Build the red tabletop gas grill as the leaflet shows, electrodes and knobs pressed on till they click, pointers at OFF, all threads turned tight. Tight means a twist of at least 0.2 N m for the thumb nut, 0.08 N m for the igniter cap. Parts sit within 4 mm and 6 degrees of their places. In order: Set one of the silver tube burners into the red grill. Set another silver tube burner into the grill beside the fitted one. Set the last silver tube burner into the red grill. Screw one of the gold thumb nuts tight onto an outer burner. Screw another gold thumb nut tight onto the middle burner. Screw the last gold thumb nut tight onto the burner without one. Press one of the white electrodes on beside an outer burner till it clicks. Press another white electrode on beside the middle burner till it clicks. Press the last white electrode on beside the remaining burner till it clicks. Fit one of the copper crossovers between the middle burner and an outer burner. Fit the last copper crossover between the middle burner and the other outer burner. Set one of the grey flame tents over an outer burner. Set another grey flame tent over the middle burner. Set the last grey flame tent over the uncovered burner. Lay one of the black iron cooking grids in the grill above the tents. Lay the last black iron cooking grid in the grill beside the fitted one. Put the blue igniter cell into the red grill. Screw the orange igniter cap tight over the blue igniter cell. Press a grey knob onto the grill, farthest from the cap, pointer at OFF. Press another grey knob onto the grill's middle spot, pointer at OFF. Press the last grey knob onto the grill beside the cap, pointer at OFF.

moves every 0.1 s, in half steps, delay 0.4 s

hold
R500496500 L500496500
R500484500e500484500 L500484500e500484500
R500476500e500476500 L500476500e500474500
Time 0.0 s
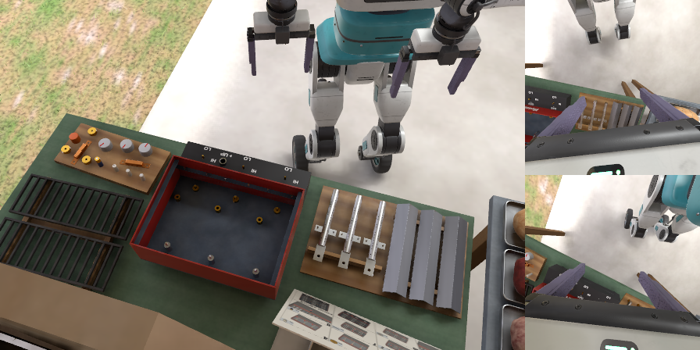C559 R506716457500600500600500506128e451663506 L589701423500600500600500506128e655651454

R500482500e500480500 L500482500e500480500
R500494500 L500494500
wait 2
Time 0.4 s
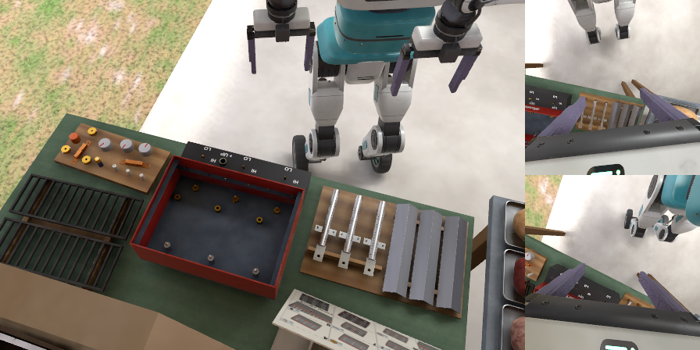C559 R506712457500600500600500506128e451660506 L589697423500600500600500506128e655648454

hold
B500500499
B501500495
B502500489
B503500482
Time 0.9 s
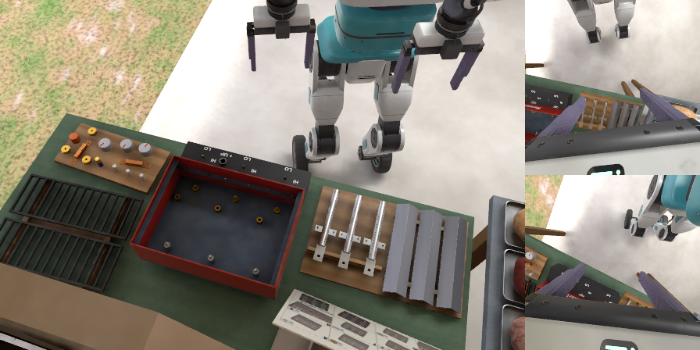C559 R506712457500600500600500506128e451659506 L589697423500600500600500506128e655647454

B504500475
R499500502 B506500469
L498500499 B507500463
B508500457
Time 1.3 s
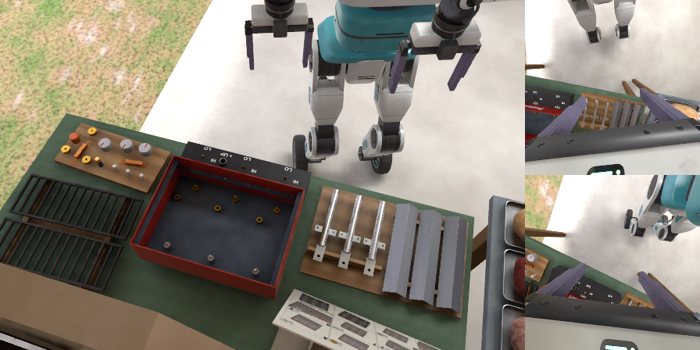C559 R504712458500600500600500503128e450659509 L586697422500600500600500503128e653647451

B508499451
B509499446
L497500501 B510499441
B511500437
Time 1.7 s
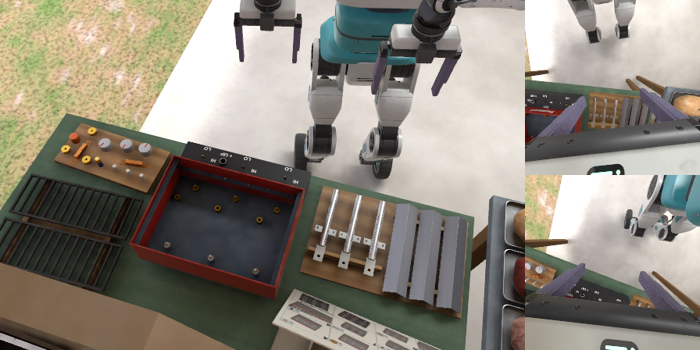C559 R496712465500600500600500491128e449660522 L573697420500600500600500492128e643647441

R499500502 B512500433
R499500502 B513499429
B513499426
B513499423
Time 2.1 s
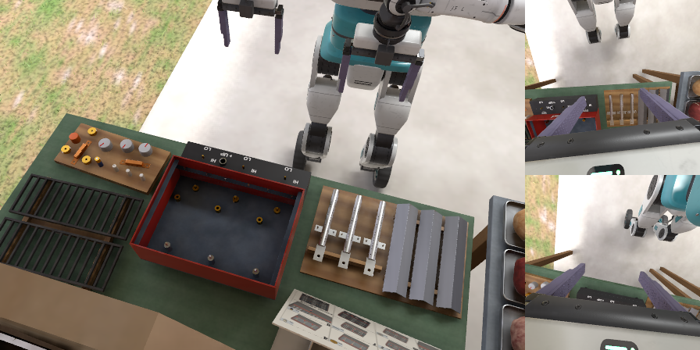C559 R485712478500600500596500473128e449660543 L552697420500600500596500474128e625647428

B514499421
B514499420
B514499419
B515499418
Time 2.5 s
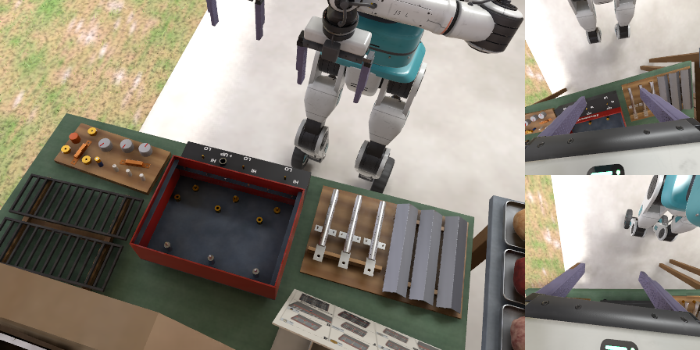C559 R473712500500600500586500449128e454660568 L523697426500600500586500450128e599647416

B515499418
B514499419
B514499420
B514499422
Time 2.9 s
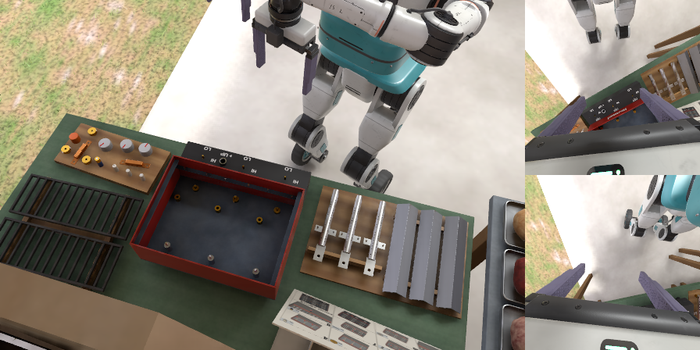C559 R468712520500600500573500431128e466660593 L501696436500600500573500432128e568647409

B513499424
B513499426
B512499429
B512499434
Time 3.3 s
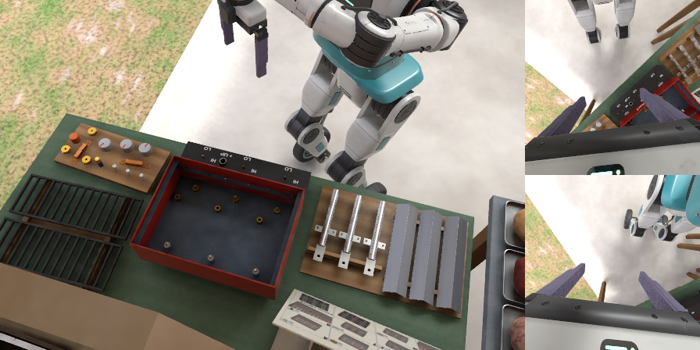C559 R468712543500600500553500415128e485660615 L479697454500600500554500416128e538647411

B511499438
B510500442
B509500447
B508500453
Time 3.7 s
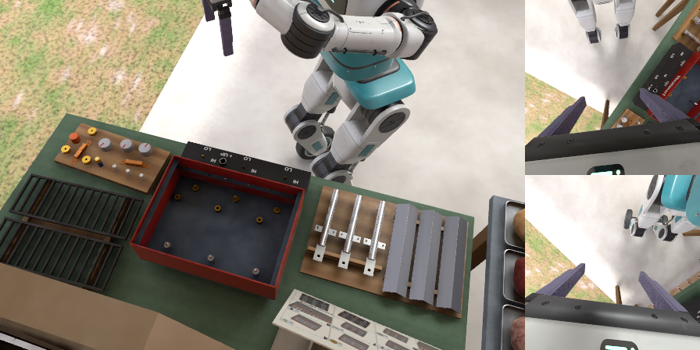C559 R473712563500600500533500406128e505660629 L464697474500600500534500406128e512647419

B508499458
L501500498 B507499464
R498500499 B505500470
B504500476
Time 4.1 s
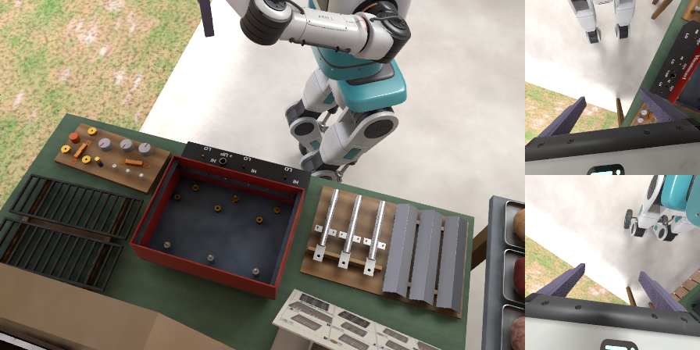C559 R479712577500600500517500401128e522660637 L455697491500600500518500402128e493647429

B503500483
B502500490
hold
R501500498 L501500498 B502500504
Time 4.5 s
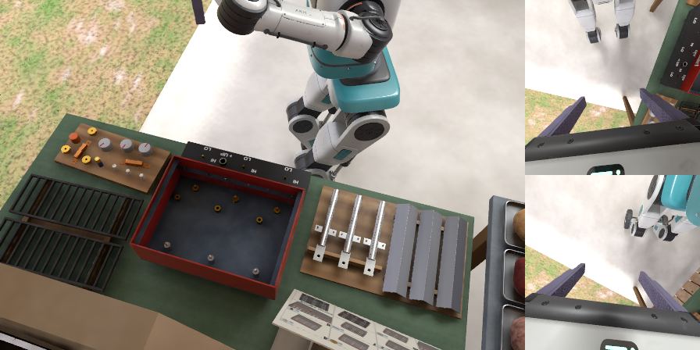C559 R484712585500600500507500400128e532660640 L452696501500600500508500400128e484647435

B505500512
B509500520
B513501528
R498500499 L499500497 B517501536
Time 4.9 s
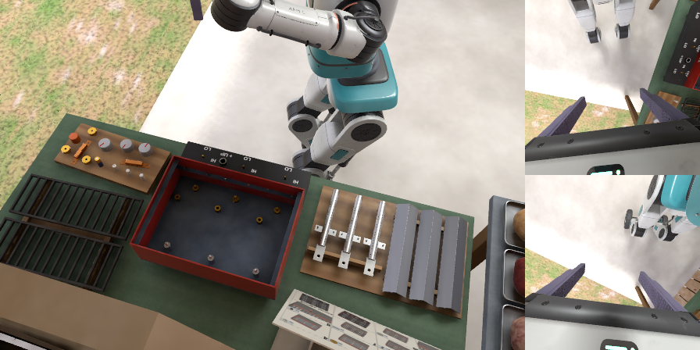C559 R484712586500600500506500400128e533660641 L451696502500600500507500400128e482647436

B521501543
R496500499 B524501550
B526501556
B529501562
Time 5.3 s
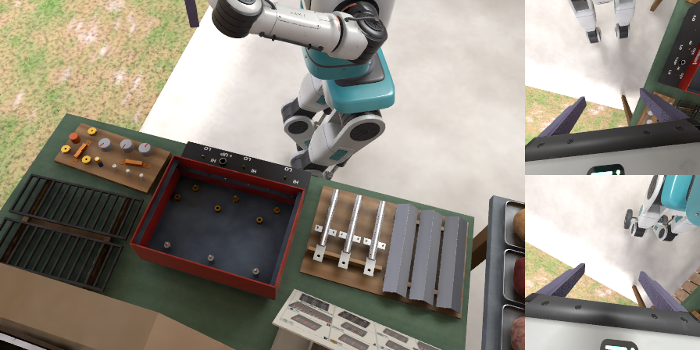C559 R472712578500600500514500401128e516659637 L446696492500600500515500401128e483647429

R501500498 L501500498 B531502567
B533502571
B534503575
B536503578
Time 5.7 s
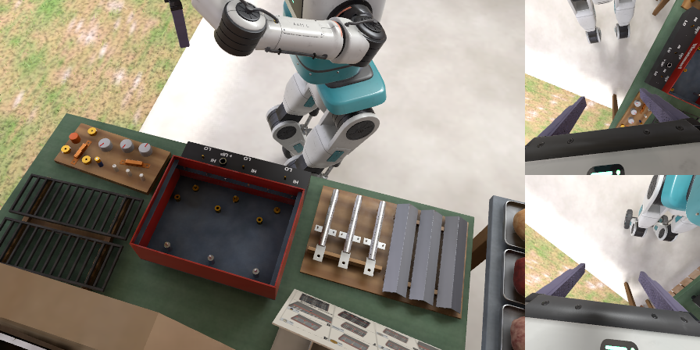C559 R449712560500600500531500405128e483659626 L439696471500600500532500405128e486647415

B537503579
B537502579
B537503579
B536503579
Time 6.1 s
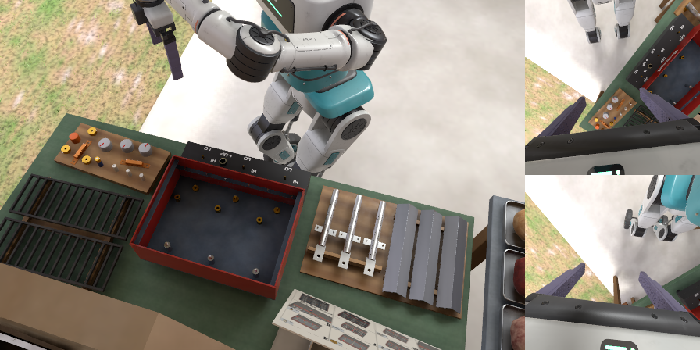C559 R425712530500600500552500415128e442659601 L435696441500600500553500415128e494647397

B536503578
B535502575
B533502571
B530502567
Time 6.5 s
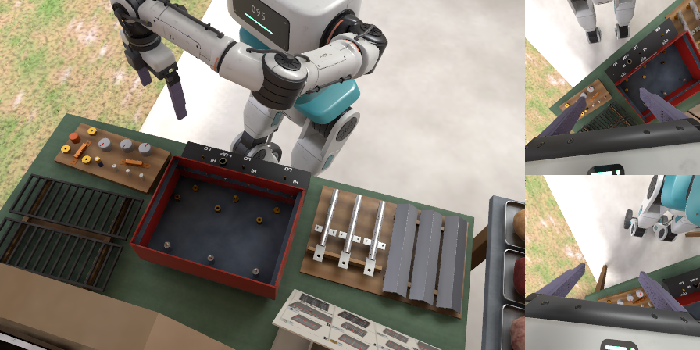C559 R406712487500600500574500433128e406659566 L440697405500600500574500433128e507647381

B528502562
B526501556
B524501550
B520501543
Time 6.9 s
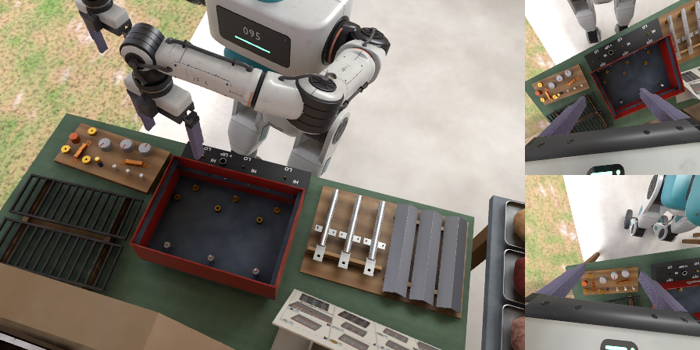C559 R399712456500600500586500448128e382659527 L449697381500600500586500449128e521647369

B517501536
L499500502 B513500529
R499500502 B509500521
B505500512
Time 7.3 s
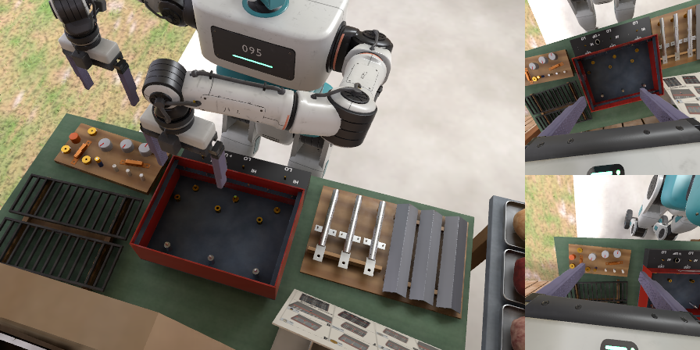C559 R399712429500600500593500462128e371659497 L460697363500600500593500463128e533647363

R501500504 L499498502
hold
hold
hold
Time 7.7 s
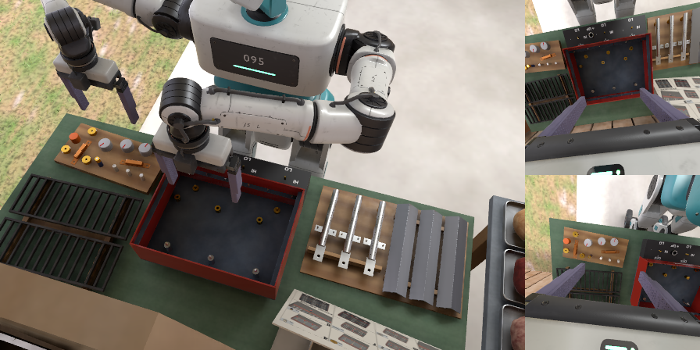C559 R400712418500600500595500469128e367659484 L466697357500600500595500469128e539647361

hold
L515506499500504500500
L532514499500510500500
L563526495500520500500
L589536494500528500500
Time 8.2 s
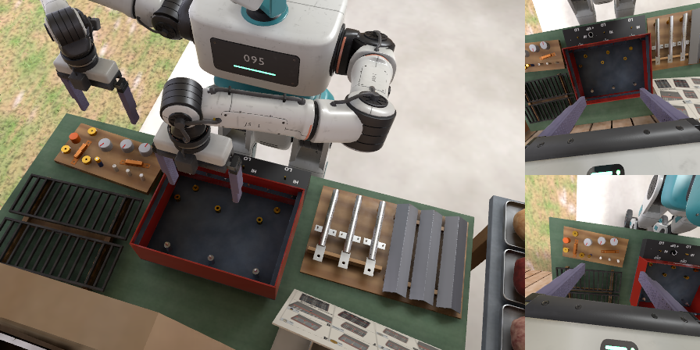C559 R400712418500600500595500469128e367660484 L465696357500600500595500469128e538647361

L606542493500532500500
L615546494501536498500e615534494
L617548493501538498500
L617548493503538499500
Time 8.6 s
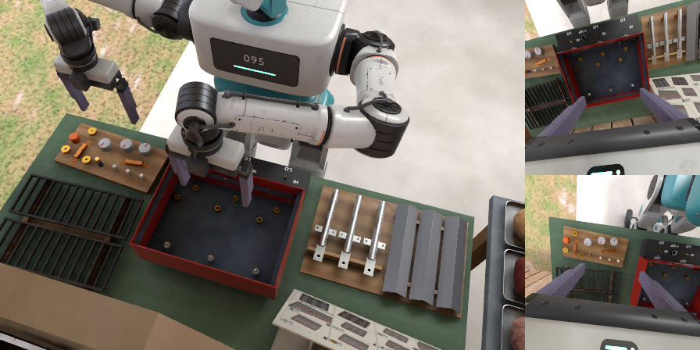C559 R400712418500600500595500469128e367660484 L476701356500600500591500458128e552652358

L617548493503536499500
L617548493501536498500
L617548493499536497500e607534551
L617548493501536498500
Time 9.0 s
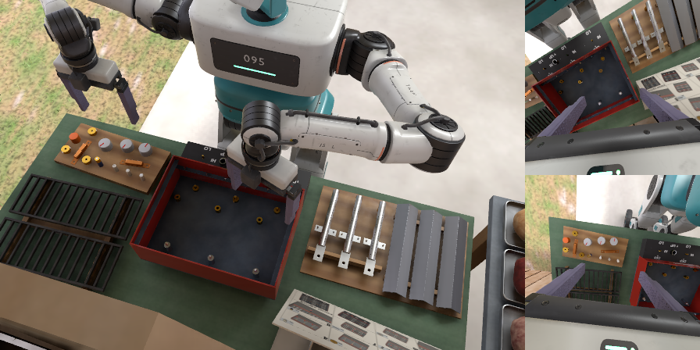C559 R400712418500600500595500469128e367660484 L501711355499600499576500435128e578661358

L617546493501538498500
L617546493501538498500
L617548493501536498500
L615548492499536497500
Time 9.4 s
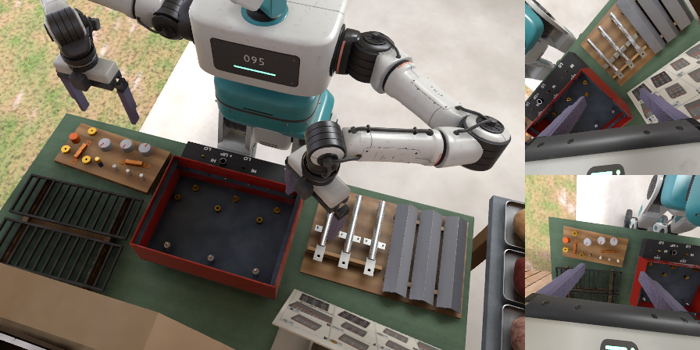C559 R400712418500600500595500469128e367660484 L531724353499600500552500414128e603670370

L609544492499536497500
L598538495501532498500
L572528496500522500500
L541518498498514499500
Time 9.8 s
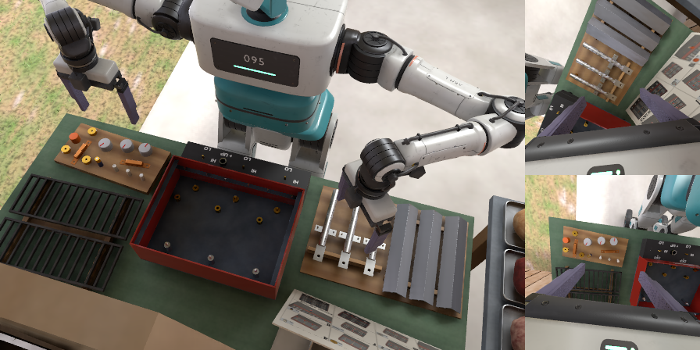C559 R400712418500600500595500469128e367660484 L557734352499600500525500403128e621677390

L520508499
hold
hold
hold
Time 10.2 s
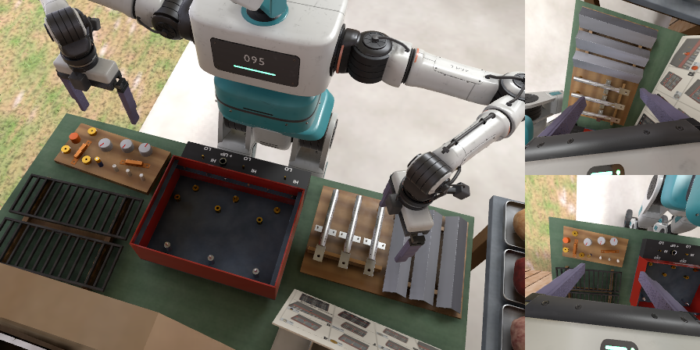C559 R400712418500600500595500469128e367660484 L572740351499600500509500400128e628678403

hold
R491510501500504500500 L492504506500512500460
R480522503500508500500 L481510510500526500460
R463542508500512500500 L468518518500548500460
R445560510500518500500 L454528528500570500460
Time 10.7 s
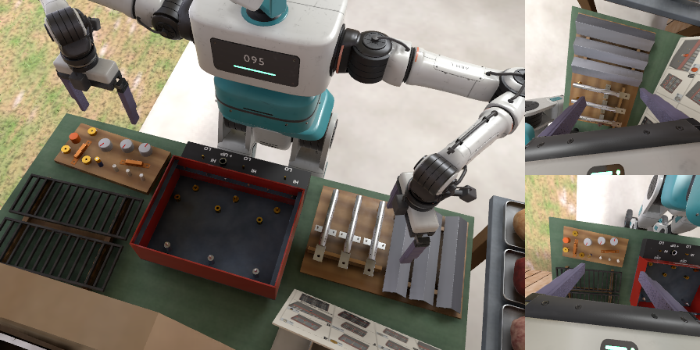C559 R400712418500600500595500469128e367660484 L574741351500600500507500400128e628678403

R433572514500522500500 L446534534500586500460
R427580514499524502500e514626520 L440536536500594500460
R431578514501524503500e520584533 L438536537500596500460
R440566515501522503500e520540535 L439536540500596500460e476502455
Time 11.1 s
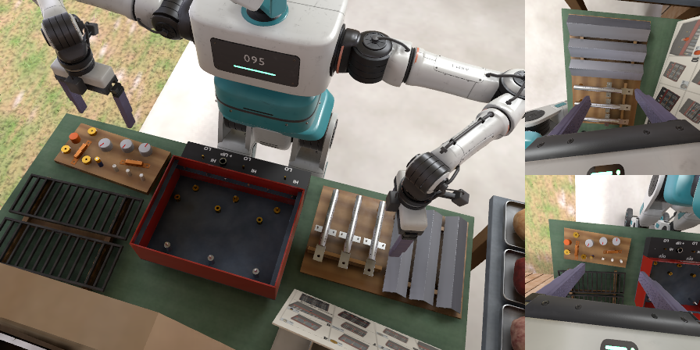C559 R394719420500600500592500462128e365675487 L569744354500600500479500402088e627679400

R456546510501516503500e512512526 L440536538500596500467
R473528505501510503500e505502515 L440536536502596501500
R487512502499504502500 L443534535502588501500
L451528531499578502500
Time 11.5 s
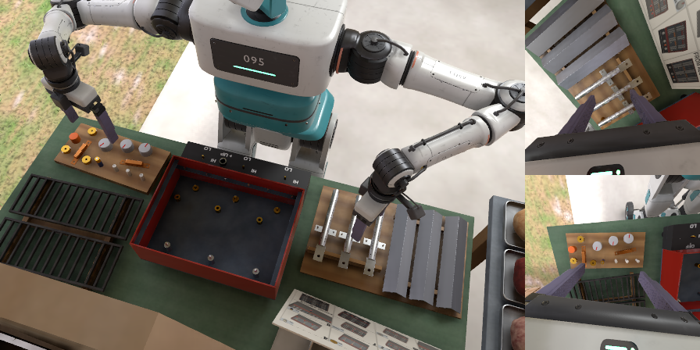C559 R379736423501600500584499446128e369695493 L555752362500600500419500441060e623680392

L464520523499556502500
R500500500 L478514513502534501500
L490506505502516501500
hold
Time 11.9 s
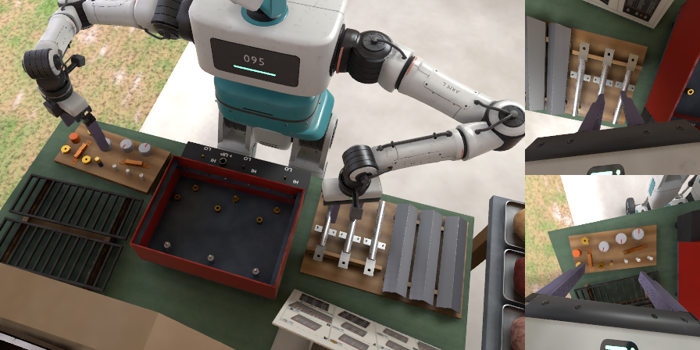C559 R374741424500600500580500440128e370696495 L542760370501600500400501508038e615683380

L500500500
hold
L500502500
L500512500
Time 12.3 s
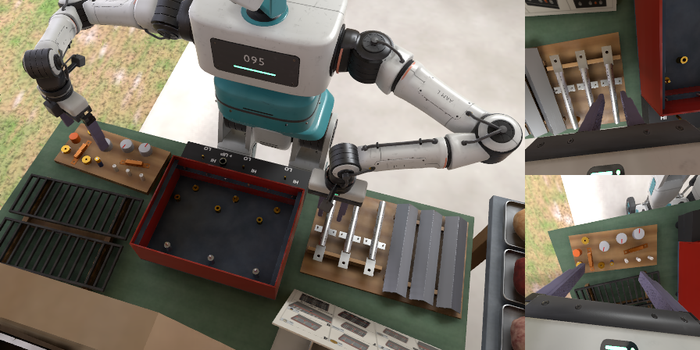C559 R374741424500600500580500441128e370696495 L538763373500600500405500531038e612684377

L500526500
L499542502
L500552500
L502544501
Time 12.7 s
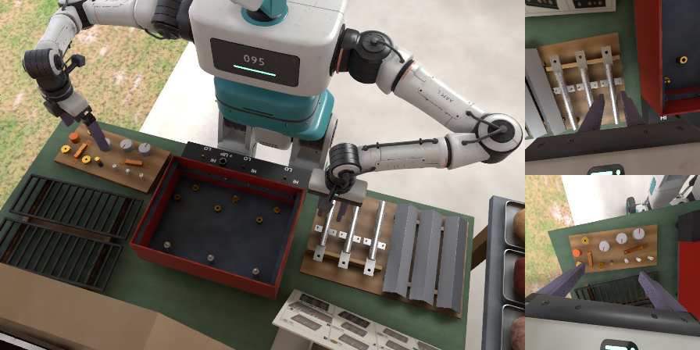C559 R374741424500600500580500441128e370696495 L538765373500600500405500531038e612684378

L502526501
L500512500
hold
hold
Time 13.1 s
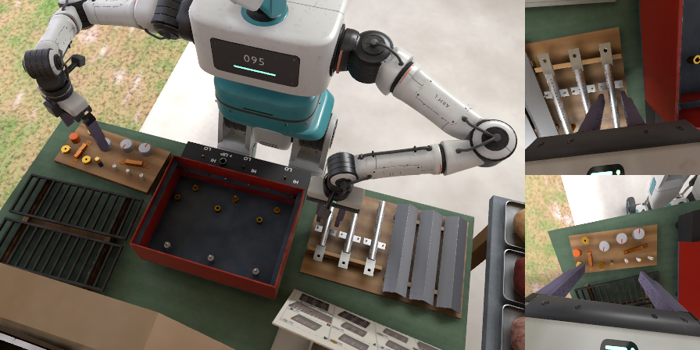C559 R374741424500600500580500441128e370696495 L538774373500600501405500531038e611688377

L500498500498500499462
hold
hold
hold
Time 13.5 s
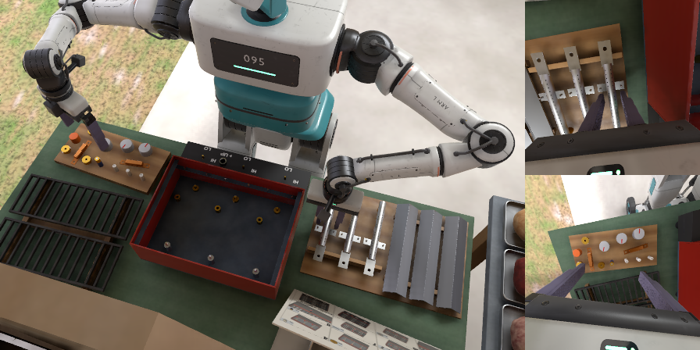C559 R374741424500600500580500441128e370696495 L538775373500600500405500531038e611689377

hold
hold
hold
hold
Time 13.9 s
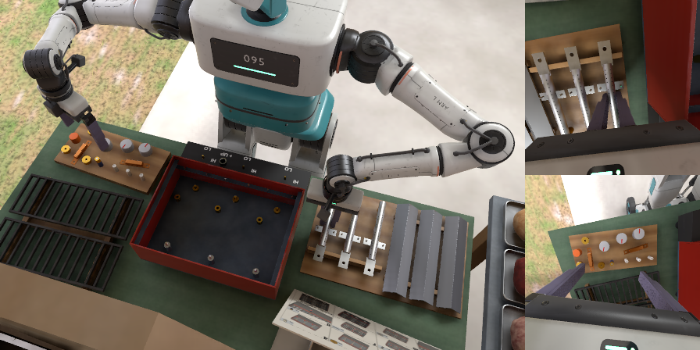C559 R374741424500600500580500441128e370696495 L538775373500600500405500531018e610689377

L500482500
L500460500
L498426499
L496394499
Re500500500 L482380498e491452488
L463378495
L432390493
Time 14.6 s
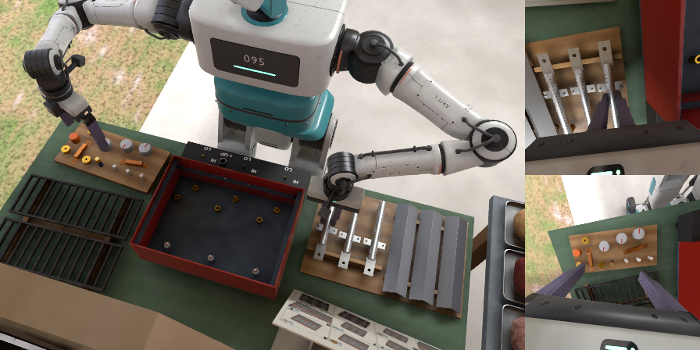C559 R374741424500600500580500441128e370696495 L538769373500600500405500530018e612685377

L406410490
L386432491502500501500e383458429
L375450494e375462440
L370468496e366470454
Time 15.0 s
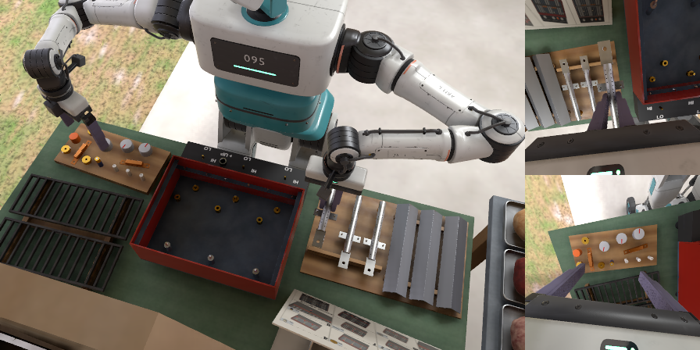C559 R374741424500600500580500441128e370696495 L532742372500600499405500530018e604675370

L366484501e363480468
L365496505e364488481
L366506507e369496493
L366518512e368504506
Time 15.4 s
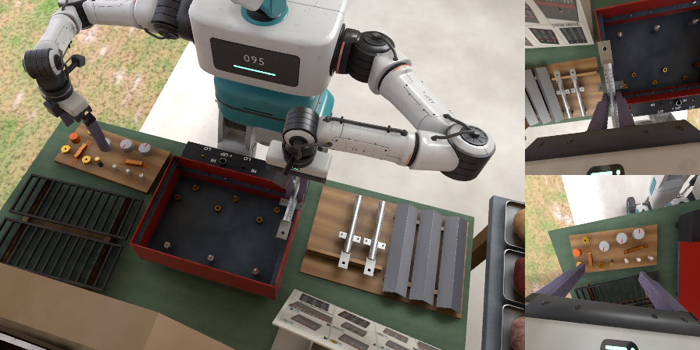C559 R374741424500600500580500441128e370696495 L506728370501600500405501531018e576667356

L367528514e378512516
L372540518499498504500e378520526
L378552520e388528534
L395568520e402536537
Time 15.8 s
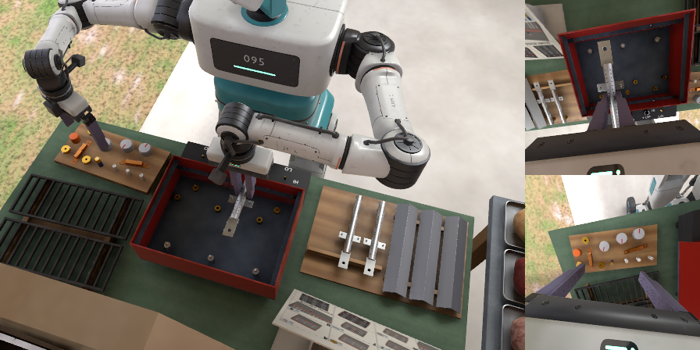C559 R374741424500600500580500441128e370696495 L476728372501600501405501531018e545665354

L418580515
L452588508
L482592502
L497574497499500502500
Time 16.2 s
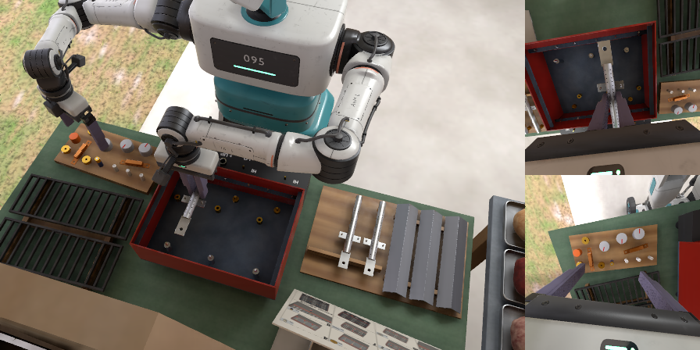C559 R374741424500600500580500441128e370696495 L449738376501600501405501530018e519671362

L499550497
L500524500
hold
hold
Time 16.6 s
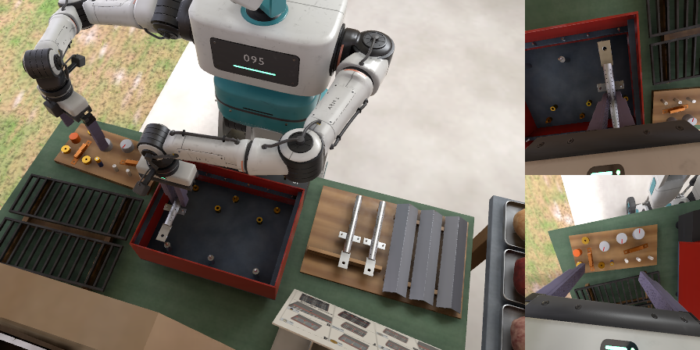C559 R374741424500600500580500441128e370696495 L440757378500600500404500530018e513682365

hold
L500500500
L500504500
L502508501
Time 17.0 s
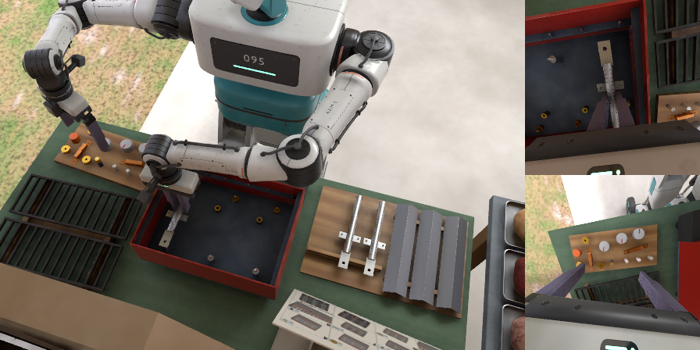C559 R374741424500600500580500441128e370696495 L440761378500600500404500530018e513683365

L502510501
L500510500
L498510499
L500510500e497500501
L500510500e497500501
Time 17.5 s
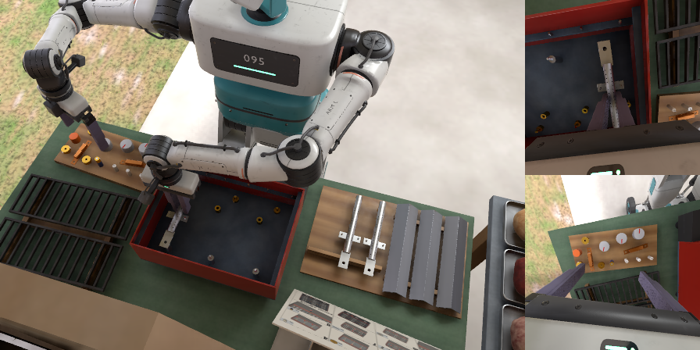C559 R374741424500600500580500441128e370696495 L440763378500600500404500530018e513684365

L500510500e497502501
L500510500
L500506500
L500504500
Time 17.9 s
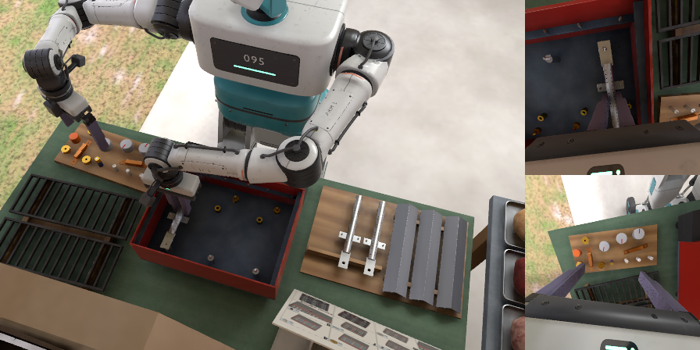C559 R374741424500600500580500441128e370696495 L440765378500600500404500530018e513685366

hold
hold
L500500500
hold
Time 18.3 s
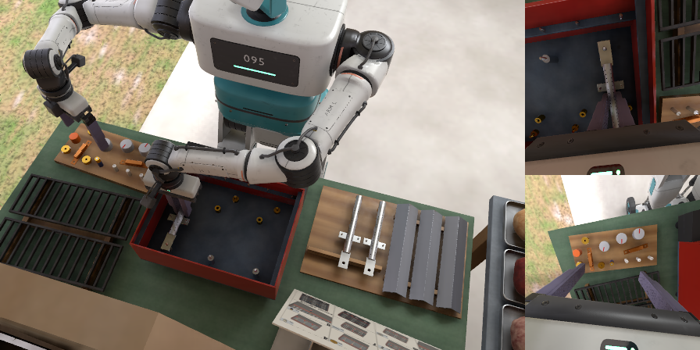C559 R374741424500600500580500441128e370696495 L440766378500600500404500530018e513686366

hold
hold
L500500500500500500520
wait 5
L500494500
L500482500
L502462501
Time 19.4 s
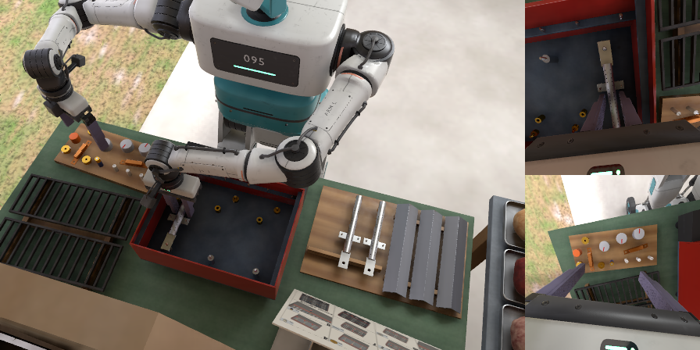C559 R374741424500600500580500441128e370696495 L440766378500600500404500530038e513686366

L504438499
L518426498
L546426495
L577434493e572456464
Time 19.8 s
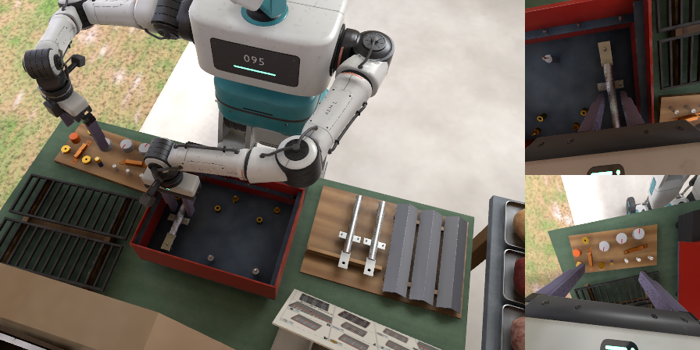C559 R374741424500600500580500441128e370696495 L440762378500600500404500530038e513683365

L601446490e590460462
L617458489e608470464
L625470489
L627478488
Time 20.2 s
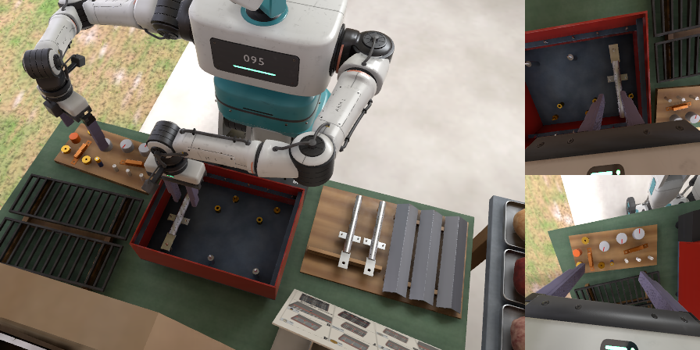C559 R374741424500600500580500441128e370696495 L453744377499600499404499530038e523674360

L629486489
L629492489
L629500489e633502515
L629506489e636504529
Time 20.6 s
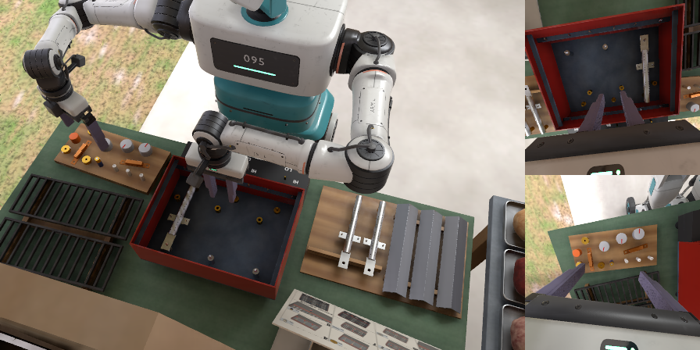C559 R374741424500600500580500441128e370696495 L477738375499600499404499530038e549670353

L629510489e637508545
L629518489
L627526488
L625536489501502496500
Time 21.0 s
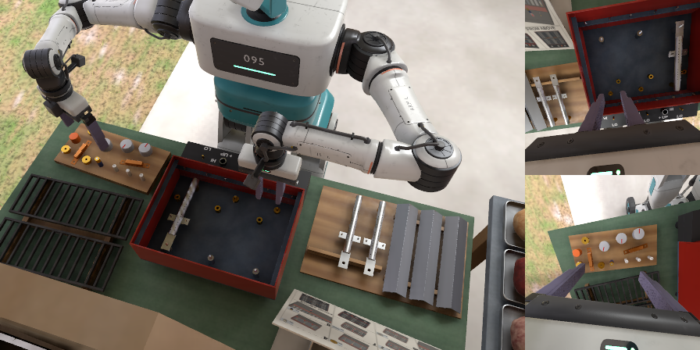C559 R374741424500600500580500441128e370696495 L505738372499600499404499530038e580670357

L620548490
L608560490
L584572492
L557574495
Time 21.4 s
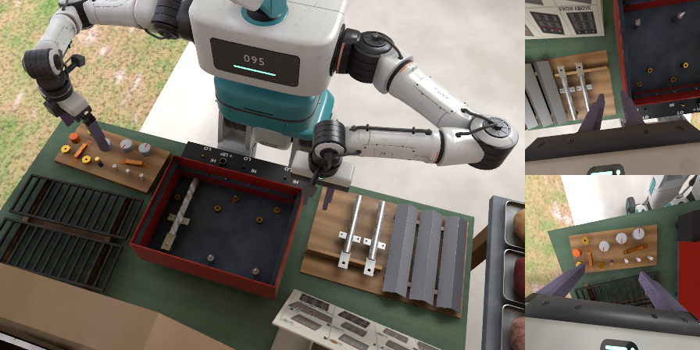C559 R374741424500600500580500441128e370696495 L533743370499600500405499530038e609676374

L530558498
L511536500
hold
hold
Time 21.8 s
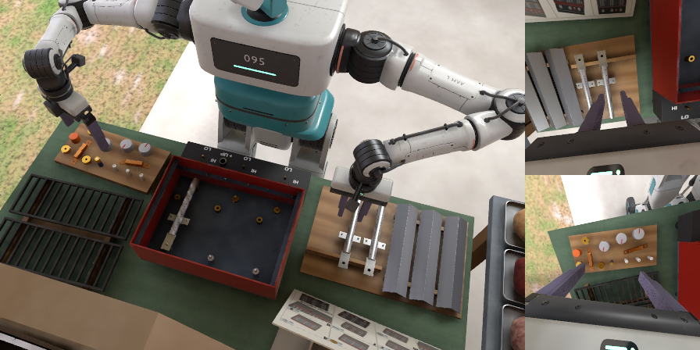C559 R374741424500600500580500441128e370696495 L552758368500600500405500531038e623680392

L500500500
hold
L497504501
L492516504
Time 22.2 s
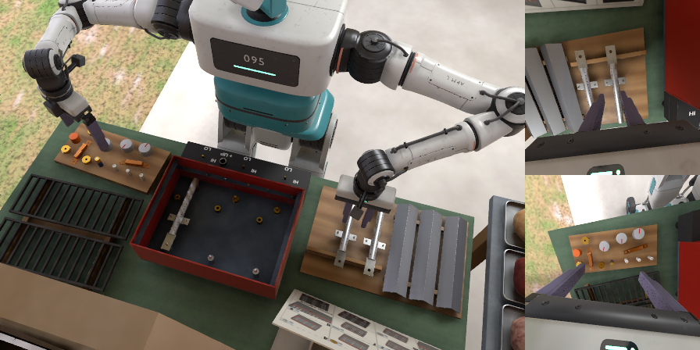C559 R374741424500600500580500441128e370696495 L554763368500600500405500530038e623681393

L488530504
L489546502
L490552503
L495540502
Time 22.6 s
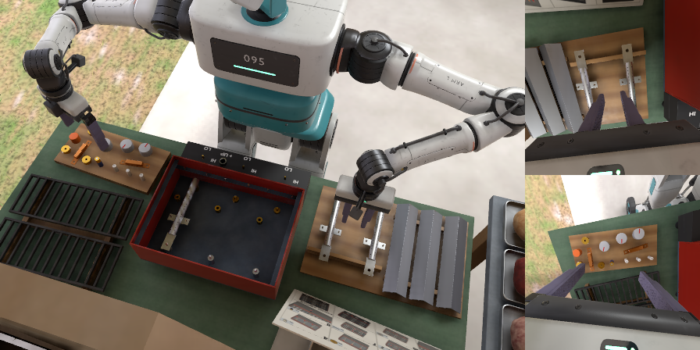C559 R374741424500600500580500441128e370696495 L553764369500600500405500530038e623682392

L498522499
L500508500
hold
hold
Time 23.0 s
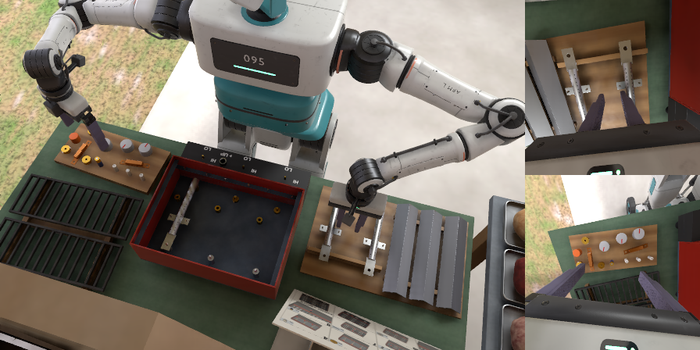C559 R374741424500600500580500441128e370696495 L551774369501600500405500530038e620684388

L500500500499500502462
hold
hold
hold
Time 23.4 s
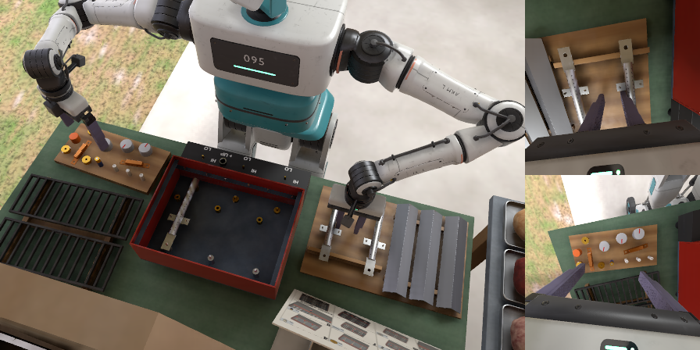C559 R374741424500600500580500441128e370696495 L551775369500600500405500530038e620685388

hold
hold
hold
hold
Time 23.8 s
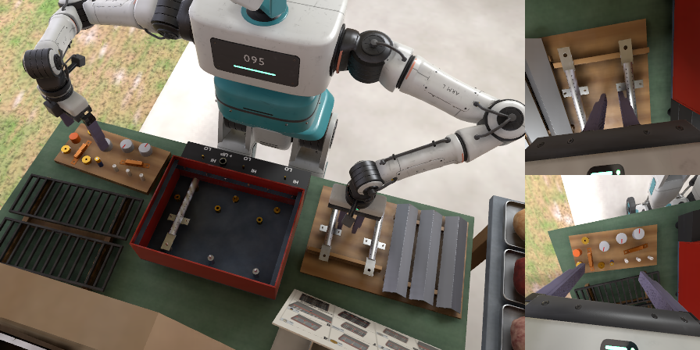C559 R374741424500600500580500441128e370696495 L551775369500600500405500530000e620685388

L500484500
L500468500
L498450499
L493442502501498498538
L477456511e488488479
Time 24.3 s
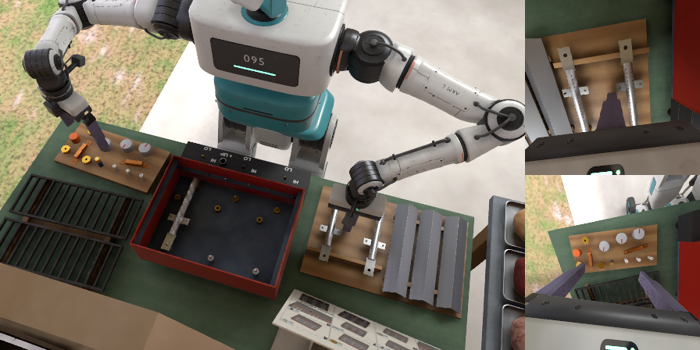C559 R374741424500600500580500441128e370696495 L551774369500600500405500530000e620684388

L460478517e476494462
L458494517e471500458
L467502516
L482504508
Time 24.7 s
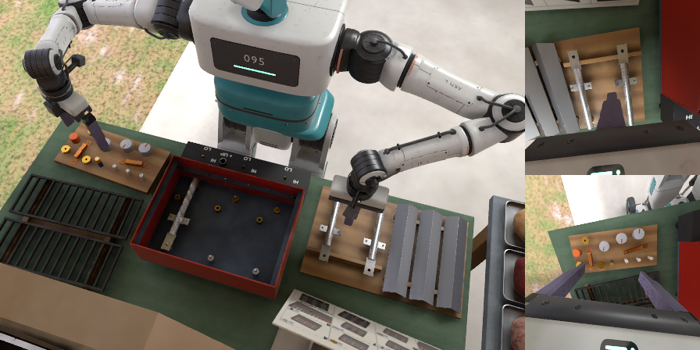C559 R374741424500600500580500441128e370696495 L547763371500600500404500529000e620682388

L495502502499498502500
hold
L500500500
hold
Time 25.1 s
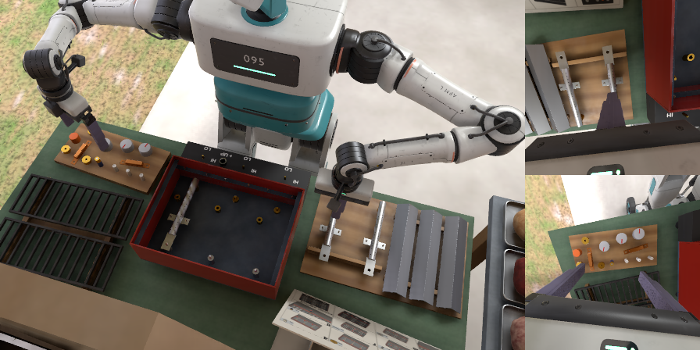C559 R374741424500600500580500441128e370696495 L541763373501600500404501530012e615682380

hold
L500512500
L498528499
L498544499
L500552500
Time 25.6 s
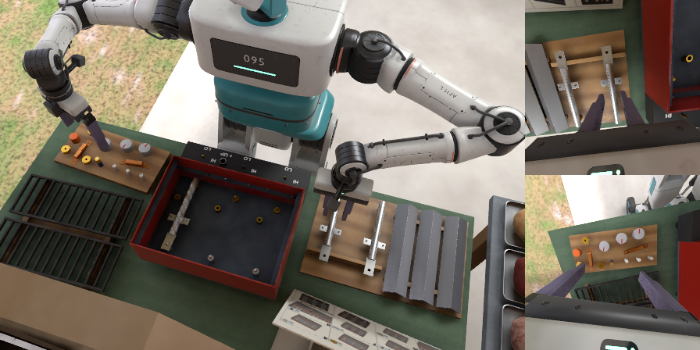C559 R374741424500600500580500441128e370696495 L541763373500600499404500529038e615682381

L500542500
L500526500500500500500
L500512500
hold
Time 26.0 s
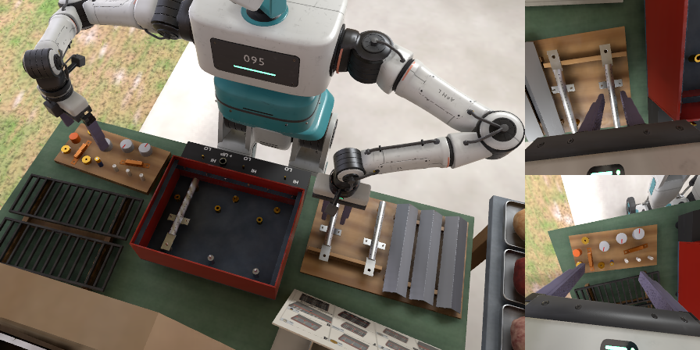C559 R374741424500600500580500441128e370696495 L541773373500600500404500529038e614685380

hold
L500500500500500500462
hold
hold
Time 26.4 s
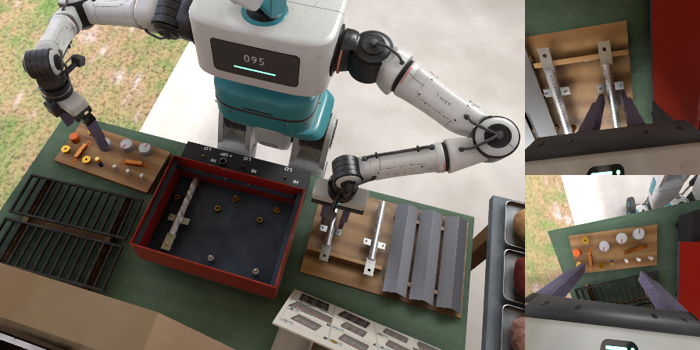C559 R374741424500600500580500441128e370696495 L541775373500600500404500529038e613687379

hold
hold
hold
hold
hold
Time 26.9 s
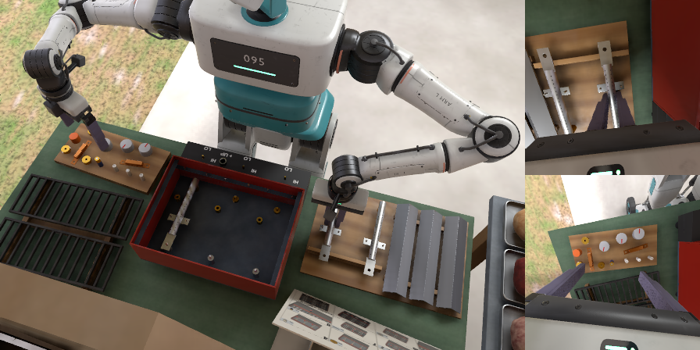C559 R374741424500600500580500441128e370696495 L541775373500600500404500529018e613687379

L500482500
L500458500
L498422499
L491394497
Re500498500 L467384490e478458473
Re500498500 L442386484e449454446
L416398479e422454427
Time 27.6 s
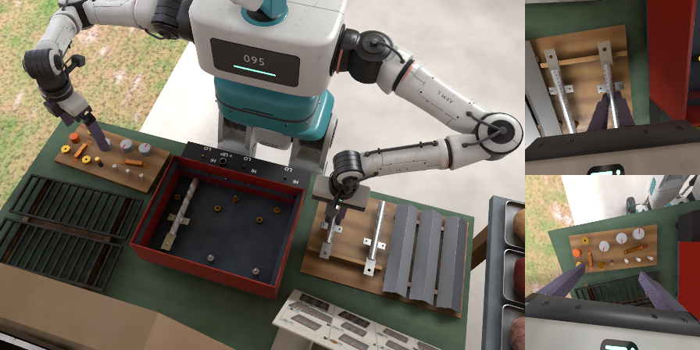C559 R374741424500600500580500441128e370696495 L541765373500600500404500529018e614684380

L397416478e398458423
L382436479e379458429
L372454484
L367472491
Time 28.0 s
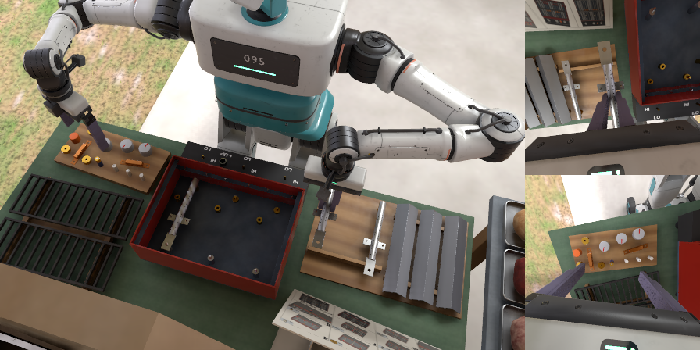C559 R374741424500600500580500441128e370695495 L529741370500600500404500529018e604674370

L365488498499502502500
L366512505e369496481
L373538510e382508492
L399564510
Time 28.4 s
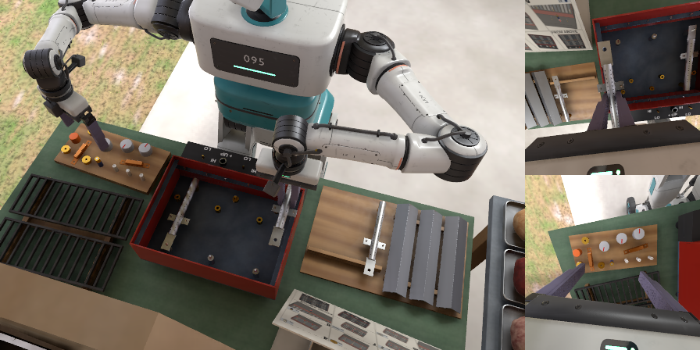C559 R374741424500600500580500441128e370696495 L501730366501600500404501529018e575667356

L426584510
L457602506
L482608502
L496586501e498540499
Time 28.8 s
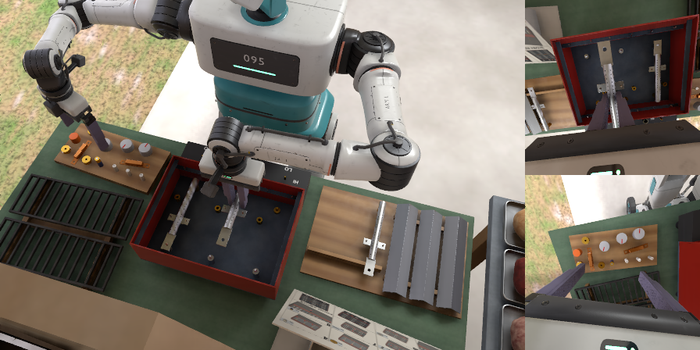C559 R374741424500600500580500441128e370696495 L474737368502600500404501529018e547669354

L500554500
L503526499
hold
hold
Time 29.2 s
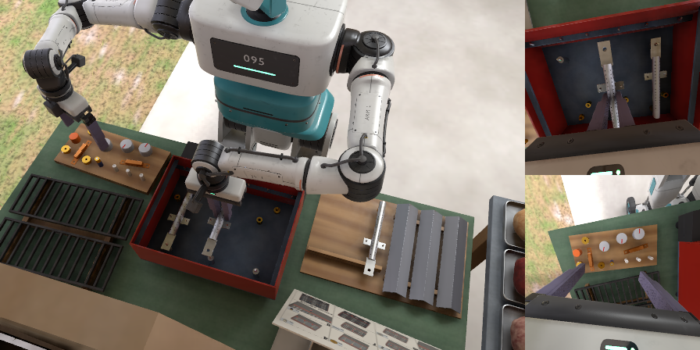C559 R374741424500600500580500441128e370696495 L468758369500600500404500529018e541680354

hold
L500500500
L500504500
L498508499
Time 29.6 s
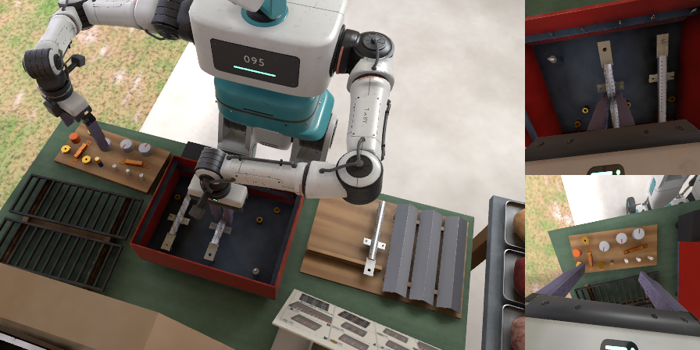C559 R374741424500600500580500441128e370696495 L469761369500600500404500530018e541681354

L498508499
L500510500
L502510501
L500510500
L500510500
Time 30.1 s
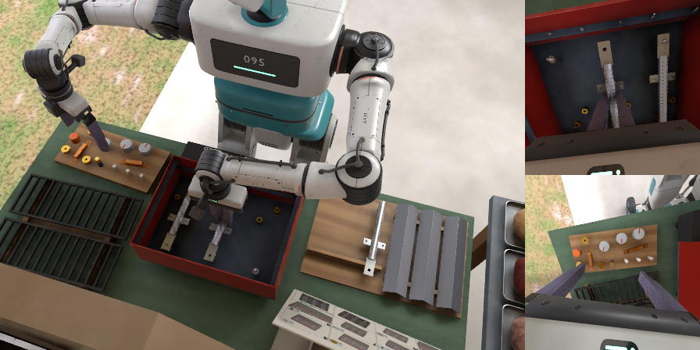C559 R374741424500600500580500441128e370696495 L468763369500600500404500529018e541682354

L500510500
L500510500
L500508500
L500504500
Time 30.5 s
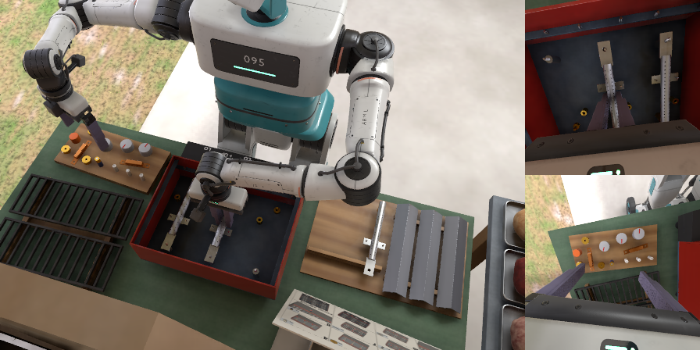C559 R374741424500600500580500441128e370696495 L469766369500600500404500529018e541683354

hold
hold
L500502500500500500520
hold
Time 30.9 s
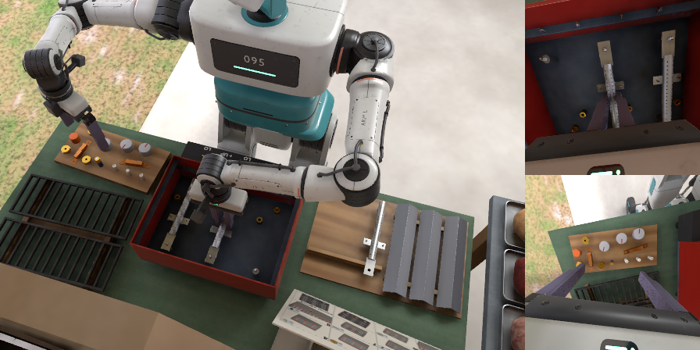C559 R374741424500600500580500441128e370696495 L468767369500600500404500529018e541684354

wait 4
L500492500
L500478500
L502452501
L504426499
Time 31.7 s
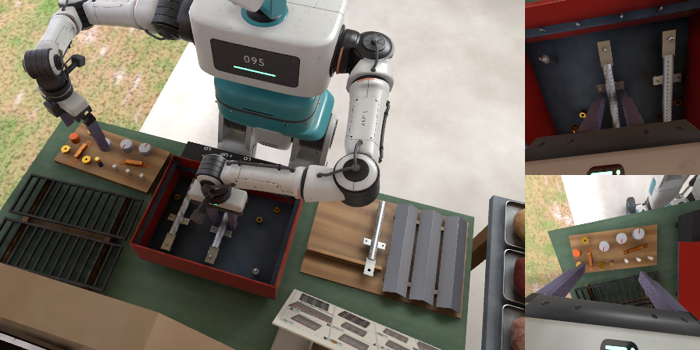C559 R374741424500600500580500441128e370696495 L468767369500600500404500529038e540684354

L520414499
L546420497e549454494
L574434495e576456495
L600450493
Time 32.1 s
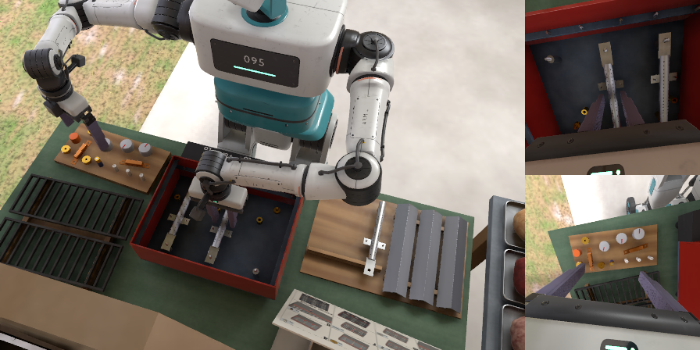C559 R374741424500600500580500441128e370696495 L469759369500600500404500529038e542679354

L617468493
L624484493501502498500
L628498493
L628506493e631504545
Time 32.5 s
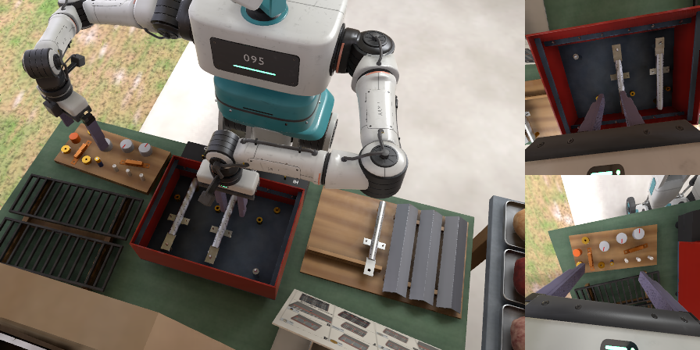C559 R374741424500600500580500441128e370696495 L484742368500600500404500529038e558671353

L628514493
L625520494503502499500
L625526494
L624532493
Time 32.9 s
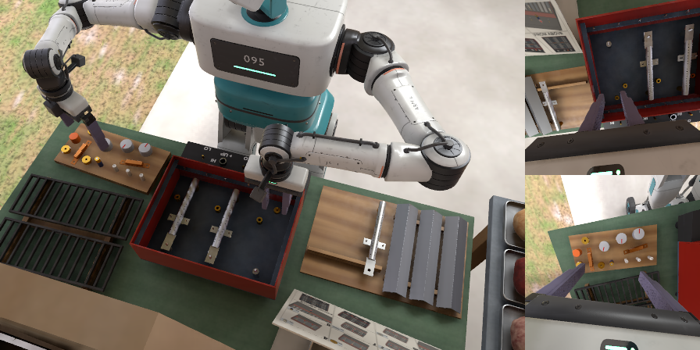C559 R374741424500600500580500441128e370696495 L509740366499600499405500530038e588671360

L622538492
L618544491
L608550494
L596558494499502497500
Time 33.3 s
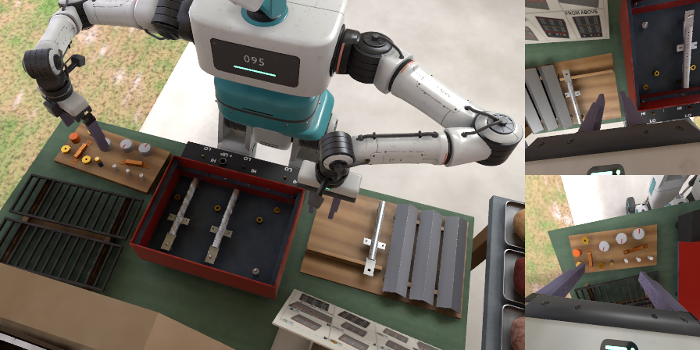C559 R374741424500600500580500441128e370696495 L537744365499600500405499531038e614677380

L570554495
L539544497
L515528499
hold
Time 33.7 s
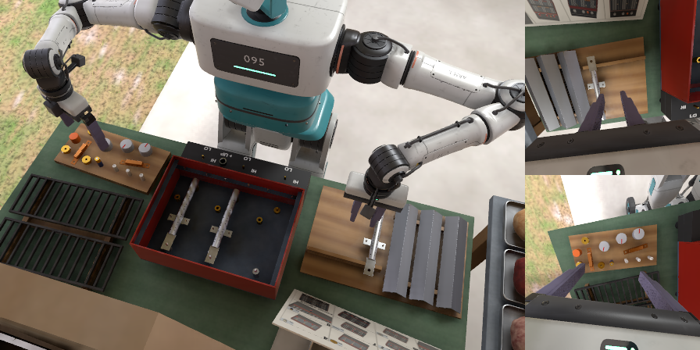C559 R374741424500600500580500441128e370696495 L562755364499600501405499531038e628680403

hold
hold
hold
L498512499
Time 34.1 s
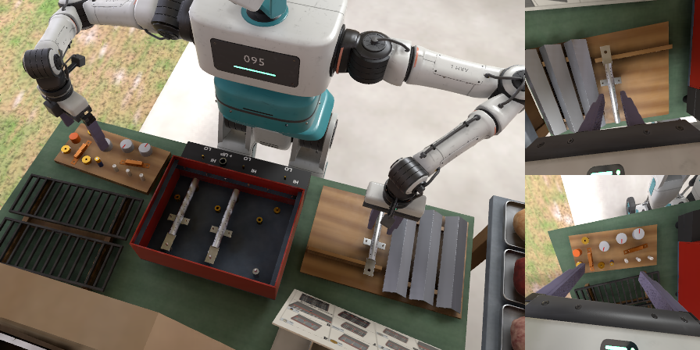C559 R374741424500600500580500441128e370696495 L570763363500600500405500532038e629680406

L498528499500498500500
L500542500
L501550498
L499542497
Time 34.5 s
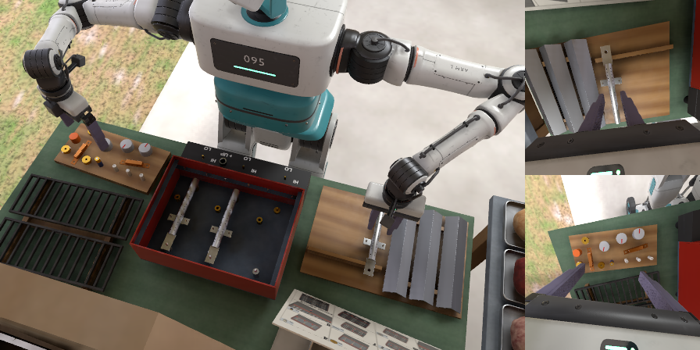C559 R374741424500600500580500441128e370696495 L569764363500600500405500532038e629680406

L500526500
L499510502
hold
L500500500
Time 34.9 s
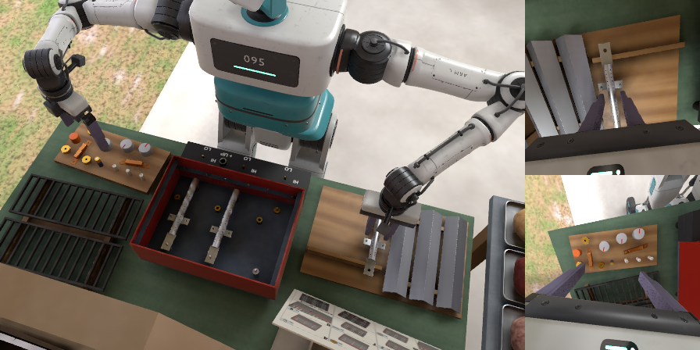C559 R374741424500600500580500441128e370696495 L569774363500600500405500531038e628681402

L501500498500500500462
hold
L500500500
hold
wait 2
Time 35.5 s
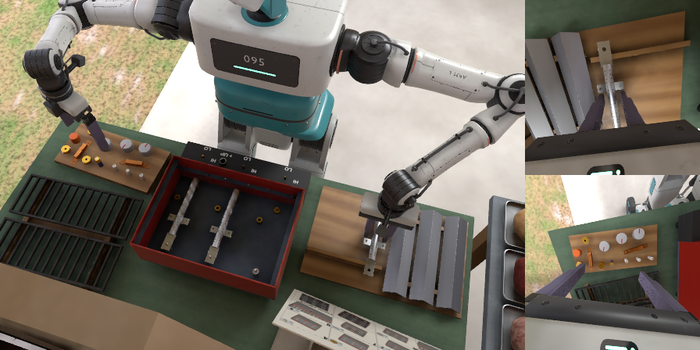C559 R374741424500600500580500441128e370696495 L569775363500600500405500531038e628681402

hold
hold
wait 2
L500482500
L500460500
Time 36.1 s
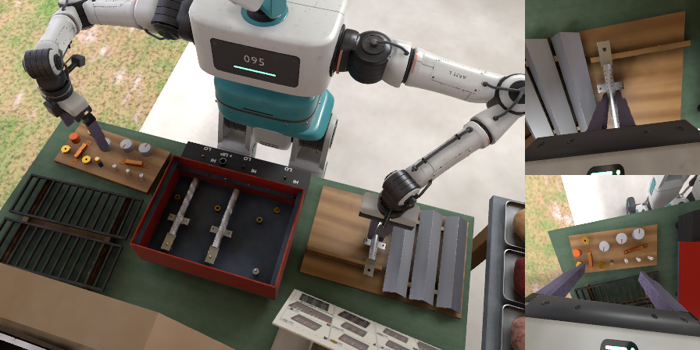C559 R374741424500600500580500441128e370696495 L569775363500600500405500531018e628681402

L496430499
L491406497
L465398490
L438400484
Re501500498 L412410479e456482408
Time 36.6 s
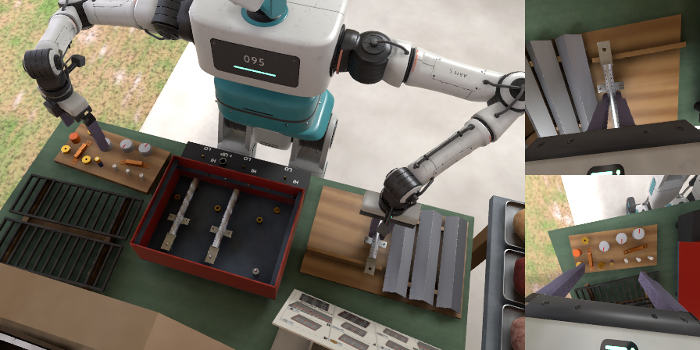C559 R374741424500600500580500441128e370696495 L569769363500600500405500531018e629680405

L393424479500498500500e437470390
L381438481e421464389
L373452487
L369466493
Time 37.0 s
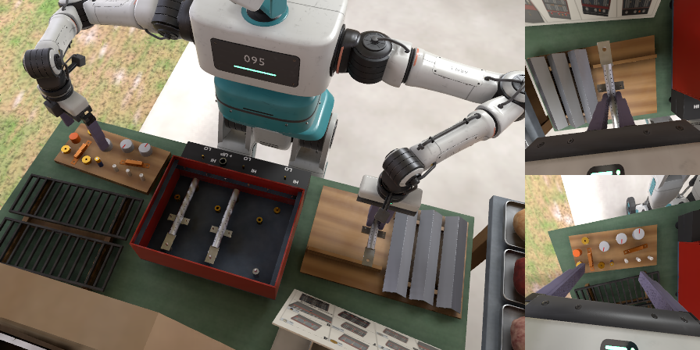C559 R374741424500600500580500441128e370696495 L559747360500600500405500531018e623678393

L366480501
L370502509
L376526513e385498446
L400552513e409510463
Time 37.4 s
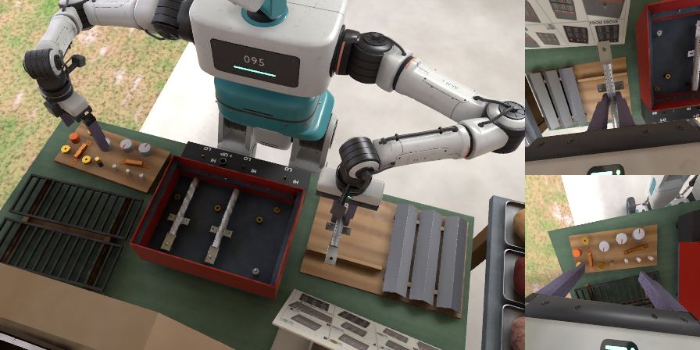C559 R374741424500600500580500441128e370697495 L533734356501600500405501530018e602670369

L428574512
L461596507
L484604503
L497584501
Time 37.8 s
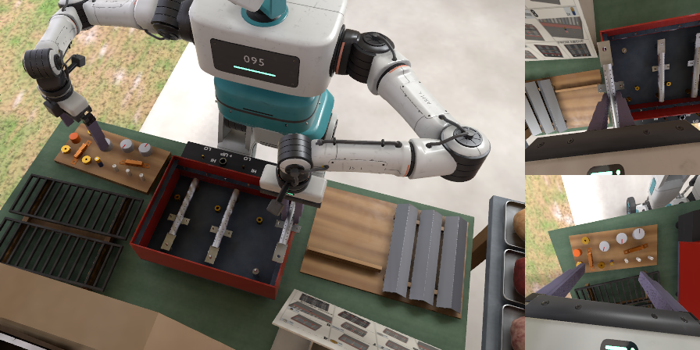C559 R374741424500600500580500441128e370696495 L502738359502600500405501530018e577669356

L500554500499498502500
L500524500
hold
hold
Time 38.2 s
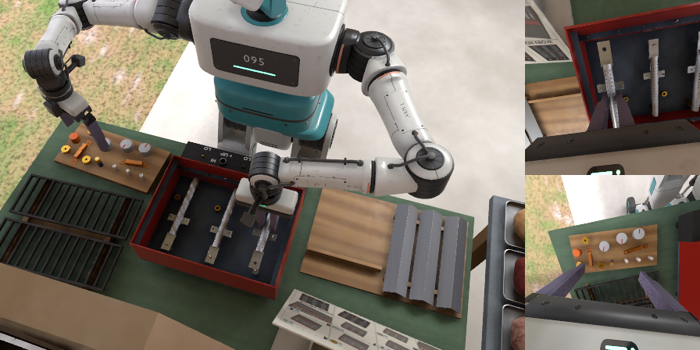C559 R374741424500600500580500441128e370696495 L497757360501600500405501530018e571680354

L501500498
L500504500
L502508501
L500510500500502500500
L500510500
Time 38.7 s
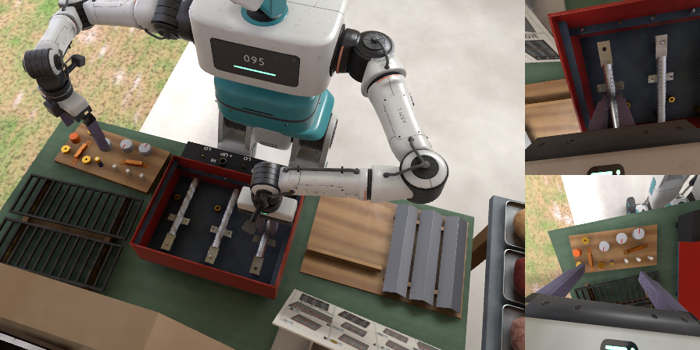C559 R374741424500600500580500441128e370696495 L497761360500600500404500529018e571682354

L500510500
L500510500
L500512500
L500510500
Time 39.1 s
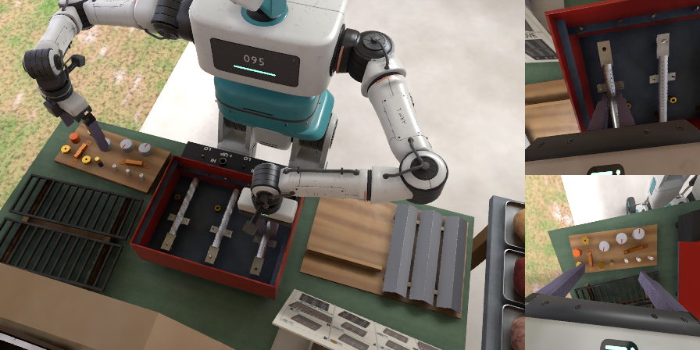C559 R374741424500600500580500441128e370696495 L497763360500600500405500530018e571683354

L500510500e498496499
L500508500
hold
L500502500
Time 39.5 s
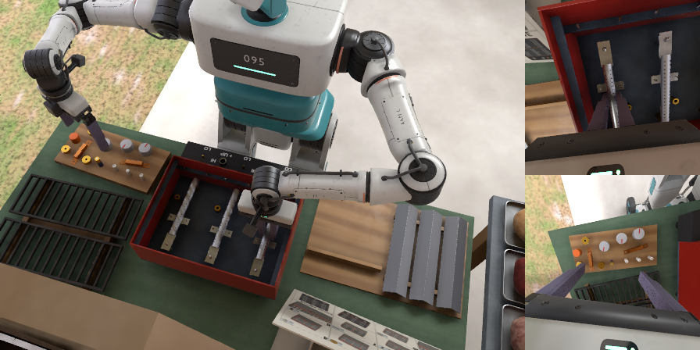C559 R374741424500600500580500441128e370696495 L497766360500600500405500530018e571684354

hold
hold
hold
R501500498
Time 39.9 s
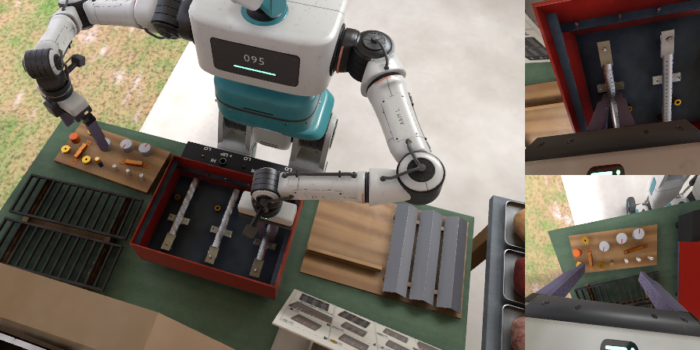C559 R374741424500600500580500441128e370696495 L497767360500600500405500530018e570683354

R502498494500498500500
R503498492499496502500
R501498490499494502500e496498488
R503498486501492503500e493494485
R504498484501492503500e492488482
R504496484499490502500e493486485
R504496484501490504500e492488487
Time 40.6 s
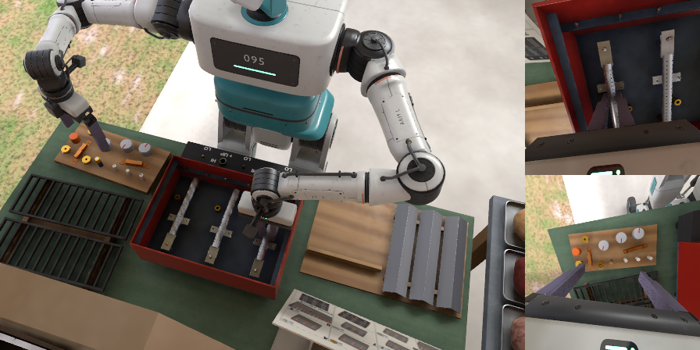C559 R375741422499600500582501443128e369695494 L497767360500600500405500530018e570683354

R502496484501490504500e492482487
R499494485501488504500e493478485
R496492488502488507500e492472487
R491492488503490510500e492472487
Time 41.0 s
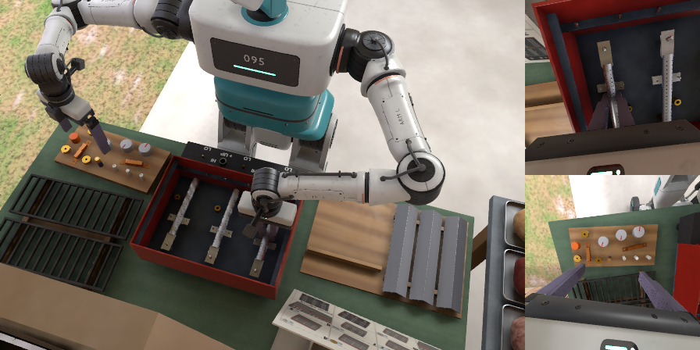C559 R375740419496600501586503449128e368692490 L497767360500600500405500530018e570683354

R489492494503492510500e495472490
R484490496504494508500e495470496
R482490502504494508500e497466501
R476490506503496510500
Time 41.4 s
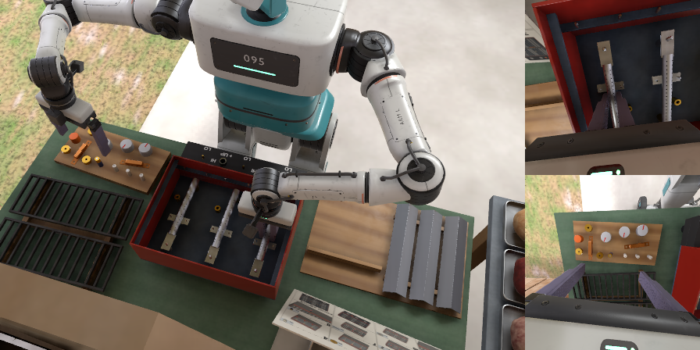C559 R374739416491600502590509457128e366686487 L497767360500600500405500530018e570683354

R474492514505498510500e502460511
R469490521504500508500e505460517
R468490525504502508500e508464524
R463492531504504508500e511468529
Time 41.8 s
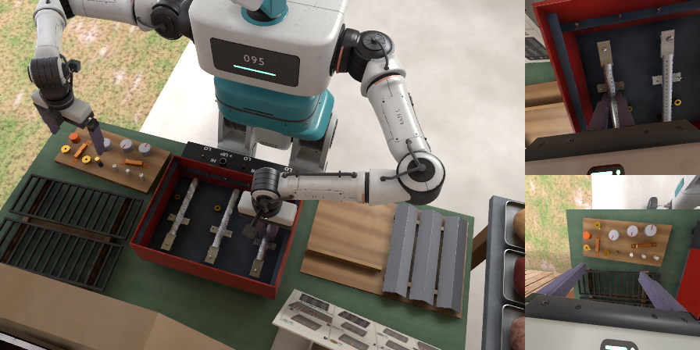C559 R370736416484599504591516461128e365679487 L497767360500600500405500530018e570683354

R465496538504508506500e513476530
R469498540503510503500e514482537
R472502543501510503500e517486540
R475506546500510500500e519492541
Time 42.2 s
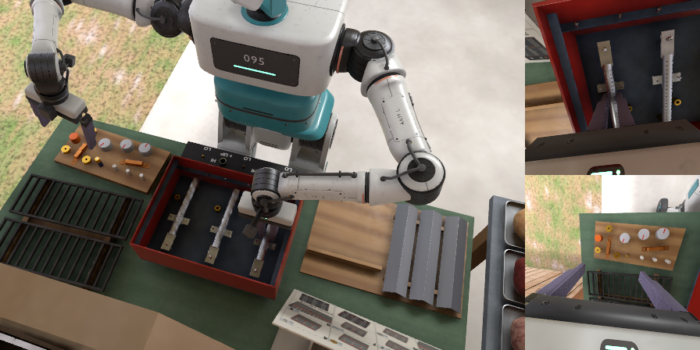C559 R363735422478597507589523461128e367670491 L497767360500600500405500530018e570683354

R481510546499512497500e521500543
R486514546498512495500e522500540
R491518543498512495500e521508537
R494522540498512495500e520518539
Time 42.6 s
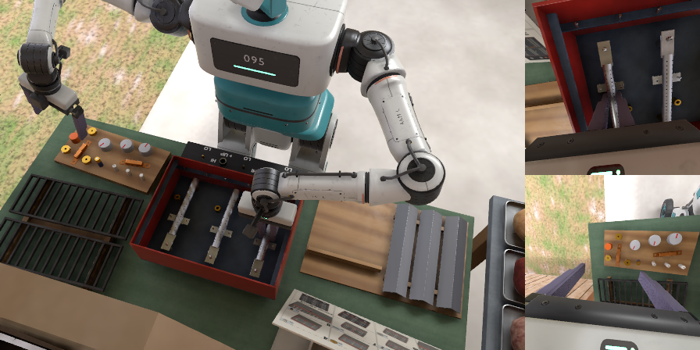C559 R357735432477597510585525454128e371667500 L497767360500600500405500530018e570683354

R500526536496512492500e520520535
R506528532495510490500e520520533
R510528527495508490500e520522533
R512528521495508490500e517522525
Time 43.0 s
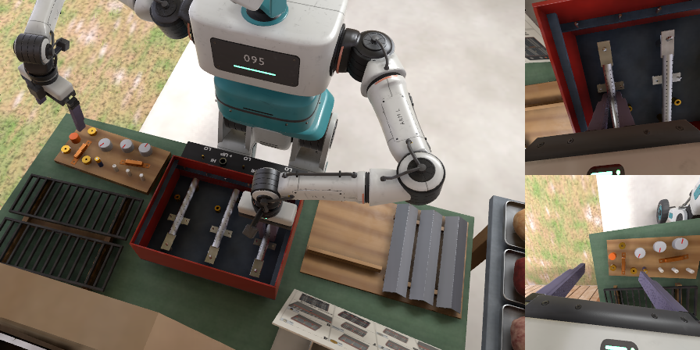C559 R354739441482598509581520446128e376669509 L497767360500600500405500530018e570683354

R514528515494508492500e517524525
R515526512494506492500e515528522
R516524510494506492500e513524517
R513522507494504492500e509516512
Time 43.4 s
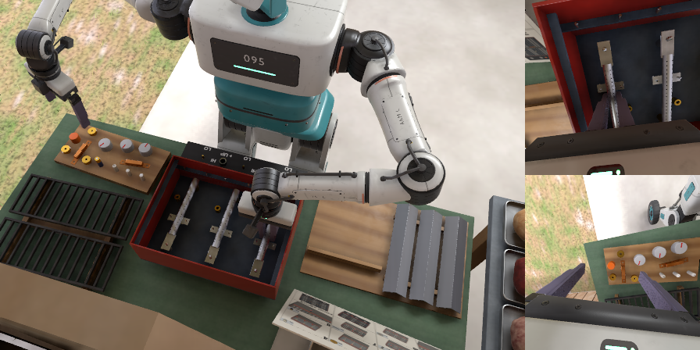C559 R356745447490599506579511439128e380674516 L497767360500600500405500530018e570683354

R512518502496502492500e509516510
R510514501498502495500e506514506
R508510501497502497500e506508506
Re505508504
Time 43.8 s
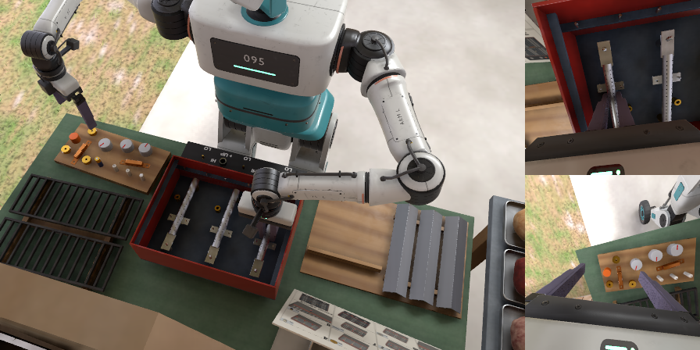C559 R359751450497600502576504436128e383679520 L497767360500600500405500530018e570683354

R502502501
hold
hold
hold
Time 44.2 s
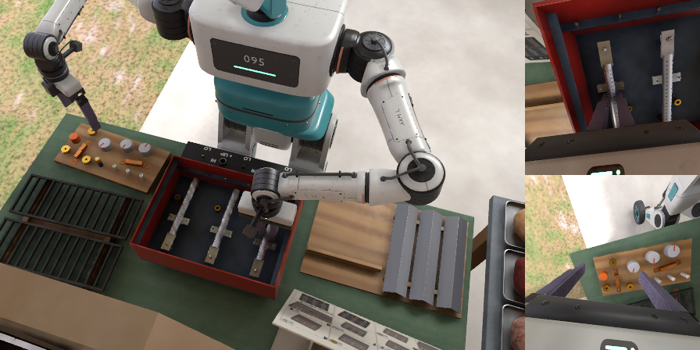C559 R361753450500600500576500435128e384681521 L497767360500600500405500530018e570683354

L500500500
hold
hold
hold
L500500500500500500520
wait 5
R500504500500500500460 L500496500
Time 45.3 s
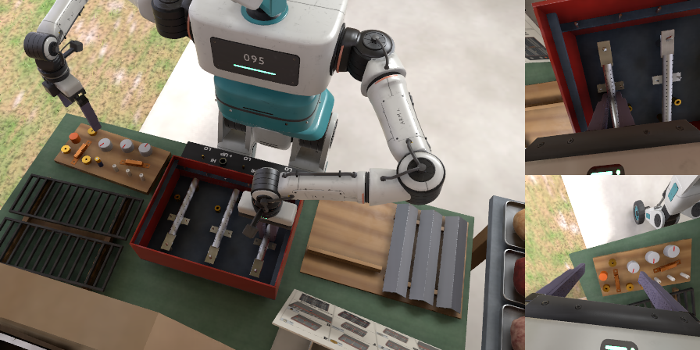C559 R361753450500600500576500435128e385681521 L497767360500600500405500530018e570683354

R500516500501500498460 L500482500
R500528500501502498460 L501460498
R500534500 L501428498
R500530500500500500460 L507404498
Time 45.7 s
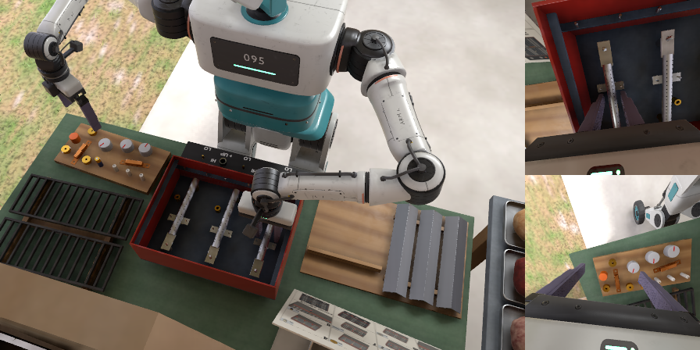C559 R361753450500600500576500435128e385681521 L497767360500600500405500530038e570683354

R500516500500500500460 L524402498500498500500
R500504500499500502460 L549414494500496500500
R501498498499500502471 L581434488501494498500e579466528
L607452487503492499500e599478544
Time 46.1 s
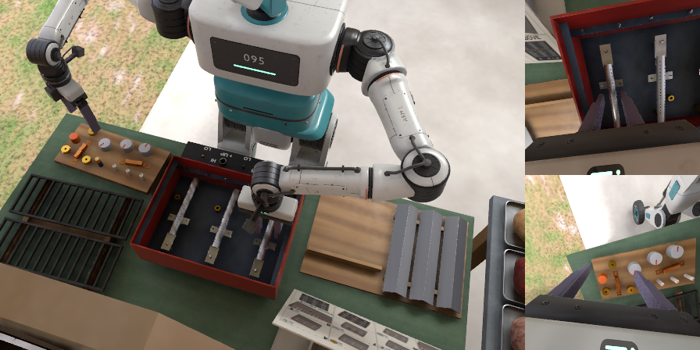C559 R361760450501600500575500434087e383681520 L498751360500600500405500530038e572676355

L620472485502490501500e614496560
L626490486500490500500
L629502484501492498500
L629510484501492498500
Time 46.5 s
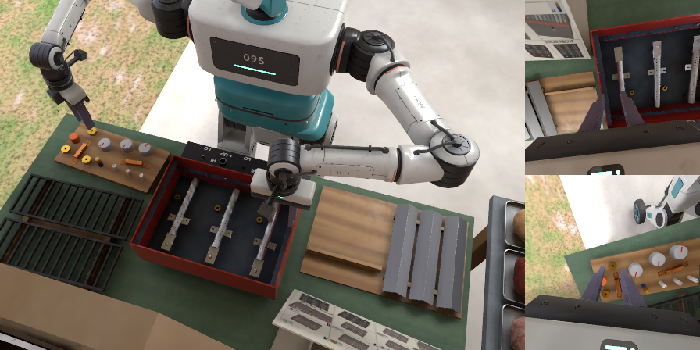C559 R361761450500600500575500434036e383681520 L511737358500600500404500527038e590669361

L627516484501490498500
L624522485501490498500
L618524485499492497500
L600522487499492497500
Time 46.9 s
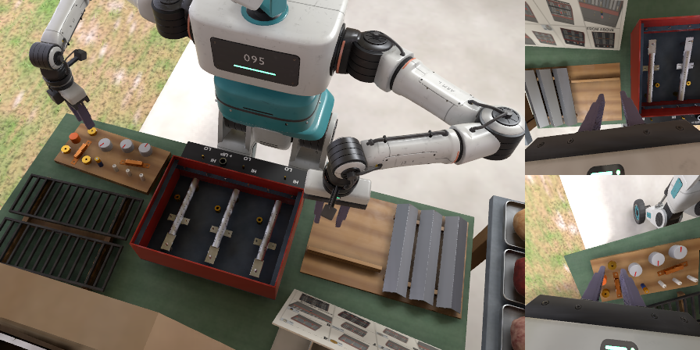C559 R361761450500600500575500434036e384681520 L539735355499600500402499520038e614673380

L569518491
L541512493501498498500
L518506498
L504502499
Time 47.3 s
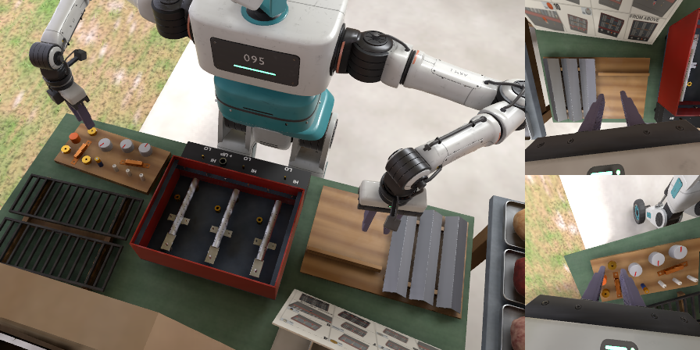C559 R361761450500600500575500434036e384681520 L566740352499600500401499513038e627678400

hold
hold
R501514503
R501528503
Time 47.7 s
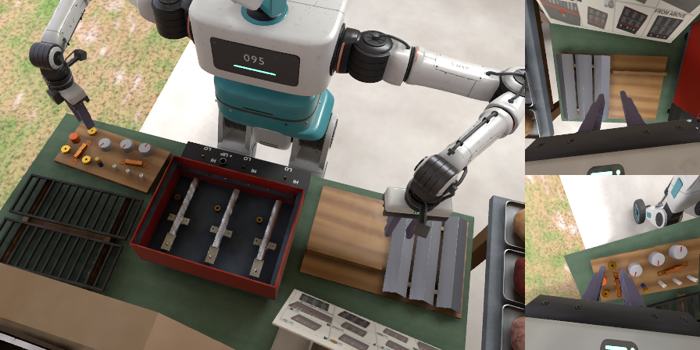C559 R361761450500600500575500434036e384681520 L574742351500600500401500511038e628678403

R499544502
R499552504e494506492
R501542503
R500526500
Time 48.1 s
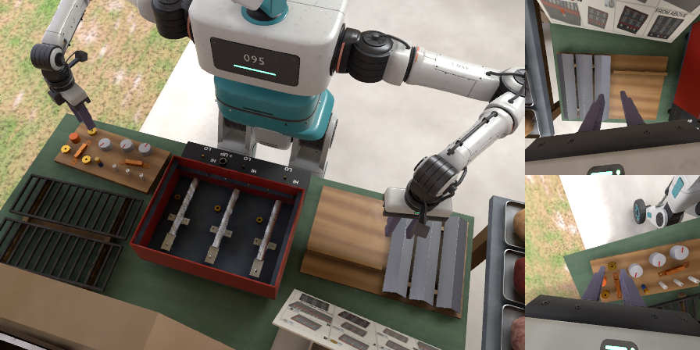C559 R361764450500600500575500434036e383681520 L574742351500600500401500511038e628678403

R500514500 L500500500
hold
hold
R500498500500500500464
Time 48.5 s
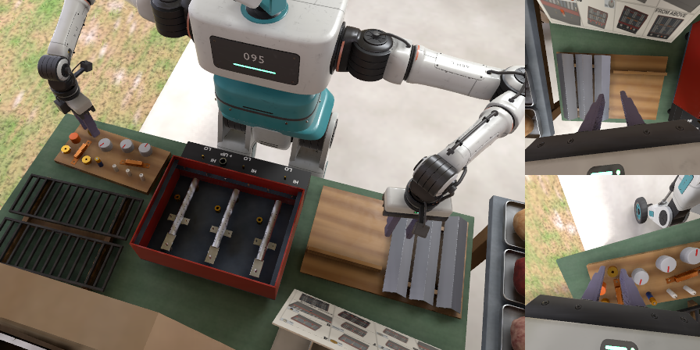C559 R361773450500600500575500434036e382681518 L574742351500600500401500511038e628677403

hold
hold
hold
hold
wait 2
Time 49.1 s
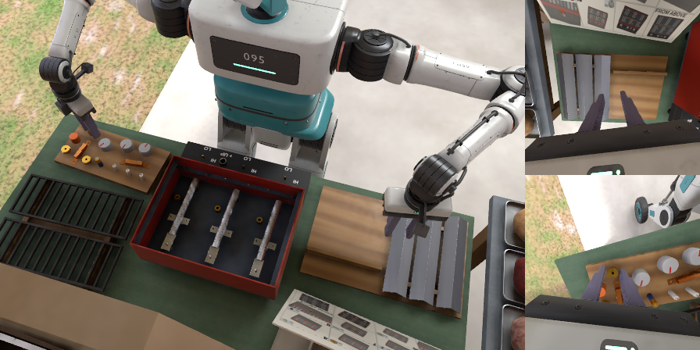C559 R361773450500600500575500434036e382681518 L574742351500600500401500511038e628677403

hold
R500484500
R503462499
R515440488500496500500
R531424473501492498500e498504499
R554422451501486498500e482508479
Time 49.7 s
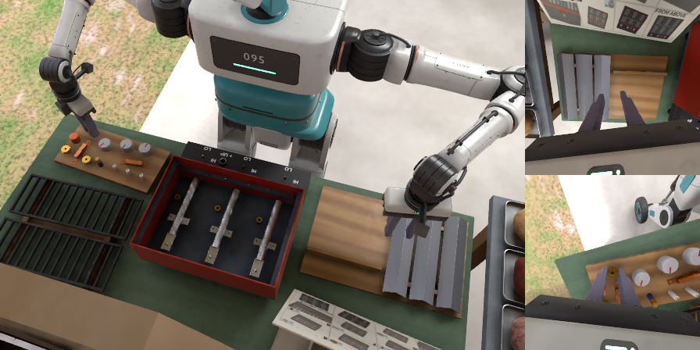C559 R361773450500600500575500434025e382681518 L574742351500600500401500511038e628677403

R575430431500480500500e464502453
R588442419500476500500e449496429
R594454417501476498500
R594464415501476498500
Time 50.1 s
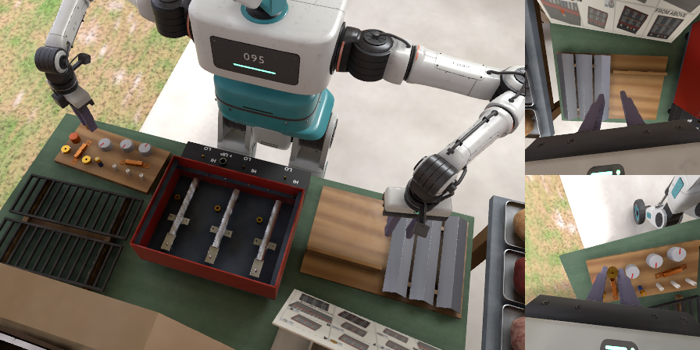C559 R366758446500600500578500437025e381681518 L574742351500600500401500511038e628678403

R596470411499476497500
R597474412499476497500
R597478412498474499500
R598482410498474499500e493474340
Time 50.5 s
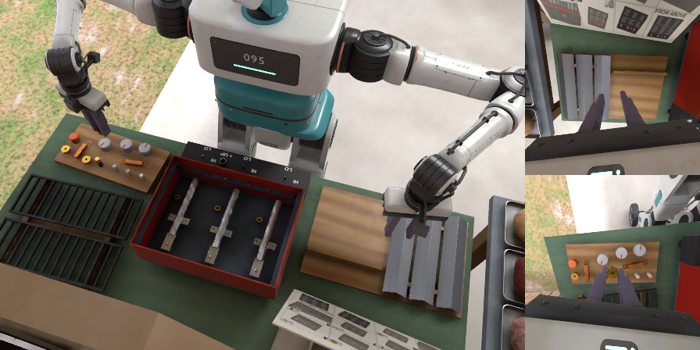C559 R386746428500600501588501452025e369679498 L574742351500600500401500511038e628678403

R599484408499474497500e509472344
R599486408499476497500e526478350
R600490410499476497500e543484356
R600496410498474499500e557486365
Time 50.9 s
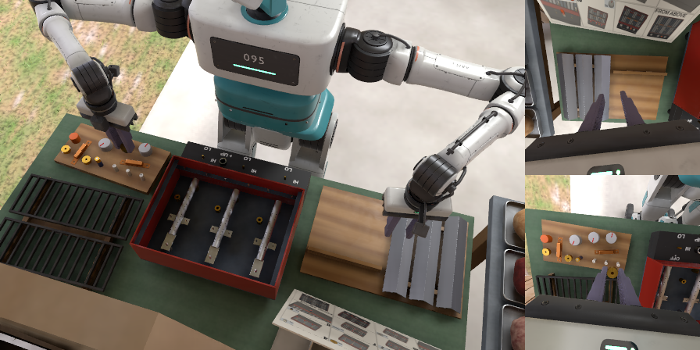C559 R407741409499600501595501470025e363674464 L574742351500600500401500511038e628678403

R599496408498474499500e567488377
R598498405499474497500e578494388
R598502405499474497500e584498401
R599506408496474499500
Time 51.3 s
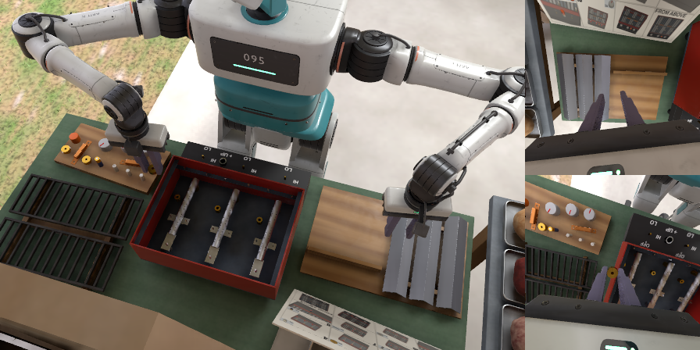C559 R430738389500600501599501489025e373670431 L574742351500600500401500511038e628678403

R599510408496476499500
R597514407498476499500
R595518407498474499500
R595526407496474499500
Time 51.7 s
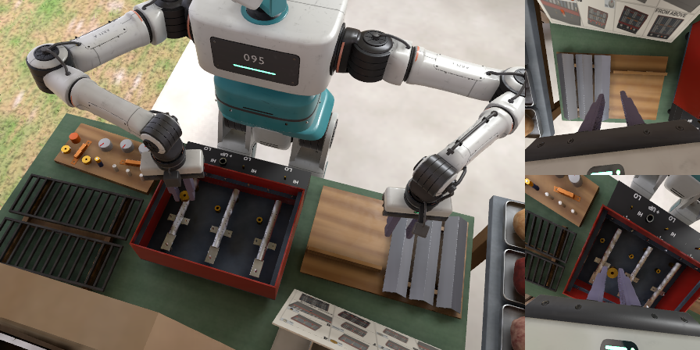C559 R455738367500600502599500512025e393669407 L574742351500600500401500511038e628678403

R589536411496476499500
R571546426496482499500
R549554445496486499500
R524552468
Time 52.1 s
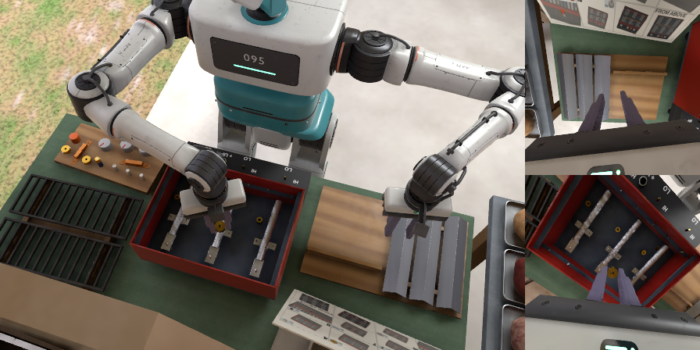C559 R474741350500600502596500529025e419673393 L574742351500600500401500511038e628678403

R504542484496498501500
R496524492
hold
R496500499
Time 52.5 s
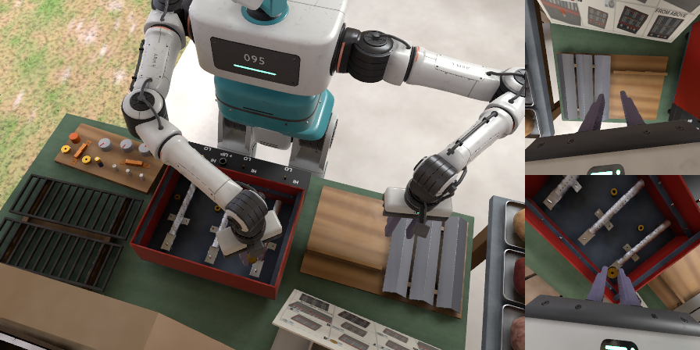C559 R490751337500600502591499541025e439680390 L574742351500600500401500511038e628678403

hold
hold
hold
R500502500
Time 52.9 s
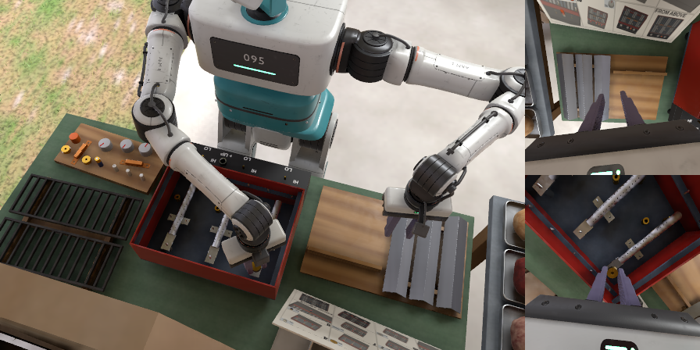C559 R490756335500600500591500541025e439681390 L574742351500600500401500511038e628678403

R498506499
R498510499
R500510500
R500510500
R500512500
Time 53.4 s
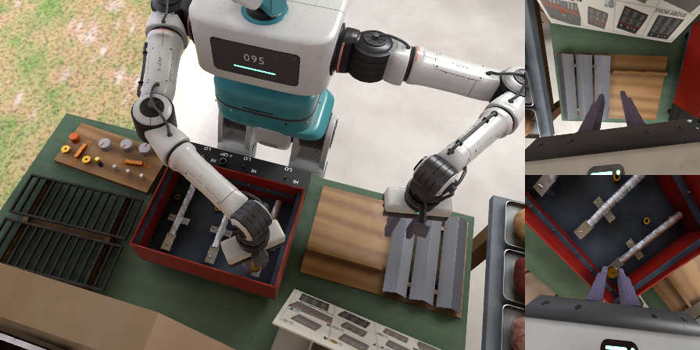C559 R489756335500600500591500541025e439681390 L574742351500600500401500511038e628678403

R500512500
R500510500
R500506500
hold
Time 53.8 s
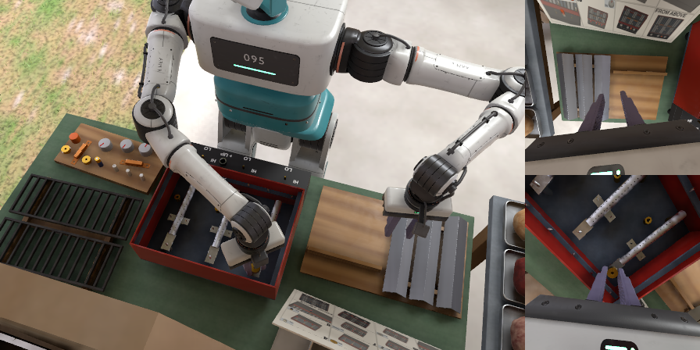C559 R489759335500600500591500541025e439683390 L574742351500600500401500511038e628678403

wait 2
R498500499500550500500
R498500499500598500500
R498502499500612500500
R500502500500612500500
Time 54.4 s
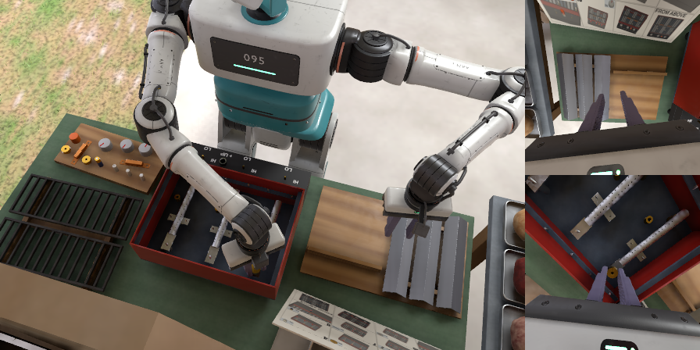C559 R490760335500600500591500541025e439683390 L574742351500600500401500511038e628678403

R500502500500612500500
R500502500500612500500
R500502500500614500500
R500502500500614500500
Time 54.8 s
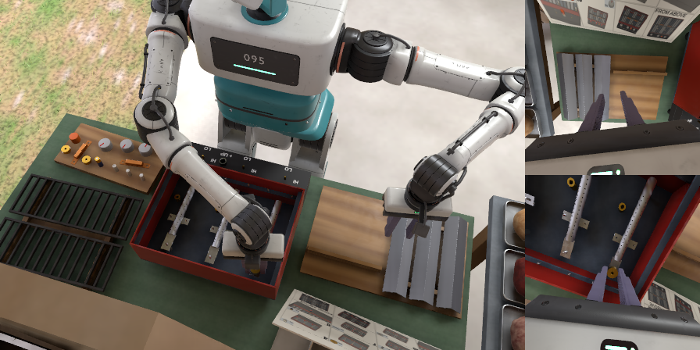C559 R489760335500600501596500473025e439683390 L574742351500600500401500511038e628678403

R498502499500612500500
R498502499500612500500
R498502499499614502500
R501502498499614502500
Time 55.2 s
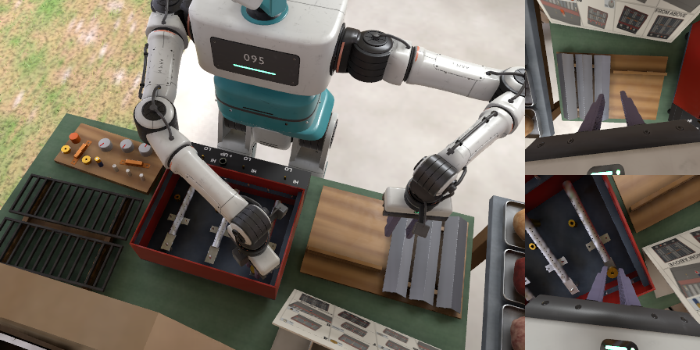C559 R489760335500600500542500409025e439683390 L574742351500600500401500511038e628678403

R499502497500612500500
R499502497498612499500
R499502497499614502500
R499502497499614502500
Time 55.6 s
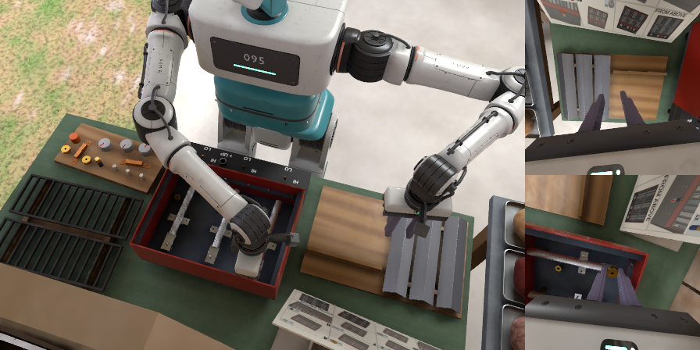C559 R489760335500600500448500415025e439683390 L574742351500600500401500511038e628678403

R499502497497612501500
R499502497497612501500
R499502497499614502500
R498502499499614502500
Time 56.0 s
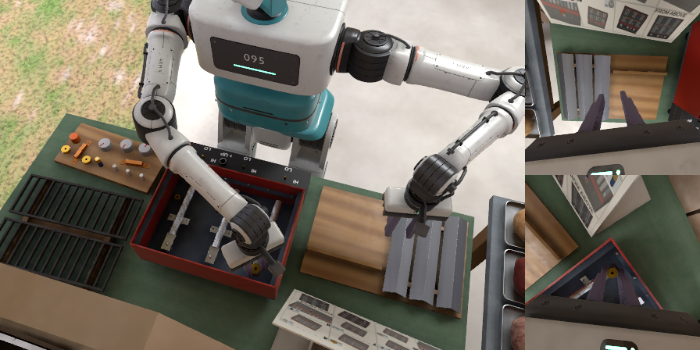C559 R490760335500600500403500474025e439683390 L574742351500600500401500511038e628678403

R498502499499612502500
R498502499500612500500e503490499
R498502499500614500500
R498502499499614502500
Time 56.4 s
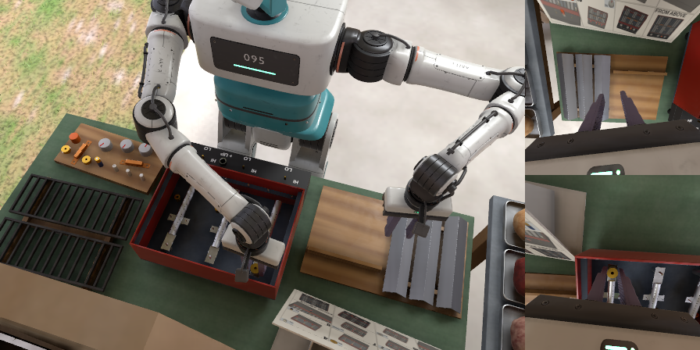C559 R490760335500600500418500557025e439683390 L574742351500600500401500511038e628678403

R498502499499614502500
R498502499500606500510
R498502499500566500500
R498502499500516500500
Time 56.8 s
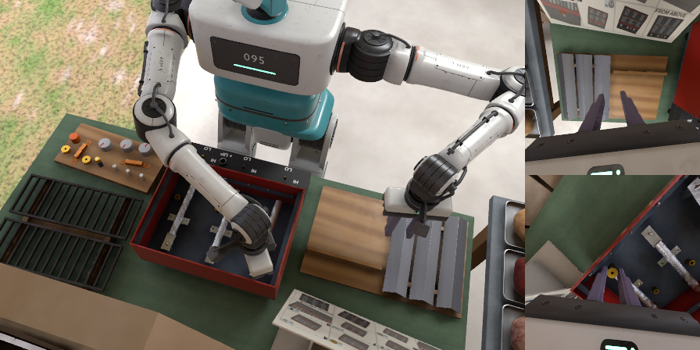C559 R490760335500600500491500600025e439681390 L574742351500600500401500511038e628678403

R500502500502456501500
R500500500500408500500
R502500501500388500500
R500500500500384500500
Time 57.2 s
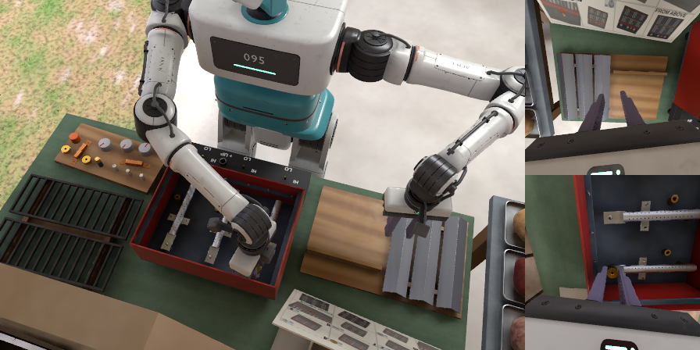C559 R489760335500600500550500587035e439681390 L574742351500600500401500511038e628678403

R503500499500384500500
R501500498500384500500
R501500498500384500500
R500500500500384500500
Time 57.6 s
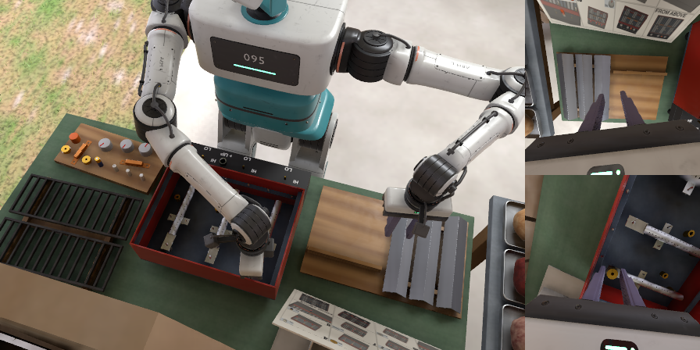C559 R489760335500600500484500599035e439681390 L574742351500600500401500511038e628678403

R502500501500384500500
R500500500500384500500
R500500500501384498500
R500500500501384498500
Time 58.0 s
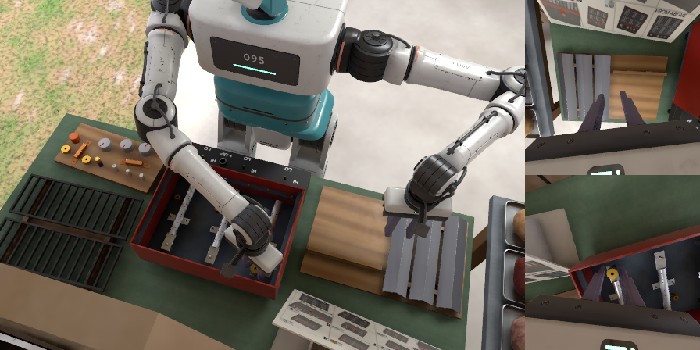C559 R489761335499600500413500549035e439682390 L574742351500600500401500511038e628678403

R500500500500384500500
R500500500500384500500
R502500501500386500500
R501500498500386500500
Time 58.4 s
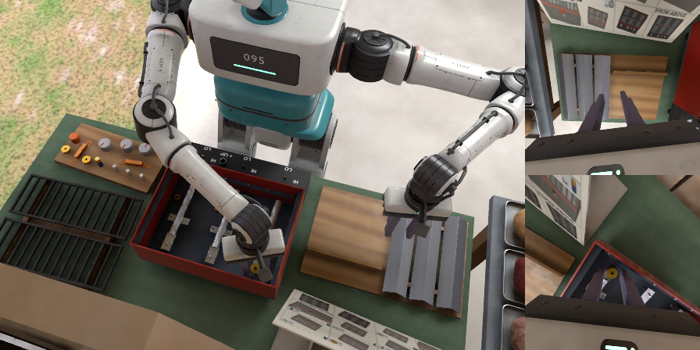C559 R489761335500600500407500463035e439682390 L574742351500600500401500511038e628678403

R500500500500384500500
R500500500500384500500
R501500498500384500500
R502500501500384500500
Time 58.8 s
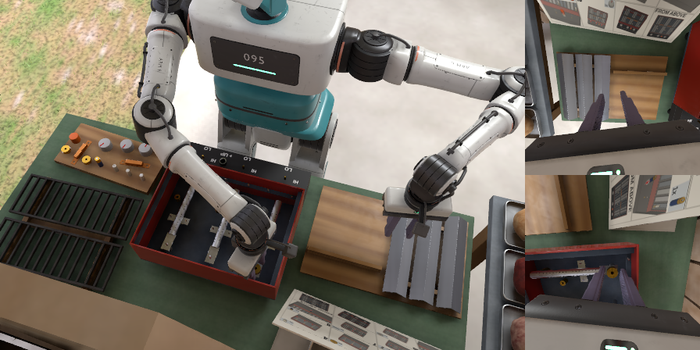C559 R489760335500600500470500405035e439683390 L574742351500600500401500511038e628678403

R499500502500384500500
R500500500500384500500
R500500500502384501500
R500500500502384501500
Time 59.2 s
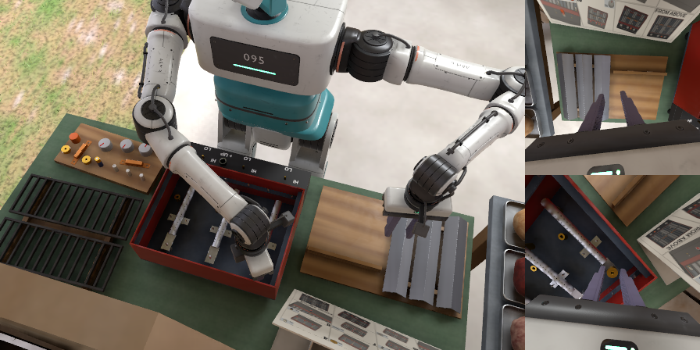C559 R489760335500600500556500417035e439683390 L574742351500600500401500511038e628678403

R500500500500384500500
R500500500500392500465
R498500499500434500500
R500500500500476500500
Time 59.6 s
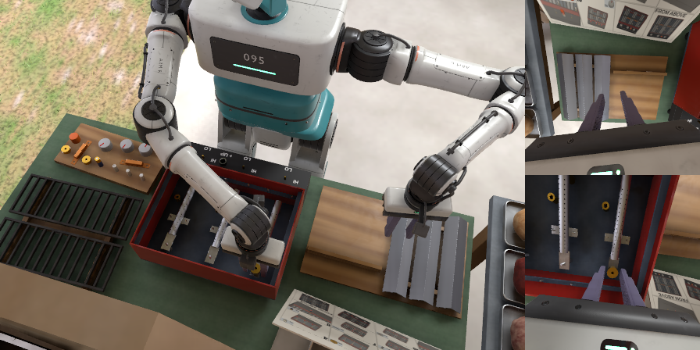C559 R489760335500600501600500491035e440683390 L574742351500600500401500511038e628678403

hold
hold
hold
hold
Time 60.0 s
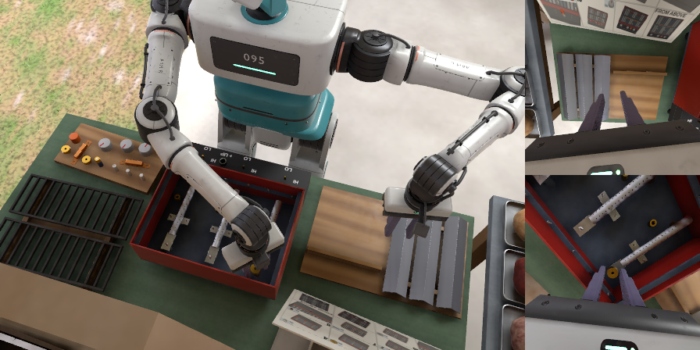C559 R489760335500600501585500552033e440683390 L574742351500600500401500511038e628678403

hold
R498500499499550502500
R498500499499600502500
R498500499499614502500
R498500499499616502500
R500500500500616500500
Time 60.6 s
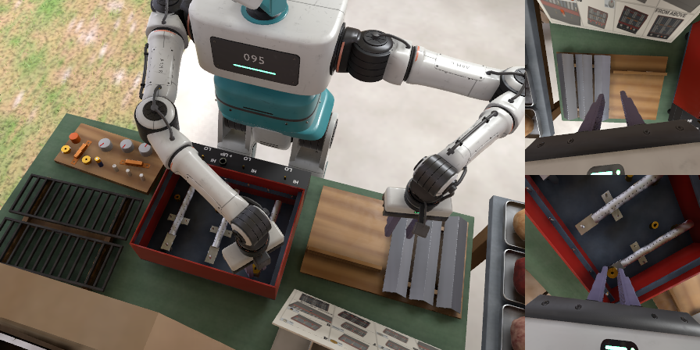C559 R490760335500600501596500528024e440683390 L574742351500600500401500511038e628678403

R500500500500616500500
R500500500500616500500
R500500500500616500500
R500502500500616500500
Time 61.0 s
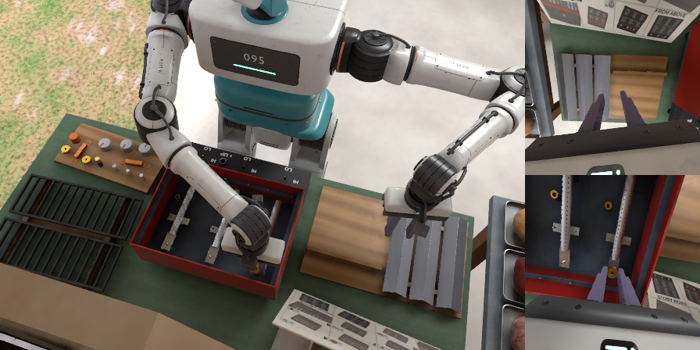C559 R489760335501600501588500453024e439683390 L574742351500600500401500511038e628678403

R500502500500616500500
R500502500500616500500
R501502498500616500500
R501502498500616500500
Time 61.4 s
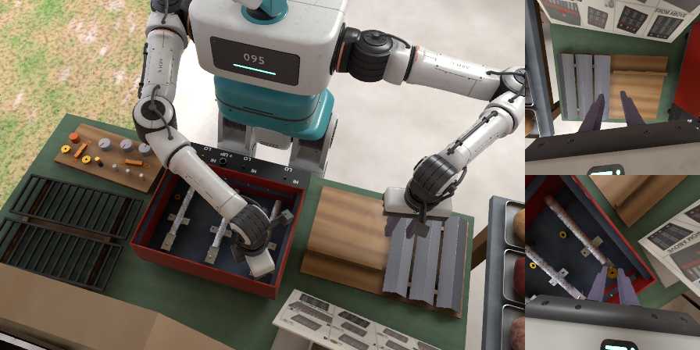C559 R489760335501600500519500402024e438683390 L574742351500600500401500511038e628678403

R501502498500616500500
R499502497500616500500
R499502497500616500500
R499502497500616500500
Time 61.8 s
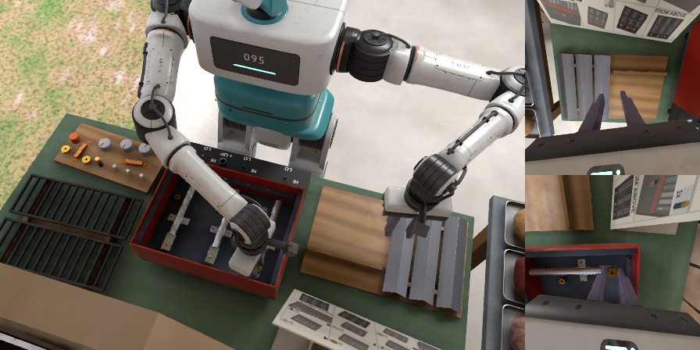C559 R489761335501600500435500424024e439683390 L574742351500600500401500511038e628678403

R499502497499616502500
R499502497499616502500
R499502497499616502500
R499502497499616502500
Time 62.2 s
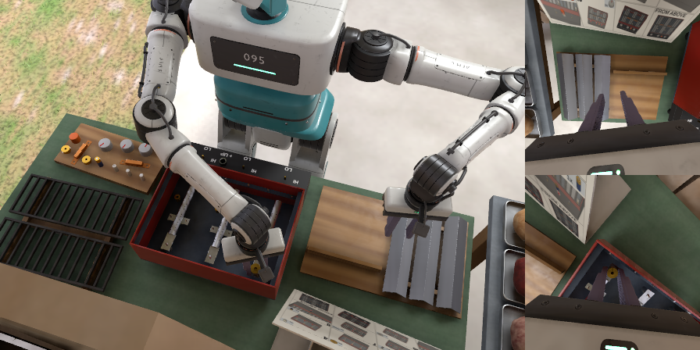C559 R490761335500600500400500502024e439683390 L574742351500600500401500511038e628678403

R498502499499616502500
R498502499500616500500
R498502499500616500500
R498502499500616500500
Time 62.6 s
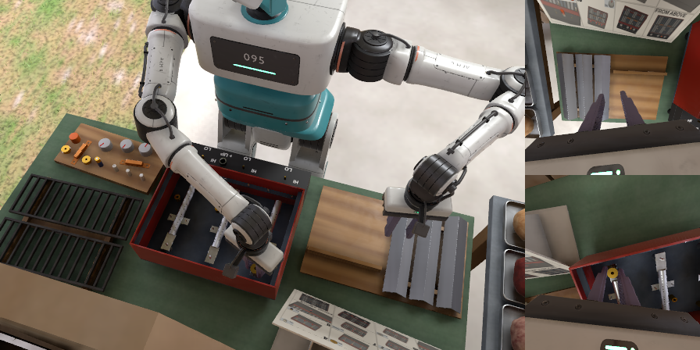C559 R490761335500600500439500579024e439682390 L574742351500600500401500511038e628678403

R498502499500608500510
R498502499499568502500
R498502499499518502500
R498502499500456500500
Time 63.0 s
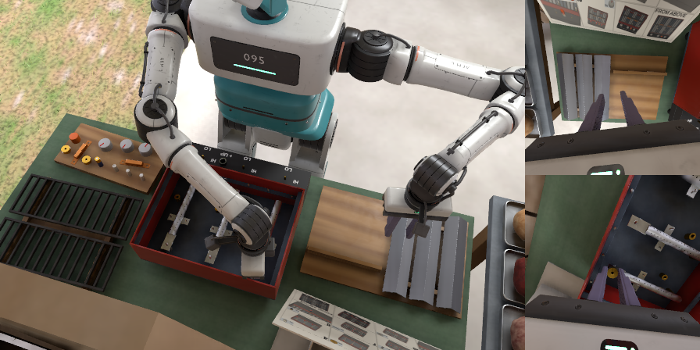C559 R490761335500600500523500597024e439682390 L574742351500600500401500511038e628678403

R500500500500406500500
R502498501500388500500
R502498501500384500500
R500500500500384500500
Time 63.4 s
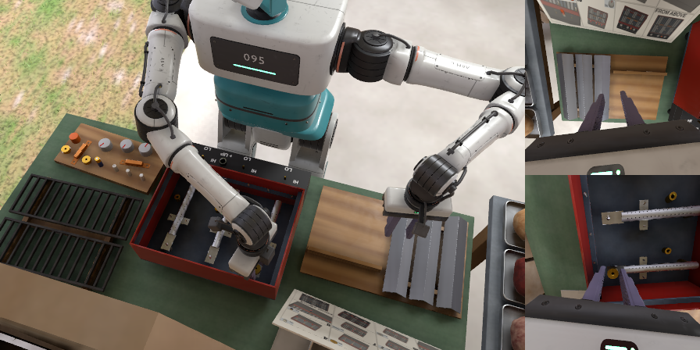C559 R489761335500600500538500593034e439682390 L574742351500600500401500511038e628678403

R500502500500384500500
R500500500500384500500
R501500498500384500500
R501500498500384500500
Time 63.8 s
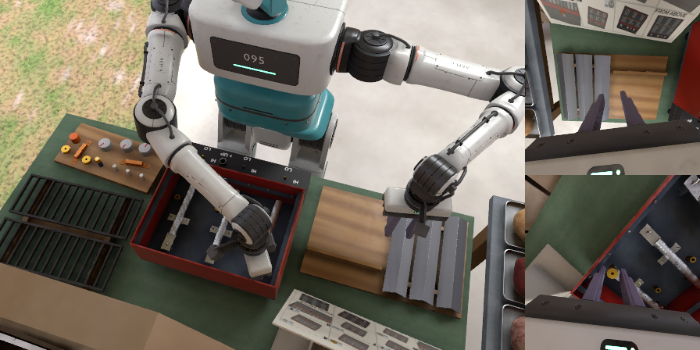C559 R489761335500600500453500588034e439682390 L574742351500600500401500511038e628678403

R500500500500384500500
R500500500500384500500
R500500500500384500500
R502500501500386500500
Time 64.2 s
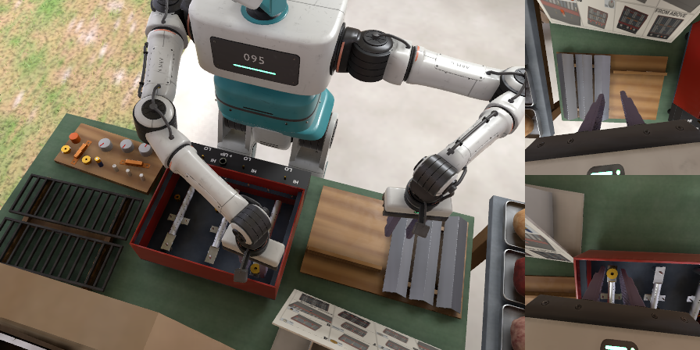C559 R489761335500600500402500518034e439683390 L574742351500600500401500511038e628678403

R500500500500386500500
R500500500500384500500
R500500500500384500500
R502502501502384501500
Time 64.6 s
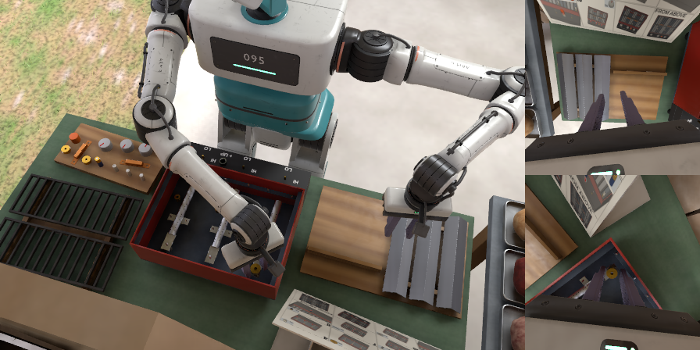C559 R489761335500600499424500435034e439683390 L574742351500600500401500511038e628678403

R500500500502384501500
R500500500500384500500
R500500500500384500500
R500500500500384500500
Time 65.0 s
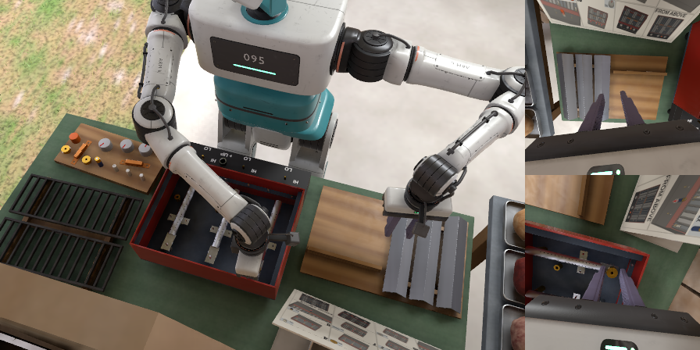C559 R489761335500600500502500400034e439683390 L574742351500600500401500511038e628678403

R500500500500384500500
R500500500500384500500
R500500500500386500500
R500500500502386501500
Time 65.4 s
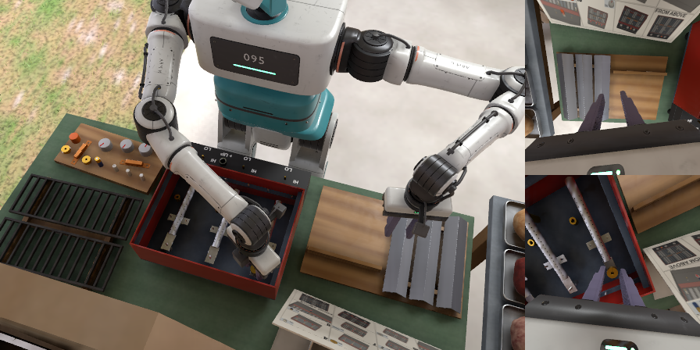C559 R490761335500600500579500439034e439683390 L574742351500600500401500511038e628678403

R497500501502392501466
R500500500500432500500
R500500500498476499500
R500500500
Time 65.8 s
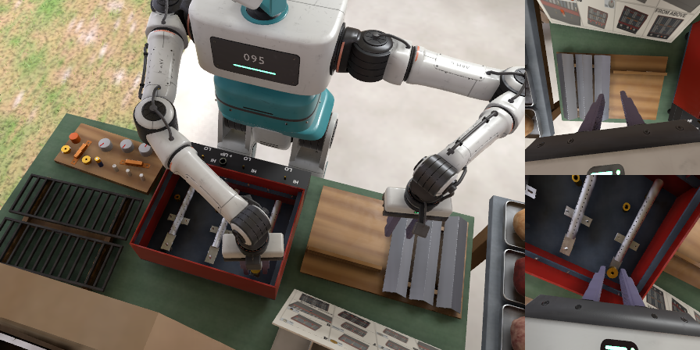C559 R489761335500600501597500523034e440684390 L574742351500600500401500511038e628678403

hold
hold
hold
hold
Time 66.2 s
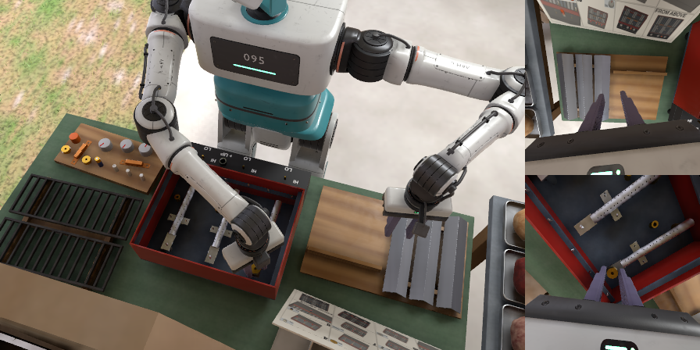C559 R490761335500600500586500552024e439684390 L574742351500600500401500511038e628678403

R498500499500520500500
R498500499500544500500
R498500499500574500500
R498500499500602500500
R498500499500614500500
R498500499500616500500
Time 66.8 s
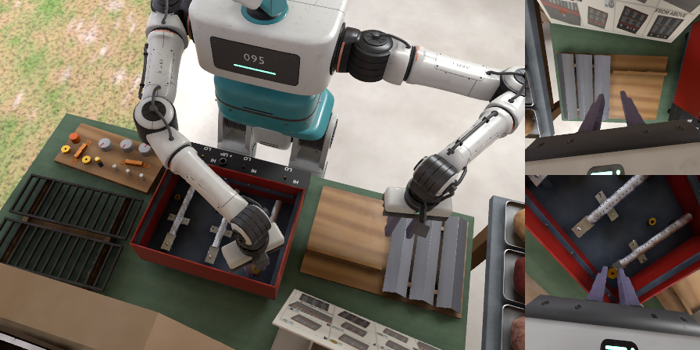C559 R490761335500600500593500537024e439684390 L574742351500600500401500511038e628678403

R498500499500616500500
R498500499500616500500
R498500499500616500500
R498500499500618500500
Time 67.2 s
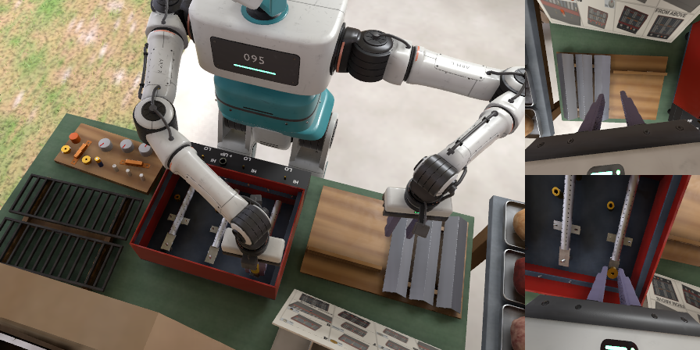C559 R490761335500600500585500447024e439683390 L574742351500600500401500511038e628678403

R498500499500618500500
R498500499500616500500
R498500499500616500500
R498500499500616500500
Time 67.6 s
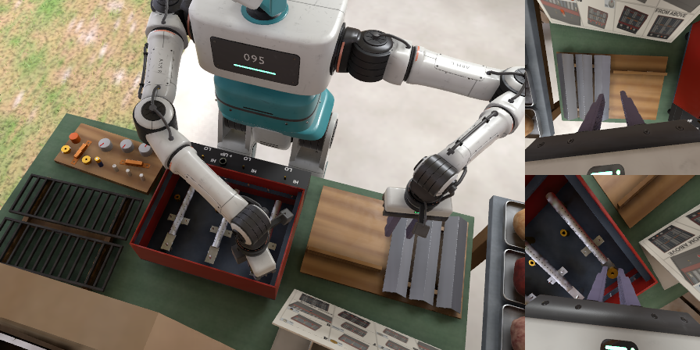C559 R490761335500600500522500402024e439683390 L574742351500600500401500511038e628678403

R498500499500616500500
R498500499500618500500
R498500499500618500500
R498500499500616500500
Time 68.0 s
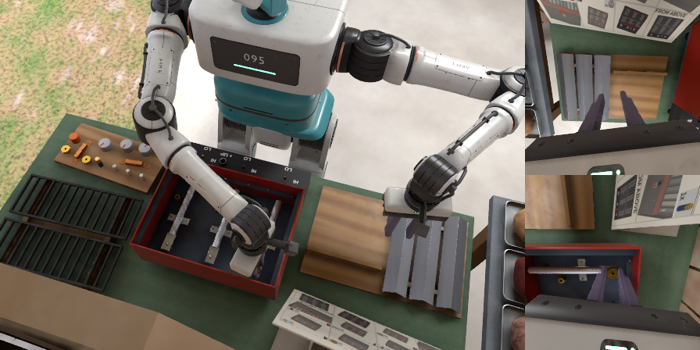C559 R490761335500600500438500422024e439683390 L574742351500600500401500511038e628678403

R498500499500616500500
R498500499500616500500
R498500499500616500500
R498500499500618500500
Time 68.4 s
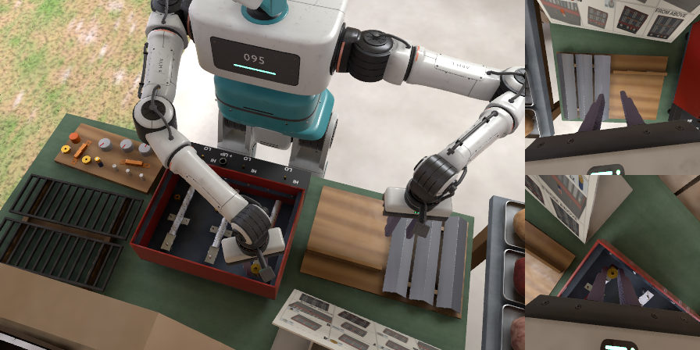C559 R490761335500600500400500500024e439683390 L574742351500600500401500511038e628678403

R498500499500618500500
R498500499500610500500
R498500499500582500500
R498500499499554502500
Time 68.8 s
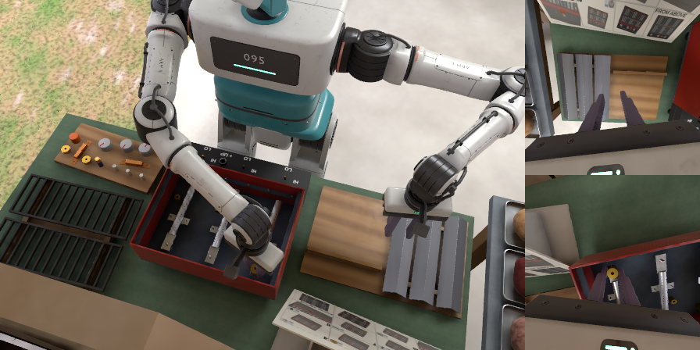C559 R490761335500600500438500578024e439683390 L574742351500600500401500511038e628678403

R498500499499542502500
R498500499500540500500
R498500499500538500500
R501500498500536500511
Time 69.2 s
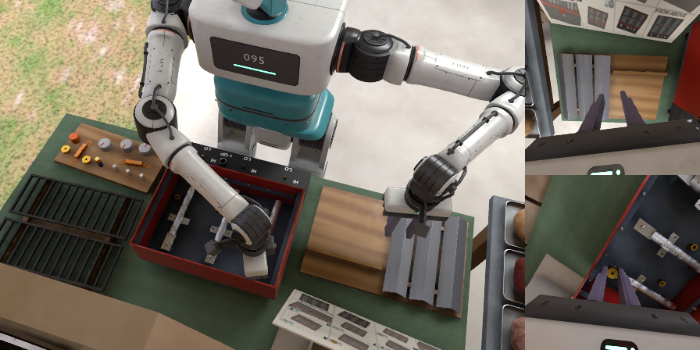C559 R489761335500600500497500600024e439683390 L574742351500600500401500511038e628678403

R501500498500524500500
R501500498500502500500
R501500498500456500500
R502500501500412500500
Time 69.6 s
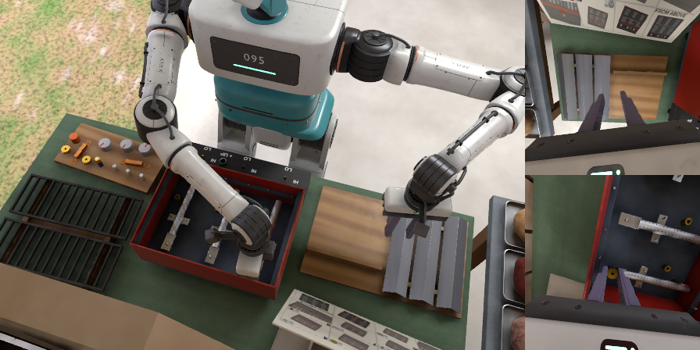C559 R489761335500600500527500596023e439683390 L574742351500600500401500511038e628678403

R502500501500394500500
R503500499500392500500
R503502499500392500500
R502500501501392498500
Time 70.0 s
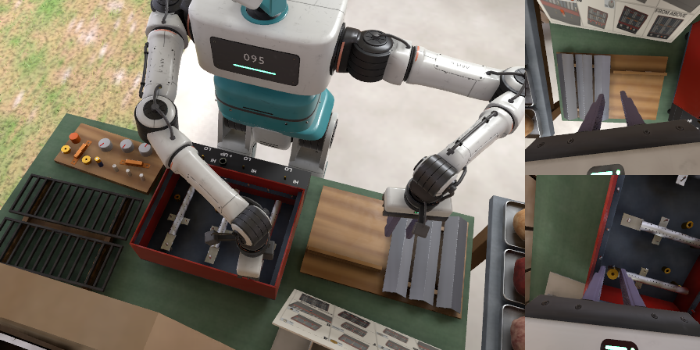C559 R489761335499600500497500600034e439683390 L574742351500600500401500511038e628678403

R500500500501392498500
R500500500500392500500
R500500500500392500500
R502500501500392500500
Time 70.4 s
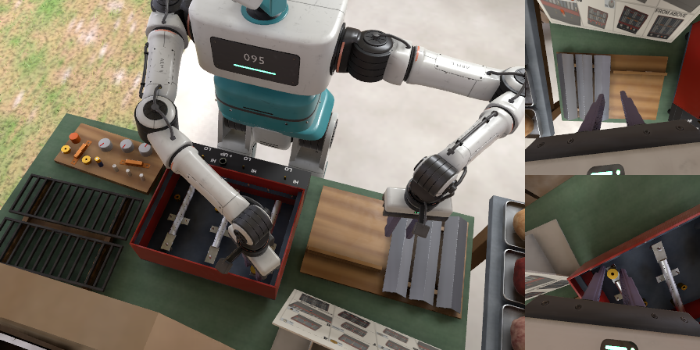C559 R489761335500600500418500557035e439683390 L574742351500600500401500511038e628678403

R500500500500392500500
R500500500500392500500
R500500500500394500500
R500500500500394500500
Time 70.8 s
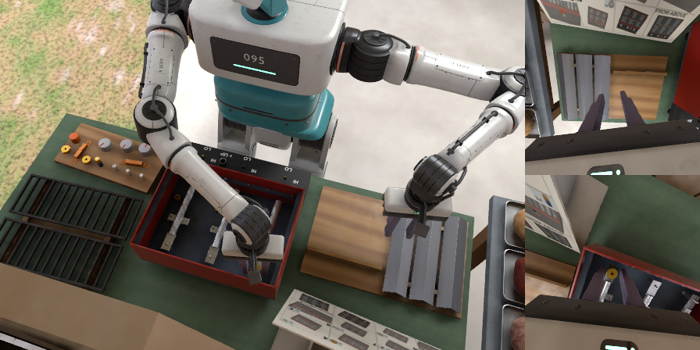C559 R489761335500600500401500488035e439683390 L574742351500600500401500511038e628678403

R500500500500392500500
R501500498500398500483
R500500500500438500500
R502500501500486500500
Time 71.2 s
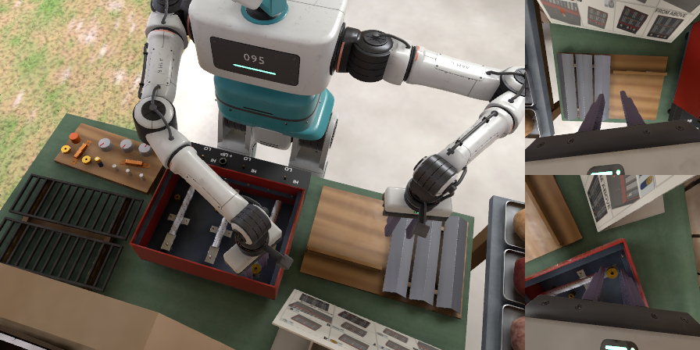C559 R489761335500600500442500419035e439683390 L574742351500600500401500511038e628678403

R500500500500544500500
R501500498500592500500
R501500498500612500500
R501500498500616500492
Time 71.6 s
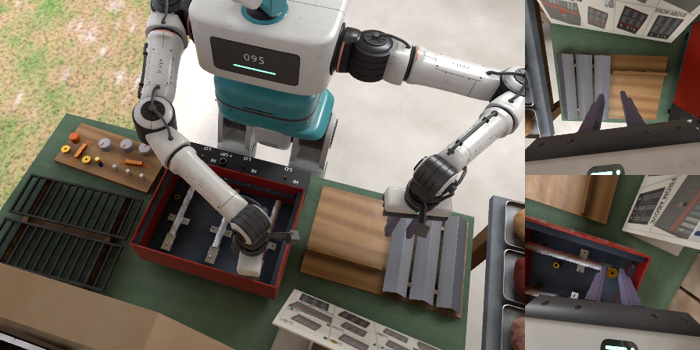C559 R489761335500600500485500401025e438683390 L574742351500600500401500511038e628678403

R501500498500616500500
R499500497498616499500
R499500497498616499500
R499500497498610499500
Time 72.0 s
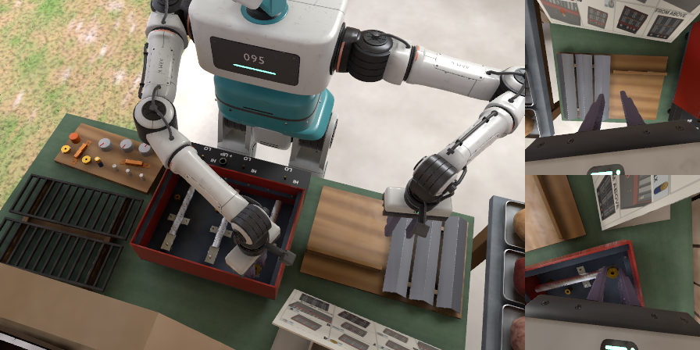C559 R489761336500600500420500441025e439683390 L574742351500600500401500511038e628678403

R499500497500584500500
R499500497500554500500
R498500499500540500500
R500500500500540500500
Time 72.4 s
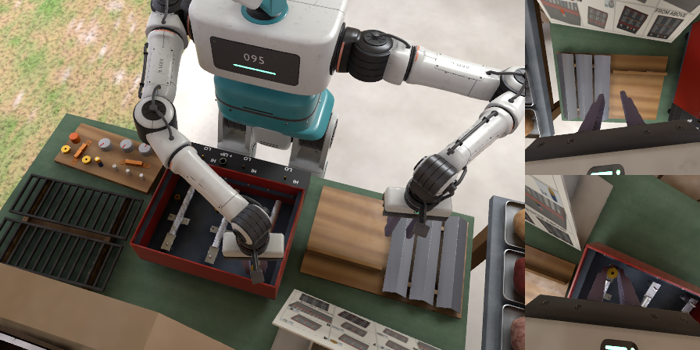C559 R490761336500600500403500523025e439683390 L574742351500600500401500511038e628678403

R500500500500540500500
R500500500500538500500
R500500500500536500500
R500500500500538500500
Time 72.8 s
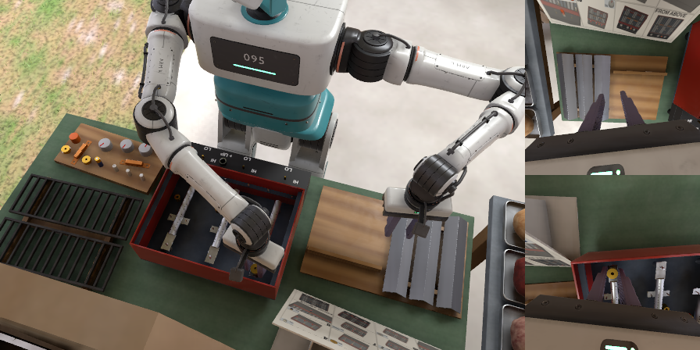C559 R489761335500600500418500557025e439683390 L574742351500600500401500511038e628678403

R500500500500490500500
R500500500500472500500
hold
R500500500500498500504
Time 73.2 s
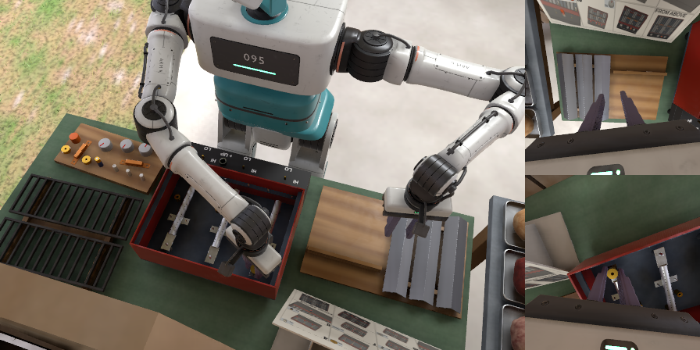C559 R489761335500600500436500577024e439683390 L574742351500600500401500511038e628678403

hold
R500500500500498500511
hold
hold
hold
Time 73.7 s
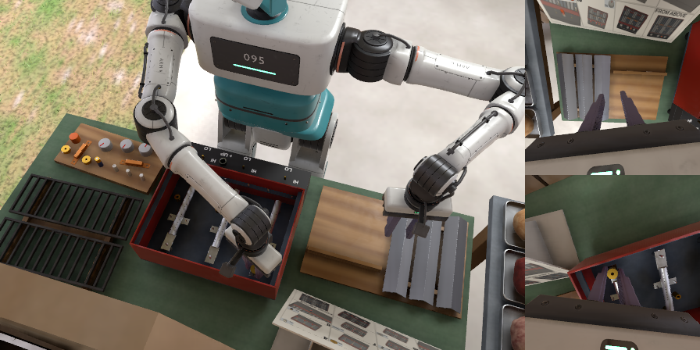C559 R489761335500600500428500569023e439683390 L574742351500600500401500511038e628678403

R500492500
R500478500
R497456501
R492434506500498500500
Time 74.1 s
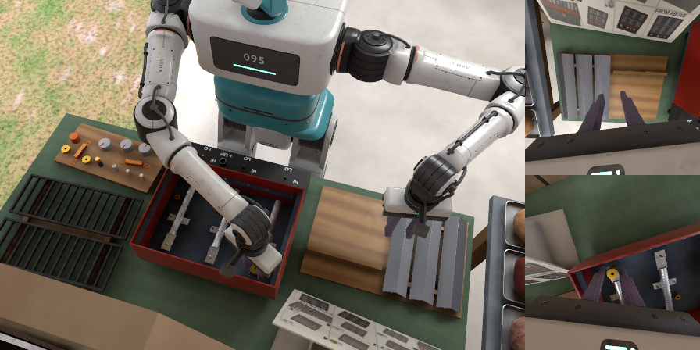C559 R489761335500600500427500569034e439683390 L574742351500600500401500511038e628678403

R478424515500494500500
R452430534500486500500
R426444552502478501500
R409460565502474501500
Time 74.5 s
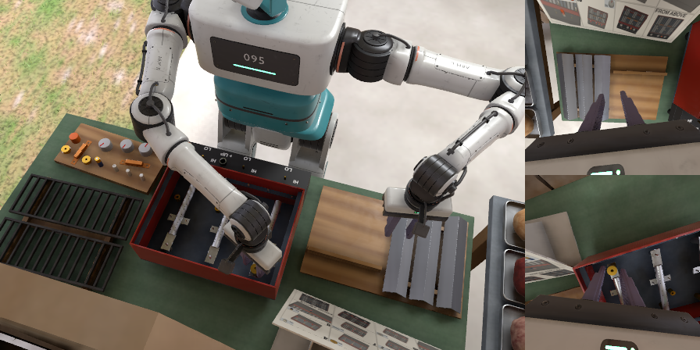C559 R489752336500600499427500568034e437678390 L574742351500600500401500511038e628678403

R398476572502472501500
R395488575503470499500
R392494576503468499500
R392500576502468501500
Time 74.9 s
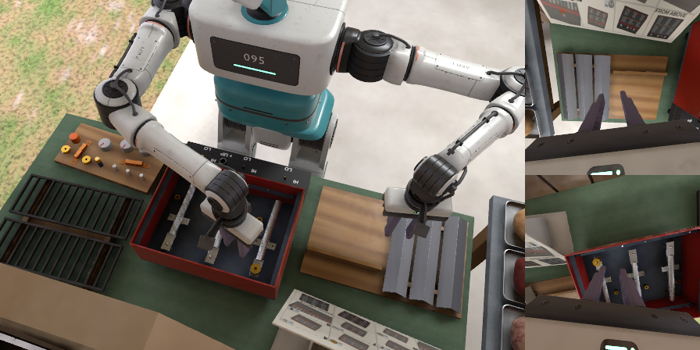C559 R474739346500600499417501556034e416670394 L574742351500600500401500511038e628678403

R394506577504468501500
R394510577504468501500
R392514576504470501500
R392518576502470501500
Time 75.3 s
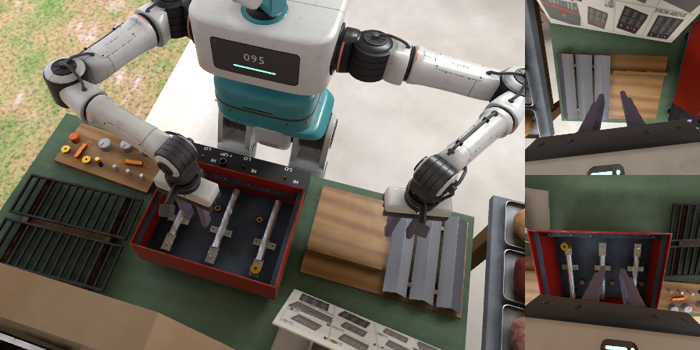C559 R450737362501600498407501536034e390669409 L574742351500600500401500511038e628678403

R395520575502468501500
R395520575502470501500e456510618
R395522575502470501500e467510622
R395524575502470501500e476516625
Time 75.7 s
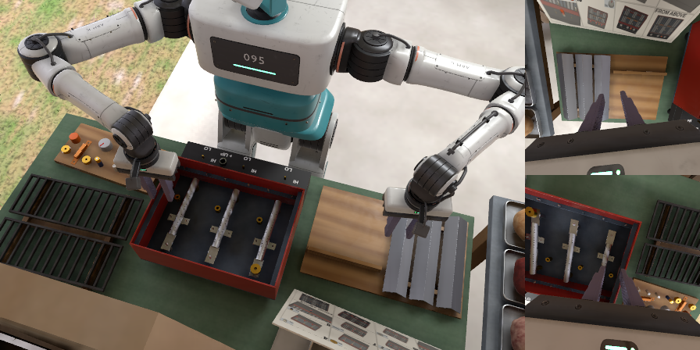C559 R426739379500600499401501513034e372672432 L574742351500600500401500511038e628678403

R395526575502470501500
R397528574502470501500
R398532572501470503500
R398534572501470503500
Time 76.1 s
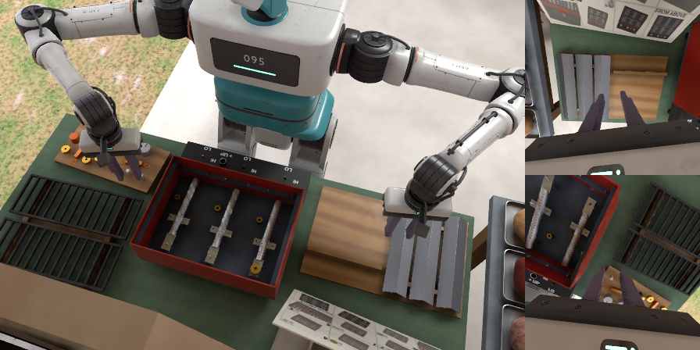C559 R403744396501600499401501489034e363675461 L574741351500600500401500511038e628677403

R401536569502470501500
R409540563502472501500e521506567
R429538551499478502500e517506548
R455532531499486502500e510502527
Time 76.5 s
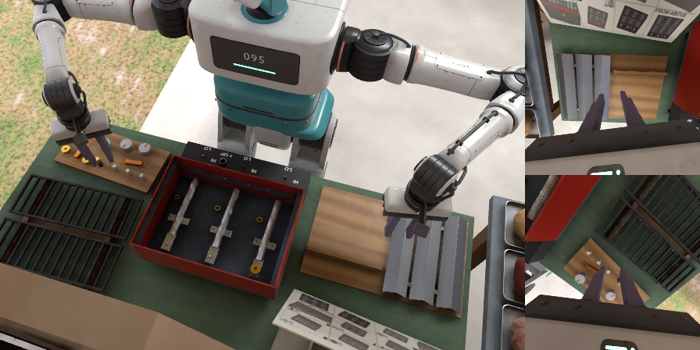C559 R377752414501600500407501464034e365678486 L574742351500600500401500511038e628677403

R478522515e504500506
Re500500500
R497502501
R500500500
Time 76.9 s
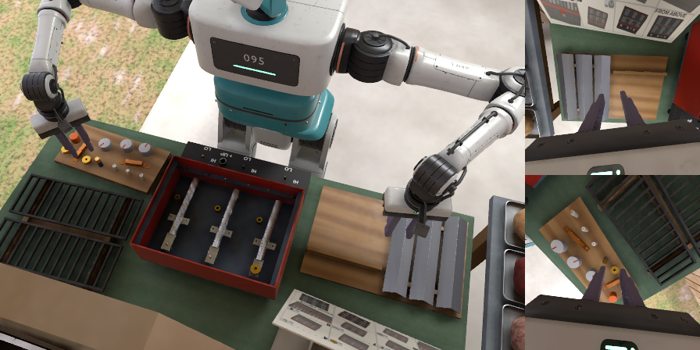C559 R364759423500600500413500452034e369678497 L574742351500600500401500511038e628678403

hold
R500506500
R498518499
R498534499
R497548501
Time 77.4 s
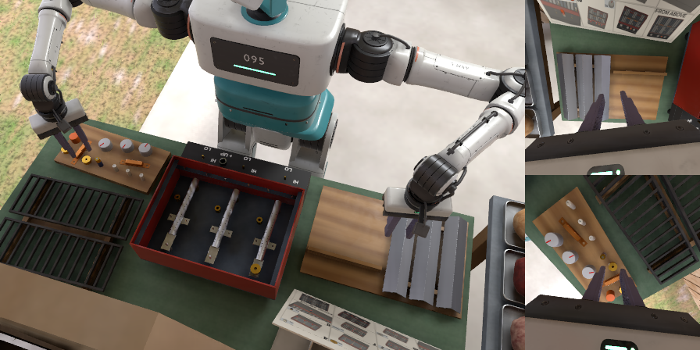C559 R363761424500600500413500451034e369678497 L574742351500600500401500511038e628678403

R500550500
R500536500
R500520500
hold
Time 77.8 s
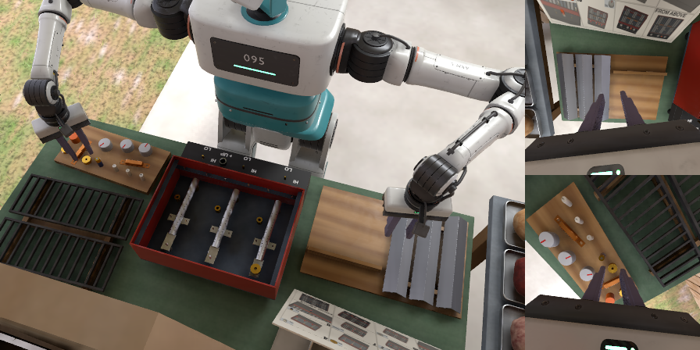C559 R362769424500600500413500451034e368679496 L574742351500600500401500511038e628678403

hold
R500498500500500500466
hold
R500500500
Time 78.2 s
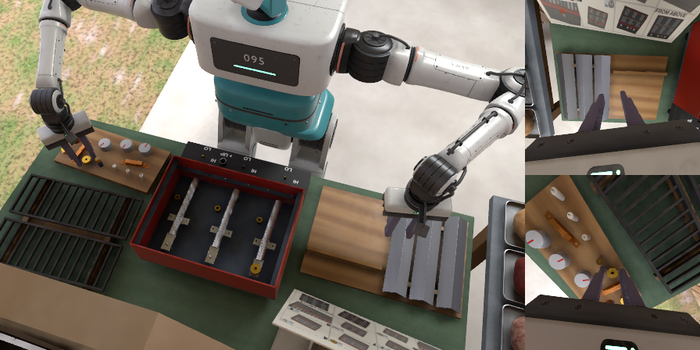C559 R362773424500600500413500451034e368679494 L574742351500600500401500511038e628678403

hold
hold
hold
hold
hold
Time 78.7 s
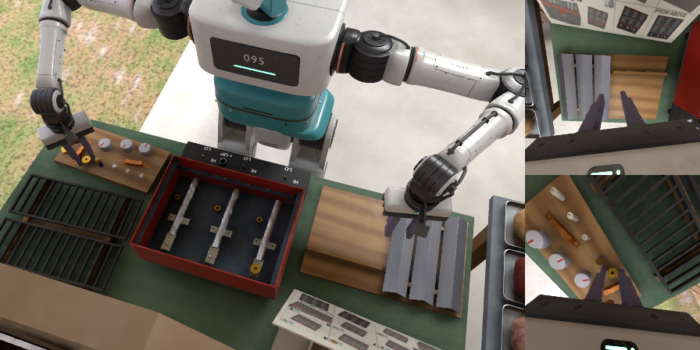C559 R362773424500600500413500451025e368679494 L574742351500600500401500511038e628678403

R500484500
R500466500
R503442499500498500500
R506426494500492500500
R528424476500474500500
R551430459502454501500
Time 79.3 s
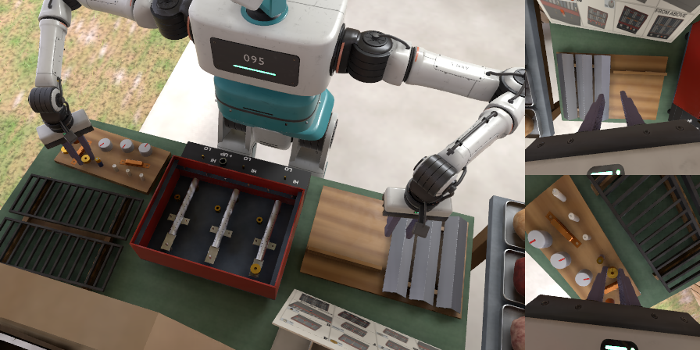C559 R362769424500600500413500451025e368678495 L574742351500600500401500511038e628678403

R572440441503436499500
R587450429501422498500
R593460423500416500500e479490405 Le500498500
R594466421500414500500e483484392
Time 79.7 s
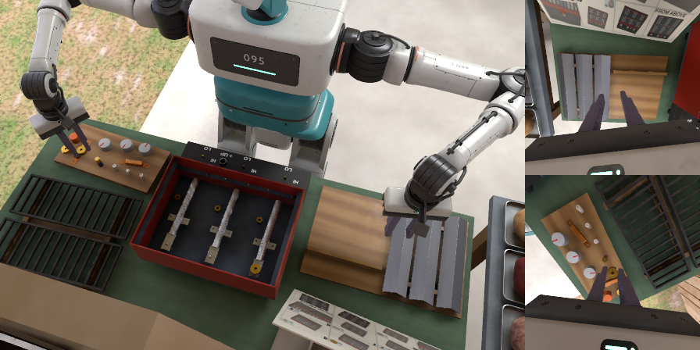C559 R368753419499600500424499435025e367678494 L574742351500600500401500511038e628678403

R596472422501412498500e494480387
R598480422501412498500
R597482420498412499500
R599486419499412497500
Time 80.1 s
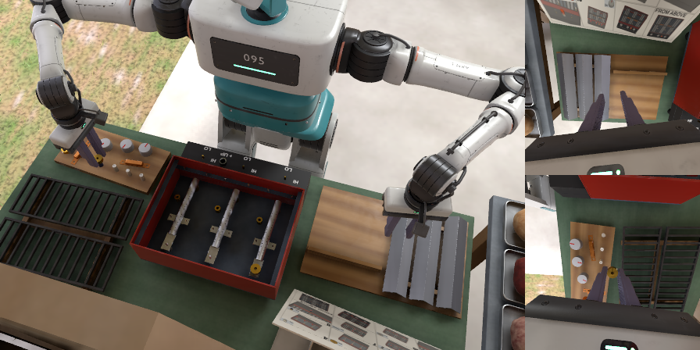C559 R388743402499600500478500402025e363676473 L574742351500600500401500511038e628678403

R599490419501412498500
R599494419498410499500
R598500421498410499500e557492393
R598502421498410499500
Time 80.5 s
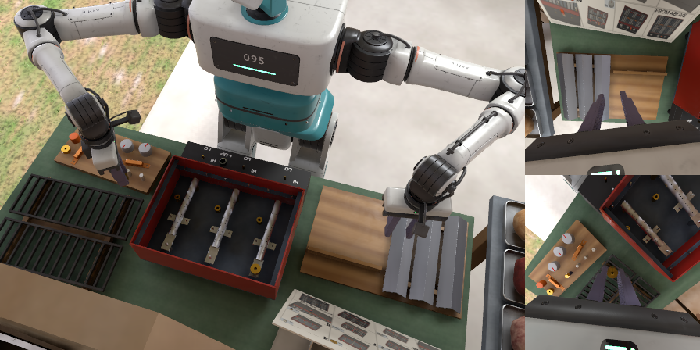C559 R411739385500600501545501411025e367673445 L574742351500600500401500511038e628678403

R599508419498410499500
R597516418498412499500
R594524421498414499500
R590536426499418497500
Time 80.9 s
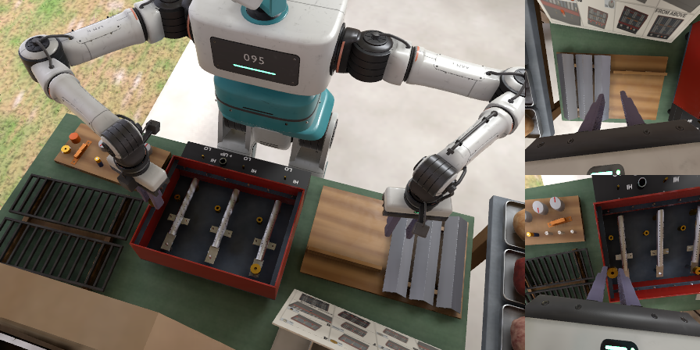C559 R433739367499600501592501461025e380672419 L574742351500600500401500511038e628678403

R570550440498436499500
R546556459496456499500
R522550480496476499500
R503540492
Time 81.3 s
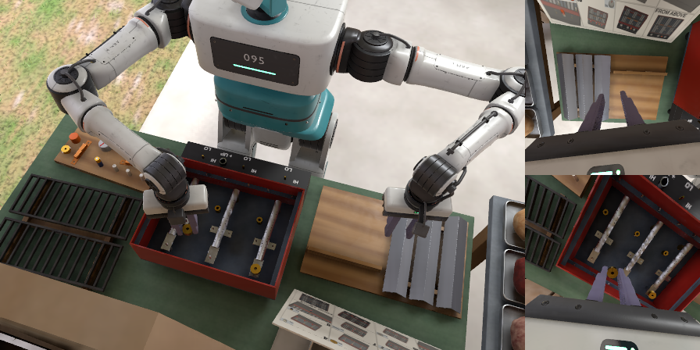C559 R457746348500600501595500532025e401676401 L574742351500600500401500511038e628678403

R499522497
hold
hold
hold
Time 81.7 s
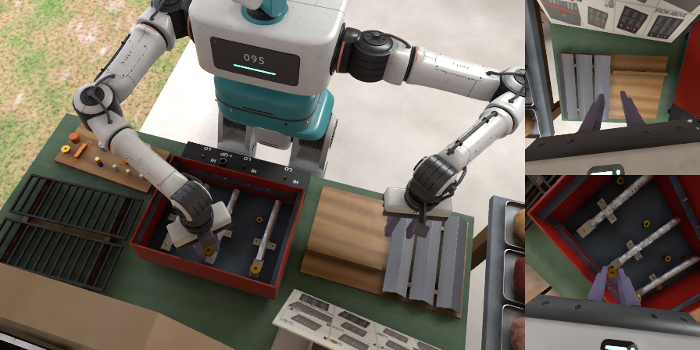C559 R461755344500600500589500546025e408681397 L574742351500600500401500511038e628678403

R500504500
R500508500500498500500
R500510500
R500510500
R500512500
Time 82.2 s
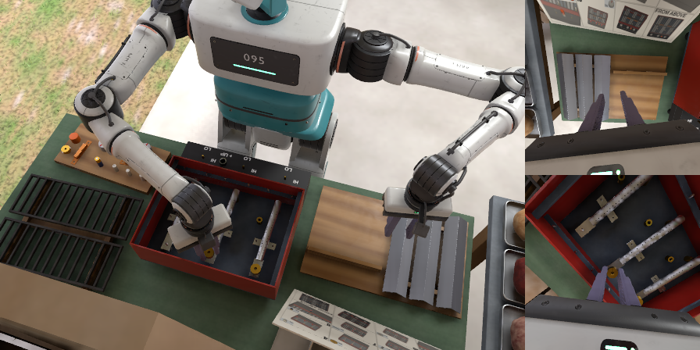C559 R461756344500600500589500546025e408682397 L574742351500600500401500511038e628678403

R500512500
R500510500
R500508500
R500506500
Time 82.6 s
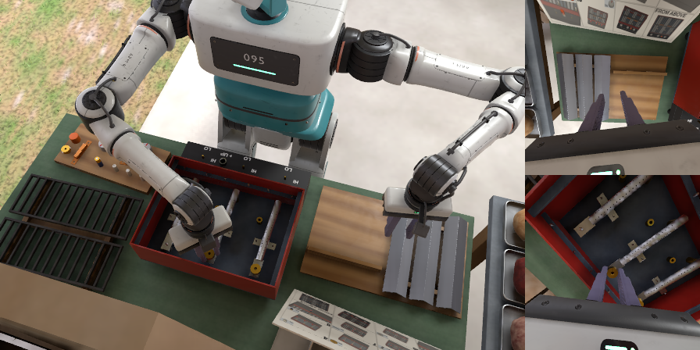C559 R461759344500600500589500547025e408683397 L574742351500600500401500511038e628678403

hold
hold
R500500500
hold
hold
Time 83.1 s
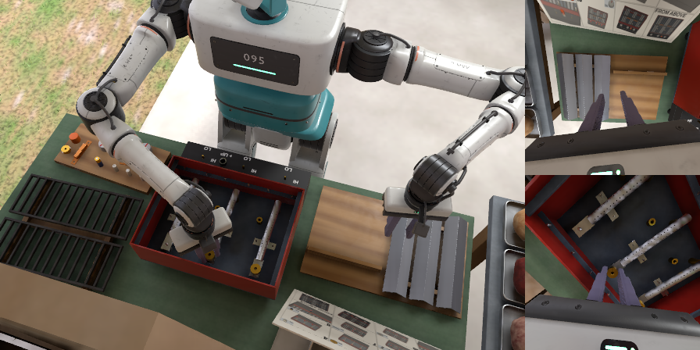C559 R461760344500600500589500546025e408684397 L574742351500600500401500511038e628678403

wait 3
R501500498500548500500
R501500498500596500500
R501500498500612500500
R501500498500614500500
R501500498500614500500
R501500498500614500500
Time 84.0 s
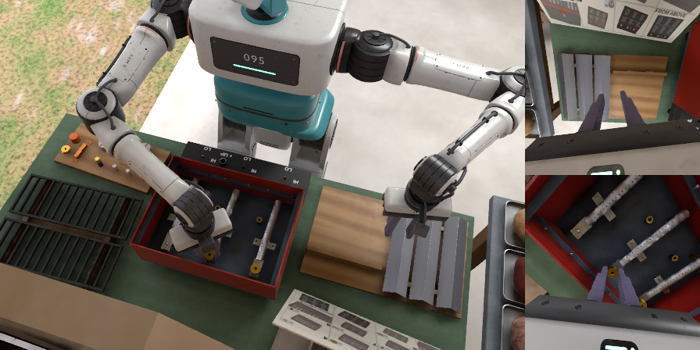C559 R461760344500600500597500522025e408684397 L574742351500600500401500511038e628678403

R501500498500612500500
R501500498500612500500
R503500499500614500500
R503500499500614500500
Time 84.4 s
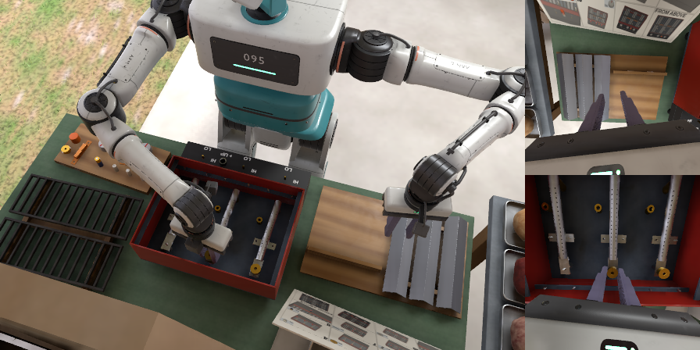C559 R461760344500600500580500440025e408685397 L574742351500600500401500511038e628678403

R503500499500614500500
R503500499500614500500
R503500499500612500500
R503500499500612500500
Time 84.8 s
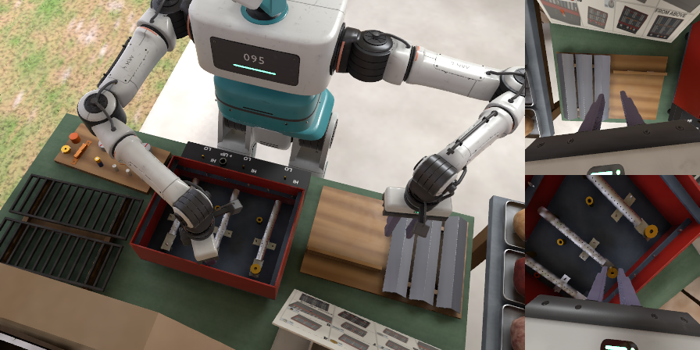C559 R461760344500600500505500400025e408686397 L574742351500600500401500511038e628678403

R503500499498614499500
R501500498497614501500
R501500498500612500500
R501500498500612500500
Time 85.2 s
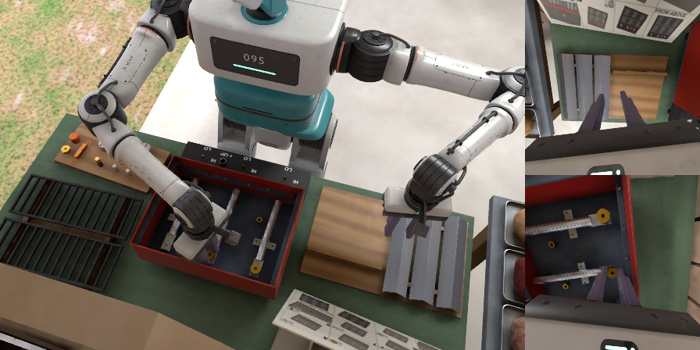C559 R461760344500600501420500440025e408687397 L574742351500600500401500511038e628678403

R501500498499614502500
R501502498500614500500
R501502498500614500500
R501502498499614502500
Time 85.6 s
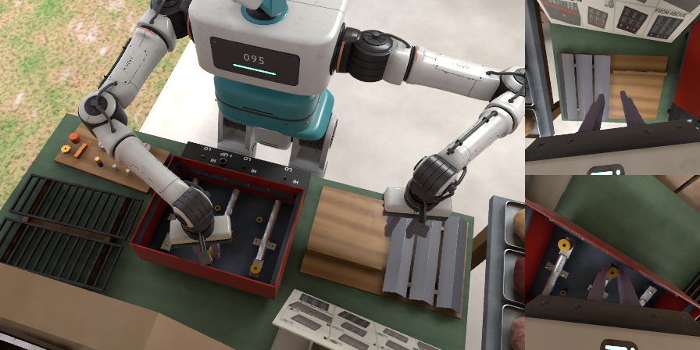C559 R461760344500600500401500512025e408688398 L574742351500600500401500511038e628678403

R501502498499612502500
R501502498500612500500
R501502498500614500500
R501502498500606500510
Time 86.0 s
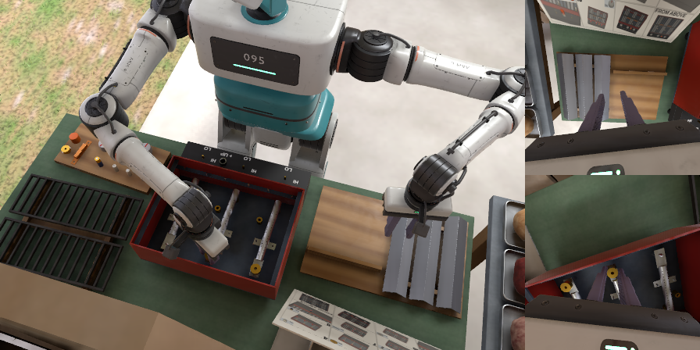C559 R461760344500600500446500584025e408689398 L574742351500600500401500511038e628678403

R501502498500566500500
R501502498500518500500
R500502500500456500500
R500500500500406500500
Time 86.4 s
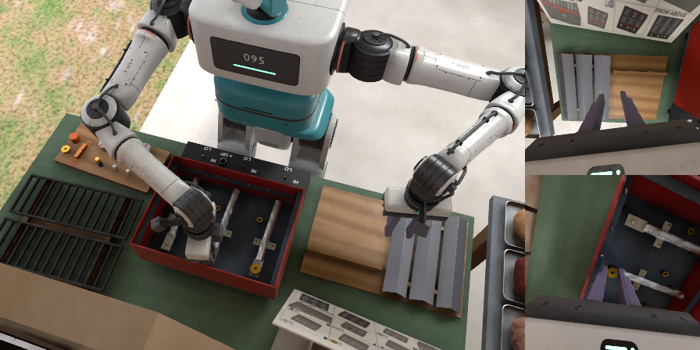C559 R461760344500600500528500596025e409691398 L574742351500600500401500511038e628678403

R500500500500388500500
R500500500500386500500
R502500501501384498500
R500500500501384498500
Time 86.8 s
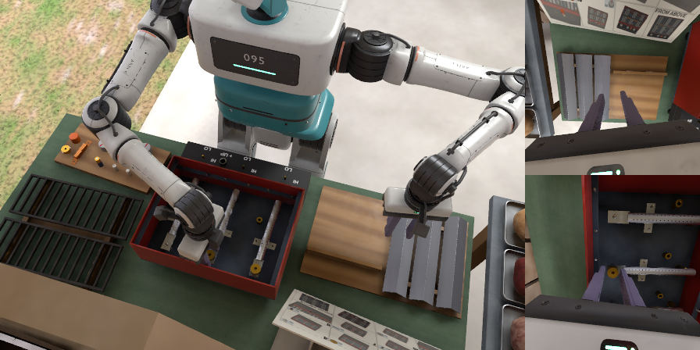C559 R461761344500600500522500597035e409690398 L574742351500600500401500511038e628678403

R498500499500384500500
R500500500500384500500
R502500501500384500500
R500500500500384500500
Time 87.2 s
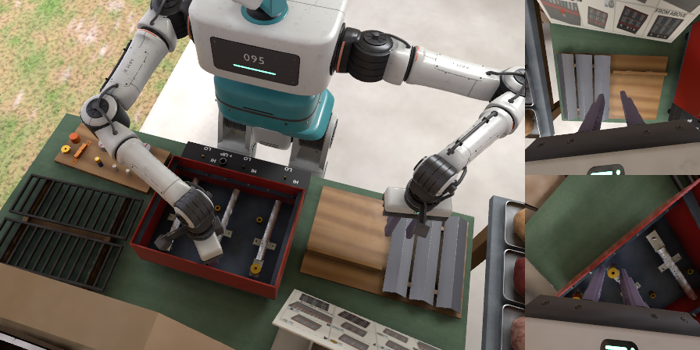C559 R461761344500600500439500579035e409689398 L574742351500600500401500511038e628678403

R500500500500384500500
R500500500500384500500
R500500500501384498500
R500500500501386498500
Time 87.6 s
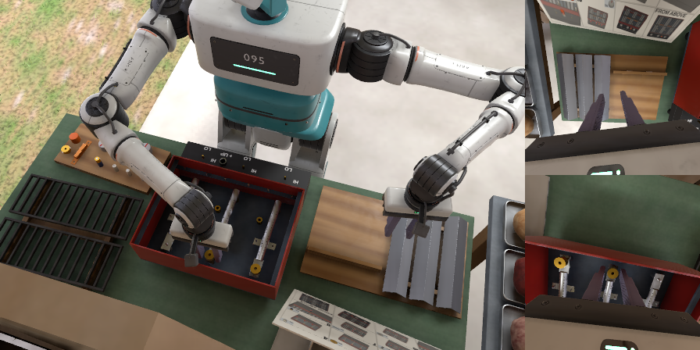C559 R461761344500600500400500502035e409688398 L574742351500600500401500511038e628678403

R500500500500386500500
R500500500500384500500
R500500500500384500500
R500498500500384500500
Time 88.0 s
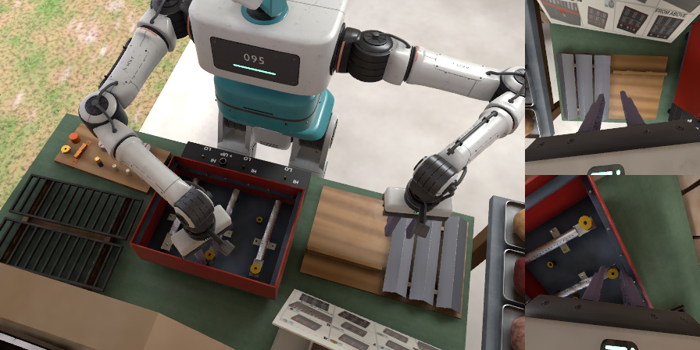C559 R461761344500600500436500423035e408687398 L574742351500600500401500511038e628678403

R500498500500384500500
R500500500500384500500
R500502500500384500500
R500500500500384500500
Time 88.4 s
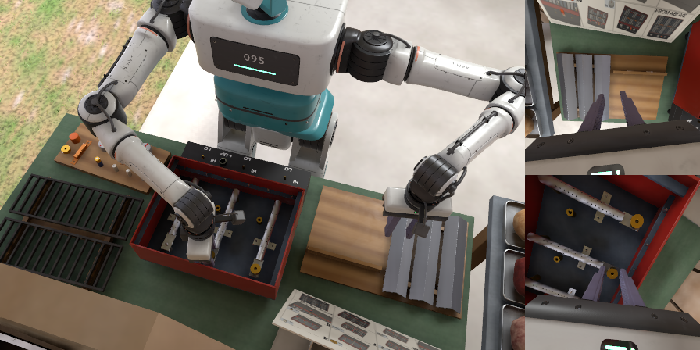C559 R461761344500600500519500402035e408686397 L574742351500600500401500511038e628678403

R500500500502386501500
R500500500502386501500
R500500500500384500500
R500500500498392499466
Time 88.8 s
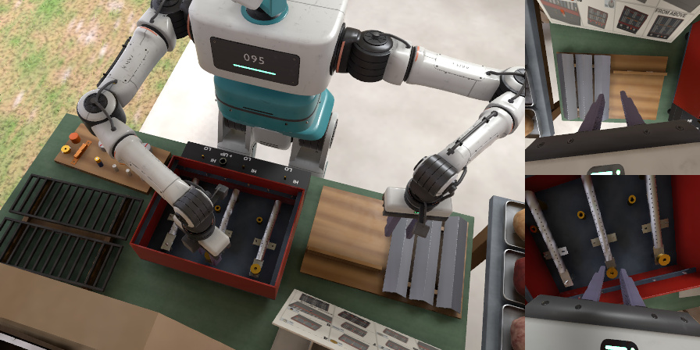C559 R461760344500600500593500464035e408685397 L574742351500600500401500511038e628678403

R500500500500432500500
R498500499500476500500
hold
R500500500500500500500
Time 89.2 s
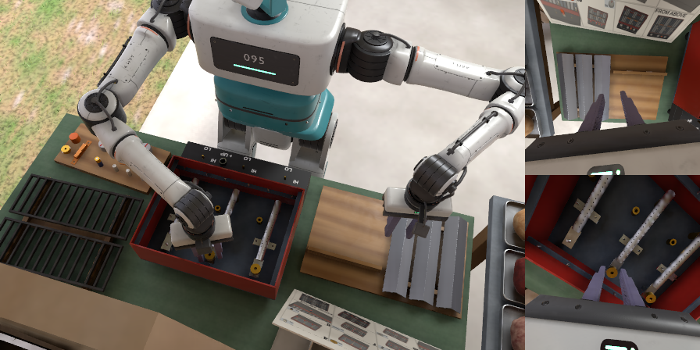C559 R461760344500600500592500538035e408684397 L574742351500600500401500511038e628678403

hold
hold
hold
hold
R500500500500550500500
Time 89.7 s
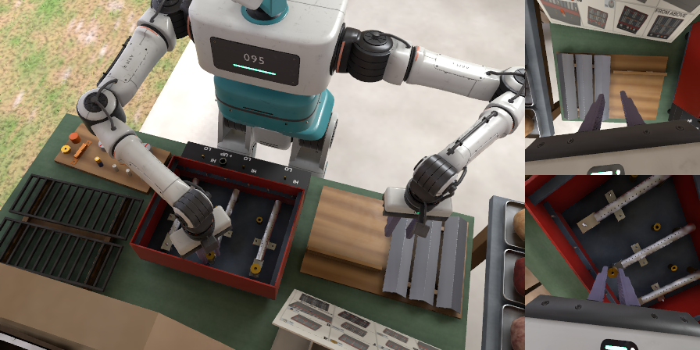C559 R461760344500600500583500556023e408684397 L574742351500600500401500511038e628678403

R500500500500600500500
R500500500500614500500
R500500500500614500500
R502500501500616500500
R502500501500616500500
R502500501500616500500
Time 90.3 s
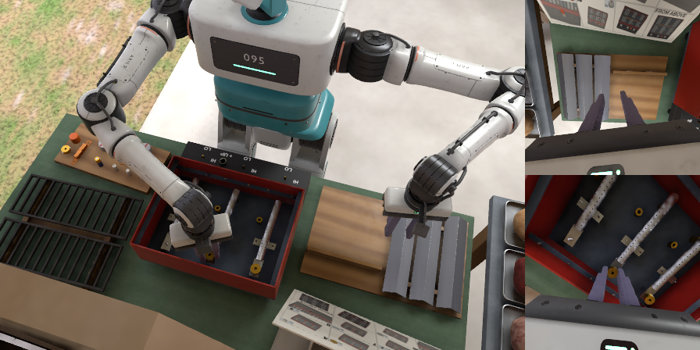C559 R461760344500600500600500500023e408685397 L574742351500600500401500511038e628678403

R502500501500616500500
R502500501500616500500
R503500499500614500500
R503500499500614500500
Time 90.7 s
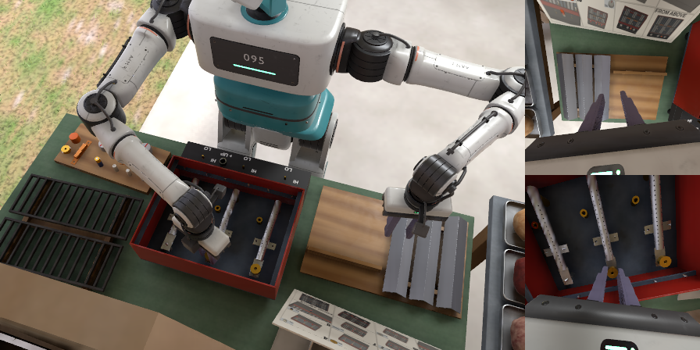C559 R461760344500600500563500422023e408686398 L574742351500600500401500511038e628678403

R503500499500616500500
R503500499500616500500
R503500499500616500500
R503500499500616500500
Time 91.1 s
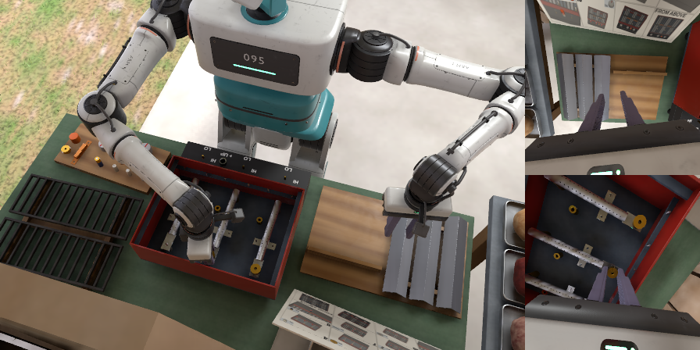C559 R461761344500600500480500402023e408687398 L574742351500600500401500511038e628678403

R503500499500616500500e503500499
R503500499500616500500
R501500498500616500500
R501500498500616500500
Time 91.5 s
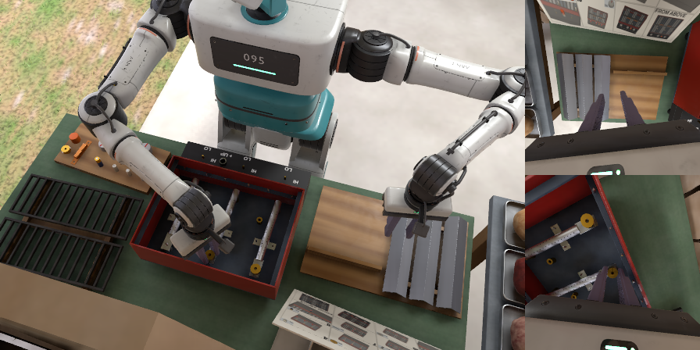C559 R461761344500600500411500455023e408688398 L574742351500600500401500511038e628678403

R501500498500616500500
R501500498500616500500
R501500498500616500500
R501500498500616500500
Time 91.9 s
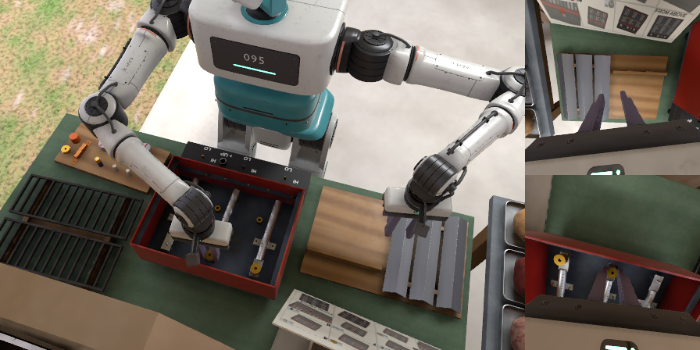C559 R461761344500600500409500541023e408688398 L574742351500600500401500511038e628678403

R501500498500616500500
R501500498500616500500
R501500498500608500511
R500500500500568500500
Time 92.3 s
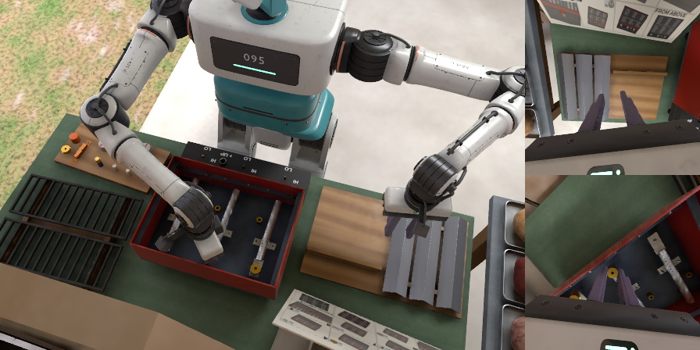C559 R461761344500600500486500599023e408690398 L574742351500600500401500511038e628678403

R500500500500516500500
R500500500500456500500
R500502500500408500500
R500502500500388500500
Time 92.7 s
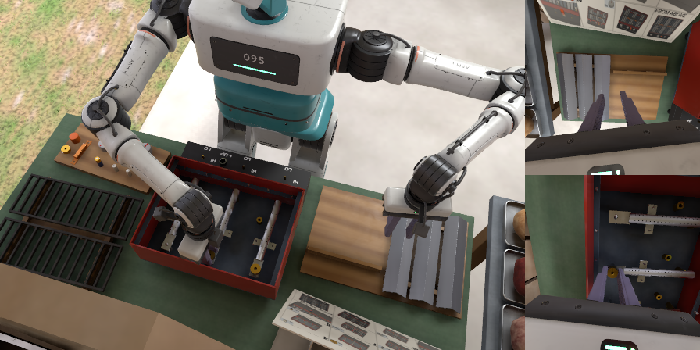C559 R461761344500600500546500589027e409691398 L574742351500600500401500511038e628678403

R500500500500384500500
R500498500500384500500
R500500500500384500500
R500500500500384500500
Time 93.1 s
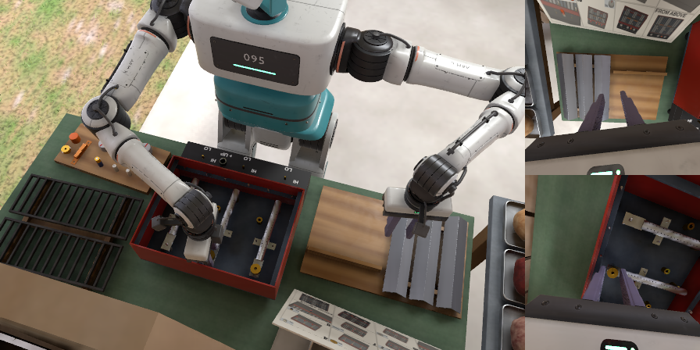C559 R461761344500600500480500598034e409690398 L574742351500600500401500511038e628678403

R500500500500384500500
R500500500500384500500
R500500500500384500500
R500500500500384500500
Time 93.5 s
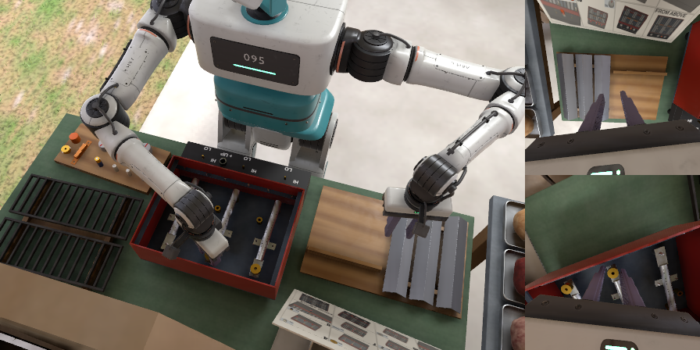C559 R461761344500600500417500555034e409689398 L574742351500600500401500511038e628678403

R500500500500384500500
R500500500501386498500
R500500500501386498500
R498500499500384500500
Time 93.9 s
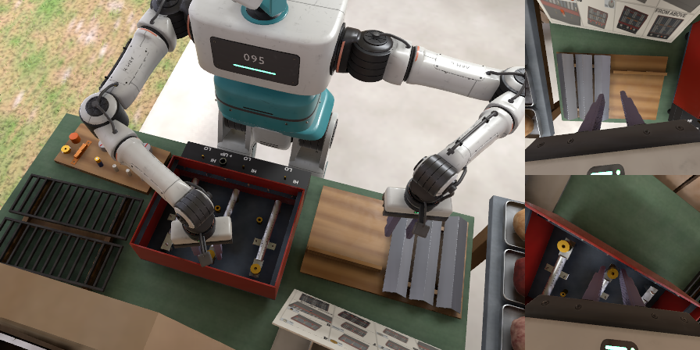C559 R461761344500600500405500470034e409687397 L574742351500600500401500511038e628678403

R500500500500384500500
R500500500500384500500
R500500500500384500500
R500500500500384500500
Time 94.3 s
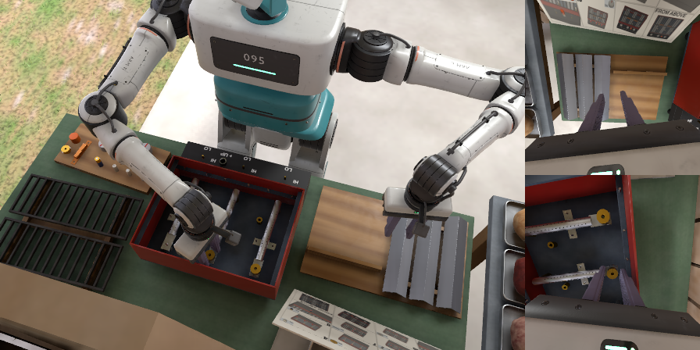C559 R461761344500600500464500407034e408686398 L574742351500600500401500511038e628678403

R500500500500384500500
R500500500500384500500
R500500500500386500500
R500500500500386500500
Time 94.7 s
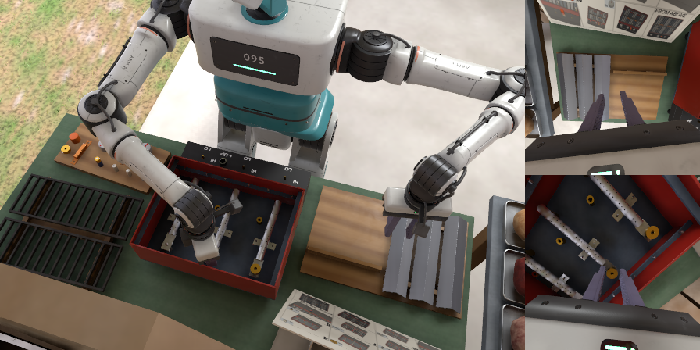C559 R461761344500600500550500413034e408686397 L574742351500600500401500511038e628678403

R500500500500384500500
R500500500499384502500
R500500500499392502466
R500500500500432500500
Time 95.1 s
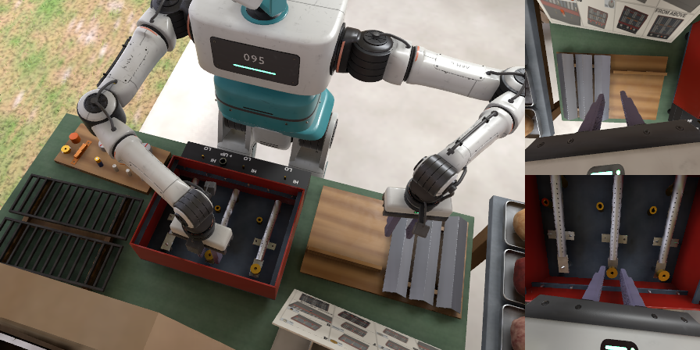C559 R461761344500600500599500484034e408685397 L574742351500600500401500511038e628678403

R500500500500476500500
hold
hold
hold
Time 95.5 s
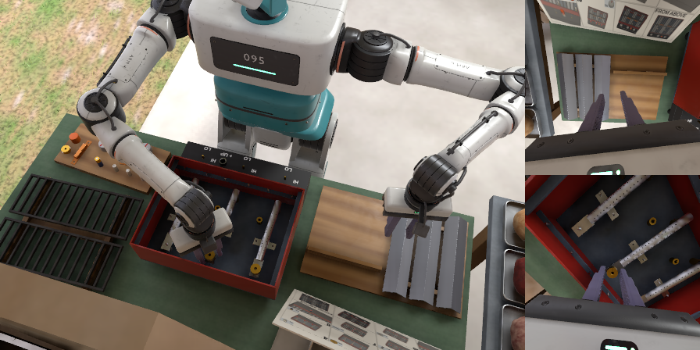C559 R461761344500600500584500554034e408684397 L574742351500600500401500511038e628678403

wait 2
R500500500500520500500
R500500500500544500500
R500500500500574500500
R500500500500602500500
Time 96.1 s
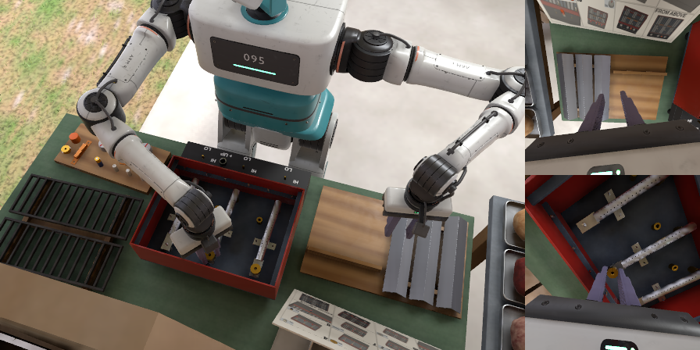C559 R461761344500600499583500556025e408684397 L574742351500600500401500511038e628678403

R502500501500614500500
R502500501500616500500
R502500501500616500500
R502500501500616500500
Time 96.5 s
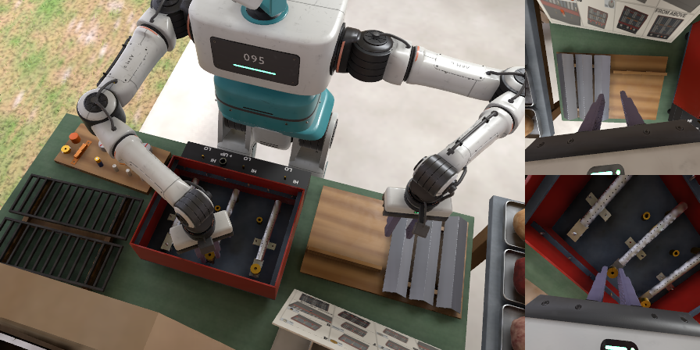C559 R461761344500600500599500515025e408685397 L574742351500600500401500511038e628678403

R502500501500616500500
R502500501500616500500
R503500499500616500500
R503500499498616499500
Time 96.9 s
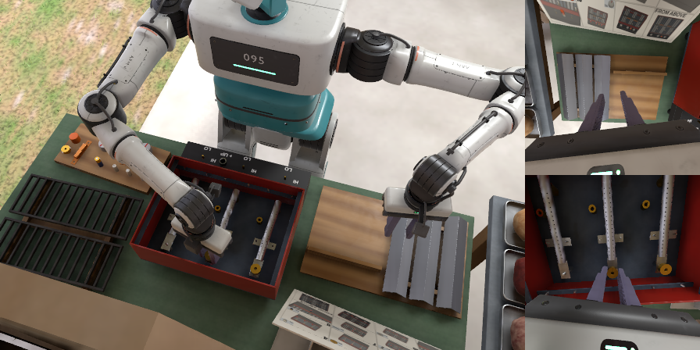C559 R461761344500600500566500425025e409686397 L574742351500600500401500511038e628678403

R503500499498616499500
R503500499500616500500
R503500499500616500500
R503500499498616499500e501498498
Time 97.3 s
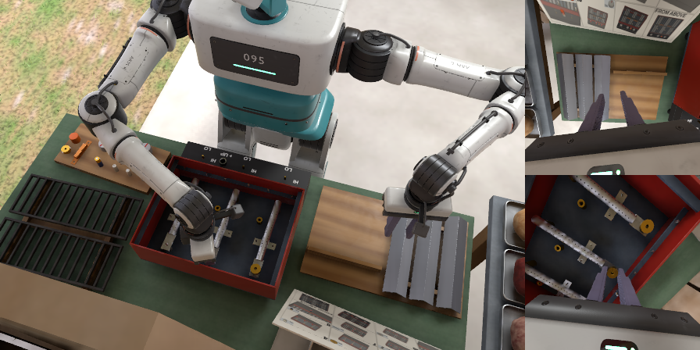C559 R461761344500600500493500400025e408687398 L574742351500600500401500511038e628678403

R503500499497616501500
R503500499497616501500
R501500498497618501500
R501500498500618500500
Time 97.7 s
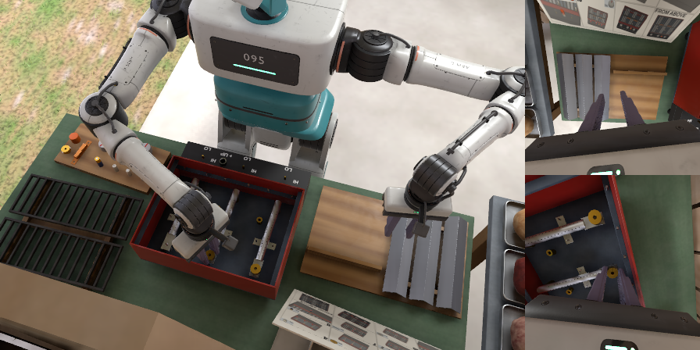C559 R461761344500600501418501443025e408687398 L574742351500600500401500511038e628678403

R501500498500616500500
R501500498499616502500
R501500498499616502500
R501500498500616500500
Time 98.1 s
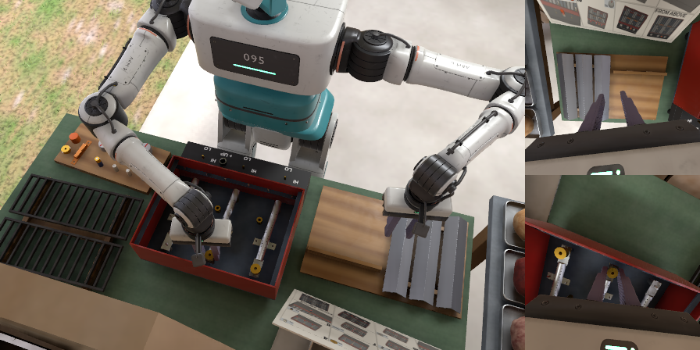C559 R461761344500600500408500539025e408688398 L574742351500600500401500511038e628678403

R501500498500616500500
R501500498500608500510
R501500498500568500500
R500500500500518500500
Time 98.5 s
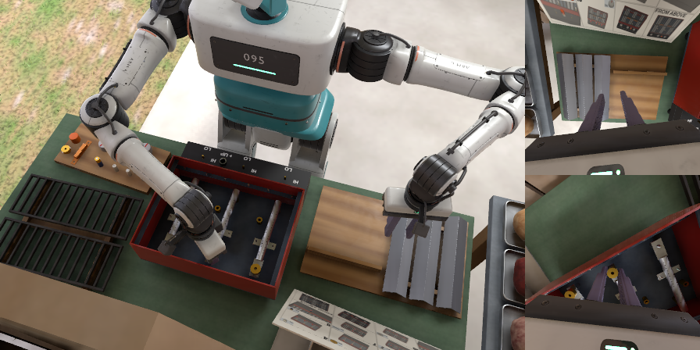C559 R461761344500600500462500593025e408690398 L574742351500600500401500511038e628678403

R500500500500460500500
R500500500500414500500
R500500500500396500500
R500500500500394500500
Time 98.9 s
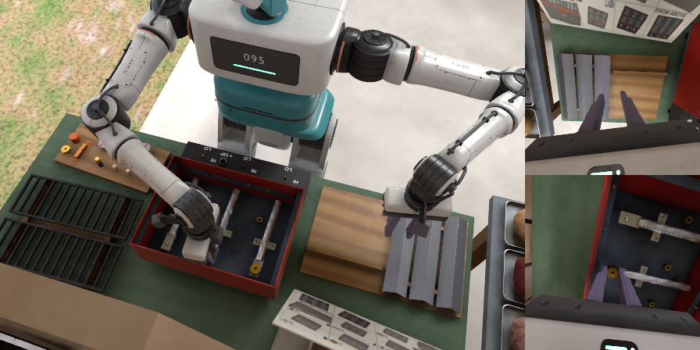C559 R461761344500600500524500597035e409691398 L574742351500600500401500511038e628678403

R500500500500394500500
R500500500500392500500
R500500500500392500500
R500500500500394500500
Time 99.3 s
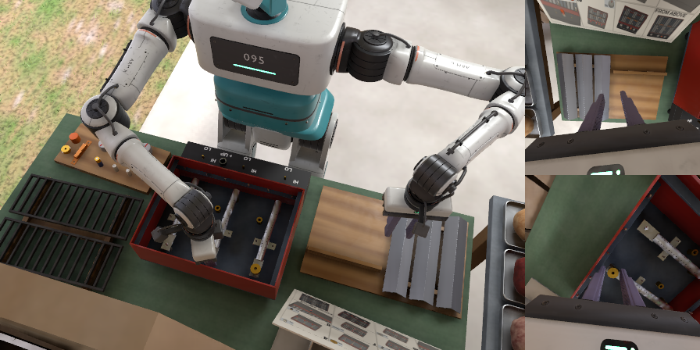C559 R461761344500600500453500588035e409689398 L574742351500600500401500511038e628678403

R500500500500394500500
R500500500500394500500
R500500500500392500500
R500500500500392500500
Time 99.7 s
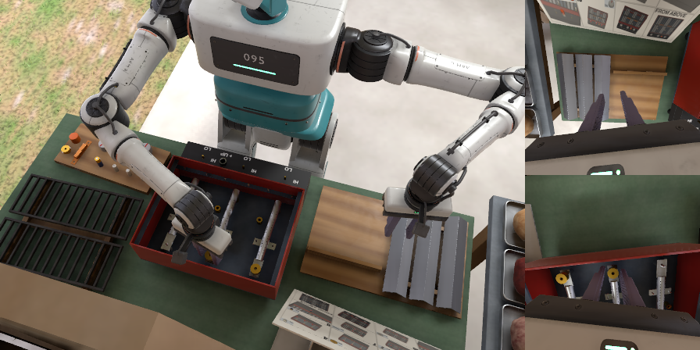C559 R461761344500600500406500535035e409688398 L574742351500600500401500511038e628678403

R500500500500394500500
R499500502501394498500
R497500501501394498500
R498500499500400500483
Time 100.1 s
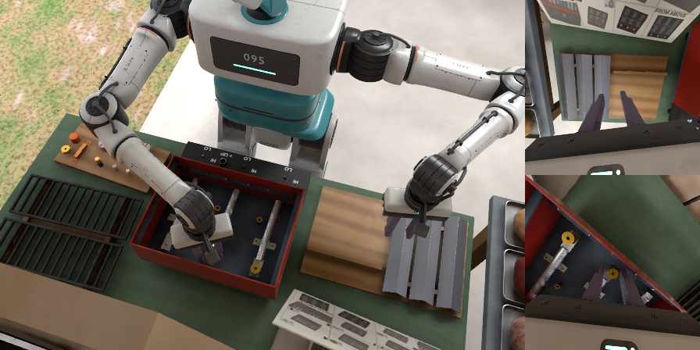C559 R461761344500600500411500455035e409687397 L574742351500600500401500511038e628678403

R501500498500438500500
R503500499500486500500
R500500500500544500500
R500500500500592500500
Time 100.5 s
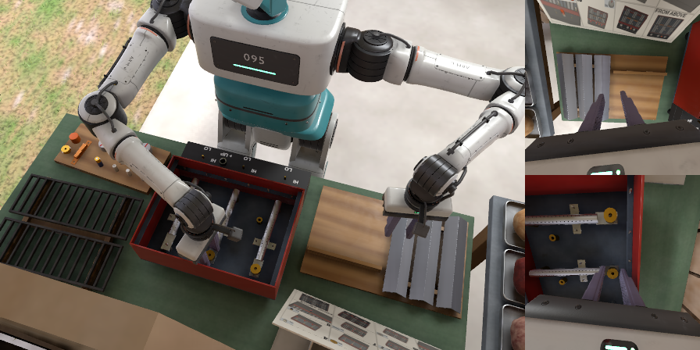C559 R461761344500600500471500404035e408686398 L574742351500600500401500511038e628678403

R500500500500612500500
R500500500500614500500
R500500500500614500500
R500500500500614500490
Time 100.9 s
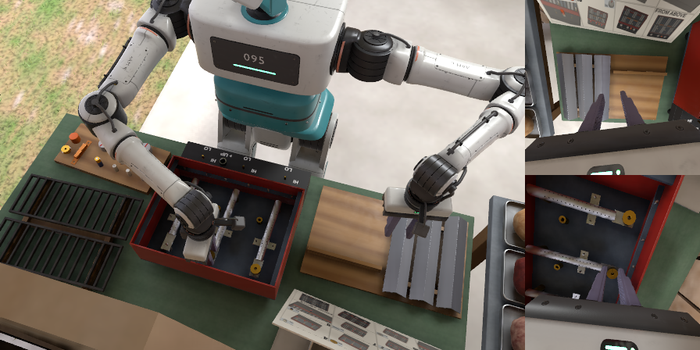C559 R461761344500600500465500406025e409687397 L574742351500600500401500511038e628678403

R500500500500614500500
R502500501500616500500
R502500501500616500500
R502500501500614500500
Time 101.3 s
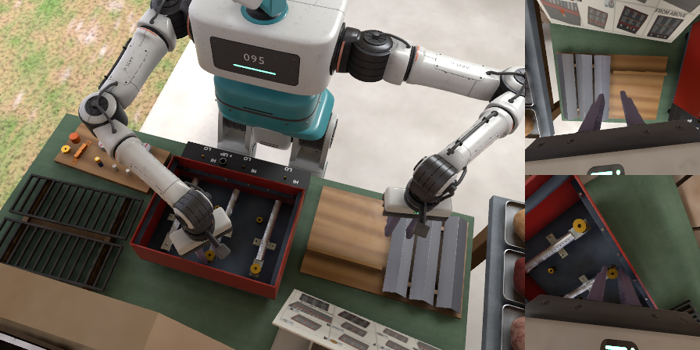C559 R461761344500600500406500467025e408688398 L574742351500600500401500511038e628678403

R502500501500614500500
R502500501500610500500
R503500499500582500500
R503500499500554500500
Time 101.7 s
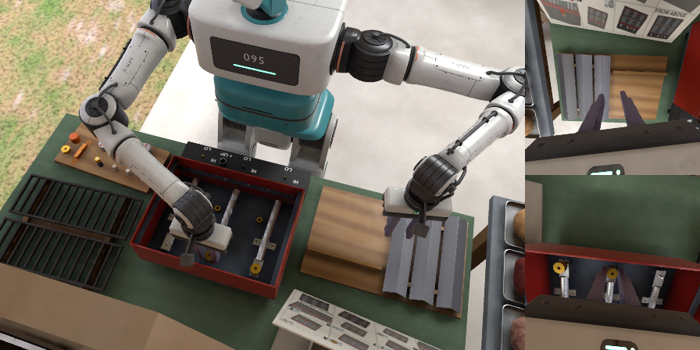C559 R461761344500600500415500552025e408689398 L574742351500600500401500511038e628678403

R500500500500498500504
hold
hold
hold
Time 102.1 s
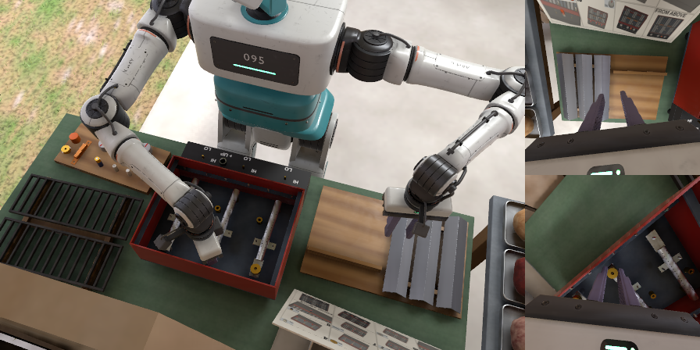C559 R461761344500600500467500595024e409690398 L574742351500600500401500511038e628678403

hold
R500500500500496500511
hold
hold
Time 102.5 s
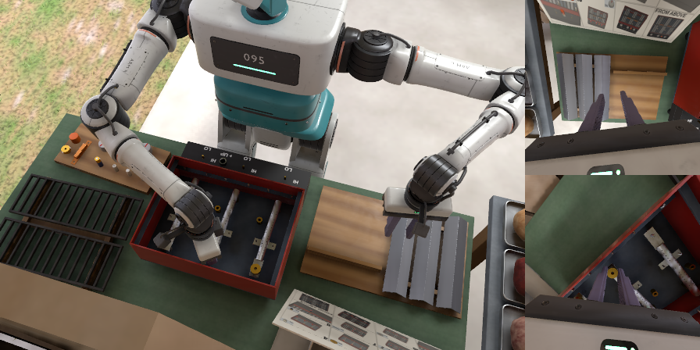C559 R461761344500600500464500593023e408690398 L574742351500600500401500511038e628678403

R500488500500500500500
R500470500
R500442500
R500414500
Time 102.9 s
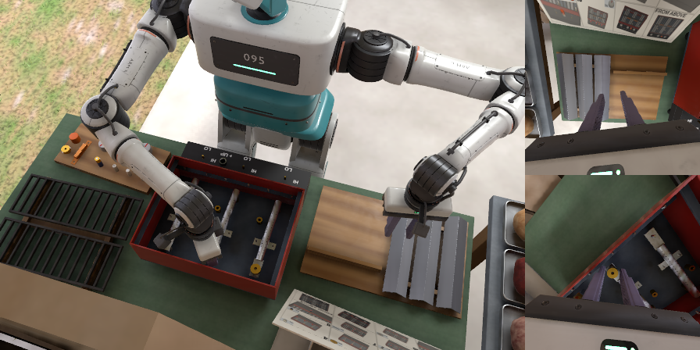C559 R461761344500600500462500593034e408690398 L574742351500600500401500511038e628678403

R494410504500496500500
R485426512500490500500
R462448529502472501500
R433464550502452501500
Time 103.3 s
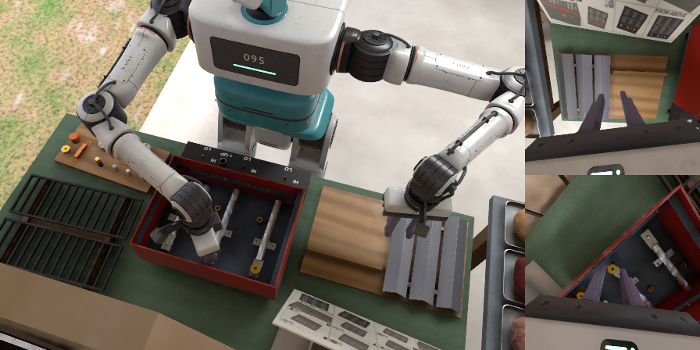C559 R461749344500600500463500593034e408684398 L574742351500600500401500511038e628678403

R412482568500438500500
R400496577500428500500
R397508580502424501500
R396514582502424501500
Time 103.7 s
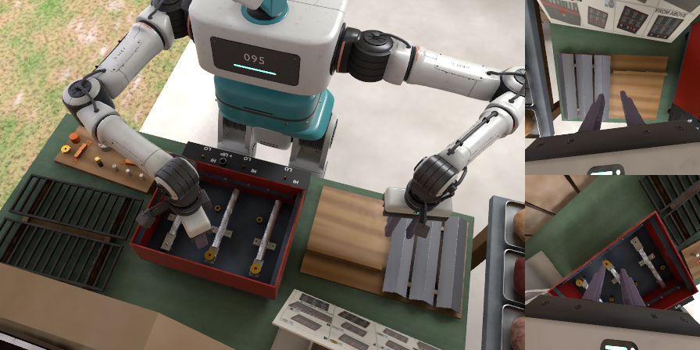C559 R450735353500600499439500579034e398678402 L574742351500600500401500511038e628678403

R396518582503424499500
R395522581503424499500
R395524581502426501500
R397526580501426503500
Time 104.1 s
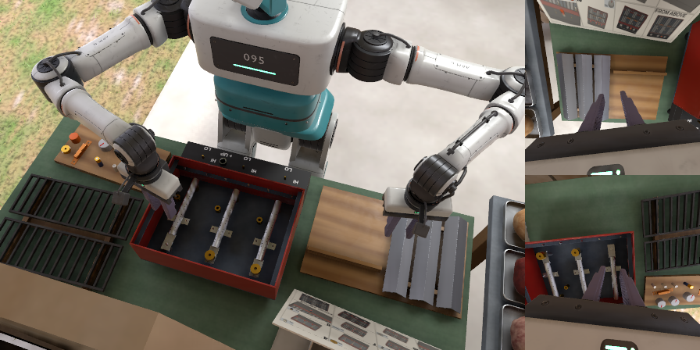C559 R430736368500600499408500539034e378679422 L574742351500600500401500511038e628678403

R400526579502424501500
R398528578502424501500
R398530578502426501500
R399530581501426503500
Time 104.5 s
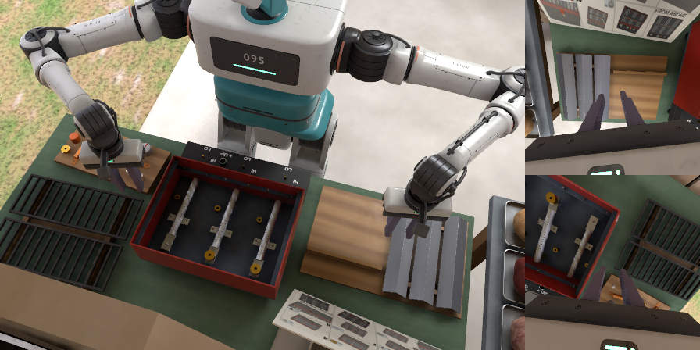C559 R403742388500600499403500475034e365681450 L574742351500600500401500511038e628678403

R400530579501424503500
R400530579502424501500
R398532578500426500500
R398534578500426500500
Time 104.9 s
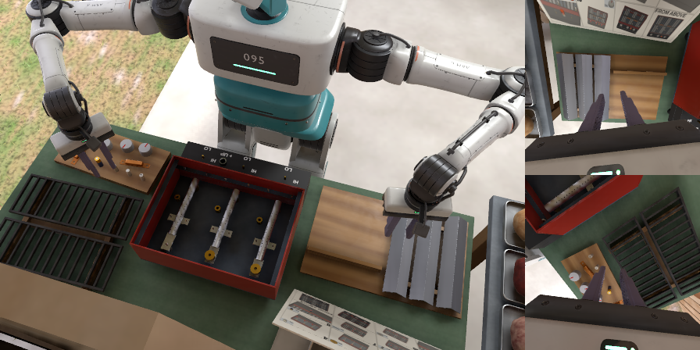C559 R383748404500600500427500432034e364680477 L574742351500600500401500511038e628678403

R404532574502428501500e517490553
R412530568501432503500e516496538
R431524552499448502500
R456516535500466500500
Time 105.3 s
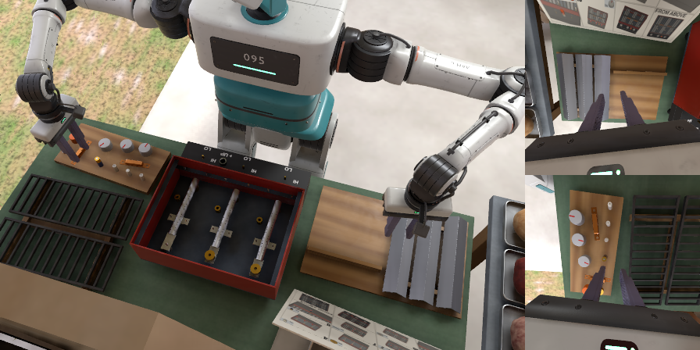C559 R358756423501600500482500402034e368676495 L574742351500600500401500511038e628678403

R477508517502482501500
R492502506501494503500
hold
hold
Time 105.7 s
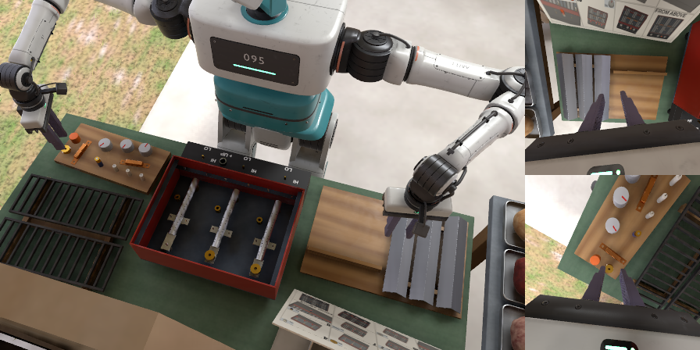C559 R345760433501600500514499401034e371675501 L574742351500600500401500511038e628678403

R501512498500502500500
R501528498
R501544498500502500500
R500552500
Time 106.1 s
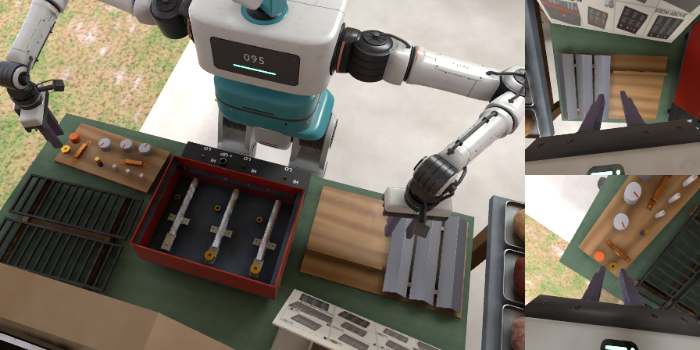C559 R344761434500600500517500401034e371674501 L574742351500600500401500511038e628678403

R500544500
R500526500
R502512501
hold
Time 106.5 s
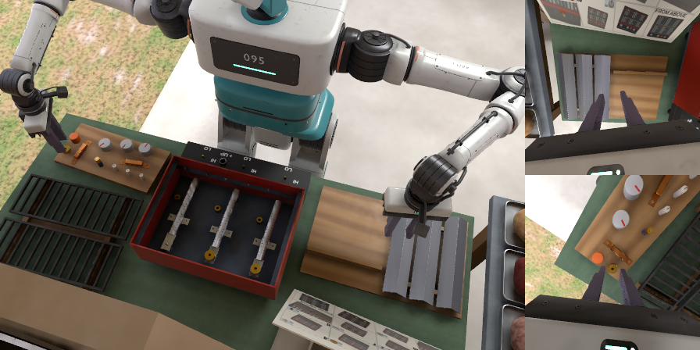C559 R344770434500600500516500401034e370675499 L574742351500600500401500511038e628678403

hold
R498498499500500500466
hold
R500500500
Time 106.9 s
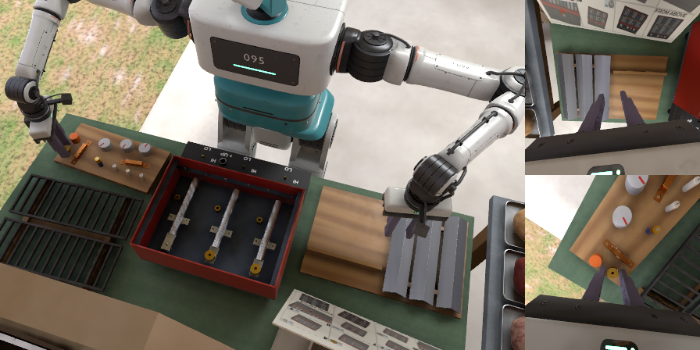C559 R344773434500600500516500401034e369676498 L574742351500600500401500511038e628678403

hold
hold
hold
R500484500
R503464499
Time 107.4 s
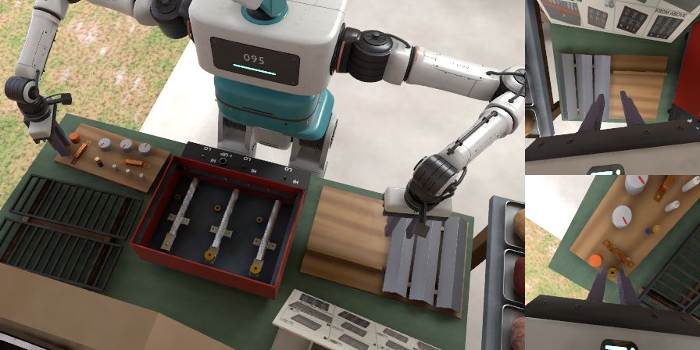C559 R344773434500600500516500401024e369676498 L574742351500600500401500511038e628678403

R509440493500496500500
R519424481500490500500
R542420460500476500500
R565424438501462498500
R580434425501454498500
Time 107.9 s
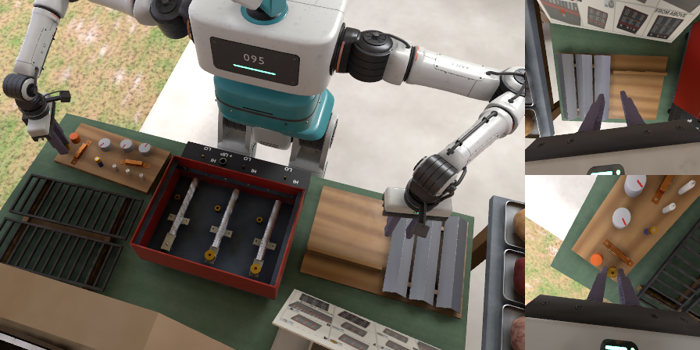C559 R345768433500600500516500401024e370675500 L574742351500600500401500511038e628678403

R588446419500452500500
R591456418500448500500
R592460416501446498500
R593466412501448498500e482508396 Le500498500
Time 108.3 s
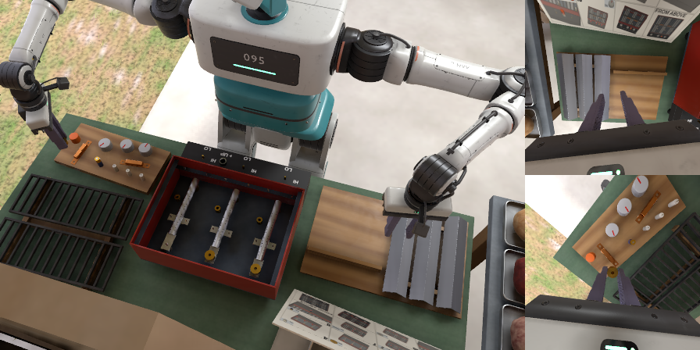C559 R358749421500600500542500409024e368676495 L574742351500600500401500511038e628678403

R595472413500448500500
R596478411498446499500
R596484411499446497500
R596488411498446499500
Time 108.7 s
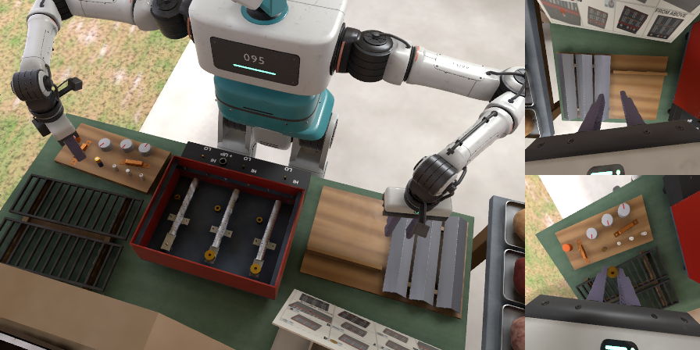C559 R379740402500600501575500433024e363679475 L574742351500600500401500511038e628678403

R597494412500444500500
R598504410500444500500e545496380
R596514411498446499500
R592528416498448499500
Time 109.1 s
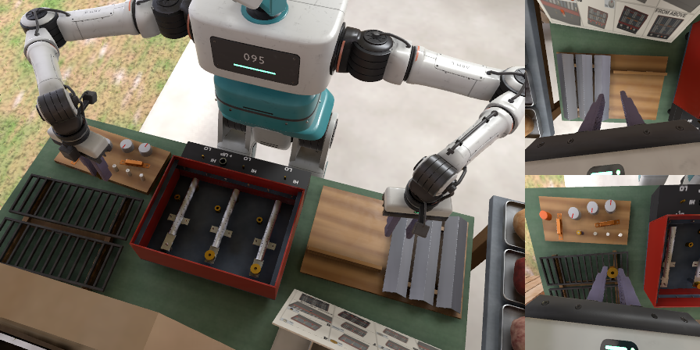C559 R398736385500600500594500465024e366680447 L574742351500600500401500511038e628677403

R585546422498452499500
R564564440498464499500
R539574461496476499500
R519564481
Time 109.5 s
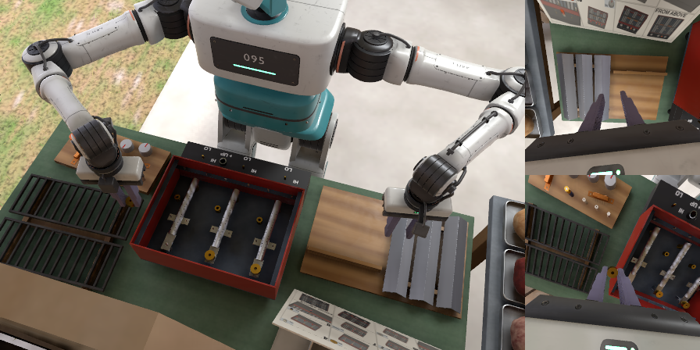C559 R422739363499600501599501512024e378681422 L574742351500600500401500511038e628678403

R504546495498498499500
R500524500
hold
hold
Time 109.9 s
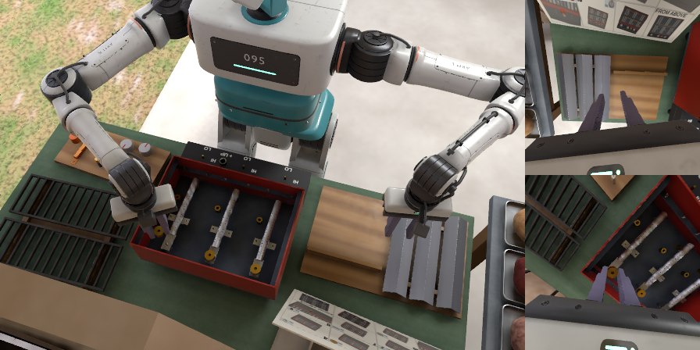C559 R432751354500600500595500532024e386687413 L574742351500600500401500511038e628678403

hold
R498502499
R499506497
R501508498
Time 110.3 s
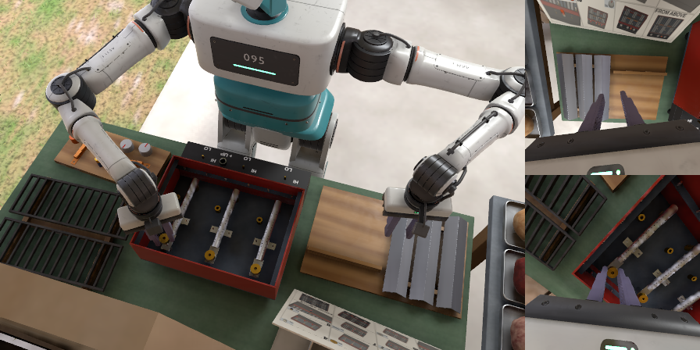C559 R432756353500600500595500532024e387689413 L574742351500600500401500511038e628678403

R500510500
R500510500
R500510500
R500510500
R500510500
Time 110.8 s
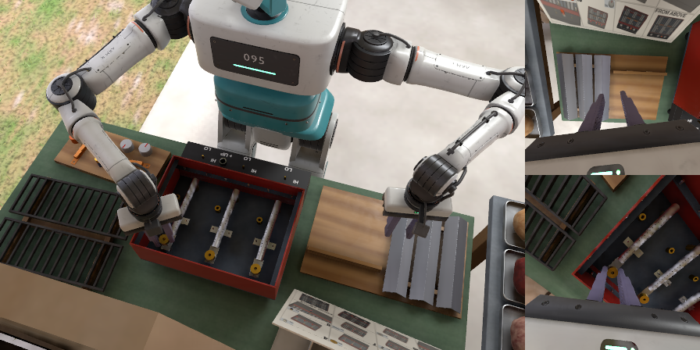C559 R432757353500600500595500532024e387689413 L574742351500600500401500511038e628678403

R500508500
hold
hold
R499500502500548500500
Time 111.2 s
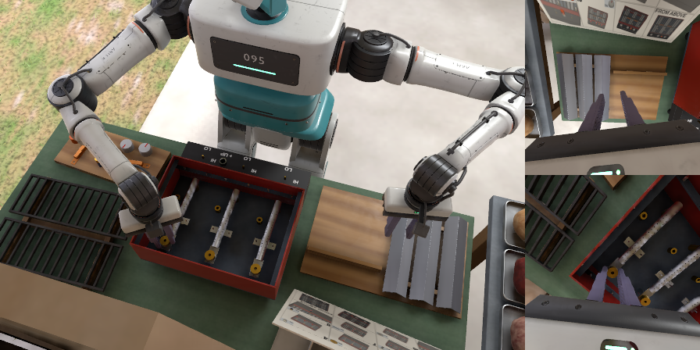C559 R432759353500600500595500532024e387690413 L574742351500600500401500511038e628678403

R499500502500596500500
R499500502500610500500
R499500502500612500500
R500500500500614500500
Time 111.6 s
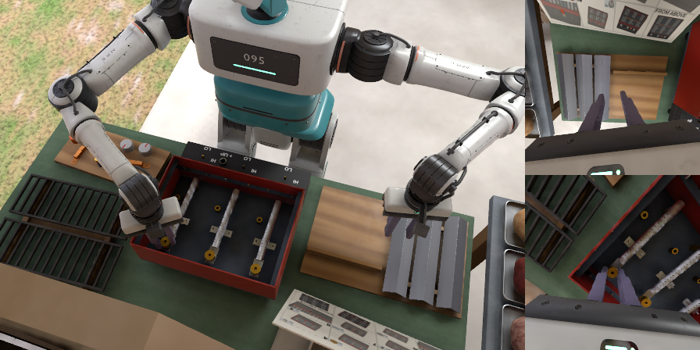C559 R432760353500600500596500526024e387691413 L574742351500600500401500511038e628678403

R500500500500614500500
R500502500500612500500
R502502501500612500500
R502502501498612499500
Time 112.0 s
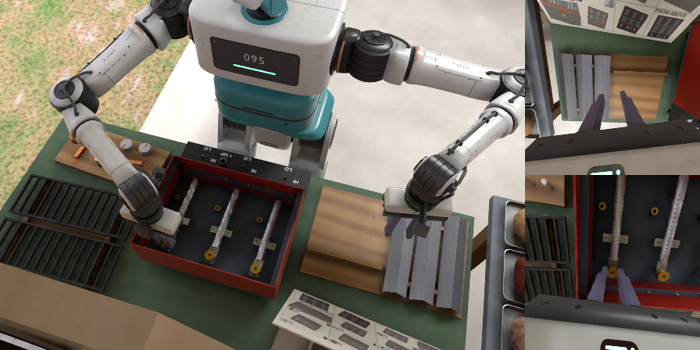C559 R432760353500600500583500445024e387693413 L574742351500600500401500511038e628678403

R502502501498612499500
R502502501500614500500
R501502498500614500500
R501502498498612499500
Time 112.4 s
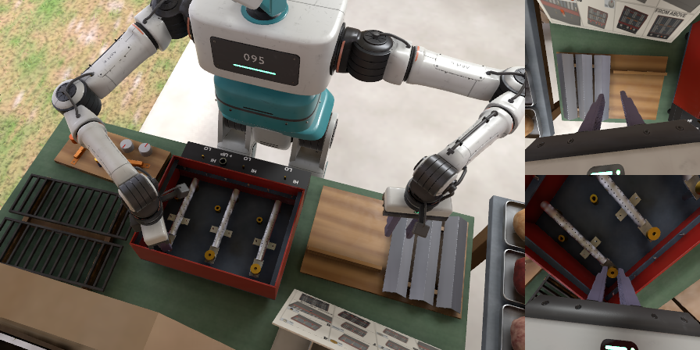C559 R432760353500600500501500400024e388695414 L574742351500600500401500511038e628678403

R501502498498612499500
R501502498500612500500
R501502498499612502500
R501502498497614501500
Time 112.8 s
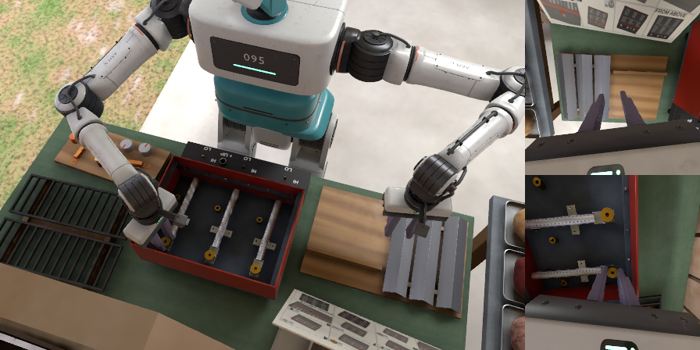C559 R432760353500600501432500427024e388698414 L574742351500600500401500511038e628678403

R501502498497614501500
R499502497500612500500
R499502497500612500500
R499502497500614500500
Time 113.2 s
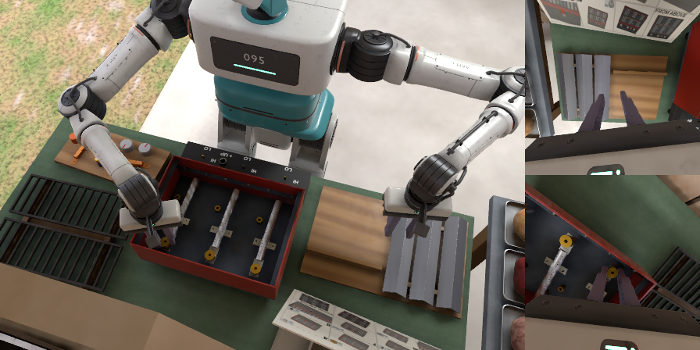C559 R432760353500600500400500505024e389700414 L574742351500600500401500511038e628678403

R499502497500614500500
R498502499499612502500
R498502499499612502500
R498502499500614500500
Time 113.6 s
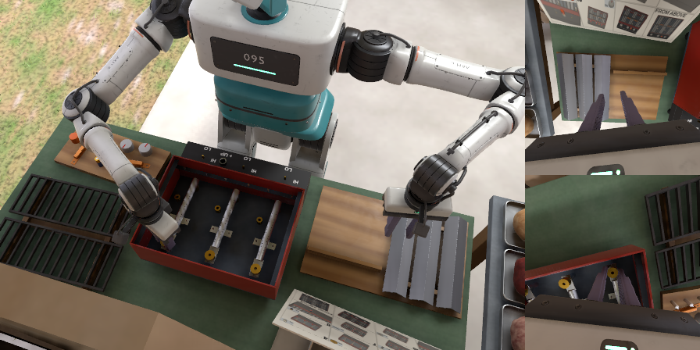C559 R432760353500600500439500579024e390704415 L574742351500600500401500511038e628678403

R498502499500606500510
R498502499500566500500
R498502499500516500500
R498502499500456500500
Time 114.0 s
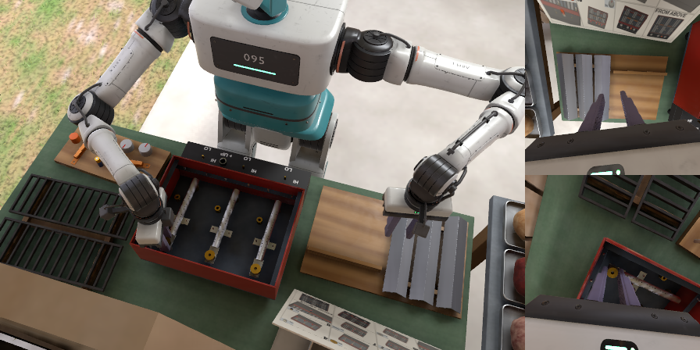C559 R432760353500600500521500598024e392708415 L574742351500600500401500511038e628678403

R498502499500408500500
R498502499500388500500
R500500500500382500500
R502498501500384500500
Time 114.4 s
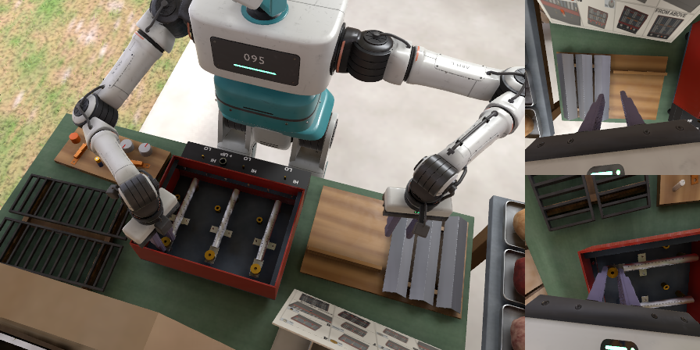C559 R432760353500600500552500585024e392708415 L574742351500600500401500511038e628678403

R500498500500384500500
R500500500500384500500
R500500500500384500500
R500500500500384500500
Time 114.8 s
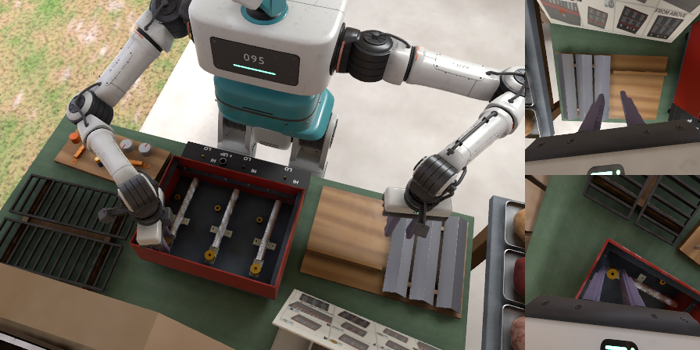C559 R432761353500600500470500596034e390704415 L574742351500600500401500511038e628678403

R500500500500384500500
R500500500501384498500
R500500500501384498500
R500500500500386500500
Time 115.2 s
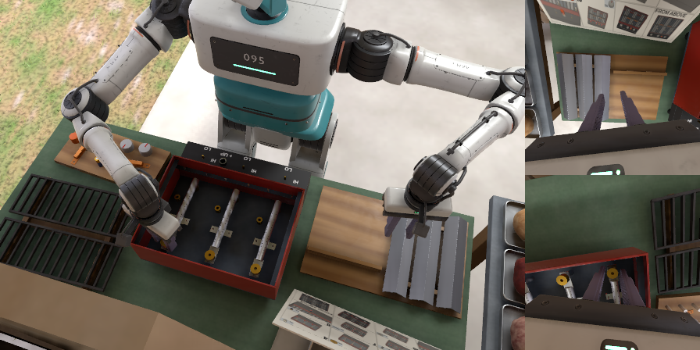C559 R432761353500600500407500537034e389700414 L574742351500600500401500511038e628678403

R500500500500386500500
R501498498500384500500
R500500500500384500500
R500500500500384500500
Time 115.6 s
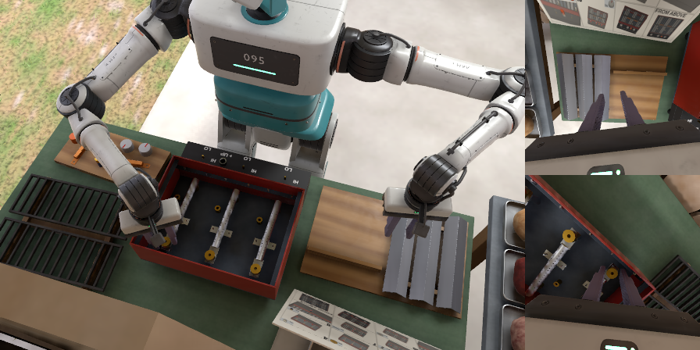C559 R432761353500600500413500451034e388697414 L574742351500600500401500511038e628678403

R500500500500384500500
R500500500502384501500
R500500500502384501500
R500500500501386498500
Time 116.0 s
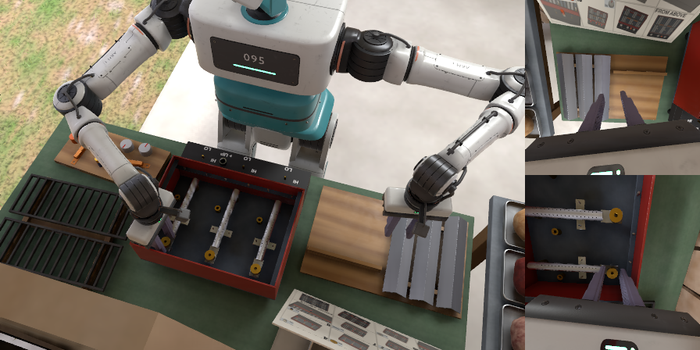C559 R432761353500600500483500401034e387694414 L574742351500600500401500511038e628678403

R500500500500386500500
R500500500500384500500
R500500500500384500500
R498500499500384500500
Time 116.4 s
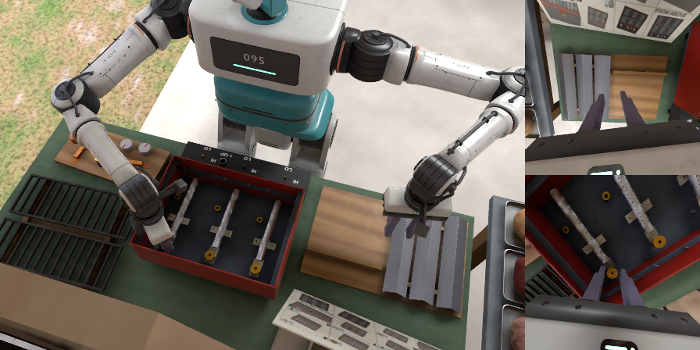C559 R432760353500600500566500425034e387692413 L574742351500600500401500511038e628678403

R500500500500392500466
R500500500500434500500
R499500502500476500500
hold
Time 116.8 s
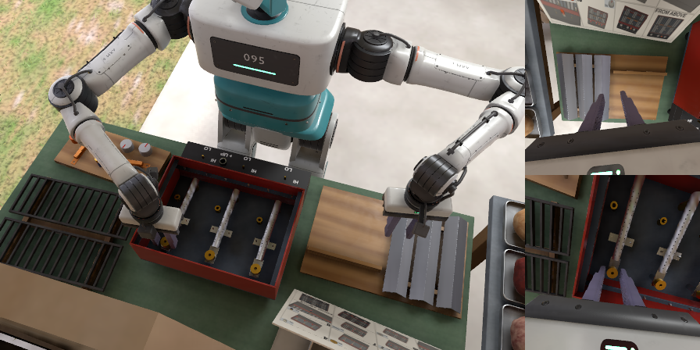C559 R432761353500600500600500505034e387690413 L574742351500600500401500511038e628678403

hold
hold
R500500500
hold
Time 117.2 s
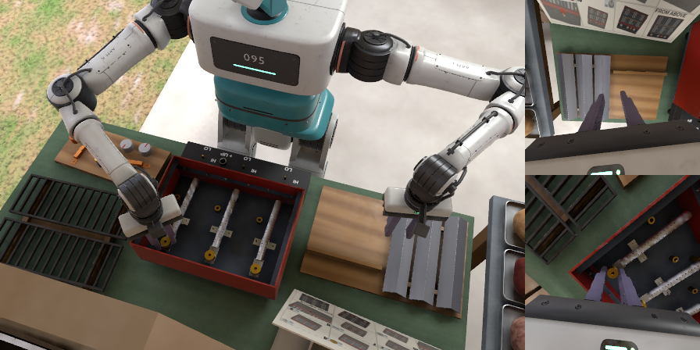C559 R432761353500600500589500545024e387690413 L574742351500600500401500511038e628678403

hold
R500500500502550501500
R500500500502598501500
R500500500500614500500
R500500500500616500500
R500500500500616500500
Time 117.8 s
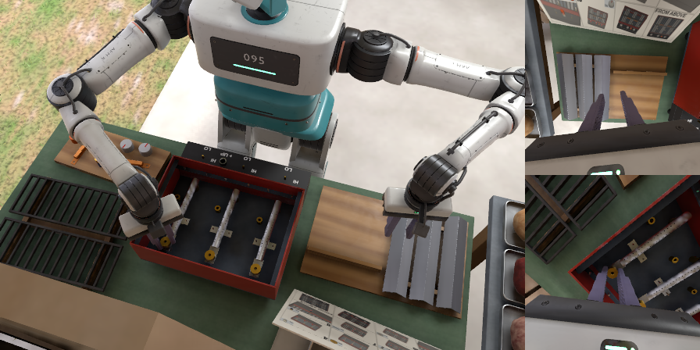C559 R432761353500600500595500530023e387690413 L574742351500600500401500511038e628678403

R500500500500614500500
R500500500500614500500
R500500500500616500500
R500500500500616500500
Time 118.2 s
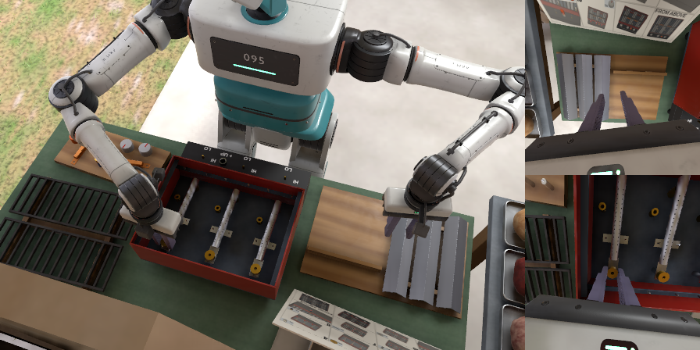C559 R432761353500600500584500445023e387692413 L574742351500600500401500511038e628678403

R500500500500616500500
R500500500500616500500
R500500500500616500500e506520500
R500500500500616500500
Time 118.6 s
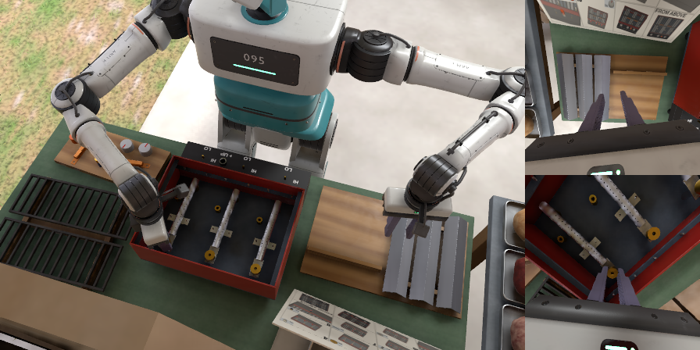C559 R432761353500600500511500401023e387694414 L574742351500600500401500511038e628678403

R500500500500616500500
R500500500500616500500
R500500500500616500500
R500500500500616500500
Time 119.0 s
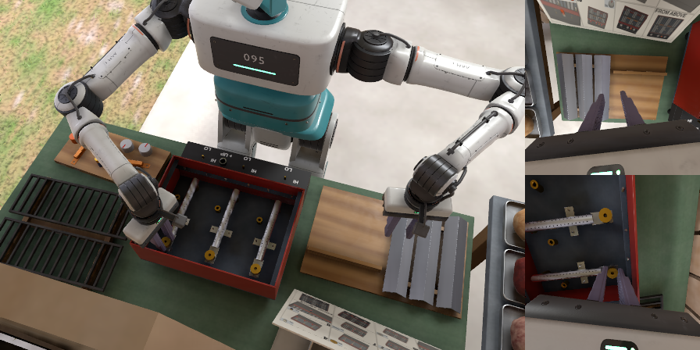C559 R432761353500600500422500438023e388698414 L574742351500600500401500511038e628678403

R500500500500614500500
R500500500500614500500
R500500500500616500500
R500500500500616500500
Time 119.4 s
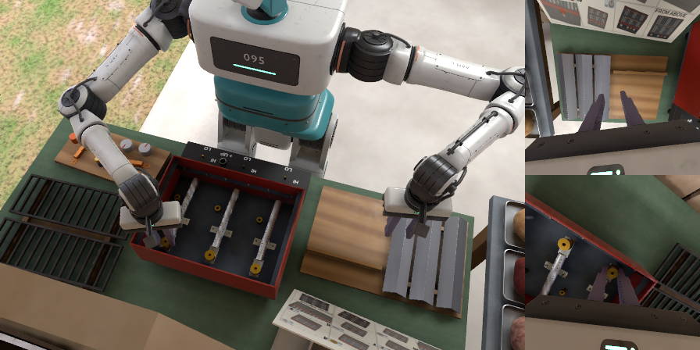C559 R432761353500600500401500511023e389701414 L574742351500600500401500511038e628678403

R500500500500616500500
R500500500500616500500
R500500500500616500500
R500500500500616500500
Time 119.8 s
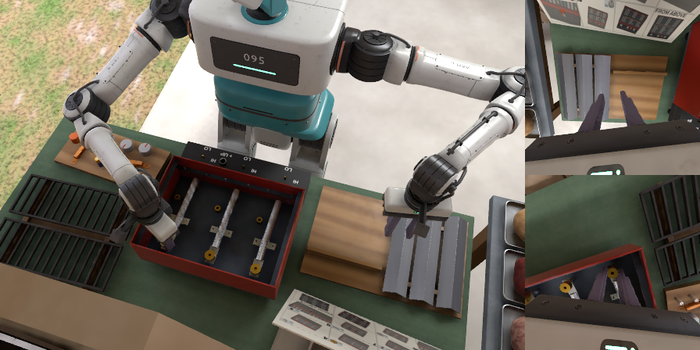C559 R432761353500600500446500584023e390704415 L574742351500600500401500511038e628678403

R500500500500608500511
R500500500500568500500
R500500500500518500500
R500502500500456500500
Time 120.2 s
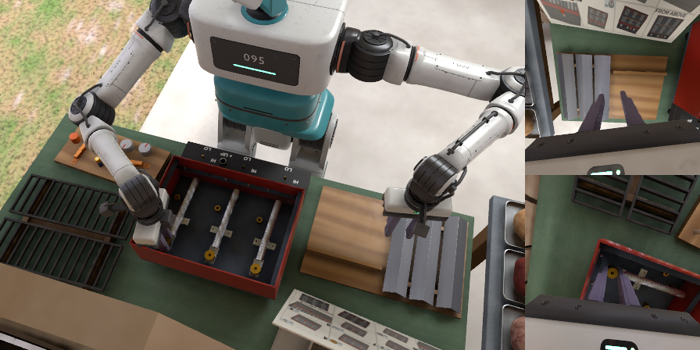C559 R432761353500600500531500595023e392708415 L574742351500600500401500511038e628678403

R500500500500406500500
R500500500500386500500
R500500500500384500500
R500500500500384500500
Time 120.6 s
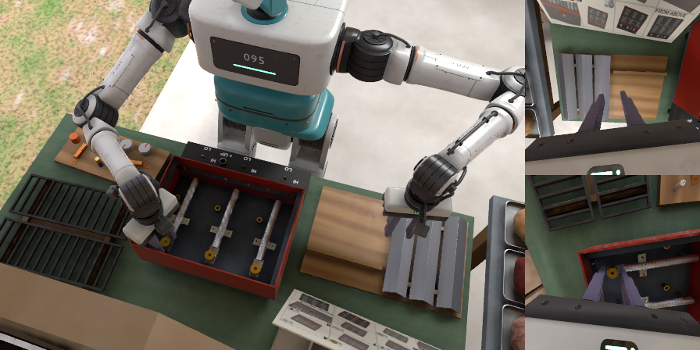C559 R432761353500600500545500589034e392709415 L574742351500600500401500511038e628678403

R500500500500384500500
R500500500500384500500
R500500500500386500500
R500500500501386498500
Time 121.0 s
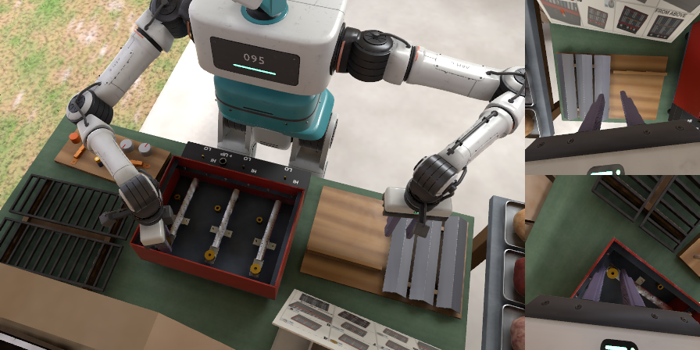C559 R432761353500600500450500587034e390704415 L574742351500600500401500511038e628678403

R500500500501384498500
R500500500500384500500
R500500500500384500500
R500498500500384500500
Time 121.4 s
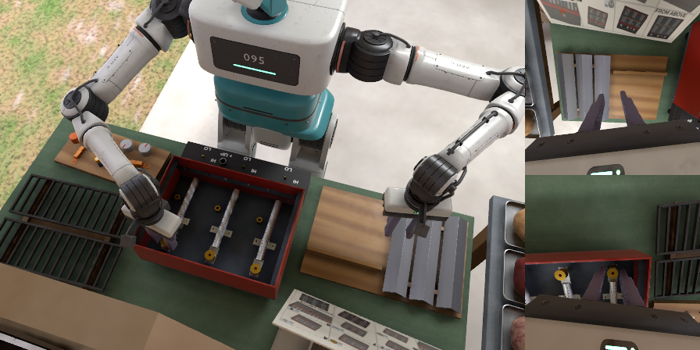C559 R432761353500600500404500527034e389700414 L574742351500600500401500511038e628678403

R500500500500384500500
R500500500500384500500
R500500500500386500500
R500500500500386500500
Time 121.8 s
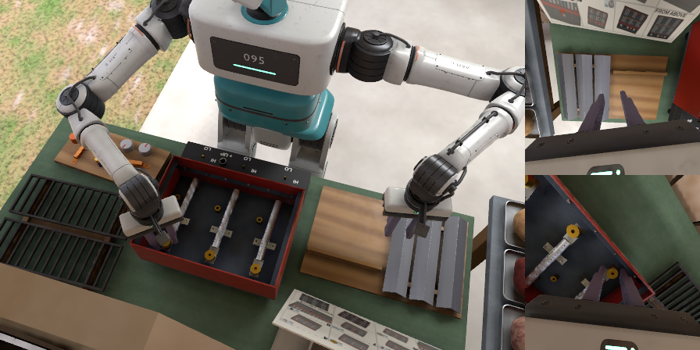C559 R432761353500600500419500442034e388697414 L574742351500600500401500511038e628678403

R498500499500384500500
R500498500502384501500
R500500500502384501500
R501500498500384500500
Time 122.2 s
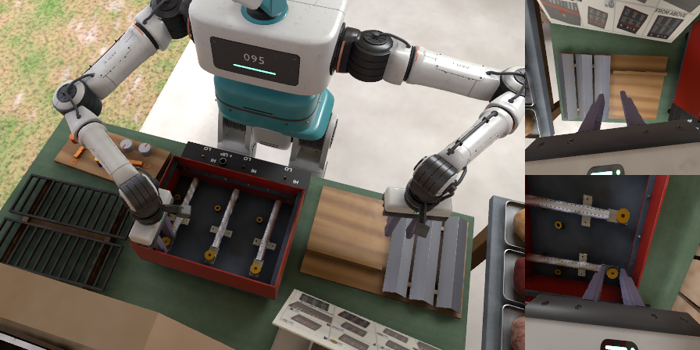C559 R432761353500600500494500400034e387695414 L574742351500600500401500511038e628678403

R500500500500386500500
R499500502500384500500
R500500500500384500500
R500500500502384501500
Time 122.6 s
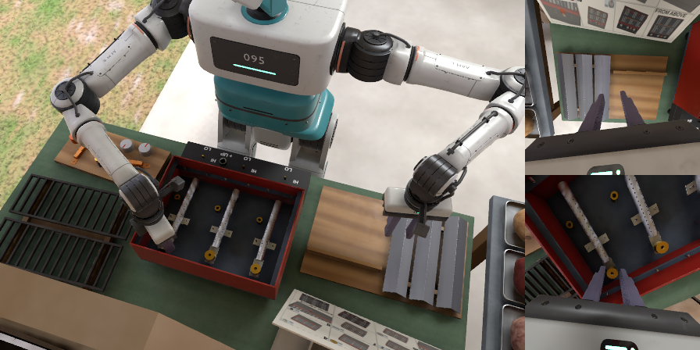C559 R432761353500600500574500433034e387692413 L574742351500600500401500511038e628678403

R500500500502392501466
R500500500500434500500
R500500500500476500500
hold
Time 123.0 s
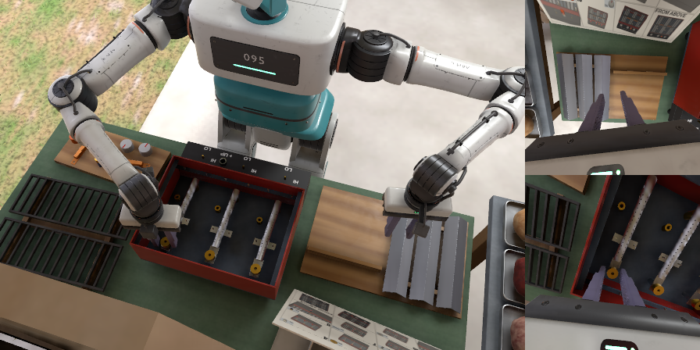C559 R432761353500600500599500516034e387690413 L574742351500600500401500511038e628678403

hold
hold
hold
hold
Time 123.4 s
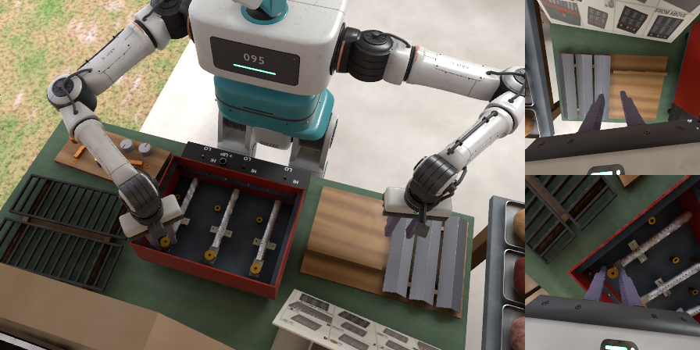C559 R432761353500600500589500545025e387690413 L574742351500600500401500511038e628678403

R500500500500520500500
R500500500500544500500
R500500500500576500500
R500500500500602500500
R500500500500614500500
R500500500500616500500
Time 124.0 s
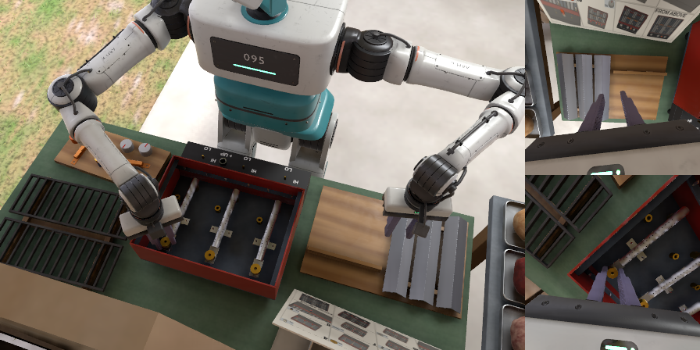C559 R432761353500600500596500529025e387690413 L574742351500600500401500511038e628678403

R500500500500616500500
R500500500500616500500
R500500500500616500500
R500500500500616500500
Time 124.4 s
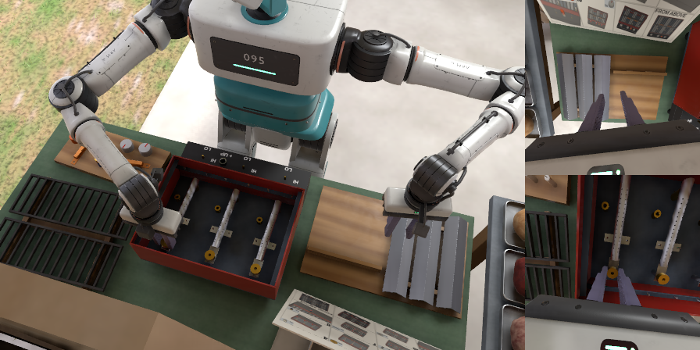C559 R432761353500600500586500449025e387692413 L574742351500600500401500511038e628678403

R500500500500616500500
R500500500500616500500
R500500500500616500500
R500500500500616500500
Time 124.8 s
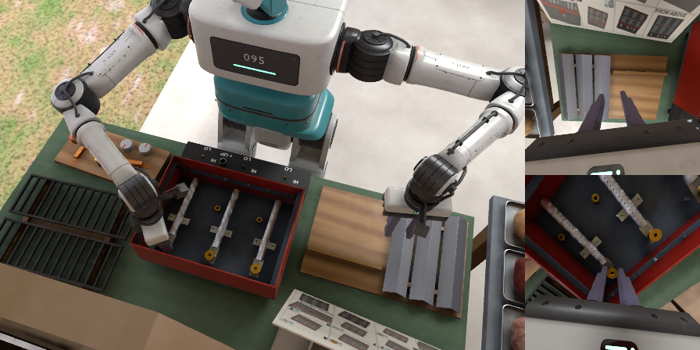C559 R432761353500600500503500400025e387694414 L574742351500600500401500511038e628678403

R500500500500618500500e506520500
R500500500500618500500
R500500500500616500500
R500500500500616500500
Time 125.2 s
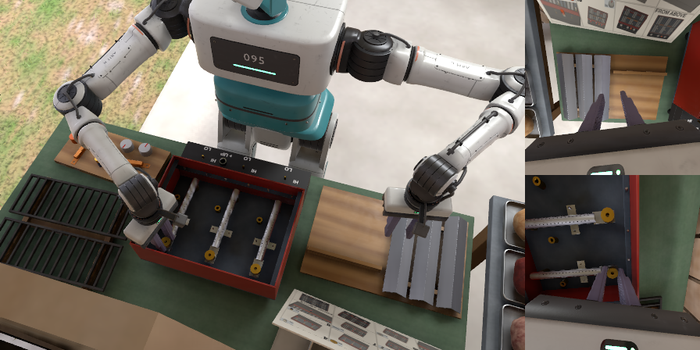C559 R432761353500600500432500427025e388696414 L574742351500600500401500511038e628678403

R500500500500616500500
R500500500500616500500
R500500500500616500500
R500500500500616500500
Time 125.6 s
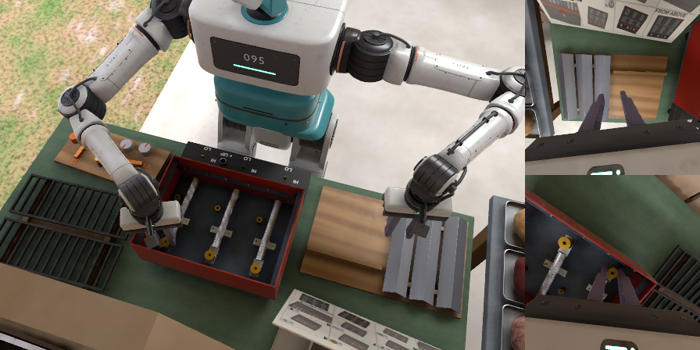C559 R432761353500600500402500519025e389700414 L574742351500600500401500511038e628678403

R500500500500616500500
R498500499500616500500
R498500499500618500500
R500502500500610500510
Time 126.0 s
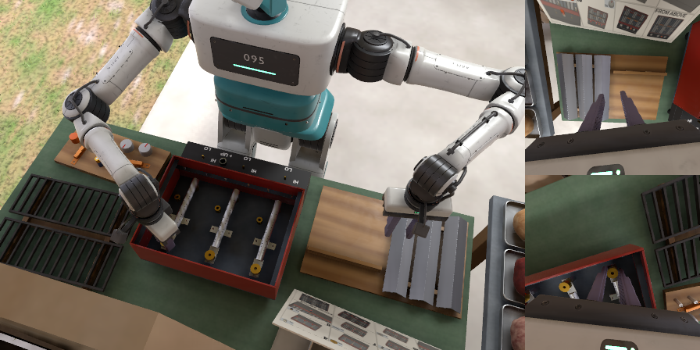C559 R432761353500600500444500583025e390704415 L574742351500600500401500511038e628678403

R500500500500568500500
hold
R500502500500490500500
R500502500500472500500
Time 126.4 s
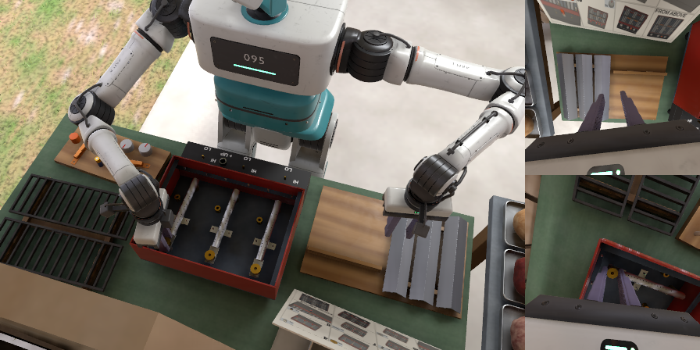C559 R432761353500600500528500596025e392708415 L574742351500600500401500511038e628678403

R500500500500466500500
R500500500500464500500
R500500500500464500500
R500500500500458500500
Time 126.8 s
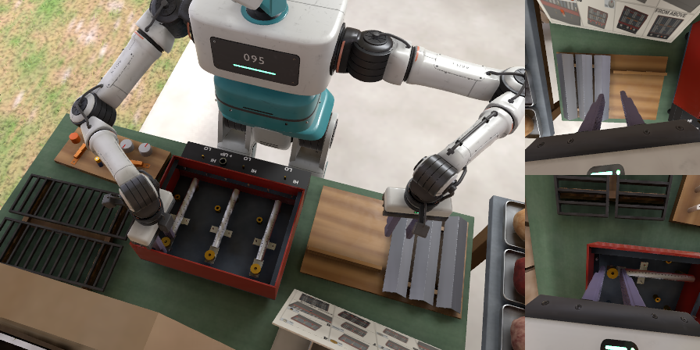C559 R432761353500600500524500597035e392707415 L574742351500600500401500511038e628678403

R500500500500434500500
R500498500500408500500
R500498500500394500500
R501500498500392500500
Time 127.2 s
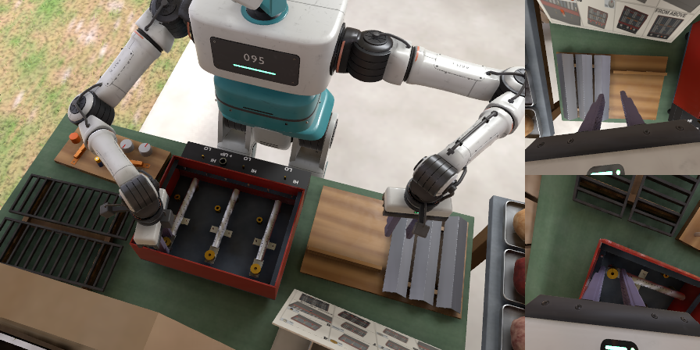C559 R432761353500600500498500600035e391706415 L574742351500600500401500511038e628678403

R500502500500392500500
R500500500501392498500
R500500500500392500500
R500500500500394500500
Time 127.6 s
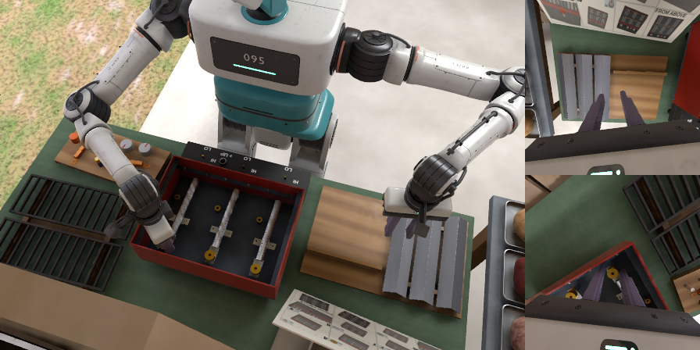C559 R432761353500600500429500571035e390703414 L574742351500600500401500511038e628678403

R500500500500392500500
R500500500500392500500
R502498501500392500500
R500500500500392500500
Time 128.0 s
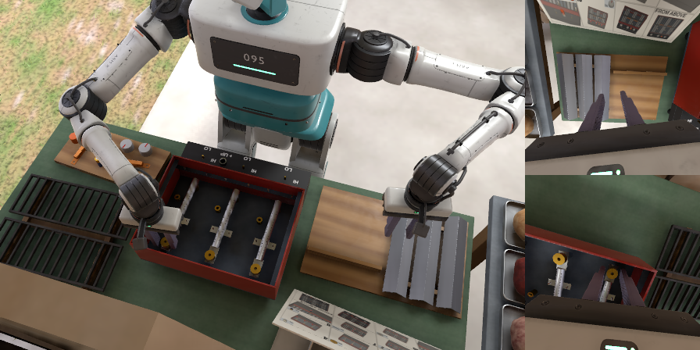C559 R432761353500600500401500486035e389699414 L574742351500600500401500511038e628678403

R498500499500392500500
R500500500502400501483
R500500500502438501500
R500500500500486500500
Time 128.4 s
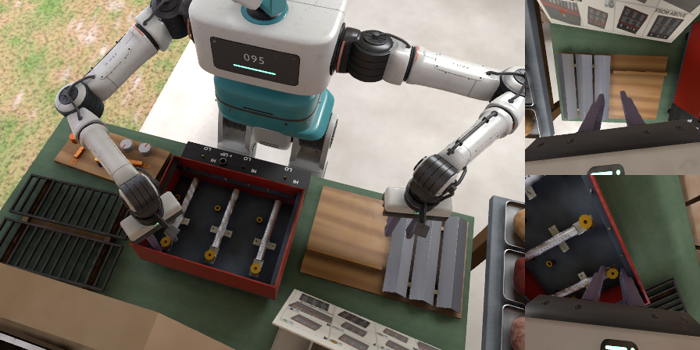C559 R432761353500600500444500417035e388696414 L574742351500600500401500511038e628678403

R500500500498546499500
R500500500498594499500
R500500500500612500500
R500500500500616500490
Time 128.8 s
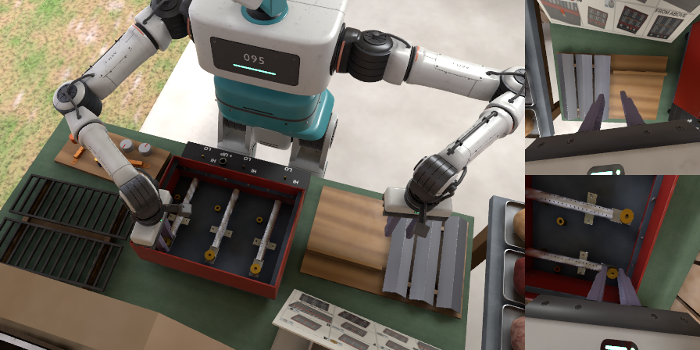C559 R432761353500600500472500404025e388695413 L574742351500600500401500511038e628678403

R500500500500616500500
R500500500500616500500
R500500500500616500500
R500500500500614500500
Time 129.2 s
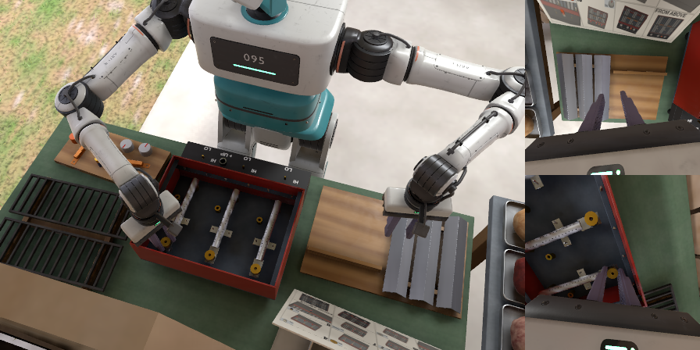C559 R432761353500600500409500458025e388697414 L574742351500600500401500511038e628678403

R500500500500614500500
R500500500500616500500e508522503
R500500500499616502500
R500500500499616502500
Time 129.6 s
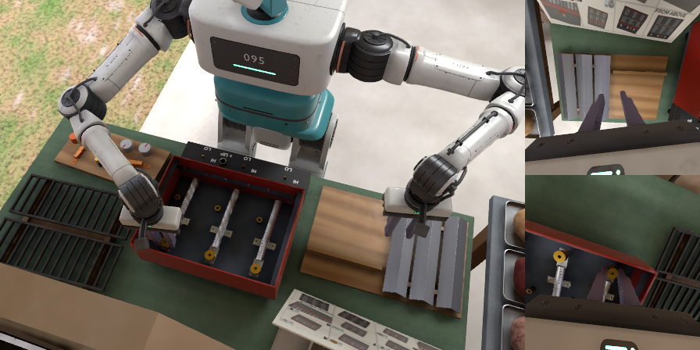C559 R432761353500600500406500533025e389700414 L574742351500600500401500511038e628678403

R500500500500618500500
R500500500500612500500
R500500500500490500500
hold
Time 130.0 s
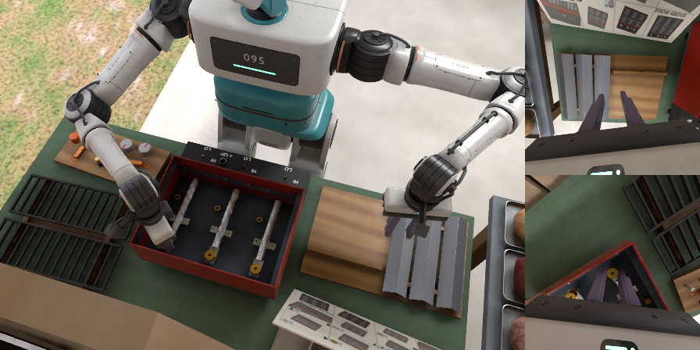C559 R432761353500600500466500594024e390705415 L574742351500600500401500511038e628678403

hold
R500500500500498500504
hold
R500500500500498500511
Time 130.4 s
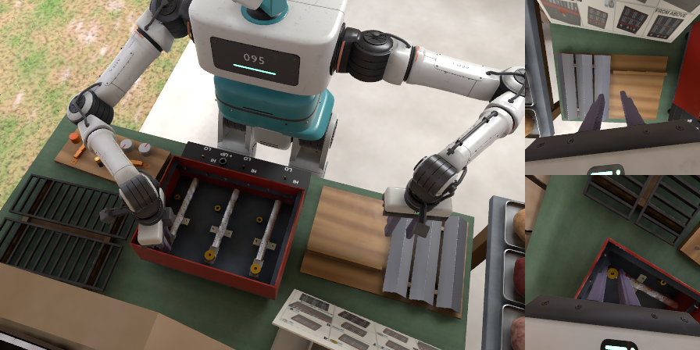C559 R432761353500600500484500599024e391705415 L574742351500600500401500511038e628678403

hold
hold
R500486500
R500466500
R500434500e489452490
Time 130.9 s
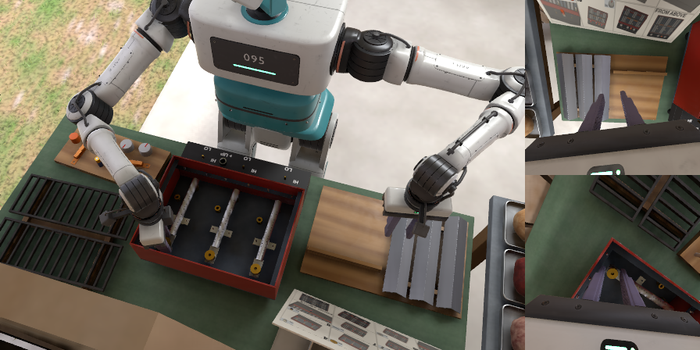C559 R432761353500600500484500599034e391705415 L574742351500600500401500511038e628678403

R500406500e479412486
R495404509500496500500e477402492
R489422519500490500490e473420510
R474450544500478500500e463452531
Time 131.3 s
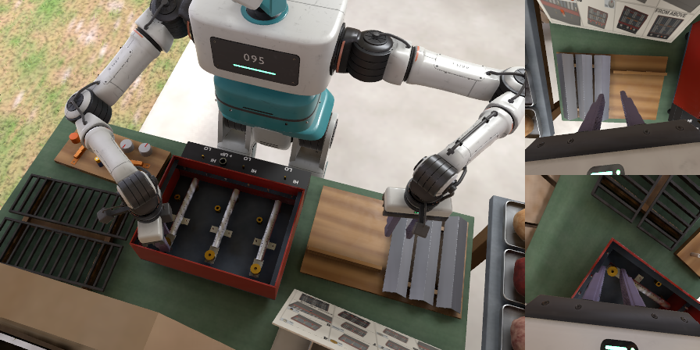C559 R432753353500600500483500599034e390700414 L574742351500600500401500511038e628678403

R457478572503466499500
R444506592503454499500
R437528605503448499500
R434542608502446501500
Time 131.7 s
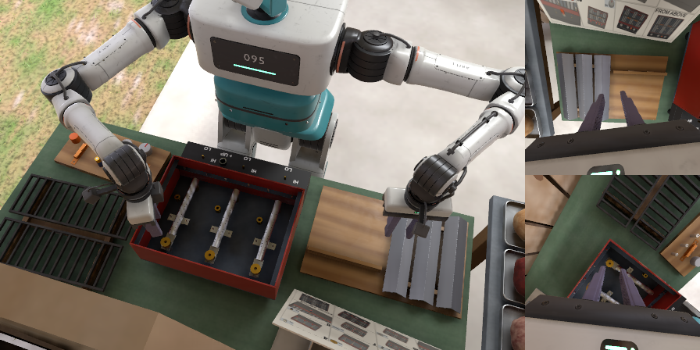C559 R429736358499600499474501597034e383683416 L574742351500600500401500511038e628678403

R434552608502446501500
R437558605502448501500
R440562602502450501500
R442562596503452499500
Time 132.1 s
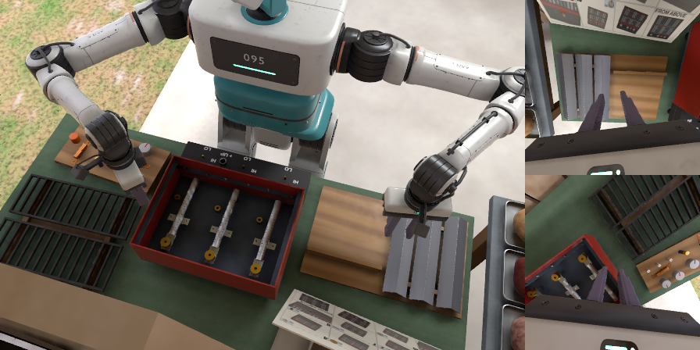C559 R414742383500600499436500577024e369685439 L574742351500600500401500511038e628678403

R448560587501456498500
R461548567500466500500
R475532540502478501500
R488518517502490501500
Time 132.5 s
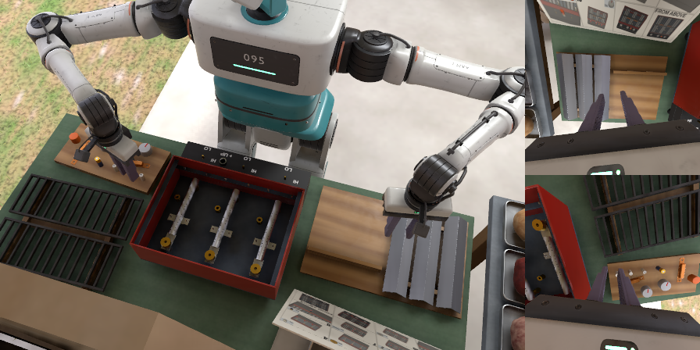C559 R402754403500600500414500551024e363685468 L574742351500600500401500511038e628678403

hold
hold
R500512500
R499528497
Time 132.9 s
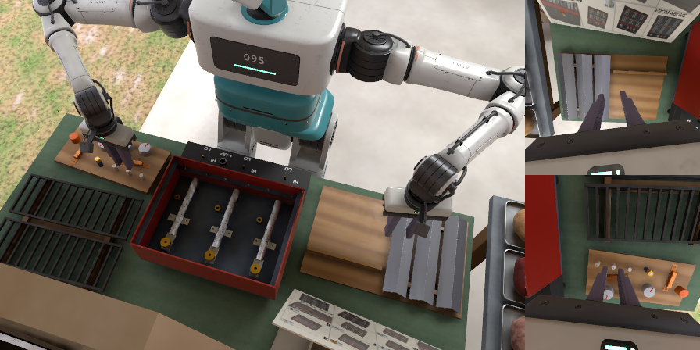C559 R396762413500600500406500535024e364682480 L574742351500600500401500511038e628678403

R499544497
R501552498
R500542500
R500526500
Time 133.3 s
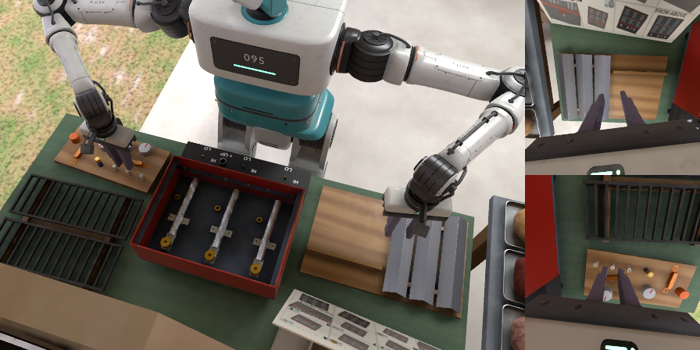C559 R395765413500600500406500535024e364683480 L574742351500600500401500511038e628678403

R498512499
hold
hold
R500500500500500500476
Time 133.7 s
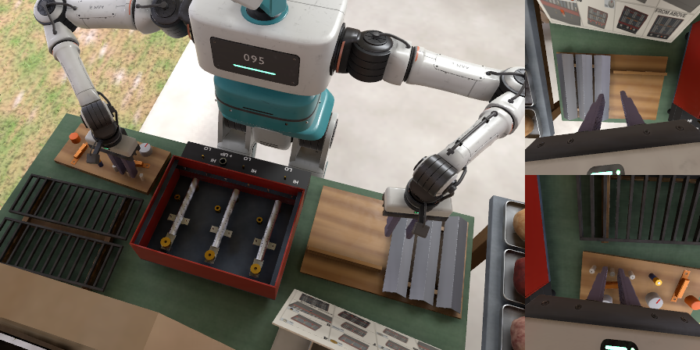C559 R395775413500600500406500535024e364686478 L574742351500600500401500511038e628678403

hold
hold
hold
hold
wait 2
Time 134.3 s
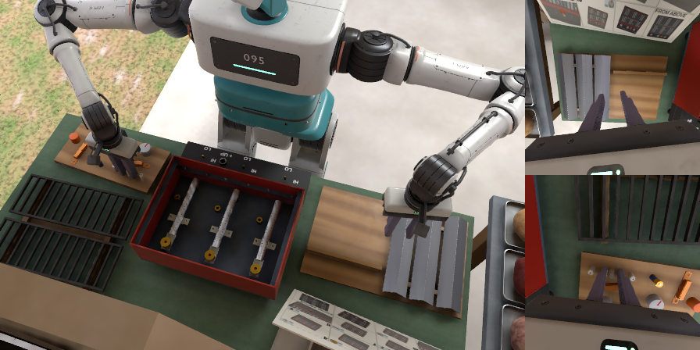C559 R395775413500600500406500535023e364686478 L574742351500600500401500511038e628678403

hold
R500484500
R503462499
R508434496500496500500
R520414492500490500500
R545406480500478500500
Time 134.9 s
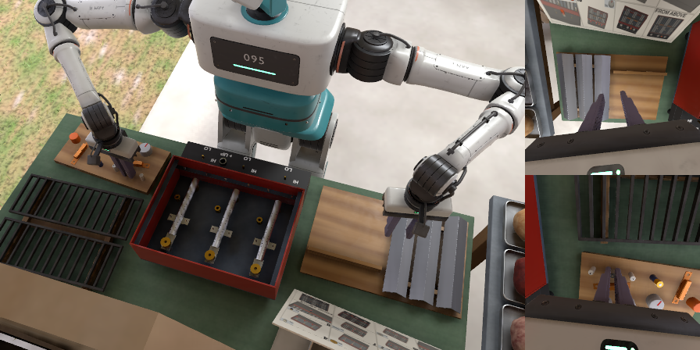C559 R395775413500600500406500535010e364685478 L574742351500600500401500511038e628678403

R570410470500466500500e495504430
R590422462502456501500e498506393
R600434457503450499500e505502372
R608446454501448498500e519506363
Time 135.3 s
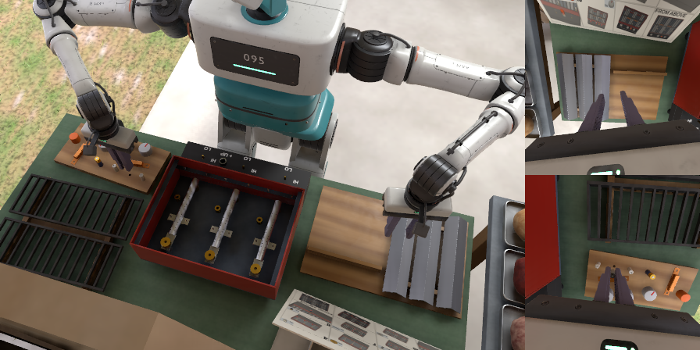C559 R401756410500600499404500527010e364683476 L574742351500600500401500511038e628678403

R610456452500446500500e537502356
R613468451500444500500e550496359
R617474451501444498500e564478368
R618480449501444498500e572470381
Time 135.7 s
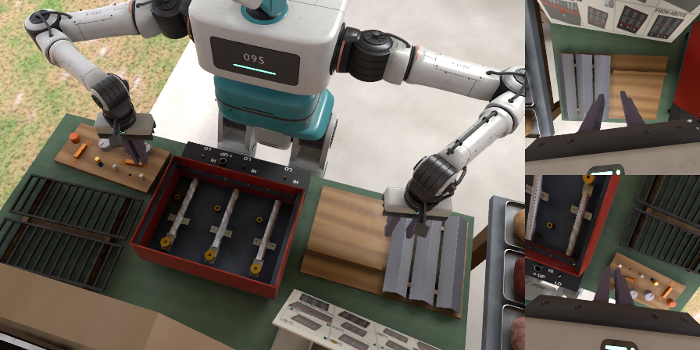C559 R419742403500600500400500495010e365684449 L574742351500600500401500511038e628678403

R618488449499442497500e588480391
R617500451499442497500e596494405
R618508449499442497500
R616522450499444497500
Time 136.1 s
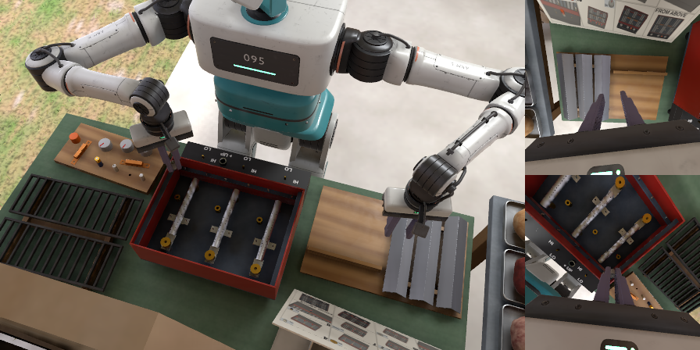C559 R448734391499600501414500449010e380680419 L574742351500600500401500511038e628677403

R612538453499446497500
R596556458497454497500
R573572467497464497500
R543586479499478497500
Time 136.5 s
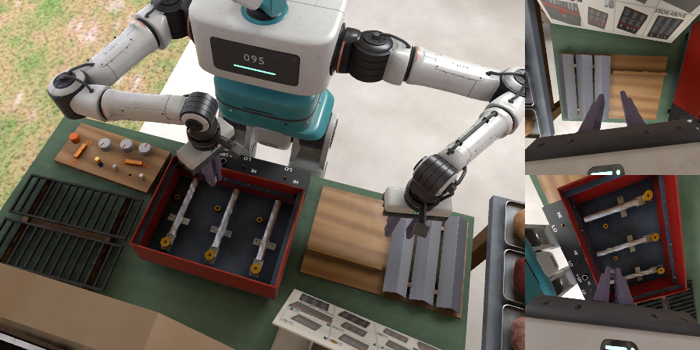C559 R474736380499600501444501417010e403679400 L574742351500600500401500511038e628678403

R519590488499490497500
R506572496
R500546500498500499500
R498522499
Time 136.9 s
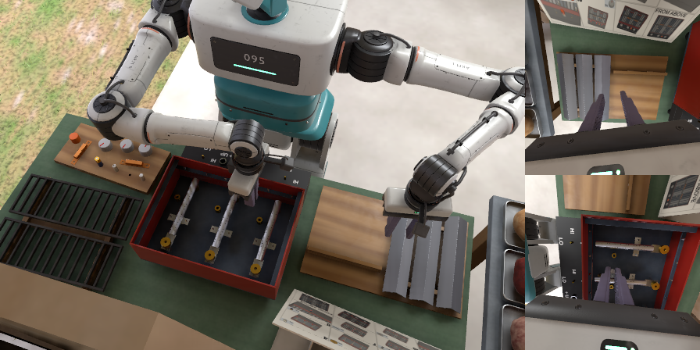C559 R490748373499600501469501405010e419686394 L574742351500600500401500511038e628678403

hold
hold
hold
R502502501
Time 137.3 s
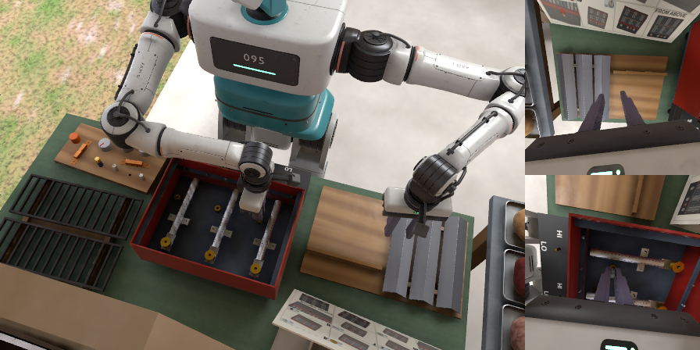C559 R491762372500600500471500404010e419692394 L574742351500600500401500511038e628678403

R502506501
R499510502
R499512502
R500510500
R501510498
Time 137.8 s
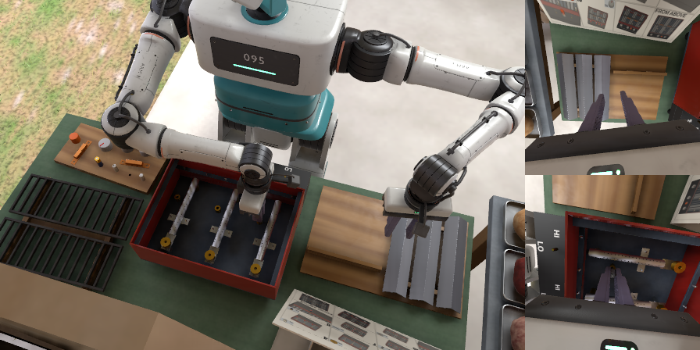C559 R491762372500600500471500404010e420692394 L574742351500600500401500511038e628678403

R500510500
R500510500
R500506500
hold
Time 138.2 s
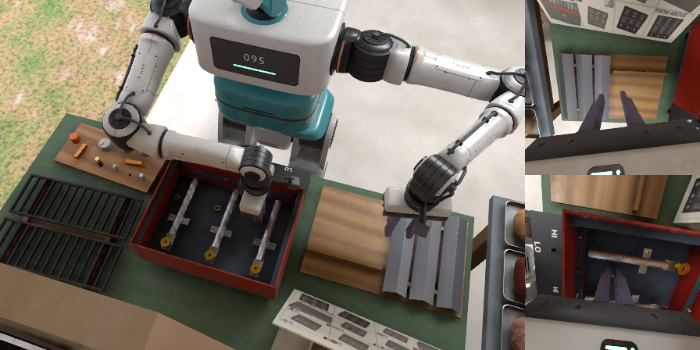C559 R491765372500600500471500404010e420694395 L574742351500600500401500511038e628678403

hold
R500506500
R500512500
R500518500
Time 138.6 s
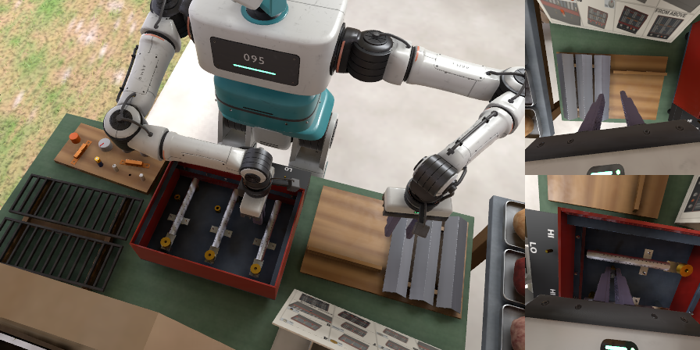C559 R491767372500600500471500404010e420694395 L574742351500600500401500511038e628678403

R499524502
hold
hold
R497512501
R497502501
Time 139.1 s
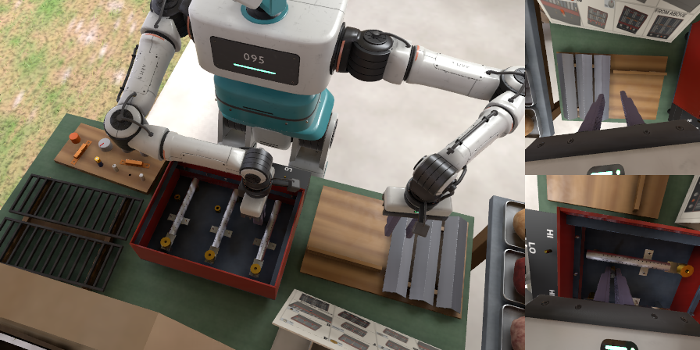C559 R491767372500600500471500404010e420694395 L574742351500600500401500511038e628678403

R499500502
hold
hold
hold
R499500502500498500514
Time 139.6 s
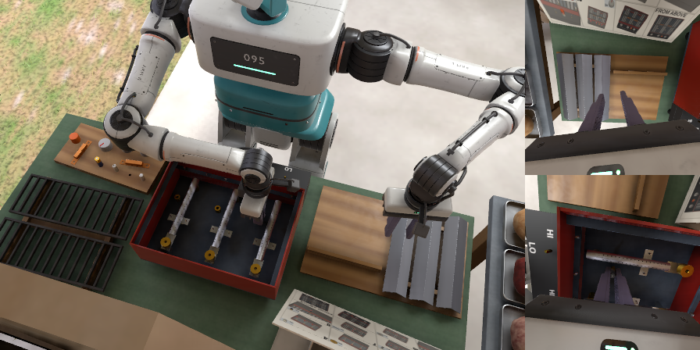C559 R491767372500600500471500404010e420694395 L574742351500600500401500511038e628678403

hold
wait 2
R500496500
R501482498
R498464499
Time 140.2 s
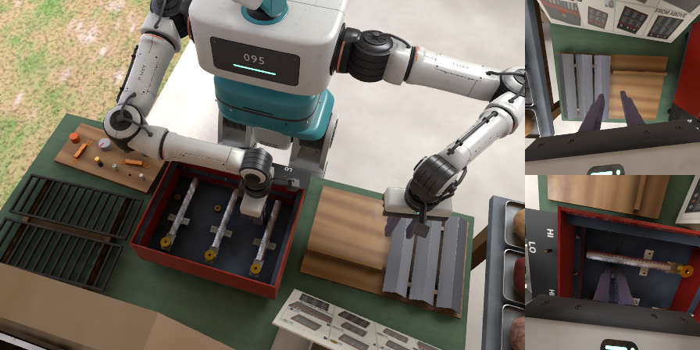C559 R491767373500600500472500404024e420694395 L574742351500600500401500511038e628678403

R495444502
R485430505500502500500
R453428517
R420436533502502501500
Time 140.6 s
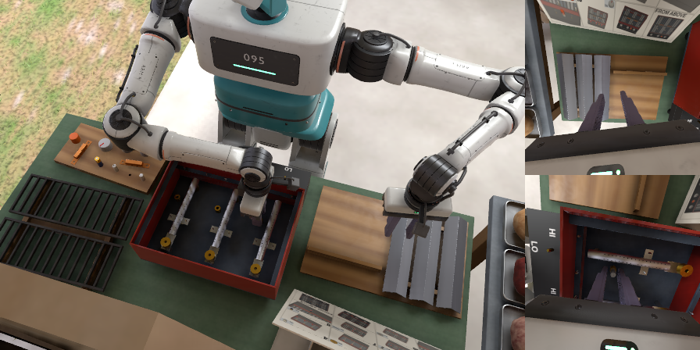C559 R491763373500600500472500404024e419692394 L574742351500600500401500511038e628678403

R397450544
R386462551502502501500
R381472553502504501500
R377480554
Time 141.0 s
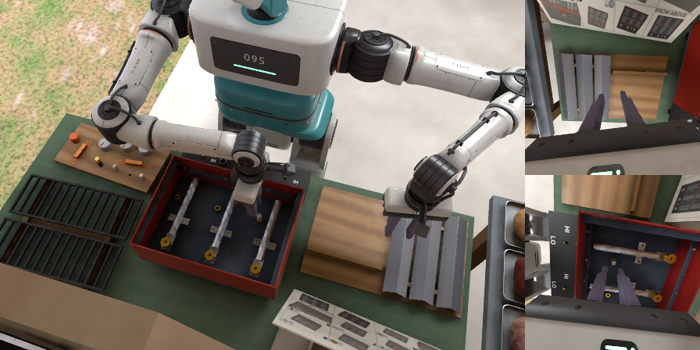C559 R481748377500600500470500404024e409685397 L574742351500600500401500511038e628678403

R375490553502502501500
R374498555502502501500
R374508555502502501500
R377520554501504503500
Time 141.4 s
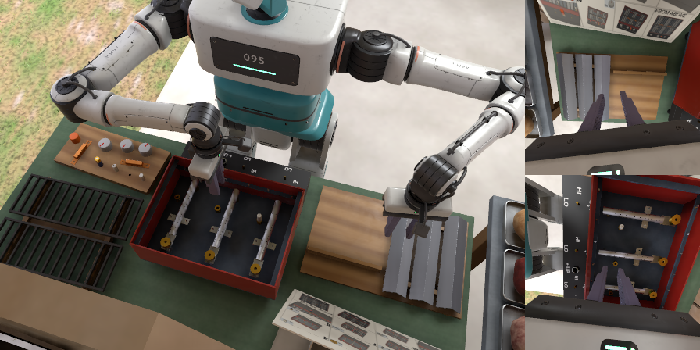C559 R455741388501600499469500405024e385682414 L574742351500600500401500511038e628678403

R381536553
R389550549502502501500
R410568538502502501500
R435578528
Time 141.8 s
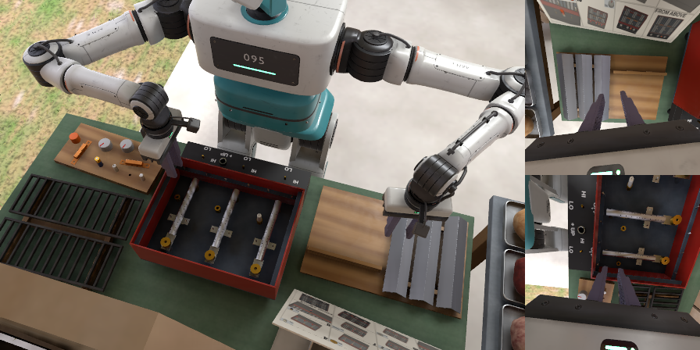C559 R431741398501600499467500406024e367682444 L574742351500600500401500511038e628678403

R465566515
R487546506
R497524501
hold
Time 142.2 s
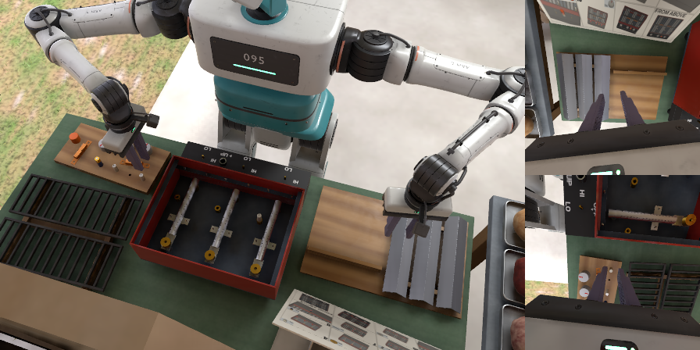C559 R409754408501600500465500406024e363684469 L574742351500600500401500511038e628678403

hold
hold
R500512500
R501528498
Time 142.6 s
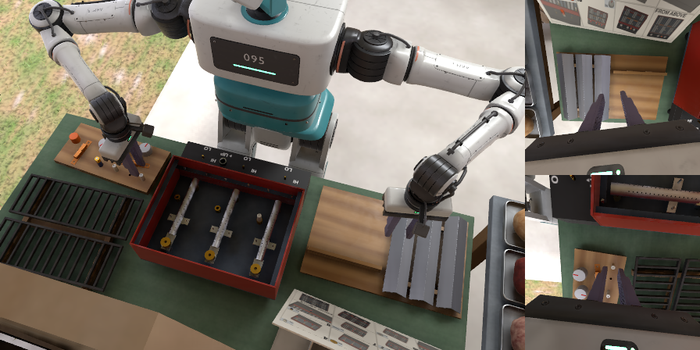C559 R406762409500600500465500406024e363685470 L574742351500600500401500511038e628678403

R501544498
R501550498
R500542500
R499526502
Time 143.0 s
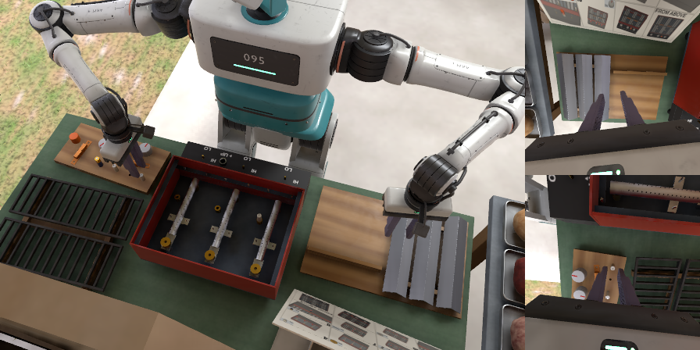C559 R406765409500600500465500406024e363686470 L574742351500600500401500511038e628678403

R500512500
hold
hold
R500498500500500500476
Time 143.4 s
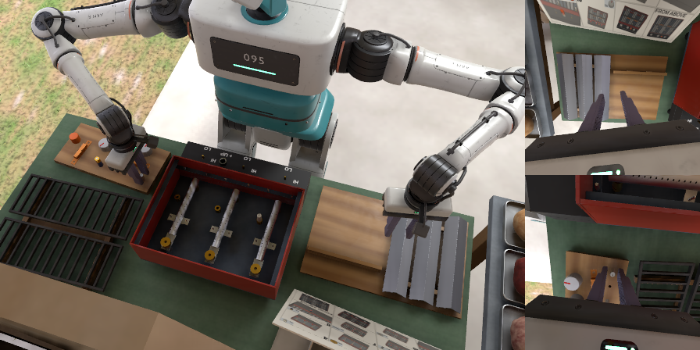C559 R406774409500600500465500406024e364689468 L574742351500600500401500511038e628678403

hold
R500500500
hold
hold
hold
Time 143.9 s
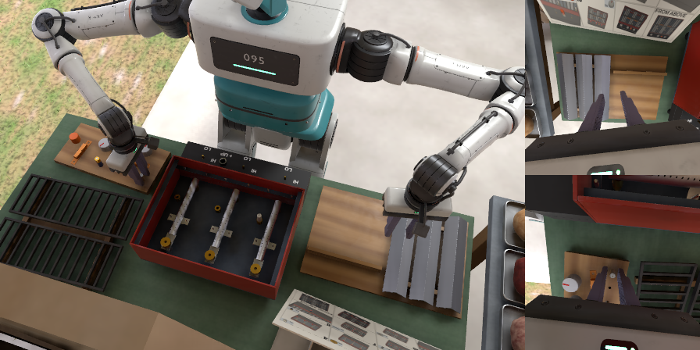C559 R406775409500600500465500406024e364689468 L574742351500600500401500511038e628678403

hold
hold
R500482500
R502460501e497478503
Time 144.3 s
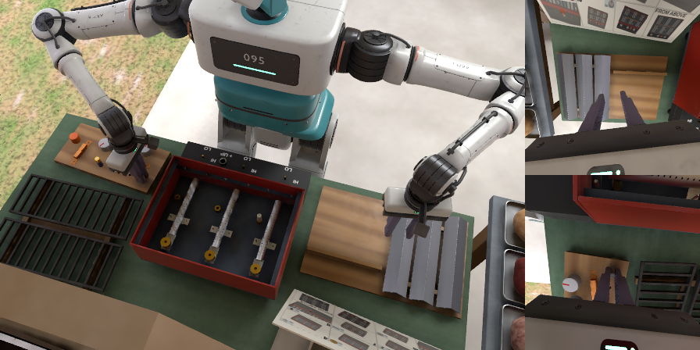C559 R406775409500600500465500406010e364689468 L574742351500600500401500511038e628678403

R508426496e497476501
R519398490e497478490
R541390481
R565392468502498501500
R585406458502496501500
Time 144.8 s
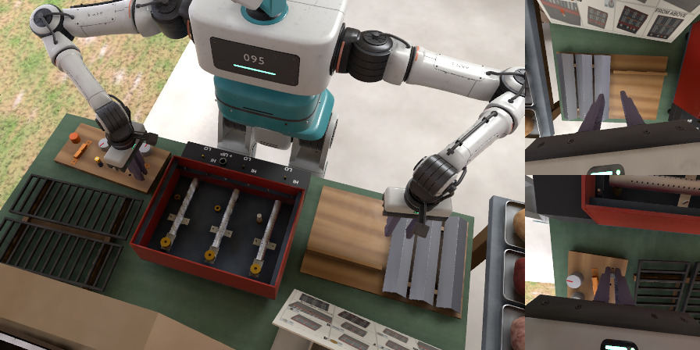C559 R407762408500600500465500406010e363685469 L574742351500600500401500511038e628678403

R600424451
R611446444501496498500
R616466442e562480361
R618492442498496499500
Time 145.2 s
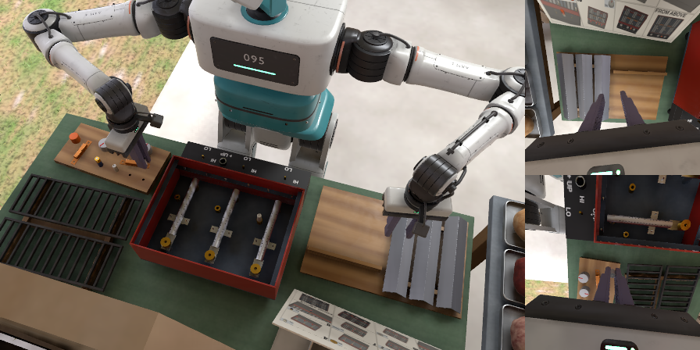C559 R420742402500600500467500406010e365682452 L574742351500600500401500511038e628678403

R615518446498496499500
R595548453499496497500
R573572462
R544594478
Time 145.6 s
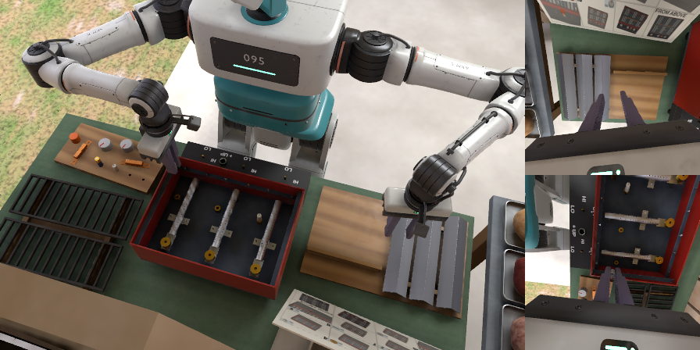C559 R448735388499600501470500405010e378678421 L574742351500600500401500511038e628678403

R521604488
R508584496
R500552500
R498524499
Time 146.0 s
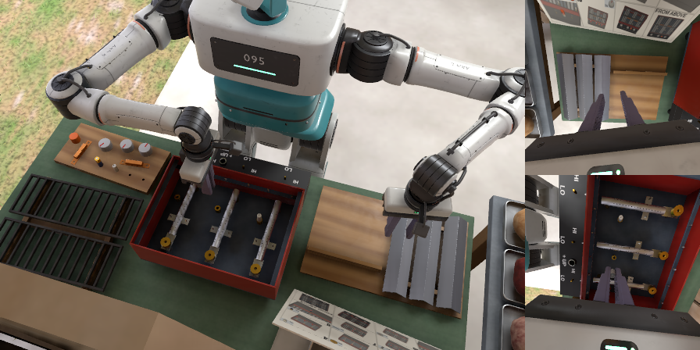C559 R462752382500600501471501404010e392686408 L574742351500600500401500511038e628678403

hold
hold
hold
R500502500
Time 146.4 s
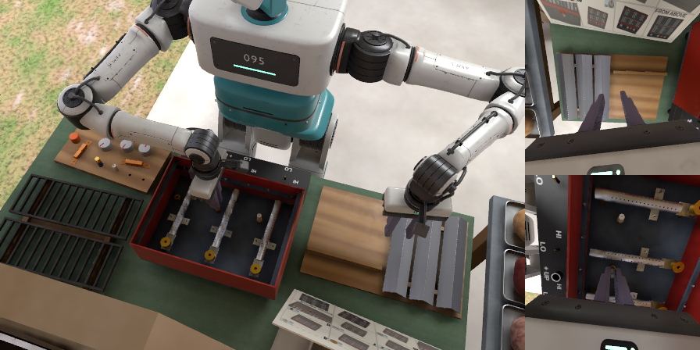C559 R463762381500600500471500404010e392693409 L574742351500600500401500511038e628678403

R500506500
R500510500
R500512500
R500512500
R500510500
R500510500
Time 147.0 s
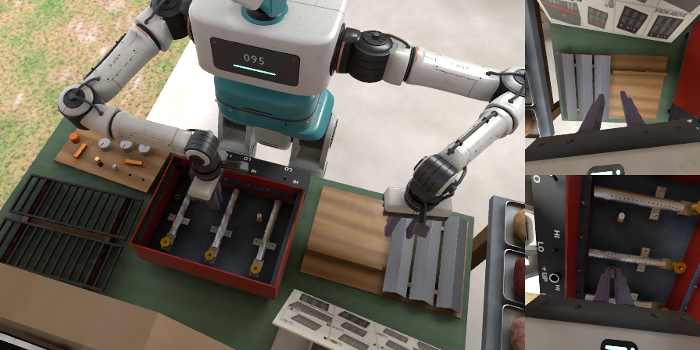C559 R463763381500600500471500404010e392693409 L574742351500600500401500511038e628678403

R500510500
R500506500
hold
hold
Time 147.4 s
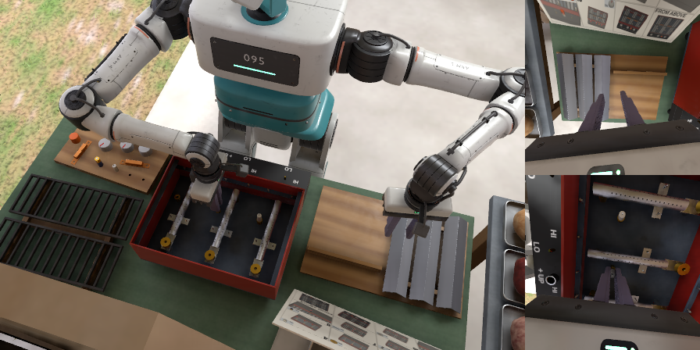C559 R463765381500600500471500404010e393695409 L574742351500600500401500511038e628678403

R500506500
R500512500
R500518500
R499524502
hold
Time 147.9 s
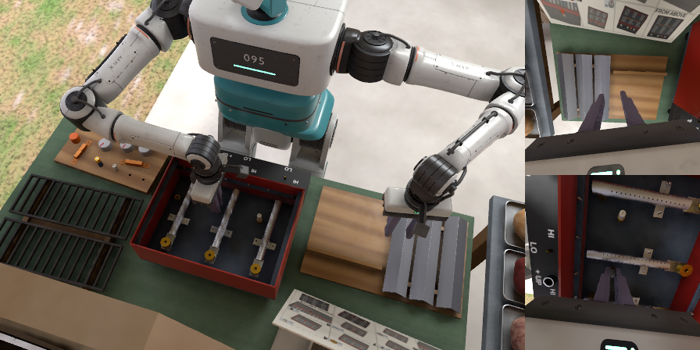C559 R463766381500600500471500404010e393695409 L574742351500600500401500511038e628678403

hold
R499512502
R499502502
R499500502
hold
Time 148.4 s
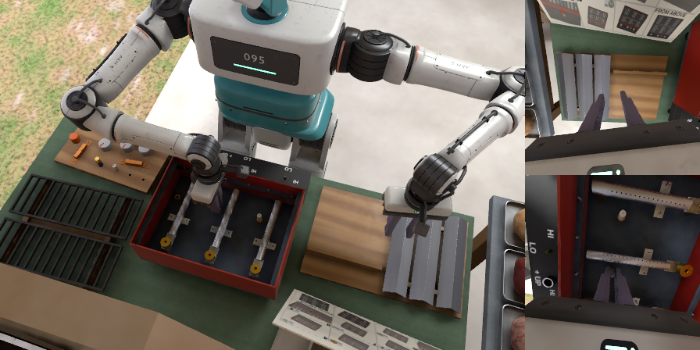C559 R463767381500600500471500404010e393695409 L574742351500600500401500511038e628678403

hold
hold
R500500500500498500514
hold
R500500500500500500500
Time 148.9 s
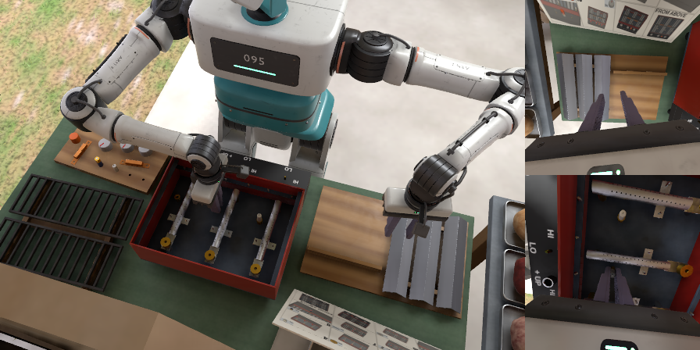C559 R463767381500600500471500404010e393695409 L574742351500600500401500511038e628678403

hold
hold
R500500500
R500498500
R500484500
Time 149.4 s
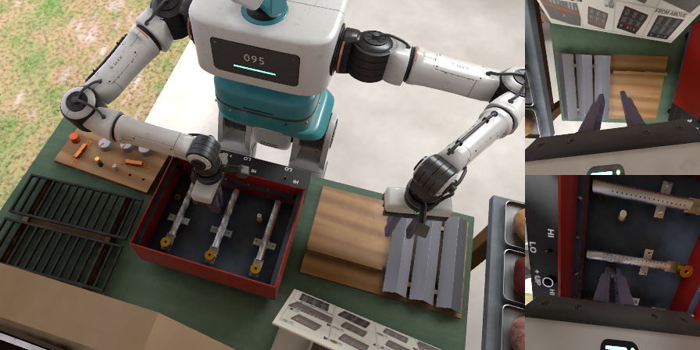C559 R463767381500600500471500404024e393695409 L574742351500600500401500511038e628678403

R498464499
R497434501
R492408504500496500500
R477404511500486500500
R459414519502476501500
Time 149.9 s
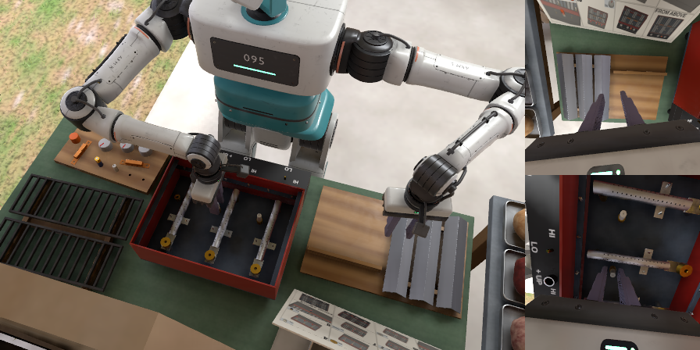C559 R463764381500600500471500404024e392693409 L574742351500600500401500511038e628678403

R433436533502462501500
R411460542502450501500
R395486550502442501500
R389506554502438501500e425498620
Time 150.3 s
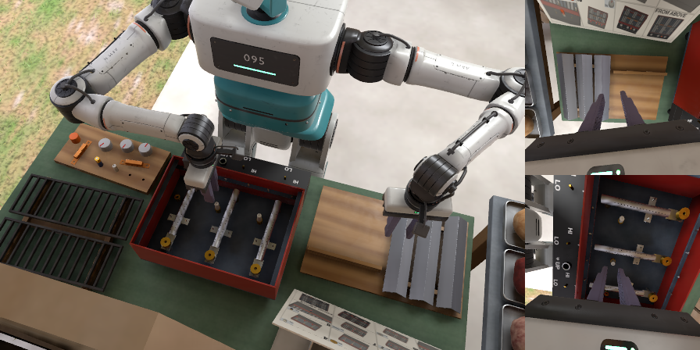C559 R459745383500600499479499402024e388683411 L574742351500600500401500511038e628678403

R389522554502438501500e436502630
R389534554502438501500e451504637
R390542552501438503500
R393546551499440502500
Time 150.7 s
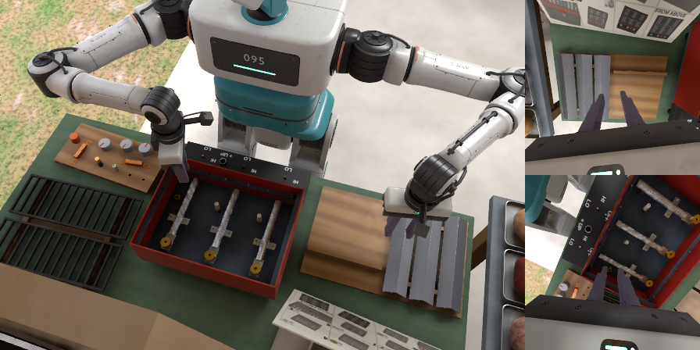C559 R438738393500600500518500402024e371681433 L574742351500600500401500511038e628678403

R395550550500440500500
R397554550502442501500
R405554545501446503500
R418552539499452502500
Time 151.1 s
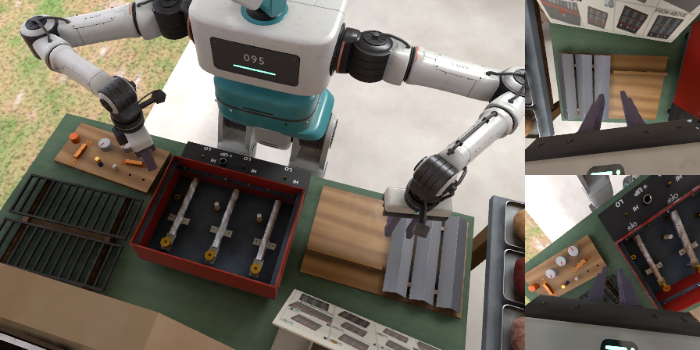C559 R414745404501600500561499421024e363682464 L574742351500600500401500511038e628678403

R441540528499466502500
R464526517499480502500
R485512507
hold
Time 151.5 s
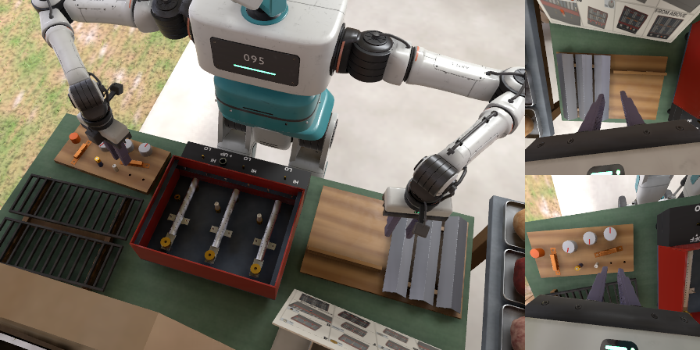C559 R392757415501600500588499453024e365679486 L574742351500600500401500511038e628678403

R501500498
R501500498500498500500
hold
hold
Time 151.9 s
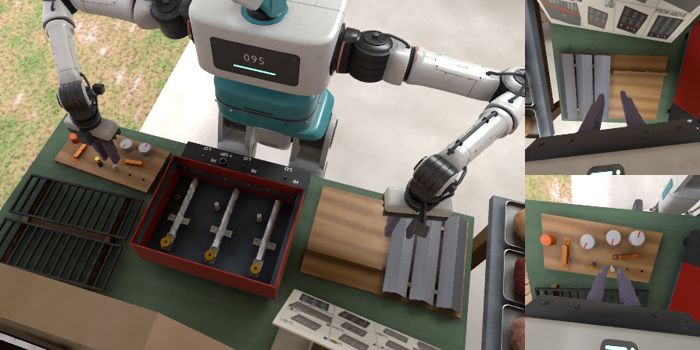C559 R385762418500600500593500465024e366679489 L574742351500600500401500511038e628678403

R501512498500502500500
R501528498
R500544500502502501500
R499552502
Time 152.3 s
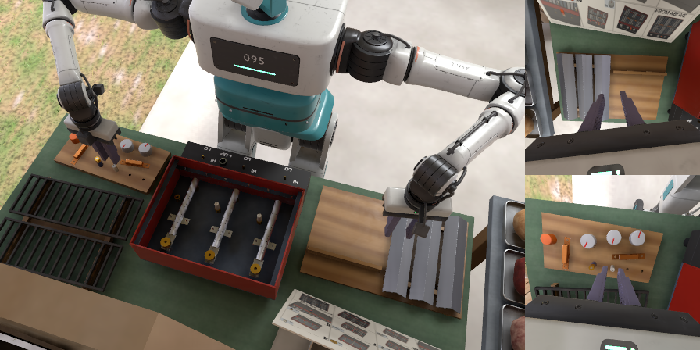C559 R385762418500600500594500465024e366679489 L574742351500600500401500511038e628678403

R502542501499502502500
R500526500
R500512500
hold
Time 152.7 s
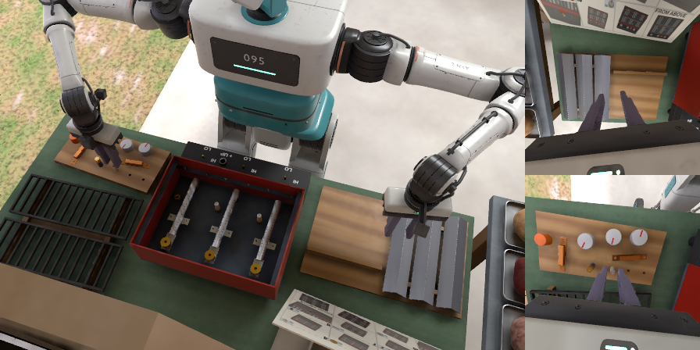C559 R385770418500600501593500464024e365680486 L574742351500600500401500511038e628678403

hold
R500500500500500500476
hold
hold
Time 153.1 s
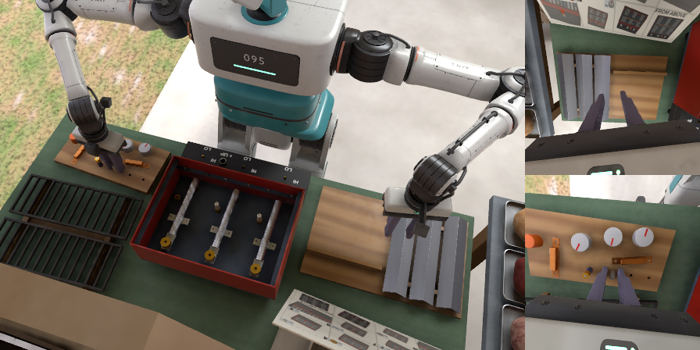C559 R385775418499600500593501463024e365681485 L574742351500600500401500511038e628678403

hold
hold
hold
hold
hold
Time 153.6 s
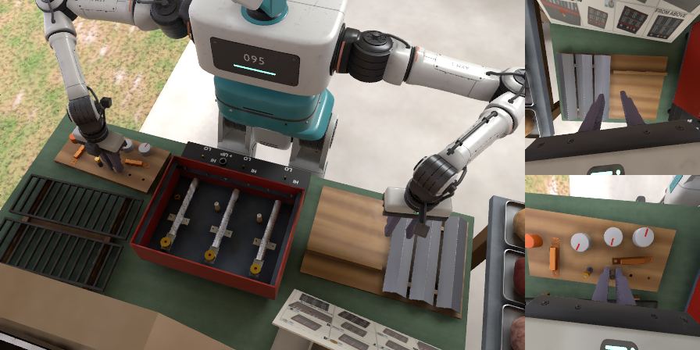C559 R385775418499600500593501463010e365681485 L574742351500600500401500511038e628678403

R500482500
R503458499
R511428493500508500500
R524404485500522500500
R551398471501544498500
R576404459501564498500
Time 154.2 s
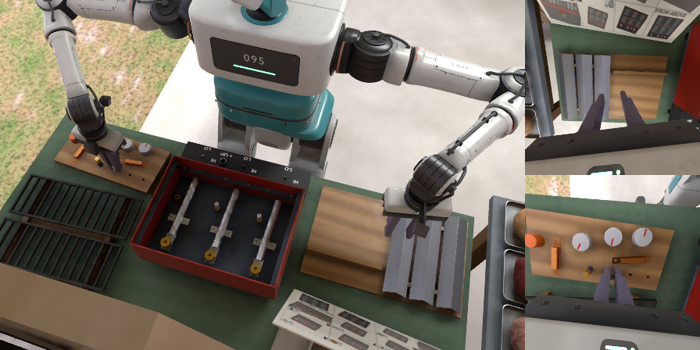C559 R385770417499600500593501463010e365680486 L574742351500600500401500511038e628678403

R588420451503576499500e485504399
R595436447503582499500e492498378
R599450444500586500500e501496373
R601464443498588499500
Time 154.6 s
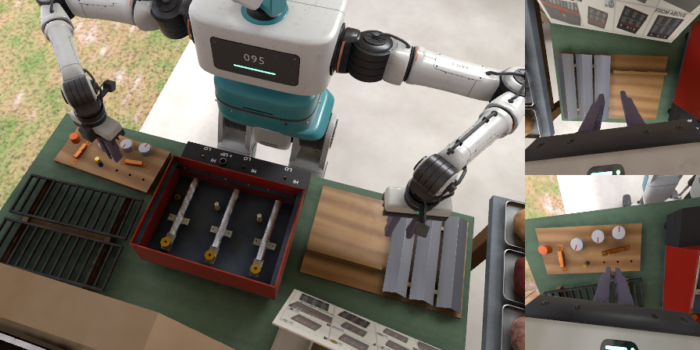C559 R396749412499600500577500436010e364680480 L574742351500600500401500511038e628678403

R599478444498586499500
R598498446499584497500
R579524456499570497500
R548548473498544499500
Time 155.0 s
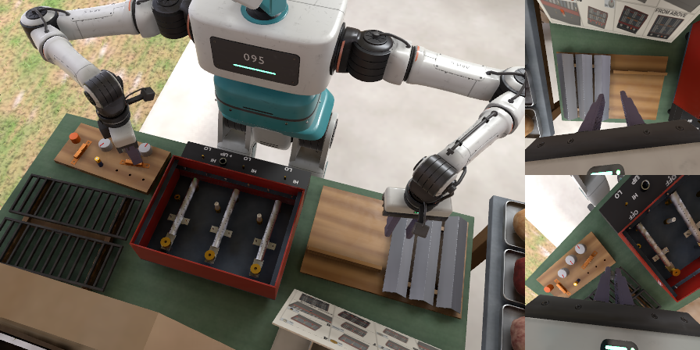C559 R418737400499600501522501403010e365680451 L574742351500600500401500511038e628678403

R521574488498520499500
R506598496499508497500
R500594500e501534509
R497566501e502524507
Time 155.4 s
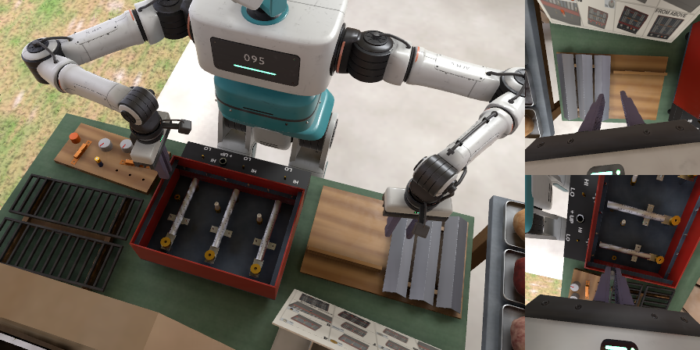C559 R435742390499600501473501404010e372682431 L574742351500600500401500511038e628678403

R500536500e501516504
R500514500
hold
hold
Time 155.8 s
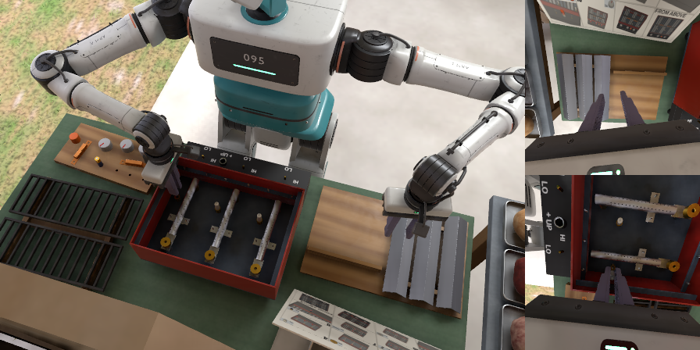C559 R435761390500600501469501405010e373690432 L574742351500600500401500511038e628678403

hold
R500502500
R500506500
R500510500
R500510500
R500510500
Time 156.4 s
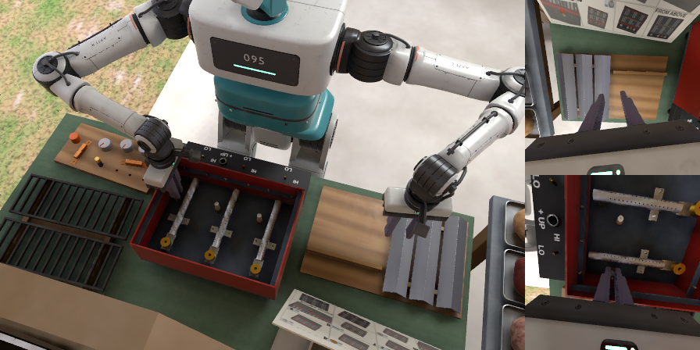C559 R435762390501600500469500405010e373691432 L574742351500600500401500511038e628678403

R500510500
R500510500
R500508500
R500506500
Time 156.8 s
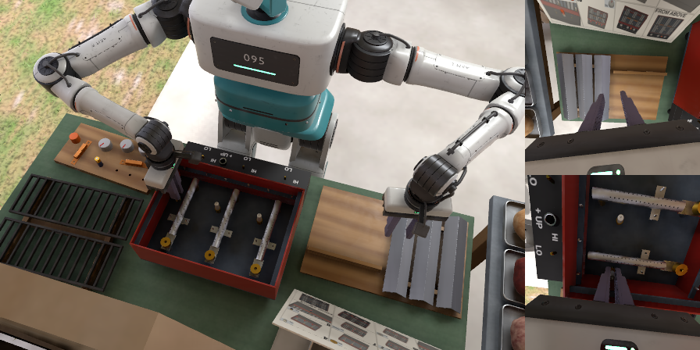C559 R435764390500600500469501405010e373692432 L574742351500600500401500511038e628678403

hold
hold
hold
R500506500
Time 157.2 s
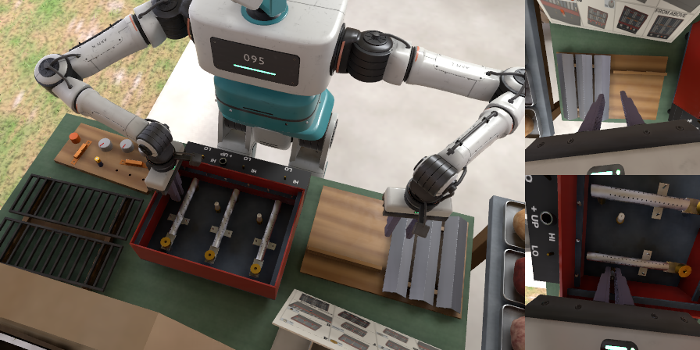C559 R435766390501600500469501405010e373693432 L574742351500600500401500511038e628678403

R500512500
R500516500
R500522500
R499522502
R499520502
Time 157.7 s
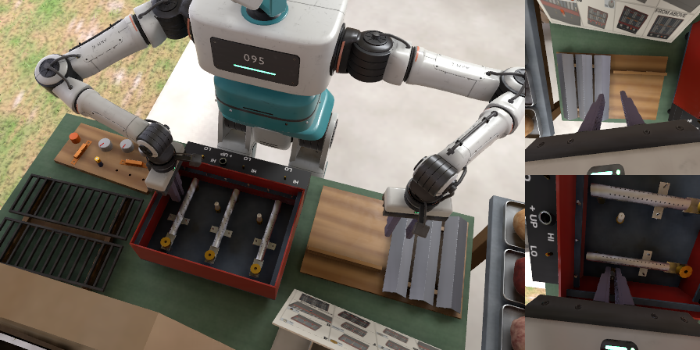C559 R435767390500600500469500405010e373693432 L574742351500600500401500511038e628678403

R499510502
R499500502
R499498502
hold
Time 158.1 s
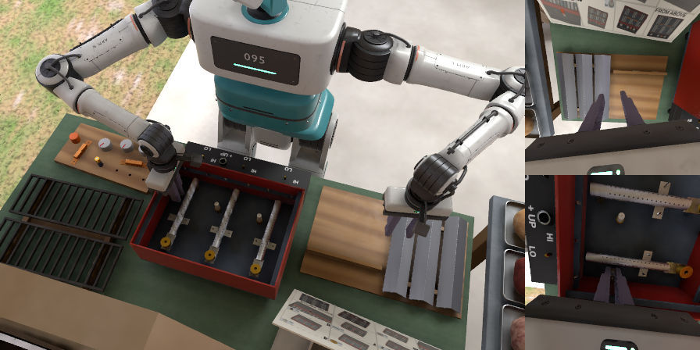C559 R435767390500600500469500405010e373693432 L574742351500600500401500511038e628678403

hold
hold
R499498502502500501514
hold
hold
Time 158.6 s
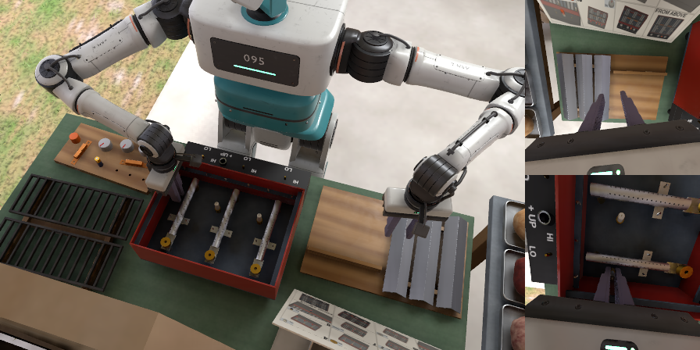C559 R435767390500600500469500405010e373693432 L574742351500600500401500511038e628678403

hold
R501496498
R501484498
R500466500
R500436500
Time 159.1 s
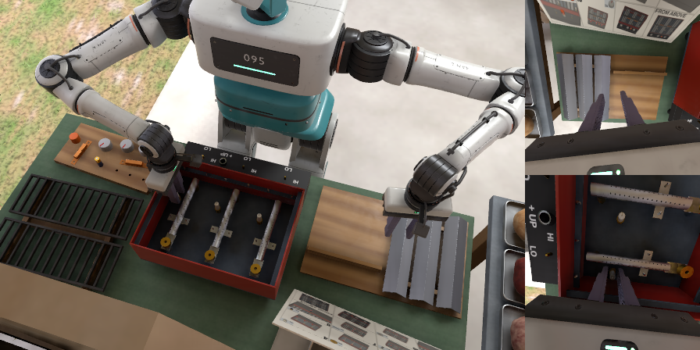C559 R435767390500600501469501405024e373693432 L574742351500600500401500511038e628678403

R500410500
R497408503500502500500
R489420507500506500504
R468440518500520500500
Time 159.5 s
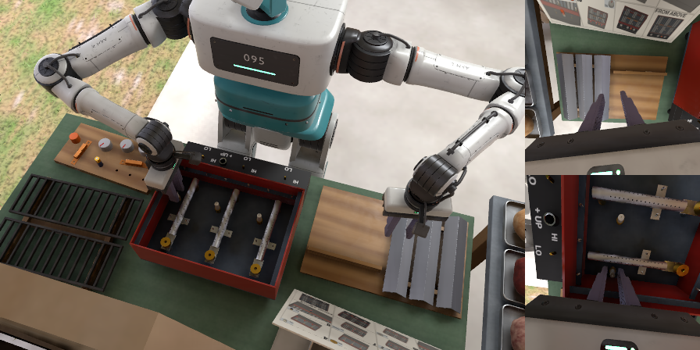C559 R435761390500600501469501405024e373690432 L574742351500600500401500511038e628678403

R442462530502534501500
R416484544502548501500e463482597
R399504555500560500500
R392518559500566500500
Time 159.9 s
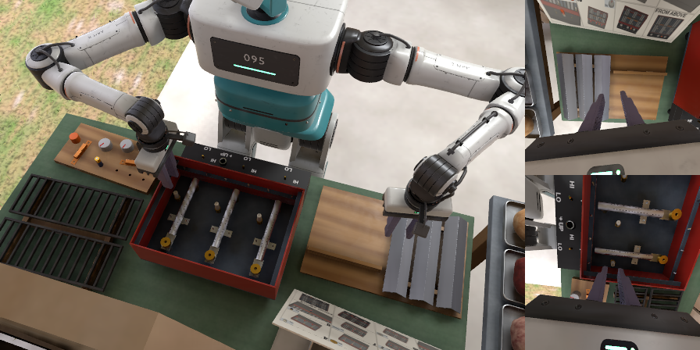C559 R433742391500600500465500406026e370682435 L574742351500600500401500511038e628678403

R392526559502566501500
R394532558502564501500
R395536556500562500500
R394538558499562502500
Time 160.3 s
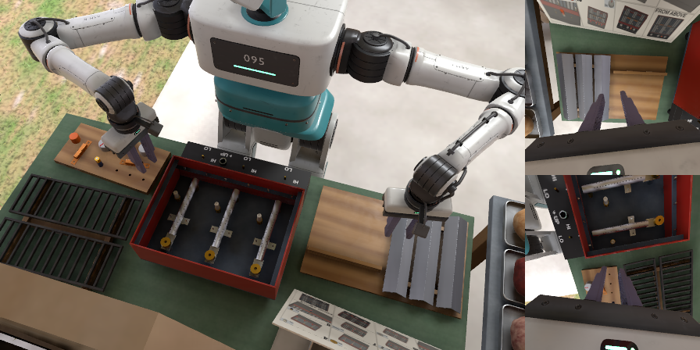C559 R414739401501600500431500427028e363680461 L574742351500600500401500511038e628678403

R394540558501562503500
R395544556502562501500
R398546555502560501500
R405542551499556502500
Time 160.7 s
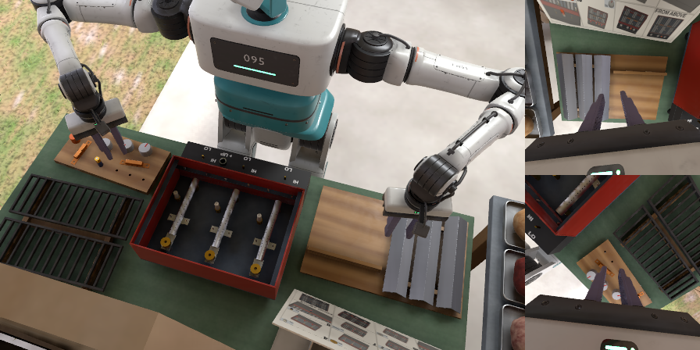C559 R390747414501600500405501469028e366678488 L574742351500600500401500511038e628678403

R416538544499550502500
R440528532499536502500
R464518519501522503500
R484508509501510503500
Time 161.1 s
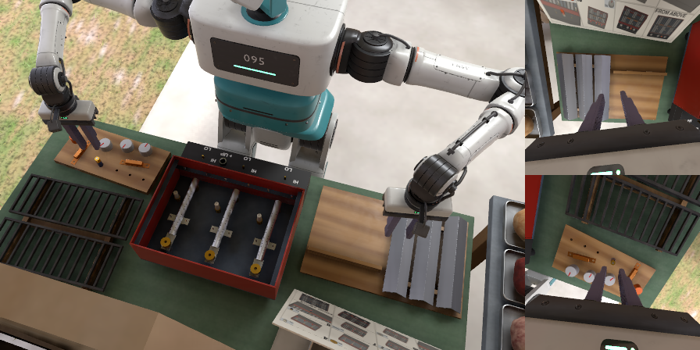C559 R364758428501600500402501521028e371675501 L574742351500600500401500511038e628678403

hold
R500500500
hold
R500502500
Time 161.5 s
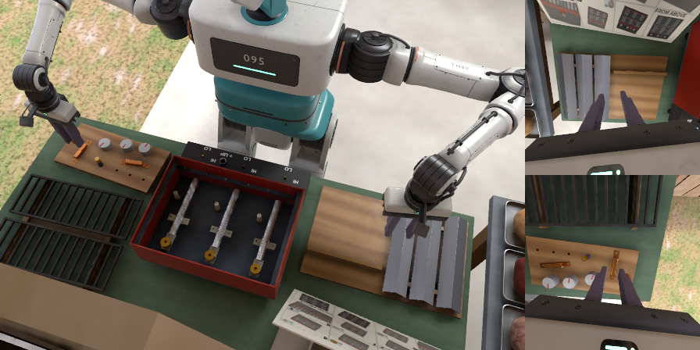C559 R355762433501600500408501540028e372674503 L574742351500600500401500511038e628678403

R502512501
R502526501
R501542498
R501552498
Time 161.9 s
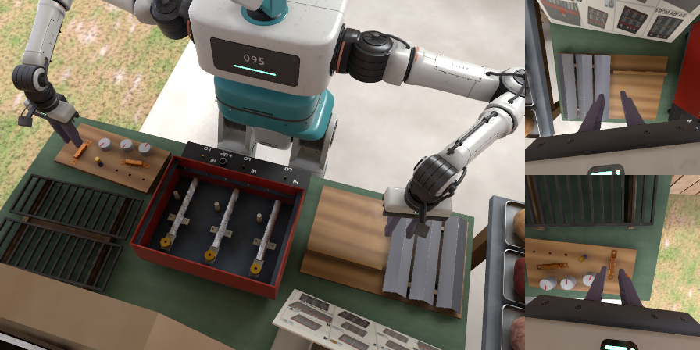C559 R355762433500600500408500540028e372674503 L574742351500600500401500511038e628678403

R502544501
R500526500
R500512500
R500502500
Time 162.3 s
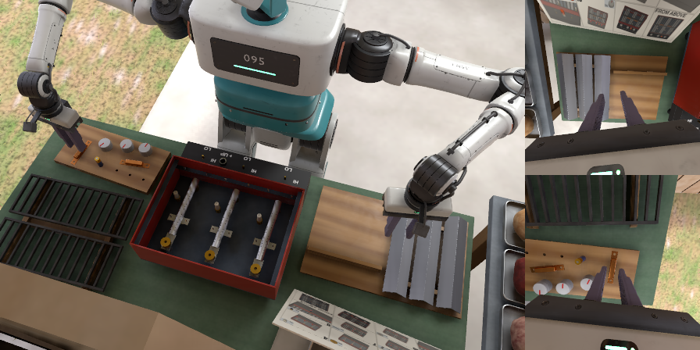C559 R355771433500600500408500540028e370674500 L574742351500600500401500511038e628678403

hold
R500498500500498500472
hold
hold
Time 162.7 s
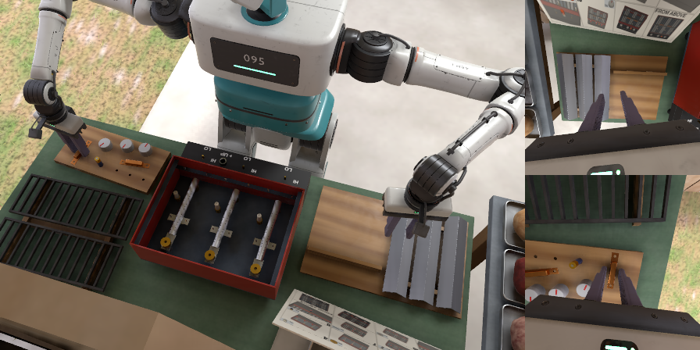C559 R355775433500600500408500540028e370675499 L574742351500600500401500511038e628678403

hold
hold
hold
hold
hold
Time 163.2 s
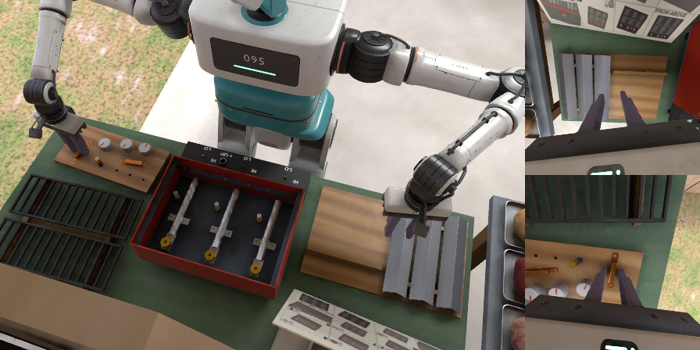C559 R355775433500600500408500539014e370675499 L574742351500600500401500511038e628678403

R500484500
R500464500e507500517
R506440496500498500500e509504522
R517424489500494500500e508498513
R542422472500480500500e500500500
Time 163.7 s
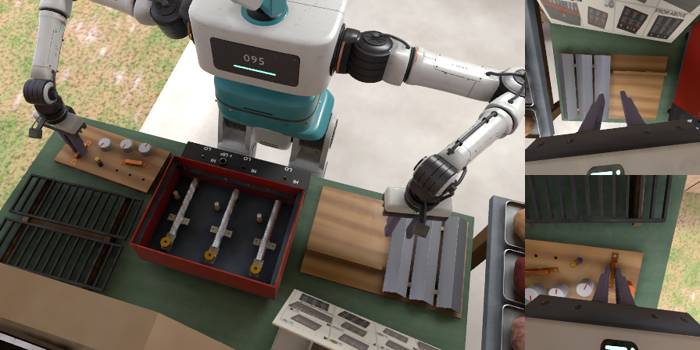C559 R355773433500600500408500539013e370675500 L574742351500600500401500511038e628678403

R567426454501466498500
R585432439501458498500
R596444434501452498500
R601456432500450500500
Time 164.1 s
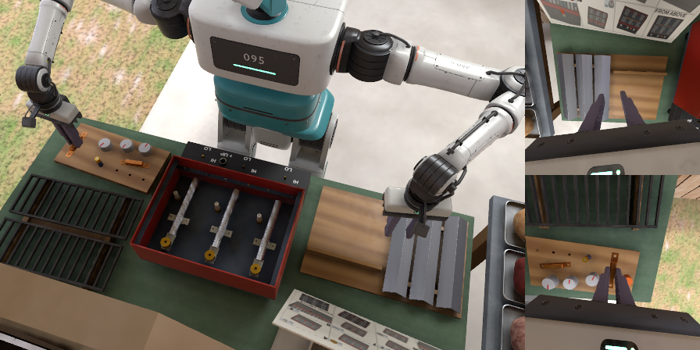C559 R360758430500600499405500532013e371675503 L574742351500600500401500511038e628678403

R604462429500450500500
R605468427501448498500
R605474425501446498500
R607480426501448498500e496506369
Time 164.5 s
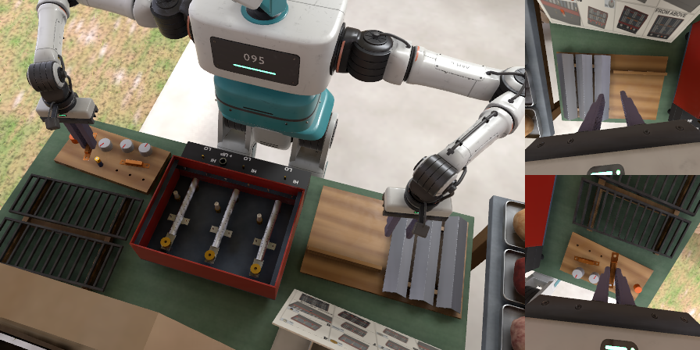C559 R383744414500600500400500492013e366677490 L574742351500600500401500511038e628678403

R609486426501448498500
R607492426498446499500
R608498424498446499500
R610506425499448497500
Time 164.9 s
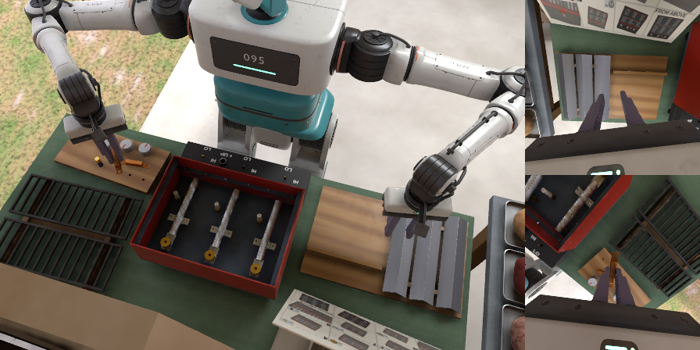C559 R404739399500600501410500457013e363680461 L574742351500600500401500511038e628678403

R609516426499448497500e563504384
R603532431498448499500
R594546434498452499500
R573564450499464497500
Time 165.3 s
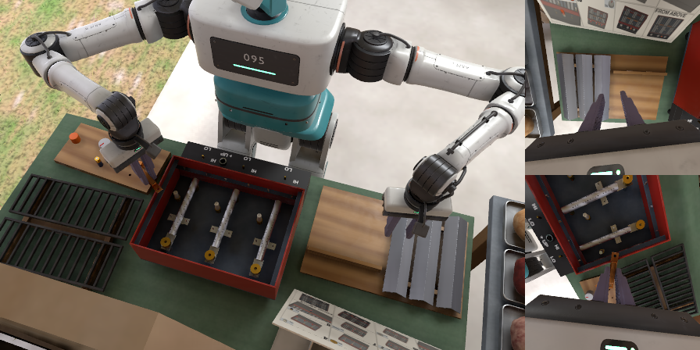C559 R432739381500600501438501421013e372681431 L574742351500600500401500511038e628678403

R548574466499476497500
R523564483496488499500
R506546494
R498524499
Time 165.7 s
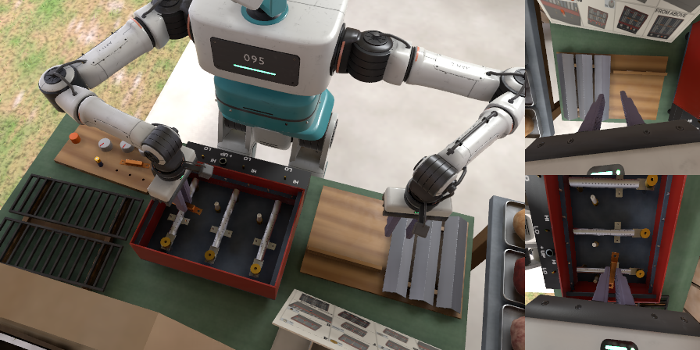C559 R450750369500600502467502406013e388685411 L574742351500600500401500511038e628678403

hold
hold
hold
R500502500
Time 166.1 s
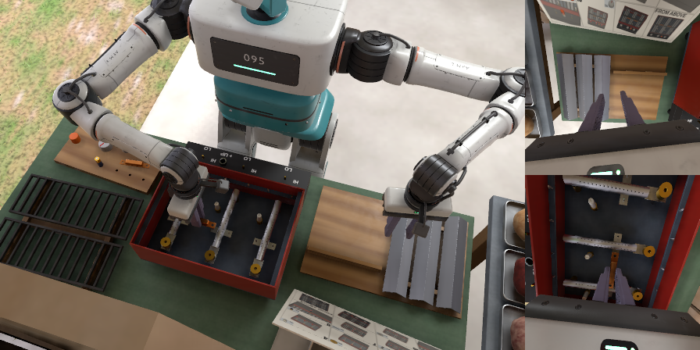C559 R452758367500600500470500405013e390690410 L574742351500600500401500511038e628678403

R500506500
R500508500
R500510500
R500510500
R500510500
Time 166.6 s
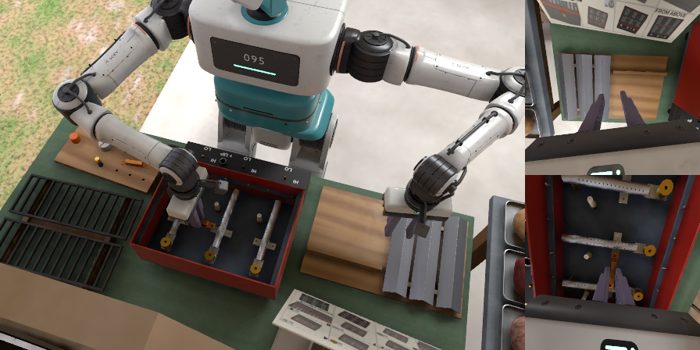C559 R452759367500600500470500405013e390691410 L574742351500600500401500511038e628678403

R500512500
R500510500
R500508500
R500506500
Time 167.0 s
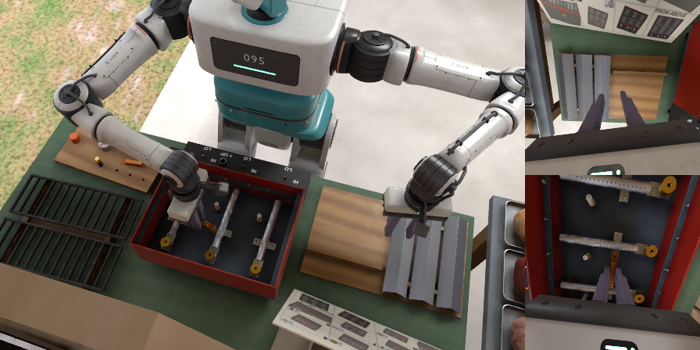C559 R452761367500600500470500405013e390692410 L574742351500600500401500511038e628678403

hold
hold
R500502500500500500515
hold
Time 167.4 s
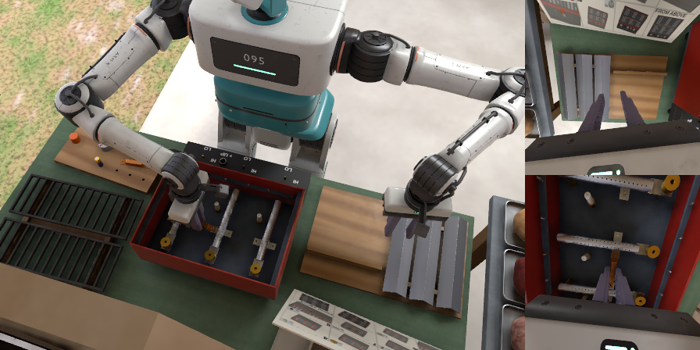C559 R452763367500600500470500405013e391693410 L574742351500600500401500511038e628678403

hold
hold
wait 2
R500494500
R500478500
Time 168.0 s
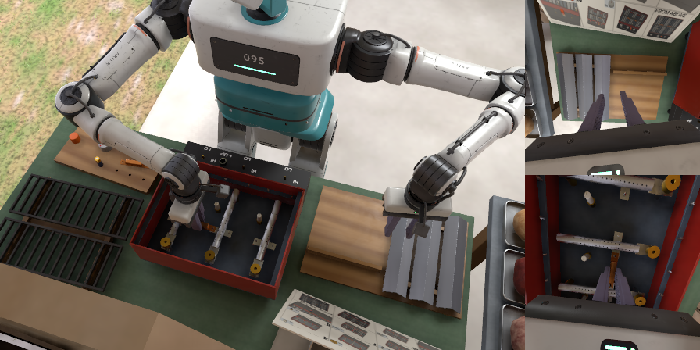C559 R452763367500600500470500405028e391693410 L574742351500600500401500511038e628678403

R499454502
R494422506
R484406515
R470414530501498498500
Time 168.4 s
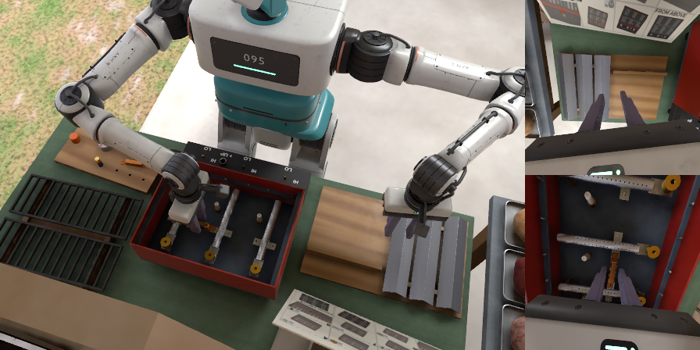C559 R452761367500600500470500405028e390692410 L574742351500600500401500511038e628678403

R453436549503496499500
R433462568502494501500
R420488582502494501500
R415514589502494501500
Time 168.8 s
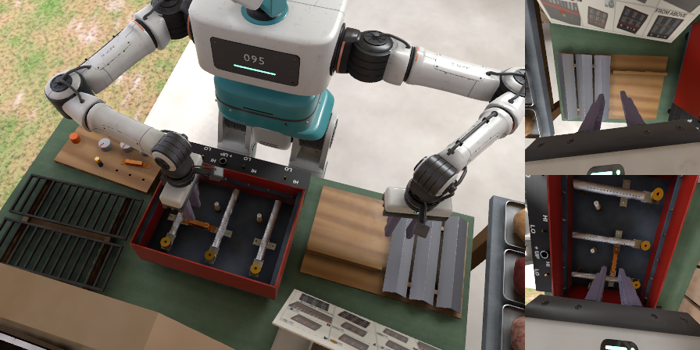C559 R448743371500600500470500405028e386683413 L574742351500600500401500511038e628678403

R413532590502494501500
R413544590502494501500
R415552589502494501500
R418556586502494501500
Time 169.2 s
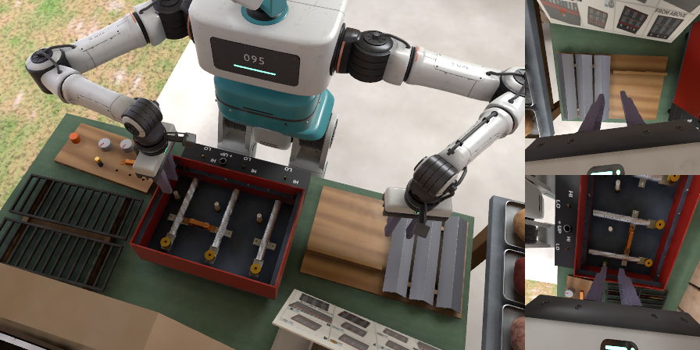C559 R429740390500600500475500403028e372682432 L574742351500600500401500511038e628678403

R420560580502496501500
R426560576500496500500
R439550563500496500500
R459536545
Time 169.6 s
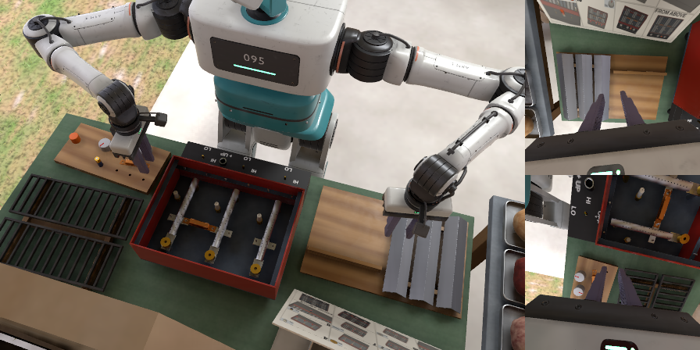C559 R412750407500600500479500402028e363683464 L574742351500600500401500511038e628678403

R474522525501498503500
hold
hold
R500500500
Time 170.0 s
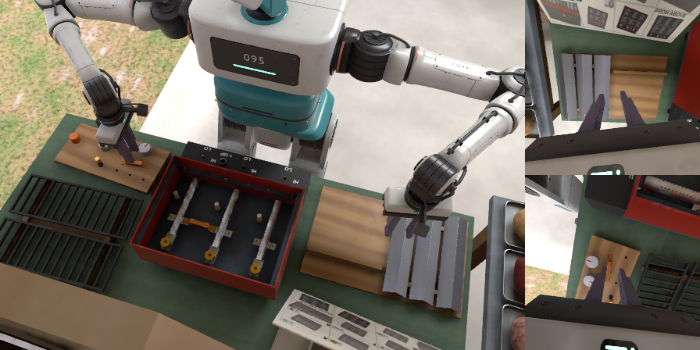C559 R399761421501600500482500402028e365679487 L574742351500600500401500511038e628678403

hold
R500504500
R500516500
R500532500501502498500
R500548500
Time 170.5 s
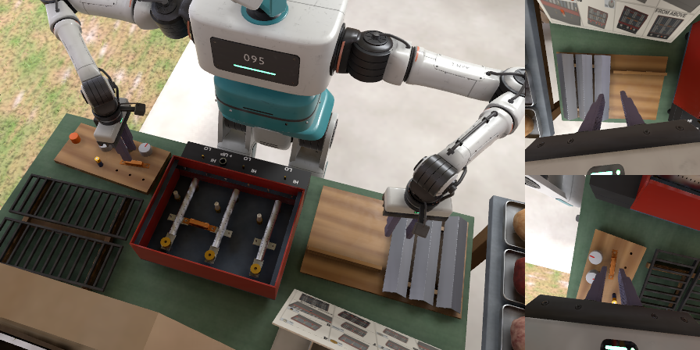C559 R398762422500600500482500402028e366679488 L574742351500600500401500511038e628678403

R500552500
R500538500
R500520500
R500508500
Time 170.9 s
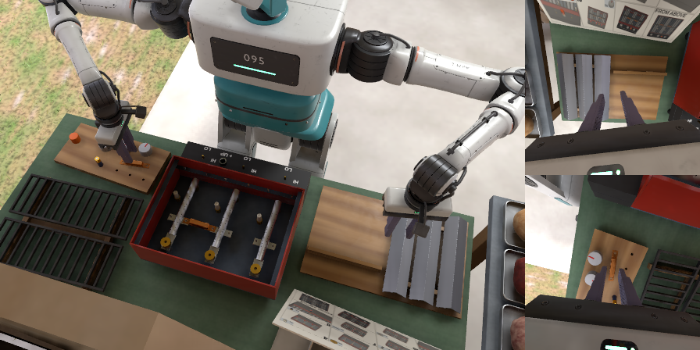C559 R398767422500600501482501402028e365680486 L574742351500600500401500511038e628678403

R500502500
hold
R500500500500500500472
hold
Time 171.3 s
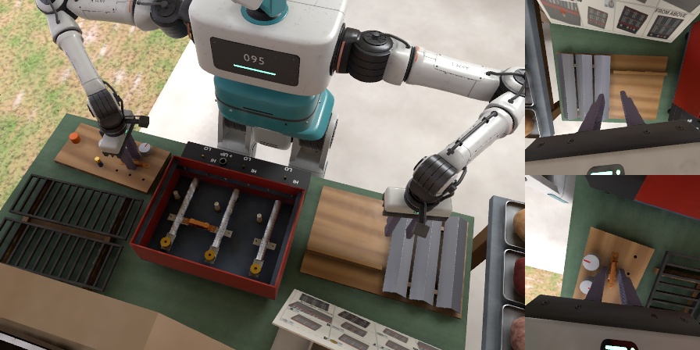C559 R398775422500600501481501402028e365682485 L574742351500600500401500511038e628678403

hold
hold
hold
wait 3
R500482500
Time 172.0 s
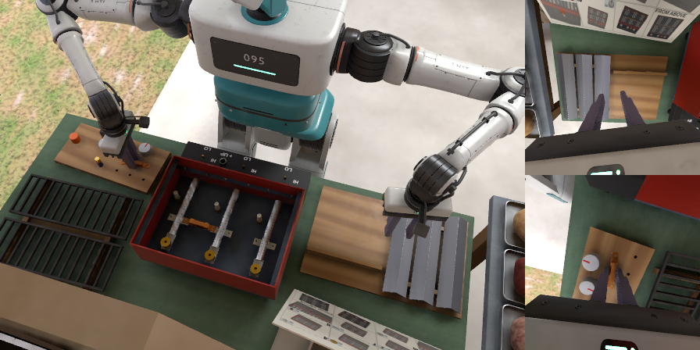C559 R398775422500600501481501402013e365682485 L574742351500600500401500511038e628678403

R501460498
R506430494
R515406488
R539400469500502500500
R564406451500504500500e483506411
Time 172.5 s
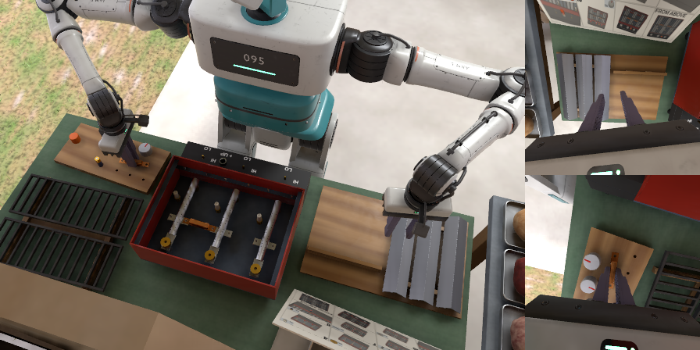C559 R398771422500600500482501402013e365681486 L574742351500600500401500511038e628678403

R582420436502504501500
R592436427
R600452423500504500500
R603462420498506499500
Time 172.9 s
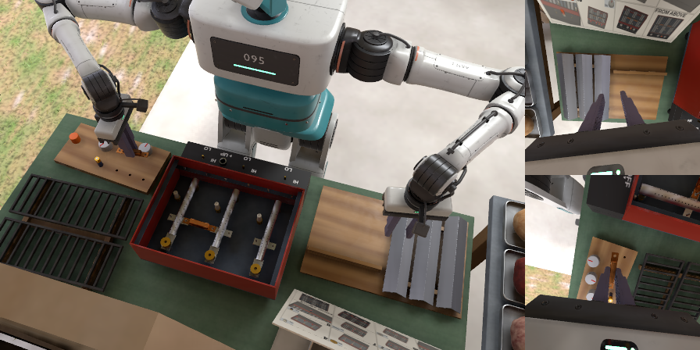C559 R406749416500600500480500402013e364680478 L574742351500600500401500511038e628678403

R605472419e551490352
R606480417499504497500
R607488415498504499500
R609498416498504499500
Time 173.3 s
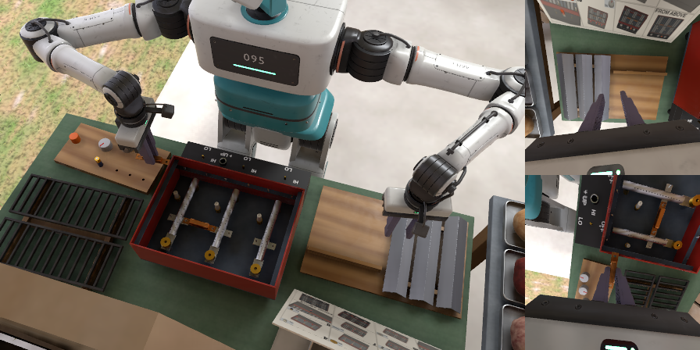C559 R428738399499600501477501403013e368681442 L574742351500600500401500511038e628678403

R608512418498504499500
R606522417499504497500
R601540419497504497500
R592558427496504499500
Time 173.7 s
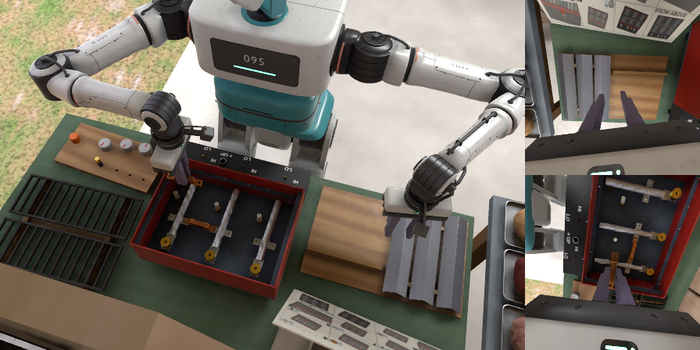C559 R455735378499600502473501404013e386679413 L574742351500600500401500511038e628678403

R570574442
R546584459
R523572478
R507550492
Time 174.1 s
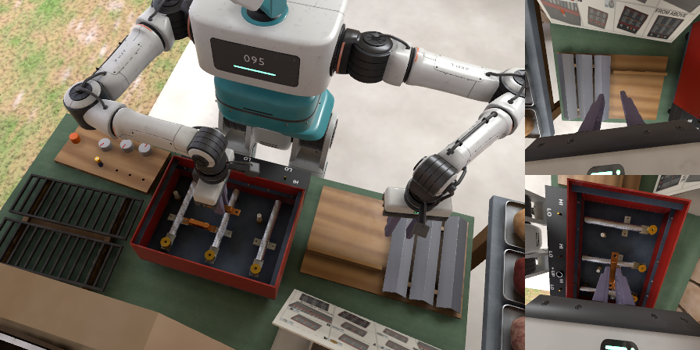C559 R474743364499600502470502405013e408682397 L574742351500600500401500511038e628678403

R499526497
hold
R497502501
hold
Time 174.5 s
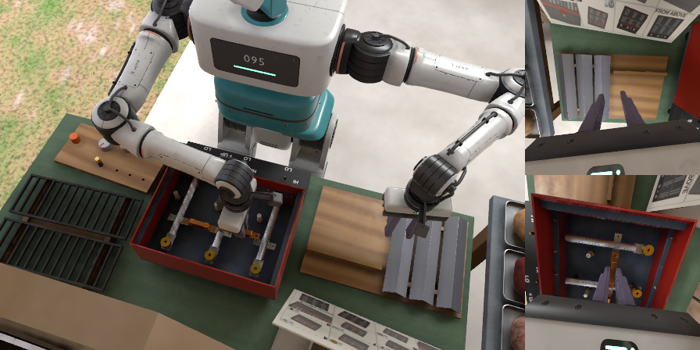C559 R481758358500600501470501405013e416689395 L574742351500600500401500511038e628678403

R500502500500502500500
R500504500
R500508500
R500510500
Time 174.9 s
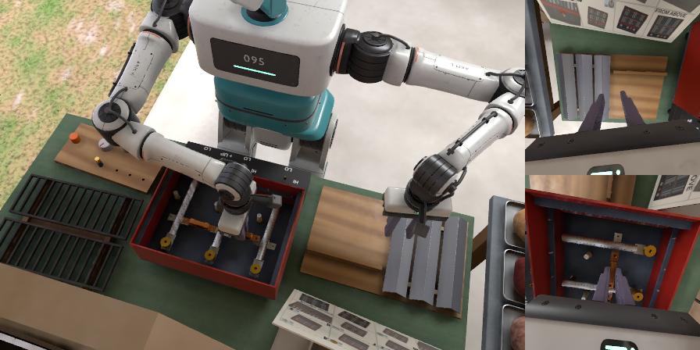C559 R481759358500600500470500405013e415690395 L574742351500600500401500511038e628678403

R500512500
R500512500
R500510500
R500510500
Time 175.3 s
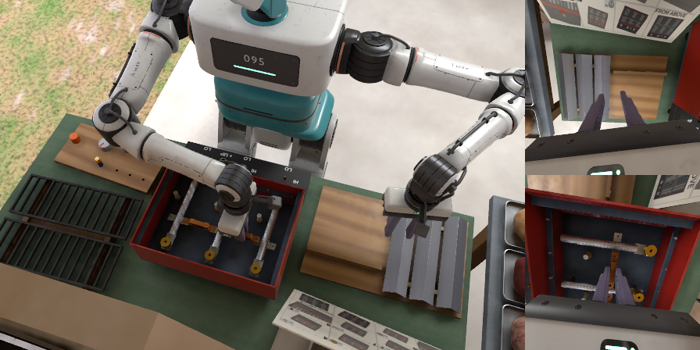C559 R481760358500600500469500405013e415691395 L574742351500600500401500511038e628678403

R500510500
hold
hold
R500502500500500500515
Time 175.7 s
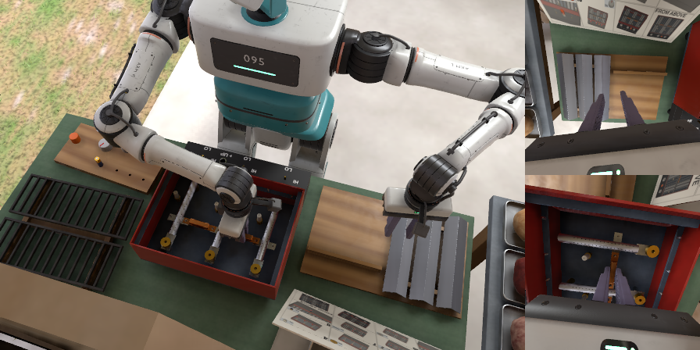C559 R481763358500600500469500405013e415692395 L574742351500600500401500511038e628678403

hold
hold
hold
L500500500500500500517
R500486500 L504502499500490500500
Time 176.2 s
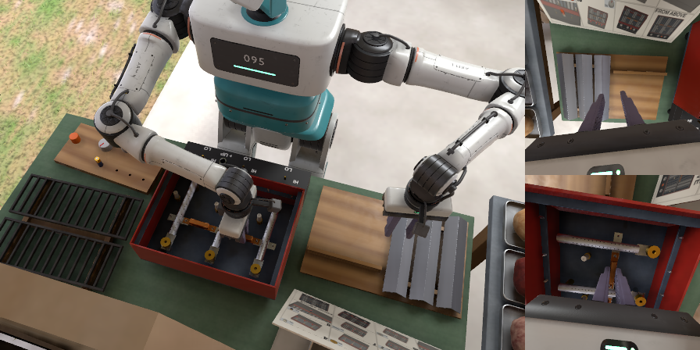C559 R481763358500600500469500405014e415692395 L574742351500600500401500511038e628678403

R498468499 L513506498500474500500
R490448505 L527514497500450500500
R479434512 L539522493500426500500
R450434527 L546526491500408500500
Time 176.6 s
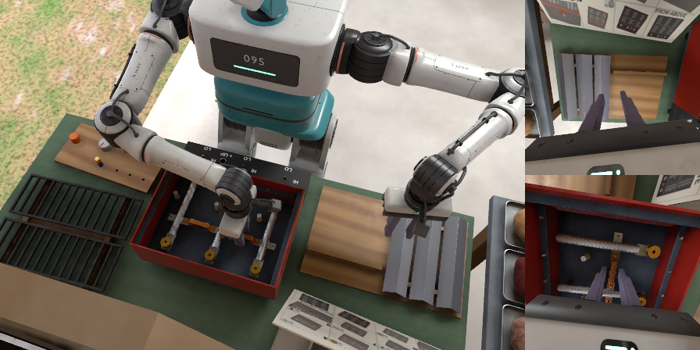C559 R481762358500600500469500405028e415692395 L574742351500600500400500508050e628678403

R418444545 L550526492500398500500
R397458557 L551526493500396500500
R387470561 L552528491501396498500
R382478564 L552528491499396497500
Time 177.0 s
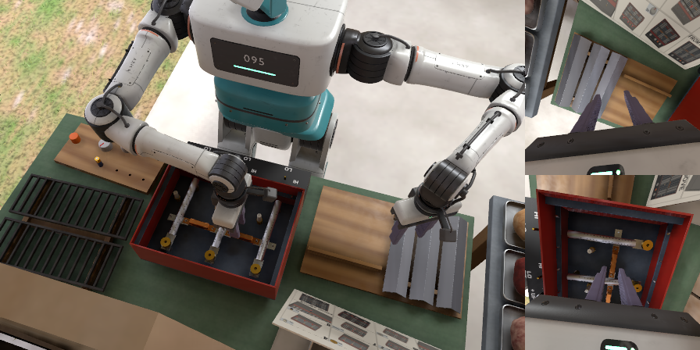C559 R475749361500600500469500405028e408685397 L582746349499600500410500456055e630679408

R381484566 L552528491498396499500
R381490566 L553528494500396500500
R381494566 L551528493500396500500
R381498566 L552528491500396500500
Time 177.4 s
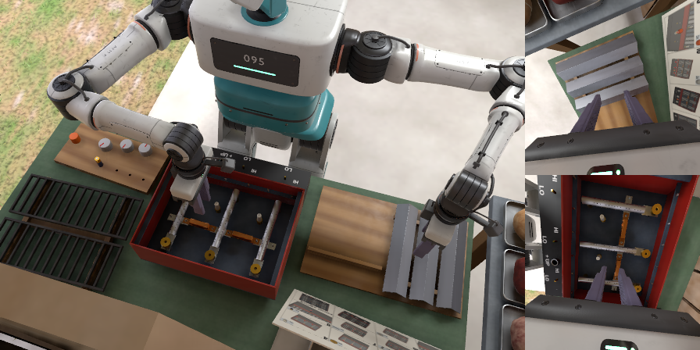C559 R447741376501600499469499405028e386682413 L595753347500600500479500402055e631679413

R381500566e451488631 L552526491501396498500
R381502566 L550526492501402498500
R381502566 L545526493498410499500
R381504566 L534520495498430499500
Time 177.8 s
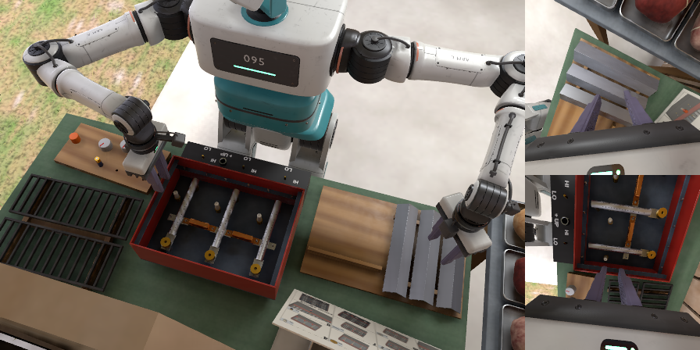C559 R424740388501600499469499405028e368682439 L606759346499600500548500412055e631678415

R382504564 L522510497500456500500
R387506561e506492561 L511504500500478500500e501522503
R395506556e517492584 L503502499
R421504544
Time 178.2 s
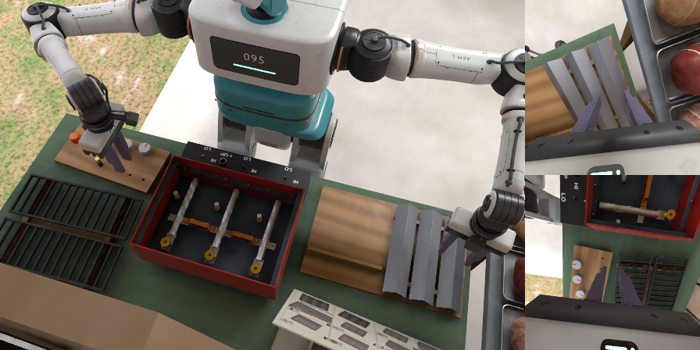C559 R397740403501600500469500405028e363679470 L615764344500600500592500461055e631677415

R449502531
R474502512
hold
R500500500
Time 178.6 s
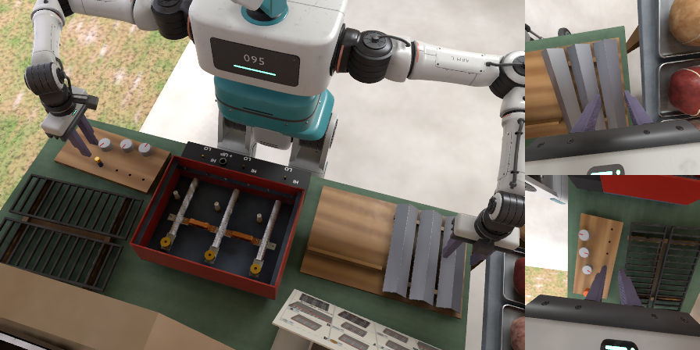C559 R374741416501600500469500405028e366677490 L617765344500600500596500471055e632679416

hold
hold
L500508500
L501518503
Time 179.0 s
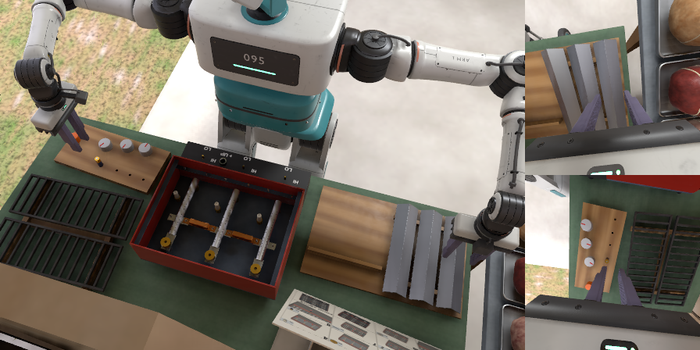C559 R372741417500600500469500405028e367677492 L617765344500600500596500470055e632679416

L501530503
L499540502
L500534500
L500522500500500500517
L500512500
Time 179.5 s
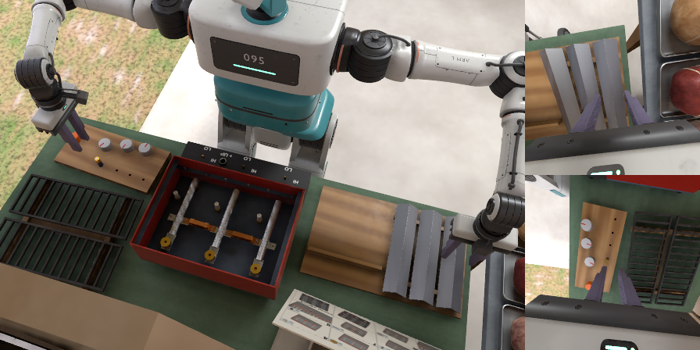C559 R372741417500600500469500405028e367677492 L617768344500600500595500470055e631679415

L500504500
hold
hold
L500500500501500498490
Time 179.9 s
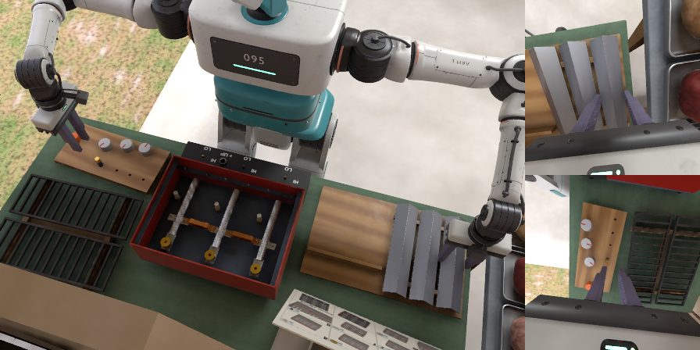C559 R372741417500600500469500405028e367677492 L617774345500600500595500470055e631679413

hold
L500500500500500500500
hold
hold
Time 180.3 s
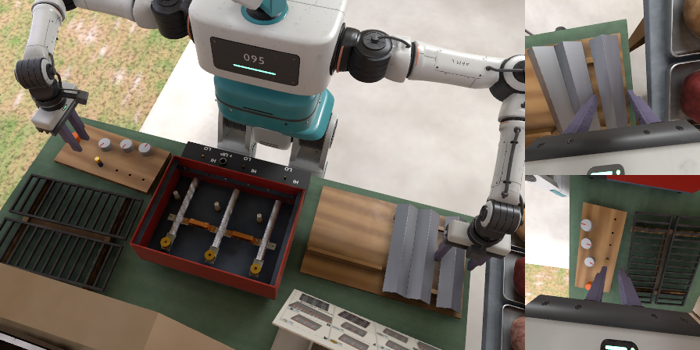C559 R372741417500600500469500405028e367677492 L617774344500600500595500470072e631679413

hold
L500502500
L500506500
L500510500
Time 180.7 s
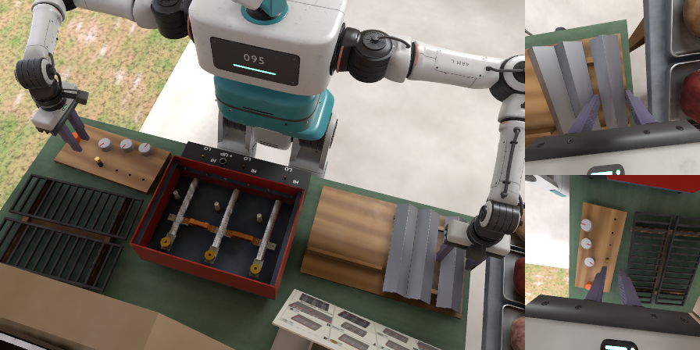C559 R372741417500600500469500405028e367677492 L617774345500600500595500470062e631679413

L500512500
L500512500
L500508500
L500504500
hold
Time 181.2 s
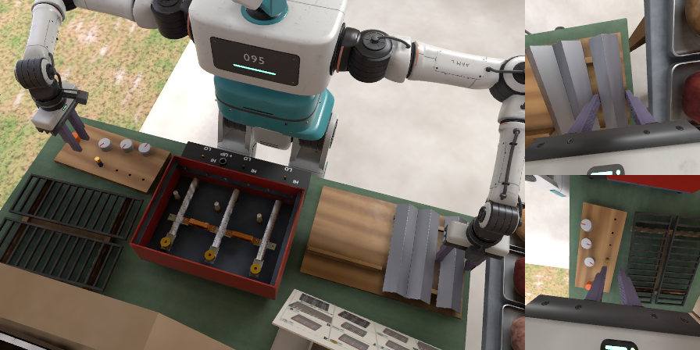C559 R372741417500600500469500405028e367677492 L617776344500600500596500470062e631679412

hold
L500500500500500500460
L500500500500500500460
L500500500500500500460
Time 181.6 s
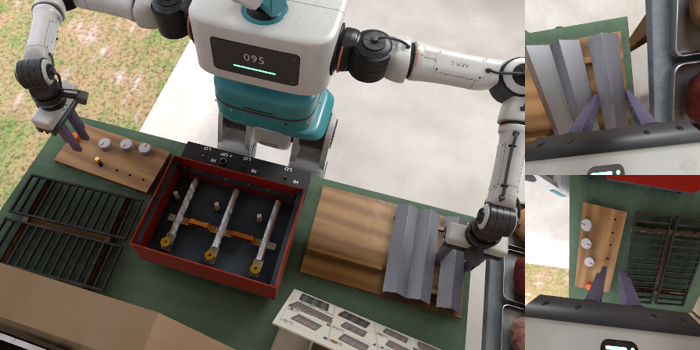C559 R372741417500600500469500405028e367677492 L617777345500600500595500470062e631679412

L500500500500500500460
L500500500500500500490
L500500500500500500490
L500500500500500500490
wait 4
L500482500
L498462499
L496440501e503502522
L490424503e504506525
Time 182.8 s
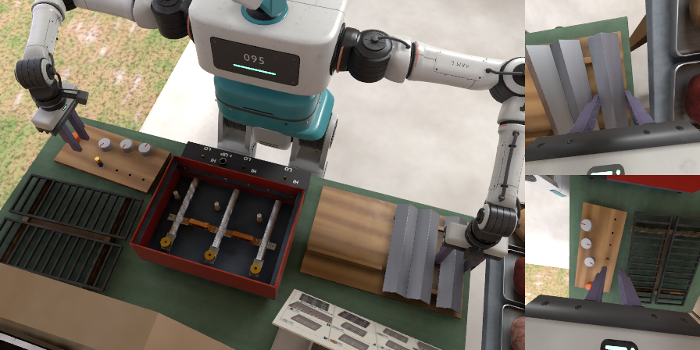C559 R372741417500600500469500405028e367677492 L617777345500600500595500470057e631679412

L464424506
L432432512
L403442516
L385452518
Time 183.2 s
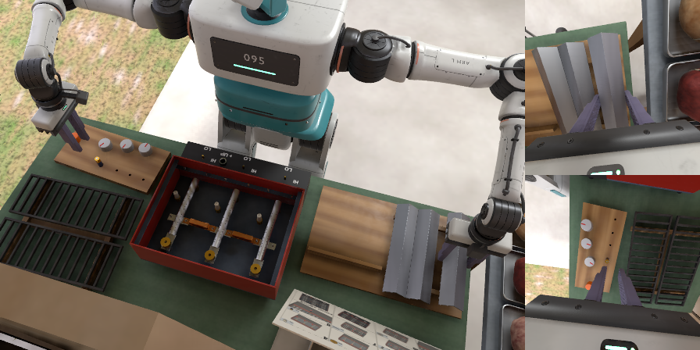C559 R372741417500600500469500405028e367677492 L616768345500600500595500470057e632679416

L376460521
L373466523
L373470523
L371472522
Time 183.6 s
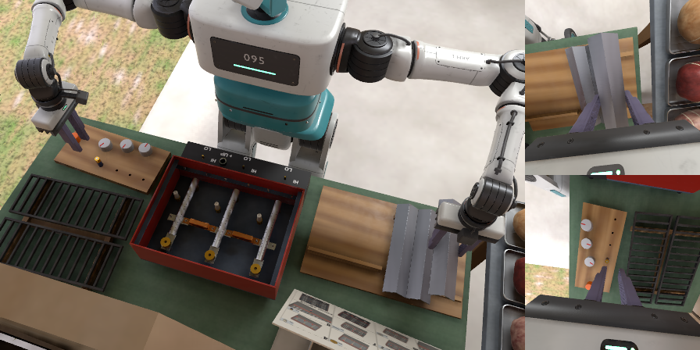C559 R372741417500600500469500405028e367677492 L599753347501600499596499471057e631679414

L369476521
Re502500501 L369480521e444482401
L370482524e431474401
L371480522
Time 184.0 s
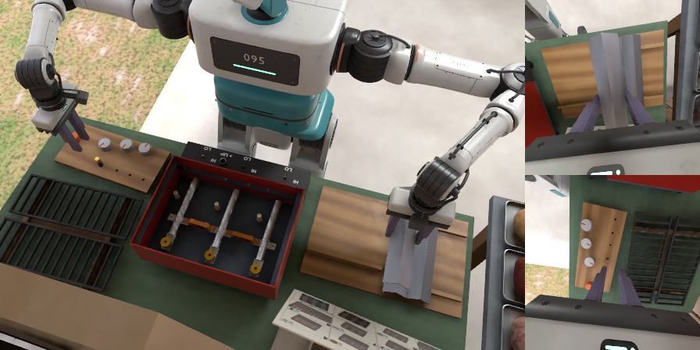C559 R372741417500600500469500405028e367677491 L571745352501600500596499470057e626678399

L369484521
L367486521
L369486521e382480426
L369488521e373478440
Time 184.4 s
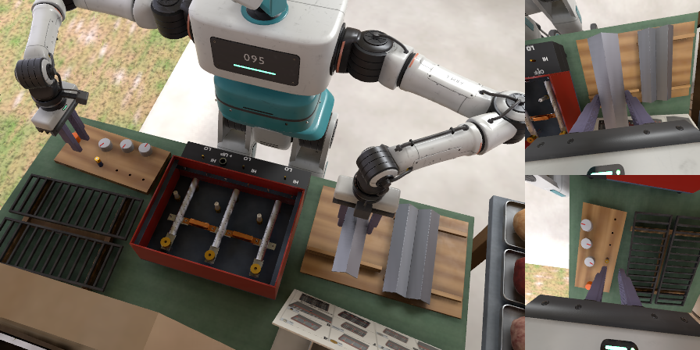C559 R372741417500600500469500405028e367677491 L542741357501600500595499470057e611673376

L367490521e368484453
L367492521e370490466
L367494521e367494480
L367498521e369494493
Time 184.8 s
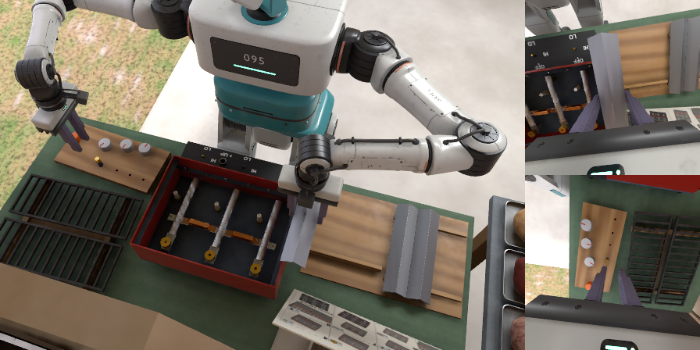C559 R372741417500600500469500405028e367677491 L513738362501600500595499470057e583669359

L367500521
L366502518
L366508518
L371514517
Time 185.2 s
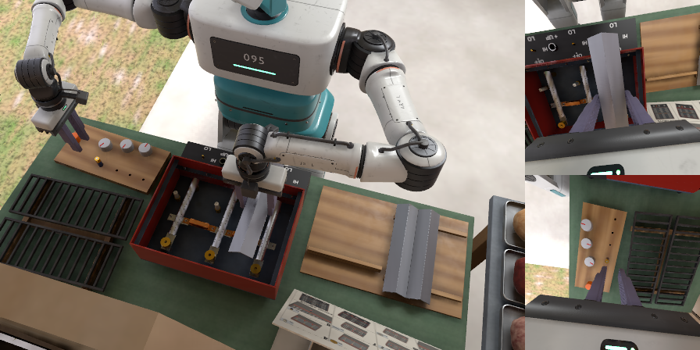C559 R372741417500600500469500405028e367677491 L484737367501600500595499470057e553667353

L388522515e400512543
L414530510
L450534503
L480532497
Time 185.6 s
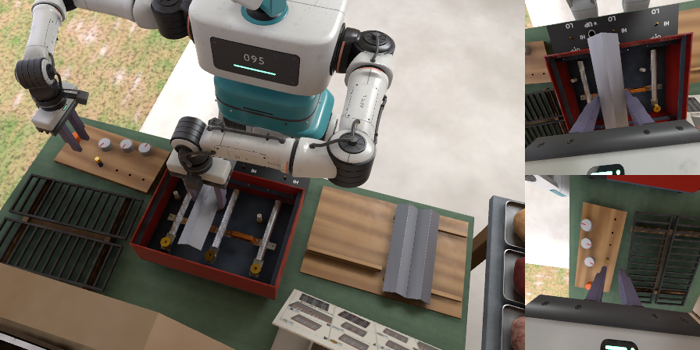C559 R372741417500600500469500405028e367677491 L454738372502600501595499470057e524669360

L496518492
hold
hold
hold
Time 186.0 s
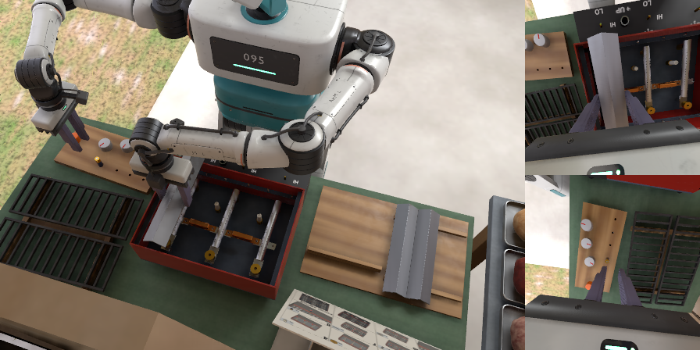C559 R372741417500600500469500405028e367677492 L439745375501600500595499470057e513673366

hold
hold
hold
hold
L501504498
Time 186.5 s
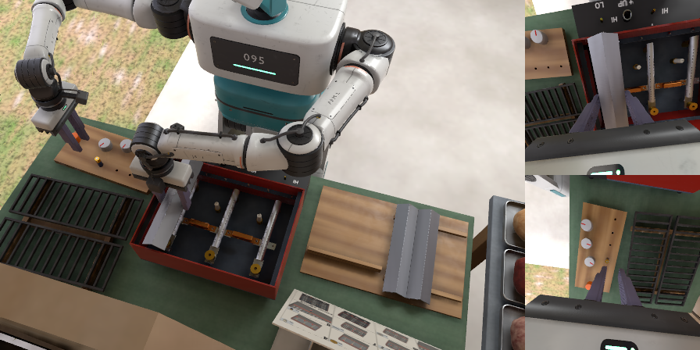C559 R372741417500600500469500405028e367677492 L439746374500600500595500470057e513674365

L501508498
L500518500
L500528500
L500532500
L500532500
L499528502
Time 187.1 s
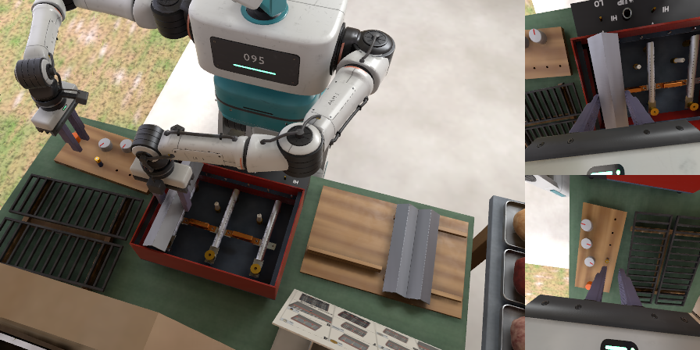C559 R372741417500600500469500405028e367677492 L439749374500600500596500470057e513675365

L499526502
L500518500
L500510500
L500504500
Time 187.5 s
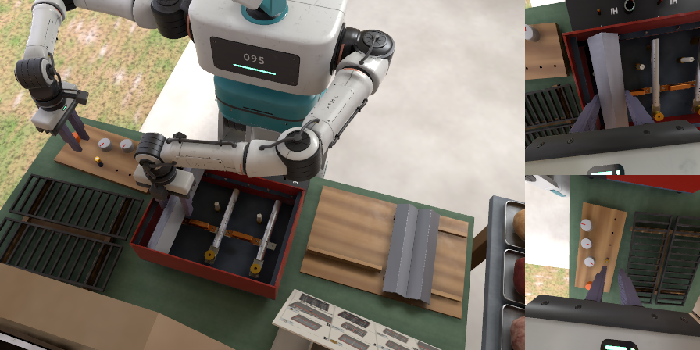C559 R372741417500600500469500405028e367677492 L439756374500600500596500470057e513679366

hold
L500500500
hold
hold
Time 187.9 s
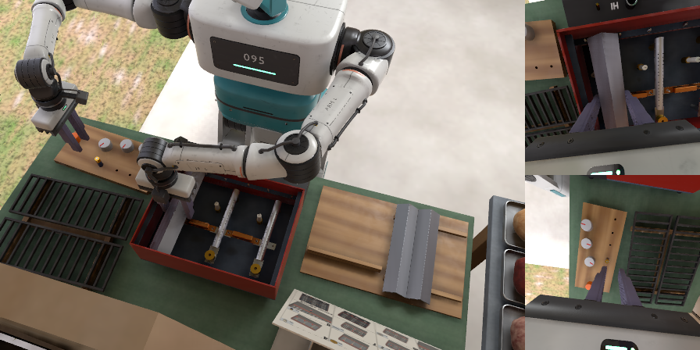C559 R372741417500600500469500405028e367677492 L439759374500600500596500470057e512681366

hold
L500500500500500500510
L500500500500500500509
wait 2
L500492500
L500474500e501478498
L500446500
L500416500
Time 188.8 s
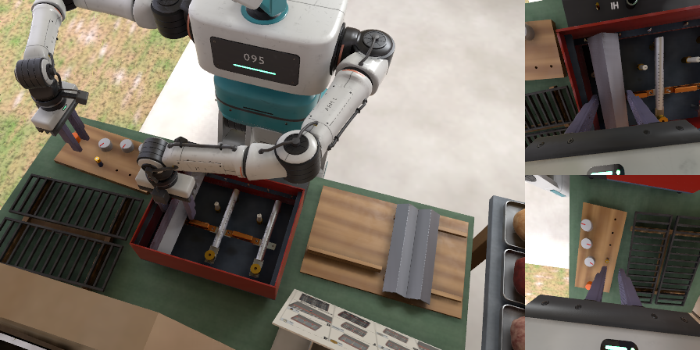C559 R372741417500600500469500405028e367677492 L439759374500600500595500470067e512681366

L511408500500500500515
L527420495
L557440490
L591458484e584470462
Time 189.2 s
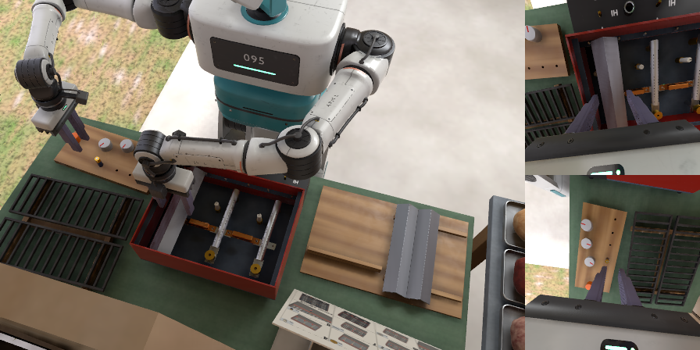C559 R372741417500600500469500405028e367677492 L438747374500600500596500470066e513674365

L617476482e613478458
L630492481e624490463
L633506479
L633514479
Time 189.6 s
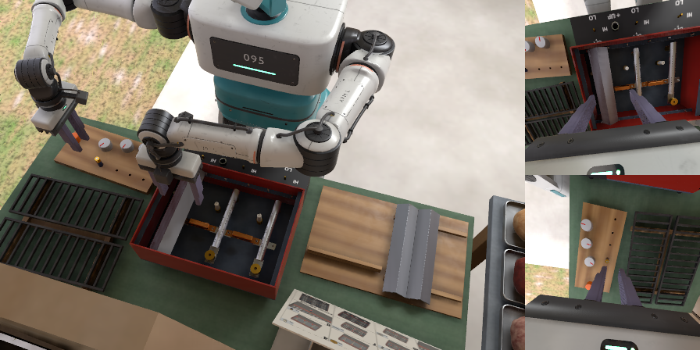C559 R372741417500600500469500405028e367677492 L451732372500600499595500470081e525666360

L635520480
L633524479
L633526479e632516524
L633528479e631516538
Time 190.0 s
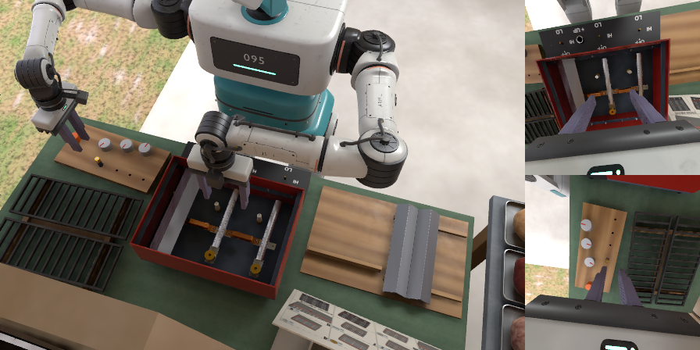C559 R372741417500600500469500405028e367677492 L483733367499600499595501470081e554666354

L631532479e628518552
L631534479
L630534481
L630536481
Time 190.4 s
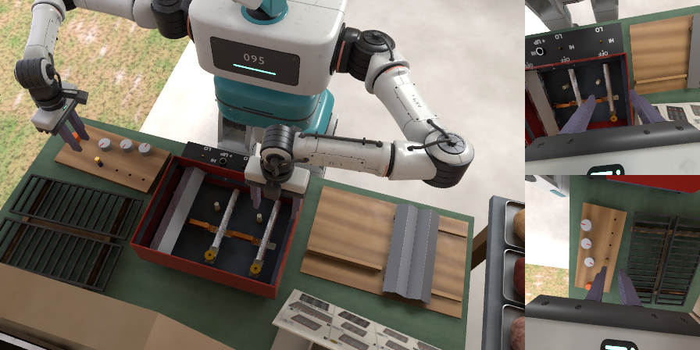C559 R372741417500600500469500405028e367677492 L509737363499600499595501470081e585670359

L628536480
L628536480
L628536480
L628538480
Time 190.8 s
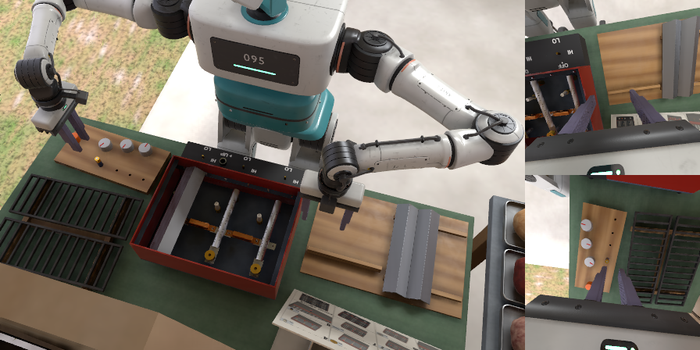C559 R372741417500600500469500405028e367677492 L538745358499600500595501470081e612676377

L626538479
L626538479
L622538480
Re500498500 L615538482e512504545
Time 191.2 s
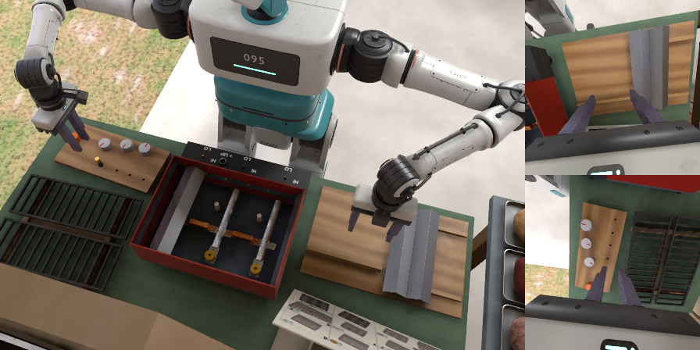C559 R372741417500600500469500405028e367677492 L570754354499600500596501470081e627678400

L593532484
L562520488
L534510495
L513504498
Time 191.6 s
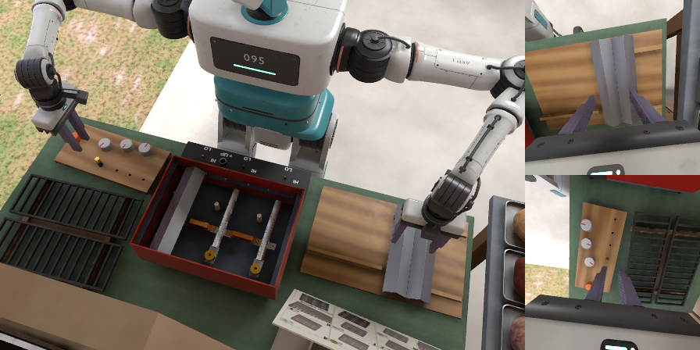C559 R372741417500600500469500405028e367677492 L597763350500600500596501471081e631679414

hold
hold
hold
hold
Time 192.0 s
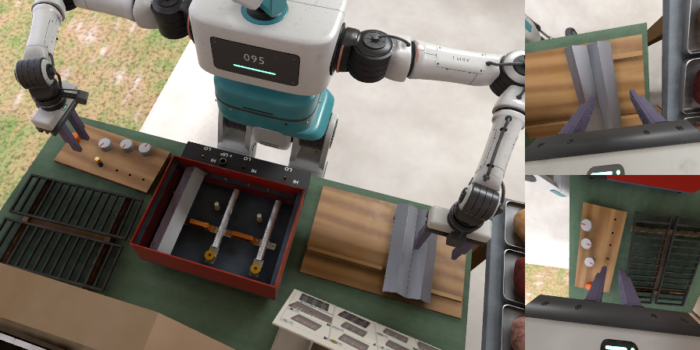C559 R372741417500600500469500405028e367677492 L603765349500600500596500470081e632679416

hold
L497500501
hold
hold
hold
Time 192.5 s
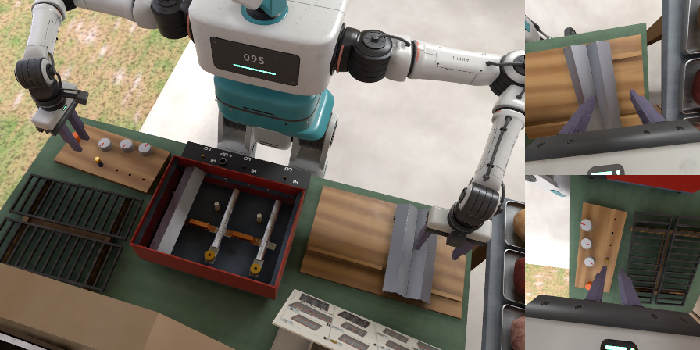C559 R372741417500600500469500405028e367677492 L603765349500600500595500470081e632679416

L500508500
L500520500
L500532500
L500536500
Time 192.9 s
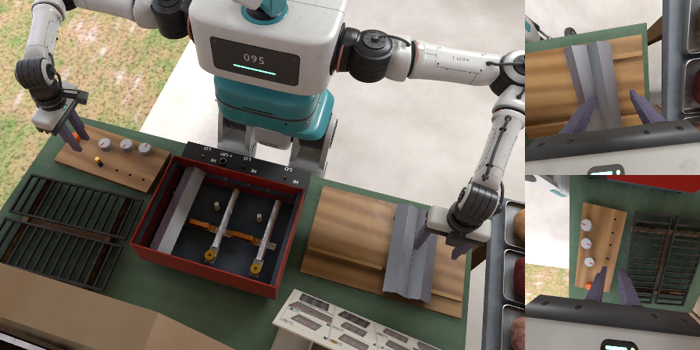C559 R372741417500600500469500405028e367677492 L603765349500600500595500470081e632679416

L500530500
L500518500
L500510500
hold
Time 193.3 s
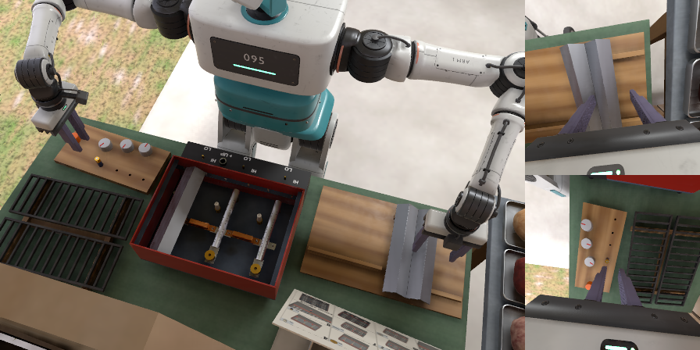C559 R372741417500600500469500405028e367677492 L603771349500600500596500470081e631679414

hold
L500500500500500500463
hold
hold
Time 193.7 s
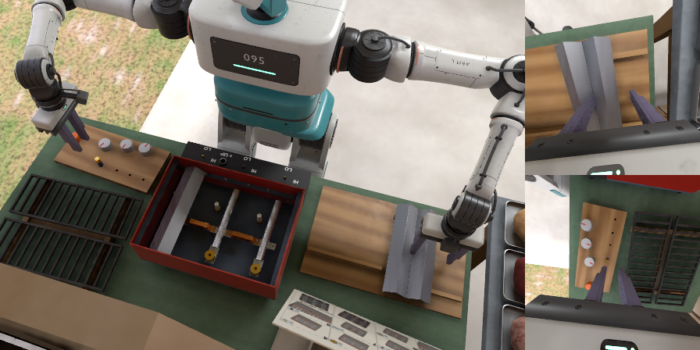C559 R372741417500600500469500405028e367677492 L603774349500600500595500470081e631679413

hold
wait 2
L502500501500500500520
hold
hold
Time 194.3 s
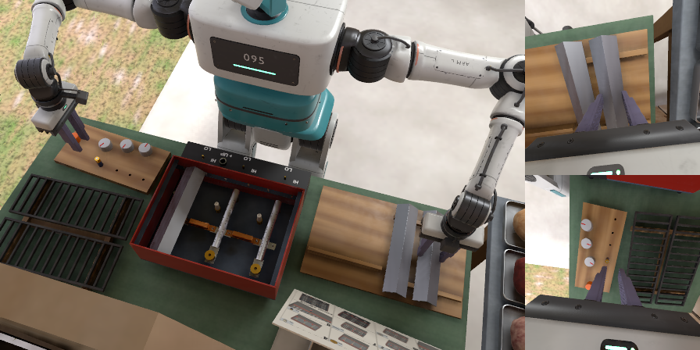C559 R372741417500600500469500405028e367677492 L603774349500600500595500470044e631679413

hold
hold
hold
hold
hold
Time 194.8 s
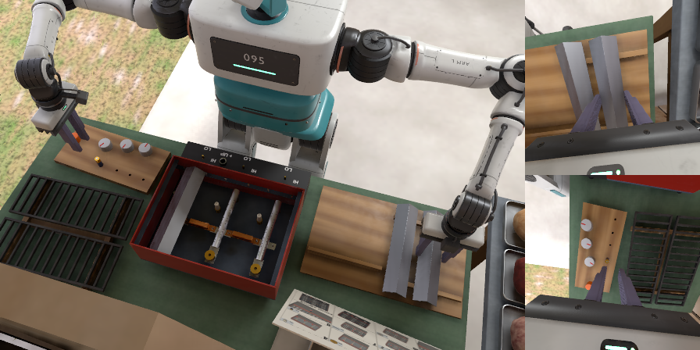C559 R372741417500600500469500405028e367677492 L603774349500600500595500470064e631679413

L498502499
L498508499
L498510499500498500500
L500510500
L500510500
L500512500
L500510500
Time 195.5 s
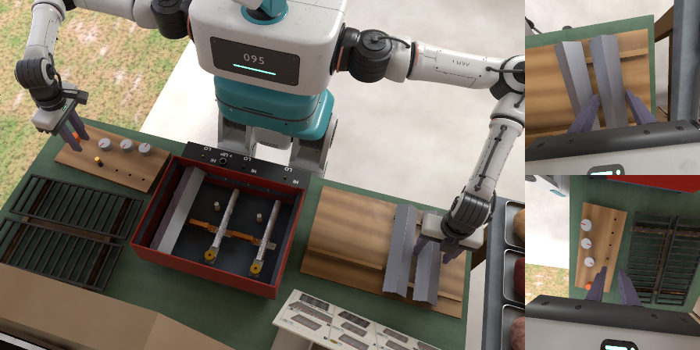C559 R372741417500600500469500405028e367677492 L603775349500600500596500471064e631679412

hold
hold
L500500500500500500460
L500500500500500500460
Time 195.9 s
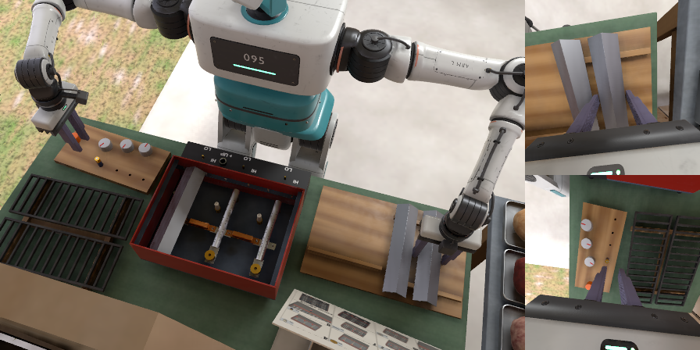C559 R372741417500600500469500405028e367677492 L603777349500600500596500471064e631679411

L500500500500500500460
hold
L500500500500500500460
L500500500500500500490
L500500500500500500490
L500500500500500500490
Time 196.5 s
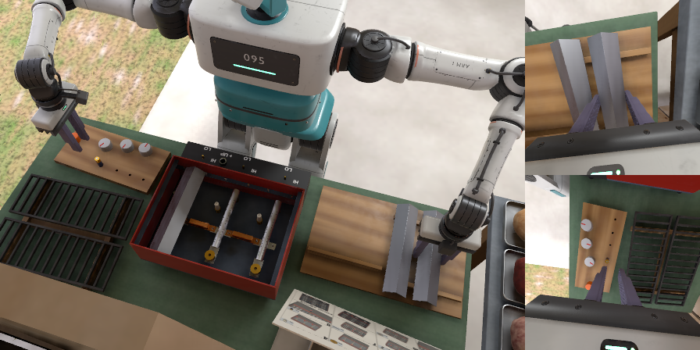C559 R372741417500600500469500405028e367677492 L603777349500600500596500471057e631679411

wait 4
L500482500
L498462499
L496436501
L489420500
L462418506
L431424509
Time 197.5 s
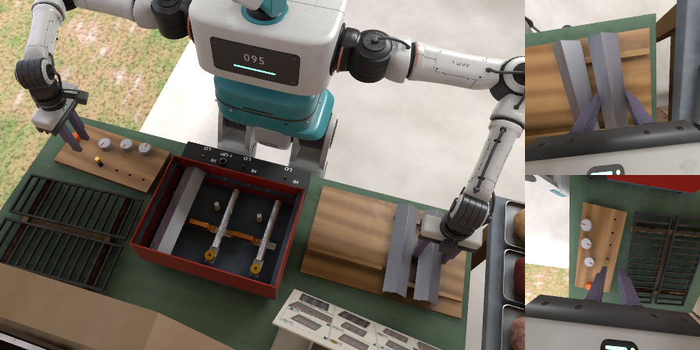C559 R372741417500600500469500405028e367677492 L603774349500600500596500471057e631678413

L402434512
L383446513
L376456515
L373462516
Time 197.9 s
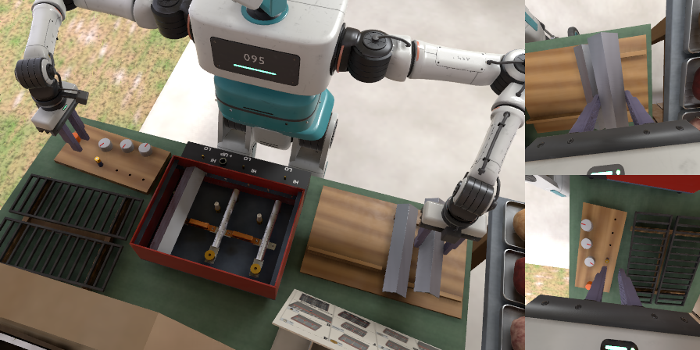C559 R372741417500600500469500405028e367677492 L594756350500600499596499471057e631678415

Re500502500 L371466516e455490405
L369470515e443482399
L369474515
L369480517
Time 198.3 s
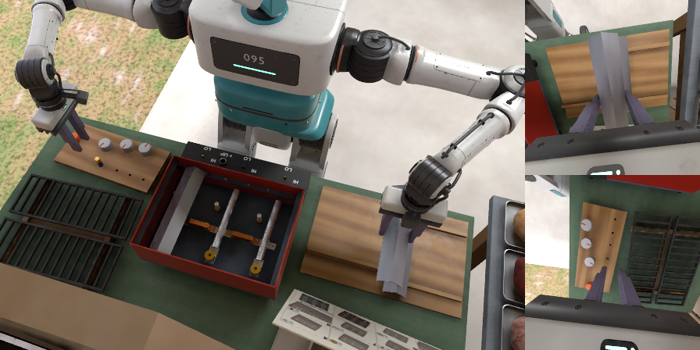C559 R372741417500600500469500405028e367677491 L567745353501600500596499471057e626678399

L369482517501502503500
L367484516e392482415
L367488516e382482426
L367490516e373482440
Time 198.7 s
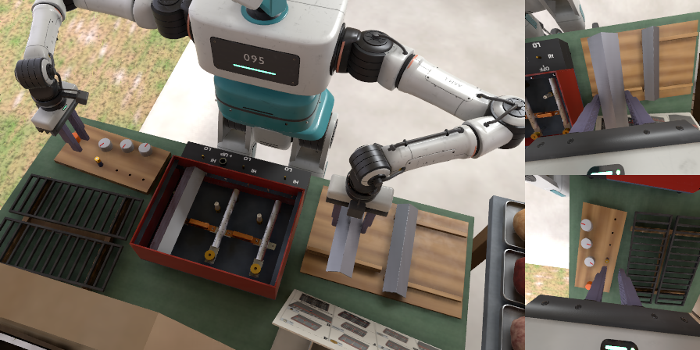C559 R372741417500600500469500405028e367677491 L538740356501600500596499471057e610674375

L365494515e370486454
L365498515
L367504516
L372512514
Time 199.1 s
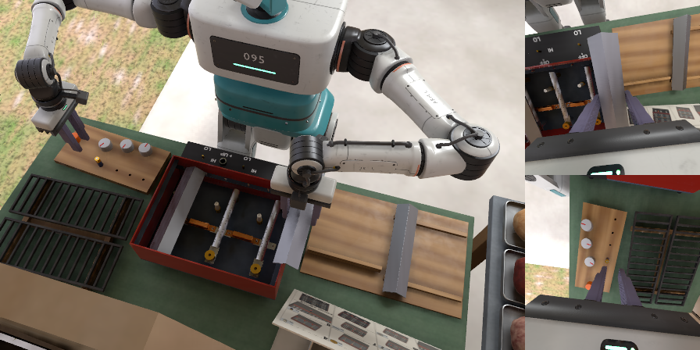C559 R372741417500600500469500405028e367677491 L509737360501600500595499470057e583670358

L388524511
L412534509
L450538503e456514505
L482534498
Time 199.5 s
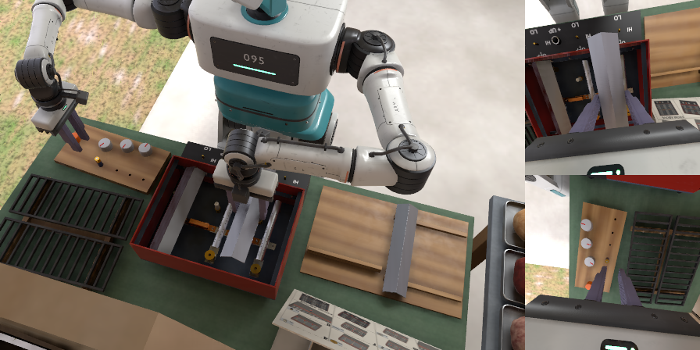C559 R372741417500600500469500405028e367677491 L479738364501600500595499470057e553670353

L497520497
hold
hold
hold
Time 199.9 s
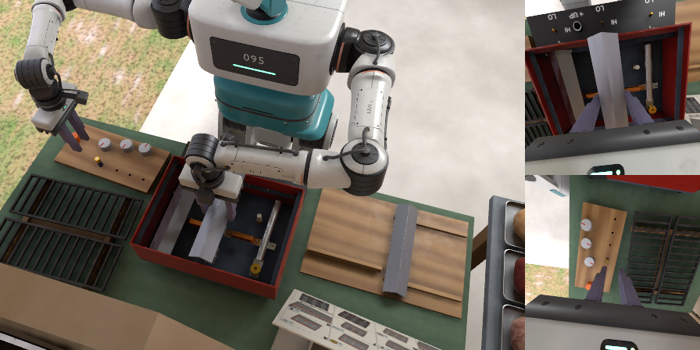C559 R372741417500600500469500405028e367677491 L467745365500600500595500470057e541673354

L501502498
L501508498
L501518498
L500528500
L502532501
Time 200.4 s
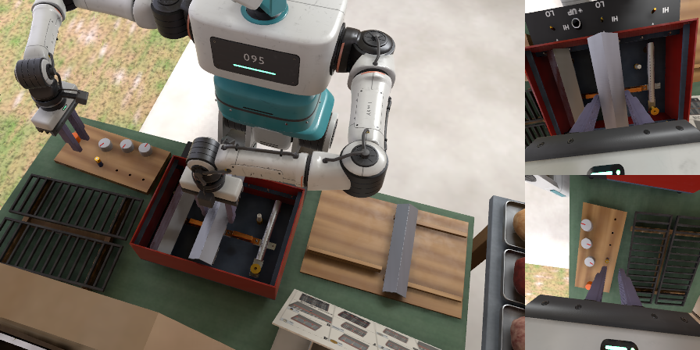C559 R372741417500600500469500405028e367677492 L467746365500600500595500470057e541674354

L500532500
L500530500
L500526500
L500518500
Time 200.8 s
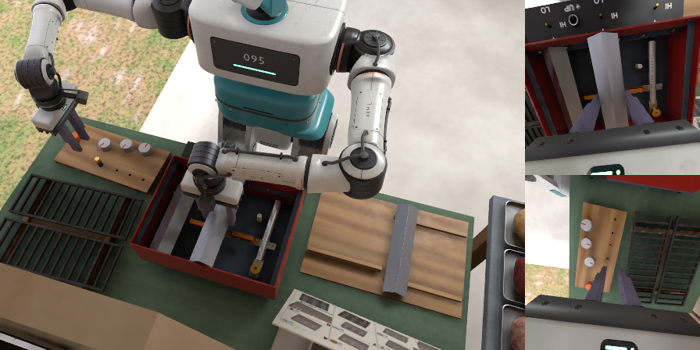C559 R372741417500600500469500405028e367677492 L467751365500600500595500470057e541677354

L500510500
L500504500
hold
hold
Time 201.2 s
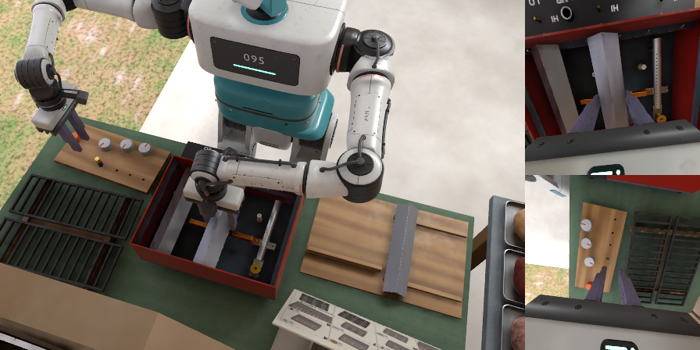C559 R372741417500600500469500405028e367677492 L467758365500600500595500470057e541680354

hold
hold
L501502503
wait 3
L500502500500502500510
L500502500500502500509
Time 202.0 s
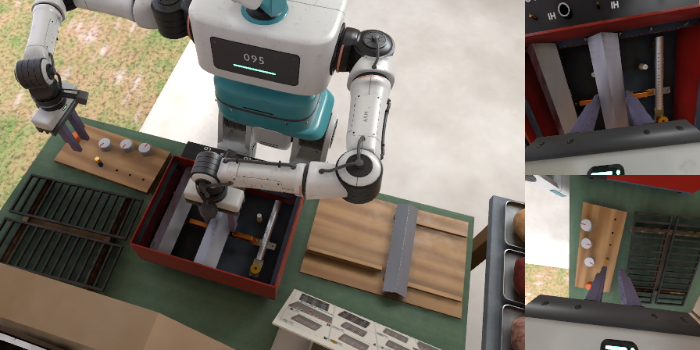C559 R372741417500600500469500405028e367677492 L467758365500600500595500470057e541681354

L500502500500500500500
hold
L500498500
L500484500
L501464498
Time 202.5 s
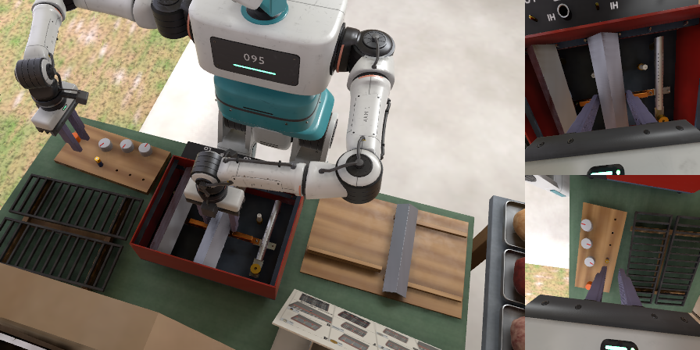C559 R372741417500600500469500405028e367677492 L467759365500600500595500470066e541681354

L503438499
L508418501e511450500
L528420499
L551436495
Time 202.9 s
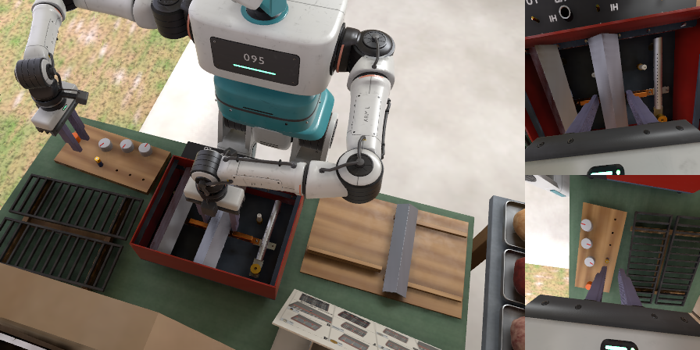C559 R372741417500600500469500405028e367677492 L467755365500600500595500470066e541679354

L584458492
L612478489
L626496488
L627510488e629508520
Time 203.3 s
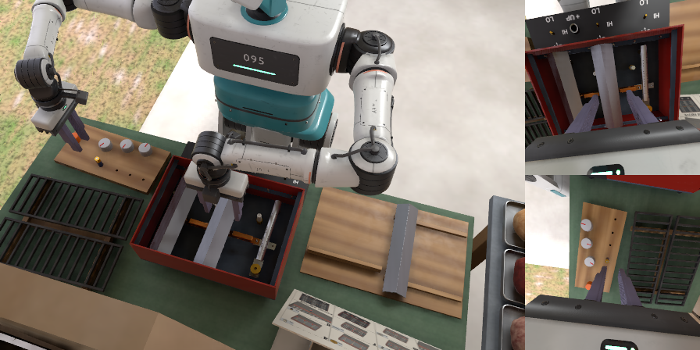C559 R372741417500600500469500405028e367678492 L473738365500600499595500470066e548670354

L626520488e626512532
L626526488e622514546
L627532488
L626534488
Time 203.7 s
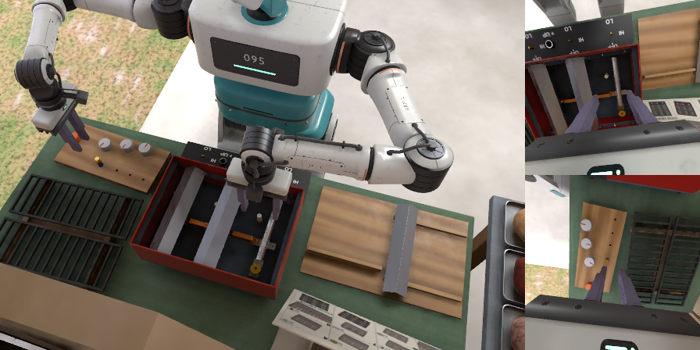C559 R372741417500600500469500405028e367677492 L500736362499600499595501470066e575670356

L623538489
L623540489
L621540488
L621542488
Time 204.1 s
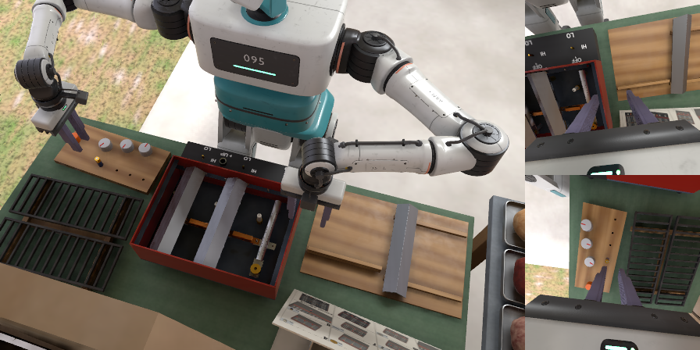C559 R372741417500600500469500405028e367678492 L528743359499600500595501470066e603674369

L621546488
L619548489
L610546488
L597542490
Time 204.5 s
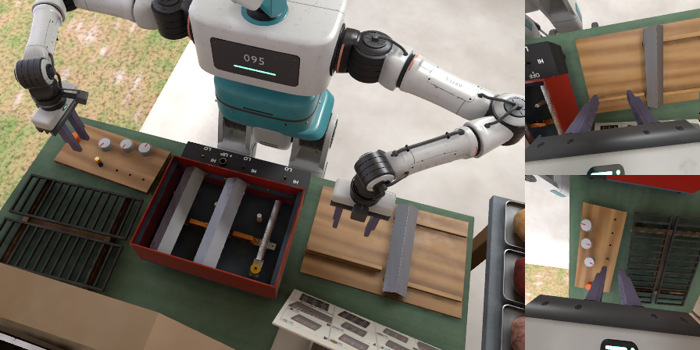C559 R372741417500600500469500405028e367678492 L558753357499600500595501470066e622679391

L570532493
L542522496
L518510498
L504502499
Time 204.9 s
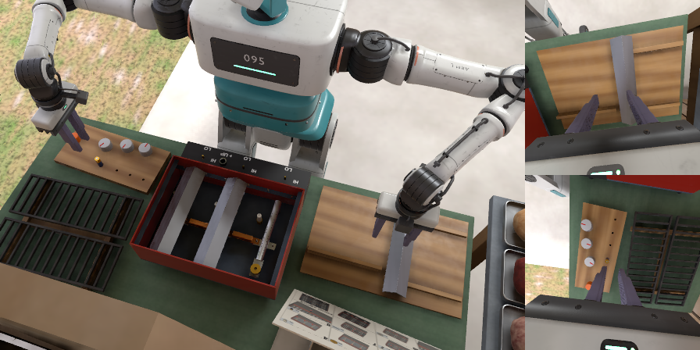C559 R372741417500600500469500405028e367678492 L580762355500600500595500470066e630679409

hold
hold
hold
hold
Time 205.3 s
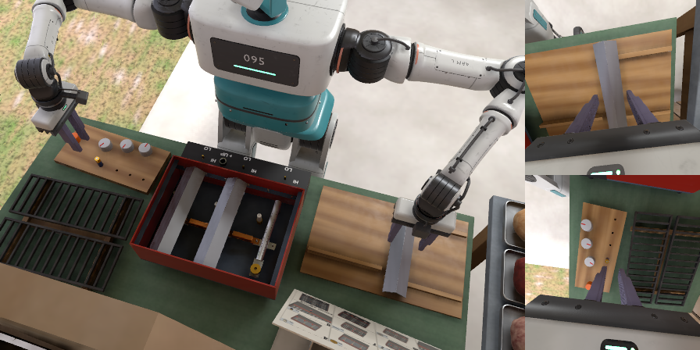C559 R372741417500600500469500405028e367678492 L585765354500600500595500470066e631678411

L498500499
hold
L499500497
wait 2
L500512500
L500526500
L500544500
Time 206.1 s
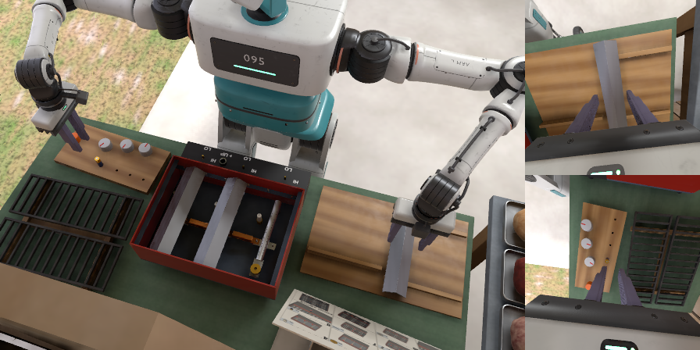C559 R372741417500600500469500405028e367678491 L585765354500600500595500470066e630678411

L500552500500498500500
L500542500
L500526500
L500512500
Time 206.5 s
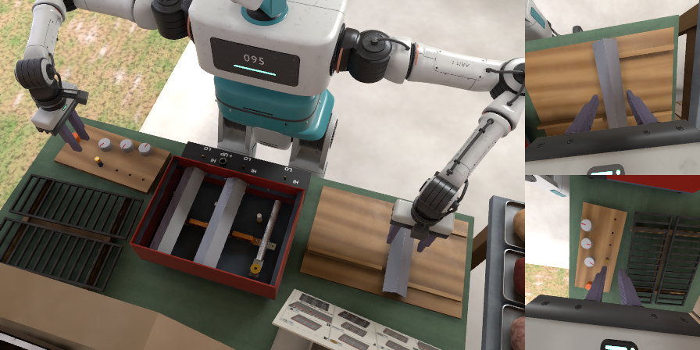C559 R372741417500600500469500405028e367678491 L585771354500600500595500470066e630679409

hold
hold
L500500500500500500460
L500500500500500500460
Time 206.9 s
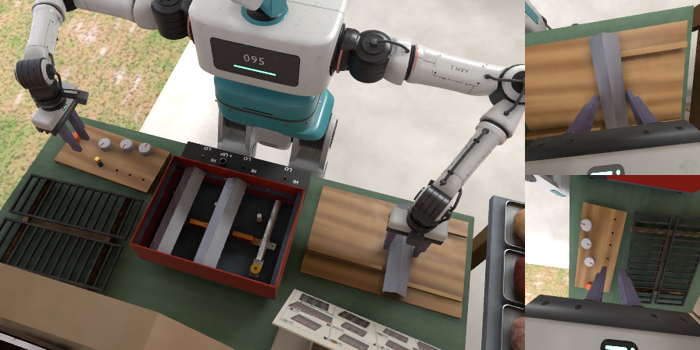C559 R372741417500600500469500405028e367678491 L585777354500600500596500471066e629679407

L500500500500500500460
hold
L500500500500500500460
L500500500500500500490
L500500500500500500490
L500500500500500500490
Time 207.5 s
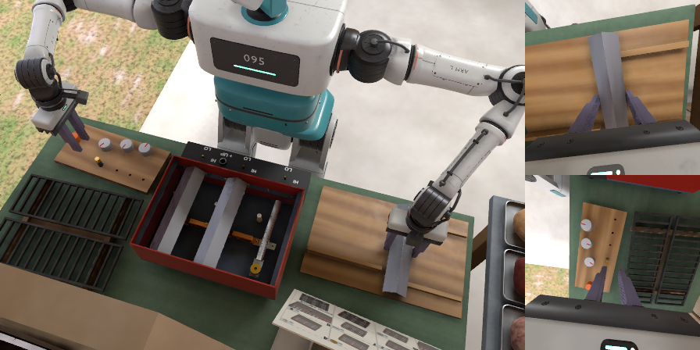C559 R372741417500600500469500405028e367678491 L585778354500600500596500471057e629679407

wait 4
L500482500
L498464499
L492440499
L480420501
L453412502
L423416502
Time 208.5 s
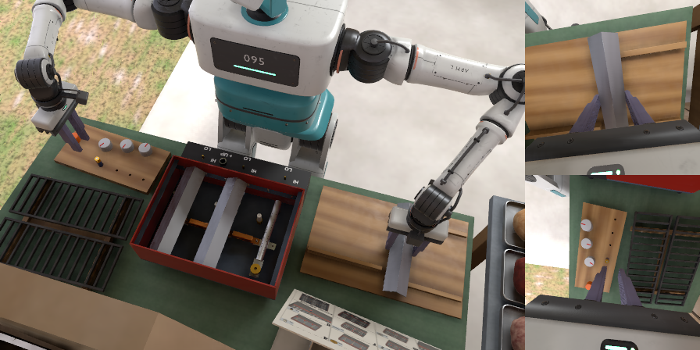C559 R372741417500600500469500405028e367678491 L585774354500600500596500471057e630679408

L399428502
Re501500498 L389440503e463492413
L382448504
L378454503
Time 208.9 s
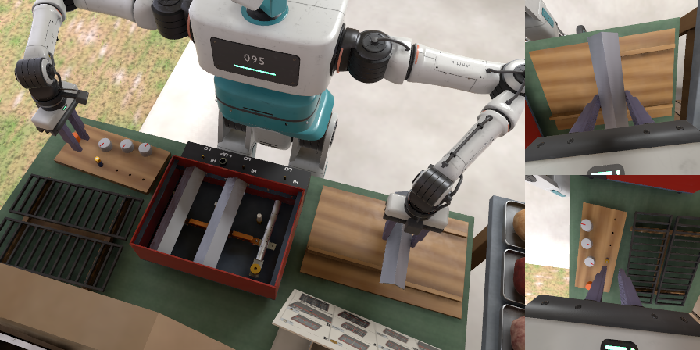C559 R372741417500600500469500405028e367678491 L575755354501600499596499471057e629678405

L377466505
L375470504e412478407
Re501496498 L373476504
L372480503
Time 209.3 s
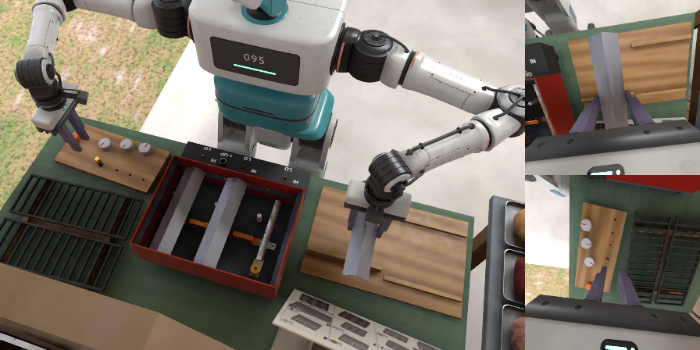C559 R372741417500600500469500405028e367678491 L548743355501600500596499471057e617676384

L371492505
L375506504
L397520503
L425532503
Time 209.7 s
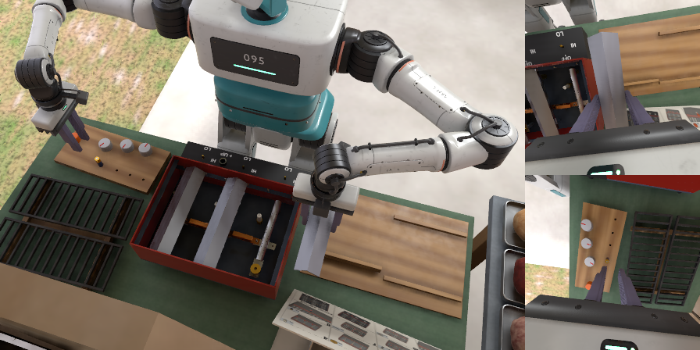C559 R372741417500600500469500405028e367677491 L517737356501600500596499471057e594670364

L460538500
L485534499499502502500
L498520499
L501506498
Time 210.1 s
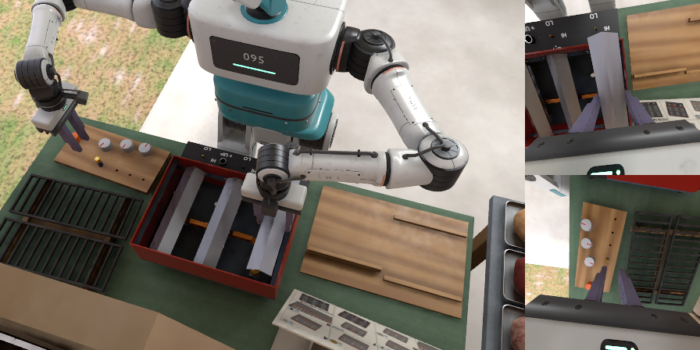C559 R372741417500600500469500405028e367677491 L498742357501600500596499471057e572672355

hold
hold
hold
hold
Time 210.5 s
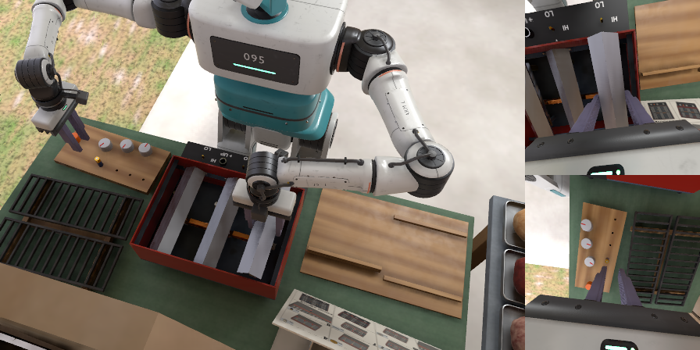C559 R372741417500600500469500405028e367677492 L496746356500600500595500470057e570675354

hold
L502500501
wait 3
L500502500
L501508503
L501518503
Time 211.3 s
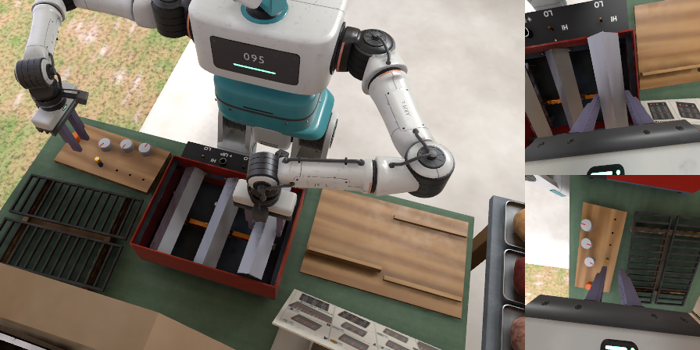C559 R372741417500600500469500405028e367677492 L496747356500600500595499470057e571675354

L500526500
L500530500
L500530500
L500528500
L500524500
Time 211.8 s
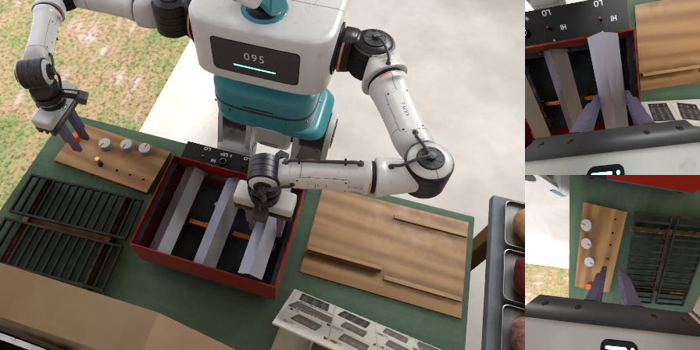C559 R372741417500600500469500405028e367677492 L496750357501600500595499470057e571677354

L500518500
L500512500
hold
hold
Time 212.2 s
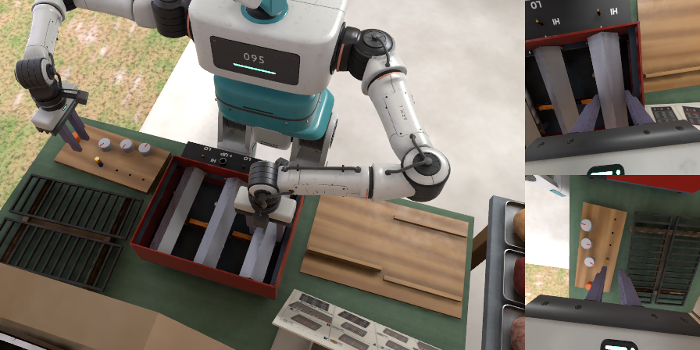C559 R372741417500600500469500405028e367677492 L496756357501600500595499470057e570680354

hold
L500500500500500500510
L500500500500500500509
hold
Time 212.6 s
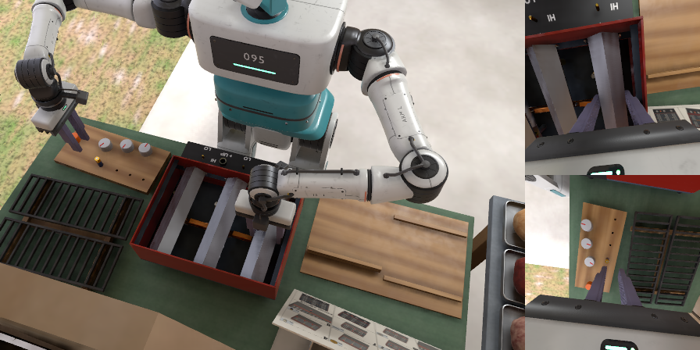C559 R372741417500600500469500405028e367677492 L496759357500600500595500470057e570681354

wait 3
R499504496500504500536 L500492500
R496510488500516500500 L500476500
R492520476500536500500 L500452500
R486532463500558500500 L501426498
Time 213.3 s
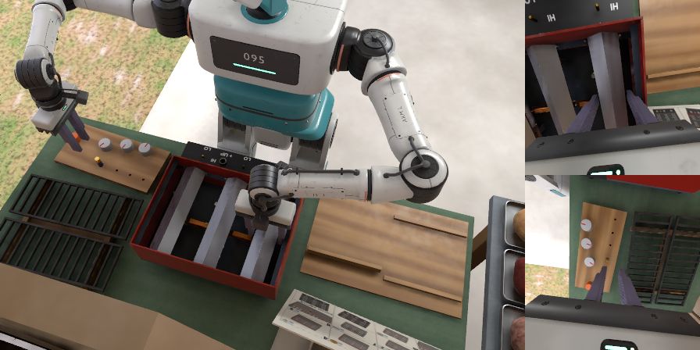C559 R372741417500600500469500405028e367677492 L496759357500600500595500470066e570681354

R482544449500576500500 L513418498e518456504
R480550442500586500500 L535428498e535456510
R480552438500592500500 L565444496
R478552437499596502500 L596460492
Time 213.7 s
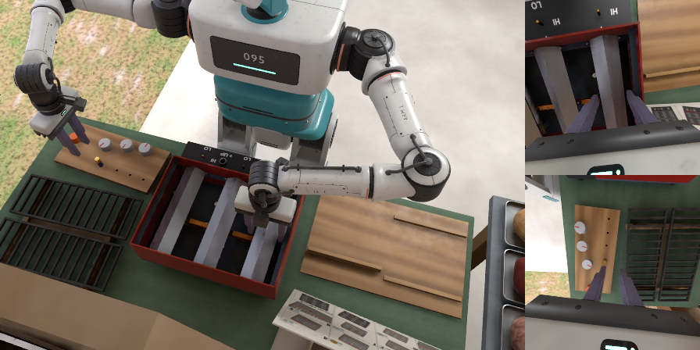C559 R370746411500600500445500417064e365677486 L496748357500600499595500470066e571676354

R479550439499592502500 L616478490
R482546445497582501500 L625492489
R486536457497564501500 L629504491
R489522471499544502500e501500467 L629512491
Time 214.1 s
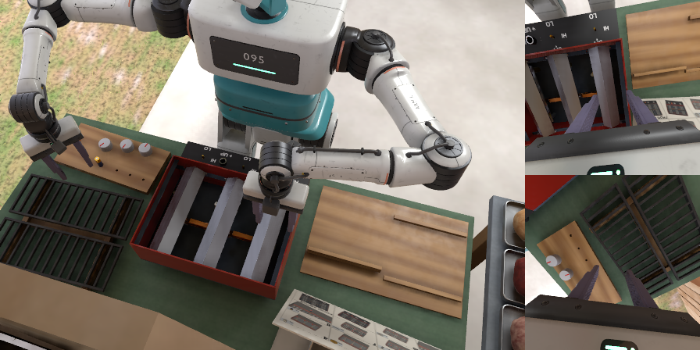C559 R366756400501600501407501463064e363679471 L507736356500600499595500470066e585670359

R495510483499524502500 L627516490
R498502493 L627518490
L622520491
L612522491
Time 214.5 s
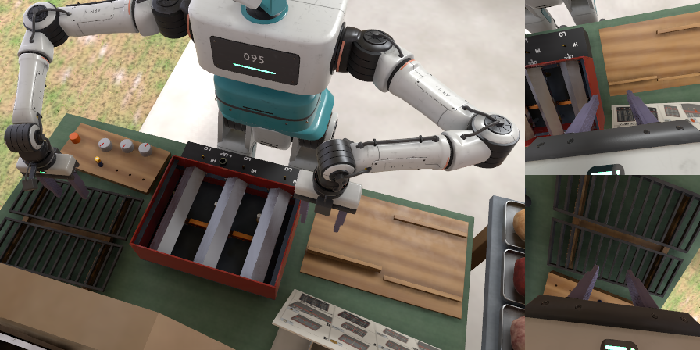C559 R362765389501600501402501518064e363681461 L535735354500600499595500470066e610673376

L590520492
L561514494
L532508499
hold
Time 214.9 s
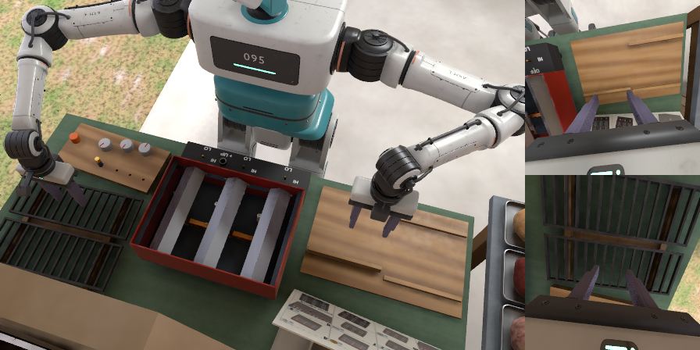C559 R362766387500600500403500525064e363681460 L562739352499600500595500470066e625677397

L501500498
hold
hold
L500500500
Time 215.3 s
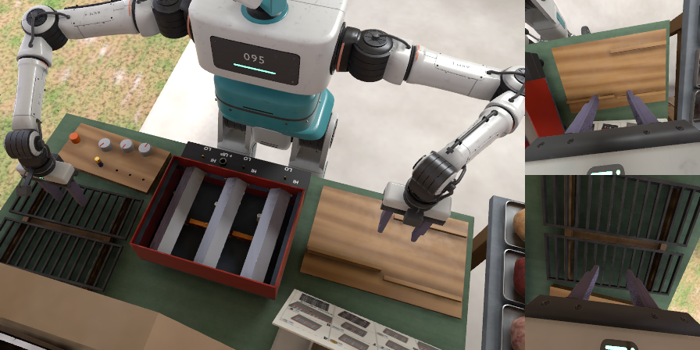C559 R362766387500600500403500525064e363681460 L574741351500600500595500470066e628677403

R500502500
R500514500
R500528500
R501544498
R500552500
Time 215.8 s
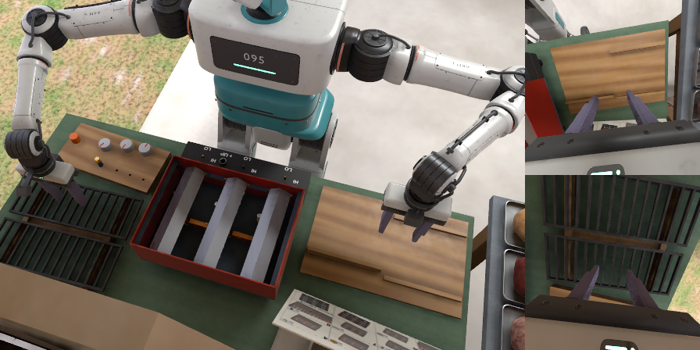C559 R362766387500600500403500525064e363681460 L574741351500600500595500470066e628677403

R500544500
R500526500
R500510500
hold
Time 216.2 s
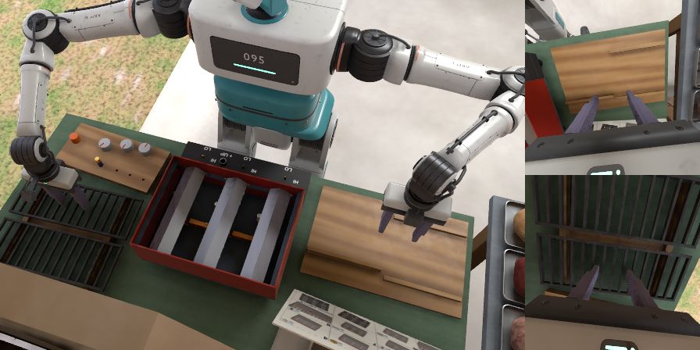C559 R362775387500600500403500525064e364683458 L574741351500600500595500470066e628677403

R500500500
R500500500500500500460
R500500500500500500460
R500500500500500500460
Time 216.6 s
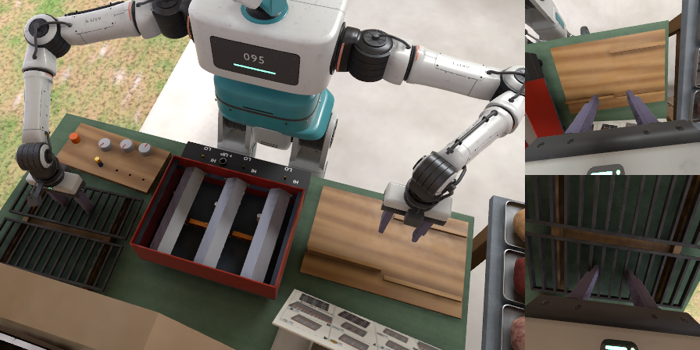C559 R362779387500600500403500525064e364685457 L574741351500600500595500470066e628677403

R500500500500500500460
R500500500500500500490
R500500500500500500490
R500500500500500500490
hold
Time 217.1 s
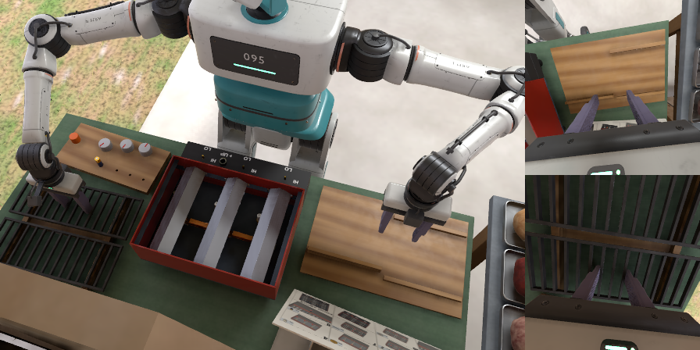C559 R362779387500600500403500525056e364685457 L574741351500600500595500470066e628677403

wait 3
R500484500
R500464500
R501426496
R510390497
R527376495498502499500
R551382495
R577398493
R596412492500500500500e503476480
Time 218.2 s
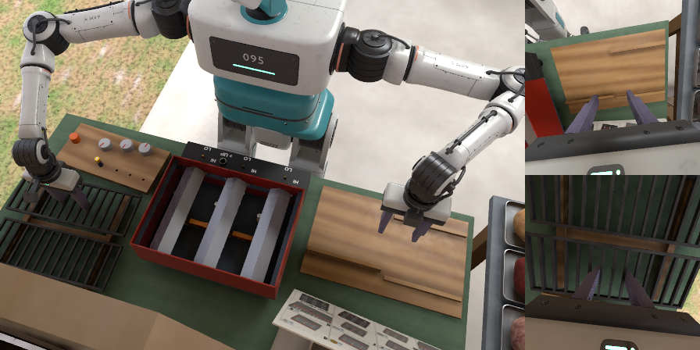C559 R363765387500600500403500525056e363681461 L574741351500600500595499470066e628677403

R610428490e504478465
R618442491501500498500e506476460
R624456491
R624466491500500500500
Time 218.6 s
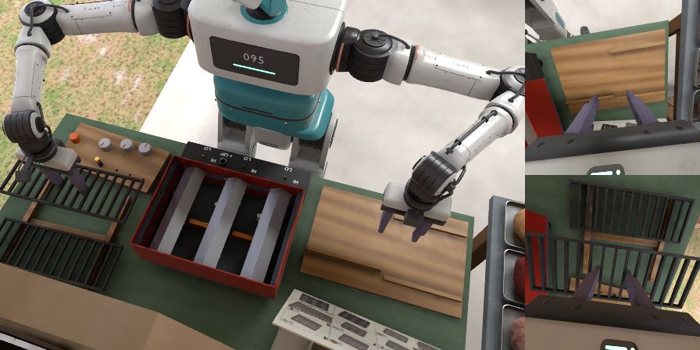C559 R375745386500600500403500526056e363676460 L574741351500600500595499470066e628677403

R626474492500500500500
R629480491499500497500
R631488490499500497500
R631494490e546486408
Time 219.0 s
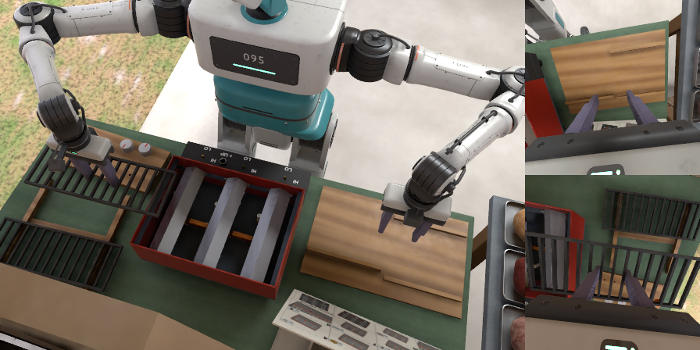C559 R401734385500600500404500527056e366672448 L574741351501600500595499470066e628677403

R630502491499500497500e556486408
R628508493499502497500e566490409
R626516492e577498411
R622524491501500498500e583502417
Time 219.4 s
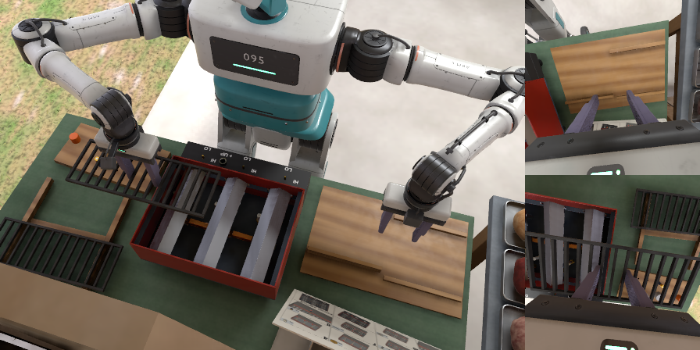C559 R429732383499600500404499529056e374669429 L574741351501600500595499470066e628677403

R605536493
R580544495
R546540495499500497500
R518530498
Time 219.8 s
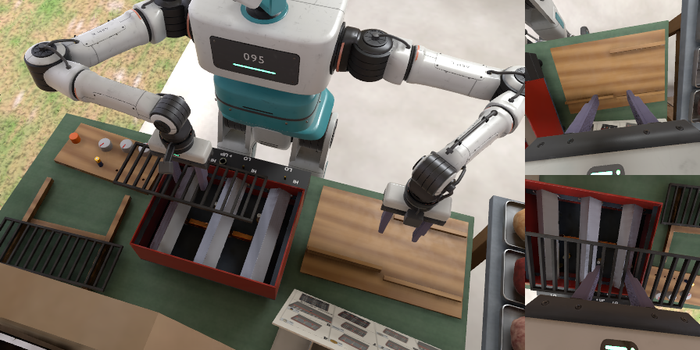C559 R457736381500600500405500530056e391668409 L574741351501600500595499470066e628677403

R503514499
hold
hold
hold
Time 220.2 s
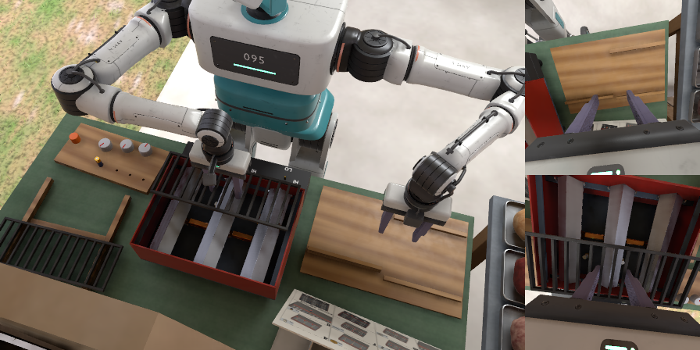C559 R472745380500600500405500530056e400673402 L574742351500600500595499470066e628677403

R500496500
R500502500
R502504501
R503504499
R500506500
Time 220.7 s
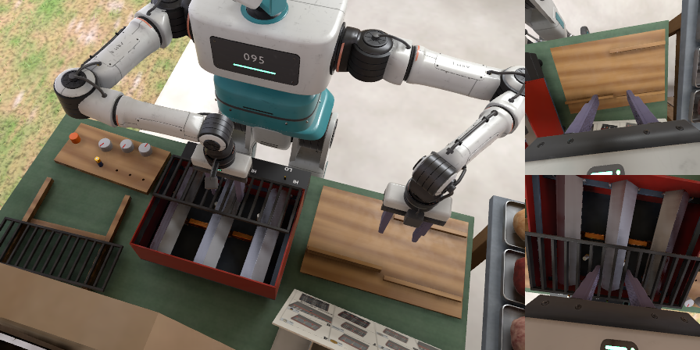C559 R472747380501600500405501530056e400673402 L574742351500600500595500470066e628677403

R499506502
R501506503
R501504504
R501504504
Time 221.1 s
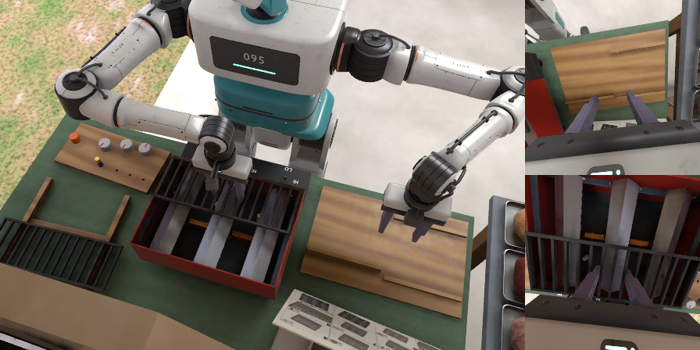C559 R472749380501600500405501530056e400675401 L574742351500600500595500470066e628677403

R501502503
R501500503
hold
R502496501
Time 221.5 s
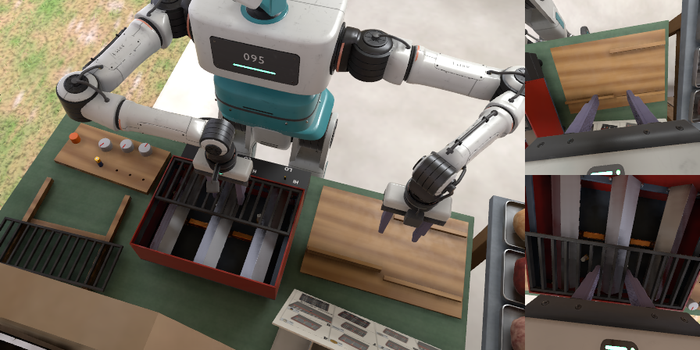C559 R472752381500600500405500530056e400676401 L574742351500600500595500470066e628677403

hold
hold
R500502500500500500510
R500502500500500500508
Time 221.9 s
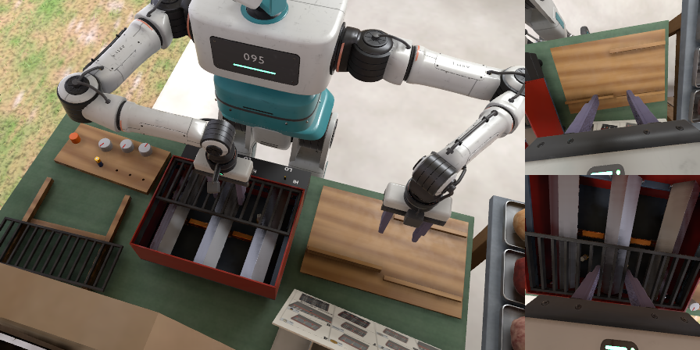C559 R472753381500600500405500530056e400676401 L574742351500600500595500470066e628677403

hold
hold
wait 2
R500492500
R500476500
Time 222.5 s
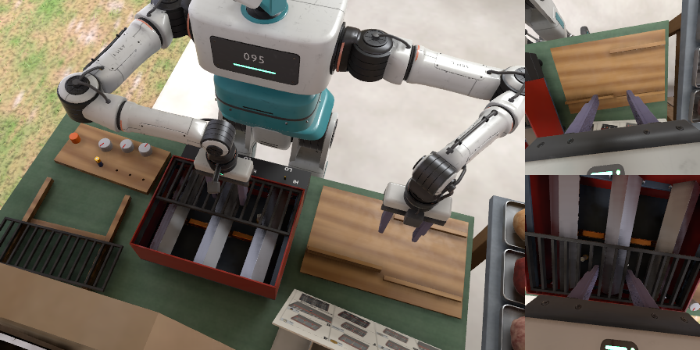C559 R472753381500600500405500530064e400677401 L574742351500600500595500470066e628677403

R498454499
R492430499
R478422496
R453434489
R421454482
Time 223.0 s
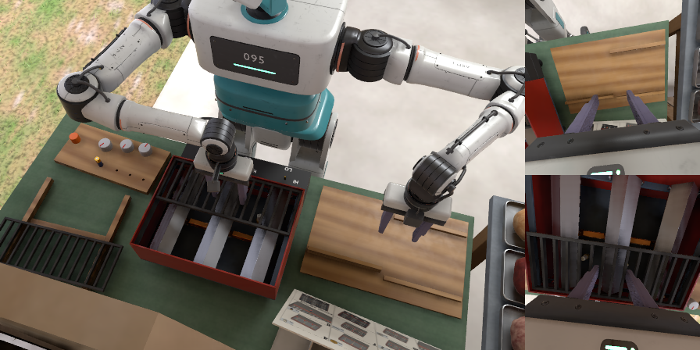C559 R472749381500600500405500530064e400674402 L574742351500600500595500470066e628677403

R392476474
R377494471500498500500
R373508469
R375518470e448512562
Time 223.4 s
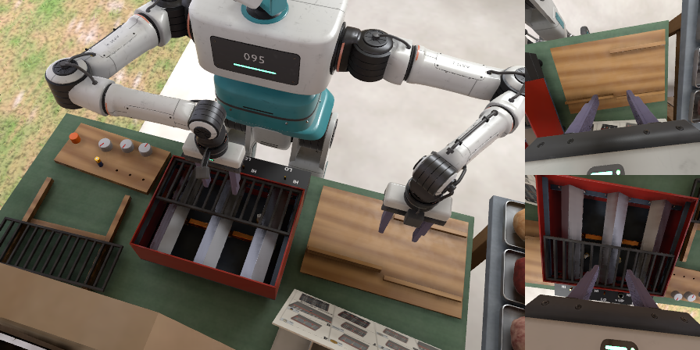C559 R465734379501600500405501530064e392667408 L574742351500600500595500470066e628677403

R377526471499498502500e459514555
R377532471e468514548
R377536471499498502500
R377536471
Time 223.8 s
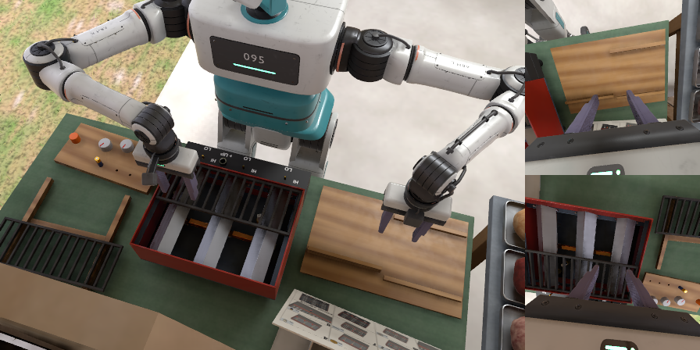C559 R434734372501600500404501529064e378670422 L574741351500600500595500470066e628677403

R379540471499498502500
R379542471
R381546470499498502500
R383548471
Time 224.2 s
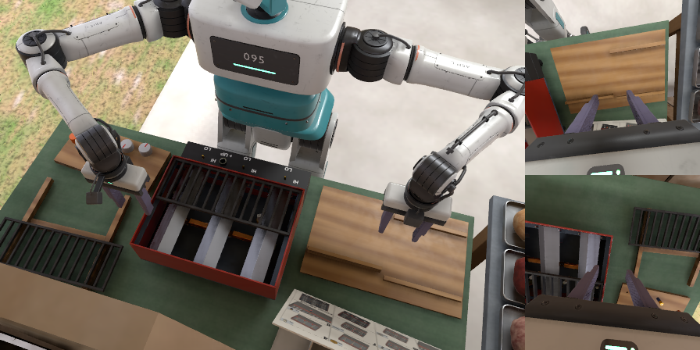C559 R410740366501600500404501528064e372674432 L574741351500600500595500470066e628677403

R383550471497498501500
R387552472
R397552472499498502500
R418548475
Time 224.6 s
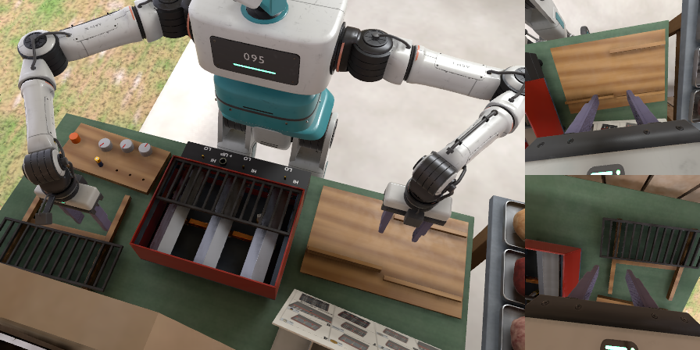C559 R383750360501600501404501527064e371679433 L574741351500600500595500470066e628677403

R449536482
R474522489
R492510493
hold
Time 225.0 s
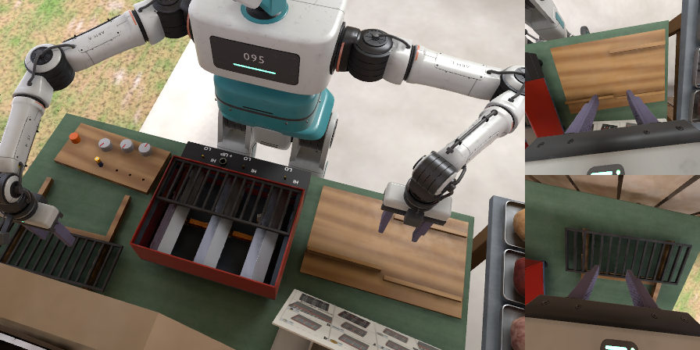C559 R358762354501600501403501526064e376684425 L574741351500600500595499470066e628677403

hold
hold
hold
R501512498
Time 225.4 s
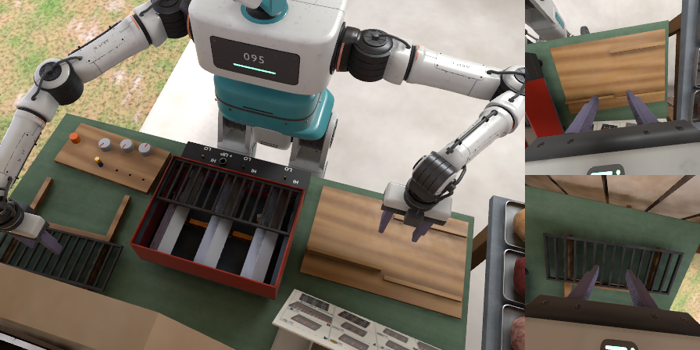C559 R353766352501600500403500525064e379686422 L574741351500600500595500470066e628677403

R501528498
R503544499
R502552501
R501542498
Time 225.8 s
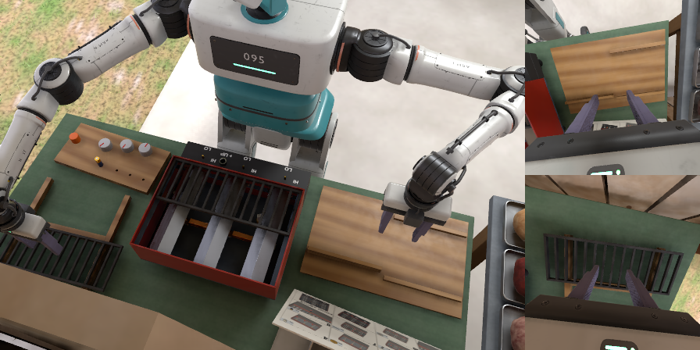C559 R353766352500600500403500526064e379687422 L574741351500600500595500470066e628677403

R498526499
R500512500
R500504500
hold
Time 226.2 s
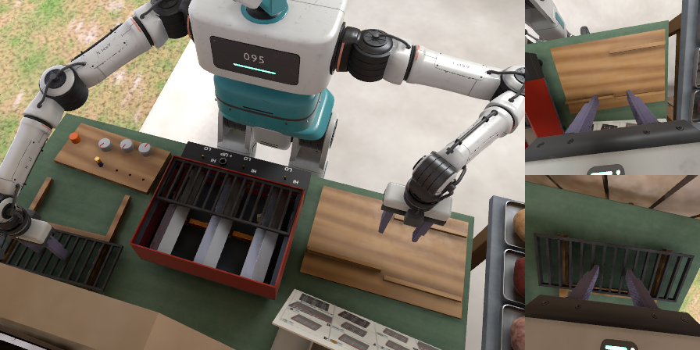C559 R353776352500600500403500526064e382692419 L574741351500600500595500470066e628677403

R500500500500500500460
R500500500500500500460
R500500500500500500460
hold
R500500500500500500490
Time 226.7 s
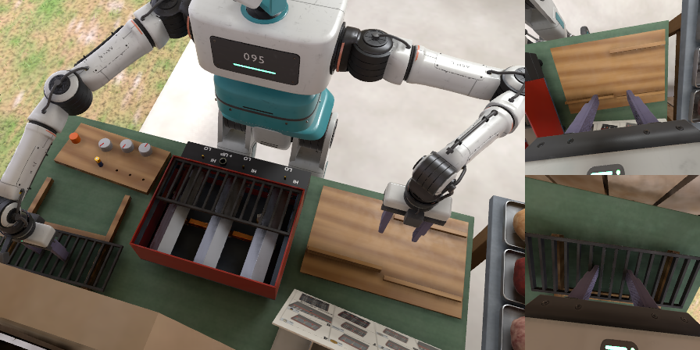C559 R353779352500600500403500526064e382693419 L574741351500600500595500470066e628677403

R500500500500500500490
R500500500500500500490
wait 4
R500484500
R500464500
R501424498
R510390497
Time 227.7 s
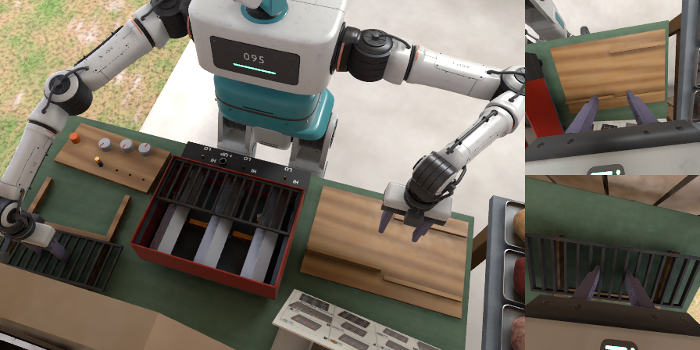C559 R353779352500600500403500526056e382693419 L574741351500600500595500470066e628677403

R529376497
R551380499
R575396499e484450520 Le499500502
R594412498e493458514
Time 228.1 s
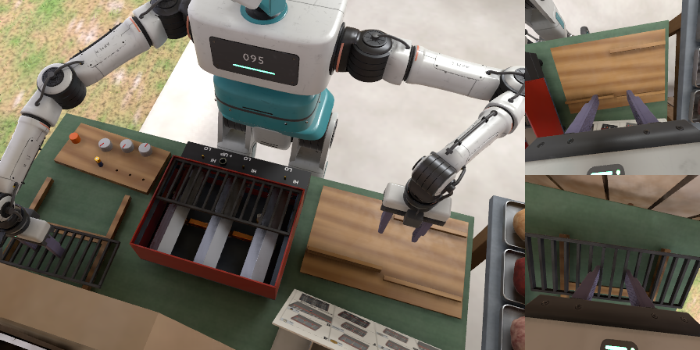C559 R354762352500600500403500526056e378686422 L574741351500600500595499470066e628677403

R610430497499502497500e498466506
R618442496
R623454495501500498500
R627464496
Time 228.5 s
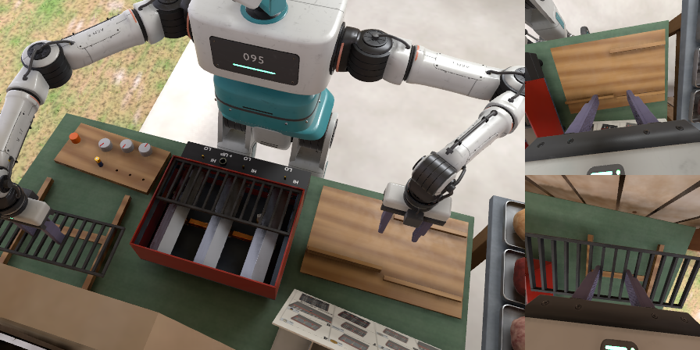C559 R369743352499600500403499526056e374675427 L574742351500600500595499470066e628678403

R628472497501500498500
R628480497
R628488497499500497500
R628494497
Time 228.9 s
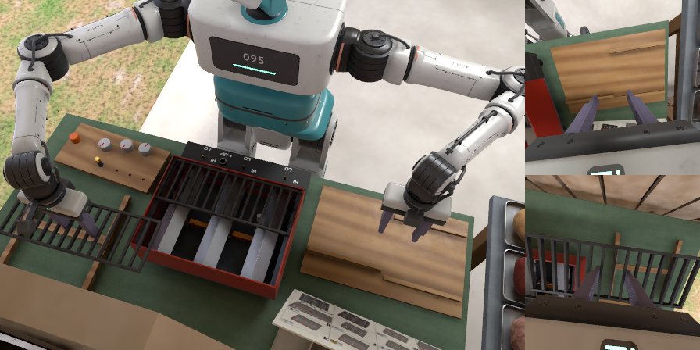C559 R396734351500600500404500528056e377671424 L574741351500600500595499470066e628677403

R628500497500500500500
R627506496500500500500
R624516498e561502448
R620524498499500497500e564506451
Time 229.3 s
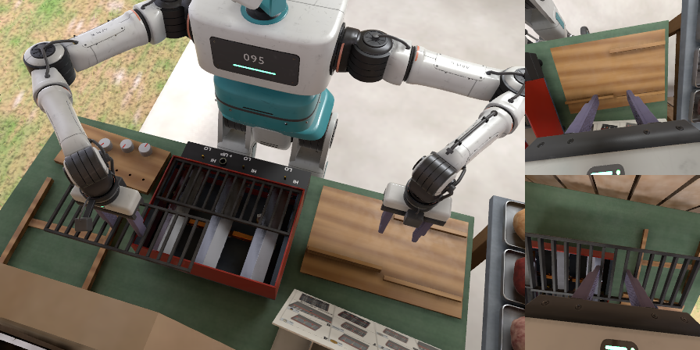C559 R424732351500600500404500529056e384669415 L574741351501600500595499470066e628677403

R601534498e557514461
R577542498e547522470
R541538498e524520485
R515528499e511514493
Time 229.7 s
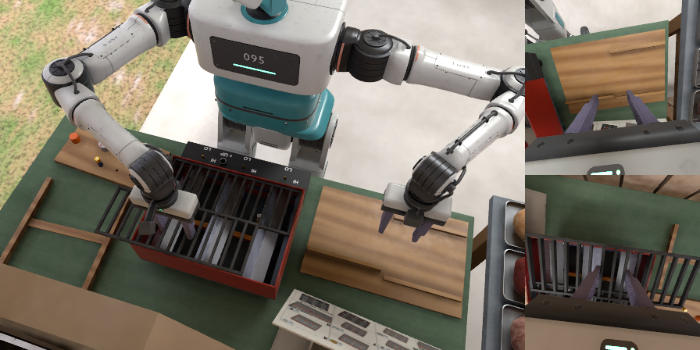C559 R452737350500600500405500530056e398670403 L574741351501600500595499470066e628677403

R500512500500502500500e500506500
hold
hold
hold
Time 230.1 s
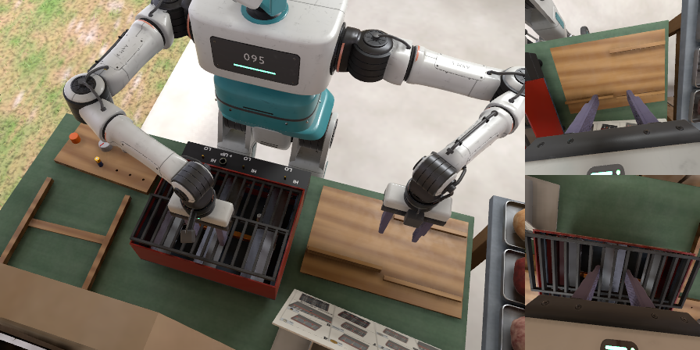C559 R463746350500600500405500530056e405675399 L574742351500600500595500470066e628677403

R500496500
R499498502
R499502502
R499504502
R499504502
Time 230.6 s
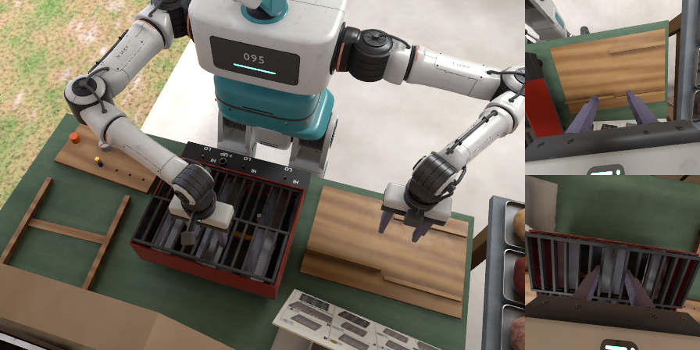C559 R463747350500600500405500531056e405675398 L574742351500600500595500470066e628677403

R500504500
R502506501
R502506501
R500504500
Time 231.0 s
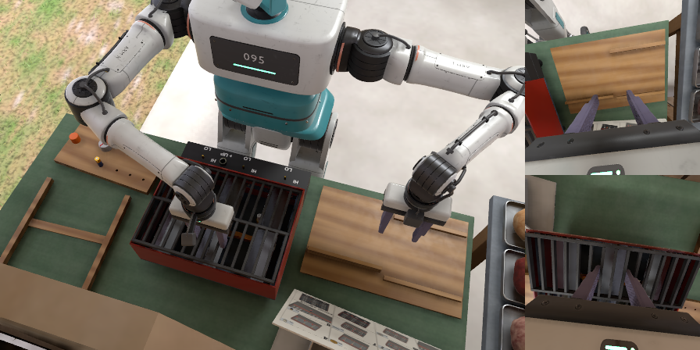C559 R462749350500600500405500530056e405676399 L574742351500600500595500470066e628677403

R500502500
R500502500
hold
hold
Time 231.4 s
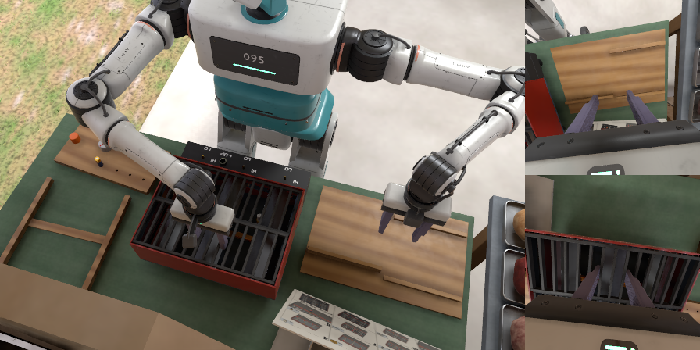C559 R463752350500600500405500530056e405678398 L574742351500600500595500470066e628677403

R499502502500500500510
R499502502500500500508
hold
hold
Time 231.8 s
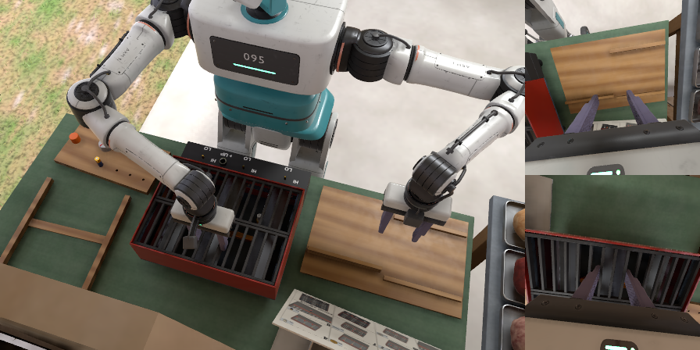C559 R463753350500600500405500530056e405678398 L574741351500600500595500470066e628677403

R500502500
hold
R500492500
R500476500
R499456502
R497438503
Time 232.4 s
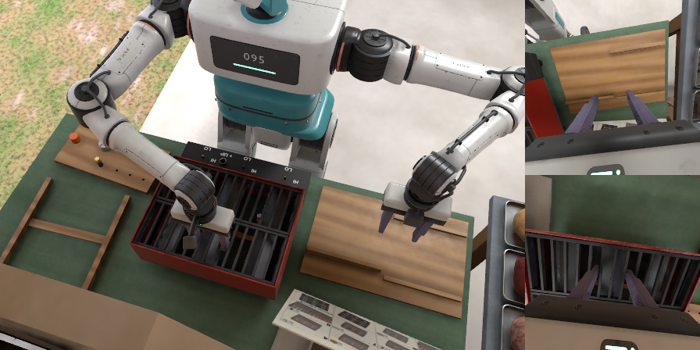C559 R463753350500600500405500530064e405678398 L574742351500600500595500470066e628677403

R479434512500502500464
R453446524
R425466539
R401484552
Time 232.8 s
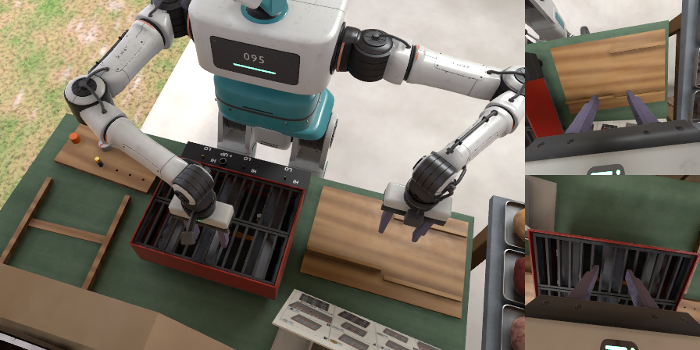C559 R462742351500600500405500531064e405674399 L574742351500600500595500470066e628677403

R390500558502502501500
R387510560e418502586
R387518560502502501500
R388522558
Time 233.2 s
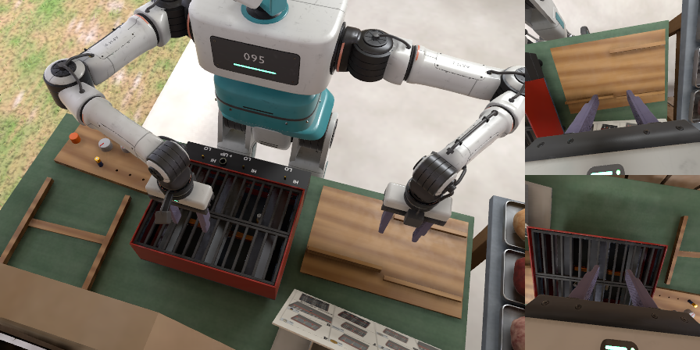C559 R446735358500600499405501531041e390670409 L574742351500600500595500470066e628677403

R388528558502502501500
R390528558502504501500
R390530558
R390532558
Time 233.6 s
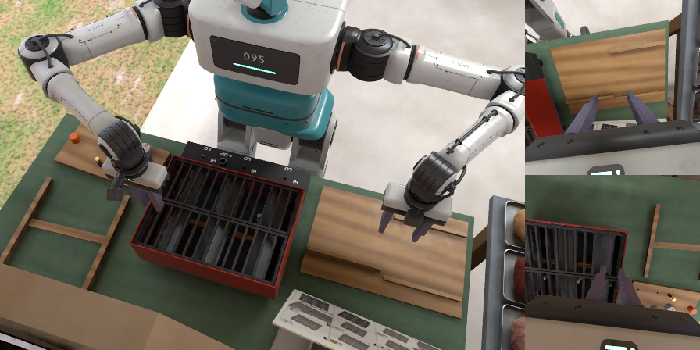C559 R421739371501600499406501533028e373672430 L574741351500600500595500470066e628677403

R391534556500502500500
R391534556
R396534554502502501500
R403534552
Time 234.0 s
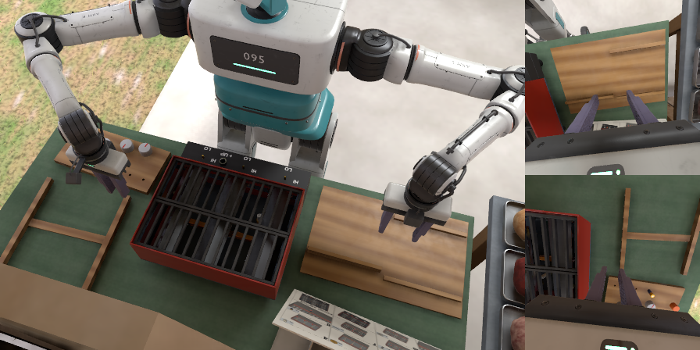C559 R396746384501600499406501534028e364676453 L574742351500600500595500470066e628677403

R421528542499502502500
R448518526
R472510513
hold
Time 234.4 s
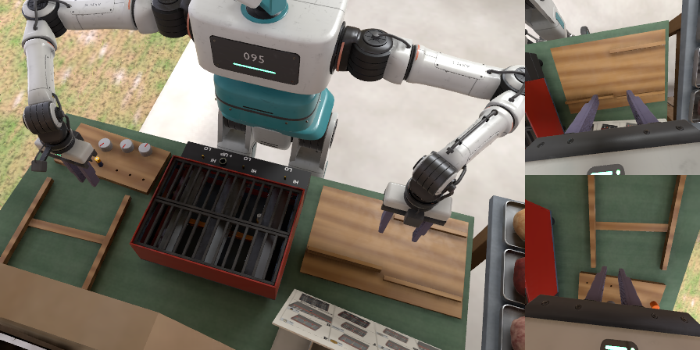C559 R373753397501600500407501536028e363678471 L574741351500600500595500470066e628677403

hold
hold
hold
B499500500
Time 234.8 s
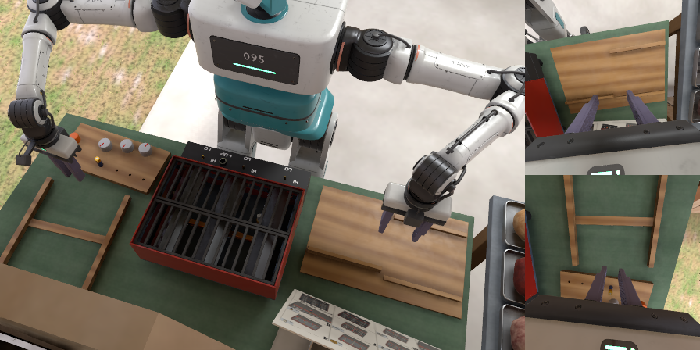C559 R365756401501600499407501536028e363679475 L574741351500600500595500470066e628677403

B490500500
B475500500
B461500500
R501496504 B455500500
R499498502500500500500 B459500500
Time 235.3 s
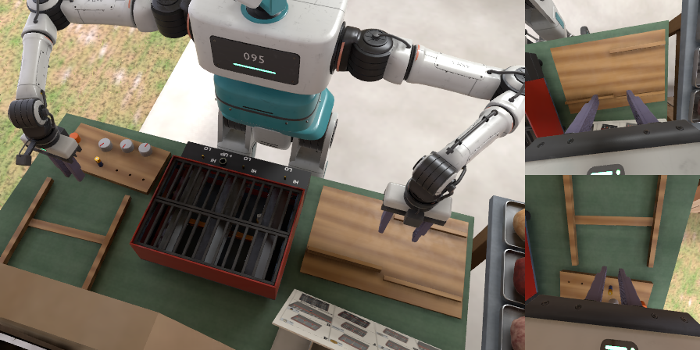C559 R366756401500600500407501536028e364679477 L574742351500600500595500470066e628677404

B472500500
B488500500
hold
hold
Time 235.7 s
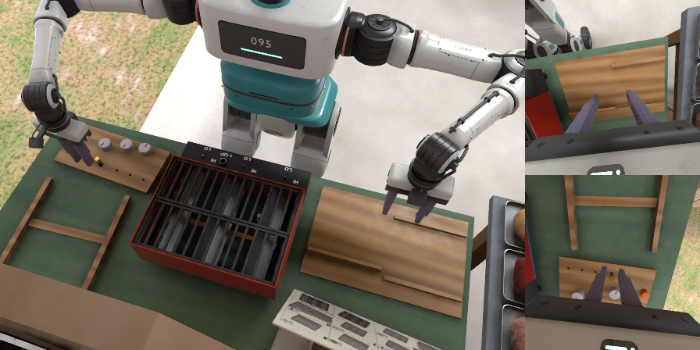C559 R371756417500600499407501536028e369679494 L579741368500600500595500470066e634677422

hold
hold
hold
hold
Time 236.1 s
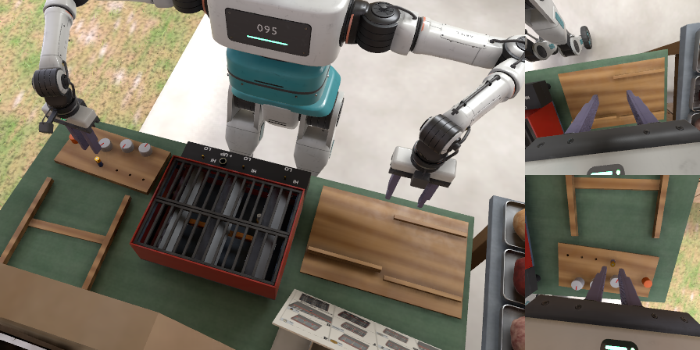C559 R372756422500600500407501536028e370679497 L581742372500600499595500470066e635677425

R500514500
R500528500
R500544500
R500554500
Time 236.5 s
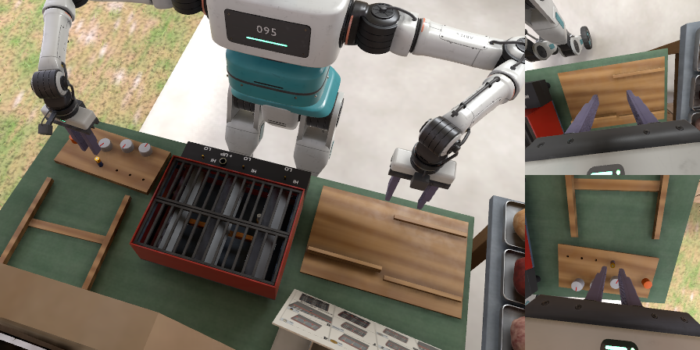C559 R372756422501600500407501536028e370679497 L581741372500600500595500470066e635677424

R500544500
R498526499
R500512500
R500504500
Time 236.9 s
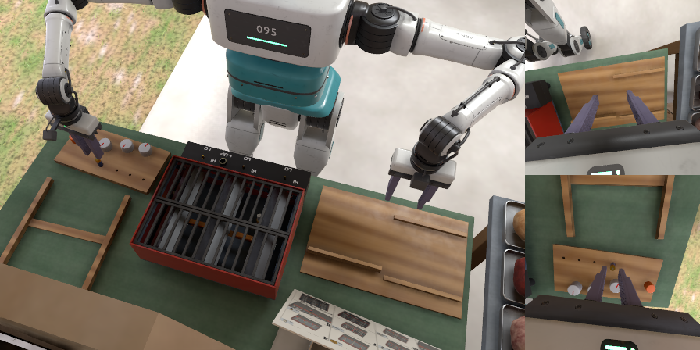C559 R372765422501600500407501536028e370680495 L581741372500600500595500470066e635677424

R500500500500498500500
R500500500500498500472
hold
hold
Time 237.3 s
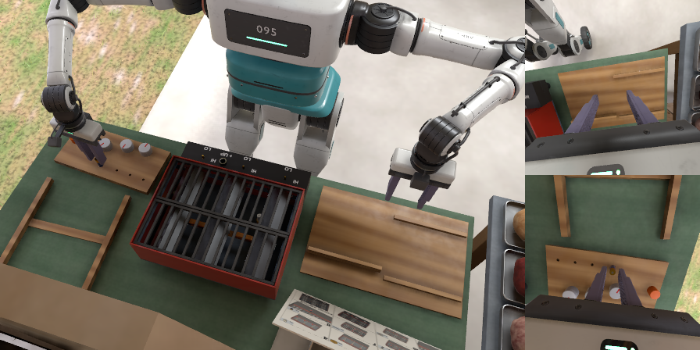C559 R372769422501600500407501536028e370681494 L581741372500600500595500470066e635677424

hold
hold
hold
R500482500
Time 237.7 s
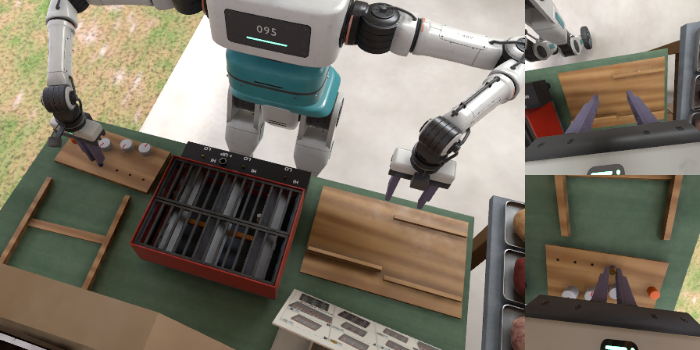C559 R372769422500600500407501536013e370681494 L581741372500600500595500470066e635677424

R503460499
R511436500
R526418499
R558414493
R589418489
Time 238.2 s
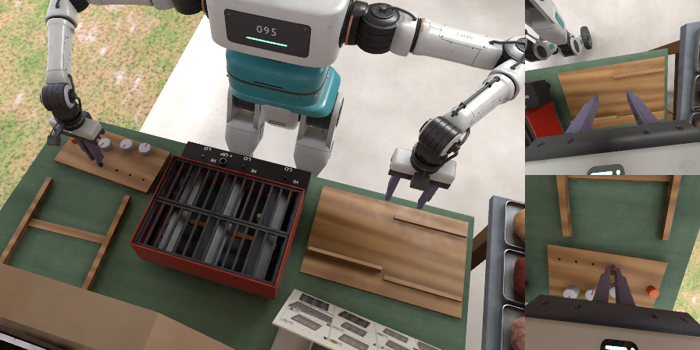C559 R372764422500600500407501535012e370680495 L581741372500600500595500470066e635677424

R610428488
R619440487e498484446 Le498500499
R624452485e501480430
R628460486
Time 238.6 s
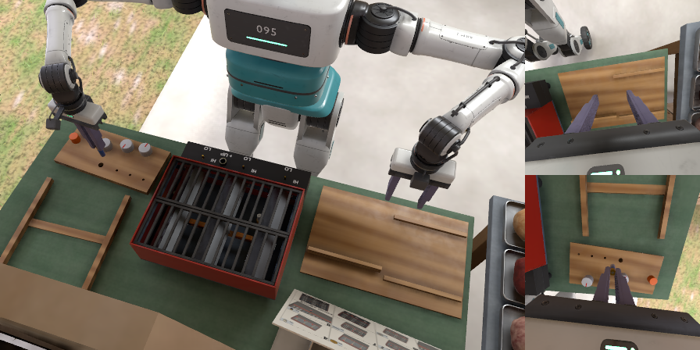C559 R385746420500600499407500535012e370678495 L581741372500600500595499470066e635677424

R633468486501502498500
R633474486
R633484484
R635492485e551476380
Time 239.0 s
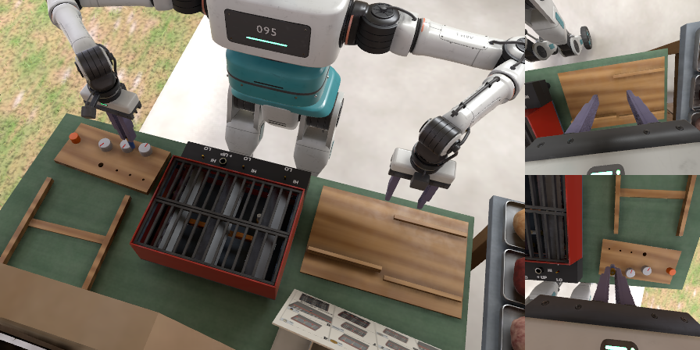C559 R412734418500600500407500535012e371674480 L581741372500600500595499470066e635677424

R635504485
R626520486
R602540488
R571554491
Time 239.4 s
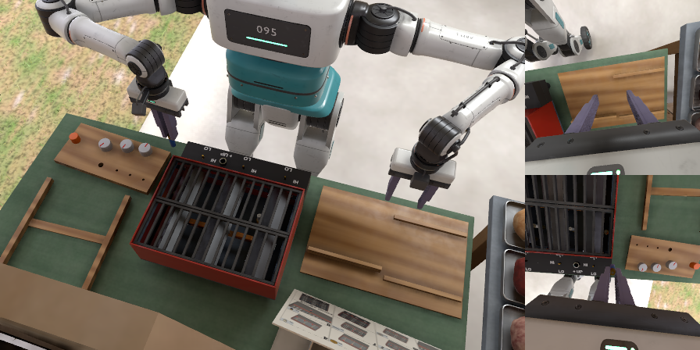C559 R446730414499600500407499536012e379670454 L581741372501600500595499470066e635677424

R538552494
R511542498
R501524498
hold
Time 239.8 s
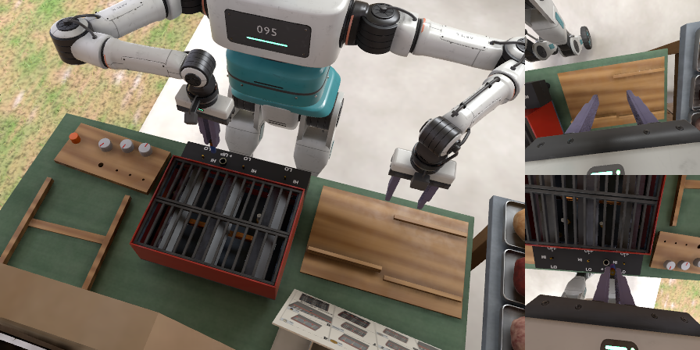C559 R465738412500600500407500536012e393672434 L581742372500600500595499470066e635677424

hold
R500500500
hold
R500504500
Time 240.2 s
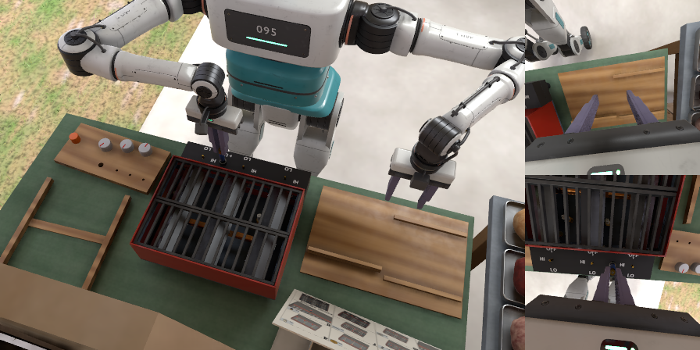C559 R466744412500600500407500536012e394675433 L581741372500600500595500470066e635677424

R502510501
R502512501
R500510500
R500510500
R500512500
R500512500
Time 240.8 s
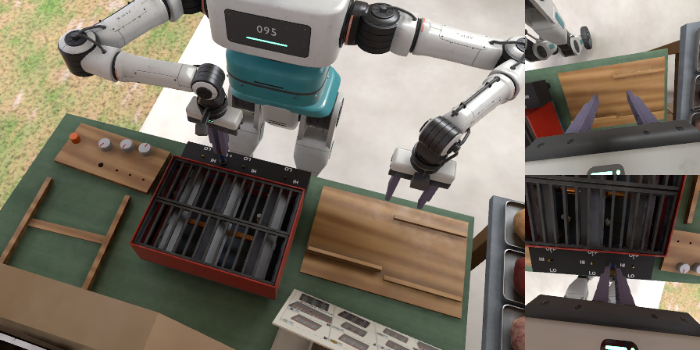C559 R466745412501600500407501536012e394676433 L581741372500600500595500470066e635677424

R500510500
R500510500
R500510500
R500510500
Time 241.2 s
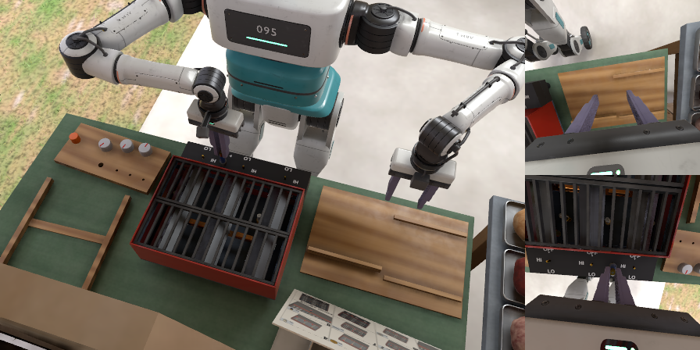C559 R466748412500600500407500536012e394677433 L581741372500600500595500470066e635677424

R500510500
R500512500
R500512500
R500510500
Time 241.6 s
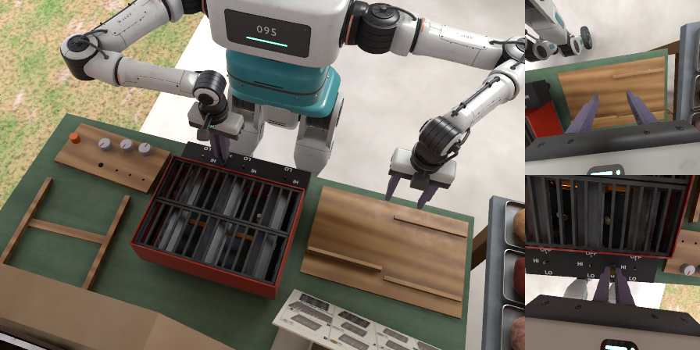C559 R466750412500600500407500536012e394679433 L581741372500600500595500470066e635677424

R500510500
R500510500
R500510500
R500512500
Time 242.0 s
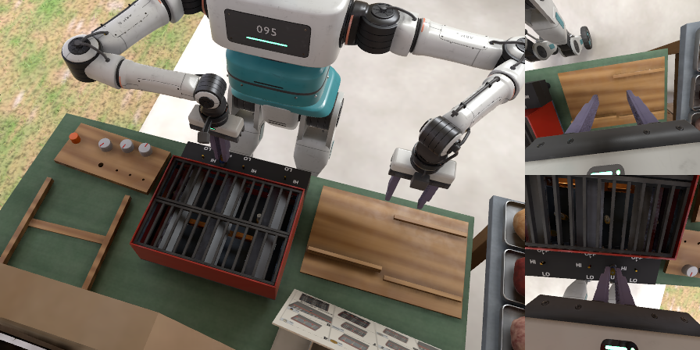C559 R466753412501600500407500536012e394680433 L581741372500600500595500470066e635677424

R500510500
R500506500
hold
hold
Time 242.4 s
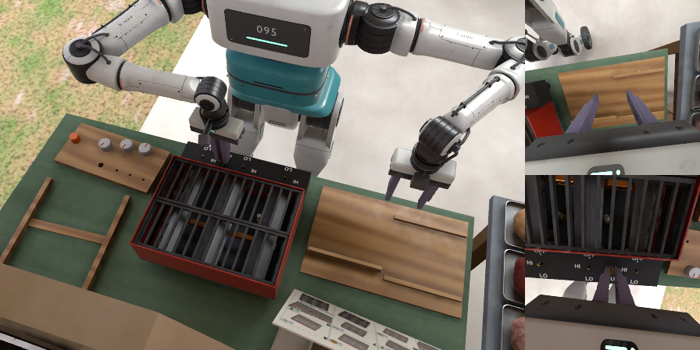C559 R466755412500600500407500536012e394681433 L581741372500600500595500470066e635677424

R500502500500500500516
hold
hold
hold
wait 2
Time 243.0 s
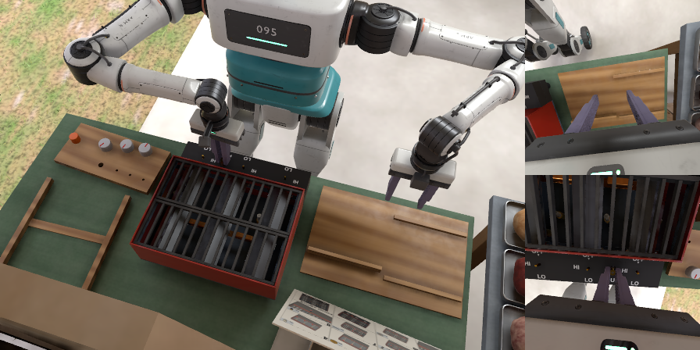C559 R466756412500600500407500536012e394682433 L581741372500600500595500470066e635677424

R500492500
R500476500
R491460501500498500511
R474450508500496500500e478466520
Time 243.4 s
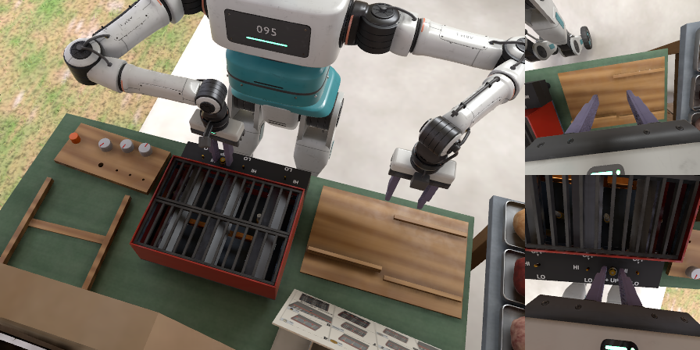C559 R466756412500600500407500536028e394682433 L581741372500600500595500470066e635677424

R446452515500494500500
R413466524500490500500
R387482532502486501500
R376494537502484501500
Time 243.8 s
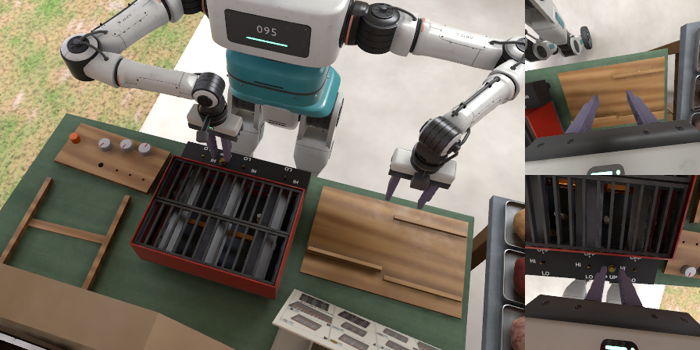C559 R462747413500600500406501534028e392677435 L581741372500600500595500470066e635677424

R375504536500484500500
R375510536499484502500
R375516536501482503500
R375520536501482503500
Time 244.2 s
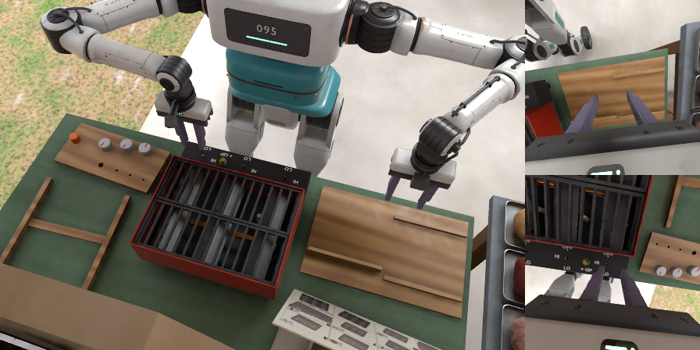C559 R437743420501600500403501524039e376675459 L581742372500600500595500470066e635676424

R373522535501484503500
R375522534501484503500
R375524534500484500500
R375528534500484500500
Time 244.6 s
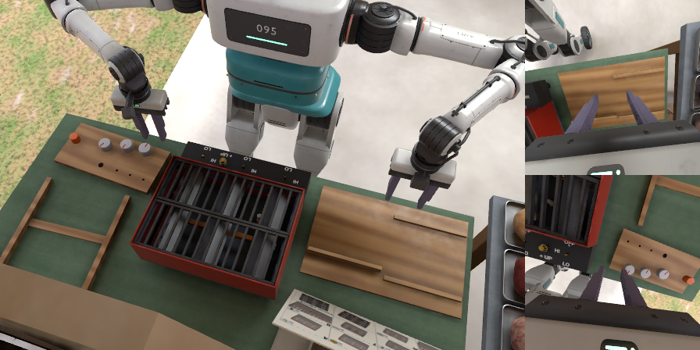C559 R413747427501600500401501513039e370677489 L581741372500600500595500470066e635676425

R376528537499484502500
R377530535501482503500e511504536
R380530532501484503500e507506522
R387528530499486502500e503502510
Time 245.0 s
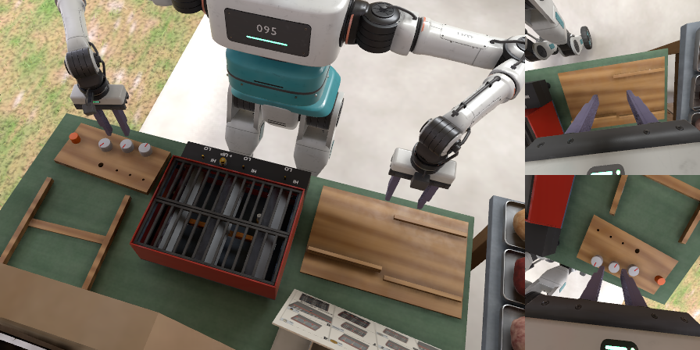C559 R384752435501600500400501501039e372677509 L581741372500600500595500470066e635676425

R408524526499486502500e501500503
R438518518499490502500
R466510507
R487504500
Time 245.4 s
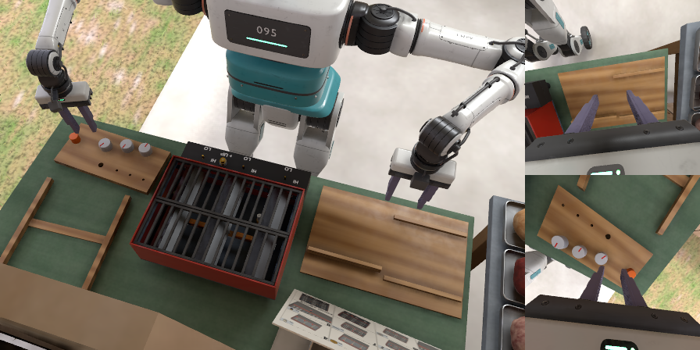C559 R358759442501600500401501489039e374677514 L581741372500600500595500470066e635677424

hold
hold
hold
hold
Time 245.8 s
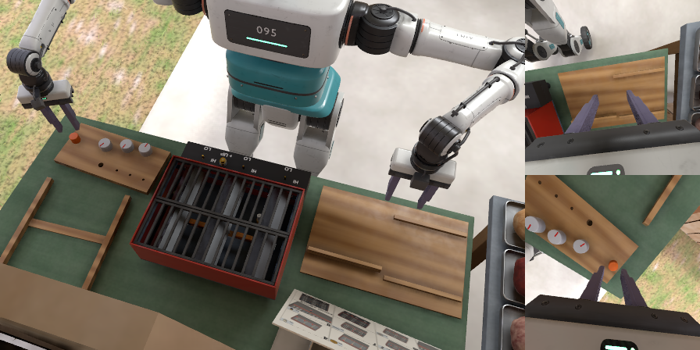C559 R348761445501600500401501485039e374678514 L581741372500600500595500470066e635677424

hold
R501498498500498500500
hold
hold
hold
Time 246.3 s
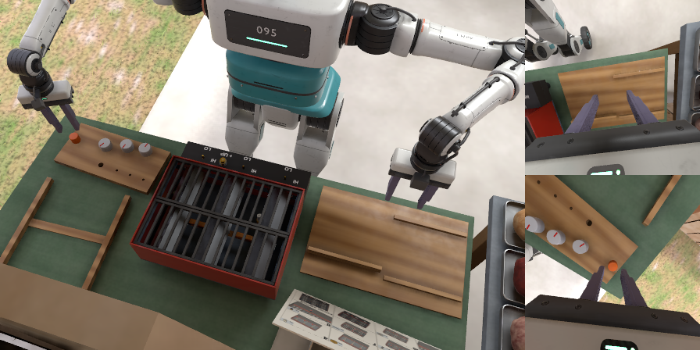C559 R349761445500600500401500485039e374678514 L581741372500600500595500470066e635677424

R498514499
R499528497
R500544500
R500552500
R500542500
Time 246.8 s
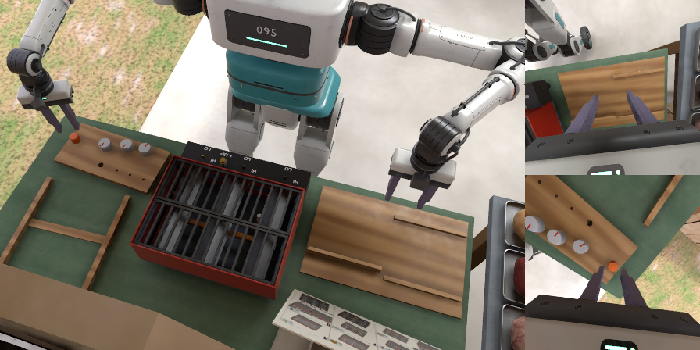C559 R349761444500600500401500484039e374678513 L581741372500600500595500470066e635677424

R500526500
R500514500
hold
hold
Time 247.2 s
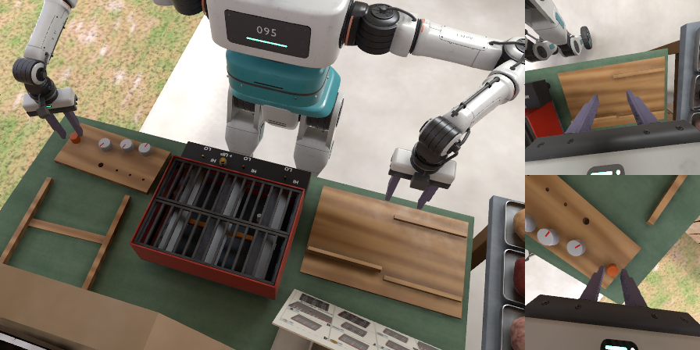C559 R348771444500600500401500484039e373679510 L581741372500600500595500470066e635677424

R500498500500500500461
hold
hold
hold
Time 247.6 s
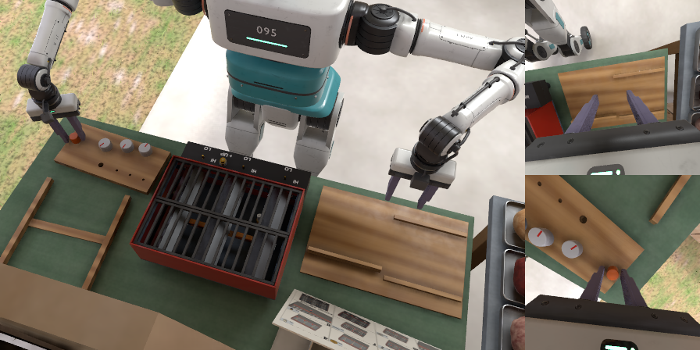C559 R349774444500600500401500484039e373679510 L581741372500600500595500470066e635677424

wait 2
R500484500
R503464499500498500500
R521444495500482500500
R543430488500458500500
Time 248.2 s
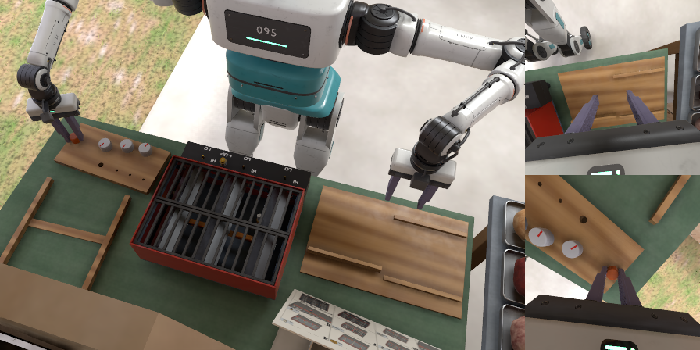C559 R349774444500600500401500484027e373679510 L581741372500600500595500470066e635677424

R571428481502432501500
R594434474503410499500
R602444471501400498500
R604454471501398498500
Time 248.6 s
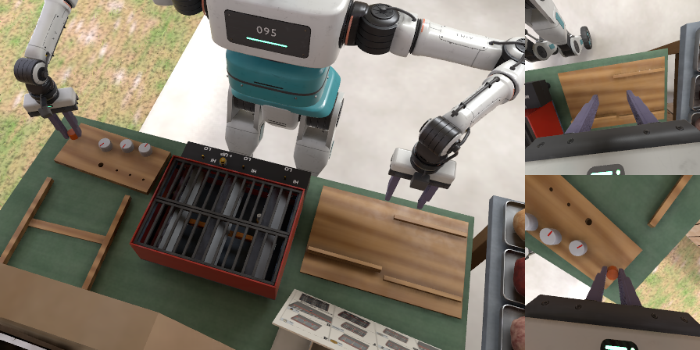C559 R352764443500600499403500474027e374677514 L581741372500600500595499470066e635677424

R606462470501398498500
R606466470501398498500
R606470470501398498500
R606474470503398499500
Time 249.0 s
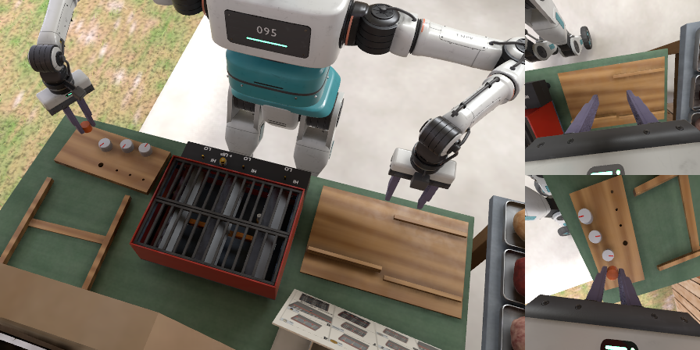C559 R372750438499600500443499418027e373677512 L581741372500600500595499470066e635677424

R604478469503398499500e488498419 Le501500498
R604480469501398498500
R604482469501398498500
R604488471501400498500
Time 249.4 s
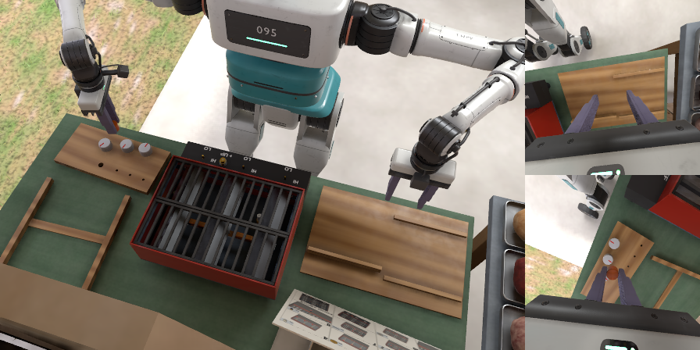C559 R396743431499600500519500402027e371679500 L581741372500600500595499470066e635677424

R604490471501400498500
R606494470501398498500e527496384
R604498469499398497500e538494386
R604502469499398497500e550500390
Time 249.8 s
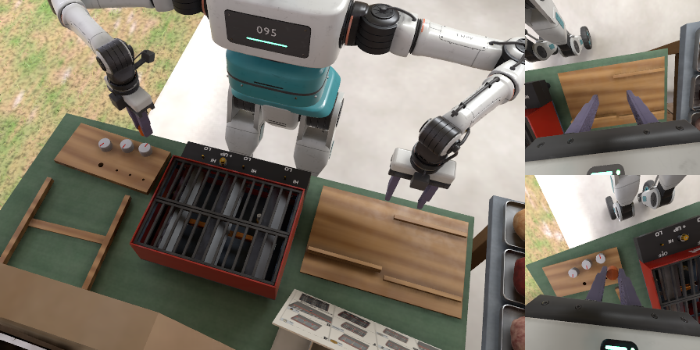C559 R422738424499600500588501453027e371678477 L581741372500600500595499470066e635677424

R604510469499400497500e561506394
R600522470498402499500
R585536477500418500500
R563546484501440498500
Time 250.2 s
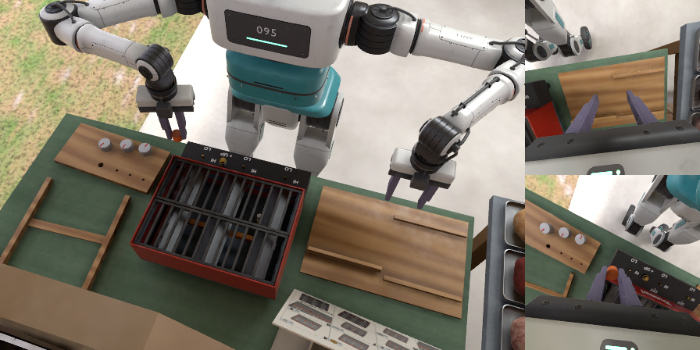C559 R443737418499600500598500520027e380678451 L581742372501600500595499470066e635677424

R533546491499466497500
R512538496499488497500
R503520499498498499500
R500506500
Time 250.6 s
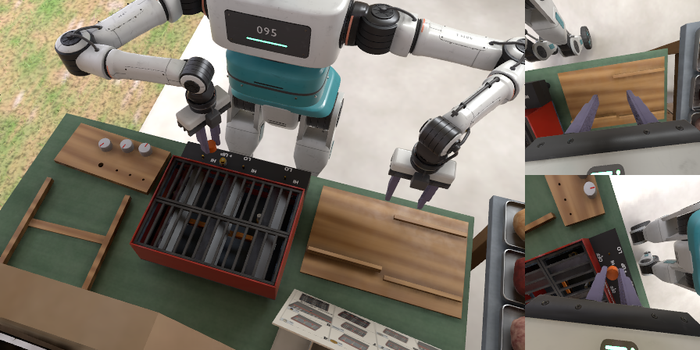C559 R465745412499600501559500580027e393682434 L581742372500600500595499470066e635677424

hold
hold
hold
hold
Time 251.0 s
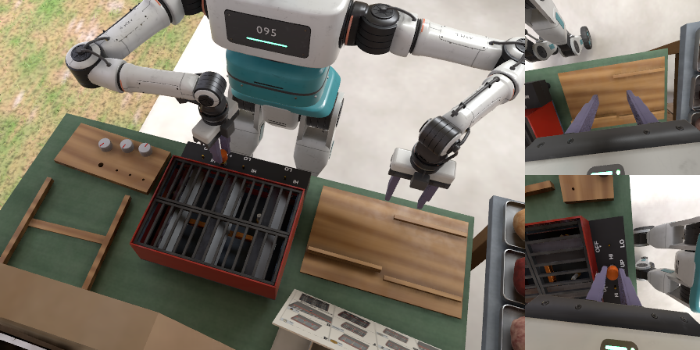C559 R466750412500600500555500584027e394685433 L581741372500600500595500470066e635677424

R500502500
R498506499
R497510501
R499512502
R500512500
R500510500
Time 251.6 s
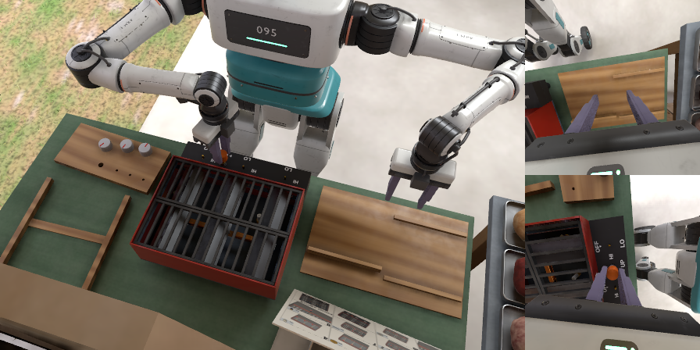C559 R466751412500600500555500584027e394685433 L581741372500600500595500470066e635677424

R500510500
R500510500
R500510500
R500506500
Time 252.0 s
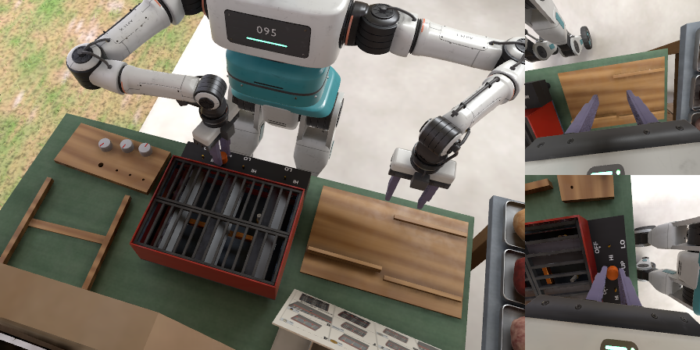C559 R466753412500600500555500584027e394686433 L581741372500600500595500470066e635677424

hold
hold
R501502498500548500500
R501502498500596500500
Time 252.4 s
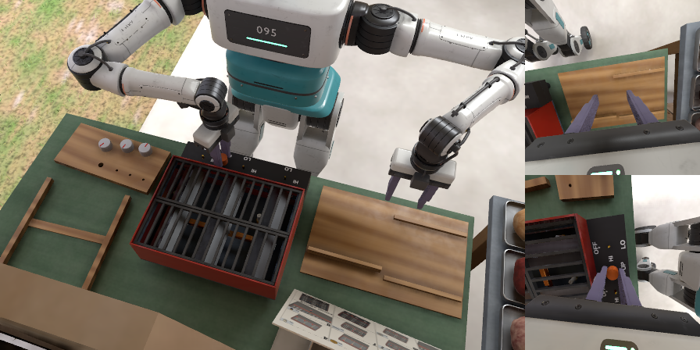C559 R466755412500600500555500583027e394687434 L581741372500600500595500470066e635677424

R501502498500612500500
R501502498500614500500
R499502497500614500500
R499502497500614500500
R499502497500616500500
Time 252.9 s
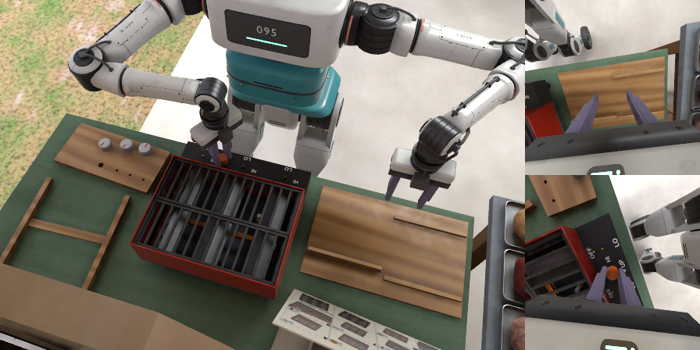C559 R466755412500600500592500540027e394689434 L581741372500600500595500470066e635677424

R499502497500616500500
R499502497500614500500
R498502499500614500500
R498502499499616502500
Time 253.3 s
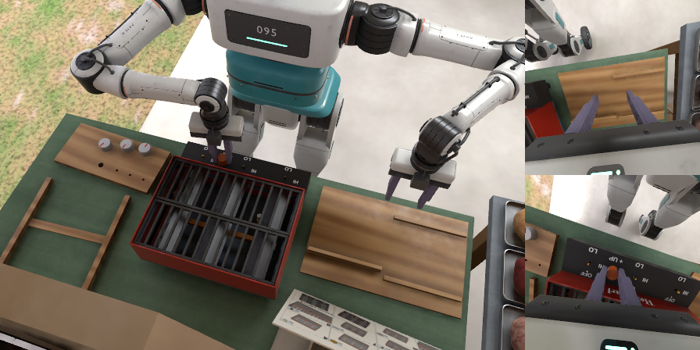C559 R466755412500600500594500466027e395692434 L581741372500600500595500470066e635677424

R498502499499616502500
R498502499500614500500
R498502499500612500500e501508503
R498502499499614502500
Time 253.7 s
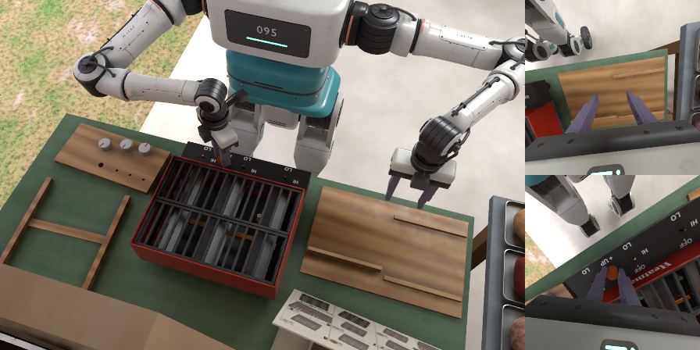C559 R466755412500600500534500406027e395696435 L581741372500600500595500470066e635677424

R498502499499614502500
R497502501500614500500e499500502
R497502501500614500500e498490499
R497502501499612502500
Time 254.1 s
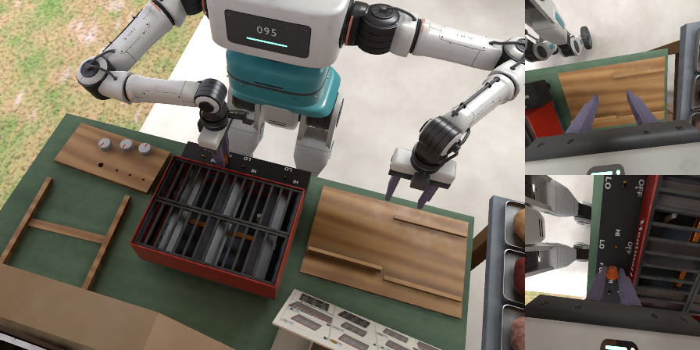C559 R466755412500600500449500414027e396698435 L581741372500600500595500470066e635677424

R499502502500612500500
R499502502500614500500e500498500
R499502502500614500500e501488496
R500502500500614500500
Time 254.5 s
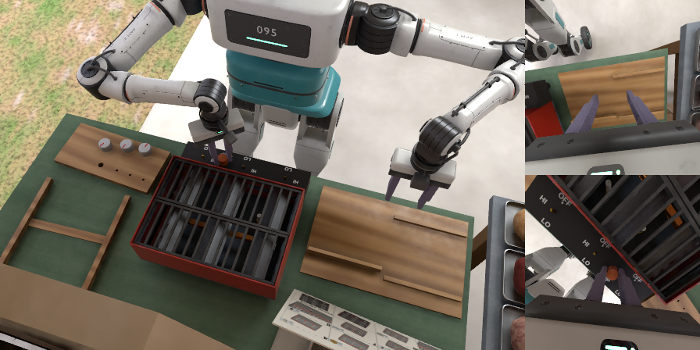C559 R466755412500600500400500495027e395699436 L581742372500600500595500470066e635677424

R500502500500612500500
R500502500500612500500
R500502500500606500511
R500502500500566500500
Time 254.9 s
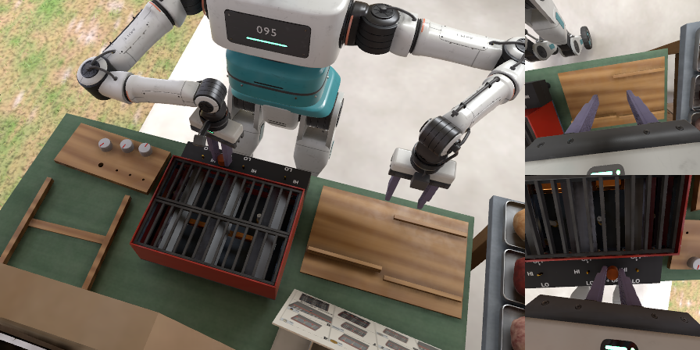C559 R466755412500600500425501566027e395699436 L581742372500600500595500470066e635677424

R500502500500522500500
hold
hold
hold
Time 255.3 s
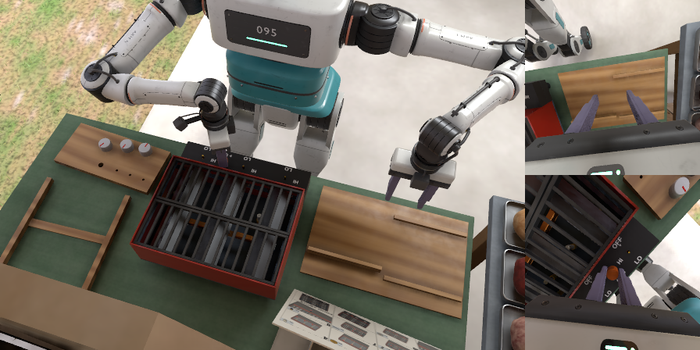C559 R466756412500600500494500600027e396703437 L581741372500600500595500470066e635677424

R500500500500492500500
R500500500500450500500
R500500500500406500500
R500500500500388500500
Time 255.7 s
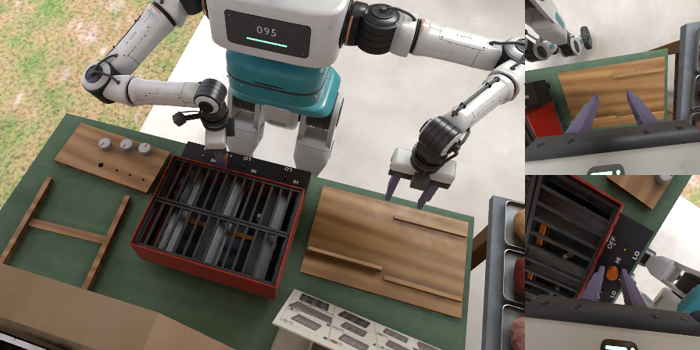C559 R466756412500600500497500600038e396703437 L581741372500600500595500470066e635677424

R500498500500384500500
R500498500500384500500
R502500501500384500500
R500500500500384500500
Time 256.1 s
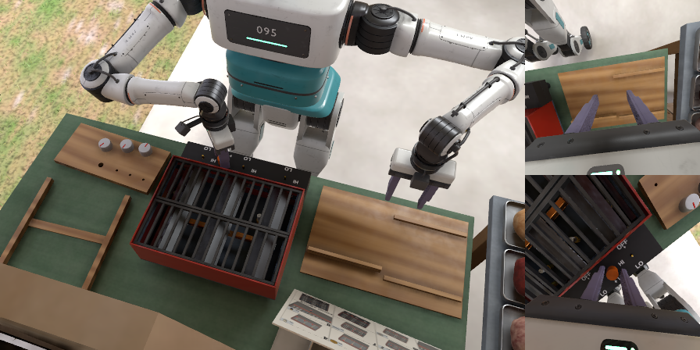C559 R466756412500600500442500582038e396700436 L581741372500600500595500470066e635677424

R500500500500384500500e497480497
R500500500500386500500
R500500500500386500500
R500500500500384500500
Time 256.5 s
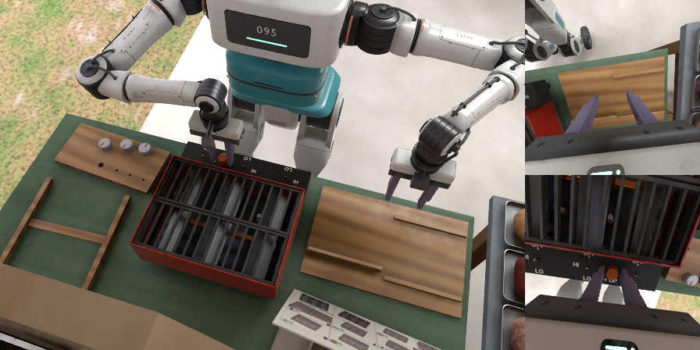C559 R466756412500600500400500495038e395697435 L581741372500600500595500470066e635677424

R500500500502384501500
R500500500502384501500
R500500500500384500500
R500500500501384498500
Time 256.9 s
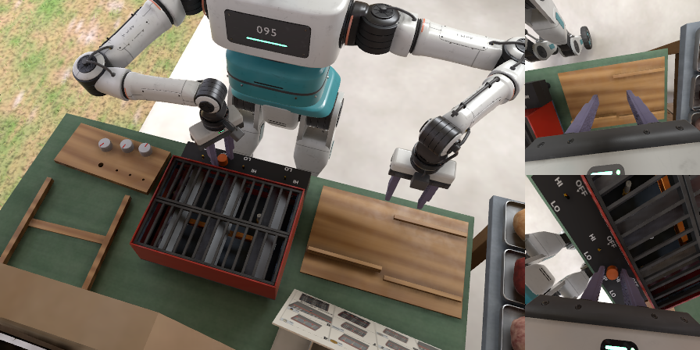C559 R466756412500600500432500426038e394693435 L581741372500600500595500470066e635677424

R500500500500384500500
R500500500500386500500
R500500500500386500500e499482497
R498500499500384500500
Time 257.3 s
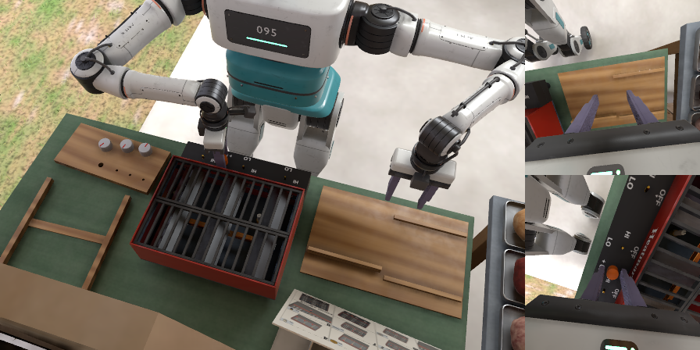C559 R466756412500600500515500401038e394690434 L581741372500600500595500470066e635677424

R500500500502384501500
R500500500500384500500
R500500500500384500500
R500500500500384500500
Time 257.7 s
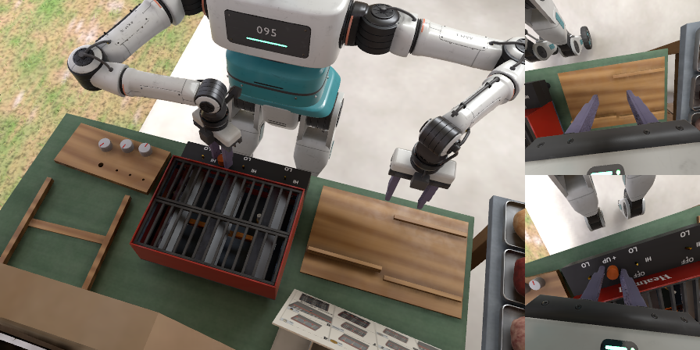C559 R466756412500600500586500449038e394687434 L581742372500600500595500470066e635677424

R501500498500384500500
R500500500500384500500
R500500500500394500463
R500500500500434500500
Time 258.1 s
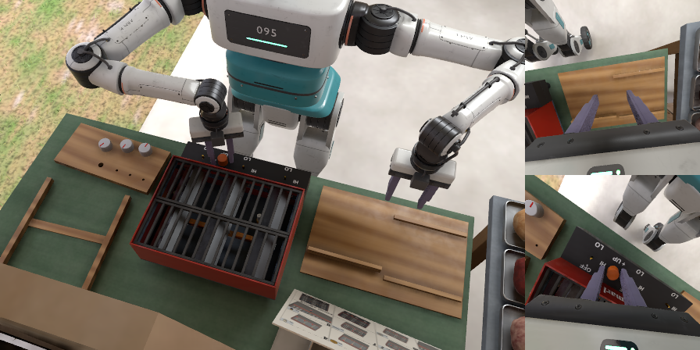C559 R466756412500600500593500536038e394685433 L581741372500600500595500470066e635677424

hold
hold
R500500500500500500500
hold
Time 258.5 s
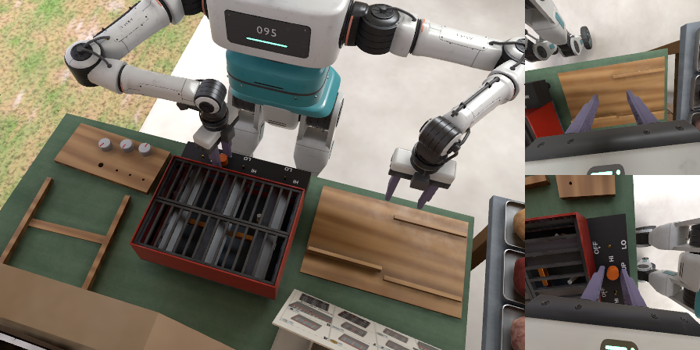C559 R466756412500600500546500589038e394684433 L581741372500600500595500470066e635677424

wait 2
R500500500499550502500
R500500500499600502500e501500498
R500500500500614500500
R498500499500614500500
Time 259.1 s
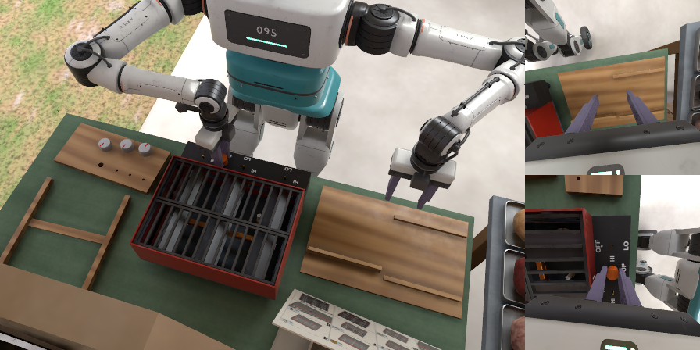C559 R466756412500600500545500589027e394684433 L581741372500600500595500470066e635677424

R498500499500616500500
R498500499499616502500
R498500499499616502500
R498500499500616500500
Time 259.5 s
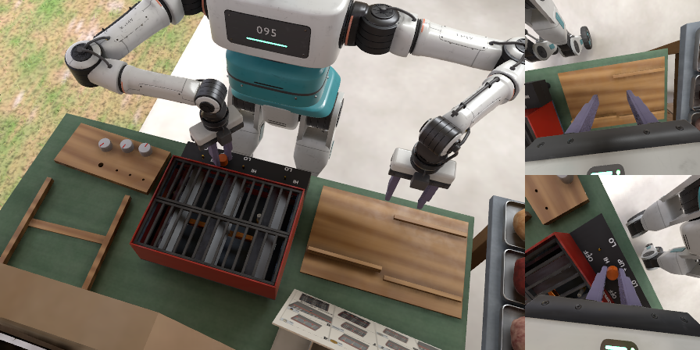C559 R466756412500600500592500539027e394685433 L581741372500600500595500470066e635677424

R498500499500616500500
R498500499500616500500
R498500499500616500500
R498500499500616500500e502506501
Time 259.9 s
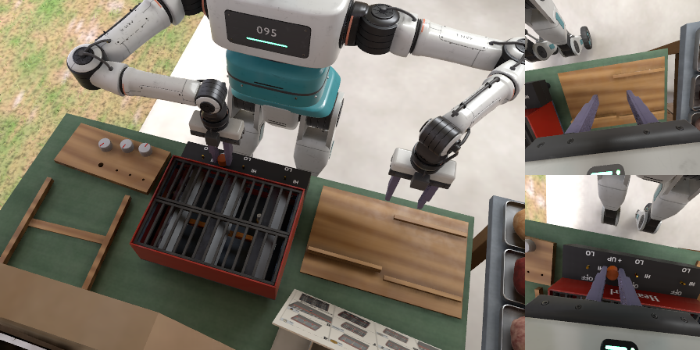C559 R466756412500600500588500452027e394688434 L581741372500600500595500470066e635677424

R498500499500616500500
R498500499500616500500
R498500499500616500500
R498500499500616500500
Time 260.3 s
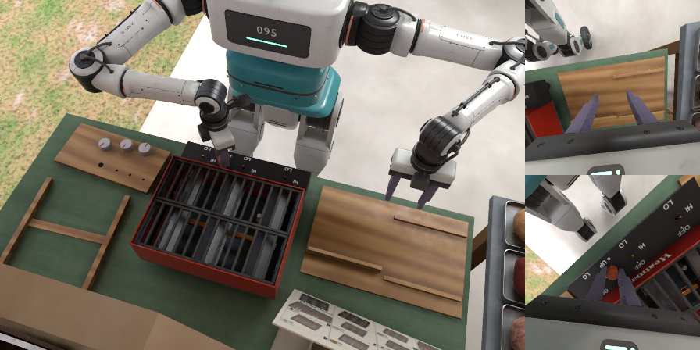C559 R466756412500600500518500402027e394690434 L581741372500600500595500470066e635677424

R498500499500616500500
R498500499500616500500
R498500499500616500500
R500500500500616500500
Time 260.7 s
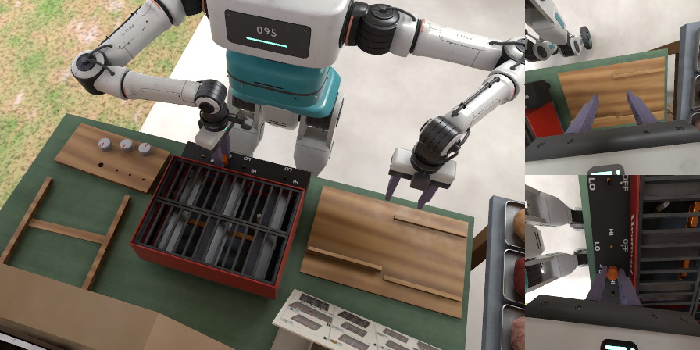C559 R466756412500600500435500424027e394694435 L581741372500600500595500470066e635677424

R500500500500616500500e501510503
R500500500500614500500
R500500500500614500500
R500500500500616500500
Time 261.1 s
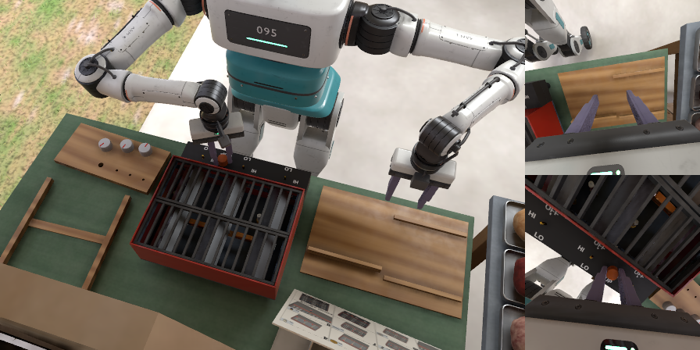C559 R466756412500600500400500503027e395698435 L581741372500600500595500470066e635677424

R500500500500616500500
R500500500500608500511
R500500500500566500500
R500500500500522500500
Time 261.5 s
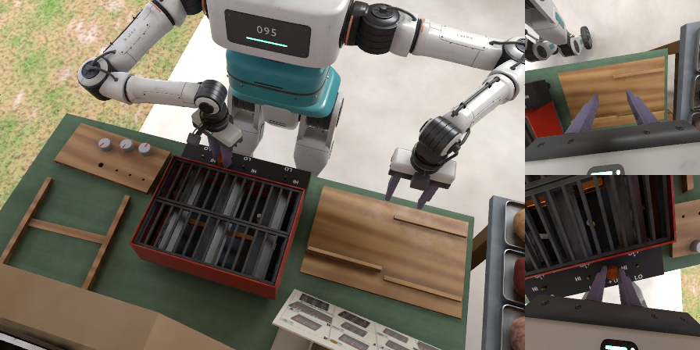C559 R466756412500600500439500580027e396701436 L581741372500600500595500470066e635677424

hold
R500500500500492500500
R500500500500452500500
R500500500500410500500
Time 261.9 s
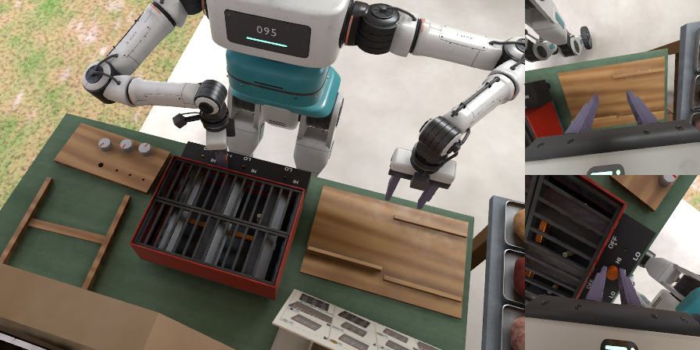C559 R466756412500600500498500600038e396704437 L581741372500600500595500470066e635677424

R500500500500390500500
R500500500500388500500
R500500500500388500500
R500500500500388500500
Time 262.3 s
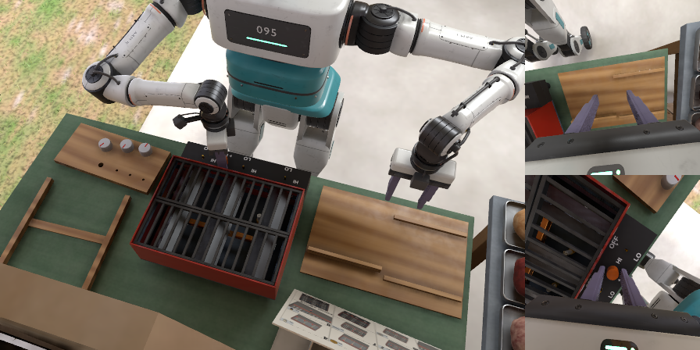C559 R466756412500600500473500596038e396702436 L581741372500600500595500470066e635677424

R500500500500388500500
R500500500500396500484
R500500500500436500500
R500500500500478500500
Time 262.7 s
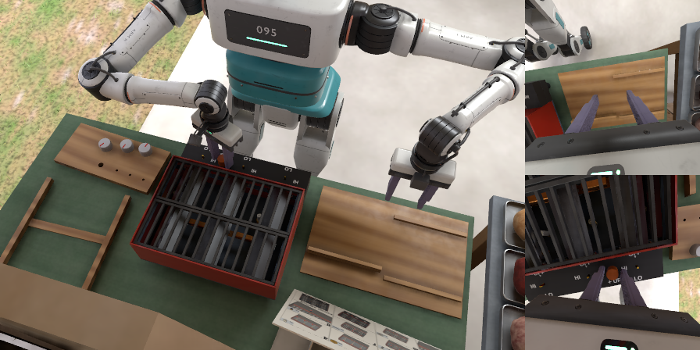C559 R466756412500600500409500542038e395698436 L581741372500600500595500470066e635677424

hold
hold
hold
R500500500500508500500e498494499
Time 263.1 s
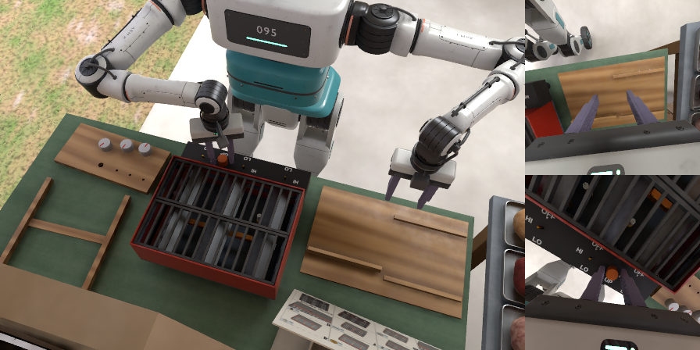C559 R466757412500600500401500483038e395696435 L581741372500600500595500470066e635677424

R500500500500548500493
R500500500500590500504
R500500500500608500500
R500500500500612500500
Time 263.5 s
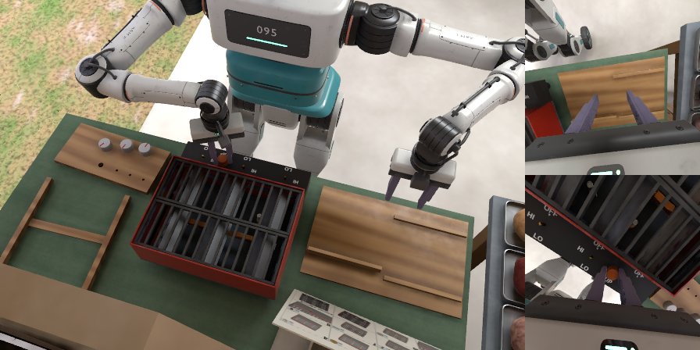C559 R466757412500600500401500483027e395696435 L581741372500600500595500470066e635677424

R500500500500612500500
R500500500500612500500
R500500500498614499500
R500500500498606499500e503512503
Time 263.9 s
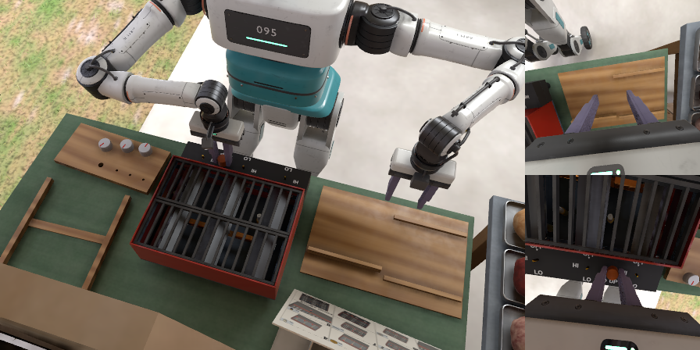C559 R466757412500600500413500549027e396699436 L581741372500600500595500470066e635677424

R500500500500566500500
R500500500502526501500
R500500500500506500500
hold
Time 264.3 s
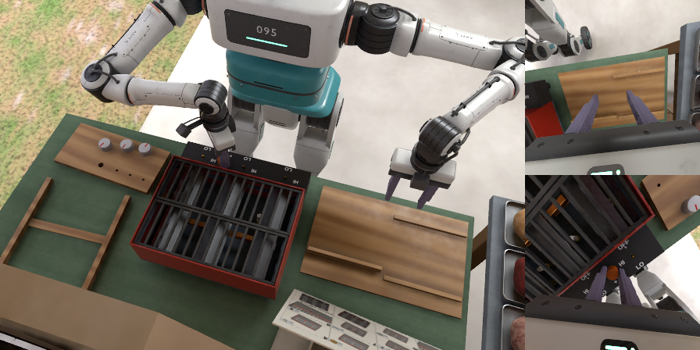C559 R466757412500600499478501598027e396703437 L581741372500600500595500470066e635677424

R500500500500502500512
hold
hold
hold
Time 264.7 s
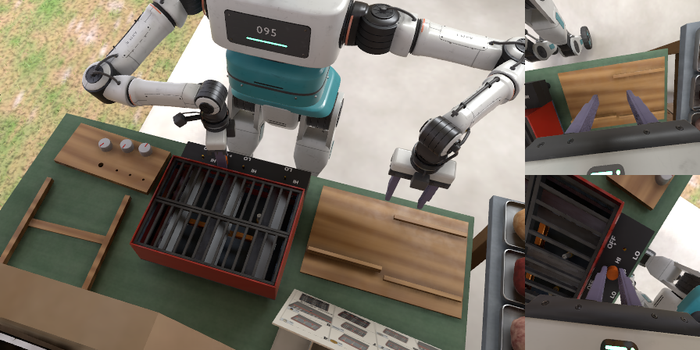C559 R466757412500600500498500600027e396703437 L581741372500600500595500470066e635677424

hold
hold
hold
hold
hold
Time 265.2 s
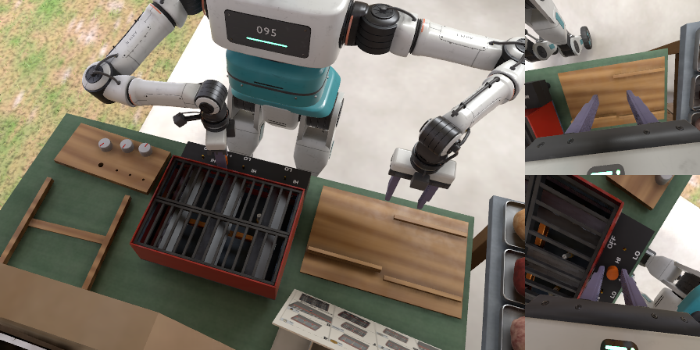C559 R466757412500600500499500600039e396703437 L581741372500600500595500470066e635677424

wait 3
R499482502
R497460501e495464490
R498432499e490424481
R496414501500498500510e487400483
R478424507500496500500e475414506
R450448514502492501500e457436536
R415474525503488499500e432464578
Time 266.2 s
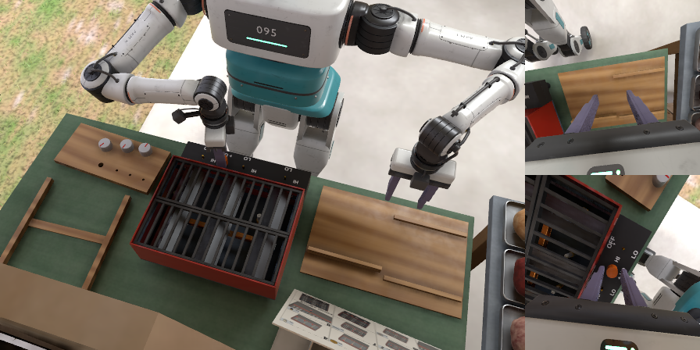C559 R466750412500600500499500600039e395694434 L581741372500600500595500470066e635677424

R389496532501484498500
R375516536500480500500
R372528537501480503500
R372534537501480503500
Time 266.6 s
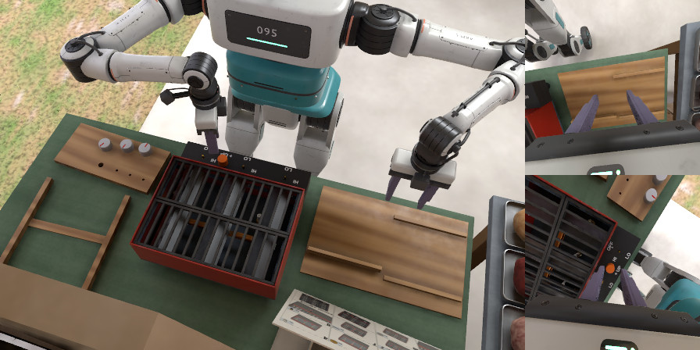C559 R458736414500600500494500600048e385680443 L581741372500600500595500470066e635677424

R373540535500480500500
R375544536500482500500
R376546537499482502500
R376548537501480503500
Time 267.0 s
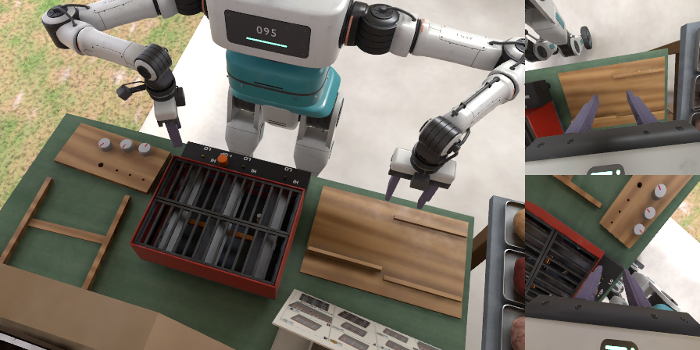C559 R430740422501600500479500598049e372682474 L581741372500600500595500470066e635677424

R377550535501480503500
R384548533499482502500
R396544531499484502500
R424534522499488502500
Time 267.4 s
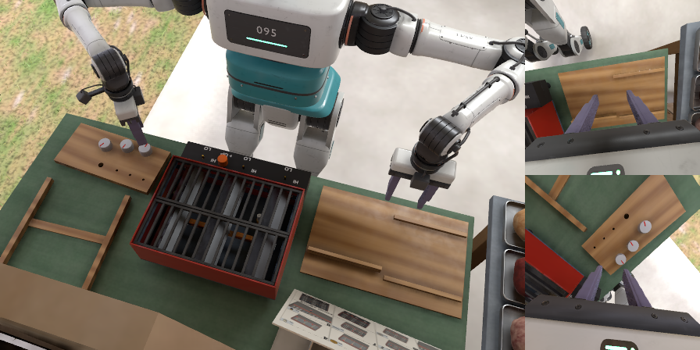C559 R402750430501600500466501594049e371680501 L581741372500600500595500470066e635677424

R453522513499492502500
R479510505
hold
hold
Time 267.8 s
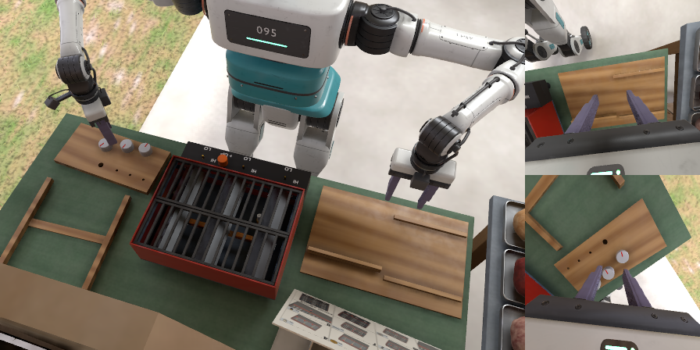C559 R376761437501600500453500588049e373678511 L581741372500600500595500470066e635677424

hold
hold
hold
R500512500
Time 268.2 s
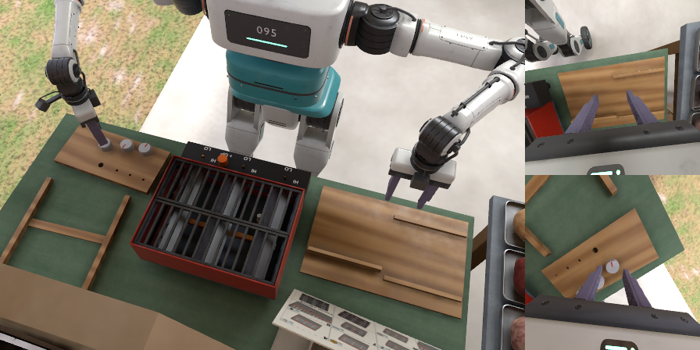C559 R373762438500600500452500588049e373678511 L581741372500600500595500470066e635677424

R500528500
R500544500
R501552498
R498542499
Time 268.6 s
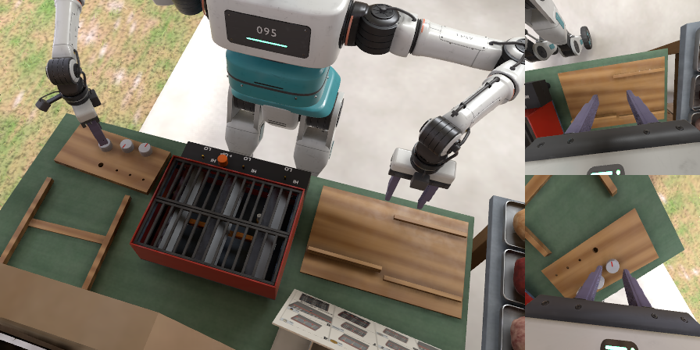C559 R373763438500600500452500588049e373678511 L581741372500600500595500470066e635677424

R500526500
hold
R500502500
hold
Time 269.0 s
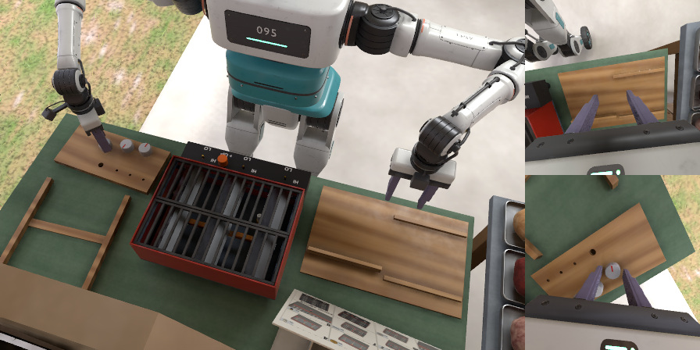C559 R373774438500600500452500588049e372680508 L581741372500600500595500470066e635677424

R500500500500500500460
R500500500500500500460
R500500500500500500460
R500500500500500500462
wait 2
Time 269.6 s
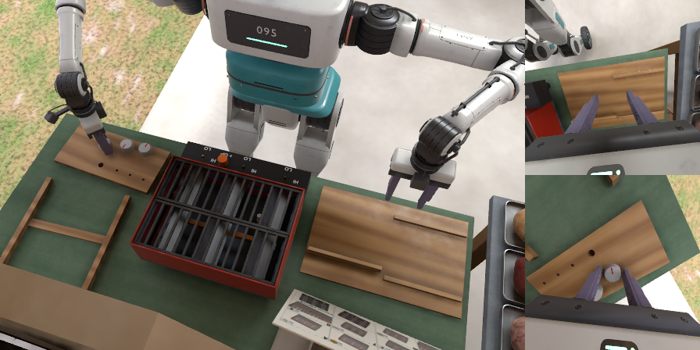C559 R373774438500600500452500588048e372680508 L581741372500600500595500470066e635677424

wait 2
R500484500
R503464499
R517440493500498500500
R538422488500496500500
R569420480500494500500
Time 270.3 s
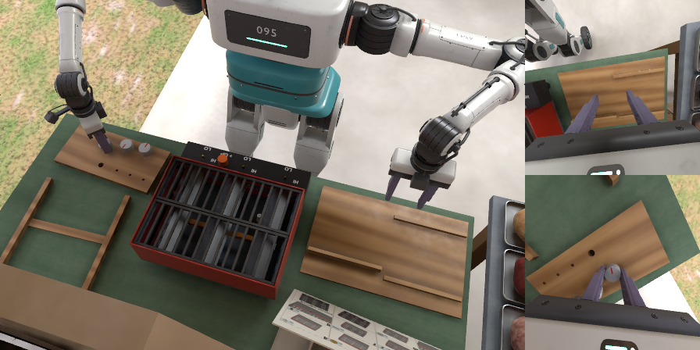C559 R374774438500600500452500588036e372680508 L581741372500600500595500470066e635677424

R595428472501492498500
R609442469503490499500
R616456467503488499500e485516423
R619464464501488498500e489510407
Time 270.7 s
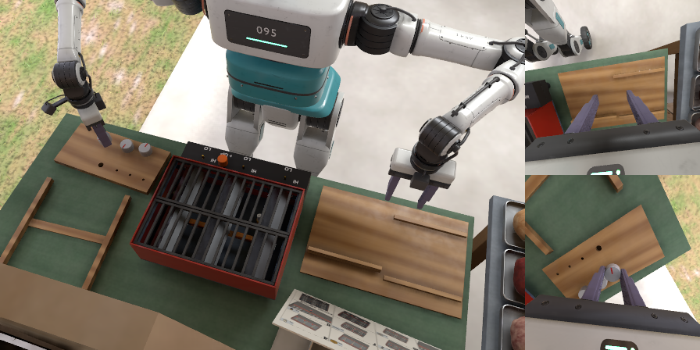C559 R382757435500600499449501586036e373678509 L581741372500600500595499470066e635677424

R622470463501490498500e497514389
R624476463501490498500e505518379
R624482463499488497500e522512368
R622484463498488499500
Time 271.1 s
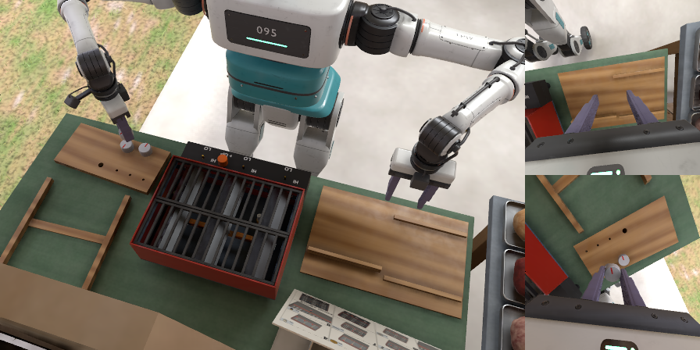C559 R404747429500600500443500582036e370681493 L581741372500600500595499470066e635678424

R624486463500490500500
R626490462501490498500
R626494462499488497500
R625498464499488497500
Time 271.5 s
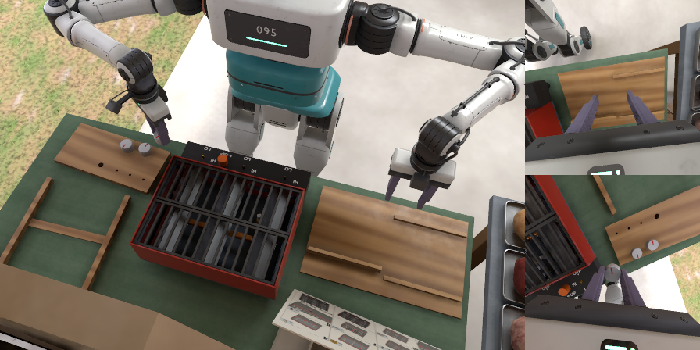C559 R435742420499600500435500576036e375684463 L581742372501600500595499470066e635678424

R625502464499488497500
R626504462499488497500
R624508462498490499500
R624516462498490499500
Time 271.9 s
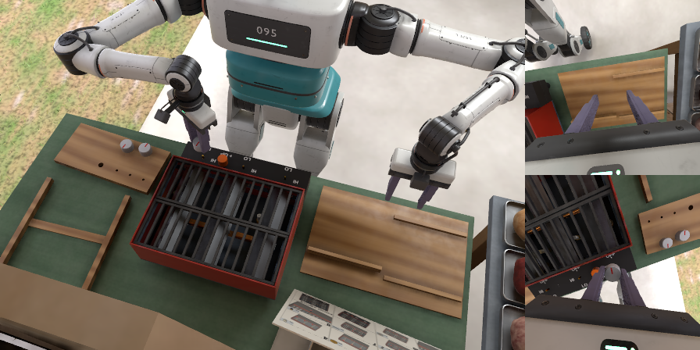C559 R459740413499600500430499571036e393685434 L581741372501600500595499470066e635677424

R622524463499488497500
R605532467499490497500
R580540473497492497500
R547540483
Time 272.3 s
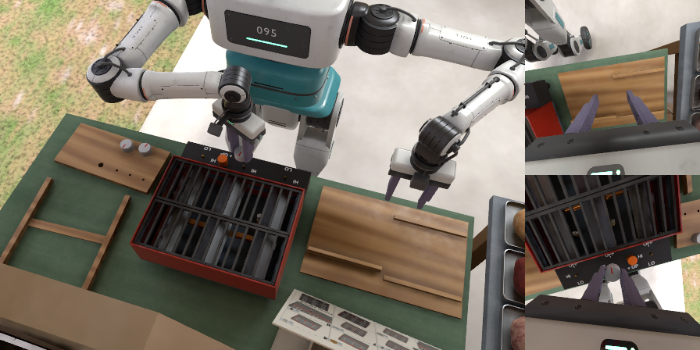C559 R487742405499600501424499565036e419686417 L581741372501600500595499470066e635677424

R518534492499498497500
R503520497
hold
hold
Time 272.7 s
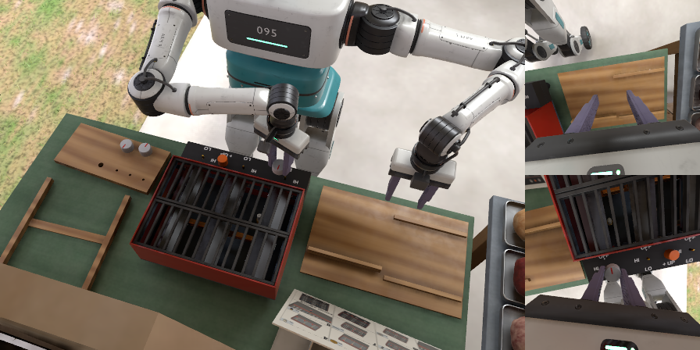C559 R508749399499600500420499560036e435688413 L581742372500600500595499470066e635677424

hold
R501502498
R500506500
R500510500500498500500
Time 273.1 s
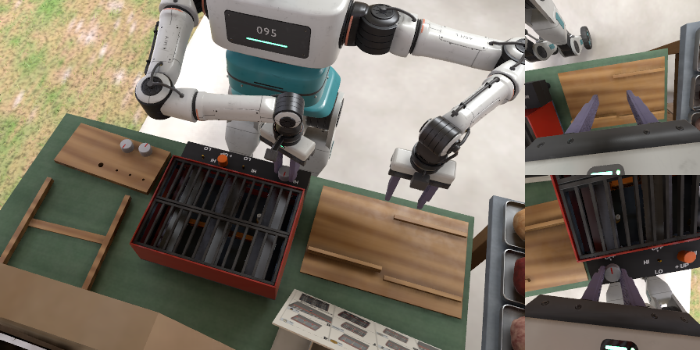C559 R509752398500600500420500560036e436690413 L581741372500600500595500470066e635677424

R500512500
R500512500
R498510499
R498510499
R500510500
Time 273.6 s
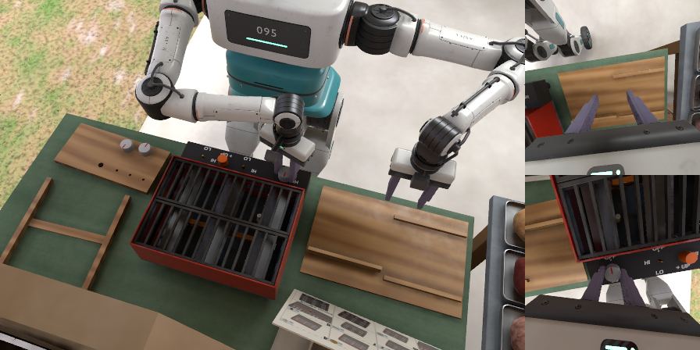C559 R509754398500600500419500559036e436691413 L581741372500600500595500470066e635677424

R500510500
hold
hold
R500508500
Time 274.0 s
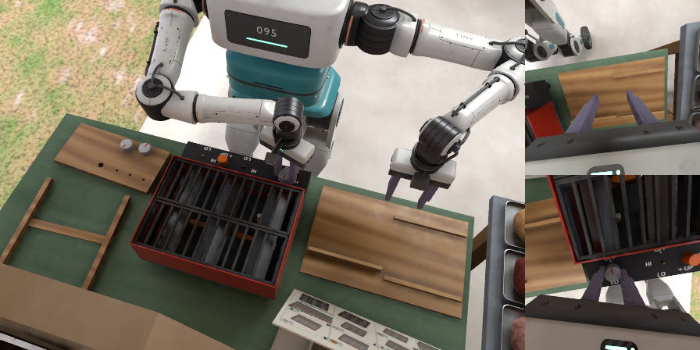C559 R509756398500600500419500559036e435692414 L581741372500600500595500470066e635677424

R500514500
R500522500
R500526500
R500528500
R500526500
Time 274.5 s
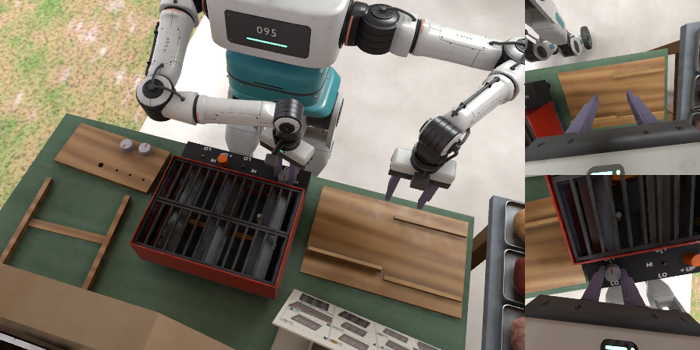C559 R509757398500600500419500559036e436692414 L581741372500600500595500470066e635677424

R500516500
R500506500
R500504500
hold
hold
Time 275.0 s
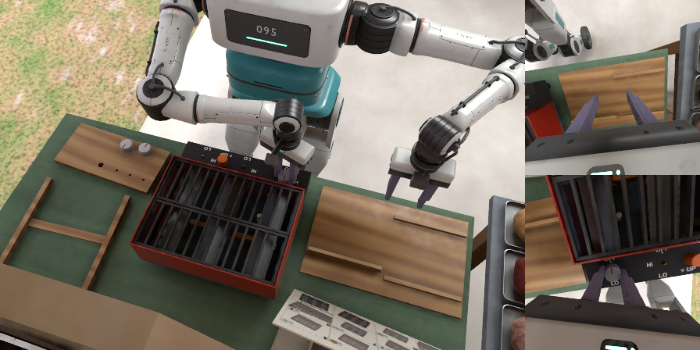C559 R509757398500600500419500559036e436692414 L581741373500600499595499470066e635677424

hold
R500500500
hold
hold
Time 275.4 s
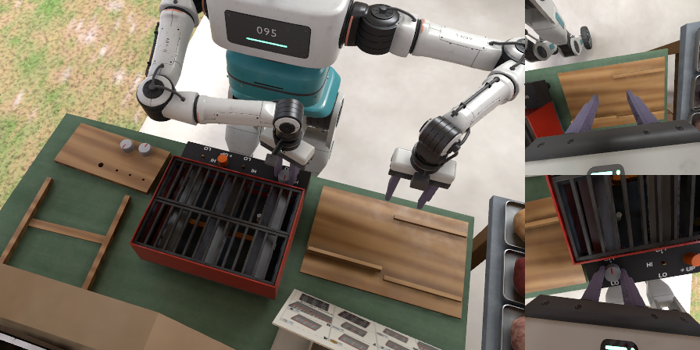C559 R509757398500600500419500559036e436692414 L581741372500600500595500470066e635678424

hold
R500500500500500500513
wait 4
R500492500
R501484498
R501478498
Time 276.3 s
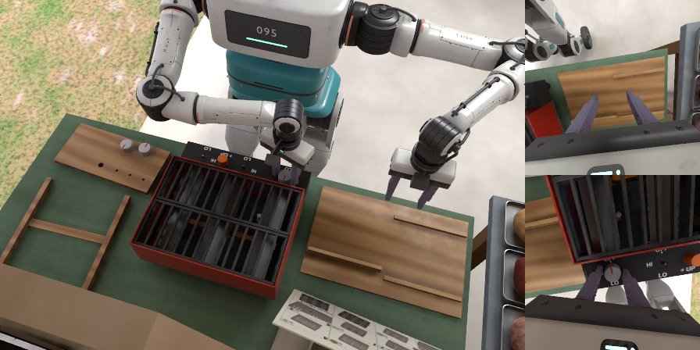C559 R509757398500600500419500559049e436692414 L581741372500600500595500470066e635677424

R498476499
R497482501
hold
hold
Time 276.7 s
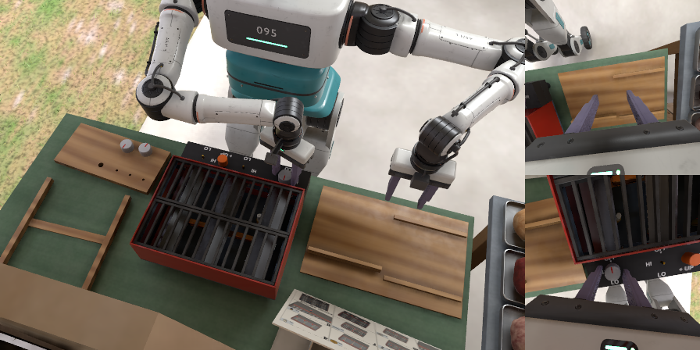C559 R509755398500600500419500559049e436691413 L581741372500600500595500470066e635677424

R500500500500500500463
hold
hold
hold
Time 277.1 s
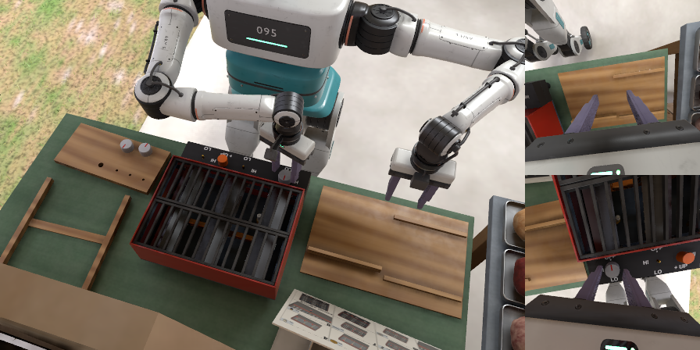C559 R509752398500600500419500559049e435689413 L581741372500600500595500470066e635677424

hold
hold
hold
hold
R502508501
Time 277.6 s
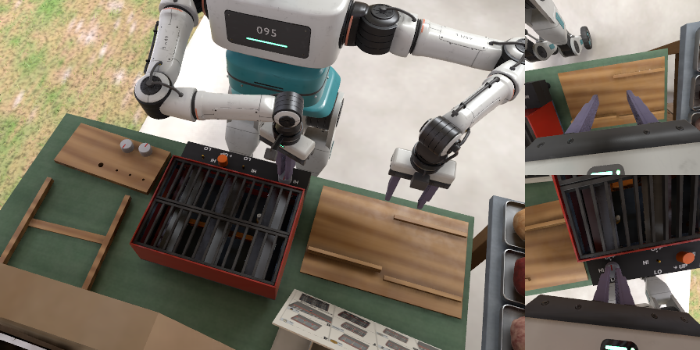C559 R509752398500600500419500559012e435689413 L581741372500600500595500470066e635677424

R502514501
R500516500
R501516498
R501522498
R500528500
R498534499
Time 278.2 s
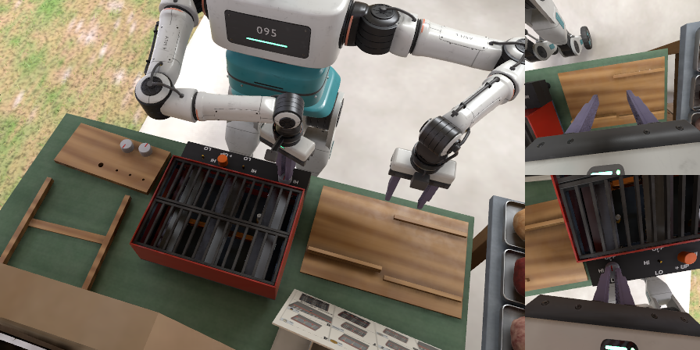C559 R509753398500600500419500559012e435690413 L581741372500600500595500470066e635677424

R498538499
R499538497
R499534497
R499520497
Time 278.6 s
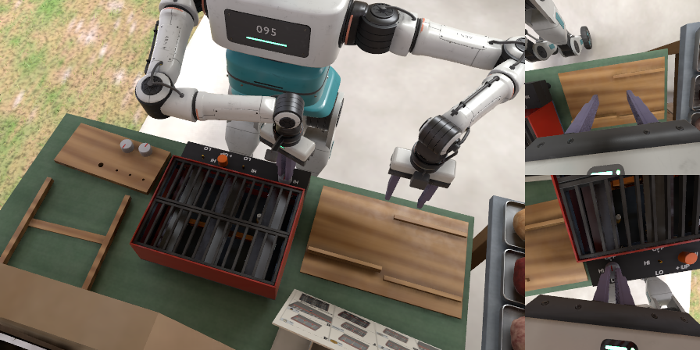C559 R509753398500600500419500559012e436690413 L581741373500600499595499470066e635677424

R499506497
R501502498
hold
hold
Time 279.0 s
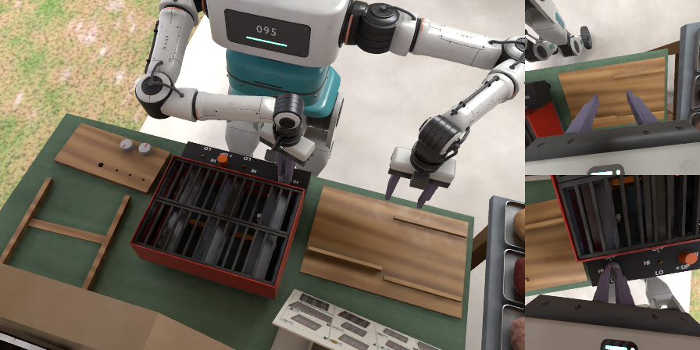C559 R509753398500600500419500559012e436690413 L581742373500600499595499470066e635678424

hold
R499484497
R496466499500500500538
R481454506500502500500
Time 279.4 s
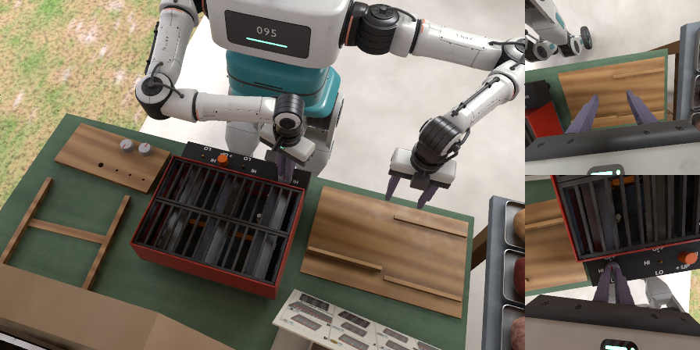C559 R509753398500600500419500559012e436690413 L581741372500600500595500470066e635678424

R457452514
R421462525500504500500
R392478536500508500500
R378494539500508500500
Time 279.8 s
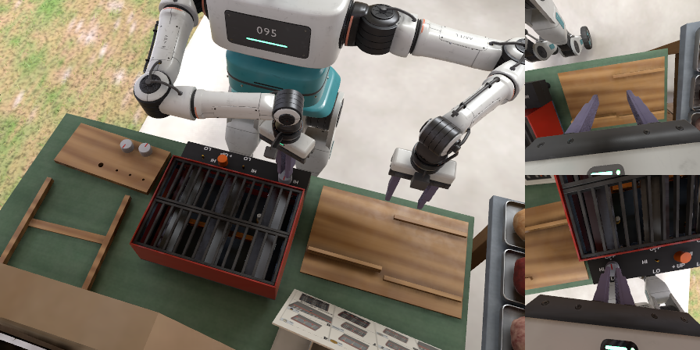C559 R507747399500600500420500560018e434687413 L581741372500600500595500470066e635678424

R374506542502508501500
R372514543504508501500
R372520543502508501500
R372524543501508503500
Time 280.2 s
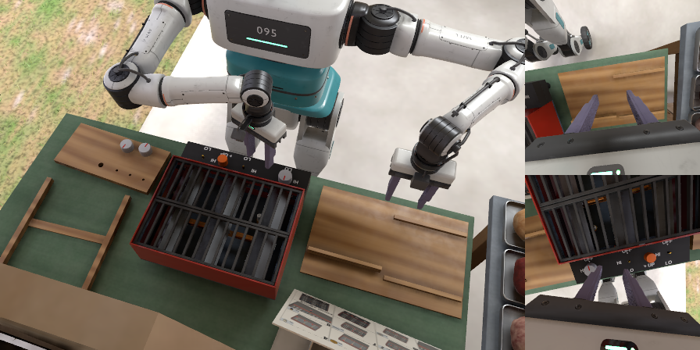C559 R486741406501600499423501563050e412685420 L581741372500600500595500470066e635677424

R374524542501508503500
R374526542502508501500
R374530542502506501500
R375532540501506503500
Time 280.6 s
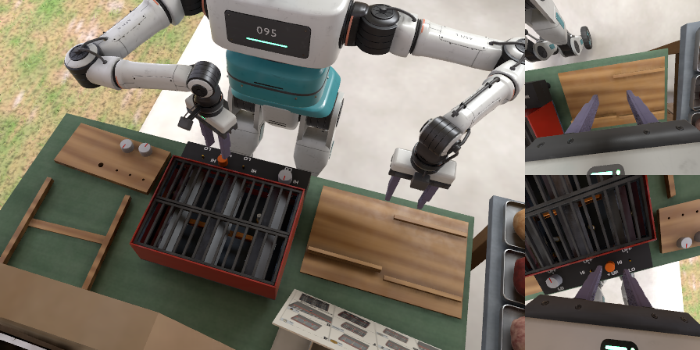C559 R457745415501600499427501568050e387687442 L581741372500600500595500470066e635678424

R375532540501508503500
R375532540502508501500
R377532541500508500500
R384532539499508502500
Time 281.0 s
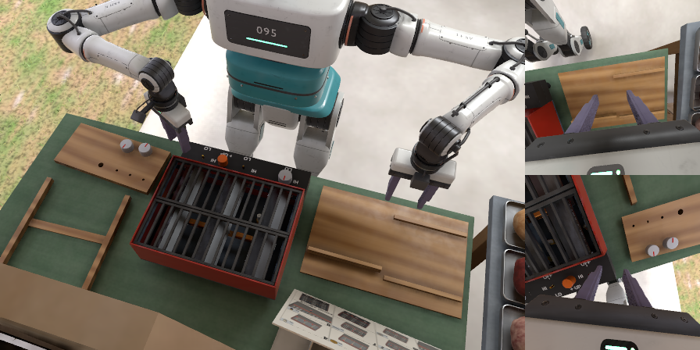C559 R429751424501600500430501572050e372687473 L581741372500600500595500470066e635677424

R394530534501506503500
R423522526501504503500
R454514515499504502500
R479506505
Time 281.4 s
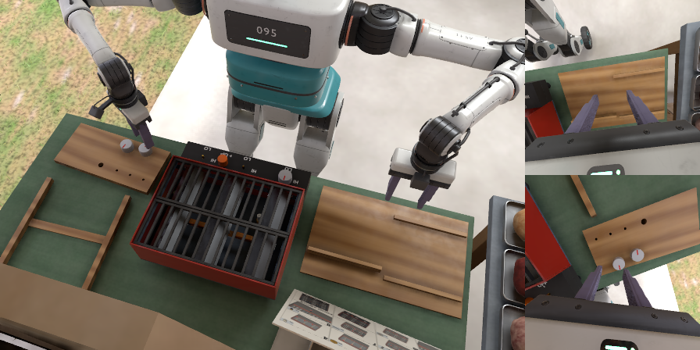C559 R399759434501600500436501576050e371682501 L581741372500600500595500470066e635677424

R493502502
hold
hold
hold
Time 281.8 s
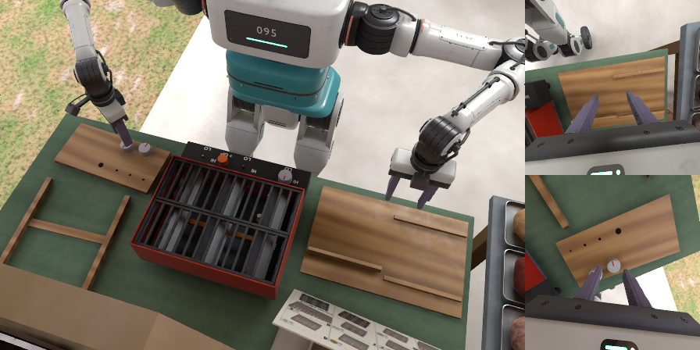C559 R390762437500600500437500578050e372679508 L581741372500600500595500470066e635677424

hold
R501512498
R501528498
R502544501
R501552503
R500542500
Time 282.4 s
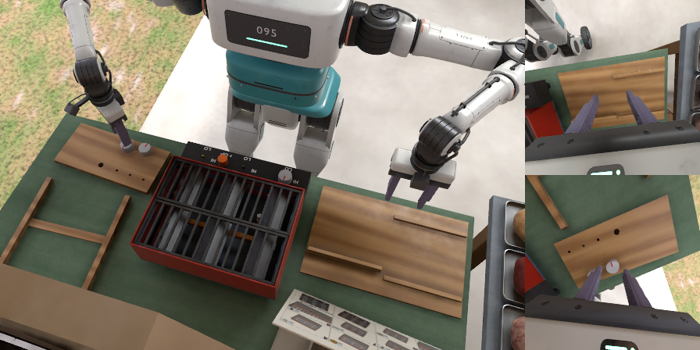C559 R390762437500600500437500578050e372679508 L581741372500600500595500470066e635677424

R500526500
R500512500
hold
hold
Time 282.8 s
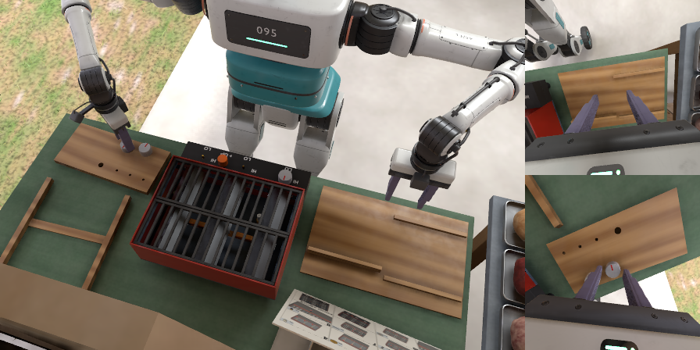C559 R390772437500600500437500578050e372681505 L581741372500600500595500470066e635677424

R500500500500500500460
R500500500500500500460
R500500500500500500460
R500500500500500500463
hold
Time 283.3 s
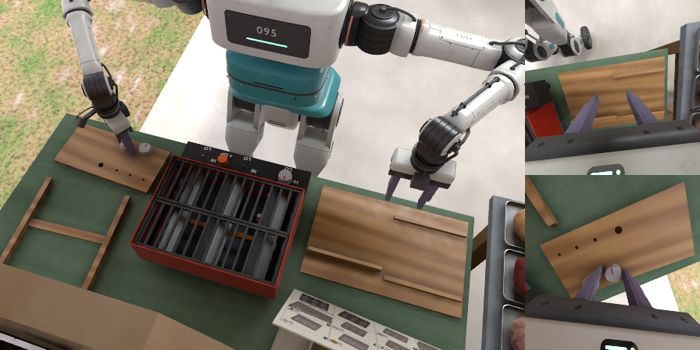C559 R390774437500600500437500578050e372682505 L581741372500600500595500470066e635677424

hold
R500484500
R500464500
R504442499
R517424495
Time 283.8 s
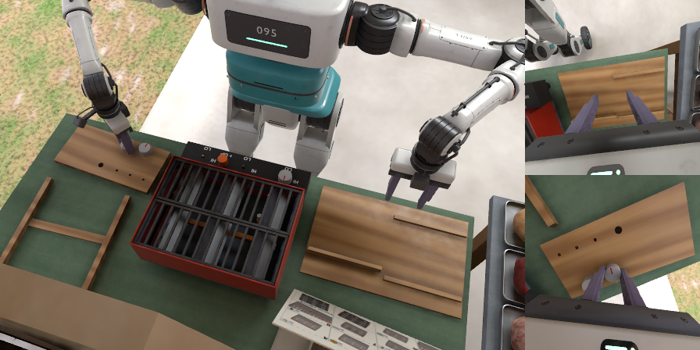C559 R390775437500600500437500578036e372682505 L581741372500600500595500470066e635677424

R541416485501498498500
R568416477501496498500
R589426470502494501500
R601436466502494501500e488510402
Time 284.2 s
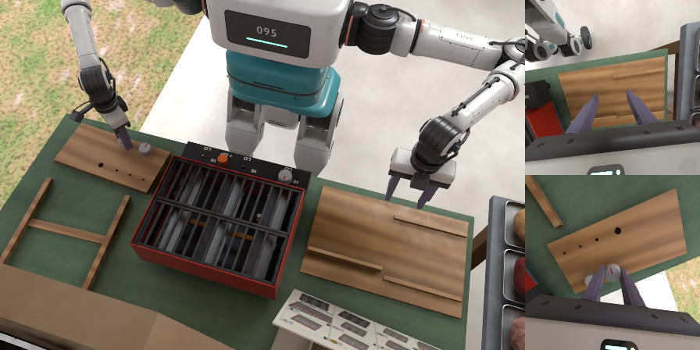C559 R391765436500600499437500578036e372679507 L581741372500600500595500470066e635677424

R608446464501494498500e495504388
R611452463501494498500e504504376
R615462463501494498500e519504363
R616468461500494500500e534500357
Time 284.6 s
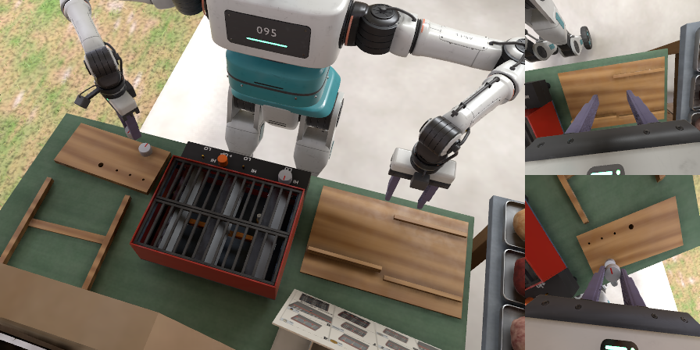C559 R407747431500600500435500576036e370681493 L581741372500600500595499470066e635678424

R619476460501494498500e553496358
R619484460501494498500e564496368
R620494460499494497500e580496378
R620506460499492497500
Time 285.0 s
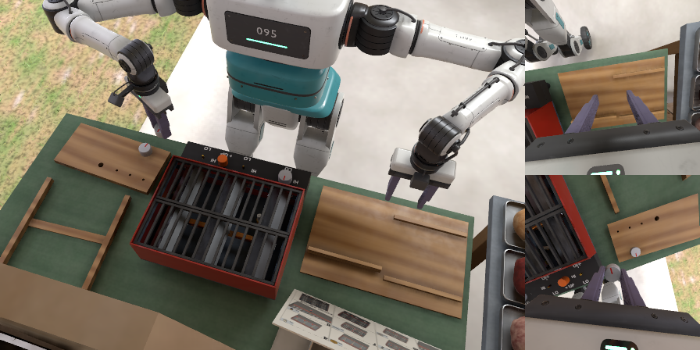C559 R432737423500600500431500572036e375682463 L581741372500600499595499470066e635678424

R613524462
R601542466498494499500
R575562476
R548572483497498497500
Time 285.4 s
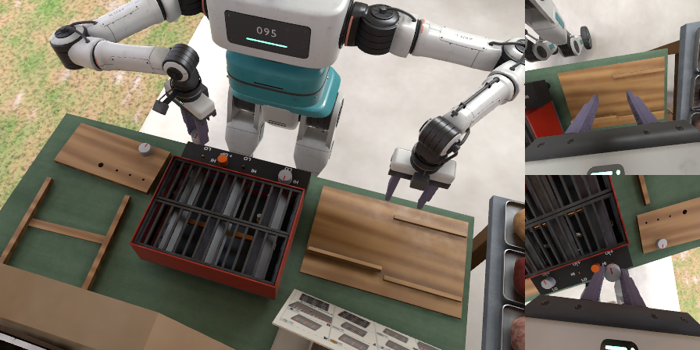C559 R459734414499600501428499569036e392681435 L581742372501600500595499470066e635678424

R522560491
R508542496499498497500
R501522498
hold
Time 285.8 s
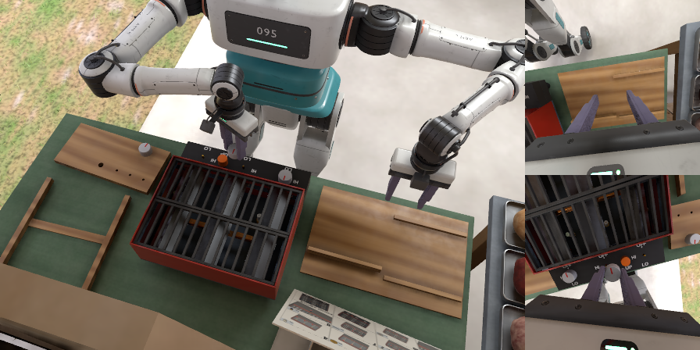C559 R480747408499600500425499567036e407687424 L581742372500600500595499470066e635678424

hold
hold
R500502500
R499508502
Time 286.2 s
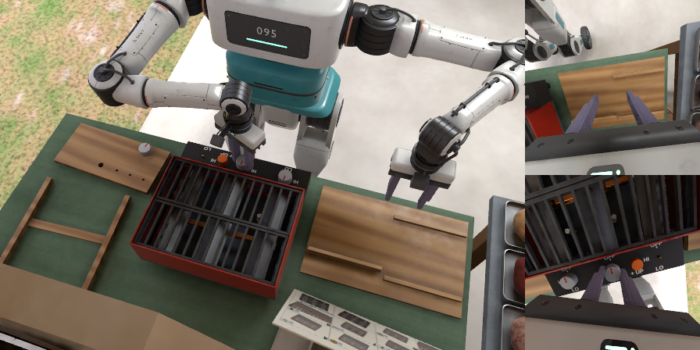C559 R481752407500600500425500566036e407690424 L581741372500600500595500470066e635678424

R499510502
R500510500500498500500
R500512500
R500512500
R500510500
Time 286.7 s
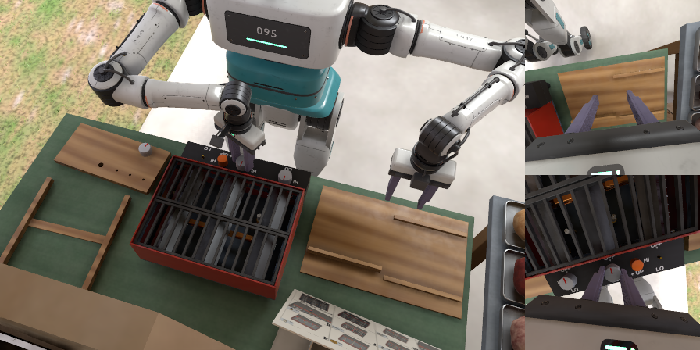C559 R480754407500600500425500566036e407691424 L581741372500600500595500470066e635678424

R500510500
R500508500
R500504500
hold
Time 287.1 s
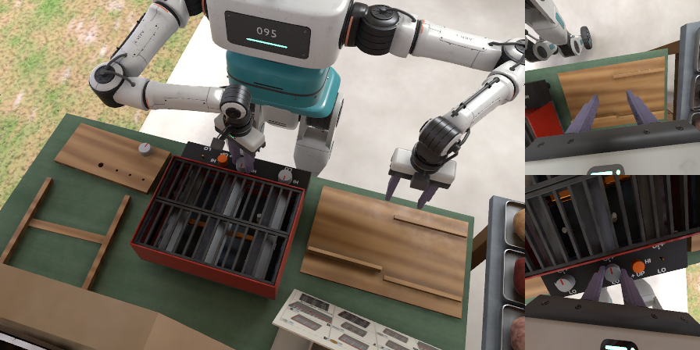C559 R480756407500600500424500565036e407692424 L581741372500600500595500470066e635678424

hold
R500500500500500500513
hold
hold
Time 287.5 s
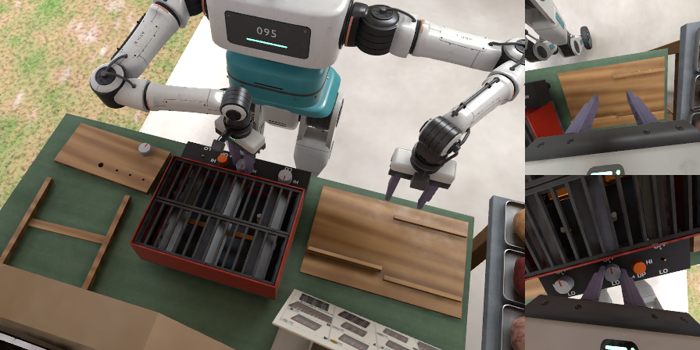C559 R480757407500600500424500565036e407693424 L581741372500600500595500470066e635678424

hold
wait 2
R500498500
R500488500
R500478500
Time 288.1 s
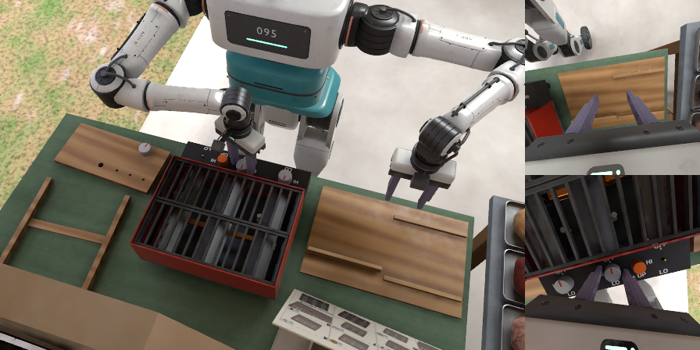C559 R480757407500600500424500565049e407693424 L581741372500600500595500470066e635678424

R500476500
R500478500
R500486500
hold
hold
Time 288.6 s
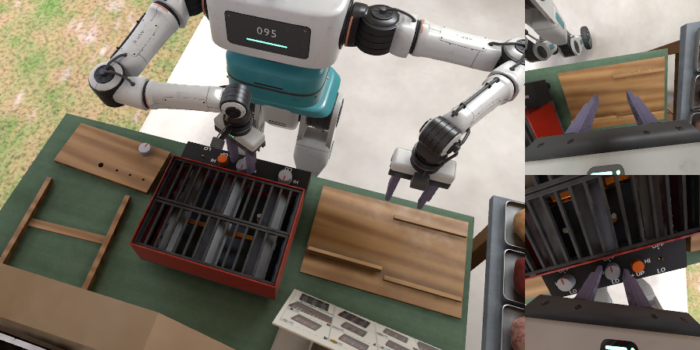C559 R480754407500600500424500565049e407691424 L581741372500600500595500470066e635678424

R500500500500500500463
hold
hold
hold
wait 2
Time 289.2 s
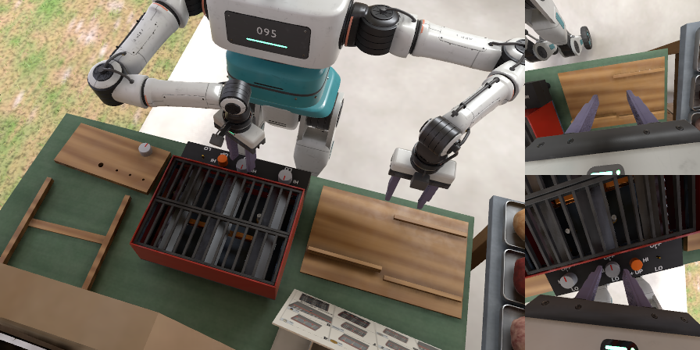C559 R480752407500600500424500565049e407690424 L581741372500600500595500470066e635678424

hold
hold
R500508500
R500514500
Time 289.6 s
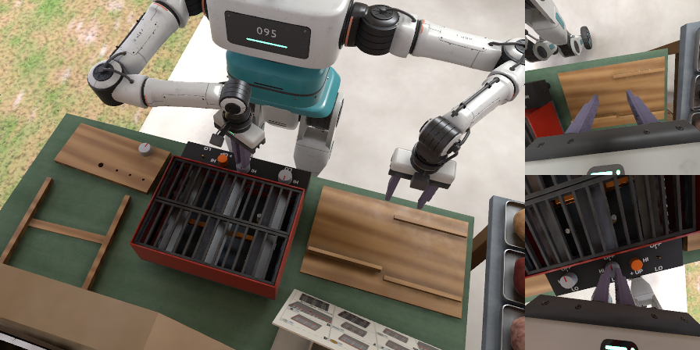C559 R480752407500600500424500565012e407690424 L581741372500600500595500470066e635678424

R500516500
R500516500
R500522500
R500528500
R498532499
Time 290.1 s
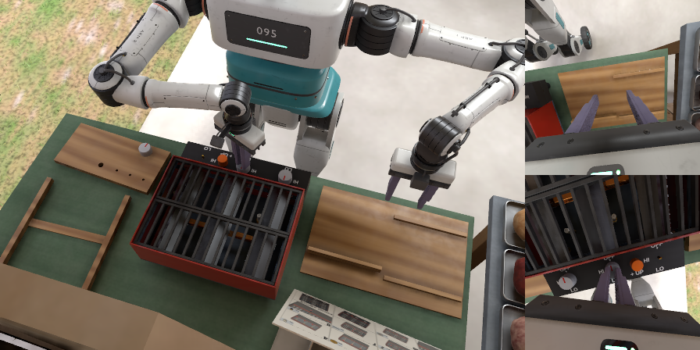C559 R480753407500600500424500565012e407691424 L581741372500600500595500470066e635678424

R498536499
hold
R498534499
R498520499
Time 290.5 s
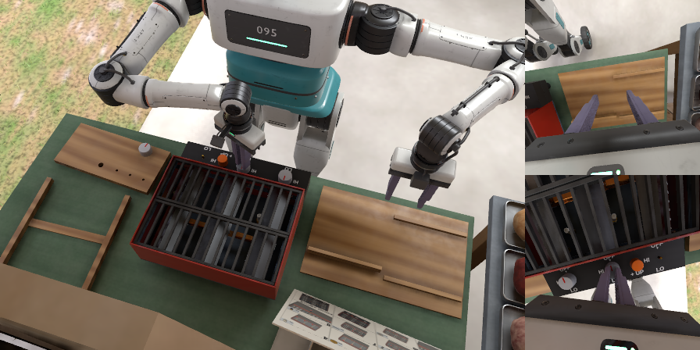C559 R480753407500600499424501565012e407691424 L581741373500600499595500470066e635678424

R498504499
R498502499
hold
hold
hold
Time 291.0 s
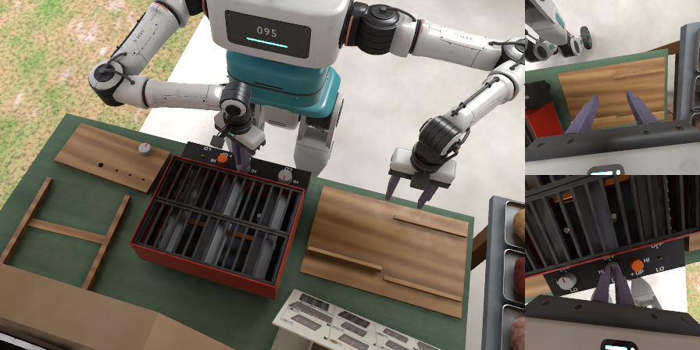C559 R480753407500600500424500565012e407691424 L581742372500600500595500470066e635678424

R500486500
R498468499
R492448504500492500500
R483440511500478500537
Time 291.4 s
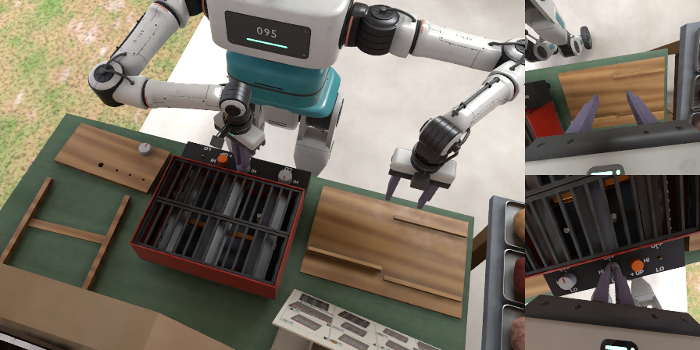C559 R480753407500600500424500565012e407691424 L581741372500600500595500470066e635678424

R462452524500454500500
R439472535502432501500
R423492543502414501500
R414508546500402500500
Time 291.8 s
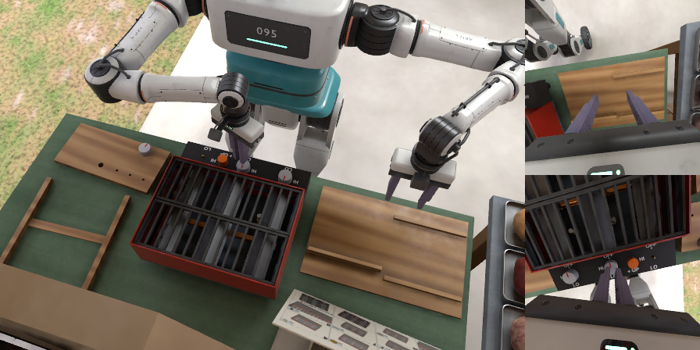C559 R478743408501600500419501559012e405686424 L581741372500600500595500470066e635678424

R409518546500398500500
R409524542501400503500e430502596
R411528536501402503500
R413530530502404501500
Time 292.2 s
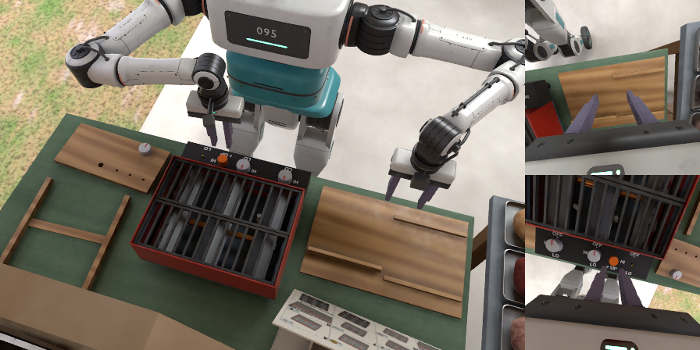C559 R459741419501600499400501490049e390685437 L581741372500600500595500470066e635678424

R413532529502406501500
R412534526500408500500
R413536524500408500500
R412536520499408502500
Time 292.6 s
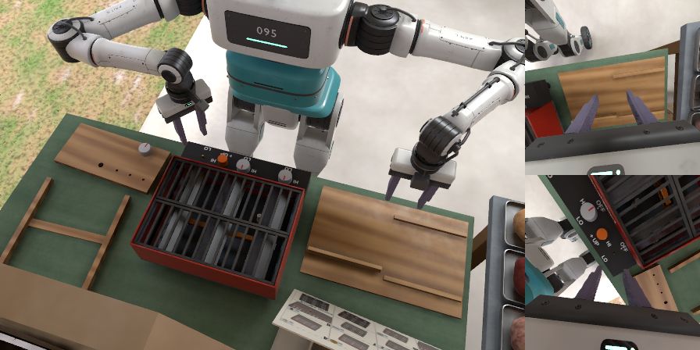C559 R442746425500600500427500432049e376686461 L581741372500600500595500470066e635678424

R414536516499410502500
R414538514500412500500
R424534511500422500500
R447524506499446502500
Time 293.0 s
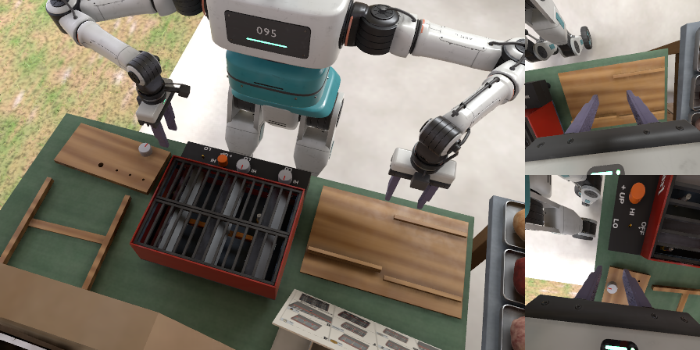C559 R420755431500600500497500400049e370685485 L581741372500600500595500470066e635678424

R470514502501468503500
R487506502501486503500
hold
hold
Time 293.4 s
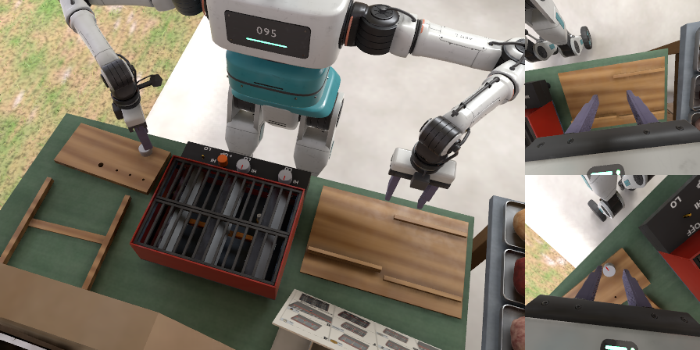C559 R405762433500600500545500411049e371683499 L581741372500600500595500470066e635678424

R503500499500500500500
R501504498
R500516500
R500532500
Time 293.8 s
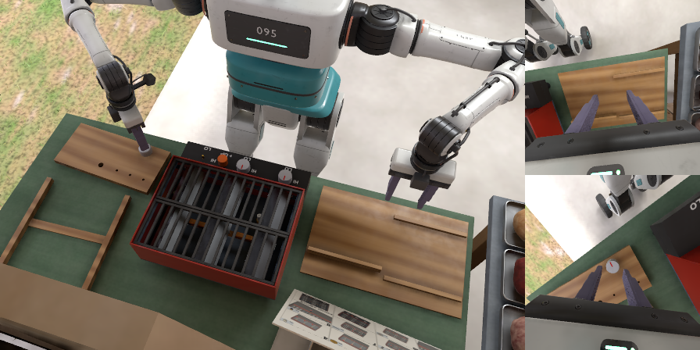C559 R405762433500600500548500412049e371683499 L581741372500600500595500470066e635678424

R500546500
R499550502
R499538502
R500522500
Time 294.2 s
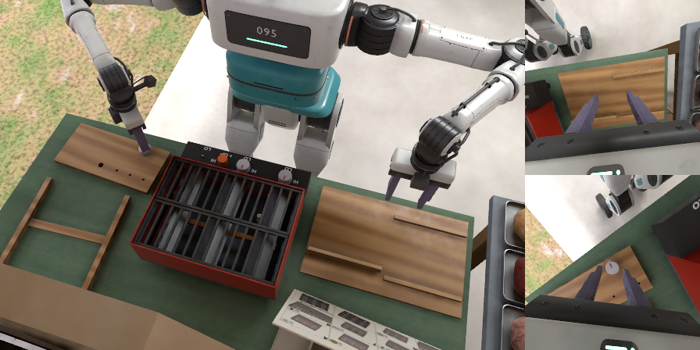C559 R405767433500600500548500413049e371684498 L581741372500600500595500470066e635678424

hold
hold
R500500500500500500460
R500500500500500500460
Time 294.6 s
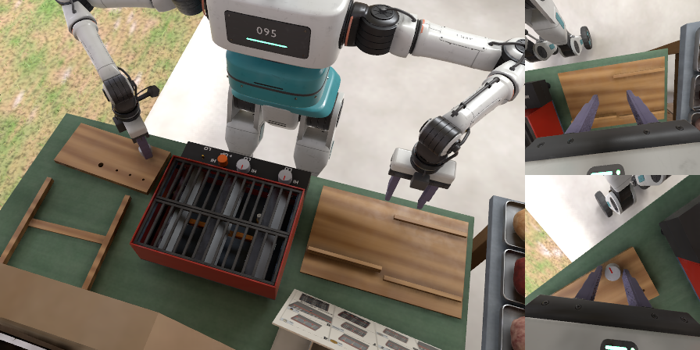C559 R405774433500600500548500413049e371686497 L581741372500600500595500470066e635678424

R500500500500500500460
hold
R500500500500500500460
R500500500500500500490
R500500500500500500490
R500500500500500500490
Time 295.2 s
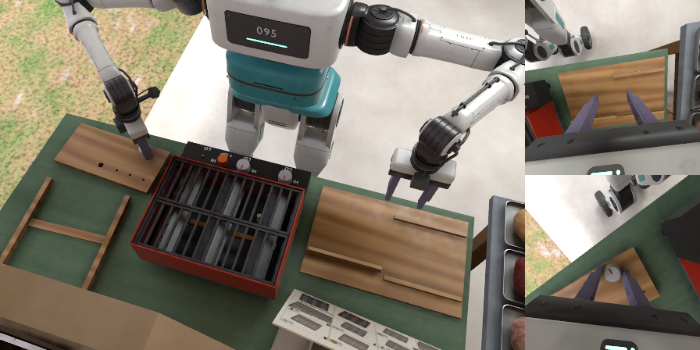C559 R405774433500600500548500413038e371686497 L581741372500600500595500470066e635678424

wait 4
R500482500
R503460499500504500500
R515432495500526500500
R529412489500552500500e497482486
R544414484500578500500e495484466
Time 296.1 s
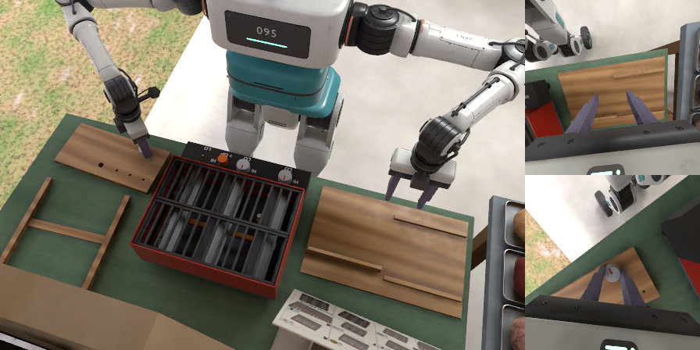C559 R405772433500600500548500412037e371685497 L581741372500600500595500470066e635678424

R554426481501598498500e499496449
R556442480501604498500e501502437
R557456478500604500500e501500432
R557462478500604500500e507500428
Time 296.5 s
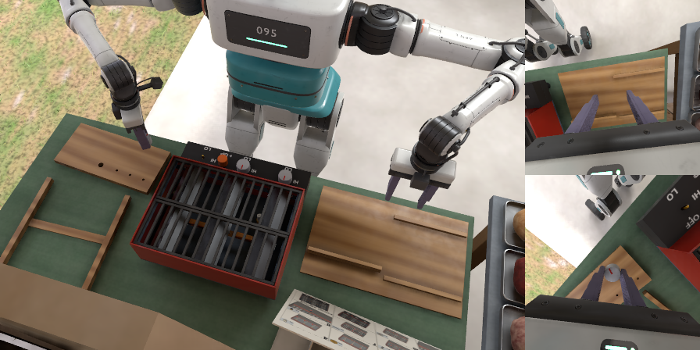C559 R411756431499600500513500401037e370682494 L581742372500600500595499470066e635678424

R559466478500606500500e509500427
R559474478498610499500e513496428
R559480478498610499500e517496430
R559486478501608498500e520498431
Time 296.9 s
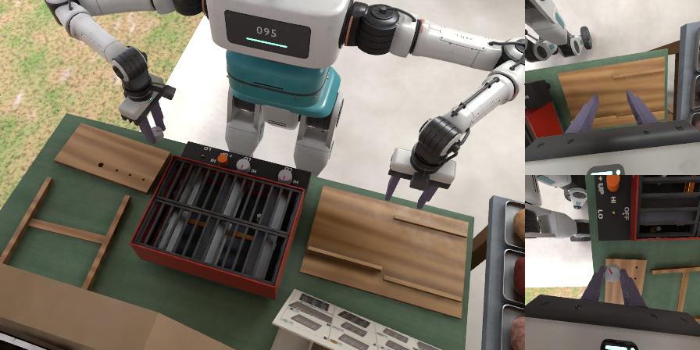C559 R425743426500600500430500428037e371682479 L581741372500600500595499470066e635677424

R559494478501608498500e527498429
R559506478498608499500e528502434
R557514478498606499500
R549532481500592500500
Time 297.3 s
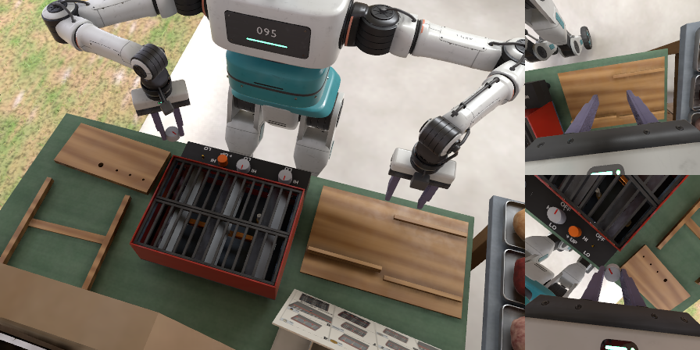C559 R436739422500600500400500493037e375682463 L581741372500600500595499470066e635677424

R537548486500572500500
R522552493498542499500
R510542497498518499500
R503524499
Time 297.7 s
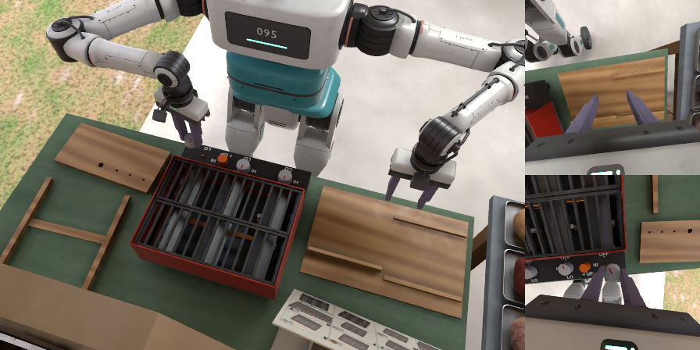C559 R449743417500600500424500565037e381683449 L581741372500600500595499470066e635678424

R500508500
hold
hold
R500502500
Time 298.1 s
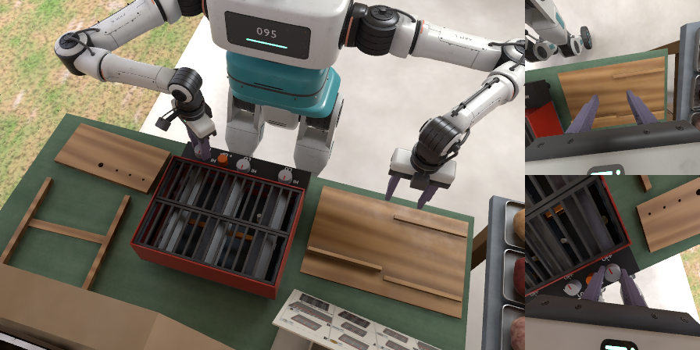C559 R452752416500600500439500579037e383689447 L581741372500600500595499470066e635678424

R500506500500502500500
R500510500
R500510500500502500500
R500510500
R500512500
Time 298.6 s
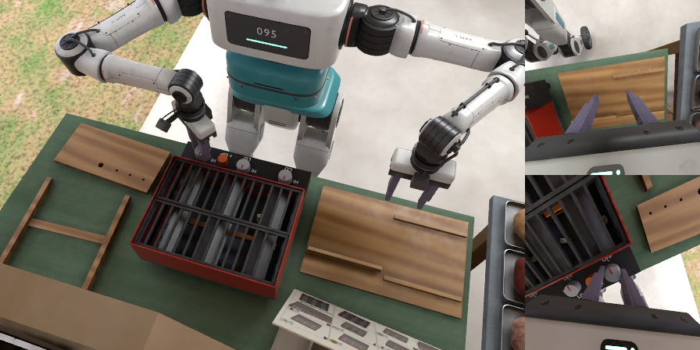C559 R452753416500600500439500579037e383689447 L581741372500600500595500470066e635678424

R500512500
R500510500
R500508500
hold
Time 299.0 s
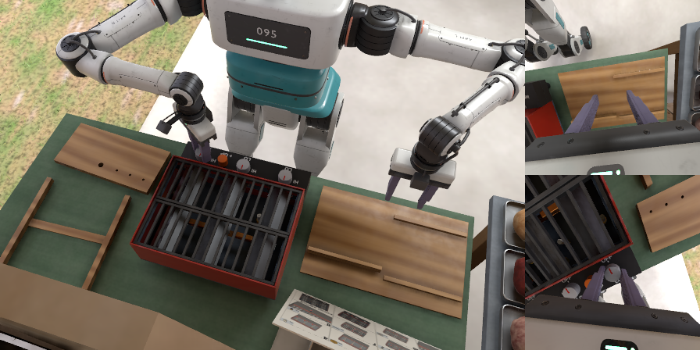C559 R452755416500600500440500580037e383690447 L581741372500600500595500470066e635678424

R500502500
hold
hold
R500500500500500500513
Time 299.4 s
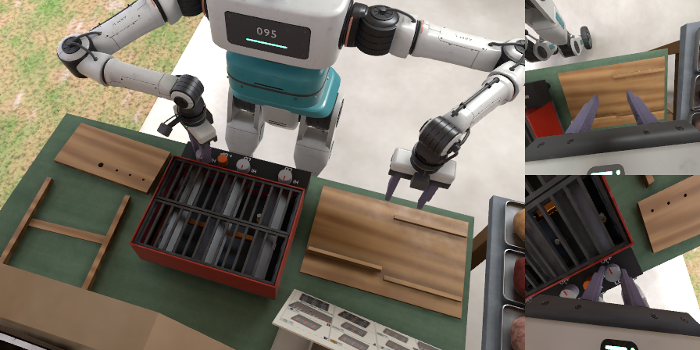C559 R452757416500600500440500580037e383691447 L581741372500600500595500470066e635678424

hold
hold
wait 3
R500498500
R500488500
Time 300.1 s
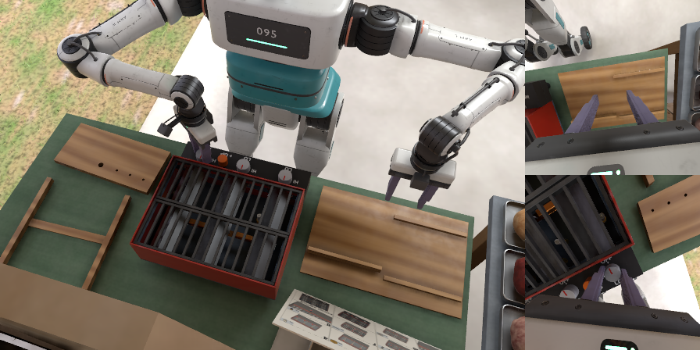C559 R452757416500600500440500580050e383691447 L581741372500600500595500470066e635678424

R500480500
R500476500
R500476500
R498486499
hold
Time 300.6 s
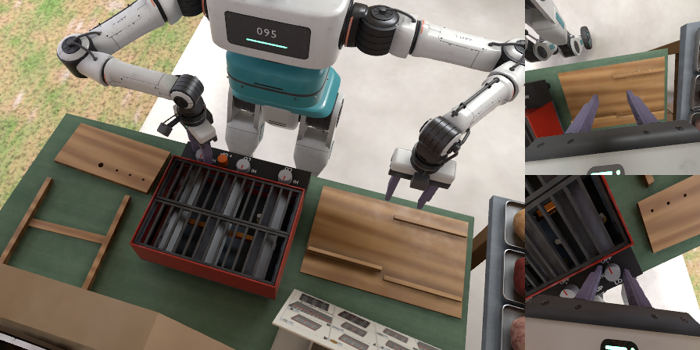C559 R452756416500600500440500580050e383690447 L581741372500600500595500470066e635678424

R500500500
R500500500500500500463
hold
hold
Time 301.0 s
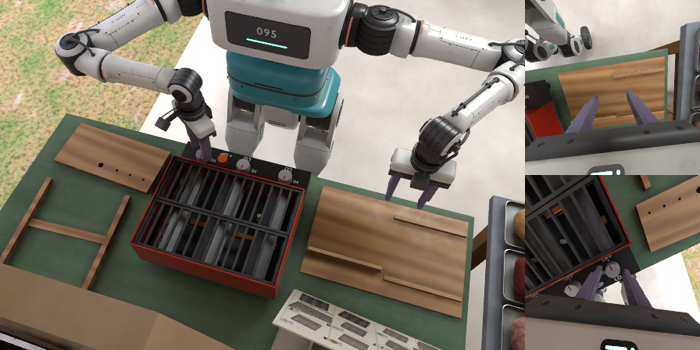C559 R452752416500600500440500580050e383689447 L581741372500600500595500470066e635678424

hold
hold
hold
hold
hold
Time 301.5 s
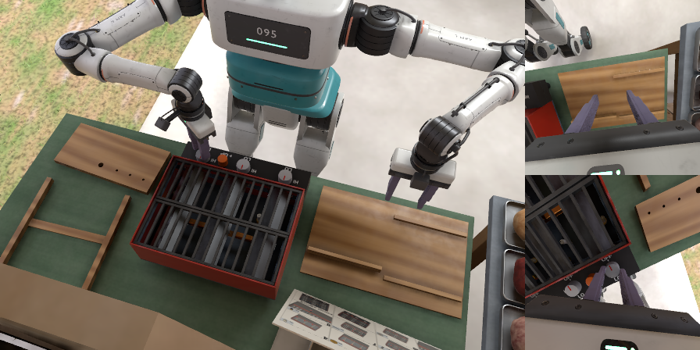C559 R452752416500600500440500580013e383689447 L581741372500600500595500470066e635678424

R500506500
R500512500
R500516500
R500516500
R500520500
R500526500
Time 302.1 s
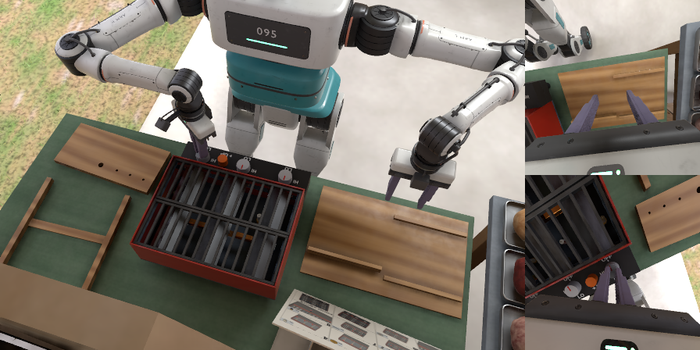C559 R452753416500600500440500580013e383689447 L581741372500600500595500470066e635678424

R500532500
R500536500
R500536500
R500534500
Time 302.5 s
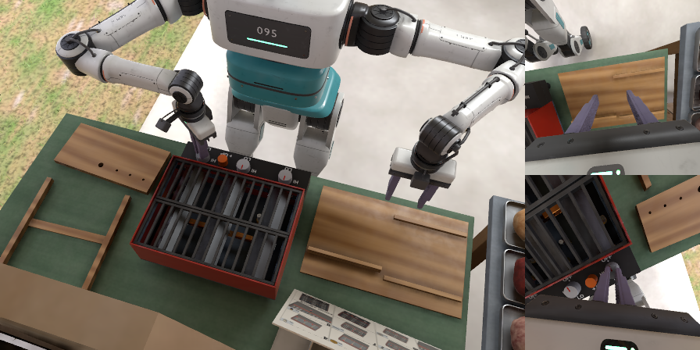C559 R452753416500600499440500580013e383690447 L581741372500600499595500470066e635678424

R500518500
R500504500
R500500500
hold
hold
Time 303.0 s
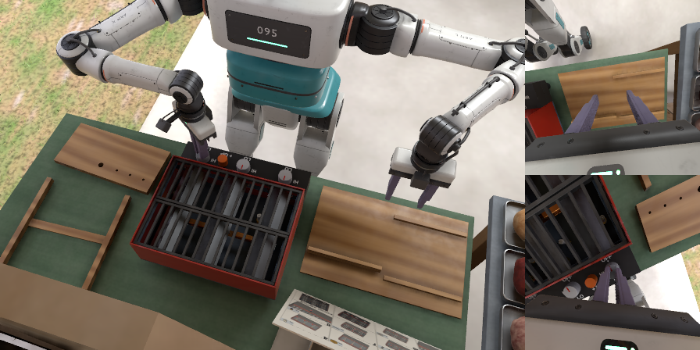C559 R452753416500600500440500580013e383690447 L581742373500600499595500470066e635678424

hold
R500482500
R500456500e499472496
R497422501e494452498
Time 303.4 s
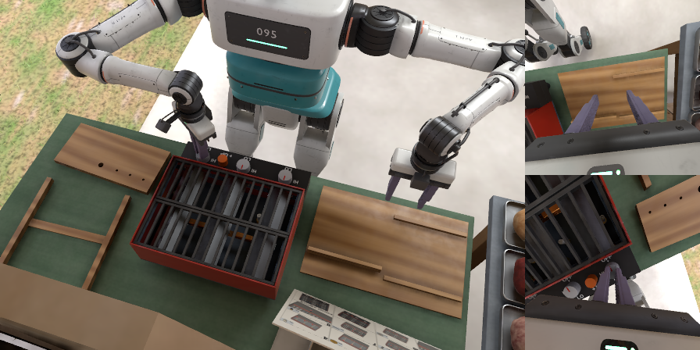C559 R452753416500600500440500580013e383690447 L581741372500600500595500470066e635678424

R490396505500500500540
R471400515502500501540
R449420529502500501540
R426452541501500498540
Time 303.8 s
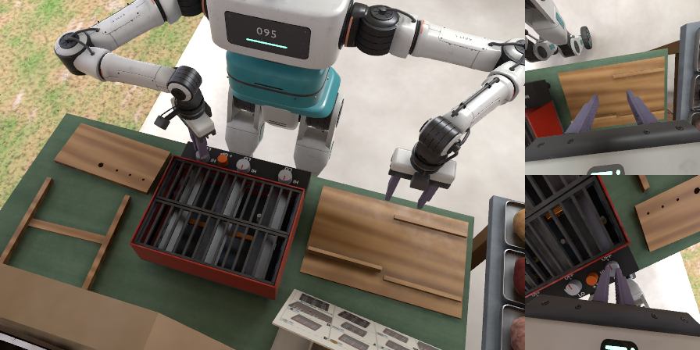C559 R452746416500600500440500580013e383684447 L581741372500600500595500470066e635678424

R413480547501500498540
R428500540502500501519
R455508526
R479506512
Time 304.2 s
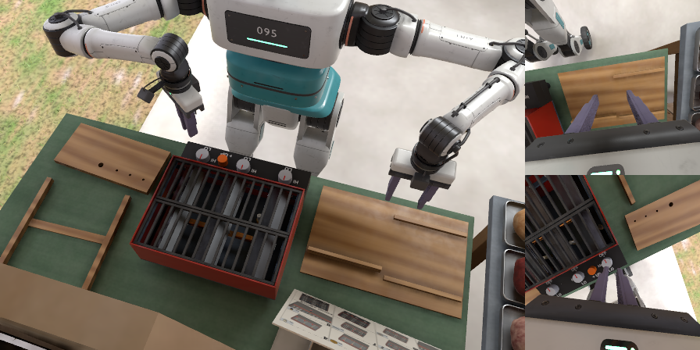C559 R443726421500600499440501580040e376676458 L581742372500600500595500470066e635678424

hold
hold
hold
hold
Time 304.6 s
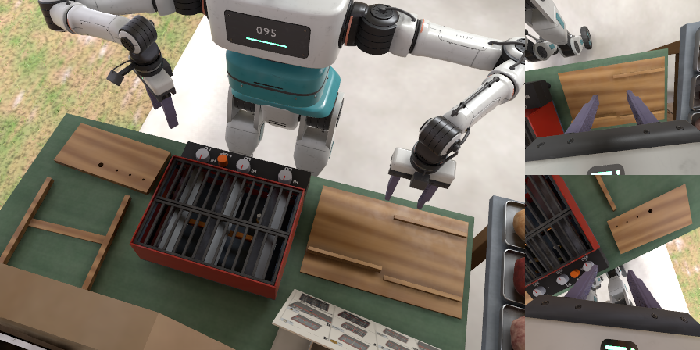C559 R430726428501600500440501580070e372677473 L581741372500600500595500470066e635678424

hold
hold
hold
hold
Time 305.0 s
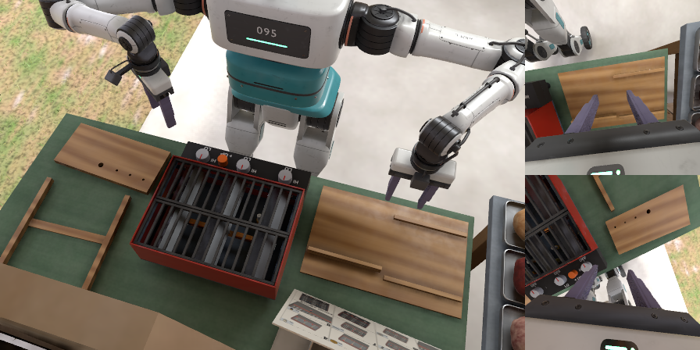C559 R429726428500600500440500580070e372677473 L581741372500600500595500470066e635678424

hold
hold
hold
hold
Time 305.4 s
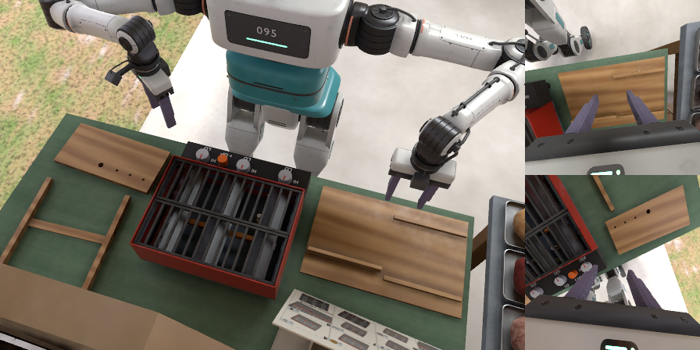C559 R429726428500600500440500580070e372677473 L581741372500600500595500470066e635678424

hold
hold
hold
hold
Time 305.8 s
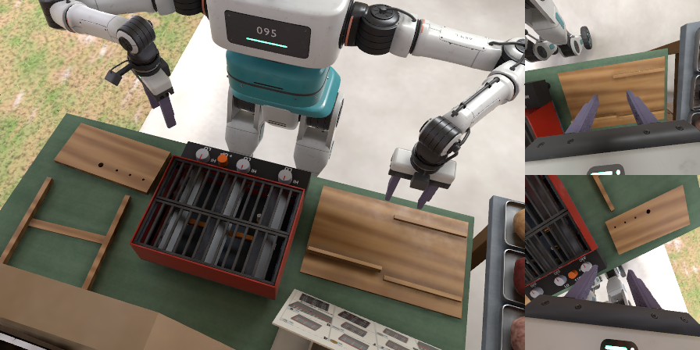C559 R429726428500600500440500580070e372677473 L581741372500600500595500470066e635678424

done
